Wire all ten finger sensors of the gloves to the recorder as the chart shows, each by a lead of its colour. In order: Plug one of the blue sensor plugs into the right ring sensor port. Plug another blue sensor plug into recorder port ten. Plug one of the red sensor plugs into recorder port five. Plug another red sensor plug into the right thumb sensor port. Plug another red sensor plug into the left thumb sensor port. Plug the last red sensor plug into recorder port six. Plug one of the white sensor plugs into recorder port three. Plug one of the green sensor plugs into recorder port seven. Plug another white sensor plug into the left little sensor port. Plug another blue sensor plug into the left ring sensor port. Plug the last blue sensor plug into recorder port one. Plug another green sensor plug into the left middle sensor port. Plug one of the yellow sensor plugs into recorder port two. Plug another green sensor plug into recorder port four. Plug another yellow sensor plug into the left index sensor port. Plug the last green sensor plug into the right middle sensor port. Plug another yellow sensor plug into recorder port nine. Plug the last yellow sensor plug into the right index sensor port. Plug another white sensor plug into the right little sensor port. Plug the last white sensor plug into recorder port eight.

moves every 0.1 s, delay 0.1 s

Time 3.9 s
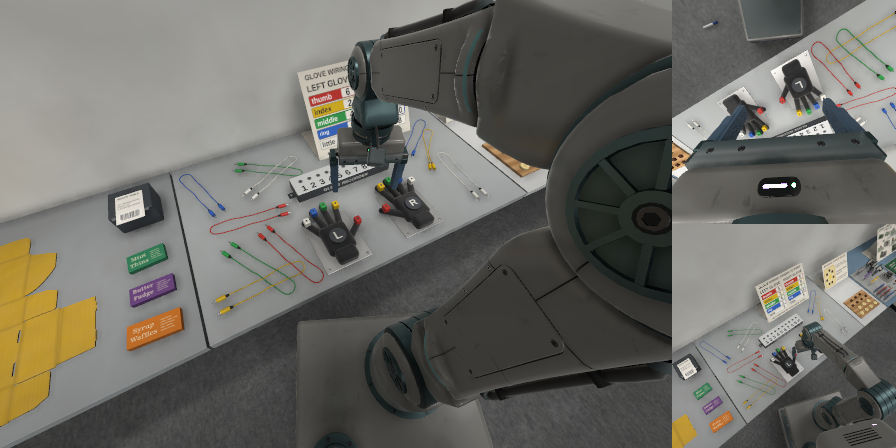C555 R515604346500600500400500493110e537518265

hold
R500497500
R500491500e500491500
R500483500e500482500
R500476500e500477500
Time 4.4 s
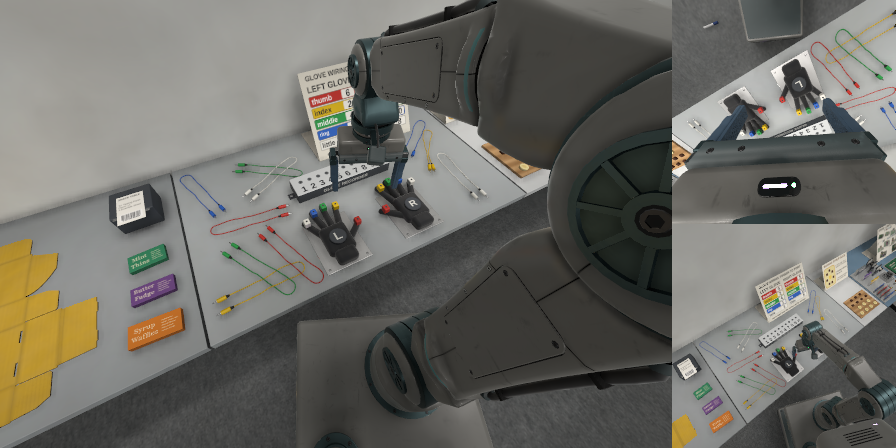C555 R515604346500600500400500493110e537519265

R500473500e500478499
R500475500e500479499
R501479500e500479500
R501480500e500479501
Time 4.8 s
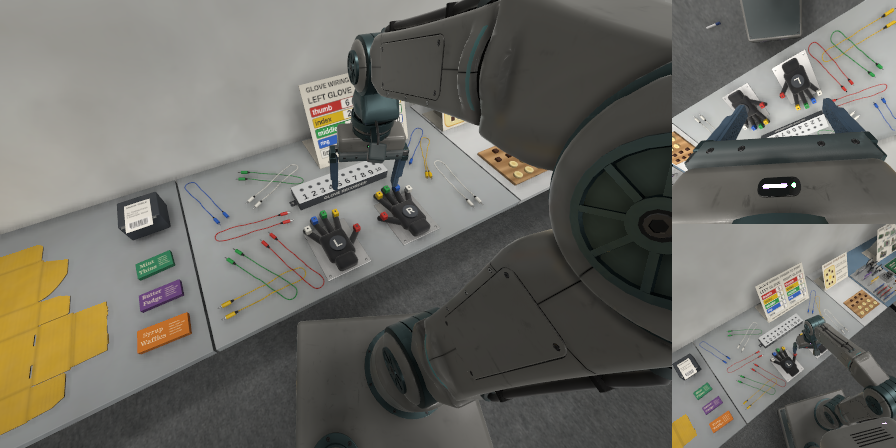C555 R515603346500600500400500493110e537519265

R500482500e500479501
R500488500e499481502
R500496500
hold
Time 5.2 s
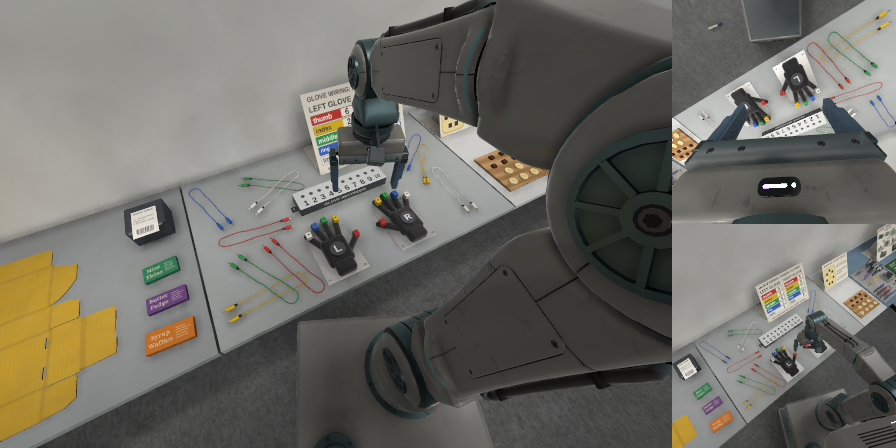C555 R515605346500600500400500493110e537518265

hold
hold
hold
B500500498
B500500490
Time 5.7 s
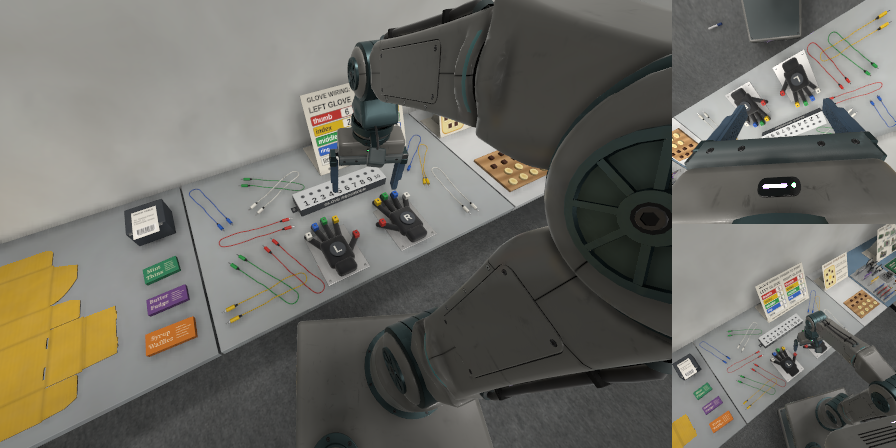C555 R515605346500600500400500493110e537518265

B500500477
B500500462
B500500451
R501500500 B500500441
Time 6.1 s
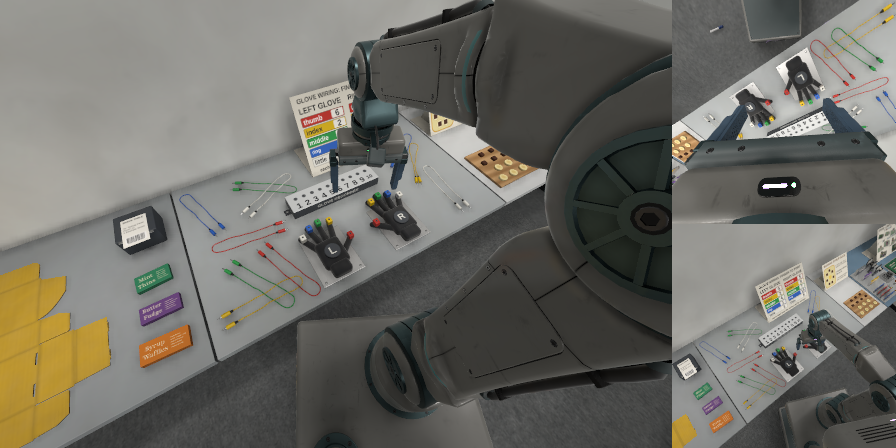C555 R515605346500600500400500493110e537518265

B500500434
R501500500 B500500427
B500500423
B500500421
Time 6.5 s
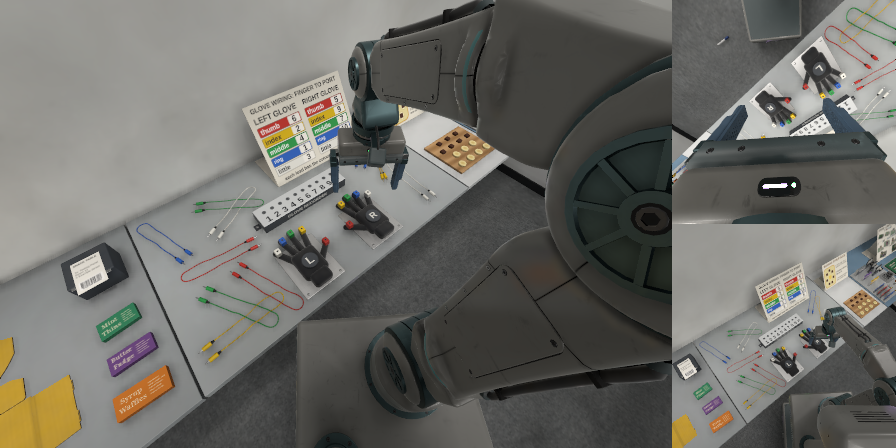C555 R515605346500600500400500493110e537518265

B500500421
B500500423
B500500427
B500500434
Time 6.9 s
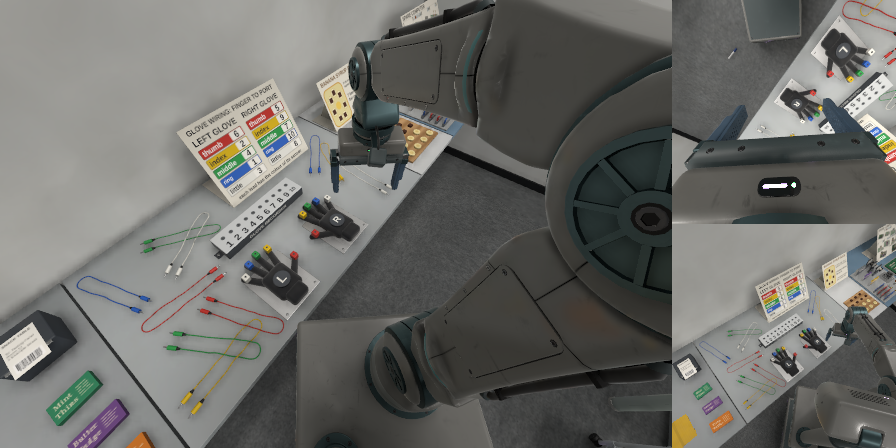C555 R515605346500600500400500493110e537518265

B500500443
B500500454
B500500466
B500500478
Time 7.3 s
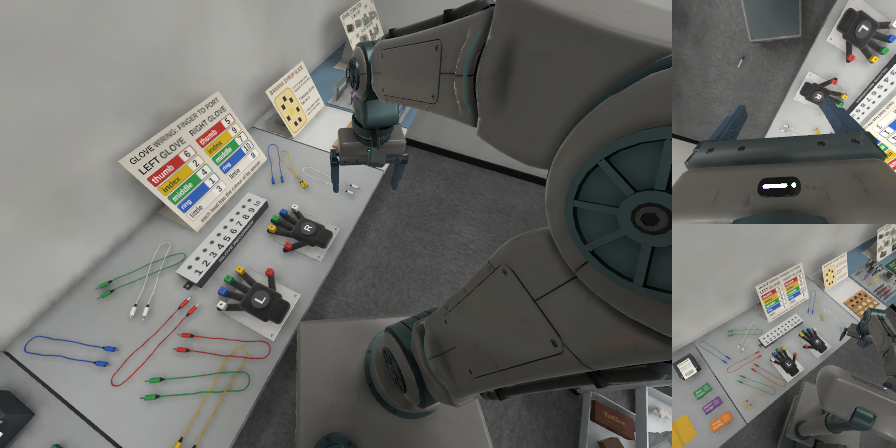C555 R515605346500600500400500493110e537518265

B500500490
R499500500 B506500499
B516500504
B529500507
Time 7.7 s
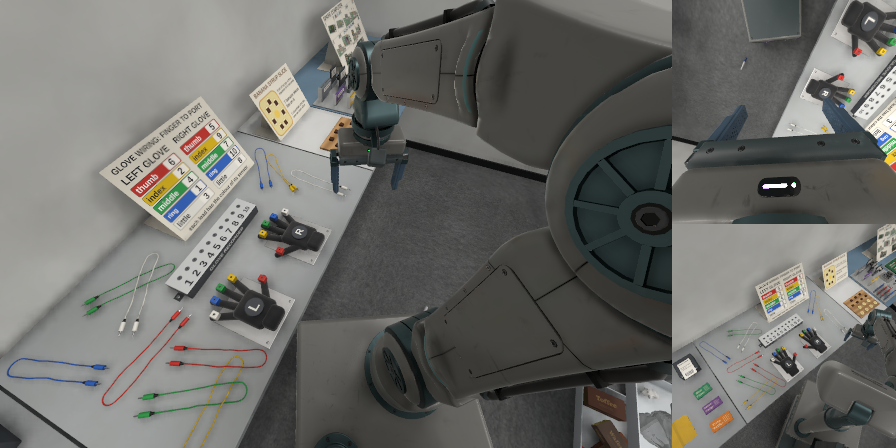C555 R515604347500600501400500493110e537518266

B541500509
B551501511
B558501512
B563501511
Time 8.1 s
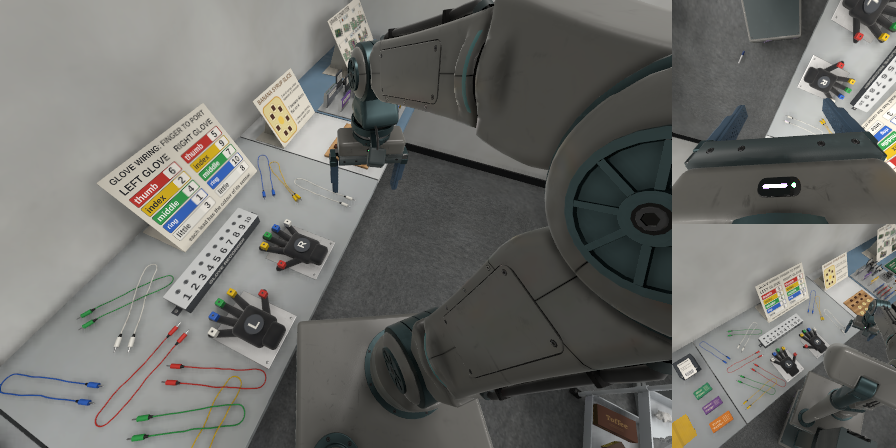C555 R515605346500600501400500493110e537518266

B566501510
B565501512
B562501511
B556500509
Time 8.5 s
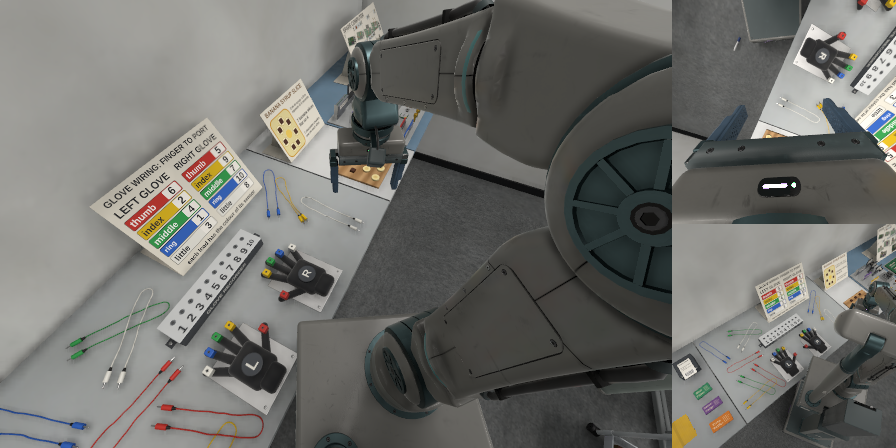C555 R515605346500600500400500493110e537518265

B548500508
B537500508
B526500507
B513500503
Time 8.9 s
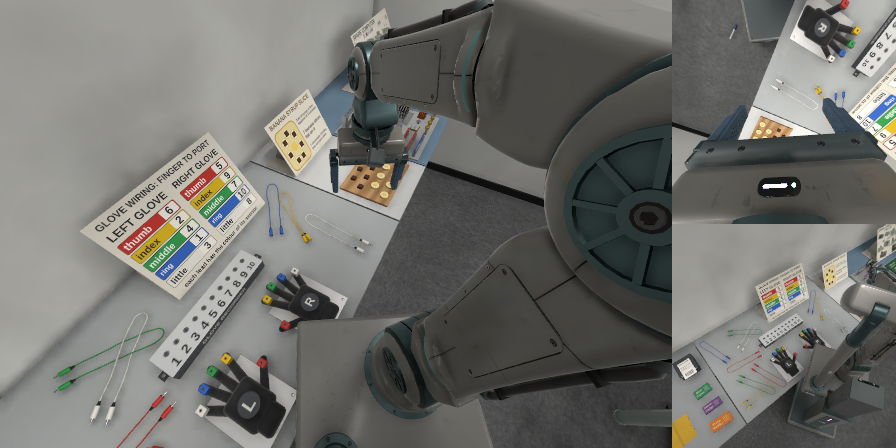C555 R515605346500600500400500493110e537518265

B504500504
B499500512
R500499499 B499500525
B500500538
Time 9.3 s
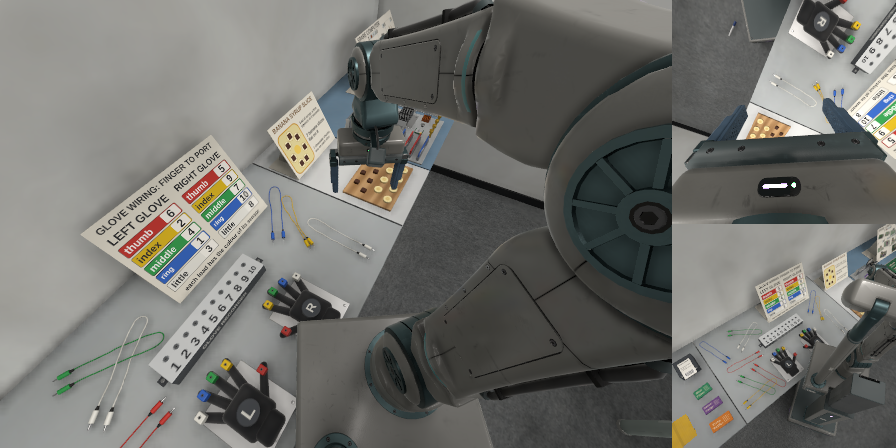C555 R515605346500600500400500493110e537518266

R499500500 B501500549
B500500558
B500500566
B500500572
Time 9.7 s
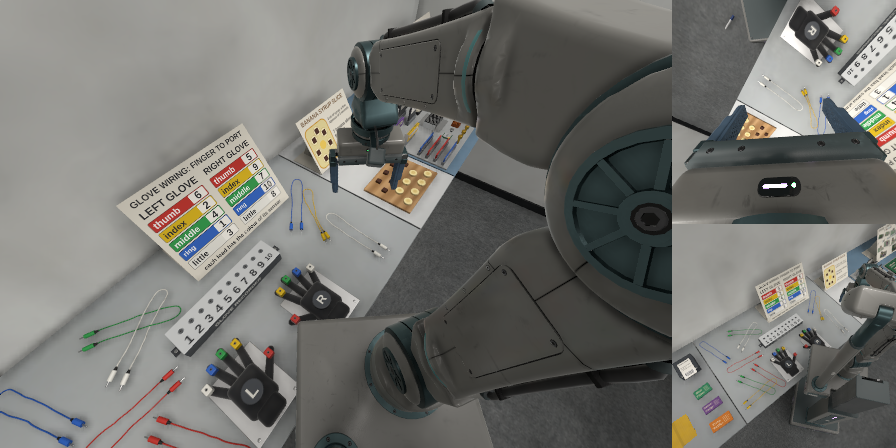C555 R515605346500600500400500493110e537518265

B500500577
B500500580
B500500580
R499500500 B500500578
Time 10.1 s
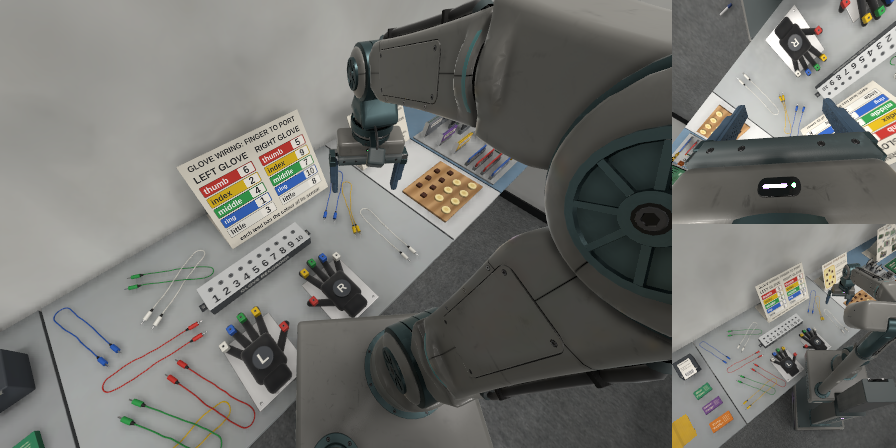C555 R515605346500600500400500493110e537518265

B500500574
R500500500 B500500568
B500500561
B500500551
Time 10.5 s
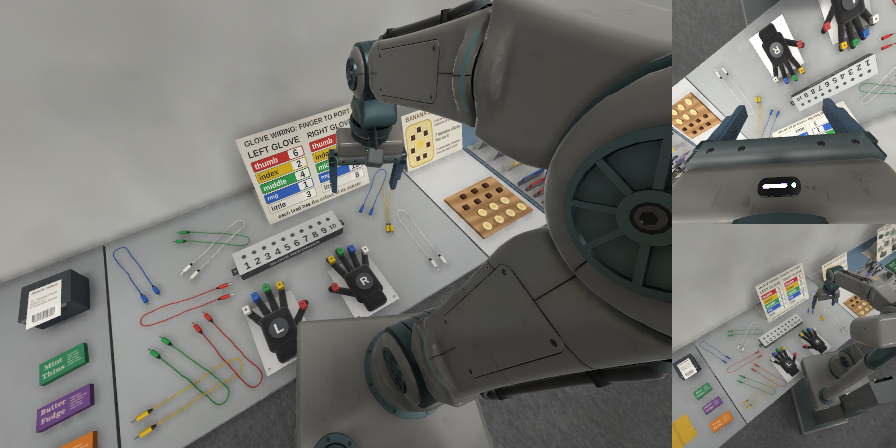C555 R514605346500600500400500493110e537518265

B500500541
R501500500 B500500529
B500500516
R502500500
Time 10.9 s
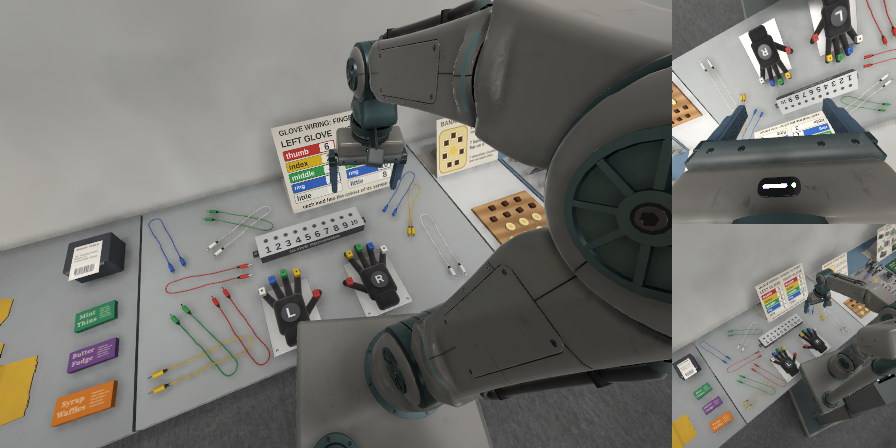C555 R515605346500600500400500493110e537518265

hold
hold
hold
hold
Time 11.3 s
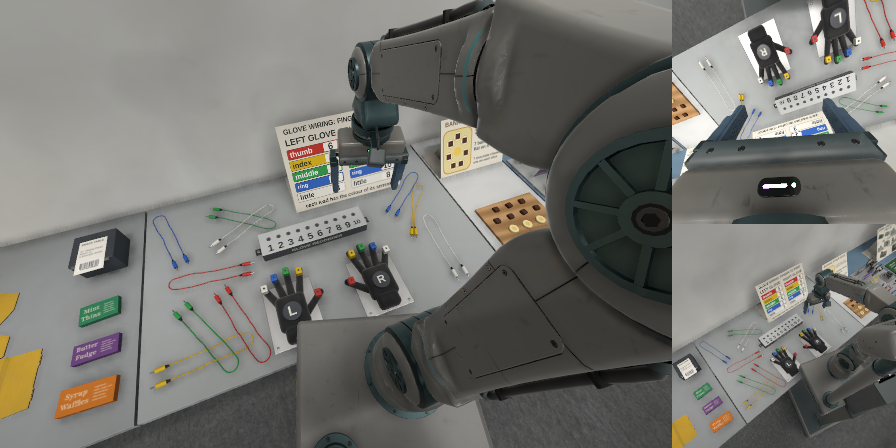C555 R515605346500600500400500493110e537518265

R502500502496503500460
R504499506492506500460
R511499517488509500460
R519499527486511500465
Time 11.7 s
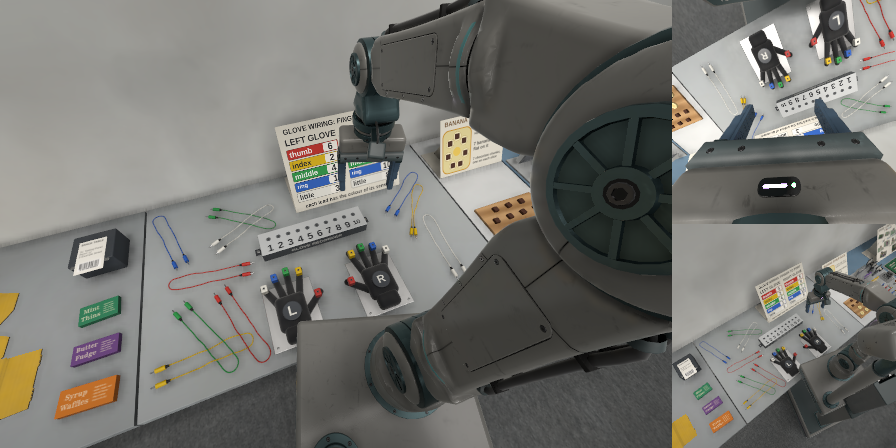C555 R516604347500600495400500498071e535518269

R527499536486511501500
R530499540487511501500
R532499542488510501500
R532499543488509502500
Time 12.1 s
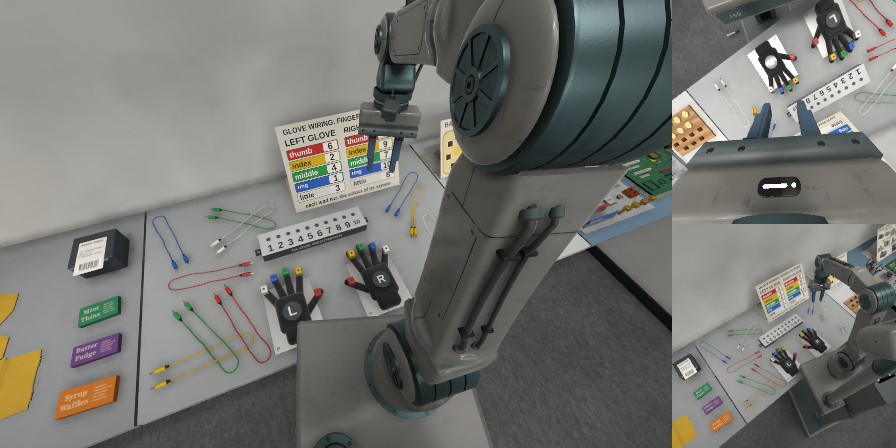C555 R526604361496597475401500514036e531520291

R532499543488510503500
R532500542489510503500
R532500542489509503500
R532500541489509503500
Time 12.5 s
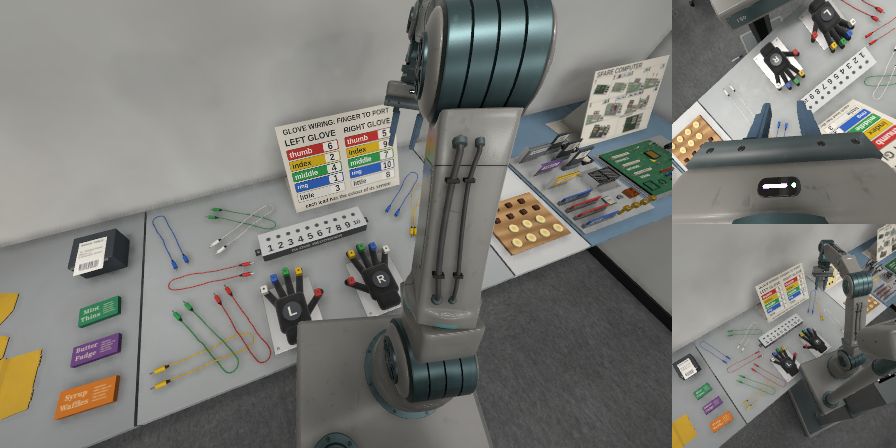C555 R540604379488591460404500528036e532532318

R526506533491508503500
R519512524493507503500
R513515518493506503500e525533528
R511527516494505503500e527532523
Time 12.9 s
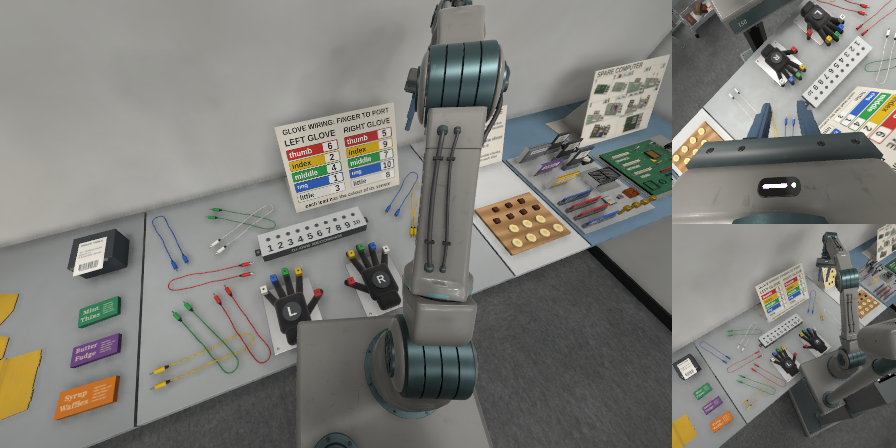C555 R551606393479584449408500539036e540549338

R510543513495505503500e521530520
R506552508495505502500
R502554505496504502500
R502555504497503502500
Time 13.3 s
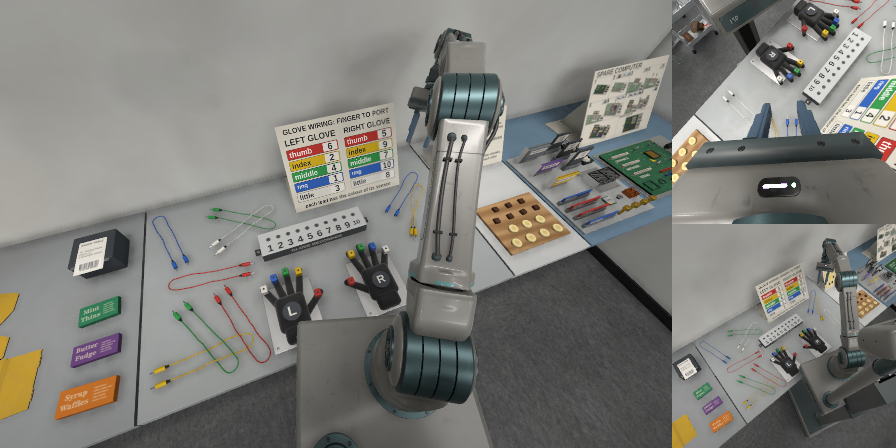C555 R555622399471578444411500546036e549562348

R502556503498502501500
R501556502498502501500
R500556501
R501556500500501500500
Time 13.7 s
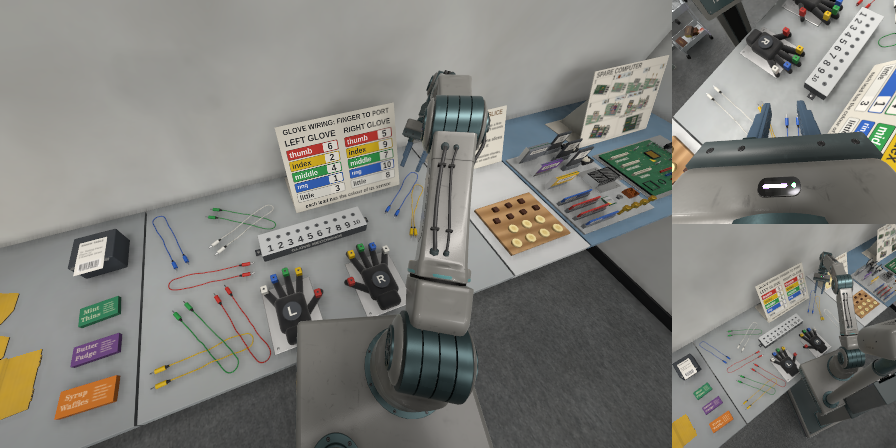C555 R556646400468575442413500549036e551574354

R500556500500501500500
R500556500
R500556500
R500549500
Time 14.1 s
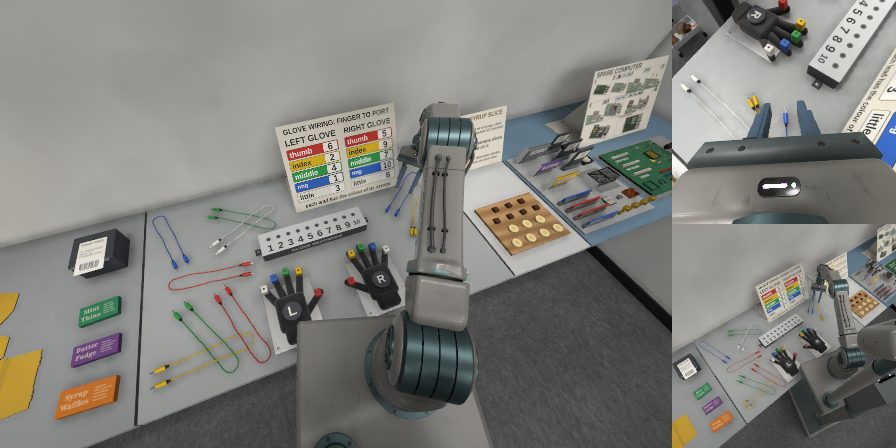C555 R556670400467574442413500550036e553588358

R500540500
R500528501
R500518500
R500509500
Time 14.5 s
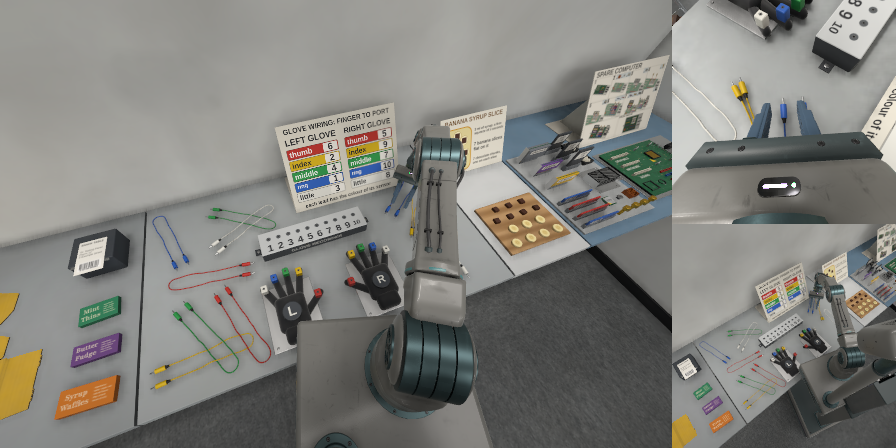C555 R556688400467574442413500550036e554601361

R500504500
hold
hold
hold
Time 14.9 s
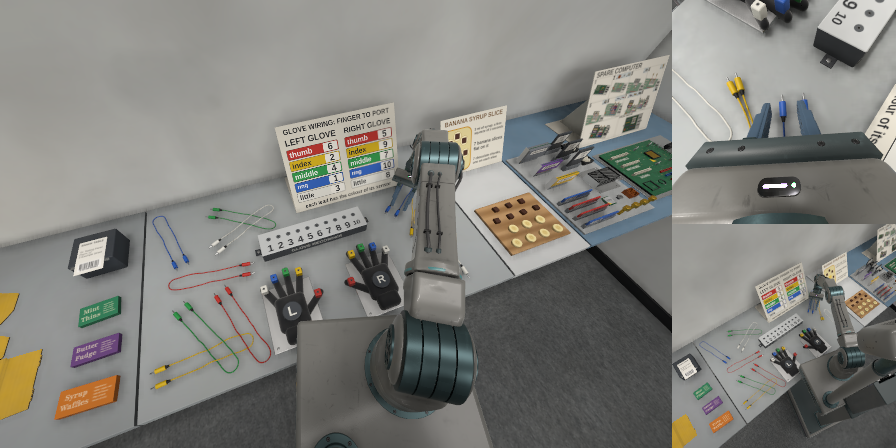C555 R556691400467574442413500550036e554603361

R500500500500500500490
R500503499
R500505498500501500500
R501505497
R501505497500502500500
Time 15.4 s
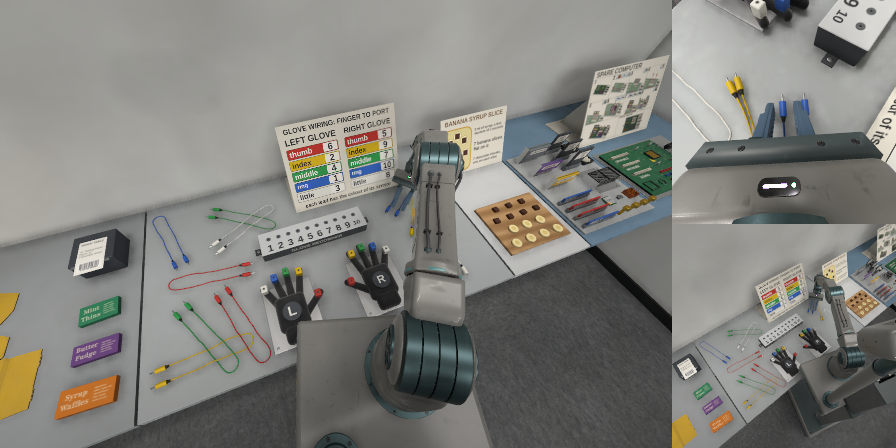C555 R556692400466574442414500551026e554603361

R500505498
R500505500
R500505500
R500505500
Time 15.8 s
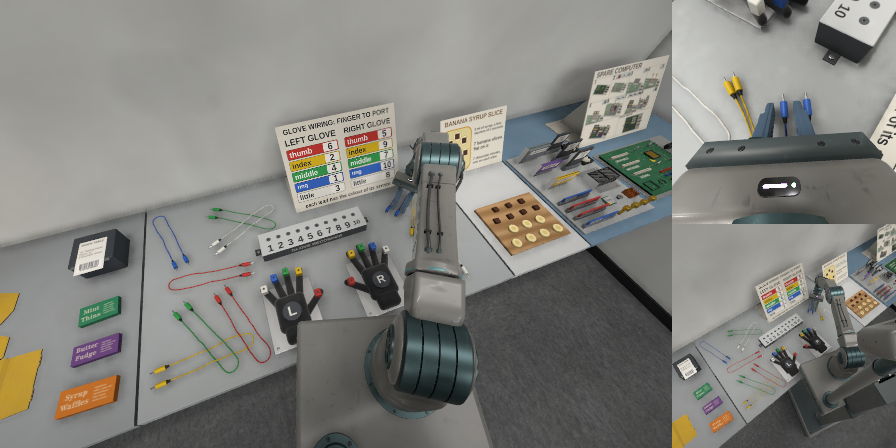C555 R556694399465574443415500552026e555604361

R500504500
R500504500
R500504500
R500505500
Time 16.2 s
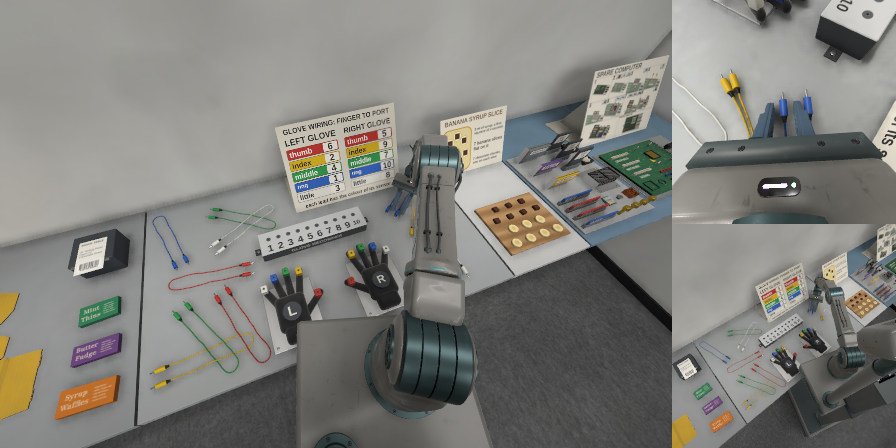C555 R556696399465574443415500552026e555605361

R500500500
hold
hold
hold
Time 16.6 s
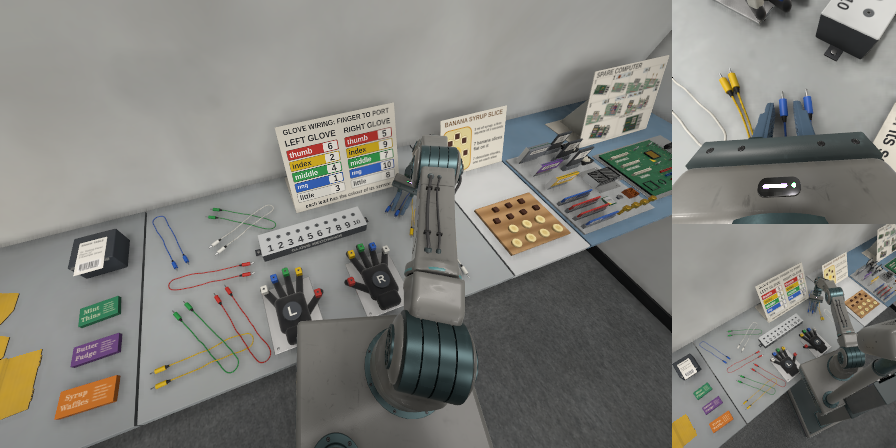C555 R556696399465574443415500552026e555606361

hold
hold
R500500500500500500474
hold
hold
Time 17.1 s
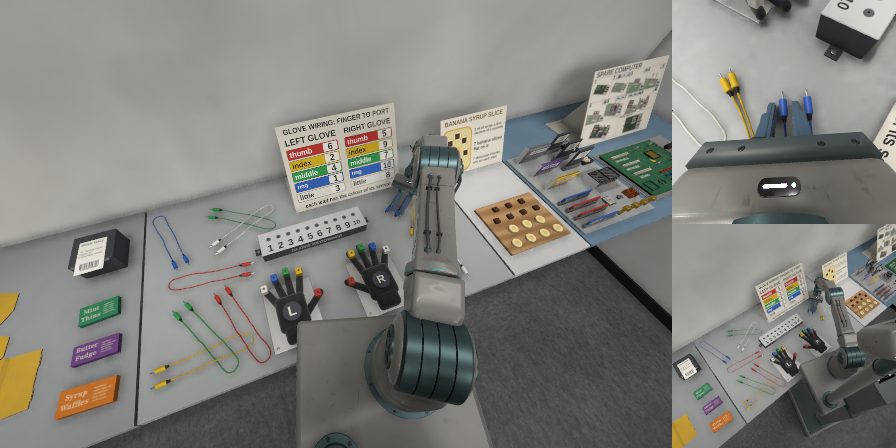C555 R556696399465574443415500552011e555606361

hold
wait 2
R500486500
R500472500
R500458499503500498500
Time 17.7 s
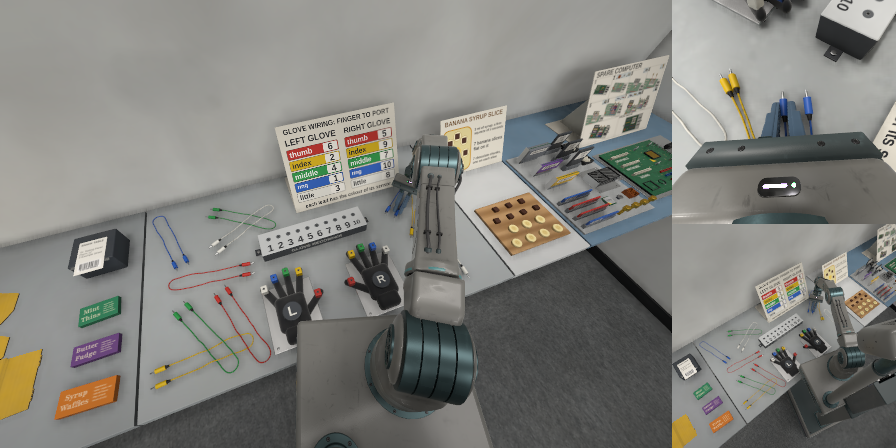C555 R556694399465574443415500552010e555604361

R499452498507501496500
R498449497511502493500
R496453494513503492500
R494463491514503491500
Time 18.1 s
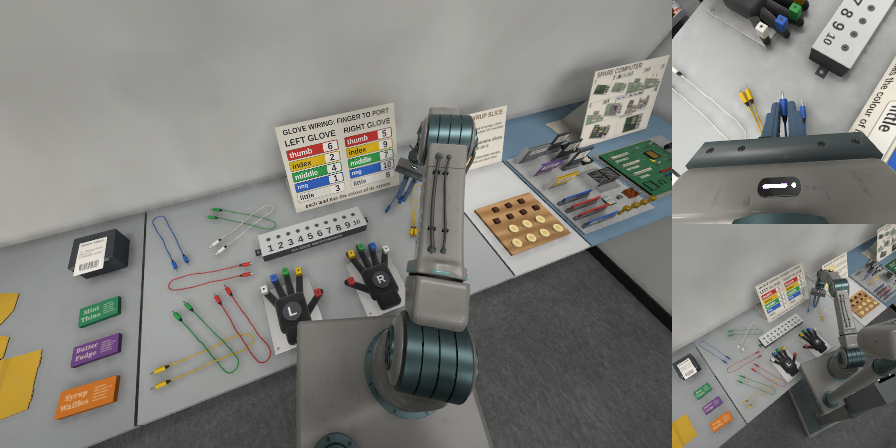C555 R556675398469581451416500553010e552580356

R493474488514503490500
R491485485515503489500
R489493483515503489500
R488496481514503489500
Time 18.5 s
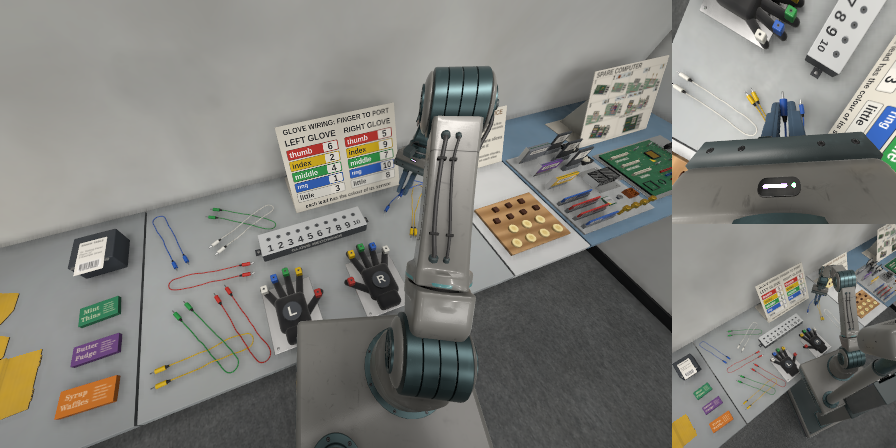C555 R553663394480594471418500557010e543555343

R488497480514504489500
R487497479514504489500
R486497478514503489500
R486497479514503489500
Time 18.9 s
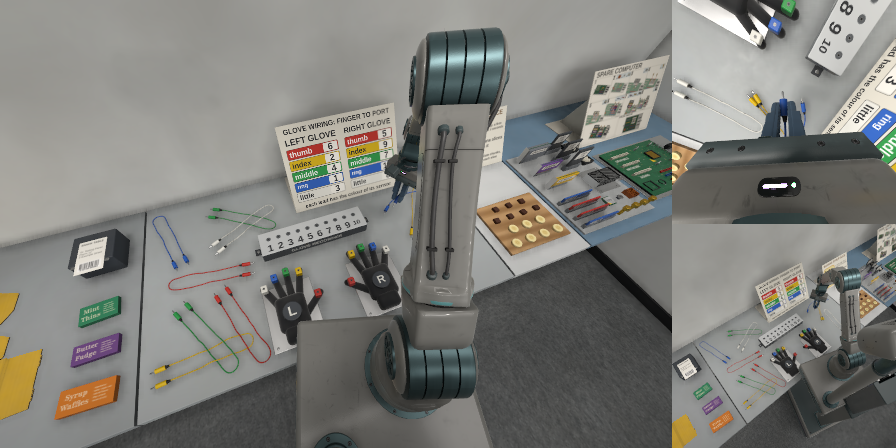C555 R547662385495600492421501562010e534540330

R486498479514503488500
R486498479514503487500
R486498479514503487500
R487499480512503489500
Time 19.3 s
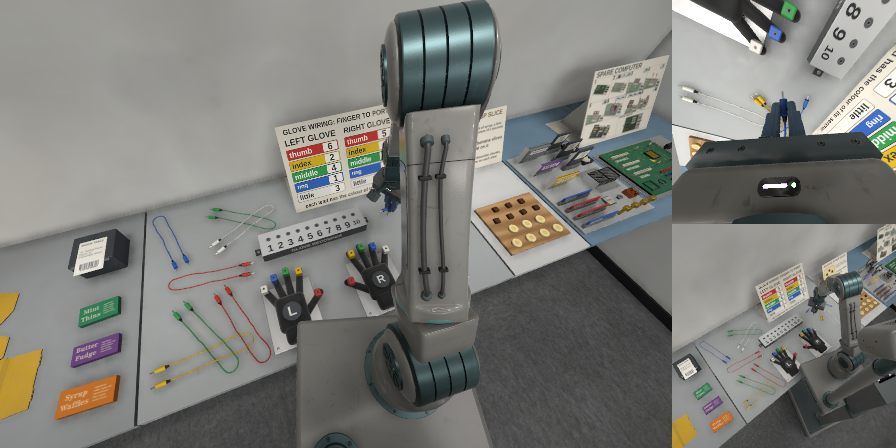C555 R541661376512598513424501565010e522532317

R488499482511503490500
R488500483511503490500
R487500484511503489500
R488502484511503488500
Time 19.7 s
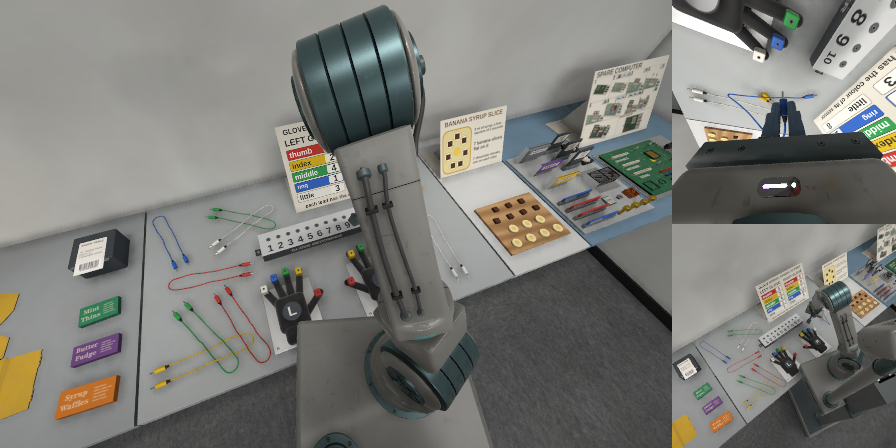C555 R536660368528592529427500569010e501532306

R489506486512503487500
R490511488513503487500
R492519491513503486500
R494525493511502488500
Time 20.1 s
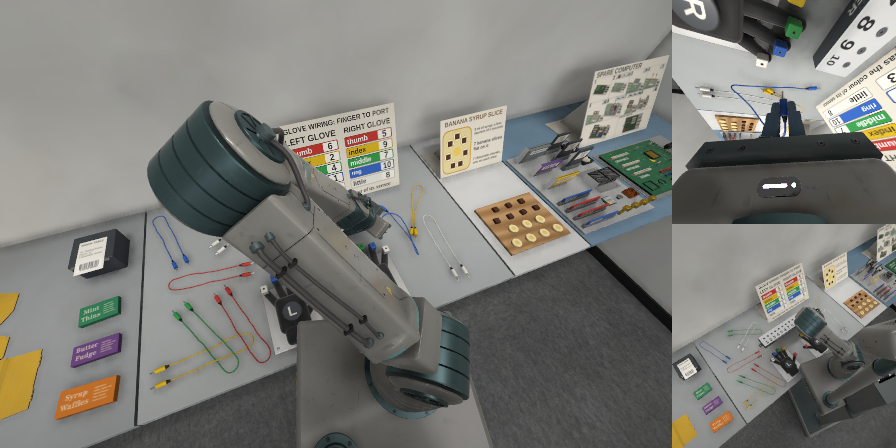C555 R531662362545579542431501572010e470548294

R497529496507501492500
R500528498504501496500
R501522500
R500514500
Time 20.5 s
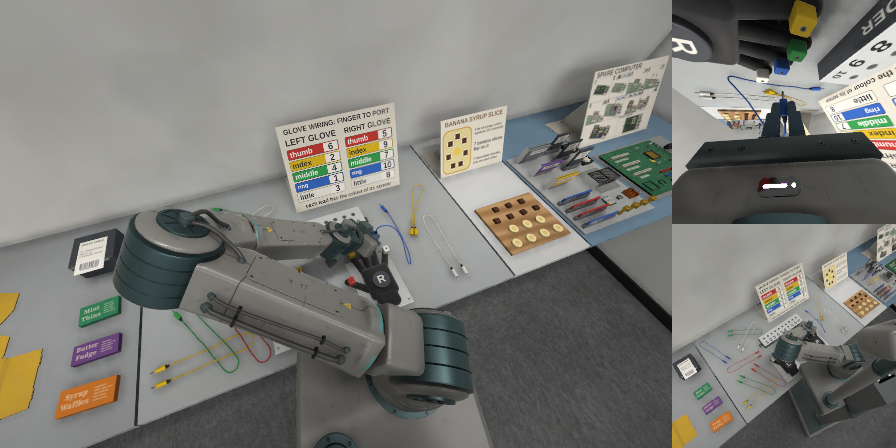C555 R530674360555567550433501574010e450573288

R500507499
hold
R500500500
hold
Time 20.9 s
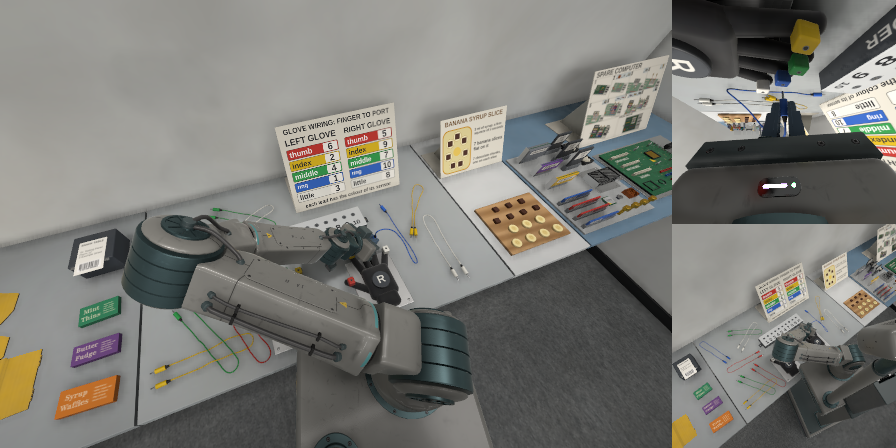C555 R530677360555567550433500574010e449577289

hold
R500500500
hold
hold
hold
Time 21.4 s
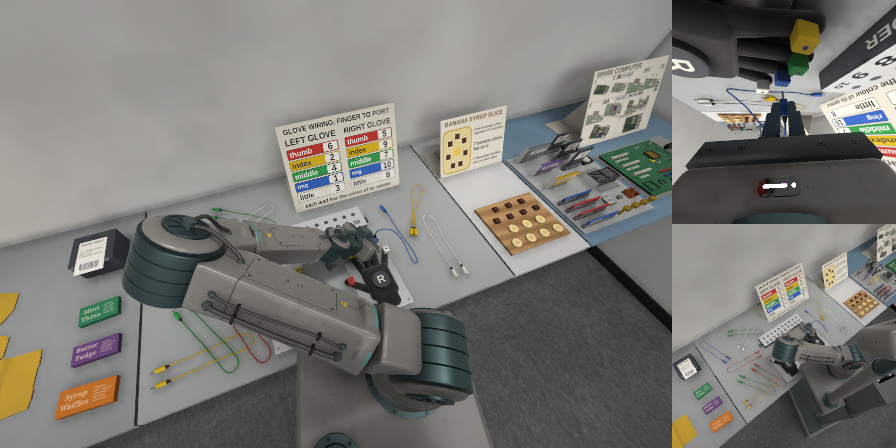C555 R530677360555567550433501574010e449577290

hold
R500503500
R500505500
R500506500501500499500
R500505500
R499505500500500500500
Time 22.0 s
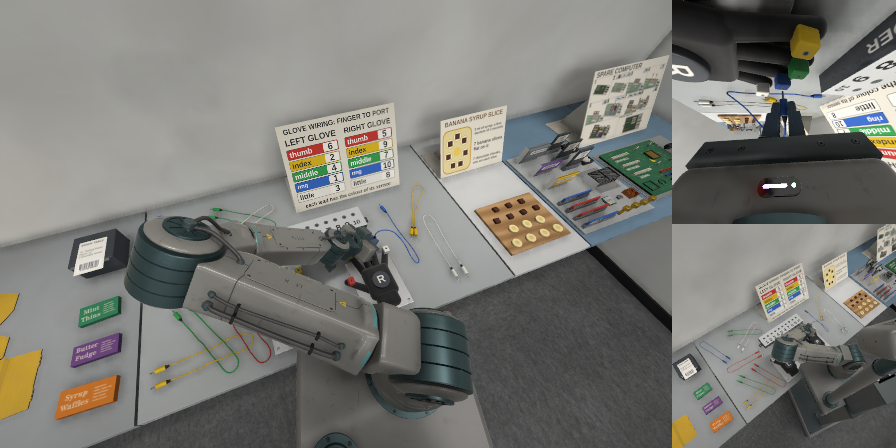C555 R530679360556566550433501574010e448579290

R500506500
R500506500
R500506500
R501508500
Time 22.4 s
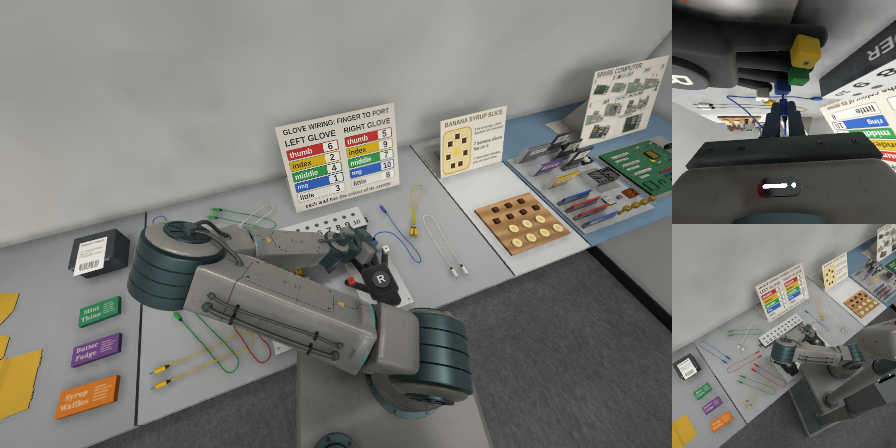C555 R529681360556566551433500574010e447581290

R501508500
R501509501
R501510501
R501511501
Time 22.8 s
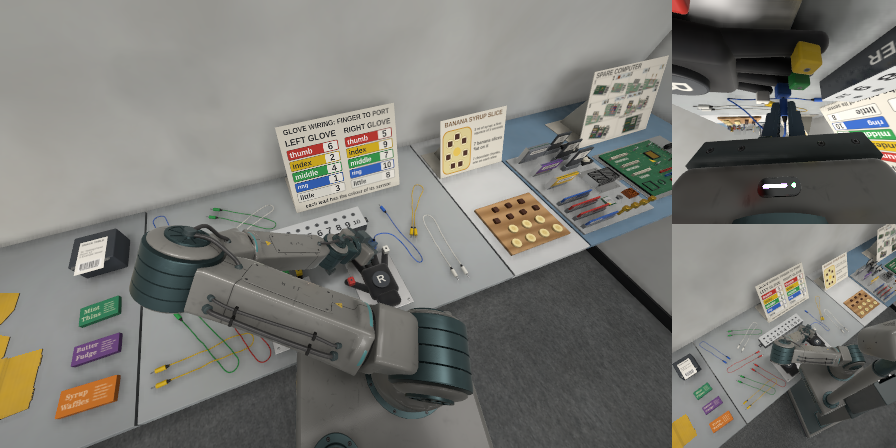C555 R529683361556565551433500574010e447584291

R501511501
R500500501499500500500
hold
hold
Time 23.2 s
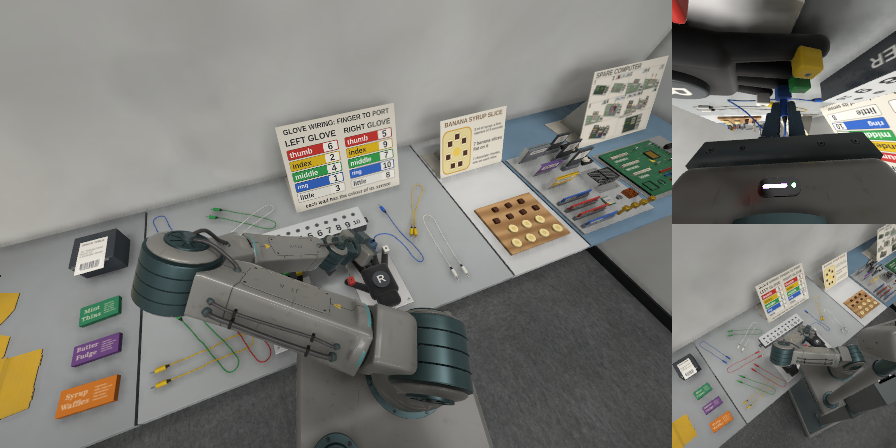C555 R529683360557564551433501574010e446586289

hold
hold
hold
R500500500500500501500
hold
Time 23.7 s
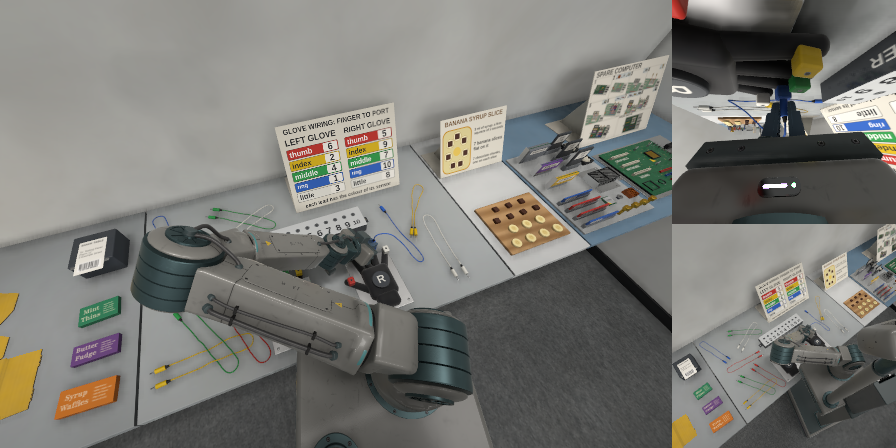C555 R529683360556565550433501574010e447584291

hold
R500500500500500500511
hold
hold
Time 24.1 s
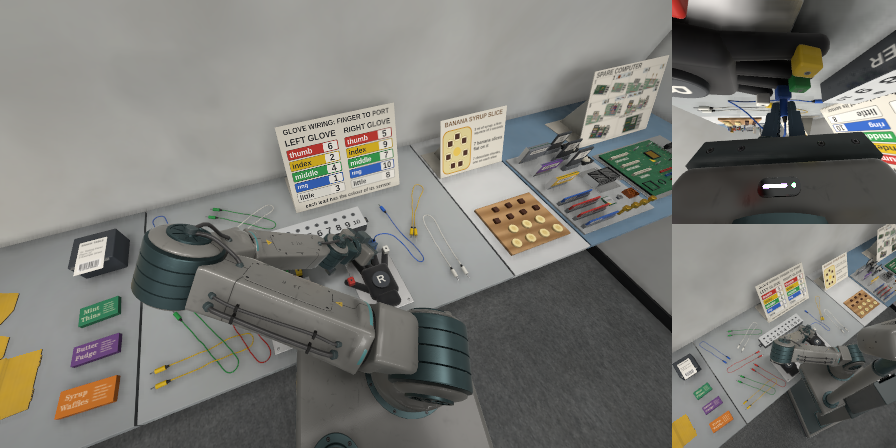C555 R529684360556566550433500574021e447584291

hold
R499499499
R493491494499500501500
R488482488498501502500
R489476489496506505500
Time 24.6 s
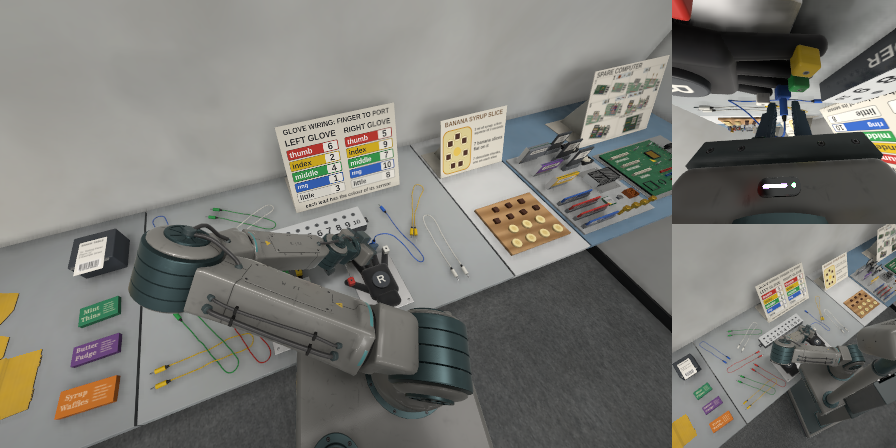C555 R528682359556566550433500574021e447582289

R493475495493511508500
R497479501492513510500
R499483504492513511500
R501486506493513512500
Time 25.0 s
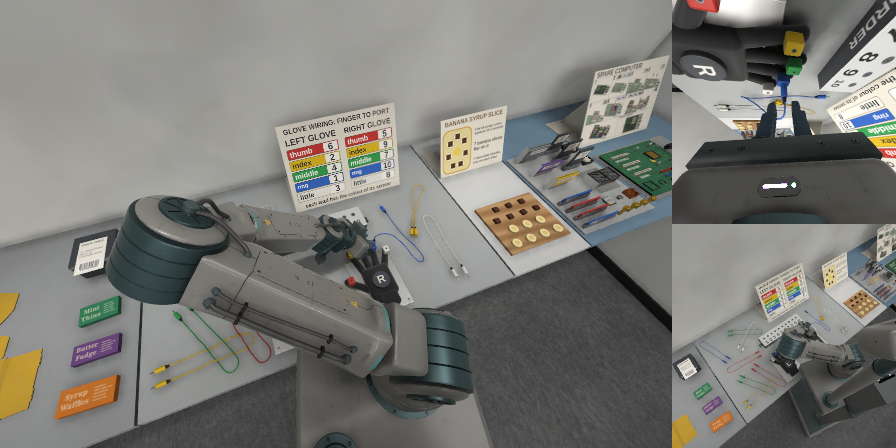C555 R525672357554576537443500582021e456563288

R502489508493513512515
R503493510494513512500
R503496511494513512500
R504498513495513513500
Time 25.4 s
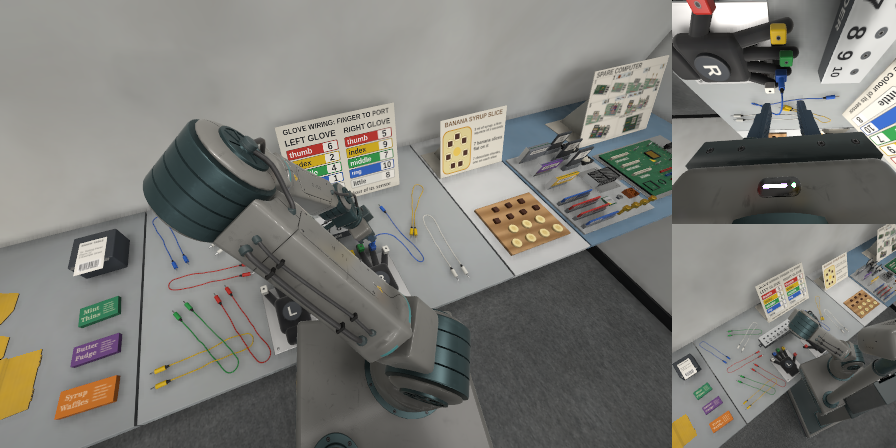C555 R525667360545587519460500592036e471549299

R505498515496513513500
R505498516497512513500
R505499516497512514500
R506499517498513514500
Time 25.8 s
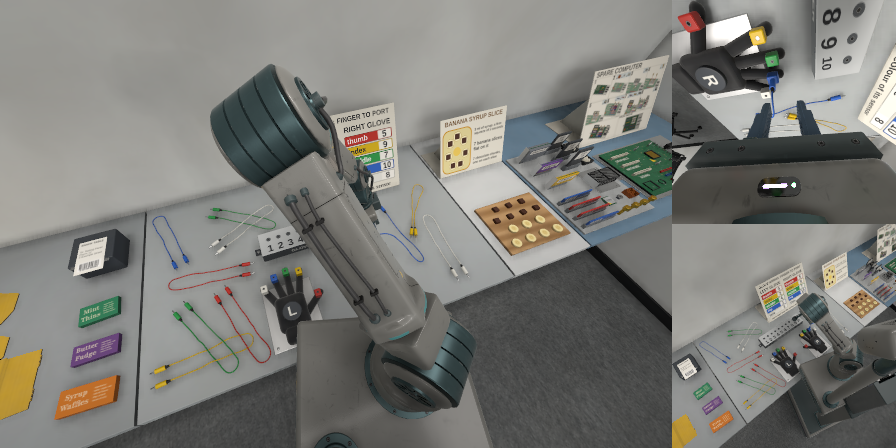C555 R527667366530595506478501597036e486543311

R507499517498513514500
R506499517499513514500
R506499517500513514500
R506499517501513513500
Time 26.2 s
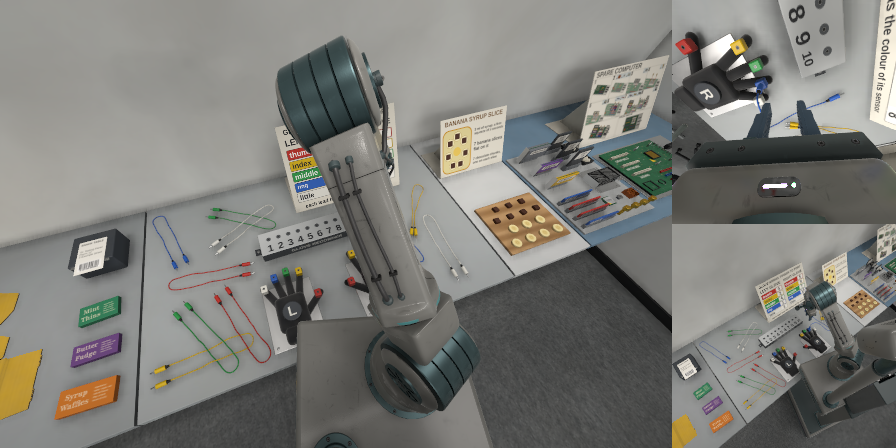C555 R530666373511599500497501600036e500541320

R506499517501513513500
R506499517501513514500
R507498518502513514500
R508498517503513513500
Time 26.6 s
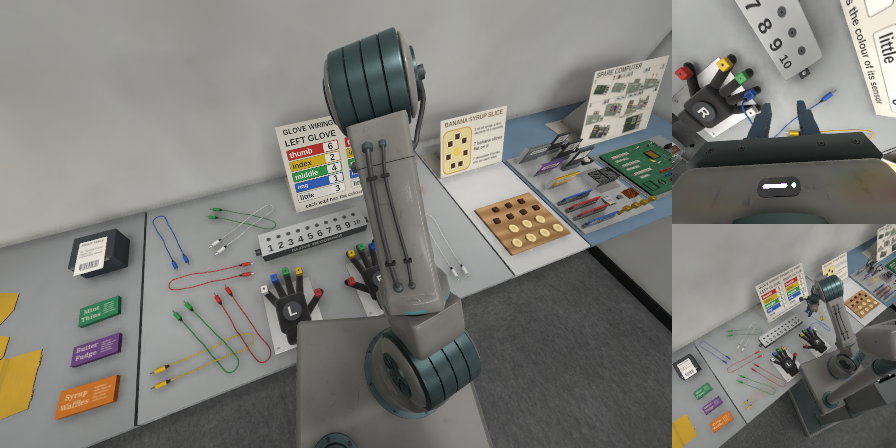C555 R533666380491600501516501599036e512542327

R507499517504513513500
R507499517505513513500
R507499517505513513500
R507499516506513513500
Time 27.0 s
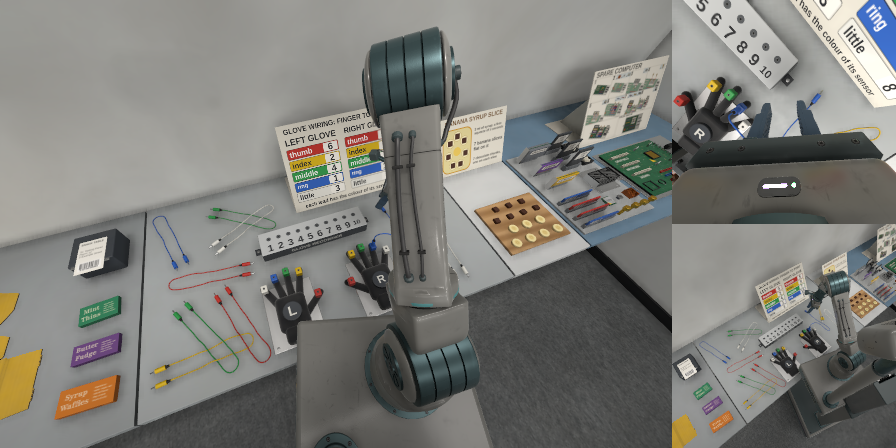C555 R536666388473596510535501594036e523543332

R507499516506513512500
R507498516507513512500
R507499515508513512500
R507501513508513511500
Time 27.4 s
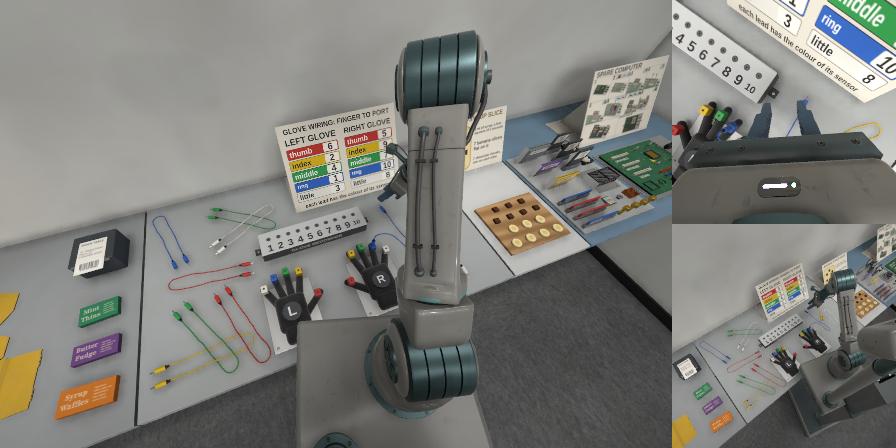C555 R539665395459588524552500585036e533544334

R506503512508513511500
R505507510509513510500
R505511508510513510500
R504516507510513510500
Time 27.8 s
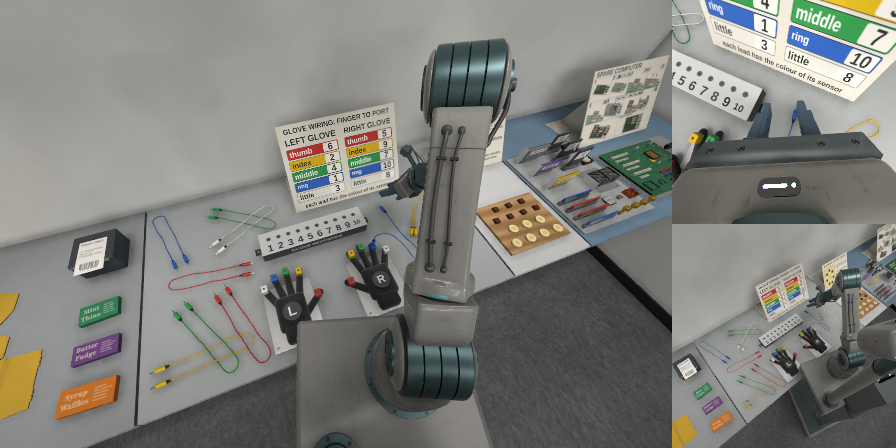C555 R541667400453577543567500574036e542547336

R504520506510513509500
R503527504510512508500
R503533502510511506500
R502535501506508504500
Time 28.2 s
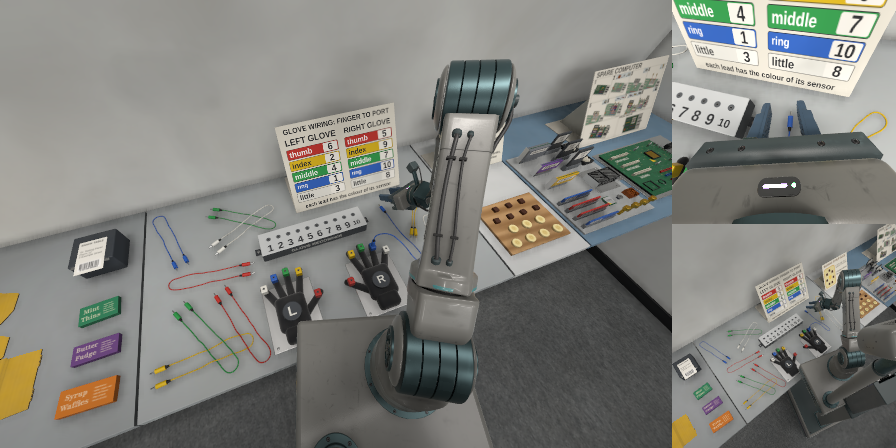C555 R543676402453563562580500560036e549556343

R501533500
R500524500
R500514500
R500507500
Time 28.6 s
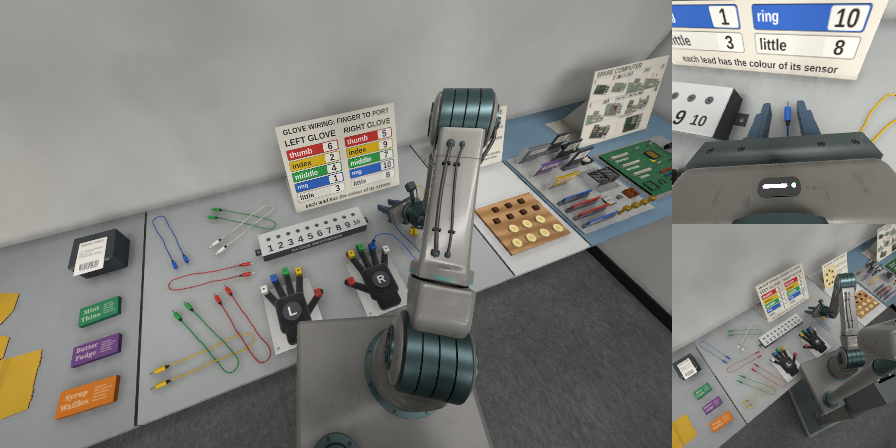C555 R543689402455558568584500555036e553569351

hold
R500501500
hold
hold
R500501501500501500490
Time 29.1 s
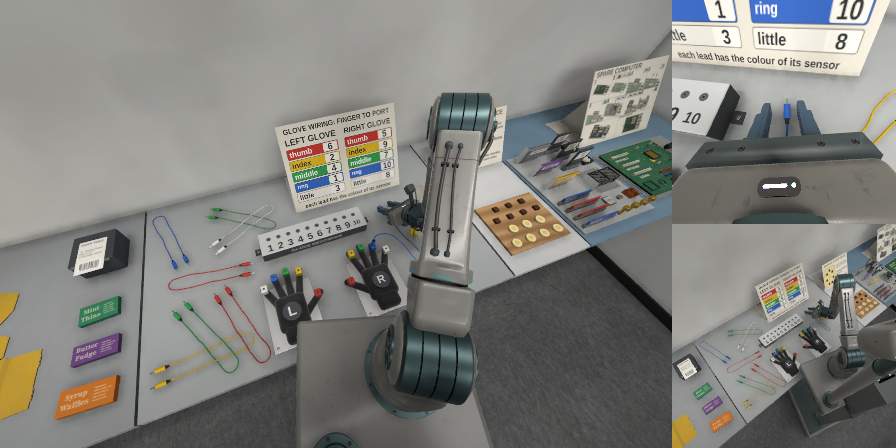C555 R543691402455558568584500555036e553571352

R500503502500503500500
R501505502500504500500
R501506502500504500500
R501505502500504500500
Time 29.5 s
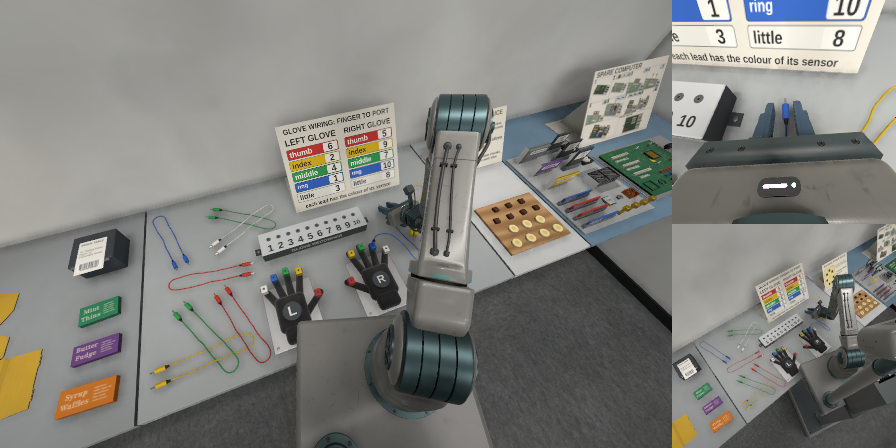C555 R544692403458558570586500551026e552572352

R500505502
R500505501
R501504500
R501504500
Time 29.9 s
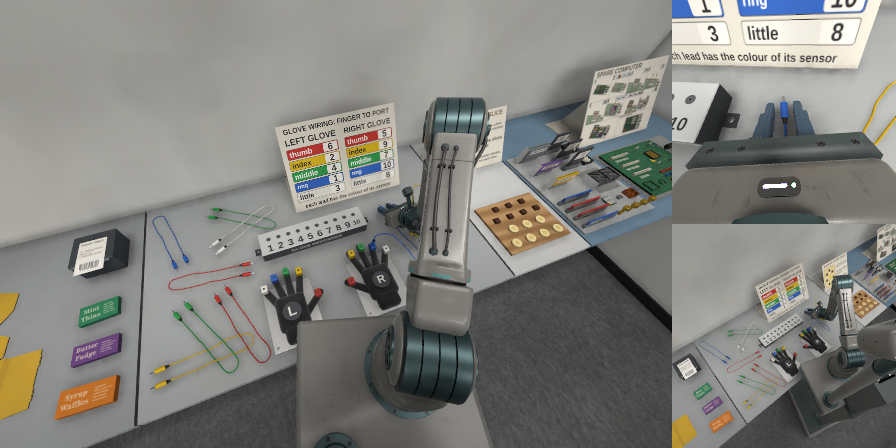C555 R544695404460558571587500549026e552574353

R500505500
R500505500
R500503500
R500500500
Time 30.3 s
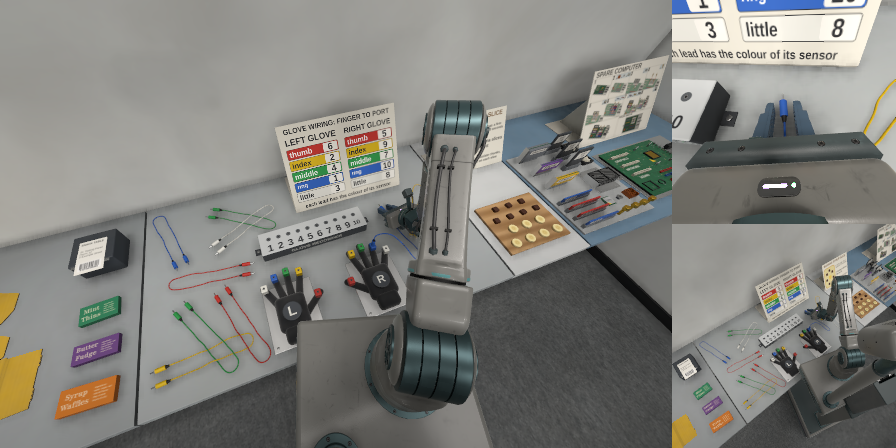C555 R544696404460557572587500549026e552575354

hold
hold
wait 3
R500500500500500500474
hold
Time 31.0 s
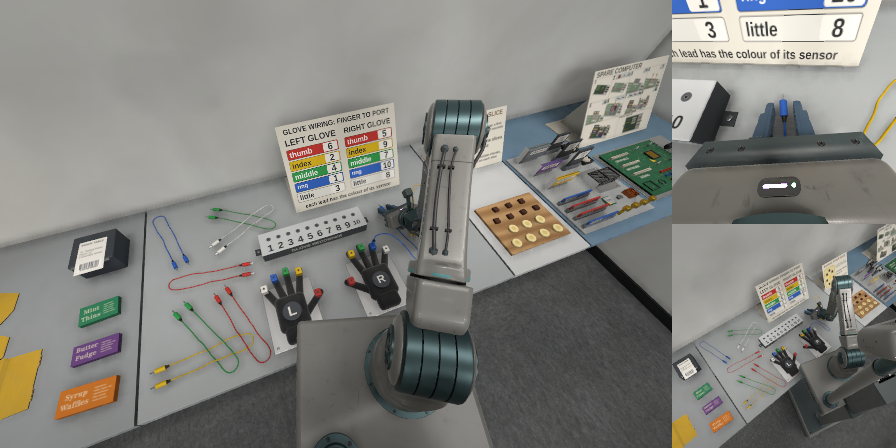C555 R544696403460558571587500549026e552575354

hold
hold
hold
hold
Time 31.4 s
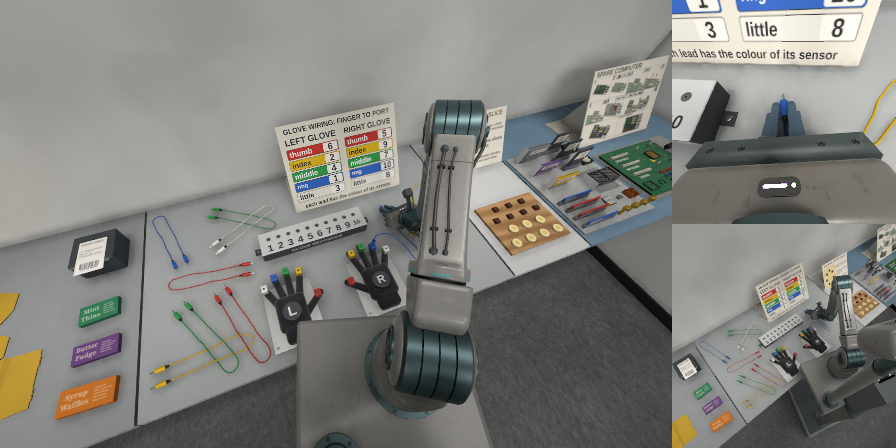C555 R544696403460558571587500549010e552575354

R500486500
R500471500499499499500
R500459500497495498500
R500455500494490496500
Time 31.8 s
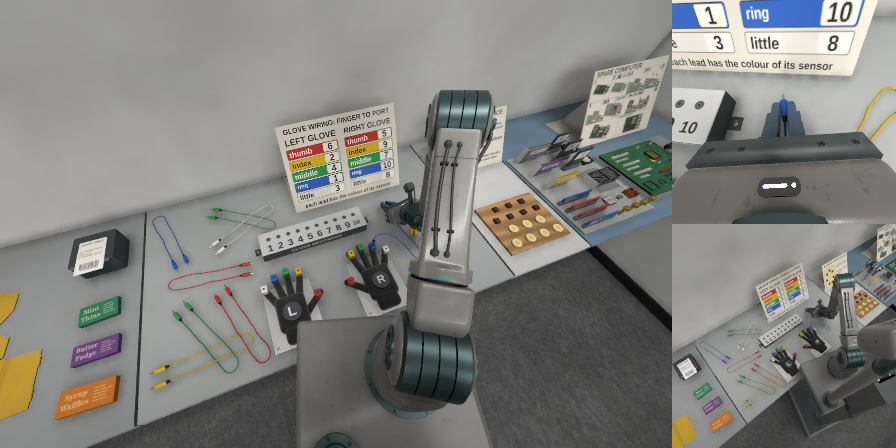C555 R544688403460559570587500550010e552569351

R501457501492486494500
R500463501492485493500
R499469500493485490500
R498474499494486488500
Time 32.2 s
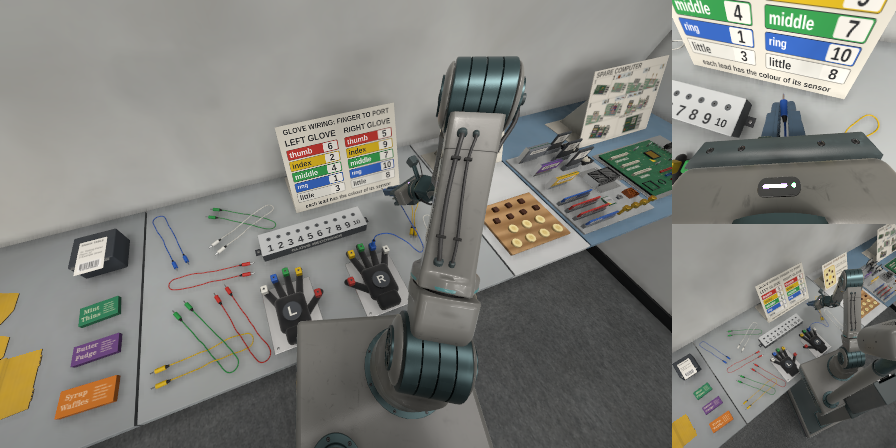C555 R544671404453569555575499566010e549552340

R496480498496486487500
R495487498497487487500
R493493498499487486500
R492497497501487485500
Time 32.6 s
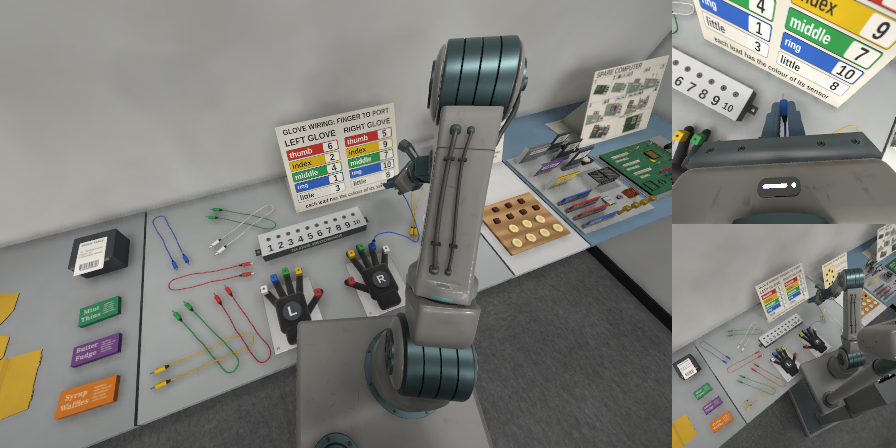C555 R542663403458581542560490580010e542544334

R491498495503488486500
R490499495504488486500
R490499495504487486500
R490499495505487487500
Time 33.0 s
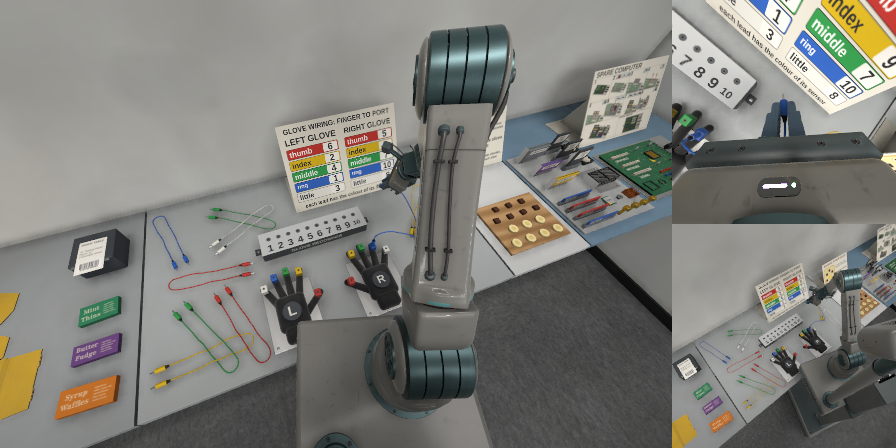C555 R538662402469587539540475588010e536541331

R491499495505487488500
R492499495505486488500
R491499495505486488500e491495493
R491499496505485489500e491496494
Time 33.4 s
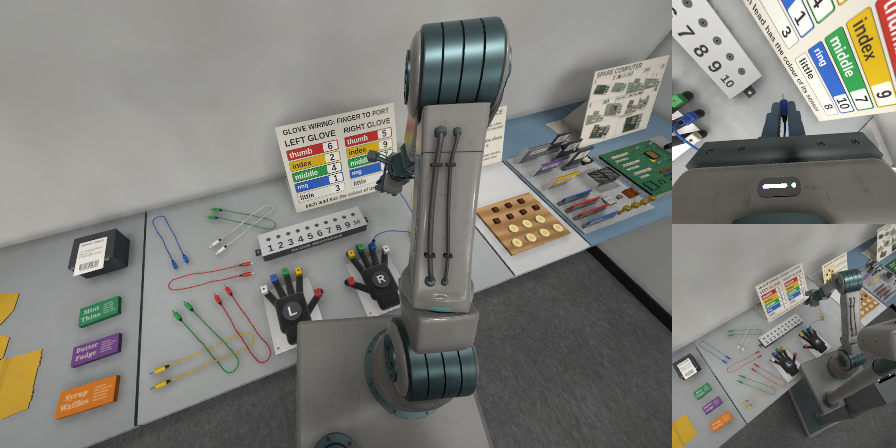C555 R535662400477589540516463592010e532538327

R491498496504485489500e492496494
R492498496502484489500
R490499496501484489500
R491499496500485489500
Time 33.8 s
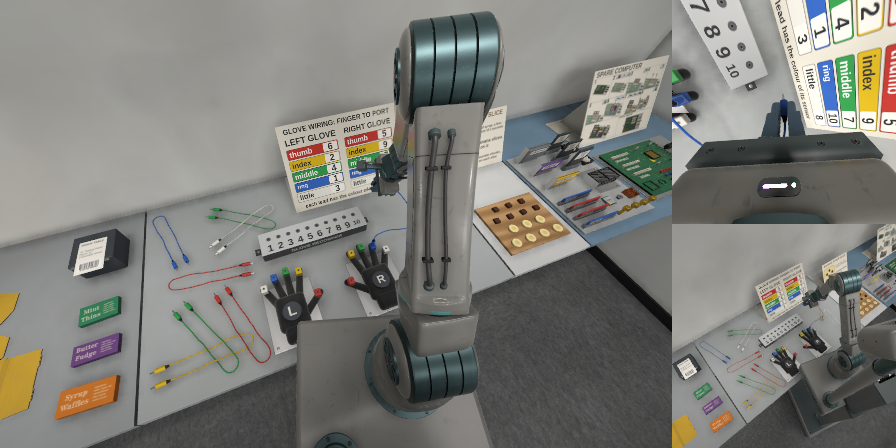C555 R531661398483590539488459590010e528536325

R491499496499485489500
R490499496498485489500
R490499497498485488500
R490499497498485488500
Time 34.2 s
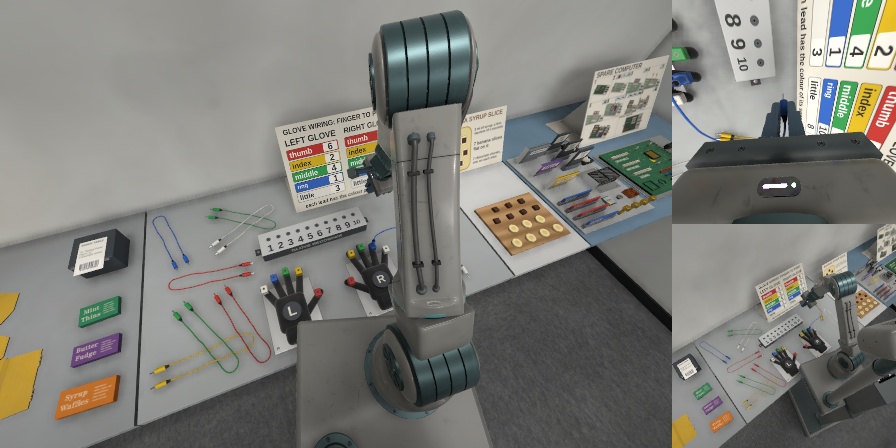C555 R527660396489593535462464585010e521536323

R490499496498486487500
R490499496498487487500
R489499496499487486500
R490499496499487486500
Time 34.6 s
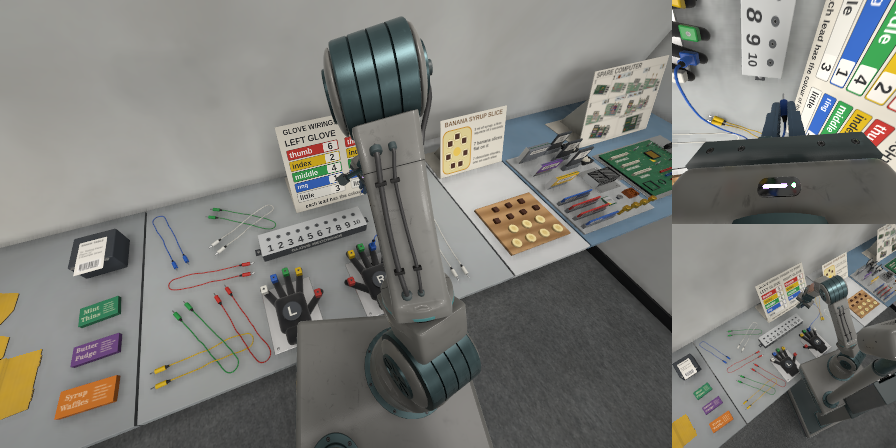C555 R522660395500595531439476576010e510537321

R490500496500487486500
R491502496502486486500
R492504496503486487500
R493507495504487488500
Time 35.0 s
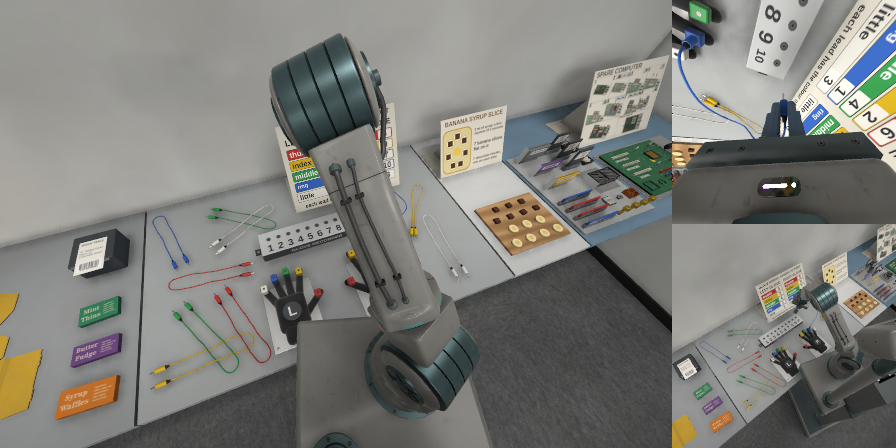C555 R518660393513593534421489561010e497540316

R493510496506486489500
R494514496508486489500
R496517496509485491500
R497520497509486493500
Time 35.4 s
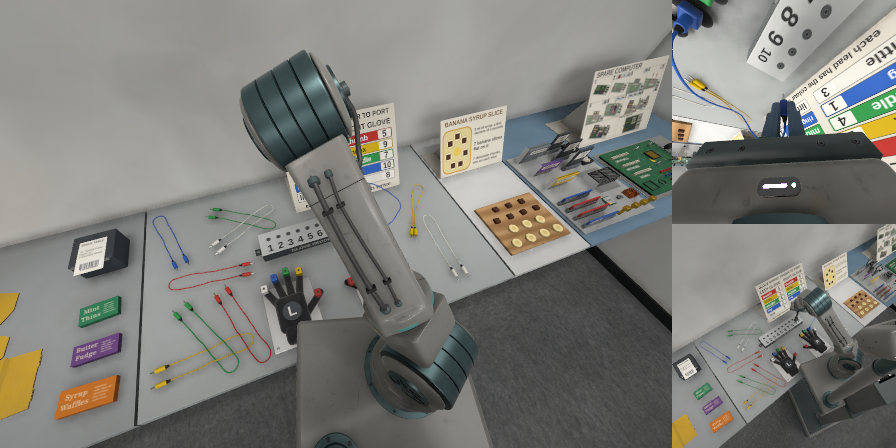C555 R515665392520587545410499543010e490542314

R499524498506490496500
R500528499503494498500
R500523500
R500515499
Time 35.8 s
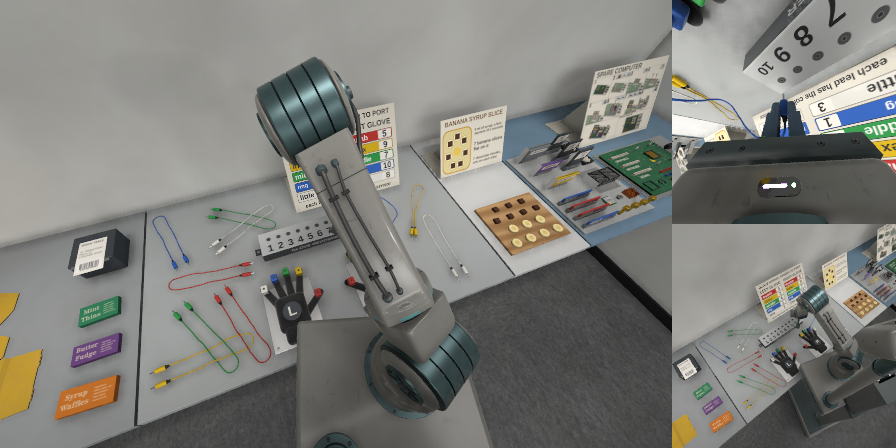C555 R515676391519582555405501531010e491547321

R500507499500500501500
R500503500
hold
hold
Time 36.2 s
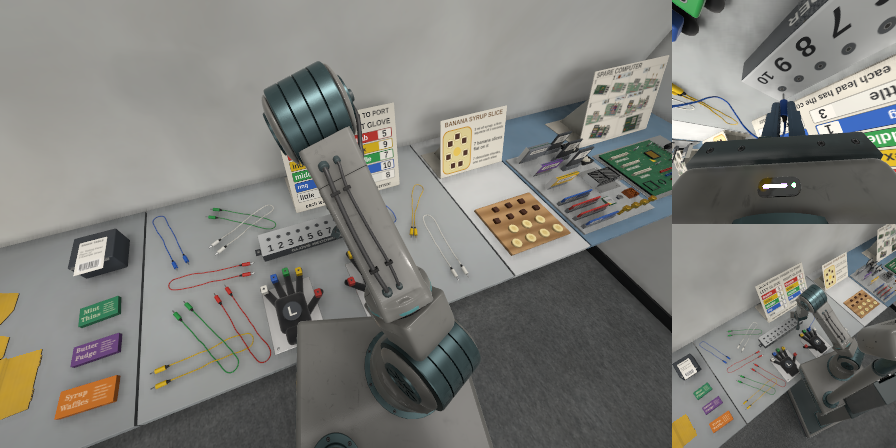C555 R515678391518582555405500530010e492550325

hold
hold
hold
hold
hold
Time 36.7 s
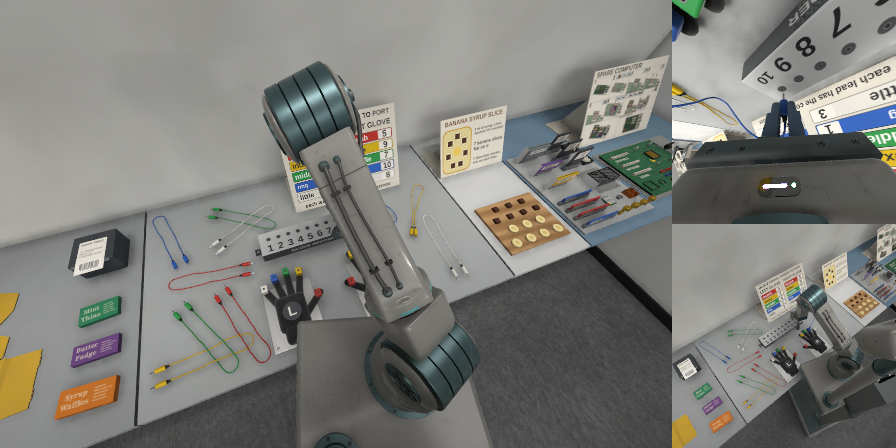C555 R515678391518582555405500530010e492550325

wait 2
R501501500
R501503500501500499500
R501505500
R501506499
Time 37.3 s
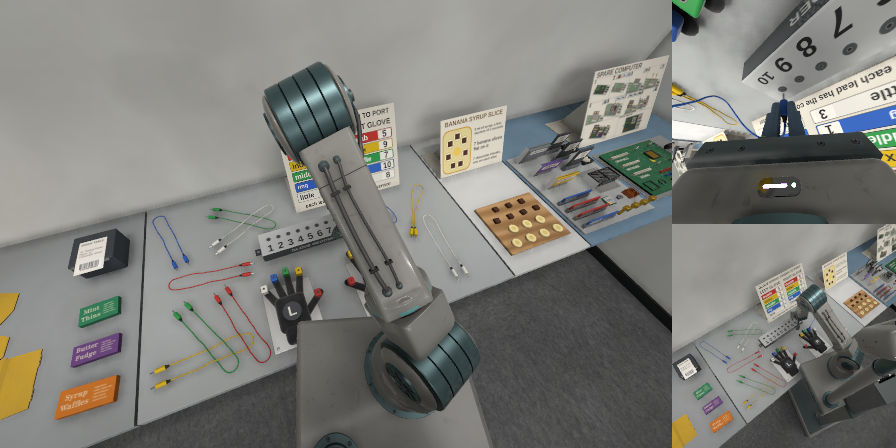C555 R515679391518581555405501530010e491550325

R501506500
R501506500
R500505500
R500506500
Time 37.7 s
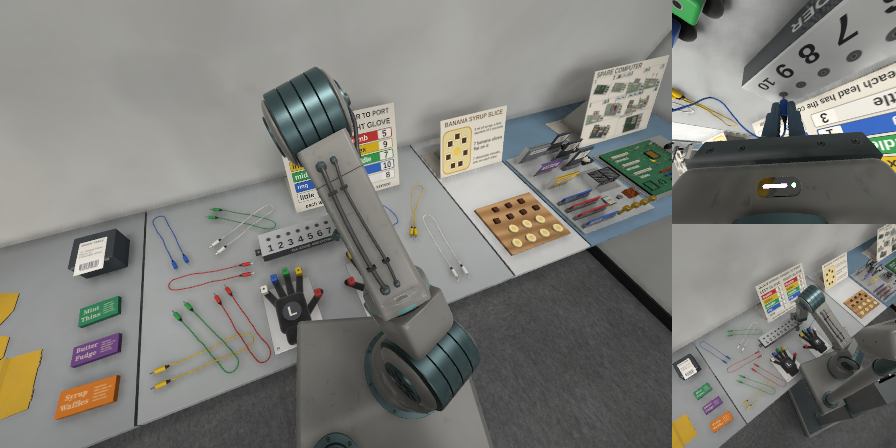C555 R515681391518581555405501530010e491552327

R500507500
R500508500
R500508500
R500510501
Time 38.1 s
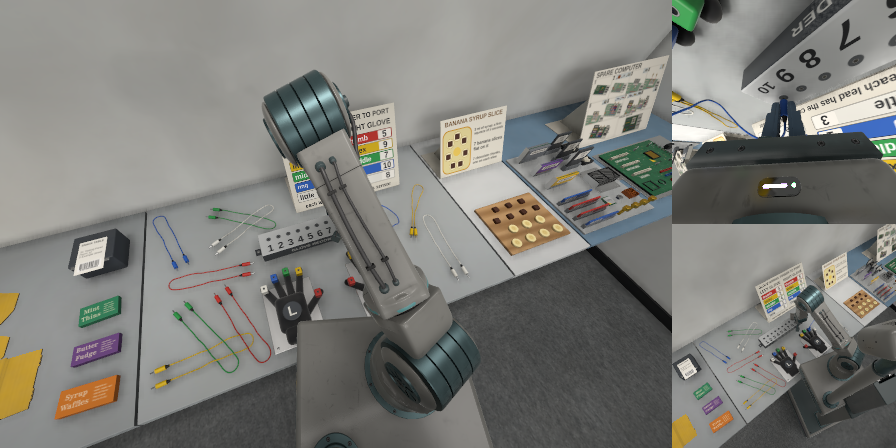C555 R515683391519581556405501530010e490553328

R501512501
R501513502
R501512502
R500501501499500500500
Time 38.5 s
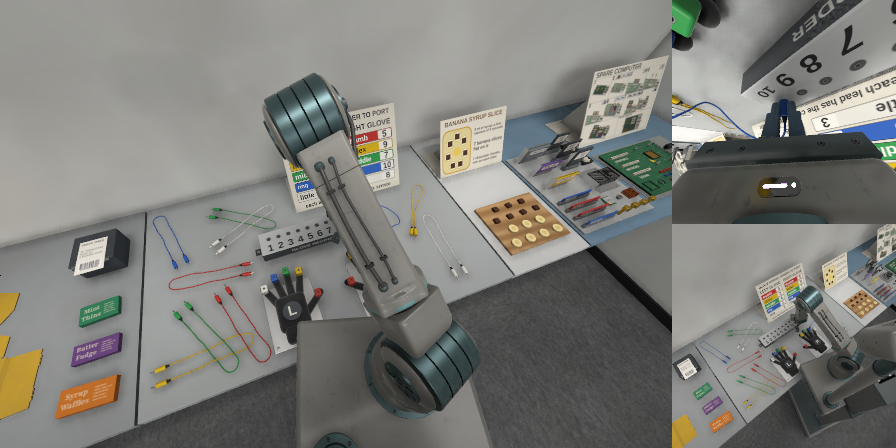C555 R515684392519580557405501530010e490555330

hold
hold
hold
hold
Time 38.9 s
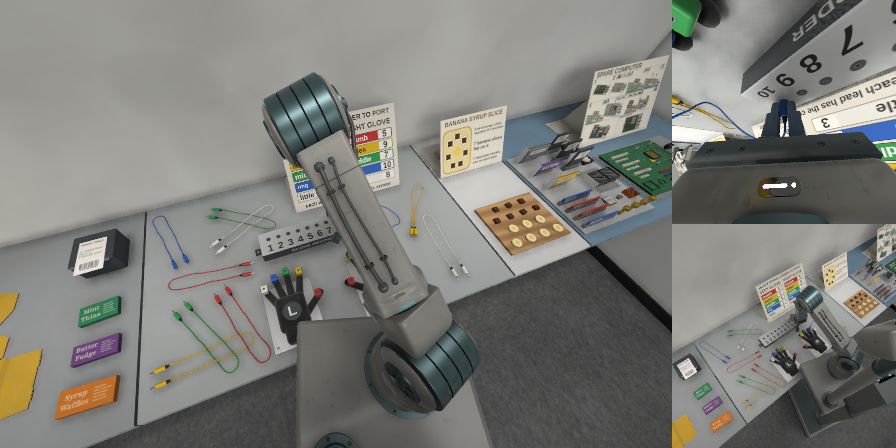C555 R515684391519581556405501530010e490555329

hold
R500500500499500500500
hold
hold
R501500500500500500511
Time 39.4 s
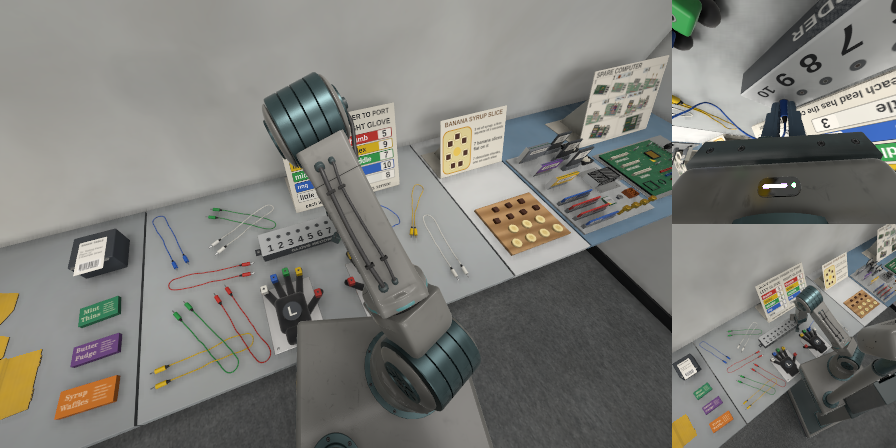C555 R515684391519581556405501530010e490554329

hold
hold
hold
R499498499
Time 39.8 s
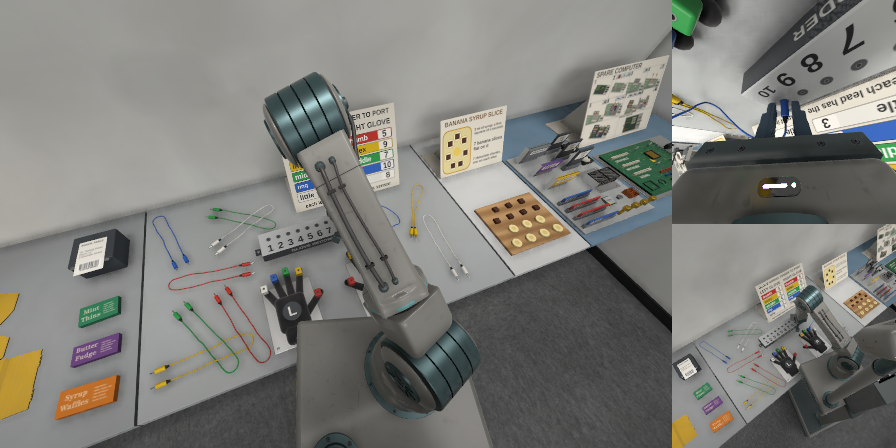C555 R515684391519581556405501530021e490554329

R497489492499499501500
R496479485498497501500
R495473484495492501500
R494474488491487502500
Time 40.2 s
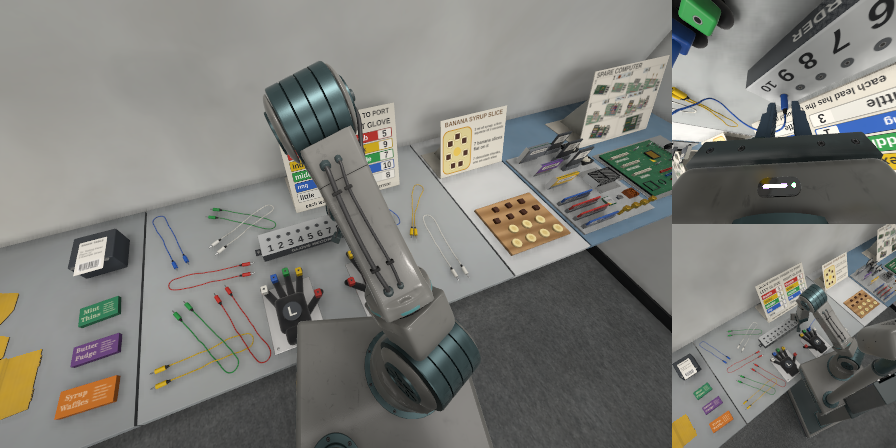C555 R514678387516582554404501527021e492550325

R494478492488485502500
R493482492487485502500
R489485491488484501500
R487488491488484500515
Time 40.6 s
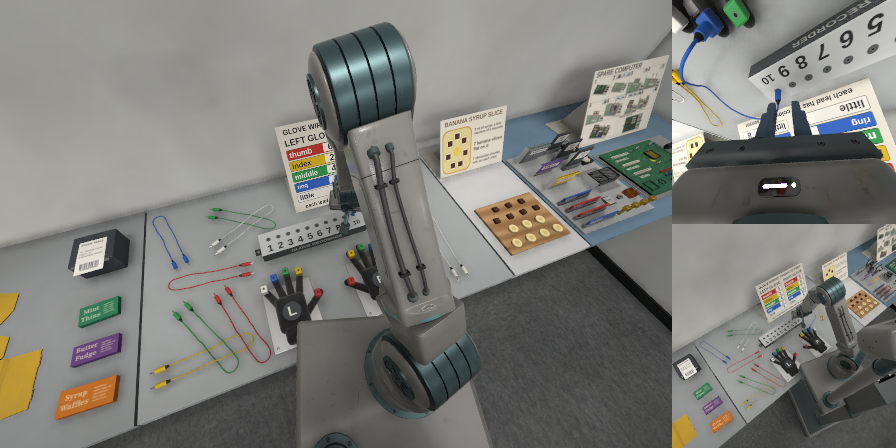C555 R510669383503591542400501506021e506538319

R484493490488484500500
R481496489488484499500
R478498487488485498500
R474498485489485498500
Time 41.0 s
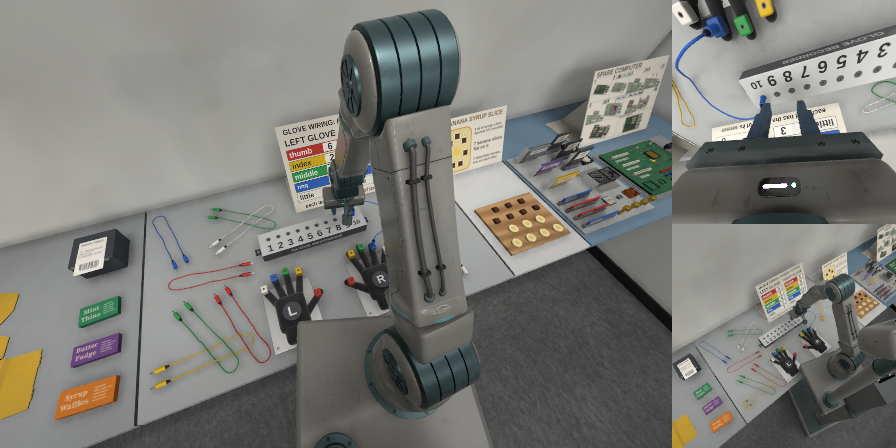C555 R503667378496597525402501482036e515534318

R472499484489484497500
R472499483489484496500
R470500483489485496500
R470500483489485495500
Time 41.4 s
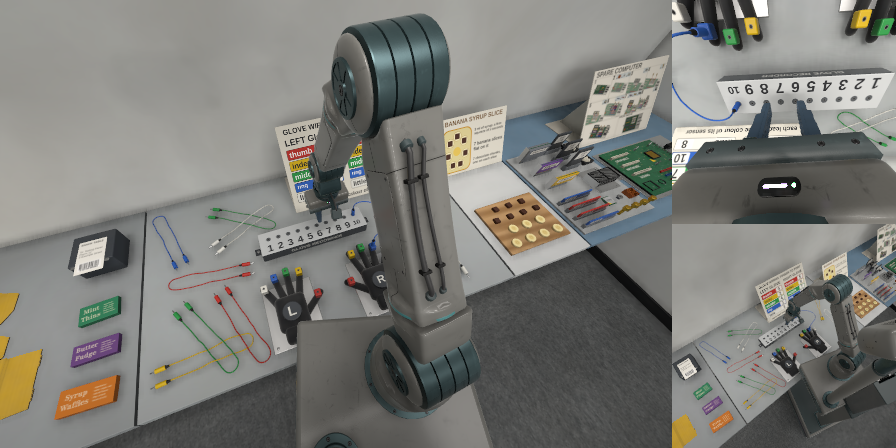C555 R491666372498600508408501460036e513535319

R471499484489485494500
R470499484490484494500
R470499484490484494500
R470499484491485493500
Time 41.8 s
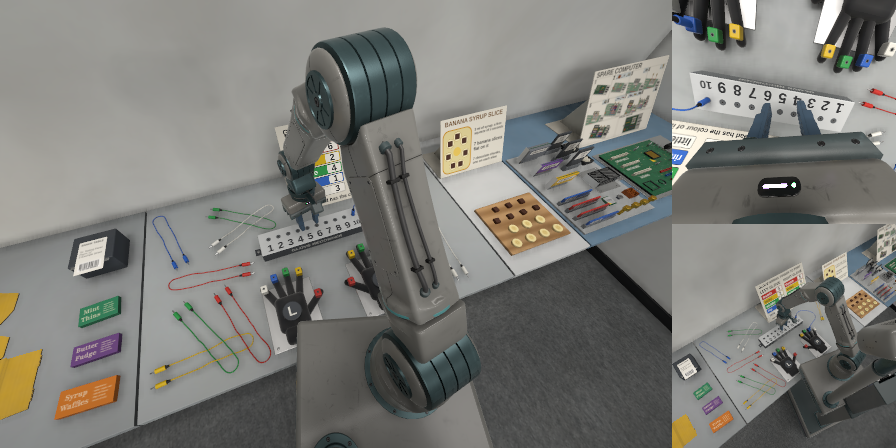C555 R478666365506600493420501440036e506539320

R470499484491485492500
R470500483492484491500
R470500484492484491500
R470499484493485491500
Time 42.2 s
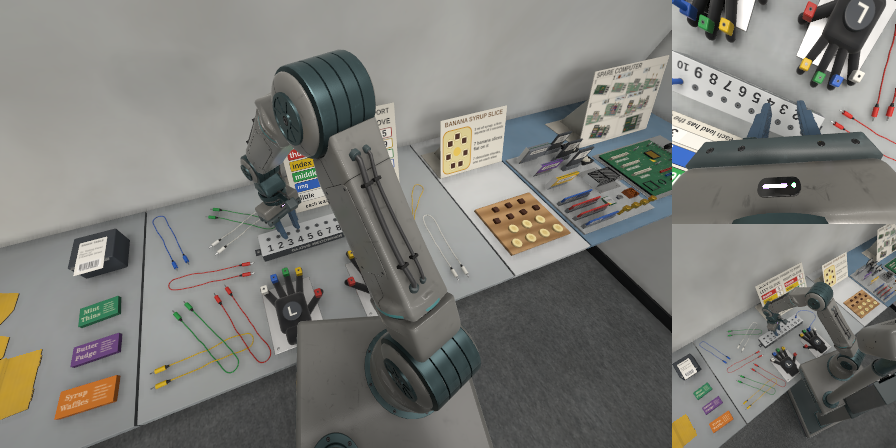C555 R466666358521596484436501423036e496544322

R470499484494485490500
R469499484494484490500
R469499484494484490500
R470500484495485490500
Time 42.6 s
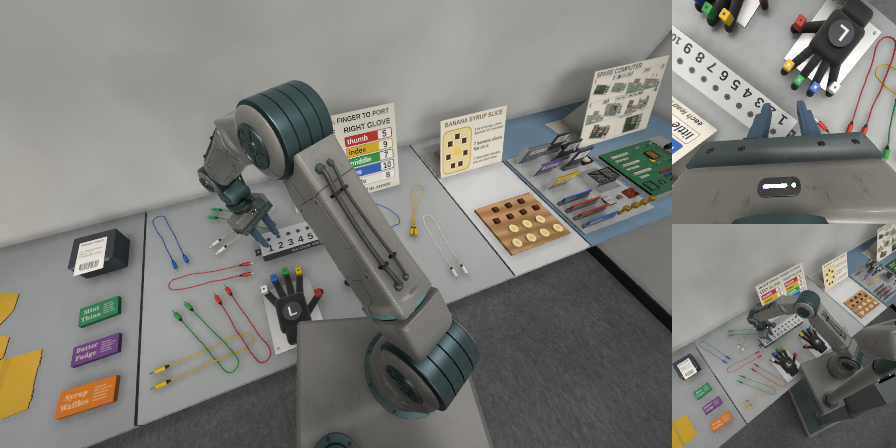C555 R452665351539590481456500410036e484552322

R471500484496485489500
R472500486497485488500
R474501488497484488500
R478503489498484489500
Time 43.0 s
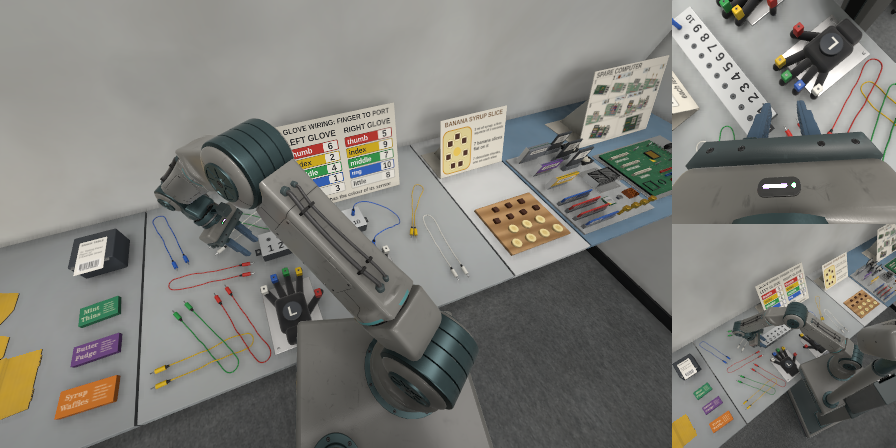C555 R440665345557581487477501403036e471563318

R481507490498485489500
R483511492499485488500
R486516494500484488500
R489520495501484489500
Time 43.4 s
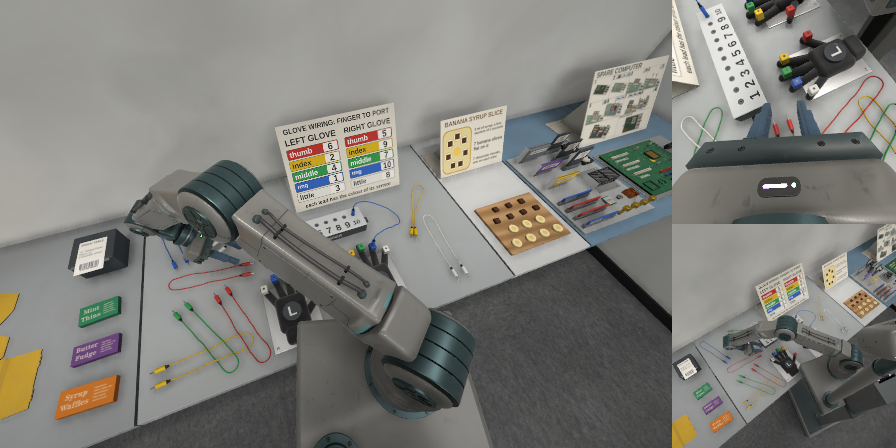C555 R432669341572570500500500400036e459577313

R493527496501485489500
R495534498502487490500
R497536499501491493500
R499533500
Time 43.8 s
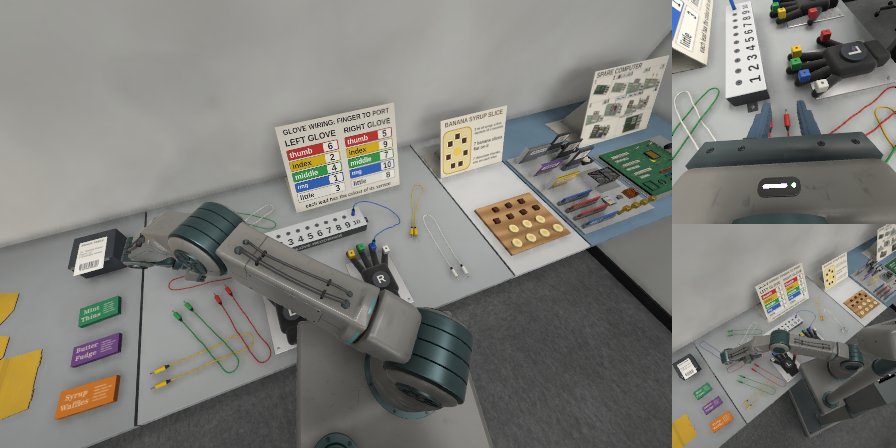C555 R429681339580558517520500402036e450593307

R501524501
R501516501
R500508500
hold
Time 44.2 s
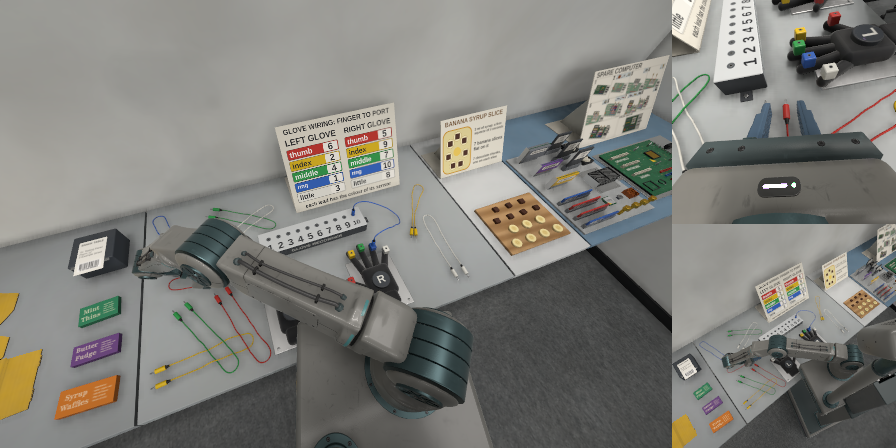C555 R429690340580557518522500402036e448603306

R500501500
hold
hold
hold
R501500500500500500490
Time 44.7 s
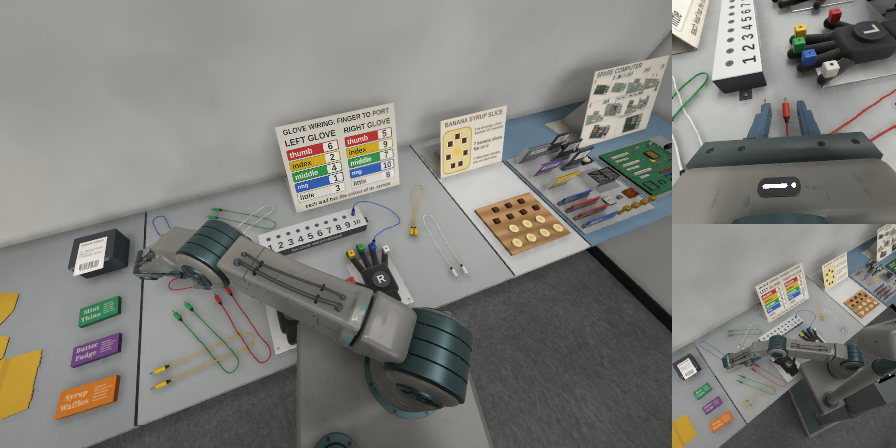C555 R429691340580557518522500402036e448603306

R502502500
R503504500501500501500
R503505499
R503505499
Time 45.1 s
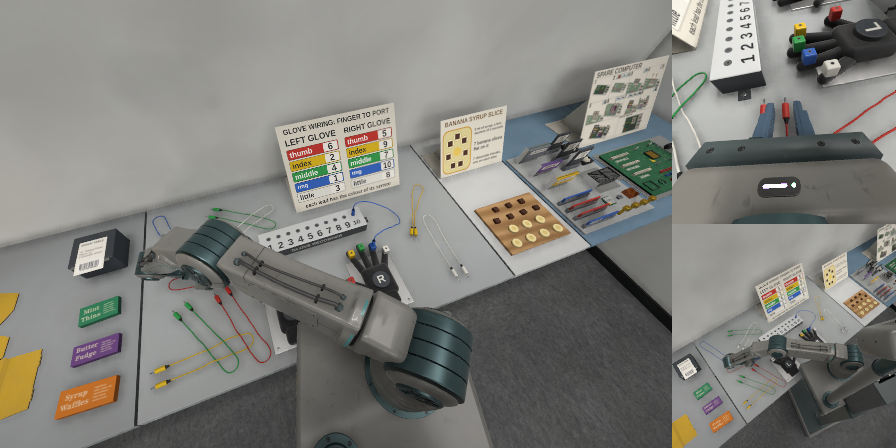C555 R430692339580558518522501402026e448603306

R502506500
R501505500
R500504500
R500504500
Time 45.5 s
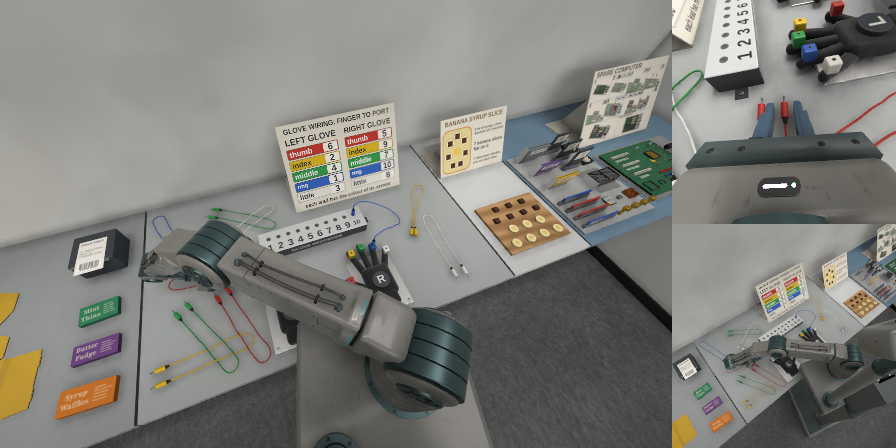C555 R430694339580558518522501402026e448604306

R500504500
R500504500
R500504500
R500500500
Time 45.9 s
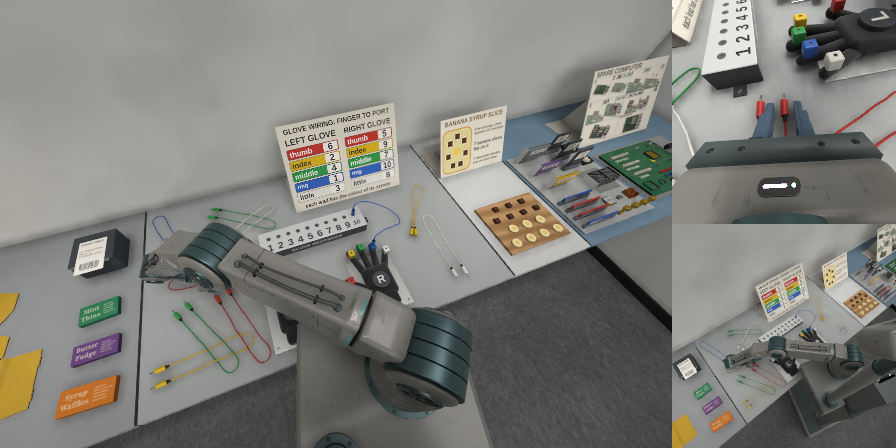C555 R430696339580558518522501402026e448606306

hold
hold
hold
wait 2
R501500500500500500474
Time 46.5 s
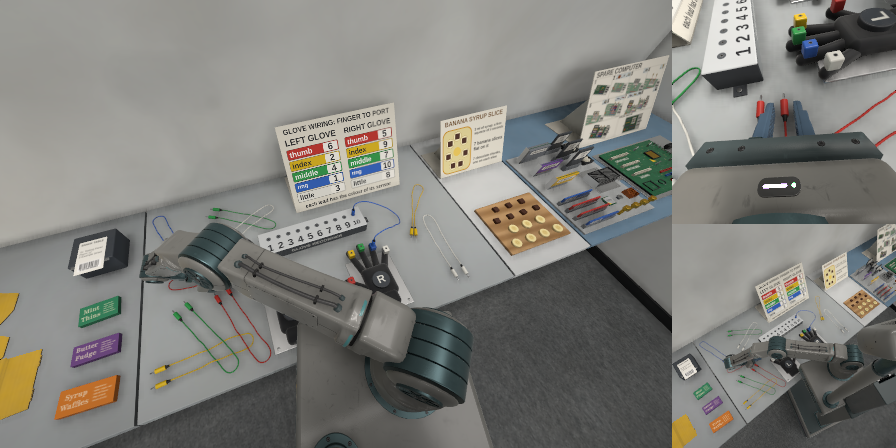C555 R430696339580558518522501402026e448606306

hold
hold
hold
R500499500
hold
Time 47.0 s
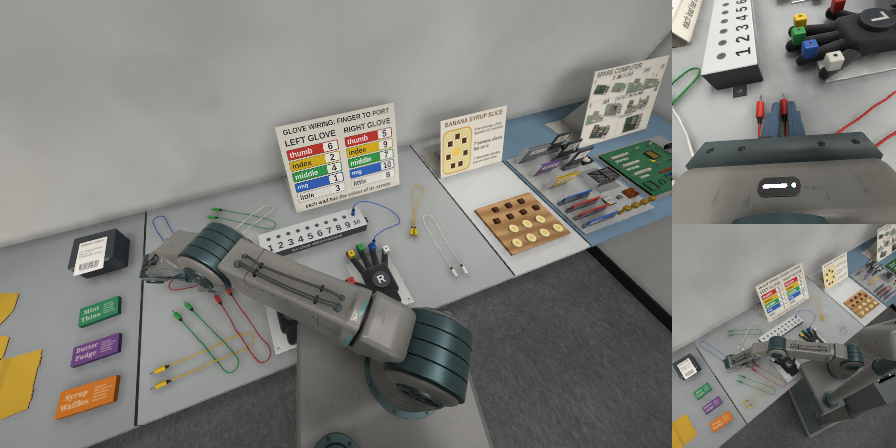C555 R430696339580558518522501402010e448606306

hold
hold
R500487500
R501472500500501501500
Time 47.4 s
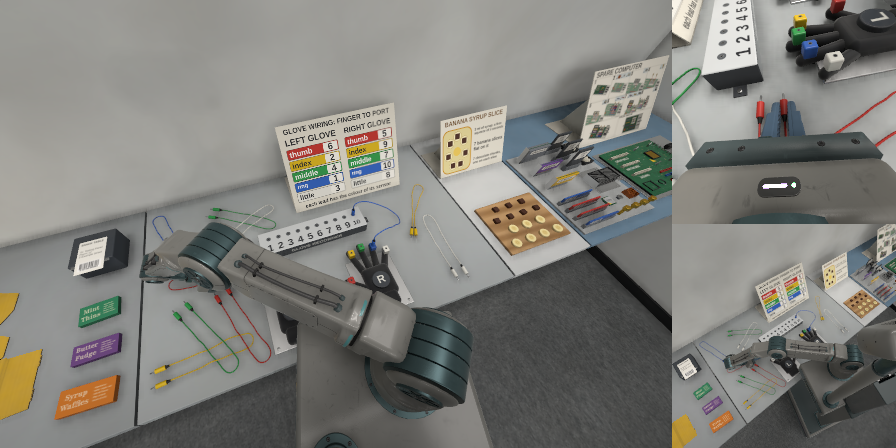C555 R430695339580557518522501402010e448605306

R501458501499503504500
R502453502498506507500
R503453504498510511500
R505458507498512513500
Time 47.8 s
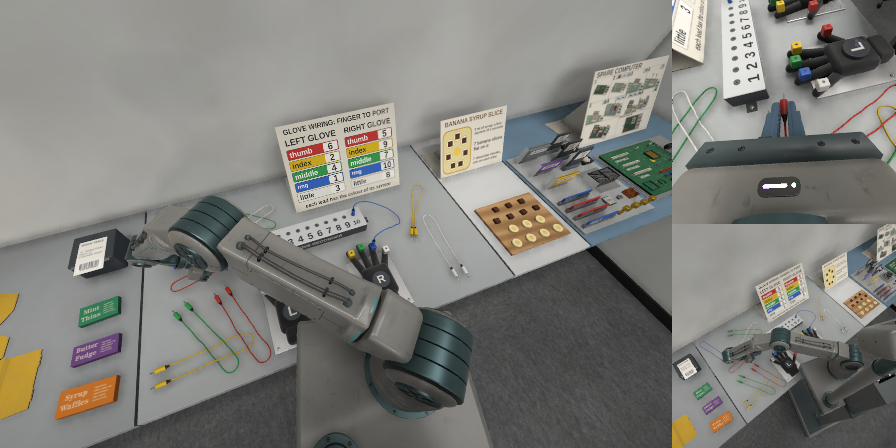C555 R430678340576564513516501401010e451590308

R507465509499512514500
R509474510500512514500
R512483511500512514500
R514491514500512514500
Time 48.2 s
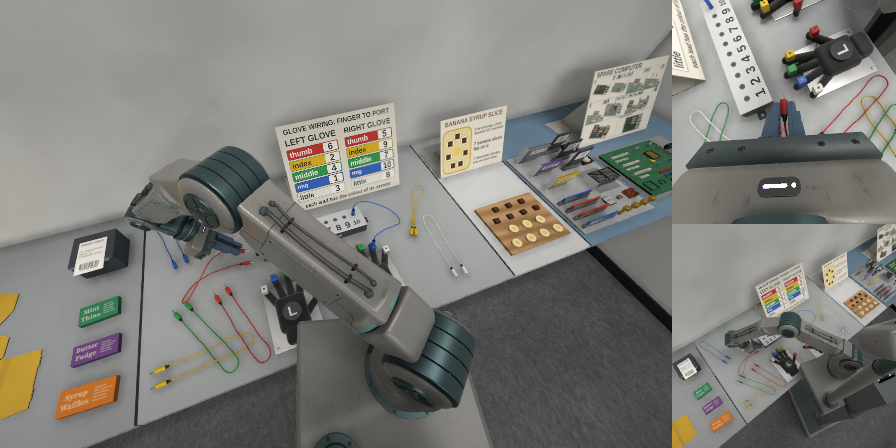C555 R434664344562578500498501400010e462570313

R516495516501512514500
R518497517502512514500
R519497517503512514500
R519497518503512514500
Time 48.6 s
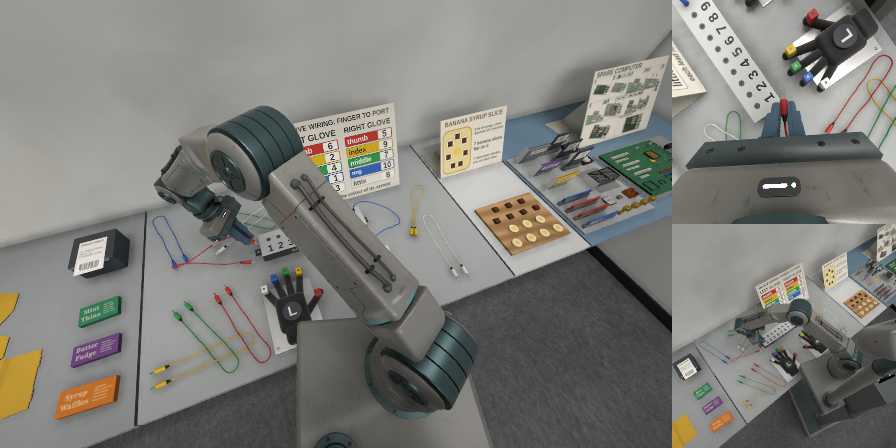C555 R441662351544590492480501402010e474559318

R520497518503511514500
R520498517504511514500
R520498517505512513500
R520497517506512513500
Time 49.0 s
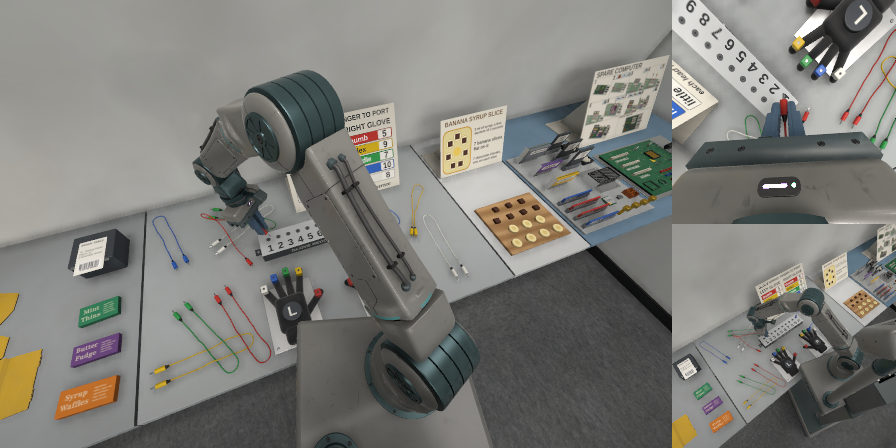C555 R449661358523597492463501407010e487549320

R521498517506512513500
R521498516507512513500
R521498516507512512500
R520498515508512512500
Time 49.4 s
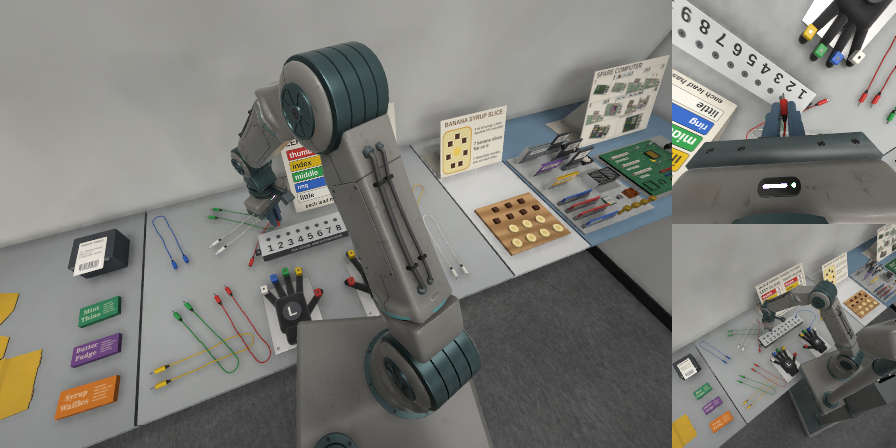C555 R458660365503600499447501415010e499541320

R520499515509512512500
R521499515509511511500
R520499514509511511500
R518500513509512510500
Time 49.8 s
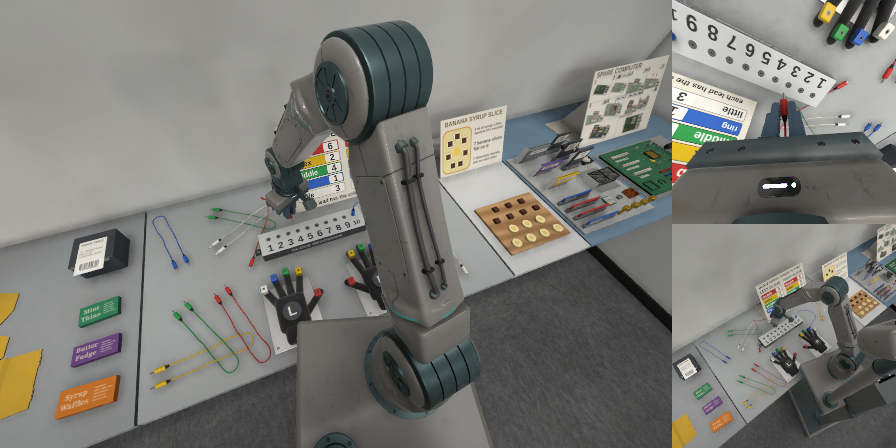C555 R467660372487598512433501425010e509536318

R516501511510512510500
R514504509511512510500
R512508507512512509500
R510513505512512508500
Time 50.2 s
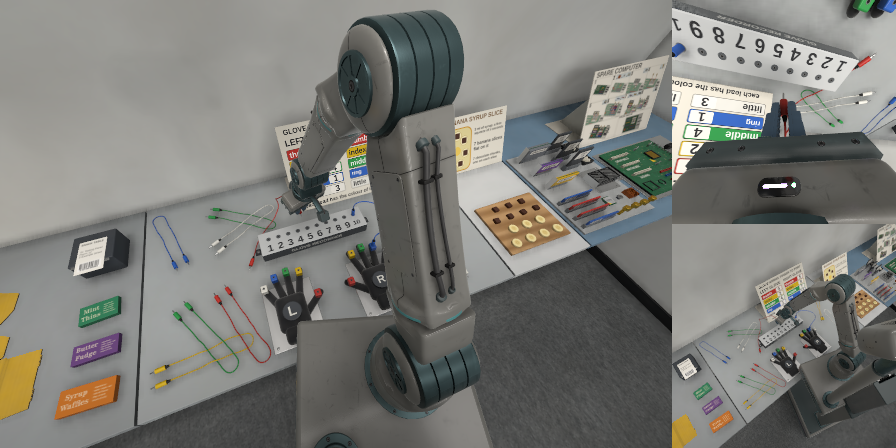C555 R473661376477592530421500439010e514534317

R507519503512511508500
R506524502511511507500
R504528501508508505500
R501528500505504502500
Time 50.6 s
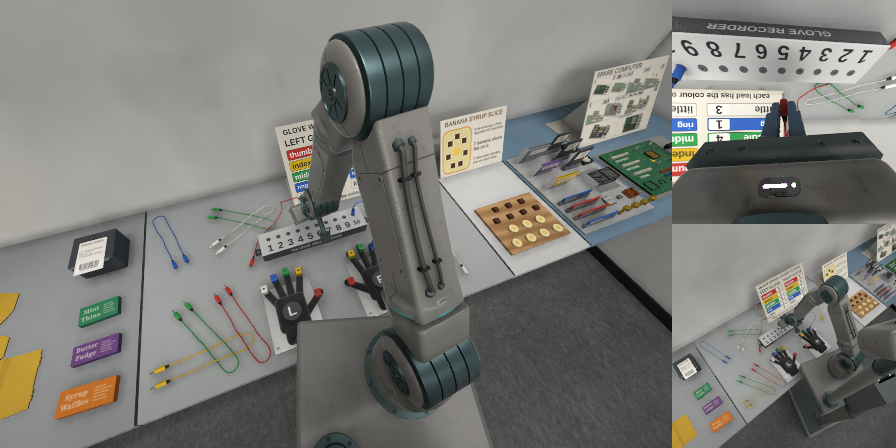C555 R476670377474583549412500452010e510537320

R500522500
R500514500
R500507500
R500503500
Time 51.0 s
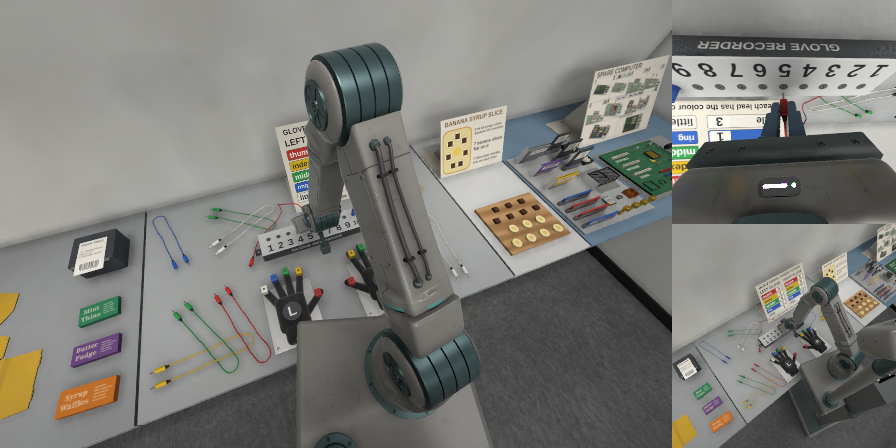C555 R477678377474582552411501454010e505544327

hold
hold
hold
R500500500
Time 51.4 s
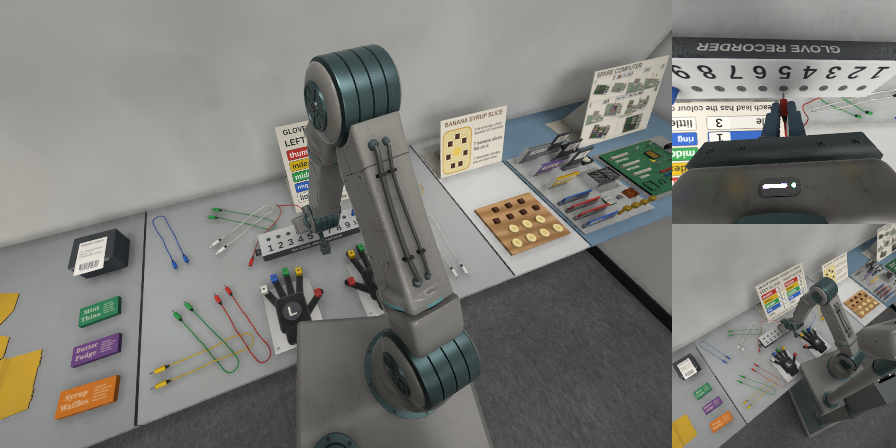C555 R477678377474582552411501454010e504545328

hold
hold
hold
hold
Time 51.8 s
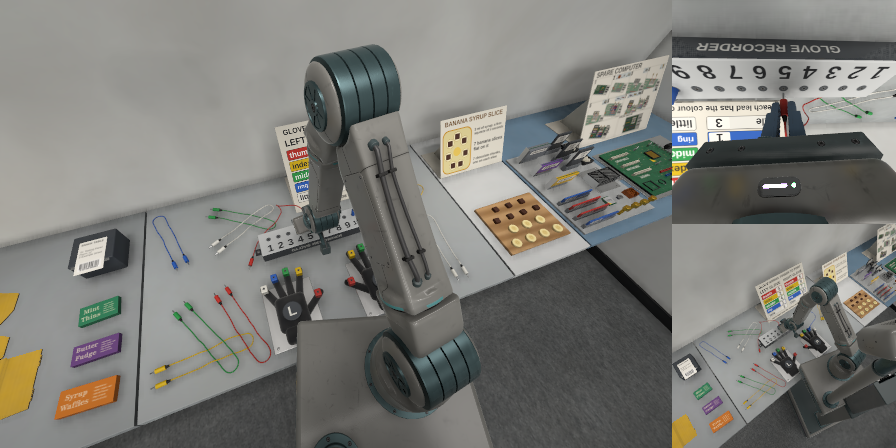C555 R477678377474582552411501454010e504545328

R500501500
R500503499501500501500
R500505499
R500505499
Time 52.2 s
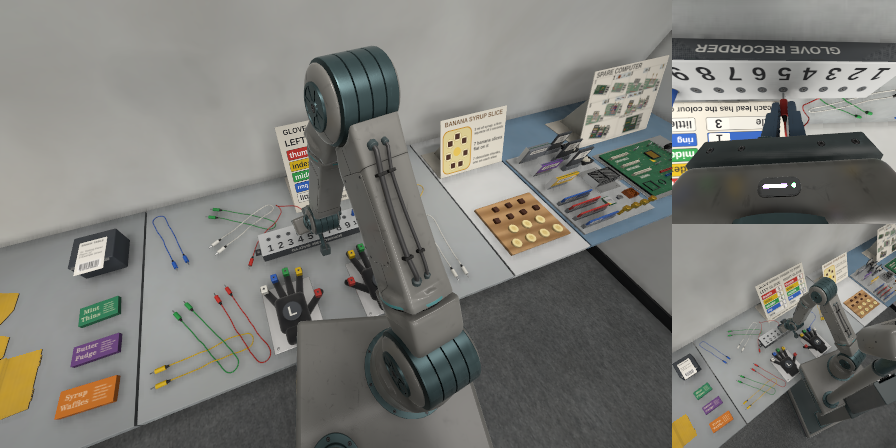C555 R477679377473581552411500454010e504546328

R500505500
R500506500
R500506500
R500506499
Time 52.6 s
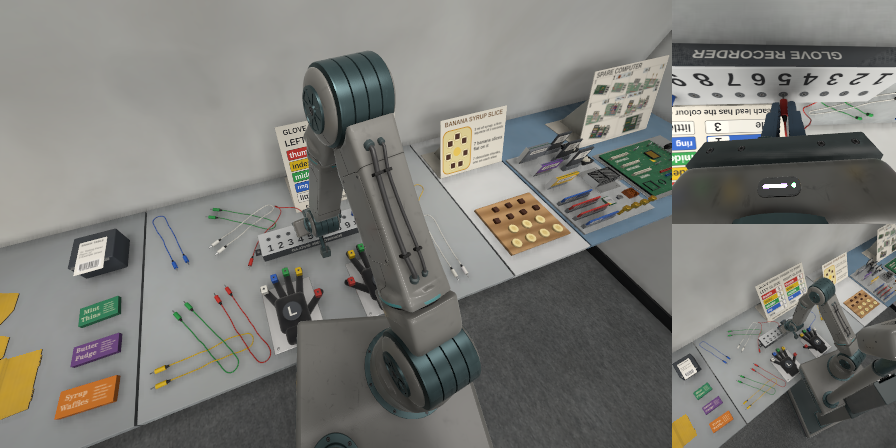C555 R476682377473581552411500454011e503548330

R500506500
R500507500
R500508500
R500509500
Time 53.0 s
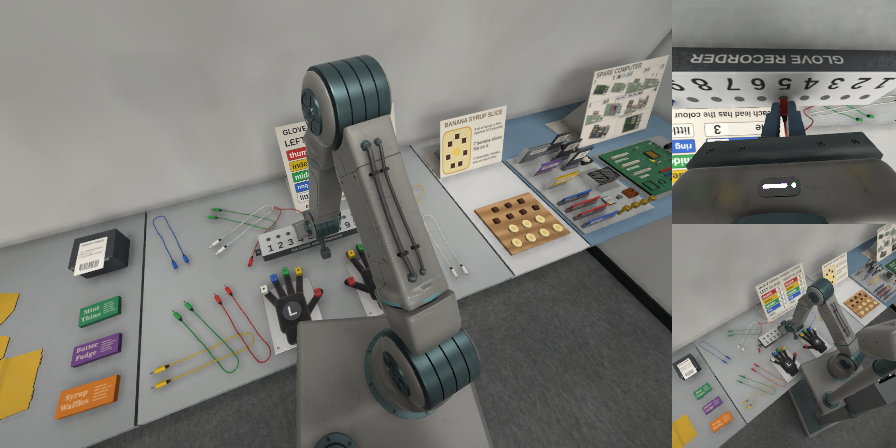C555 R476683377473580553411500454011e503549332

R500509500
R500510501
R499513501
R499501501500500500500
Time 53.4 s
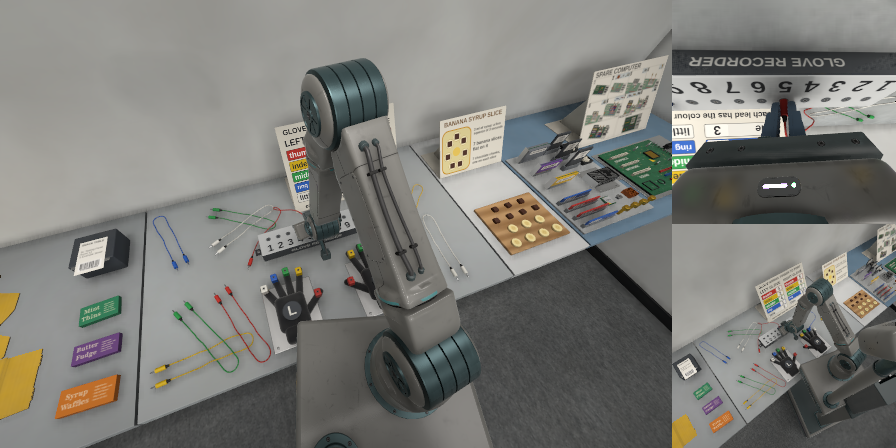C555 R476684378473580554411501454011e502551334

R500500500498500499500
hold
R500500500
hold
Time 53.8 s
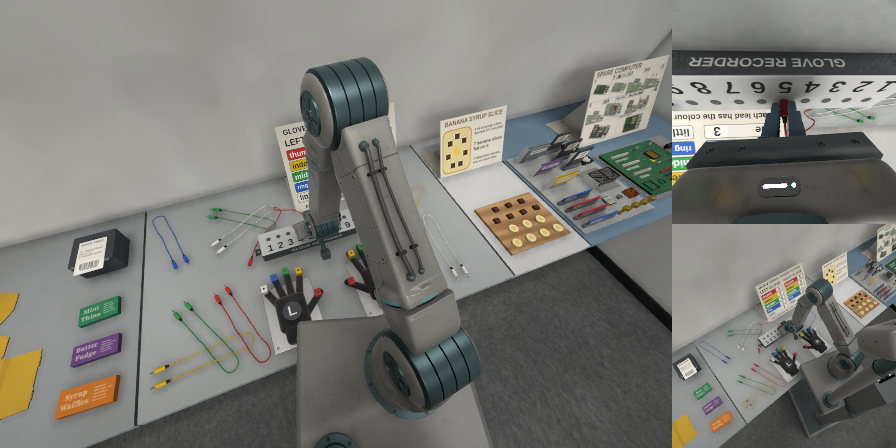C555 R476684377473581553411501454011e502550332

hold
R500500499499500500500
hold
hold
hold
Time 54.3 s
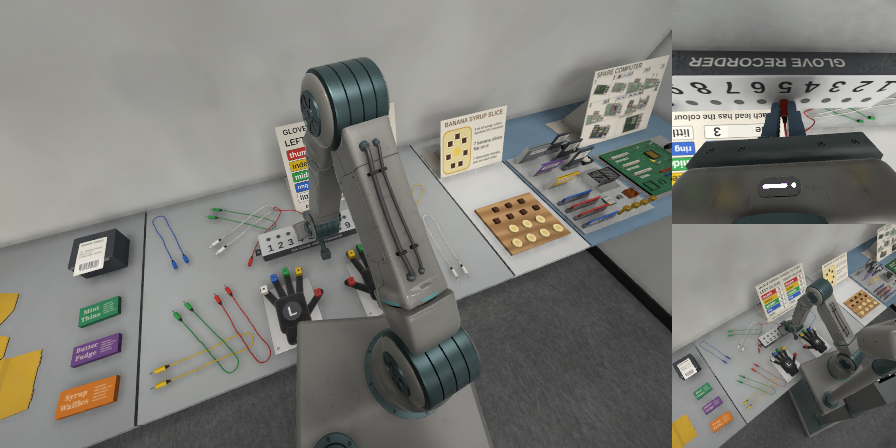C555 R476684377473581553411500454011e502550332

hold
R500500499499500500510
hold
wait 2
R502494497
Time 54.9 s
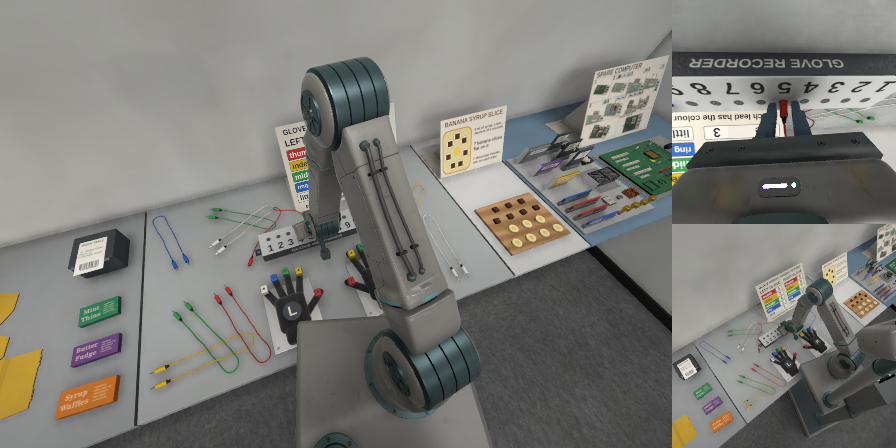C555 R476684377473581552411500454021e502550332

R506484490
R507474486496501498500
R504467487490502495500
R498468489485503492500
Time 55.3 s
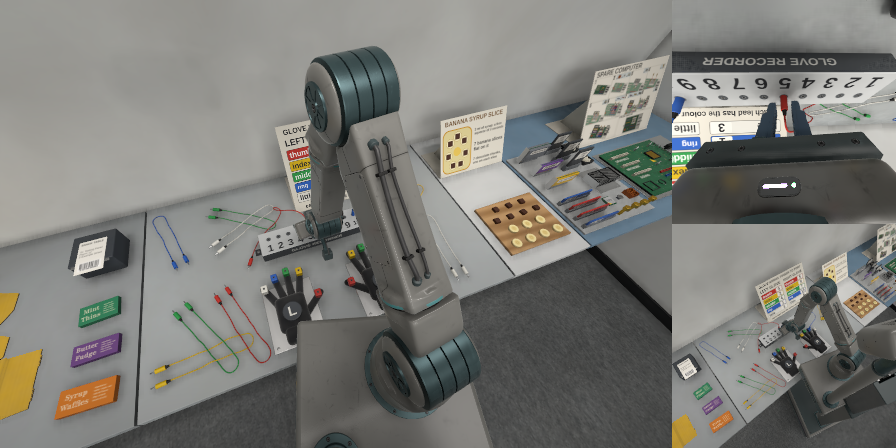C555 R478678373474582550411500455021e505544327

R491474490483503492500
R484483491483503492500
R480491491483503492500
R476496489483503492505
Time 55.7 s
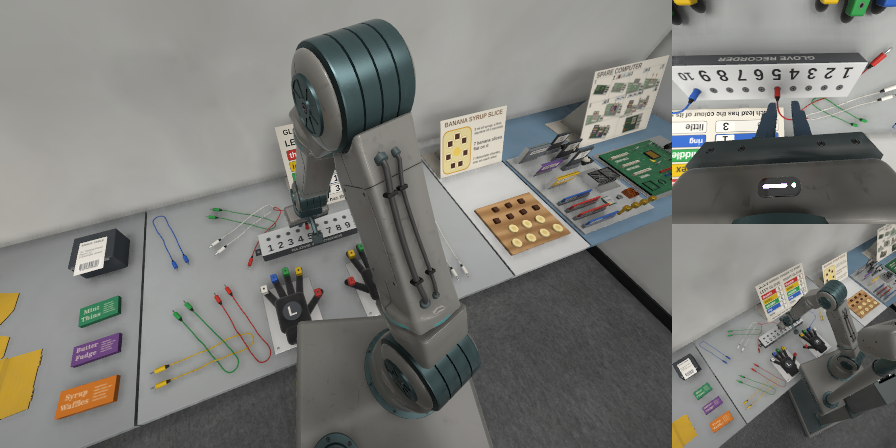C555 R475667369486594531409500459021e502535312

R474498488483503493500
R472499487483503493500
R472499487483503493500
R471499487483503493500
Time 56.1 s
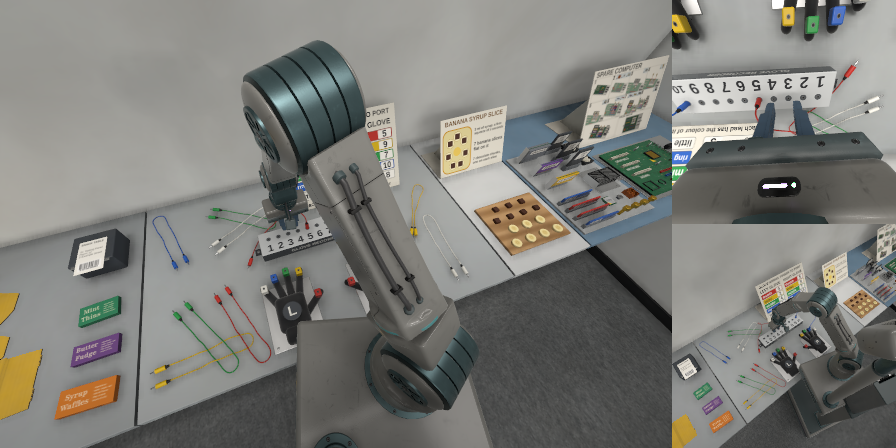C555 R464666364497600507407500463026e491539310

R471499488482503494500
R472499488482503494500
R472499488482503494500
R472499487483503494500
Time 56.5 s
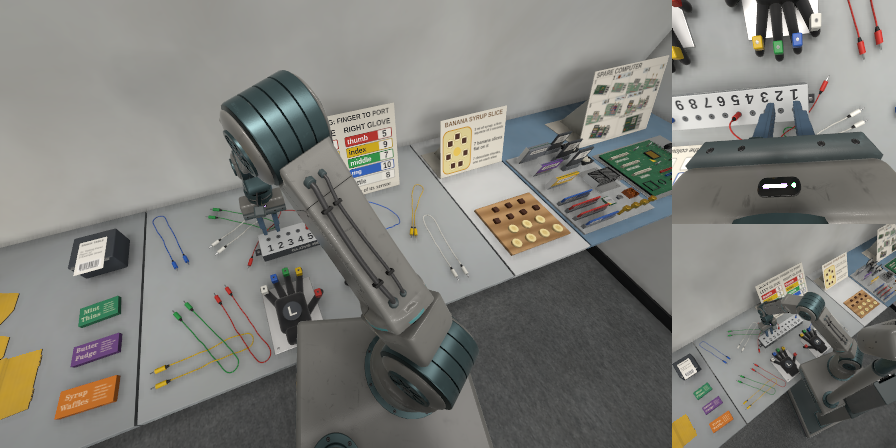C555 R452666359507598481406500467026e482548315

R472499488483503495500
R473500489482504495500
R475501490482504495500
R480508492482503495500
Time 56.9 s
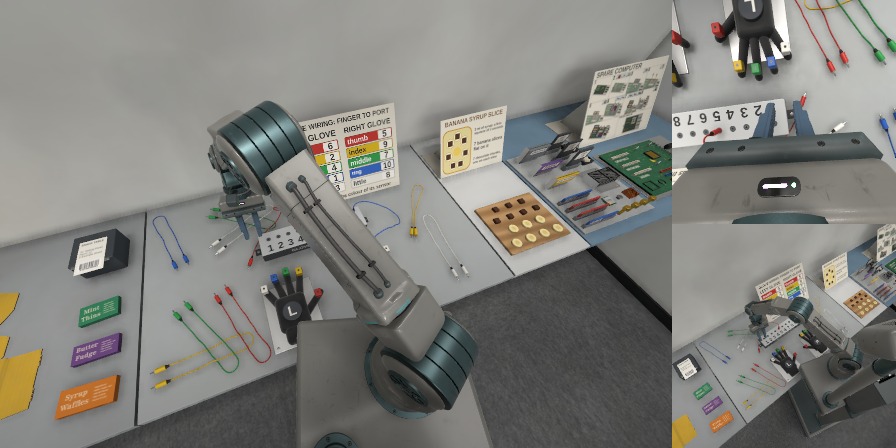C555 R440665354513589457404500472026e475561322

R484517494482503495500
R489529497483503496500
R493539498485503497500
R497542499489502498500
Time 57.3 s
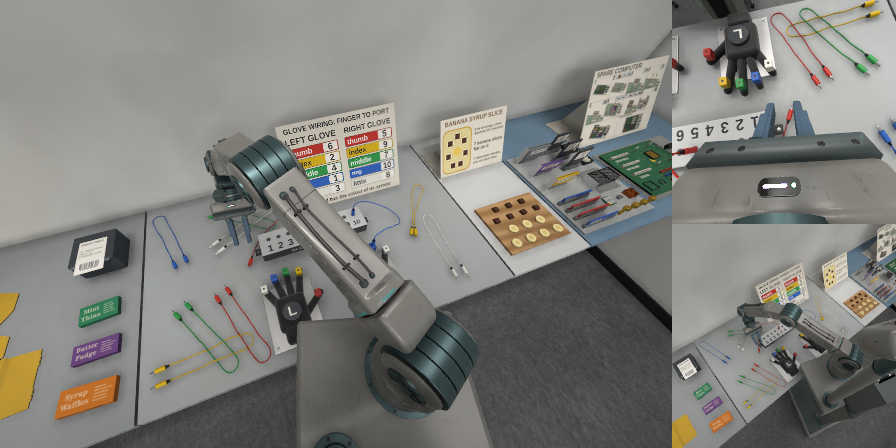C555 R432672351516574435403501476026e471582332

R499538499
R500529500499501500500
R501518500
R501511500
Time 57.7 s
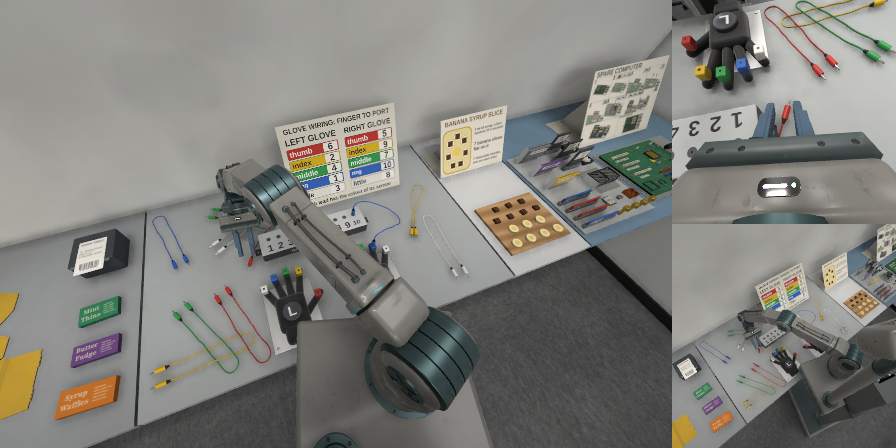C555 R431688351517567427402500478026e470601337

R500505500
R500502500
hold
hold
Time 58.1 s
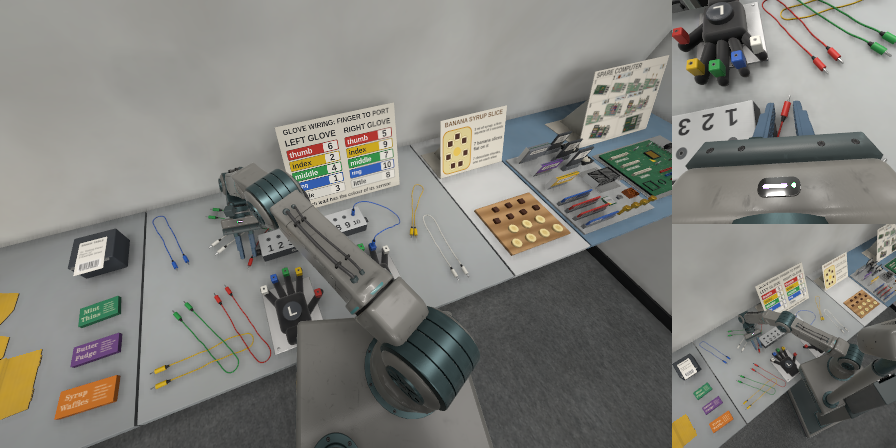C555 R431691351516567427402500478026e470603337

hold
R500501499500499500495
R500502497
R501503496500499500500
R501504497500499500500
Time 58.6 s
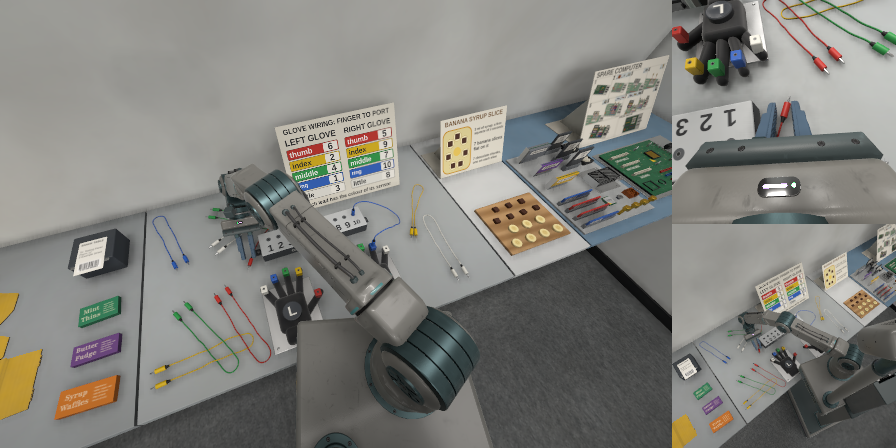C555 R431692350517567428403500478021e469604337

R501505498
R500505500
R500505500
R500505500
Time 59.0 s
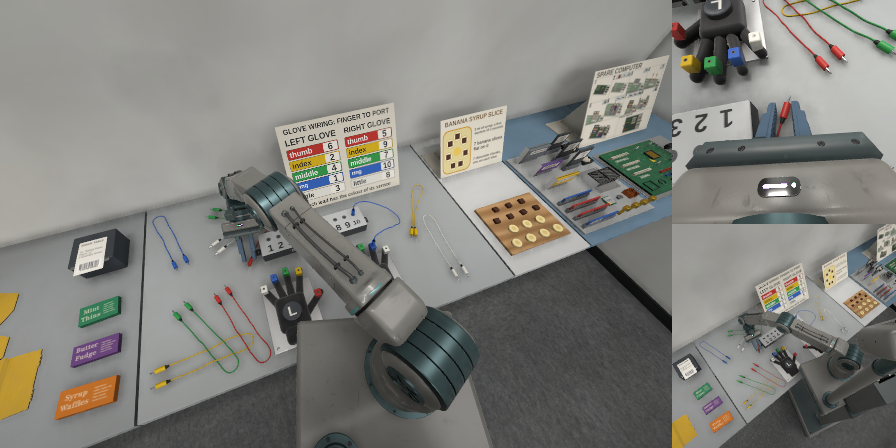C555 R432694350517567428403500477021e469605337

R500505500
R500504500
R500504500
R500504500
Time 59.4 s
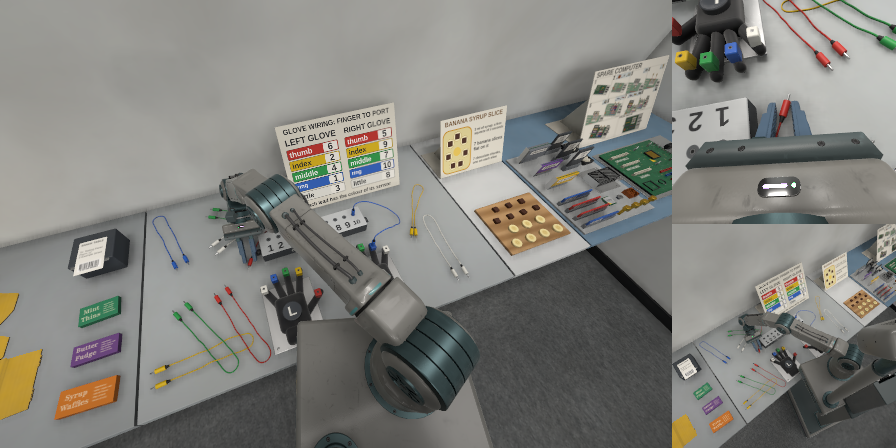C555 R432696350518567428403500477021e469607337

R500504500
R500500500
hold
hold
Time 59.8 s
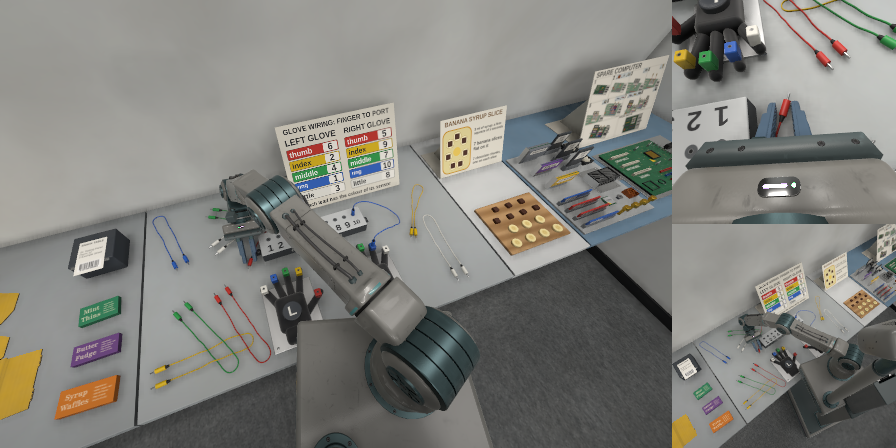C555 R431696350517567428403500477021e469608337

hold
hold
hold
R501500500500500500479
hold
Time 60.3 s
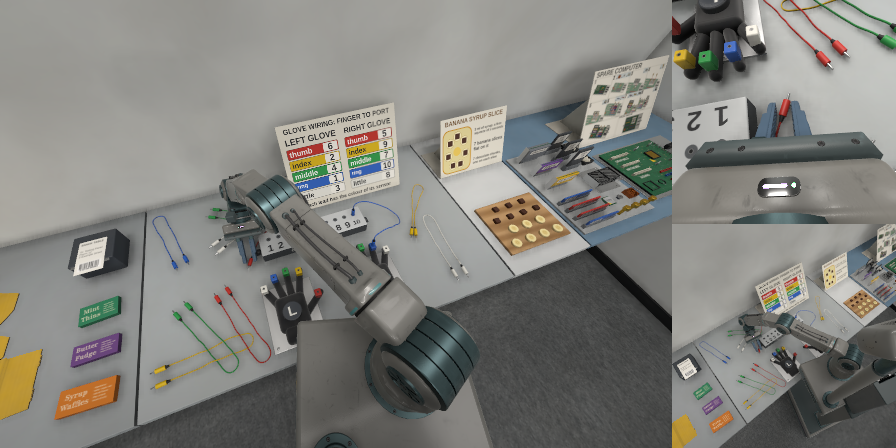C555 R431696350517567428403500477017e469607337

hold
hold
hold
hold
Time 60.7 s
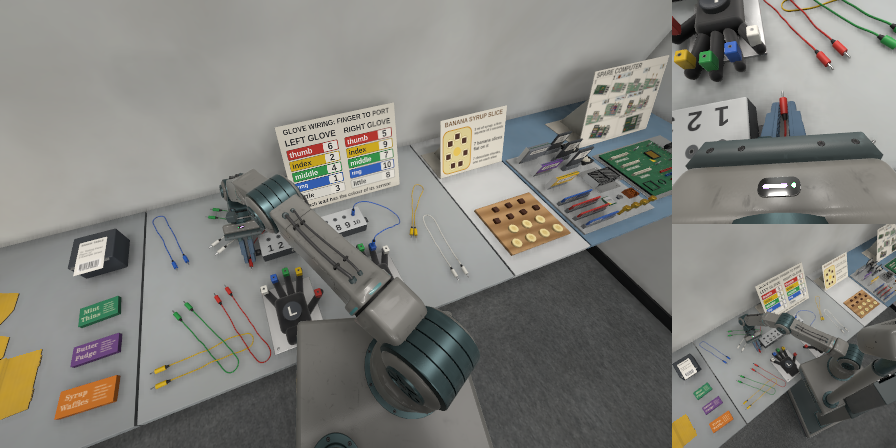C555 R432696350517567428403500477011e469607337

hold
hold
R500486500501499500500
R500471500
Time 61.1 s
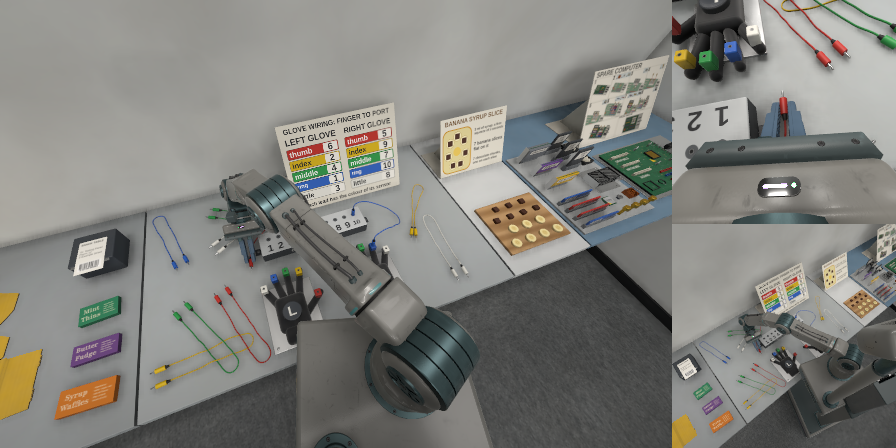C555 R432696350518567428403500477011e469607337

R499458500504495501500
R500454499507490502500
R500455499509486503500
R501462500510485504500
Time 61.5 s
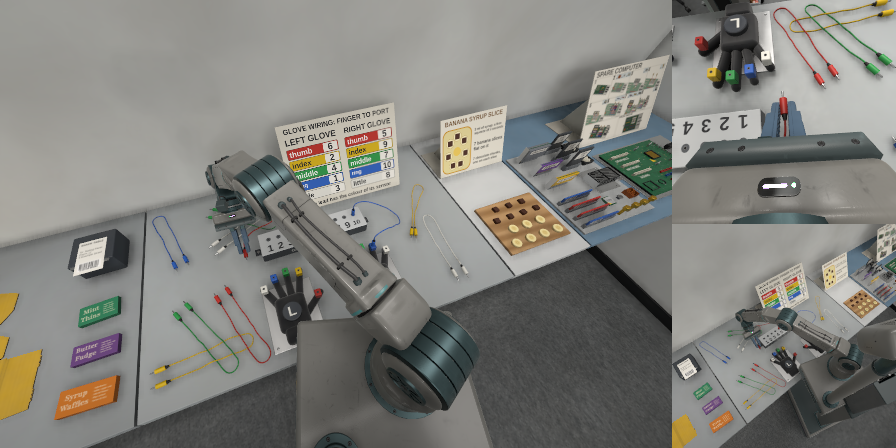C555 R431678350523573435406500467011e469591333

R502470502511485505500
R504475503511485505500
R506481502510484506500
R508487504509484506500
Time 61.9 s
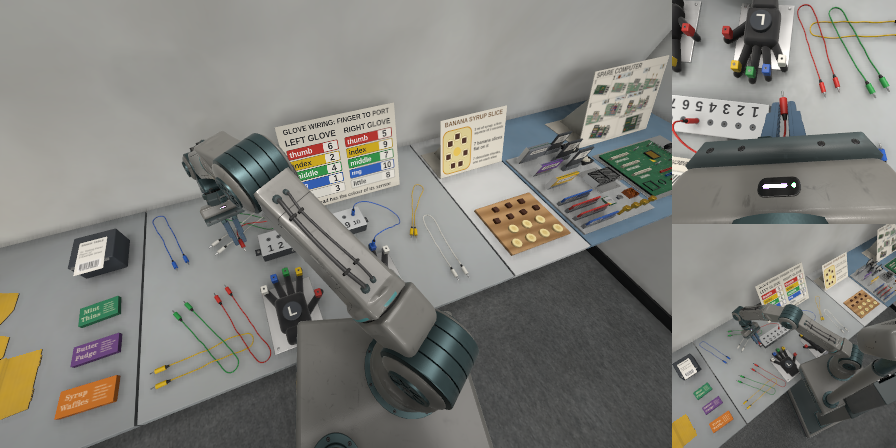C555 R433666351530583453415500447011e469574325

R510493505509485507500
R513496505509485508500
R515497504509485508500
R517497504508484508500
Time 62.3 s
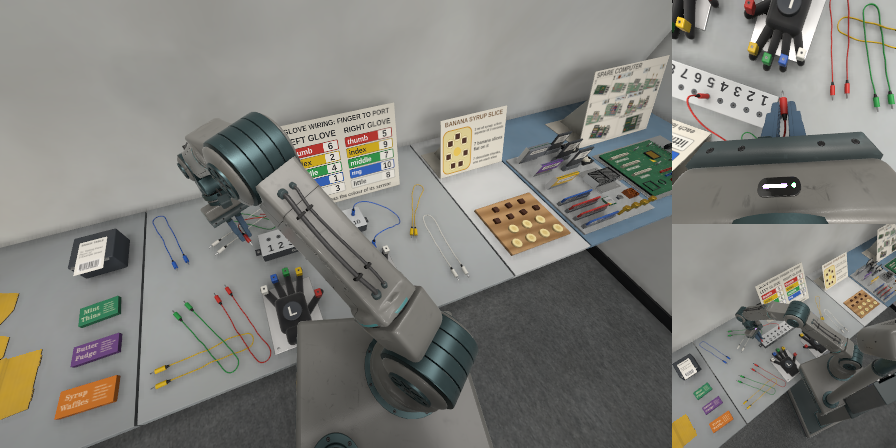C555 R437663353529592472430500429011e472561318

R518498504508484509500
R520498503507485510500
R522498500506485510500
R523498499506485510500
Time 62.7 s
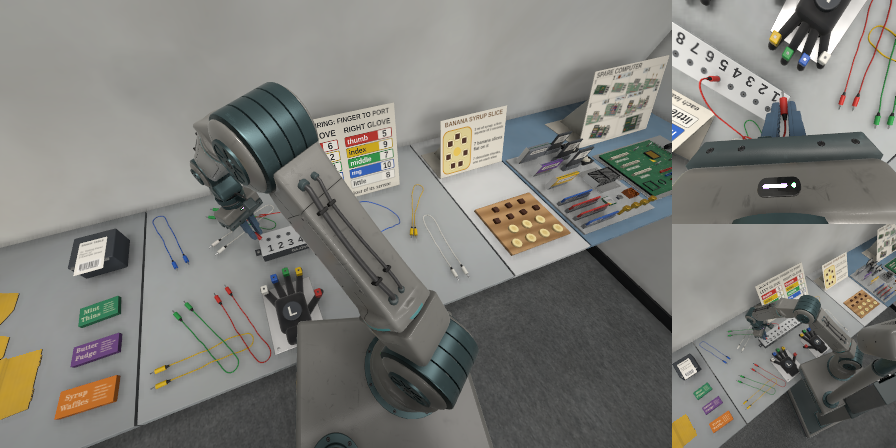C555 R445662354520597488448500415011e480549313

R524498498505485510500
R526498496504485511500
R528498494504485511500
R530498493504485511500
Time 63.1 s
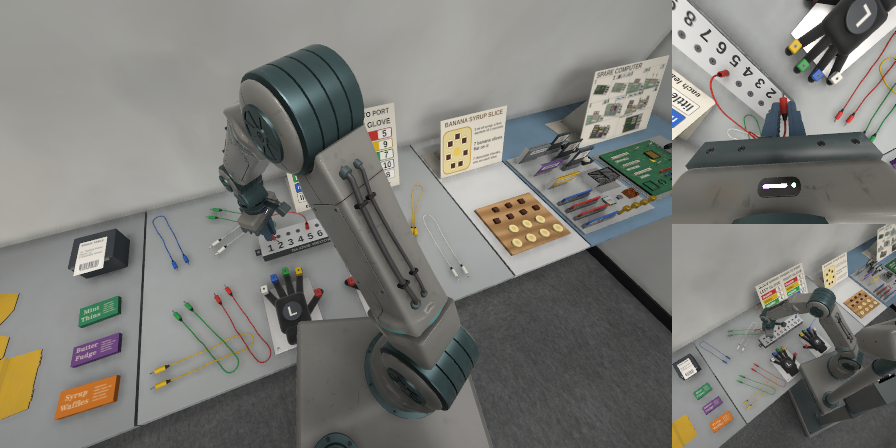C555 R456661352506600498468500405011e492539310

R532498491503484511500
R533499489501484512500
R535499488500485512500
R535499487500485512500
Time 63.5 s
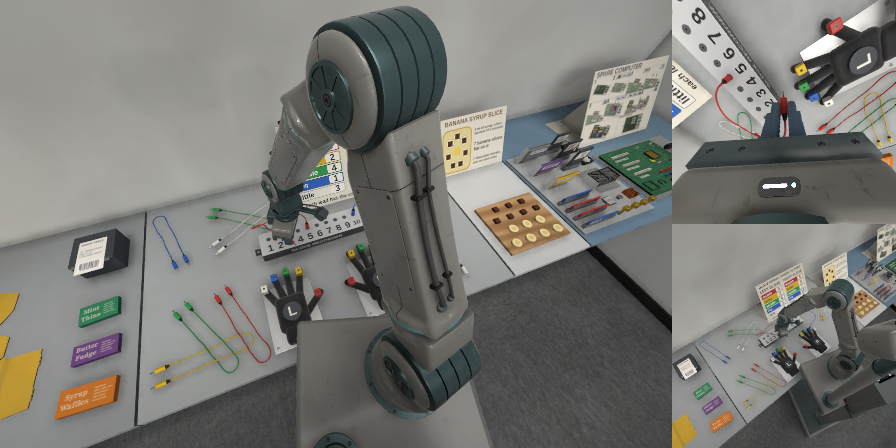C555 R469661348489599502491501400011e508531309

R534499486500486511500e543492502
R532499486499487510500
R531499486499487509500
R532499487499487509500
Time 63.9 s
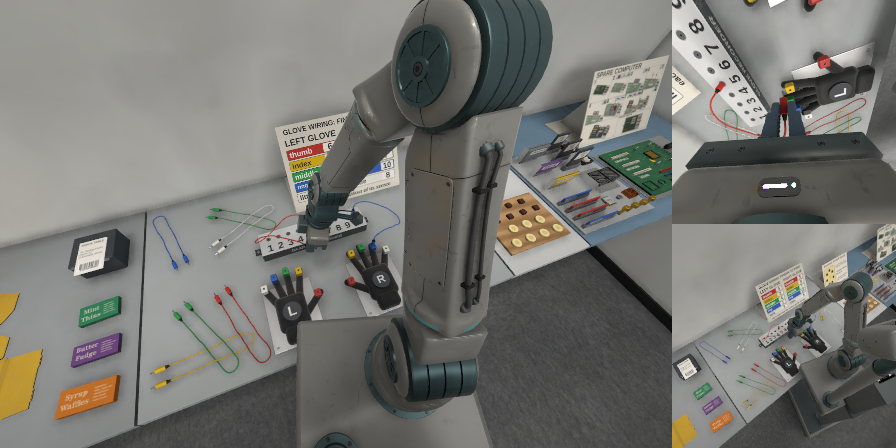C555 R483660342474596498511501401011e527528310

R533499486498486510500
R533500486497485511500
R533501487496485511500
R530504488495485511500
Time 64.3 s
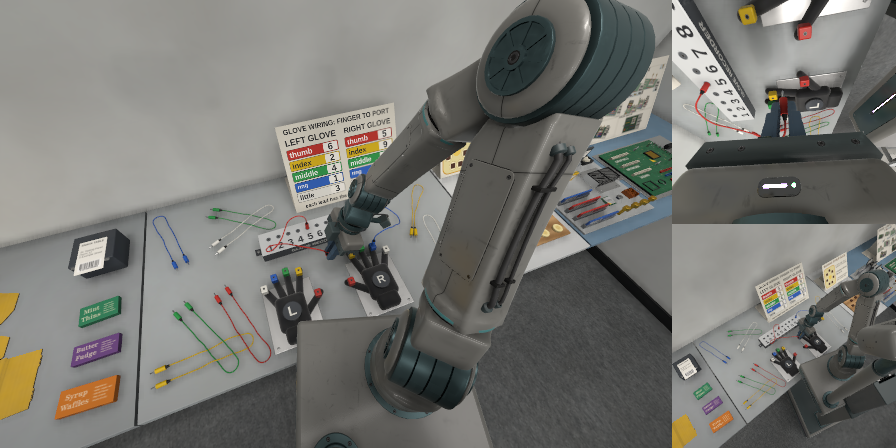C555 R497660336461591489531501405011e548529312

R526506489495485511500
R522509491495484510500
R519512493494484510500
R514516496493485509500
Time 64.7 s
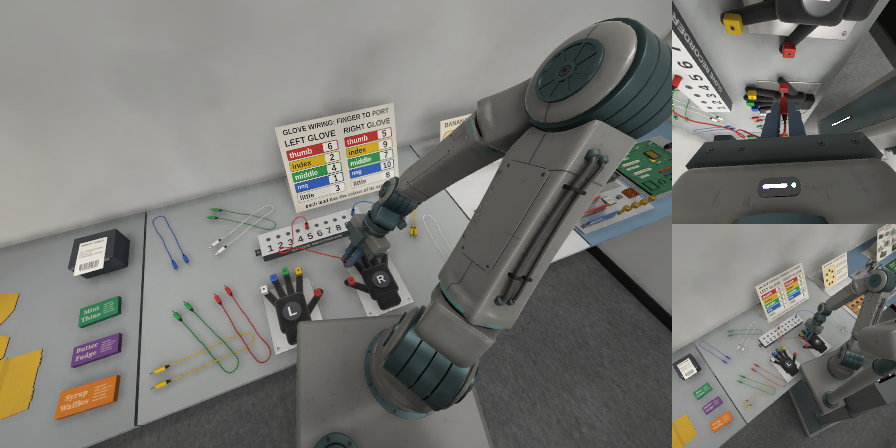C555 R507663332452583472552501414011e566537316

R511519498493486508500
R506524499495490506500
R502526500497494503500
R500521500499497501500
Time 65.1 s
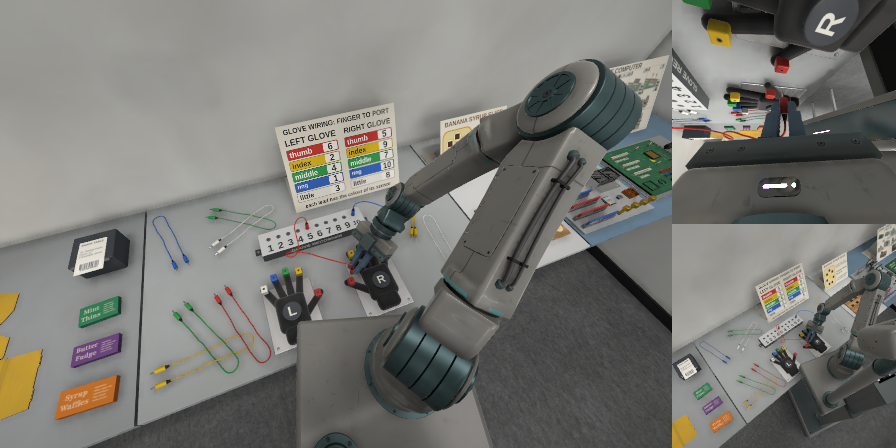C555 R511672330449574456566501425011e575550328

R500514500
R500507500
hold
R500501500
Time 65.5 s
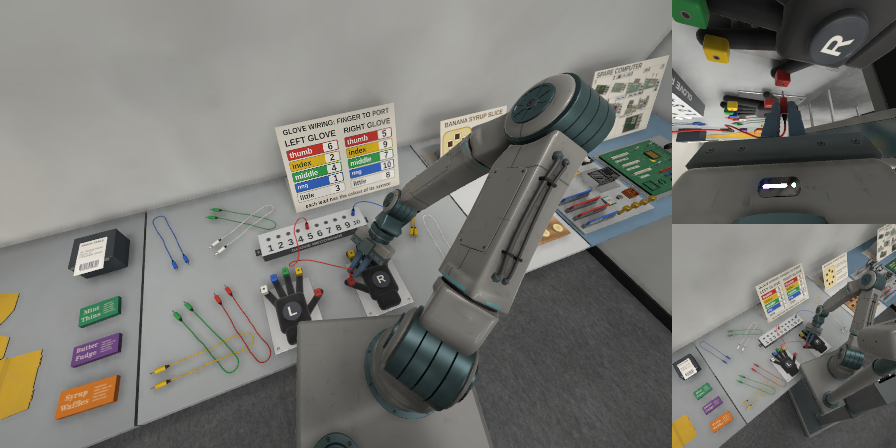C555 R511677331450574455567501426011e576557333

hold
hold
hold
hold
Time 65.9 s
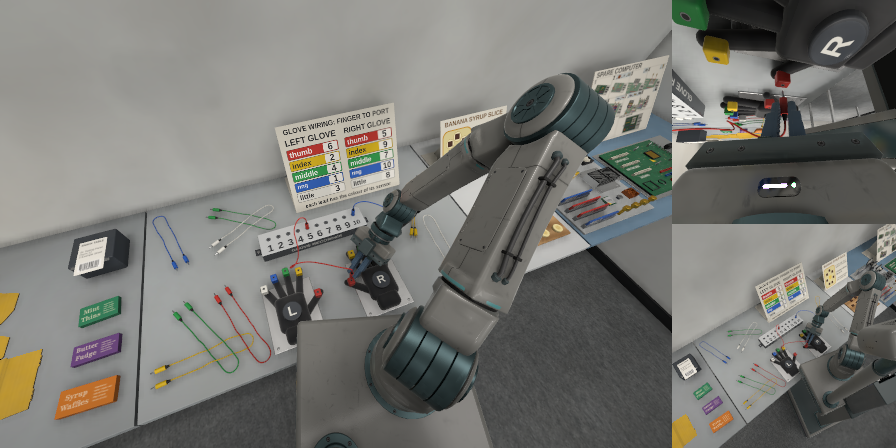C555 R511678331450574455567501426011e576557333

hold
hold
hold
hold
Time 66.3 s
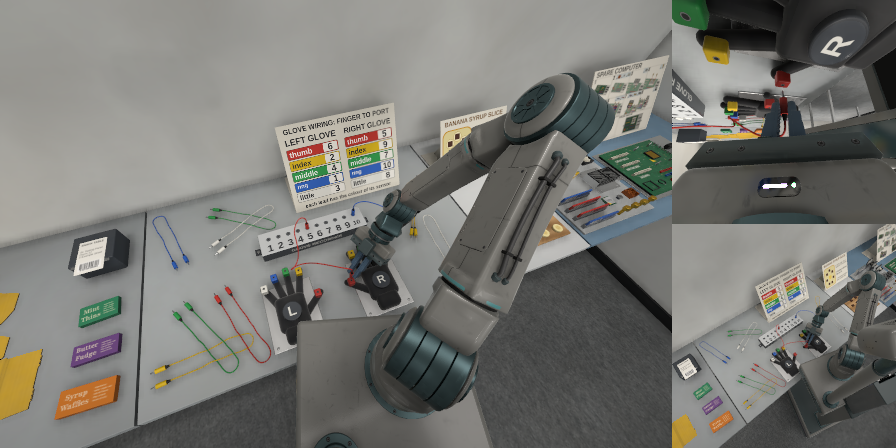C555 R511678331450574455567501426011e576557333

hold
hold
hold
hold
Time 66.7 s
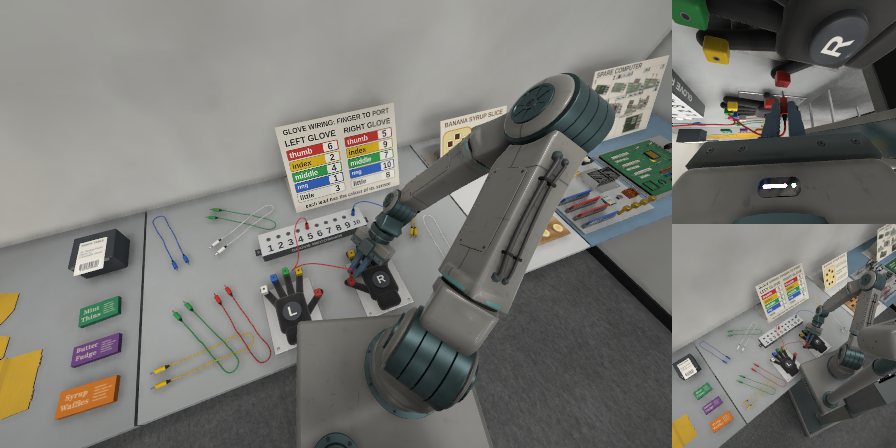C555 R511678331450574455567501426011e576557333

hold
hold
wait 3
R501501500501500500500
R501503500502500499500
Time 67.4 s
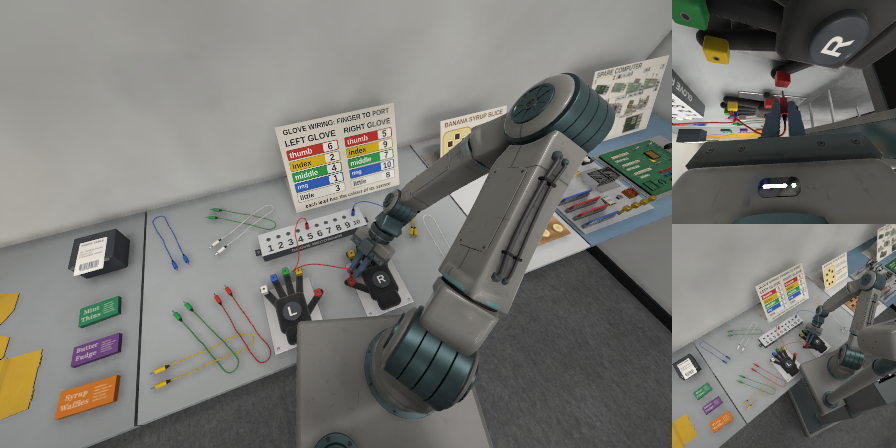C555 R511678331450574455567501426011e576557333

R501505500
R500506500
R500506500
R500505500
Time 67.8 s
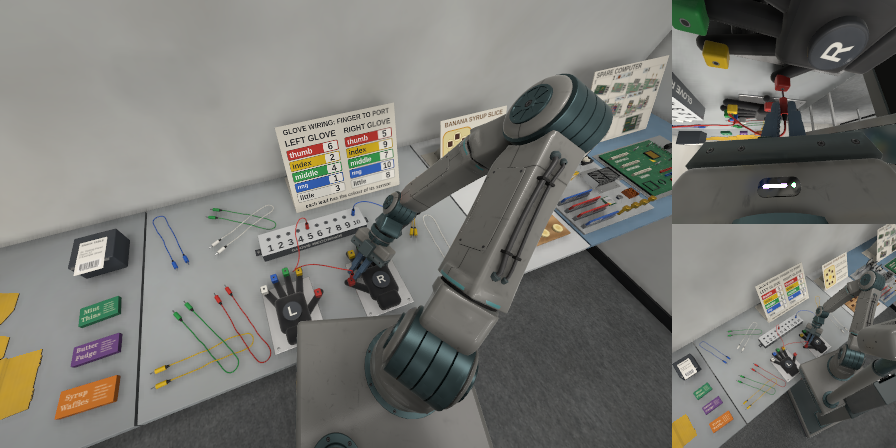C555 R512679330450575456567501426011e576558334

R500505500
R500506500
R500507500
R500508500
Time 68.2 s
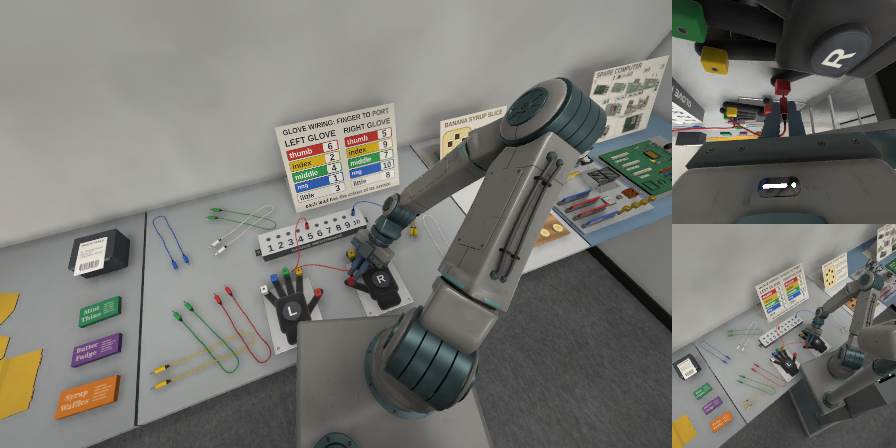C555 R512681331450575456567501426011e577560335

R500508500
R500510499
R499511499
R499511499
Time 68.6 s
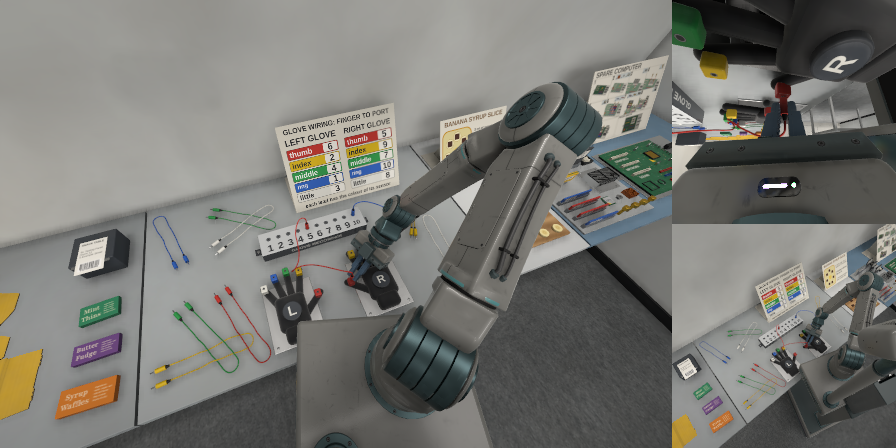C555 R512683331450574456567502426011e578562336

R500500500500500499500
hold
R500499500501500499500
hold
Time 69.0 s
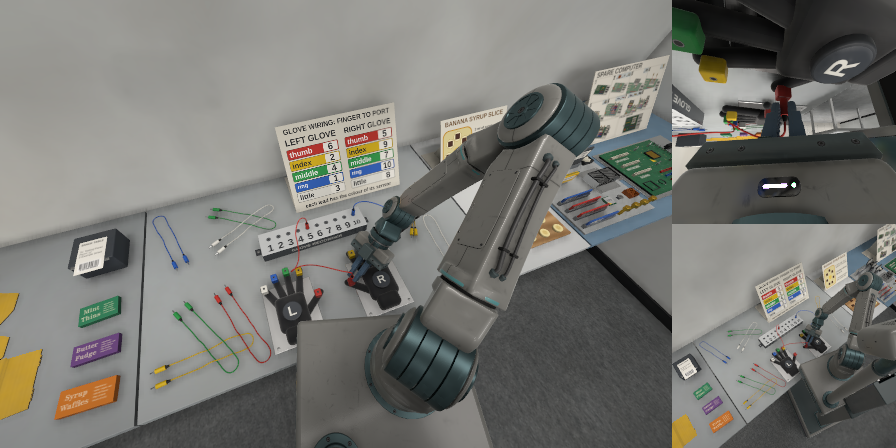C555 R512684330450575456567501426011e577562336

hold
hold
hold
R501499500500500499500
hold
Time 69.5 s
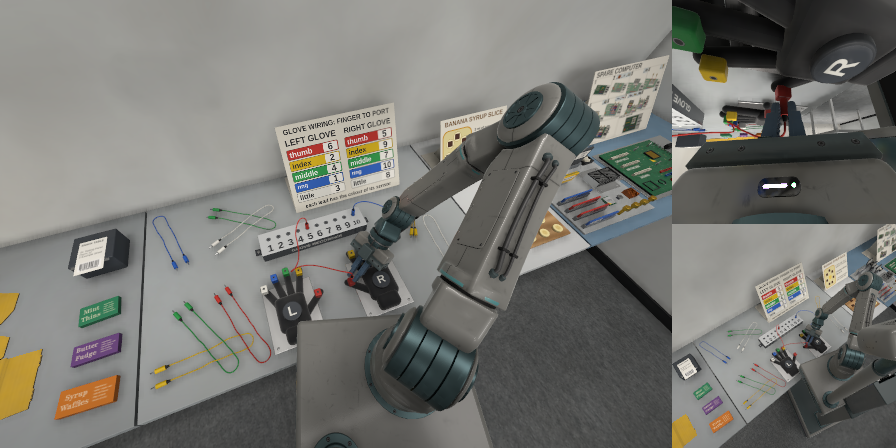C555 R512684330450575456567501426011e577562336

R501499500500500500500
hold
hold
R500500500
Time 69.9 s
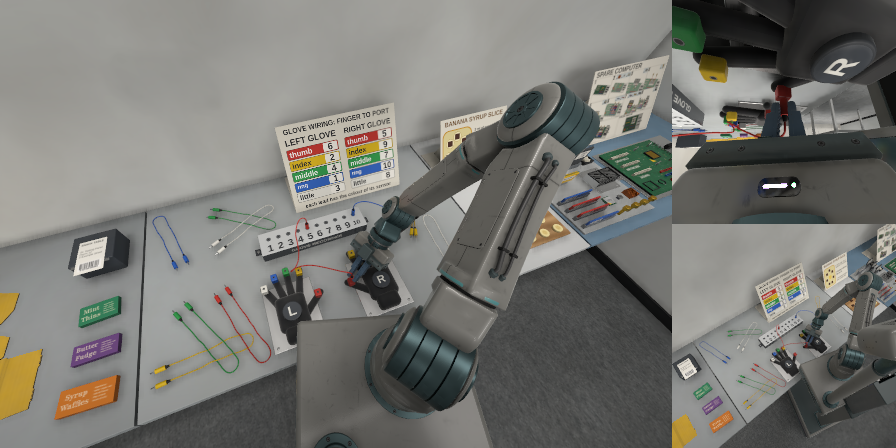C555 R512684330451575457567501426011e577562336

hold
hold
hold
R500500500500500500510
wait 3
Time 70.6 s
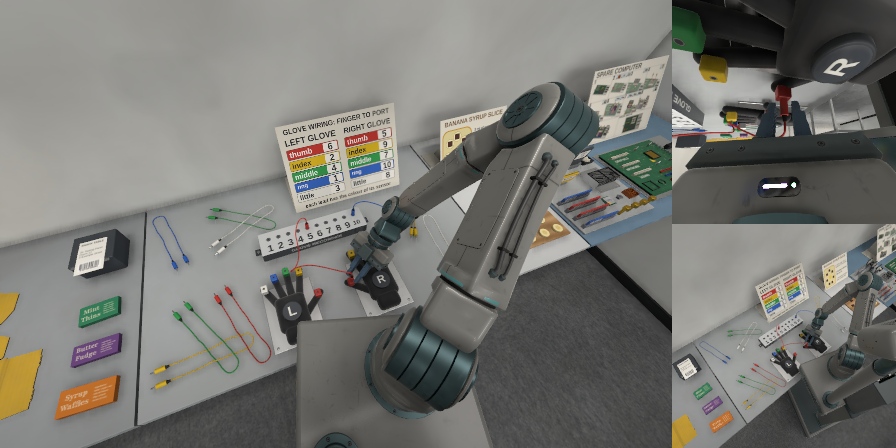C555 R512684330451575457567501426021e577562337

R503496502
R509485507501499499500
R511476511502497497500
R507473509506492494500
R500475506509488492500
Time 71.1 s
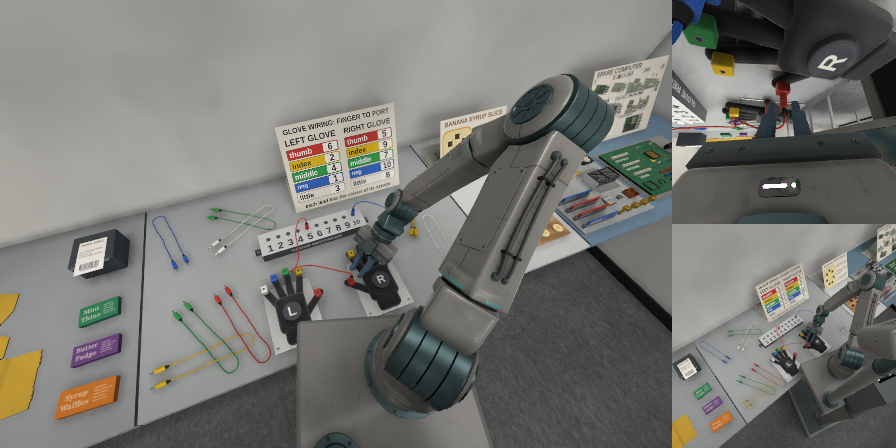C555 R514678333453577457568501427021e576556332

R493479502510487491500
R488483500511487491500
R483488500512487492500
R478492499512487492515
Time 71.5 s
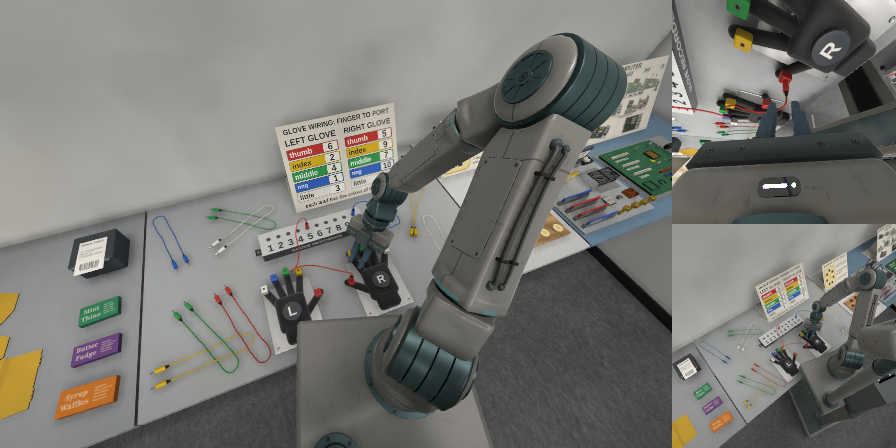C555 R512669335471588462581501441021e561541325

R474495498512487493500
R470497497512487493500
R466499497512487494500
R463499497513487495500
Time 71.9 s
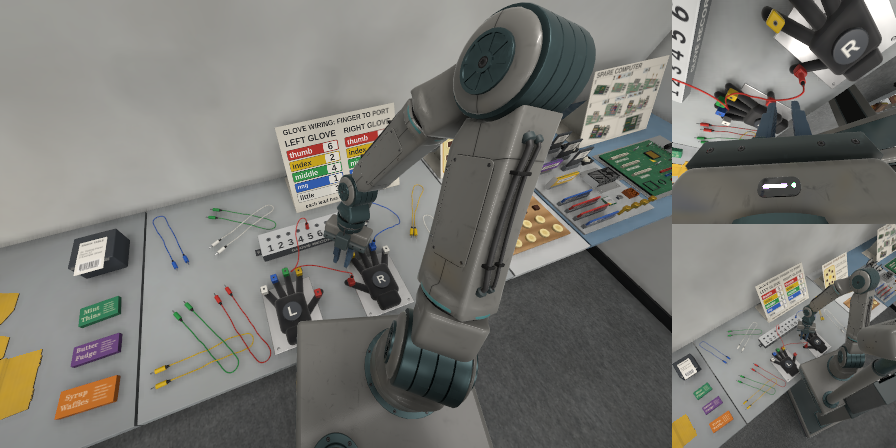C555 R502666334487596474591501458021e544534321

R462499497514487496500
R461499496514487496500
R461499496514487497500
R461499497514487497500
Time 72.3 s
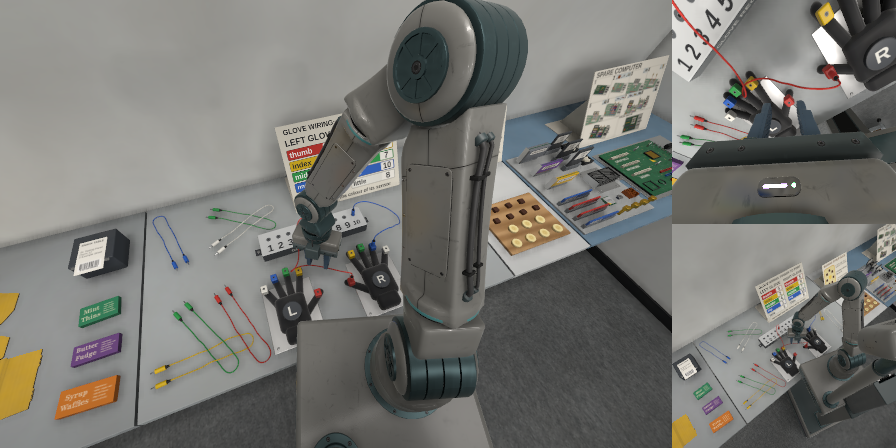C555 R485666333497600492597501476036e524531315

R461499497514487498500
R461499496514487499500
R461498496514487500500e461500471
R460498496514487500500e462502469
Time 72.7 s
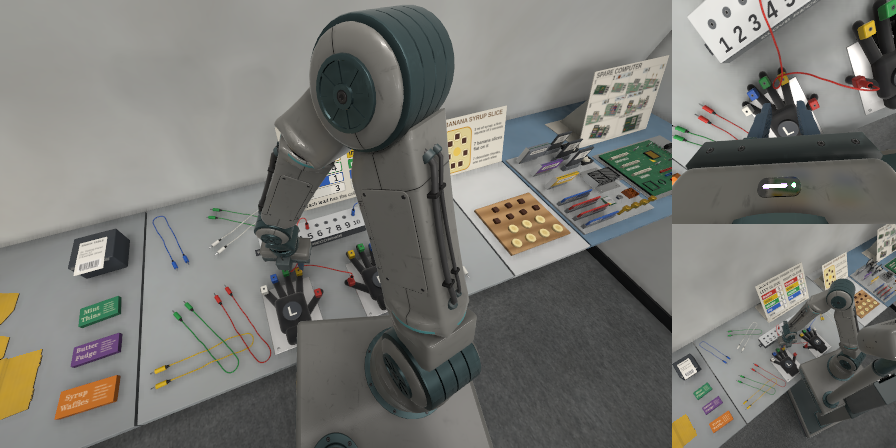C555 R469666331500599512600500495036e507530306

R460499495514487501500e465504469
R460499495514487502500e468506470
R461498495515487502500e470506470
R461498495515487503500e472508471
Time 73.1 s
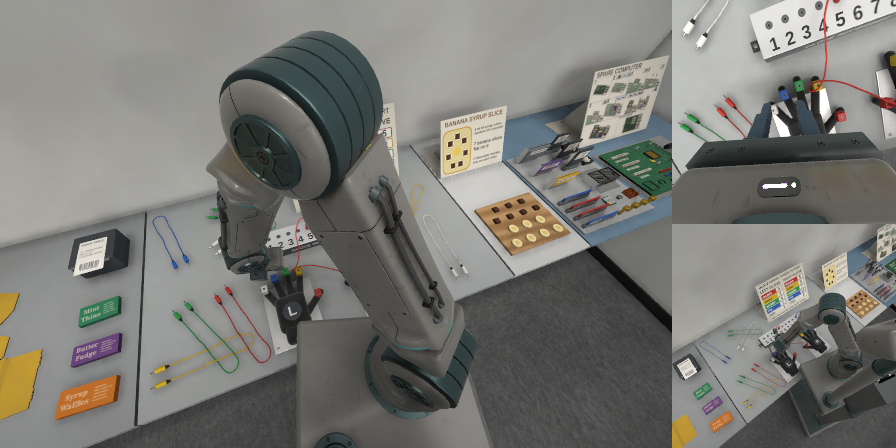C555 R452665329495595532599500515036e492531294

R461499495514487504500e475509473
R463499496513487504500
R466499496514487505500
R470501496514487506500
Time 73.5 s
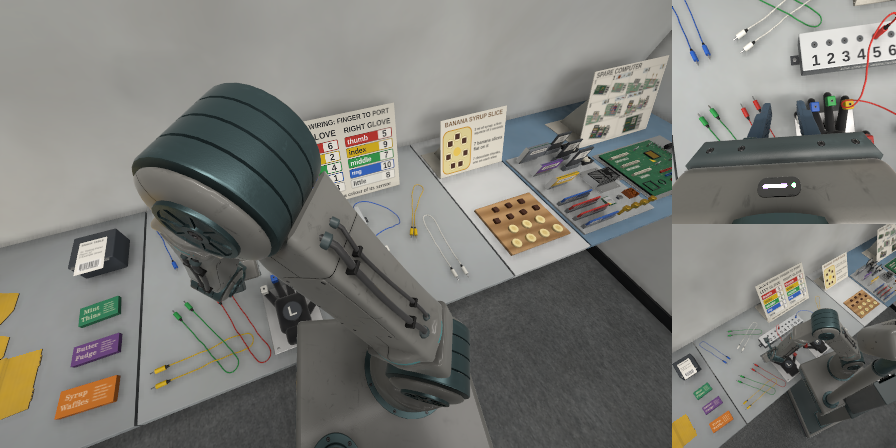C555 R436665328484586548594499533036e481535283

R474506496513486507500
R478511497512486507500
R482517498512487508500
R486523497512487508500
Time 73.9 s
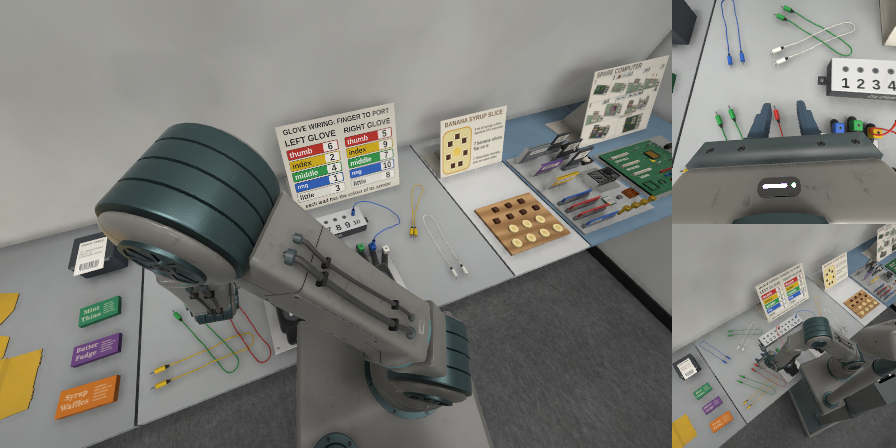C555 R425668326466574559586499551036e473541282

R490531497511487508500
R495536498508489507500
R498536498504494505500
R500530499
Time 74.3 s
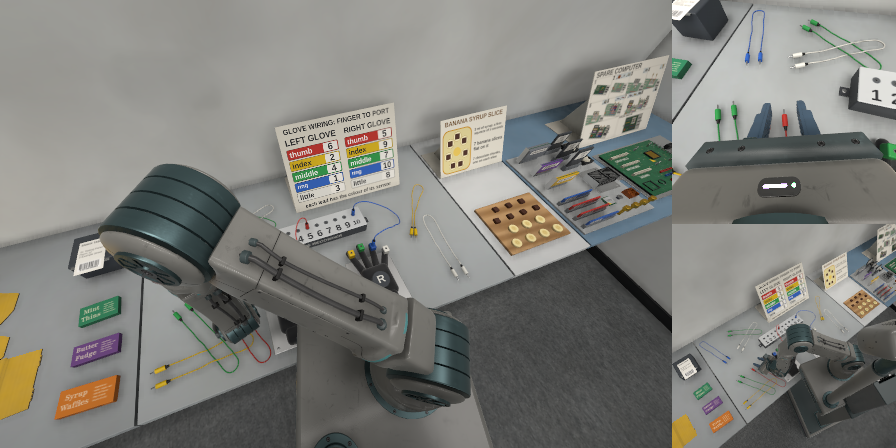C555 R420680325448560561576499565036e460557288

R500521500
R500512500
R501506500
R500502500
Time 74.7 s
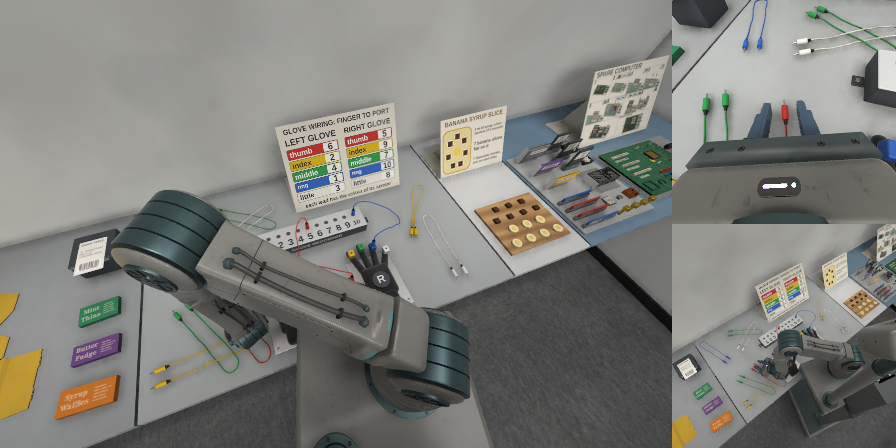C555 R420690325446558561575500566036e454568290

hold
hold
R501500500500500500490
R500502501
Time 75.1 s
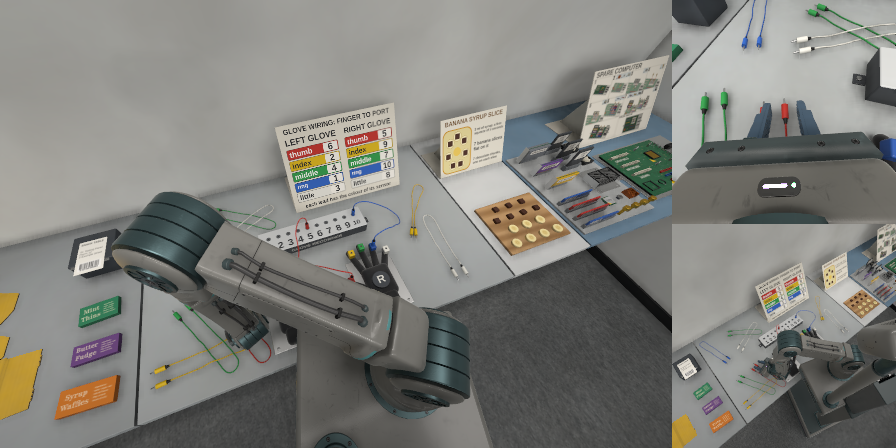C555 R420690325446558561575500566033e454568290

R499504502
R499505502
R499505502
R499505502
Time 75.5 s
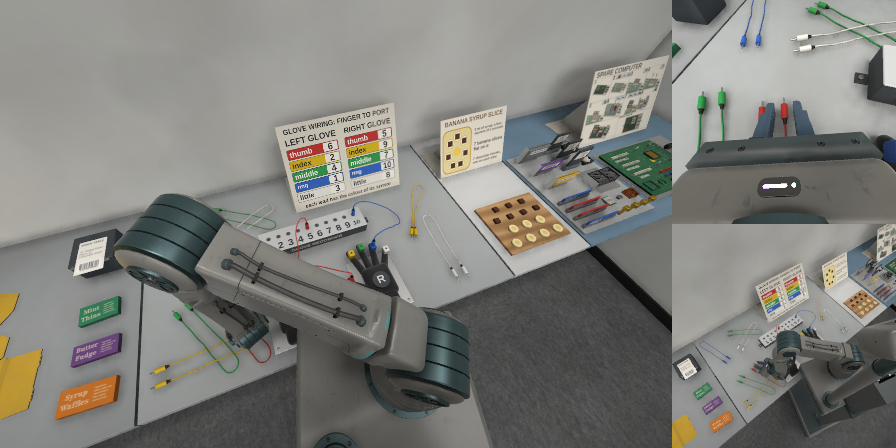C555 R420692325446558561575500566026e453570291

R499505501
R500505500
R500504500
R500504500
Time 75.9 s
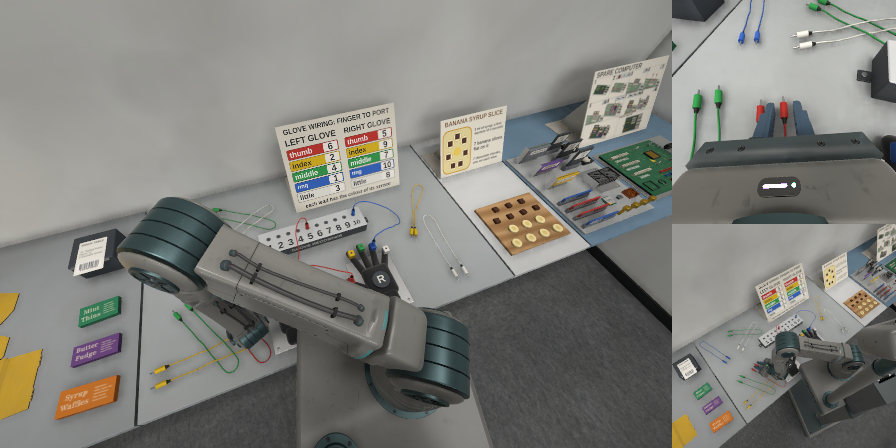C555 R419694326446558561575500566026e452572292

R500504500
R500504500
R500504500
R500500500
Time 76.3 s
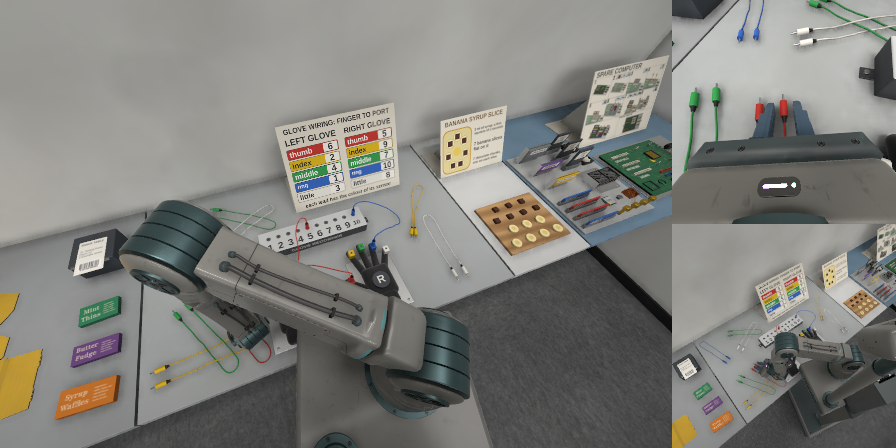C555 R419696326446558561575500566026e451574292

hold
hold
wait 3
R501500500500500500474
hold
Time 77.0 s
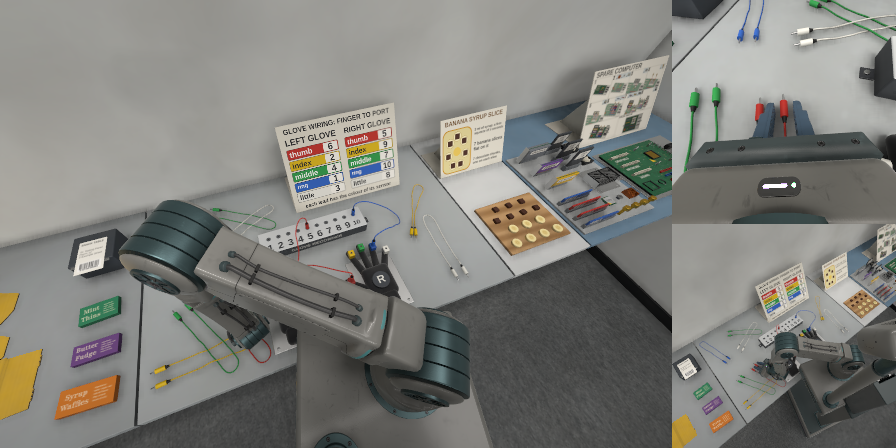C555 R419696326446558561575500566025e451573292

hold
hold
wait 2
R500486500
R500472500499500499500
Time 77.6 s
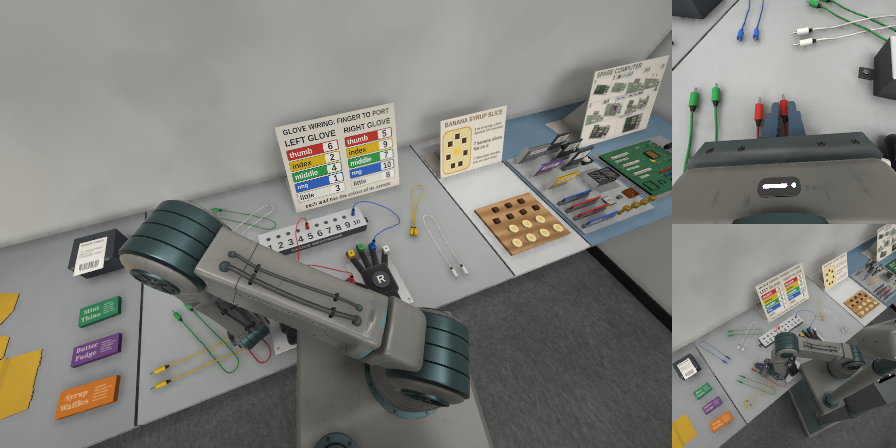C555 R419696326446558561575500566010e451574292

R501459500497500497500
R502453500495501495500
R505451500492500492500
R510453500489500490500
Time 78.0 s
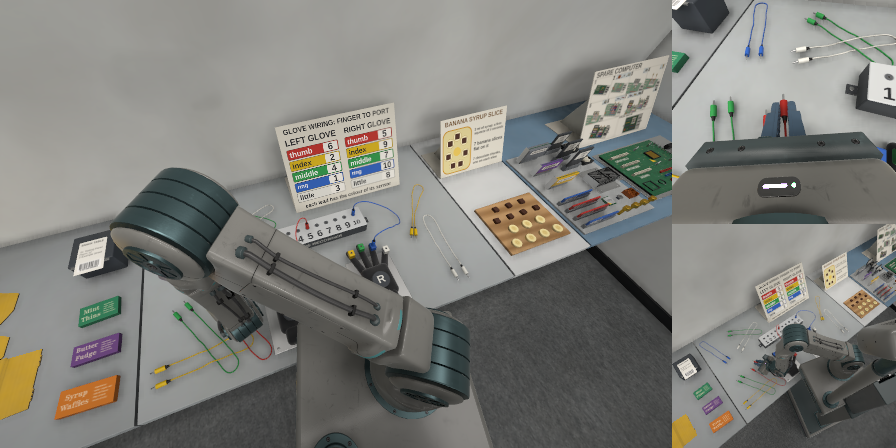C555 R420680326449562559575499566010e461556290

R516462500487500488500
R520473499486500487500e538466482
R526486497486500487500e527477481
R532494497486500487500e517485479
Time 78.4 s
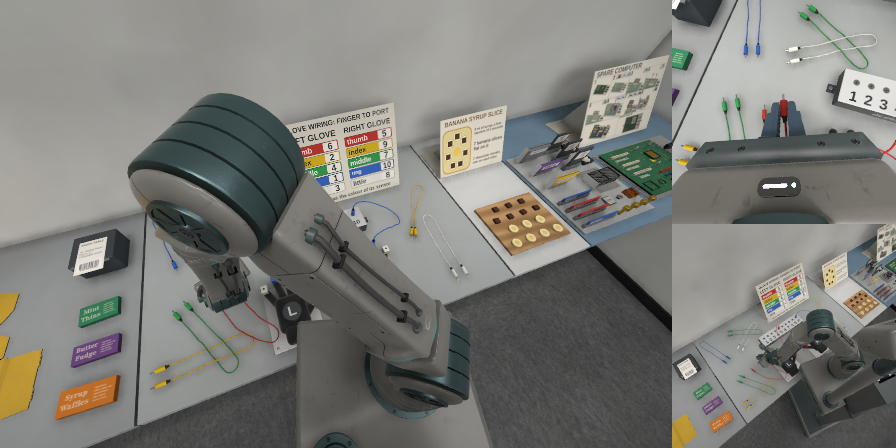C555 R426664326460579546575499566010e481536285

R536498497486500488500
R537498496486500488500e499496465
R538498496486500488500
R539497497486500487500
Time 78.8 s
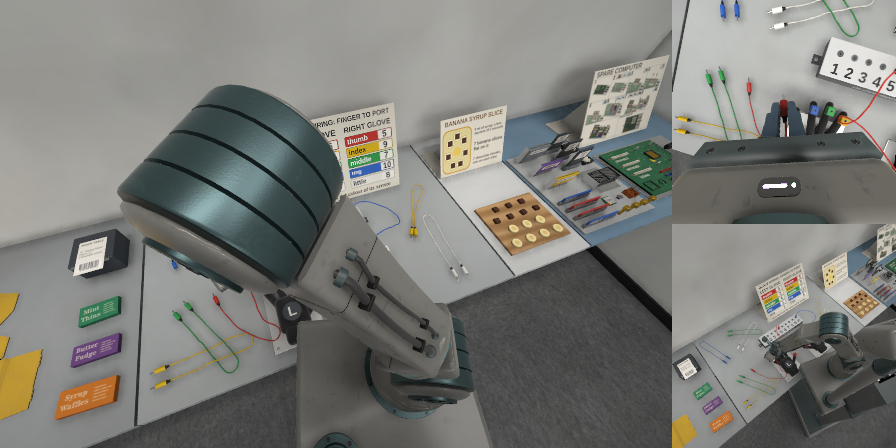C555 R440662324475593528574500567010e486531274

R540498498486500487500
R540498498486500487500
R540499498486500486500
R539499498486500486500
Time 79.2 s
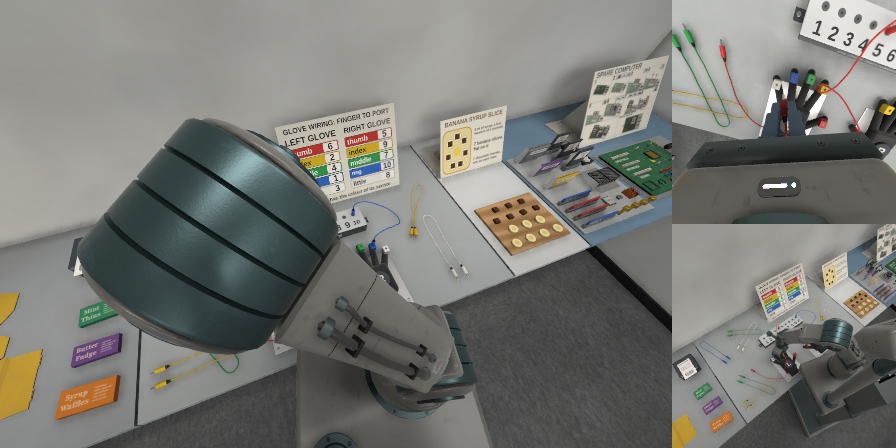C555 R456660323492599508574500567010e485532270

R538499498487500487500
R538499498487500488500
R535499499486500487500
R532501499486500487500
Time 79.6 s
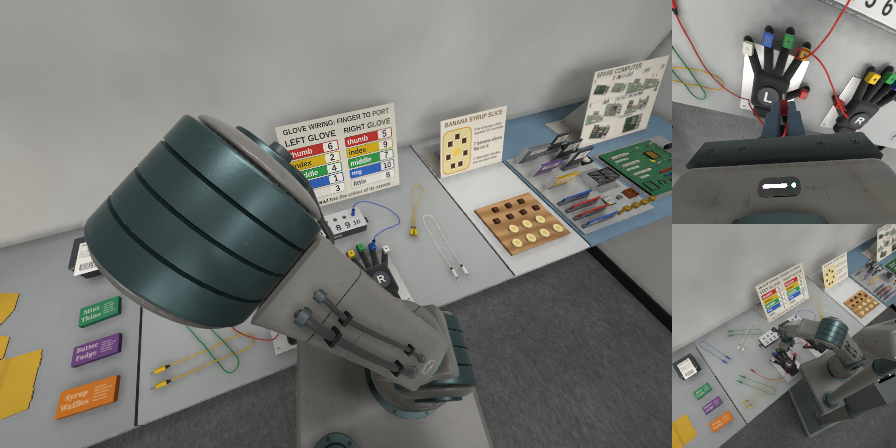C555 R473660322511599489574500567010e482534274

R526506499486500487500
R520511500486500488500
R514519502487500488500
R509526502488500488500
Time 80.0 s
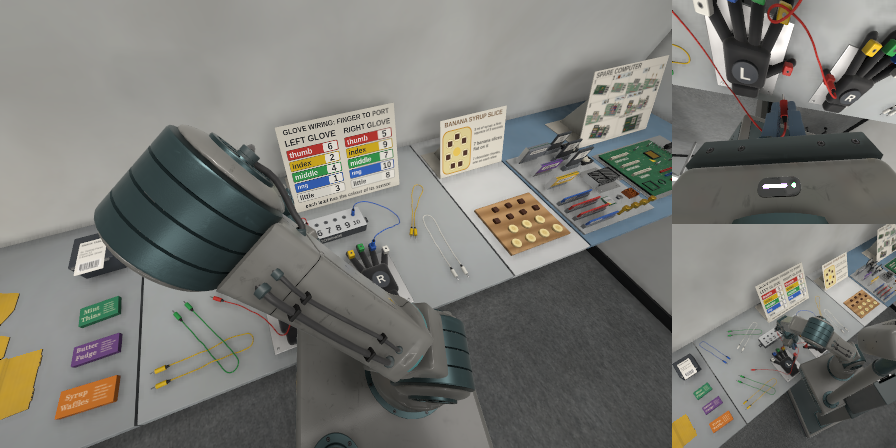C555 R484662321529591469574500567010e473542282

R504530501491500492500
R501530501496500497500
R501522500499500499500
R500514500
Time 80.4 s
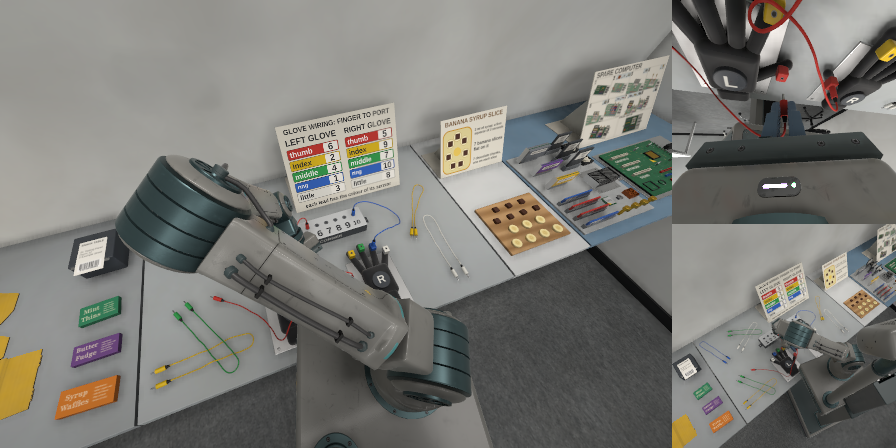C555 R487674322539581457574500567010e462557292

R499507500
R500503500
hold
hold
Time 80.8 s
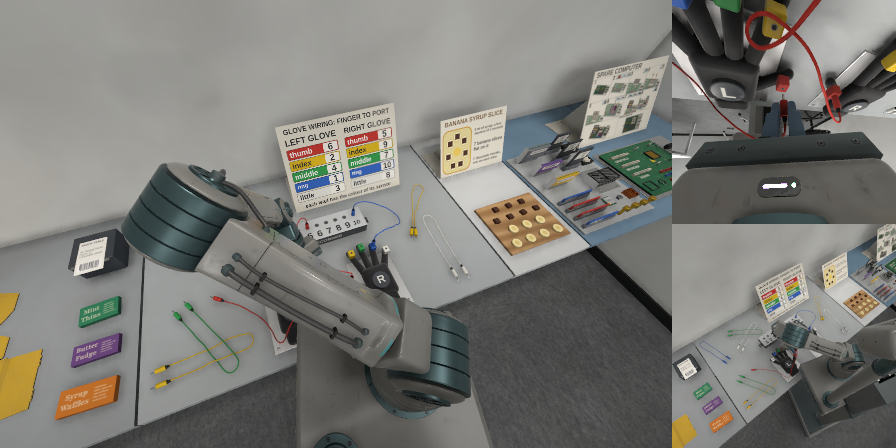C555 R487678322539581457574499567010e460560293

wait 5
R500501500
R501504500499500500500
R501506499
R500506499499500501500
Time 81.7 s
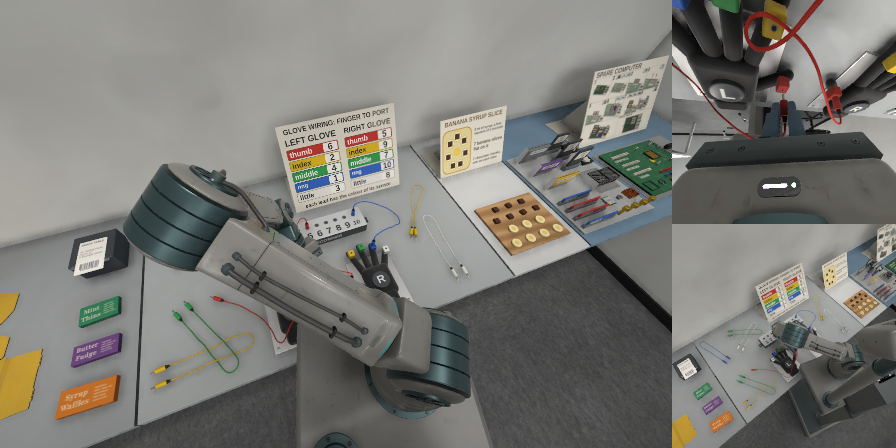C555 R487679322540581456574500567010e460560294

R500505500
R501505501
R500506500
R500506500
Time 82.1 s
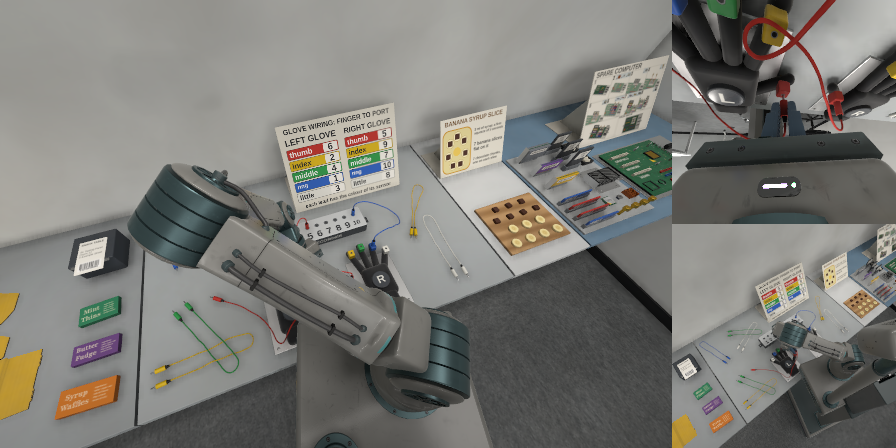C555 R487681322539581456574501567010e459562296

R500506500
R500507500
R500507500
R500509500
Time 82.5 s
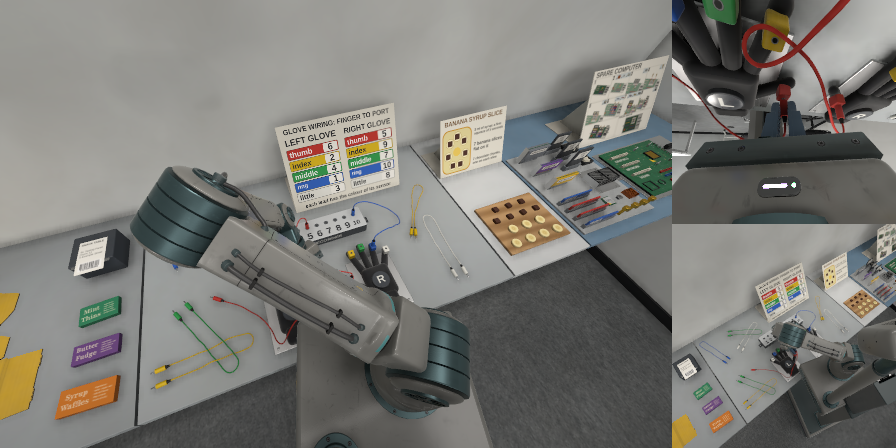C555 R487683322539581455574501567010e458564297

R501510500
R501510499
R501511499
R500500501500500500500
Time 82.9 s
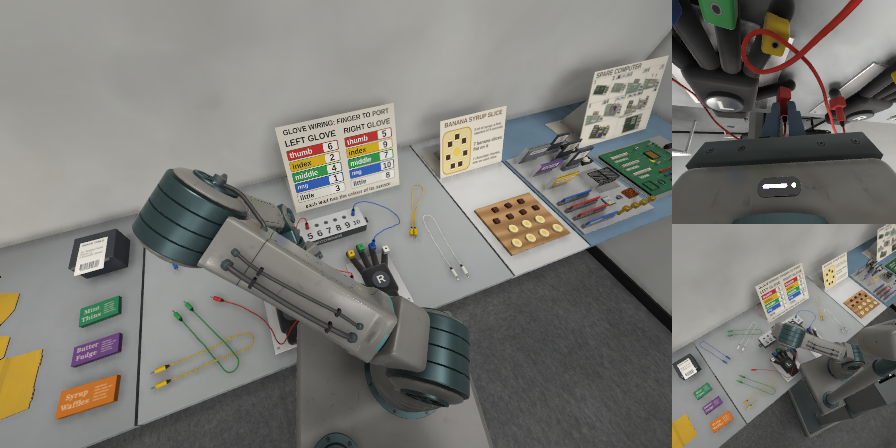C555 R487684322539580455574501567010e457565297

hold
R500498501501500501500
hold
hold
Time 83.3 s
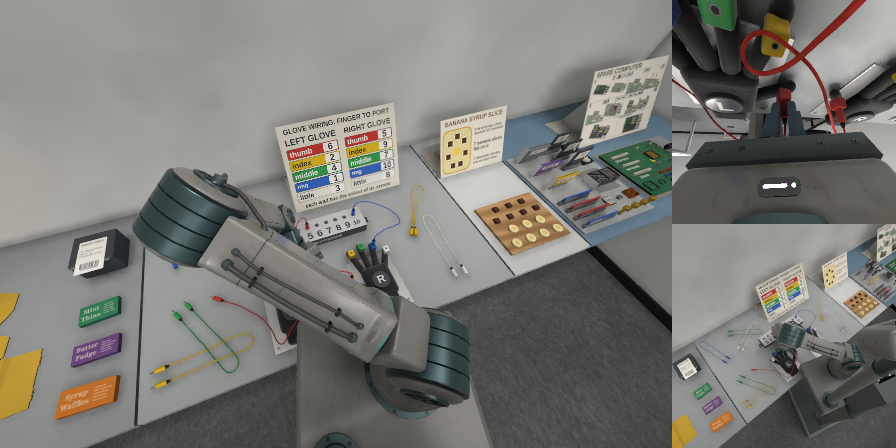C555 R487684322539581455574501567010e458565297

hold
R500498501501500500500
hold
hold
hold
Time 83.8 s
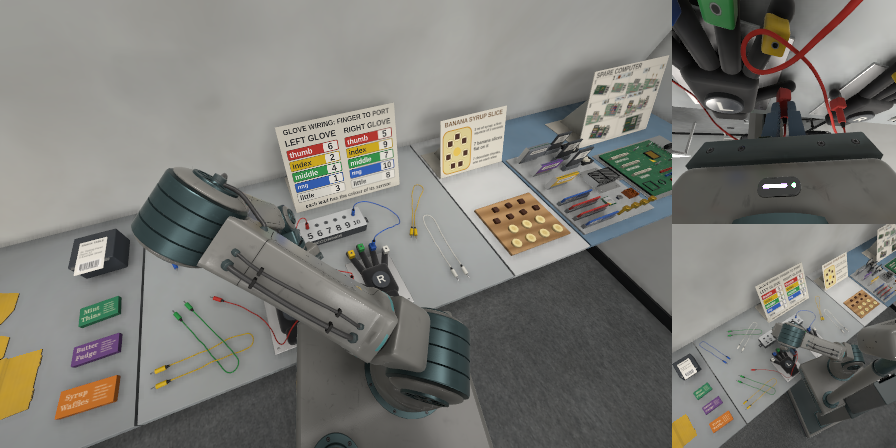C555 R487684321539581456574501567010e458564297

R500500500
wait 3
R500500500500500500511
hold
R500499500
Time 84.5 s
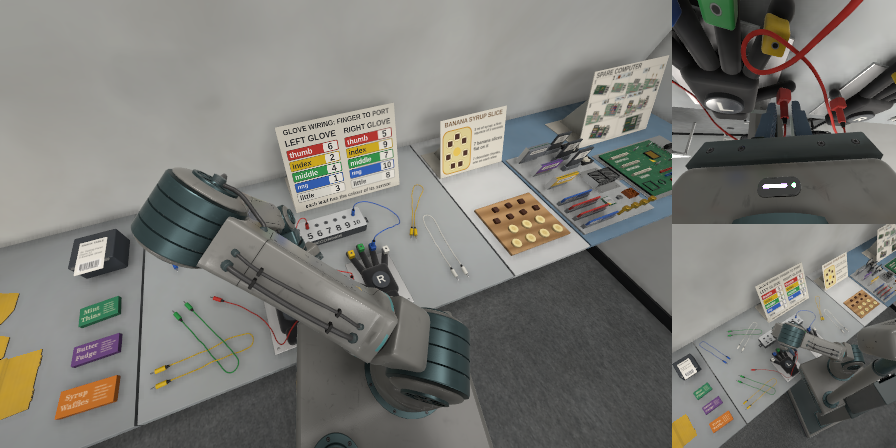C555 R487684321539581456574501567021e458564297

R496490505
R491479511
R488468512504498504500
R488461509508496509500
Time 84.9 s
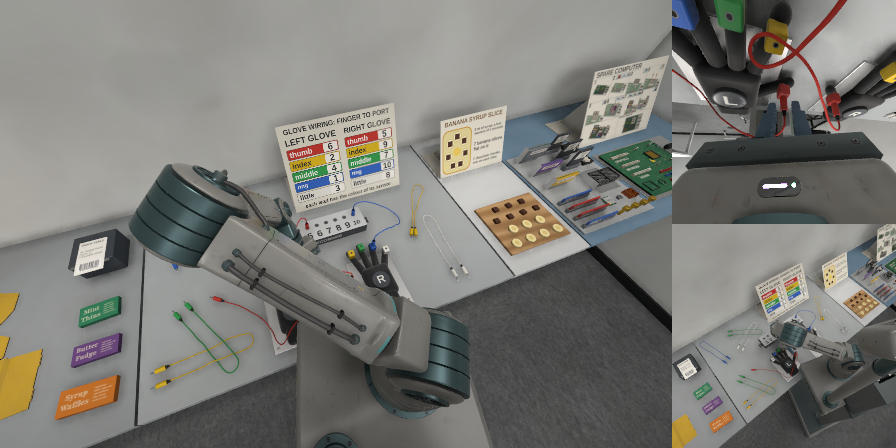C555 R484679324539581457574501567021e459562296

R488463504510496512500
R486471501509496514500
R481481499508496516500
R477488498507496517515
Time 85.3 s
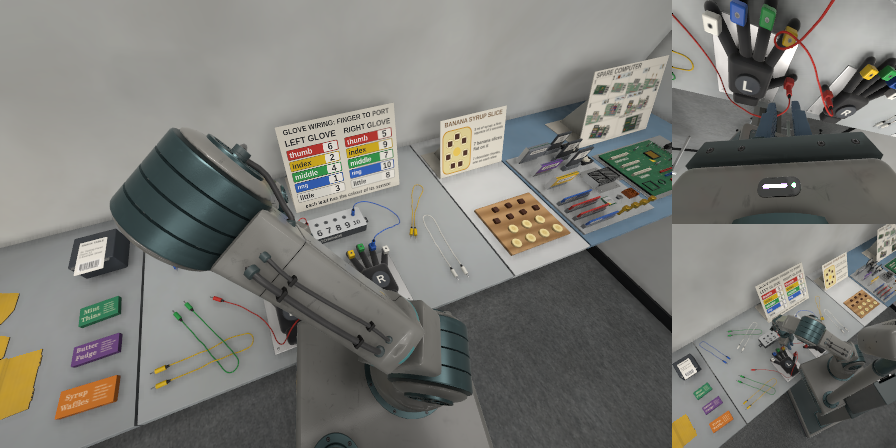C555 R478664326524592471569504572021e471545287

R474494498505496517500
R470497498504497518500
R468499498503497518500
R467498497503496518500
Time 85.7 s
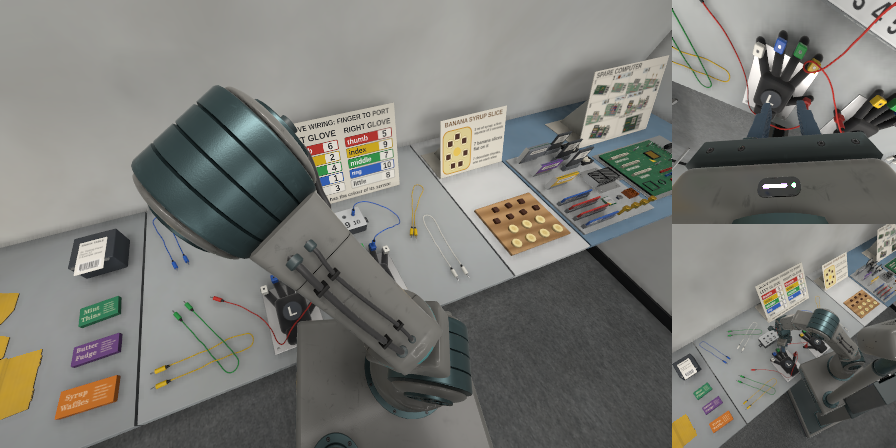C555 R466662325501598479563516576036e481536285

R466498496503495517500
R466498496504494517500
R465498496506494517500e508496504
R464498497508494516500
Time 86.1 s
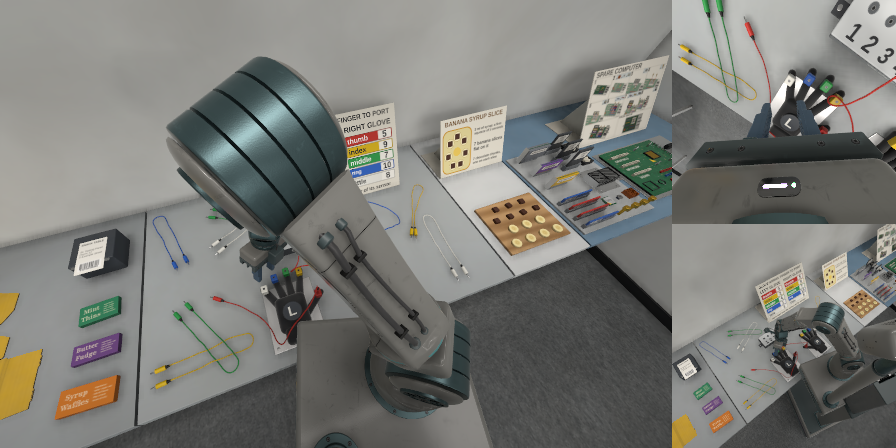C555 R452662324478596483551526582036e487533288

R463499496510494515500
R463498496511495514500
R465498496513496513500
R467498496514497512500e495502495
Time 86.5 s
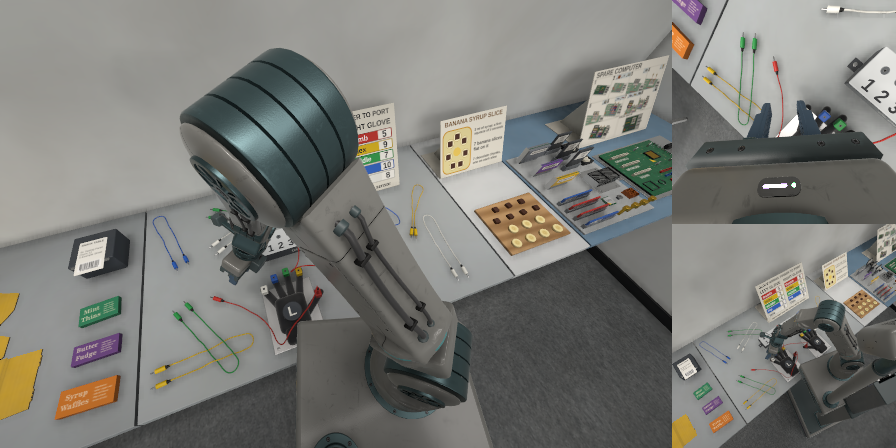C555 R436661322459591495539523589036e489532289

R469499496513498511500e484505481
R469499496513499511500e476509470
R471502496513500512500
R475506497513500513500
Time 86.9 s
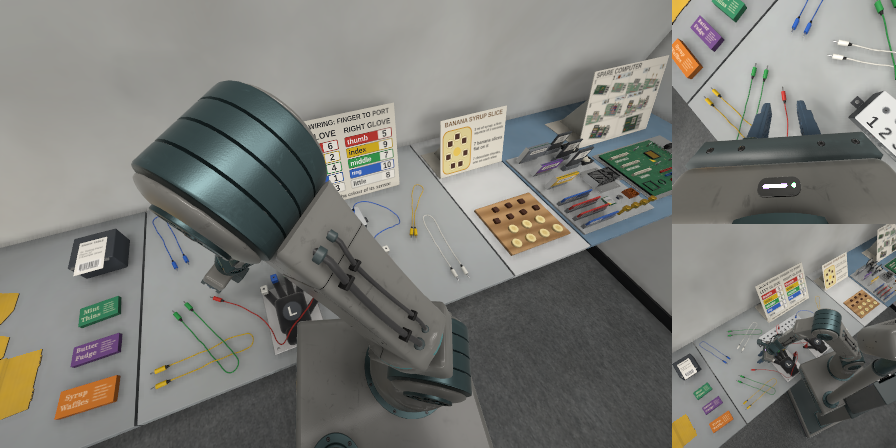C555 R422661320444582510533511594036e483534283

R479515498513500515500
R483524499512499516500
R490535500509498515500
R495544501506498513500
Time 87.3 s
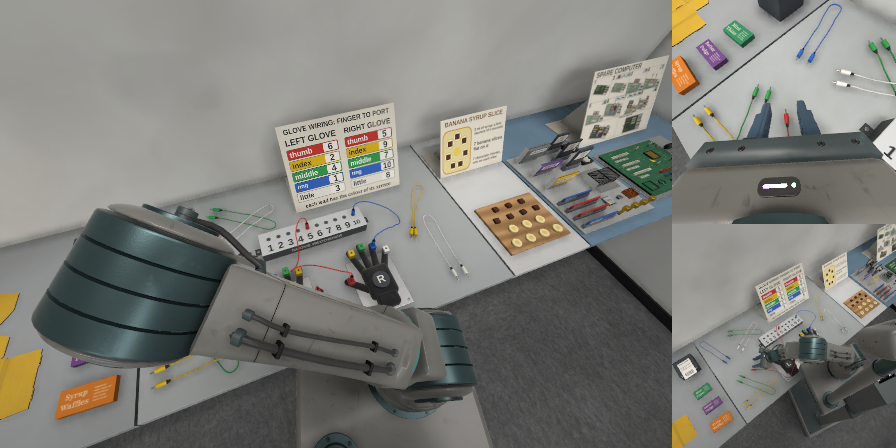C555 R414669319428566523531501595036e466547270

R498544501504498509500
R499538500
R501528500
R501518500
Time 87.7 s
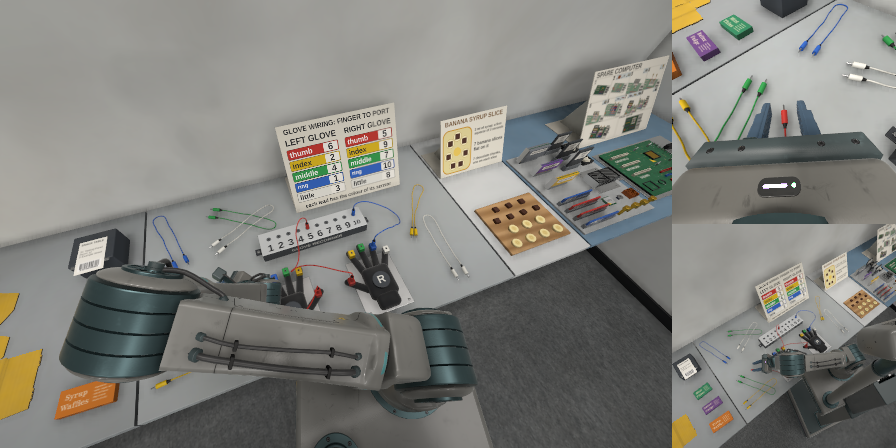C555 R413686320422557524529499596036e449571269

R500509500
R500504499
hold
hold
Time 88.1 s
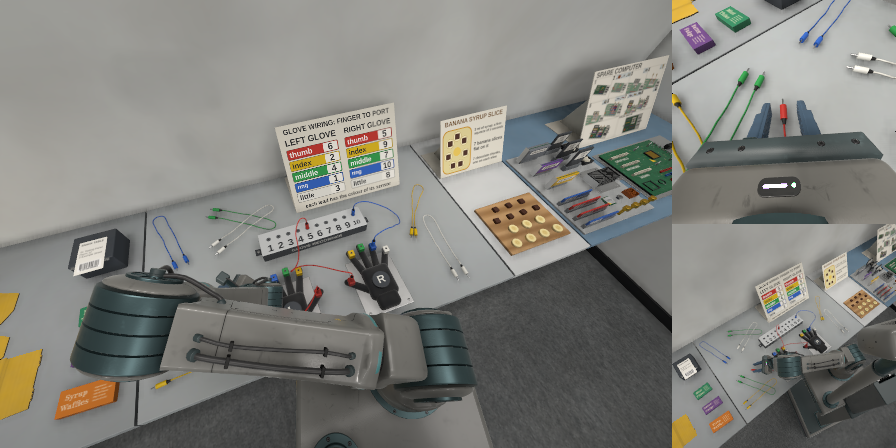C555 R413690320422557524529499596036e447576270

R500500500500500500490
R500501500
R499504500
R498505499
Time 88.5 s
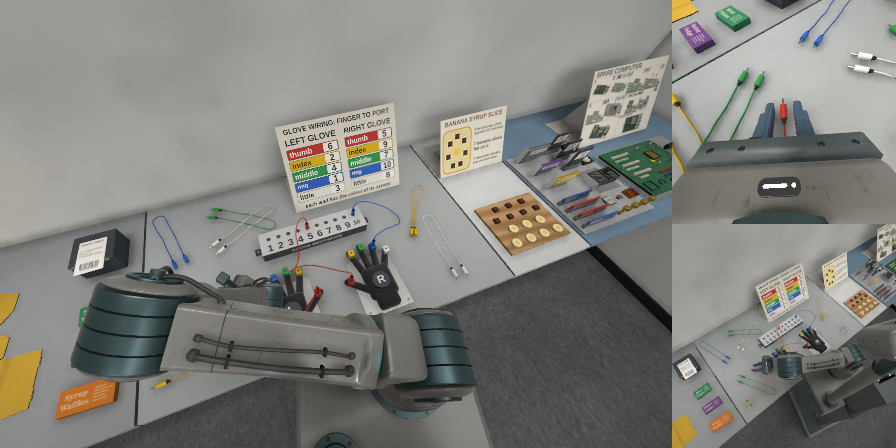C555 R413690320422557524529499596026e447576270

R498505499500501500500
R498505499
R499505500
R500505500
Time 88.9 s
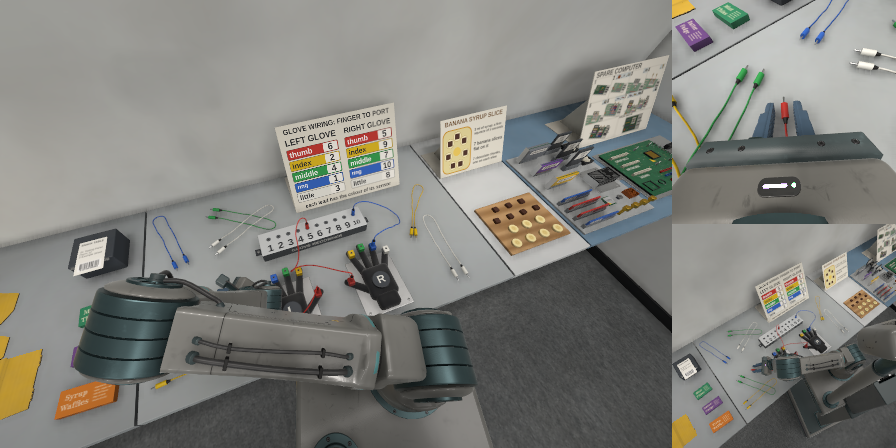C555 R412693319422557525530499596026e446579270

R500505500
R500504500
R500504500
R501504500
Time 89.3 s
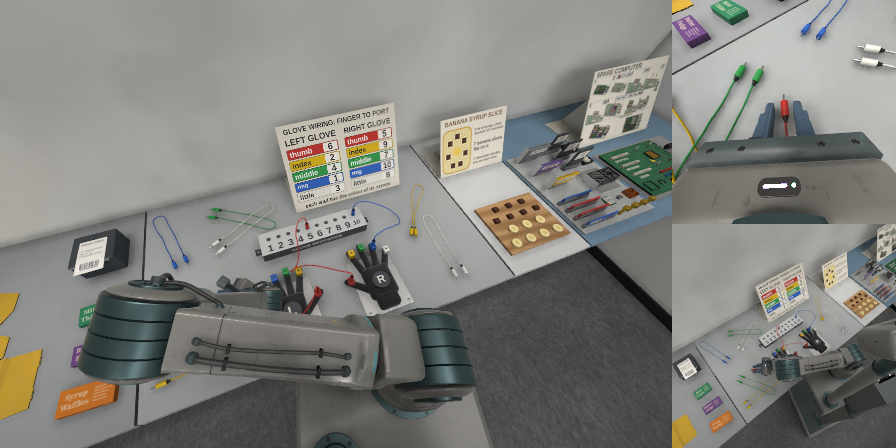C555 R412695319422557525530499596026e445581270

R501504500
R500500500
hold
hold
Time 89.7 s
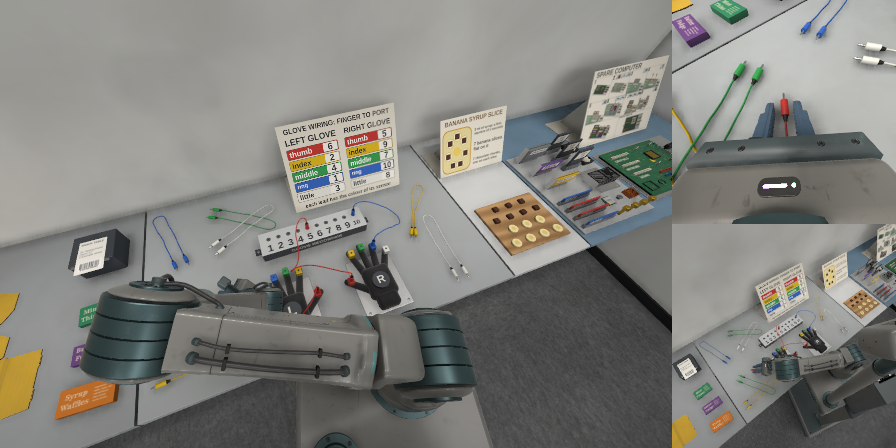C555 R412695319422557525530500596026e445582270

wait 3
R501500500500500500474
hold
hold
R500499501
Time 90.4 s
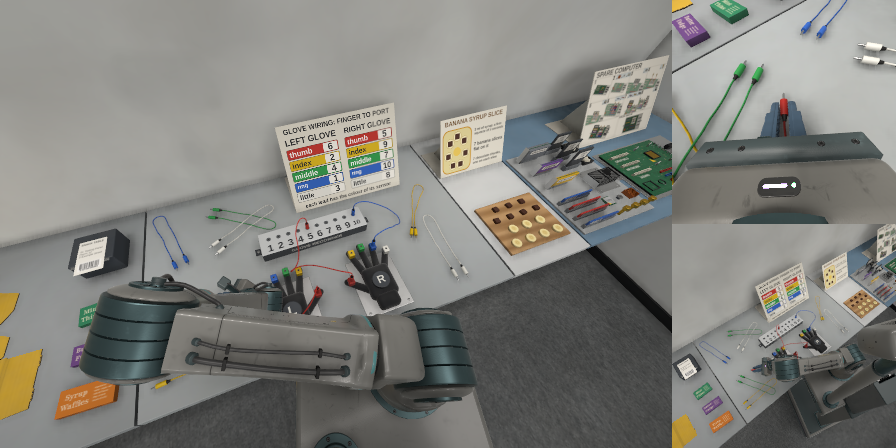C555 R412695319422557525530499596011e445582270

hold
hold
R500486500
R500472500499501499500
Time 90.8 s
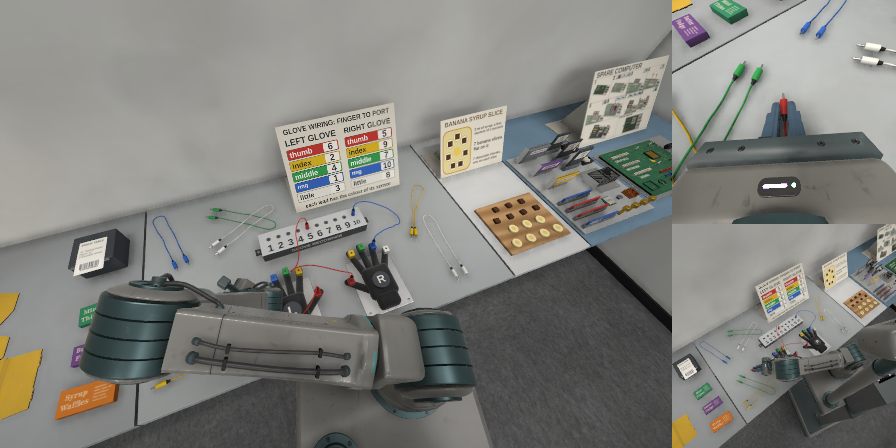C555 R412695319422557525530499596010e445581270

R501459499498505496500
R501455499497510493500
R503457501497513491500
R506463503496514490500
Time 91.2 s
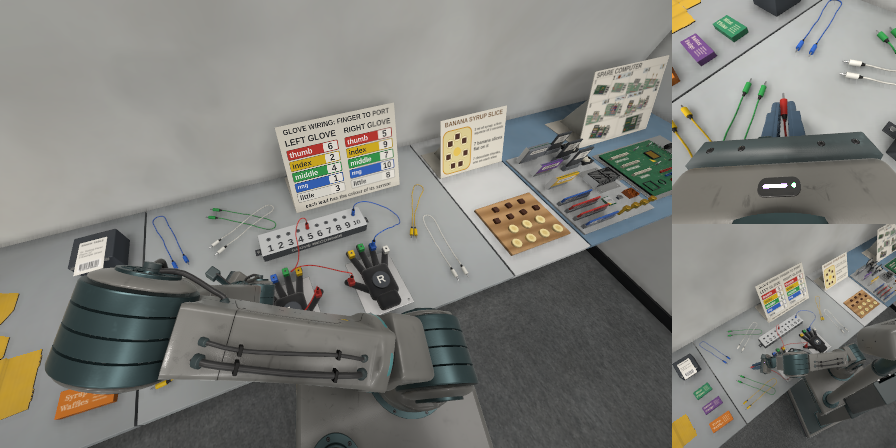C555 R412680319427562529536500593010e454563266

R508470505494515489500
R511476507493515489500
R514482510493515490500
R516488513493515490500
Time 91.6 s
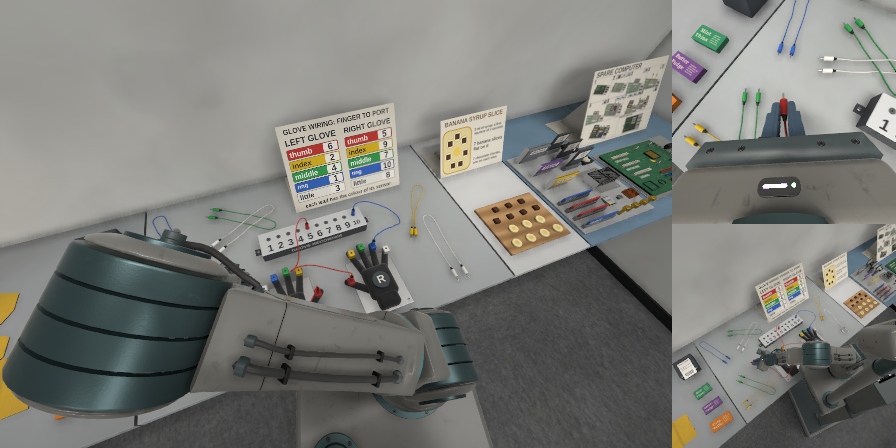C555 R416666321444574537555500583010e468545263

R519493516493516491500
R522496518492515491500
R524498521492515492500
R526498523491515492500
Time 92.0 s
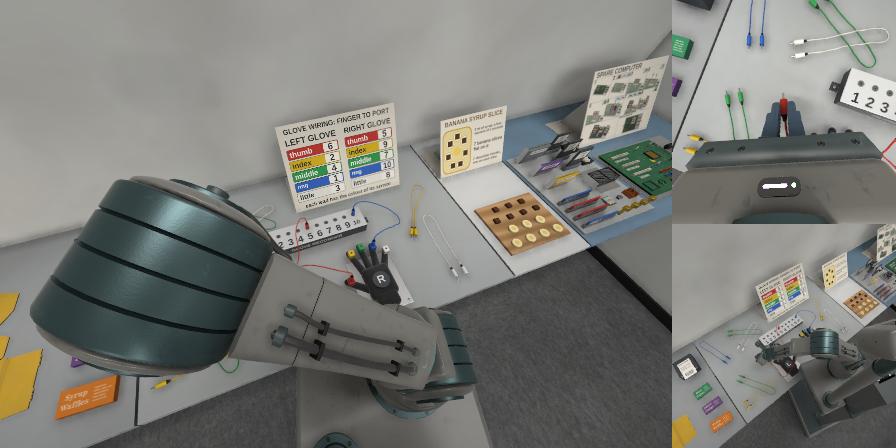C555 R424663328464585539573500569010e476538269

R527498523490515493500
R528497524490515494500
R528498525490515494500
R527498525489515494500e513499531
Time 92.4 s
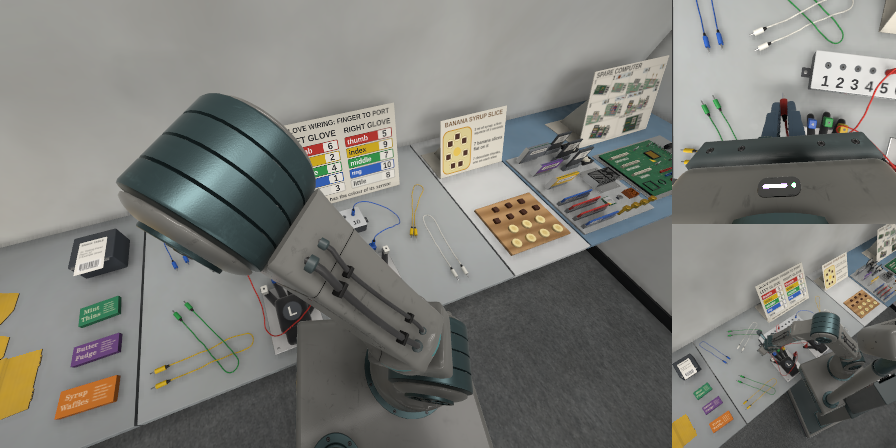C555 R435662337481593533586500551010e482535283

R527498525489515495500
R528498525489515496500
R529498526489515497500
R528499526489515497500
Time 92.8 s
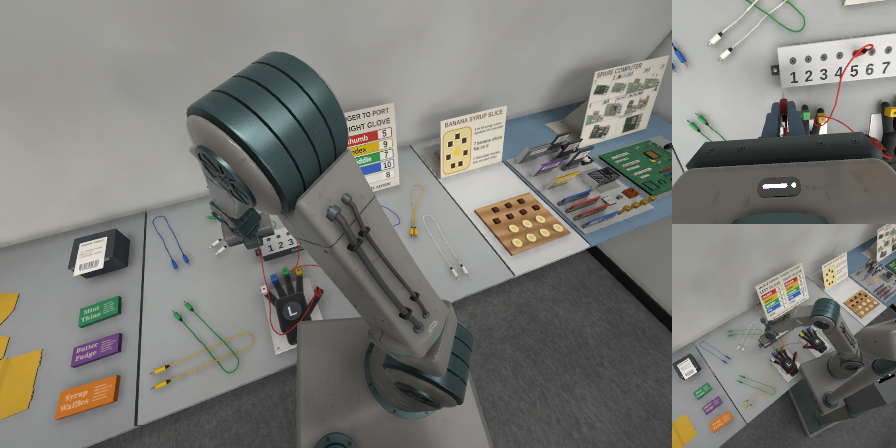C555 R447661348494598520595500530010e488535296

R528499526488515498500
R528499526488515498500
R529498527489515499500
R529499526489515500500
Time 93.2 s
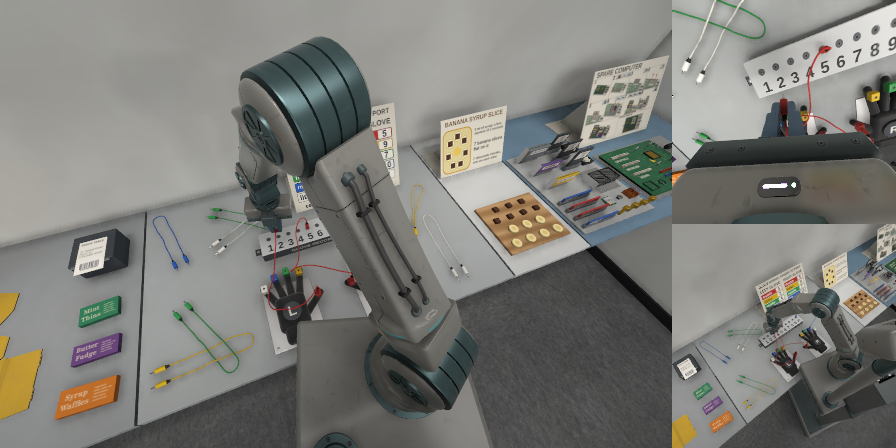C555 R459661359500600504600500508010e493537308

R529499527488515501500e511511527
R529499527488515501500
R528499527489515502500
R528499525489515502500
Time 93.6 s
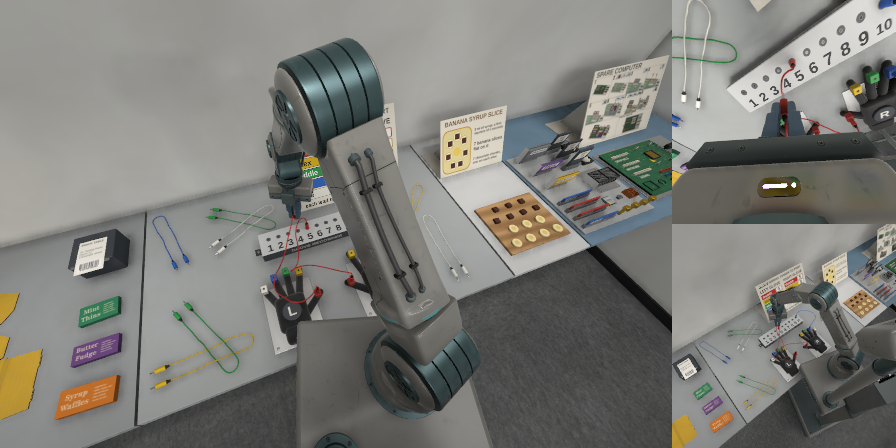C555 R472660371498599486599500486010e498541320

R527500524489515503500
R524501522489515504500
R521504519489515504500
R518507516489515505500
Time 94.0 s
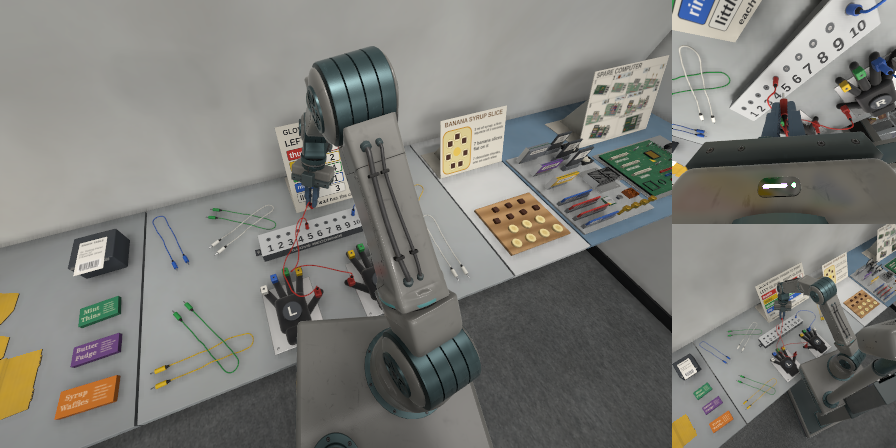C555 R483660381489595472593500464010e506548331

R515510514490515506500
R513513512490515506500
R511517509491515506500
R508521507492514507500
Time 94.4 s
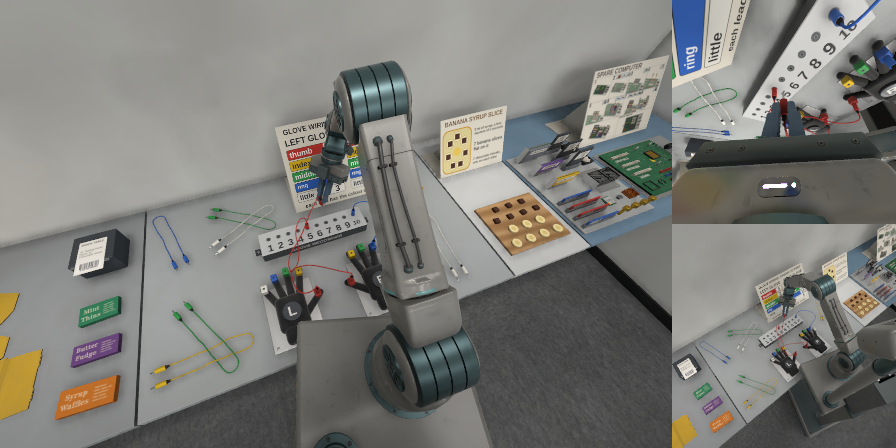C555 R490664387474589461583500444010e513556342

R505525504494510505500e509522517
R502528502497506503500e503521514
R498524500
R498517498500501500500
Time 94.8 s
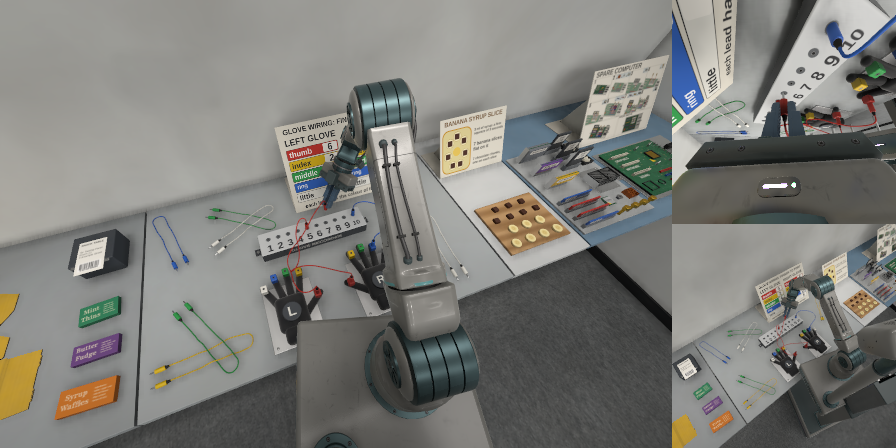C555 R492675389462582458574500432010e518566349

R494509493
R489504488
R486500484
R486499484
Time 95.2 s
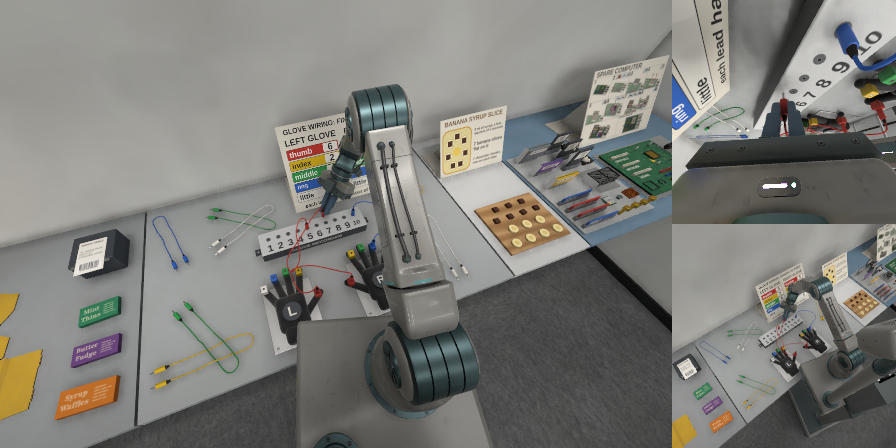C555 R489680386461582459573500431010e517567350

R490500488
R493500492
hold
hold
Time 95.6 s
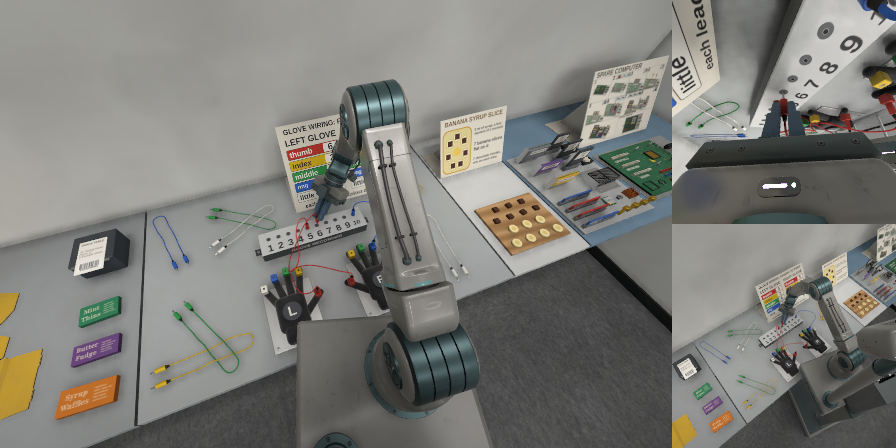C555 R485680381461583459573500432010e515565348

R500500500
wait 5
R500500499499500501500
R500502499499500502500
R500504500
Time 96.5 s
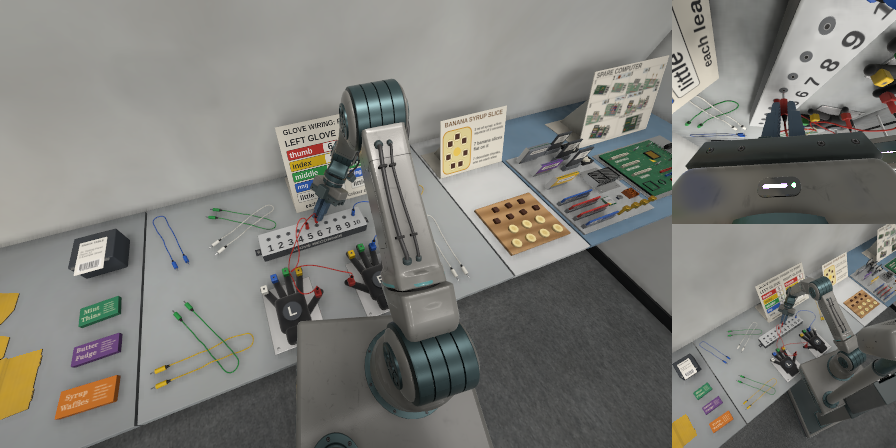C555 R485680381461582458573500432010e515565348

R500505500
R500506500
R501506500
R500507500
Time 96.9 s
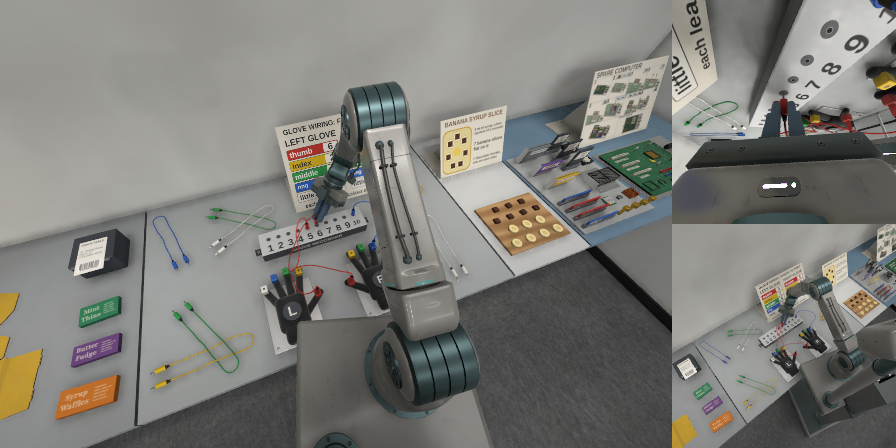C555 R485682381460581458573501432010e515566349

R500507500
R500508500
R500508500
R499510500
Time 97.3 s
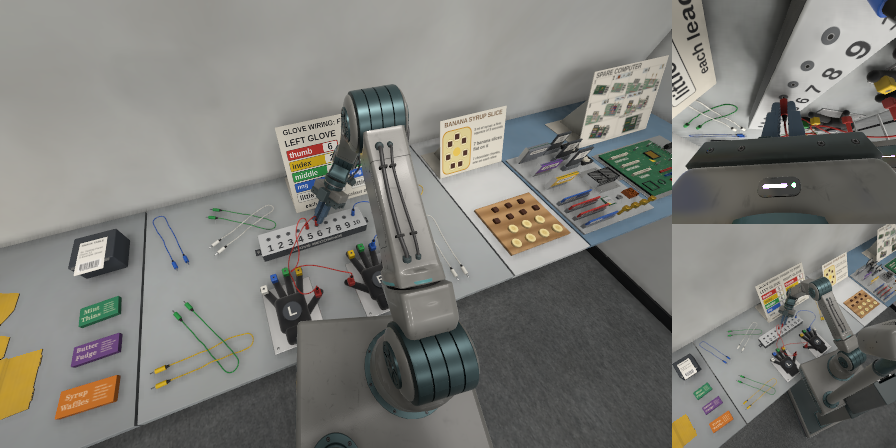C555 R484683381460581458573501432010e516568350

R499512499e494507502
R499512499
R500500501500500500500
R500501500
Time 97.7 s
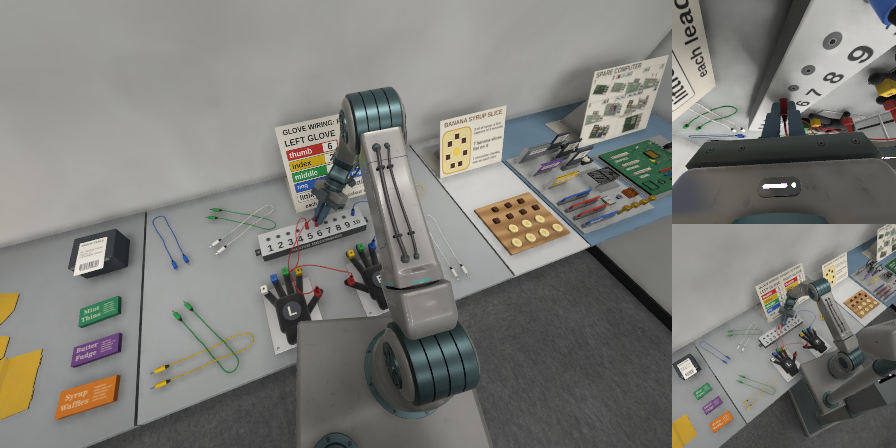C555 R484684381459581457573501432010e515569351

hold
hold
hold
hold
R500500500501500499500
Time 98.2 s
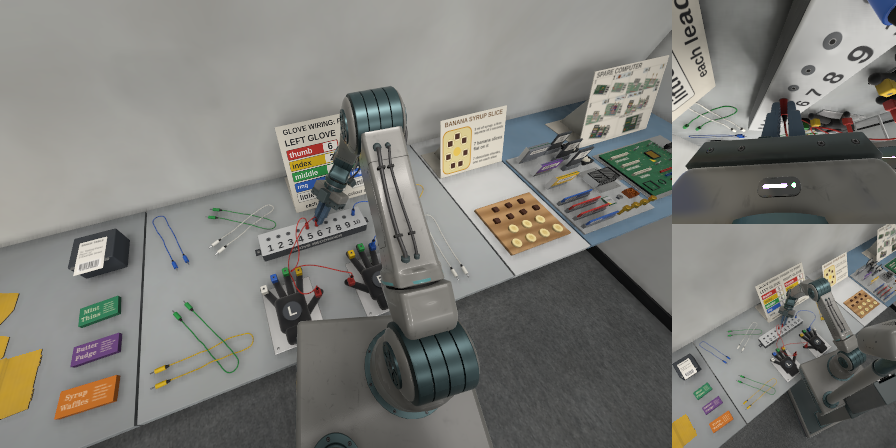C555 R485684381459581457573501432010e515569350

hold
hold
R500500500500500500511
hold
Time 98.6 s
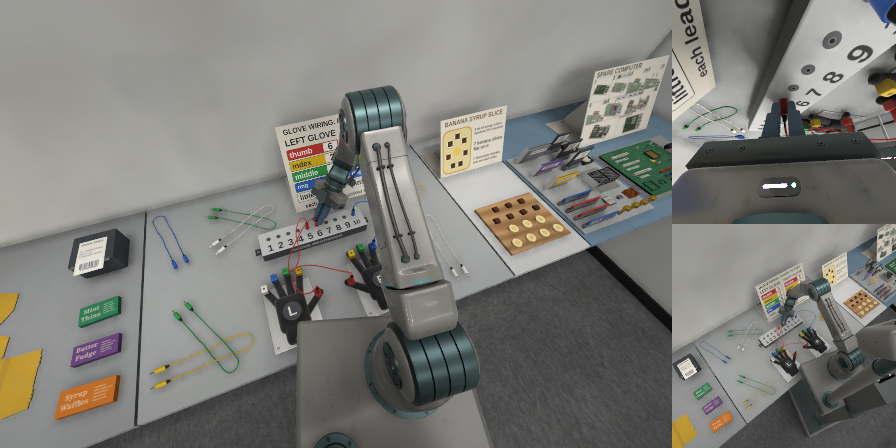C555 R485684380460581458573500432010e515568350

hold
hold
R501498501
R505489506500501499500
R510480510501503499500
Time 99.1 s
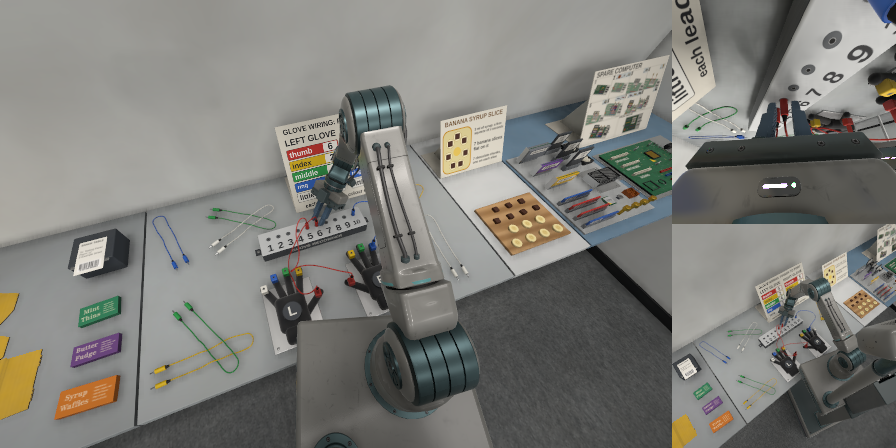C555 R485684381460581458573500432021e515568350

R509476509503509497500
R506478506505514495500
R501481503505516493500
R498484500504516492500
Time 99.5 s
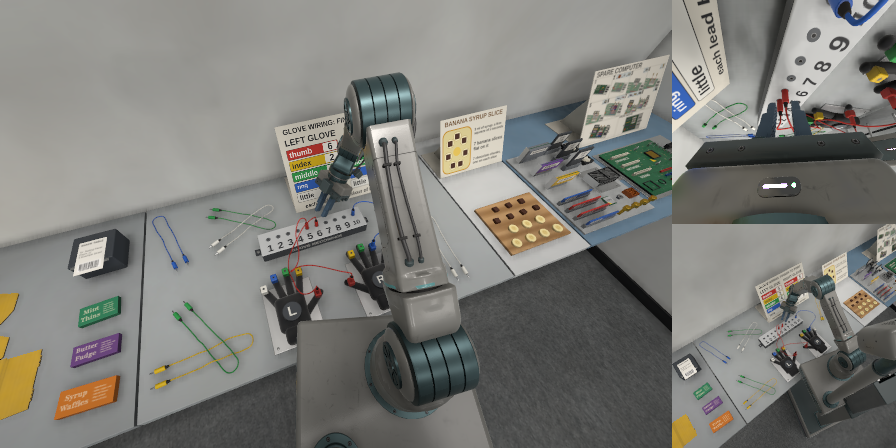C555 R488675384459585466564500423021e516560345

R495487499502516491500
R494489498501516490515
R491491498500516490500
R489492497499516490500
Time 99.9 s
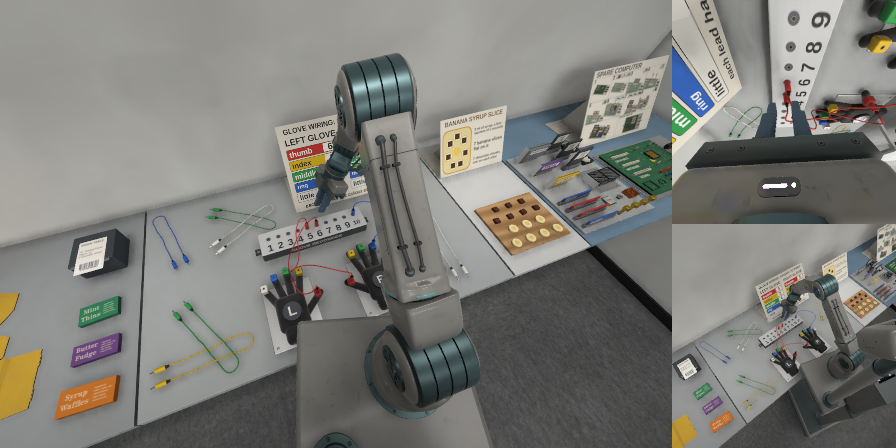C555 R486669384464591479544496410032e512551337

R488494497497516490500
R486497496495515490500
R484498496494515490500e472504490
R482499496493515490500
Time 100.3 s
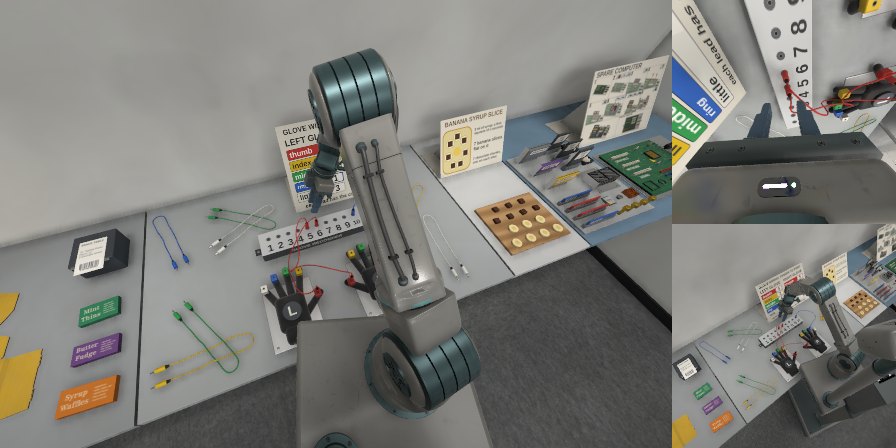C555 R481667383473595483521488403036e503548331

R481500495493515491500
R481500495492515492500
R480500495491515492500
R479500495491515493500
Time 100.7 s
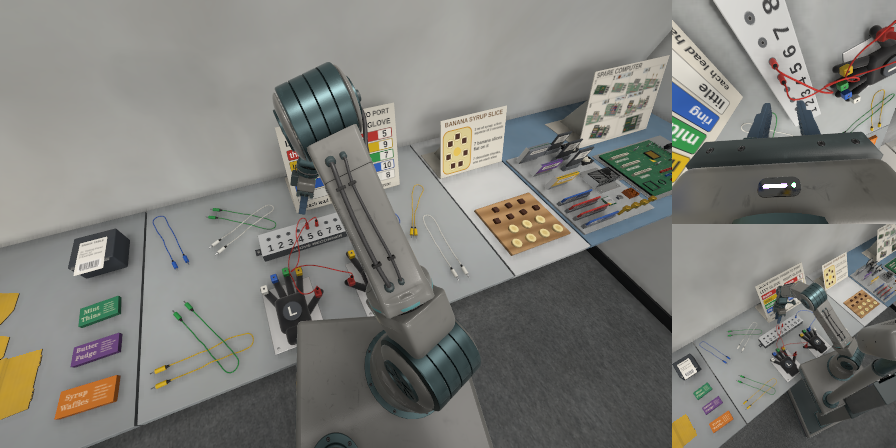C555 R473666381481596478497477403036e493552328

R478500496491515494500
R479499496491515494500
R479499495491515494500
R478499495491516495500
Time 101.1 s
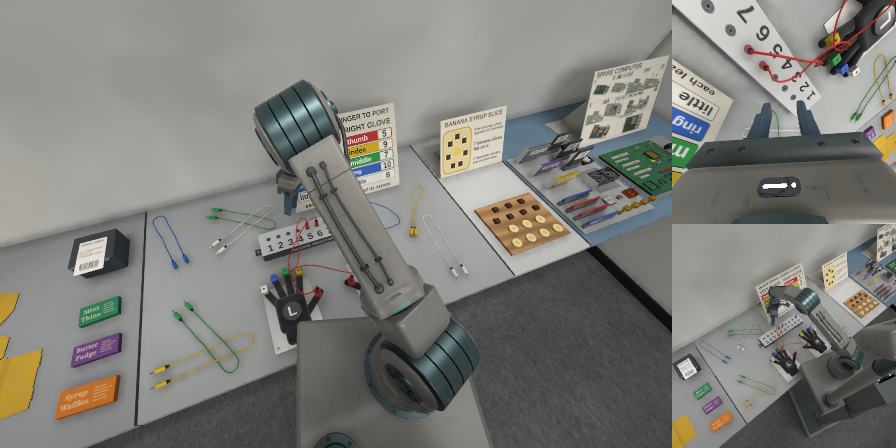C555 R464666379485594469473465410036e486557329

R478500495491516496500
R479500496491516496500e489513502
R478500495492516496500e488512500
R477499495493517495500
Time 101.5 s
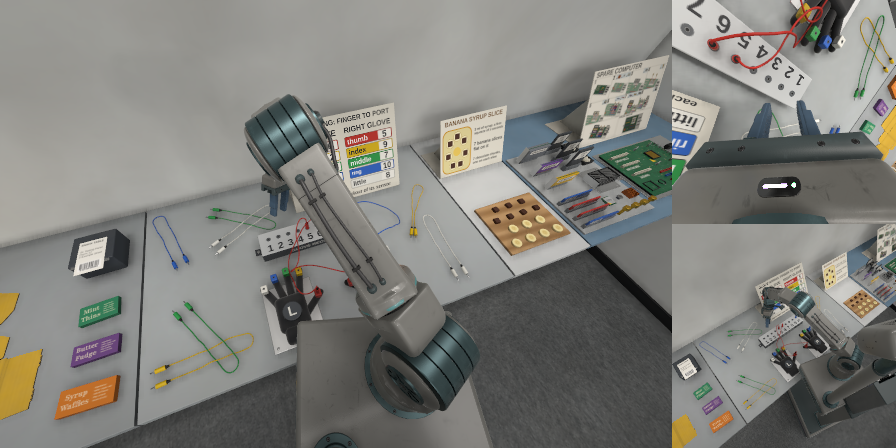C555 R455666377483590460450457425036e482563329

R478499496493517495500
R477499496493517495500
R476500495494517495500
R476499495494516494500
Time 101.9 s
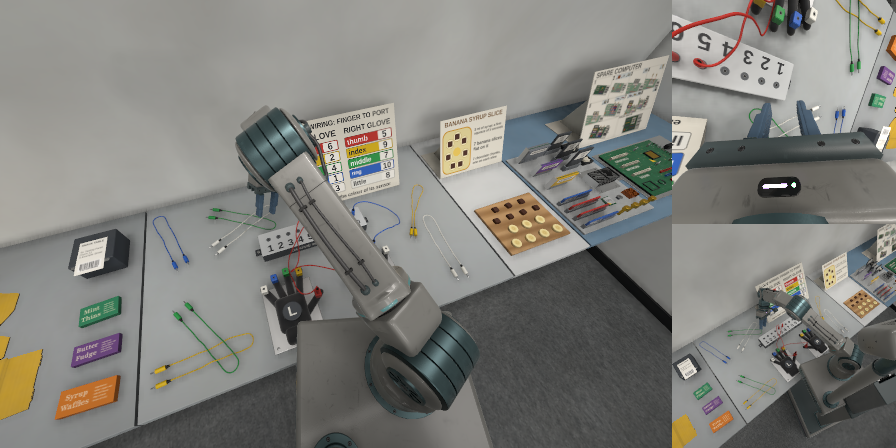C555 R445666375479587456430455445036e478567329

R477499495494516493500
R476500496495516492500
R475500496495516492500
R476500496494516492500
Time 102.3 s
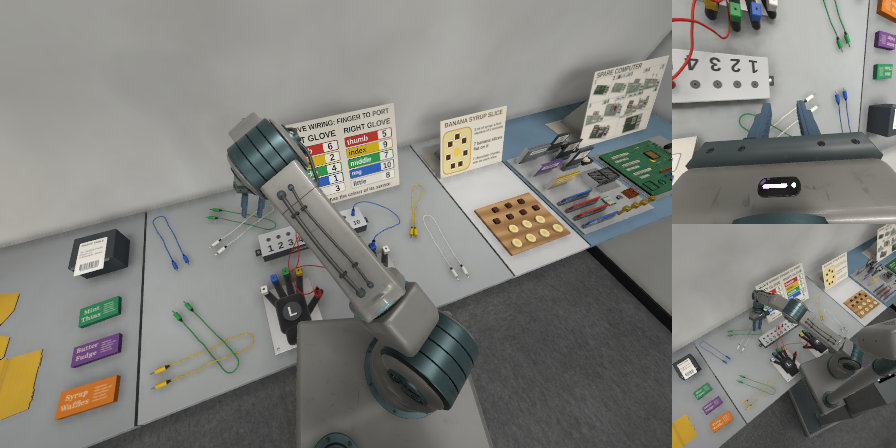C555 R435666373477586454415459467036e474571328

R475499496494516491500
R475499496494515491500e487517497
R474499496493515491500
R474500496492515491500
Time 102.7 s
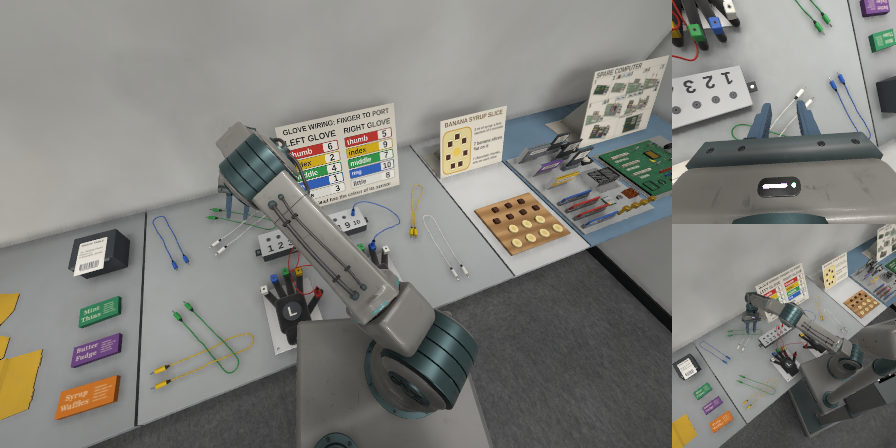C555 R424666372477585452405469491036e469577327

R476499497491514491500
R477499497491514492500
R478500497490514493500
R479502497490515494500
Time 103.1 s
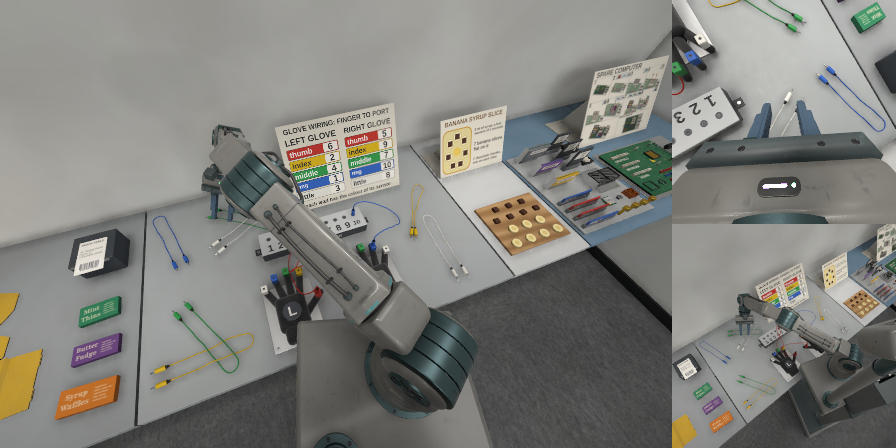C555 R413665370477581447403482515036e467586329

R481505498489515495500
R483507499489515497500
R486510500489515499500
R488513499489515500500
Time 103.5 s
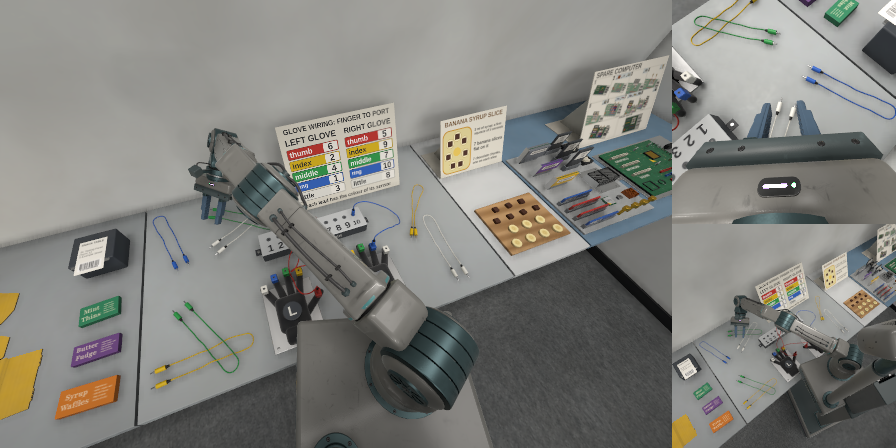C555 R405667369471574440407494537036e467597334

R491515499490516502500
R493519500491516503500
R495523501492516504500
R497530501493515504500
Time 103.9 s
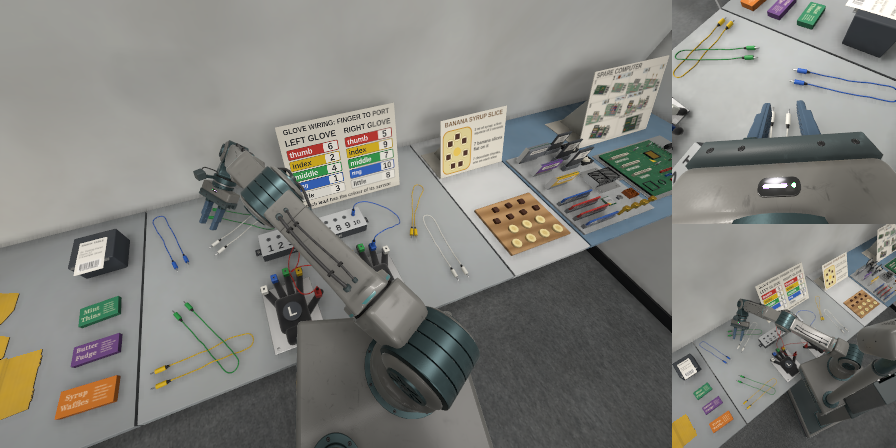C555 R400674369455564438419499558036e469601336

R499533501496510503500e500516503
R500532500
R499524500
R500514500
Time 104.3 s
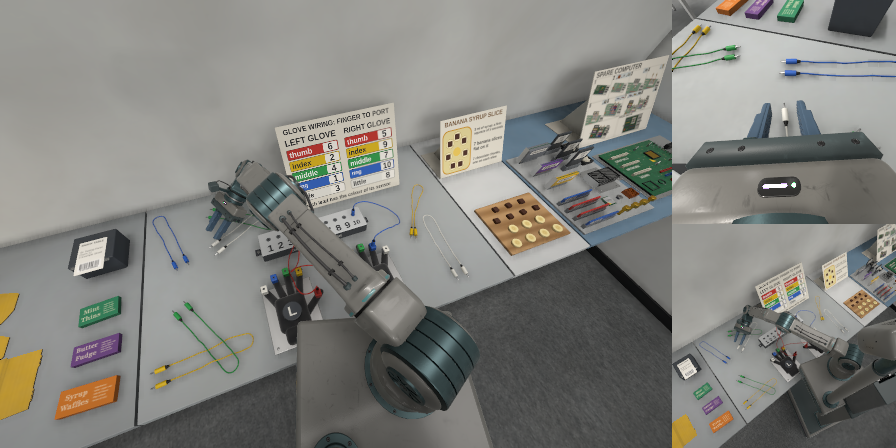C555 R400687369444558441428501569036e470608338

R501507500
hold
R500501500
hold
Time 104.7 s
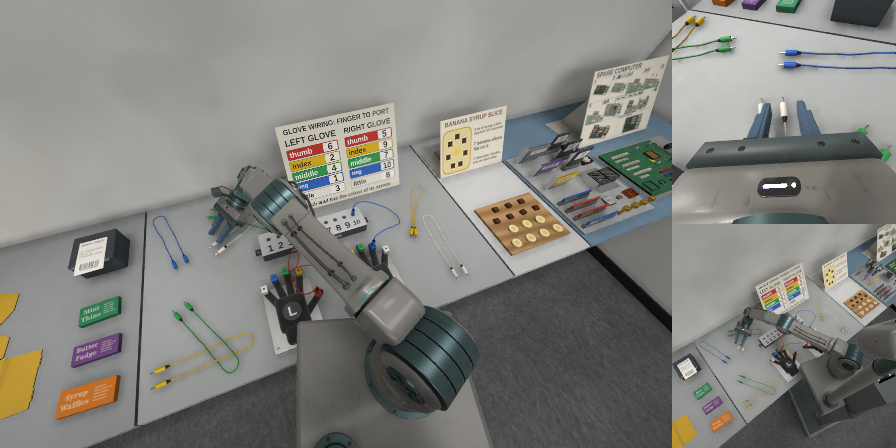C555 R400691369444558441428500569036e470611338

hold
R500501499500500500490
R499503498500498501500
R498504497500497501500
R499505498500497500500
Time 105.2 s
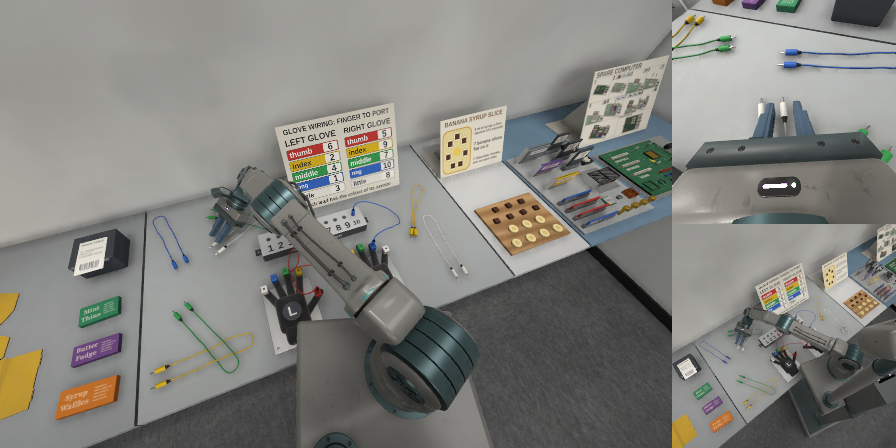C555 R399692369444558441427500569026e470612338

R499504498500497500500
R499505498
R499504499
R500504499
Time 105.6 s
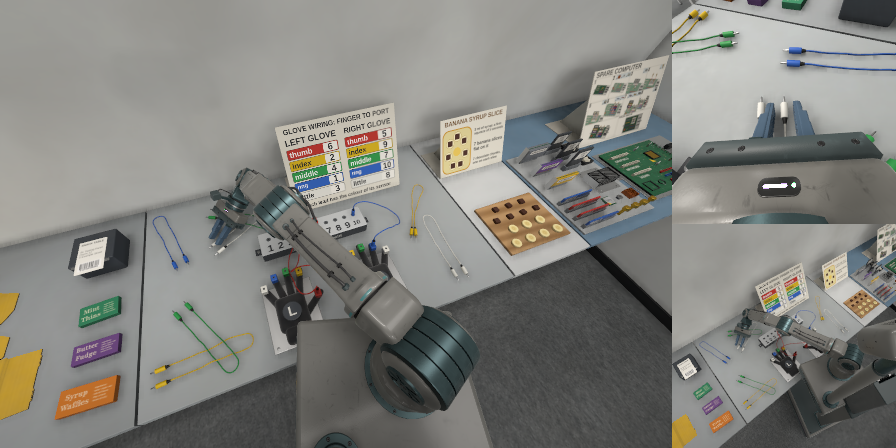C555 R399694368446558438424500566026e471617339

R501505500
R501505500
R500504500
R500503500
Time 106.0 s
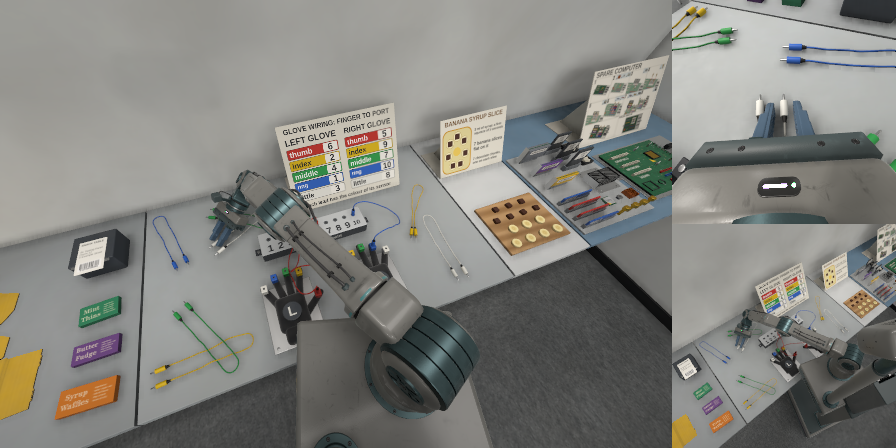C555 R399696368446558438425500566026e471619339

R500500500
hold
hold
hold
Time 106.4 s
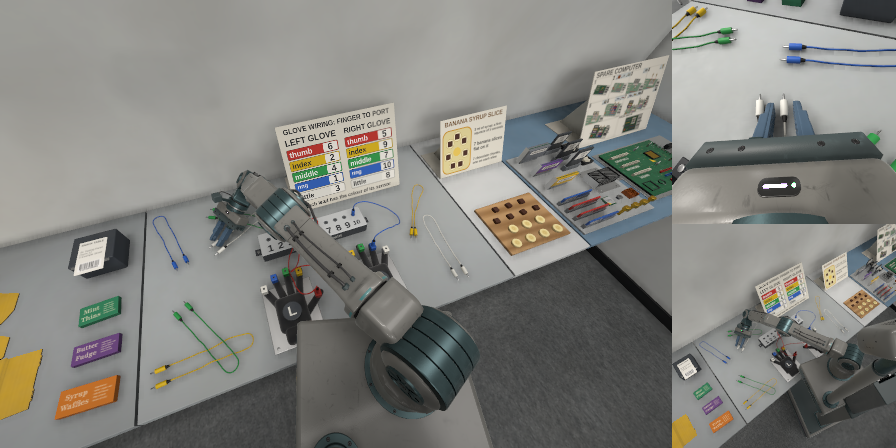C555 R399696368446558438425500566026e471619339

hold
hold
R500500500500500500474
hold
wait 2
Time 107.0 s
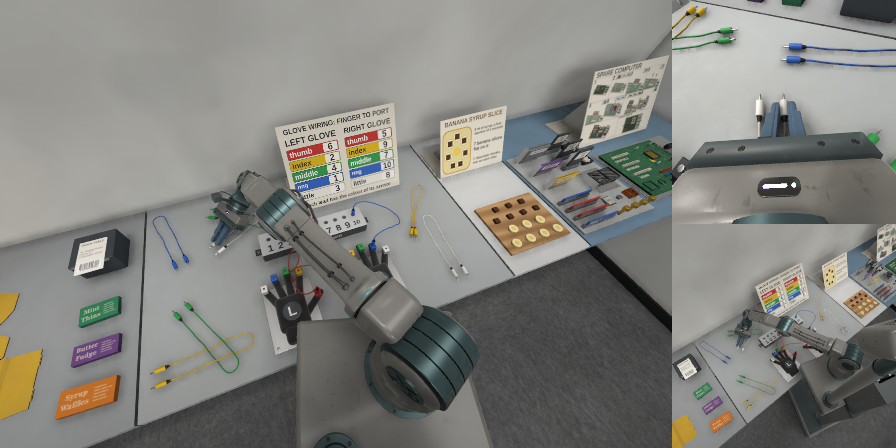C555 R399696368446558438425500566011e471619339

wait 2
R500486500
R500471500501500500500
R500457499504498497500
R502451499506497494500
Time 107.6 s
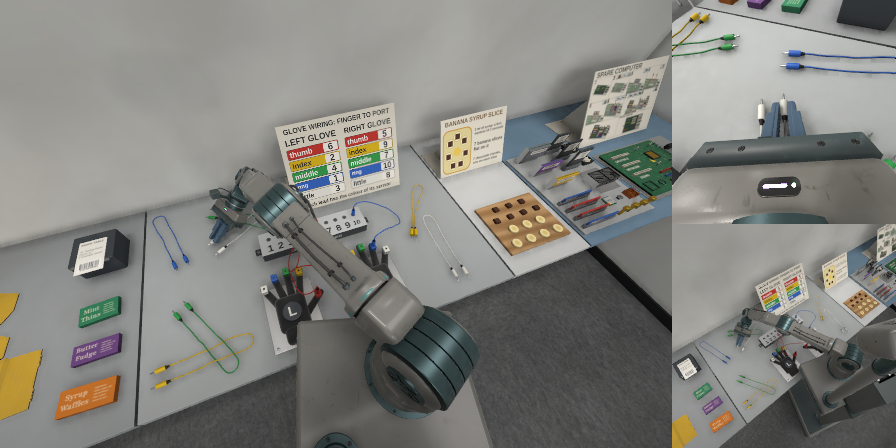C555 R399690368446558439425499566011e470612338

R504449500509496492500
R509453501512495490500e490453478
R514463502514494489500
R518474502515494489500
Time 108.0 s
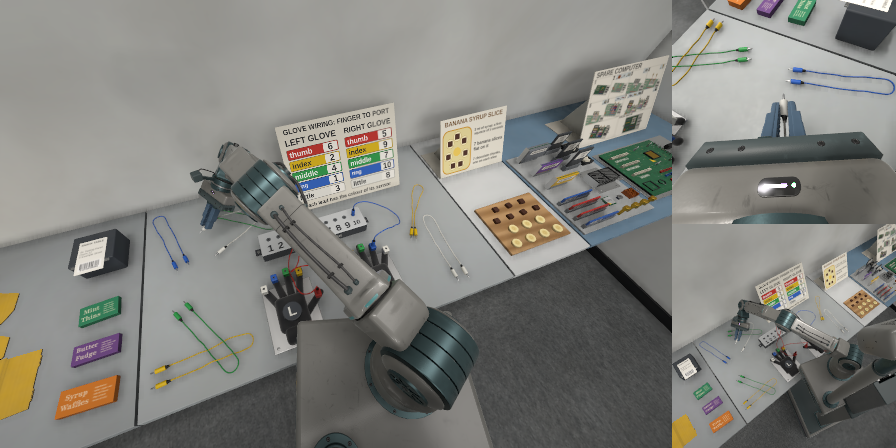C555 R400670368456571445421500562011e467591331

R524486503515494489500
R529493503515494489500
R532497503515494490500
R534497503515494490500
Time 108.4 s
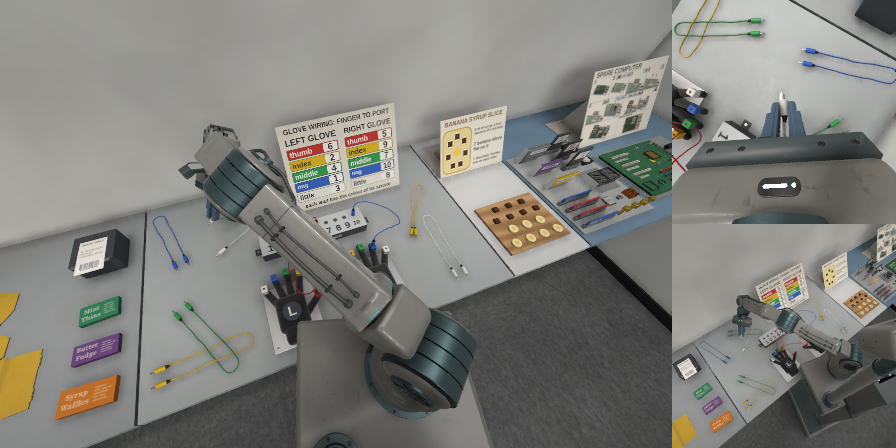C555 R410662369473587459416500554011e464577321

R536497503516494490500e495476471
R535498503516494491500e495478469
R535498503516494491500
R535498503517494491500
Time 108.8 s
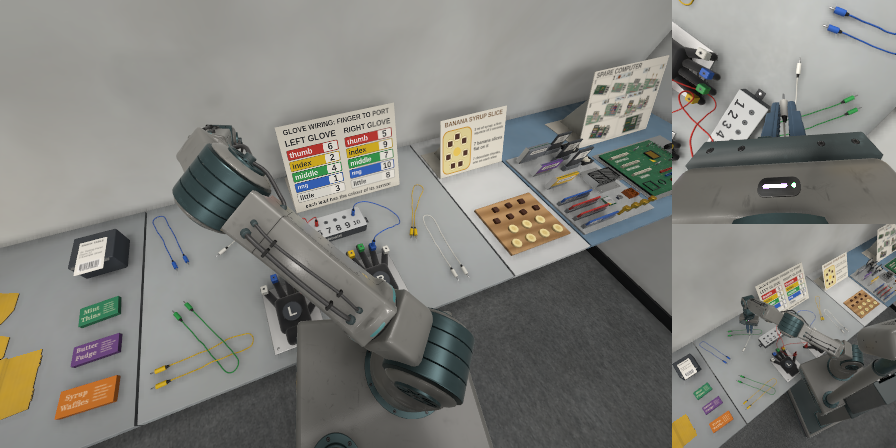C555 R425661371488597479412500547011e463566309

R535498503517494492500
R535498502517494492500
R535499502517495492500
R534499502517495493500e498489469
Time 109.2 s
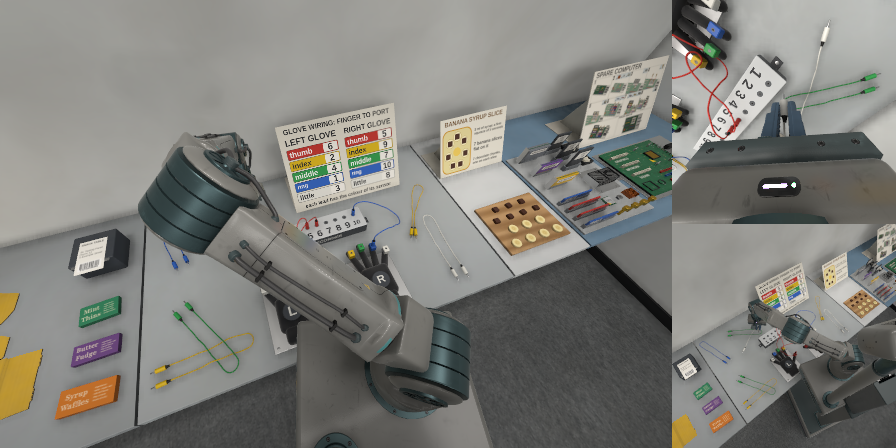C555 R440660372501600503408500539011e463558297

R532499501517494493500
R529501501517494493500
R525506500518494494500
R520512499518495495500
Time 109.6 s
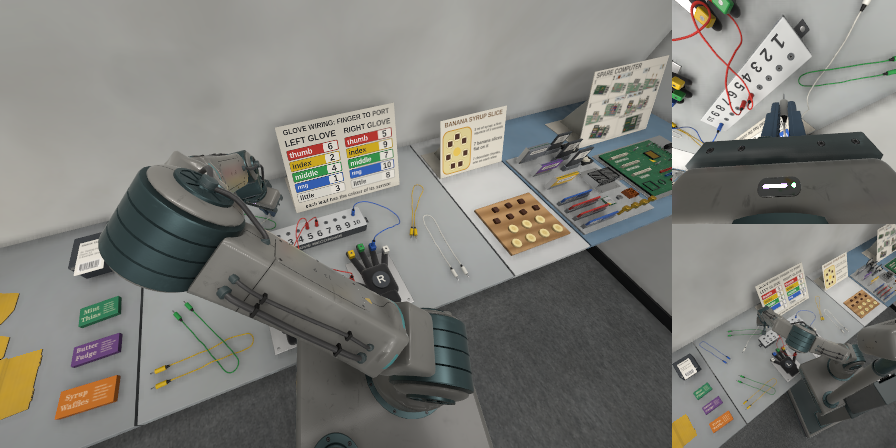C555 R453660372510596528405501531011e462553285

R514520498518495495500
R509527498517495495500
R505531499511496497500
R502530499506498499500
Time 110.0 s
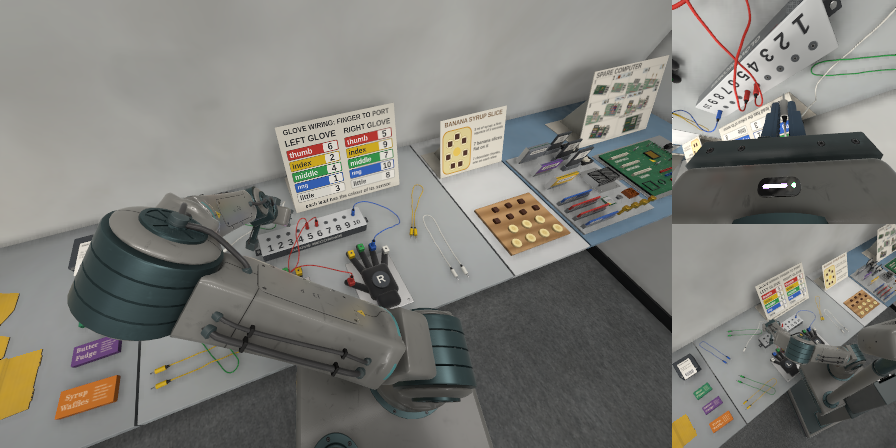C555 R460667372513584552403501523011e457558276

R501523500
R500515500
R500507500
R500503500
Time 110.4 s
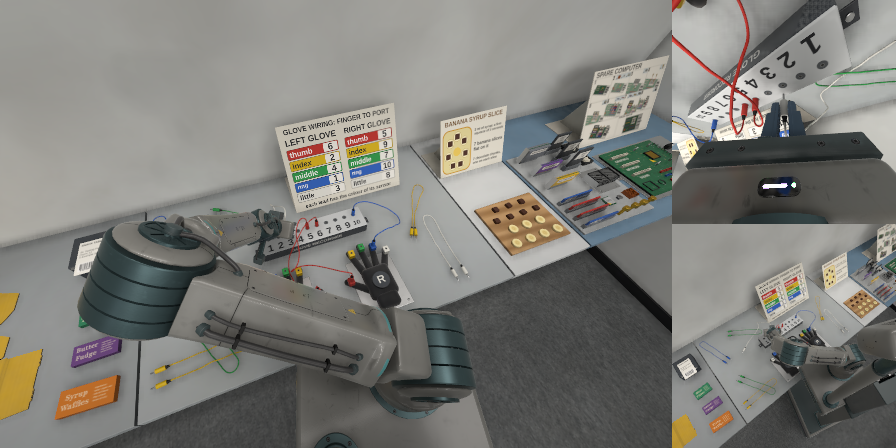C555 R461677372513581557402501522011e453564278

hold
hold
hold
hold
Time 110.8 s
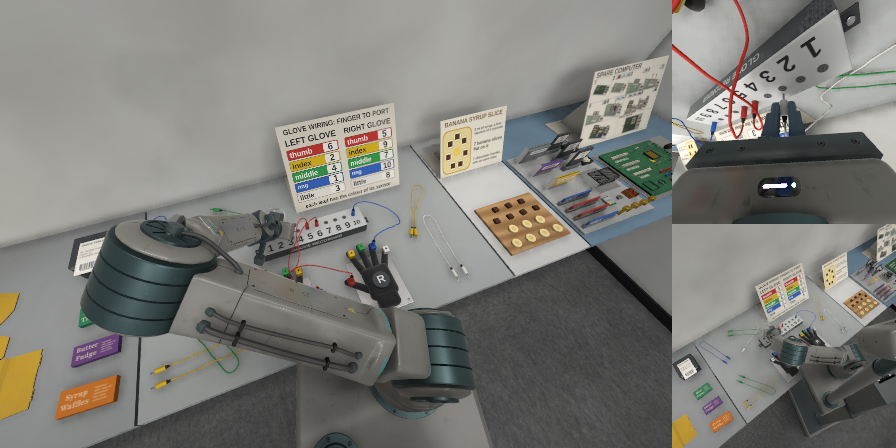C555 R460678372513581557402500522011e453565279

hold
hold
hold
hold
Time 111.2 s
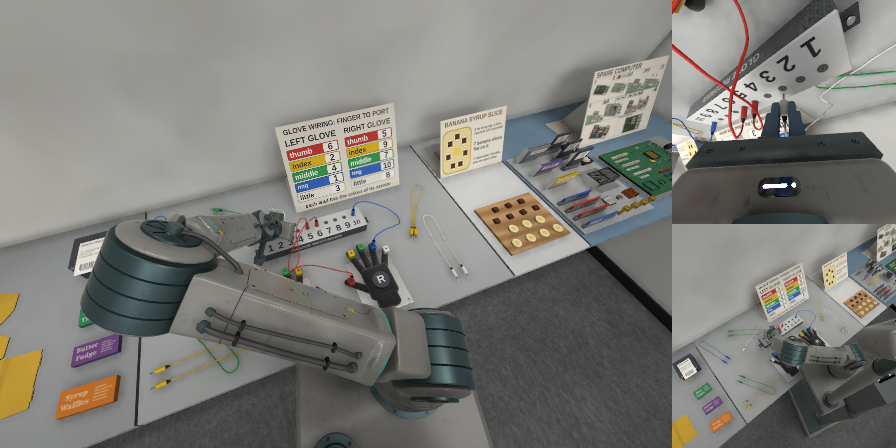C555 R460678371513581557402500522011e453565279

hold
hold
hold
hold
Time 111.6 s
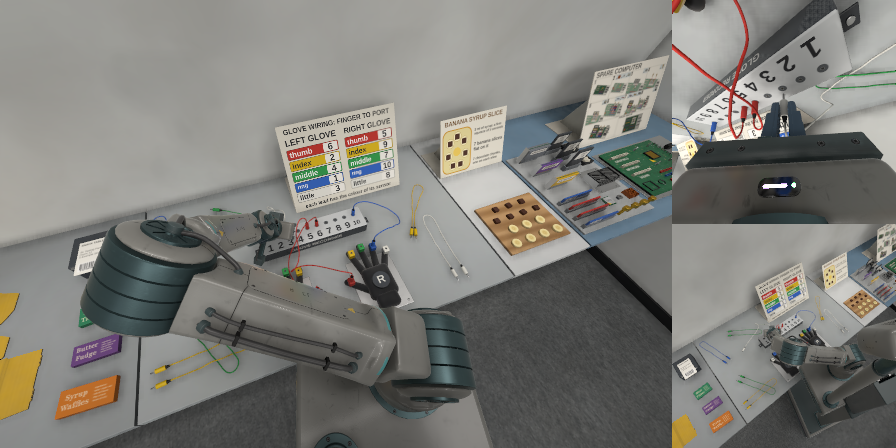C555 R460678371513581557402500522011e453565279

hold
R501501500
R501503500501500499500
R501505500
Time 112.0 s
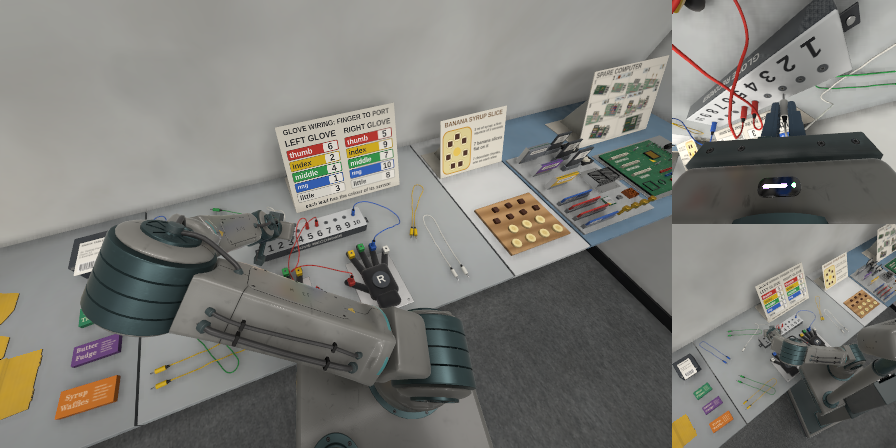C555 R460678372513581557402500522011e453565279

R500506500
R501506500
R501506500
R500505500
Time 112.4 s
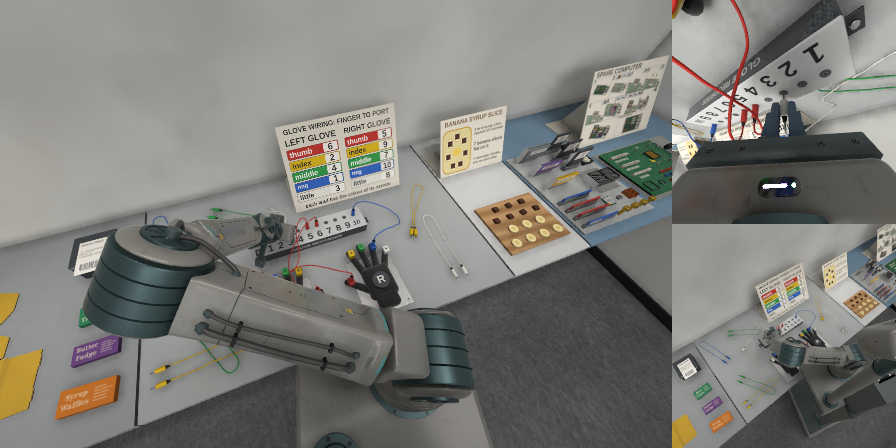C555 R461681371514581557402501522011e452567279

R500506500
R500506500500500500500
R500507500
R500508501
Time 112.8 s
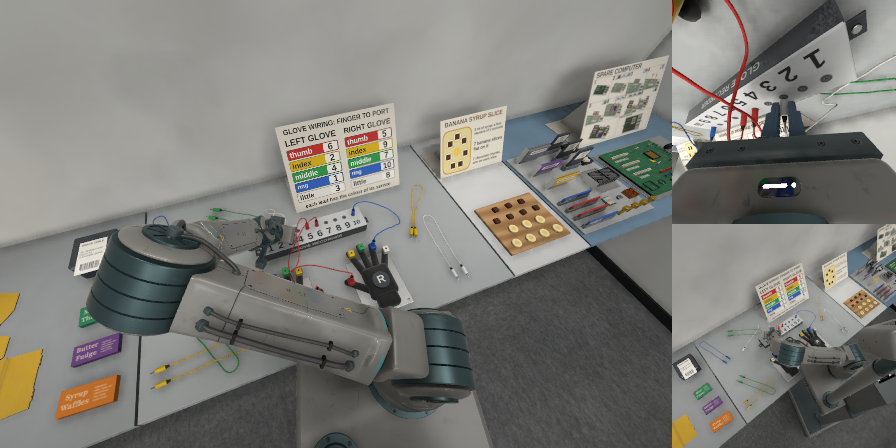C555 R461683372513581558402501522011e451568280

R501509501
R501510501
R501511501
R501511502
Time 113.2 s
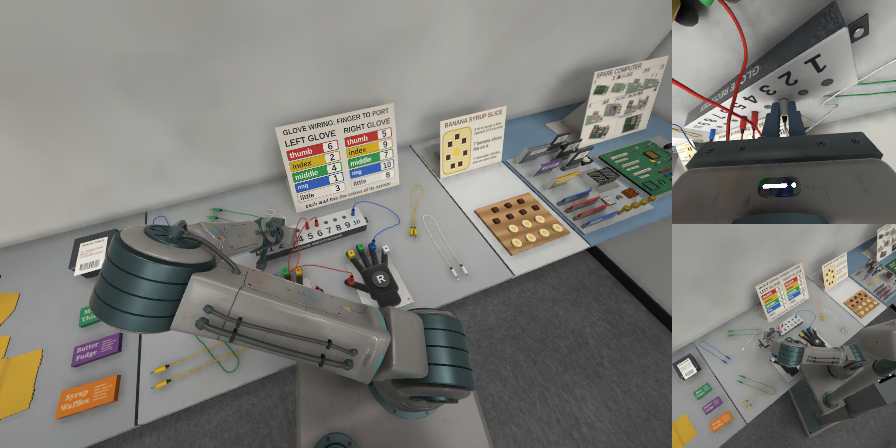C555 R460684372513580558402501521011e451569281

R501514502
R500501501499500500500
hold
hold
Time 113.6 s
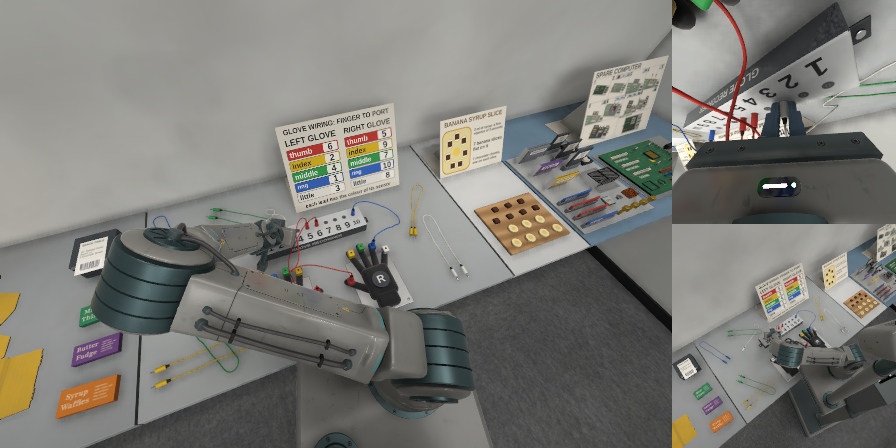C555 R461685372513580559402500521011e450570280

hold
hold
hold
R501499500500500500500
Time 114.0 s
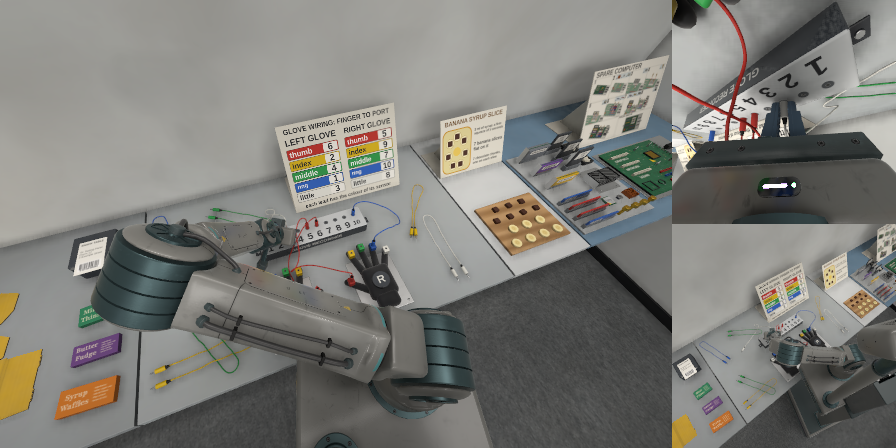C555 R461685372513580558402500521011e451569281

hold
hold
R501498500500500499510
hold
R500499500500500500500
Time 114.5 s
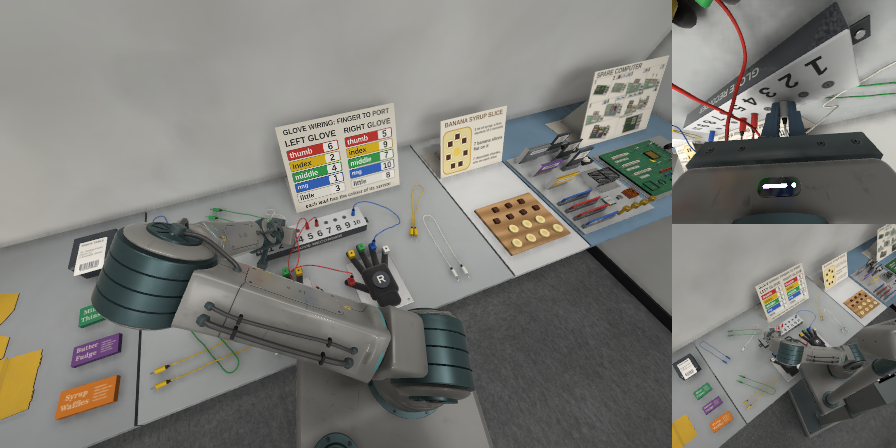C555 R461685371513580558402501521015e451569281

hold
R499494496
R498483488499501500500
R496474484496504501500
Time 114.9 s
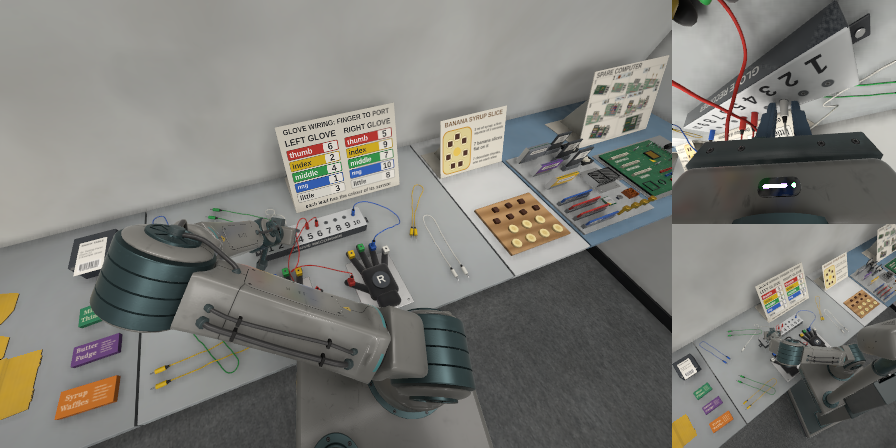C555 R461684371513581558402501521021e451569280

R494470487492509502500
R492471494489513503500
R489476500487515504500
R485483504487515505500
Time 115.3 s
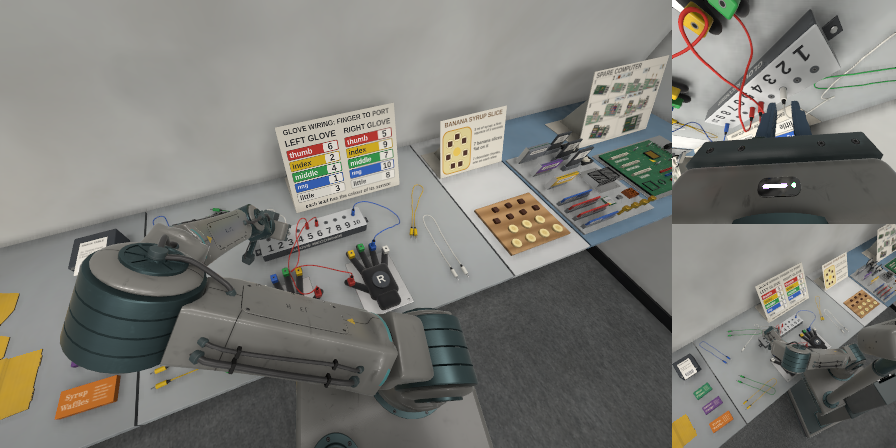C555 R458672366517586548405501532021e453564271

R482489507488514506500
R478494508488514506515
R474497510489514507500
R470499512489514508500
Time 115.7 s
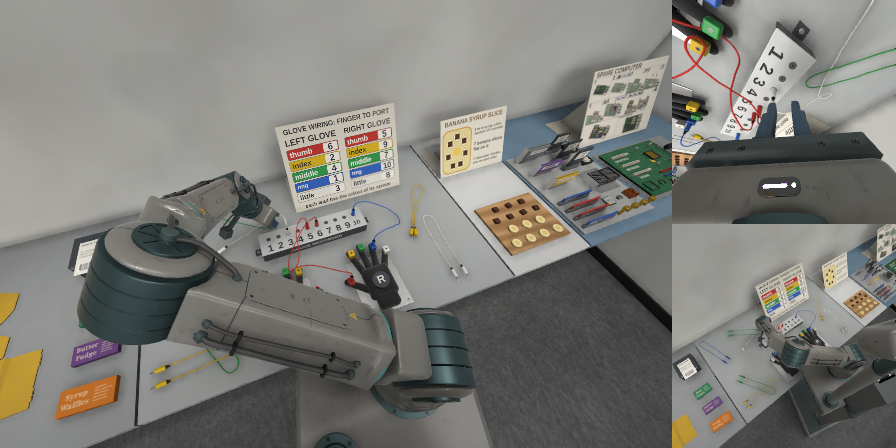C555 R450666369518595527415501552025e453564279

R469499513489514508500
R468499514490515509500
R467499513491515509500
R467499513491514510500e502515529
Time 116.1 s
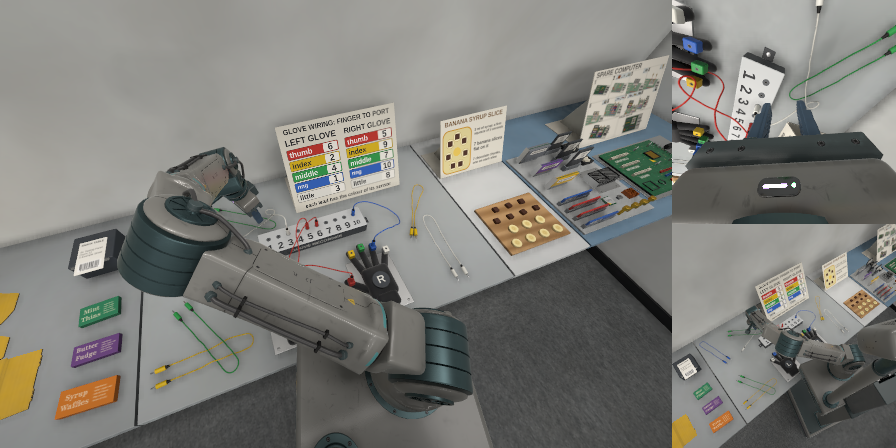C555 R437666374510599509428501569036e453569292

R468499513492514511500
R468499514492514511500
R468499514493514511500
R468499514494514512500
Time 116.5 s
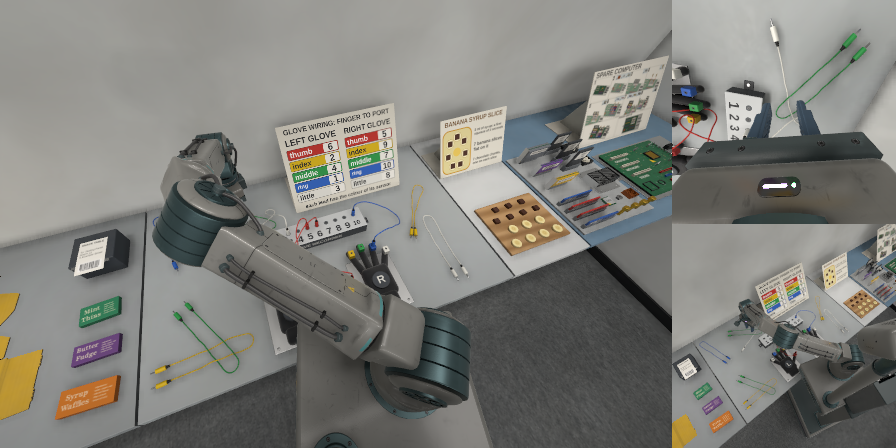C555 R423666379496600496444501583036e455576305

R468499514494514513500
R468498514495514513500
R469499514496515512500
R469499513496515513500
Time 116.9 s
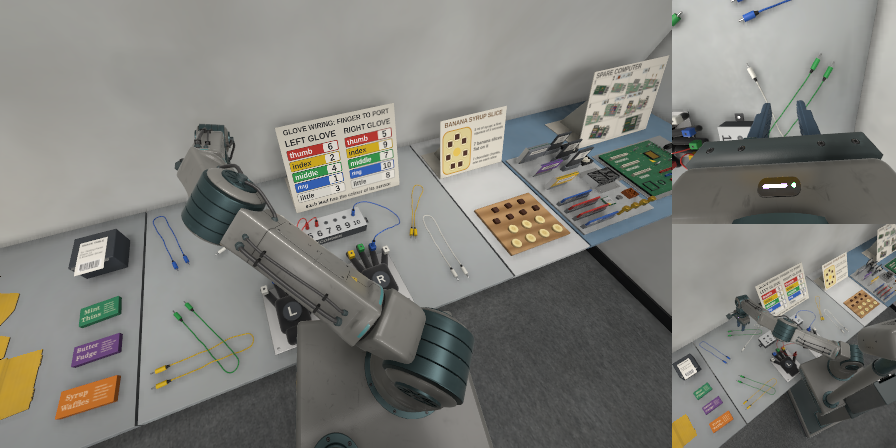C555 R410666385477597490462501592036e458581315

R471500513497514513500e503512512
R474502513498514513500e502509507
R477505511498514514500e502505504
R481511508499515514500
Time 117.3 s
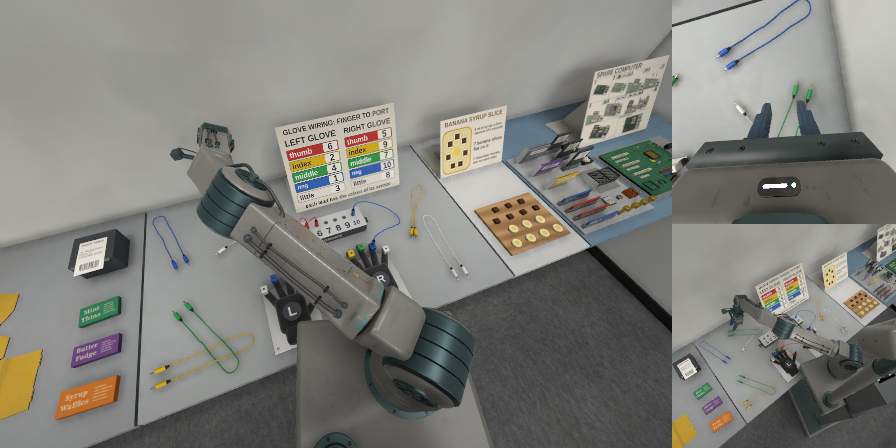C555 R397666391458590492482500598036e459586320

R486518507500515513500
R490526505500514513500
R494534504501513513500
R498538503501510510500
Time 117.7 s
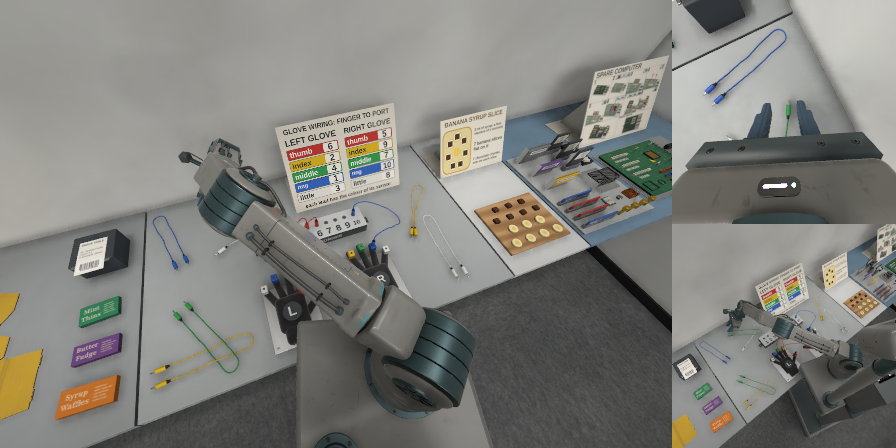C555 R390673394440580502504500600036e460587321

R499537501e498521506
R500530500
R500520500
R501510500
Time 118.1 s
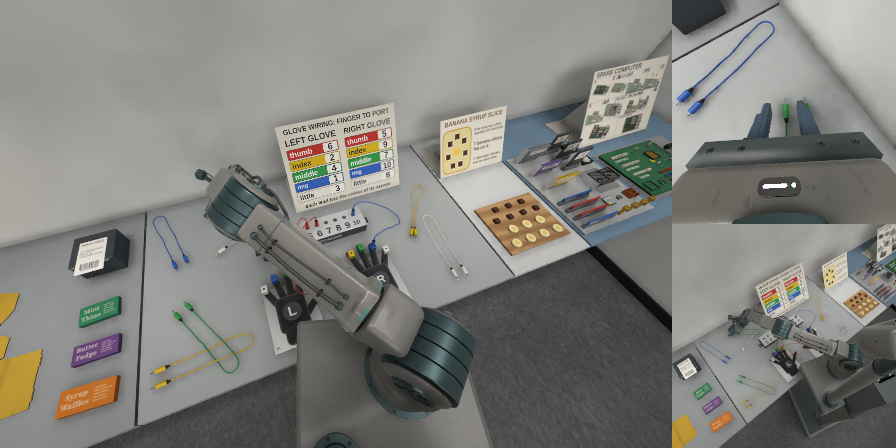C555 R390688395434575508512500599036e459595323

hold
R500502500
hold
R500500500
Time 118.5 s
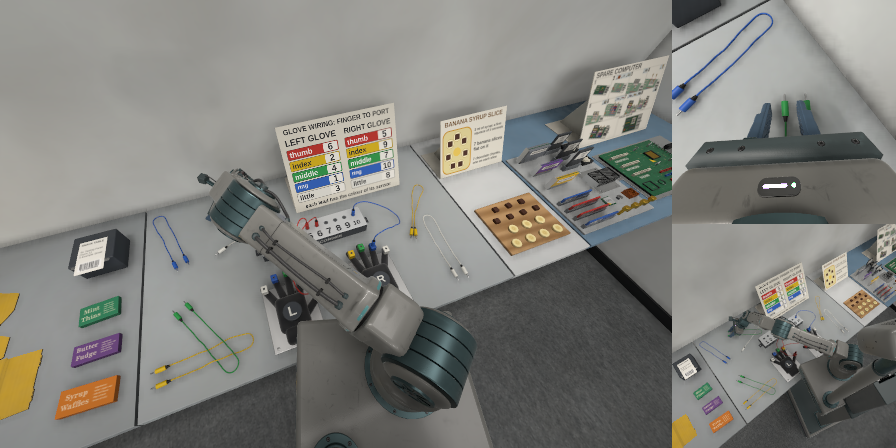C555 R390691395434575508512500599036e459597324

hold
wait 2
R500500500500501500490
R500502500
R499504500501502500500
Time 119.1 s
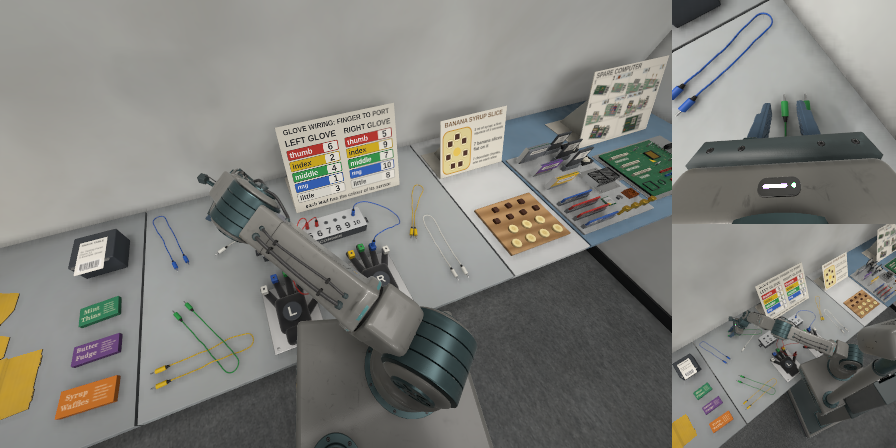C555 R390691395434575509513500599031e459597324

R499505501501502500500
R498505500500502500500
R499505501500502500500
R499505500500502500500
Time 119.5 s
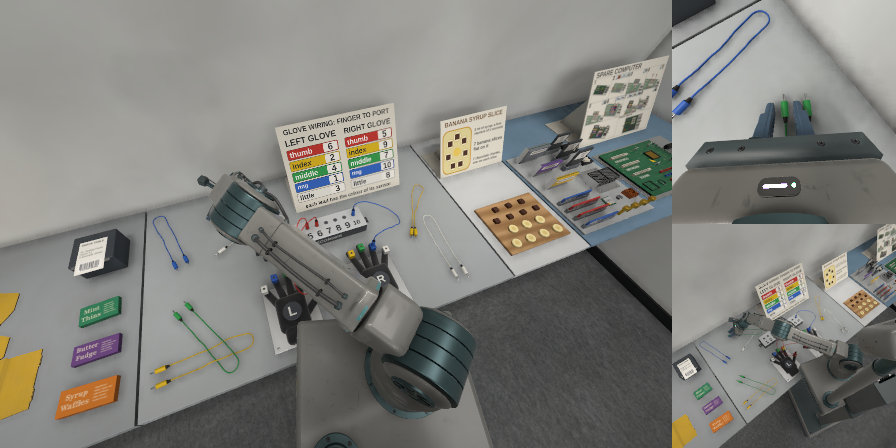C555 R389693395434575511515499599026e459598324

R500505500
R500505500
R501505501
R500504500
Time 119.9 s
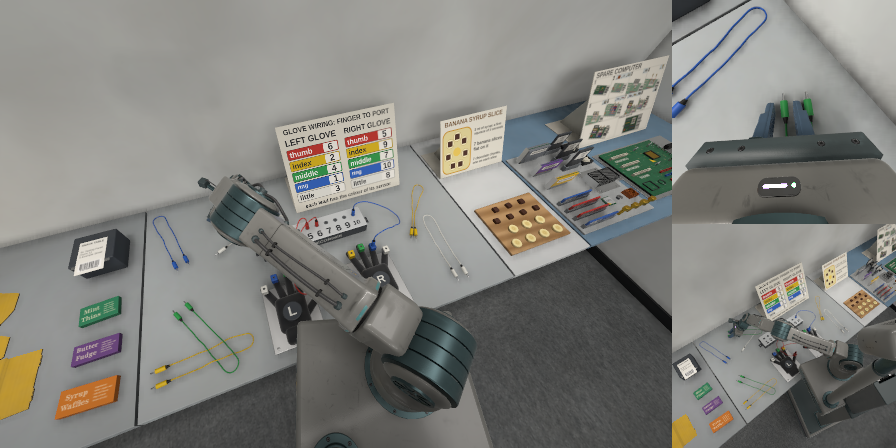C555 R389695395435575512517499599026e459599324

R500504500
R500504500
R500500500
hold
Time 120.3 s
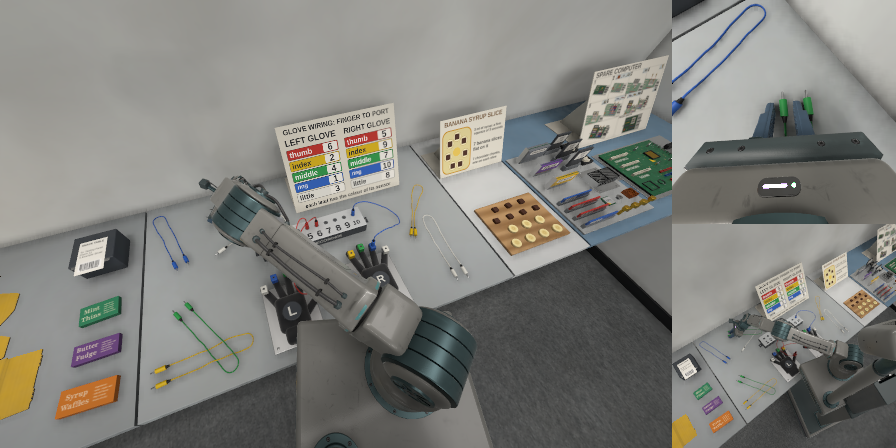C555 R389696395434574512517499599026e459600325

hold
hold
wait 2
R500500499500500500474
hold
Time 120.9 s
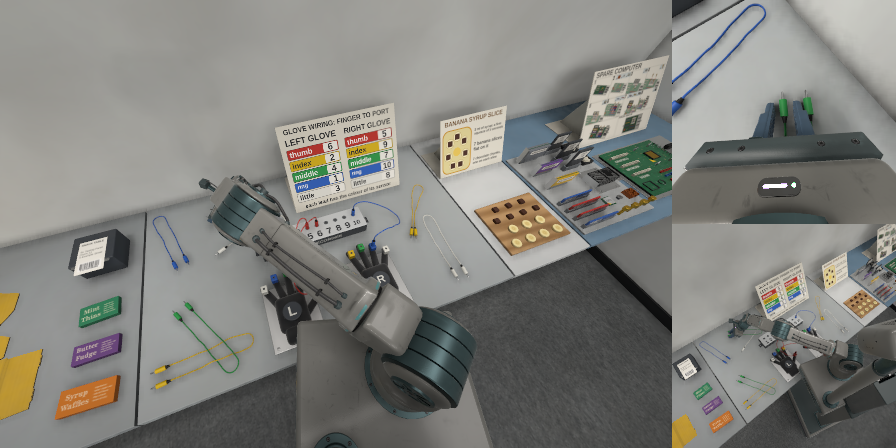C555 R389696395435575512517499599025e459600324

hold
hold
hold
hold
R500486500
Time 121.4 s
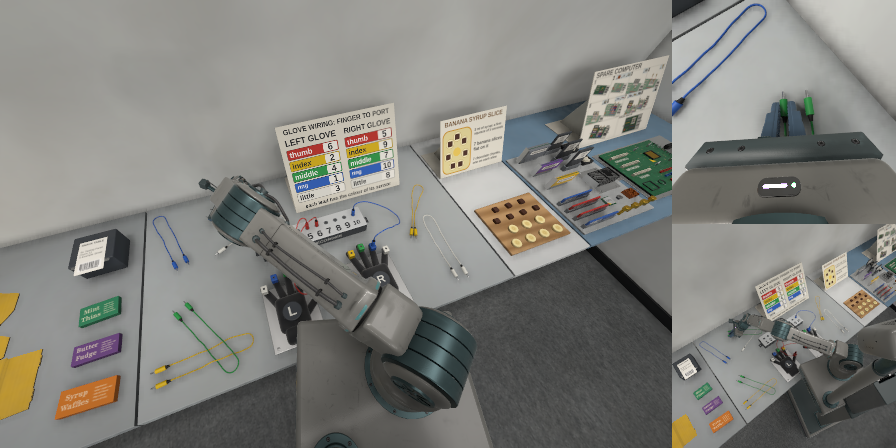C555 R389696395435575512517499599010e459600324

R500471500500499499500
R501458501500495496500
R503454502499490493500e502481494
R505455503499487490500
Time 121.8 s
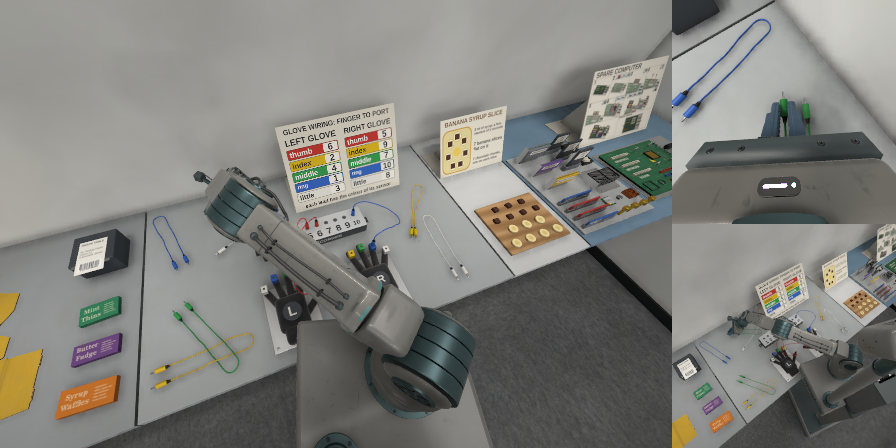C555 R389686395436576510514499599010e459593323

R509462502499485489500
R513469502500485488500
R517476502501485488500
R519482501502485488500
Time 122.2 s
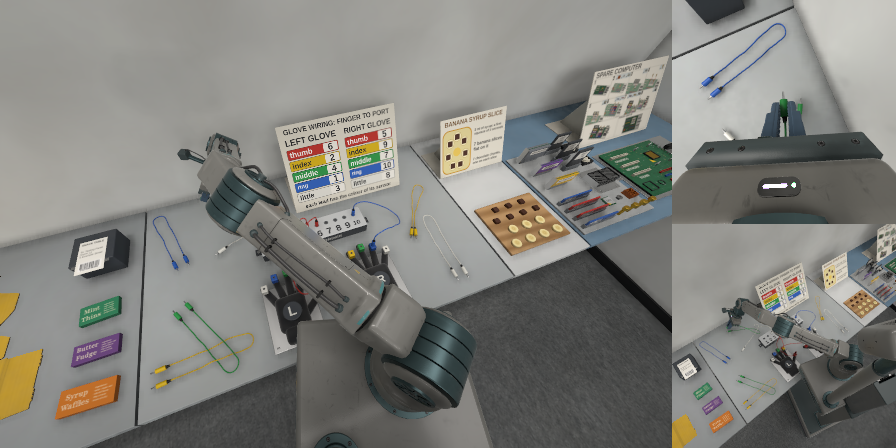C555 R392669396448585497493499600010e461589323

R522487500502485489500
R526492500502484489500
R529496499503484489500
R532498498504485489500
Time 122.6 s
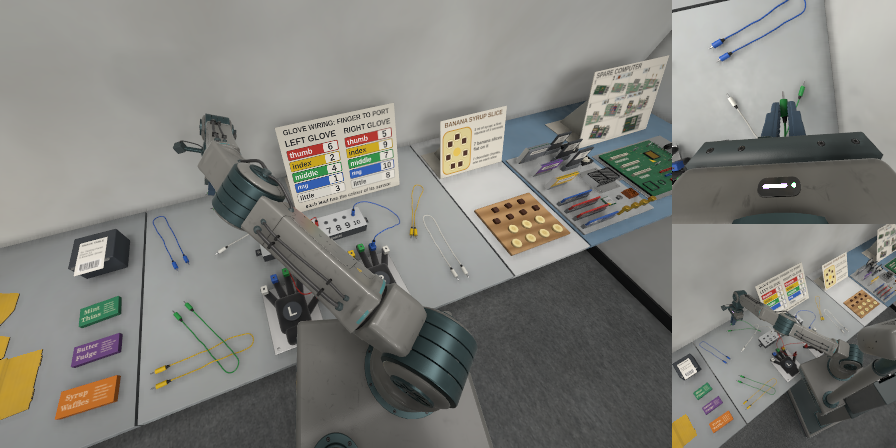C555 R402663396465593490471499596010e463589326

R535498497505485489500e495490489
R537497497506485489500
R536498497506485490500
R536498497506485490500
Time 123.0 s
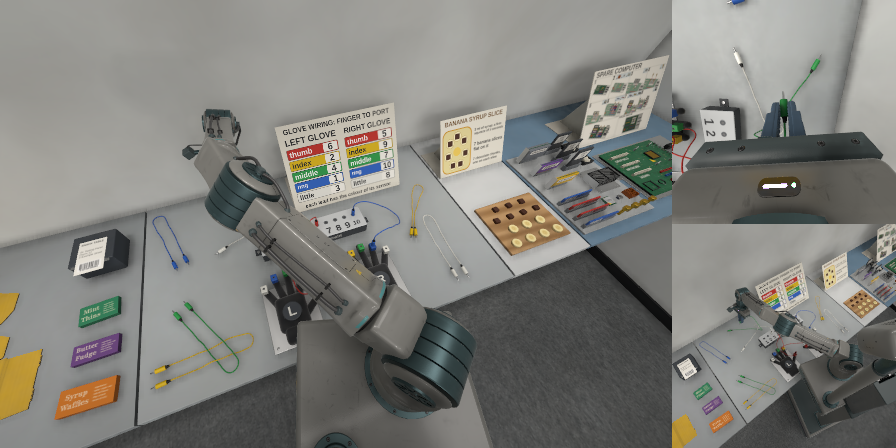C555 R416662395482598491450499587010e462584322

R537498497507485490500
R536498495507485491500
R536498495508485491500e494483477
R537498496509485491500e494484475
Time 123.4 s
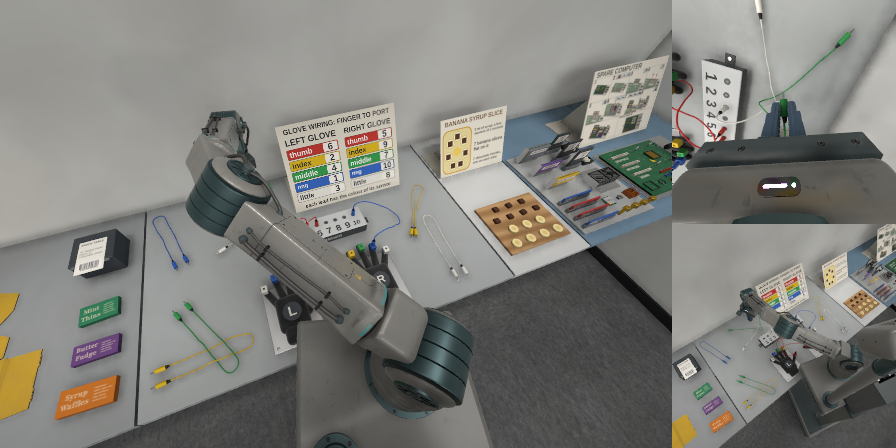C555 R432661394497600499432499573010e460576315

R536498496509485492500e496483475
R537499495509485493500
R537499495510485493500
R537499494510485494500
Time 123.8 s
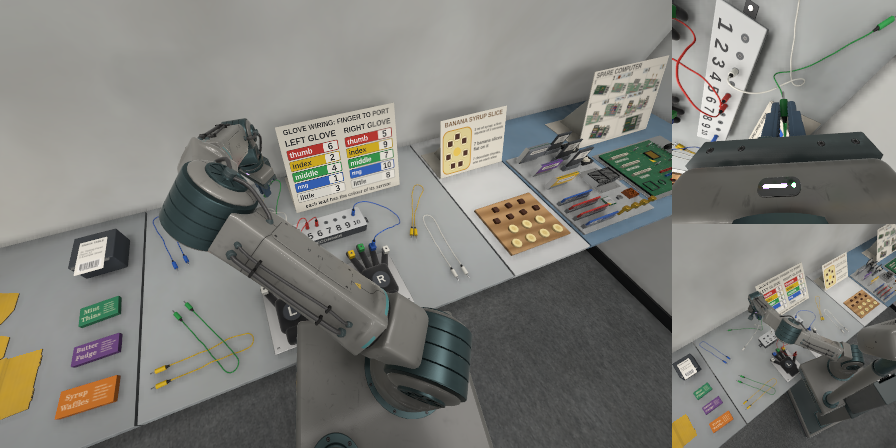C555 R447661392507599512417499556010e459569305

R536499494510485494500
R537499494511485495500
R537499494511485495500
R536499493511485496500
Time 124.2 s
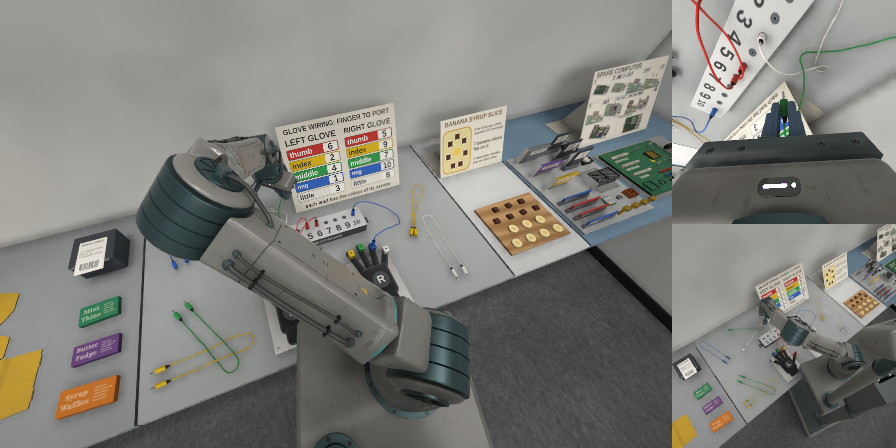C555 R463660390511595529407500536010e462559297

R535499494512485497500
R533500495512485498500
R531501494511485498500
R527503495511485499500
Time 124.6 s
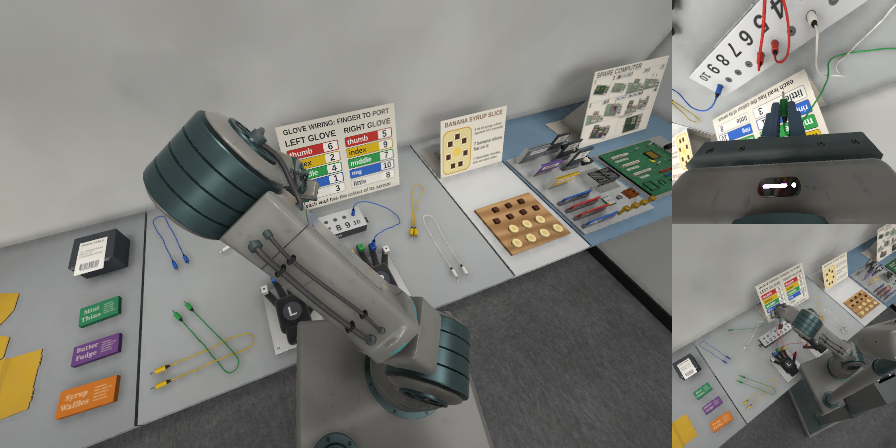C555 R478660387507588547401500514010e474545297

R522505496512485500500e558479535
R518507497512485500500e547491534
R513511496512485501500e535501533
R511515497512485502500e524511535
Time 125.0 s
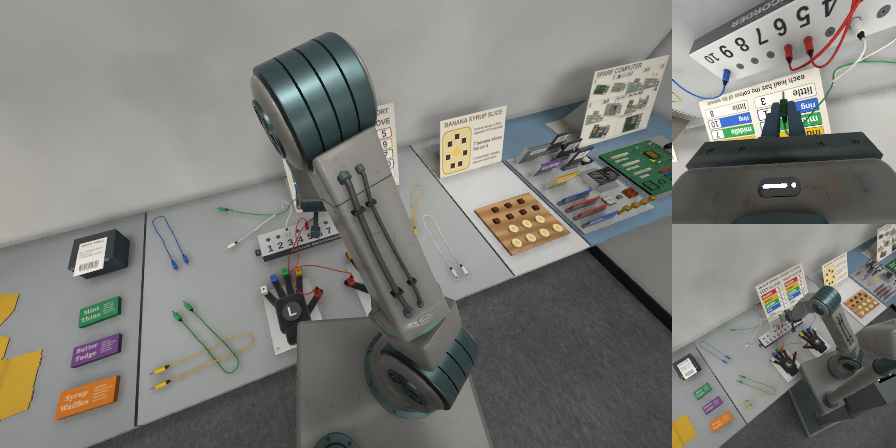C555 R488663384496579561400501492010e497537311

R508520497511485503500e513519537
R504524498508489503500
R501528499505494502500
R500524500
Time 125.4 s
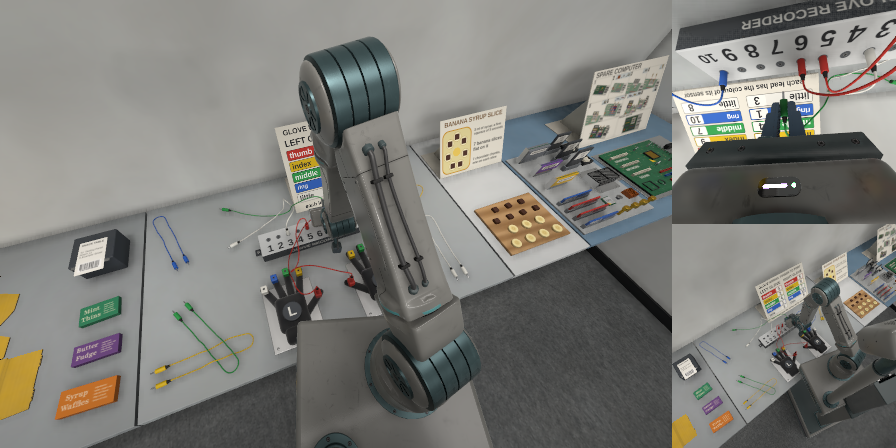C555 R491671383480568570404501472010e503544326

R501516500501499500500
R501508500
hold
hold
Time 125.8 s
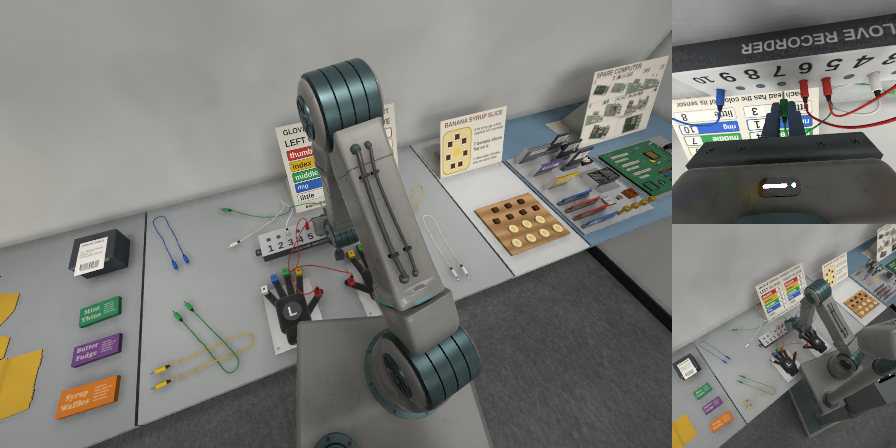C555 R491678383478567571405501470010e501551333

R500500500
hold
hold
hold
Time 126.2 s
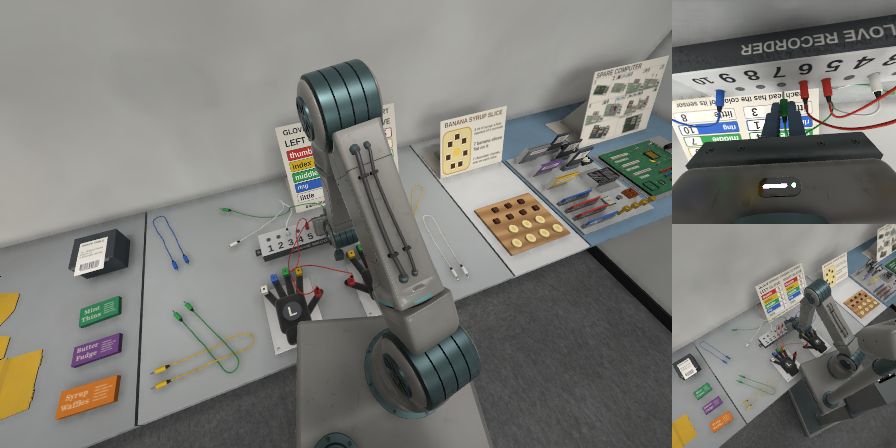C555 R491679383478567571405501470010e501551333

hold
hold
R501501500
R501503500
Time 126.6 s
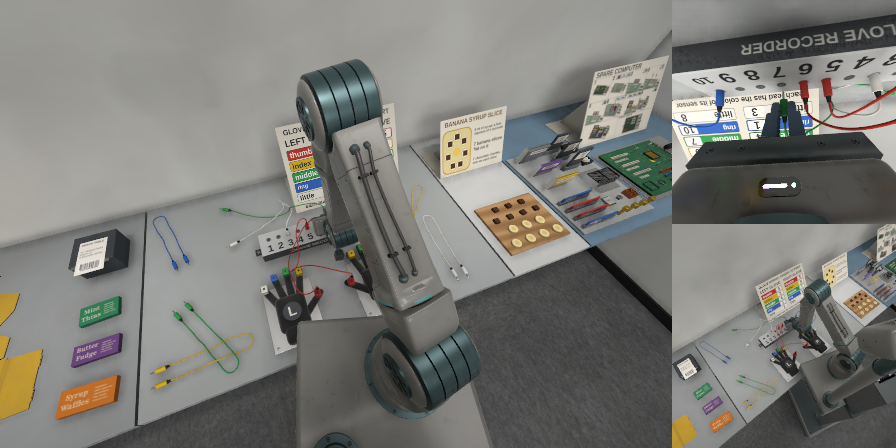C555 R491679383478567571405501470010e501551333

R502505500
R501505500501500501500
R501505500
R501506500500500500500
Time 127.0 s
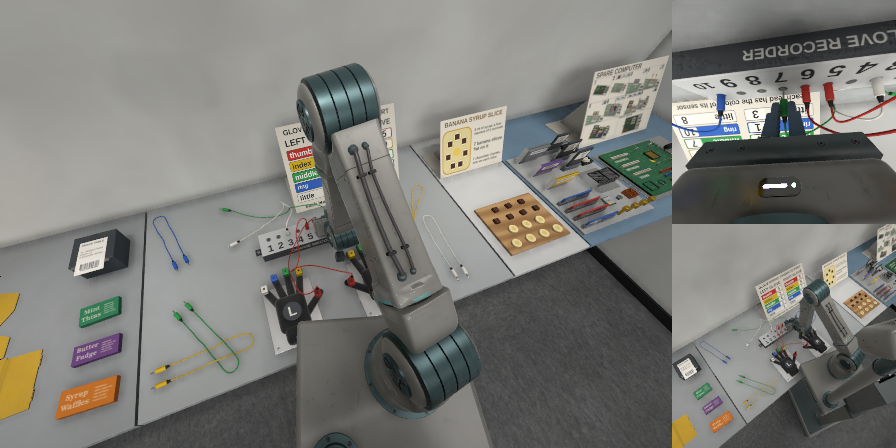C555 R492681383478566572405500470010e500553334

R500506500
R500506500
R500506500
R500507500
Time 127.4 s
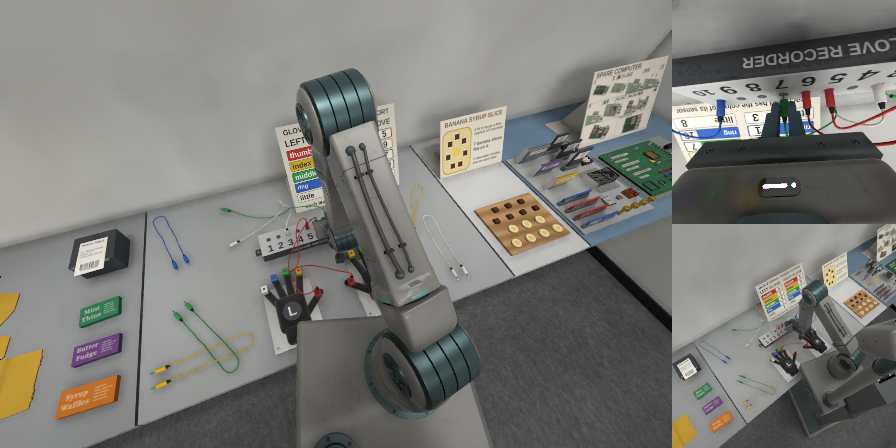C555 R492683383478566572405500470010e500556336

R500507500
R500508501
R500509501
R500510501
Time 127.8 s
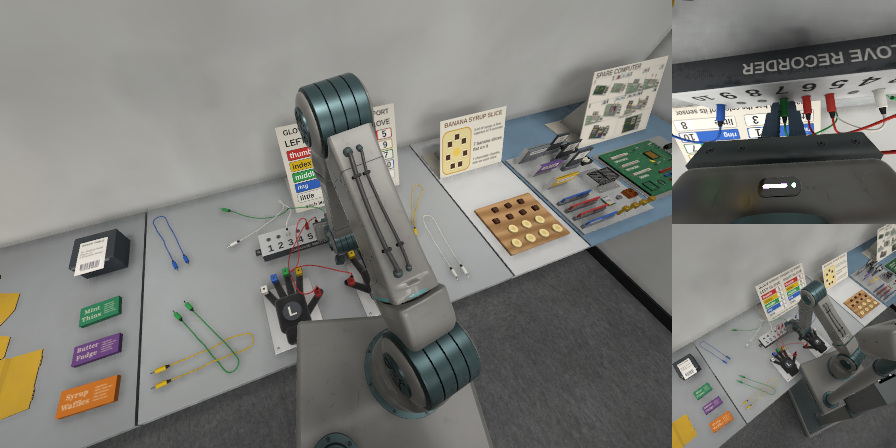C555 R492685383478566572405500470010e499558338

R500511502
R500513502
R500501501498500500500
hold
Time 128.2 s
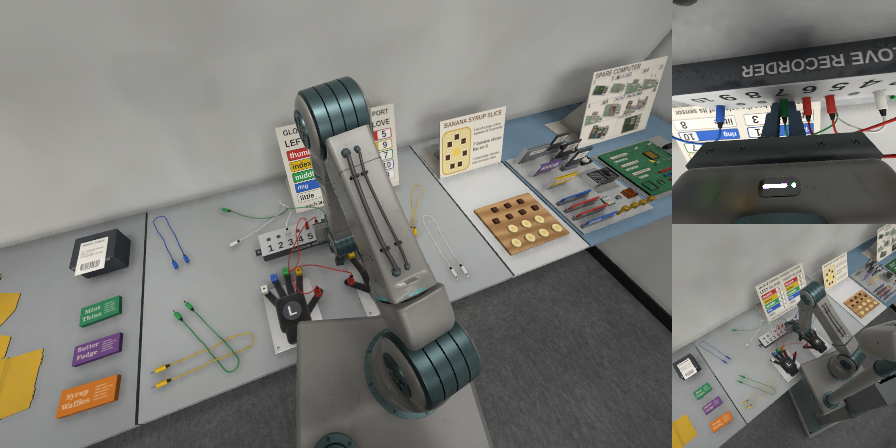C555 R492685384477564574405500470011e498560339

hold
hold
hold
hold
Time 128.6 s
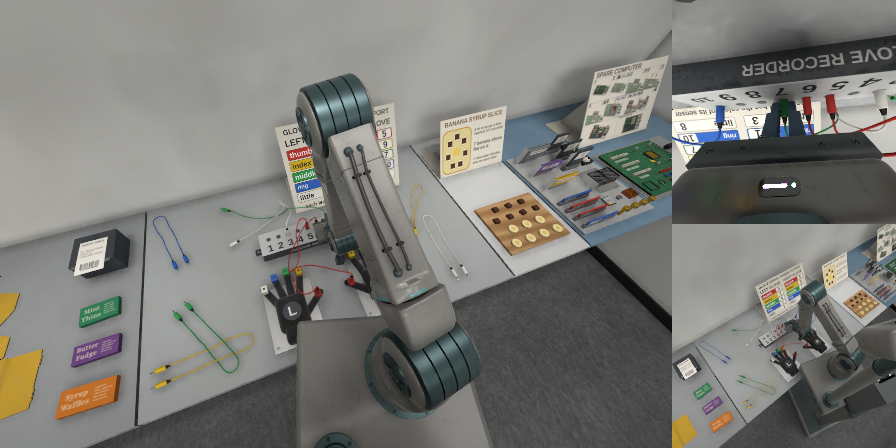C555 R492685383477565572405500470010e499558338

R501501500499500499500
hold
hold
R501501500499500500511
hold
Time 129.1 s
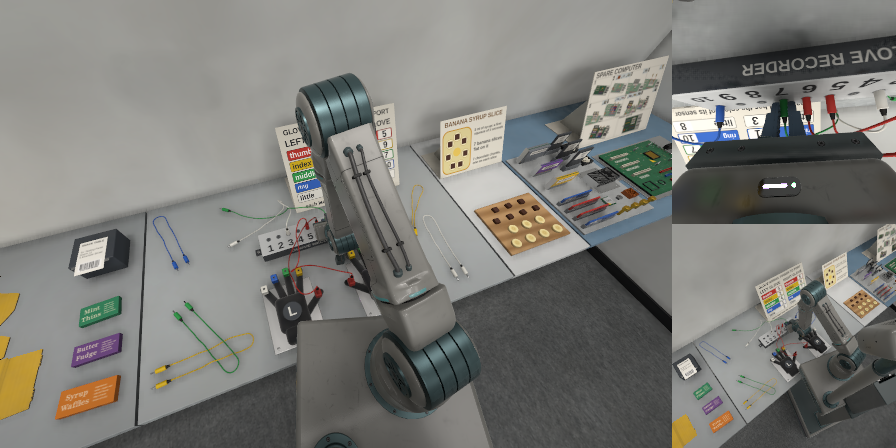C555 R492685383477566572405500470010e499558338

R500500500
hold
R500498498
R503490491500501500500
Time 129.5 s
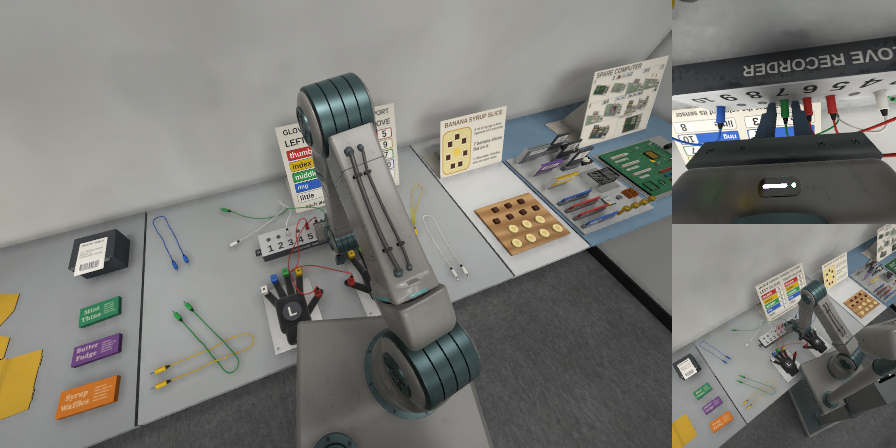C555 R492685383477566571405500470021e500558338

R505480483499502499500
R503473484494505498500
R499471489488508498500
R493474494484509499500
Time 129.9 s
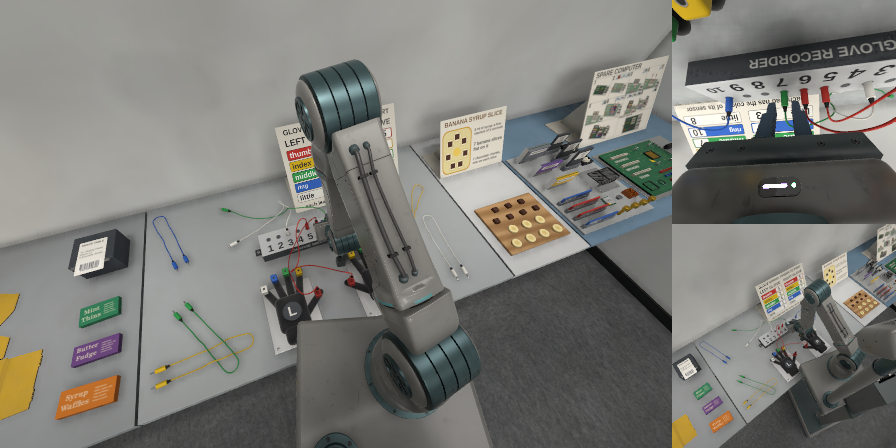C555 R493678378481569570404500473021e501549331

R487478496482508501500
R482485496482507505500
R479491496483507508515
R476496496484506509500
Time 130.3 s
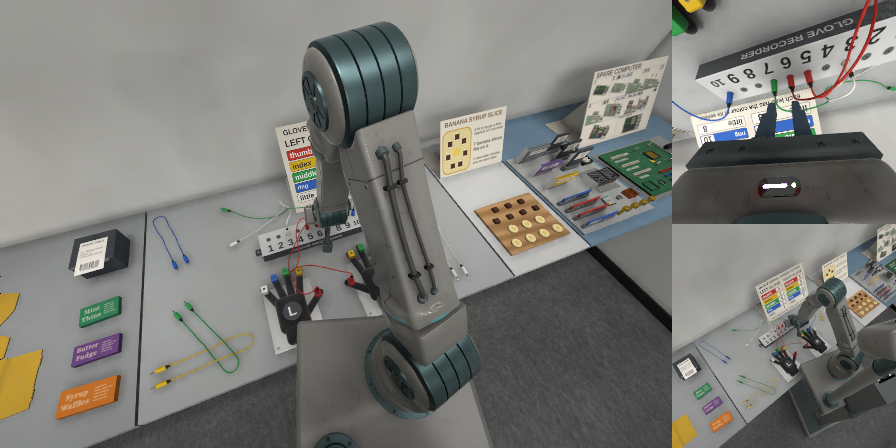C555 R488668376486584553401493486021e506536317

R472498496485505511500
R470499496486505512500
R470499496486506513500
R468499496487506514500
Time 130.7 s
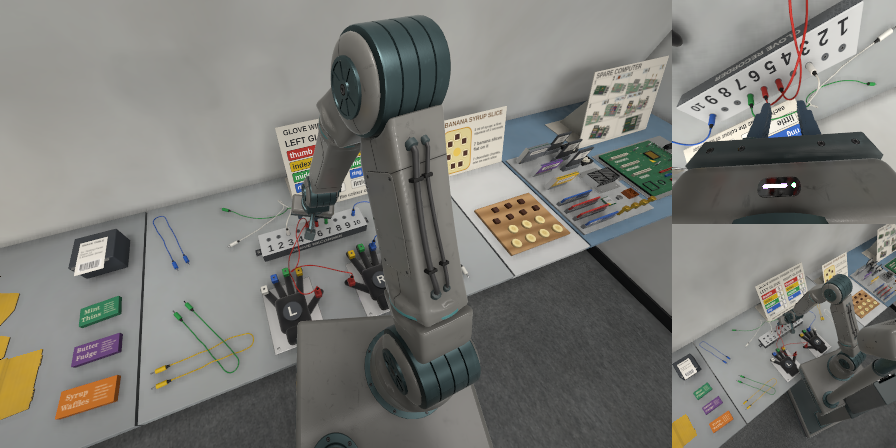C555 R477667374477591535403476498036e514536320

R468499496488507514500
R468499496488509512500
R466499496487510511500
R464499496487510509500
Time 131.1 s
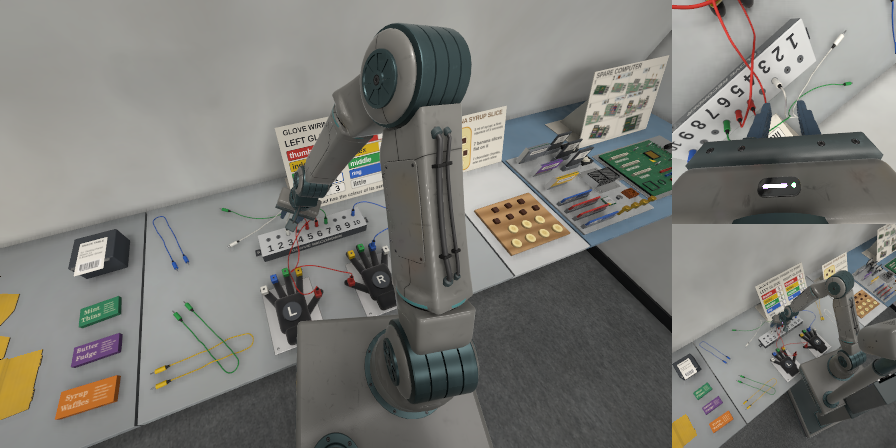C555 R463667372463590521410459515036e521540328

R465499496486511508500
R465499495485511505500
R465499496484511502500
R466499496484510500500
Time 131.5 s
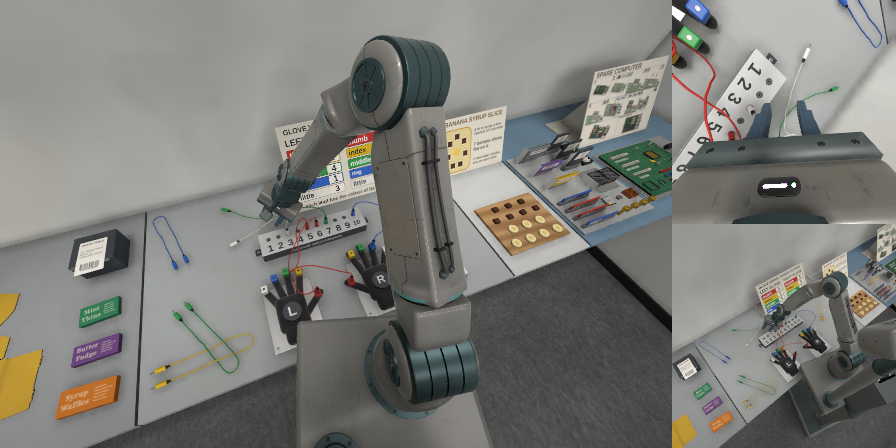C555 R448666371455589510419455538036e517544332

R467499497483509499500
R469499497483508498500
R469499497482507498500
R470499497482506498500
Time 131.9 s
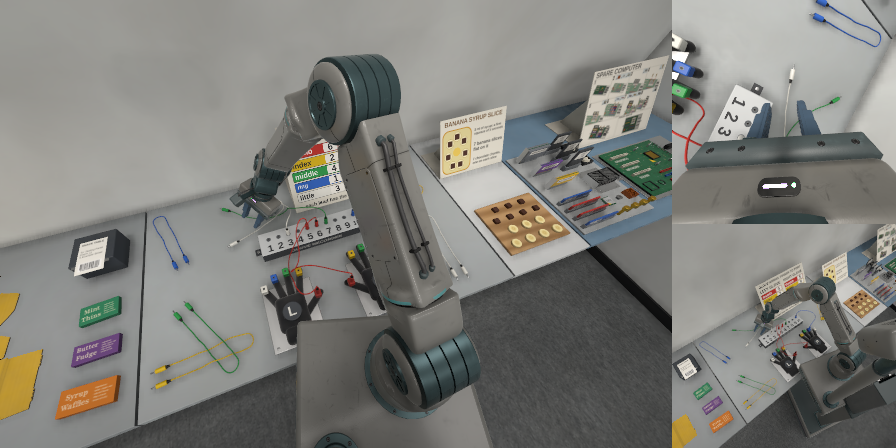C555 R434666369457590493425468558036e504549332

R472499498482505499500
R475502498482505501500
R478507499481505502500
R481514499482506505500
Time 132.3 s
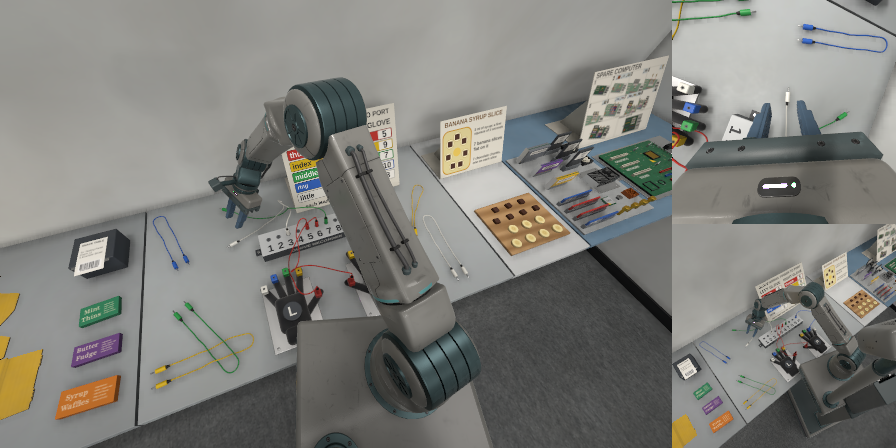C555 R422666368457586473430487570036e495559336

R485521500484506507500
R490530500486507509500
R494537500489508509500
R497539501494506506500
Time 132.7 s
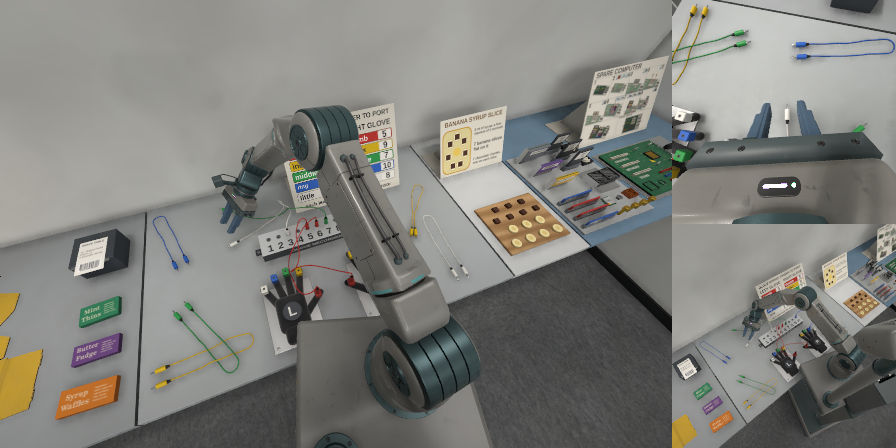C555 R415675368446573457437499578036e495575346

R500534501498502503500
R500524500
R501515500
R500508500
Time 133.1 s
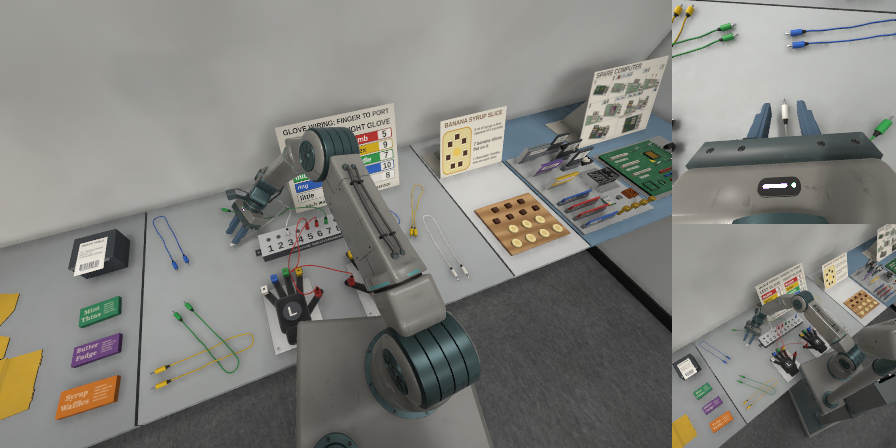C555 R415689368440567456441500581036e496588352

hold
R500501500
hold
hold
hold
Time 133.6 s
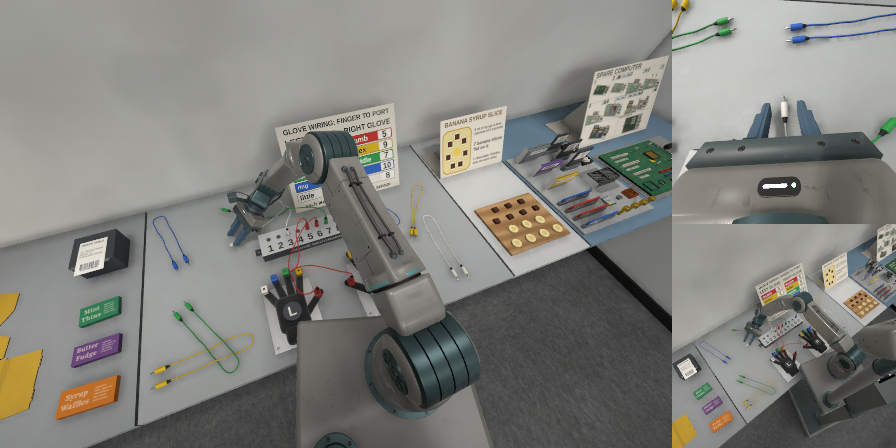C555 R415692368440567456441500581036e496590352

R500501500500500500489
R499503499500501500500
R499505499
R498505499500501500500
R498505499
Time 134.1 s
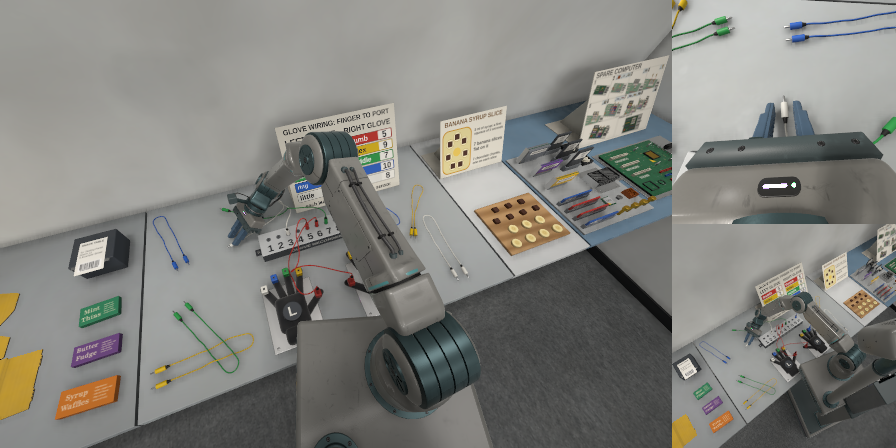C555 R414693368440567457442500581025e496590352

R499505499
R500505499
R500504500
R500504500
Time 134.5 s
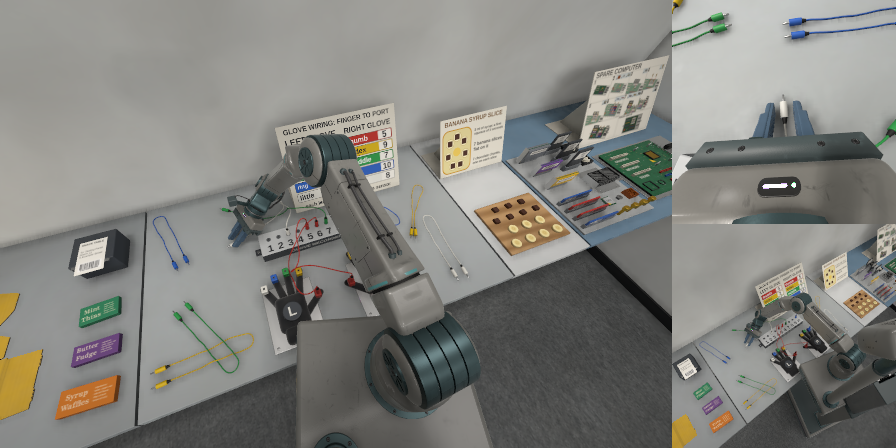C555 R414695367440567457442500582025e495592352

R500504500
R501504500
R501504500
R500500500
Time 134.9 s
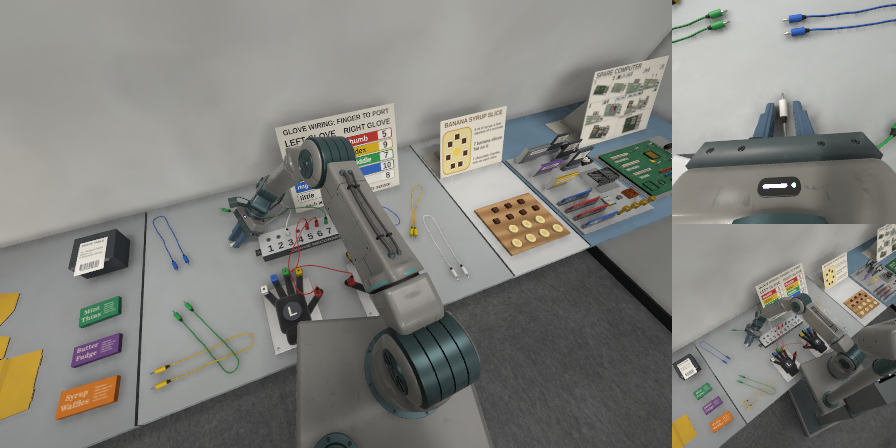C555 R414696367440567457442500582026e495593353

hold
hold
hold
hold
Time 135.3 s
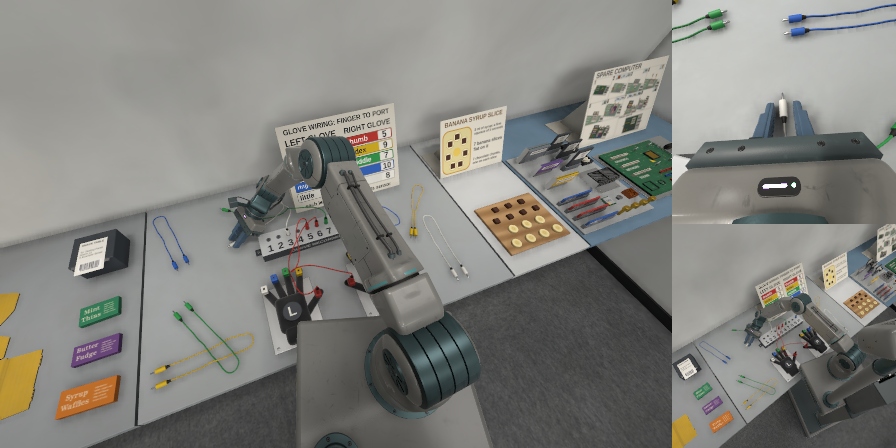C555 R414696367440567457442500582025e495593353

hold
R501500499500500500475
hold
hold
hold
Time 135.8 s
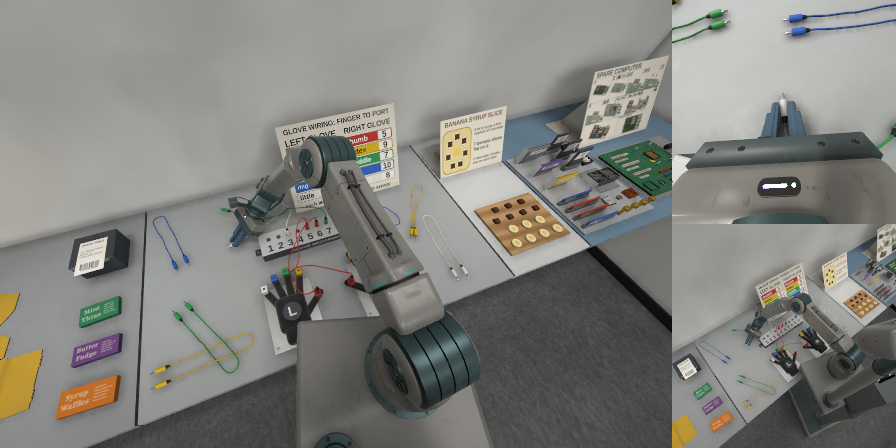C555 R414696367440567457442500582011e495593353

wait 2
R500486500
R500471500
R501457500503501497500
R502451498505503493500
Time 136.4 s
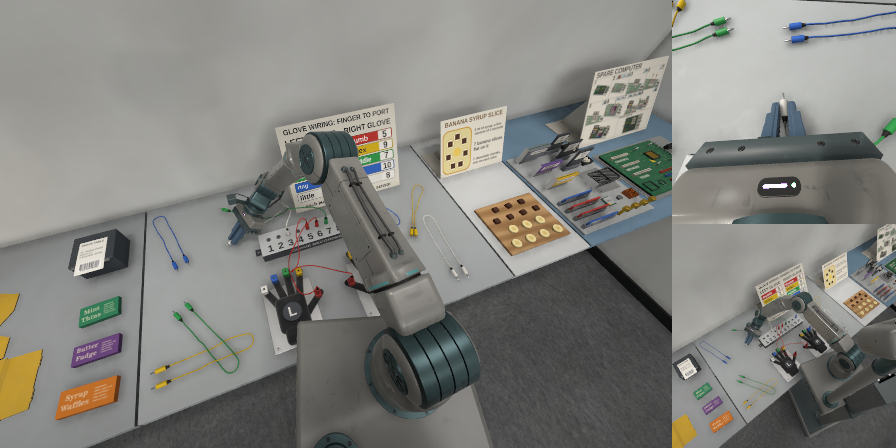C555 R414691367439567457442500582011e496588352

R503449495507504489500
R505453492508504487500
R508464489509505485500
R511476486509506484500
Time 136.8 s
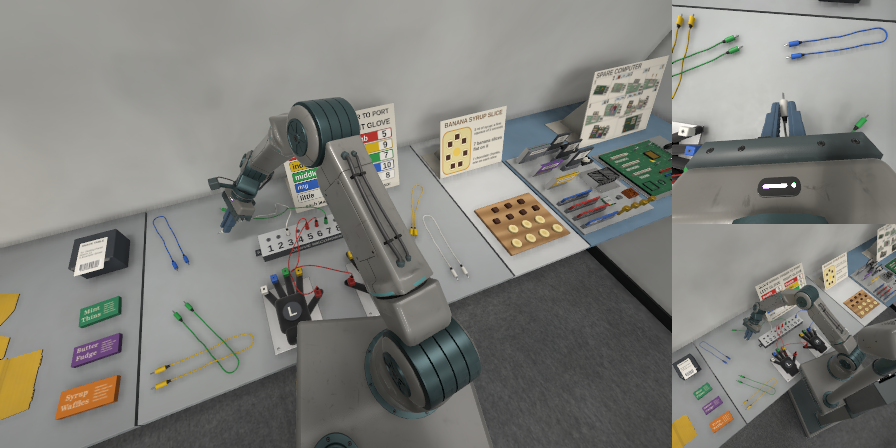C555 R415670366448579467447500585011e494565340

R515486482509505484500
R517493480509505484500
R519497478509506483500
R520498477508506483500
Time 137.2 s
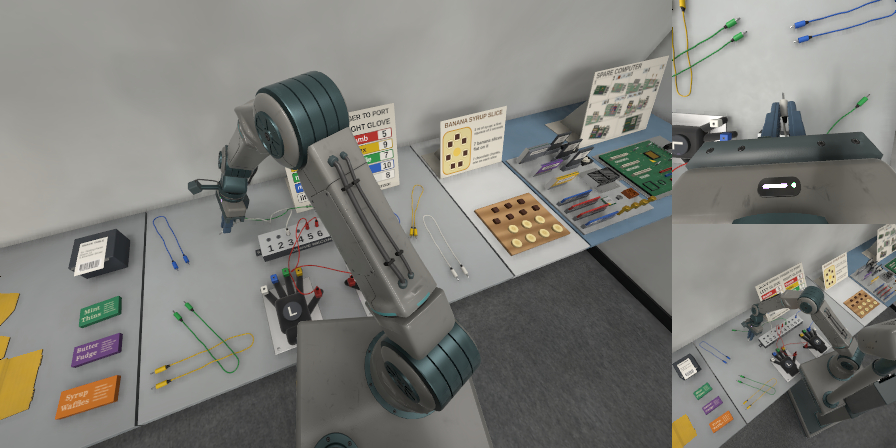C555 R421663359465592482454500589011e488550322

R520497476507505483500
R520498476507505483500
R520498476507505482500
R520498476507506482500
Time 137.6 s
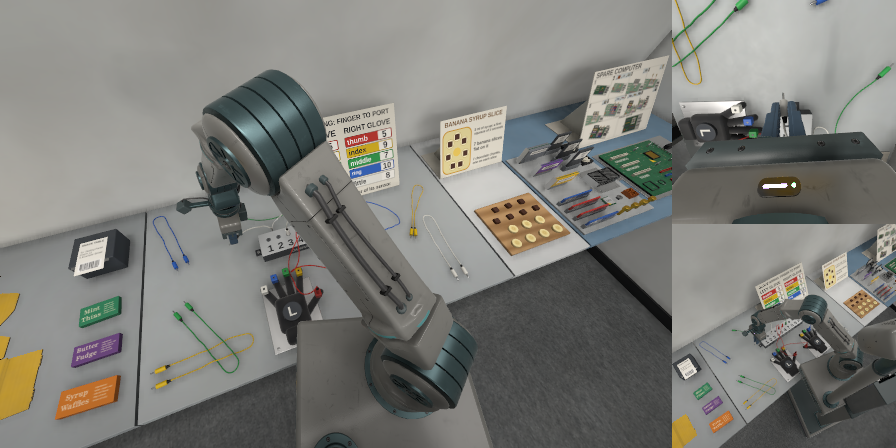C555 R429662349488599495461500592011e481543305

R520498477507506482500
R519498477506505482500
R519499476506505482500
R519499476505506482500
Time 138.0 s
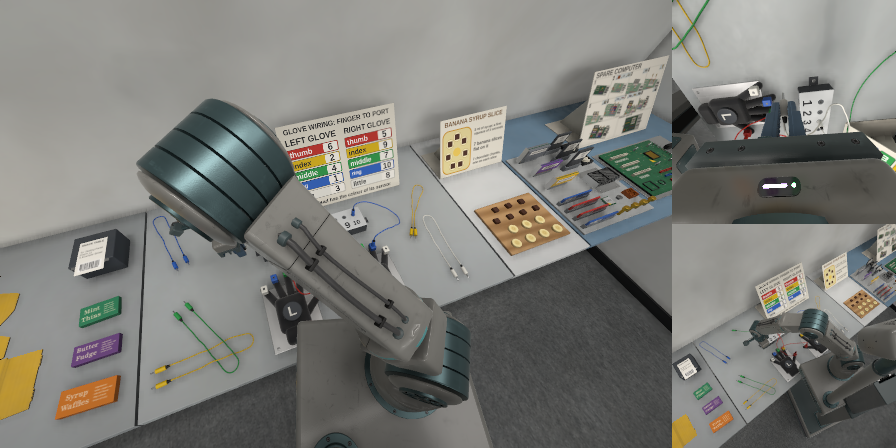C555 R437660339513599505469500595011e475542290

R517499478505506482500
R515501481504505482500
R512506484504505482500
R508511487504506482500
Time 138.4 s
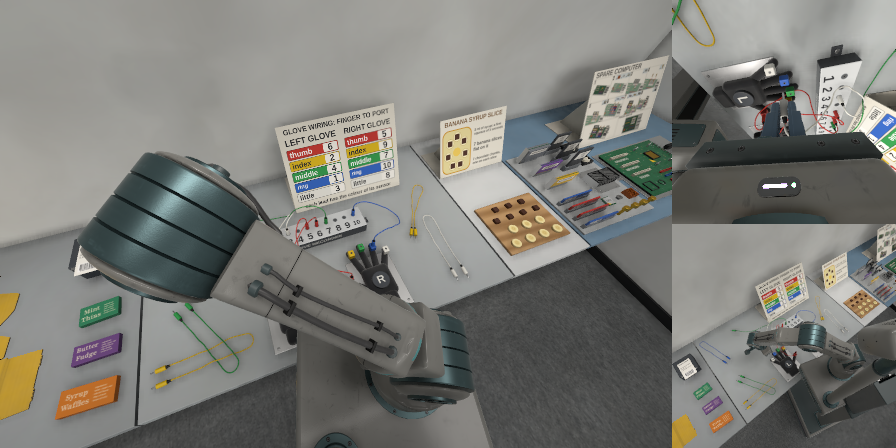C555 R445660329539592509477500597011e468546279

R505519490503506482500
R503525493503505483500
R501530496502503488500
R500530498501502494500
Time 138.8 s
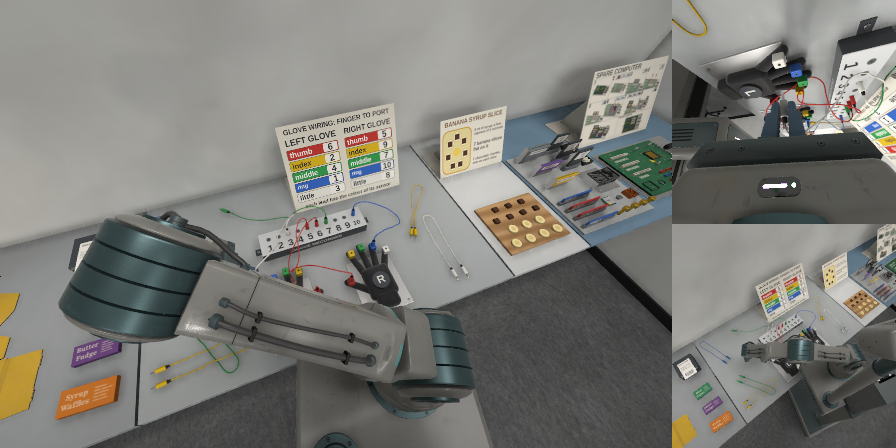C555 R447668325562578510485500599011e456560275

R500523500
R500515501
R500507500
R500503500
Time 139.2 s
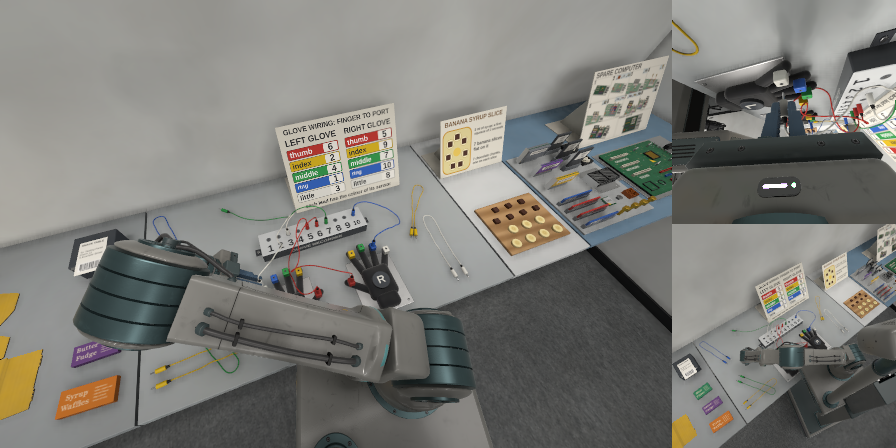C555 R447678324566574509487500599011e450569276

hold
hold
hold
hold
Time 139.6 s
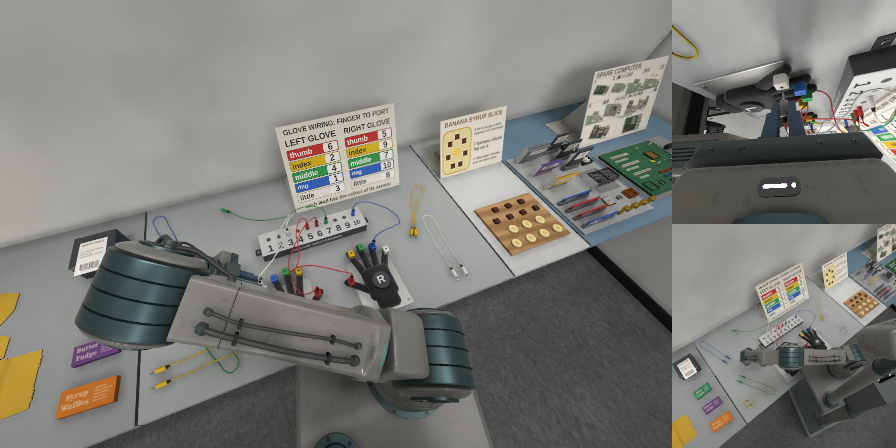C555 R447679324566574509487500599011e450570276

hold
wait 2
R501501500
R501503499500500499500
R502505498500500498500
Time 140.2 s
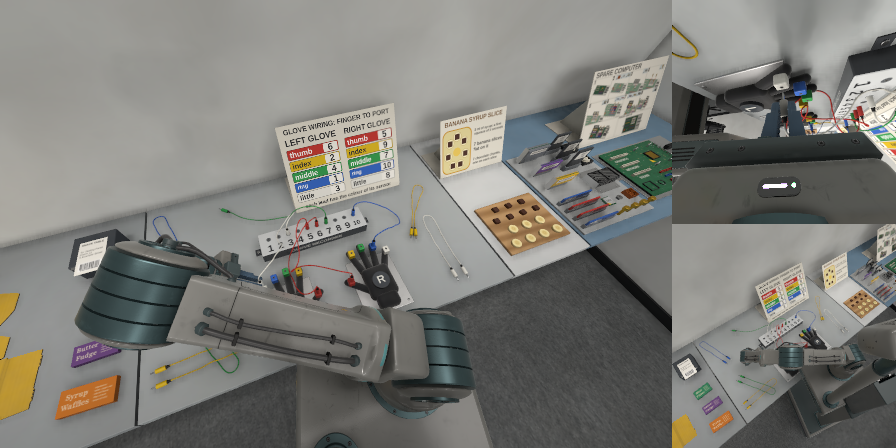C555 R447679324566575509487500599011e450570276

R501506499
R501506500
R500505500
R500505500
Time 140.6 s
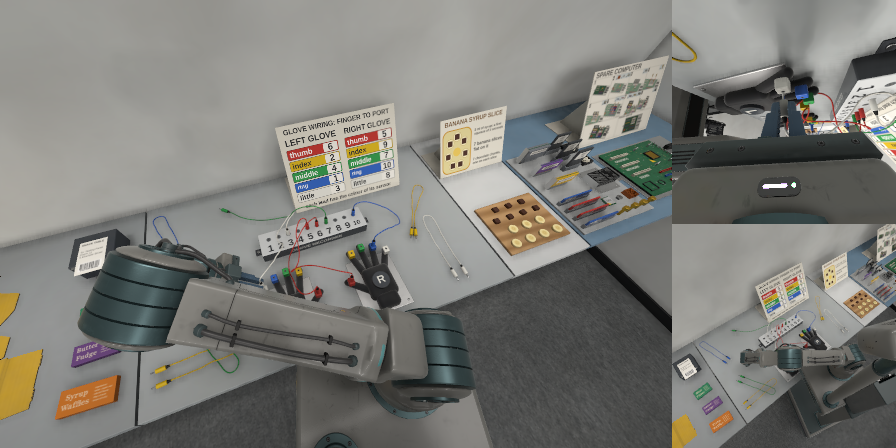C555 R448681324567573509487500599011e449572276

R500506500
R501507500
R501508500
R501508500
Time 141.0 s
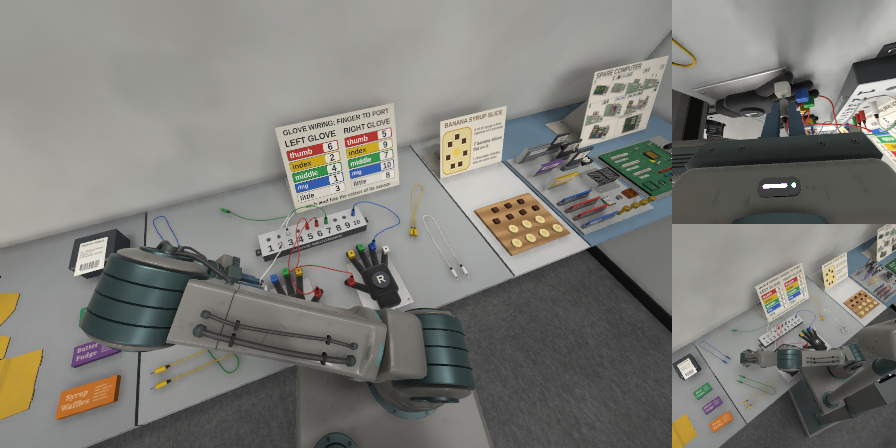C555 R447683324568573509487500599010e448574276

R501509500
R502511500
R502512500
R502512500
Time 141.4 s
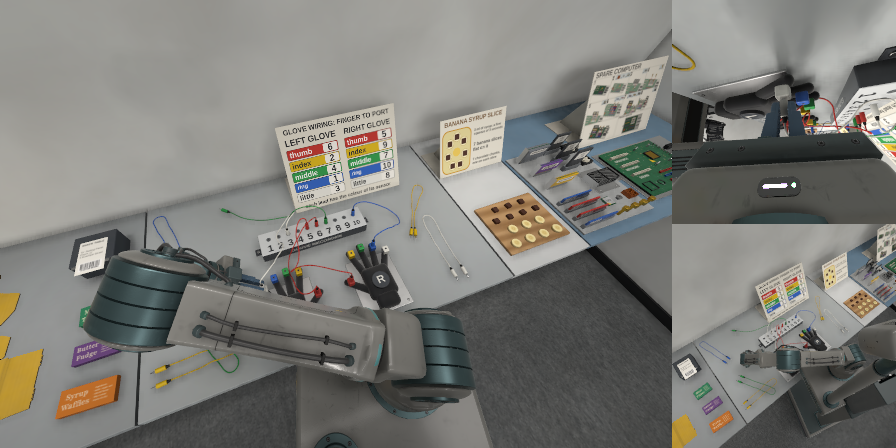C555 R447684324568573509487500599010e447575277

R503513500
R500500500500500501500
hold
hold
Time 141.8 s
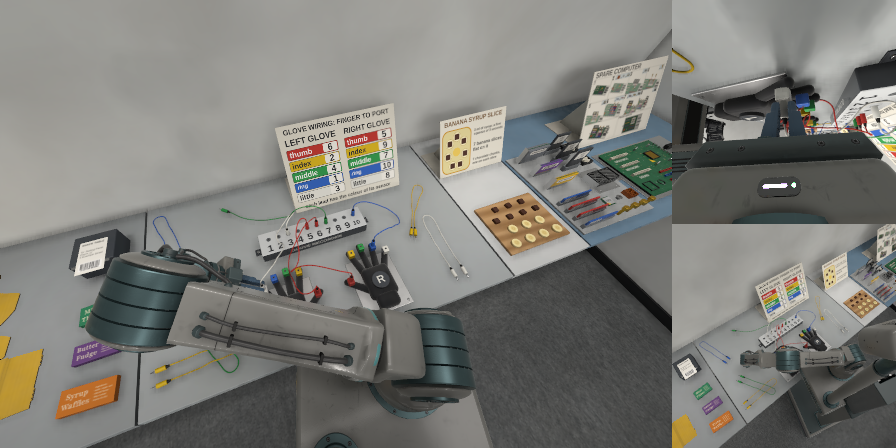C555 R447685324569572509487500599011e447576277

hold
hold
hold
R500499500499500501500
hold
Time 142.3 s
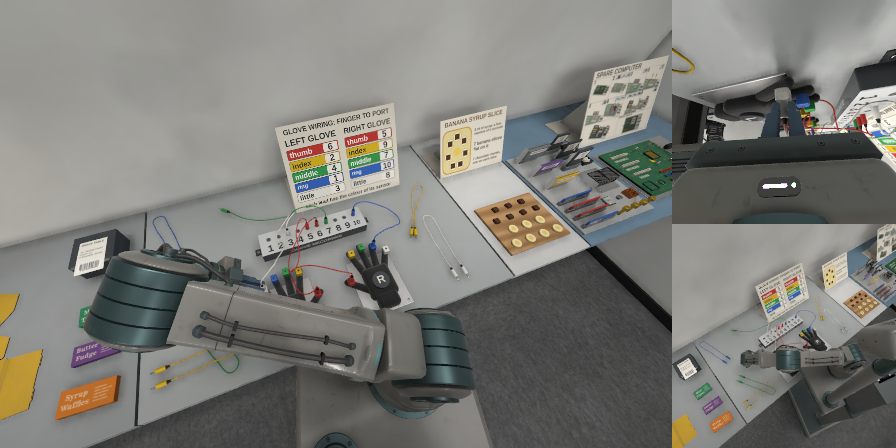C555 R448685324568573509487500599011e448575276

hold
R500499500500500500510
hold
hold
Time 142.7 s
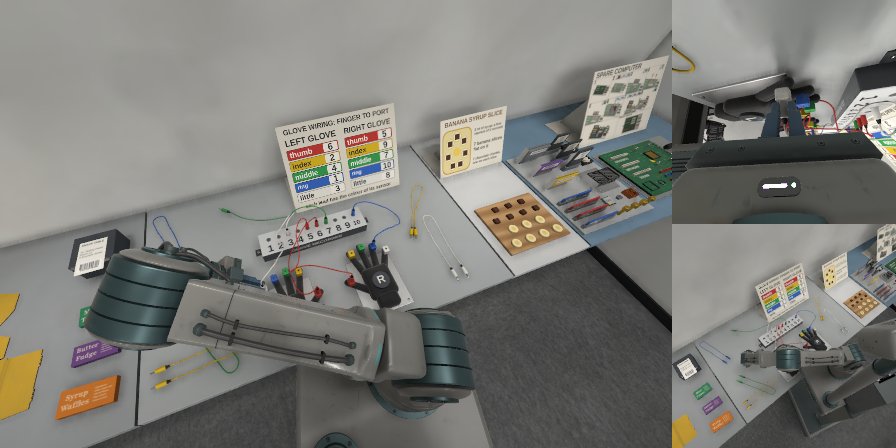C555 R448685324567573509487500599012e448575277

hold
R499498500
R492489499500499500500
R484479497500497501500
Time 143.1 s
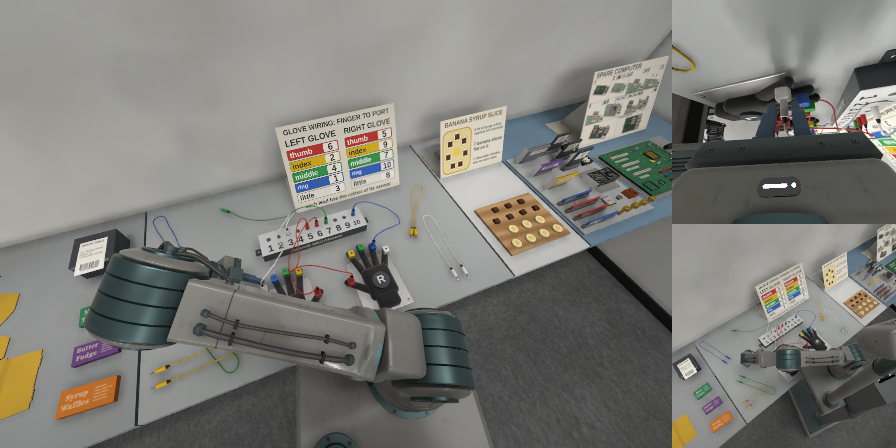C555 R447684324567573509487500599021e448575277

R483473497500491502500
R487472499499485503500
R489475501499482504500
R488481503499481505500
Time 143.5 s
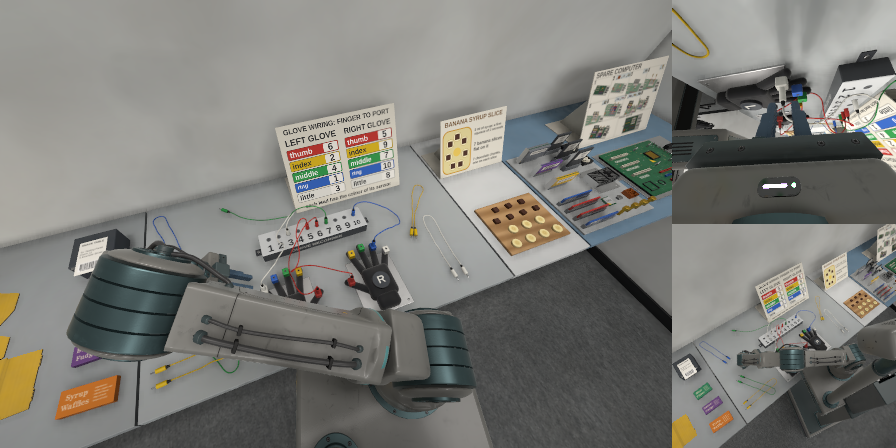C555 R441674323564575516475500597021e451567273

R485487504498481505500
R482491505498481504515
R479495507498481504500
R476499508497481504500
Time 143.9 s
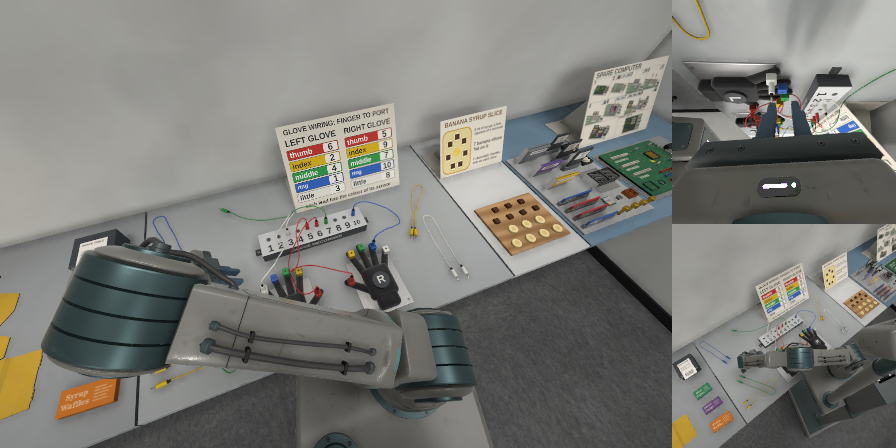C555 R434668325552580531449500586025e456560269

R472500510497481504500
R470500511497481504500
R469500511496481503500
R469500511496481503500
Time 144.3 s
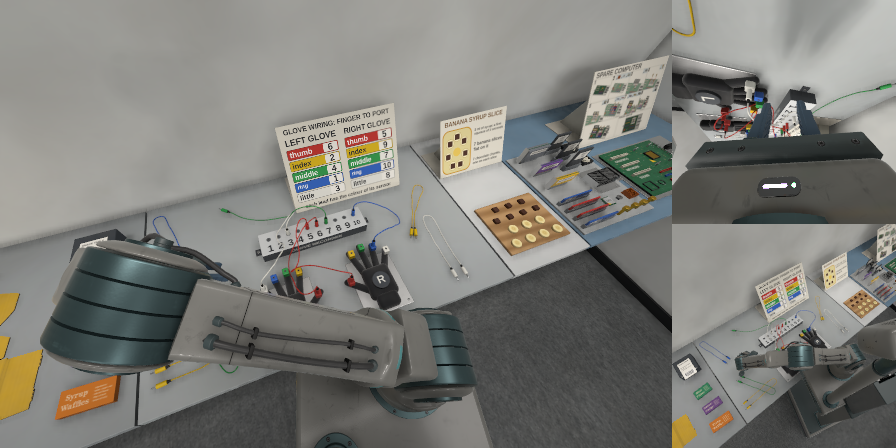C555 R423667329537584540427500568036e456559270

R469499512496481503500
R469499510496481503500
R469500511496481503500
R469500511496481502500
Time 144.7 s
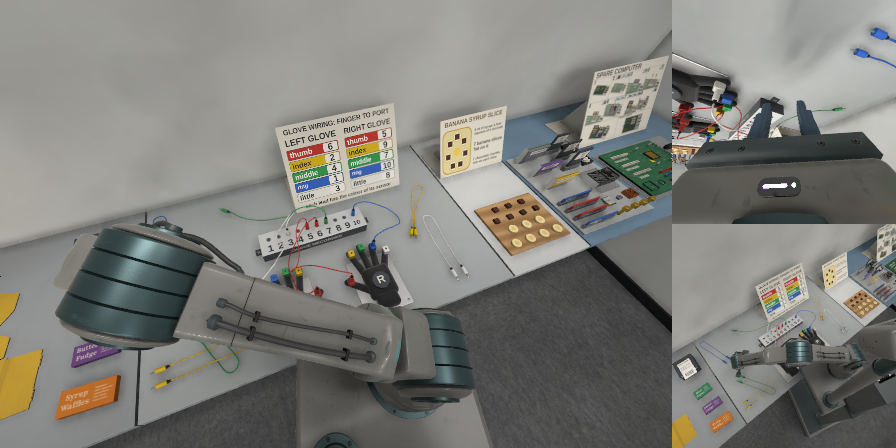C555 R410667333522588543411500545036e456559275

R469500512495481502500
R469500512495481502500
R470500512495481501500
R470499511495481501500
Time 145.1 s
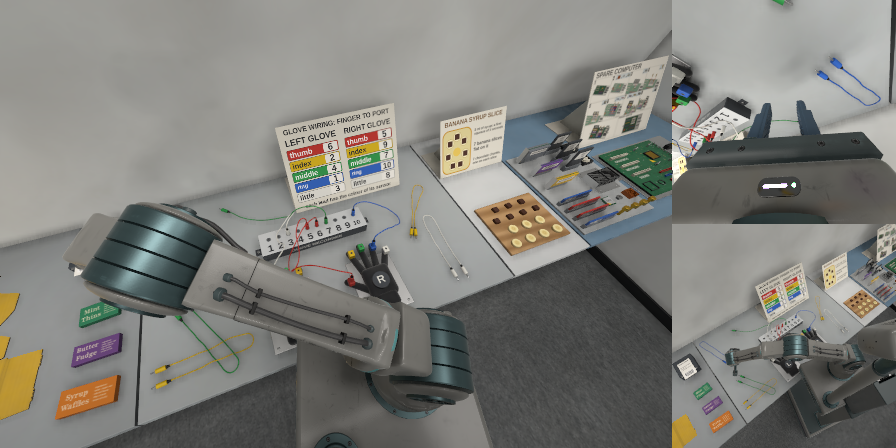C555 R396667338508591541402500518036e456562283

R469499512495481501500
R470500512495481500500
R472500511495481500500
R474501510495481500500
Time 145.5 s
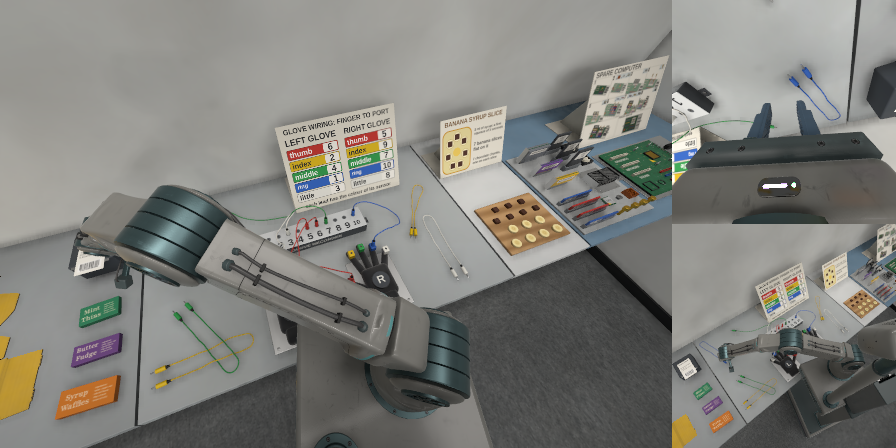C555 R383667343497594535400500490036e455567293

R478504509496481499500
R481509508496481499500
R485515506495481499500
R489520506495481498500
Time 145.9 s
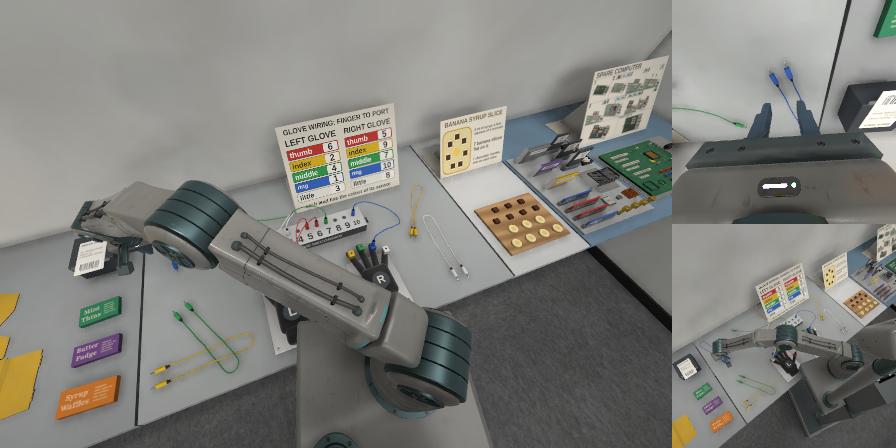C555 R373669347490596527407501463036e454576302

R493528505496482498500
R495535503497483498500
R498536501498489499500
R499533500
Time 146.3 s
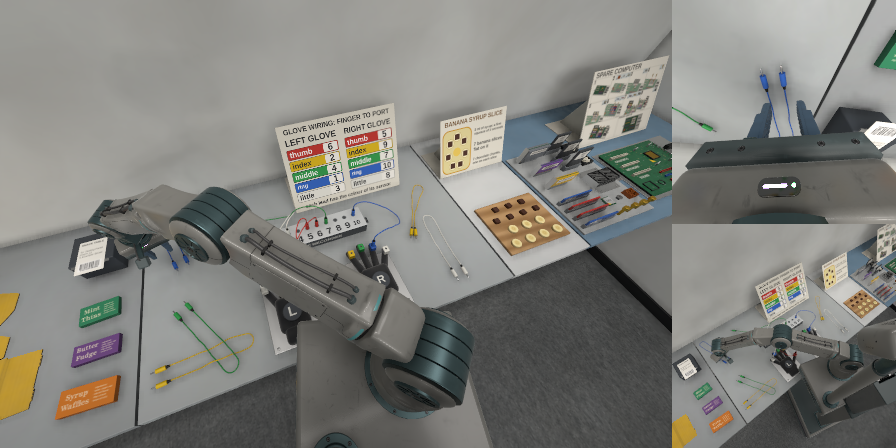C555 R370681349487598518420500440036e453588310

R500524500
R500515500500500500500
R500507500
R500503500
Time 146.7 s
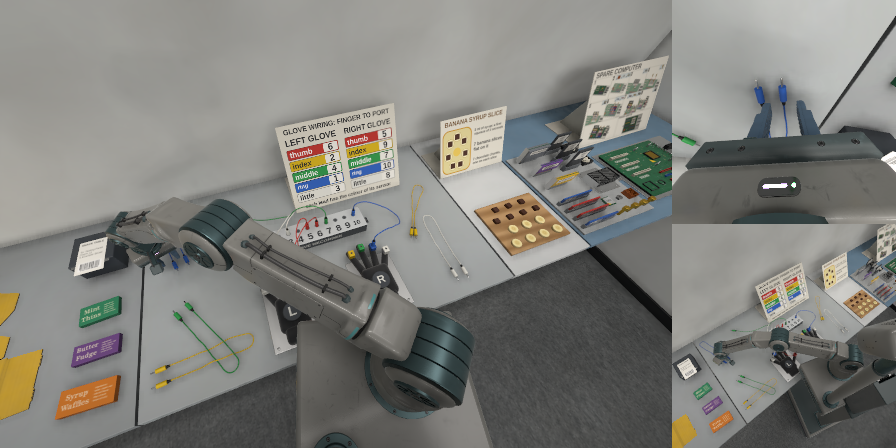C555 R370692349487598516422500437036e451596311

hold
R501500500
hold
hold
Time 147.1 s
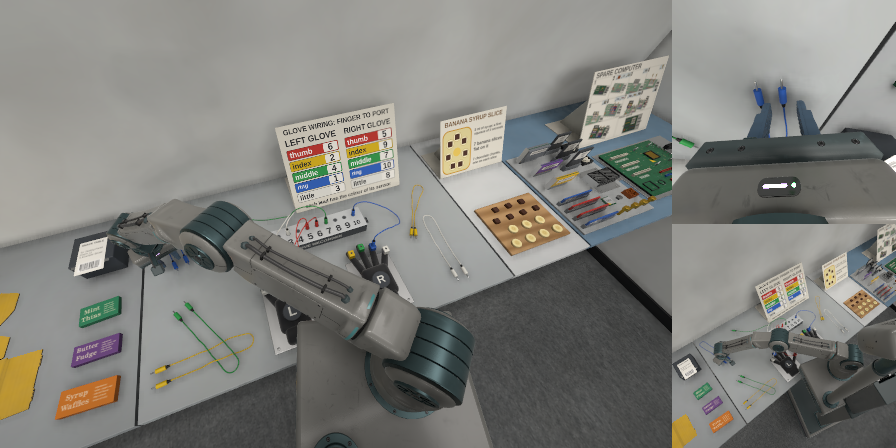C555 R369693349487598516422500437036e451596311

R500500500500500500490
R501502499
R502503498500501500500
R503504498
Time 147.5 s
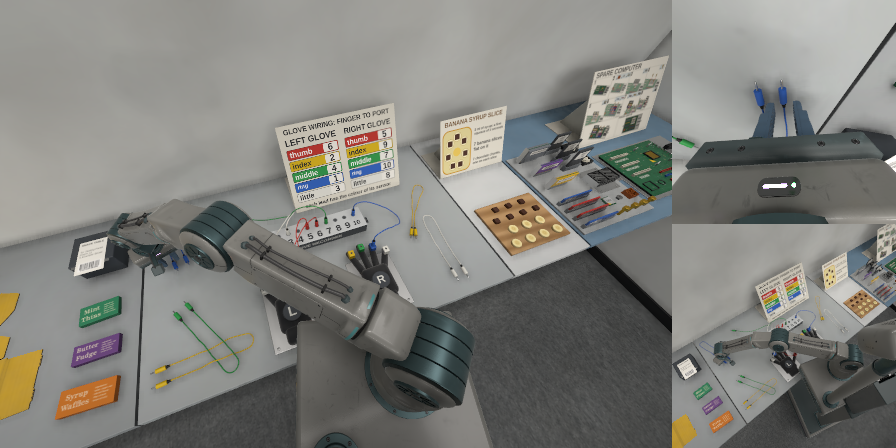C555 R370693349487598516422500437026e451596311

R503504498
R503505498500501500500
R502504498
R501505499
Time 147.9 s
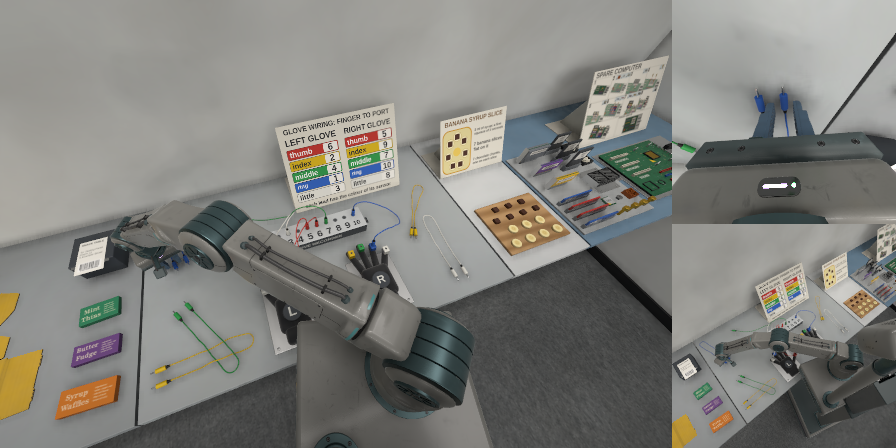C555 R371695348487598516422500438026e451596310

R500505500
R500505500
R501504500
R501504500
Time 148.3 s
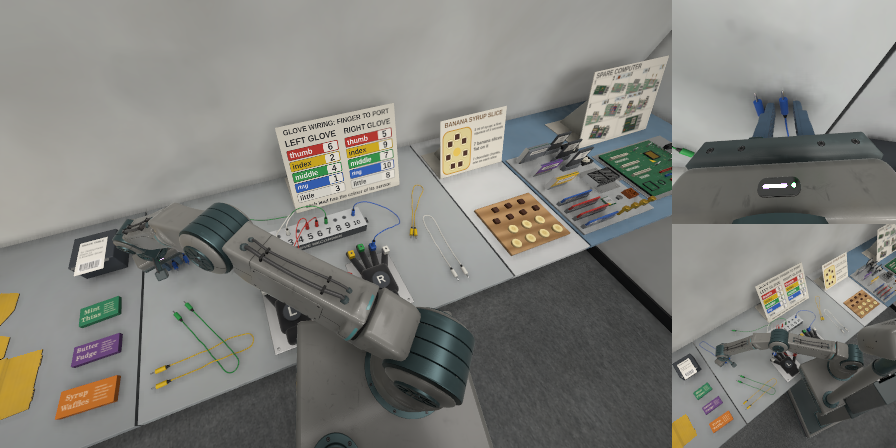C555 R371697348487598516421500438026e451597310

R500504500
R500500500
hold
hold
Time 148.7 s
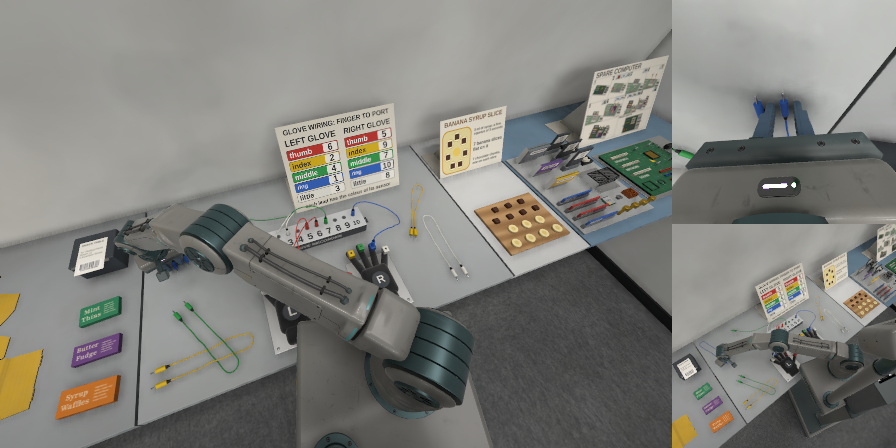C555 R371698348487598516421500438025e450598310

hold
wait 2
R500500500500500500474
hold
hold
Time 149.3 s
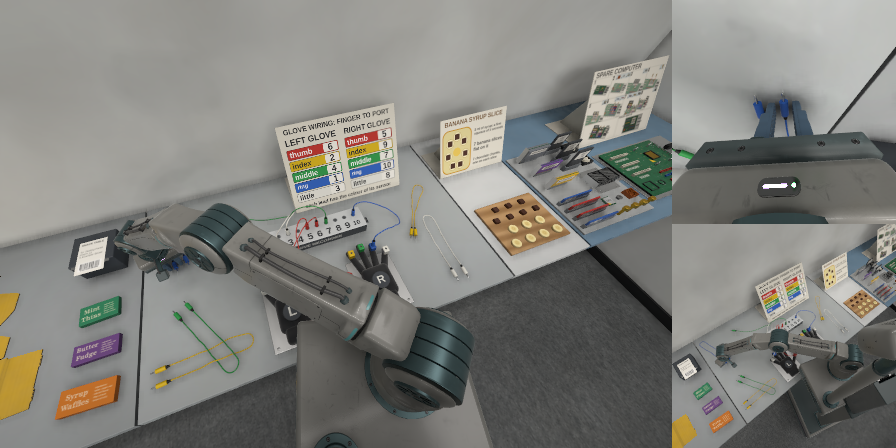C555 R371697348487598516421500438011e451598310

hold
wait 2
R500486500
R500471500
R501457500
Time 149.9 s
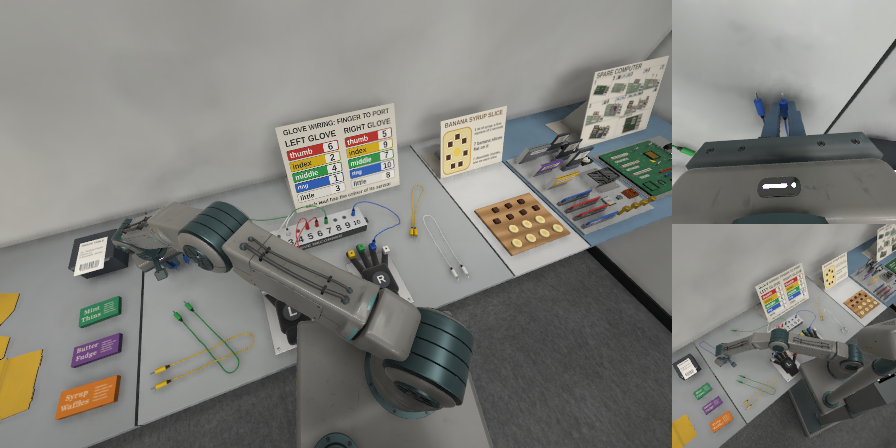C555 R371694348487598517421500438010e451596310

R503451498500499500500
R507448496500497500500
R514451492500496500500
R527467484500496500500
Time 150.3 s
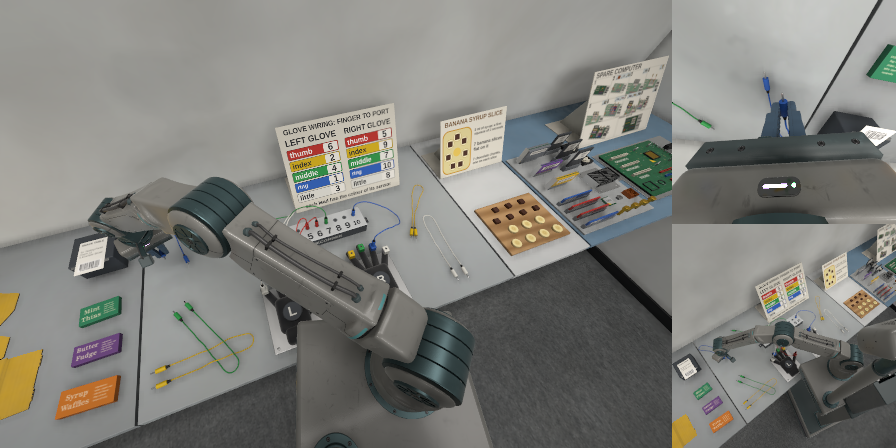C555 R373673347486598516423500436010e455581309

R538484477500495500500
R545495473500495500500
R546498473500496499500
R547501472500496499500
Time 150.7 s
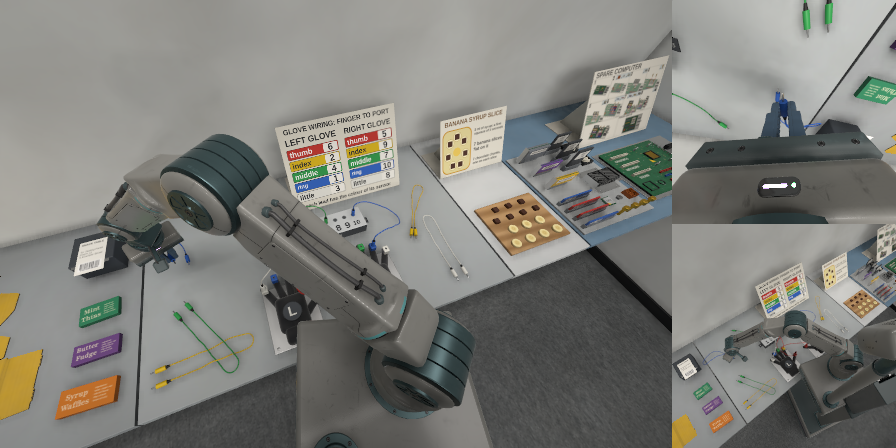C555 R389667337484597516428500431010e465560306

R547501472500496499500
R547501472500496499500
R547501472500496500500
R547502472499495500500
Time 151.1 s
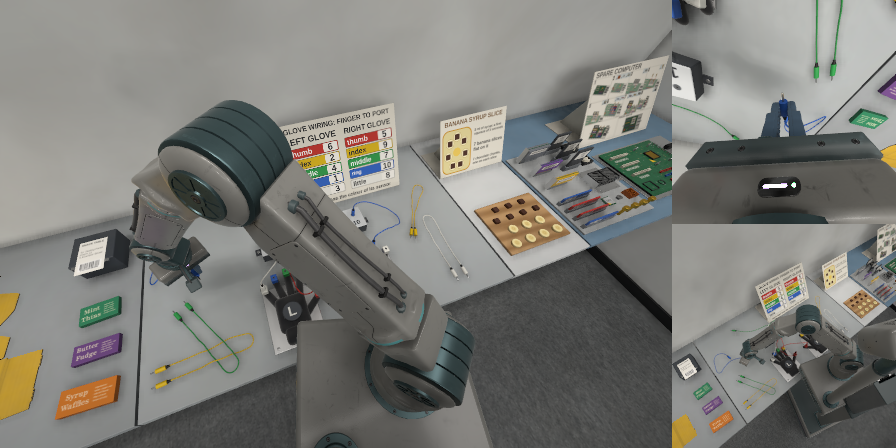C555 R408667325484598515432500427010e474546299

R545504473499495499500
R538518478500495499500
R528534483500496500500
R516547490500497500500
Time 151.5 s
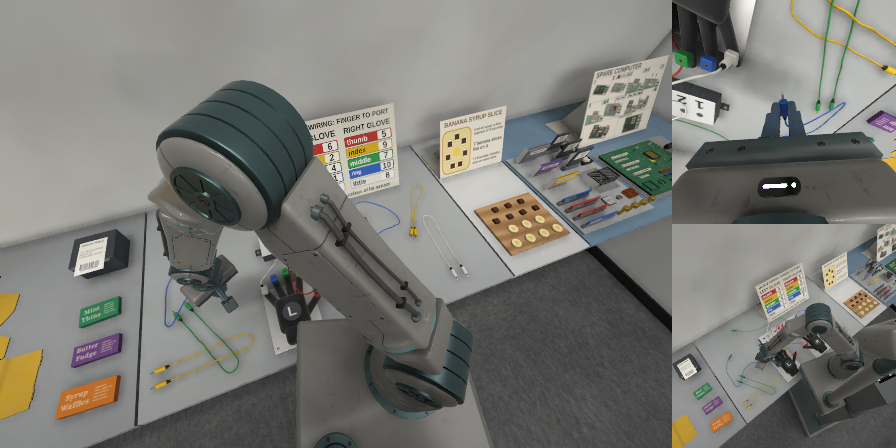C555 R425672315483598514438500422010e480539293

R507550497500497500500
R502545499
R500535500
R500523500
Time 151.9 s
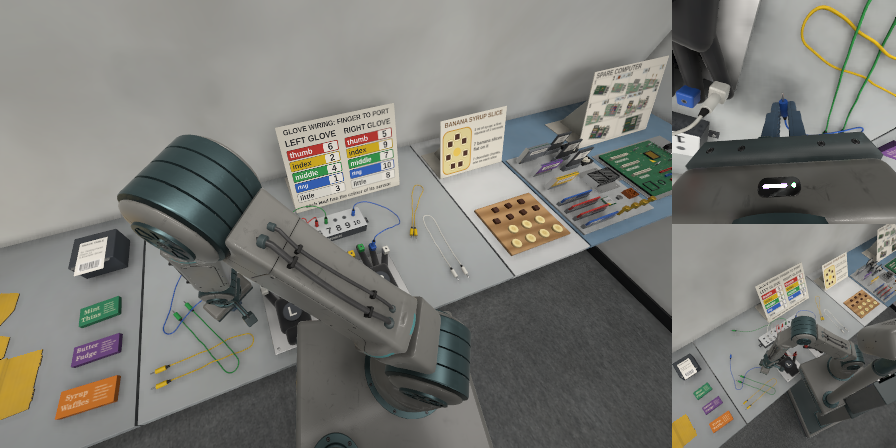C555 R429692313483598513440500420010e467550291

R500514500
R500507500
R500503500500500500514
hold
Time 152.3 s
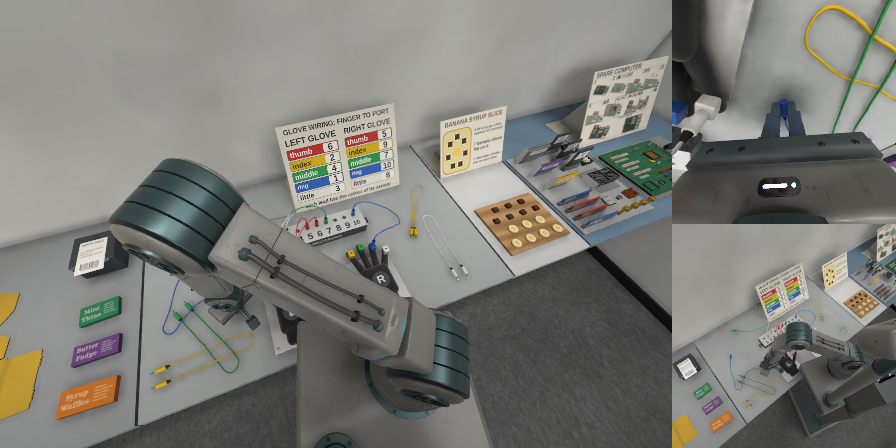C555 R429697313482598513440500420010e462556290

hold
hold
R501500500499500499500
R502500500495500493500
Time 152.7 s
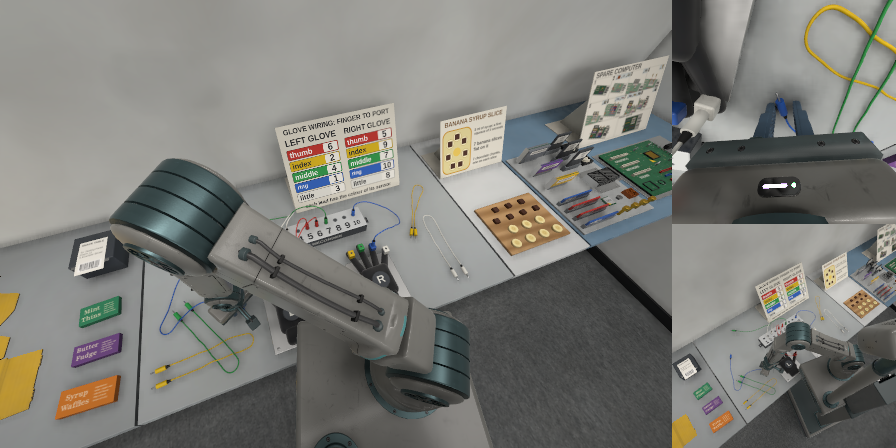C555 R429697313483598513440500420024e462556290

R502499499491500487500
R502498500489500485500
R501497499488500484500
R501497498488500484500
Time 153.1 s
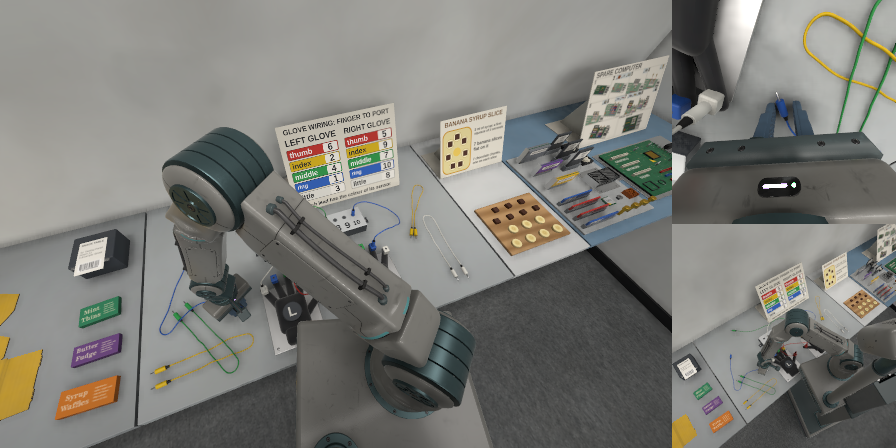C555 R429697312500600500440501420024e467558305

R502498498488500484500
R502498498488500484500
R502498499488500484500e497529522
R501498500488500484500
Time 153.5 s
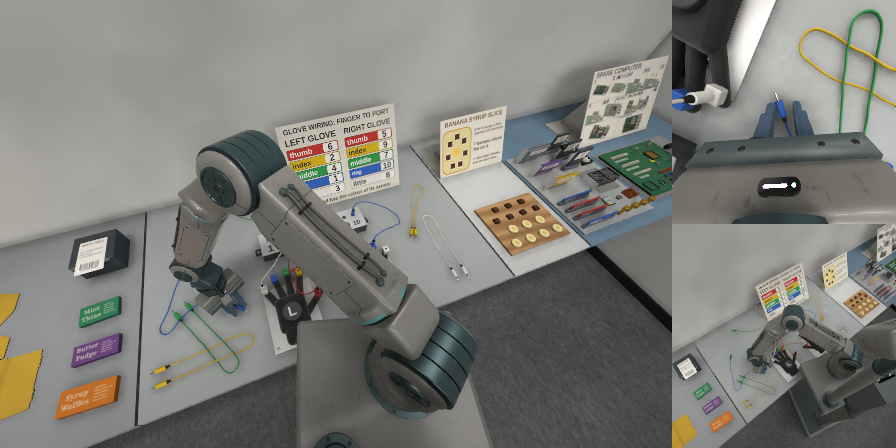C555 R430696312524596483440501420024e468567318

R501499501488500484500
R500499500488500484500
R500499500488500484500
R499498500488500484500
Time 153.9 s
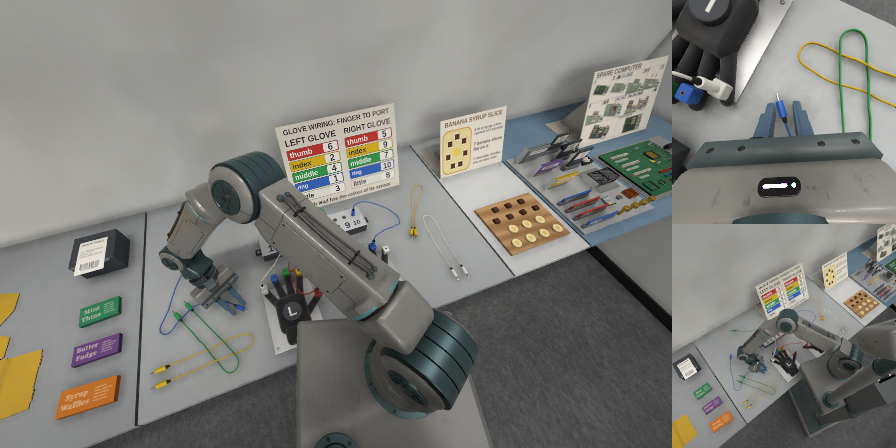C555 R430695312545583467440500420024e465581324

R499498500488500484500
R500499500488500484500
R500500501489500485500
R500500501493500491500
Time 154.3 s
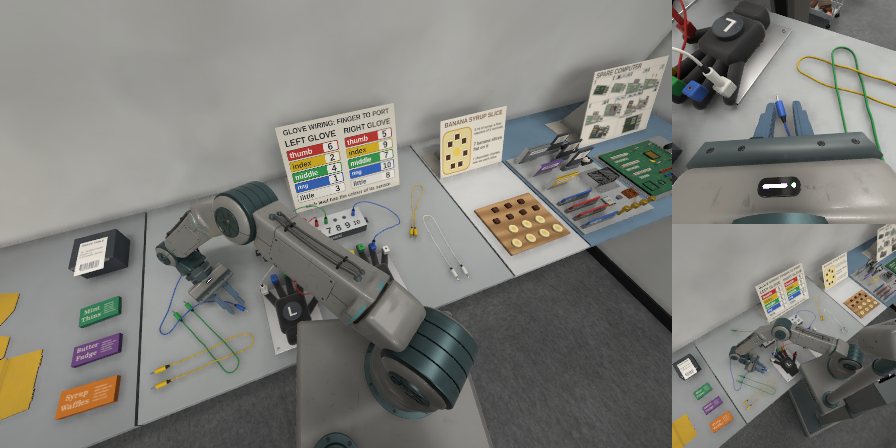C555 R430695312562563454440500420024e460598325

hold
hold
hold
hold
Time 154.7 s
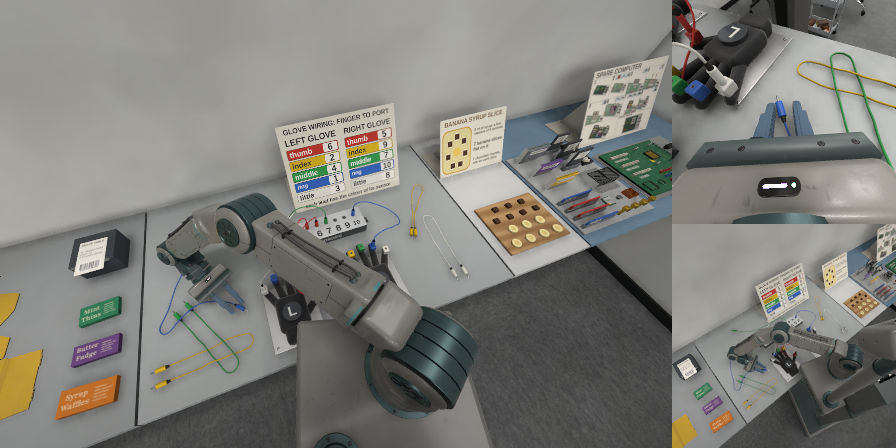C555 R429695312565558451440500420024e458605324

hold
R501499500500499500512
R502500500500494499500
R502500501500488499500
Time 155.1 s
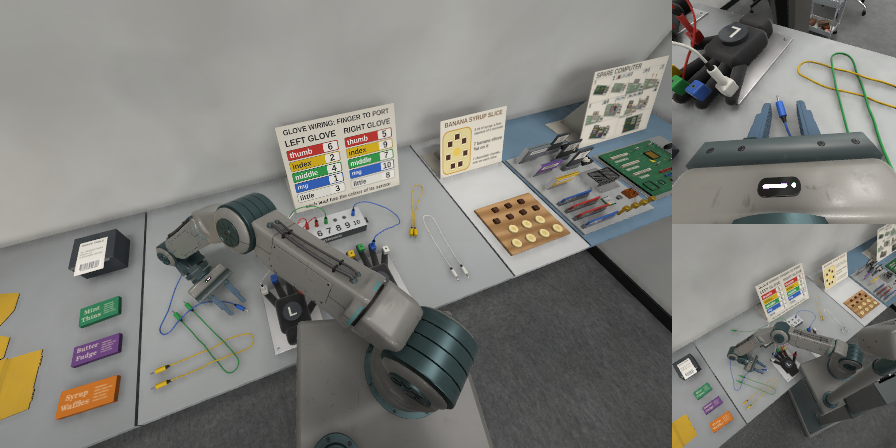C555 R430695312566558452441500419036e458605324

R502500501500485500500
R503500502500486500490
R502501502500491500500
R501503501
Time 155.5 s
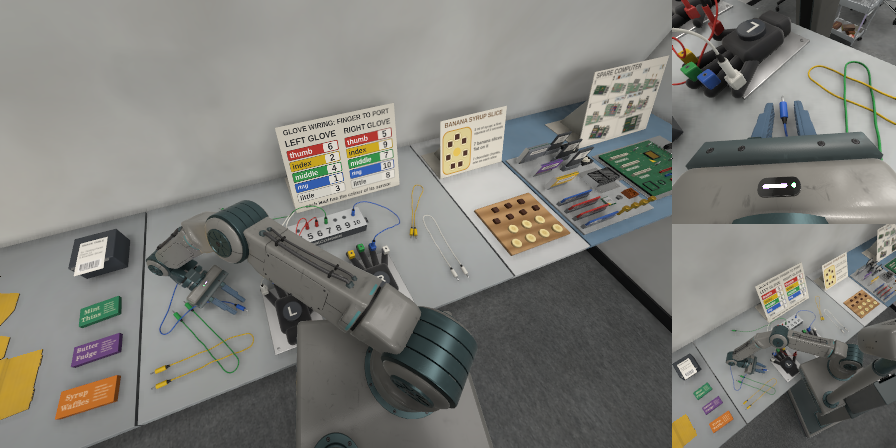C555 R431695313574558466458500409026e455606320

R500504501
R500505500
R500504500
R500500500
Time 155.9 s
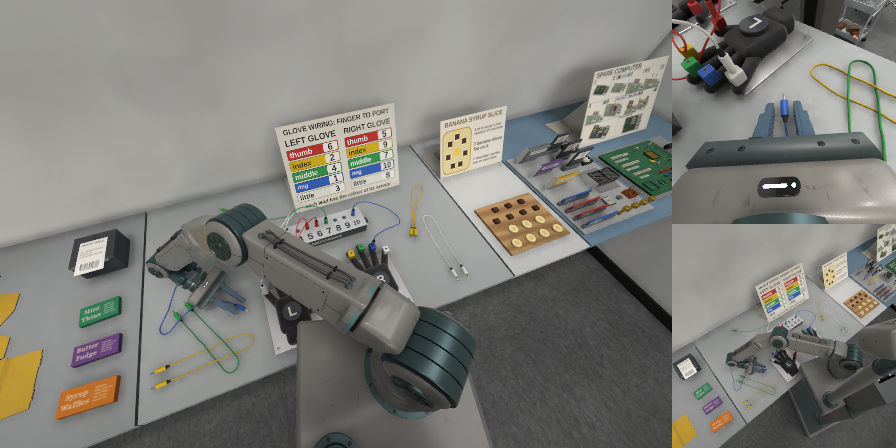C555 R431696313575558467459500409026e454607319

hold
hold
hold
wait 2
R501500499500500500474
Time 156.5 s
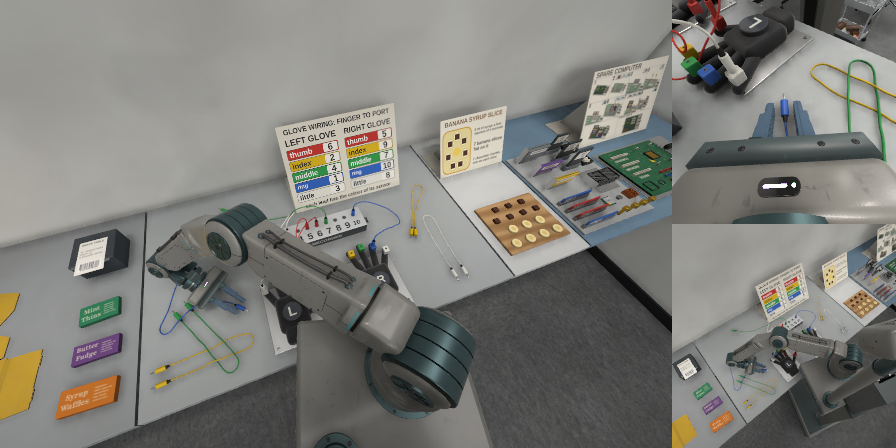C555 R431696313575558467459500409026e454607319

hold
hold
hold
hold
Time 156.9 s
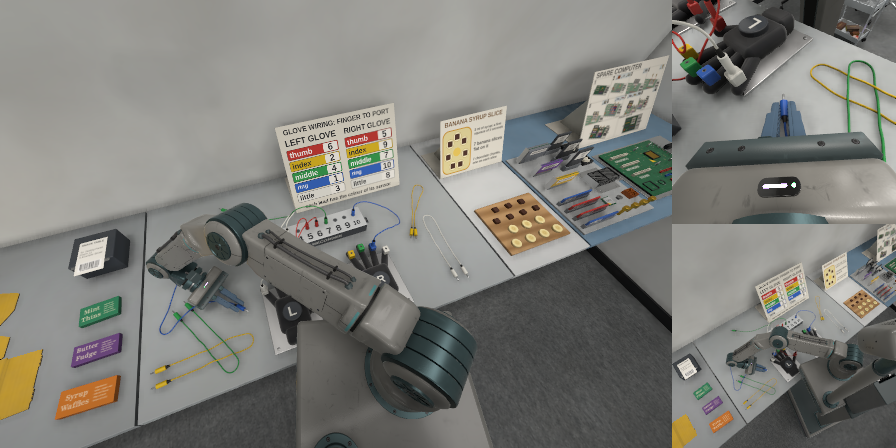C555 R431696313575558467459500409010e454607319

hold
R500486501
R500471500501500501500
R500457500502499504500
R502451500503498507500
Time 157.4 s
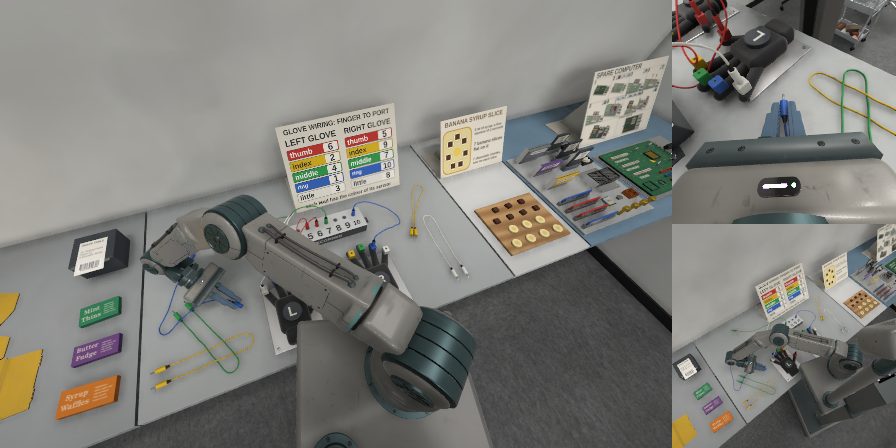C555 R431688313574559467459500409010e455601319

R503449501505496511500
R504453501506495514500
R507463503506495516500
R509475506505495517500
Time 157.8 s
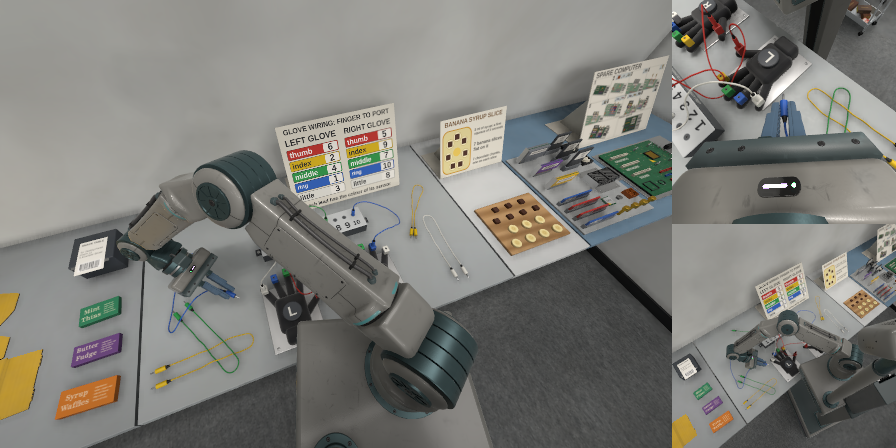C555 R432668314564573477465501406010e463575318

R511486508505495517500
R513493509506495517500
R514496510505495517500
R515496510505494518500
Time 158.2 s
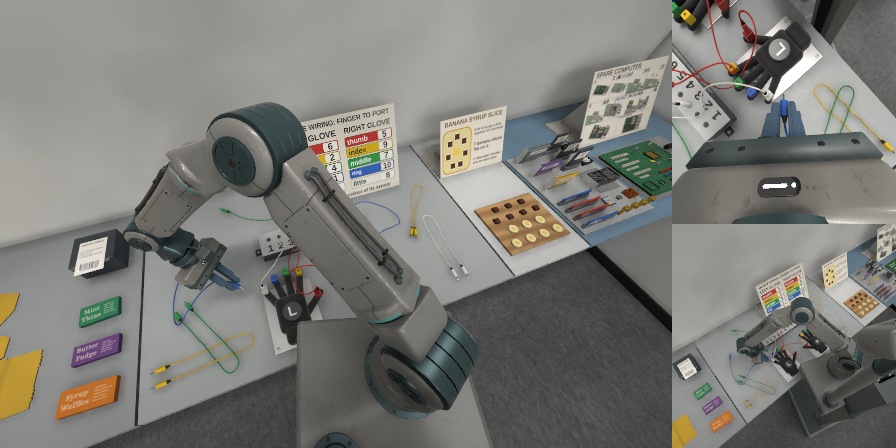C555 R437663317545589487472501404010e476555317

R516497511505494518500
R517497511504495518500
R516497512503495518500
R516497512503495518500
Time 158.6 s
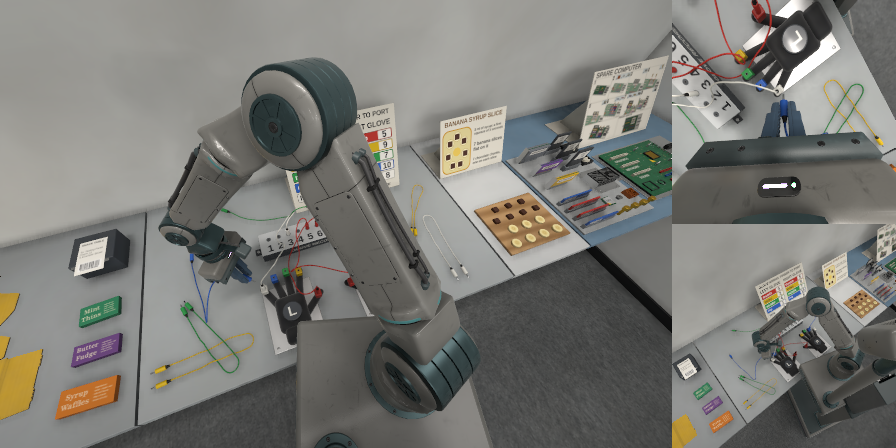C555 R444661322520598496480500402010e491542314

R517498511503495518500
R517498511503495518500
R517498512502495518500
R517499512502495518500
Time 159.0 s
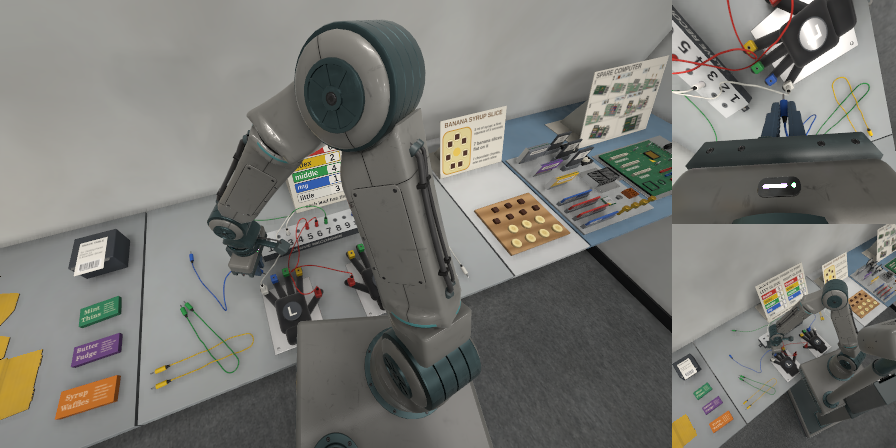C555 R451660326494600501487501401010e505533311

R516499511501495518500
R515501510501494518500
R513506509501494518500
R512512507500495518500
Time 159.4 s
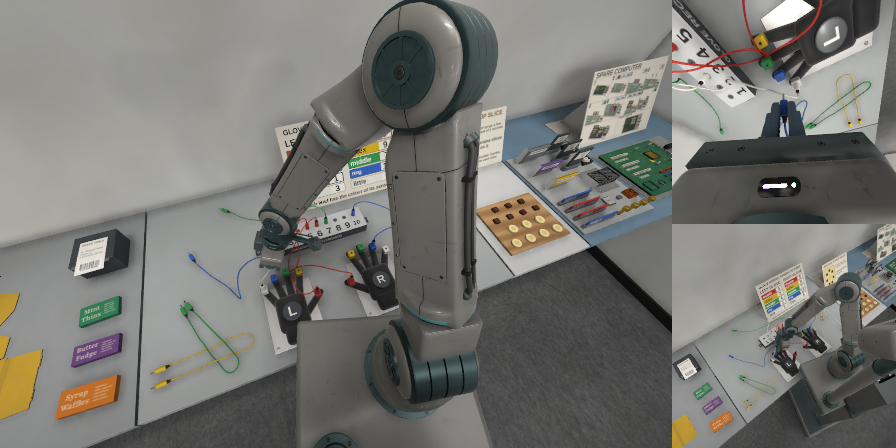C555 R457660331468595502495501400010e521531314

R509519505500495518500
R507525504500495518500
R505530502500496513500
R502530500499498506500
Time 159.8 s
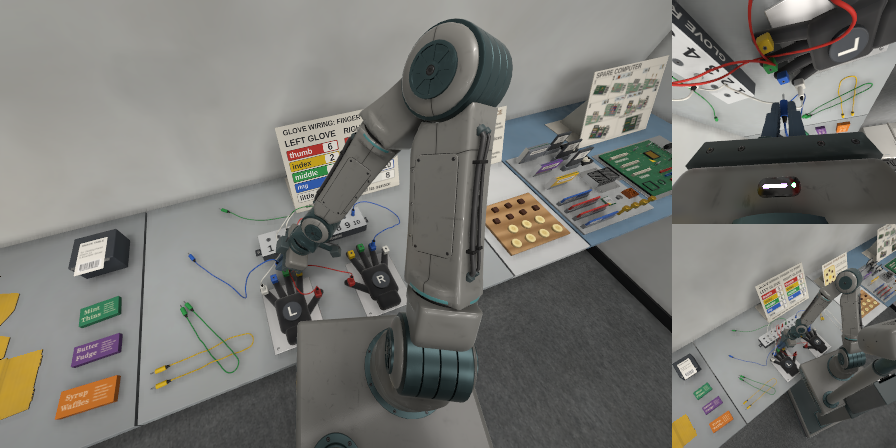C555 R461669333445583499503500400010e535541330

R499525499
R497517500
R489508500501501500500
R481503499
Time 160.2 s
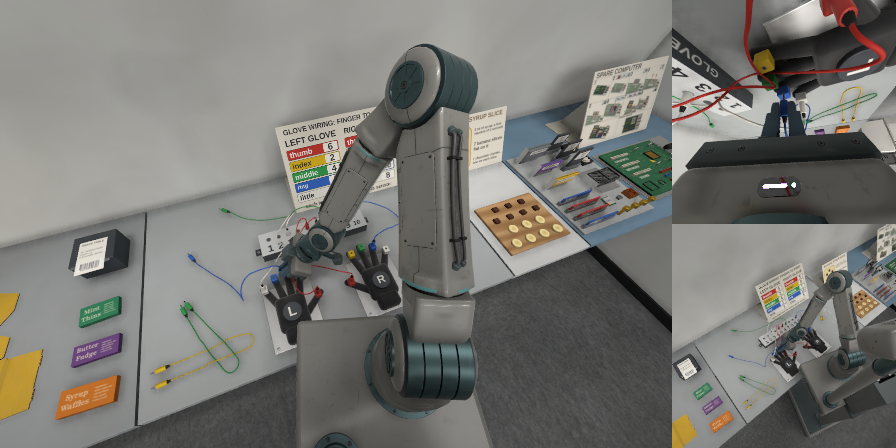C555 R461678333442582498504500400010e532550340

R481501499500500500500
R489500500
R496499500
hold
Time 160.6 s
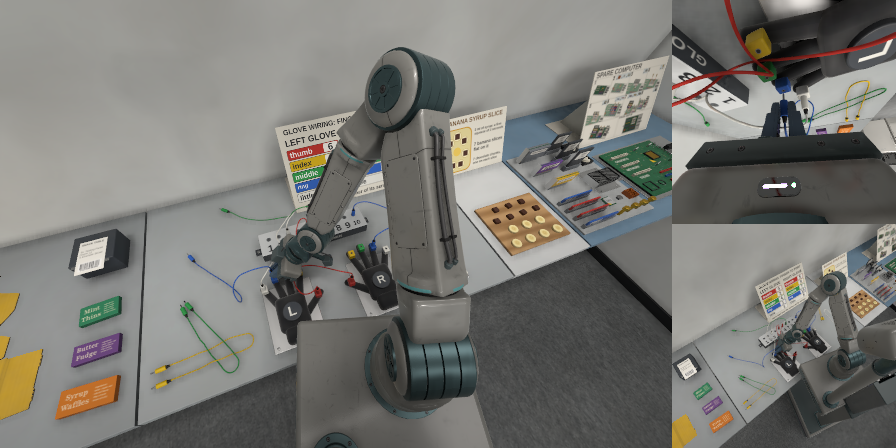C555 R454679333442581498503500400010e525551340

hold
hold
hold
hold
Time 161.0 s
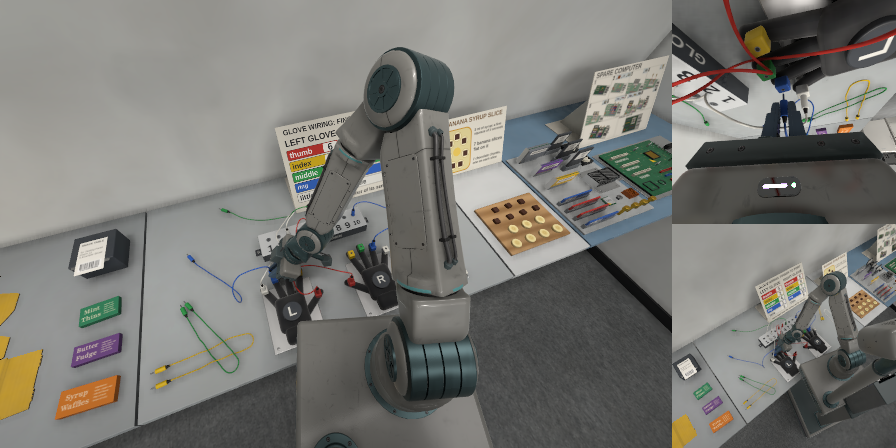C555 R454679333442581498503500400010e524551340

hold
R501501500
R501502500
R501503500
R501504500
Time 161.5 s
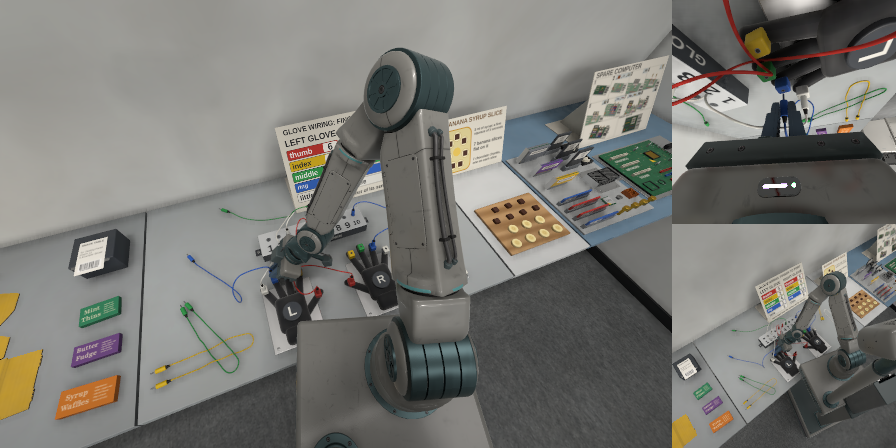C555 R454679333442581498503500400010e524551340

R501505500
R501506500
R500506500
R501507500
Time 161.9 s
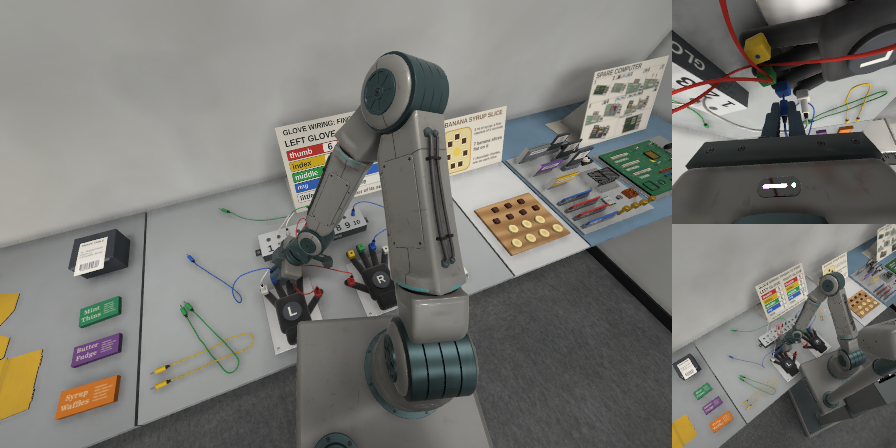C555 R454681333442581498504500400010e523553341

R501507500500500499500
R500508500
R500508500
R500509500
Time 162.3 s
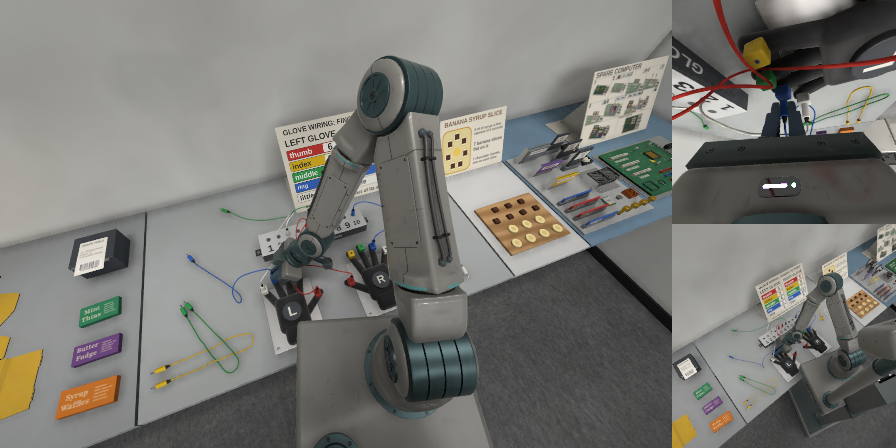C555 R454683333441581498504501400010e522554342

R500511500
R499513500
R499511500
R500500500500500499500
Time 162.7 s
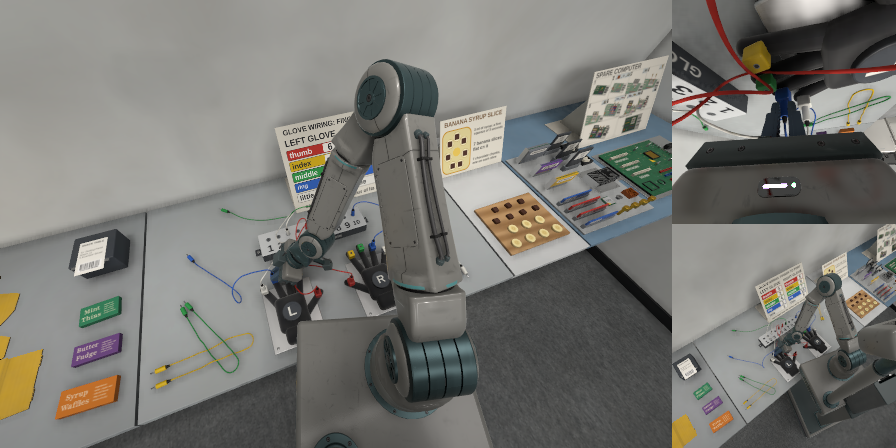C555 R454685333441581499504501400010e521556344

hold
hold
hold
hold
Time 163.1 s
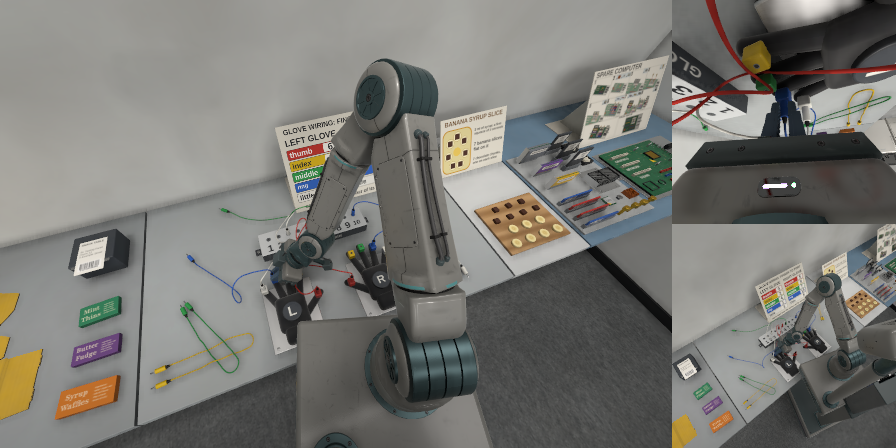C555 R454684333441581499504501400011e521555343

hold
R501500500500500499500
hold
hold
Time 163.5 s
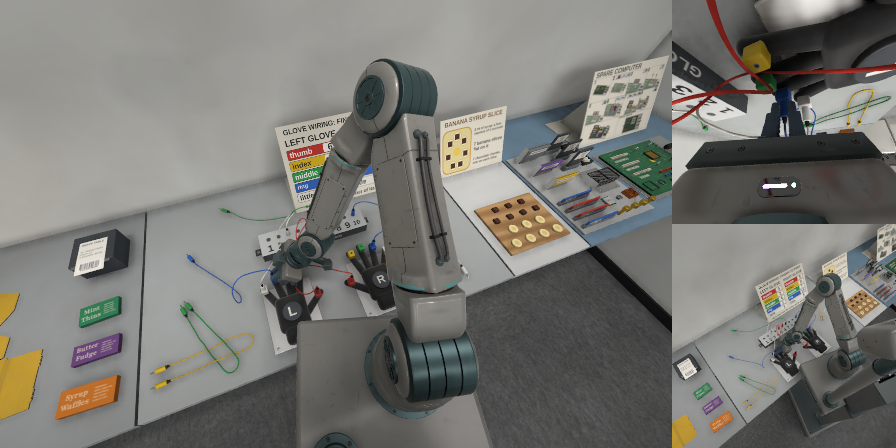C555 R454684333442581499504501400011e521555343

R501500500500500499510
hold
hold
hold
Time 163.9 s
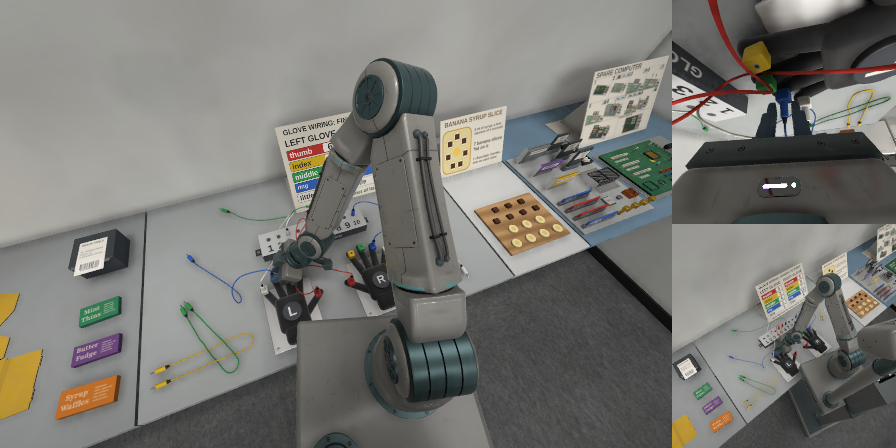C555 R454684333442582499504501400021e521555343

R505494501
R512483501500499499500
R515476501500495497500
R511475501500489493500
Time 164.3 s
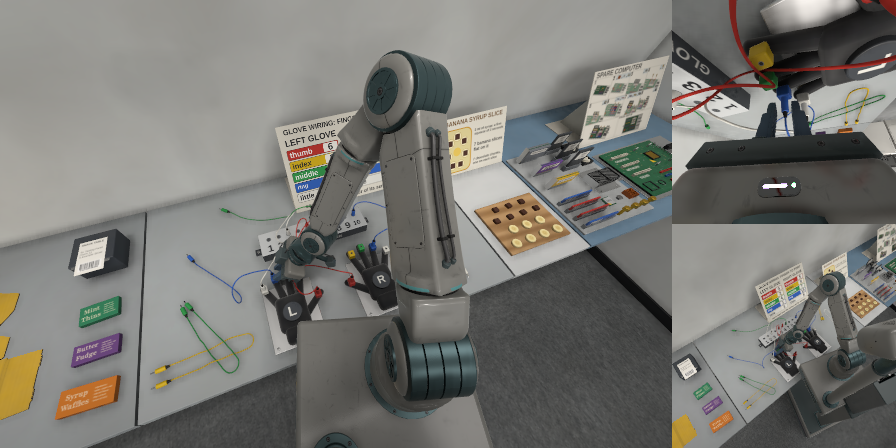C555 R457680333443582498505501400021e524552341

R504478503501485490500
R499481504502484489500
R495484503503484490500
R492487503503484490500
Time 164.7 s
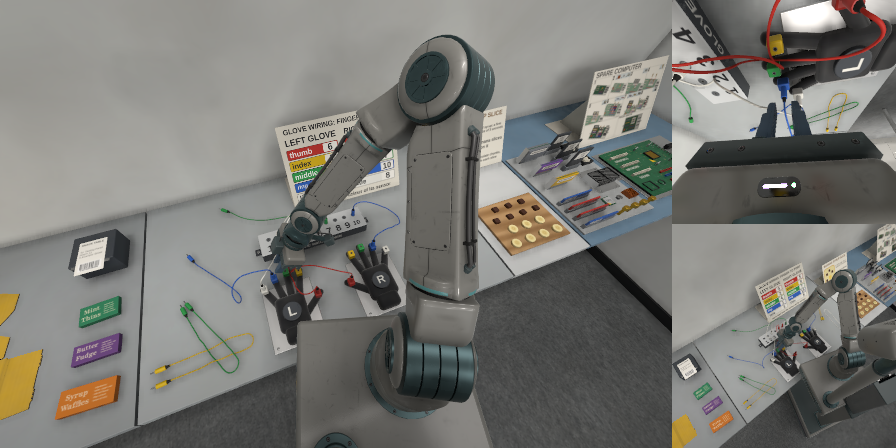C555 R459671334457589489526501403021e535547337

R489491504504484490515
R487493504504484490500
R484495505505484490500
R482498506505484491500
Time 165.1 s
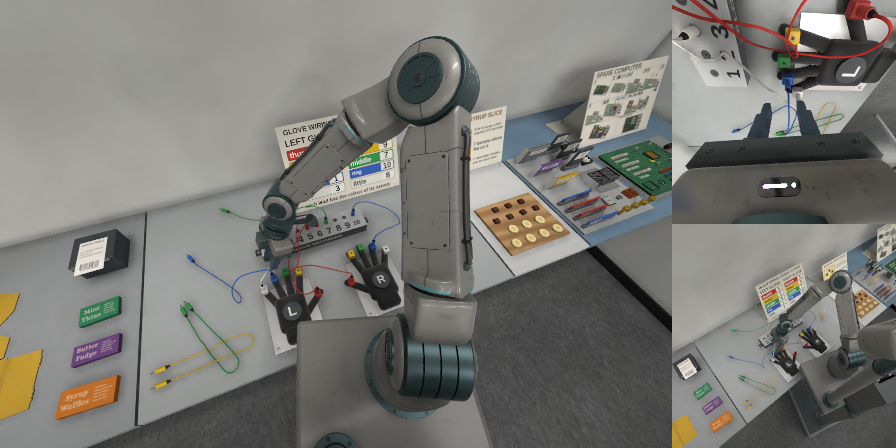C555 R454667336473595486548501412036e532548338

R480499506506485492500
R478499506507485492500
R476499506507484492500
R475499507507484492500
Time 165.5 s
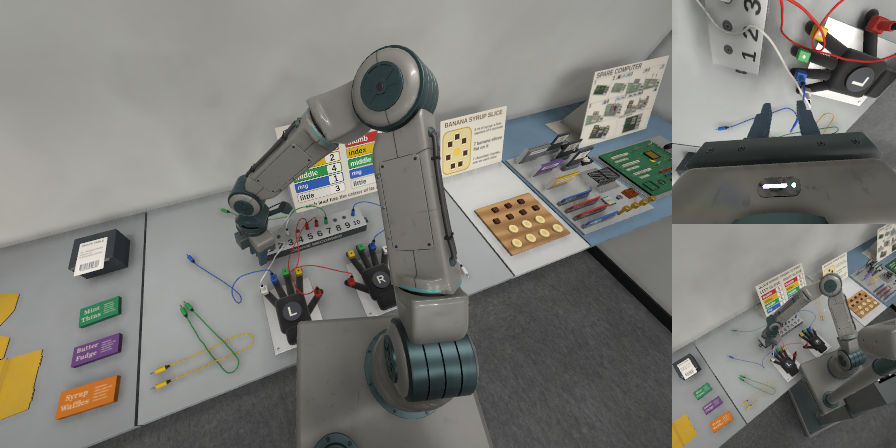C555 R445666339488599491567501426036e520550339

R475500507508484493500
R475499507509484494500
R475499506509484494500
R475499506509485494500
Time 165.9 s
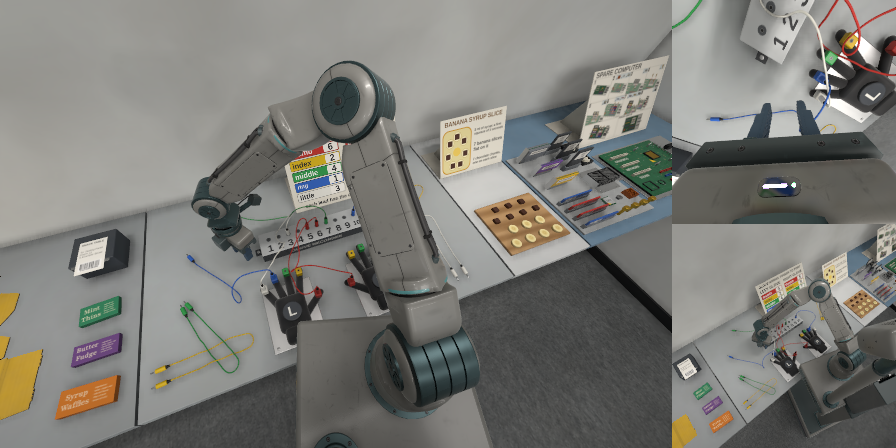C555 R434666341500600501583500444036e506554338

R475499506510485495500
R475499506510484496500
R475499506510484497500
R475499506510484497500
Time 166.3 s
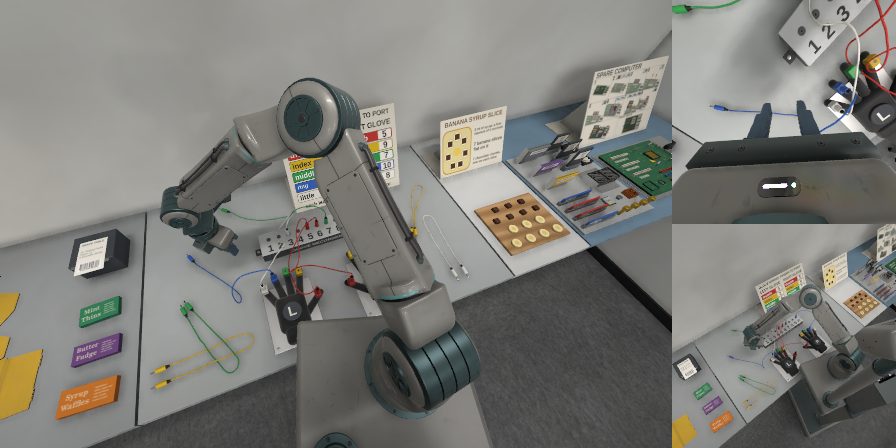C555 R424666344506599515594500465036e494558334

R475499506510484497500
R475499506511484498500
R474499506511484499500
R475499506511484500500
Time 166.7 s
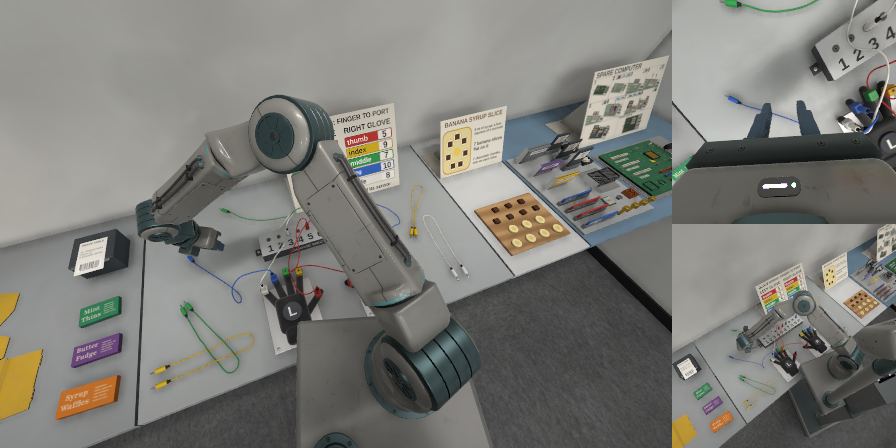C555 R413666347504595531599500488036e485561330

R475499505511484500500
R475499506511484501500e487506493
R475499505510485502500
R476499505510484502500
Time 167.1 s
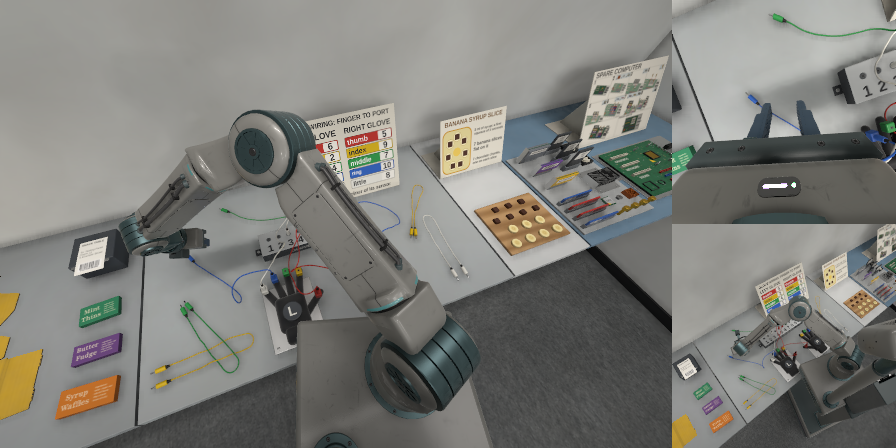C555 R402665349494589546599500512036e478563326

R477499505510484502500
R478500503510484503500
R480501504510484504500
R483503503510484505500
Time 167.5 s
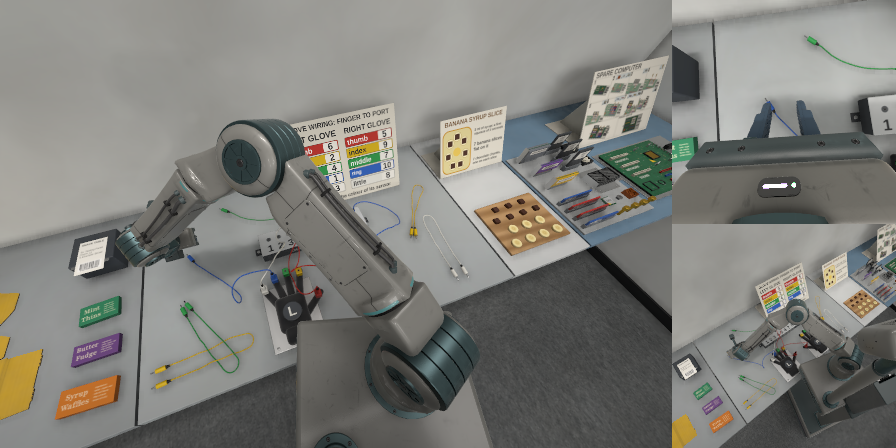C555 R392665351480581555594500535036e474564323

R486507503510484505500
R487510502509484506500e497507503
R489514501509484506500e498511508
R491517502509484507500e499515512
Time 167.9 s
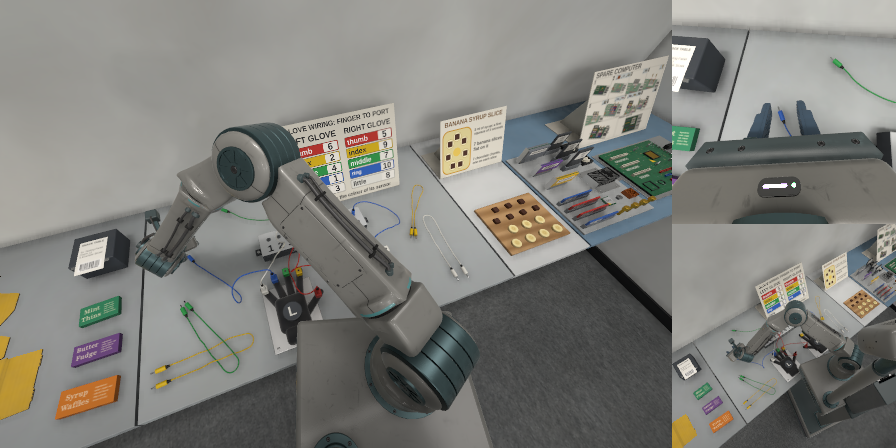C555 R386669352460570559583500556036e472566323

R493522501508484507500e500521516
R495529500507485507500
R497533500505488506500
R499533499503494504500
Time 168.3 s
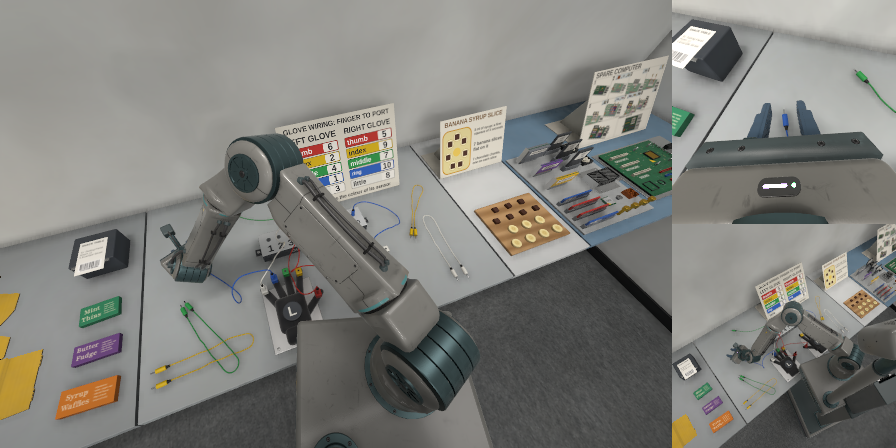C555 R383680352442560555569500573036e472574329

R500527500
R500519499
R500511500
hold
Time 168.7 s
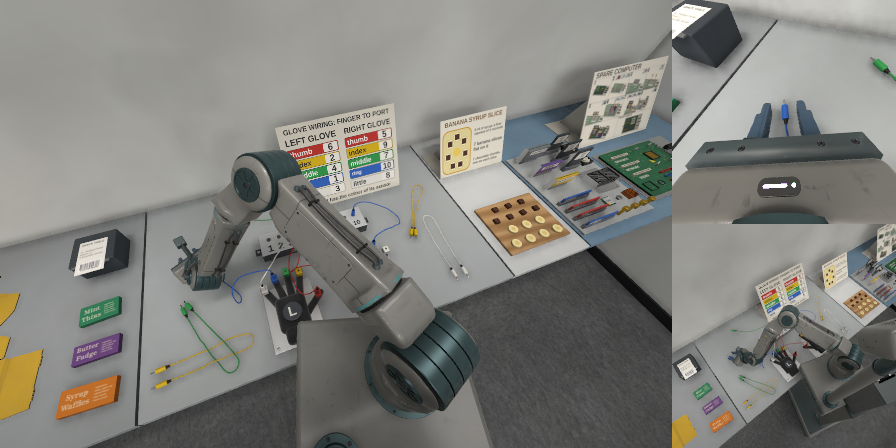C555 R383691352439557554567500575036e470585333

R500501500
R500500500
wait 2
R500500500500500500490
R500502501
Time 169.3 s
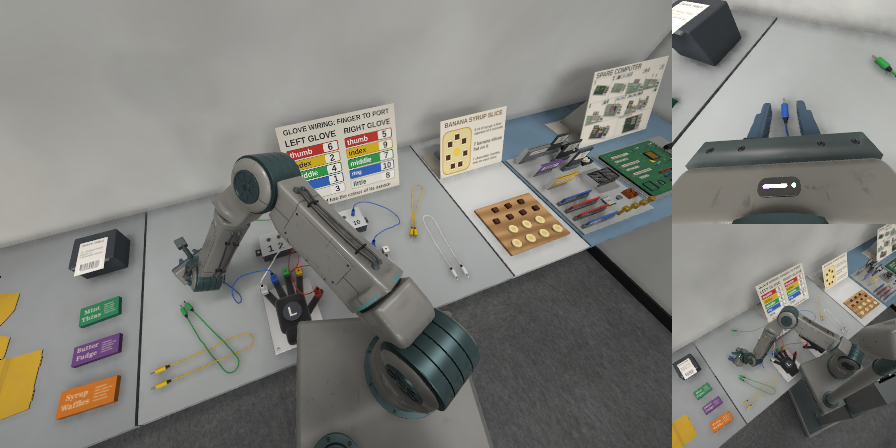C555 R383691352439557554567500575036e470586333

R499504502500500499500
R499505502
R498505501
R499505502
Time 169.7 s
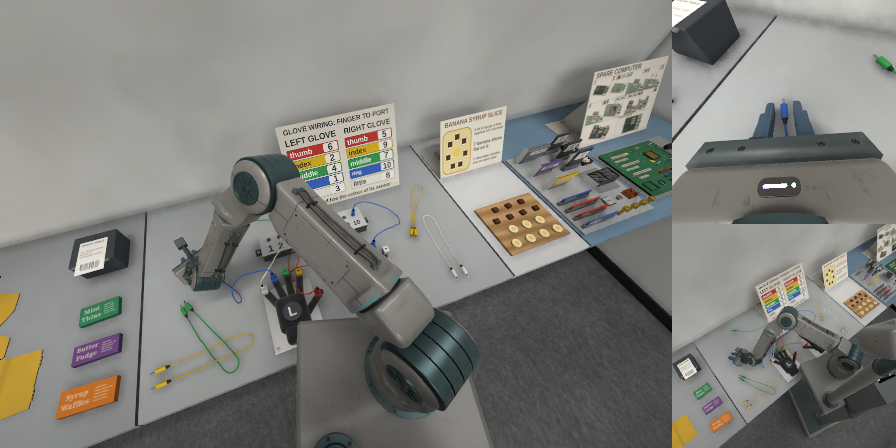C555 R383693353439558555567500575026e469588332

R499505501
R500505500
R500504500
R500504500
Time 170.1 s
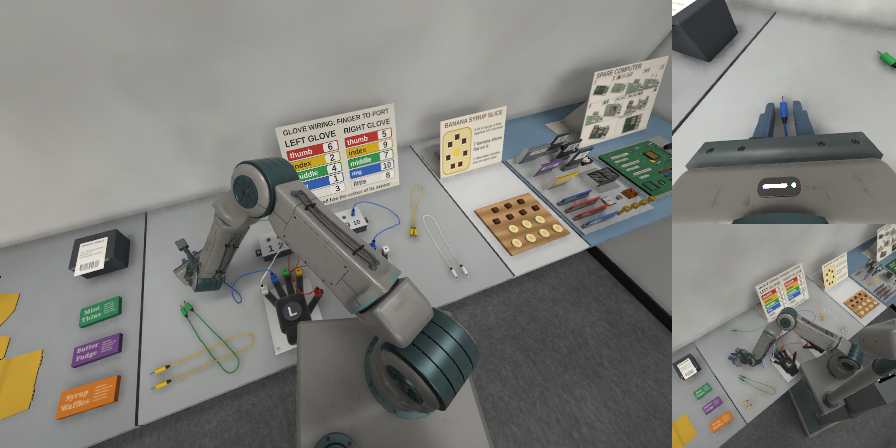C555 R382695353439558555567500575026e469590333

R500504500
R500504500
R500503500
R500500500
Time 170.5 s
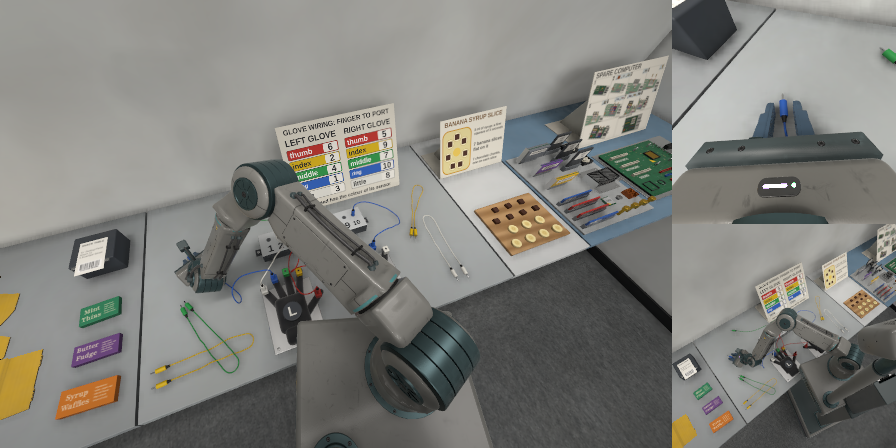C555 R382696353439558555567500575025e468591333

hold
hold
hold
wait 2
R500500500500500500474
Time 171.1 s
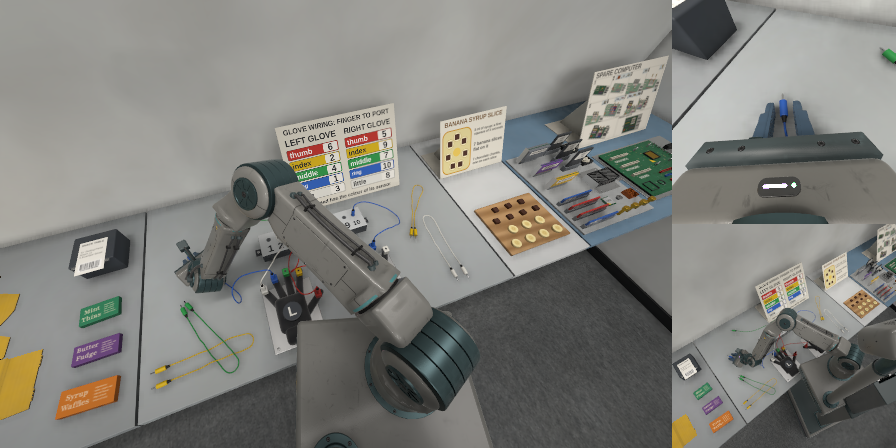C555 R382696353439558555567500575025e468591333

hold
hold
hold
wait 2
R501486500
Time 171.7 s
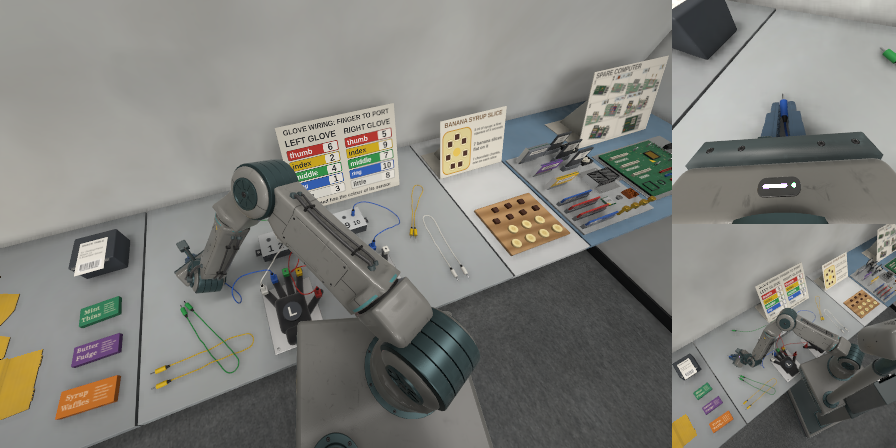C555 R382696353439558555567500575011e468591333

R501470500499501499500
R501456500497502496500
R501451500494504493500
R504451501491505490500
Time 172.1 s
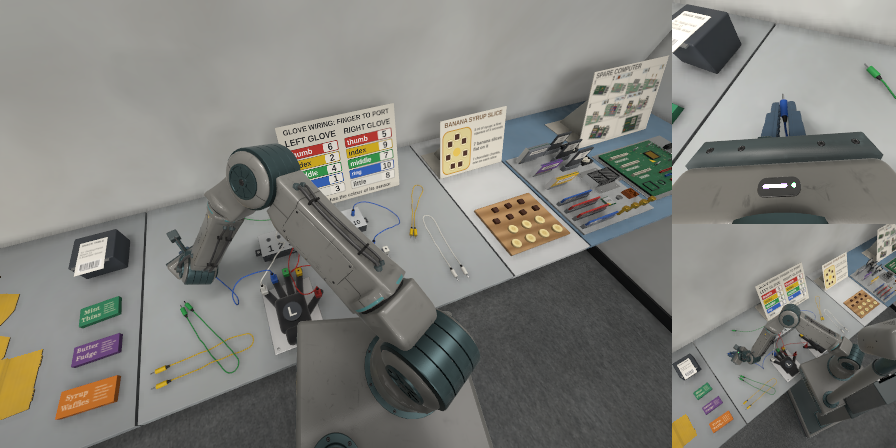C555 R383683353442561554568499573011e470581330

R508454502489506489500e513455480
R514464504488507488500e516467489
R519476506486508488500e516479498
R524487508486508488500e518490509
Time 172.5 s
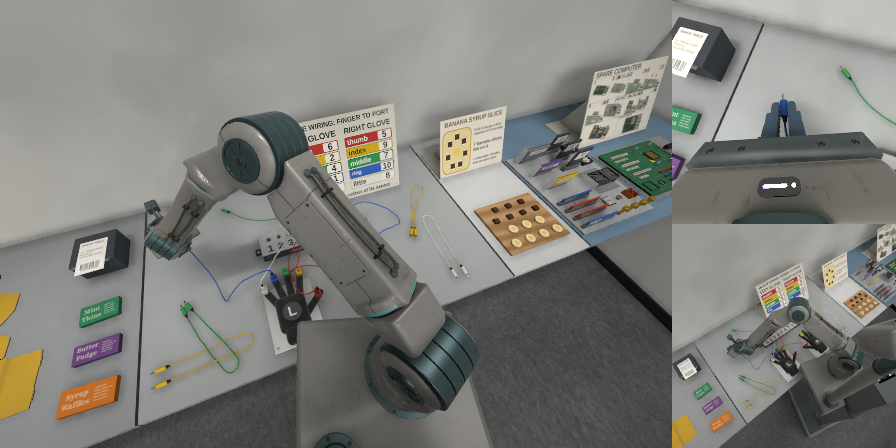C555 R386665355458577548574499567011e475562322

R528494509485507488500
R532498511485507488500
R534498511485507489500
R534498511485507489500
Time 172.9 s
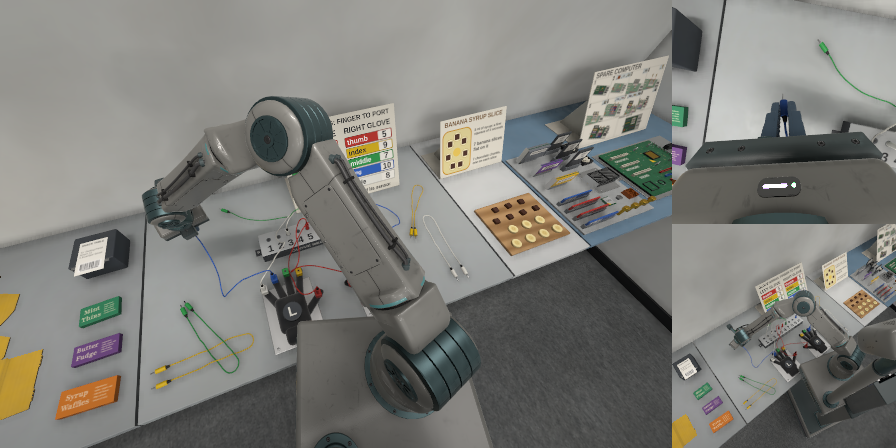C555 R398662359476591533581500558011e484559328

R534497512484507489500
R534498513484507490500
R534498513484507491500
R534498513484507491500
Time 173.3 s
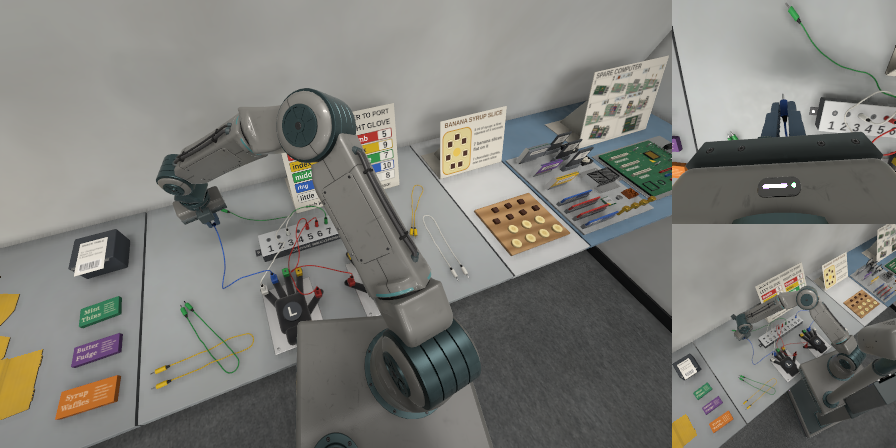C555 R413661364493599513587500550011e493563337

R534498513484508492500
R534499514484508492500
R534499514483507492500
R532499514483507493500
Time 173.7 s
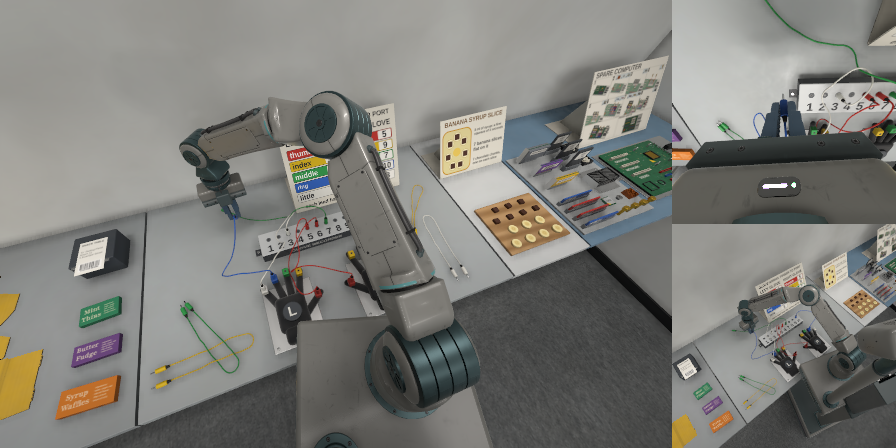C555 R427660370505599489592500540011e500568345

R529500513483507493500
R524505511483507494500
R519512510483507494500
R514520509483507495500
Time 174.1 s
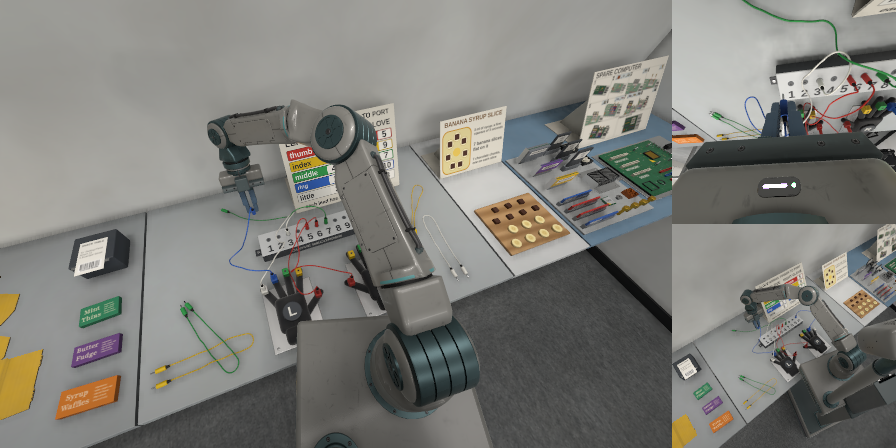C555 R439662375511593464596500530011e503578351

R510526507483507495500
R505531504488505497500
R502532502494502498500
R501526499
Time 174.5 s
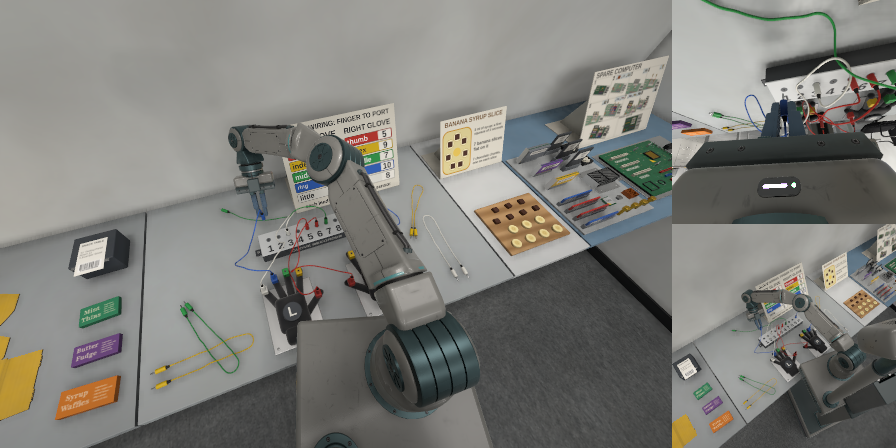C555 R443673378512582444598500521011e500597355

R500518497500500500500
R502510492
R504504486
R505500481
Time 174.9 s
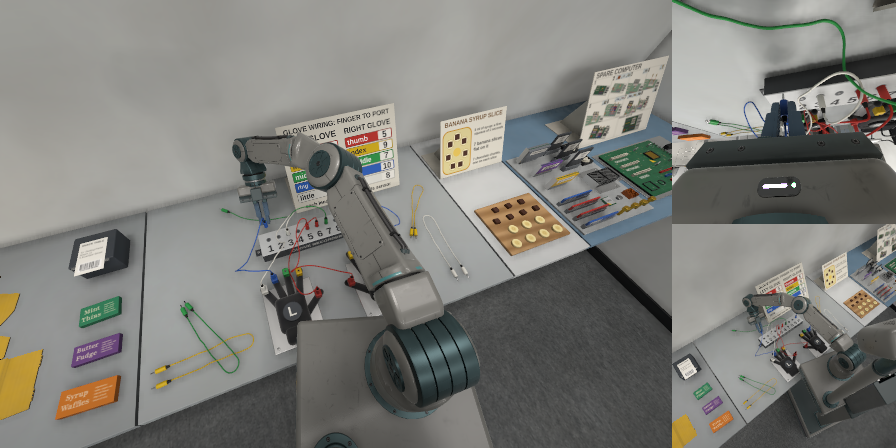C555 R443680375512582444598500521011e499602356

R505499479
R504500483e513491503
R503500489e509495502
R501500495
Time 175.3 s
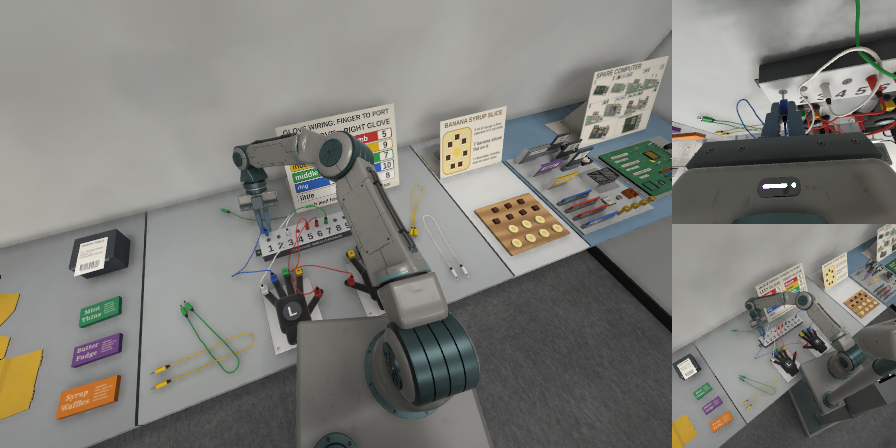C555 R445680368512582444598500521011e504596357

hold
hold
hold
hold
hold
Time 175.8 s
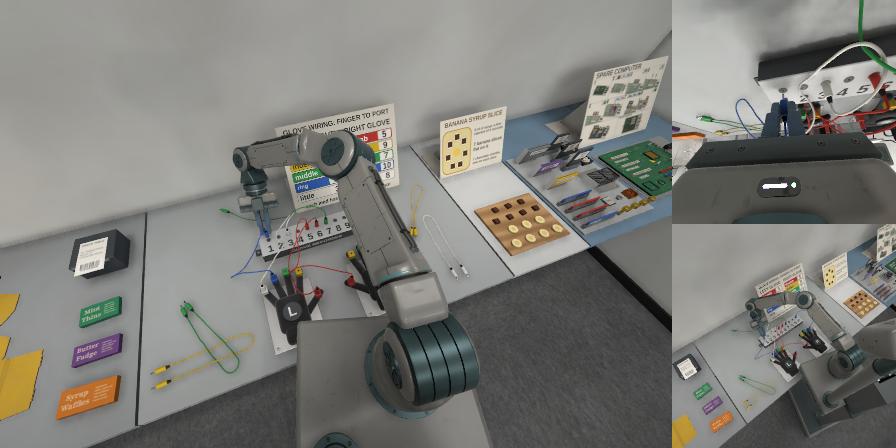C555 R445680367512582444598500521011e505595357

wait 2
R501501500
R501503500
R501505500
R500505500500500501500
R500505499
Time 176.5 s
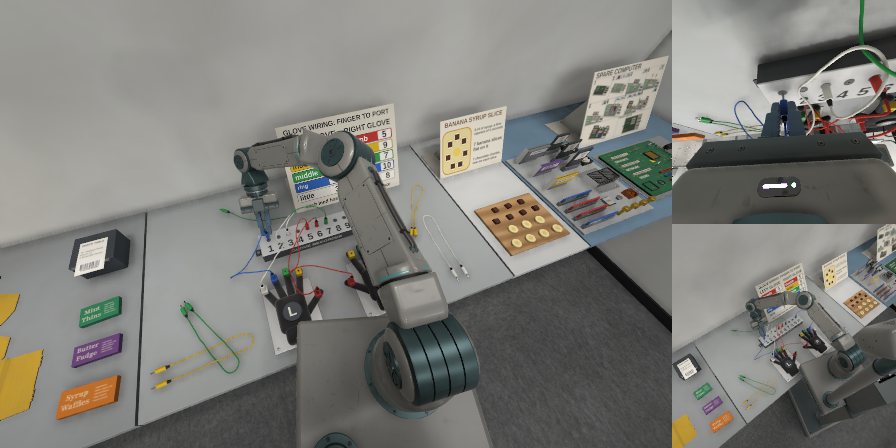C555 R445682367512582444598500521011e505596357

R500505499
R500507500
R500507501
R500508500
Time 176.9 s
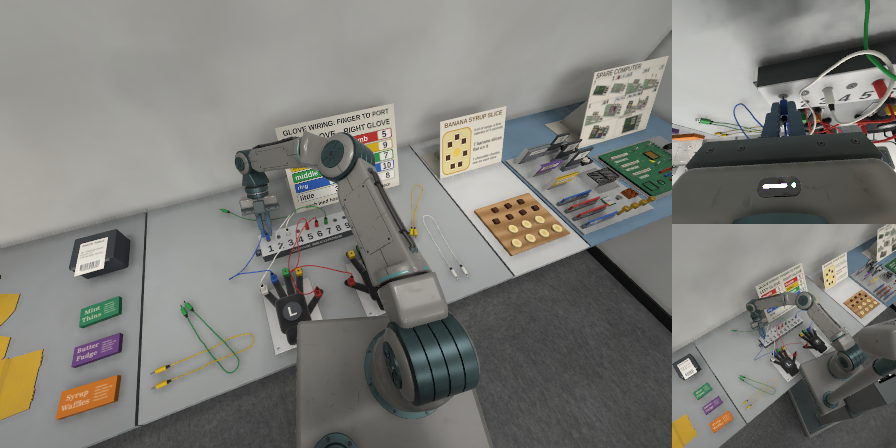C555 R445684367512582443598501521011e505597358

R500508500
R501510500
R501511500
R501513499
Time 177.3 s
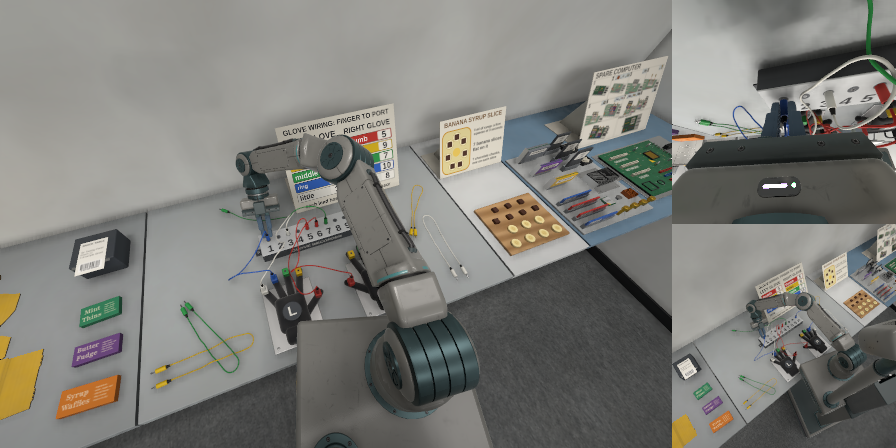C555 R445685367511581443598501521011e505599358

R501512499
R501514499
R500501501500500500500
hold
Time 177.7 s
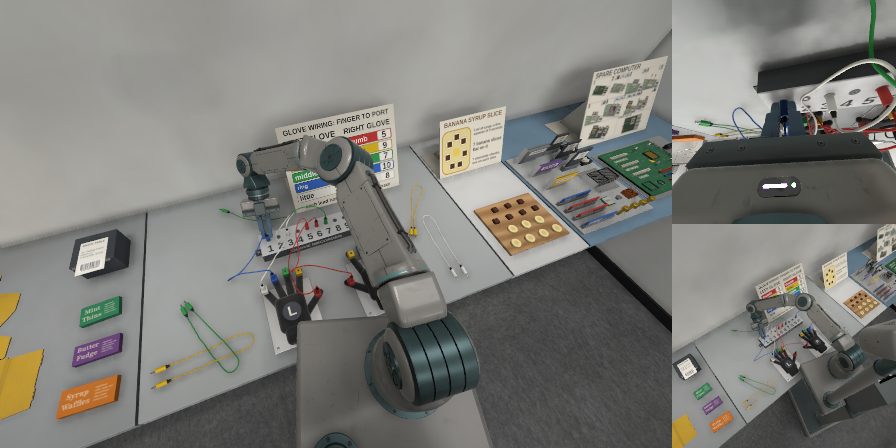C555 R445686367511581442598502521011e504600358

hold
hold
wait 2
R501499501501500499500
hold
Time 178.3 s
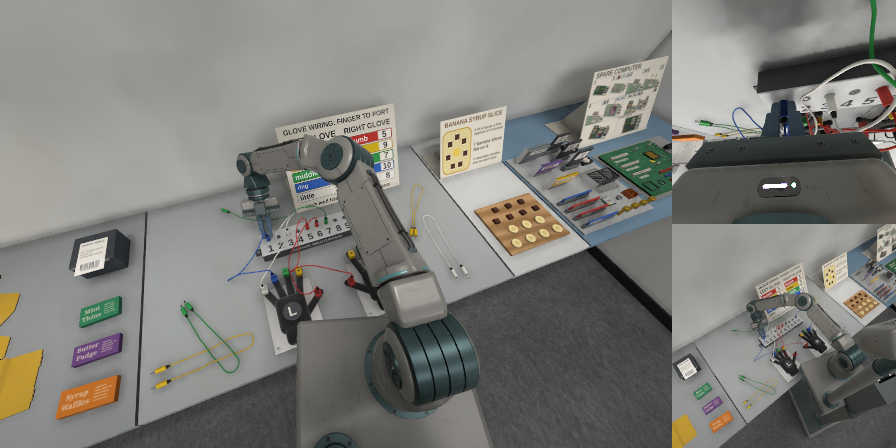C555 R445686367511581442598502521010e505599358

hold
R500500500500500500500
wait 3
R500500500500500500511
hold
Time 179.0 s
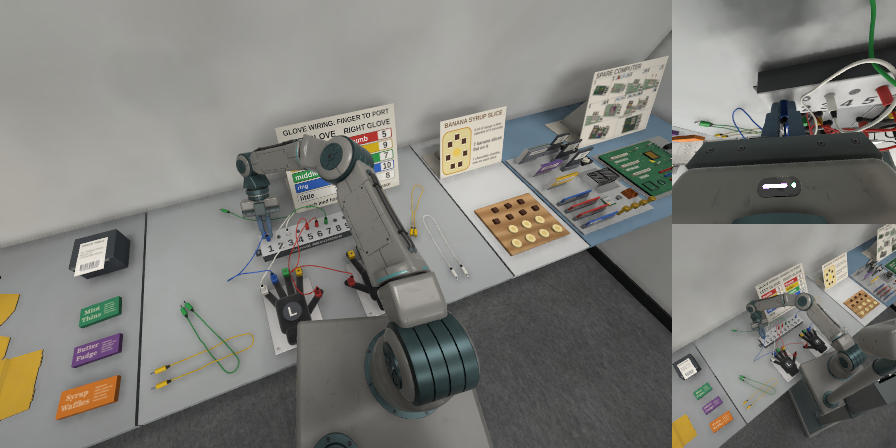C555 R445686366511581443598501521010e505599358

hold
hold
R500495503501500500500
R499485511502500500500
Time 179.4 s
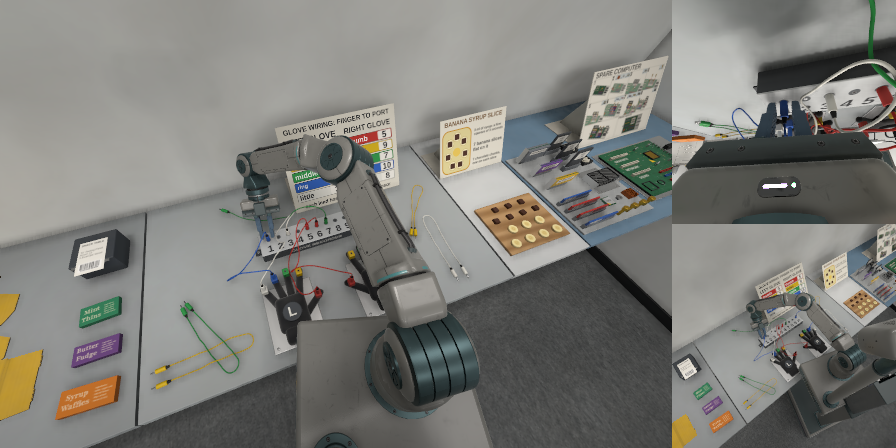C555 R445686366511581443598501521021e505599358

R497474515504498501500
R495467511510496502500
R493467502515493504500
R492472494517492505500
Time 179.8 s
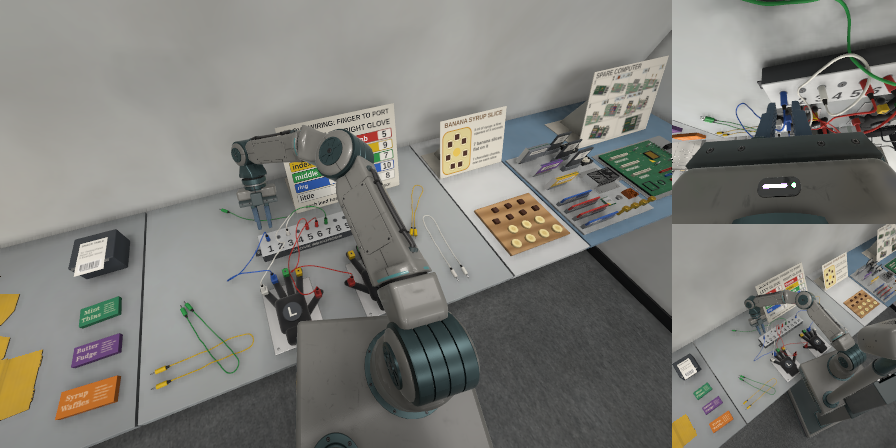C555 R444676371512585449597501524021e505592356

R489481487517492505500
R485489481517493505500
R482494474516493506514
R479497470516492507500
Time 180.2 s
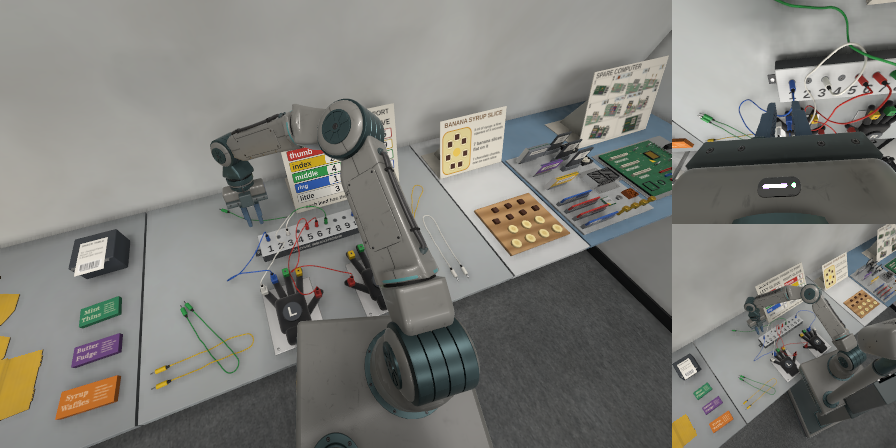C555 R439668366510596474594500535021e506574350

R477499467516492508500
R476499466516492508500
R477498466516492508500
R476498465516493509500
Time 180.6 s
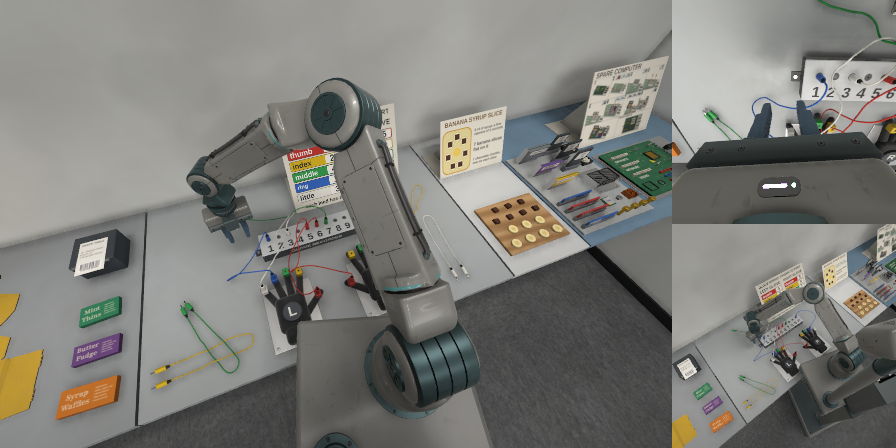C555 R429667353501600498589501546035e502561341

R476499465516493509500
R476499465515492510500
R476498465515492510500e476482461
R477498466515492510500
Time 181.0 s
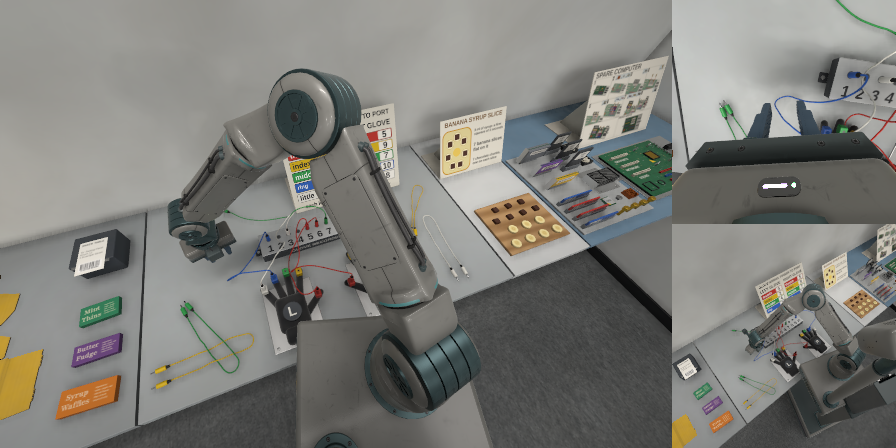C555 R419666338486597520583500556035e492550326

R477498465514493511500
R477498465514493512500
R478499467514492512500
R480501471513492512500
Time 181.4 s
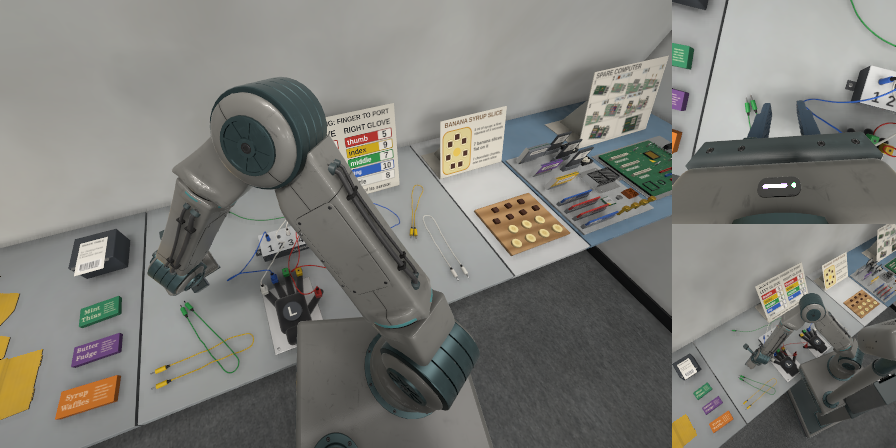C555 R409665323469587537576500565035e482545309

R483506475513492513500
R486515480512492514500e475525503
R489524484512493514500e470536509
R492535490511493513500
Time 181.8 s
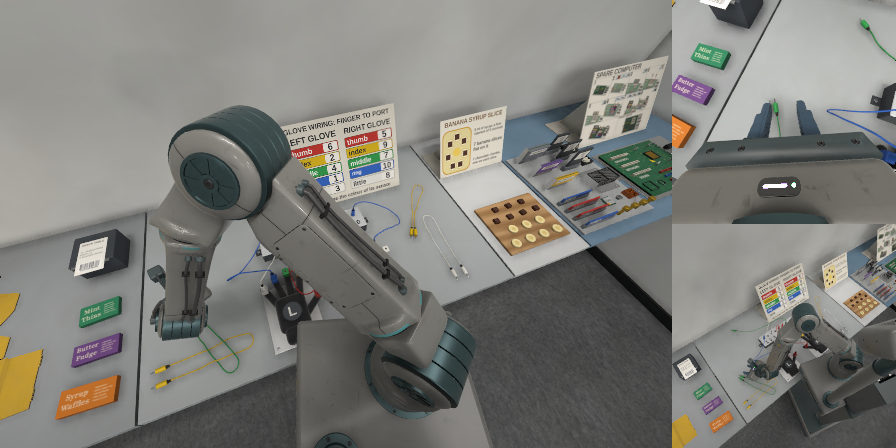C555 R402669312449572548568499573035e472551304

R496540493508494511500
R499538496504496506500
R500531500
R500522500
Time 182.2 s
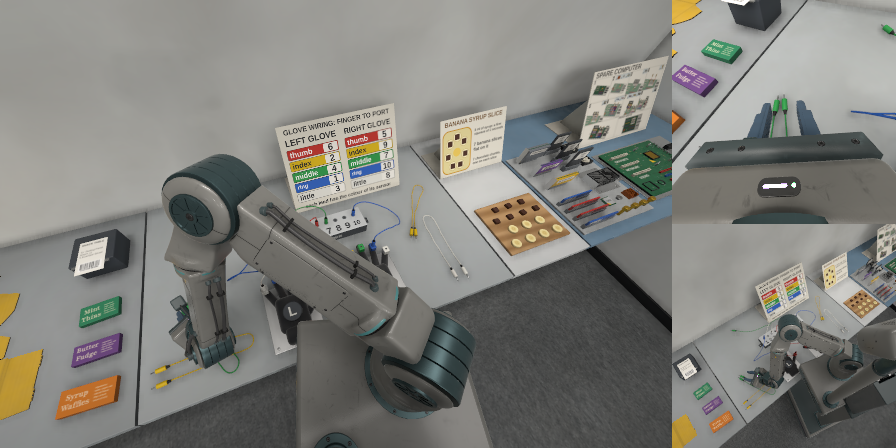C555 R400684309436558551562500578035e460570308

R500513500
R501506500
hold
hold
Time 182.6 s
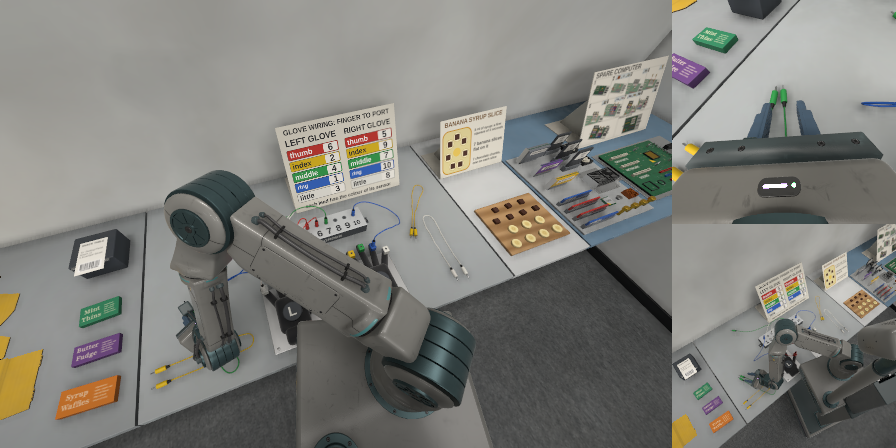C555 R400691309436558551562500579035e456576308

R500500500
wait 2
R500500501500500500479
R498502502500501500500
R497503503
R496503502500501500500
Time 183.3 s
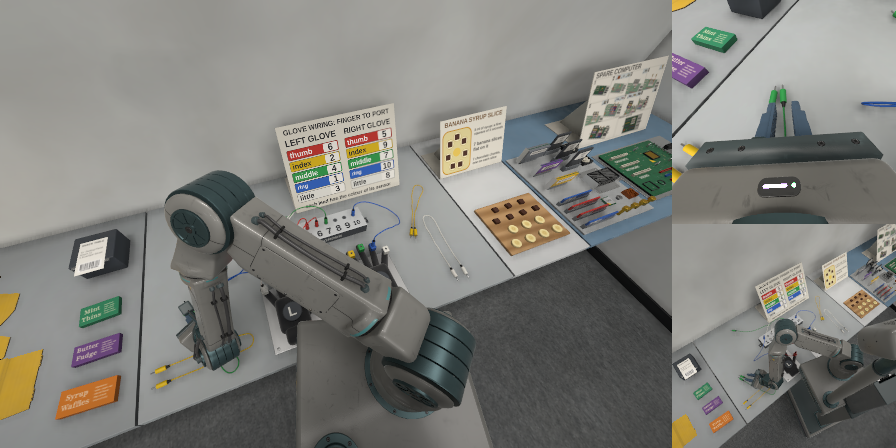C555 R399692309436558551562500578014e456577308

R496503502
R498504501
R499505501
R500505500
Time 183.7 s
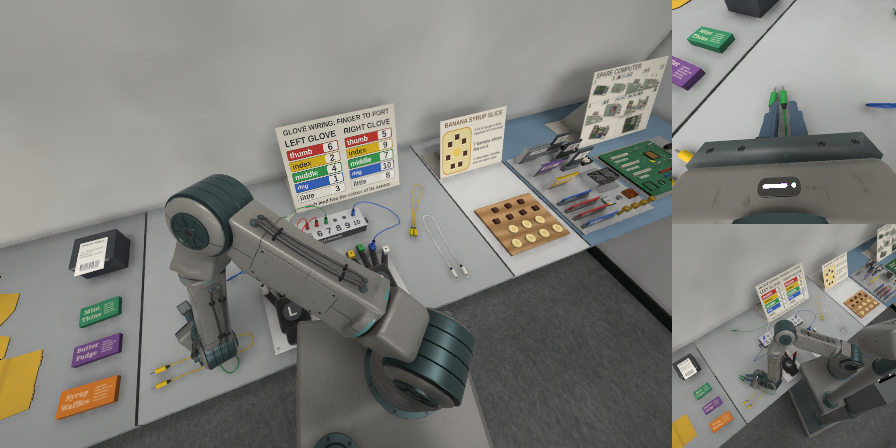C555 R398693310437558552563500578014e456578308

R500505500
R501504500
R501504500
R500505500
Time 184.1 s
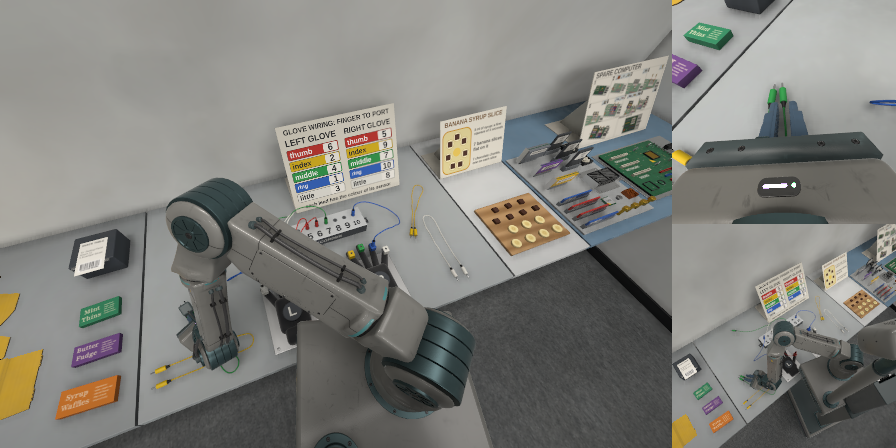C555 R398695310437558552563500578014e455580309

R500505500
R500504500
R500500500
hold
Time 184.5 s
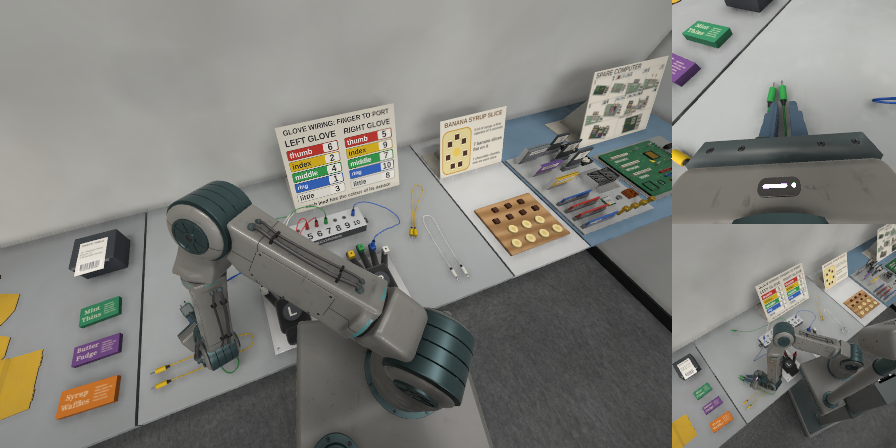C555 R398696310436557552563500578014e454582309

hold
hold
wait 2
R501500500500501500485
hold
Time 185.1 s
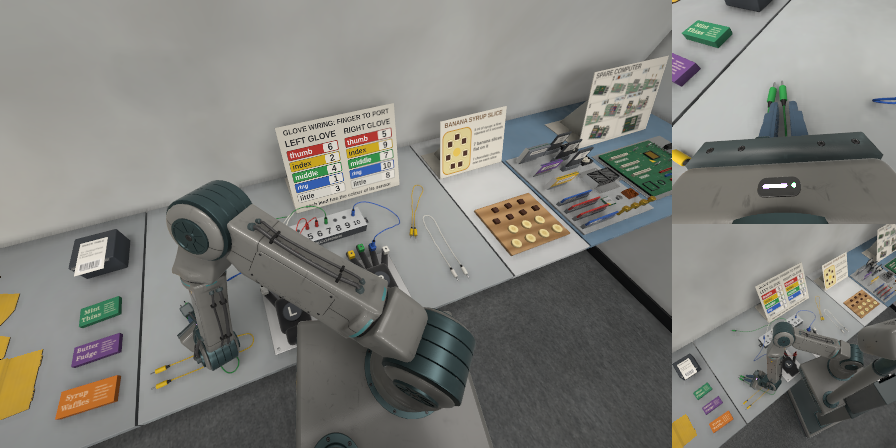C555 R398696310436558552563500578014e454581309

hold
hold
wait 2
R502499499
R505498498
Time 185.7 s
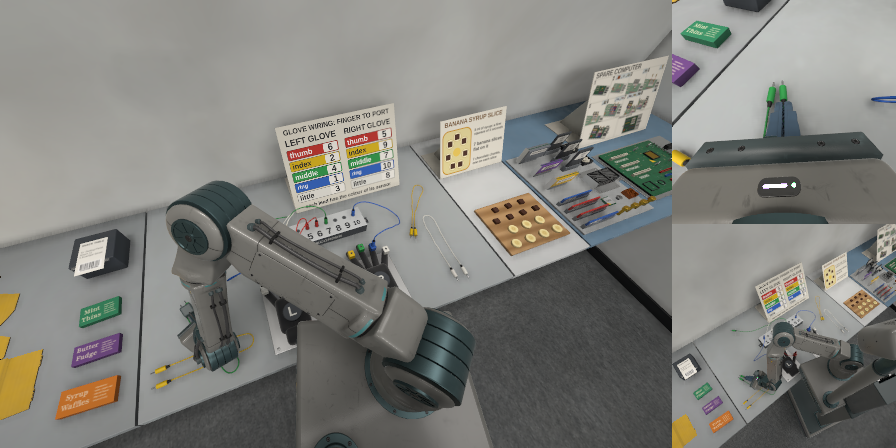C555 R398696310437557552564500577001e454582308

R511498495
R515499494
R515499494
R511499495500500500525
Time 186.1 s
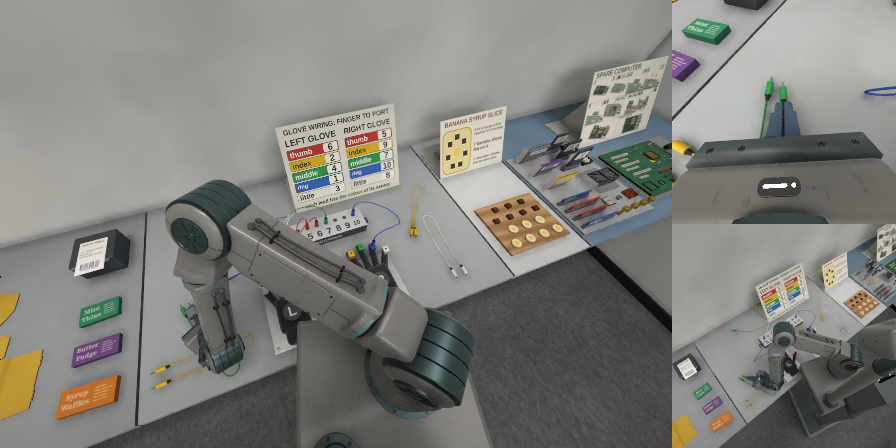C555 R402696308437558552563500577001e454581308

R506500497
hold
hold
hold
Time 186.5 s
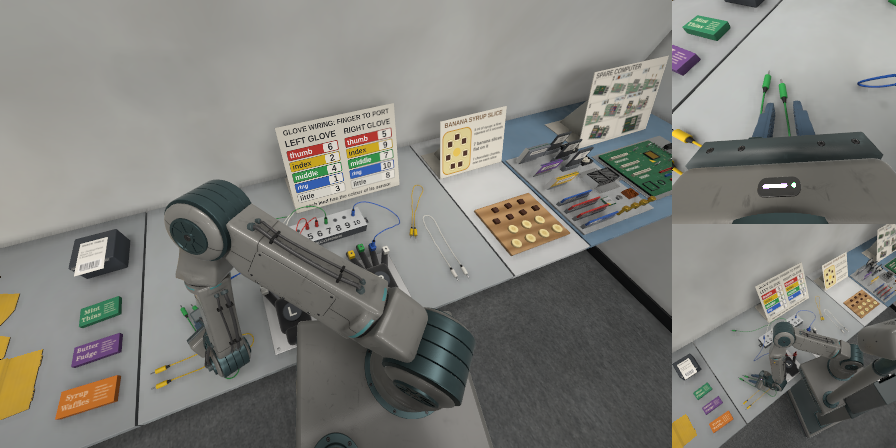C555 R405696307437558552563500577026e454580308

R498498502
R494497505
R490497509
R489497510
R493498507
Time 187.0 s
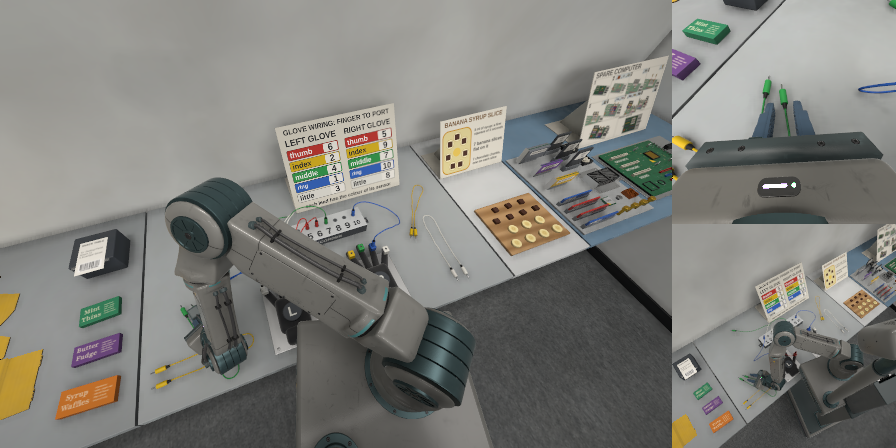C555 R403695309437558552564500577026e455580308

hold
R500500500
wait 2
R500496500
R500493501500499500500
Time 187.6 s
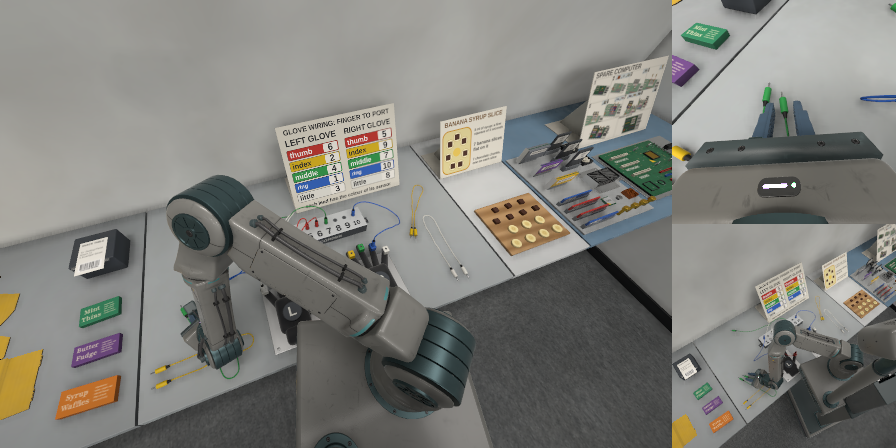C555 R401694310437558552563500577026e455579309

R496494503500495500500
R493498506500492500500
R494500505500494500500
hold
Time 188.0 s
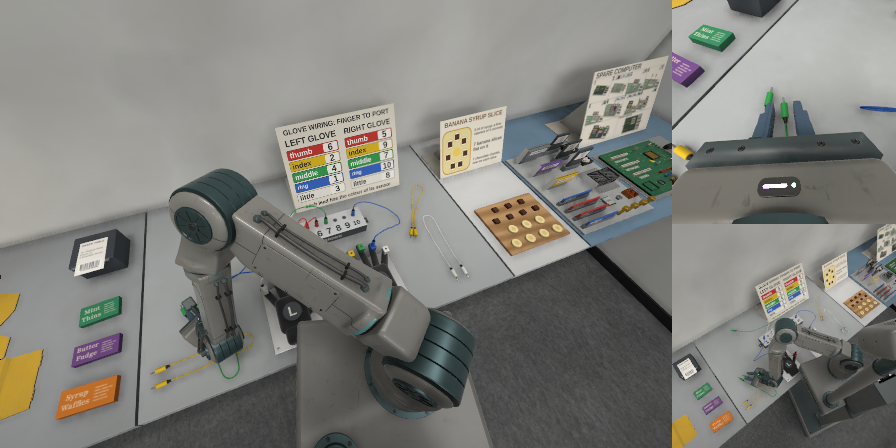C555 R399693312434558548559500581026e457577310

hold
hold
hold
R500502500
R500505500
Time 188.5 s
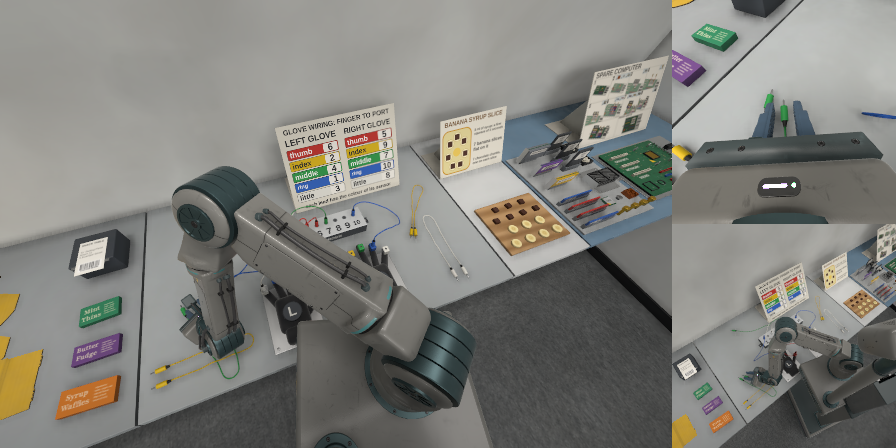C555 R399693312433558547557500582026e458577311

R500506500
R500505500
R500504500
R500505500
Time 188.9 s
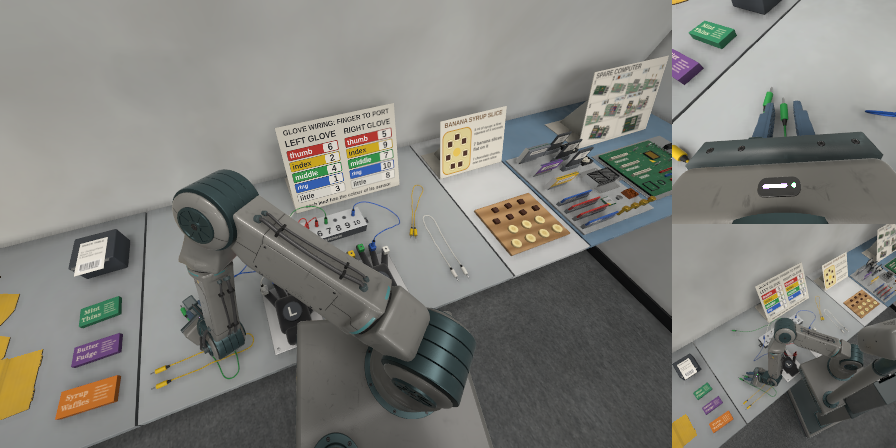C555 R399695312433558547557500582026e457579311

R500505500
R500504500
R500503500
R500500500
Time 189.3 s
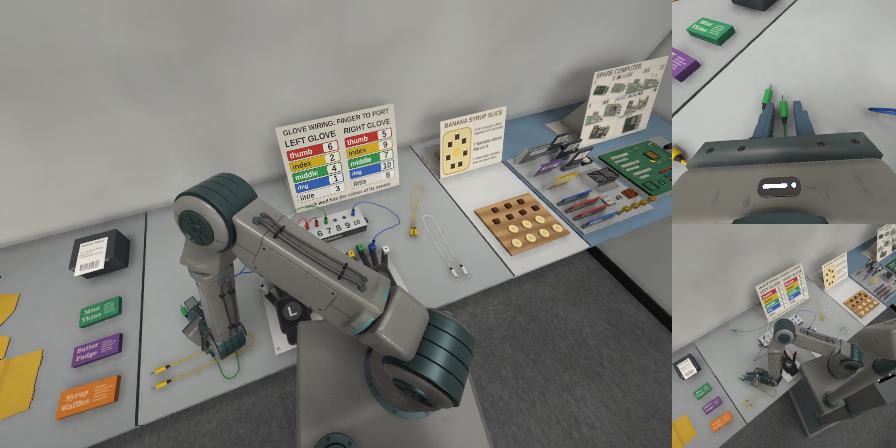C555 R398696312433557547557500582026e456581311

hold
hold
hold
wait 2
R500500500500500500474
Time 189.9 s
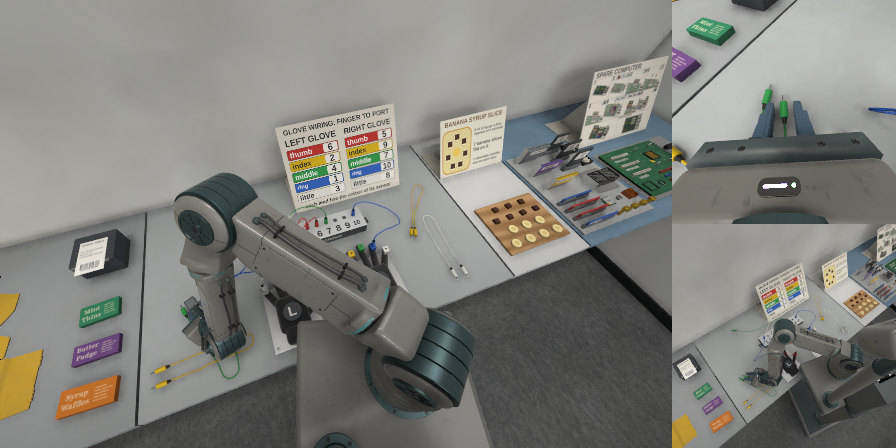C555 R398696312433558547557500582026e456580311

hold
hold
hold
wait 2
R501486500
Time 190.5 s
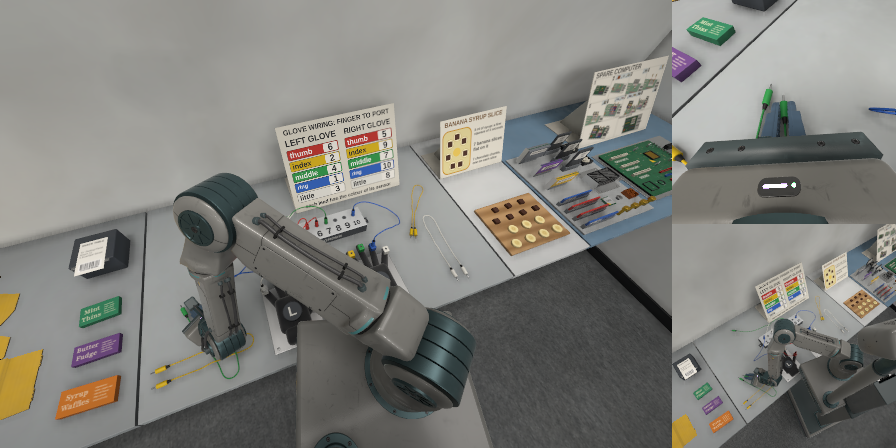C555 R398696312433558547557500582010e456580311

R501470500499500499500
R501456500497502496500
R502450501495504493500
R505450502492506490500
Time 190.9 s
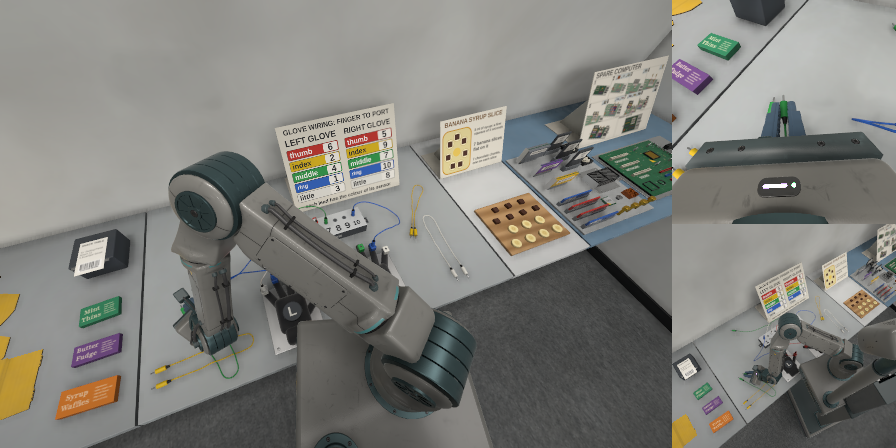C555 R399683312436561546558500581010e461569310

R509454503490507487500
R515464505489507486500
R520476506488508486500
R525487508488508486500
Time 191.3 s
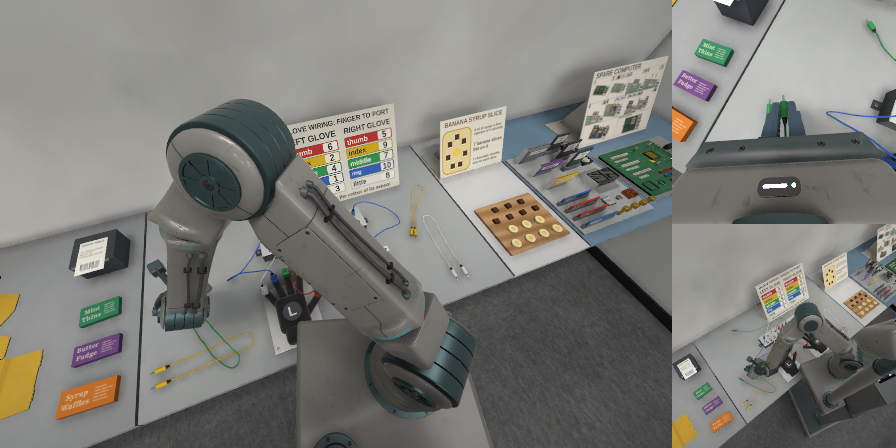C555 R403665314453578541566500575010e475546301

R529494510487508486500
R534498513487508487500
R536498514486508488500
R537498513486508488500
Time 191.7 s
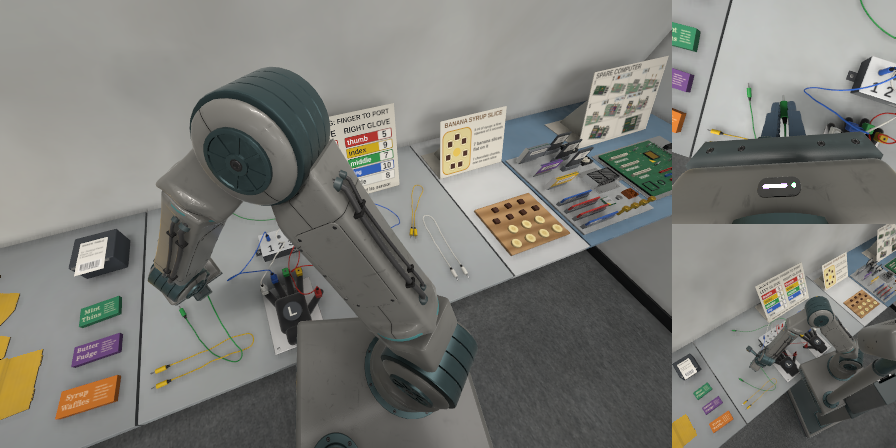C555 R416662319473591530574500567010e484539300

R536498513485507488500
R536499513485507488500
R536499514485508488500
R536499514485508489500
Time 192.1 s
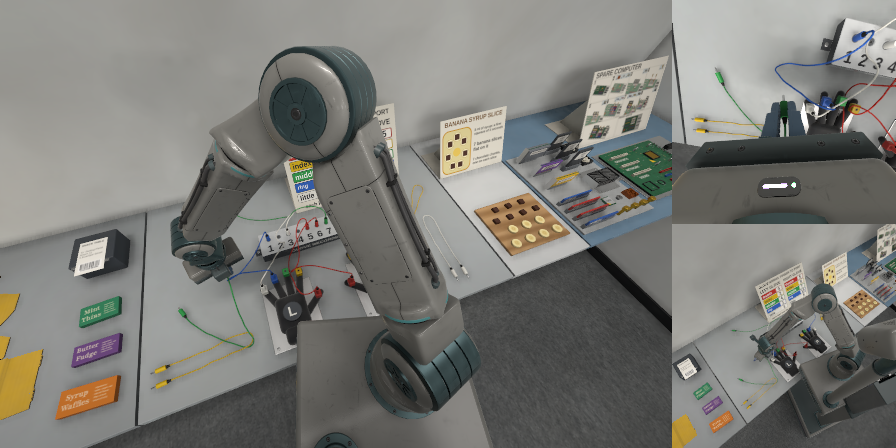C555 R431661324491599512581500558010e496539314

R536499514484507490500
R536498514484507491500
R535498515484508491500
R533499514484508491500
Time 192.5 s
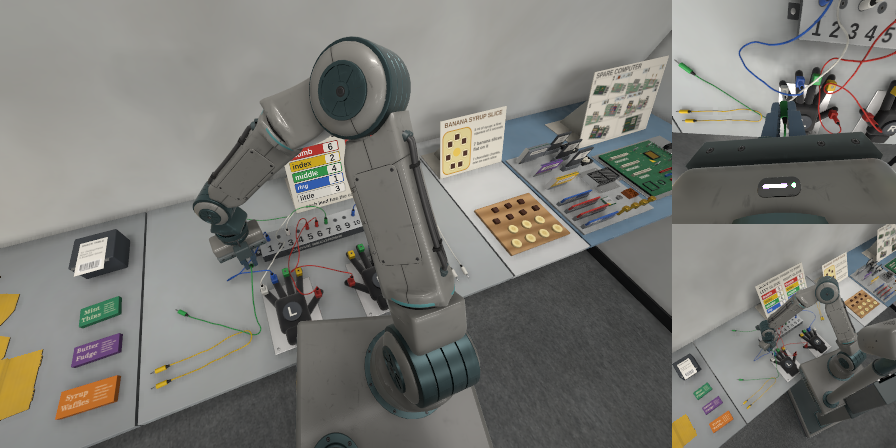C555 R446660330505599489588501548010e507543326

R530501513483507492500
R525506512483507492500
R520511511484508492500
R514519509484508493500
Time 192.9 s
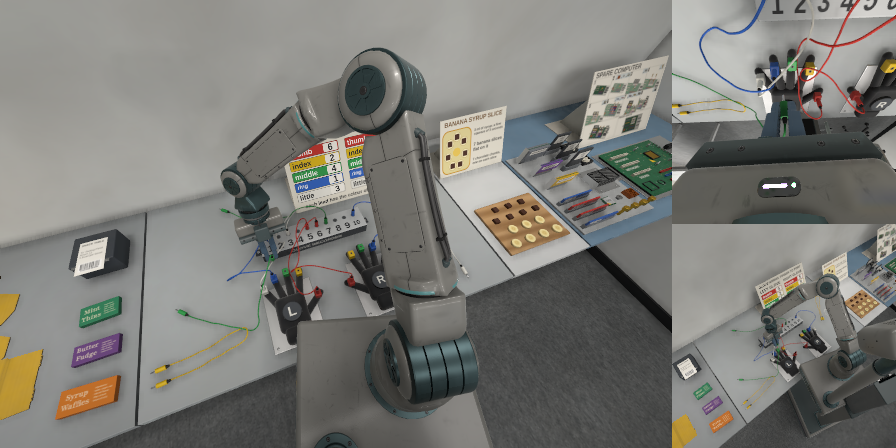C555 R458662336514592464592501538010e515550337

R509525508484507494500
R505529505488505496500
R502530502494503498500
R500524499
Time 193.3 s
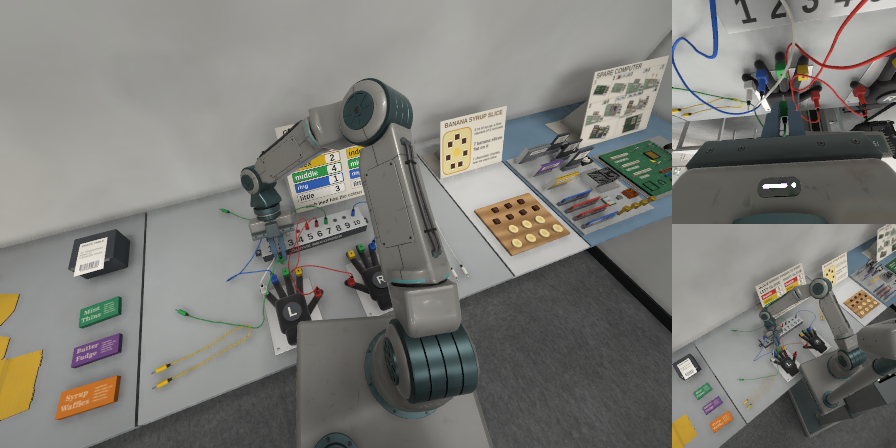C555 R462673338516582445596501529010e516566348

R500516500
R500508501
hold
R500500500
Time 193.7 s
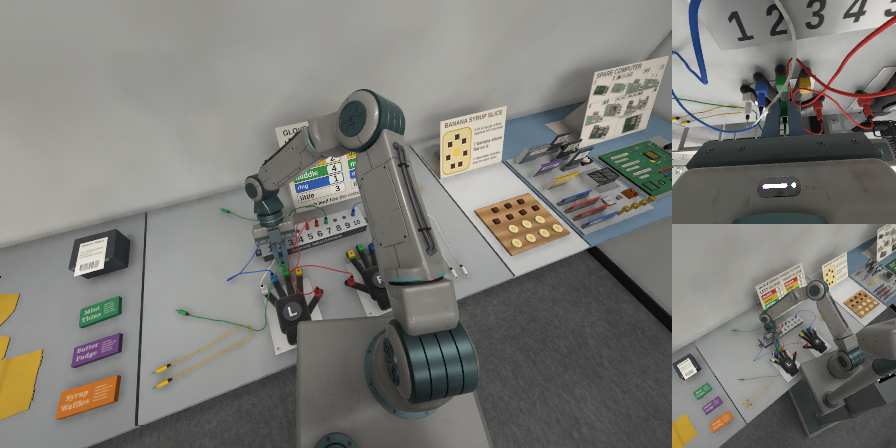C555 R462679339516582445596501529010e514571351

hold
hold
hold
hold
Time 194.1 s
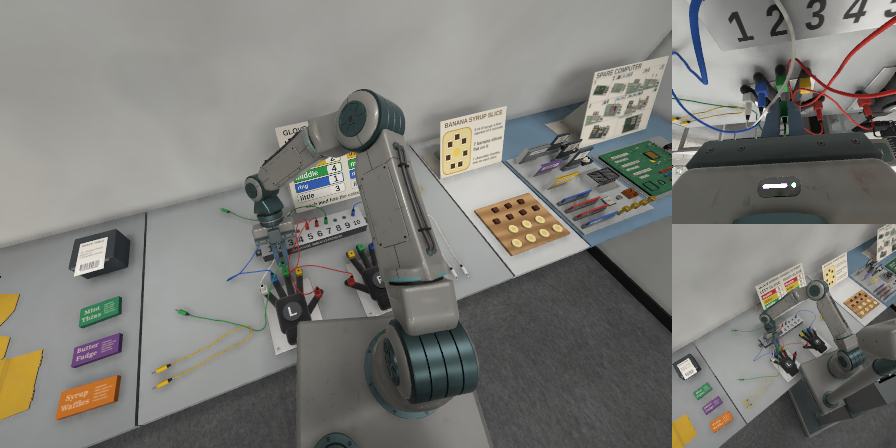C555 R462679339516582445596501529010e514571351

hold
hold
R500501499
R500504499499500500500
R500506499
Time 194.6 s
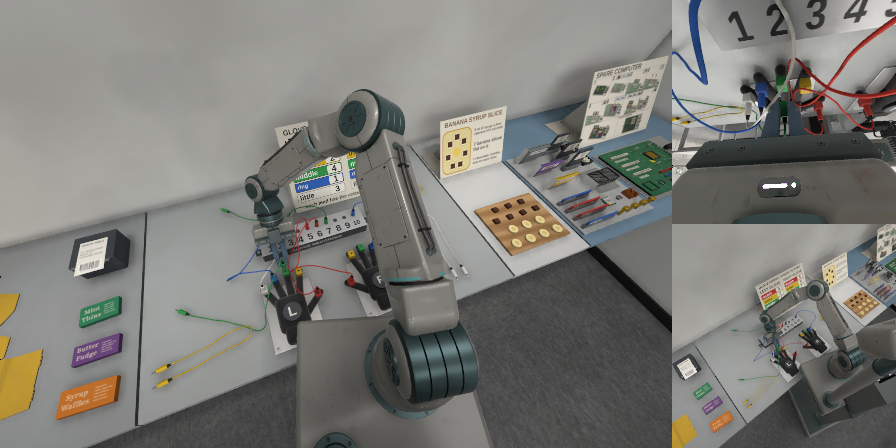C555 R461679339516582445596501529010e514571351

R500506499
R500505499
R500505500
R500506501
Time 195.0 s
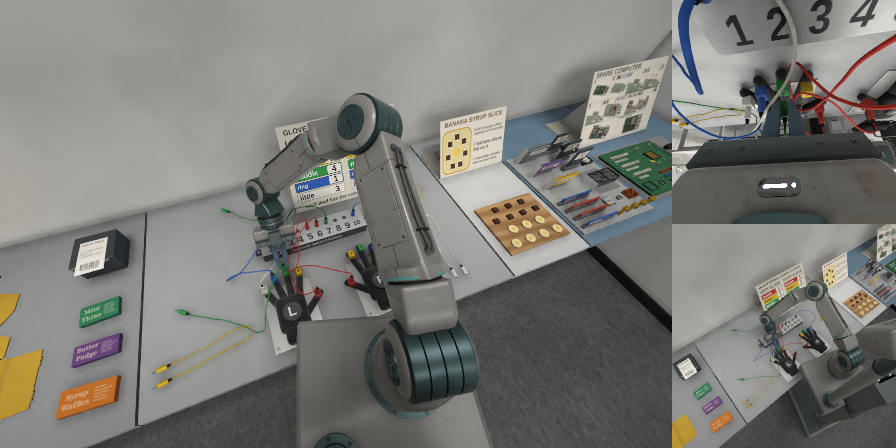C555 R461682338516581444596501529010e514573352

R500506501
R500506500
R500507500
R500507500
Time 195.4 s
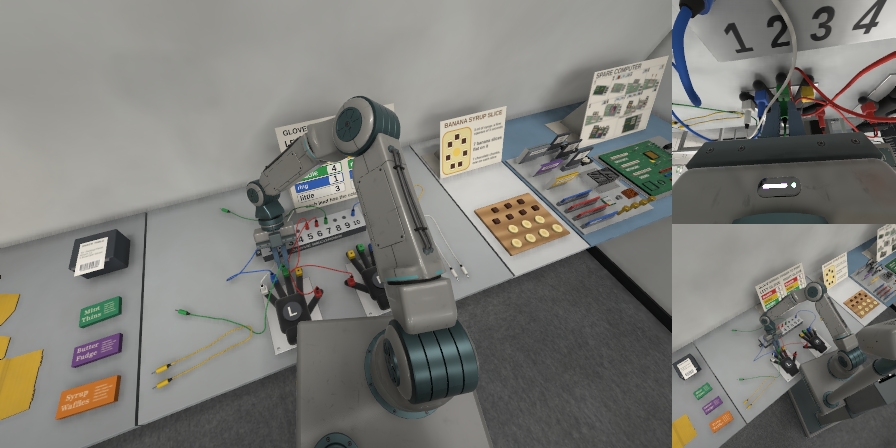C555 R461684338516581444596501529010e513575353

R500507500
R500509499
R500510499
R500510499
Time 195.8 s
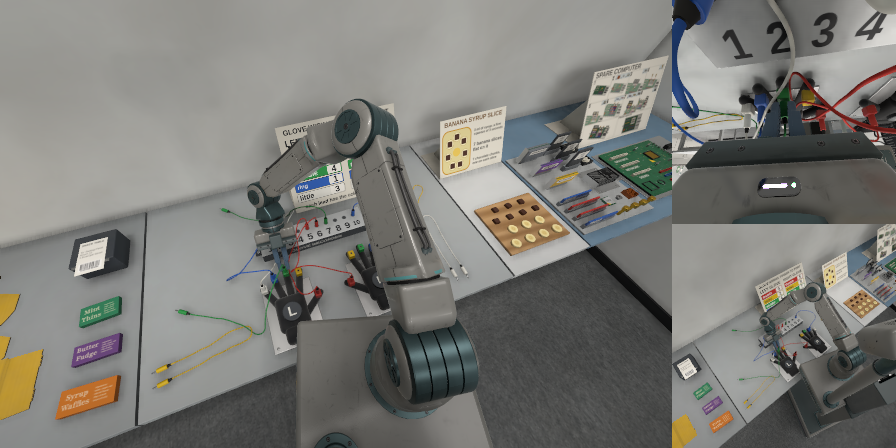C555 R461685338516581444596501529010e513577354

R501512498
R499500500500500500500
R500500500501500500500
hold
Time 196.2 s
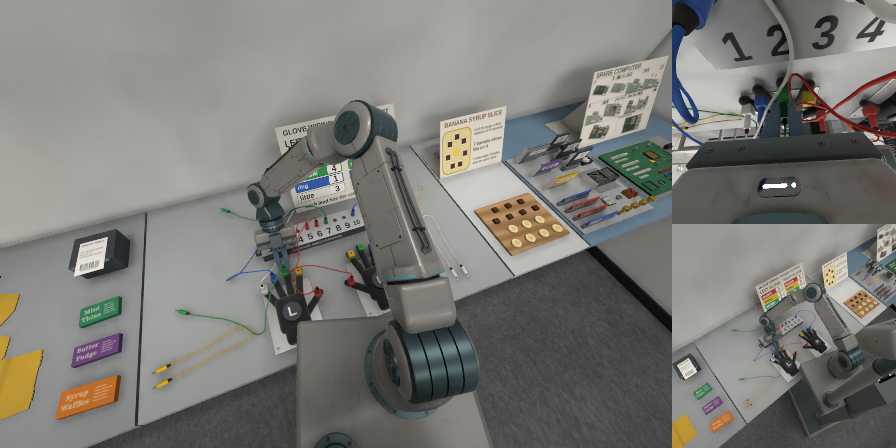C555 R461686338517580443596500529010e513577354

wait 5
R500499500
hold
hold
R500499500500500501511
hold
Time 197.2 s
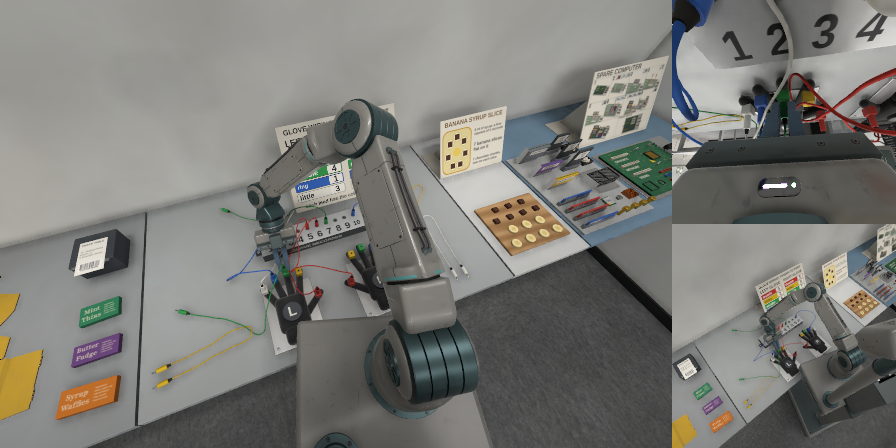C555 R461686338516581444596501529010e513577353

hold
hold
R499494504
R497484511
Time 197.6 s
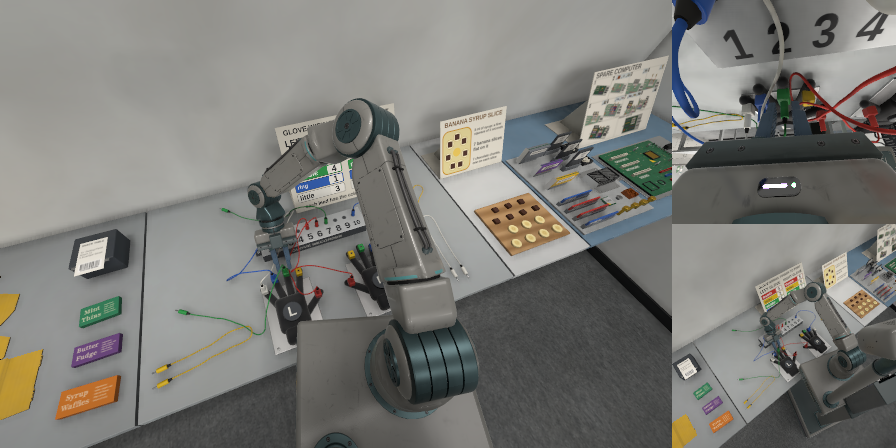C555 R461685338516581444596501529021e513576353

R496473513503496501500
R496466510506491502500
R497465501509488504500
R498470493510487506500
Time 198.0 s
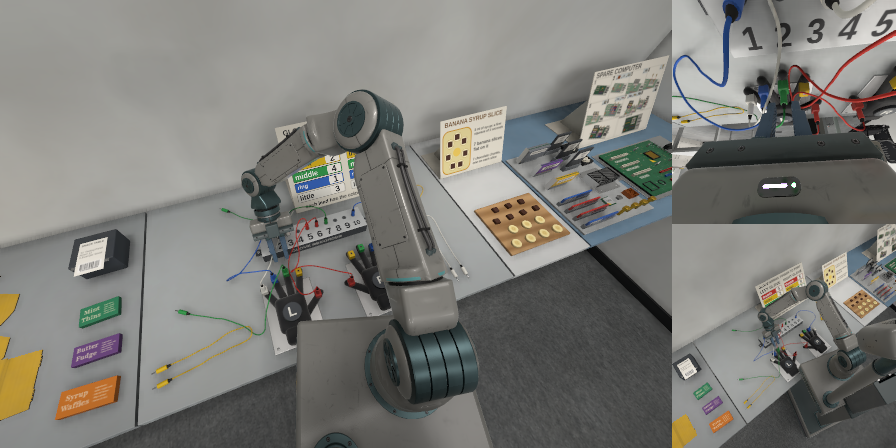C555 R460675343518584449594501535021e514570350

R499477486509486508500
R500483480508486509500
R500489474507486510515
R500494469506487512500
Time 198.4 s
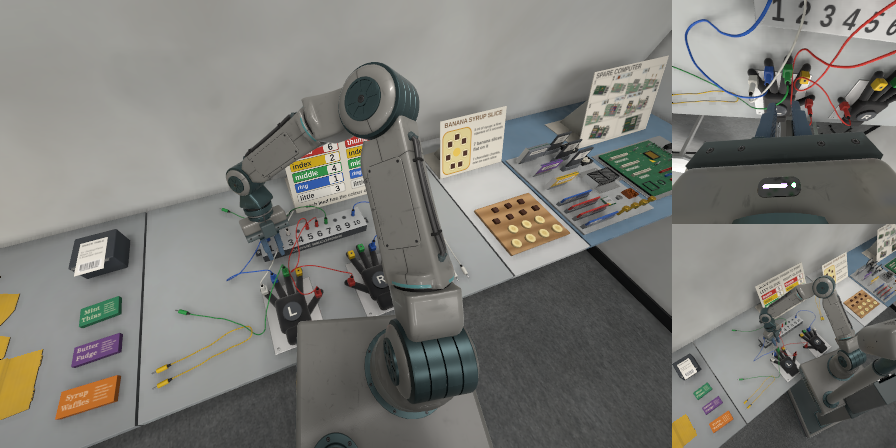C555 R459665338517592464585505553021e516556342

R499498466504487513500
R498499463503487513500
R495499461502487513500
R493499460502487513500
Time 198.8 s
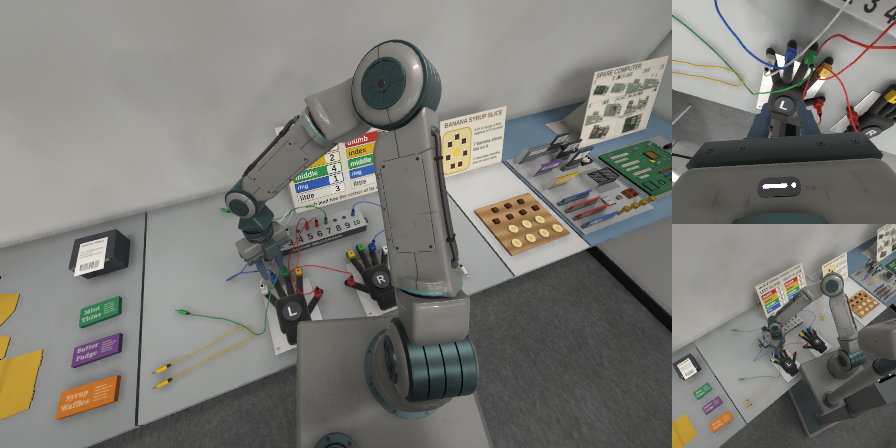C555 R458663323506596473571515569036e520547336

R490500461501487513500
R487500463501486512500
R484499464501486512500
R481499466502486512500
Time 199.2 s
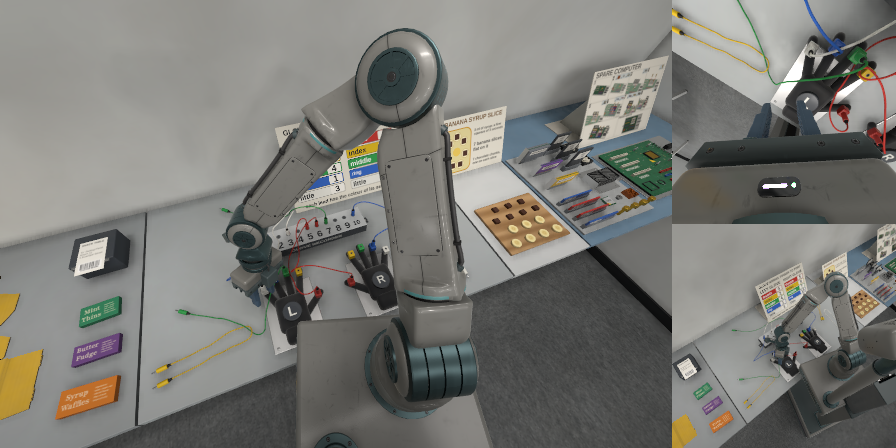C555 R454663307493597476552524582036e520543332

R477499467503486512500
R473499468503485511500
R468499470504485510500e469495482
R465499472505486510500e466494477
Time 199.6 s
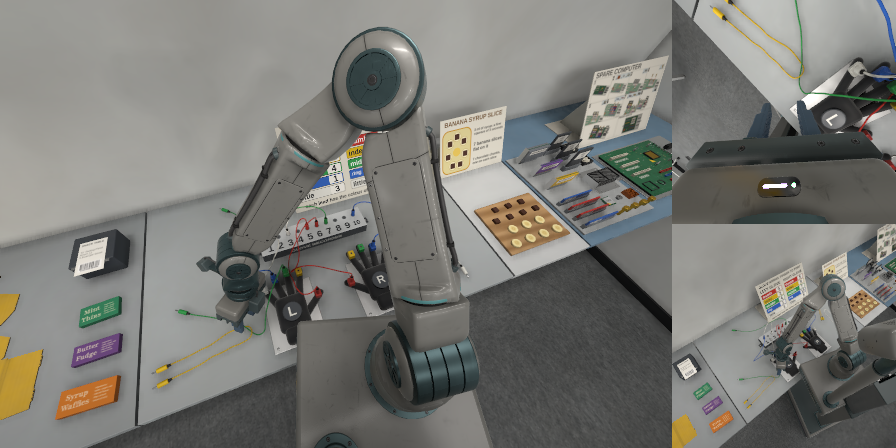C555 R445662292481595477528528592036e512542327

R461499473507486511500e465495473
R458499475507487511500e465497471
R454498476507487511500
R451498477507487512500
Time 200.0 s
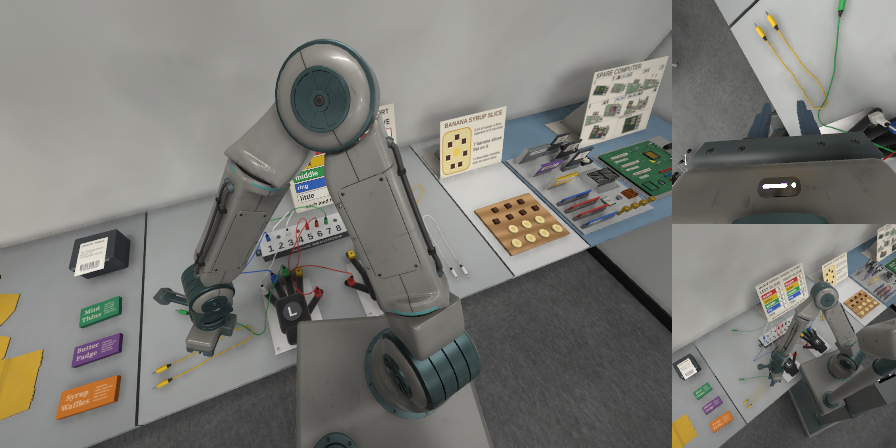C555 R428662281471594481505521598036e497540317

R452499480507488513500
R454500482506488513500
R460503485505488513500
R469508489503489511500e474499441
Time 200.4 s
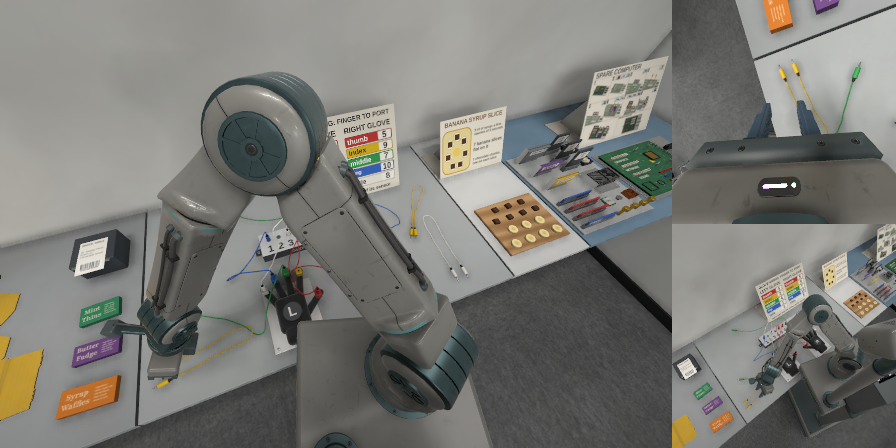C555 R408662272458589483483511598036e483540302

R475509490502490511500e476503445
R478516493501489512500e473512454
R480524495500488513500
R486535496499489511500
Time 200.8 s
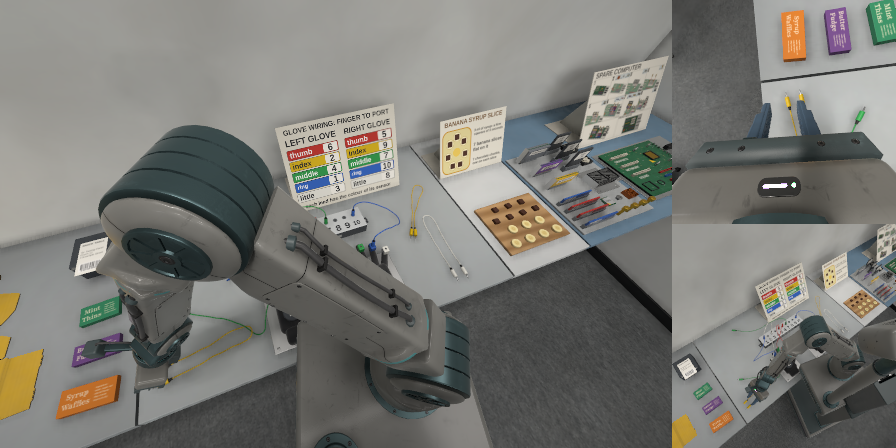C555 R396667267447582478466503594036e471543281

R493542499498490509500e465539492
R498541500498494506500e470537492
R500535500499498502500e477530485
R500524500e484522482
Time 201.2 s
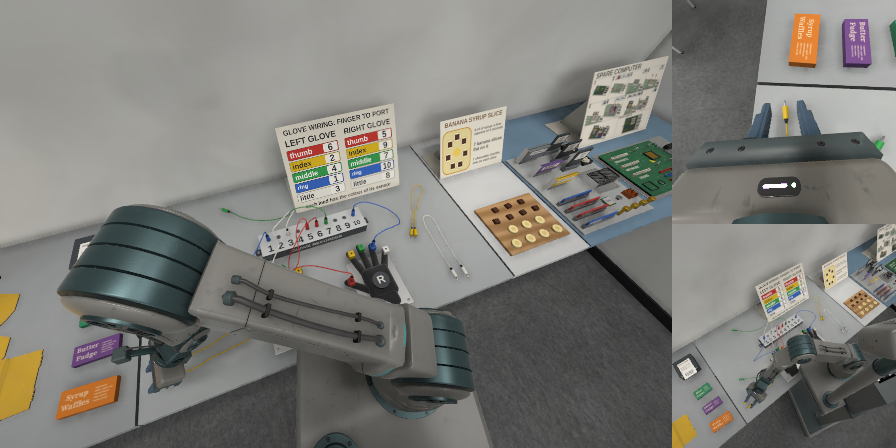C555 R392683266441574468453500588036e458557275

R500515500e490514486
R501508500e495508490
R501504500e497506491
Re499502494
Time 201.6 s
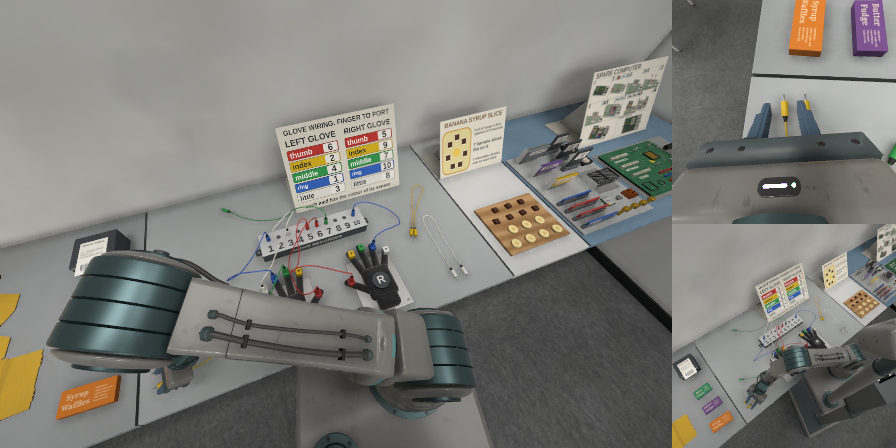C555 R392691266441574468453500588036e453564269

hold
hold
R500501500500500500490
R499503500
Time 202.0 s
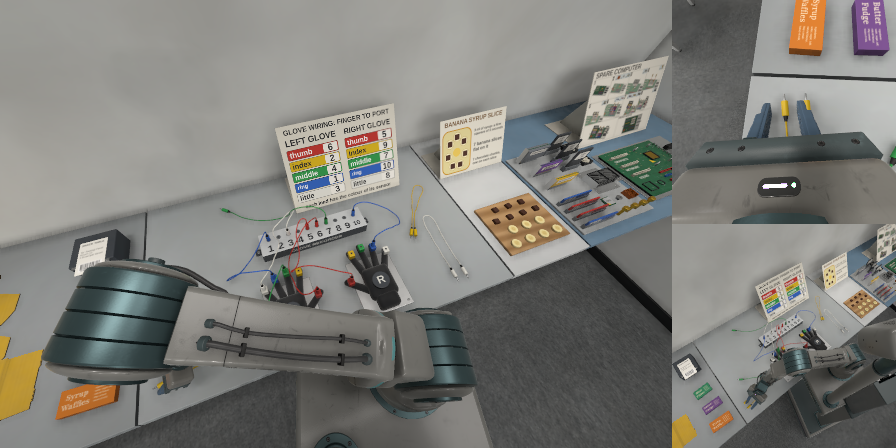C555 R392691266441574468453500588036e452565268

R499504500
R498505499
R498506498500499500500
R499506499
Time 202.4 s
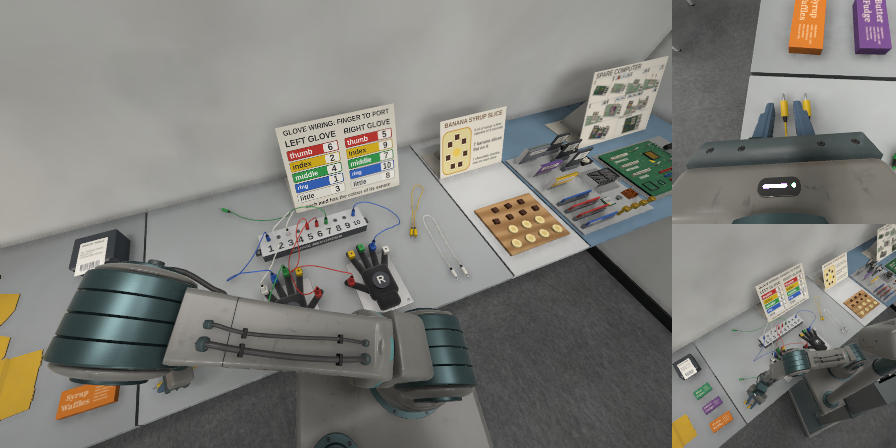C555 R392693266441574468453500588026e452566268

R500504500
R500504501
R500504500
R500505500
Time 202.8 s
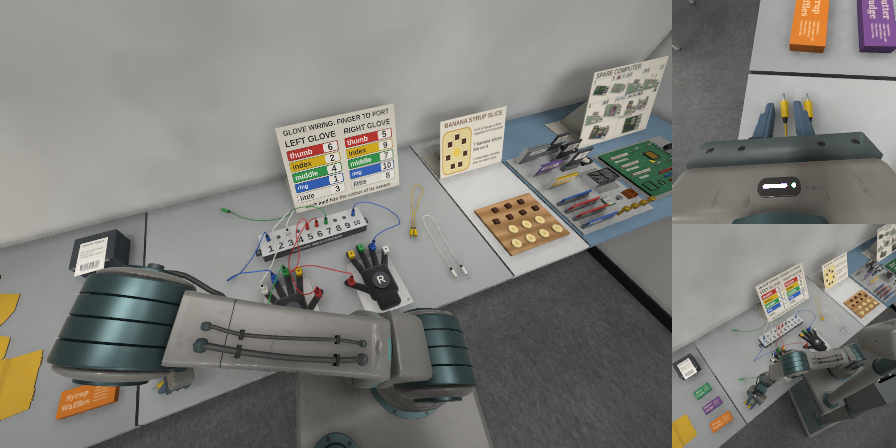C555 R391695265441574468452500588026e450568268

R501504500
R501504500
hold
R500500500
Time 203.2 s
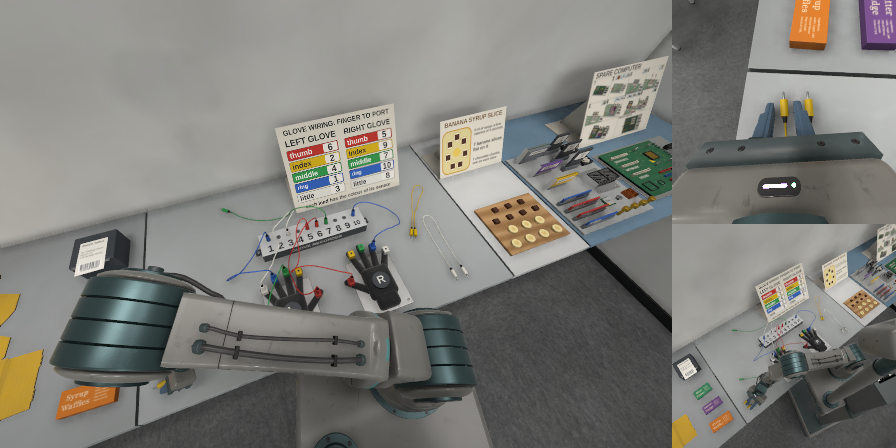C555 R391697265441574468452500588026e450570268

hold
hold
hold
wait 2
R500500500500500500474
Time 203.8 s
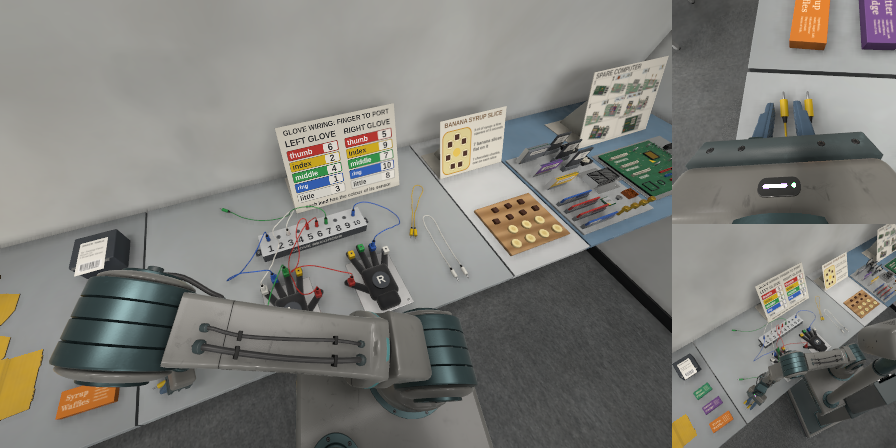C555 R391696265441574468452500588026e450569268

hold
hold
hold
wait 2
R501486500
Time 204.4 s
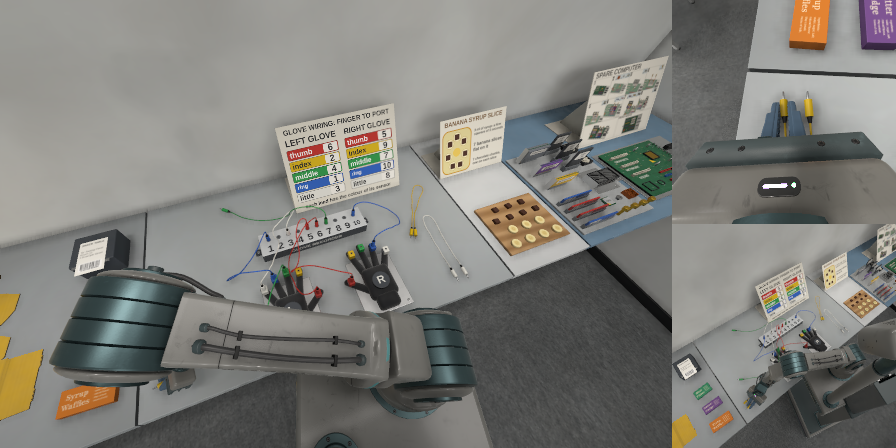C555 R391696265441574468452500588010e450569268

R501470500501501499500
R502457501502505496500
R503453501503509493500
R505456503505512491500
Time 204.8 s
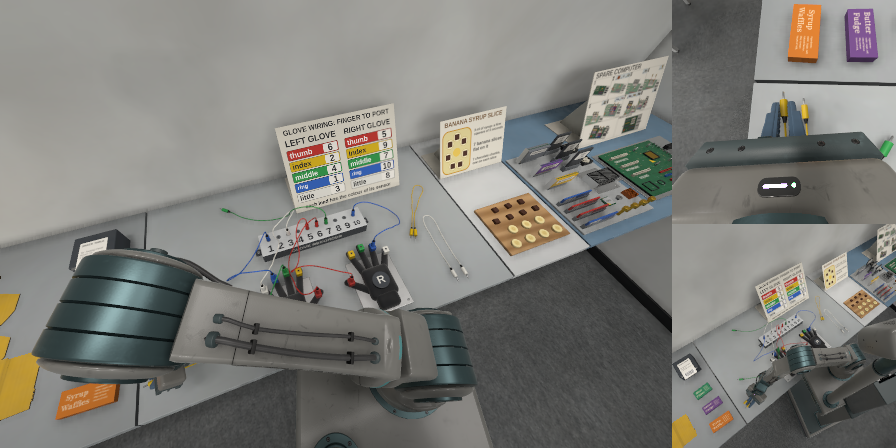C555 R392683266442577472456500590010e456559267

R507462505507515490500
R509470509507516489500
R510477512507515490500
R511483517508515491500
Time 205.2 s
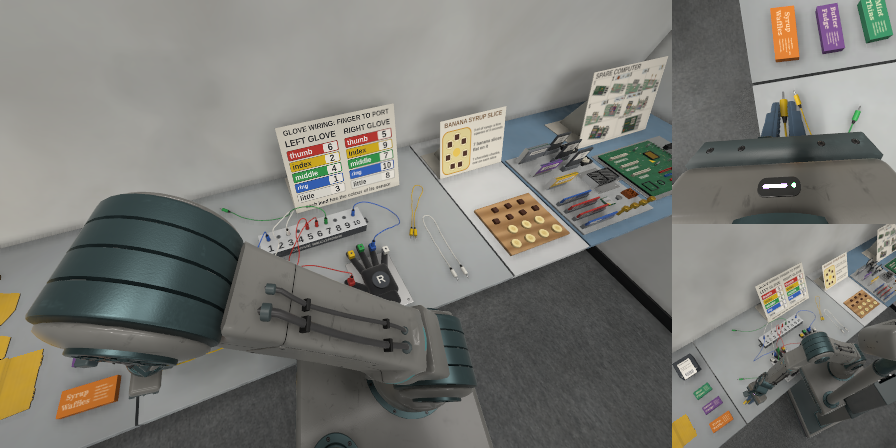C555 R395668269450586491476497597010e469543269

R513489518509515491500
R515494519509515490500
R517497522509515490500
R518498525509515490500
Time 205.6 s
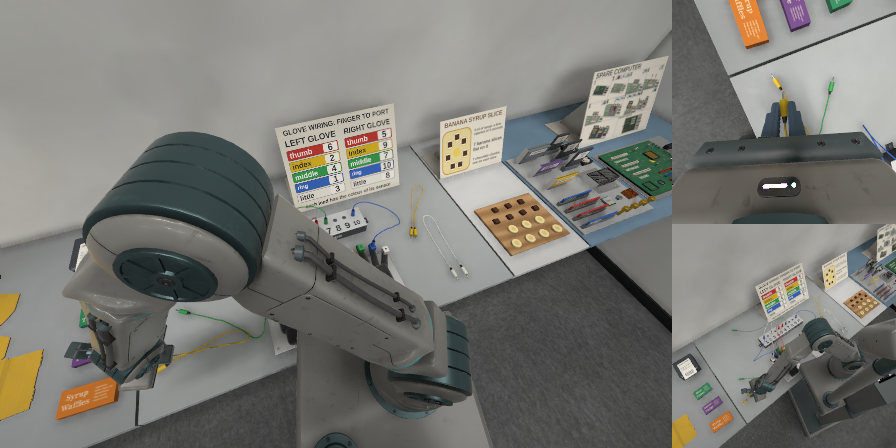C555 R400664276463592512497486599010e475539278

R518498527509514490500
R519499529509514489500
R520499531508514488500
R520499532507514488500
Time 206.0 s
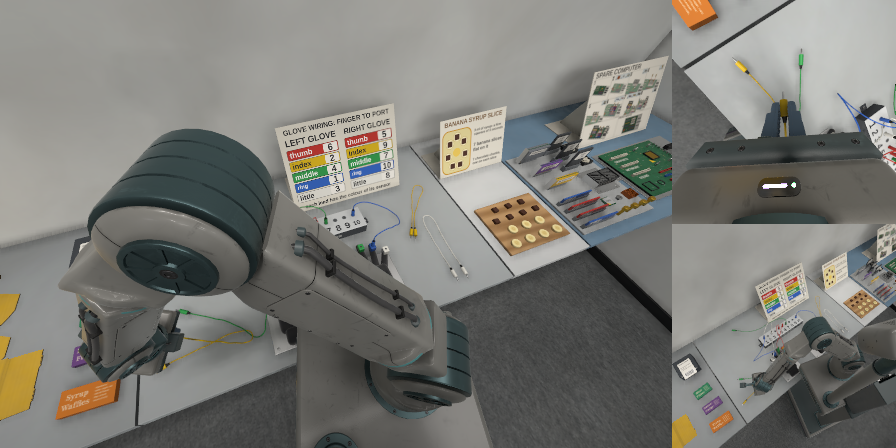C555 R408663288482594530514472595010e475540279

R521499533506514487500
R521499535505514487500
R521498537503514487500
R523498539501514487500
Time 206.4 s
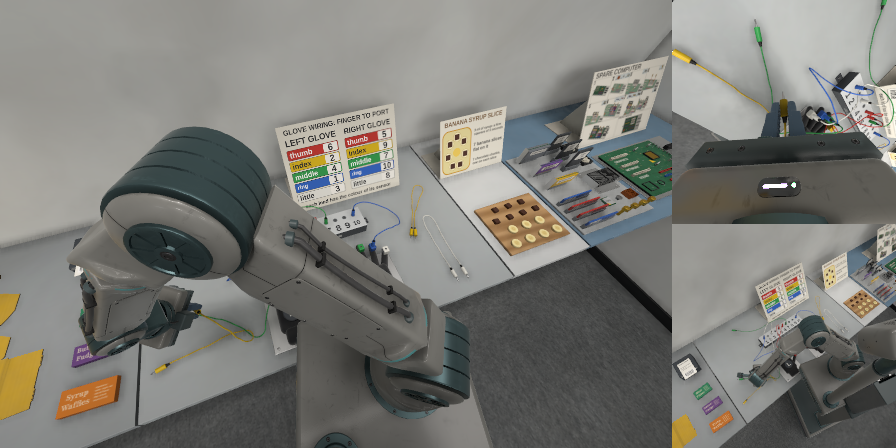C555 R417663303507592538527461588010e473542284

R523498541498514487500
R523498541495514488500
R522499541492514489500e501510529
R522498540490514491500
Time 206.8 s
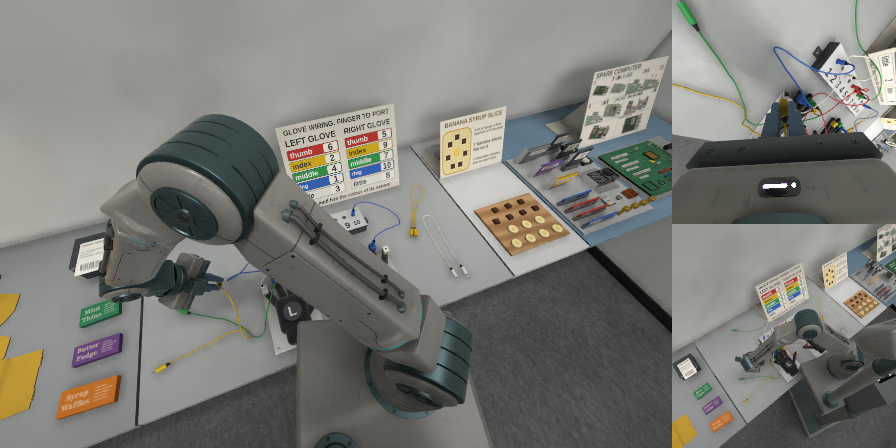C555 R427662320531590530538459583010e472546294

R521498539489515493500
R521499538489515495500
R520499537488514496500
R519499536487514498500
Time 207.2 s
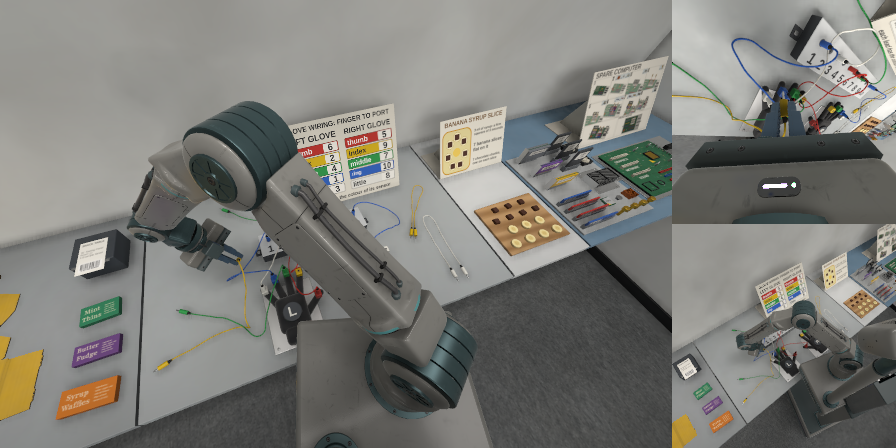C555 R436662336543590507552469580010e474551308

R519498535487515498500
R518499533487515499500
R516499530488514499500
R515500528488515499500
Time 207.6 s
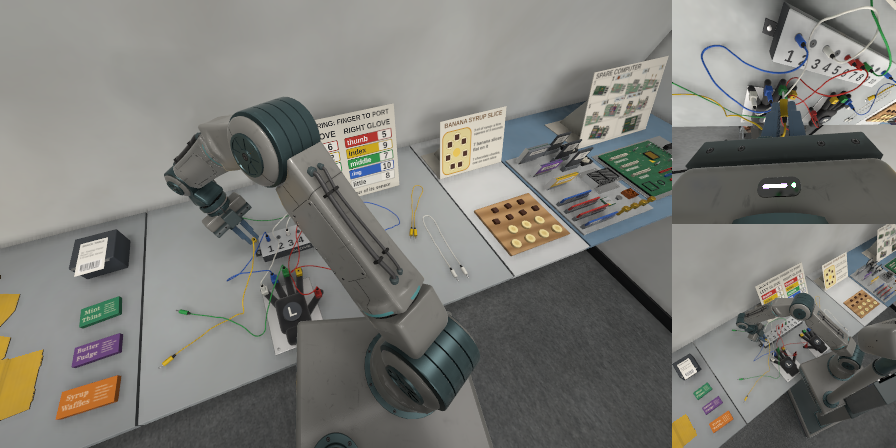C555 R444661351544588480568482571010e480558323

R514502526488515499500
R512504523488515500500
R511506521488515500500
R510509518488516499500
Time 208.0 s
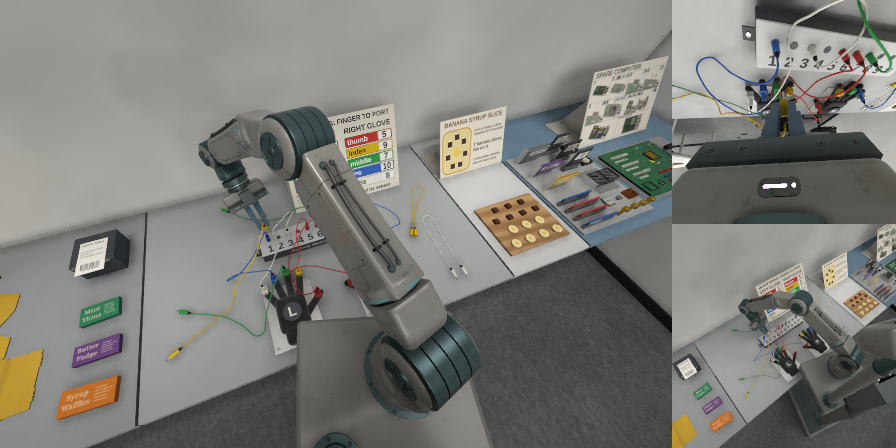C555 R449662361537582456582493557010e485568336

R508513516489516498500
R506516513489516498500
R504520510489515498500
R503526507492510499500
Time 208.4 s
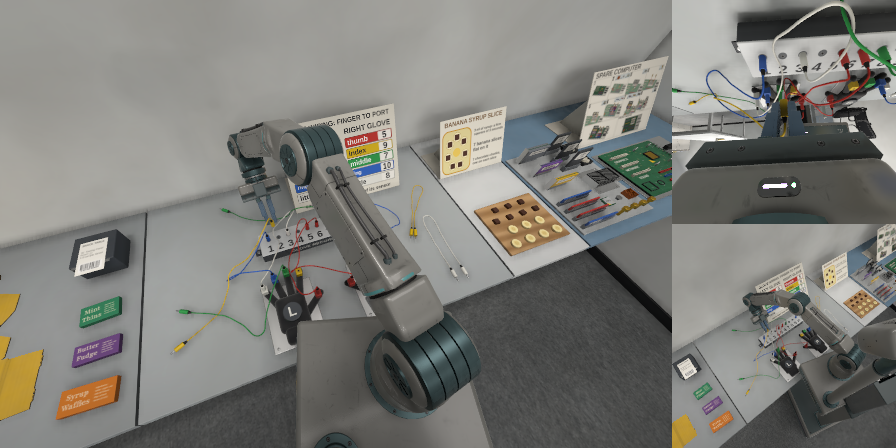C555 R453668368526572435593499536010e489583346

R501529503495505499500
R500523500
R500515500
R500507500
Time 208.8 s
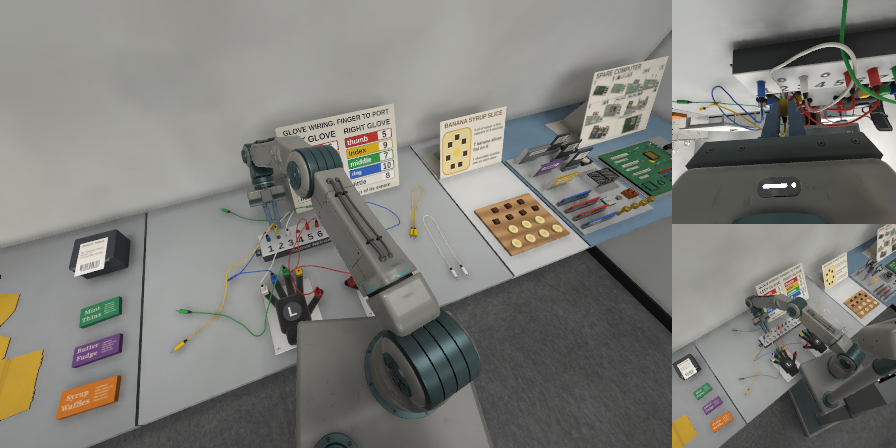C555 R453678369522567429595500530010e489597350

R500503500
hold
hold
hold
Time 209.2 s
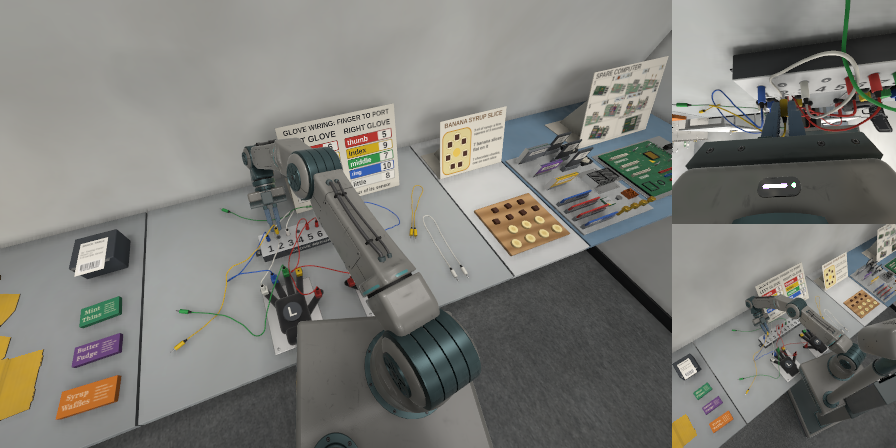C555 R453680369522567429595500530010e489599350

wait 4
R500501500
R500503500499500500500
R500505499
R500506499499500501500
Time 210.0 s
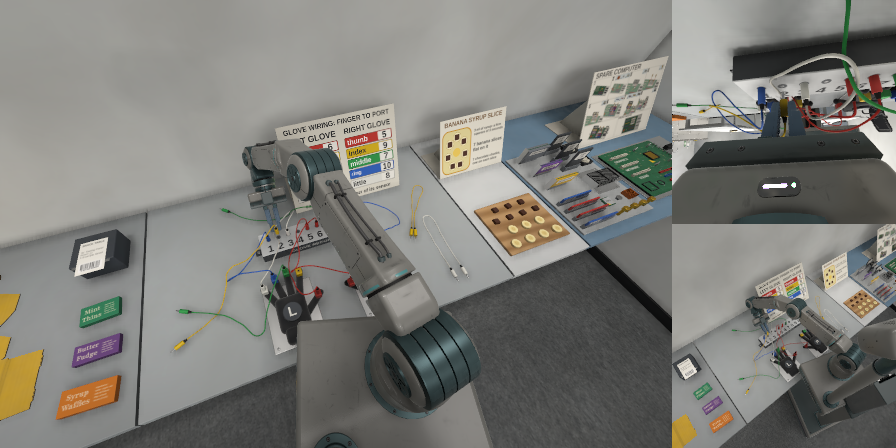C555 R453681369522566429595500530010e489599351

R500506499
R500506500
R500506500
R500506500
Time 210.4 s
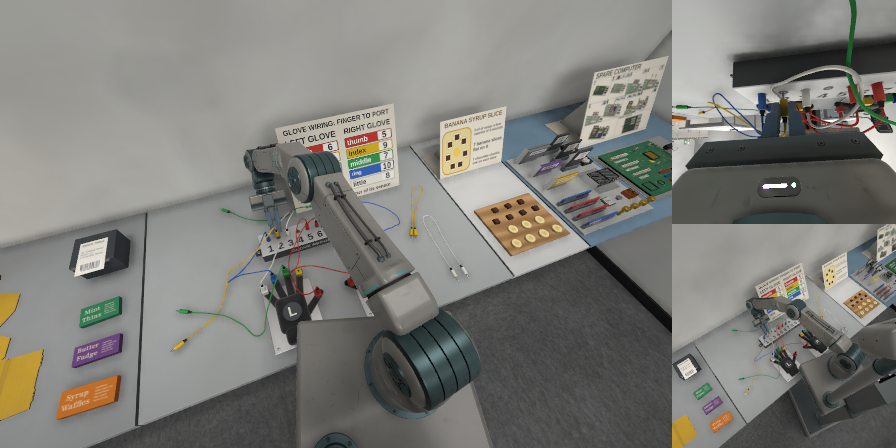C555 R453683369522566428595501530010e489602351

R500506500
R500507500
R500507500
R500508500
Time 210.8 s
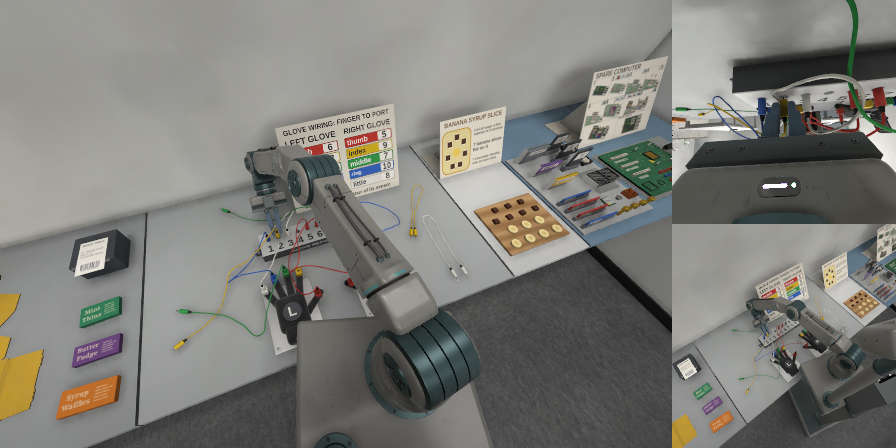C555 R453685369522566428595501530010e488604351

R500510499
R500510499
R500511499
R500513498
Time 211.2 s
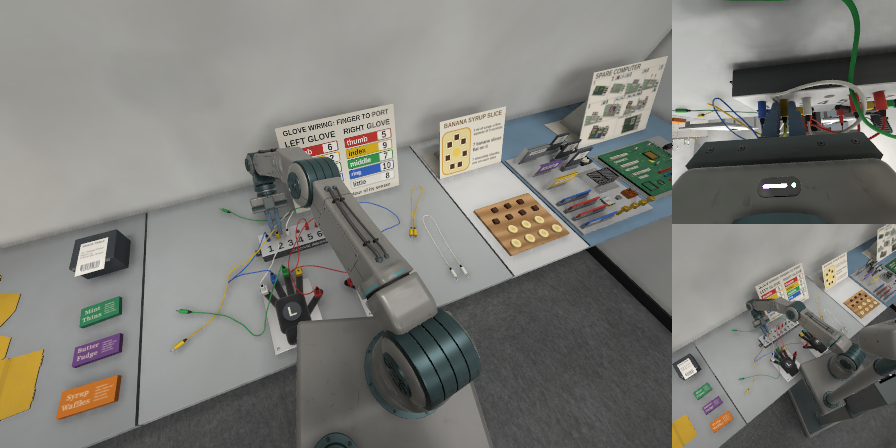C555 R452686369522566428595501530010e488606351

R499501501500500500500
R499500501501500500500
hold
hold
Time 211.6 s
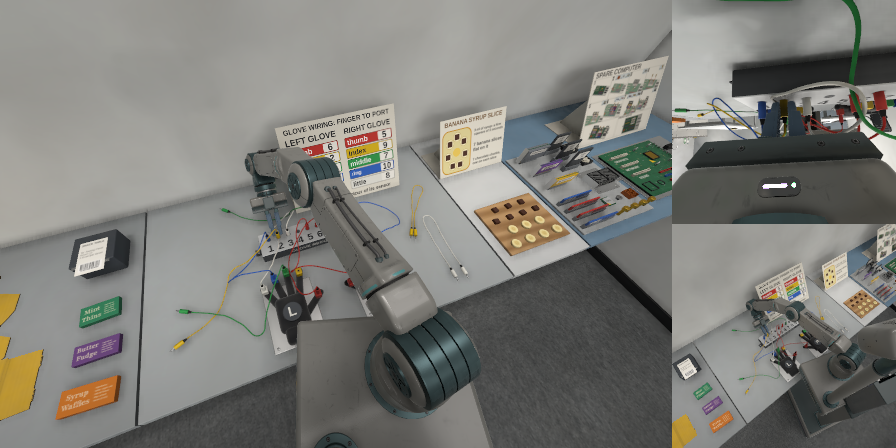C555 R453686369522565428595501530010e488606351

hold
hold
R500500500501501500500
hold
hold
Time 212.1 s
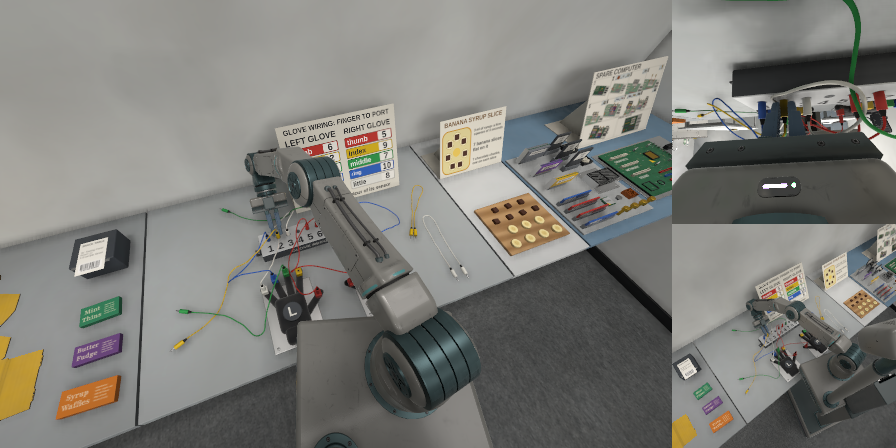C555 R453686369522566428595501530010e488605351

hold
hold
hold
hold
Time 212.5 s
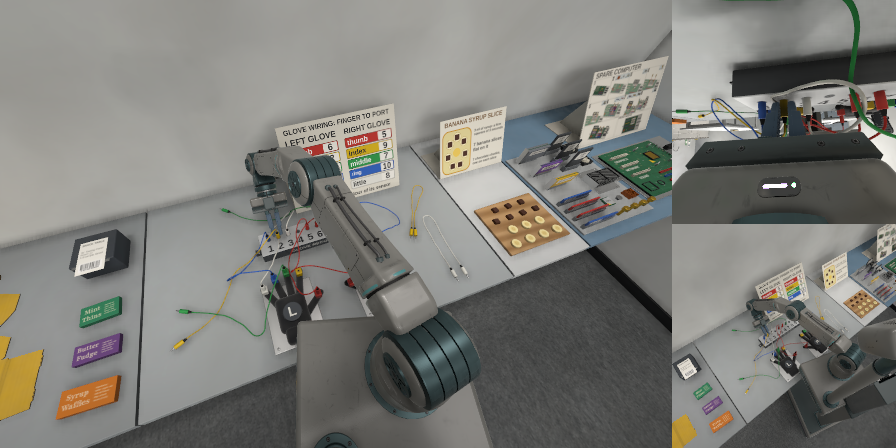C555 R453686369522566428596501530010e489605351

hold
hold
R500500501500500500511
hold
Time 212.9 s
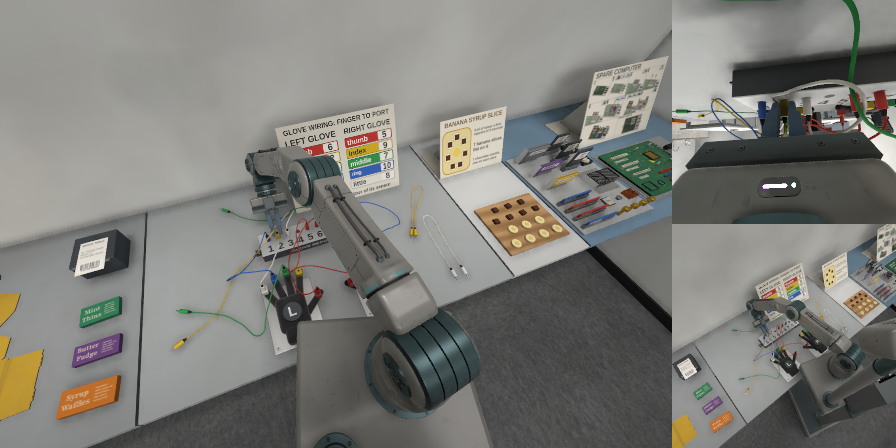C555 R453686369522566428596501530010e489605351

hold
hold
R500499501
R497491508501500500500
R494482516502499501500
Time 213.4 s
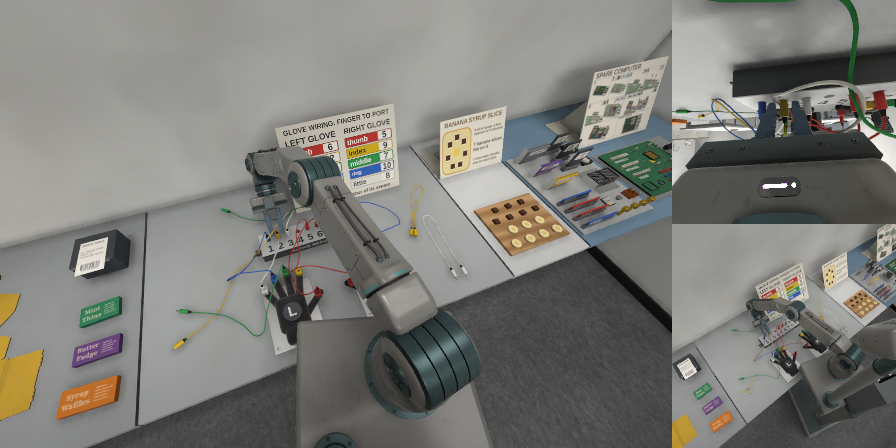C555 R453686369522566428596501529021e488605351

R494474514506496503500
R494470507511492504500
R493471499514490505500
R491478493515489506500
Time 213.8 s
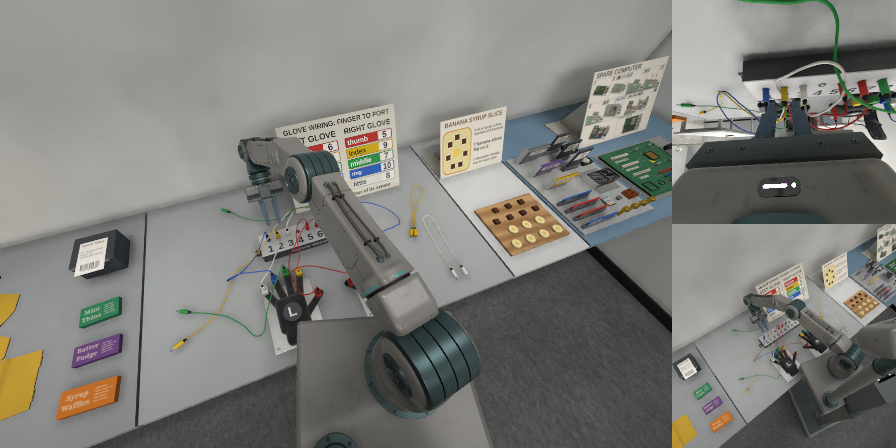C555 R450676374523573436594501535021e488598349

R488485488515489507500
R486488485515489508515
R483493482514490509500
R479496479514490509500
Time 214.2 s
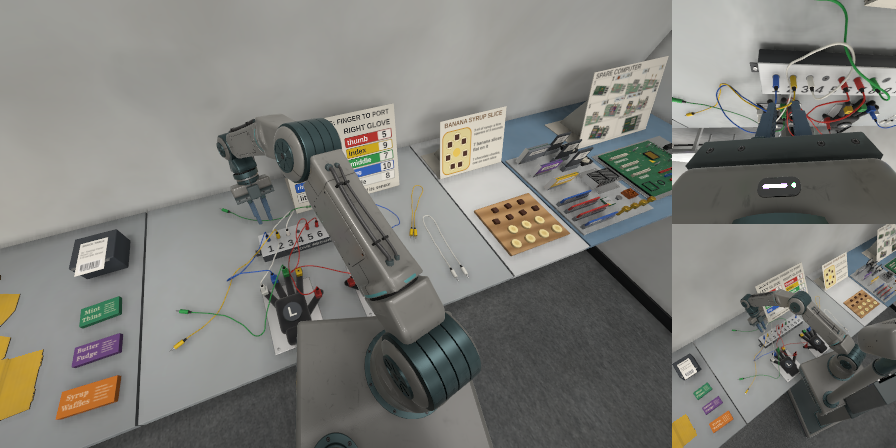C555 R445669370524587457587501550033e488575342

R477498476513490509500
R475499473513489510500
R475499472513489511500
R474498472512490511500e494474472
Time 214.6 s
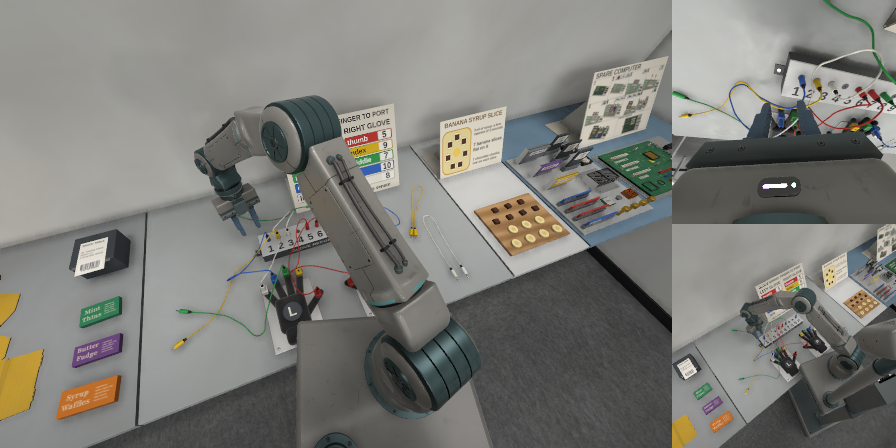C555 R436668360516596479578501563036e487561332

R474498473512490511500
R473499472512490512500
R474499472511489513500
R475498472510489513500
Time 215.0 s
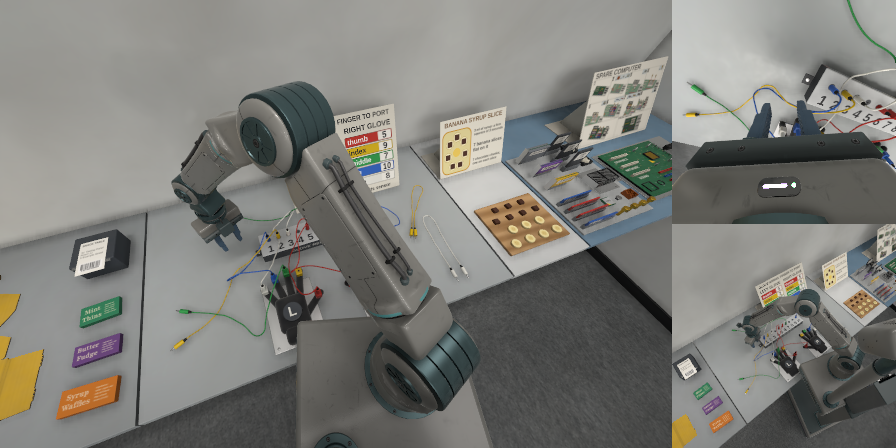C555 R424667348502600498567500574036e484551321

R475498472510490513500
R475499472509490513500
R474499472509490514500
R474499473509490514500
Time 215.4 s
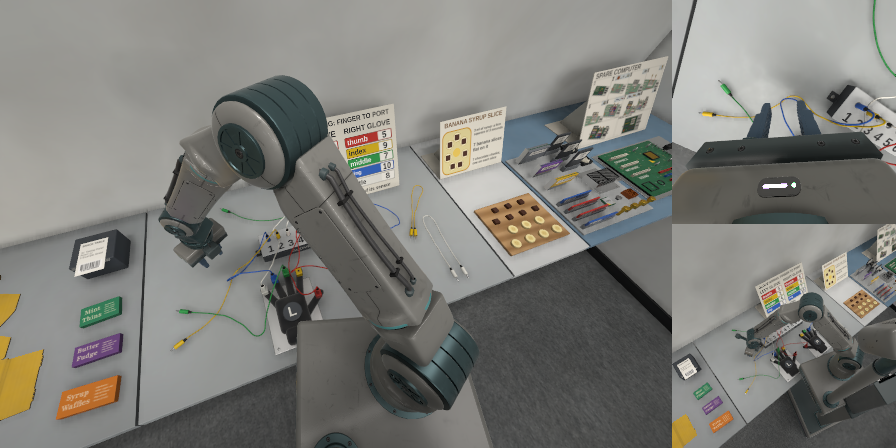C555 R413667336482598511554500584036e482546310

R475499472508489515500
R475499471507489515500
R477499473506489515500
R479500475506490515500
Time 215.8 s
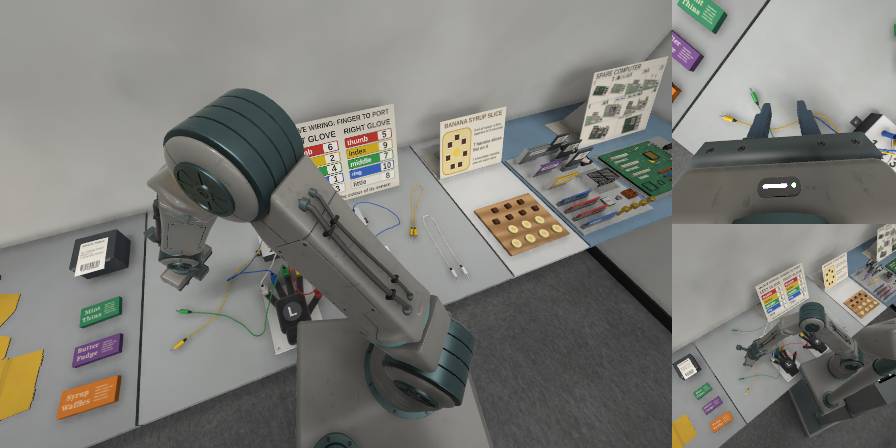C555 R402666324459590518540500591036e476543296

R482504479505490516500e479509461
R484507482505489516500
R487514487504490516500
R490520488504490517500e470531481
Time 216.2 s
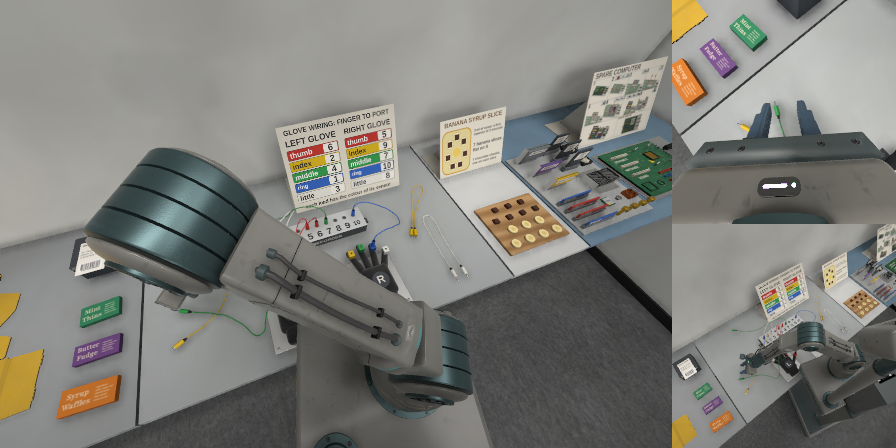C555 R394668315438577516526500597036e468546280

R493529491503490516500e465542485
R496536494502491515500e463552488
R498537498501494510500e469549494
R499534499e477542492
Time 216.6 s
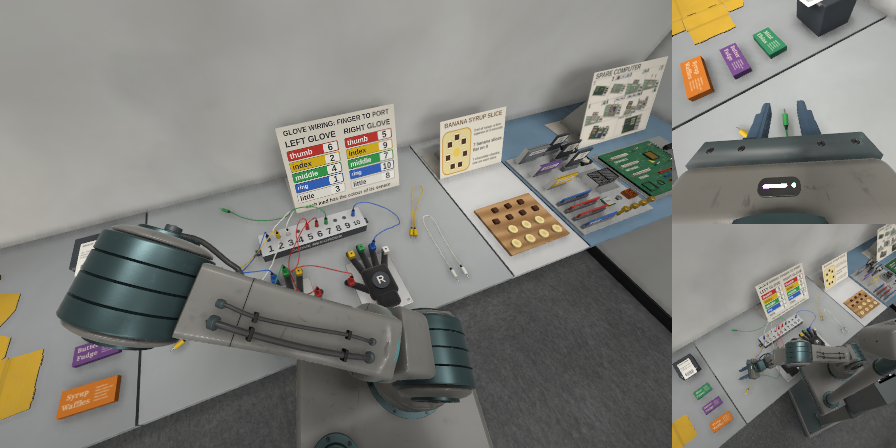C555 R391679311421560509512500599036e454563274

R500524500e486528491
R501516500e491520491
R501508500e496510494
R500503500
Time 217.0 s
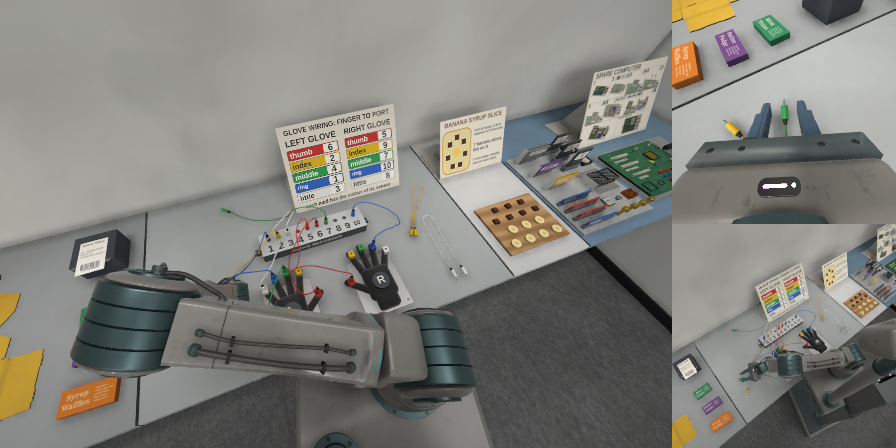C555 R391691311418557508509500600036e447576270

hold
R500500500
hold
hold
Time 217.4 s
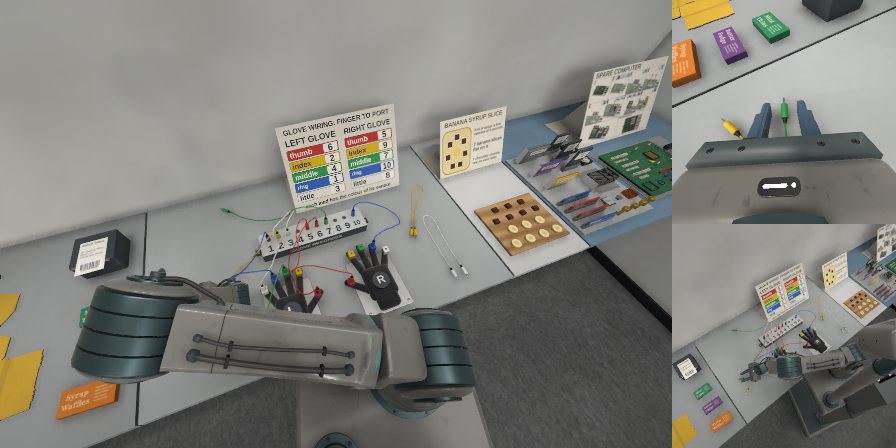C555 R391691311418557508509500600036e446577270

R500500500500500500490
R499501500
R498503500
R498505500
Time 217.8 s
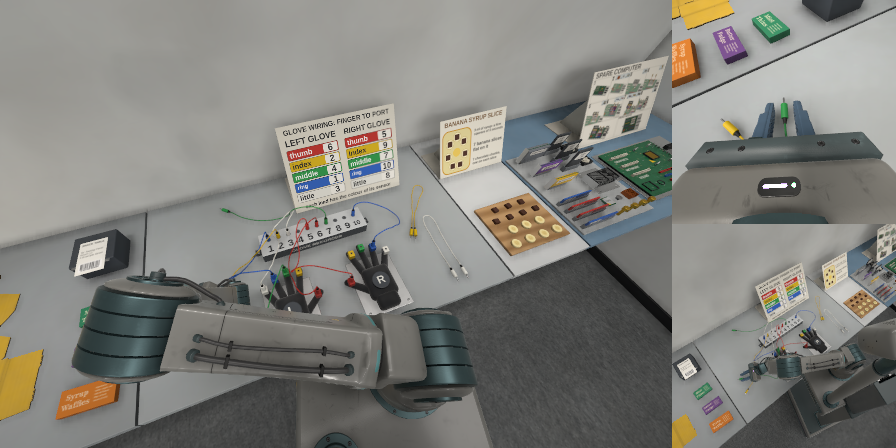C555 R391692311418557508509500600026e446578270

R498506500
R499505500
R500504500
R500504501
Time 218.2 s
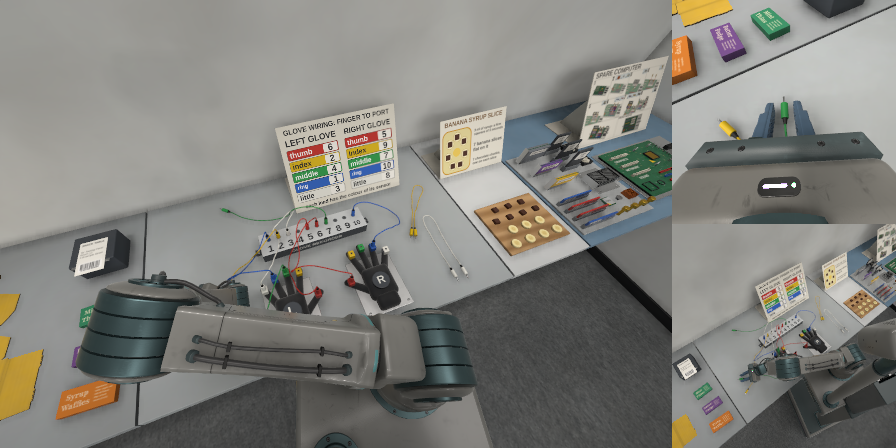C555 R390694311418557508509500600026e445580270

R500505501
R500505500
R500504500
R500503500
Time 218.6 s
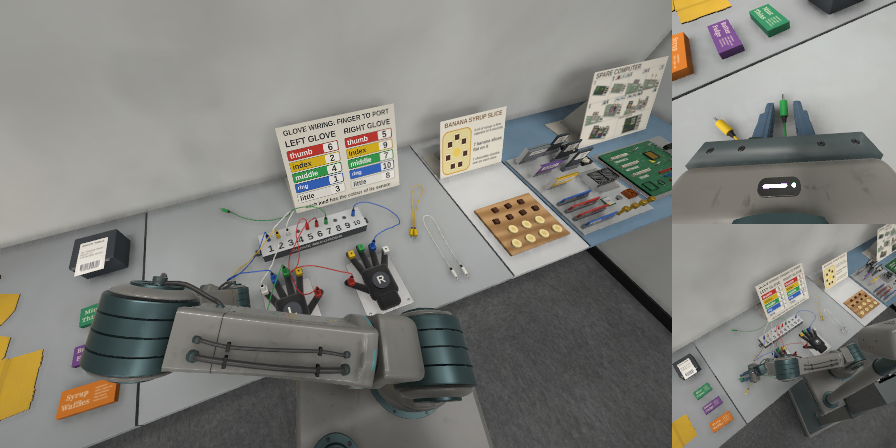C555 R390696311418557508509500600026e445582270

R500500500
hold
hold
hold
hold
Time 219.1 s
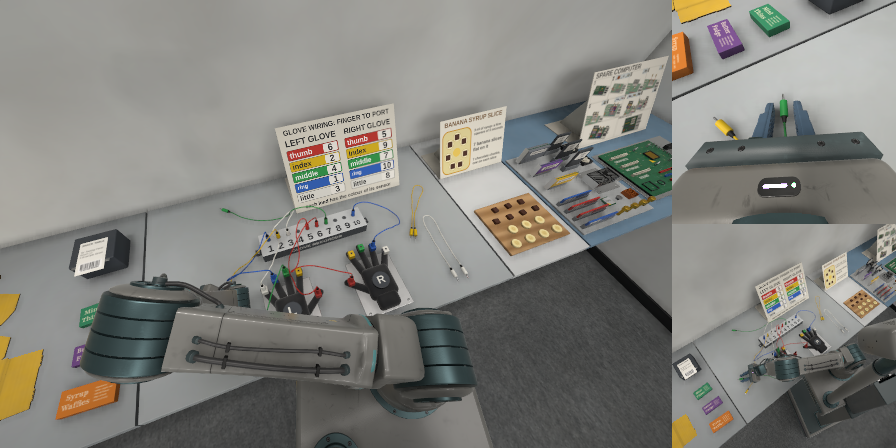C555 R390696311418557508509500600026e445582270

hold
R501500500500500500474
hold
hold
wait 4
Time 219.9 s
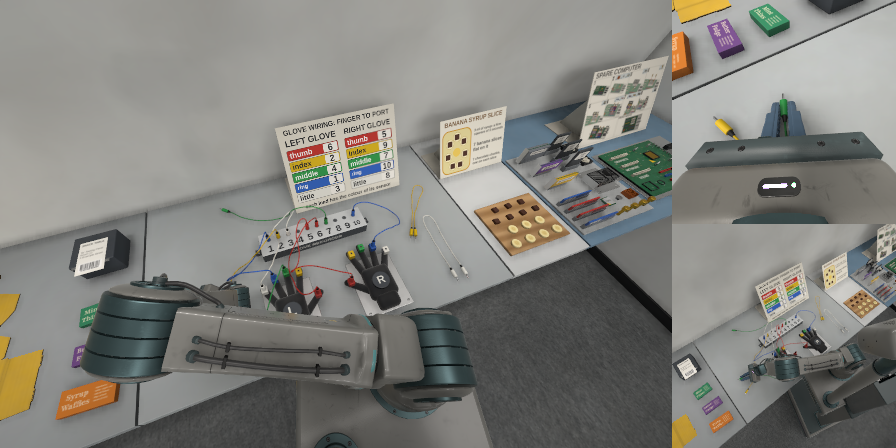C555 R390696311418557508509500600010e445582270

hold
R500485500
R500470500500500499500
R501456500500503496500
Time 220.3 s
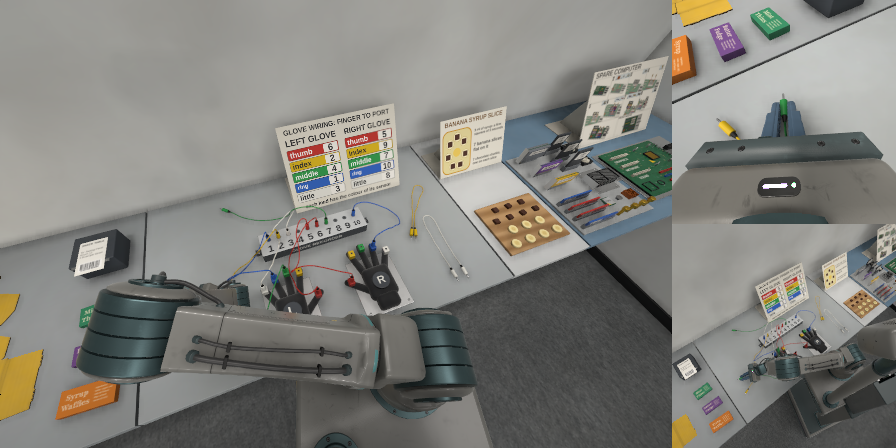C555 R390692311418557508509500600010e446580270

R503450500499505492500
R506450503498508487500
R511456507497510484500
R517466511496510484500
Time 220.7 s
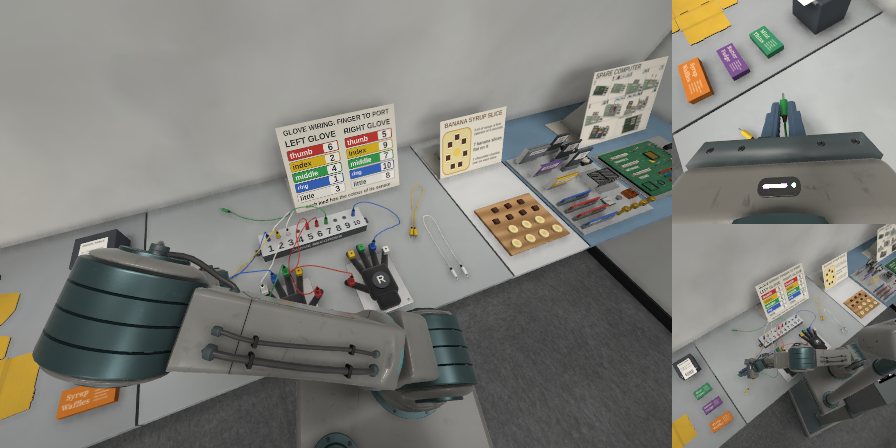C555 R392672312428568513518500598010e457558268

R521477516496510484500
R525487520496510485500
R526494520496509486500
R525498519496507488500
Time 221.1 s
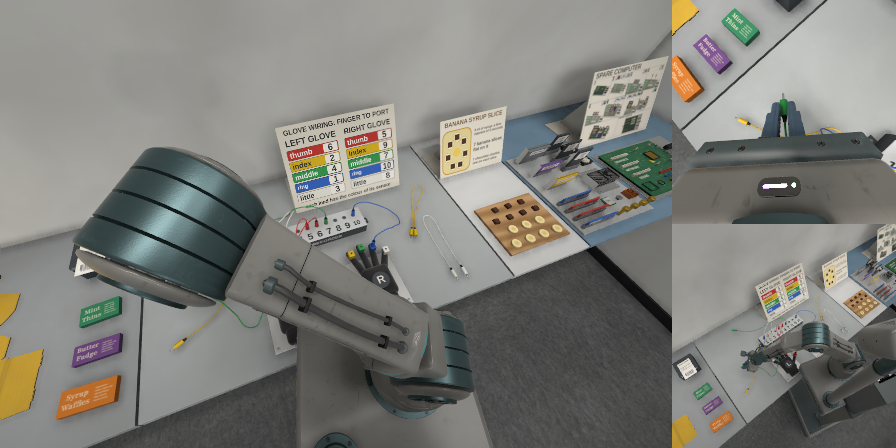C555 R401664318448583518532500595010e471542278

R522498519497506491500
R521498518497506492500e529499553
R521498515496505492500e528502548
R525498519495506491500e528504544
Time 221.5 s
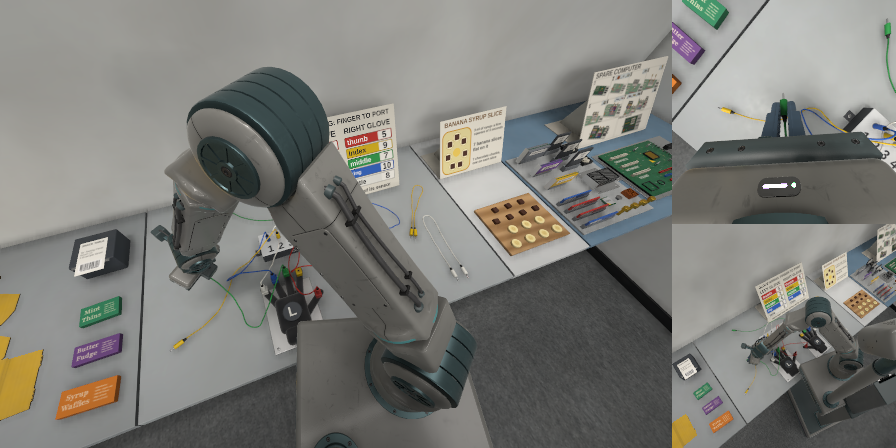C555 R411663326461590518541499591010e484539300

R533498525493508488500
R538498530492510486500
R540498531491511486500
R540498531491511486500
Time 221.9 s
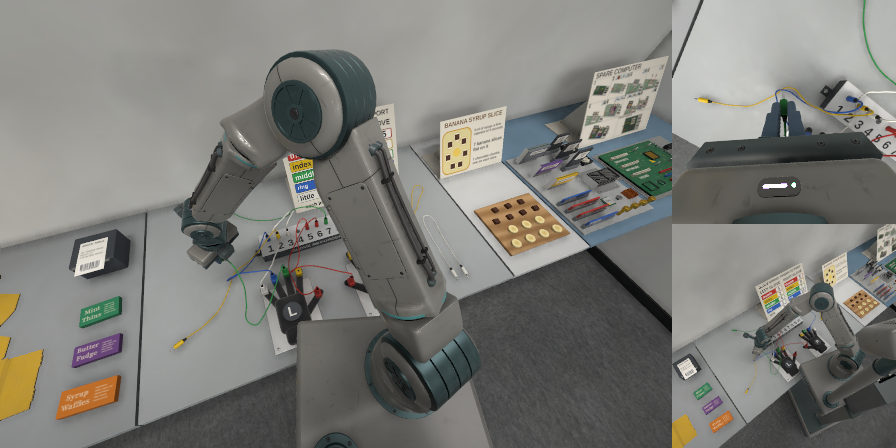C555 R425662337480597513552500585010e496541317

R540499532490510486500
R540499533489510487500
R540499534489511487500
R539498533489511488500
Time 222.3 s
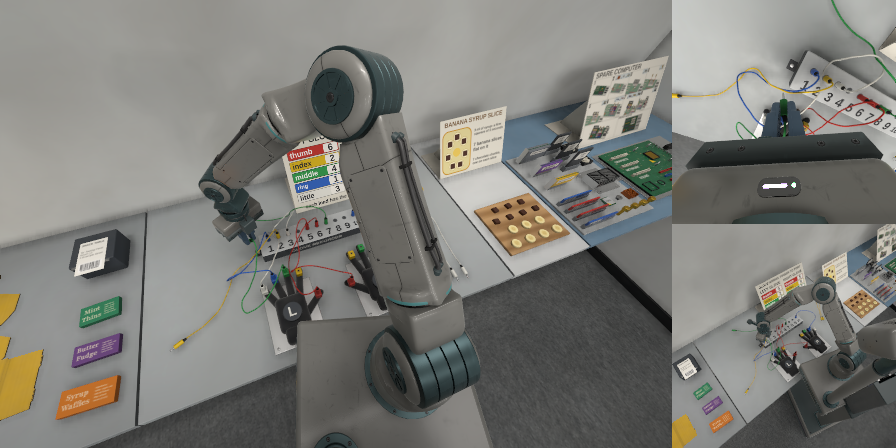C555 R442661351500600499565501576010e505545329

R538499533489510488500
R537500532488510488500
R533501529488510489500
R528504526487511490500
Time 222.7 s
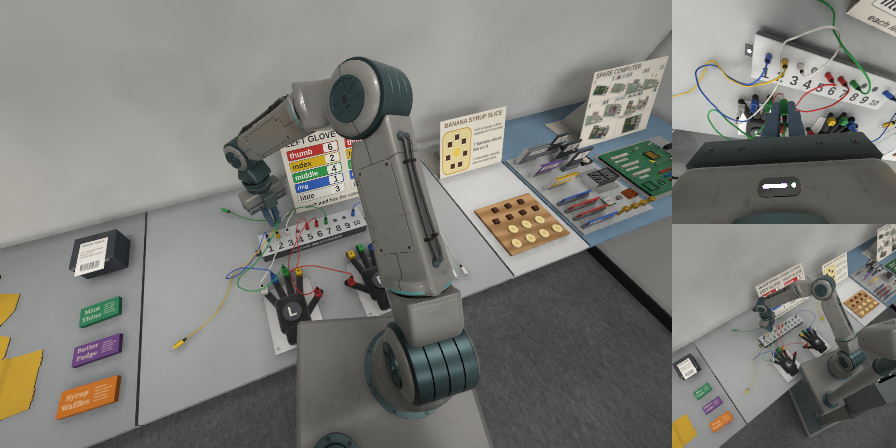C555 R458661365516597480576501565010e511553338

R523509522487511490500
R517516518487510490500
R511522513486510491500
R507527509488508493500
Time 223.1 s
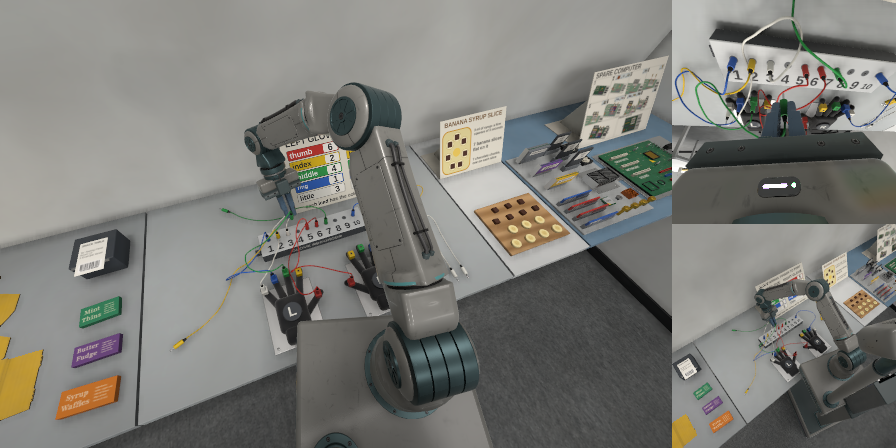C555 R467666373524588459585501552010e511566348

R503531505493505496500
R501528501498502498500
R500520499
R500511500500500500500
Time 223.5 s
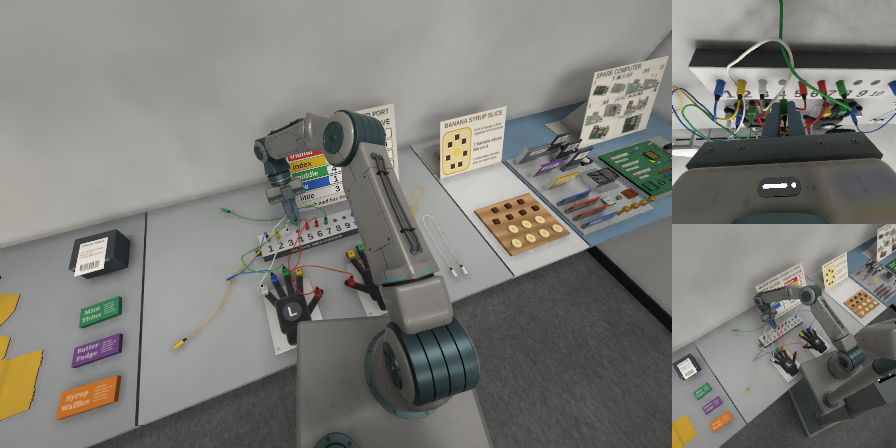C555 R468677375526582449589501546010e508581354

R500505500
R500502500
hold
hold
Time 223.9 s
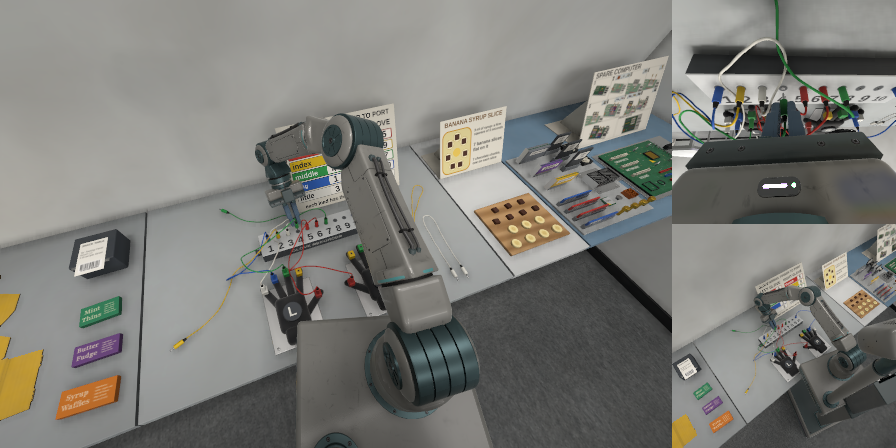C555 R468680375526582449589501546010e507583355

hold
hold
hold
hold
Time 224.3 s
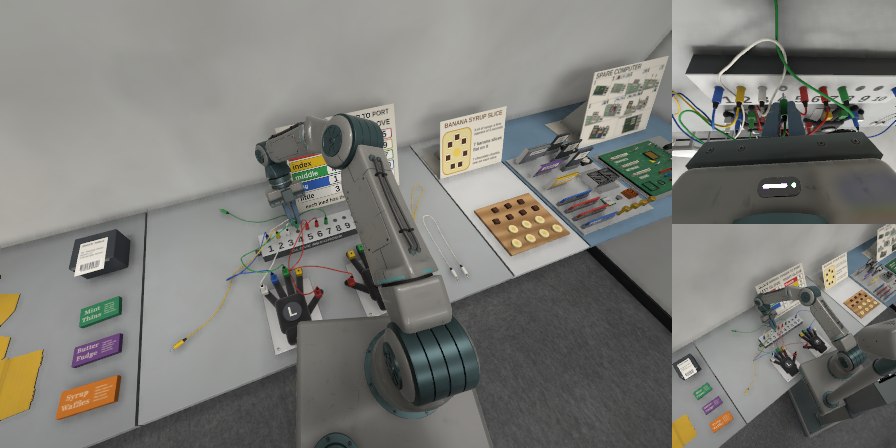C555 R468680375526582449589501546010e507584355

hold
R500501500
R500503500499500499500
R500505500498500499500
R500506499
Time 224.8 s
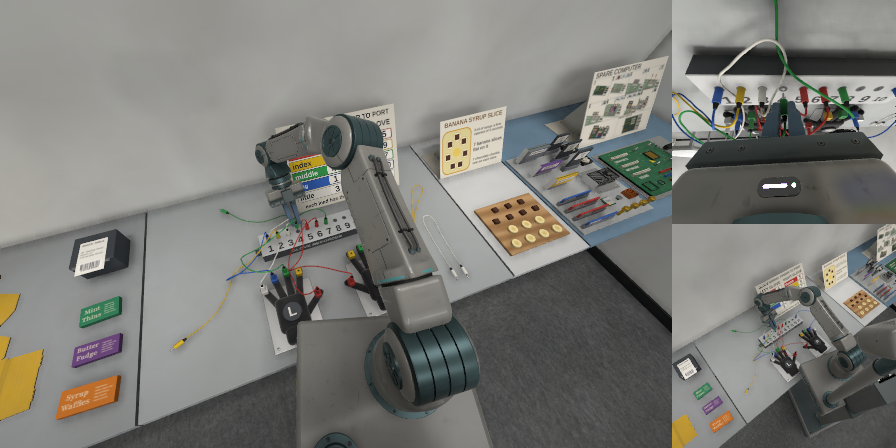C555 R468680375526582449589501546010e507584355

R501506499
R501506500
R500506500
R500506500
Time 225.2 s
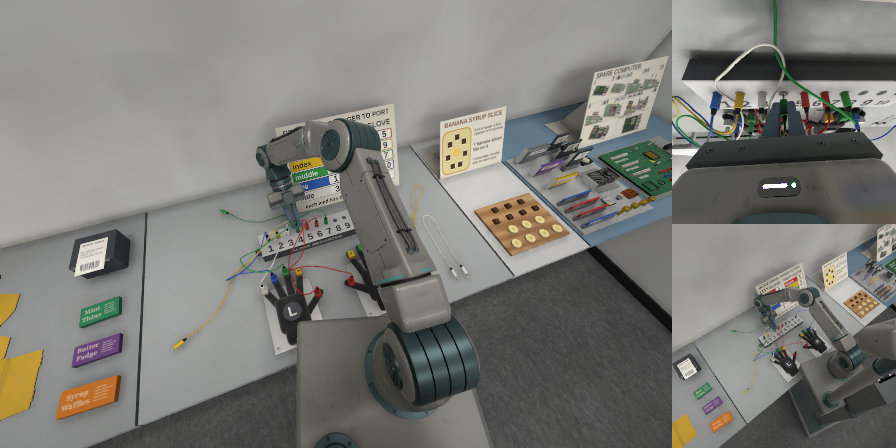C555 R468683375527581448589501546010e506587355

R500507500
R500507500
R500508500
R500509500
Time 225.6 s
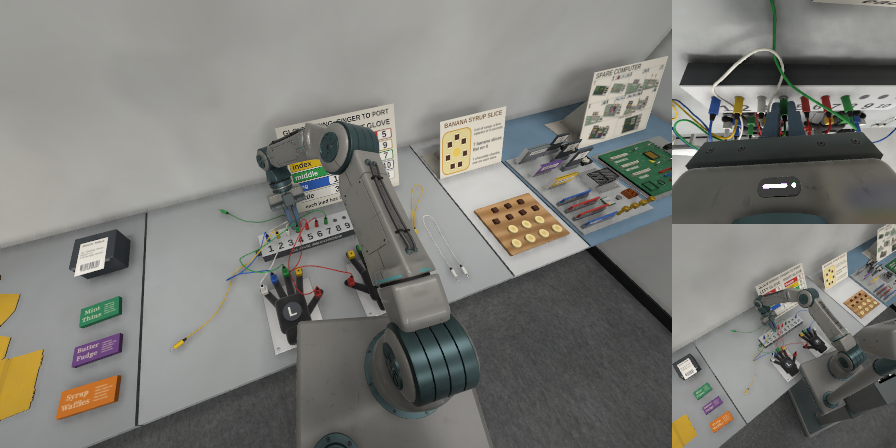C555 R468684375527581447589501546010e506588356

R500510499
R501511499
R501512499
R501514499
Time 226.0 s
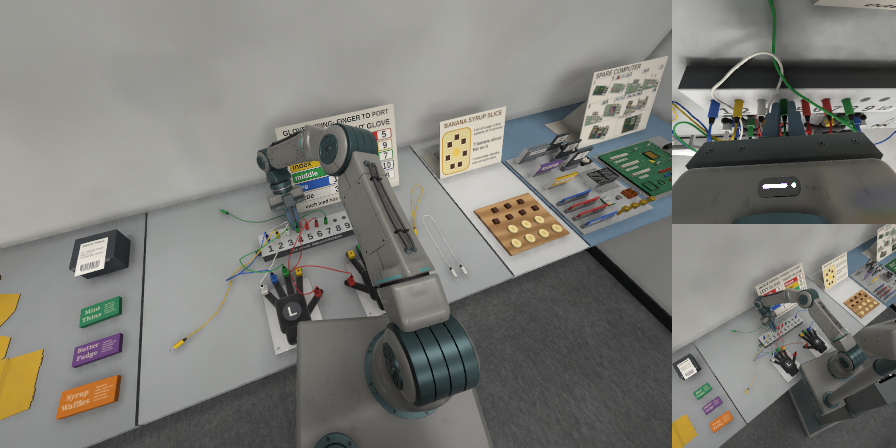C555 R468686375527581447589501546010e505590356

R500501501
hold
hold
hold
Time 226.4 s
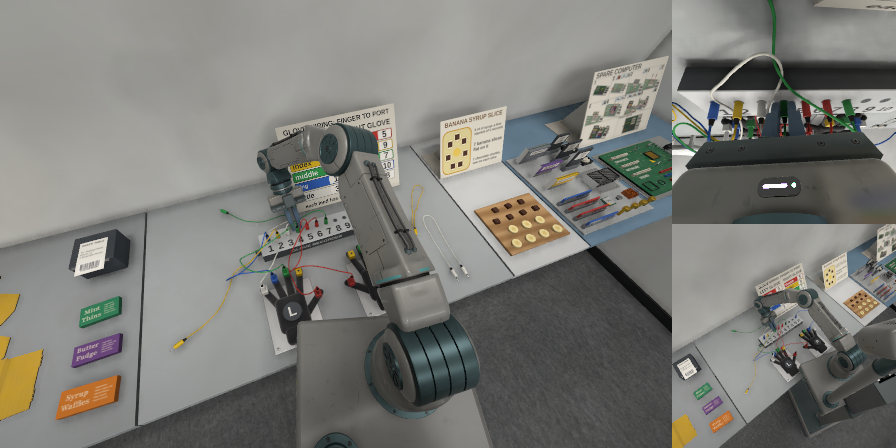C555 R468686375527581447589501546010e506589356

hold
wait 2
R500498500
hold
hold
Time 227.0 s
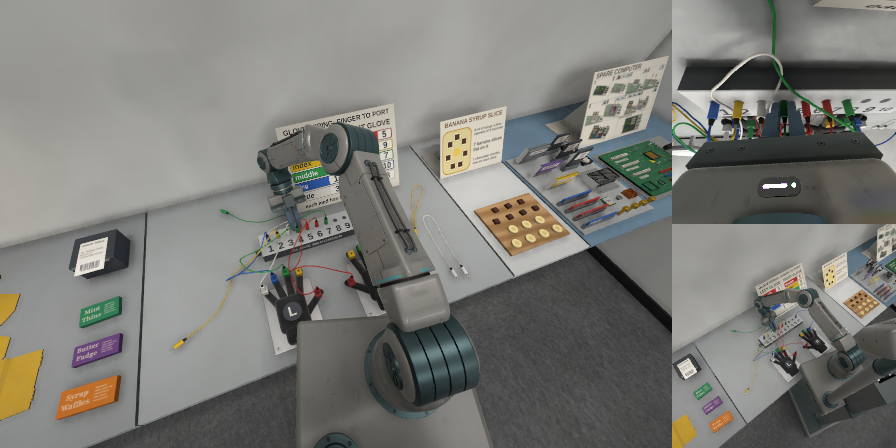C555 R468686375527581448589501546010e506589356

R500500500
hold
hold
hold
R500500500500500500511
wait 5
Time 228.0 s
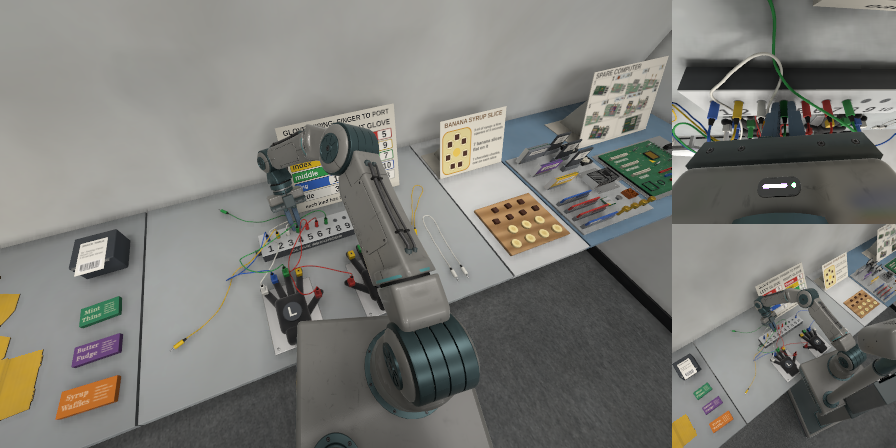C555 R468686375527581448589501546021e506589356

R500499500
R497490505
R493479512501499501500
R492472512505494503500
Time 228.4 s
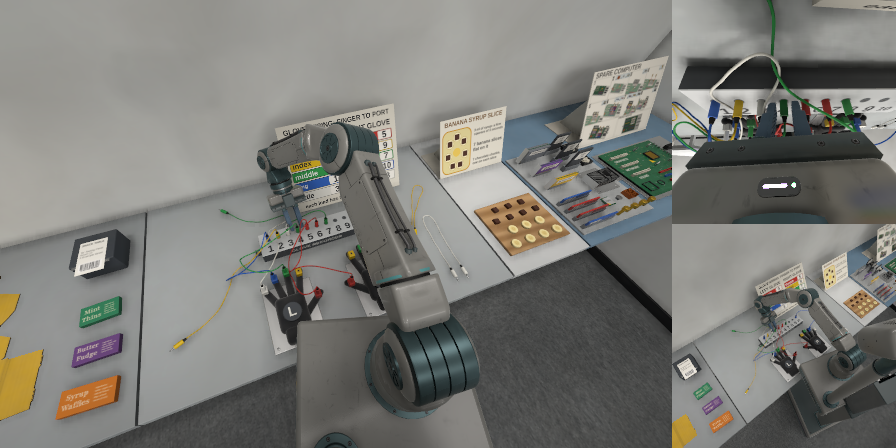C555 R468684376527581448589501546021e506589356

R493471506508489505500
R495474496510486506500
R496478489510485507500
R496483482510485508500
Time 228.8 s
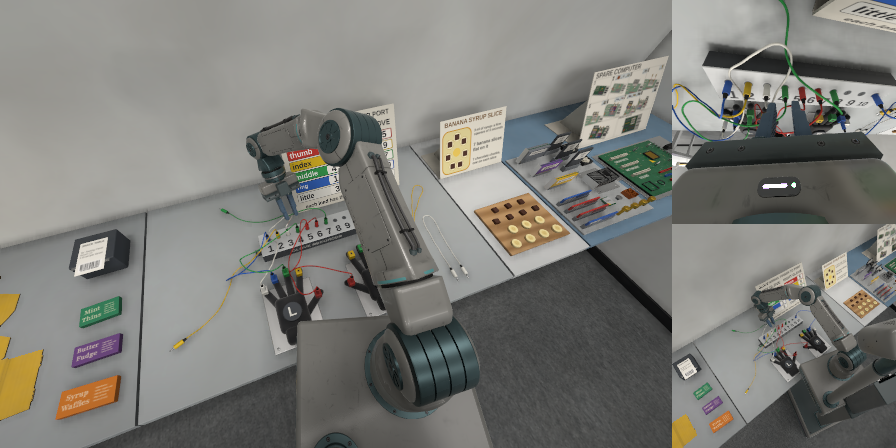C555 R465673378527587460582501558021e506577352

R495487477509486509515
R494492472509486509500e515468485
R493496468508486509500e517473487
R492498463507486510500e513474484
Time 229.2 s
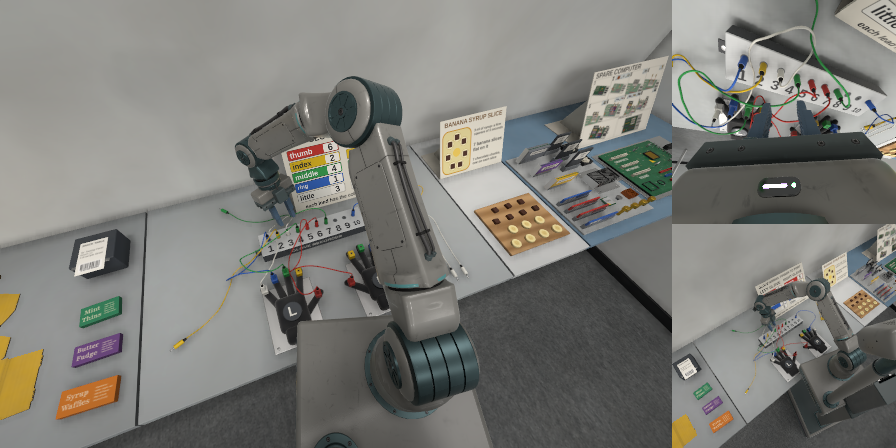C555 R462667369523595479567501574036e511561345

R491499459507486510500e507473481
R489499456507485511500
R487499455506485511500
R485499456505486511500
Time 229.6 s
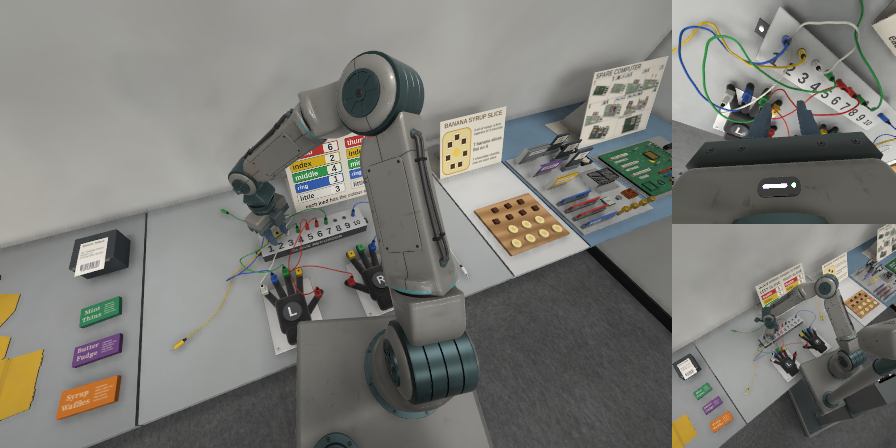C555 R458667352511599493549501587036e515550337

R483499458504486512500
R481499459504486512500
R479499461503485512500
R476499462503485512500
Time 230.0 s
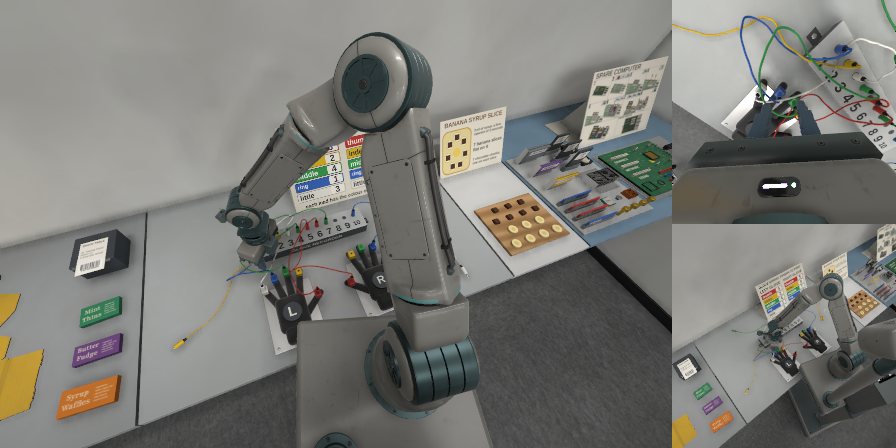C555 R451666334494600501530501595036e513542328

R474499465502486513500
R472499467501486513500
R470499469501486513500
R468500470500485512500
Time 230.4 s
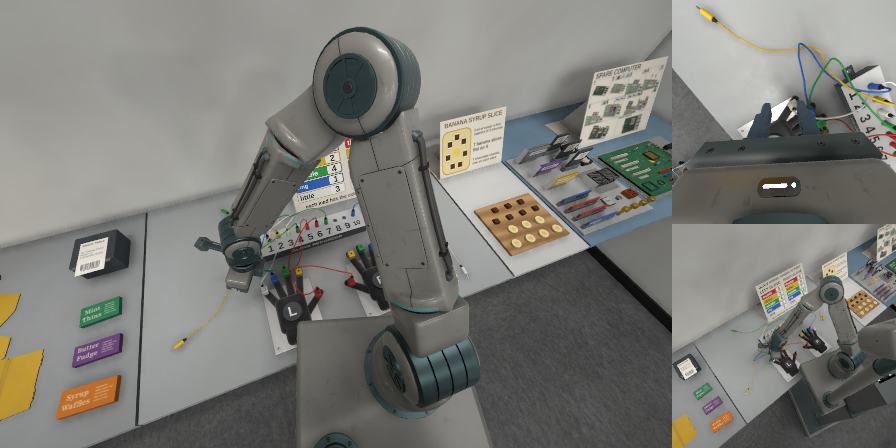C555 R440666318476597501509501600036e508539322

R465499471499485512500
R463499473499486513500
R462499474498486513500e468498469
R461498475497485513500e472504478
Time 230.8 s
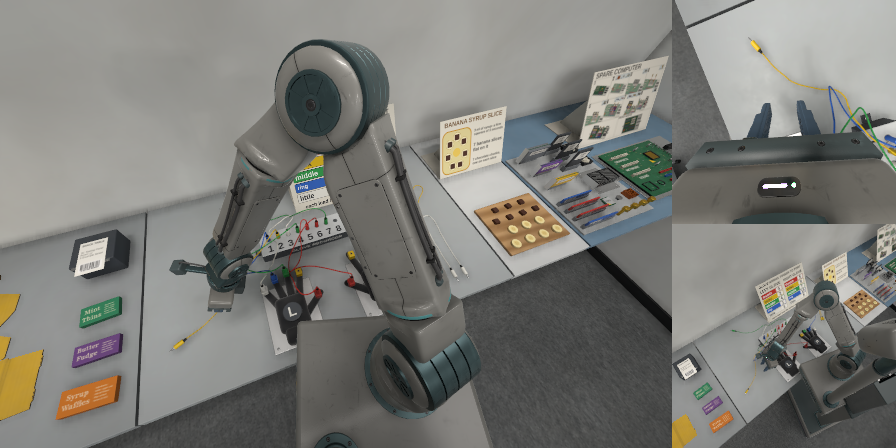C555 R425666306459591494487501599036e497538314

R461499480497486513500e476510492
R463499483496486512500e480514503
R466501484495486512500e484519513
R471505486495485512500e485523519
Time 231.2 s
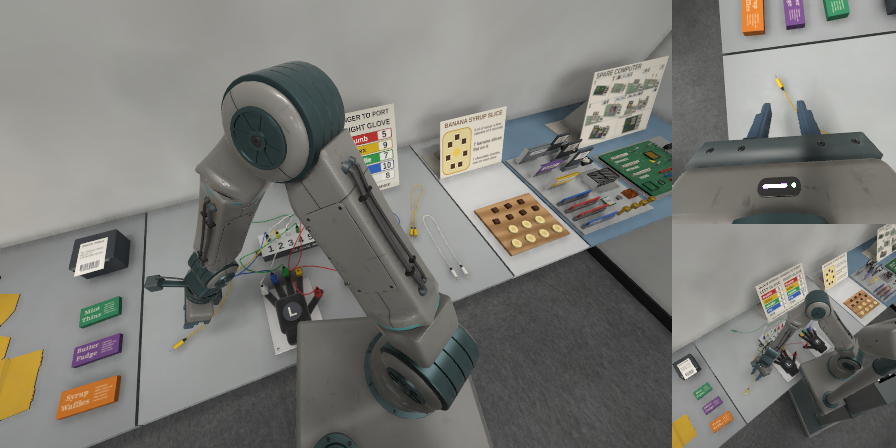C555 R409665296446582480466501594036e486542310

R475509489494486512500
R480514491494486511500
R484519493493485511500
R489526495493486510500e488546532
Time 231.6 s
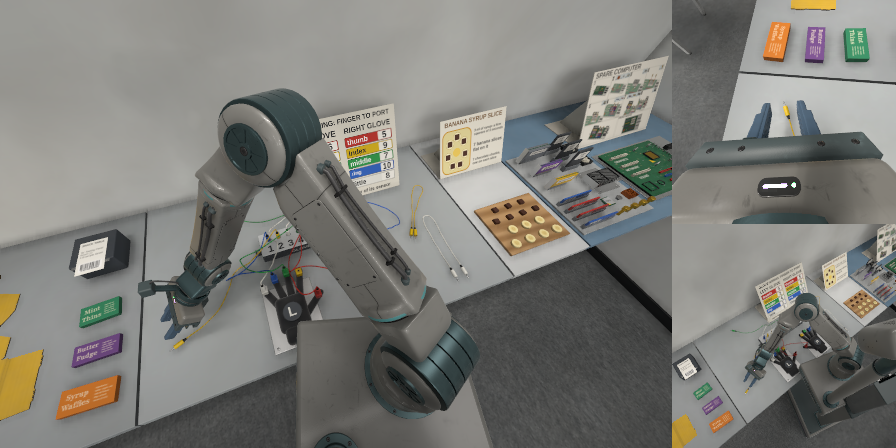C555 R398669291440570461446501584036e480553318

R493534498493487509500
R497536499495492506500
R500534499497496503500
R501525499
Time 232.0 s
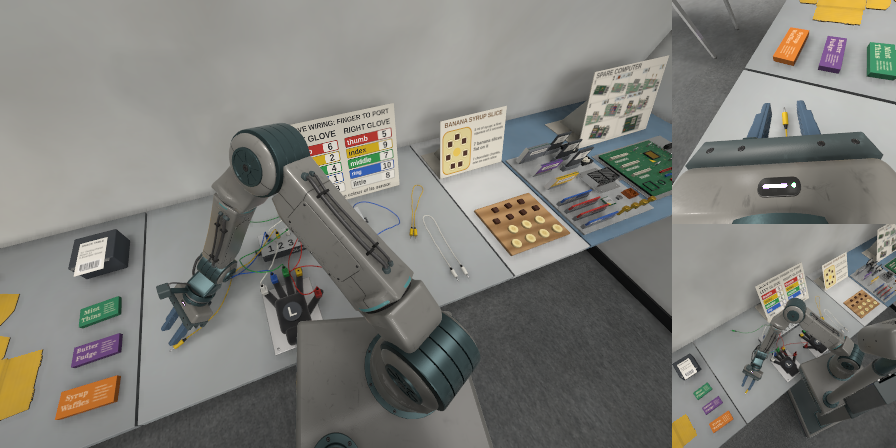C555 R395682289440558444432500573036e474572330

R501516500
R500508500
R500504500
hold
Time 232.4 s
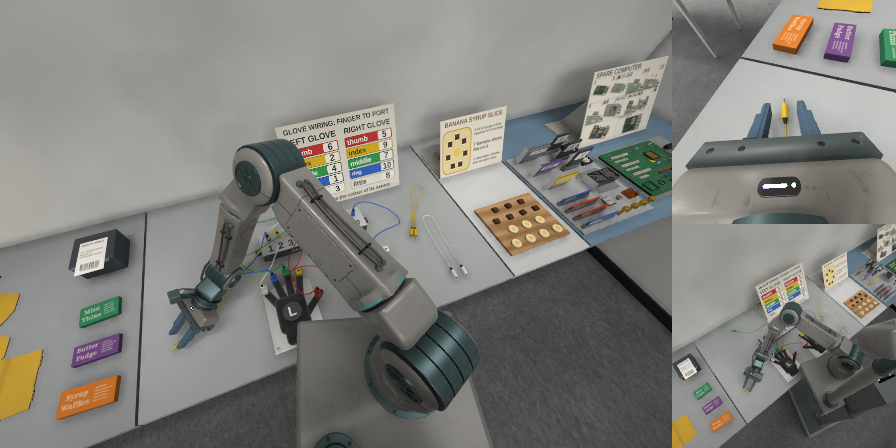C555 R395690289440556443431501573036e472580332

hold
R500500500500501500490
R500502500
R499504499501500500500
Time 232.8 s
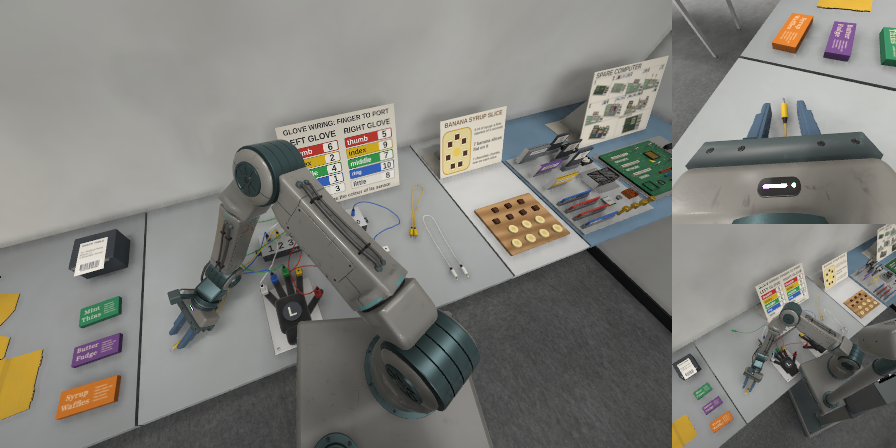C555 R394691290440556443432501573036e472581332

R498505498501500500500
R498505498
R499505498
R499505499
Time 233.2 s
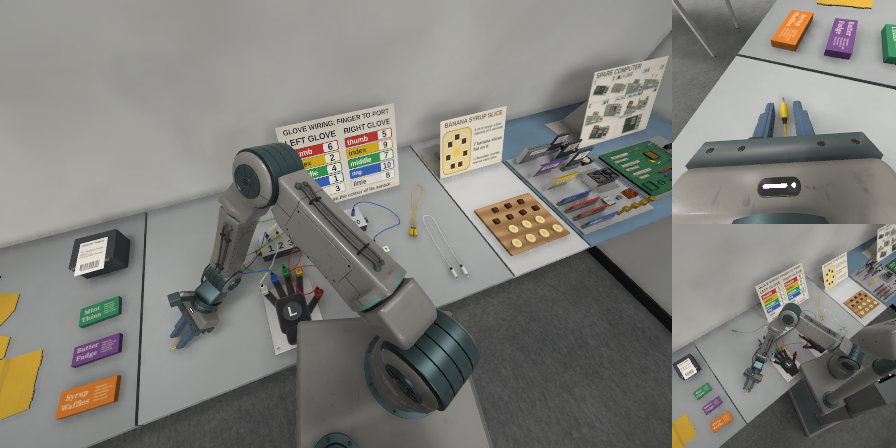C555 R394693289440557444432500573026e471582333

R499504500
R500504500
R500505500
R500505500
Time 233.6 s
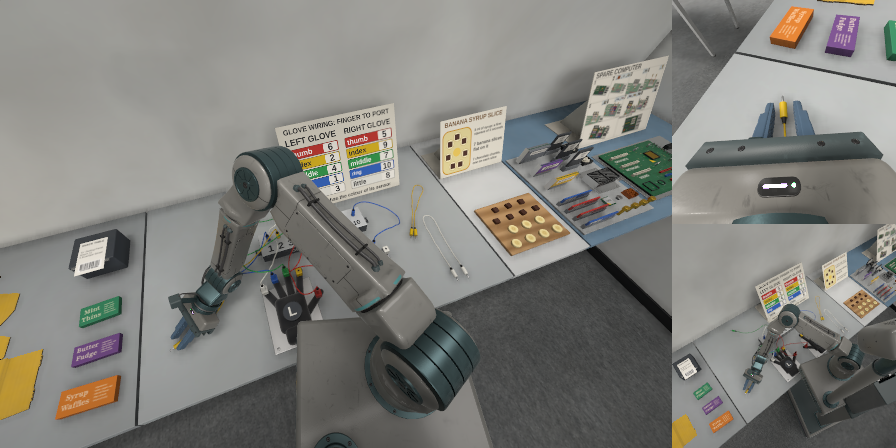C555 R393695289440557444432500573026e471584333

R500504500
R501503500
R500500500
hold
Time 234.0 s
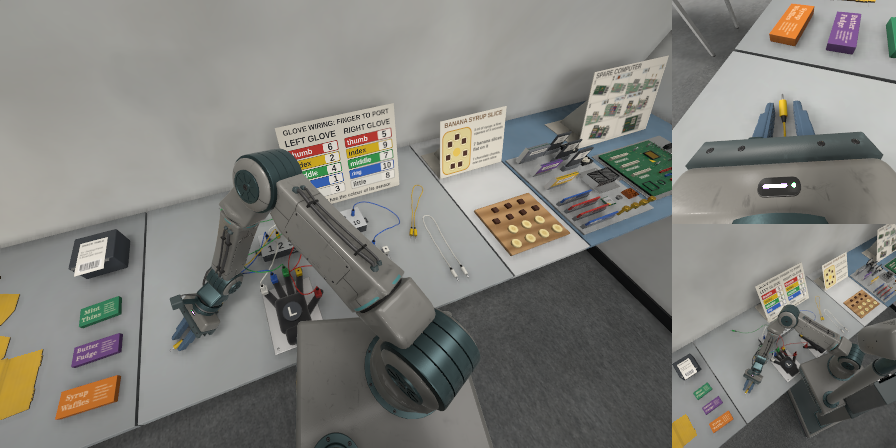C555 R393696289440557444432500573026e470586333

hold
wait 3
R501500500500500500474
hold
hold
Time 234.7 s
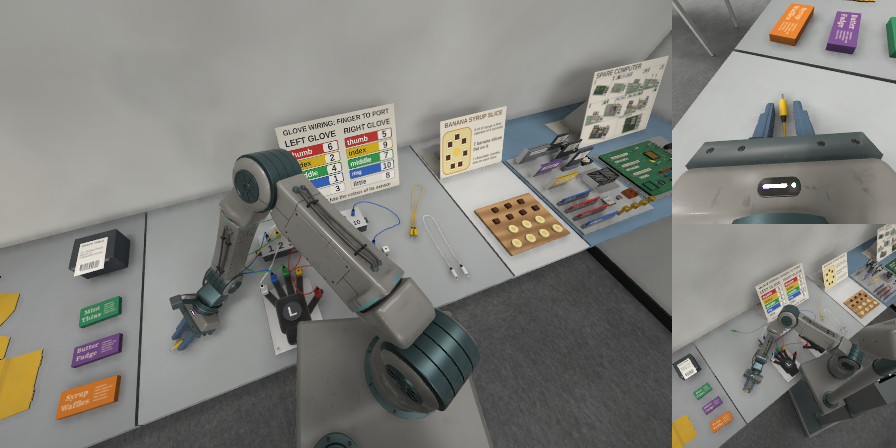C555 R393696289440557444432500573018e470585333

hold
hold
hold
R500486500501501500500
R500472500501501499500
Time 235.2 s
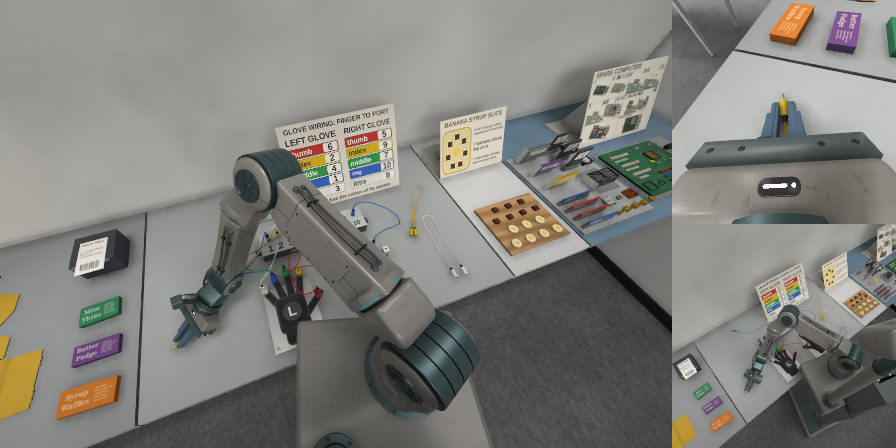C555 R394696289440557444432500573011e471585333

R502460499503504497500
R503455498504509495500
R505456500506512492500
R508462502507513490500
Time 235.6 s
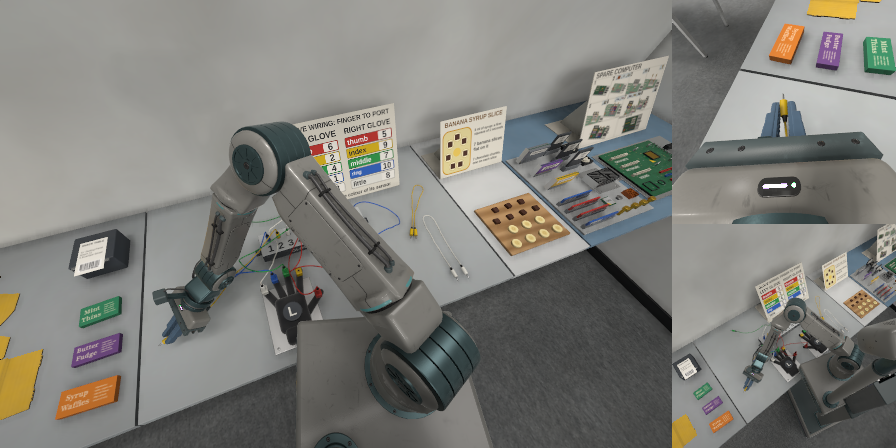C555 R394678289438563453439500580011e475570329

R511470503506514490500e512453464
R513476505506515490500e510458460
R516481508505515490500e509464461
R518486510505514489500e510471468
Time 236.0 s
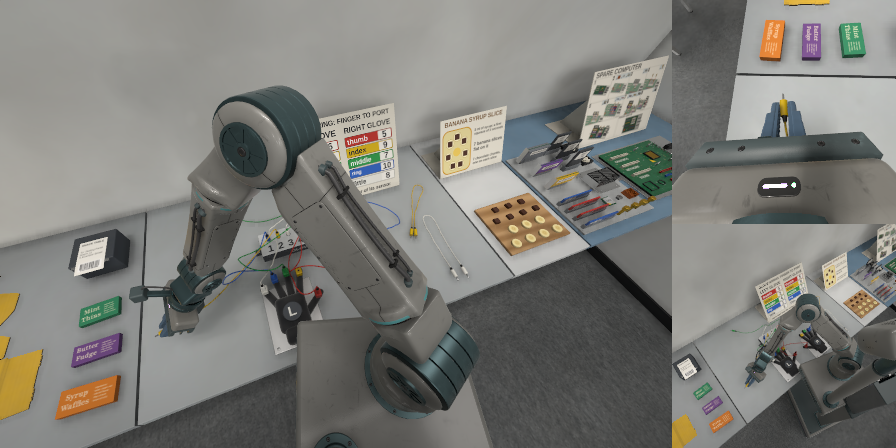C555 R399666290440575472457500590011e481549314

R520492513504514489500e512480480
R522496515504515489500e514487493
R525498517503515488500e518493508
R527499518502514488500e521497518
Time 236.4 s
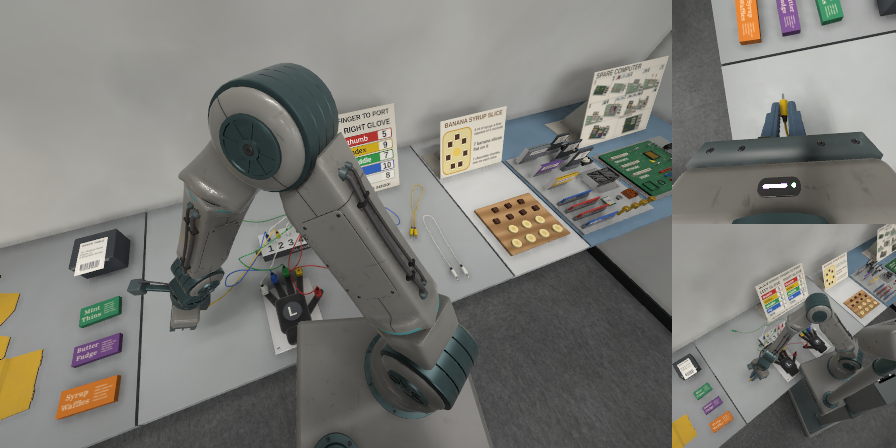C555 R408663296449586489478500598011e486540305

R528498519502514488500e521499520
R528498520502514488500e518498516
R527498519500514488500
R527498519499514488500
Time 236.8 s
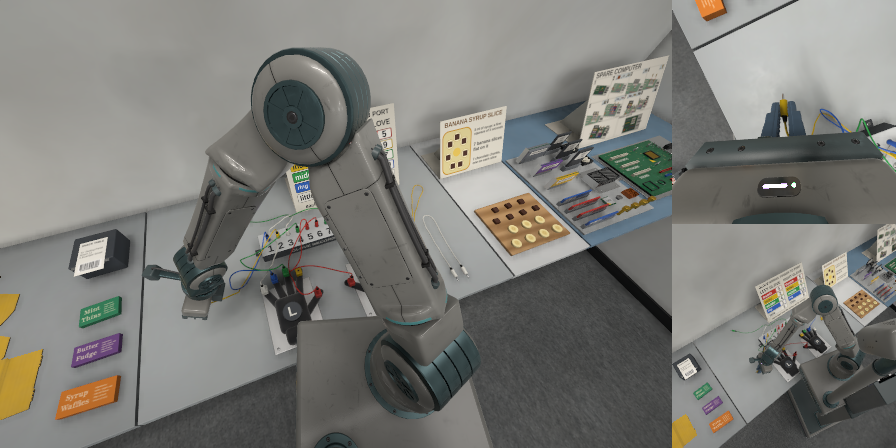C555 R420662304464593500499500600011e494538312

R527499520499514488500
R527498520499514488500
R526498520498514488500
R526499521497515488500
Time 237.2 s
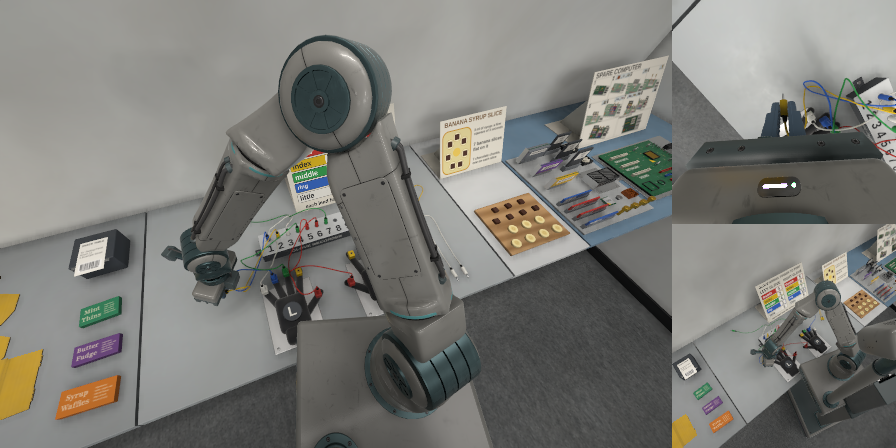C555 R431661313481598504520500598011e500538316

R526499521497515489500
R526499521497514489500
R526499521496514489500
R526499522495515489500
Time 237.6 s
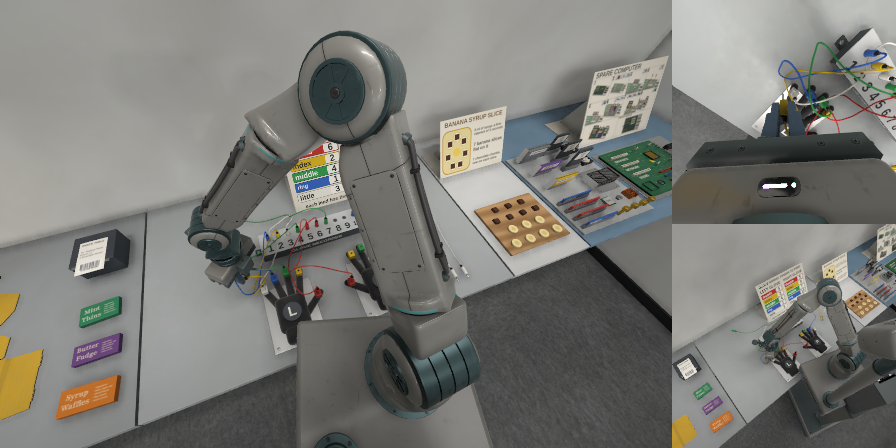C555 R442661322498600501540500592011e505539320

R526499522494515489500
R526499522494514490500
R525499522493514490500
R525499521492514490500
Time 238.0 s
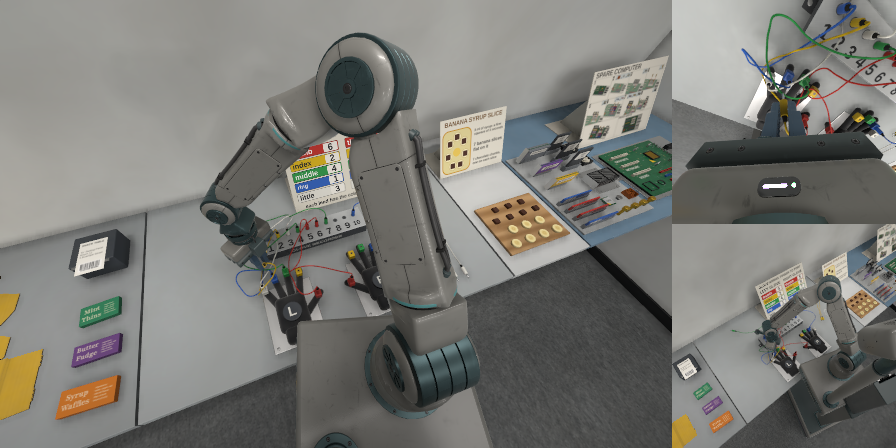C555 R453661331513599491559500581011e509542326

R522500520492514491500
R520501518492514492500
R517504516492514492500
R515507515491514492500
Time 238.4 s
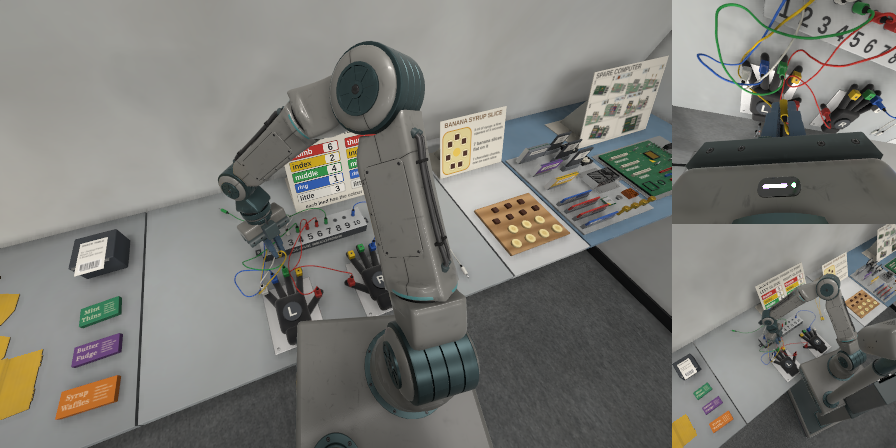C555 R463661339522594475575500567011e513546333

R512510513491514493500
R510513511490515493500
R507516509490515494500
R504520507490513495500
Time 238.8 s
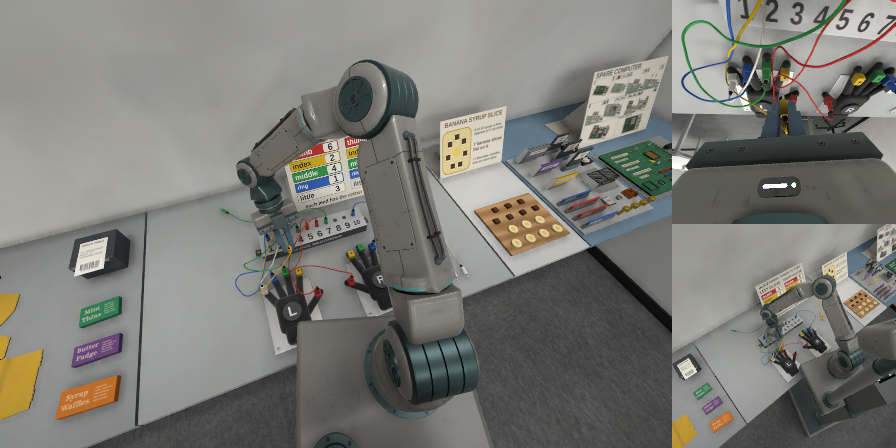C555 R467666344524587457587500549011e514555341

R502525504493509497500
R501528502497505498500
R501524500499502499500e493515507
R501516497
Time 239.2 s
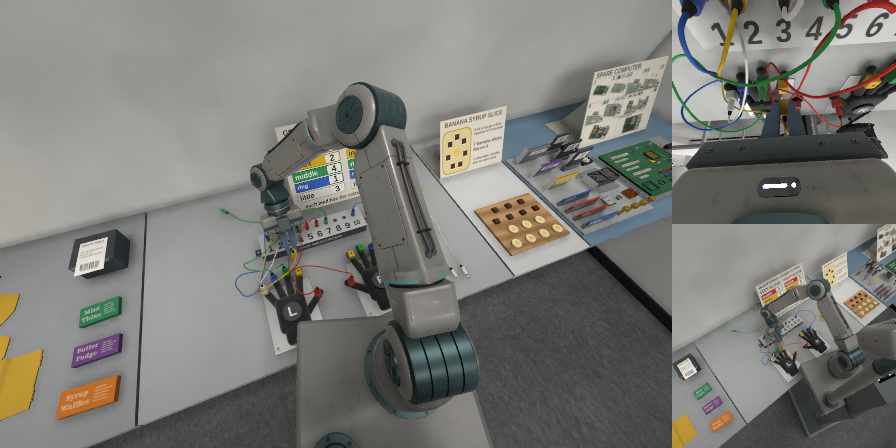C555 R468676346522582447592500538011e513567349

R504508489
R508503482
R507501483
R504500490
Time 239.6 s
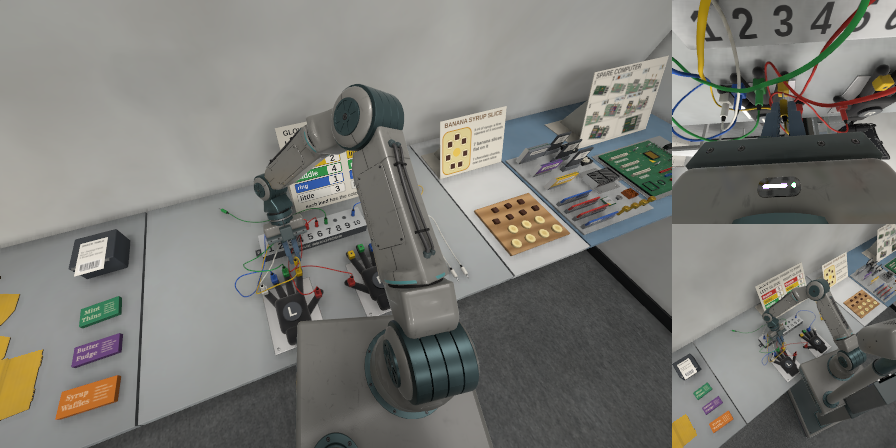C555 R471680341522582447592500538011e513567349

R502500496
hold
hold
hold
hold
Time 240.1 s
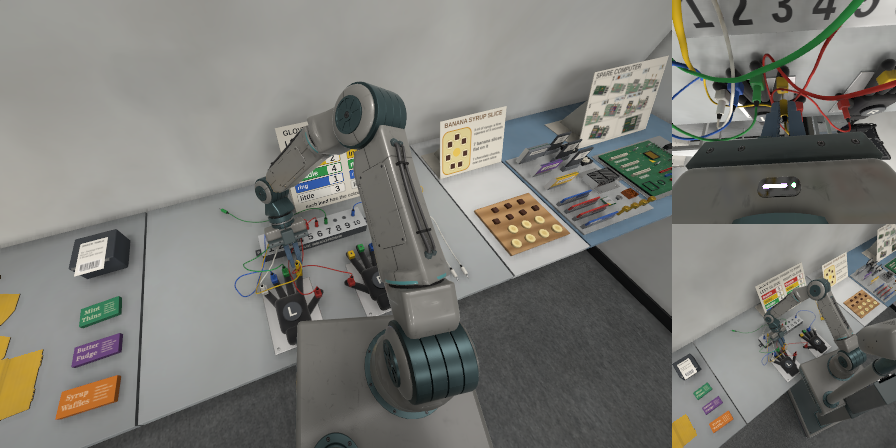C555 R471680339522582447592500538011e513566348

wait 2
R500500499
R501500498
R501502498
R500504499
R500503500
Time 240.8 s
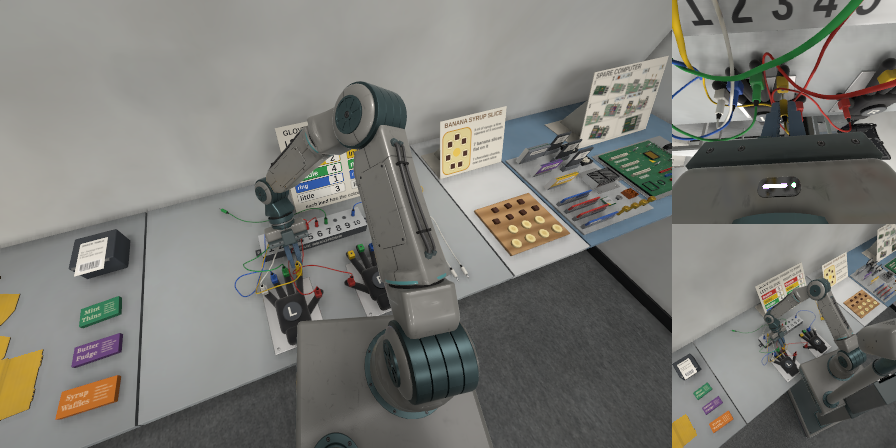C555 R471680339522582447592500538011e513566348

R500501502
R497500507
R494500512
R495500510
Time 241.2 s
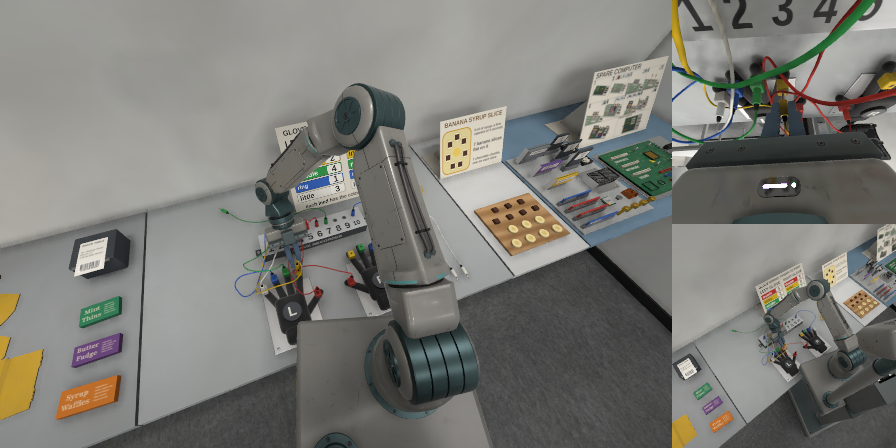C555 R471681340522582447592500538011e513567349

R499500503
R504499493
R506499488
R504499491
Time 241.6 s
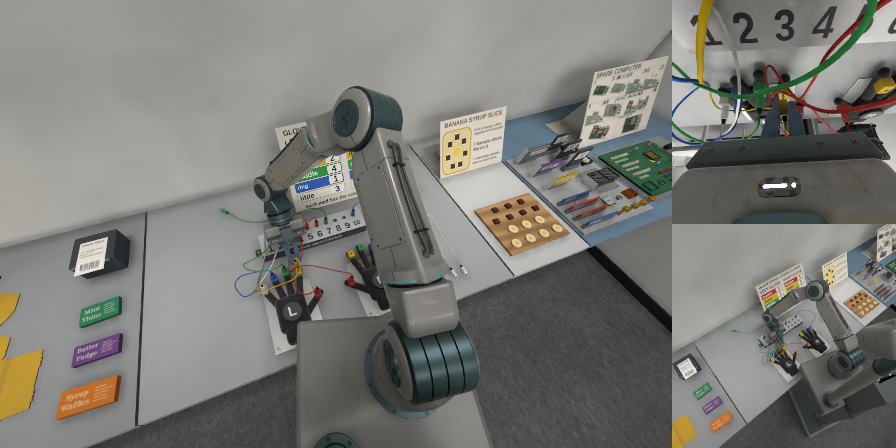C555 R470681341522582447592500538011e513568349

hold
hold
hold
hold
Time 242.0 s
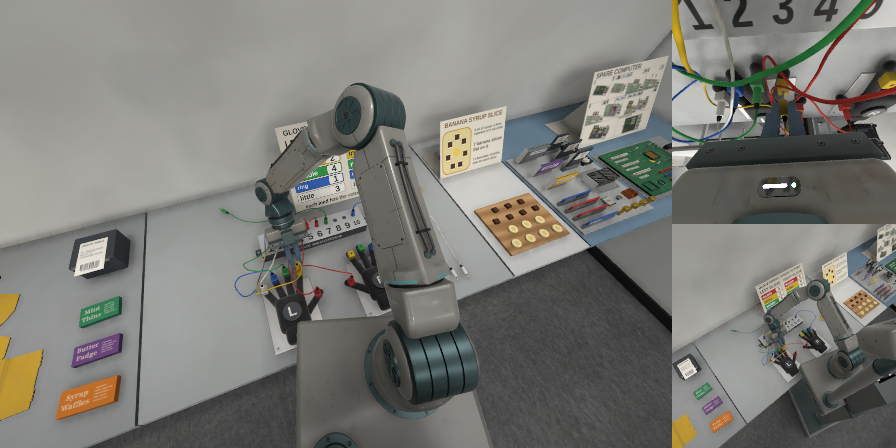C555 R471681339522582447592500538011e513567349

hold
R501500500499500501500
R501502500
R501504500
R500505500
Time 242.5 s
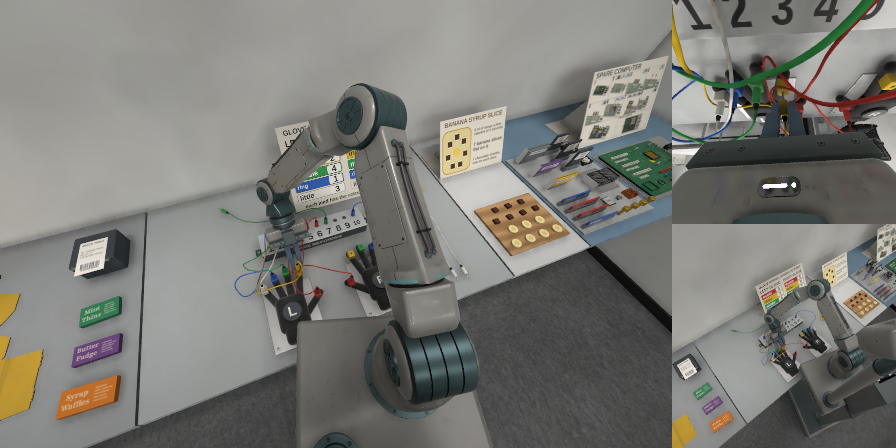C555 R471681339521581446592501538011e514567349

R500505500
R500506500
R500507500
R500508500
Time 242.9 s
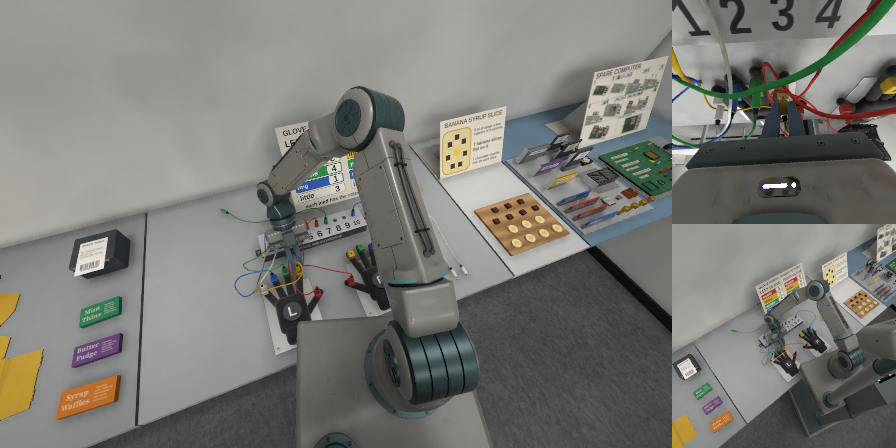C555 R471683339521581446592501538011e513569350

R501508499
R501510499
R501511499
R501512499
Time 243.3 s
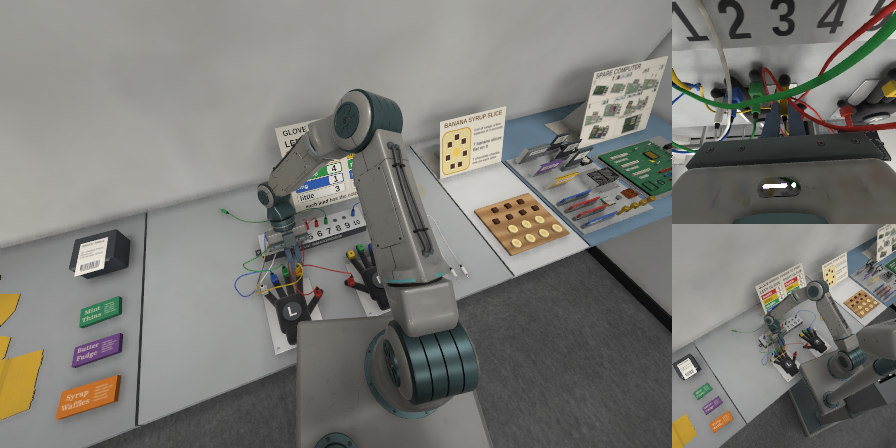C555 R471685339521581445592501538011e513570351

R501512498
R500500500500500500500
R500499500501500500500
hold
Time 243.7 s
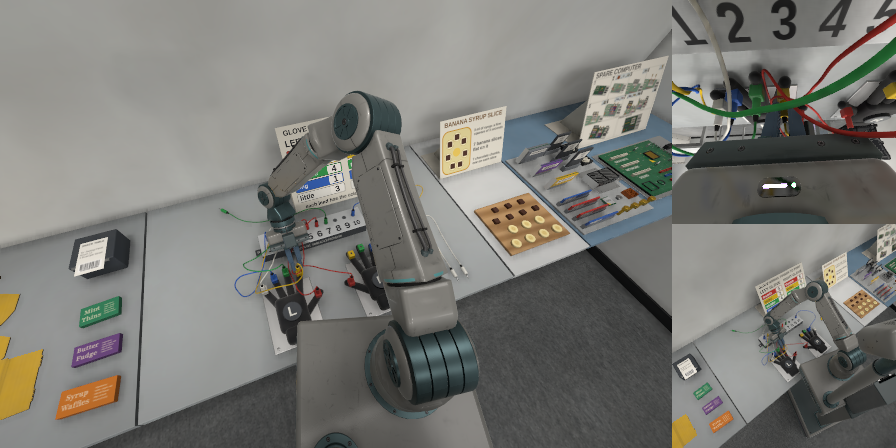C555 R471685339522580445592501538011e513571351

hold
hold
hold
R501499500
hold
hold
R500500500
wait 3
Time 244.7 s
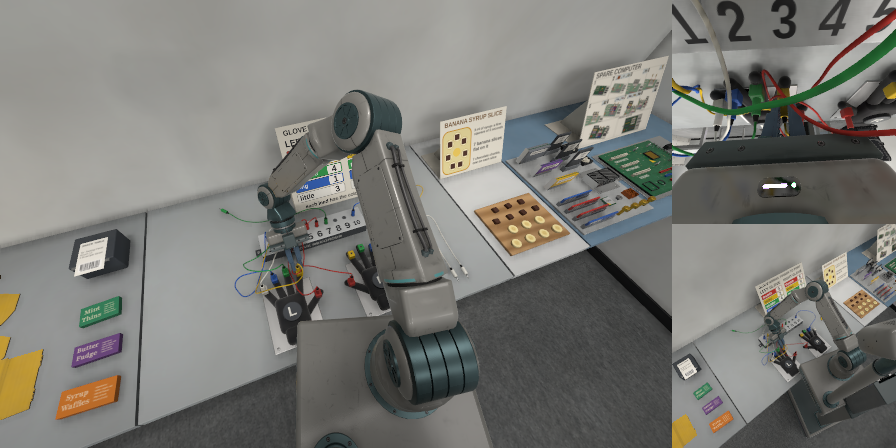C555 R471685339522581446592501538011e513571351

R500500500500500500510
hold
hold
hold
R499495503
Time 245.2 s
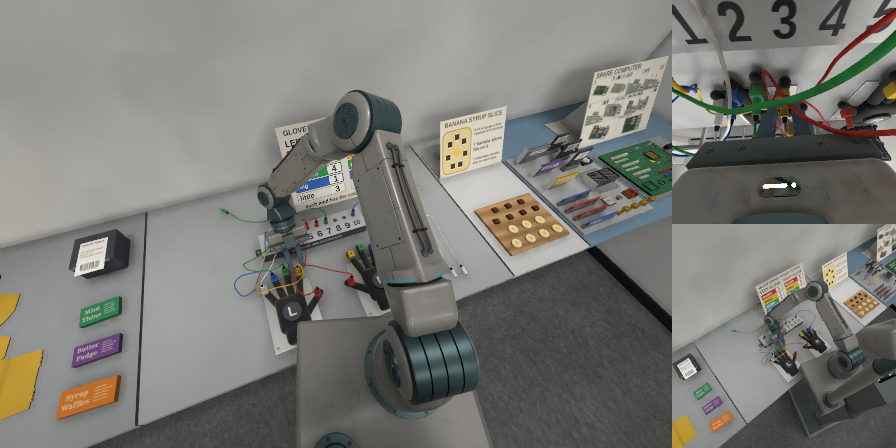C555 R471685339522581446592501538021e513571351

R497484510501500501500
R494474515504498502500
R492468515510496504500
R489468514514493506500
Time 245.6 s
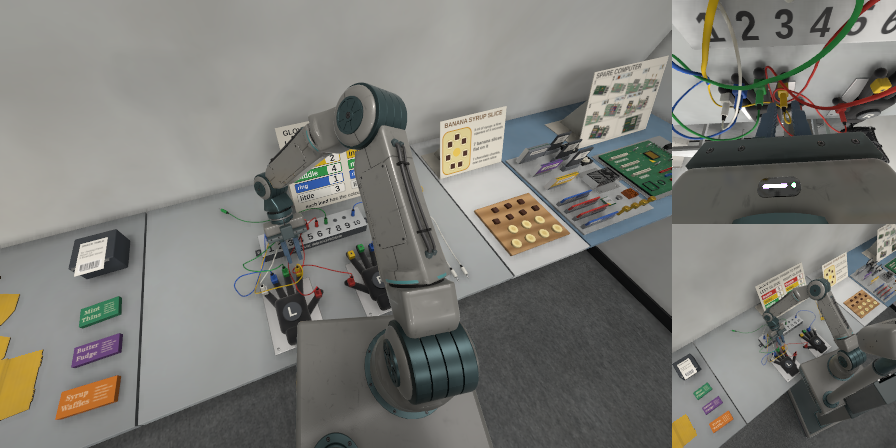C555 R469678343521584450592501540021e514567349

R485473514516492508500
R481482516516492509500
R476490520515493509500
R471495524515493509515
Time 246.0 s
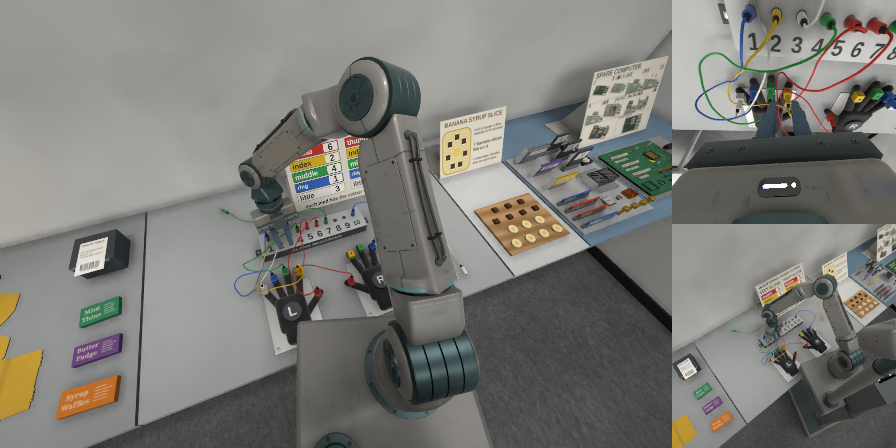C555 R462667350515595473587501550021e514554340

R466498528515492509500
R463499529515492510500
R461499530515492511500
R461499531514492512500
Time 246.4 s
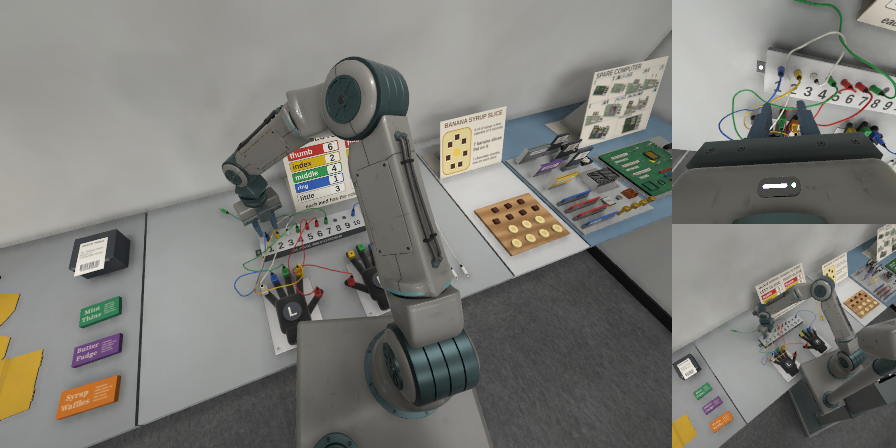C555 R448666362503600495580501560036e510552337

R462499532514492512500
R462499532514493512500
R462499531514493512500
R462499531513493513500
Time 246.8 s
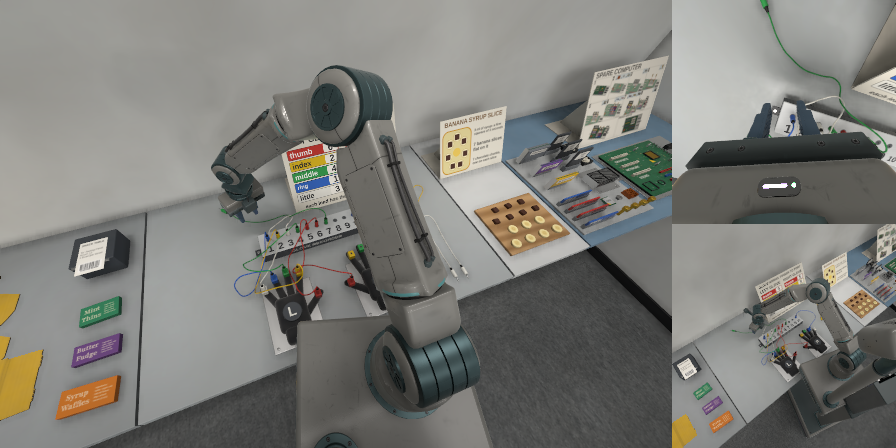C555 R431666375485598515573501569036e504555337

R462499532513492514500
R463499532513492514500
R463499530512492514500
R464500529511493514500
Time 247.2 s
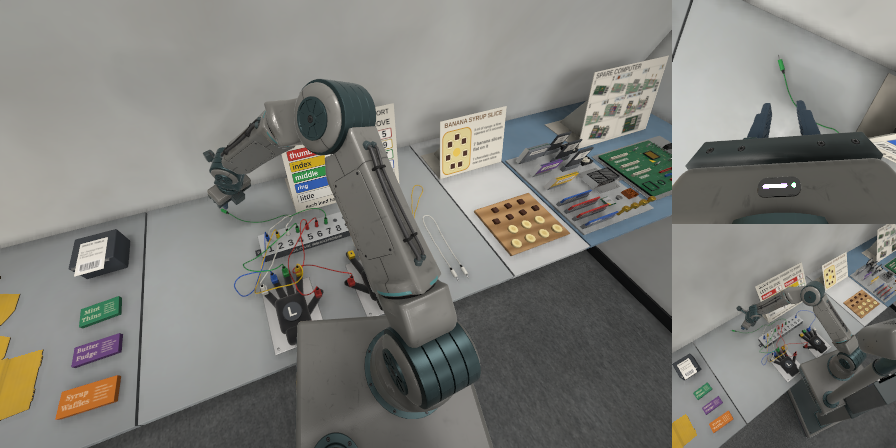C555 R415665388465589529564500577036e499559339

R468503527511493515500
R474508523511493515500
R480516517510492516500e461513484
R485526512509492516500e454520481
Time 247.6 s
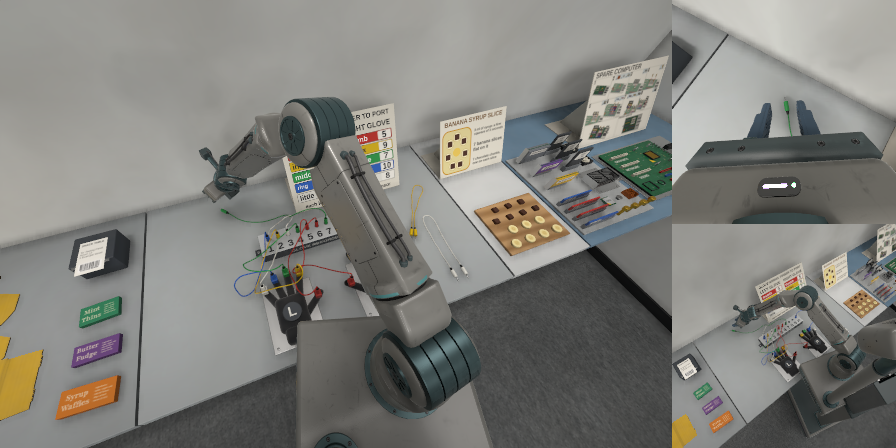C555 R402667399444574537555500584036e492566339

R490534510509493515500e458532487
R495539507508495512500e470539497
R500539504e482536503
R501533501502500502500e490527504
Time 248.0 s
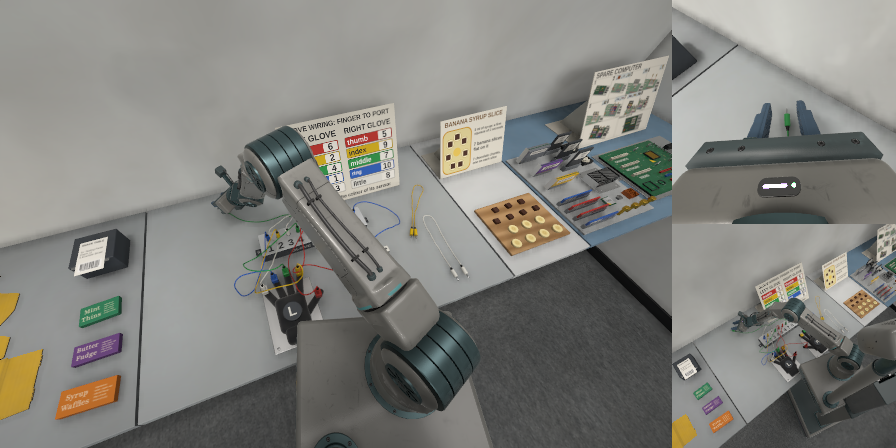C555 R399682402428558538547500588036e477578335

R501522500e494518503
R501513500
R501506500
R500503500
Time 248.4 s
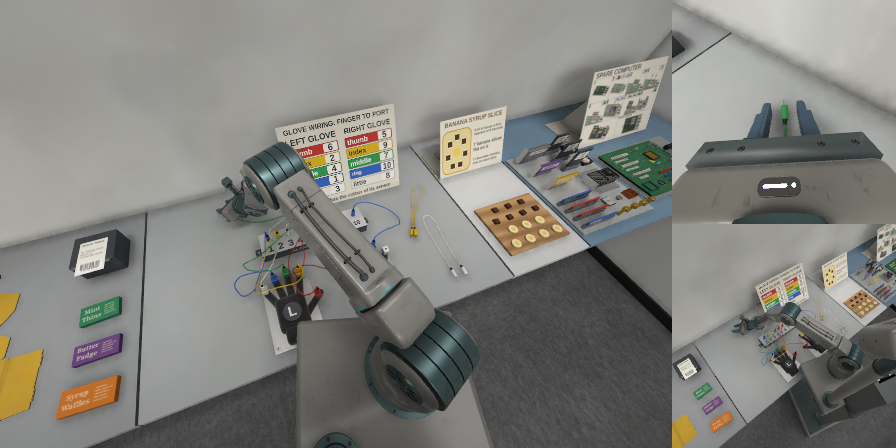C555 R399691402427557539547500588036e473587336

hold
hold
hold
R500500500500500500490
R499503500500501500500
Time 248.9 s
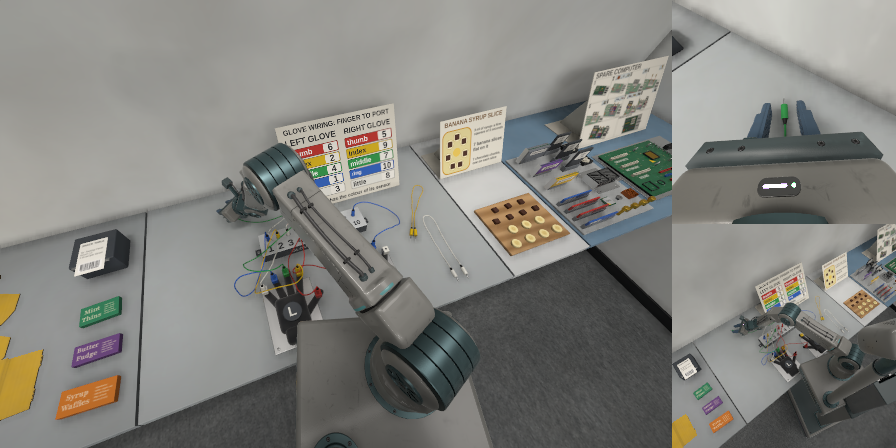C555 R399691402427557539547500588035e473587336

R499505500
R499506501499501500500
R499505501499502500500e494505496
R499505501e492505494
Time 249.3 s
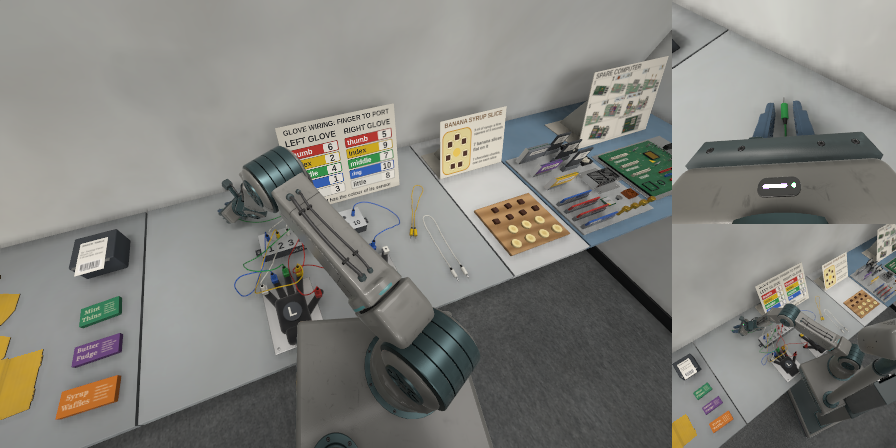C555 R398693402428557539548500588026e473589336

R498504500e492505494
R500504501
R500504500
R500505500
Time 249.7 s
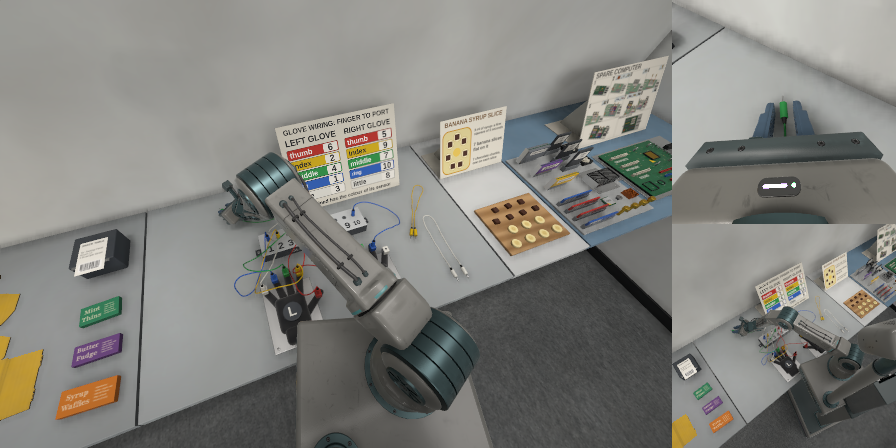C555 R398695403428557540549500587026e470591334

R500505500
R501504500
R500504500
R500500500
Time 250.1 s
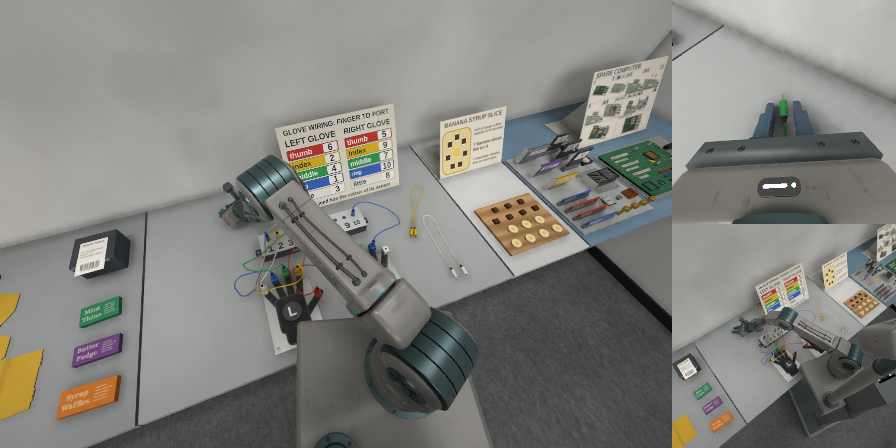C555 R397696403428557540549500587025e469592335

hold
hold
hold
hold
hold
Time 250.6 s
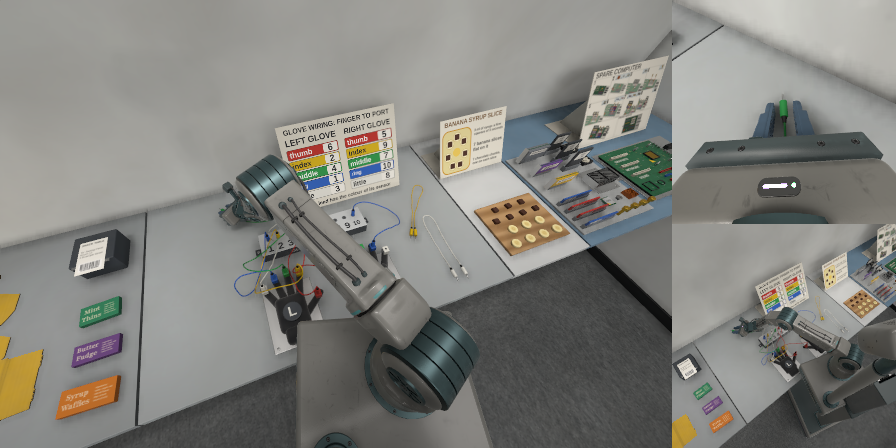C555 R398696403428557540549500587026e469592334

R500500500500500500474
hold
hold
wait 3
R500486500
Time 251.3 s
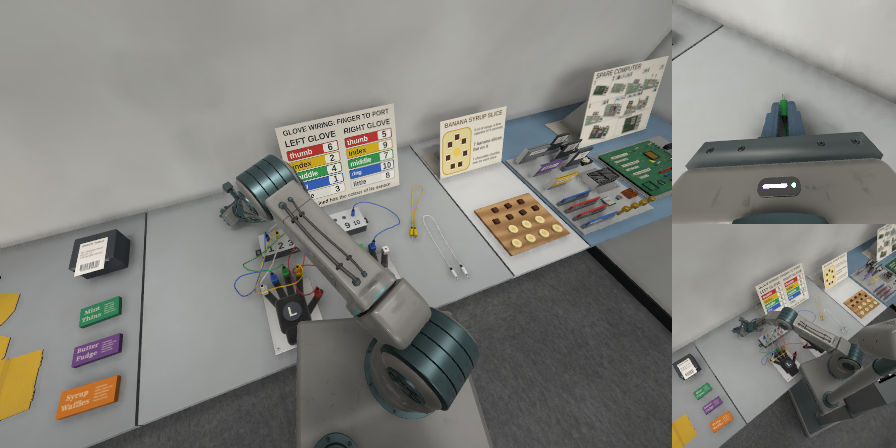C555 R398696403428557540549500587010e469592334

R500471499500501499500
R501456499498503496500
R504451498495506492500
R509451496493509489500
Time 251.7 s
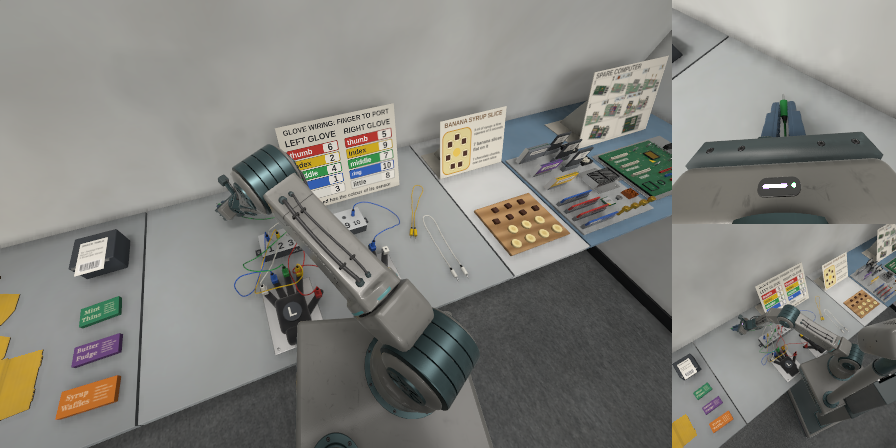C555 R398686402430559541551500586010e471583332

R515456493492510488500
R523466491491511488500
R530474491490511488500
R539485487489511488500e539479512
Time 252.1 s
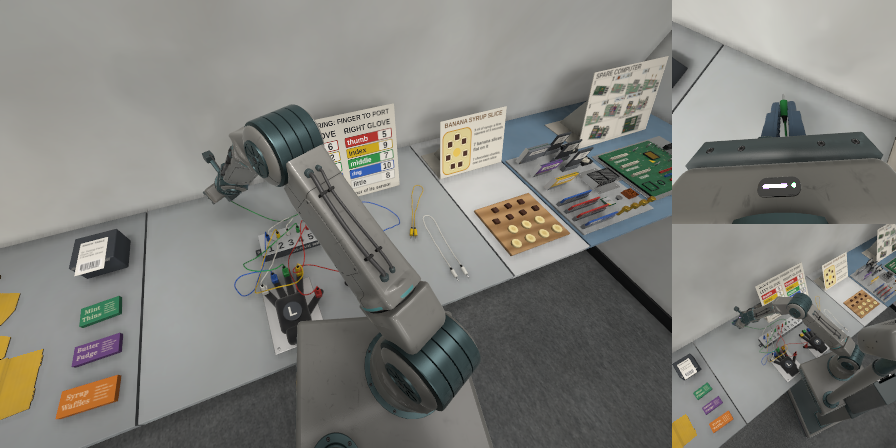C555 R404667400447574542563500578010e483564332

R545492484489510488500e531481505
R551497482488510489500e528481501
R555498483488511489500e529482501
R557499483487511490500e530484501
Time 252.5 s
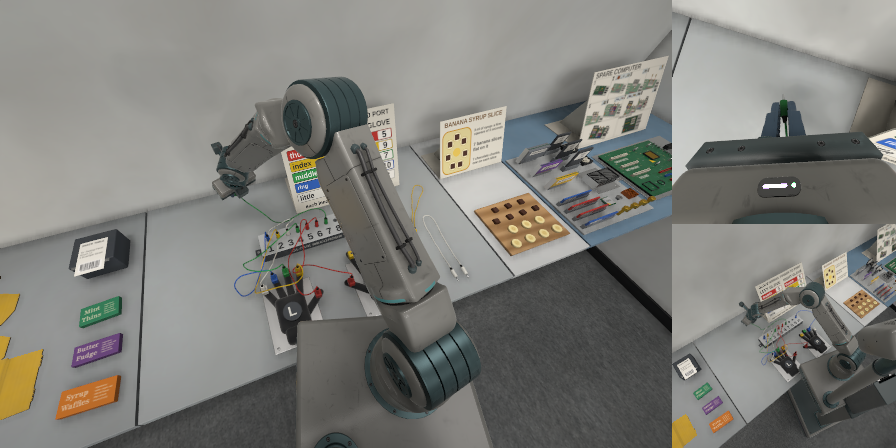C555 R422662394467587536574500567010e497555334

R557500482487511491500
R557499482487510491500
R557499483487510491500
R557499484486511492500
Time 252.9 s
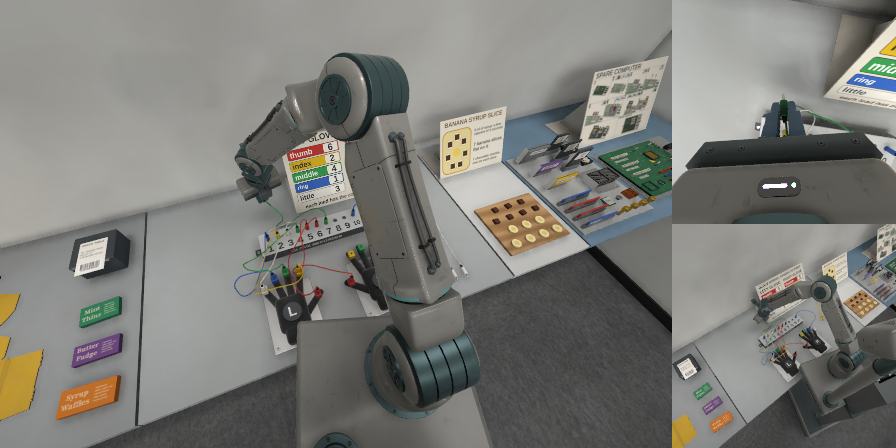C555 R446662386485596524584500555010e510548333

R557500484486511493500
R557500484486511494500
R556499484486510494500
R556499485485510495500
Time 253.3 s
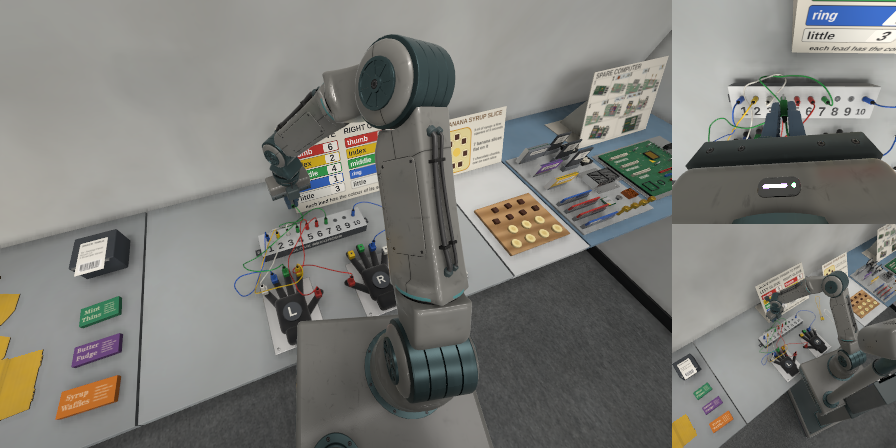C555 R470661379497600506591500541010e522544333

R556500485485511495500
R556500486485511495500
R554500486485510496500
R550501488485510497500
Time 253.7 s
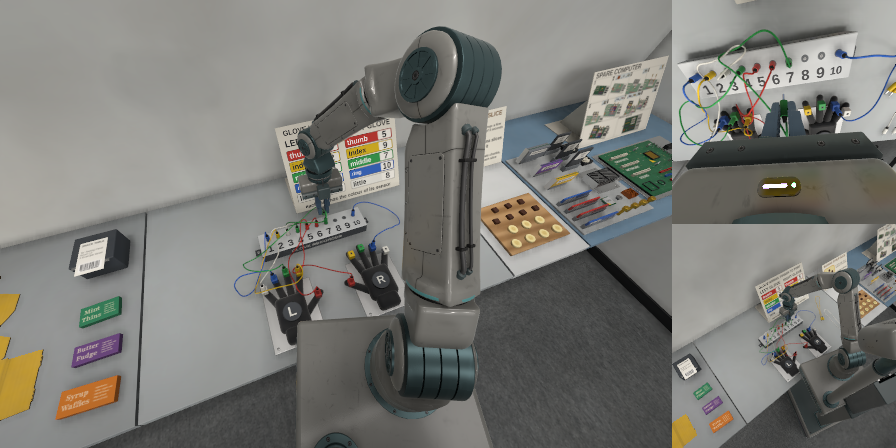C555 R494660373504599485597500526010e535543333

R546503490485511497500
R538507492484511497500
R530512494484511498500
R523519497484511499500
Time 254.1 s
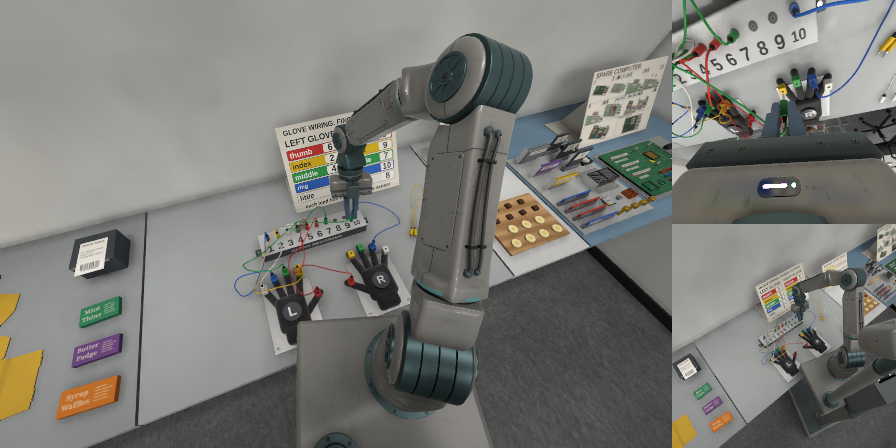C555 R513662368504593463599500511010e545547336

R516524499485510500500
R509528500489507500500e504531522
R503530500495504500500
R500525499
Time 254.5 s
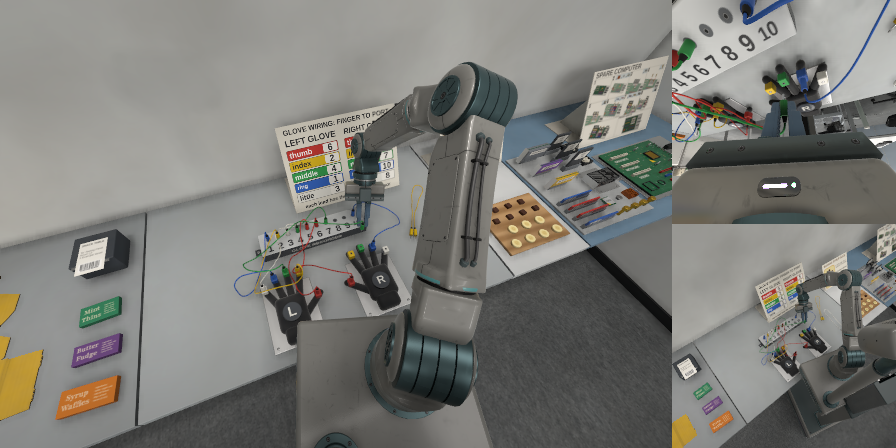C555 R520671367497583444600501496010e550559345

R499517497500500500500
R500509489
R500503481
R500500482
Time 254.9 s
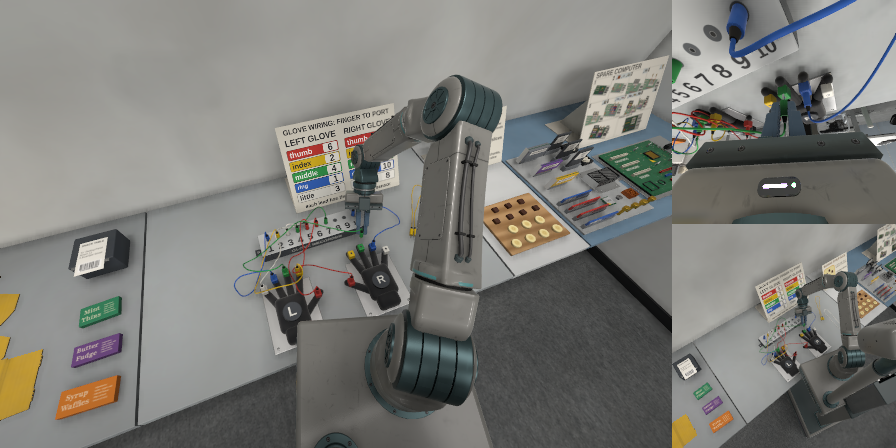C555 R520679365497582442600500495010e550564348

R499500489
R499500495
hold
hold
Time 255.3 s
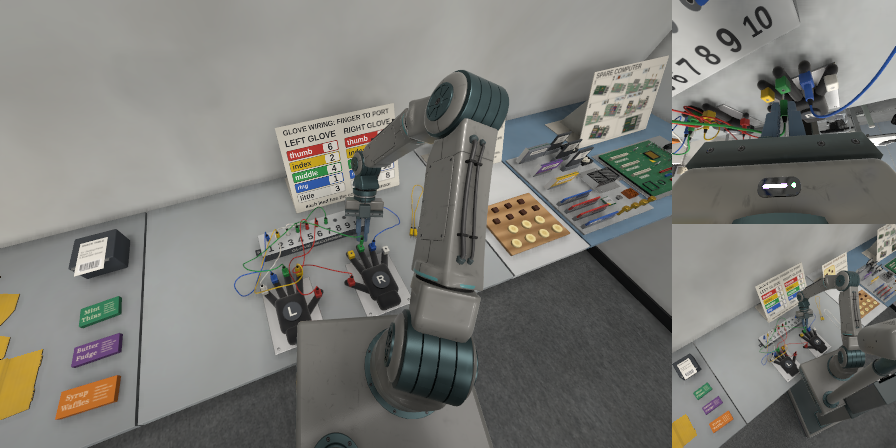C555 R520680360497582443600500495010e550562347

hold
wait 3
R501501500
R501502501499500500500
R501504501
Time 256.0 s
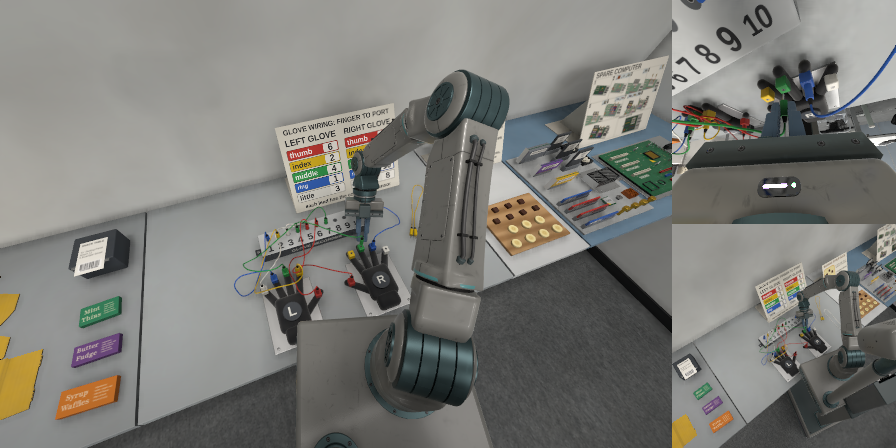C555 R520680360497582443600500495010e550562347

R500505500499500500500
R500506499
R500506500
R500506500
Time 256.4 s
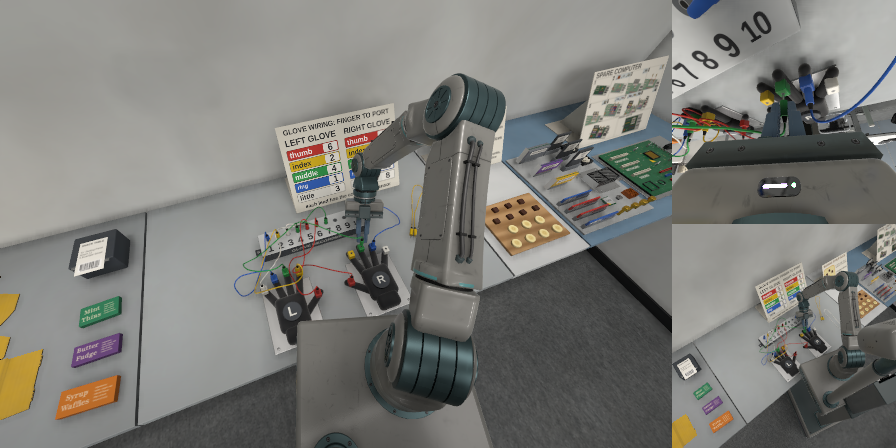C555 R520682360497581442600500495010e550564348

R500506500
R500507500
R500507500
R500508500
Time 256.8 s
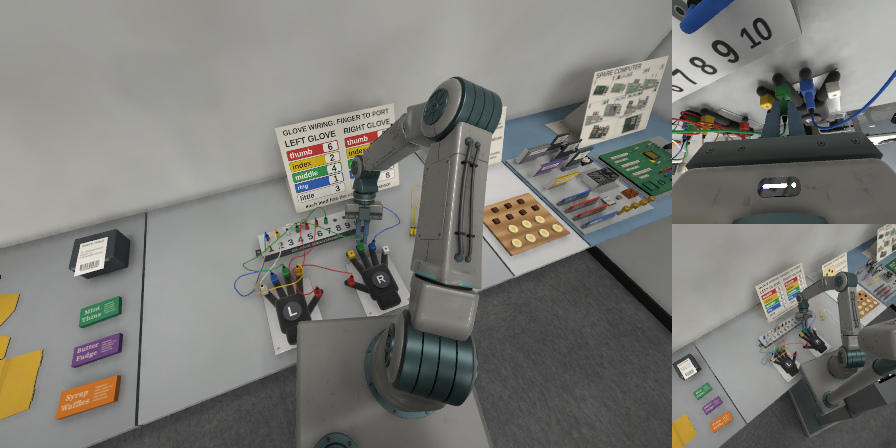C555 R520683360497581441600500495010e550566350

R500510500
R500511499
R500511499
R500512499
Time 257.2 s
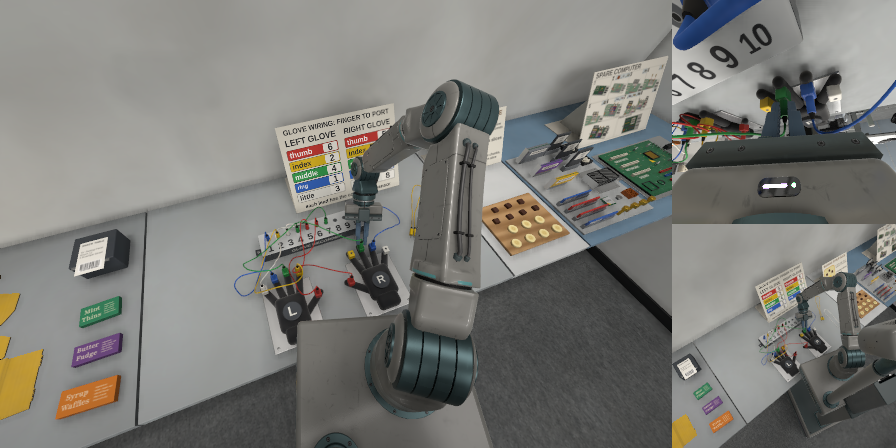C555 R520685360497580441600500495010e550567351

R500500501500500500500
R500498501501500500500
hold
hold
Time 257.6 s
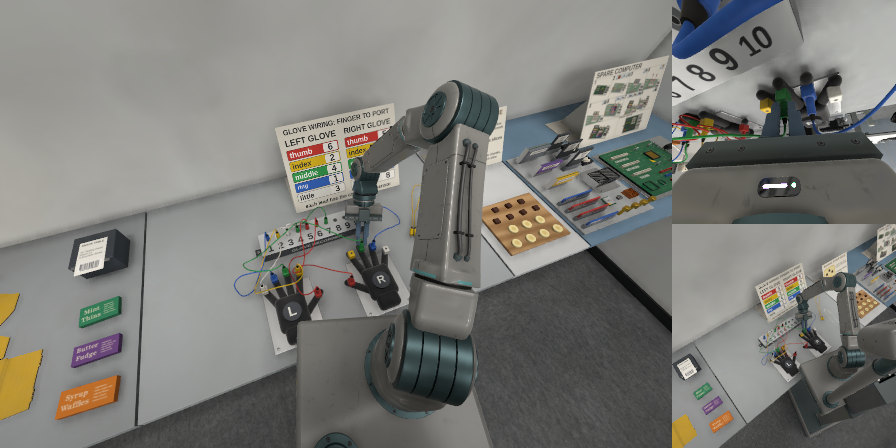C555 R520685359497580440600500495010e550567350

hold
hold
R500498501501500500500
hold
hold
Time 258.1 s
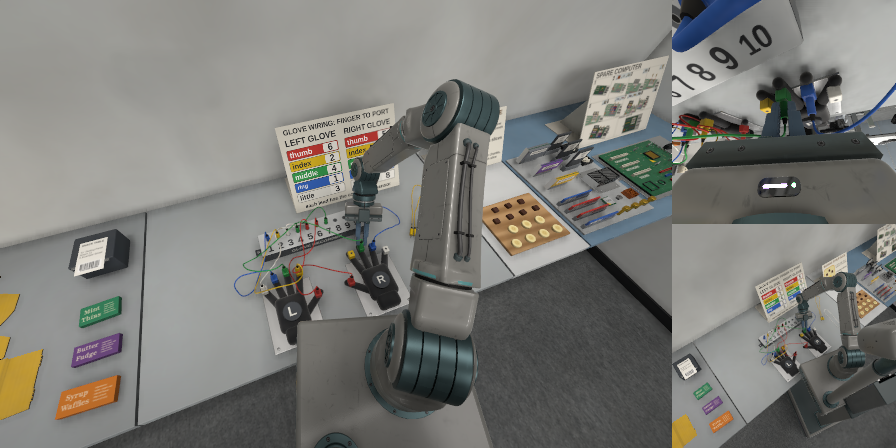C555 R520685360497581441600500495010e550567350

R500500500
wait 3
R500500500500500500511
hold
R500499500
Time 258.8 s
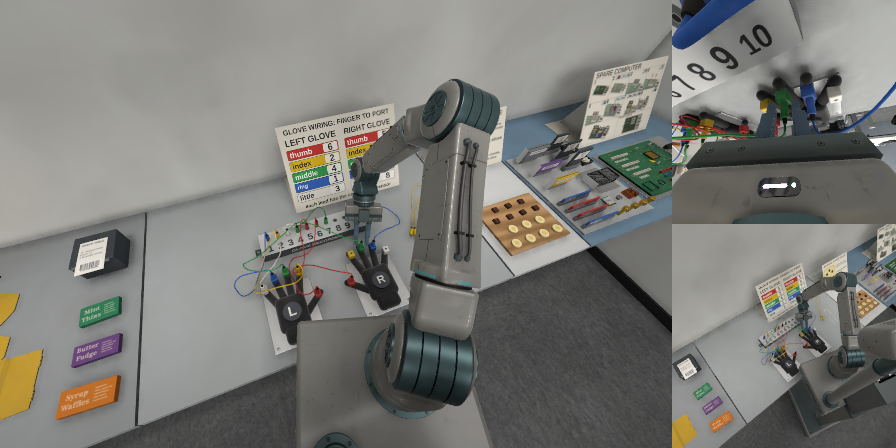C555 R520685360497581442600500495021e550567350

R501490506
R501479514500501500500
R501472516503507500500
R502471511506513499500
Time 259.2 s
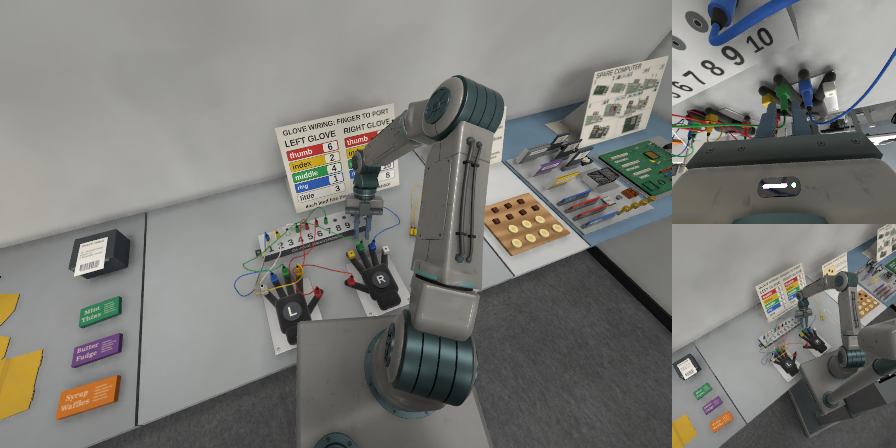C555 R520680364496582442600500494021e551565349

R504474506508516498500
R504479504508517498500
R504484503508517497500
R505486501507517496515
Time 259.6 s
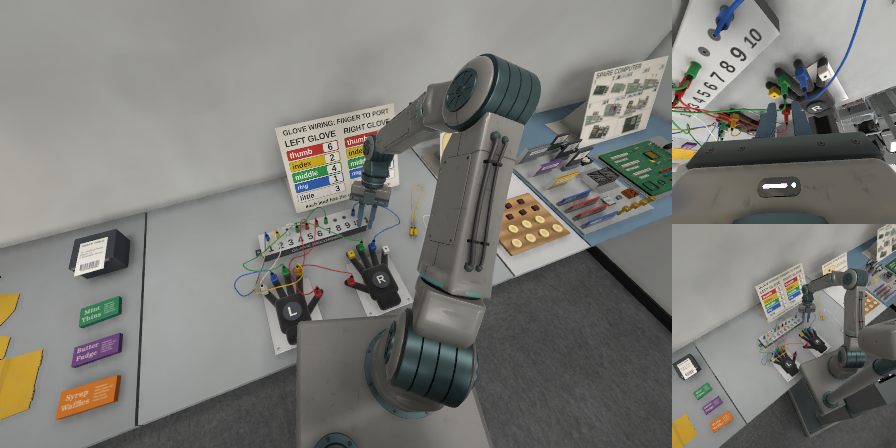C555 R522669366486588454595500470021e554554340

R506487501507517495500
R506489501506517494500
R507492501506517493500
R508494501505517492500
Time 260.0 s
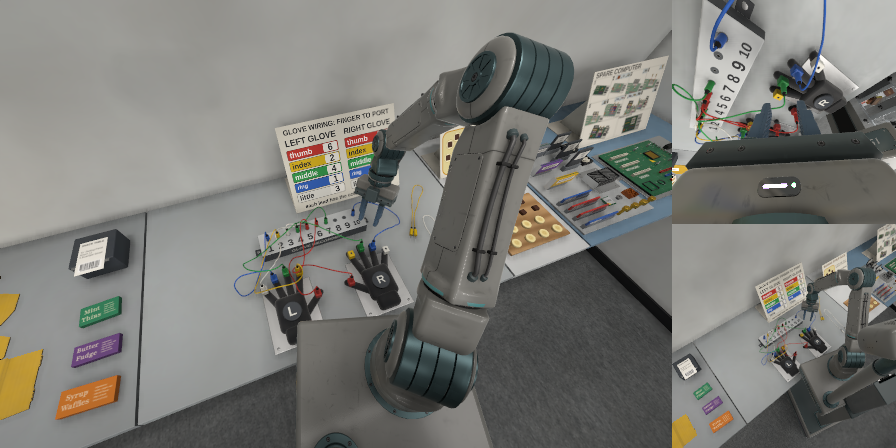C555 R524664367483593467585496447036e553544332

R509496501504517492500
R510498502503517491500
R511499502503516491500
R511499502502516491500
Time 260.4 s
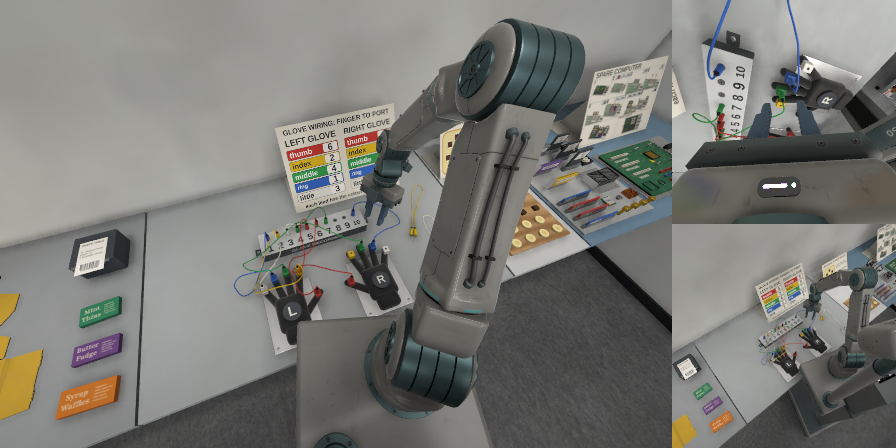C555 R528663368488596476568490427036e549539327

R512500501501516490500
R512500502501517490500
R512499502500517490500
R512499502499516491500
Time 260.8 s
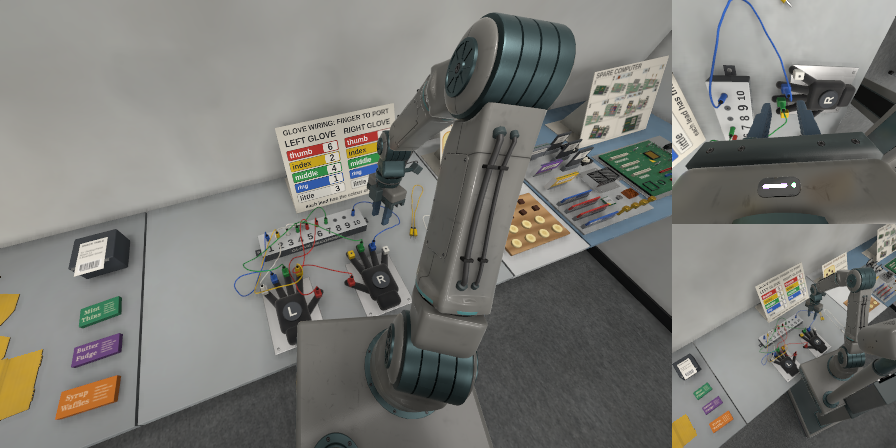C555 R534663368496598480546484413036e545537325

R512500502499516491500
R512500502499517491500
R511499502498517491500
R511499501498517491500
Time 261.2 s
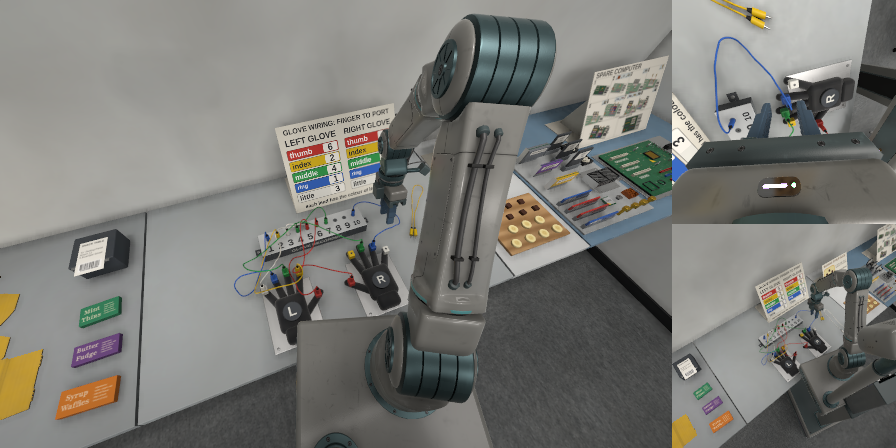C555 R539662369504598478521478405036e541537325

R511500502498517491500
R511499502498517491500e489504506
R511499501498517492500e489505506
R511500501498517492500e492505506
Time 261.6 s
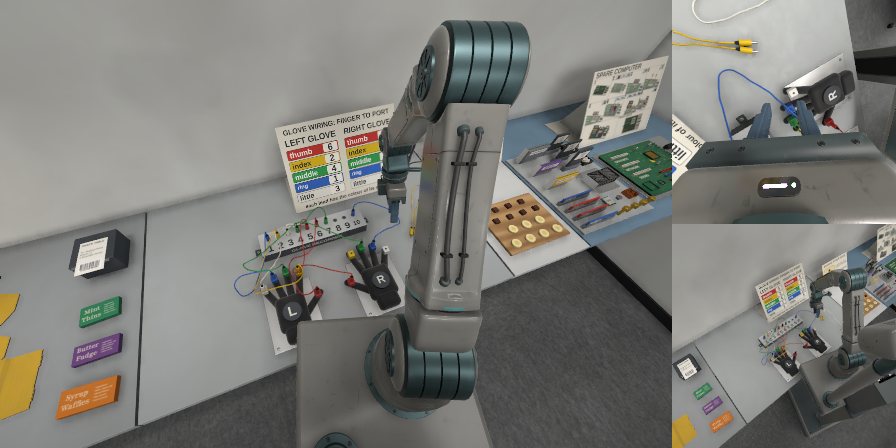C555 R543662370510596473493474404036e537538328

R511500501498517492500
R511499502499517492500
R511499502499517491500
R511500502498517491500
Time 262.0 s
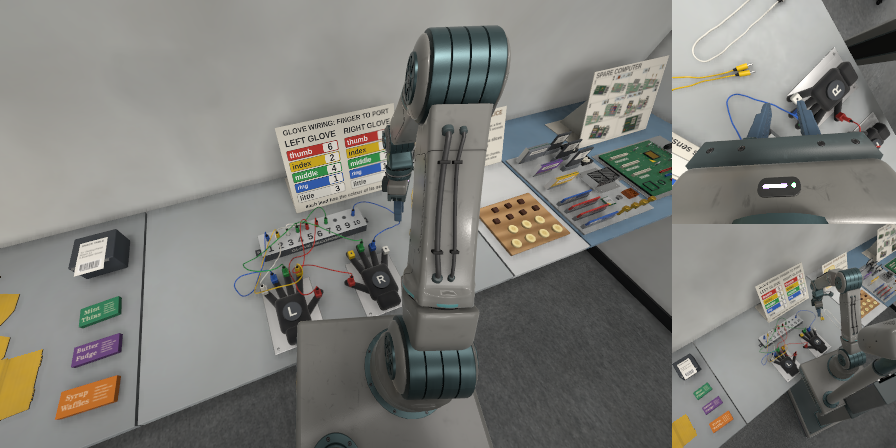C555 R548662370514594468466474410036e534541330

R511500503498517491500
R511499502499517491500
R511499501498517491500
R510499502498516491500
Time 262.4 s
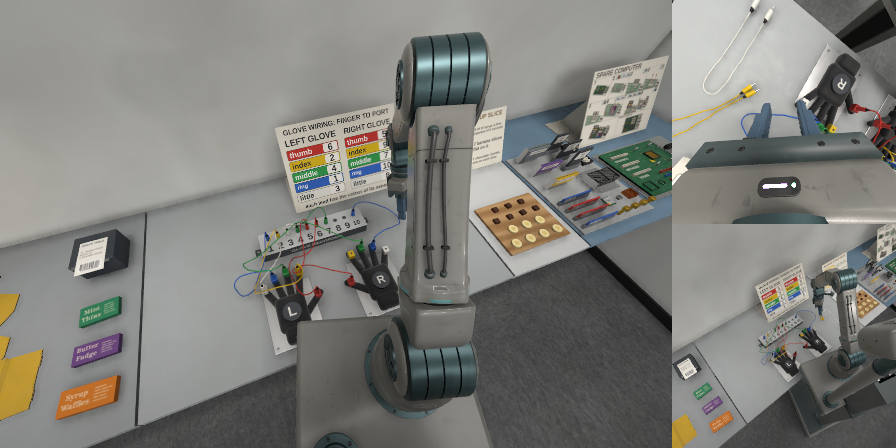C555 R553662371517591462441478422036e532544333

R511500503498516491500
R511500503497516491500
R511500502496516491500
R510500503496516491500
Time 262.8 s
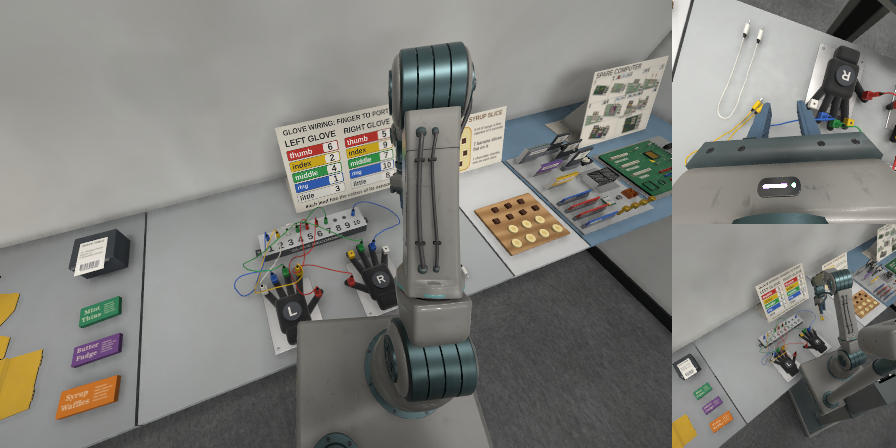C555 R557661372519587454422485440036e530548338

R510499502495516491500
R510499502494516491500
R509501503494516492500
R507504503493517493500
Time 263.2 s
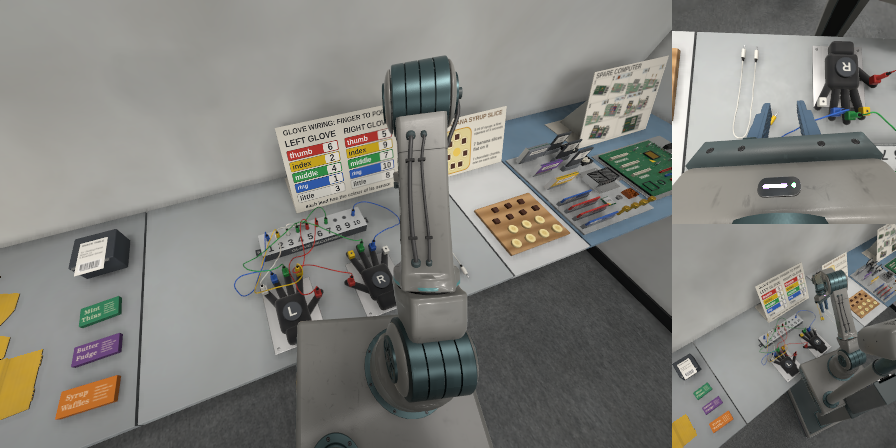C555 R562661373517580443408492461036e530555343

R507507502492517494500
R506510502492516495500
R505512501492516496500
R504515501492517497500
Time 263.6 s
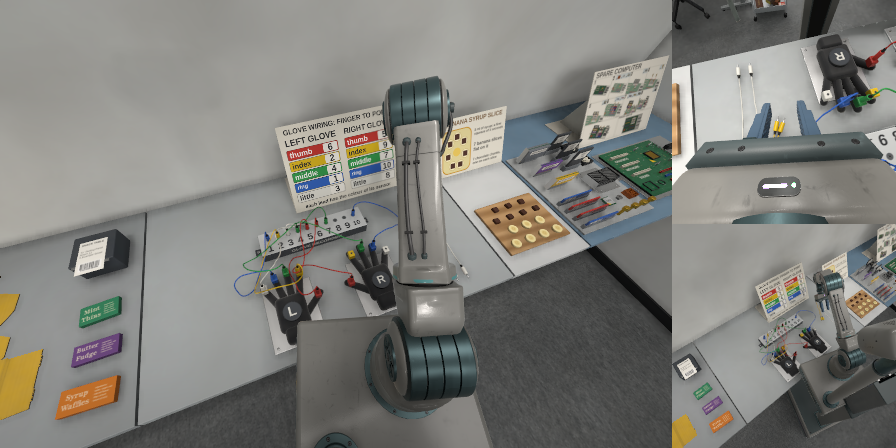C555 R564664374508572431401498485036e532565350

R503517502491517498500
R502520502491517499500
R501527501492516500500
R501534501493515501500
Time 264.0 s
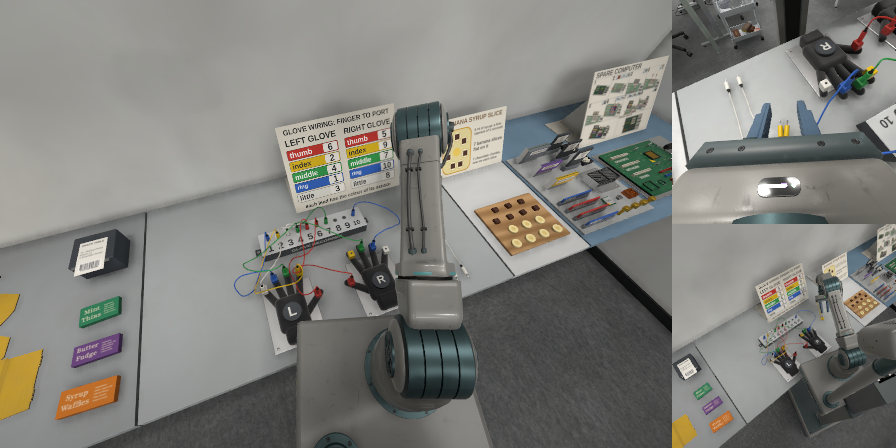C555 R565672375492562422401500511036e539579357

R501537500495510501500
R500535500
R499526500
R499517500
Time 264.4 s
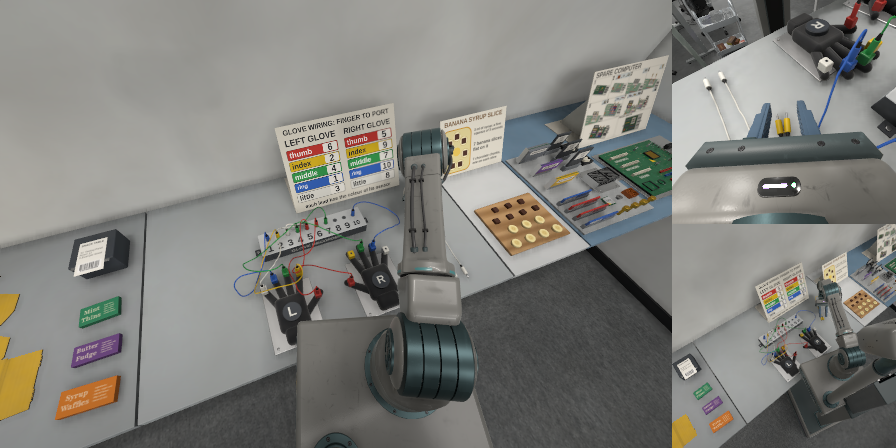C555 R565687375482557420403500522036e546596361

R500509500
R500504500
hold
hold
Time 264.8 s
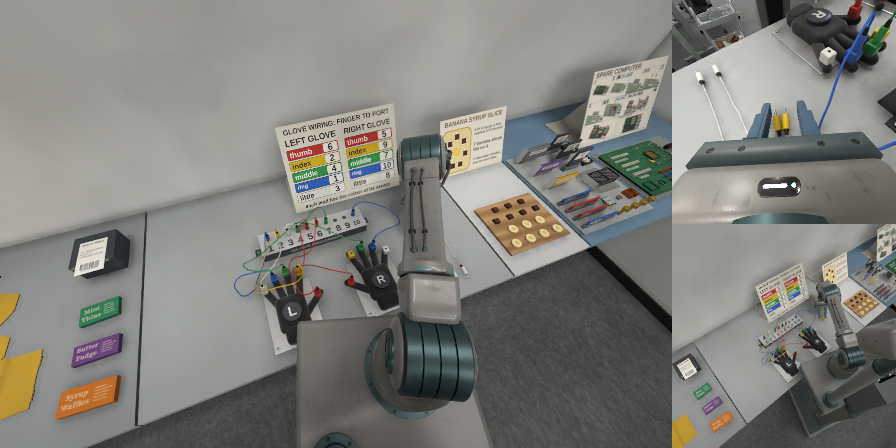C555 R565691375482557420402500522036e546599362

hold
R500500499500500500476
R499501497
R498502496
R498502495
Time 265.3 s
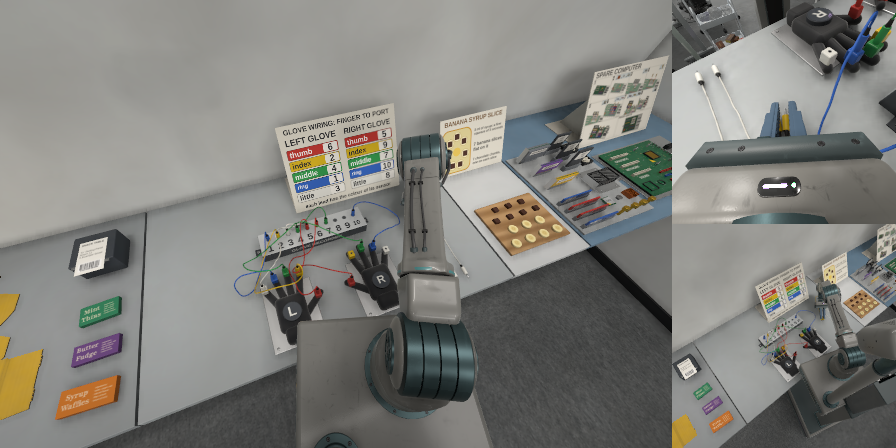C555 R565691374482558420402500522012e546599362

R498501495e494496499
R498501495
R498502495
R498503495
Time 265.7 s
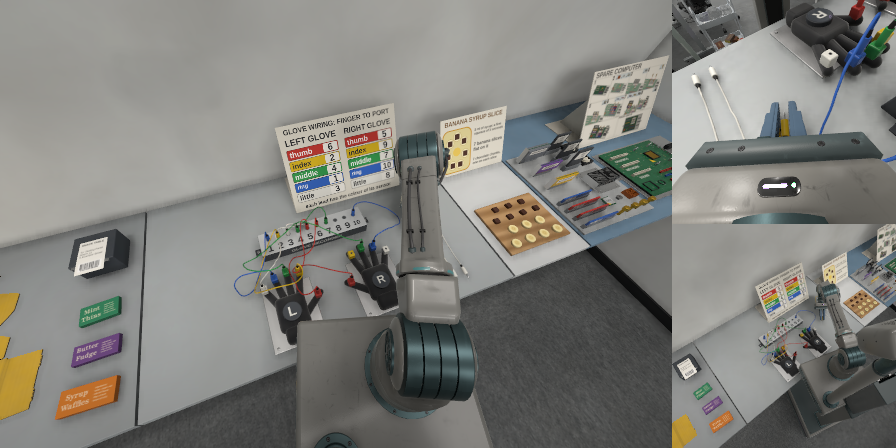C555 R564692372482558420402500522012e544598362

R499504497
R499505500
R500505500
R500505500
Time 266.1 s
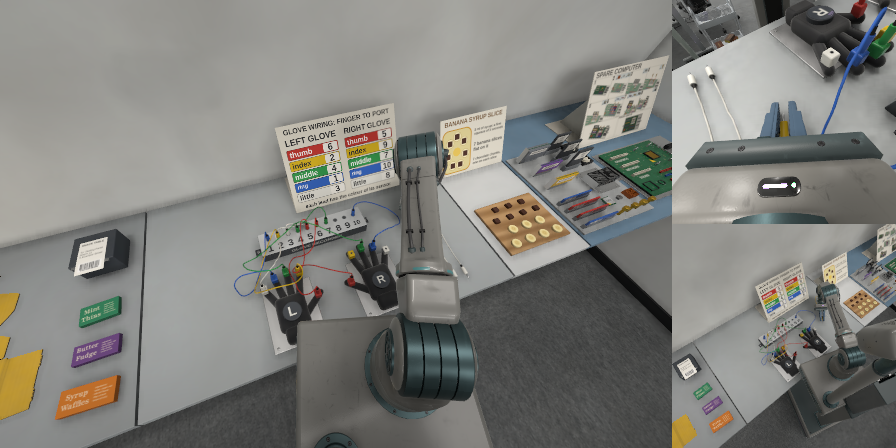C555 R564694371482557420402500522012e544598362

hold
R500502500
R500501500500500500488
hold
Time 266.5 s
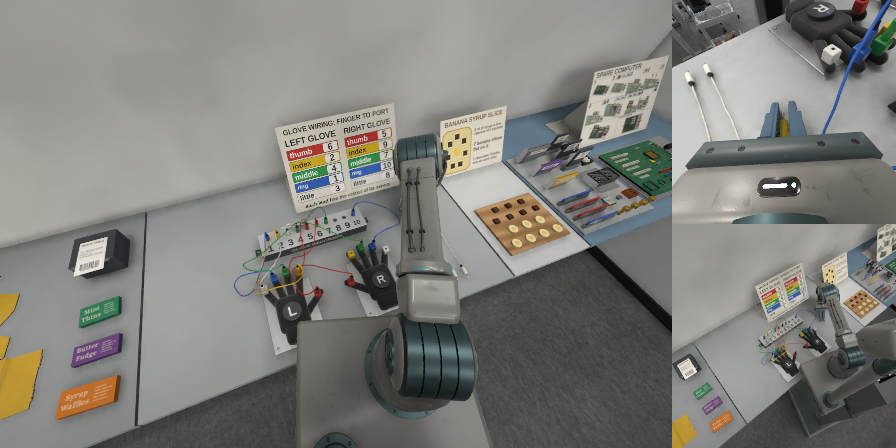C555 R564695371482558420402500522007e544600362

hold
hold
R499499498
R497499496
R492499493
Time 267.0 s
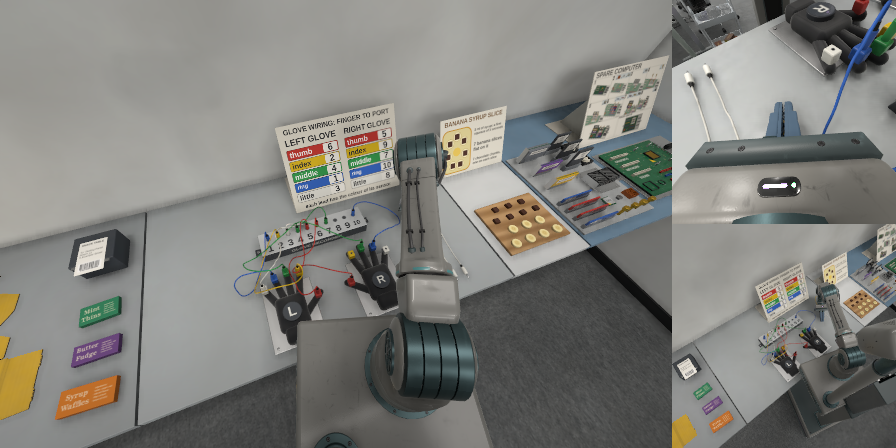C555 R564695371482557420402500522002e544599362

R488499490
R489500490
R492501492500500500520
R496501496
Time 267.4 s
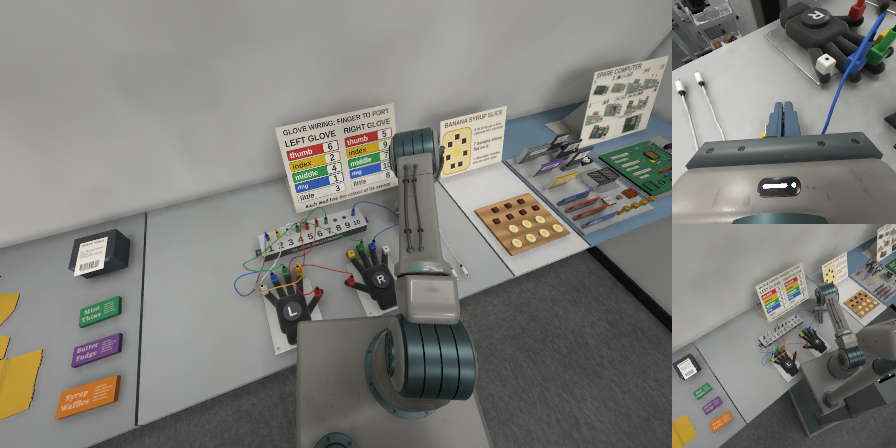C555 R559695367482558420402500522003e541596362

hold
hold
R500499501500500500508
R501495504
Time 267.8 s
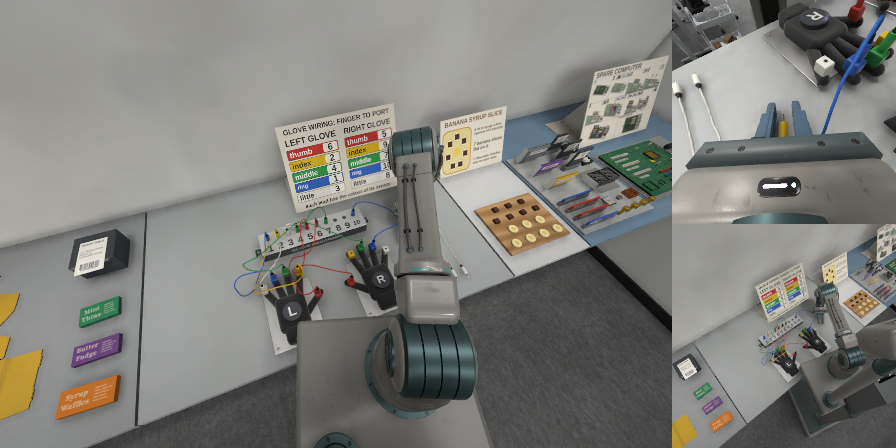C555 R559695366482558420402500522030e541595362

R502491508
R504493513
R504497517
R503500515
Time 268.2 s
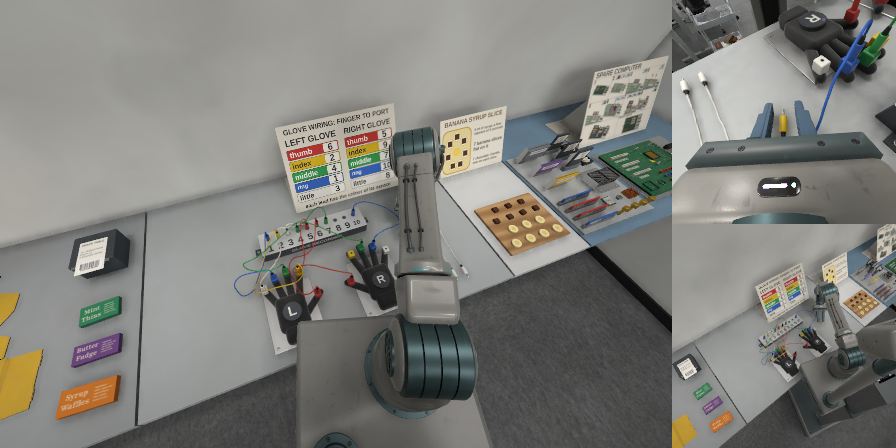C555 R560692371482558420402500522030e541595362

R503500511
hold
hold
hold
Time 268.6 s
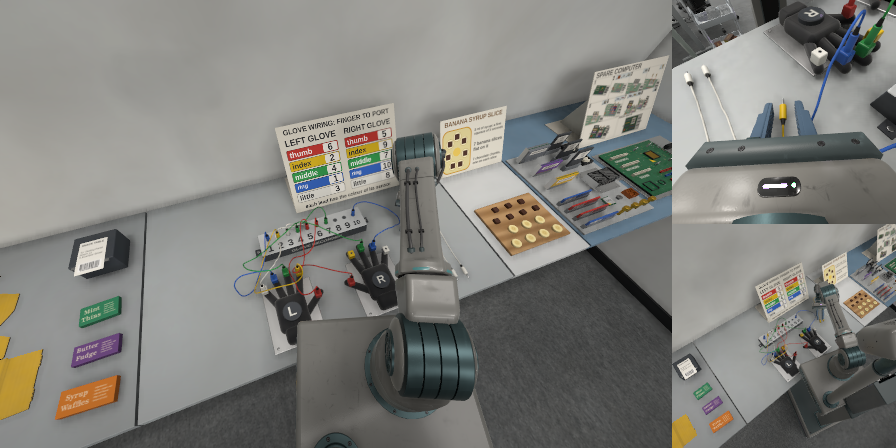C555 R561692374482557420402500522030e543599362

hold
R500500500500501500496
R500502499500502500500
R501503497500503500500
R501504496500503500500
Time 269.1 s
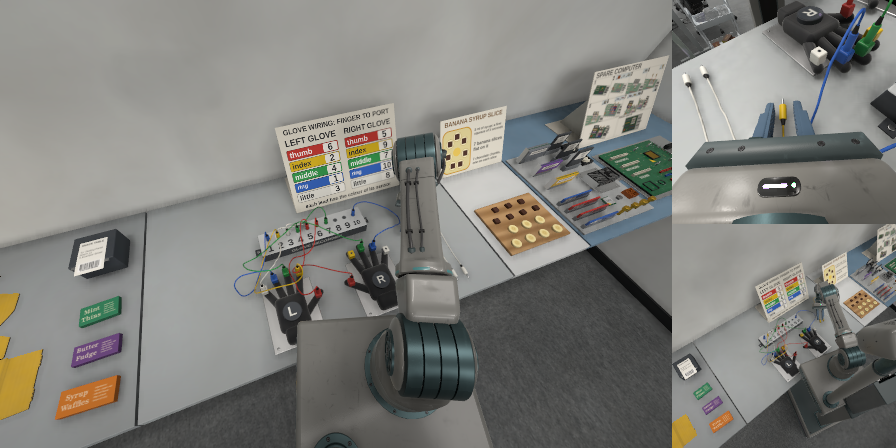C555 R561693374480557421403500524026e543599362

R501504497500503500500
R500505499
R500505500
R500504500
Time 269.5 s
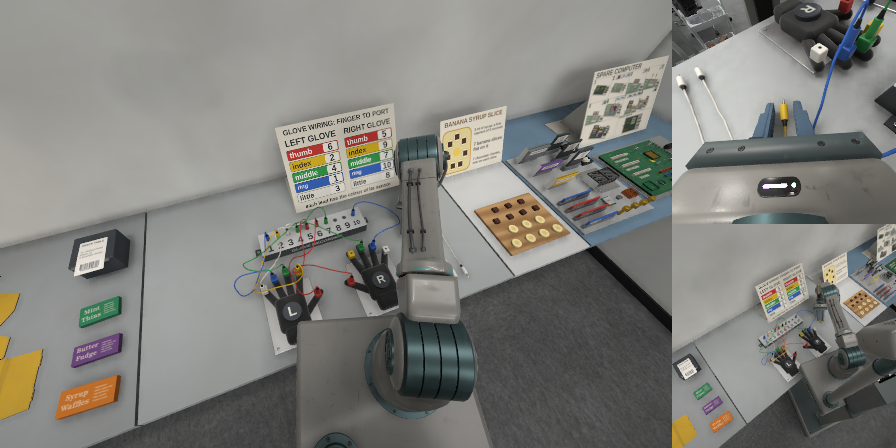C555 R561695373478557421404500527026e545600362

R500504500
R500505500
R500504500
R500500500
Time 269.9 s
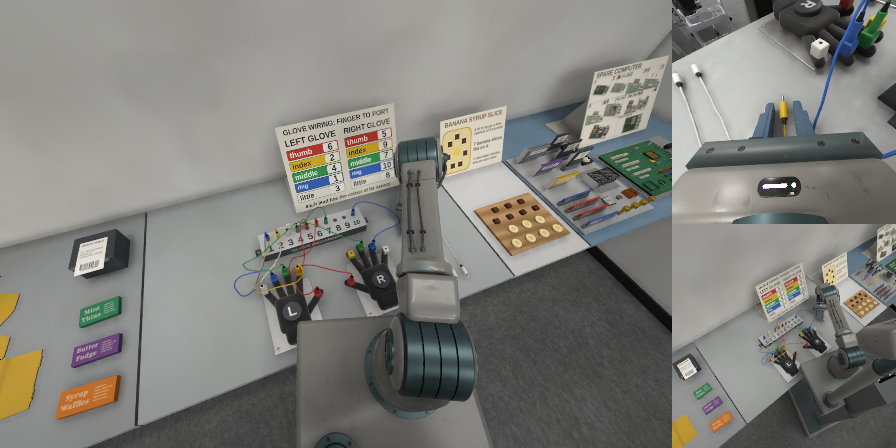C555 R561696373478557421404500527026e545602362

hold
hold
hold
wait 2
R500500500500500500474
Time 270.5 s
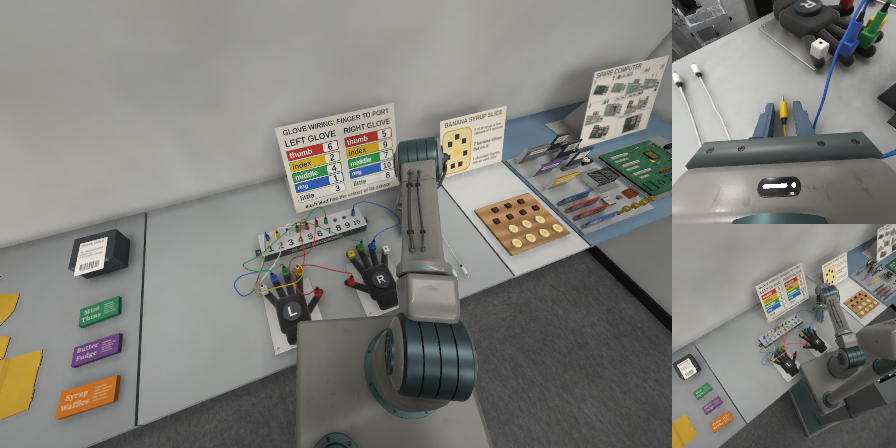C555 R561696373478557421404500527026e545602362

hold
hold
R500500499
hold
hold
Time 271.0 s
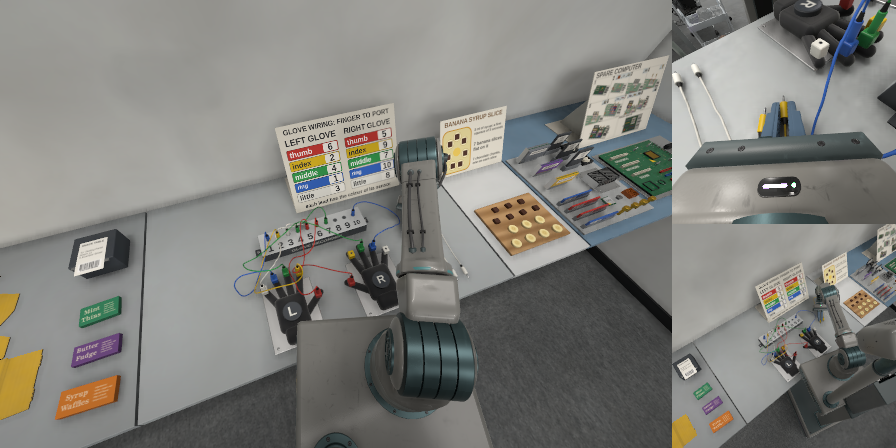C555 R561696373478557421404500527010e545602362

R500486500
R500472500501500500500
R500459500504499499500
R499453500507499498500
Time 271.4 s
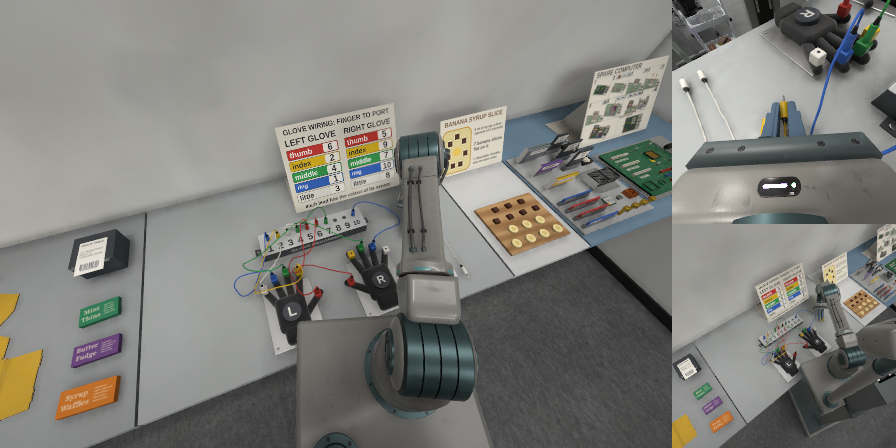C555 R561691373478558422404500527010e544596361

R495450501512498497500
R492453502515498496500
R487462503516497495500
R484473505517497495500
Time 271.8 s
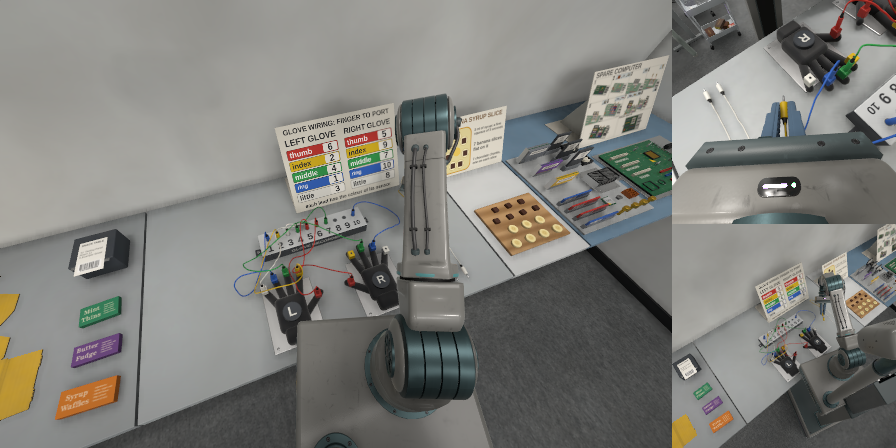C555 R559671374482571432403500525010e539571354

R479485507518497496500
R475493508518498496500
R472497509518498496500
R470497510518497497500
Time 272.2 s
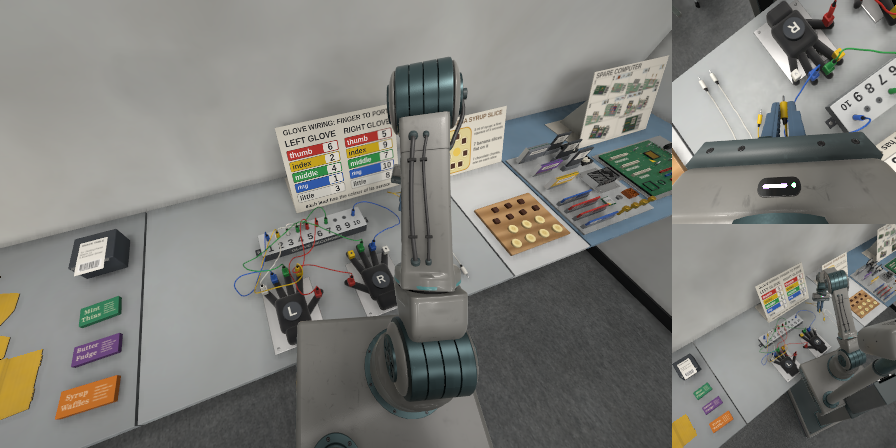C555 R551663376490587452402501521010e531554343

R470496510518497497500e479477476
R470497509518497497500
R470497509518497497500
R470497509518497497500
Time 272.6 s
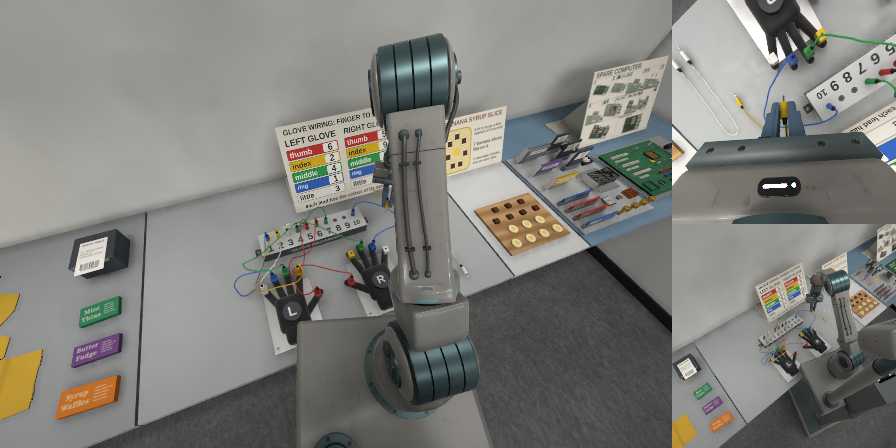C555 R538661381496597476401500517010e522544333

R470498509518498497500
R470498508518498497500
R470498508518497498500
R471498508518497498500
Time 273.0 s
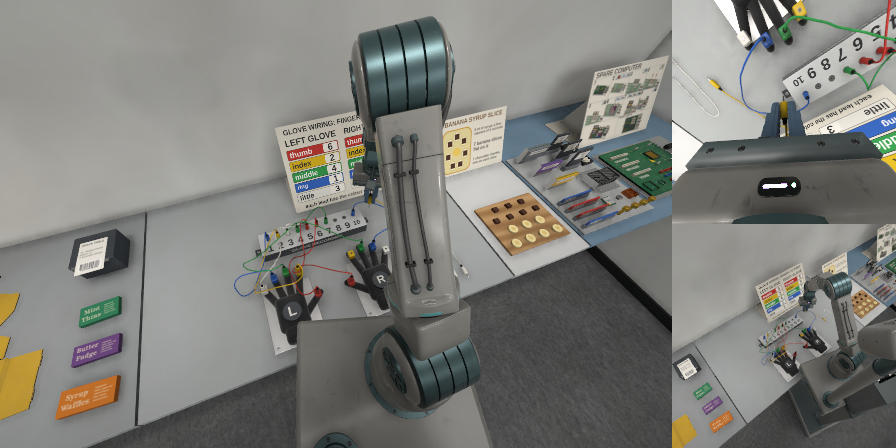C555 R525660384501600502401501514010e516537323

R473500508518497498500
R475501507519497498500
R479506504519497499500
R484512502519497499500
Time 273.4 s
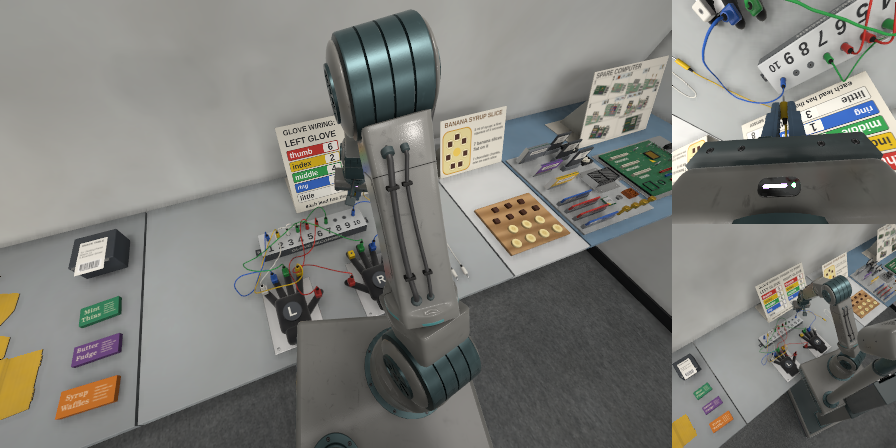C555 R513660388504596529400501509010e510534316

R489520501518498499500
R492527501517498499500
R496530500512498499500
R499529500506499500500
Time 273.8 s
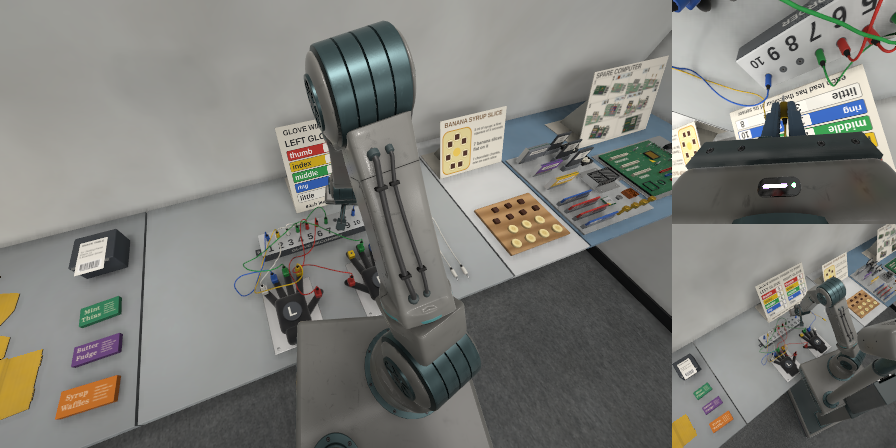C555 R508668388504585553400501506010e505538320

R500522500
R500515500501500500500
R500507500
R500503500
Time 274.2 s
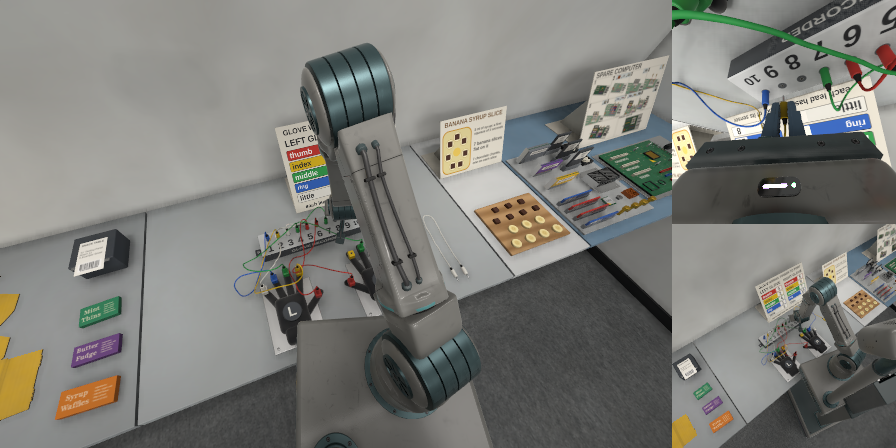C555 R507678388503582558400501505010e503546328

hold
hold
hold
hold
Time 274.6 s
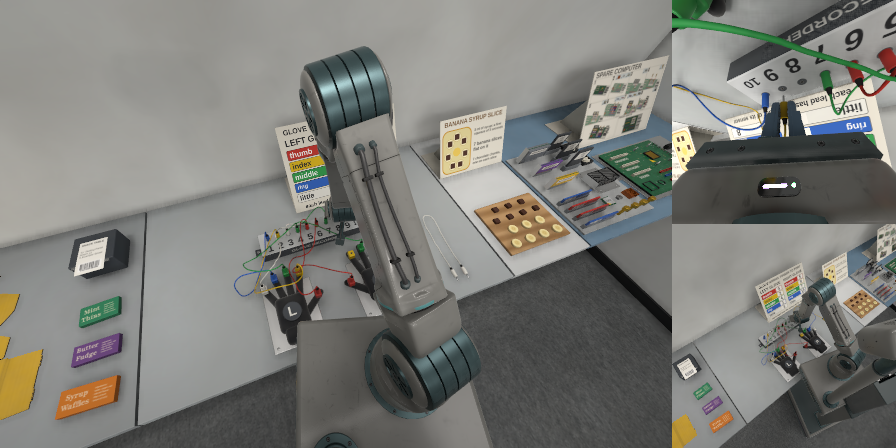C555 R507679388503581558400501505010e503546328

hold
hold
hold
R501501500
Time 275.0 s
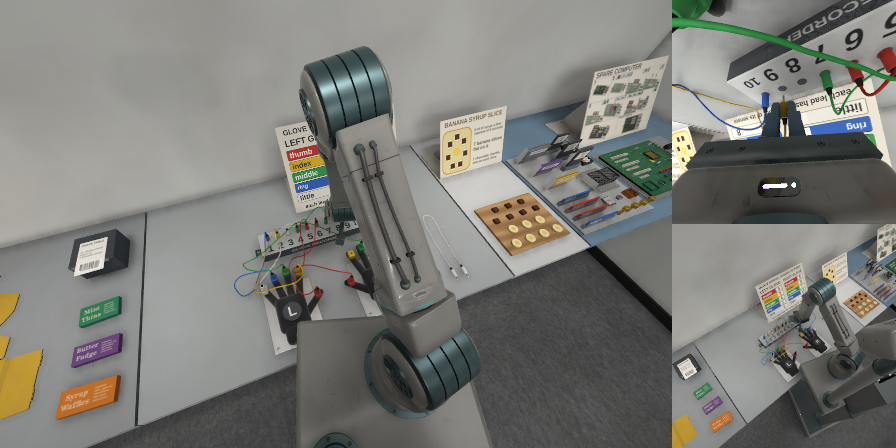C555 R507679388503581558400501505010e503546328

R501503500
R501505499
R500506499
R500506500
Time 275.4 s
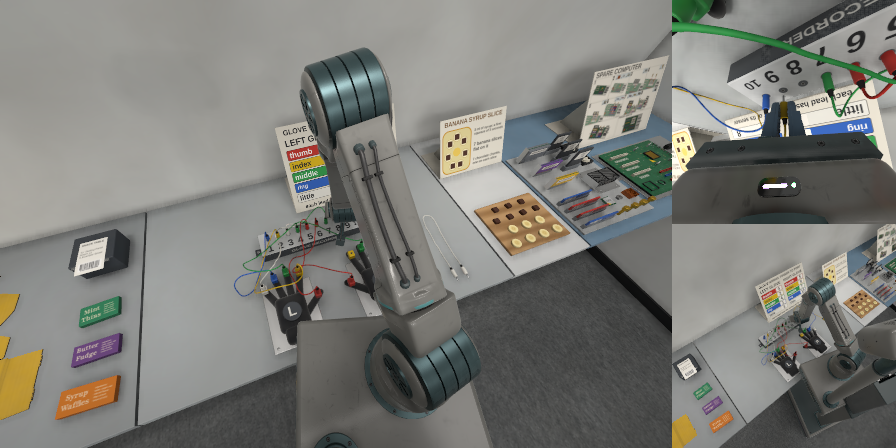C555 R507680388503581558400501505010e503547329

R500506500
R500506500
R500505500
R500506500
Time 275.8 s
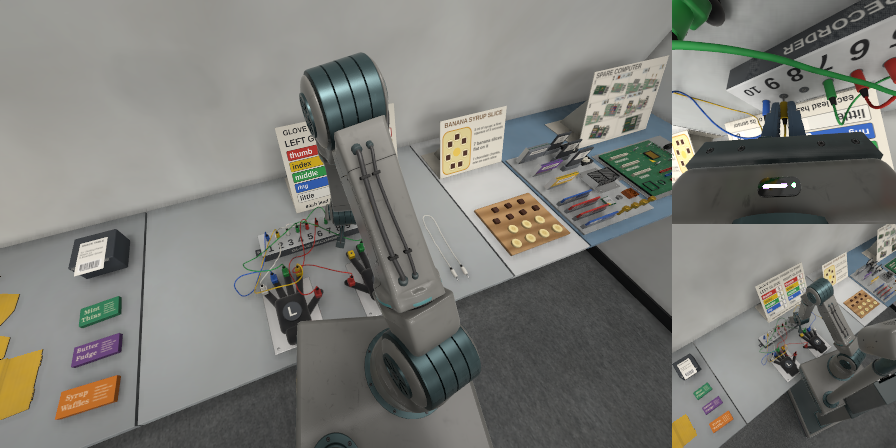C555 R507683388503581558400501505010e502549331

R501507500
R501508500
R501508500
R501509500
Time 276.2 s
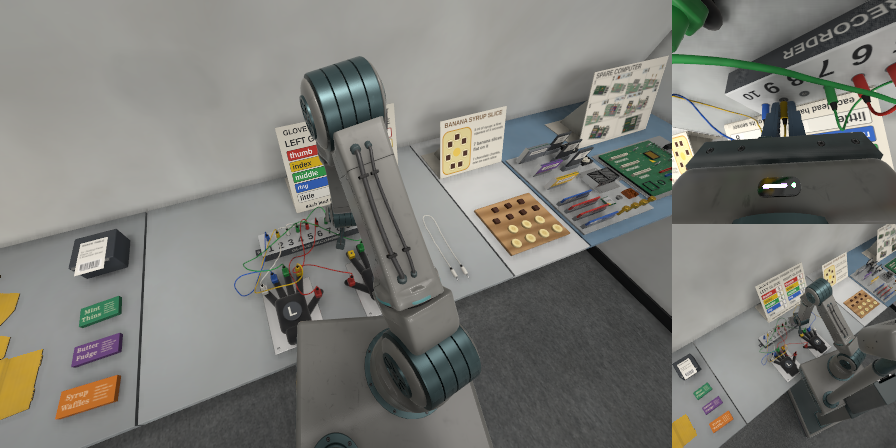C555 R507684388503581559400500505010e502551333

R500511501499500500500
R500513501
R501514502
R500501501500500500500
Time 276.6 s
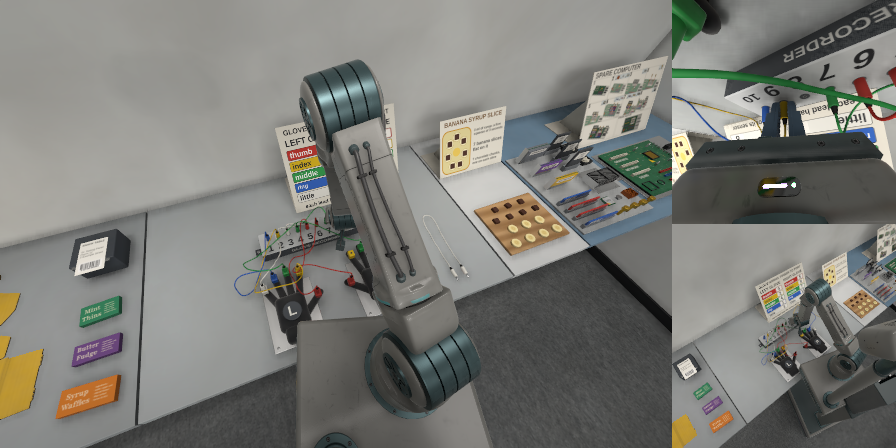C555 R507686389503580560400500505010e501553335

R500501500499500500500
hold
R500501500499500500500
hold
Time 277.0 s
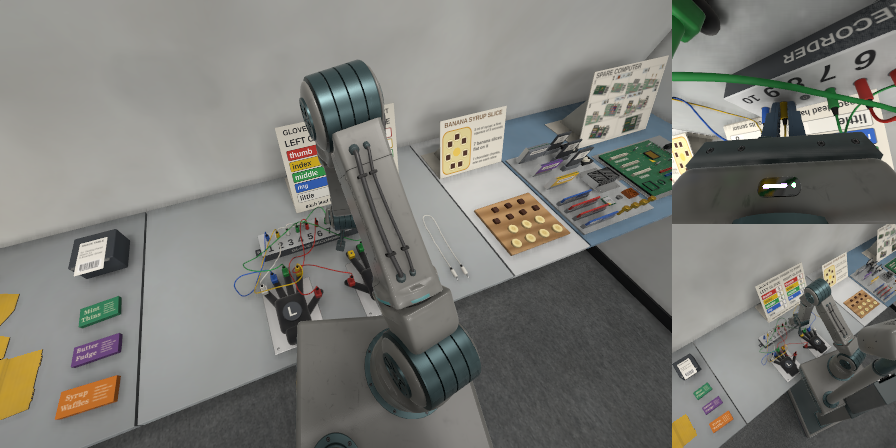C555 R507686388503580560400500505010e502552334

hold
hold
R501501500498500500500
hold
hold
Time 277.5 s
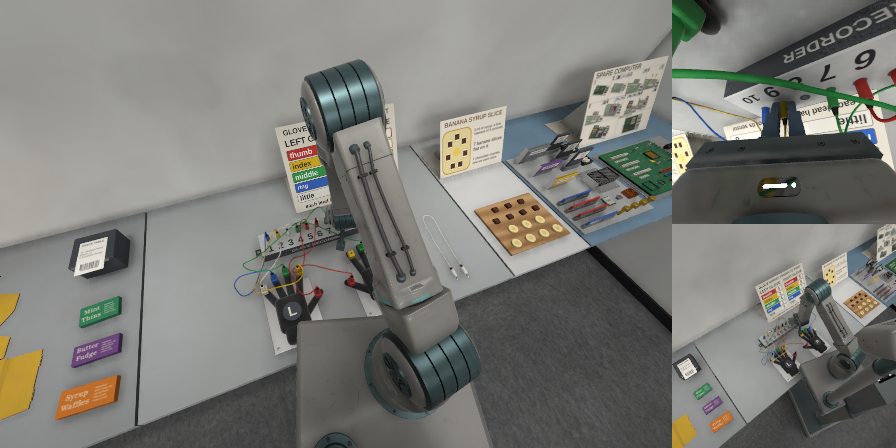C555 R507686388503581559400500504010e502552334

R501501500499500500511
hold
R500500500
hold
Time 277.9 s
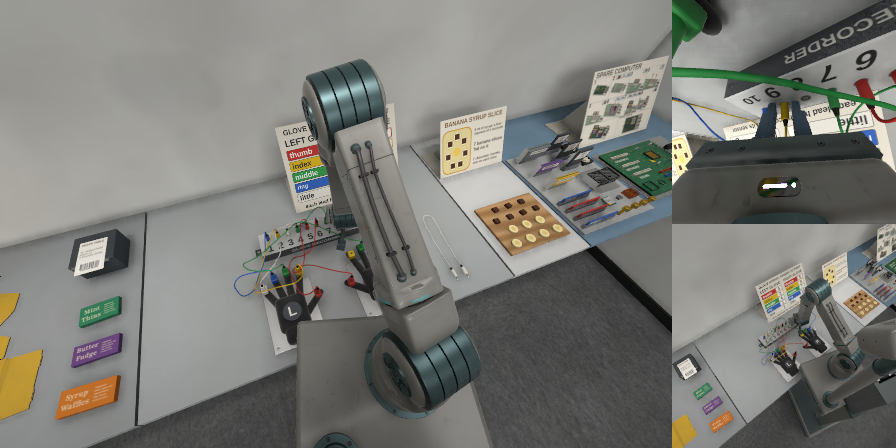C555 R508686388503581558400500504021e502552334

R500497499
R500488492
R500478485498499500500
R502469484492497500500
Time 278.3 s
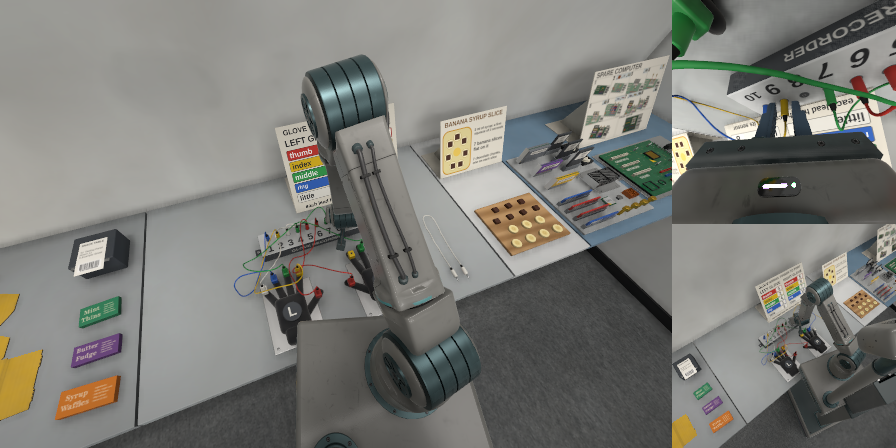C555 R507683386503582558400500504021e502550332

R504466488486494500500
R509470493483493500500
R514478496482493499500
R520486498482492498500
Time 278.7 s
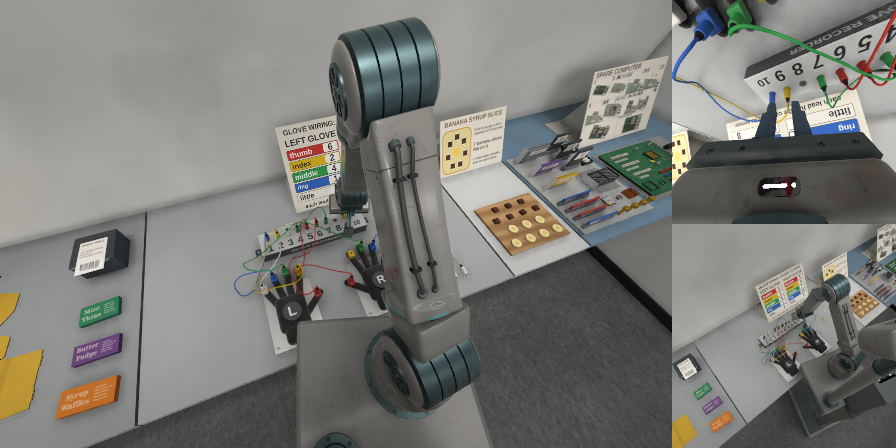C555 R510670381499591541400500496021e512537321

R524492499482492498515
R528496499481493498500
R531498499481493498500
R532499499482492497500
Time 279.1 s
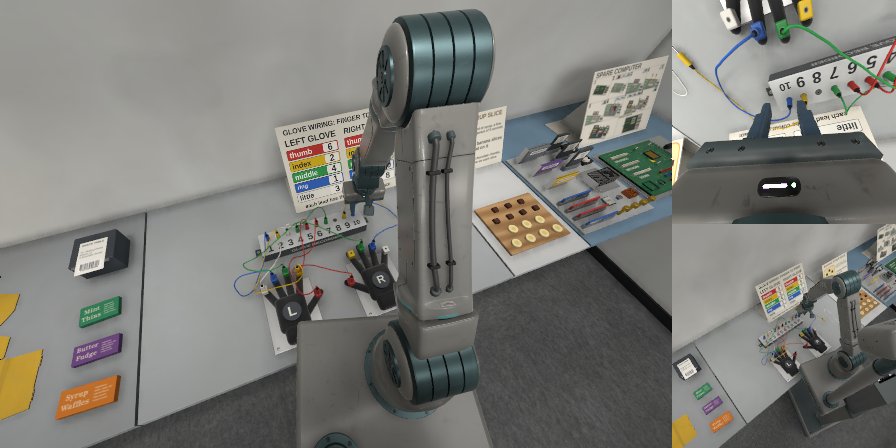C555 R520667381499599514401501485036e524535322

R533499499483492496500
R533499499482493496500
R533499499482493495500
R533499499483493495500
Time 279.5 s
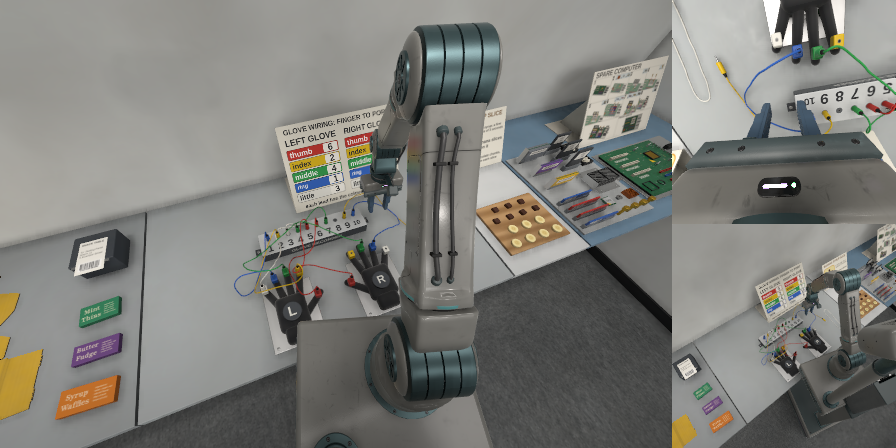C555 R535666380503599488404500474036e531539329

R532499499483493494500
R533499499483493494500
R533499500483492493500
R532499500483492493500
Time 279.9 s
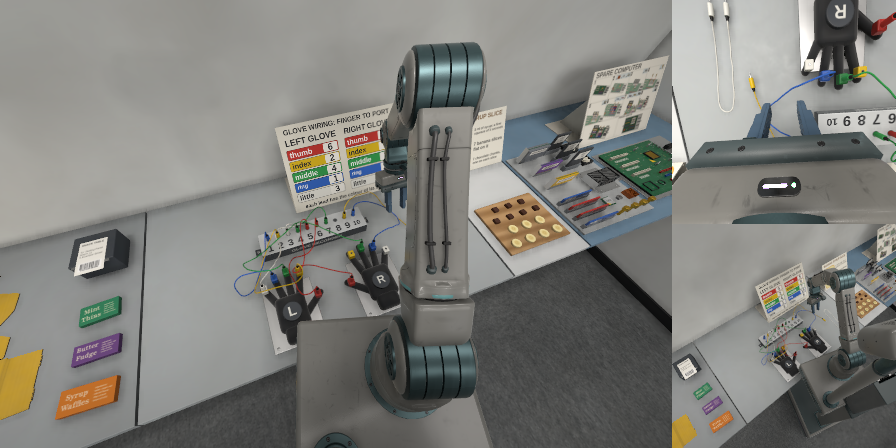C555 R549666380514593465407500463036e533547337

R531500500484493492500
R528502500484493492500
R524505500484493491500
R519512500484492491500
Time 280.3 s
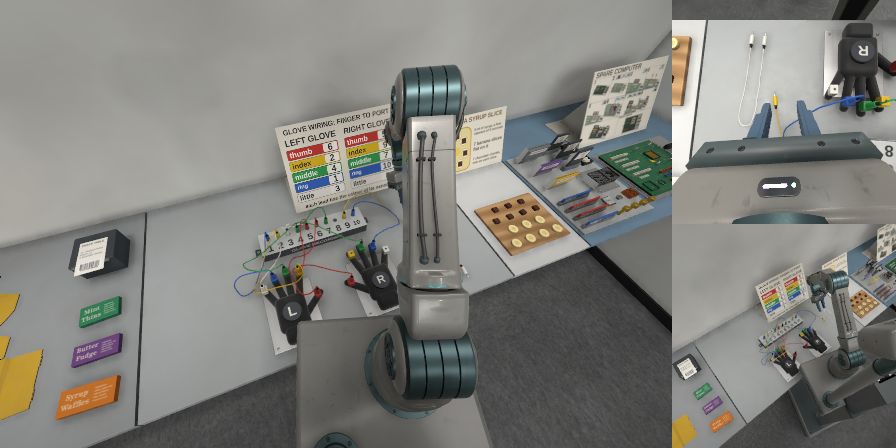C555 R561666380528579446412500453036e534558346

R515521500485492491500
R510533501486493491500
R506541501488494491500
R502541501493496495500
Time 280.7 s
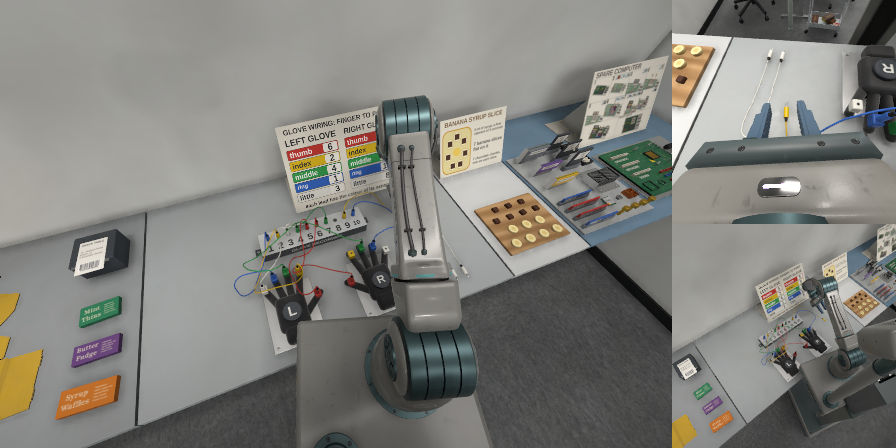C555 R567677380544561434417500444036e531575356

R501534500498498498500
R501524499
R500516500500500500500
R499508500
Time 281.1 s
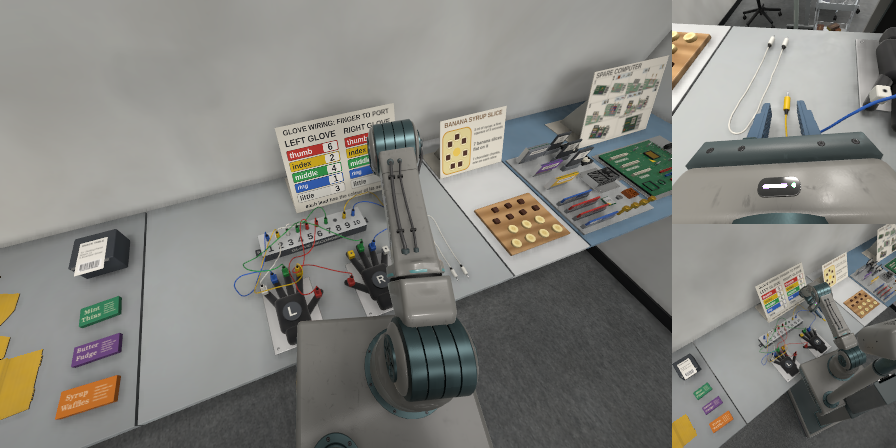C555 R568690380548557433419500442036e529590361

R500503500
hold
R500500500
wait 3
R501500498500502500500
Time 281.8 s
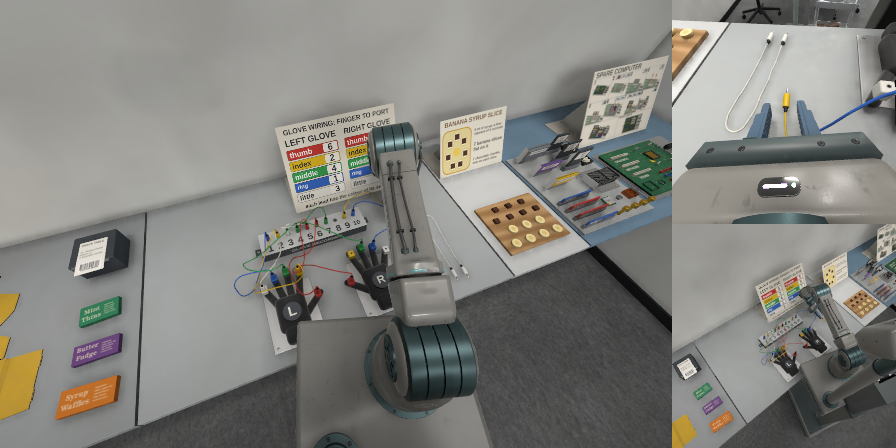C555 R567691380548557433419500442036e529592361

R502501496500503500500
R503501495500503500500
R503501494500503500500
R503501494501504500500
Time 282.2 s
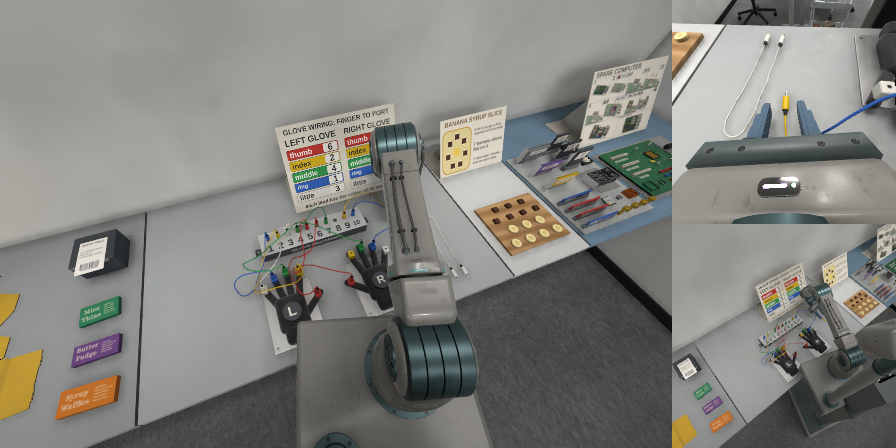C555 R568692378545557431416500445036e530592361

R503501495501504501500
R502501495500504501500
R502501495500504500500
R503501495500503500500
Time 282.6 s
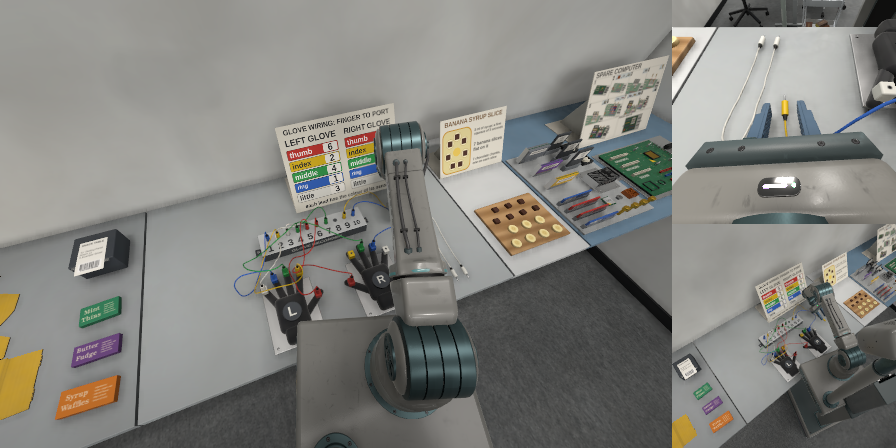C555 R569692376541558429413500450036e532591361

R503501495500503500490
R501503497
R500505499500501500500
R500505500
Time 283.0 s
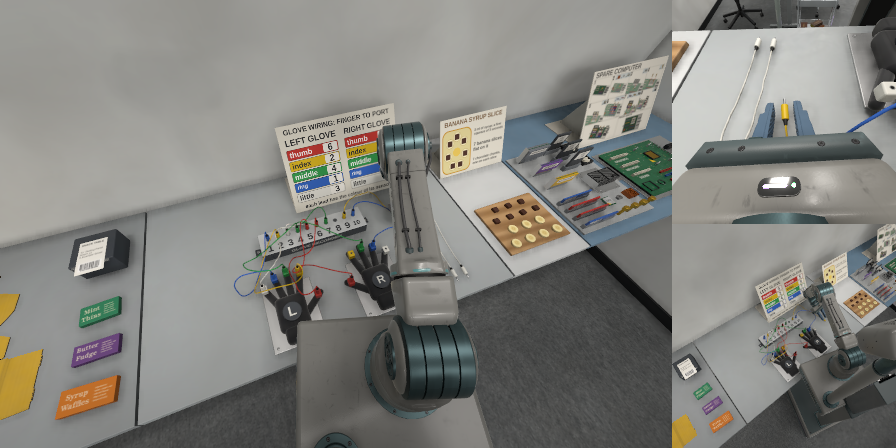C555 R570693374538558428412500453026e534592361

R500505500
R500505500
R500505500
R500504500
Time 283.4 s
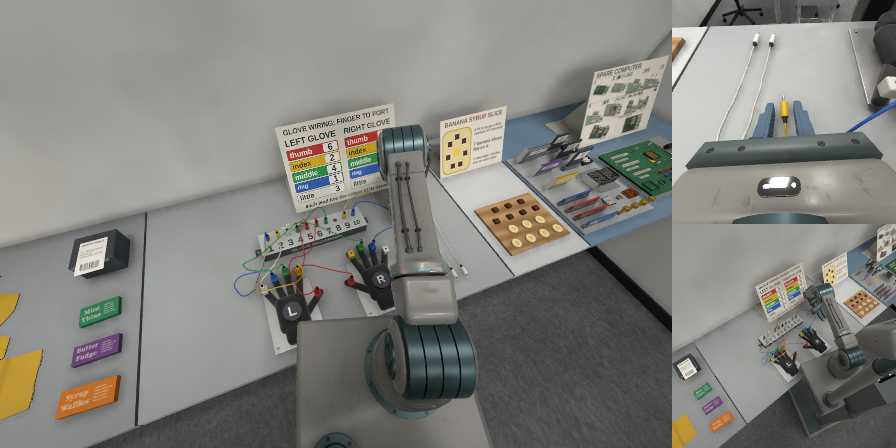C555 R570695375538558428411500453026e534594361

R500504500
R500504500
R500500500
hold
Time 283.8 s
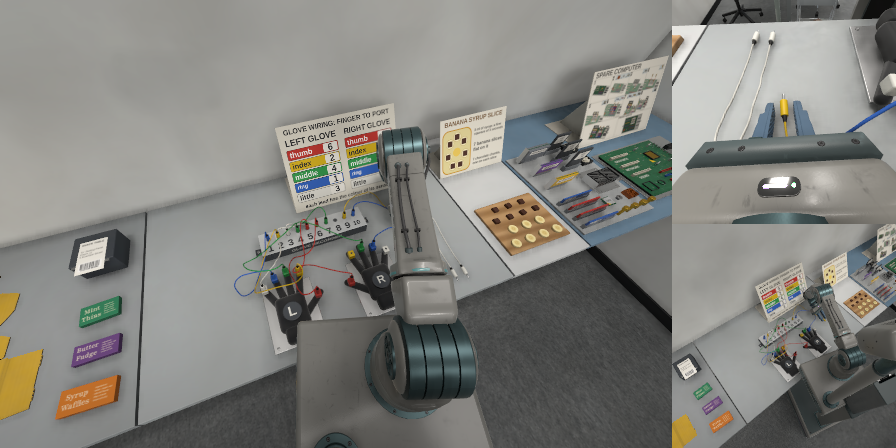C555 R570696375538557428411500453026e534595362

hold
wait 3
R500500500500500500474
hold
hold
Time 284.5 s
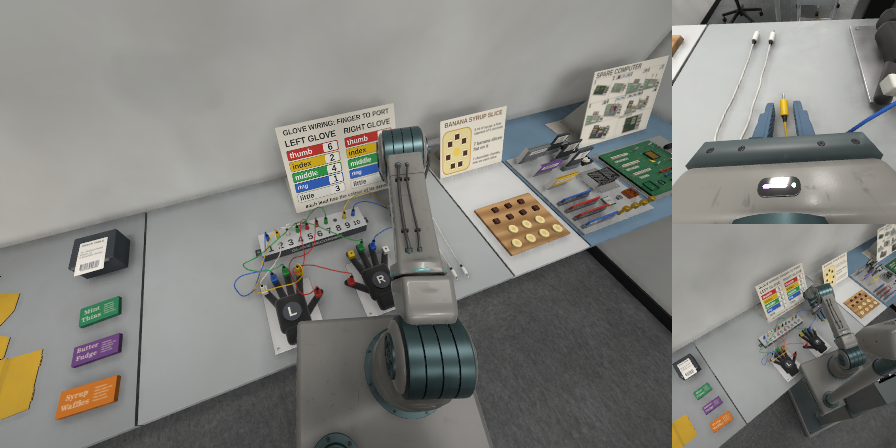C555 R570696375538558428411500453022e534595362

hold
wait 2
R500486499
R500471499501501501500
R500457500504504502500
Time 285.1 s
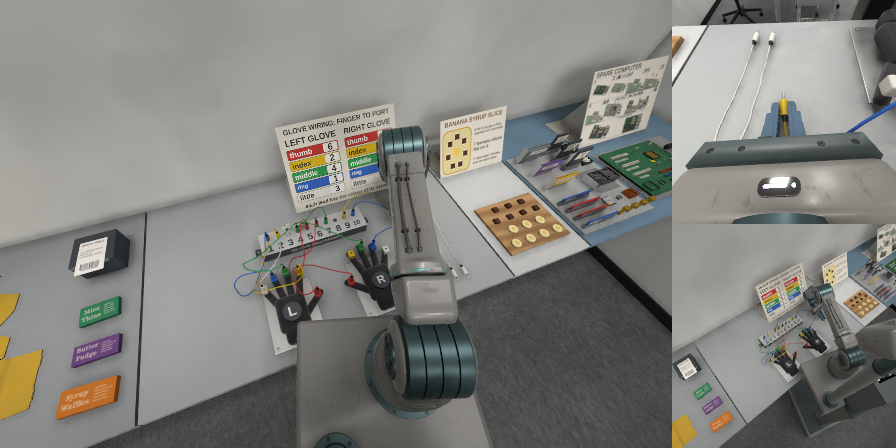C555 R570694374538558428412500453011e534593361

R500451500507507503500
R498451499511509503500
R494456496514510503500
R489465495516510501500
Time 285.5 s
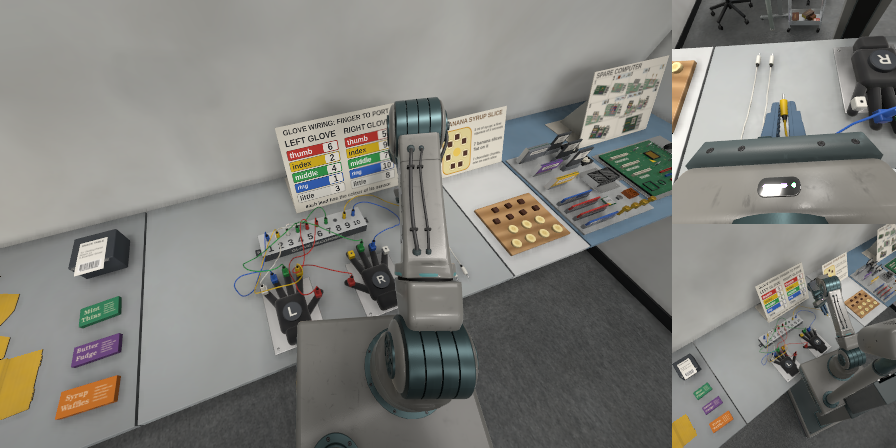C555 R570675374530566431408501461011e536573355

R485475494516509498500
R481485493516507495500
R477493492516506493500
R474497491516507492500
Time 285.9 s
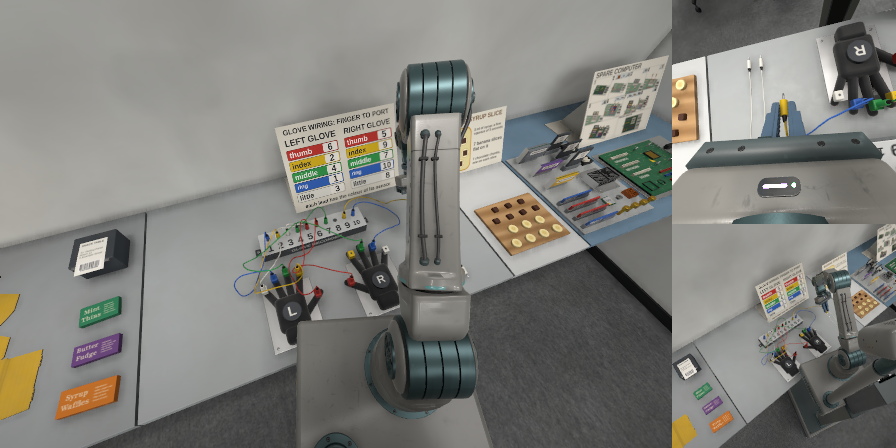C555 R564664372524581446404511475011e534554343

R472498490515507491500
R472498490514507490500
R472498490514508489500
R471498490513509490500
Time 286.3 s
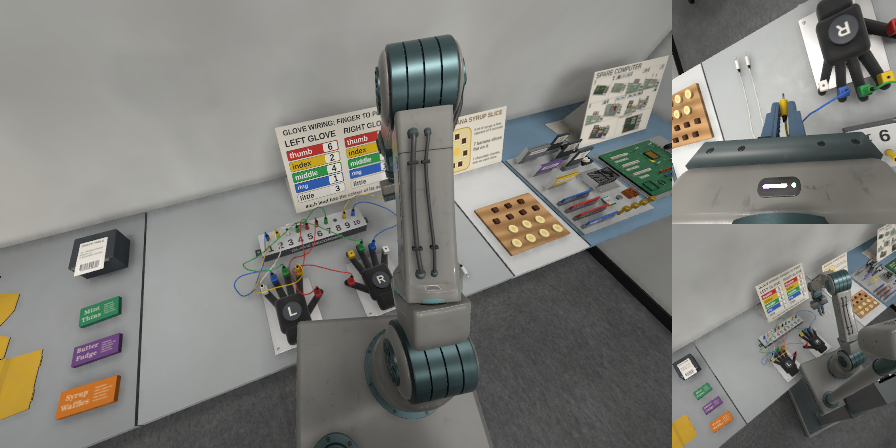C555 R552662368530588462405528489011e524544333

R471498490513510491500
R472498490513512493500
R472498489514512495500
R473498489514512497500
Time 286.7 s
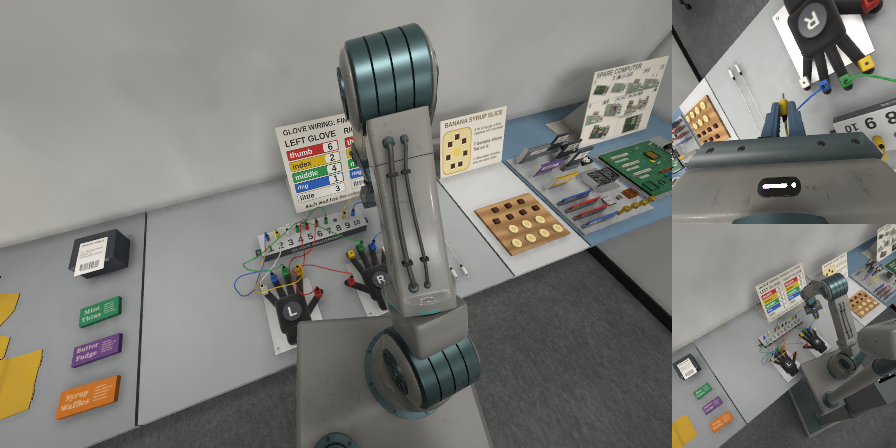C555 R540662364537589475409541510011e513539325

R474498489514513499500
R475498490514513502500
R475498490515511503500
R476498489516510503500
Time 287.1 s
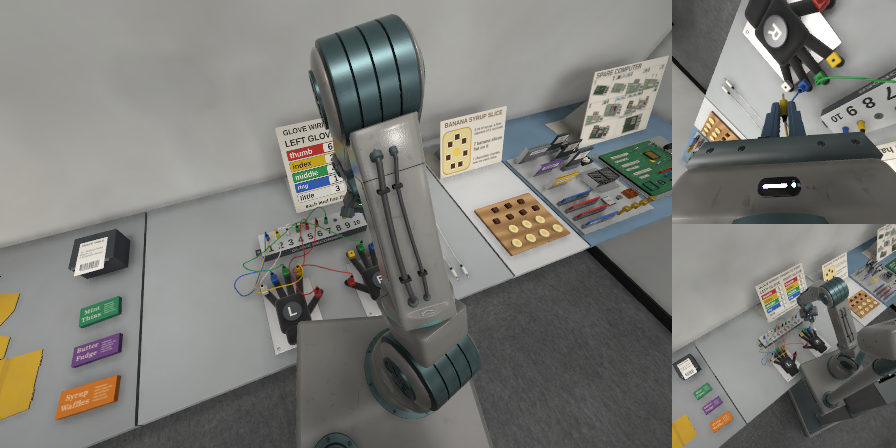C555 R529661359535593487414538535011e507535315

R476499488516510503500
R477499489516510503500
R478499490516509503500
R479500490517509501500
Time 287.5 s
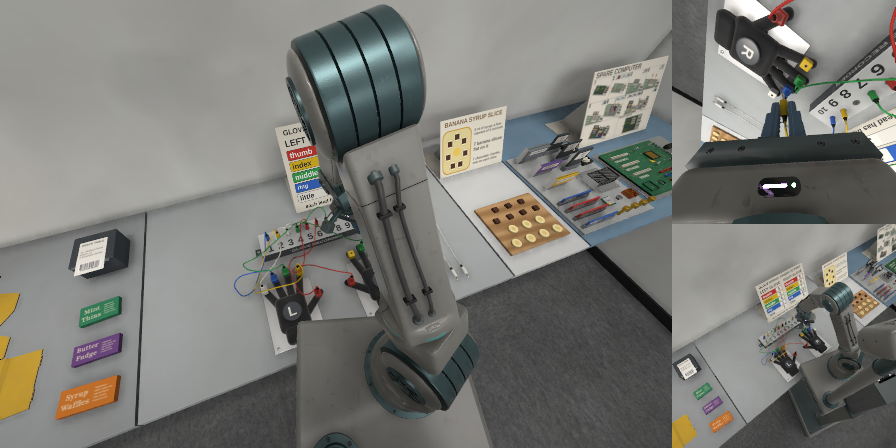C555 R518660355531595505420523555011e503530304

R481503490517509500500
R483508491517509498500
R486513492516509496500
R488518493515510493500
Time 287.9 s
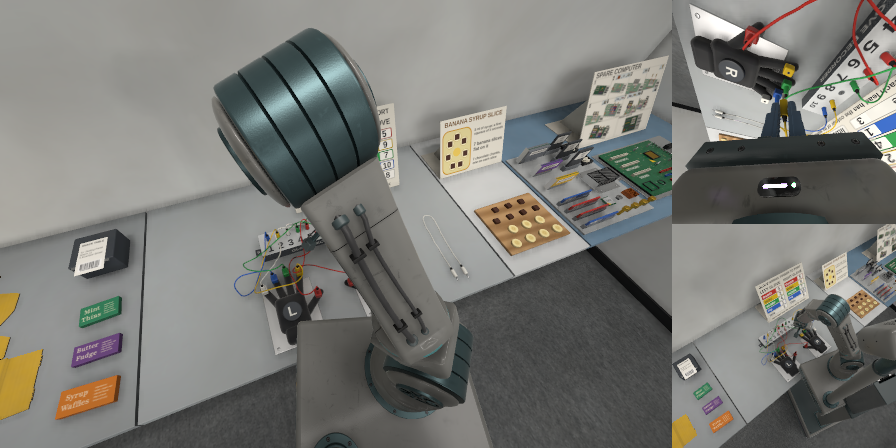C555 R510662351532592524428508569011e490532291

R490522495513510492500
R494527498509507494500
R498530499504504497500
R501525500501502499500
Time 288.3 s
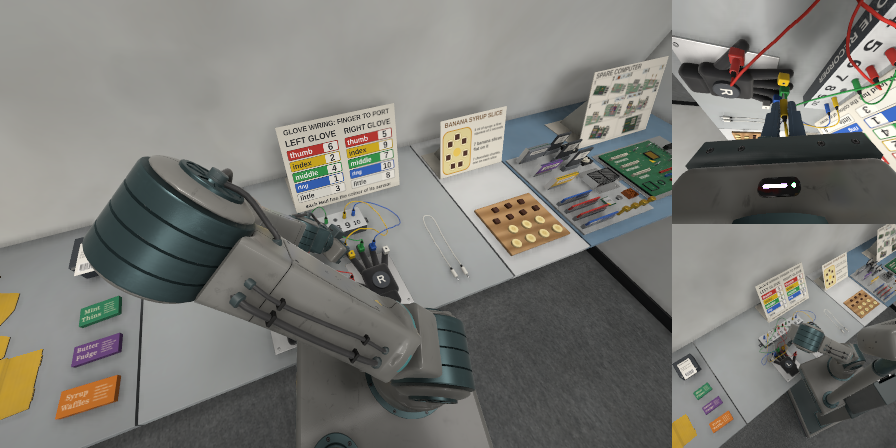C555 R506671349545582535438501578011e465549281

R503517502
R509509507
R516503512
R515500511
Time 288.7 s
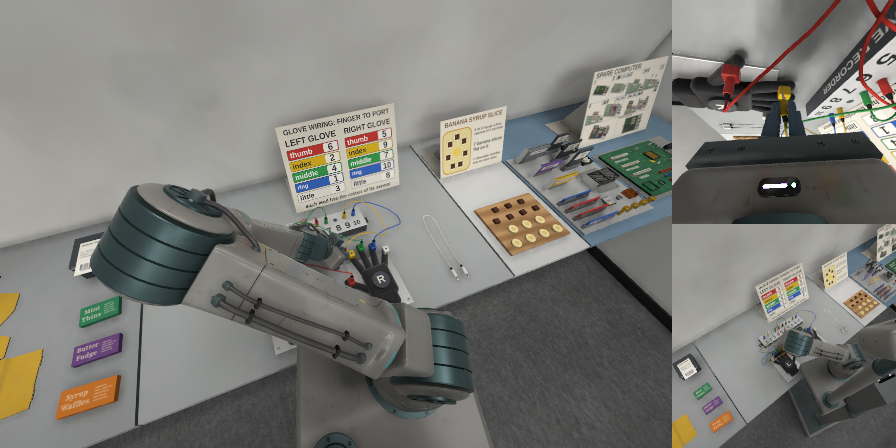C555 R508679350546581535439501579011e459557285

R509500507
hold
R501500501
hold
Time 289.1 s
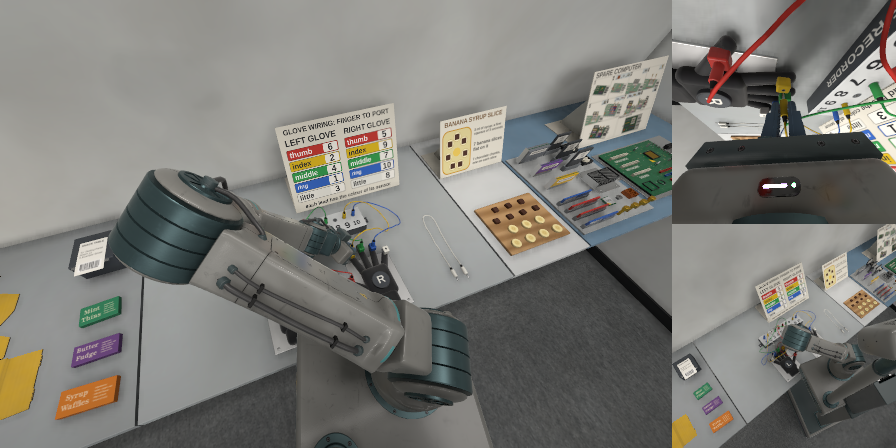C555 R512679353546582535439501579011e460558289

hold
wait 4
R499500500500500501500
R499502500
R500504500
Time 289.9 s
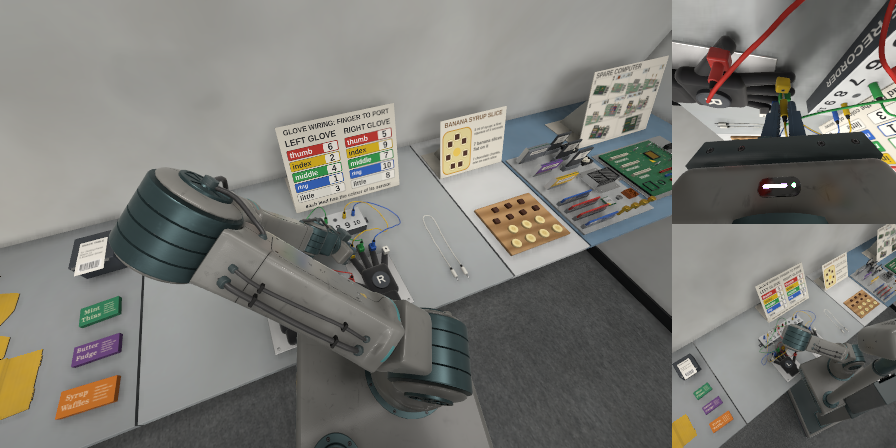C555 R511679353545582535439500579011e460558290

R500506500
R500506500
R500506500
R500507500
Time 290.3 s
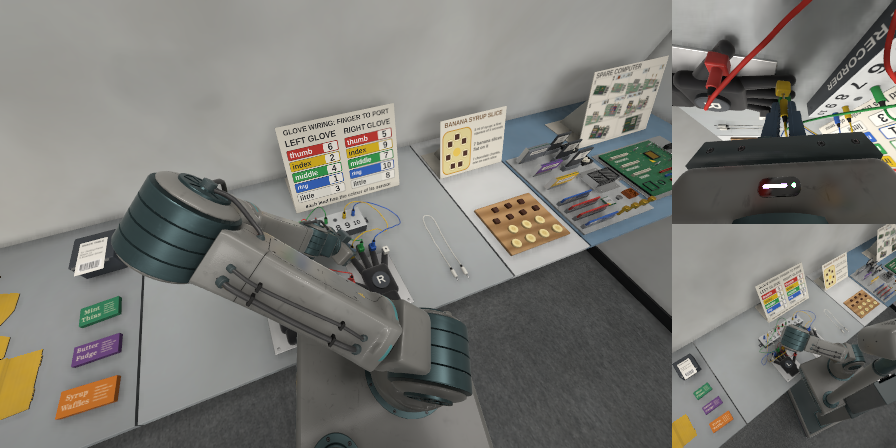C555 R512681353546582535439500579011e459560290

R500507500
R500507500
R500507500
R500509500
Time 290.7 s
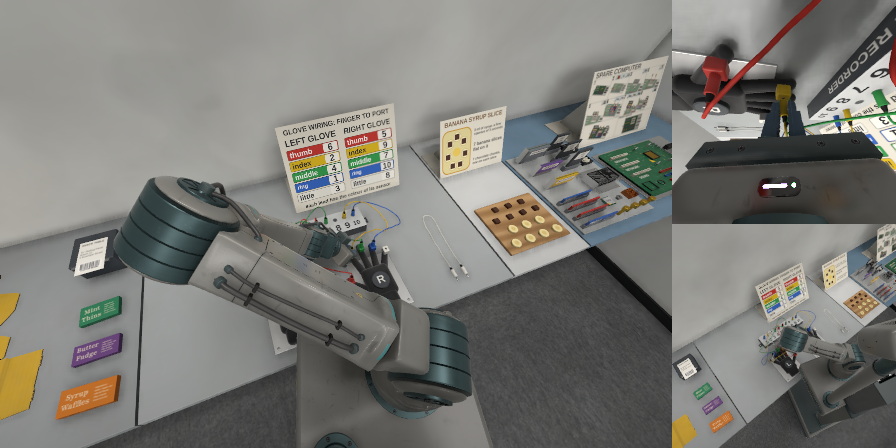C555 R512683353546582535439500579011e457562291

R501510500
R501510501
R500500500500500500500
R500500500499500501500
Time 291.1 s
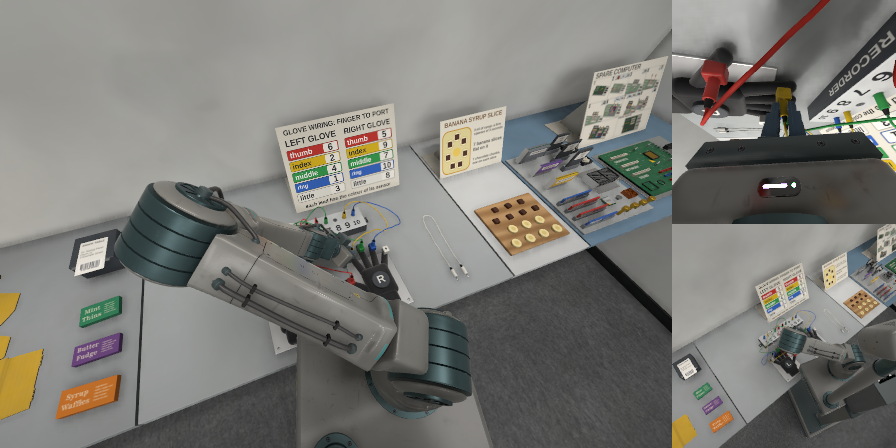C555 R512684353546581536439500579011e456564291

hold
hold
hold
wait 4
R500500500500500501510
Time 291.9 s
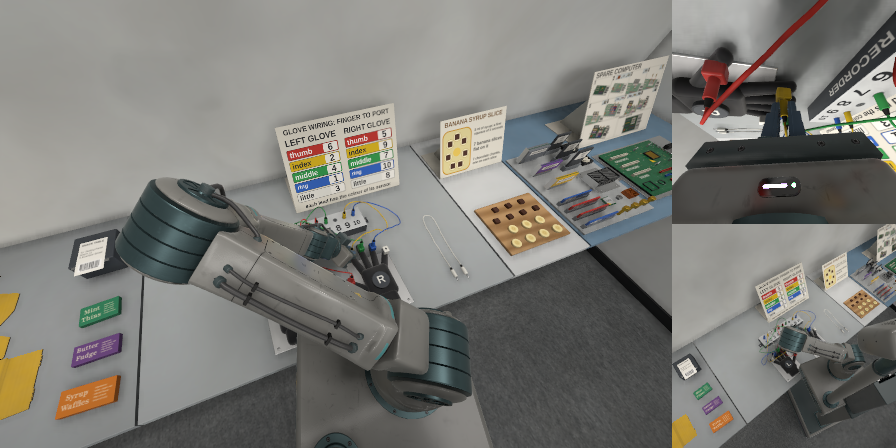C555 R512684353546582535439500579011e457563291

hold
hold
hold
R497494497
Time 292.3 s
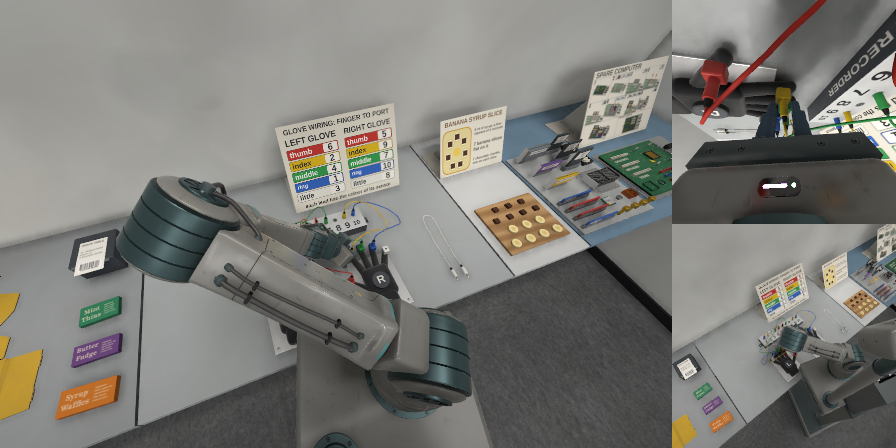C555 R512684353545582535439499579021e457563292

R491483492499499500500
R489472490497497503500
R493465491494493507500
R501466494490491509500
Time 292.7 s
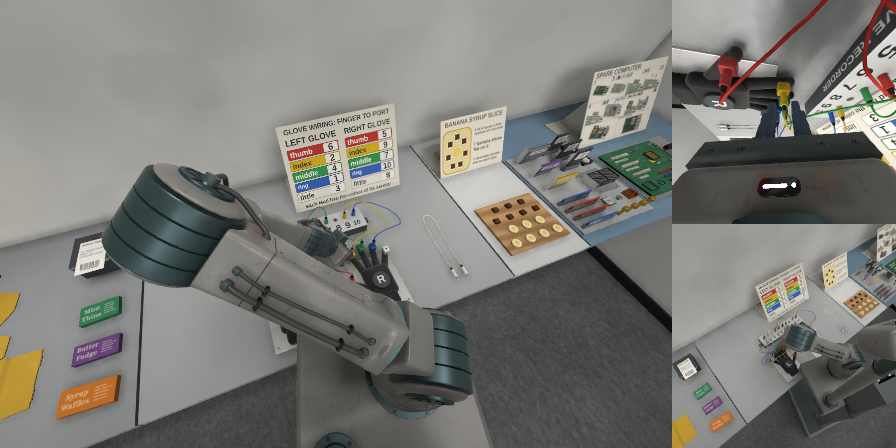C555 R508676350541584534436500577021e462554287

R509472495487490509500
R516479496486490508500
R521486497485490506500
R526491498484490505515e559482525
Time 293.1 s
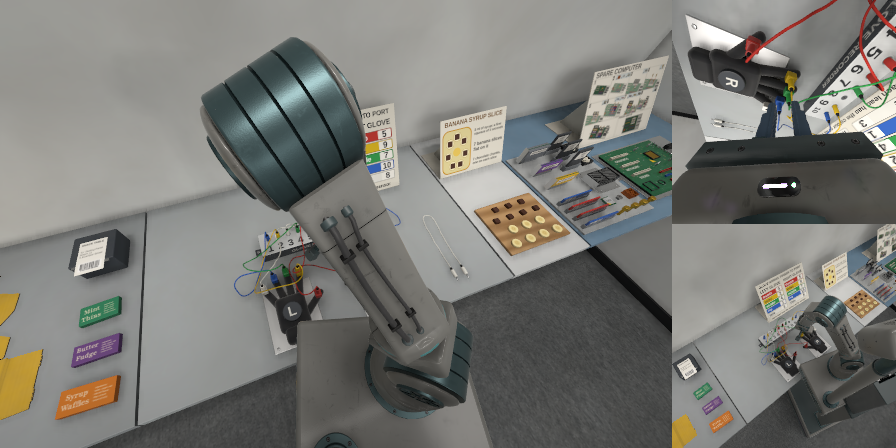C555 R512665348526594523426504567021e491532293

R530495498483490504500
R534498496483490502500
R537499496483490501500
R537500496484490500500
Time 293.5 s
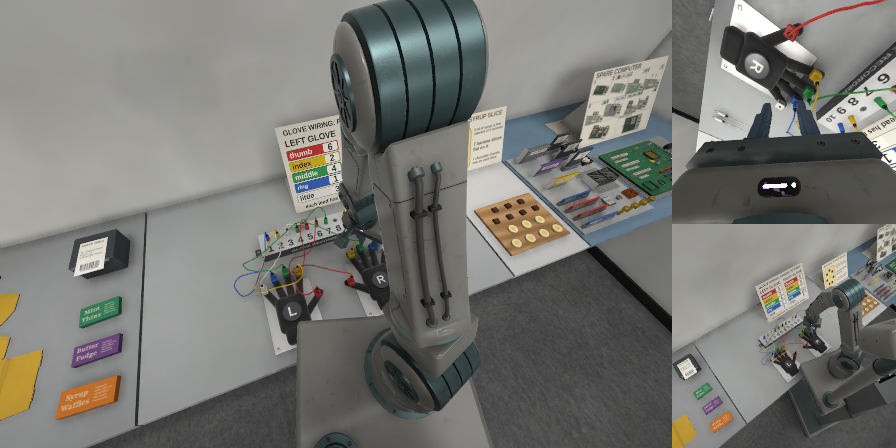C555 R526663346520598502416516552036e512527303

R538499496484489500500
R539499496484488500500
R539499496484488501500
R539499496485488502500
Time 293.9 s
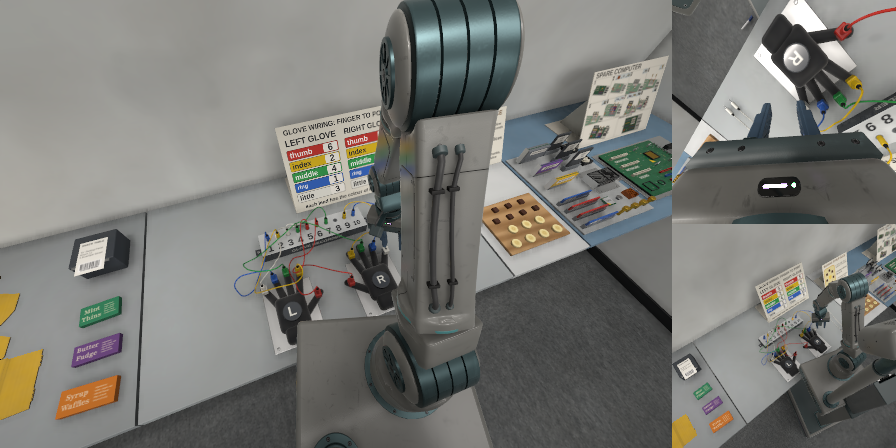C555 R542663345520596483409525533036e523529311

R540499497485488504500
R541499496485489505500
R541499497486489506500
R541499497486489507500
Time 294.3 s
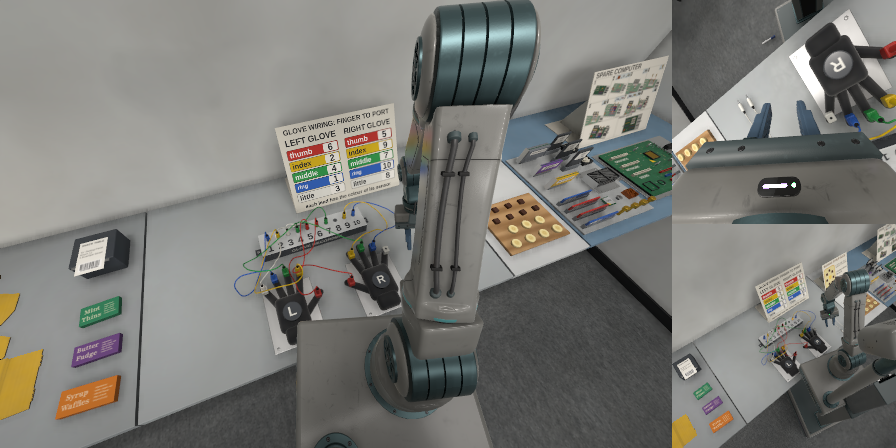C555 R559662343519592465404524511036e532532319

R541499497485490508500
R541499497485491508500
R539499497484492507500
R535501497484492506500
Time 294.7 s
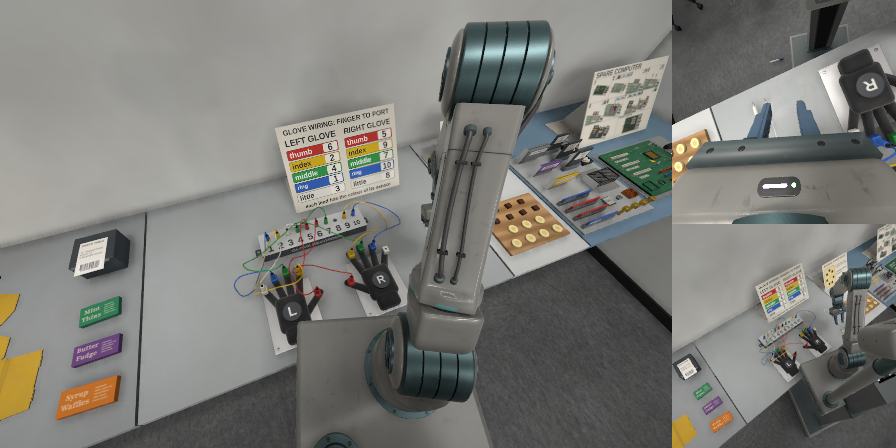C555 R577662341514584448401513493036e543538327

R531506499483492505500
R526515499483492504500
R521524500483492501500
R514533500484491499500
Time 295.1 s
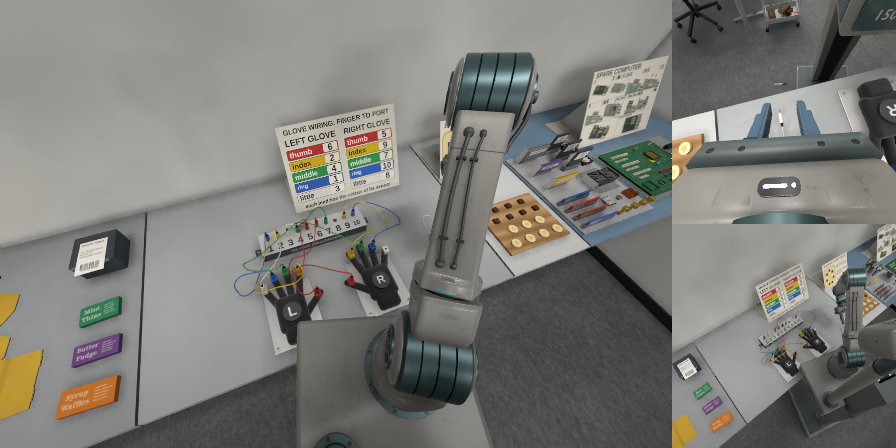C555 R589666341516570430402502480036e551550338

R508542501487491498500
R504545500491493498500
R502540500
R500530500
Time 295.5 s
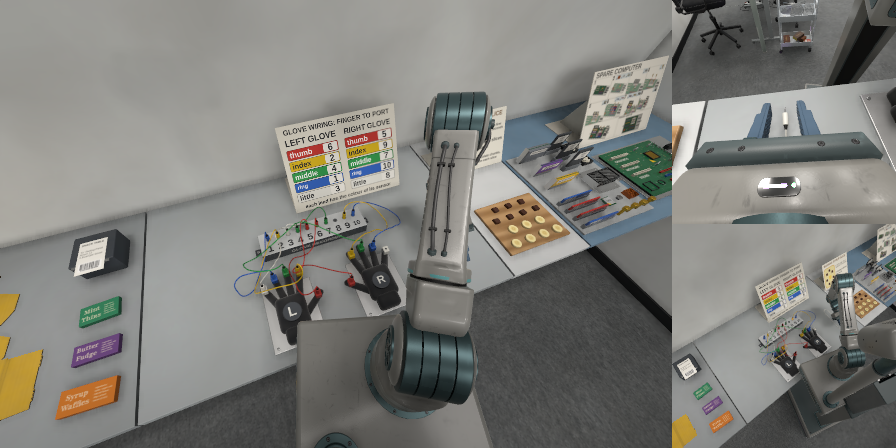C555 R593683341525556421405499469036e552571352

R500519500
R500511500
R500505500
R500502500
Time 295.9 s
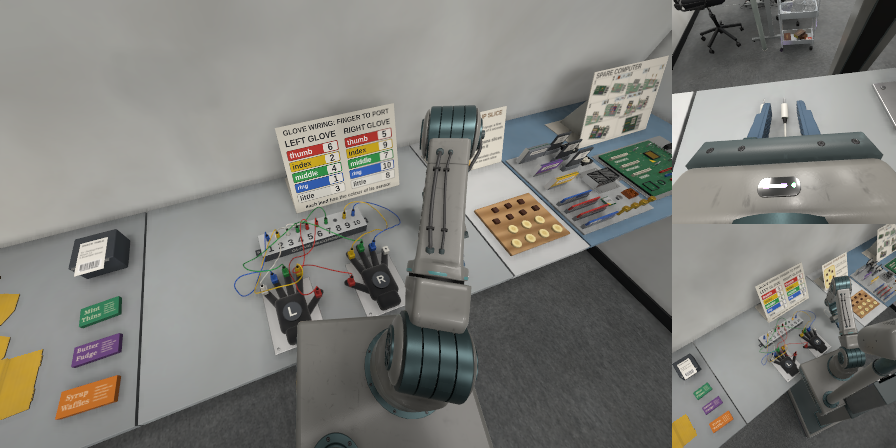C555 R593691341525557421405500469036e552579355

hold
hold
R500500500500500500490
R500502499
R500504497501501500500
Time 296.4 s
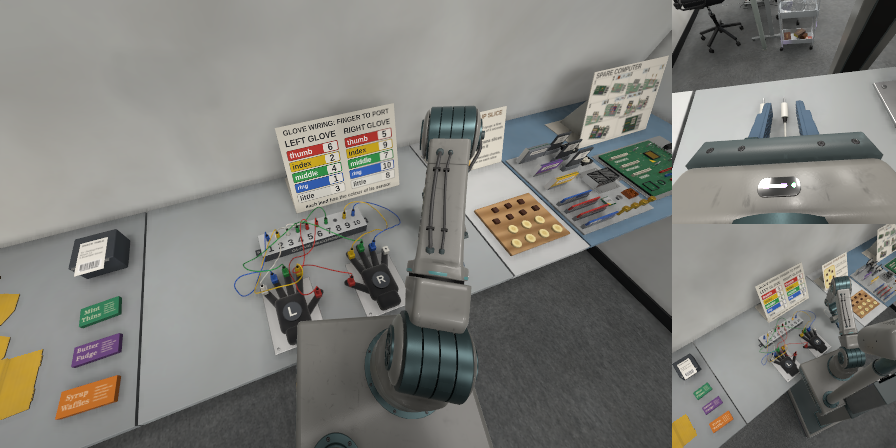C555 R593691341525557422405500469025e552579355

R501505497
R501505497500501500500
R501505497500501500500
R501504499
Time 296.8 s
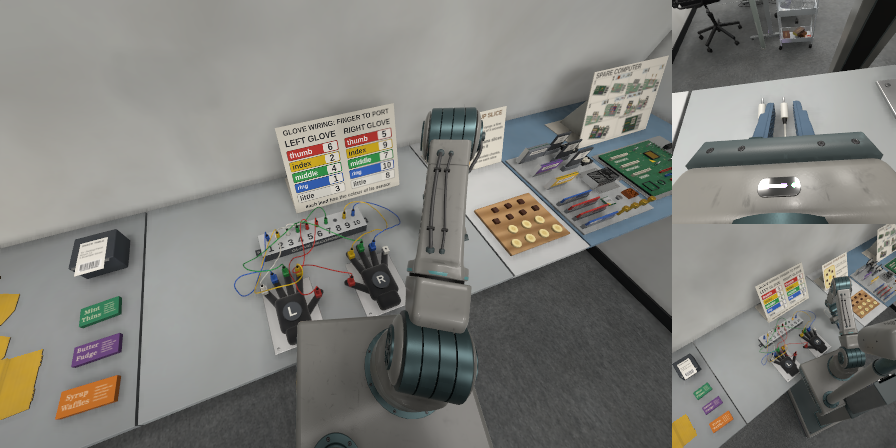C555 R593693340524557422404500470026e553580356

R500504500
R500505500
R500505500
R500504500
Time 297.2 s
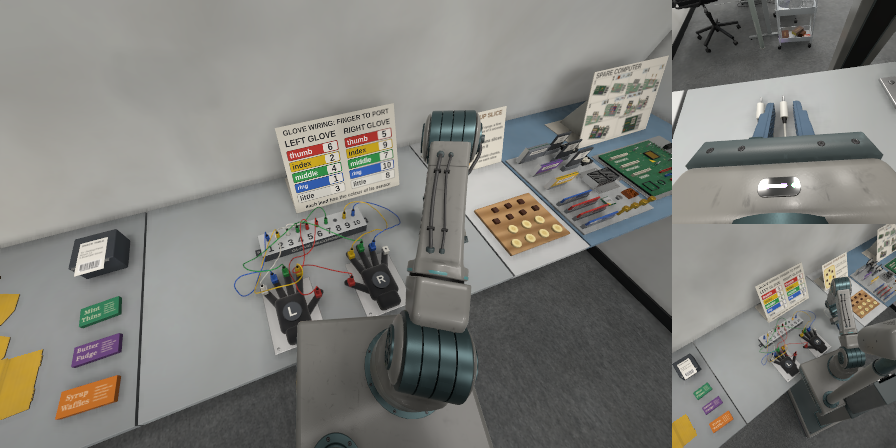C555 R593695339524557422404500471026e554582356

R500504500
R500504500
R500500500500500500474
hold
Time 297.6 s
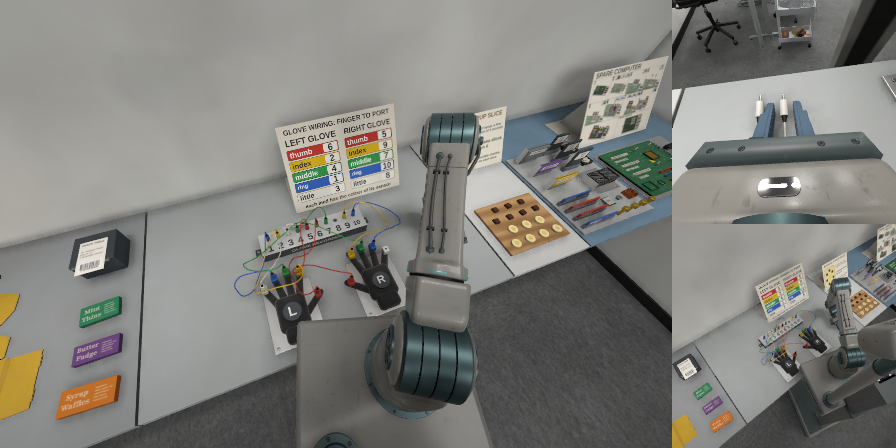C555 R593696339524557421404500471026e554583357

hold
hold
hold
hold
R500487499
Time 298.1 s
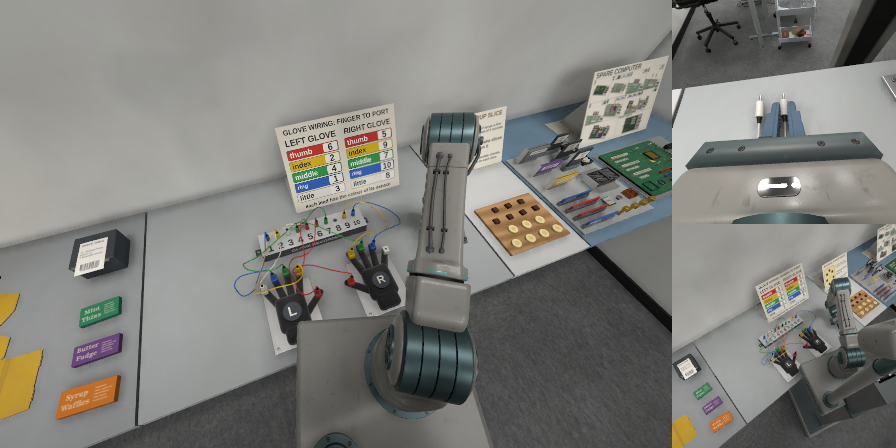C555 R593696339524557421404500471010e554583357

R500473499501500501500
R499459500504499502500
R498453500507497502500
R495451500511495504500
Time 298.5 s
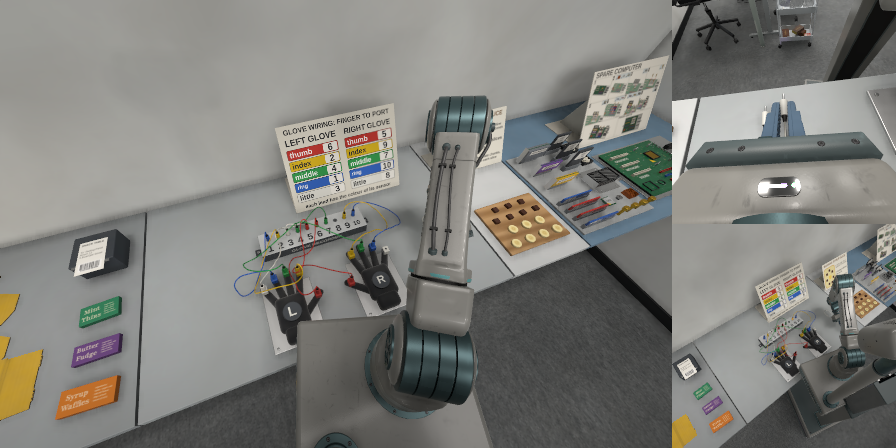C555 R593684339524561424405500470010e553573352

R492454501514493505500
R489463503515493506500
R484474504515493506500
R480485506514493507500
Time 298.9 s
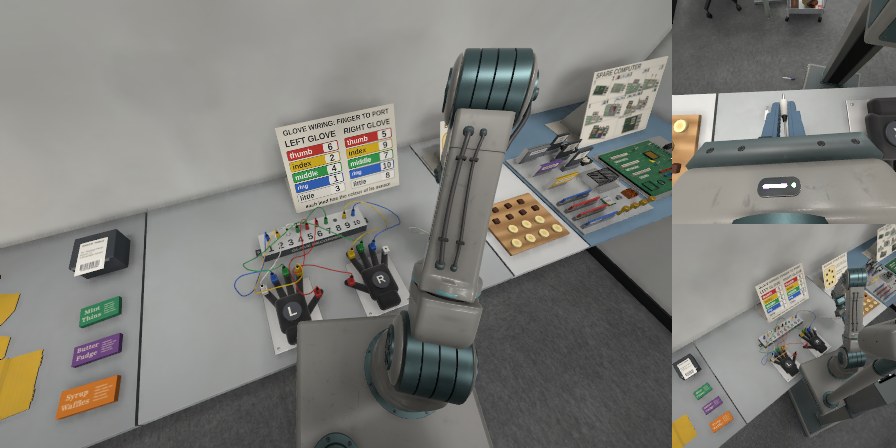C555 R589666340525577441408500460010e550548337

R477492507514492508500
R475496509515493508500
R473497509515493508500
R472498509515493509500
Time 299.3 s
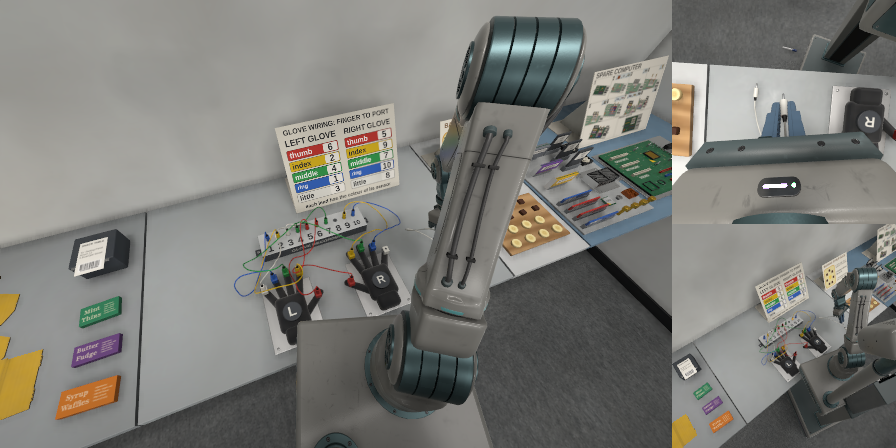C555 R579663344522590462413500450010e547536324

R472498509514492510500
R473498509514493510500
R473498509513493510500
R473498509513493510500
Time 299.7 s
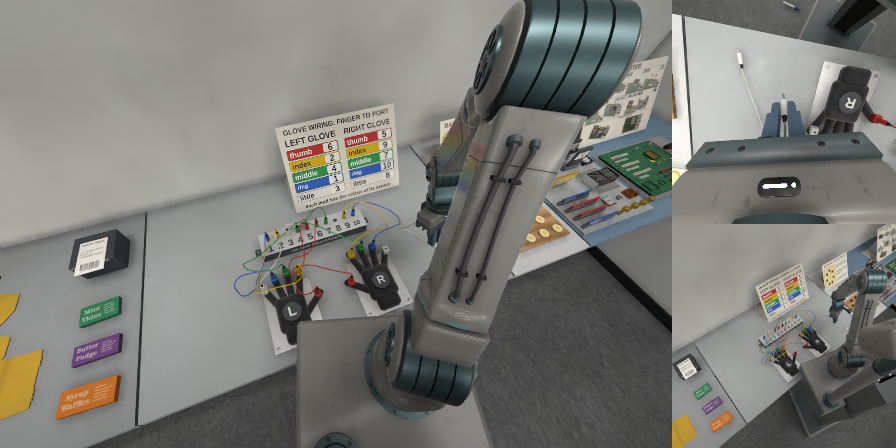C555 R567662347512598484419500441010e546530313

R473498509513492511500
R473498510513492512500
R473498509513493512500
R474499509512493512500
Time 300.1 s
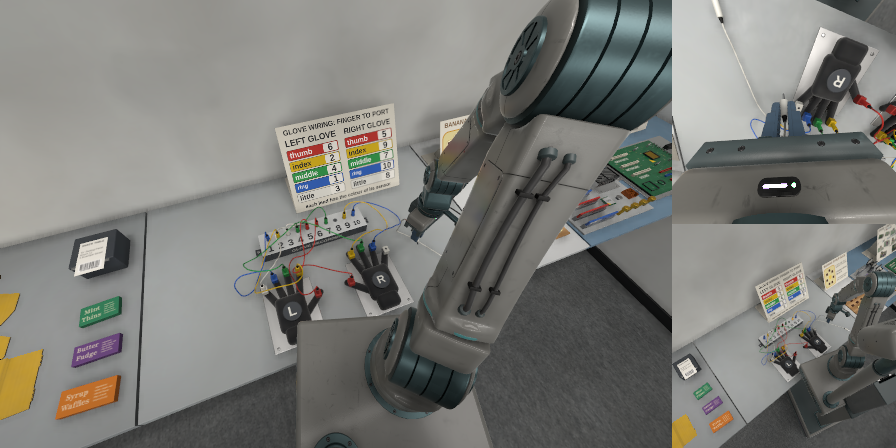C555 R555661352497600503426500432010e549527306

R475499509512492512500
R477500508512492513500
R480502506511493513500
R485507505510493514500
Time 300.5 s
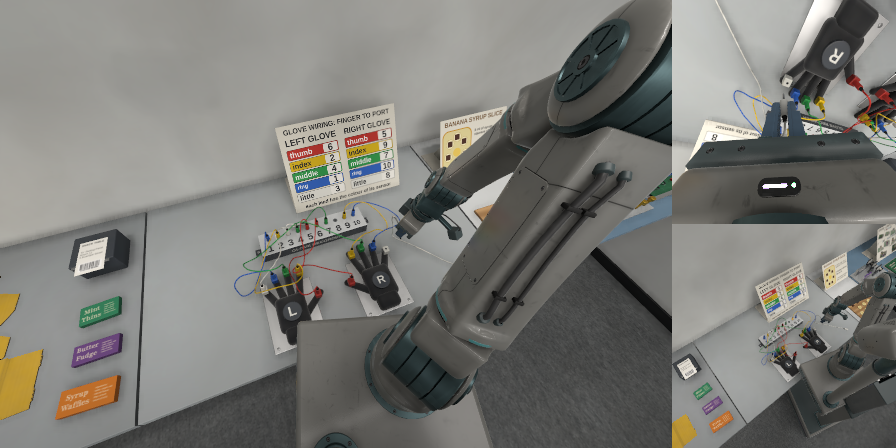C555 R545661355479596519434500425010e559527301

R488512504510492514500
R493518504511492515500
R496524502510493514500
R498528501507495510500
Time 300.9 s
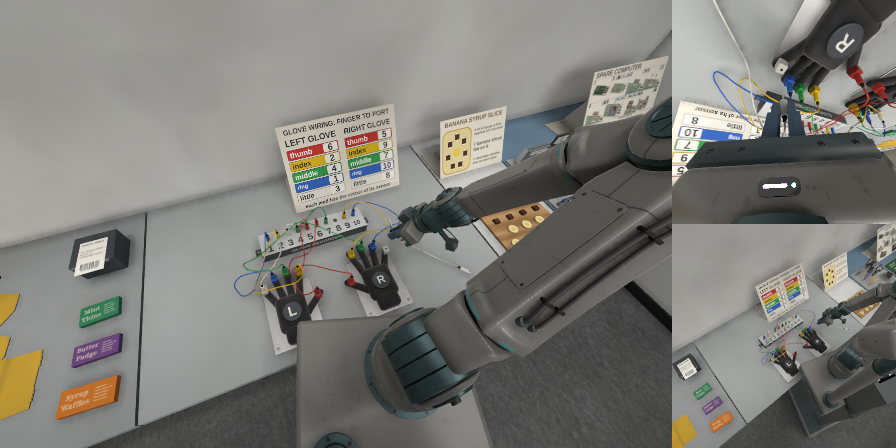C555 R541667357458586529443500418010e587539299

R499529500
R499523500501499501500
R499515499
R500507499
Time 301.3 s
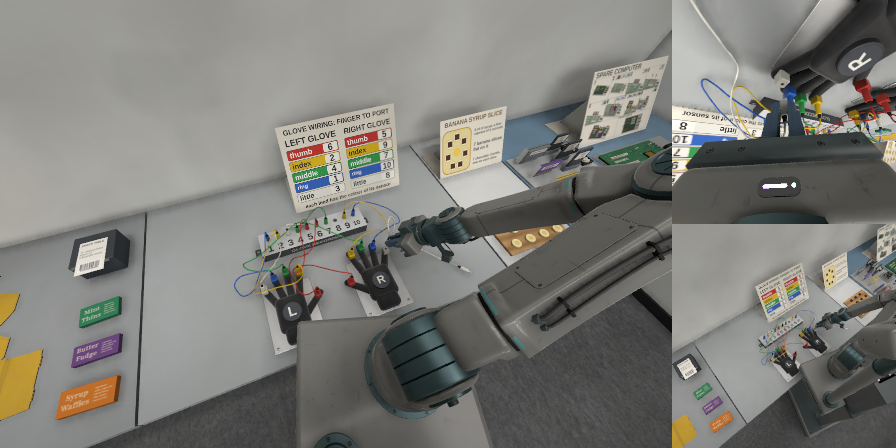C555 R540677357451581532446500416010e605557301

R500503500
hold
hold
hold
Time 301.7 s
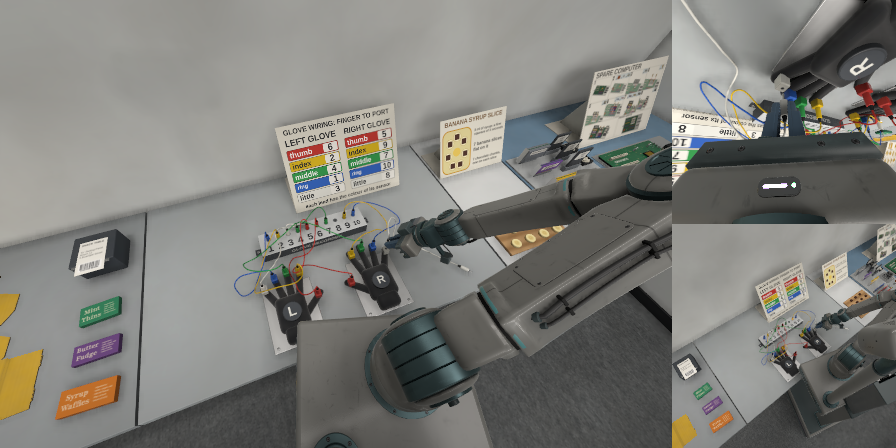C555 R540679357451581531446500416010e605559303

hold
hold
hold
hold
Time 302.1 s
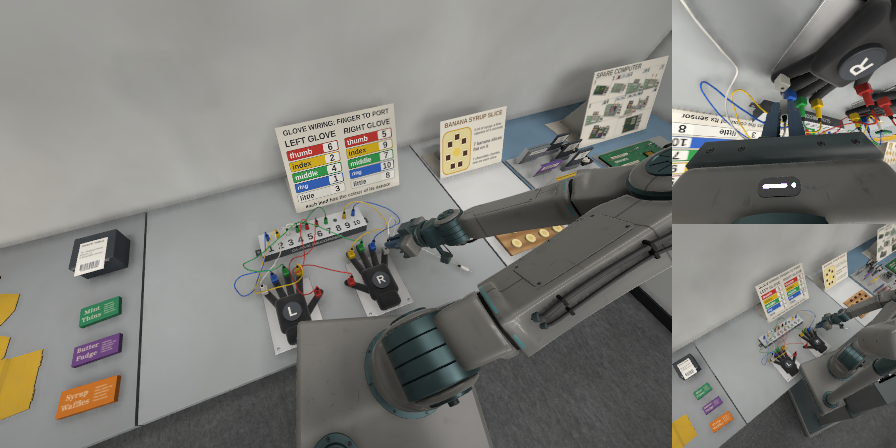C555 R540679357451581531446500416010e605559303

R500501500499500499500
R501503500498500497500
R501505500
R501506500499500498500
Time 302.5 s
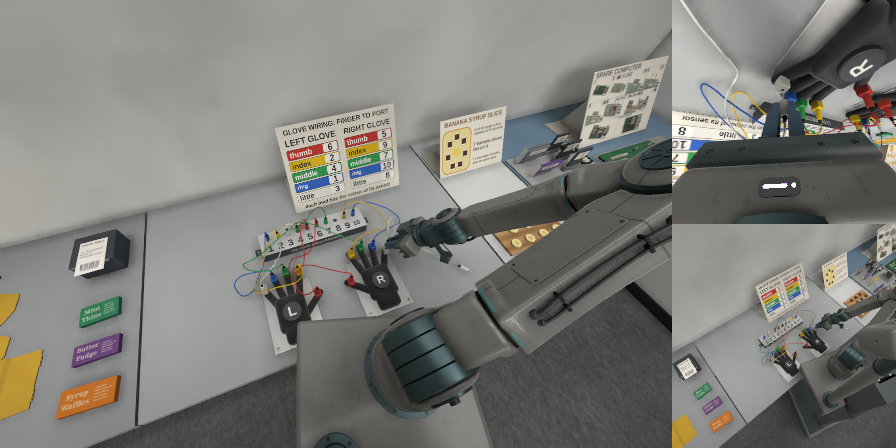C555 R540679357453583530446500416010e604558304

R501505500
R500505500
R500506500
R500506500
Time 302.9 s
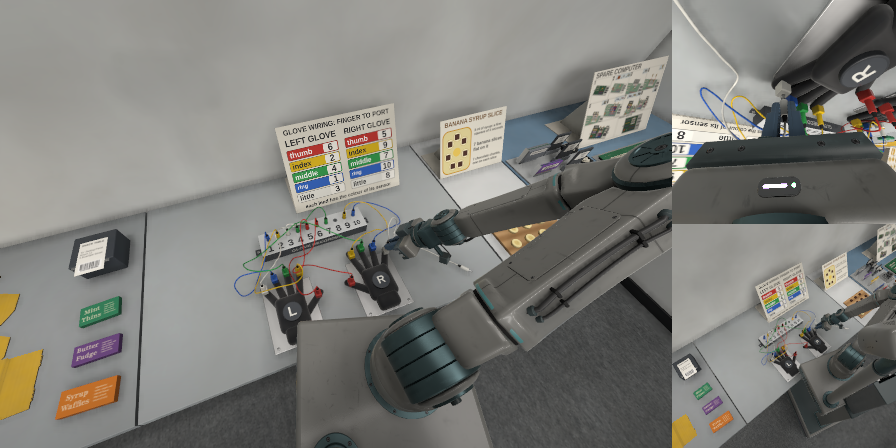C555 R541682357454584530446500416010e603558307

R500507500
R500507500
R500507500
R500509500
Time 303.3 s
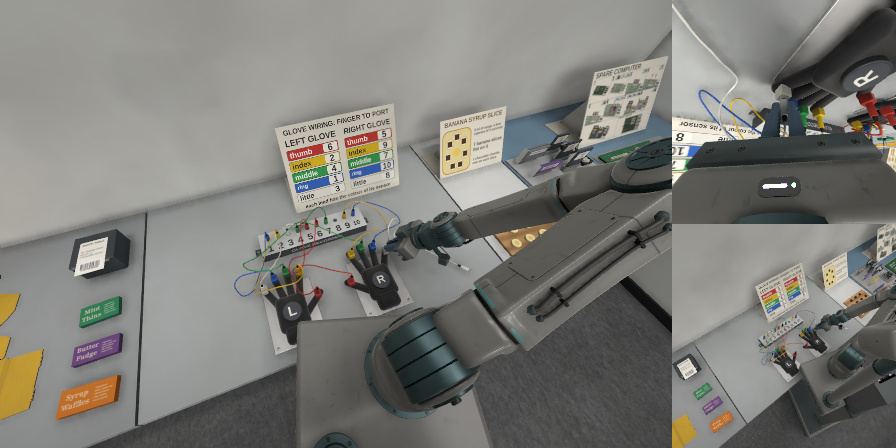C555 R541683357454583530447501415010e604561308

R499510500
R499510501
R500500500500500500500
hold
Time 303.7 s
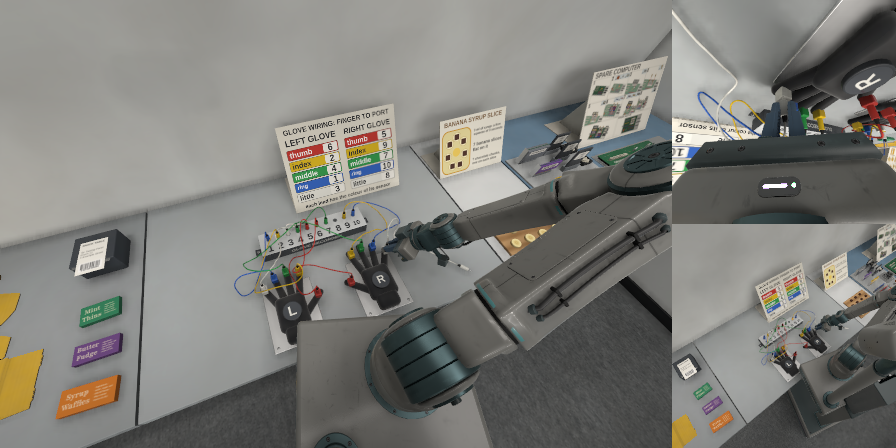C555 R541685357453583530447501416010e606563308

R500500500499500499500
hold
hold
hold
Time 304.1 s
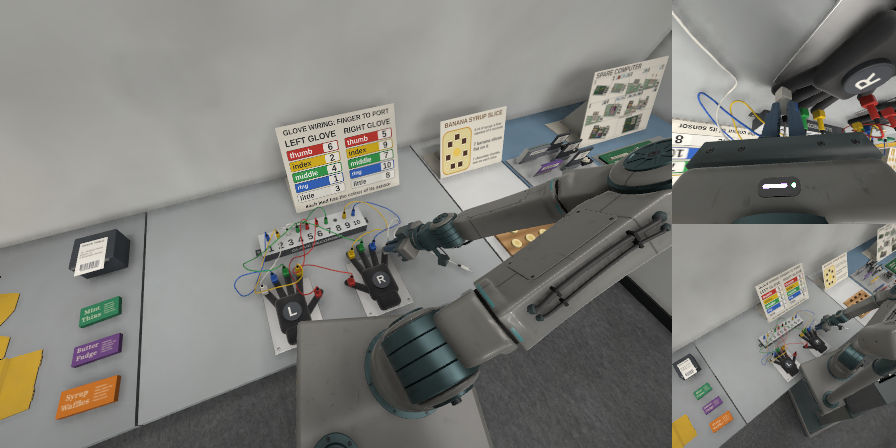C555 R541684357453583530446500416010e605562308

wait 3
R501500500500501499511
hold
R500500499500500500500
hold
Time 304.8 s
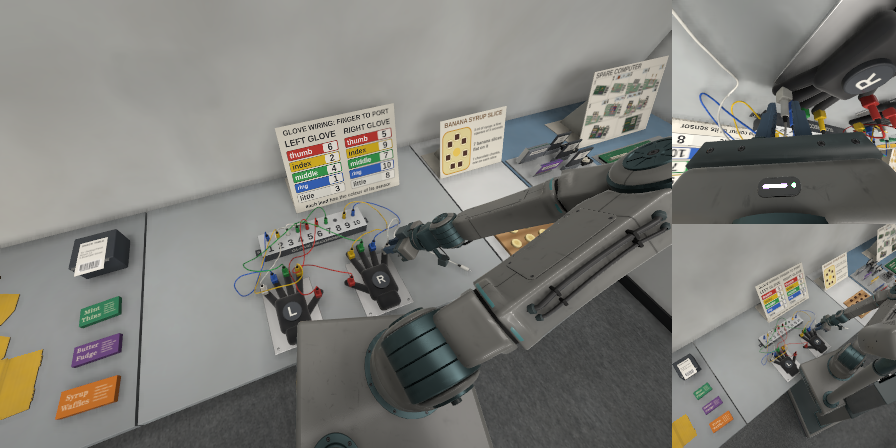C555 R541684357454584530446501416021e604562308

R503494498
R509482494
R513468491499500498500
R513457491496500494500
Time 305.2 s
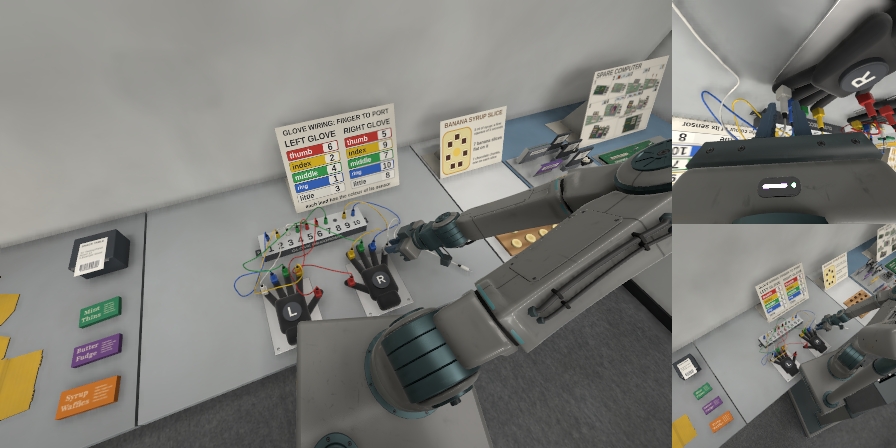C555 R542681355454584530446500416021e604558304

R511453494493499490500
R511455497491499486500
R514464497490500484500
R518476497490500484500
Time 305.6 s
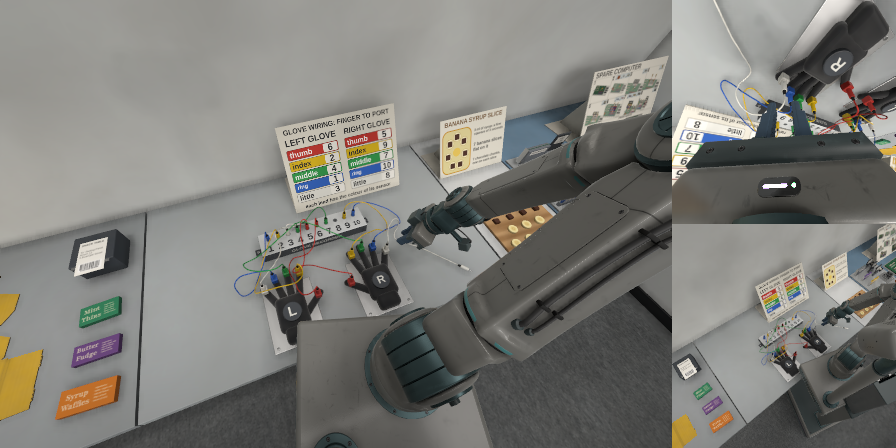C555 R548662353466591522447501415021e580533296

R524487497490499484515
R530495496490499484500
R533498496490499483500
R534499495490500483500
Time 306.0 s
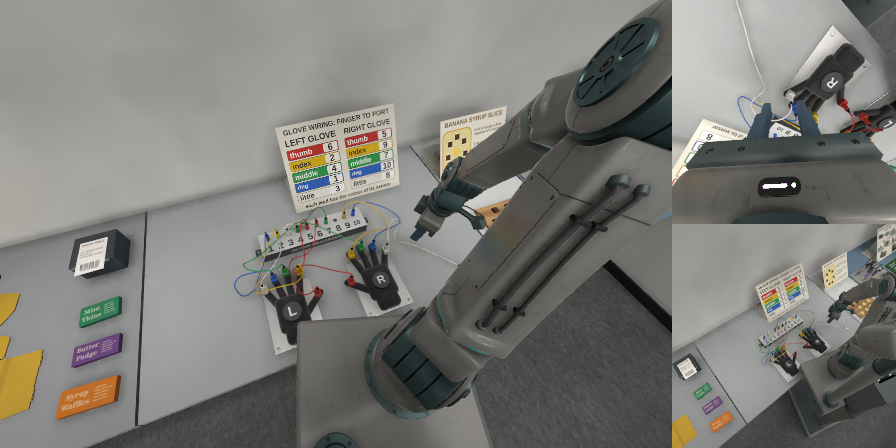C555 R558655351488599508447500415036e558525296

R534499495490500483500
R534499495489499483500
R534499496489499482500
R534499496490499482500
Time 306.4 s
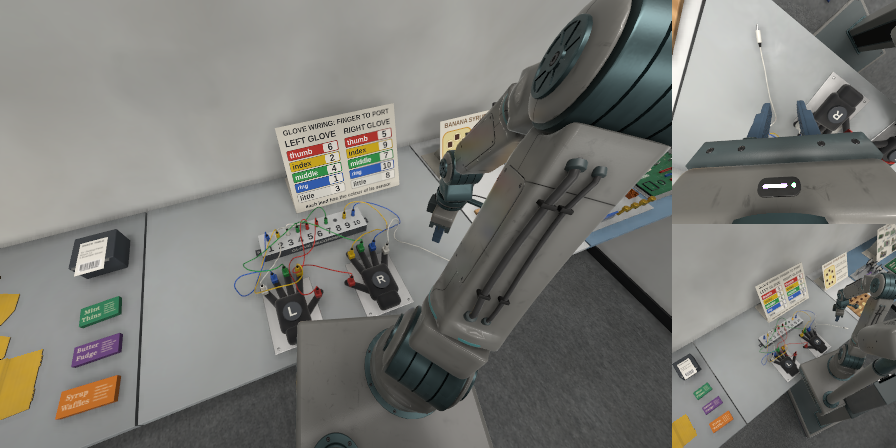C555 R572655349512599493448500415036e553526302

R534500495490499483500
R534500495490499483500
R532500495490499483500
R530499496490500483500
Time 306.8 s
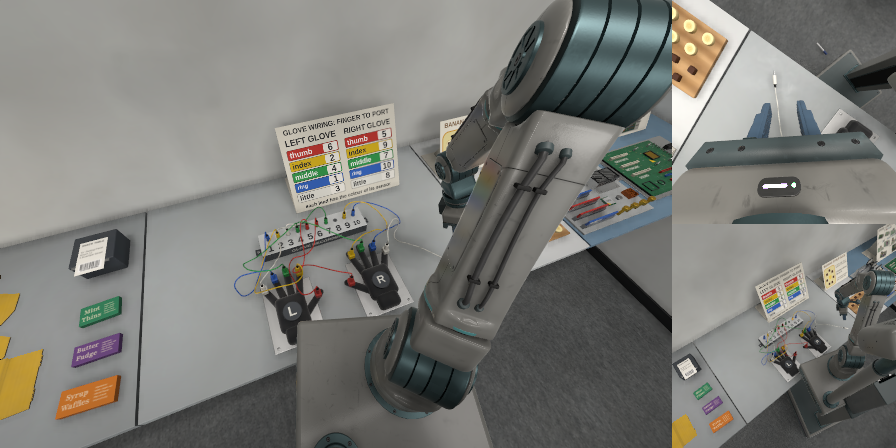C555 R586654347537591479449500414036e551529310

R527504496490500483500
R523514497490499483500
R517527498490499483500
R511540500491499484500
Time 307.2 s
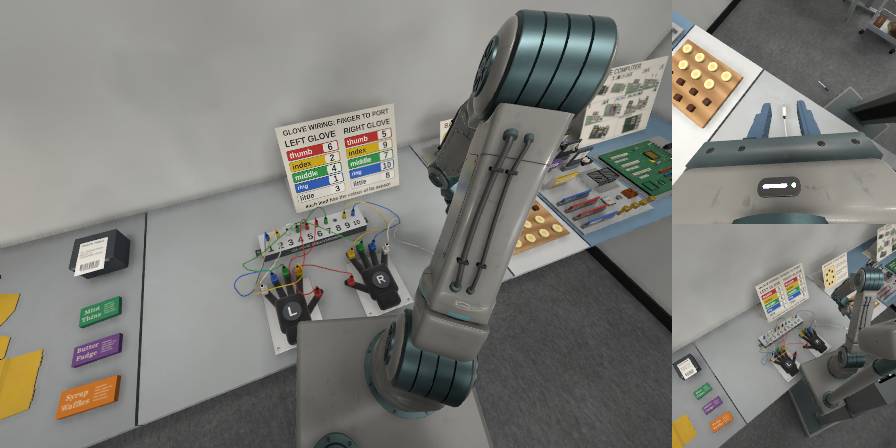C555 R598656345557575467450500414036e550536323

R506549500493499487500
R503553500495499491500
R501549499497500495500
R499542500
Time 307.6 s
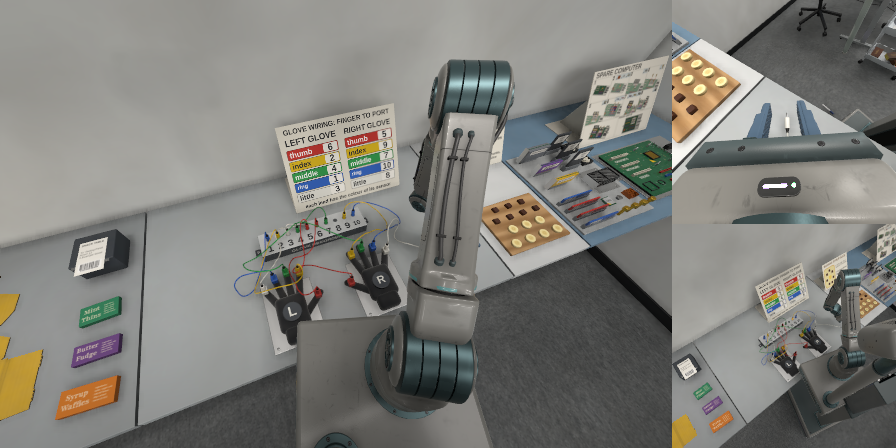C555 R601676345570559460451500413036e547557344

R499531500
R500520500
R500510500
R500504500
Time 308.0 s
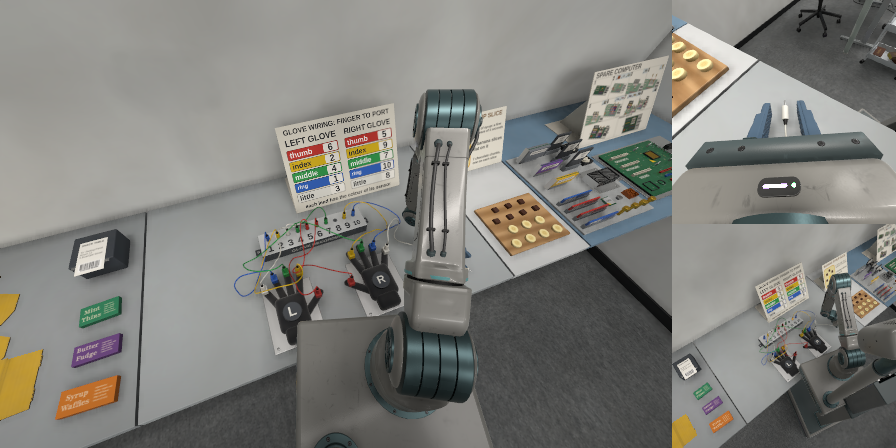C555 R601690345571557459450500413036e547570353

R500502500
hold
R500500500
hold
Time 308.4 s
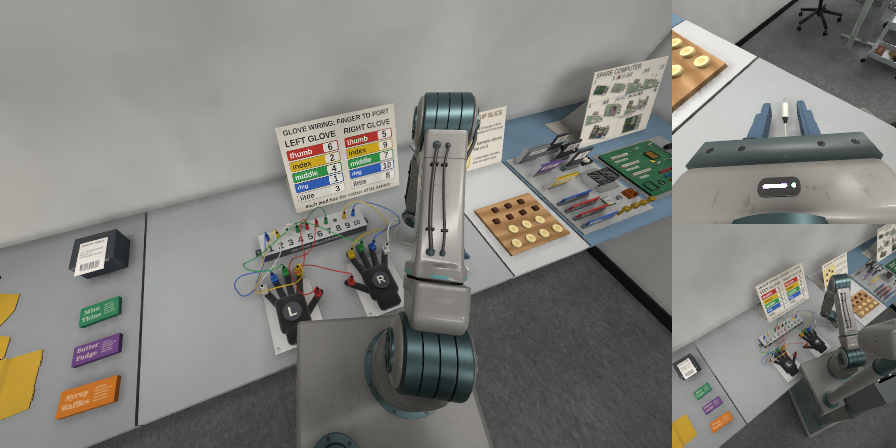C555 R601691345571557459450500413036e547571353

hold
R500501500500500500490
R501503499500501500500
R502505498500502501500
R503505498500502501500
R503505498500502500500
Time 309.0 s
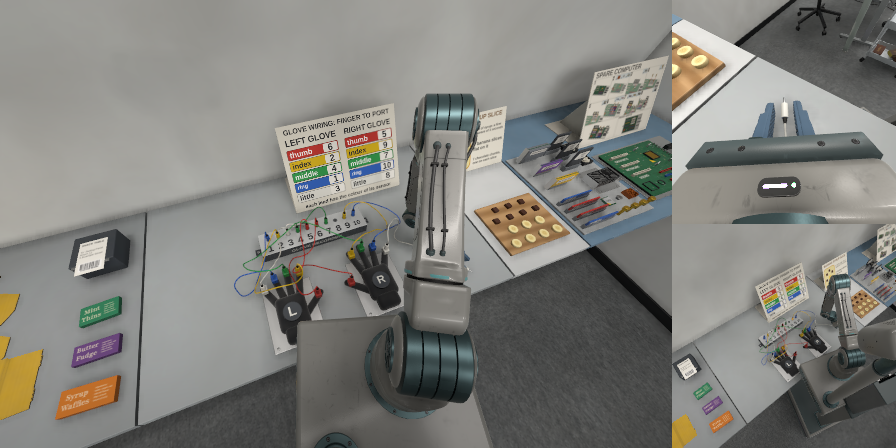C555 R602692344570557458449500414026e547572353

R502505499500502500500
R501505500
R500505500
R500504500
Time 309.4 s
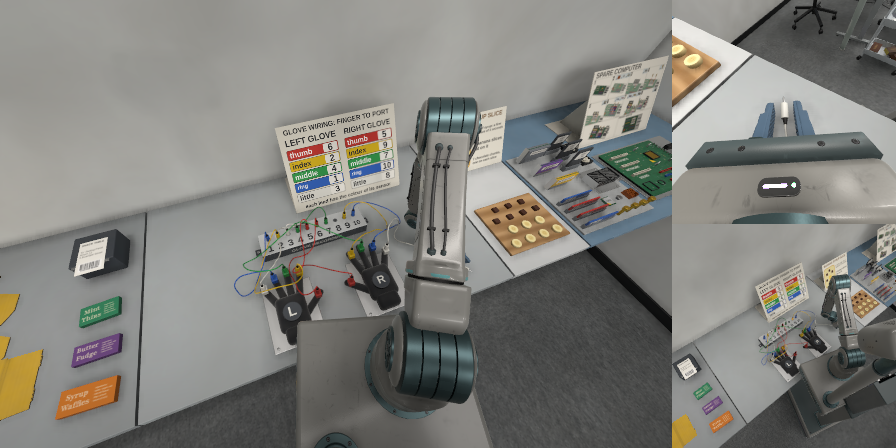C555 R603694344569558457447500415026e549574354

R500504500
R500505500
R500504500
R500500500
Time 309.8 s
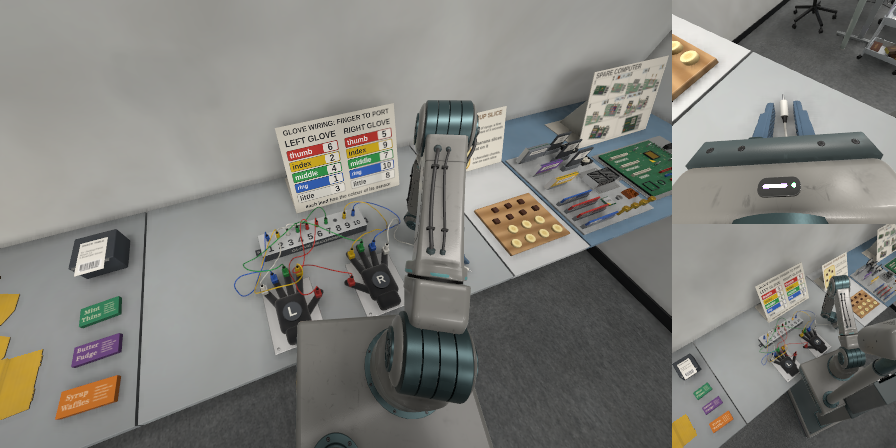C555 R603696344569558457447500415026e549576355

hold
hold
hold
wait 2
R500500500500500500474
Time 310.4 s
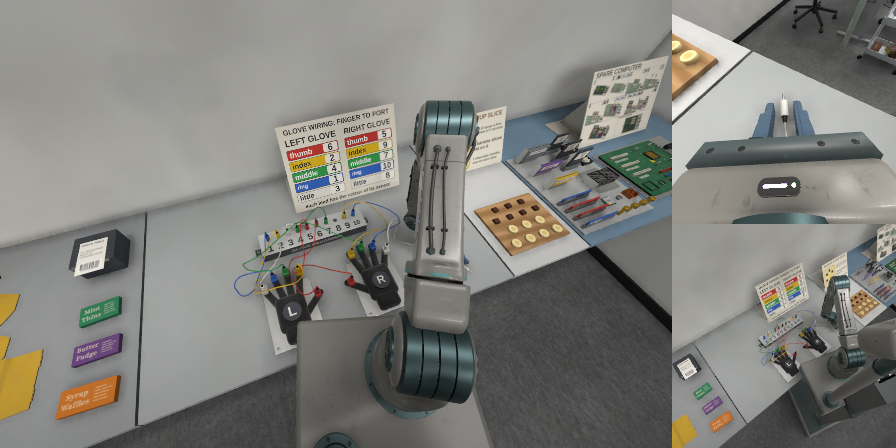C555 R603696344569558457447500415026e549576355

hold
hold
hold
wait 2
R500486500
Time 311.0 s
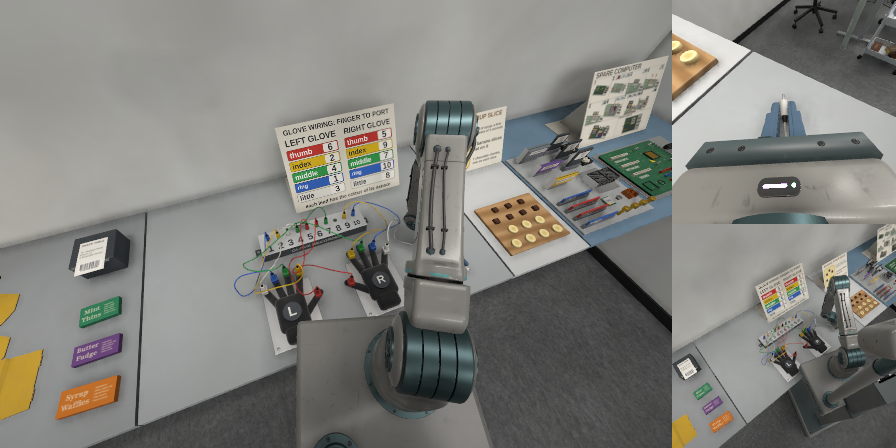C555 R603696344569558457447500415010e549576355

R500472500501500501500
R499458500502502504500
R498452500504504507500
R494451503507506510500
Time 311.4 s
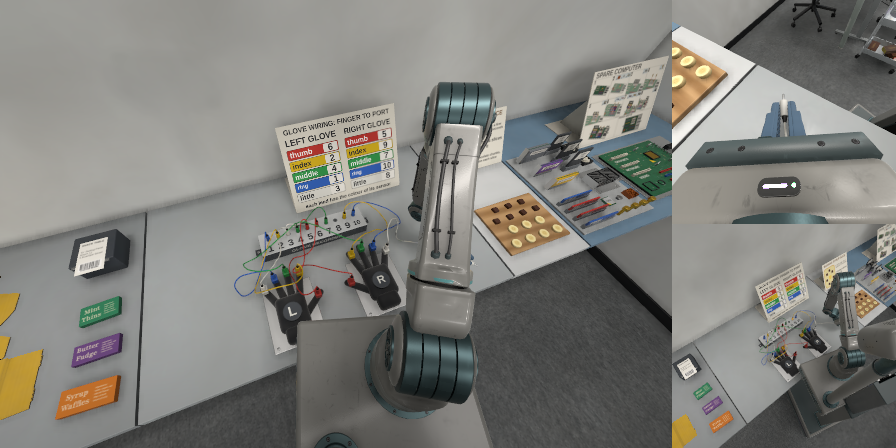C555 R602683344566561457446499416010e549566349

R488455506508508512500
R480464510509509513500
R473474513510509513500
R465485515511509512500
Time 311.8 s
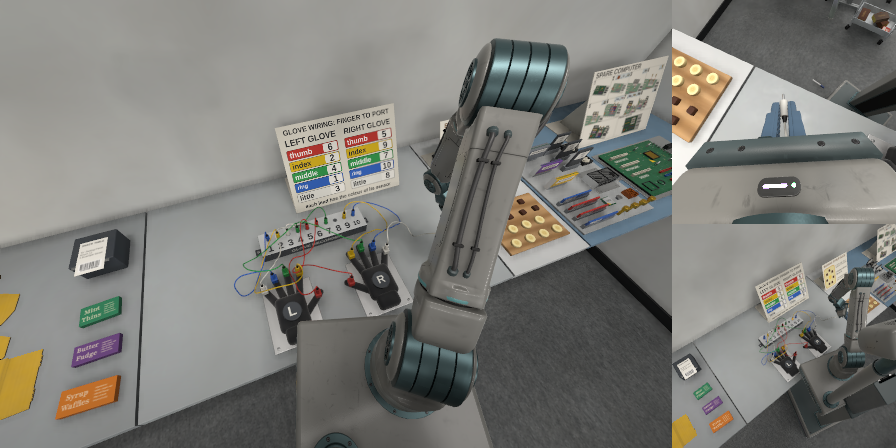C555 R596666348549577460437500423010e553545332

R459493518511509512500
R453497520511508512500
R449498522512508512500
R447498521512509512500
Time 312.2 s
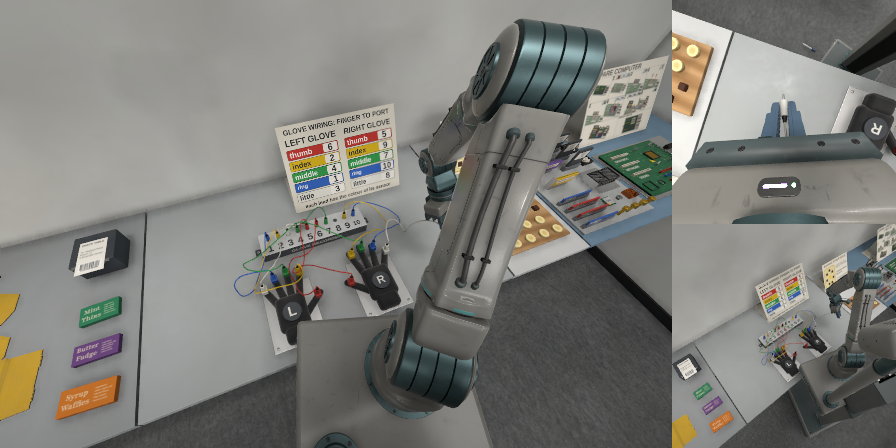C555 R578662356531590469428500431010e553538324

R447498522513509512500
R447498522513508511500
R447498521514508510500
R446499521514509510500
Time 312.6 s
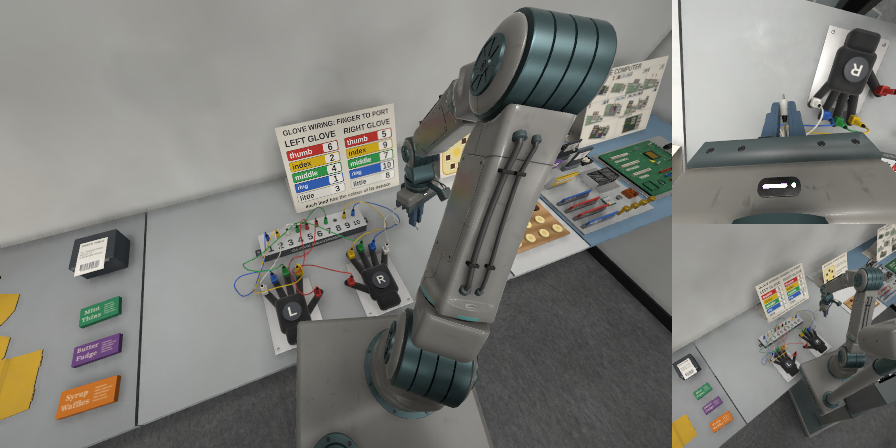C555 R555661365512598484420500440010e550535320

R447499521514509510500
R447499520514508509500
R447498520515508509500
R447498520515508508500
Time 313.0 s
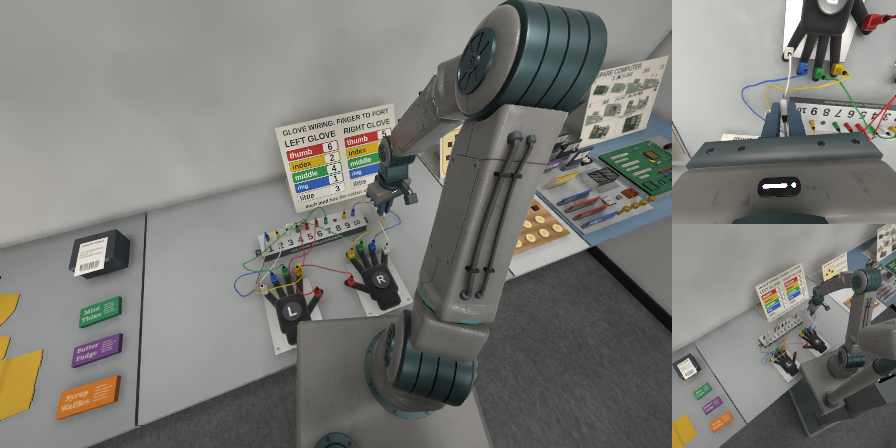C555 R532661374498600504413501451010e545533318

R449499519515509507500
R453501517516509507500
R458502514516508507500
R465507511516508506500
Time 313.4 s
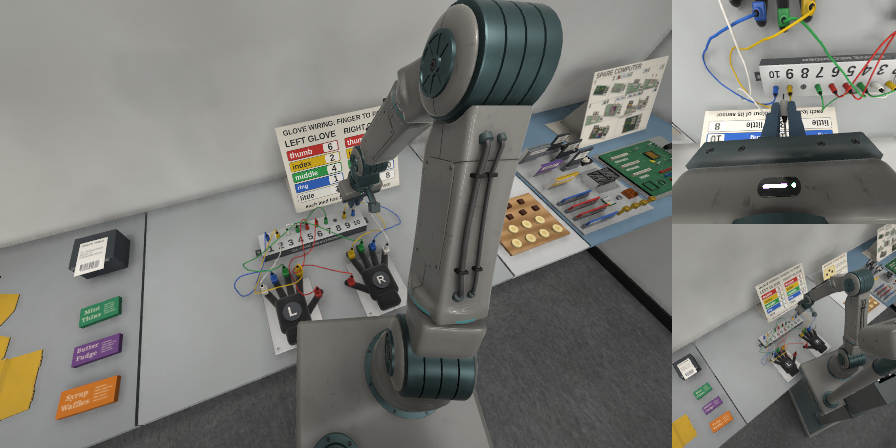C555 R511661382490596527407501463010e535532318

R472513508516508506500
R479520505516508505500
R487524503515508504500
R495528502511506502500
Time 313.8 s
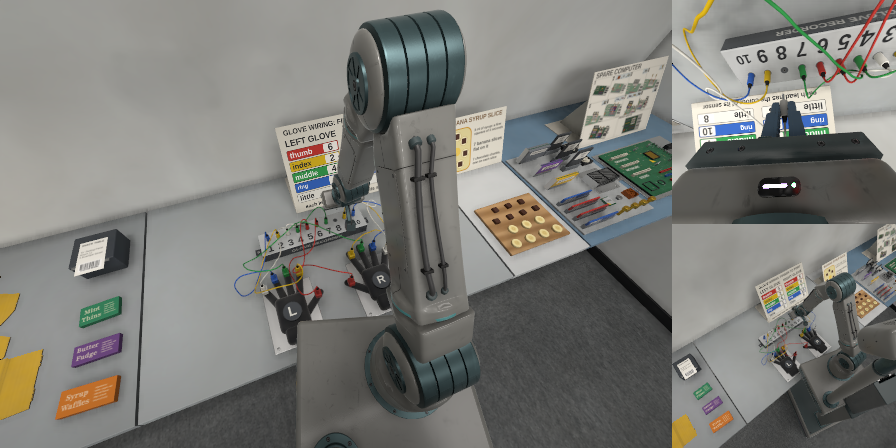C555 R500667385487586549403500474010e517535320

R499529501506503501500
R501524500
R501515499
R500507499
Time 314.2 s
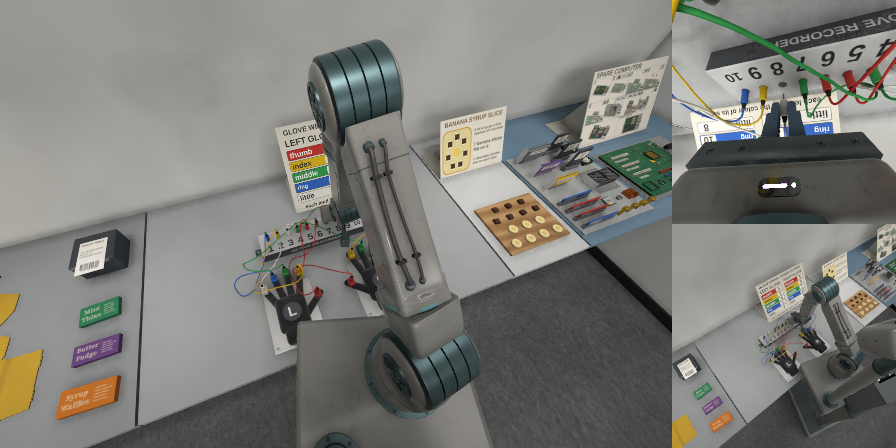C555 R500678385488582557402501478010e505544327

R500503500
hold
R500500500
hold
hold
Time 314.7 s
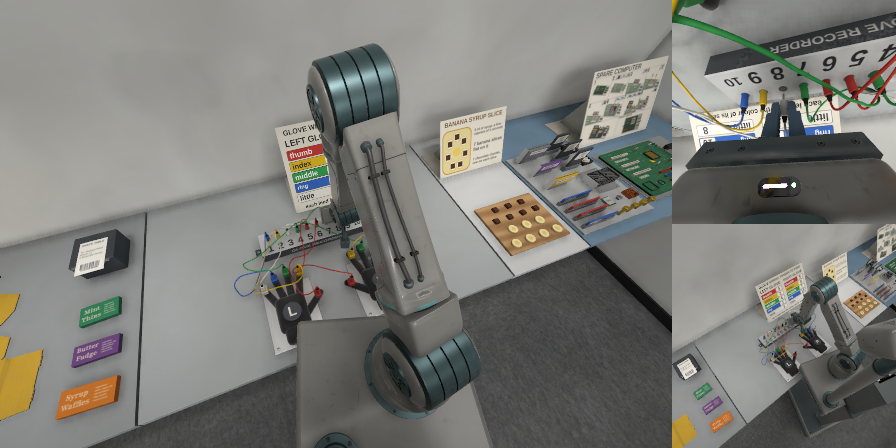C555 R500679385488582556402501478010e505546329

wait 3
R500501500
R501503500501500500500e495504502
R501505500e494506503
R500506500
R500506500
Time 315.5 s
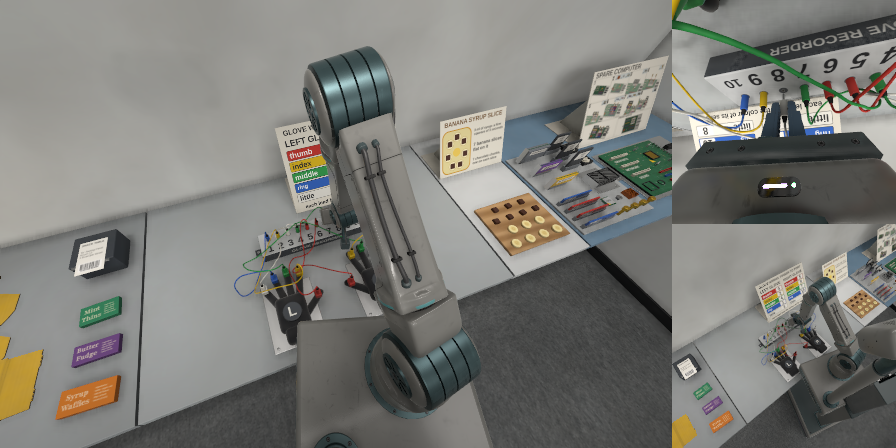C555 R500680385488581557402501478010e503547329

R500506500
R500506500
R500506500
R500506500
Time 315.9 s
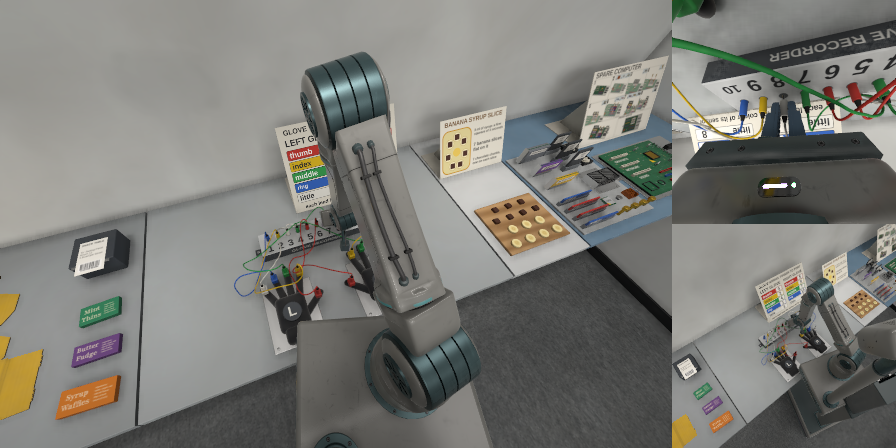C555 R500683385488581557402501478010e502549331

R500507500
R500507500
R500508500
R500509501
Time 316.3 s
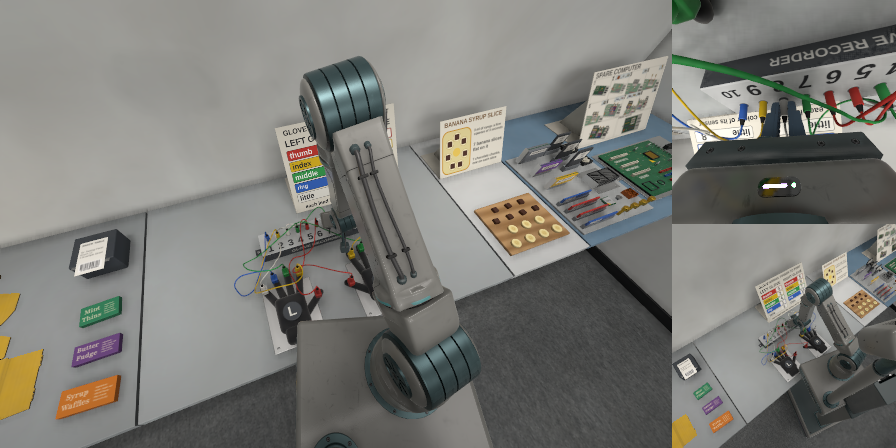C555 R500684385488581558402501478010e502551333

R500509501
R500512501
R500514501
R500501501499500500500
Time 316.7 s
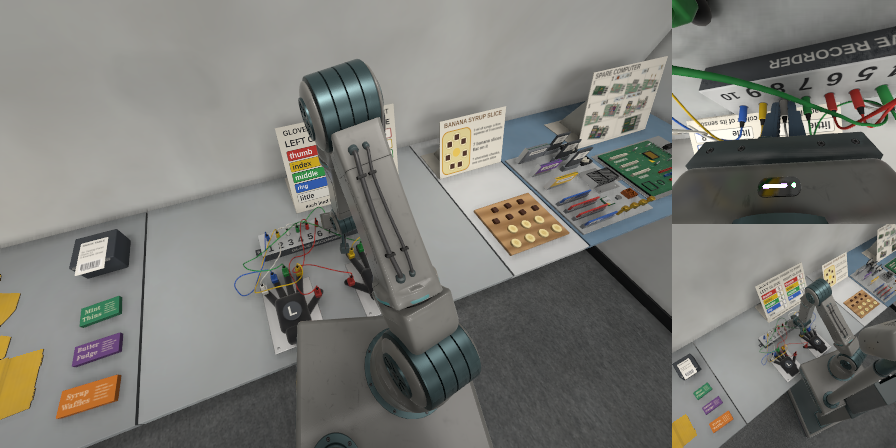C555 R499685386487580559402501478011e501552334

R500499500498500499500
hold
R500499500500500500500
hold
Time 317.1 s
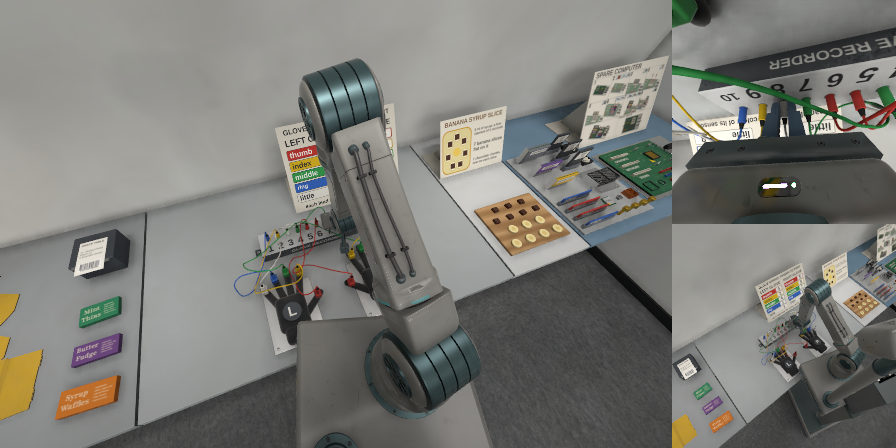C555 R500685385488581558402501478010e501552333

hold
R500499499499500500500
hold
hold
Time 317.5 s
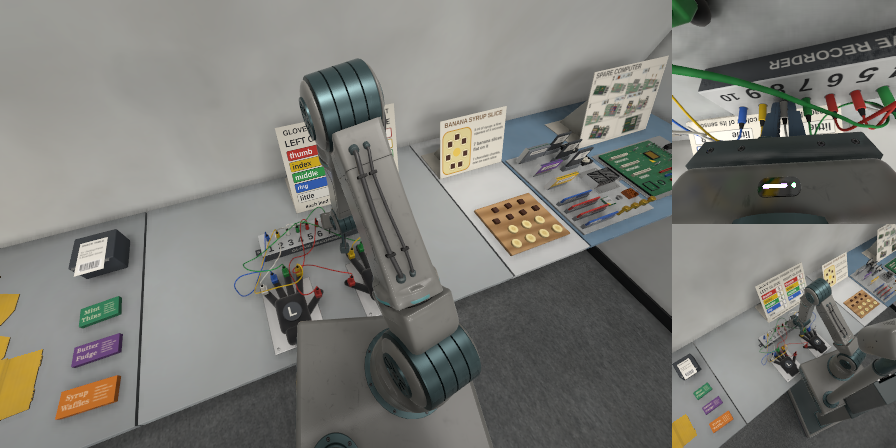C555 R500686385488581557402501478010e502552333

R501499499500500500511
hold
R501497498
R502489493
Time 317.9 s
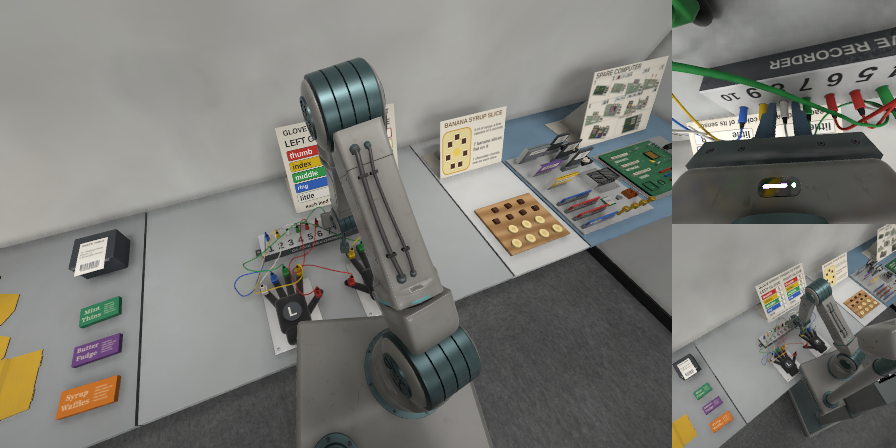C555 R500685385488581557402501478021e502551333

R503478486
R503464485
R503454488500500500540
R502449493499500500540
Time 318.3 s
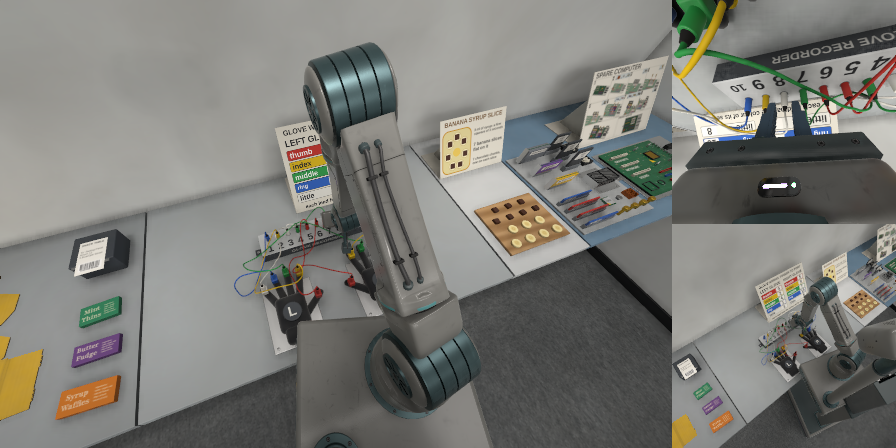C555 R501676381488581557402501478021e505543326

R501448497498500500540
R501448498498500499529
R502449497497500499500
R503455490494500499500
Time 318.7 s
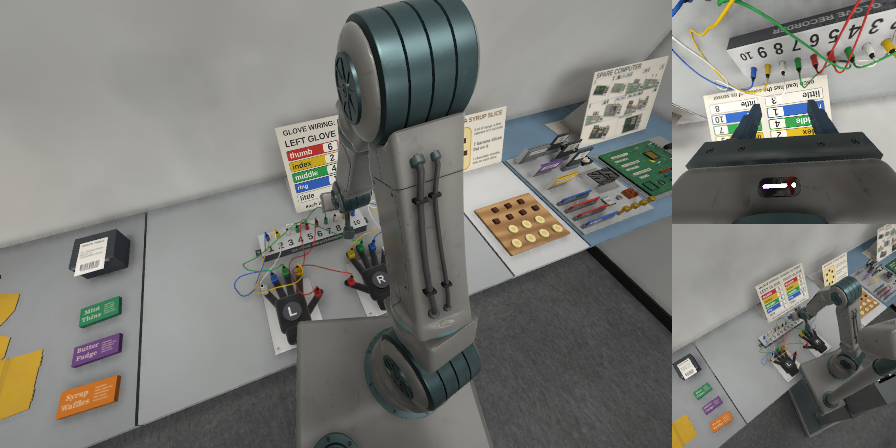C555 R501654379488582556402501478080e515528305

R507463482491500498500
R511478467487500497500
R514492455484500496500
R514499459485500497500
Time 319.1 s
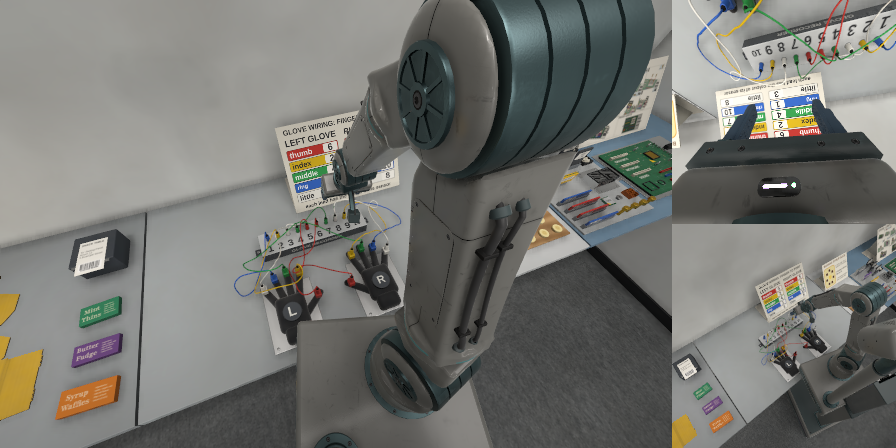C555 R504639370490589545402500478080e524520288

R510500472488499497500
R505501485492500498500
R502500494495500499500
hold
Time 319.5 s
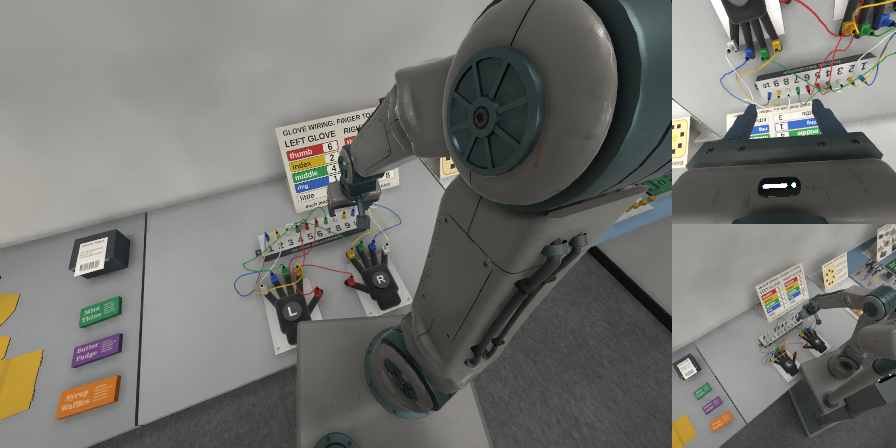C555 R508638357494596529402500478080e529519281

R500500500499500500500
R500501500499500500500
hold
R500500501
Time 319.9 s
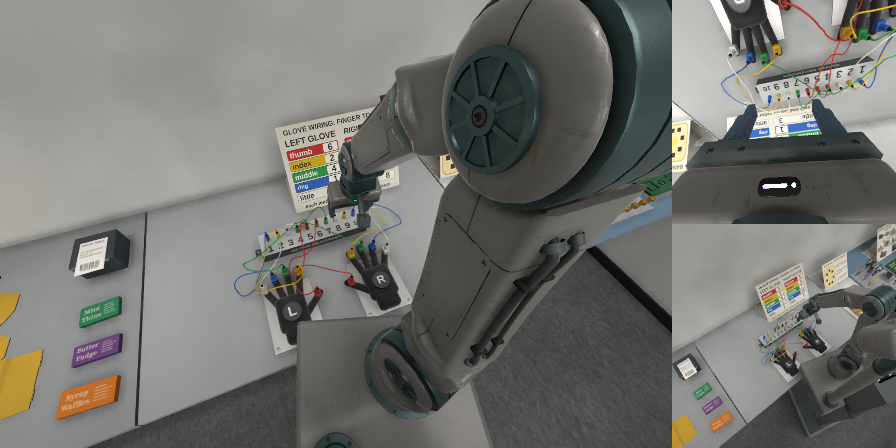C555 R508638357494596526402500478080e529519282

hold
hold
hold
hold
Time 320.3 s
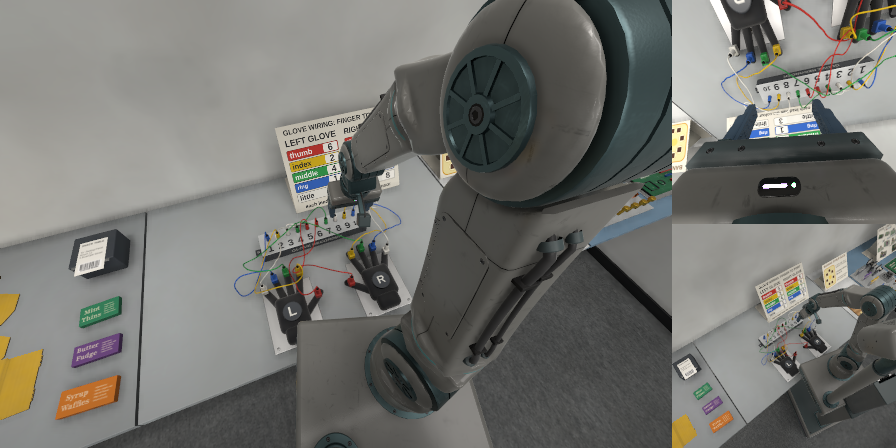C555 R508638357494596526403500478080e529519282

hold
hold
hold
hold
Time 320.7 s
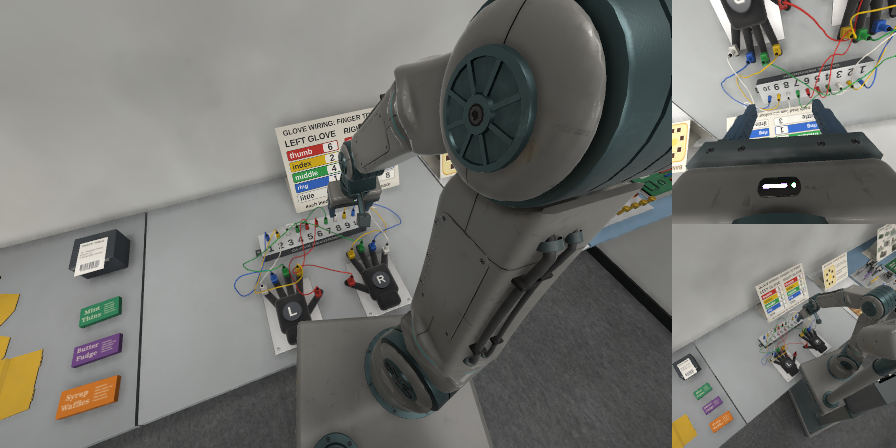C555 R508638357494596526403500478080e528519282

done
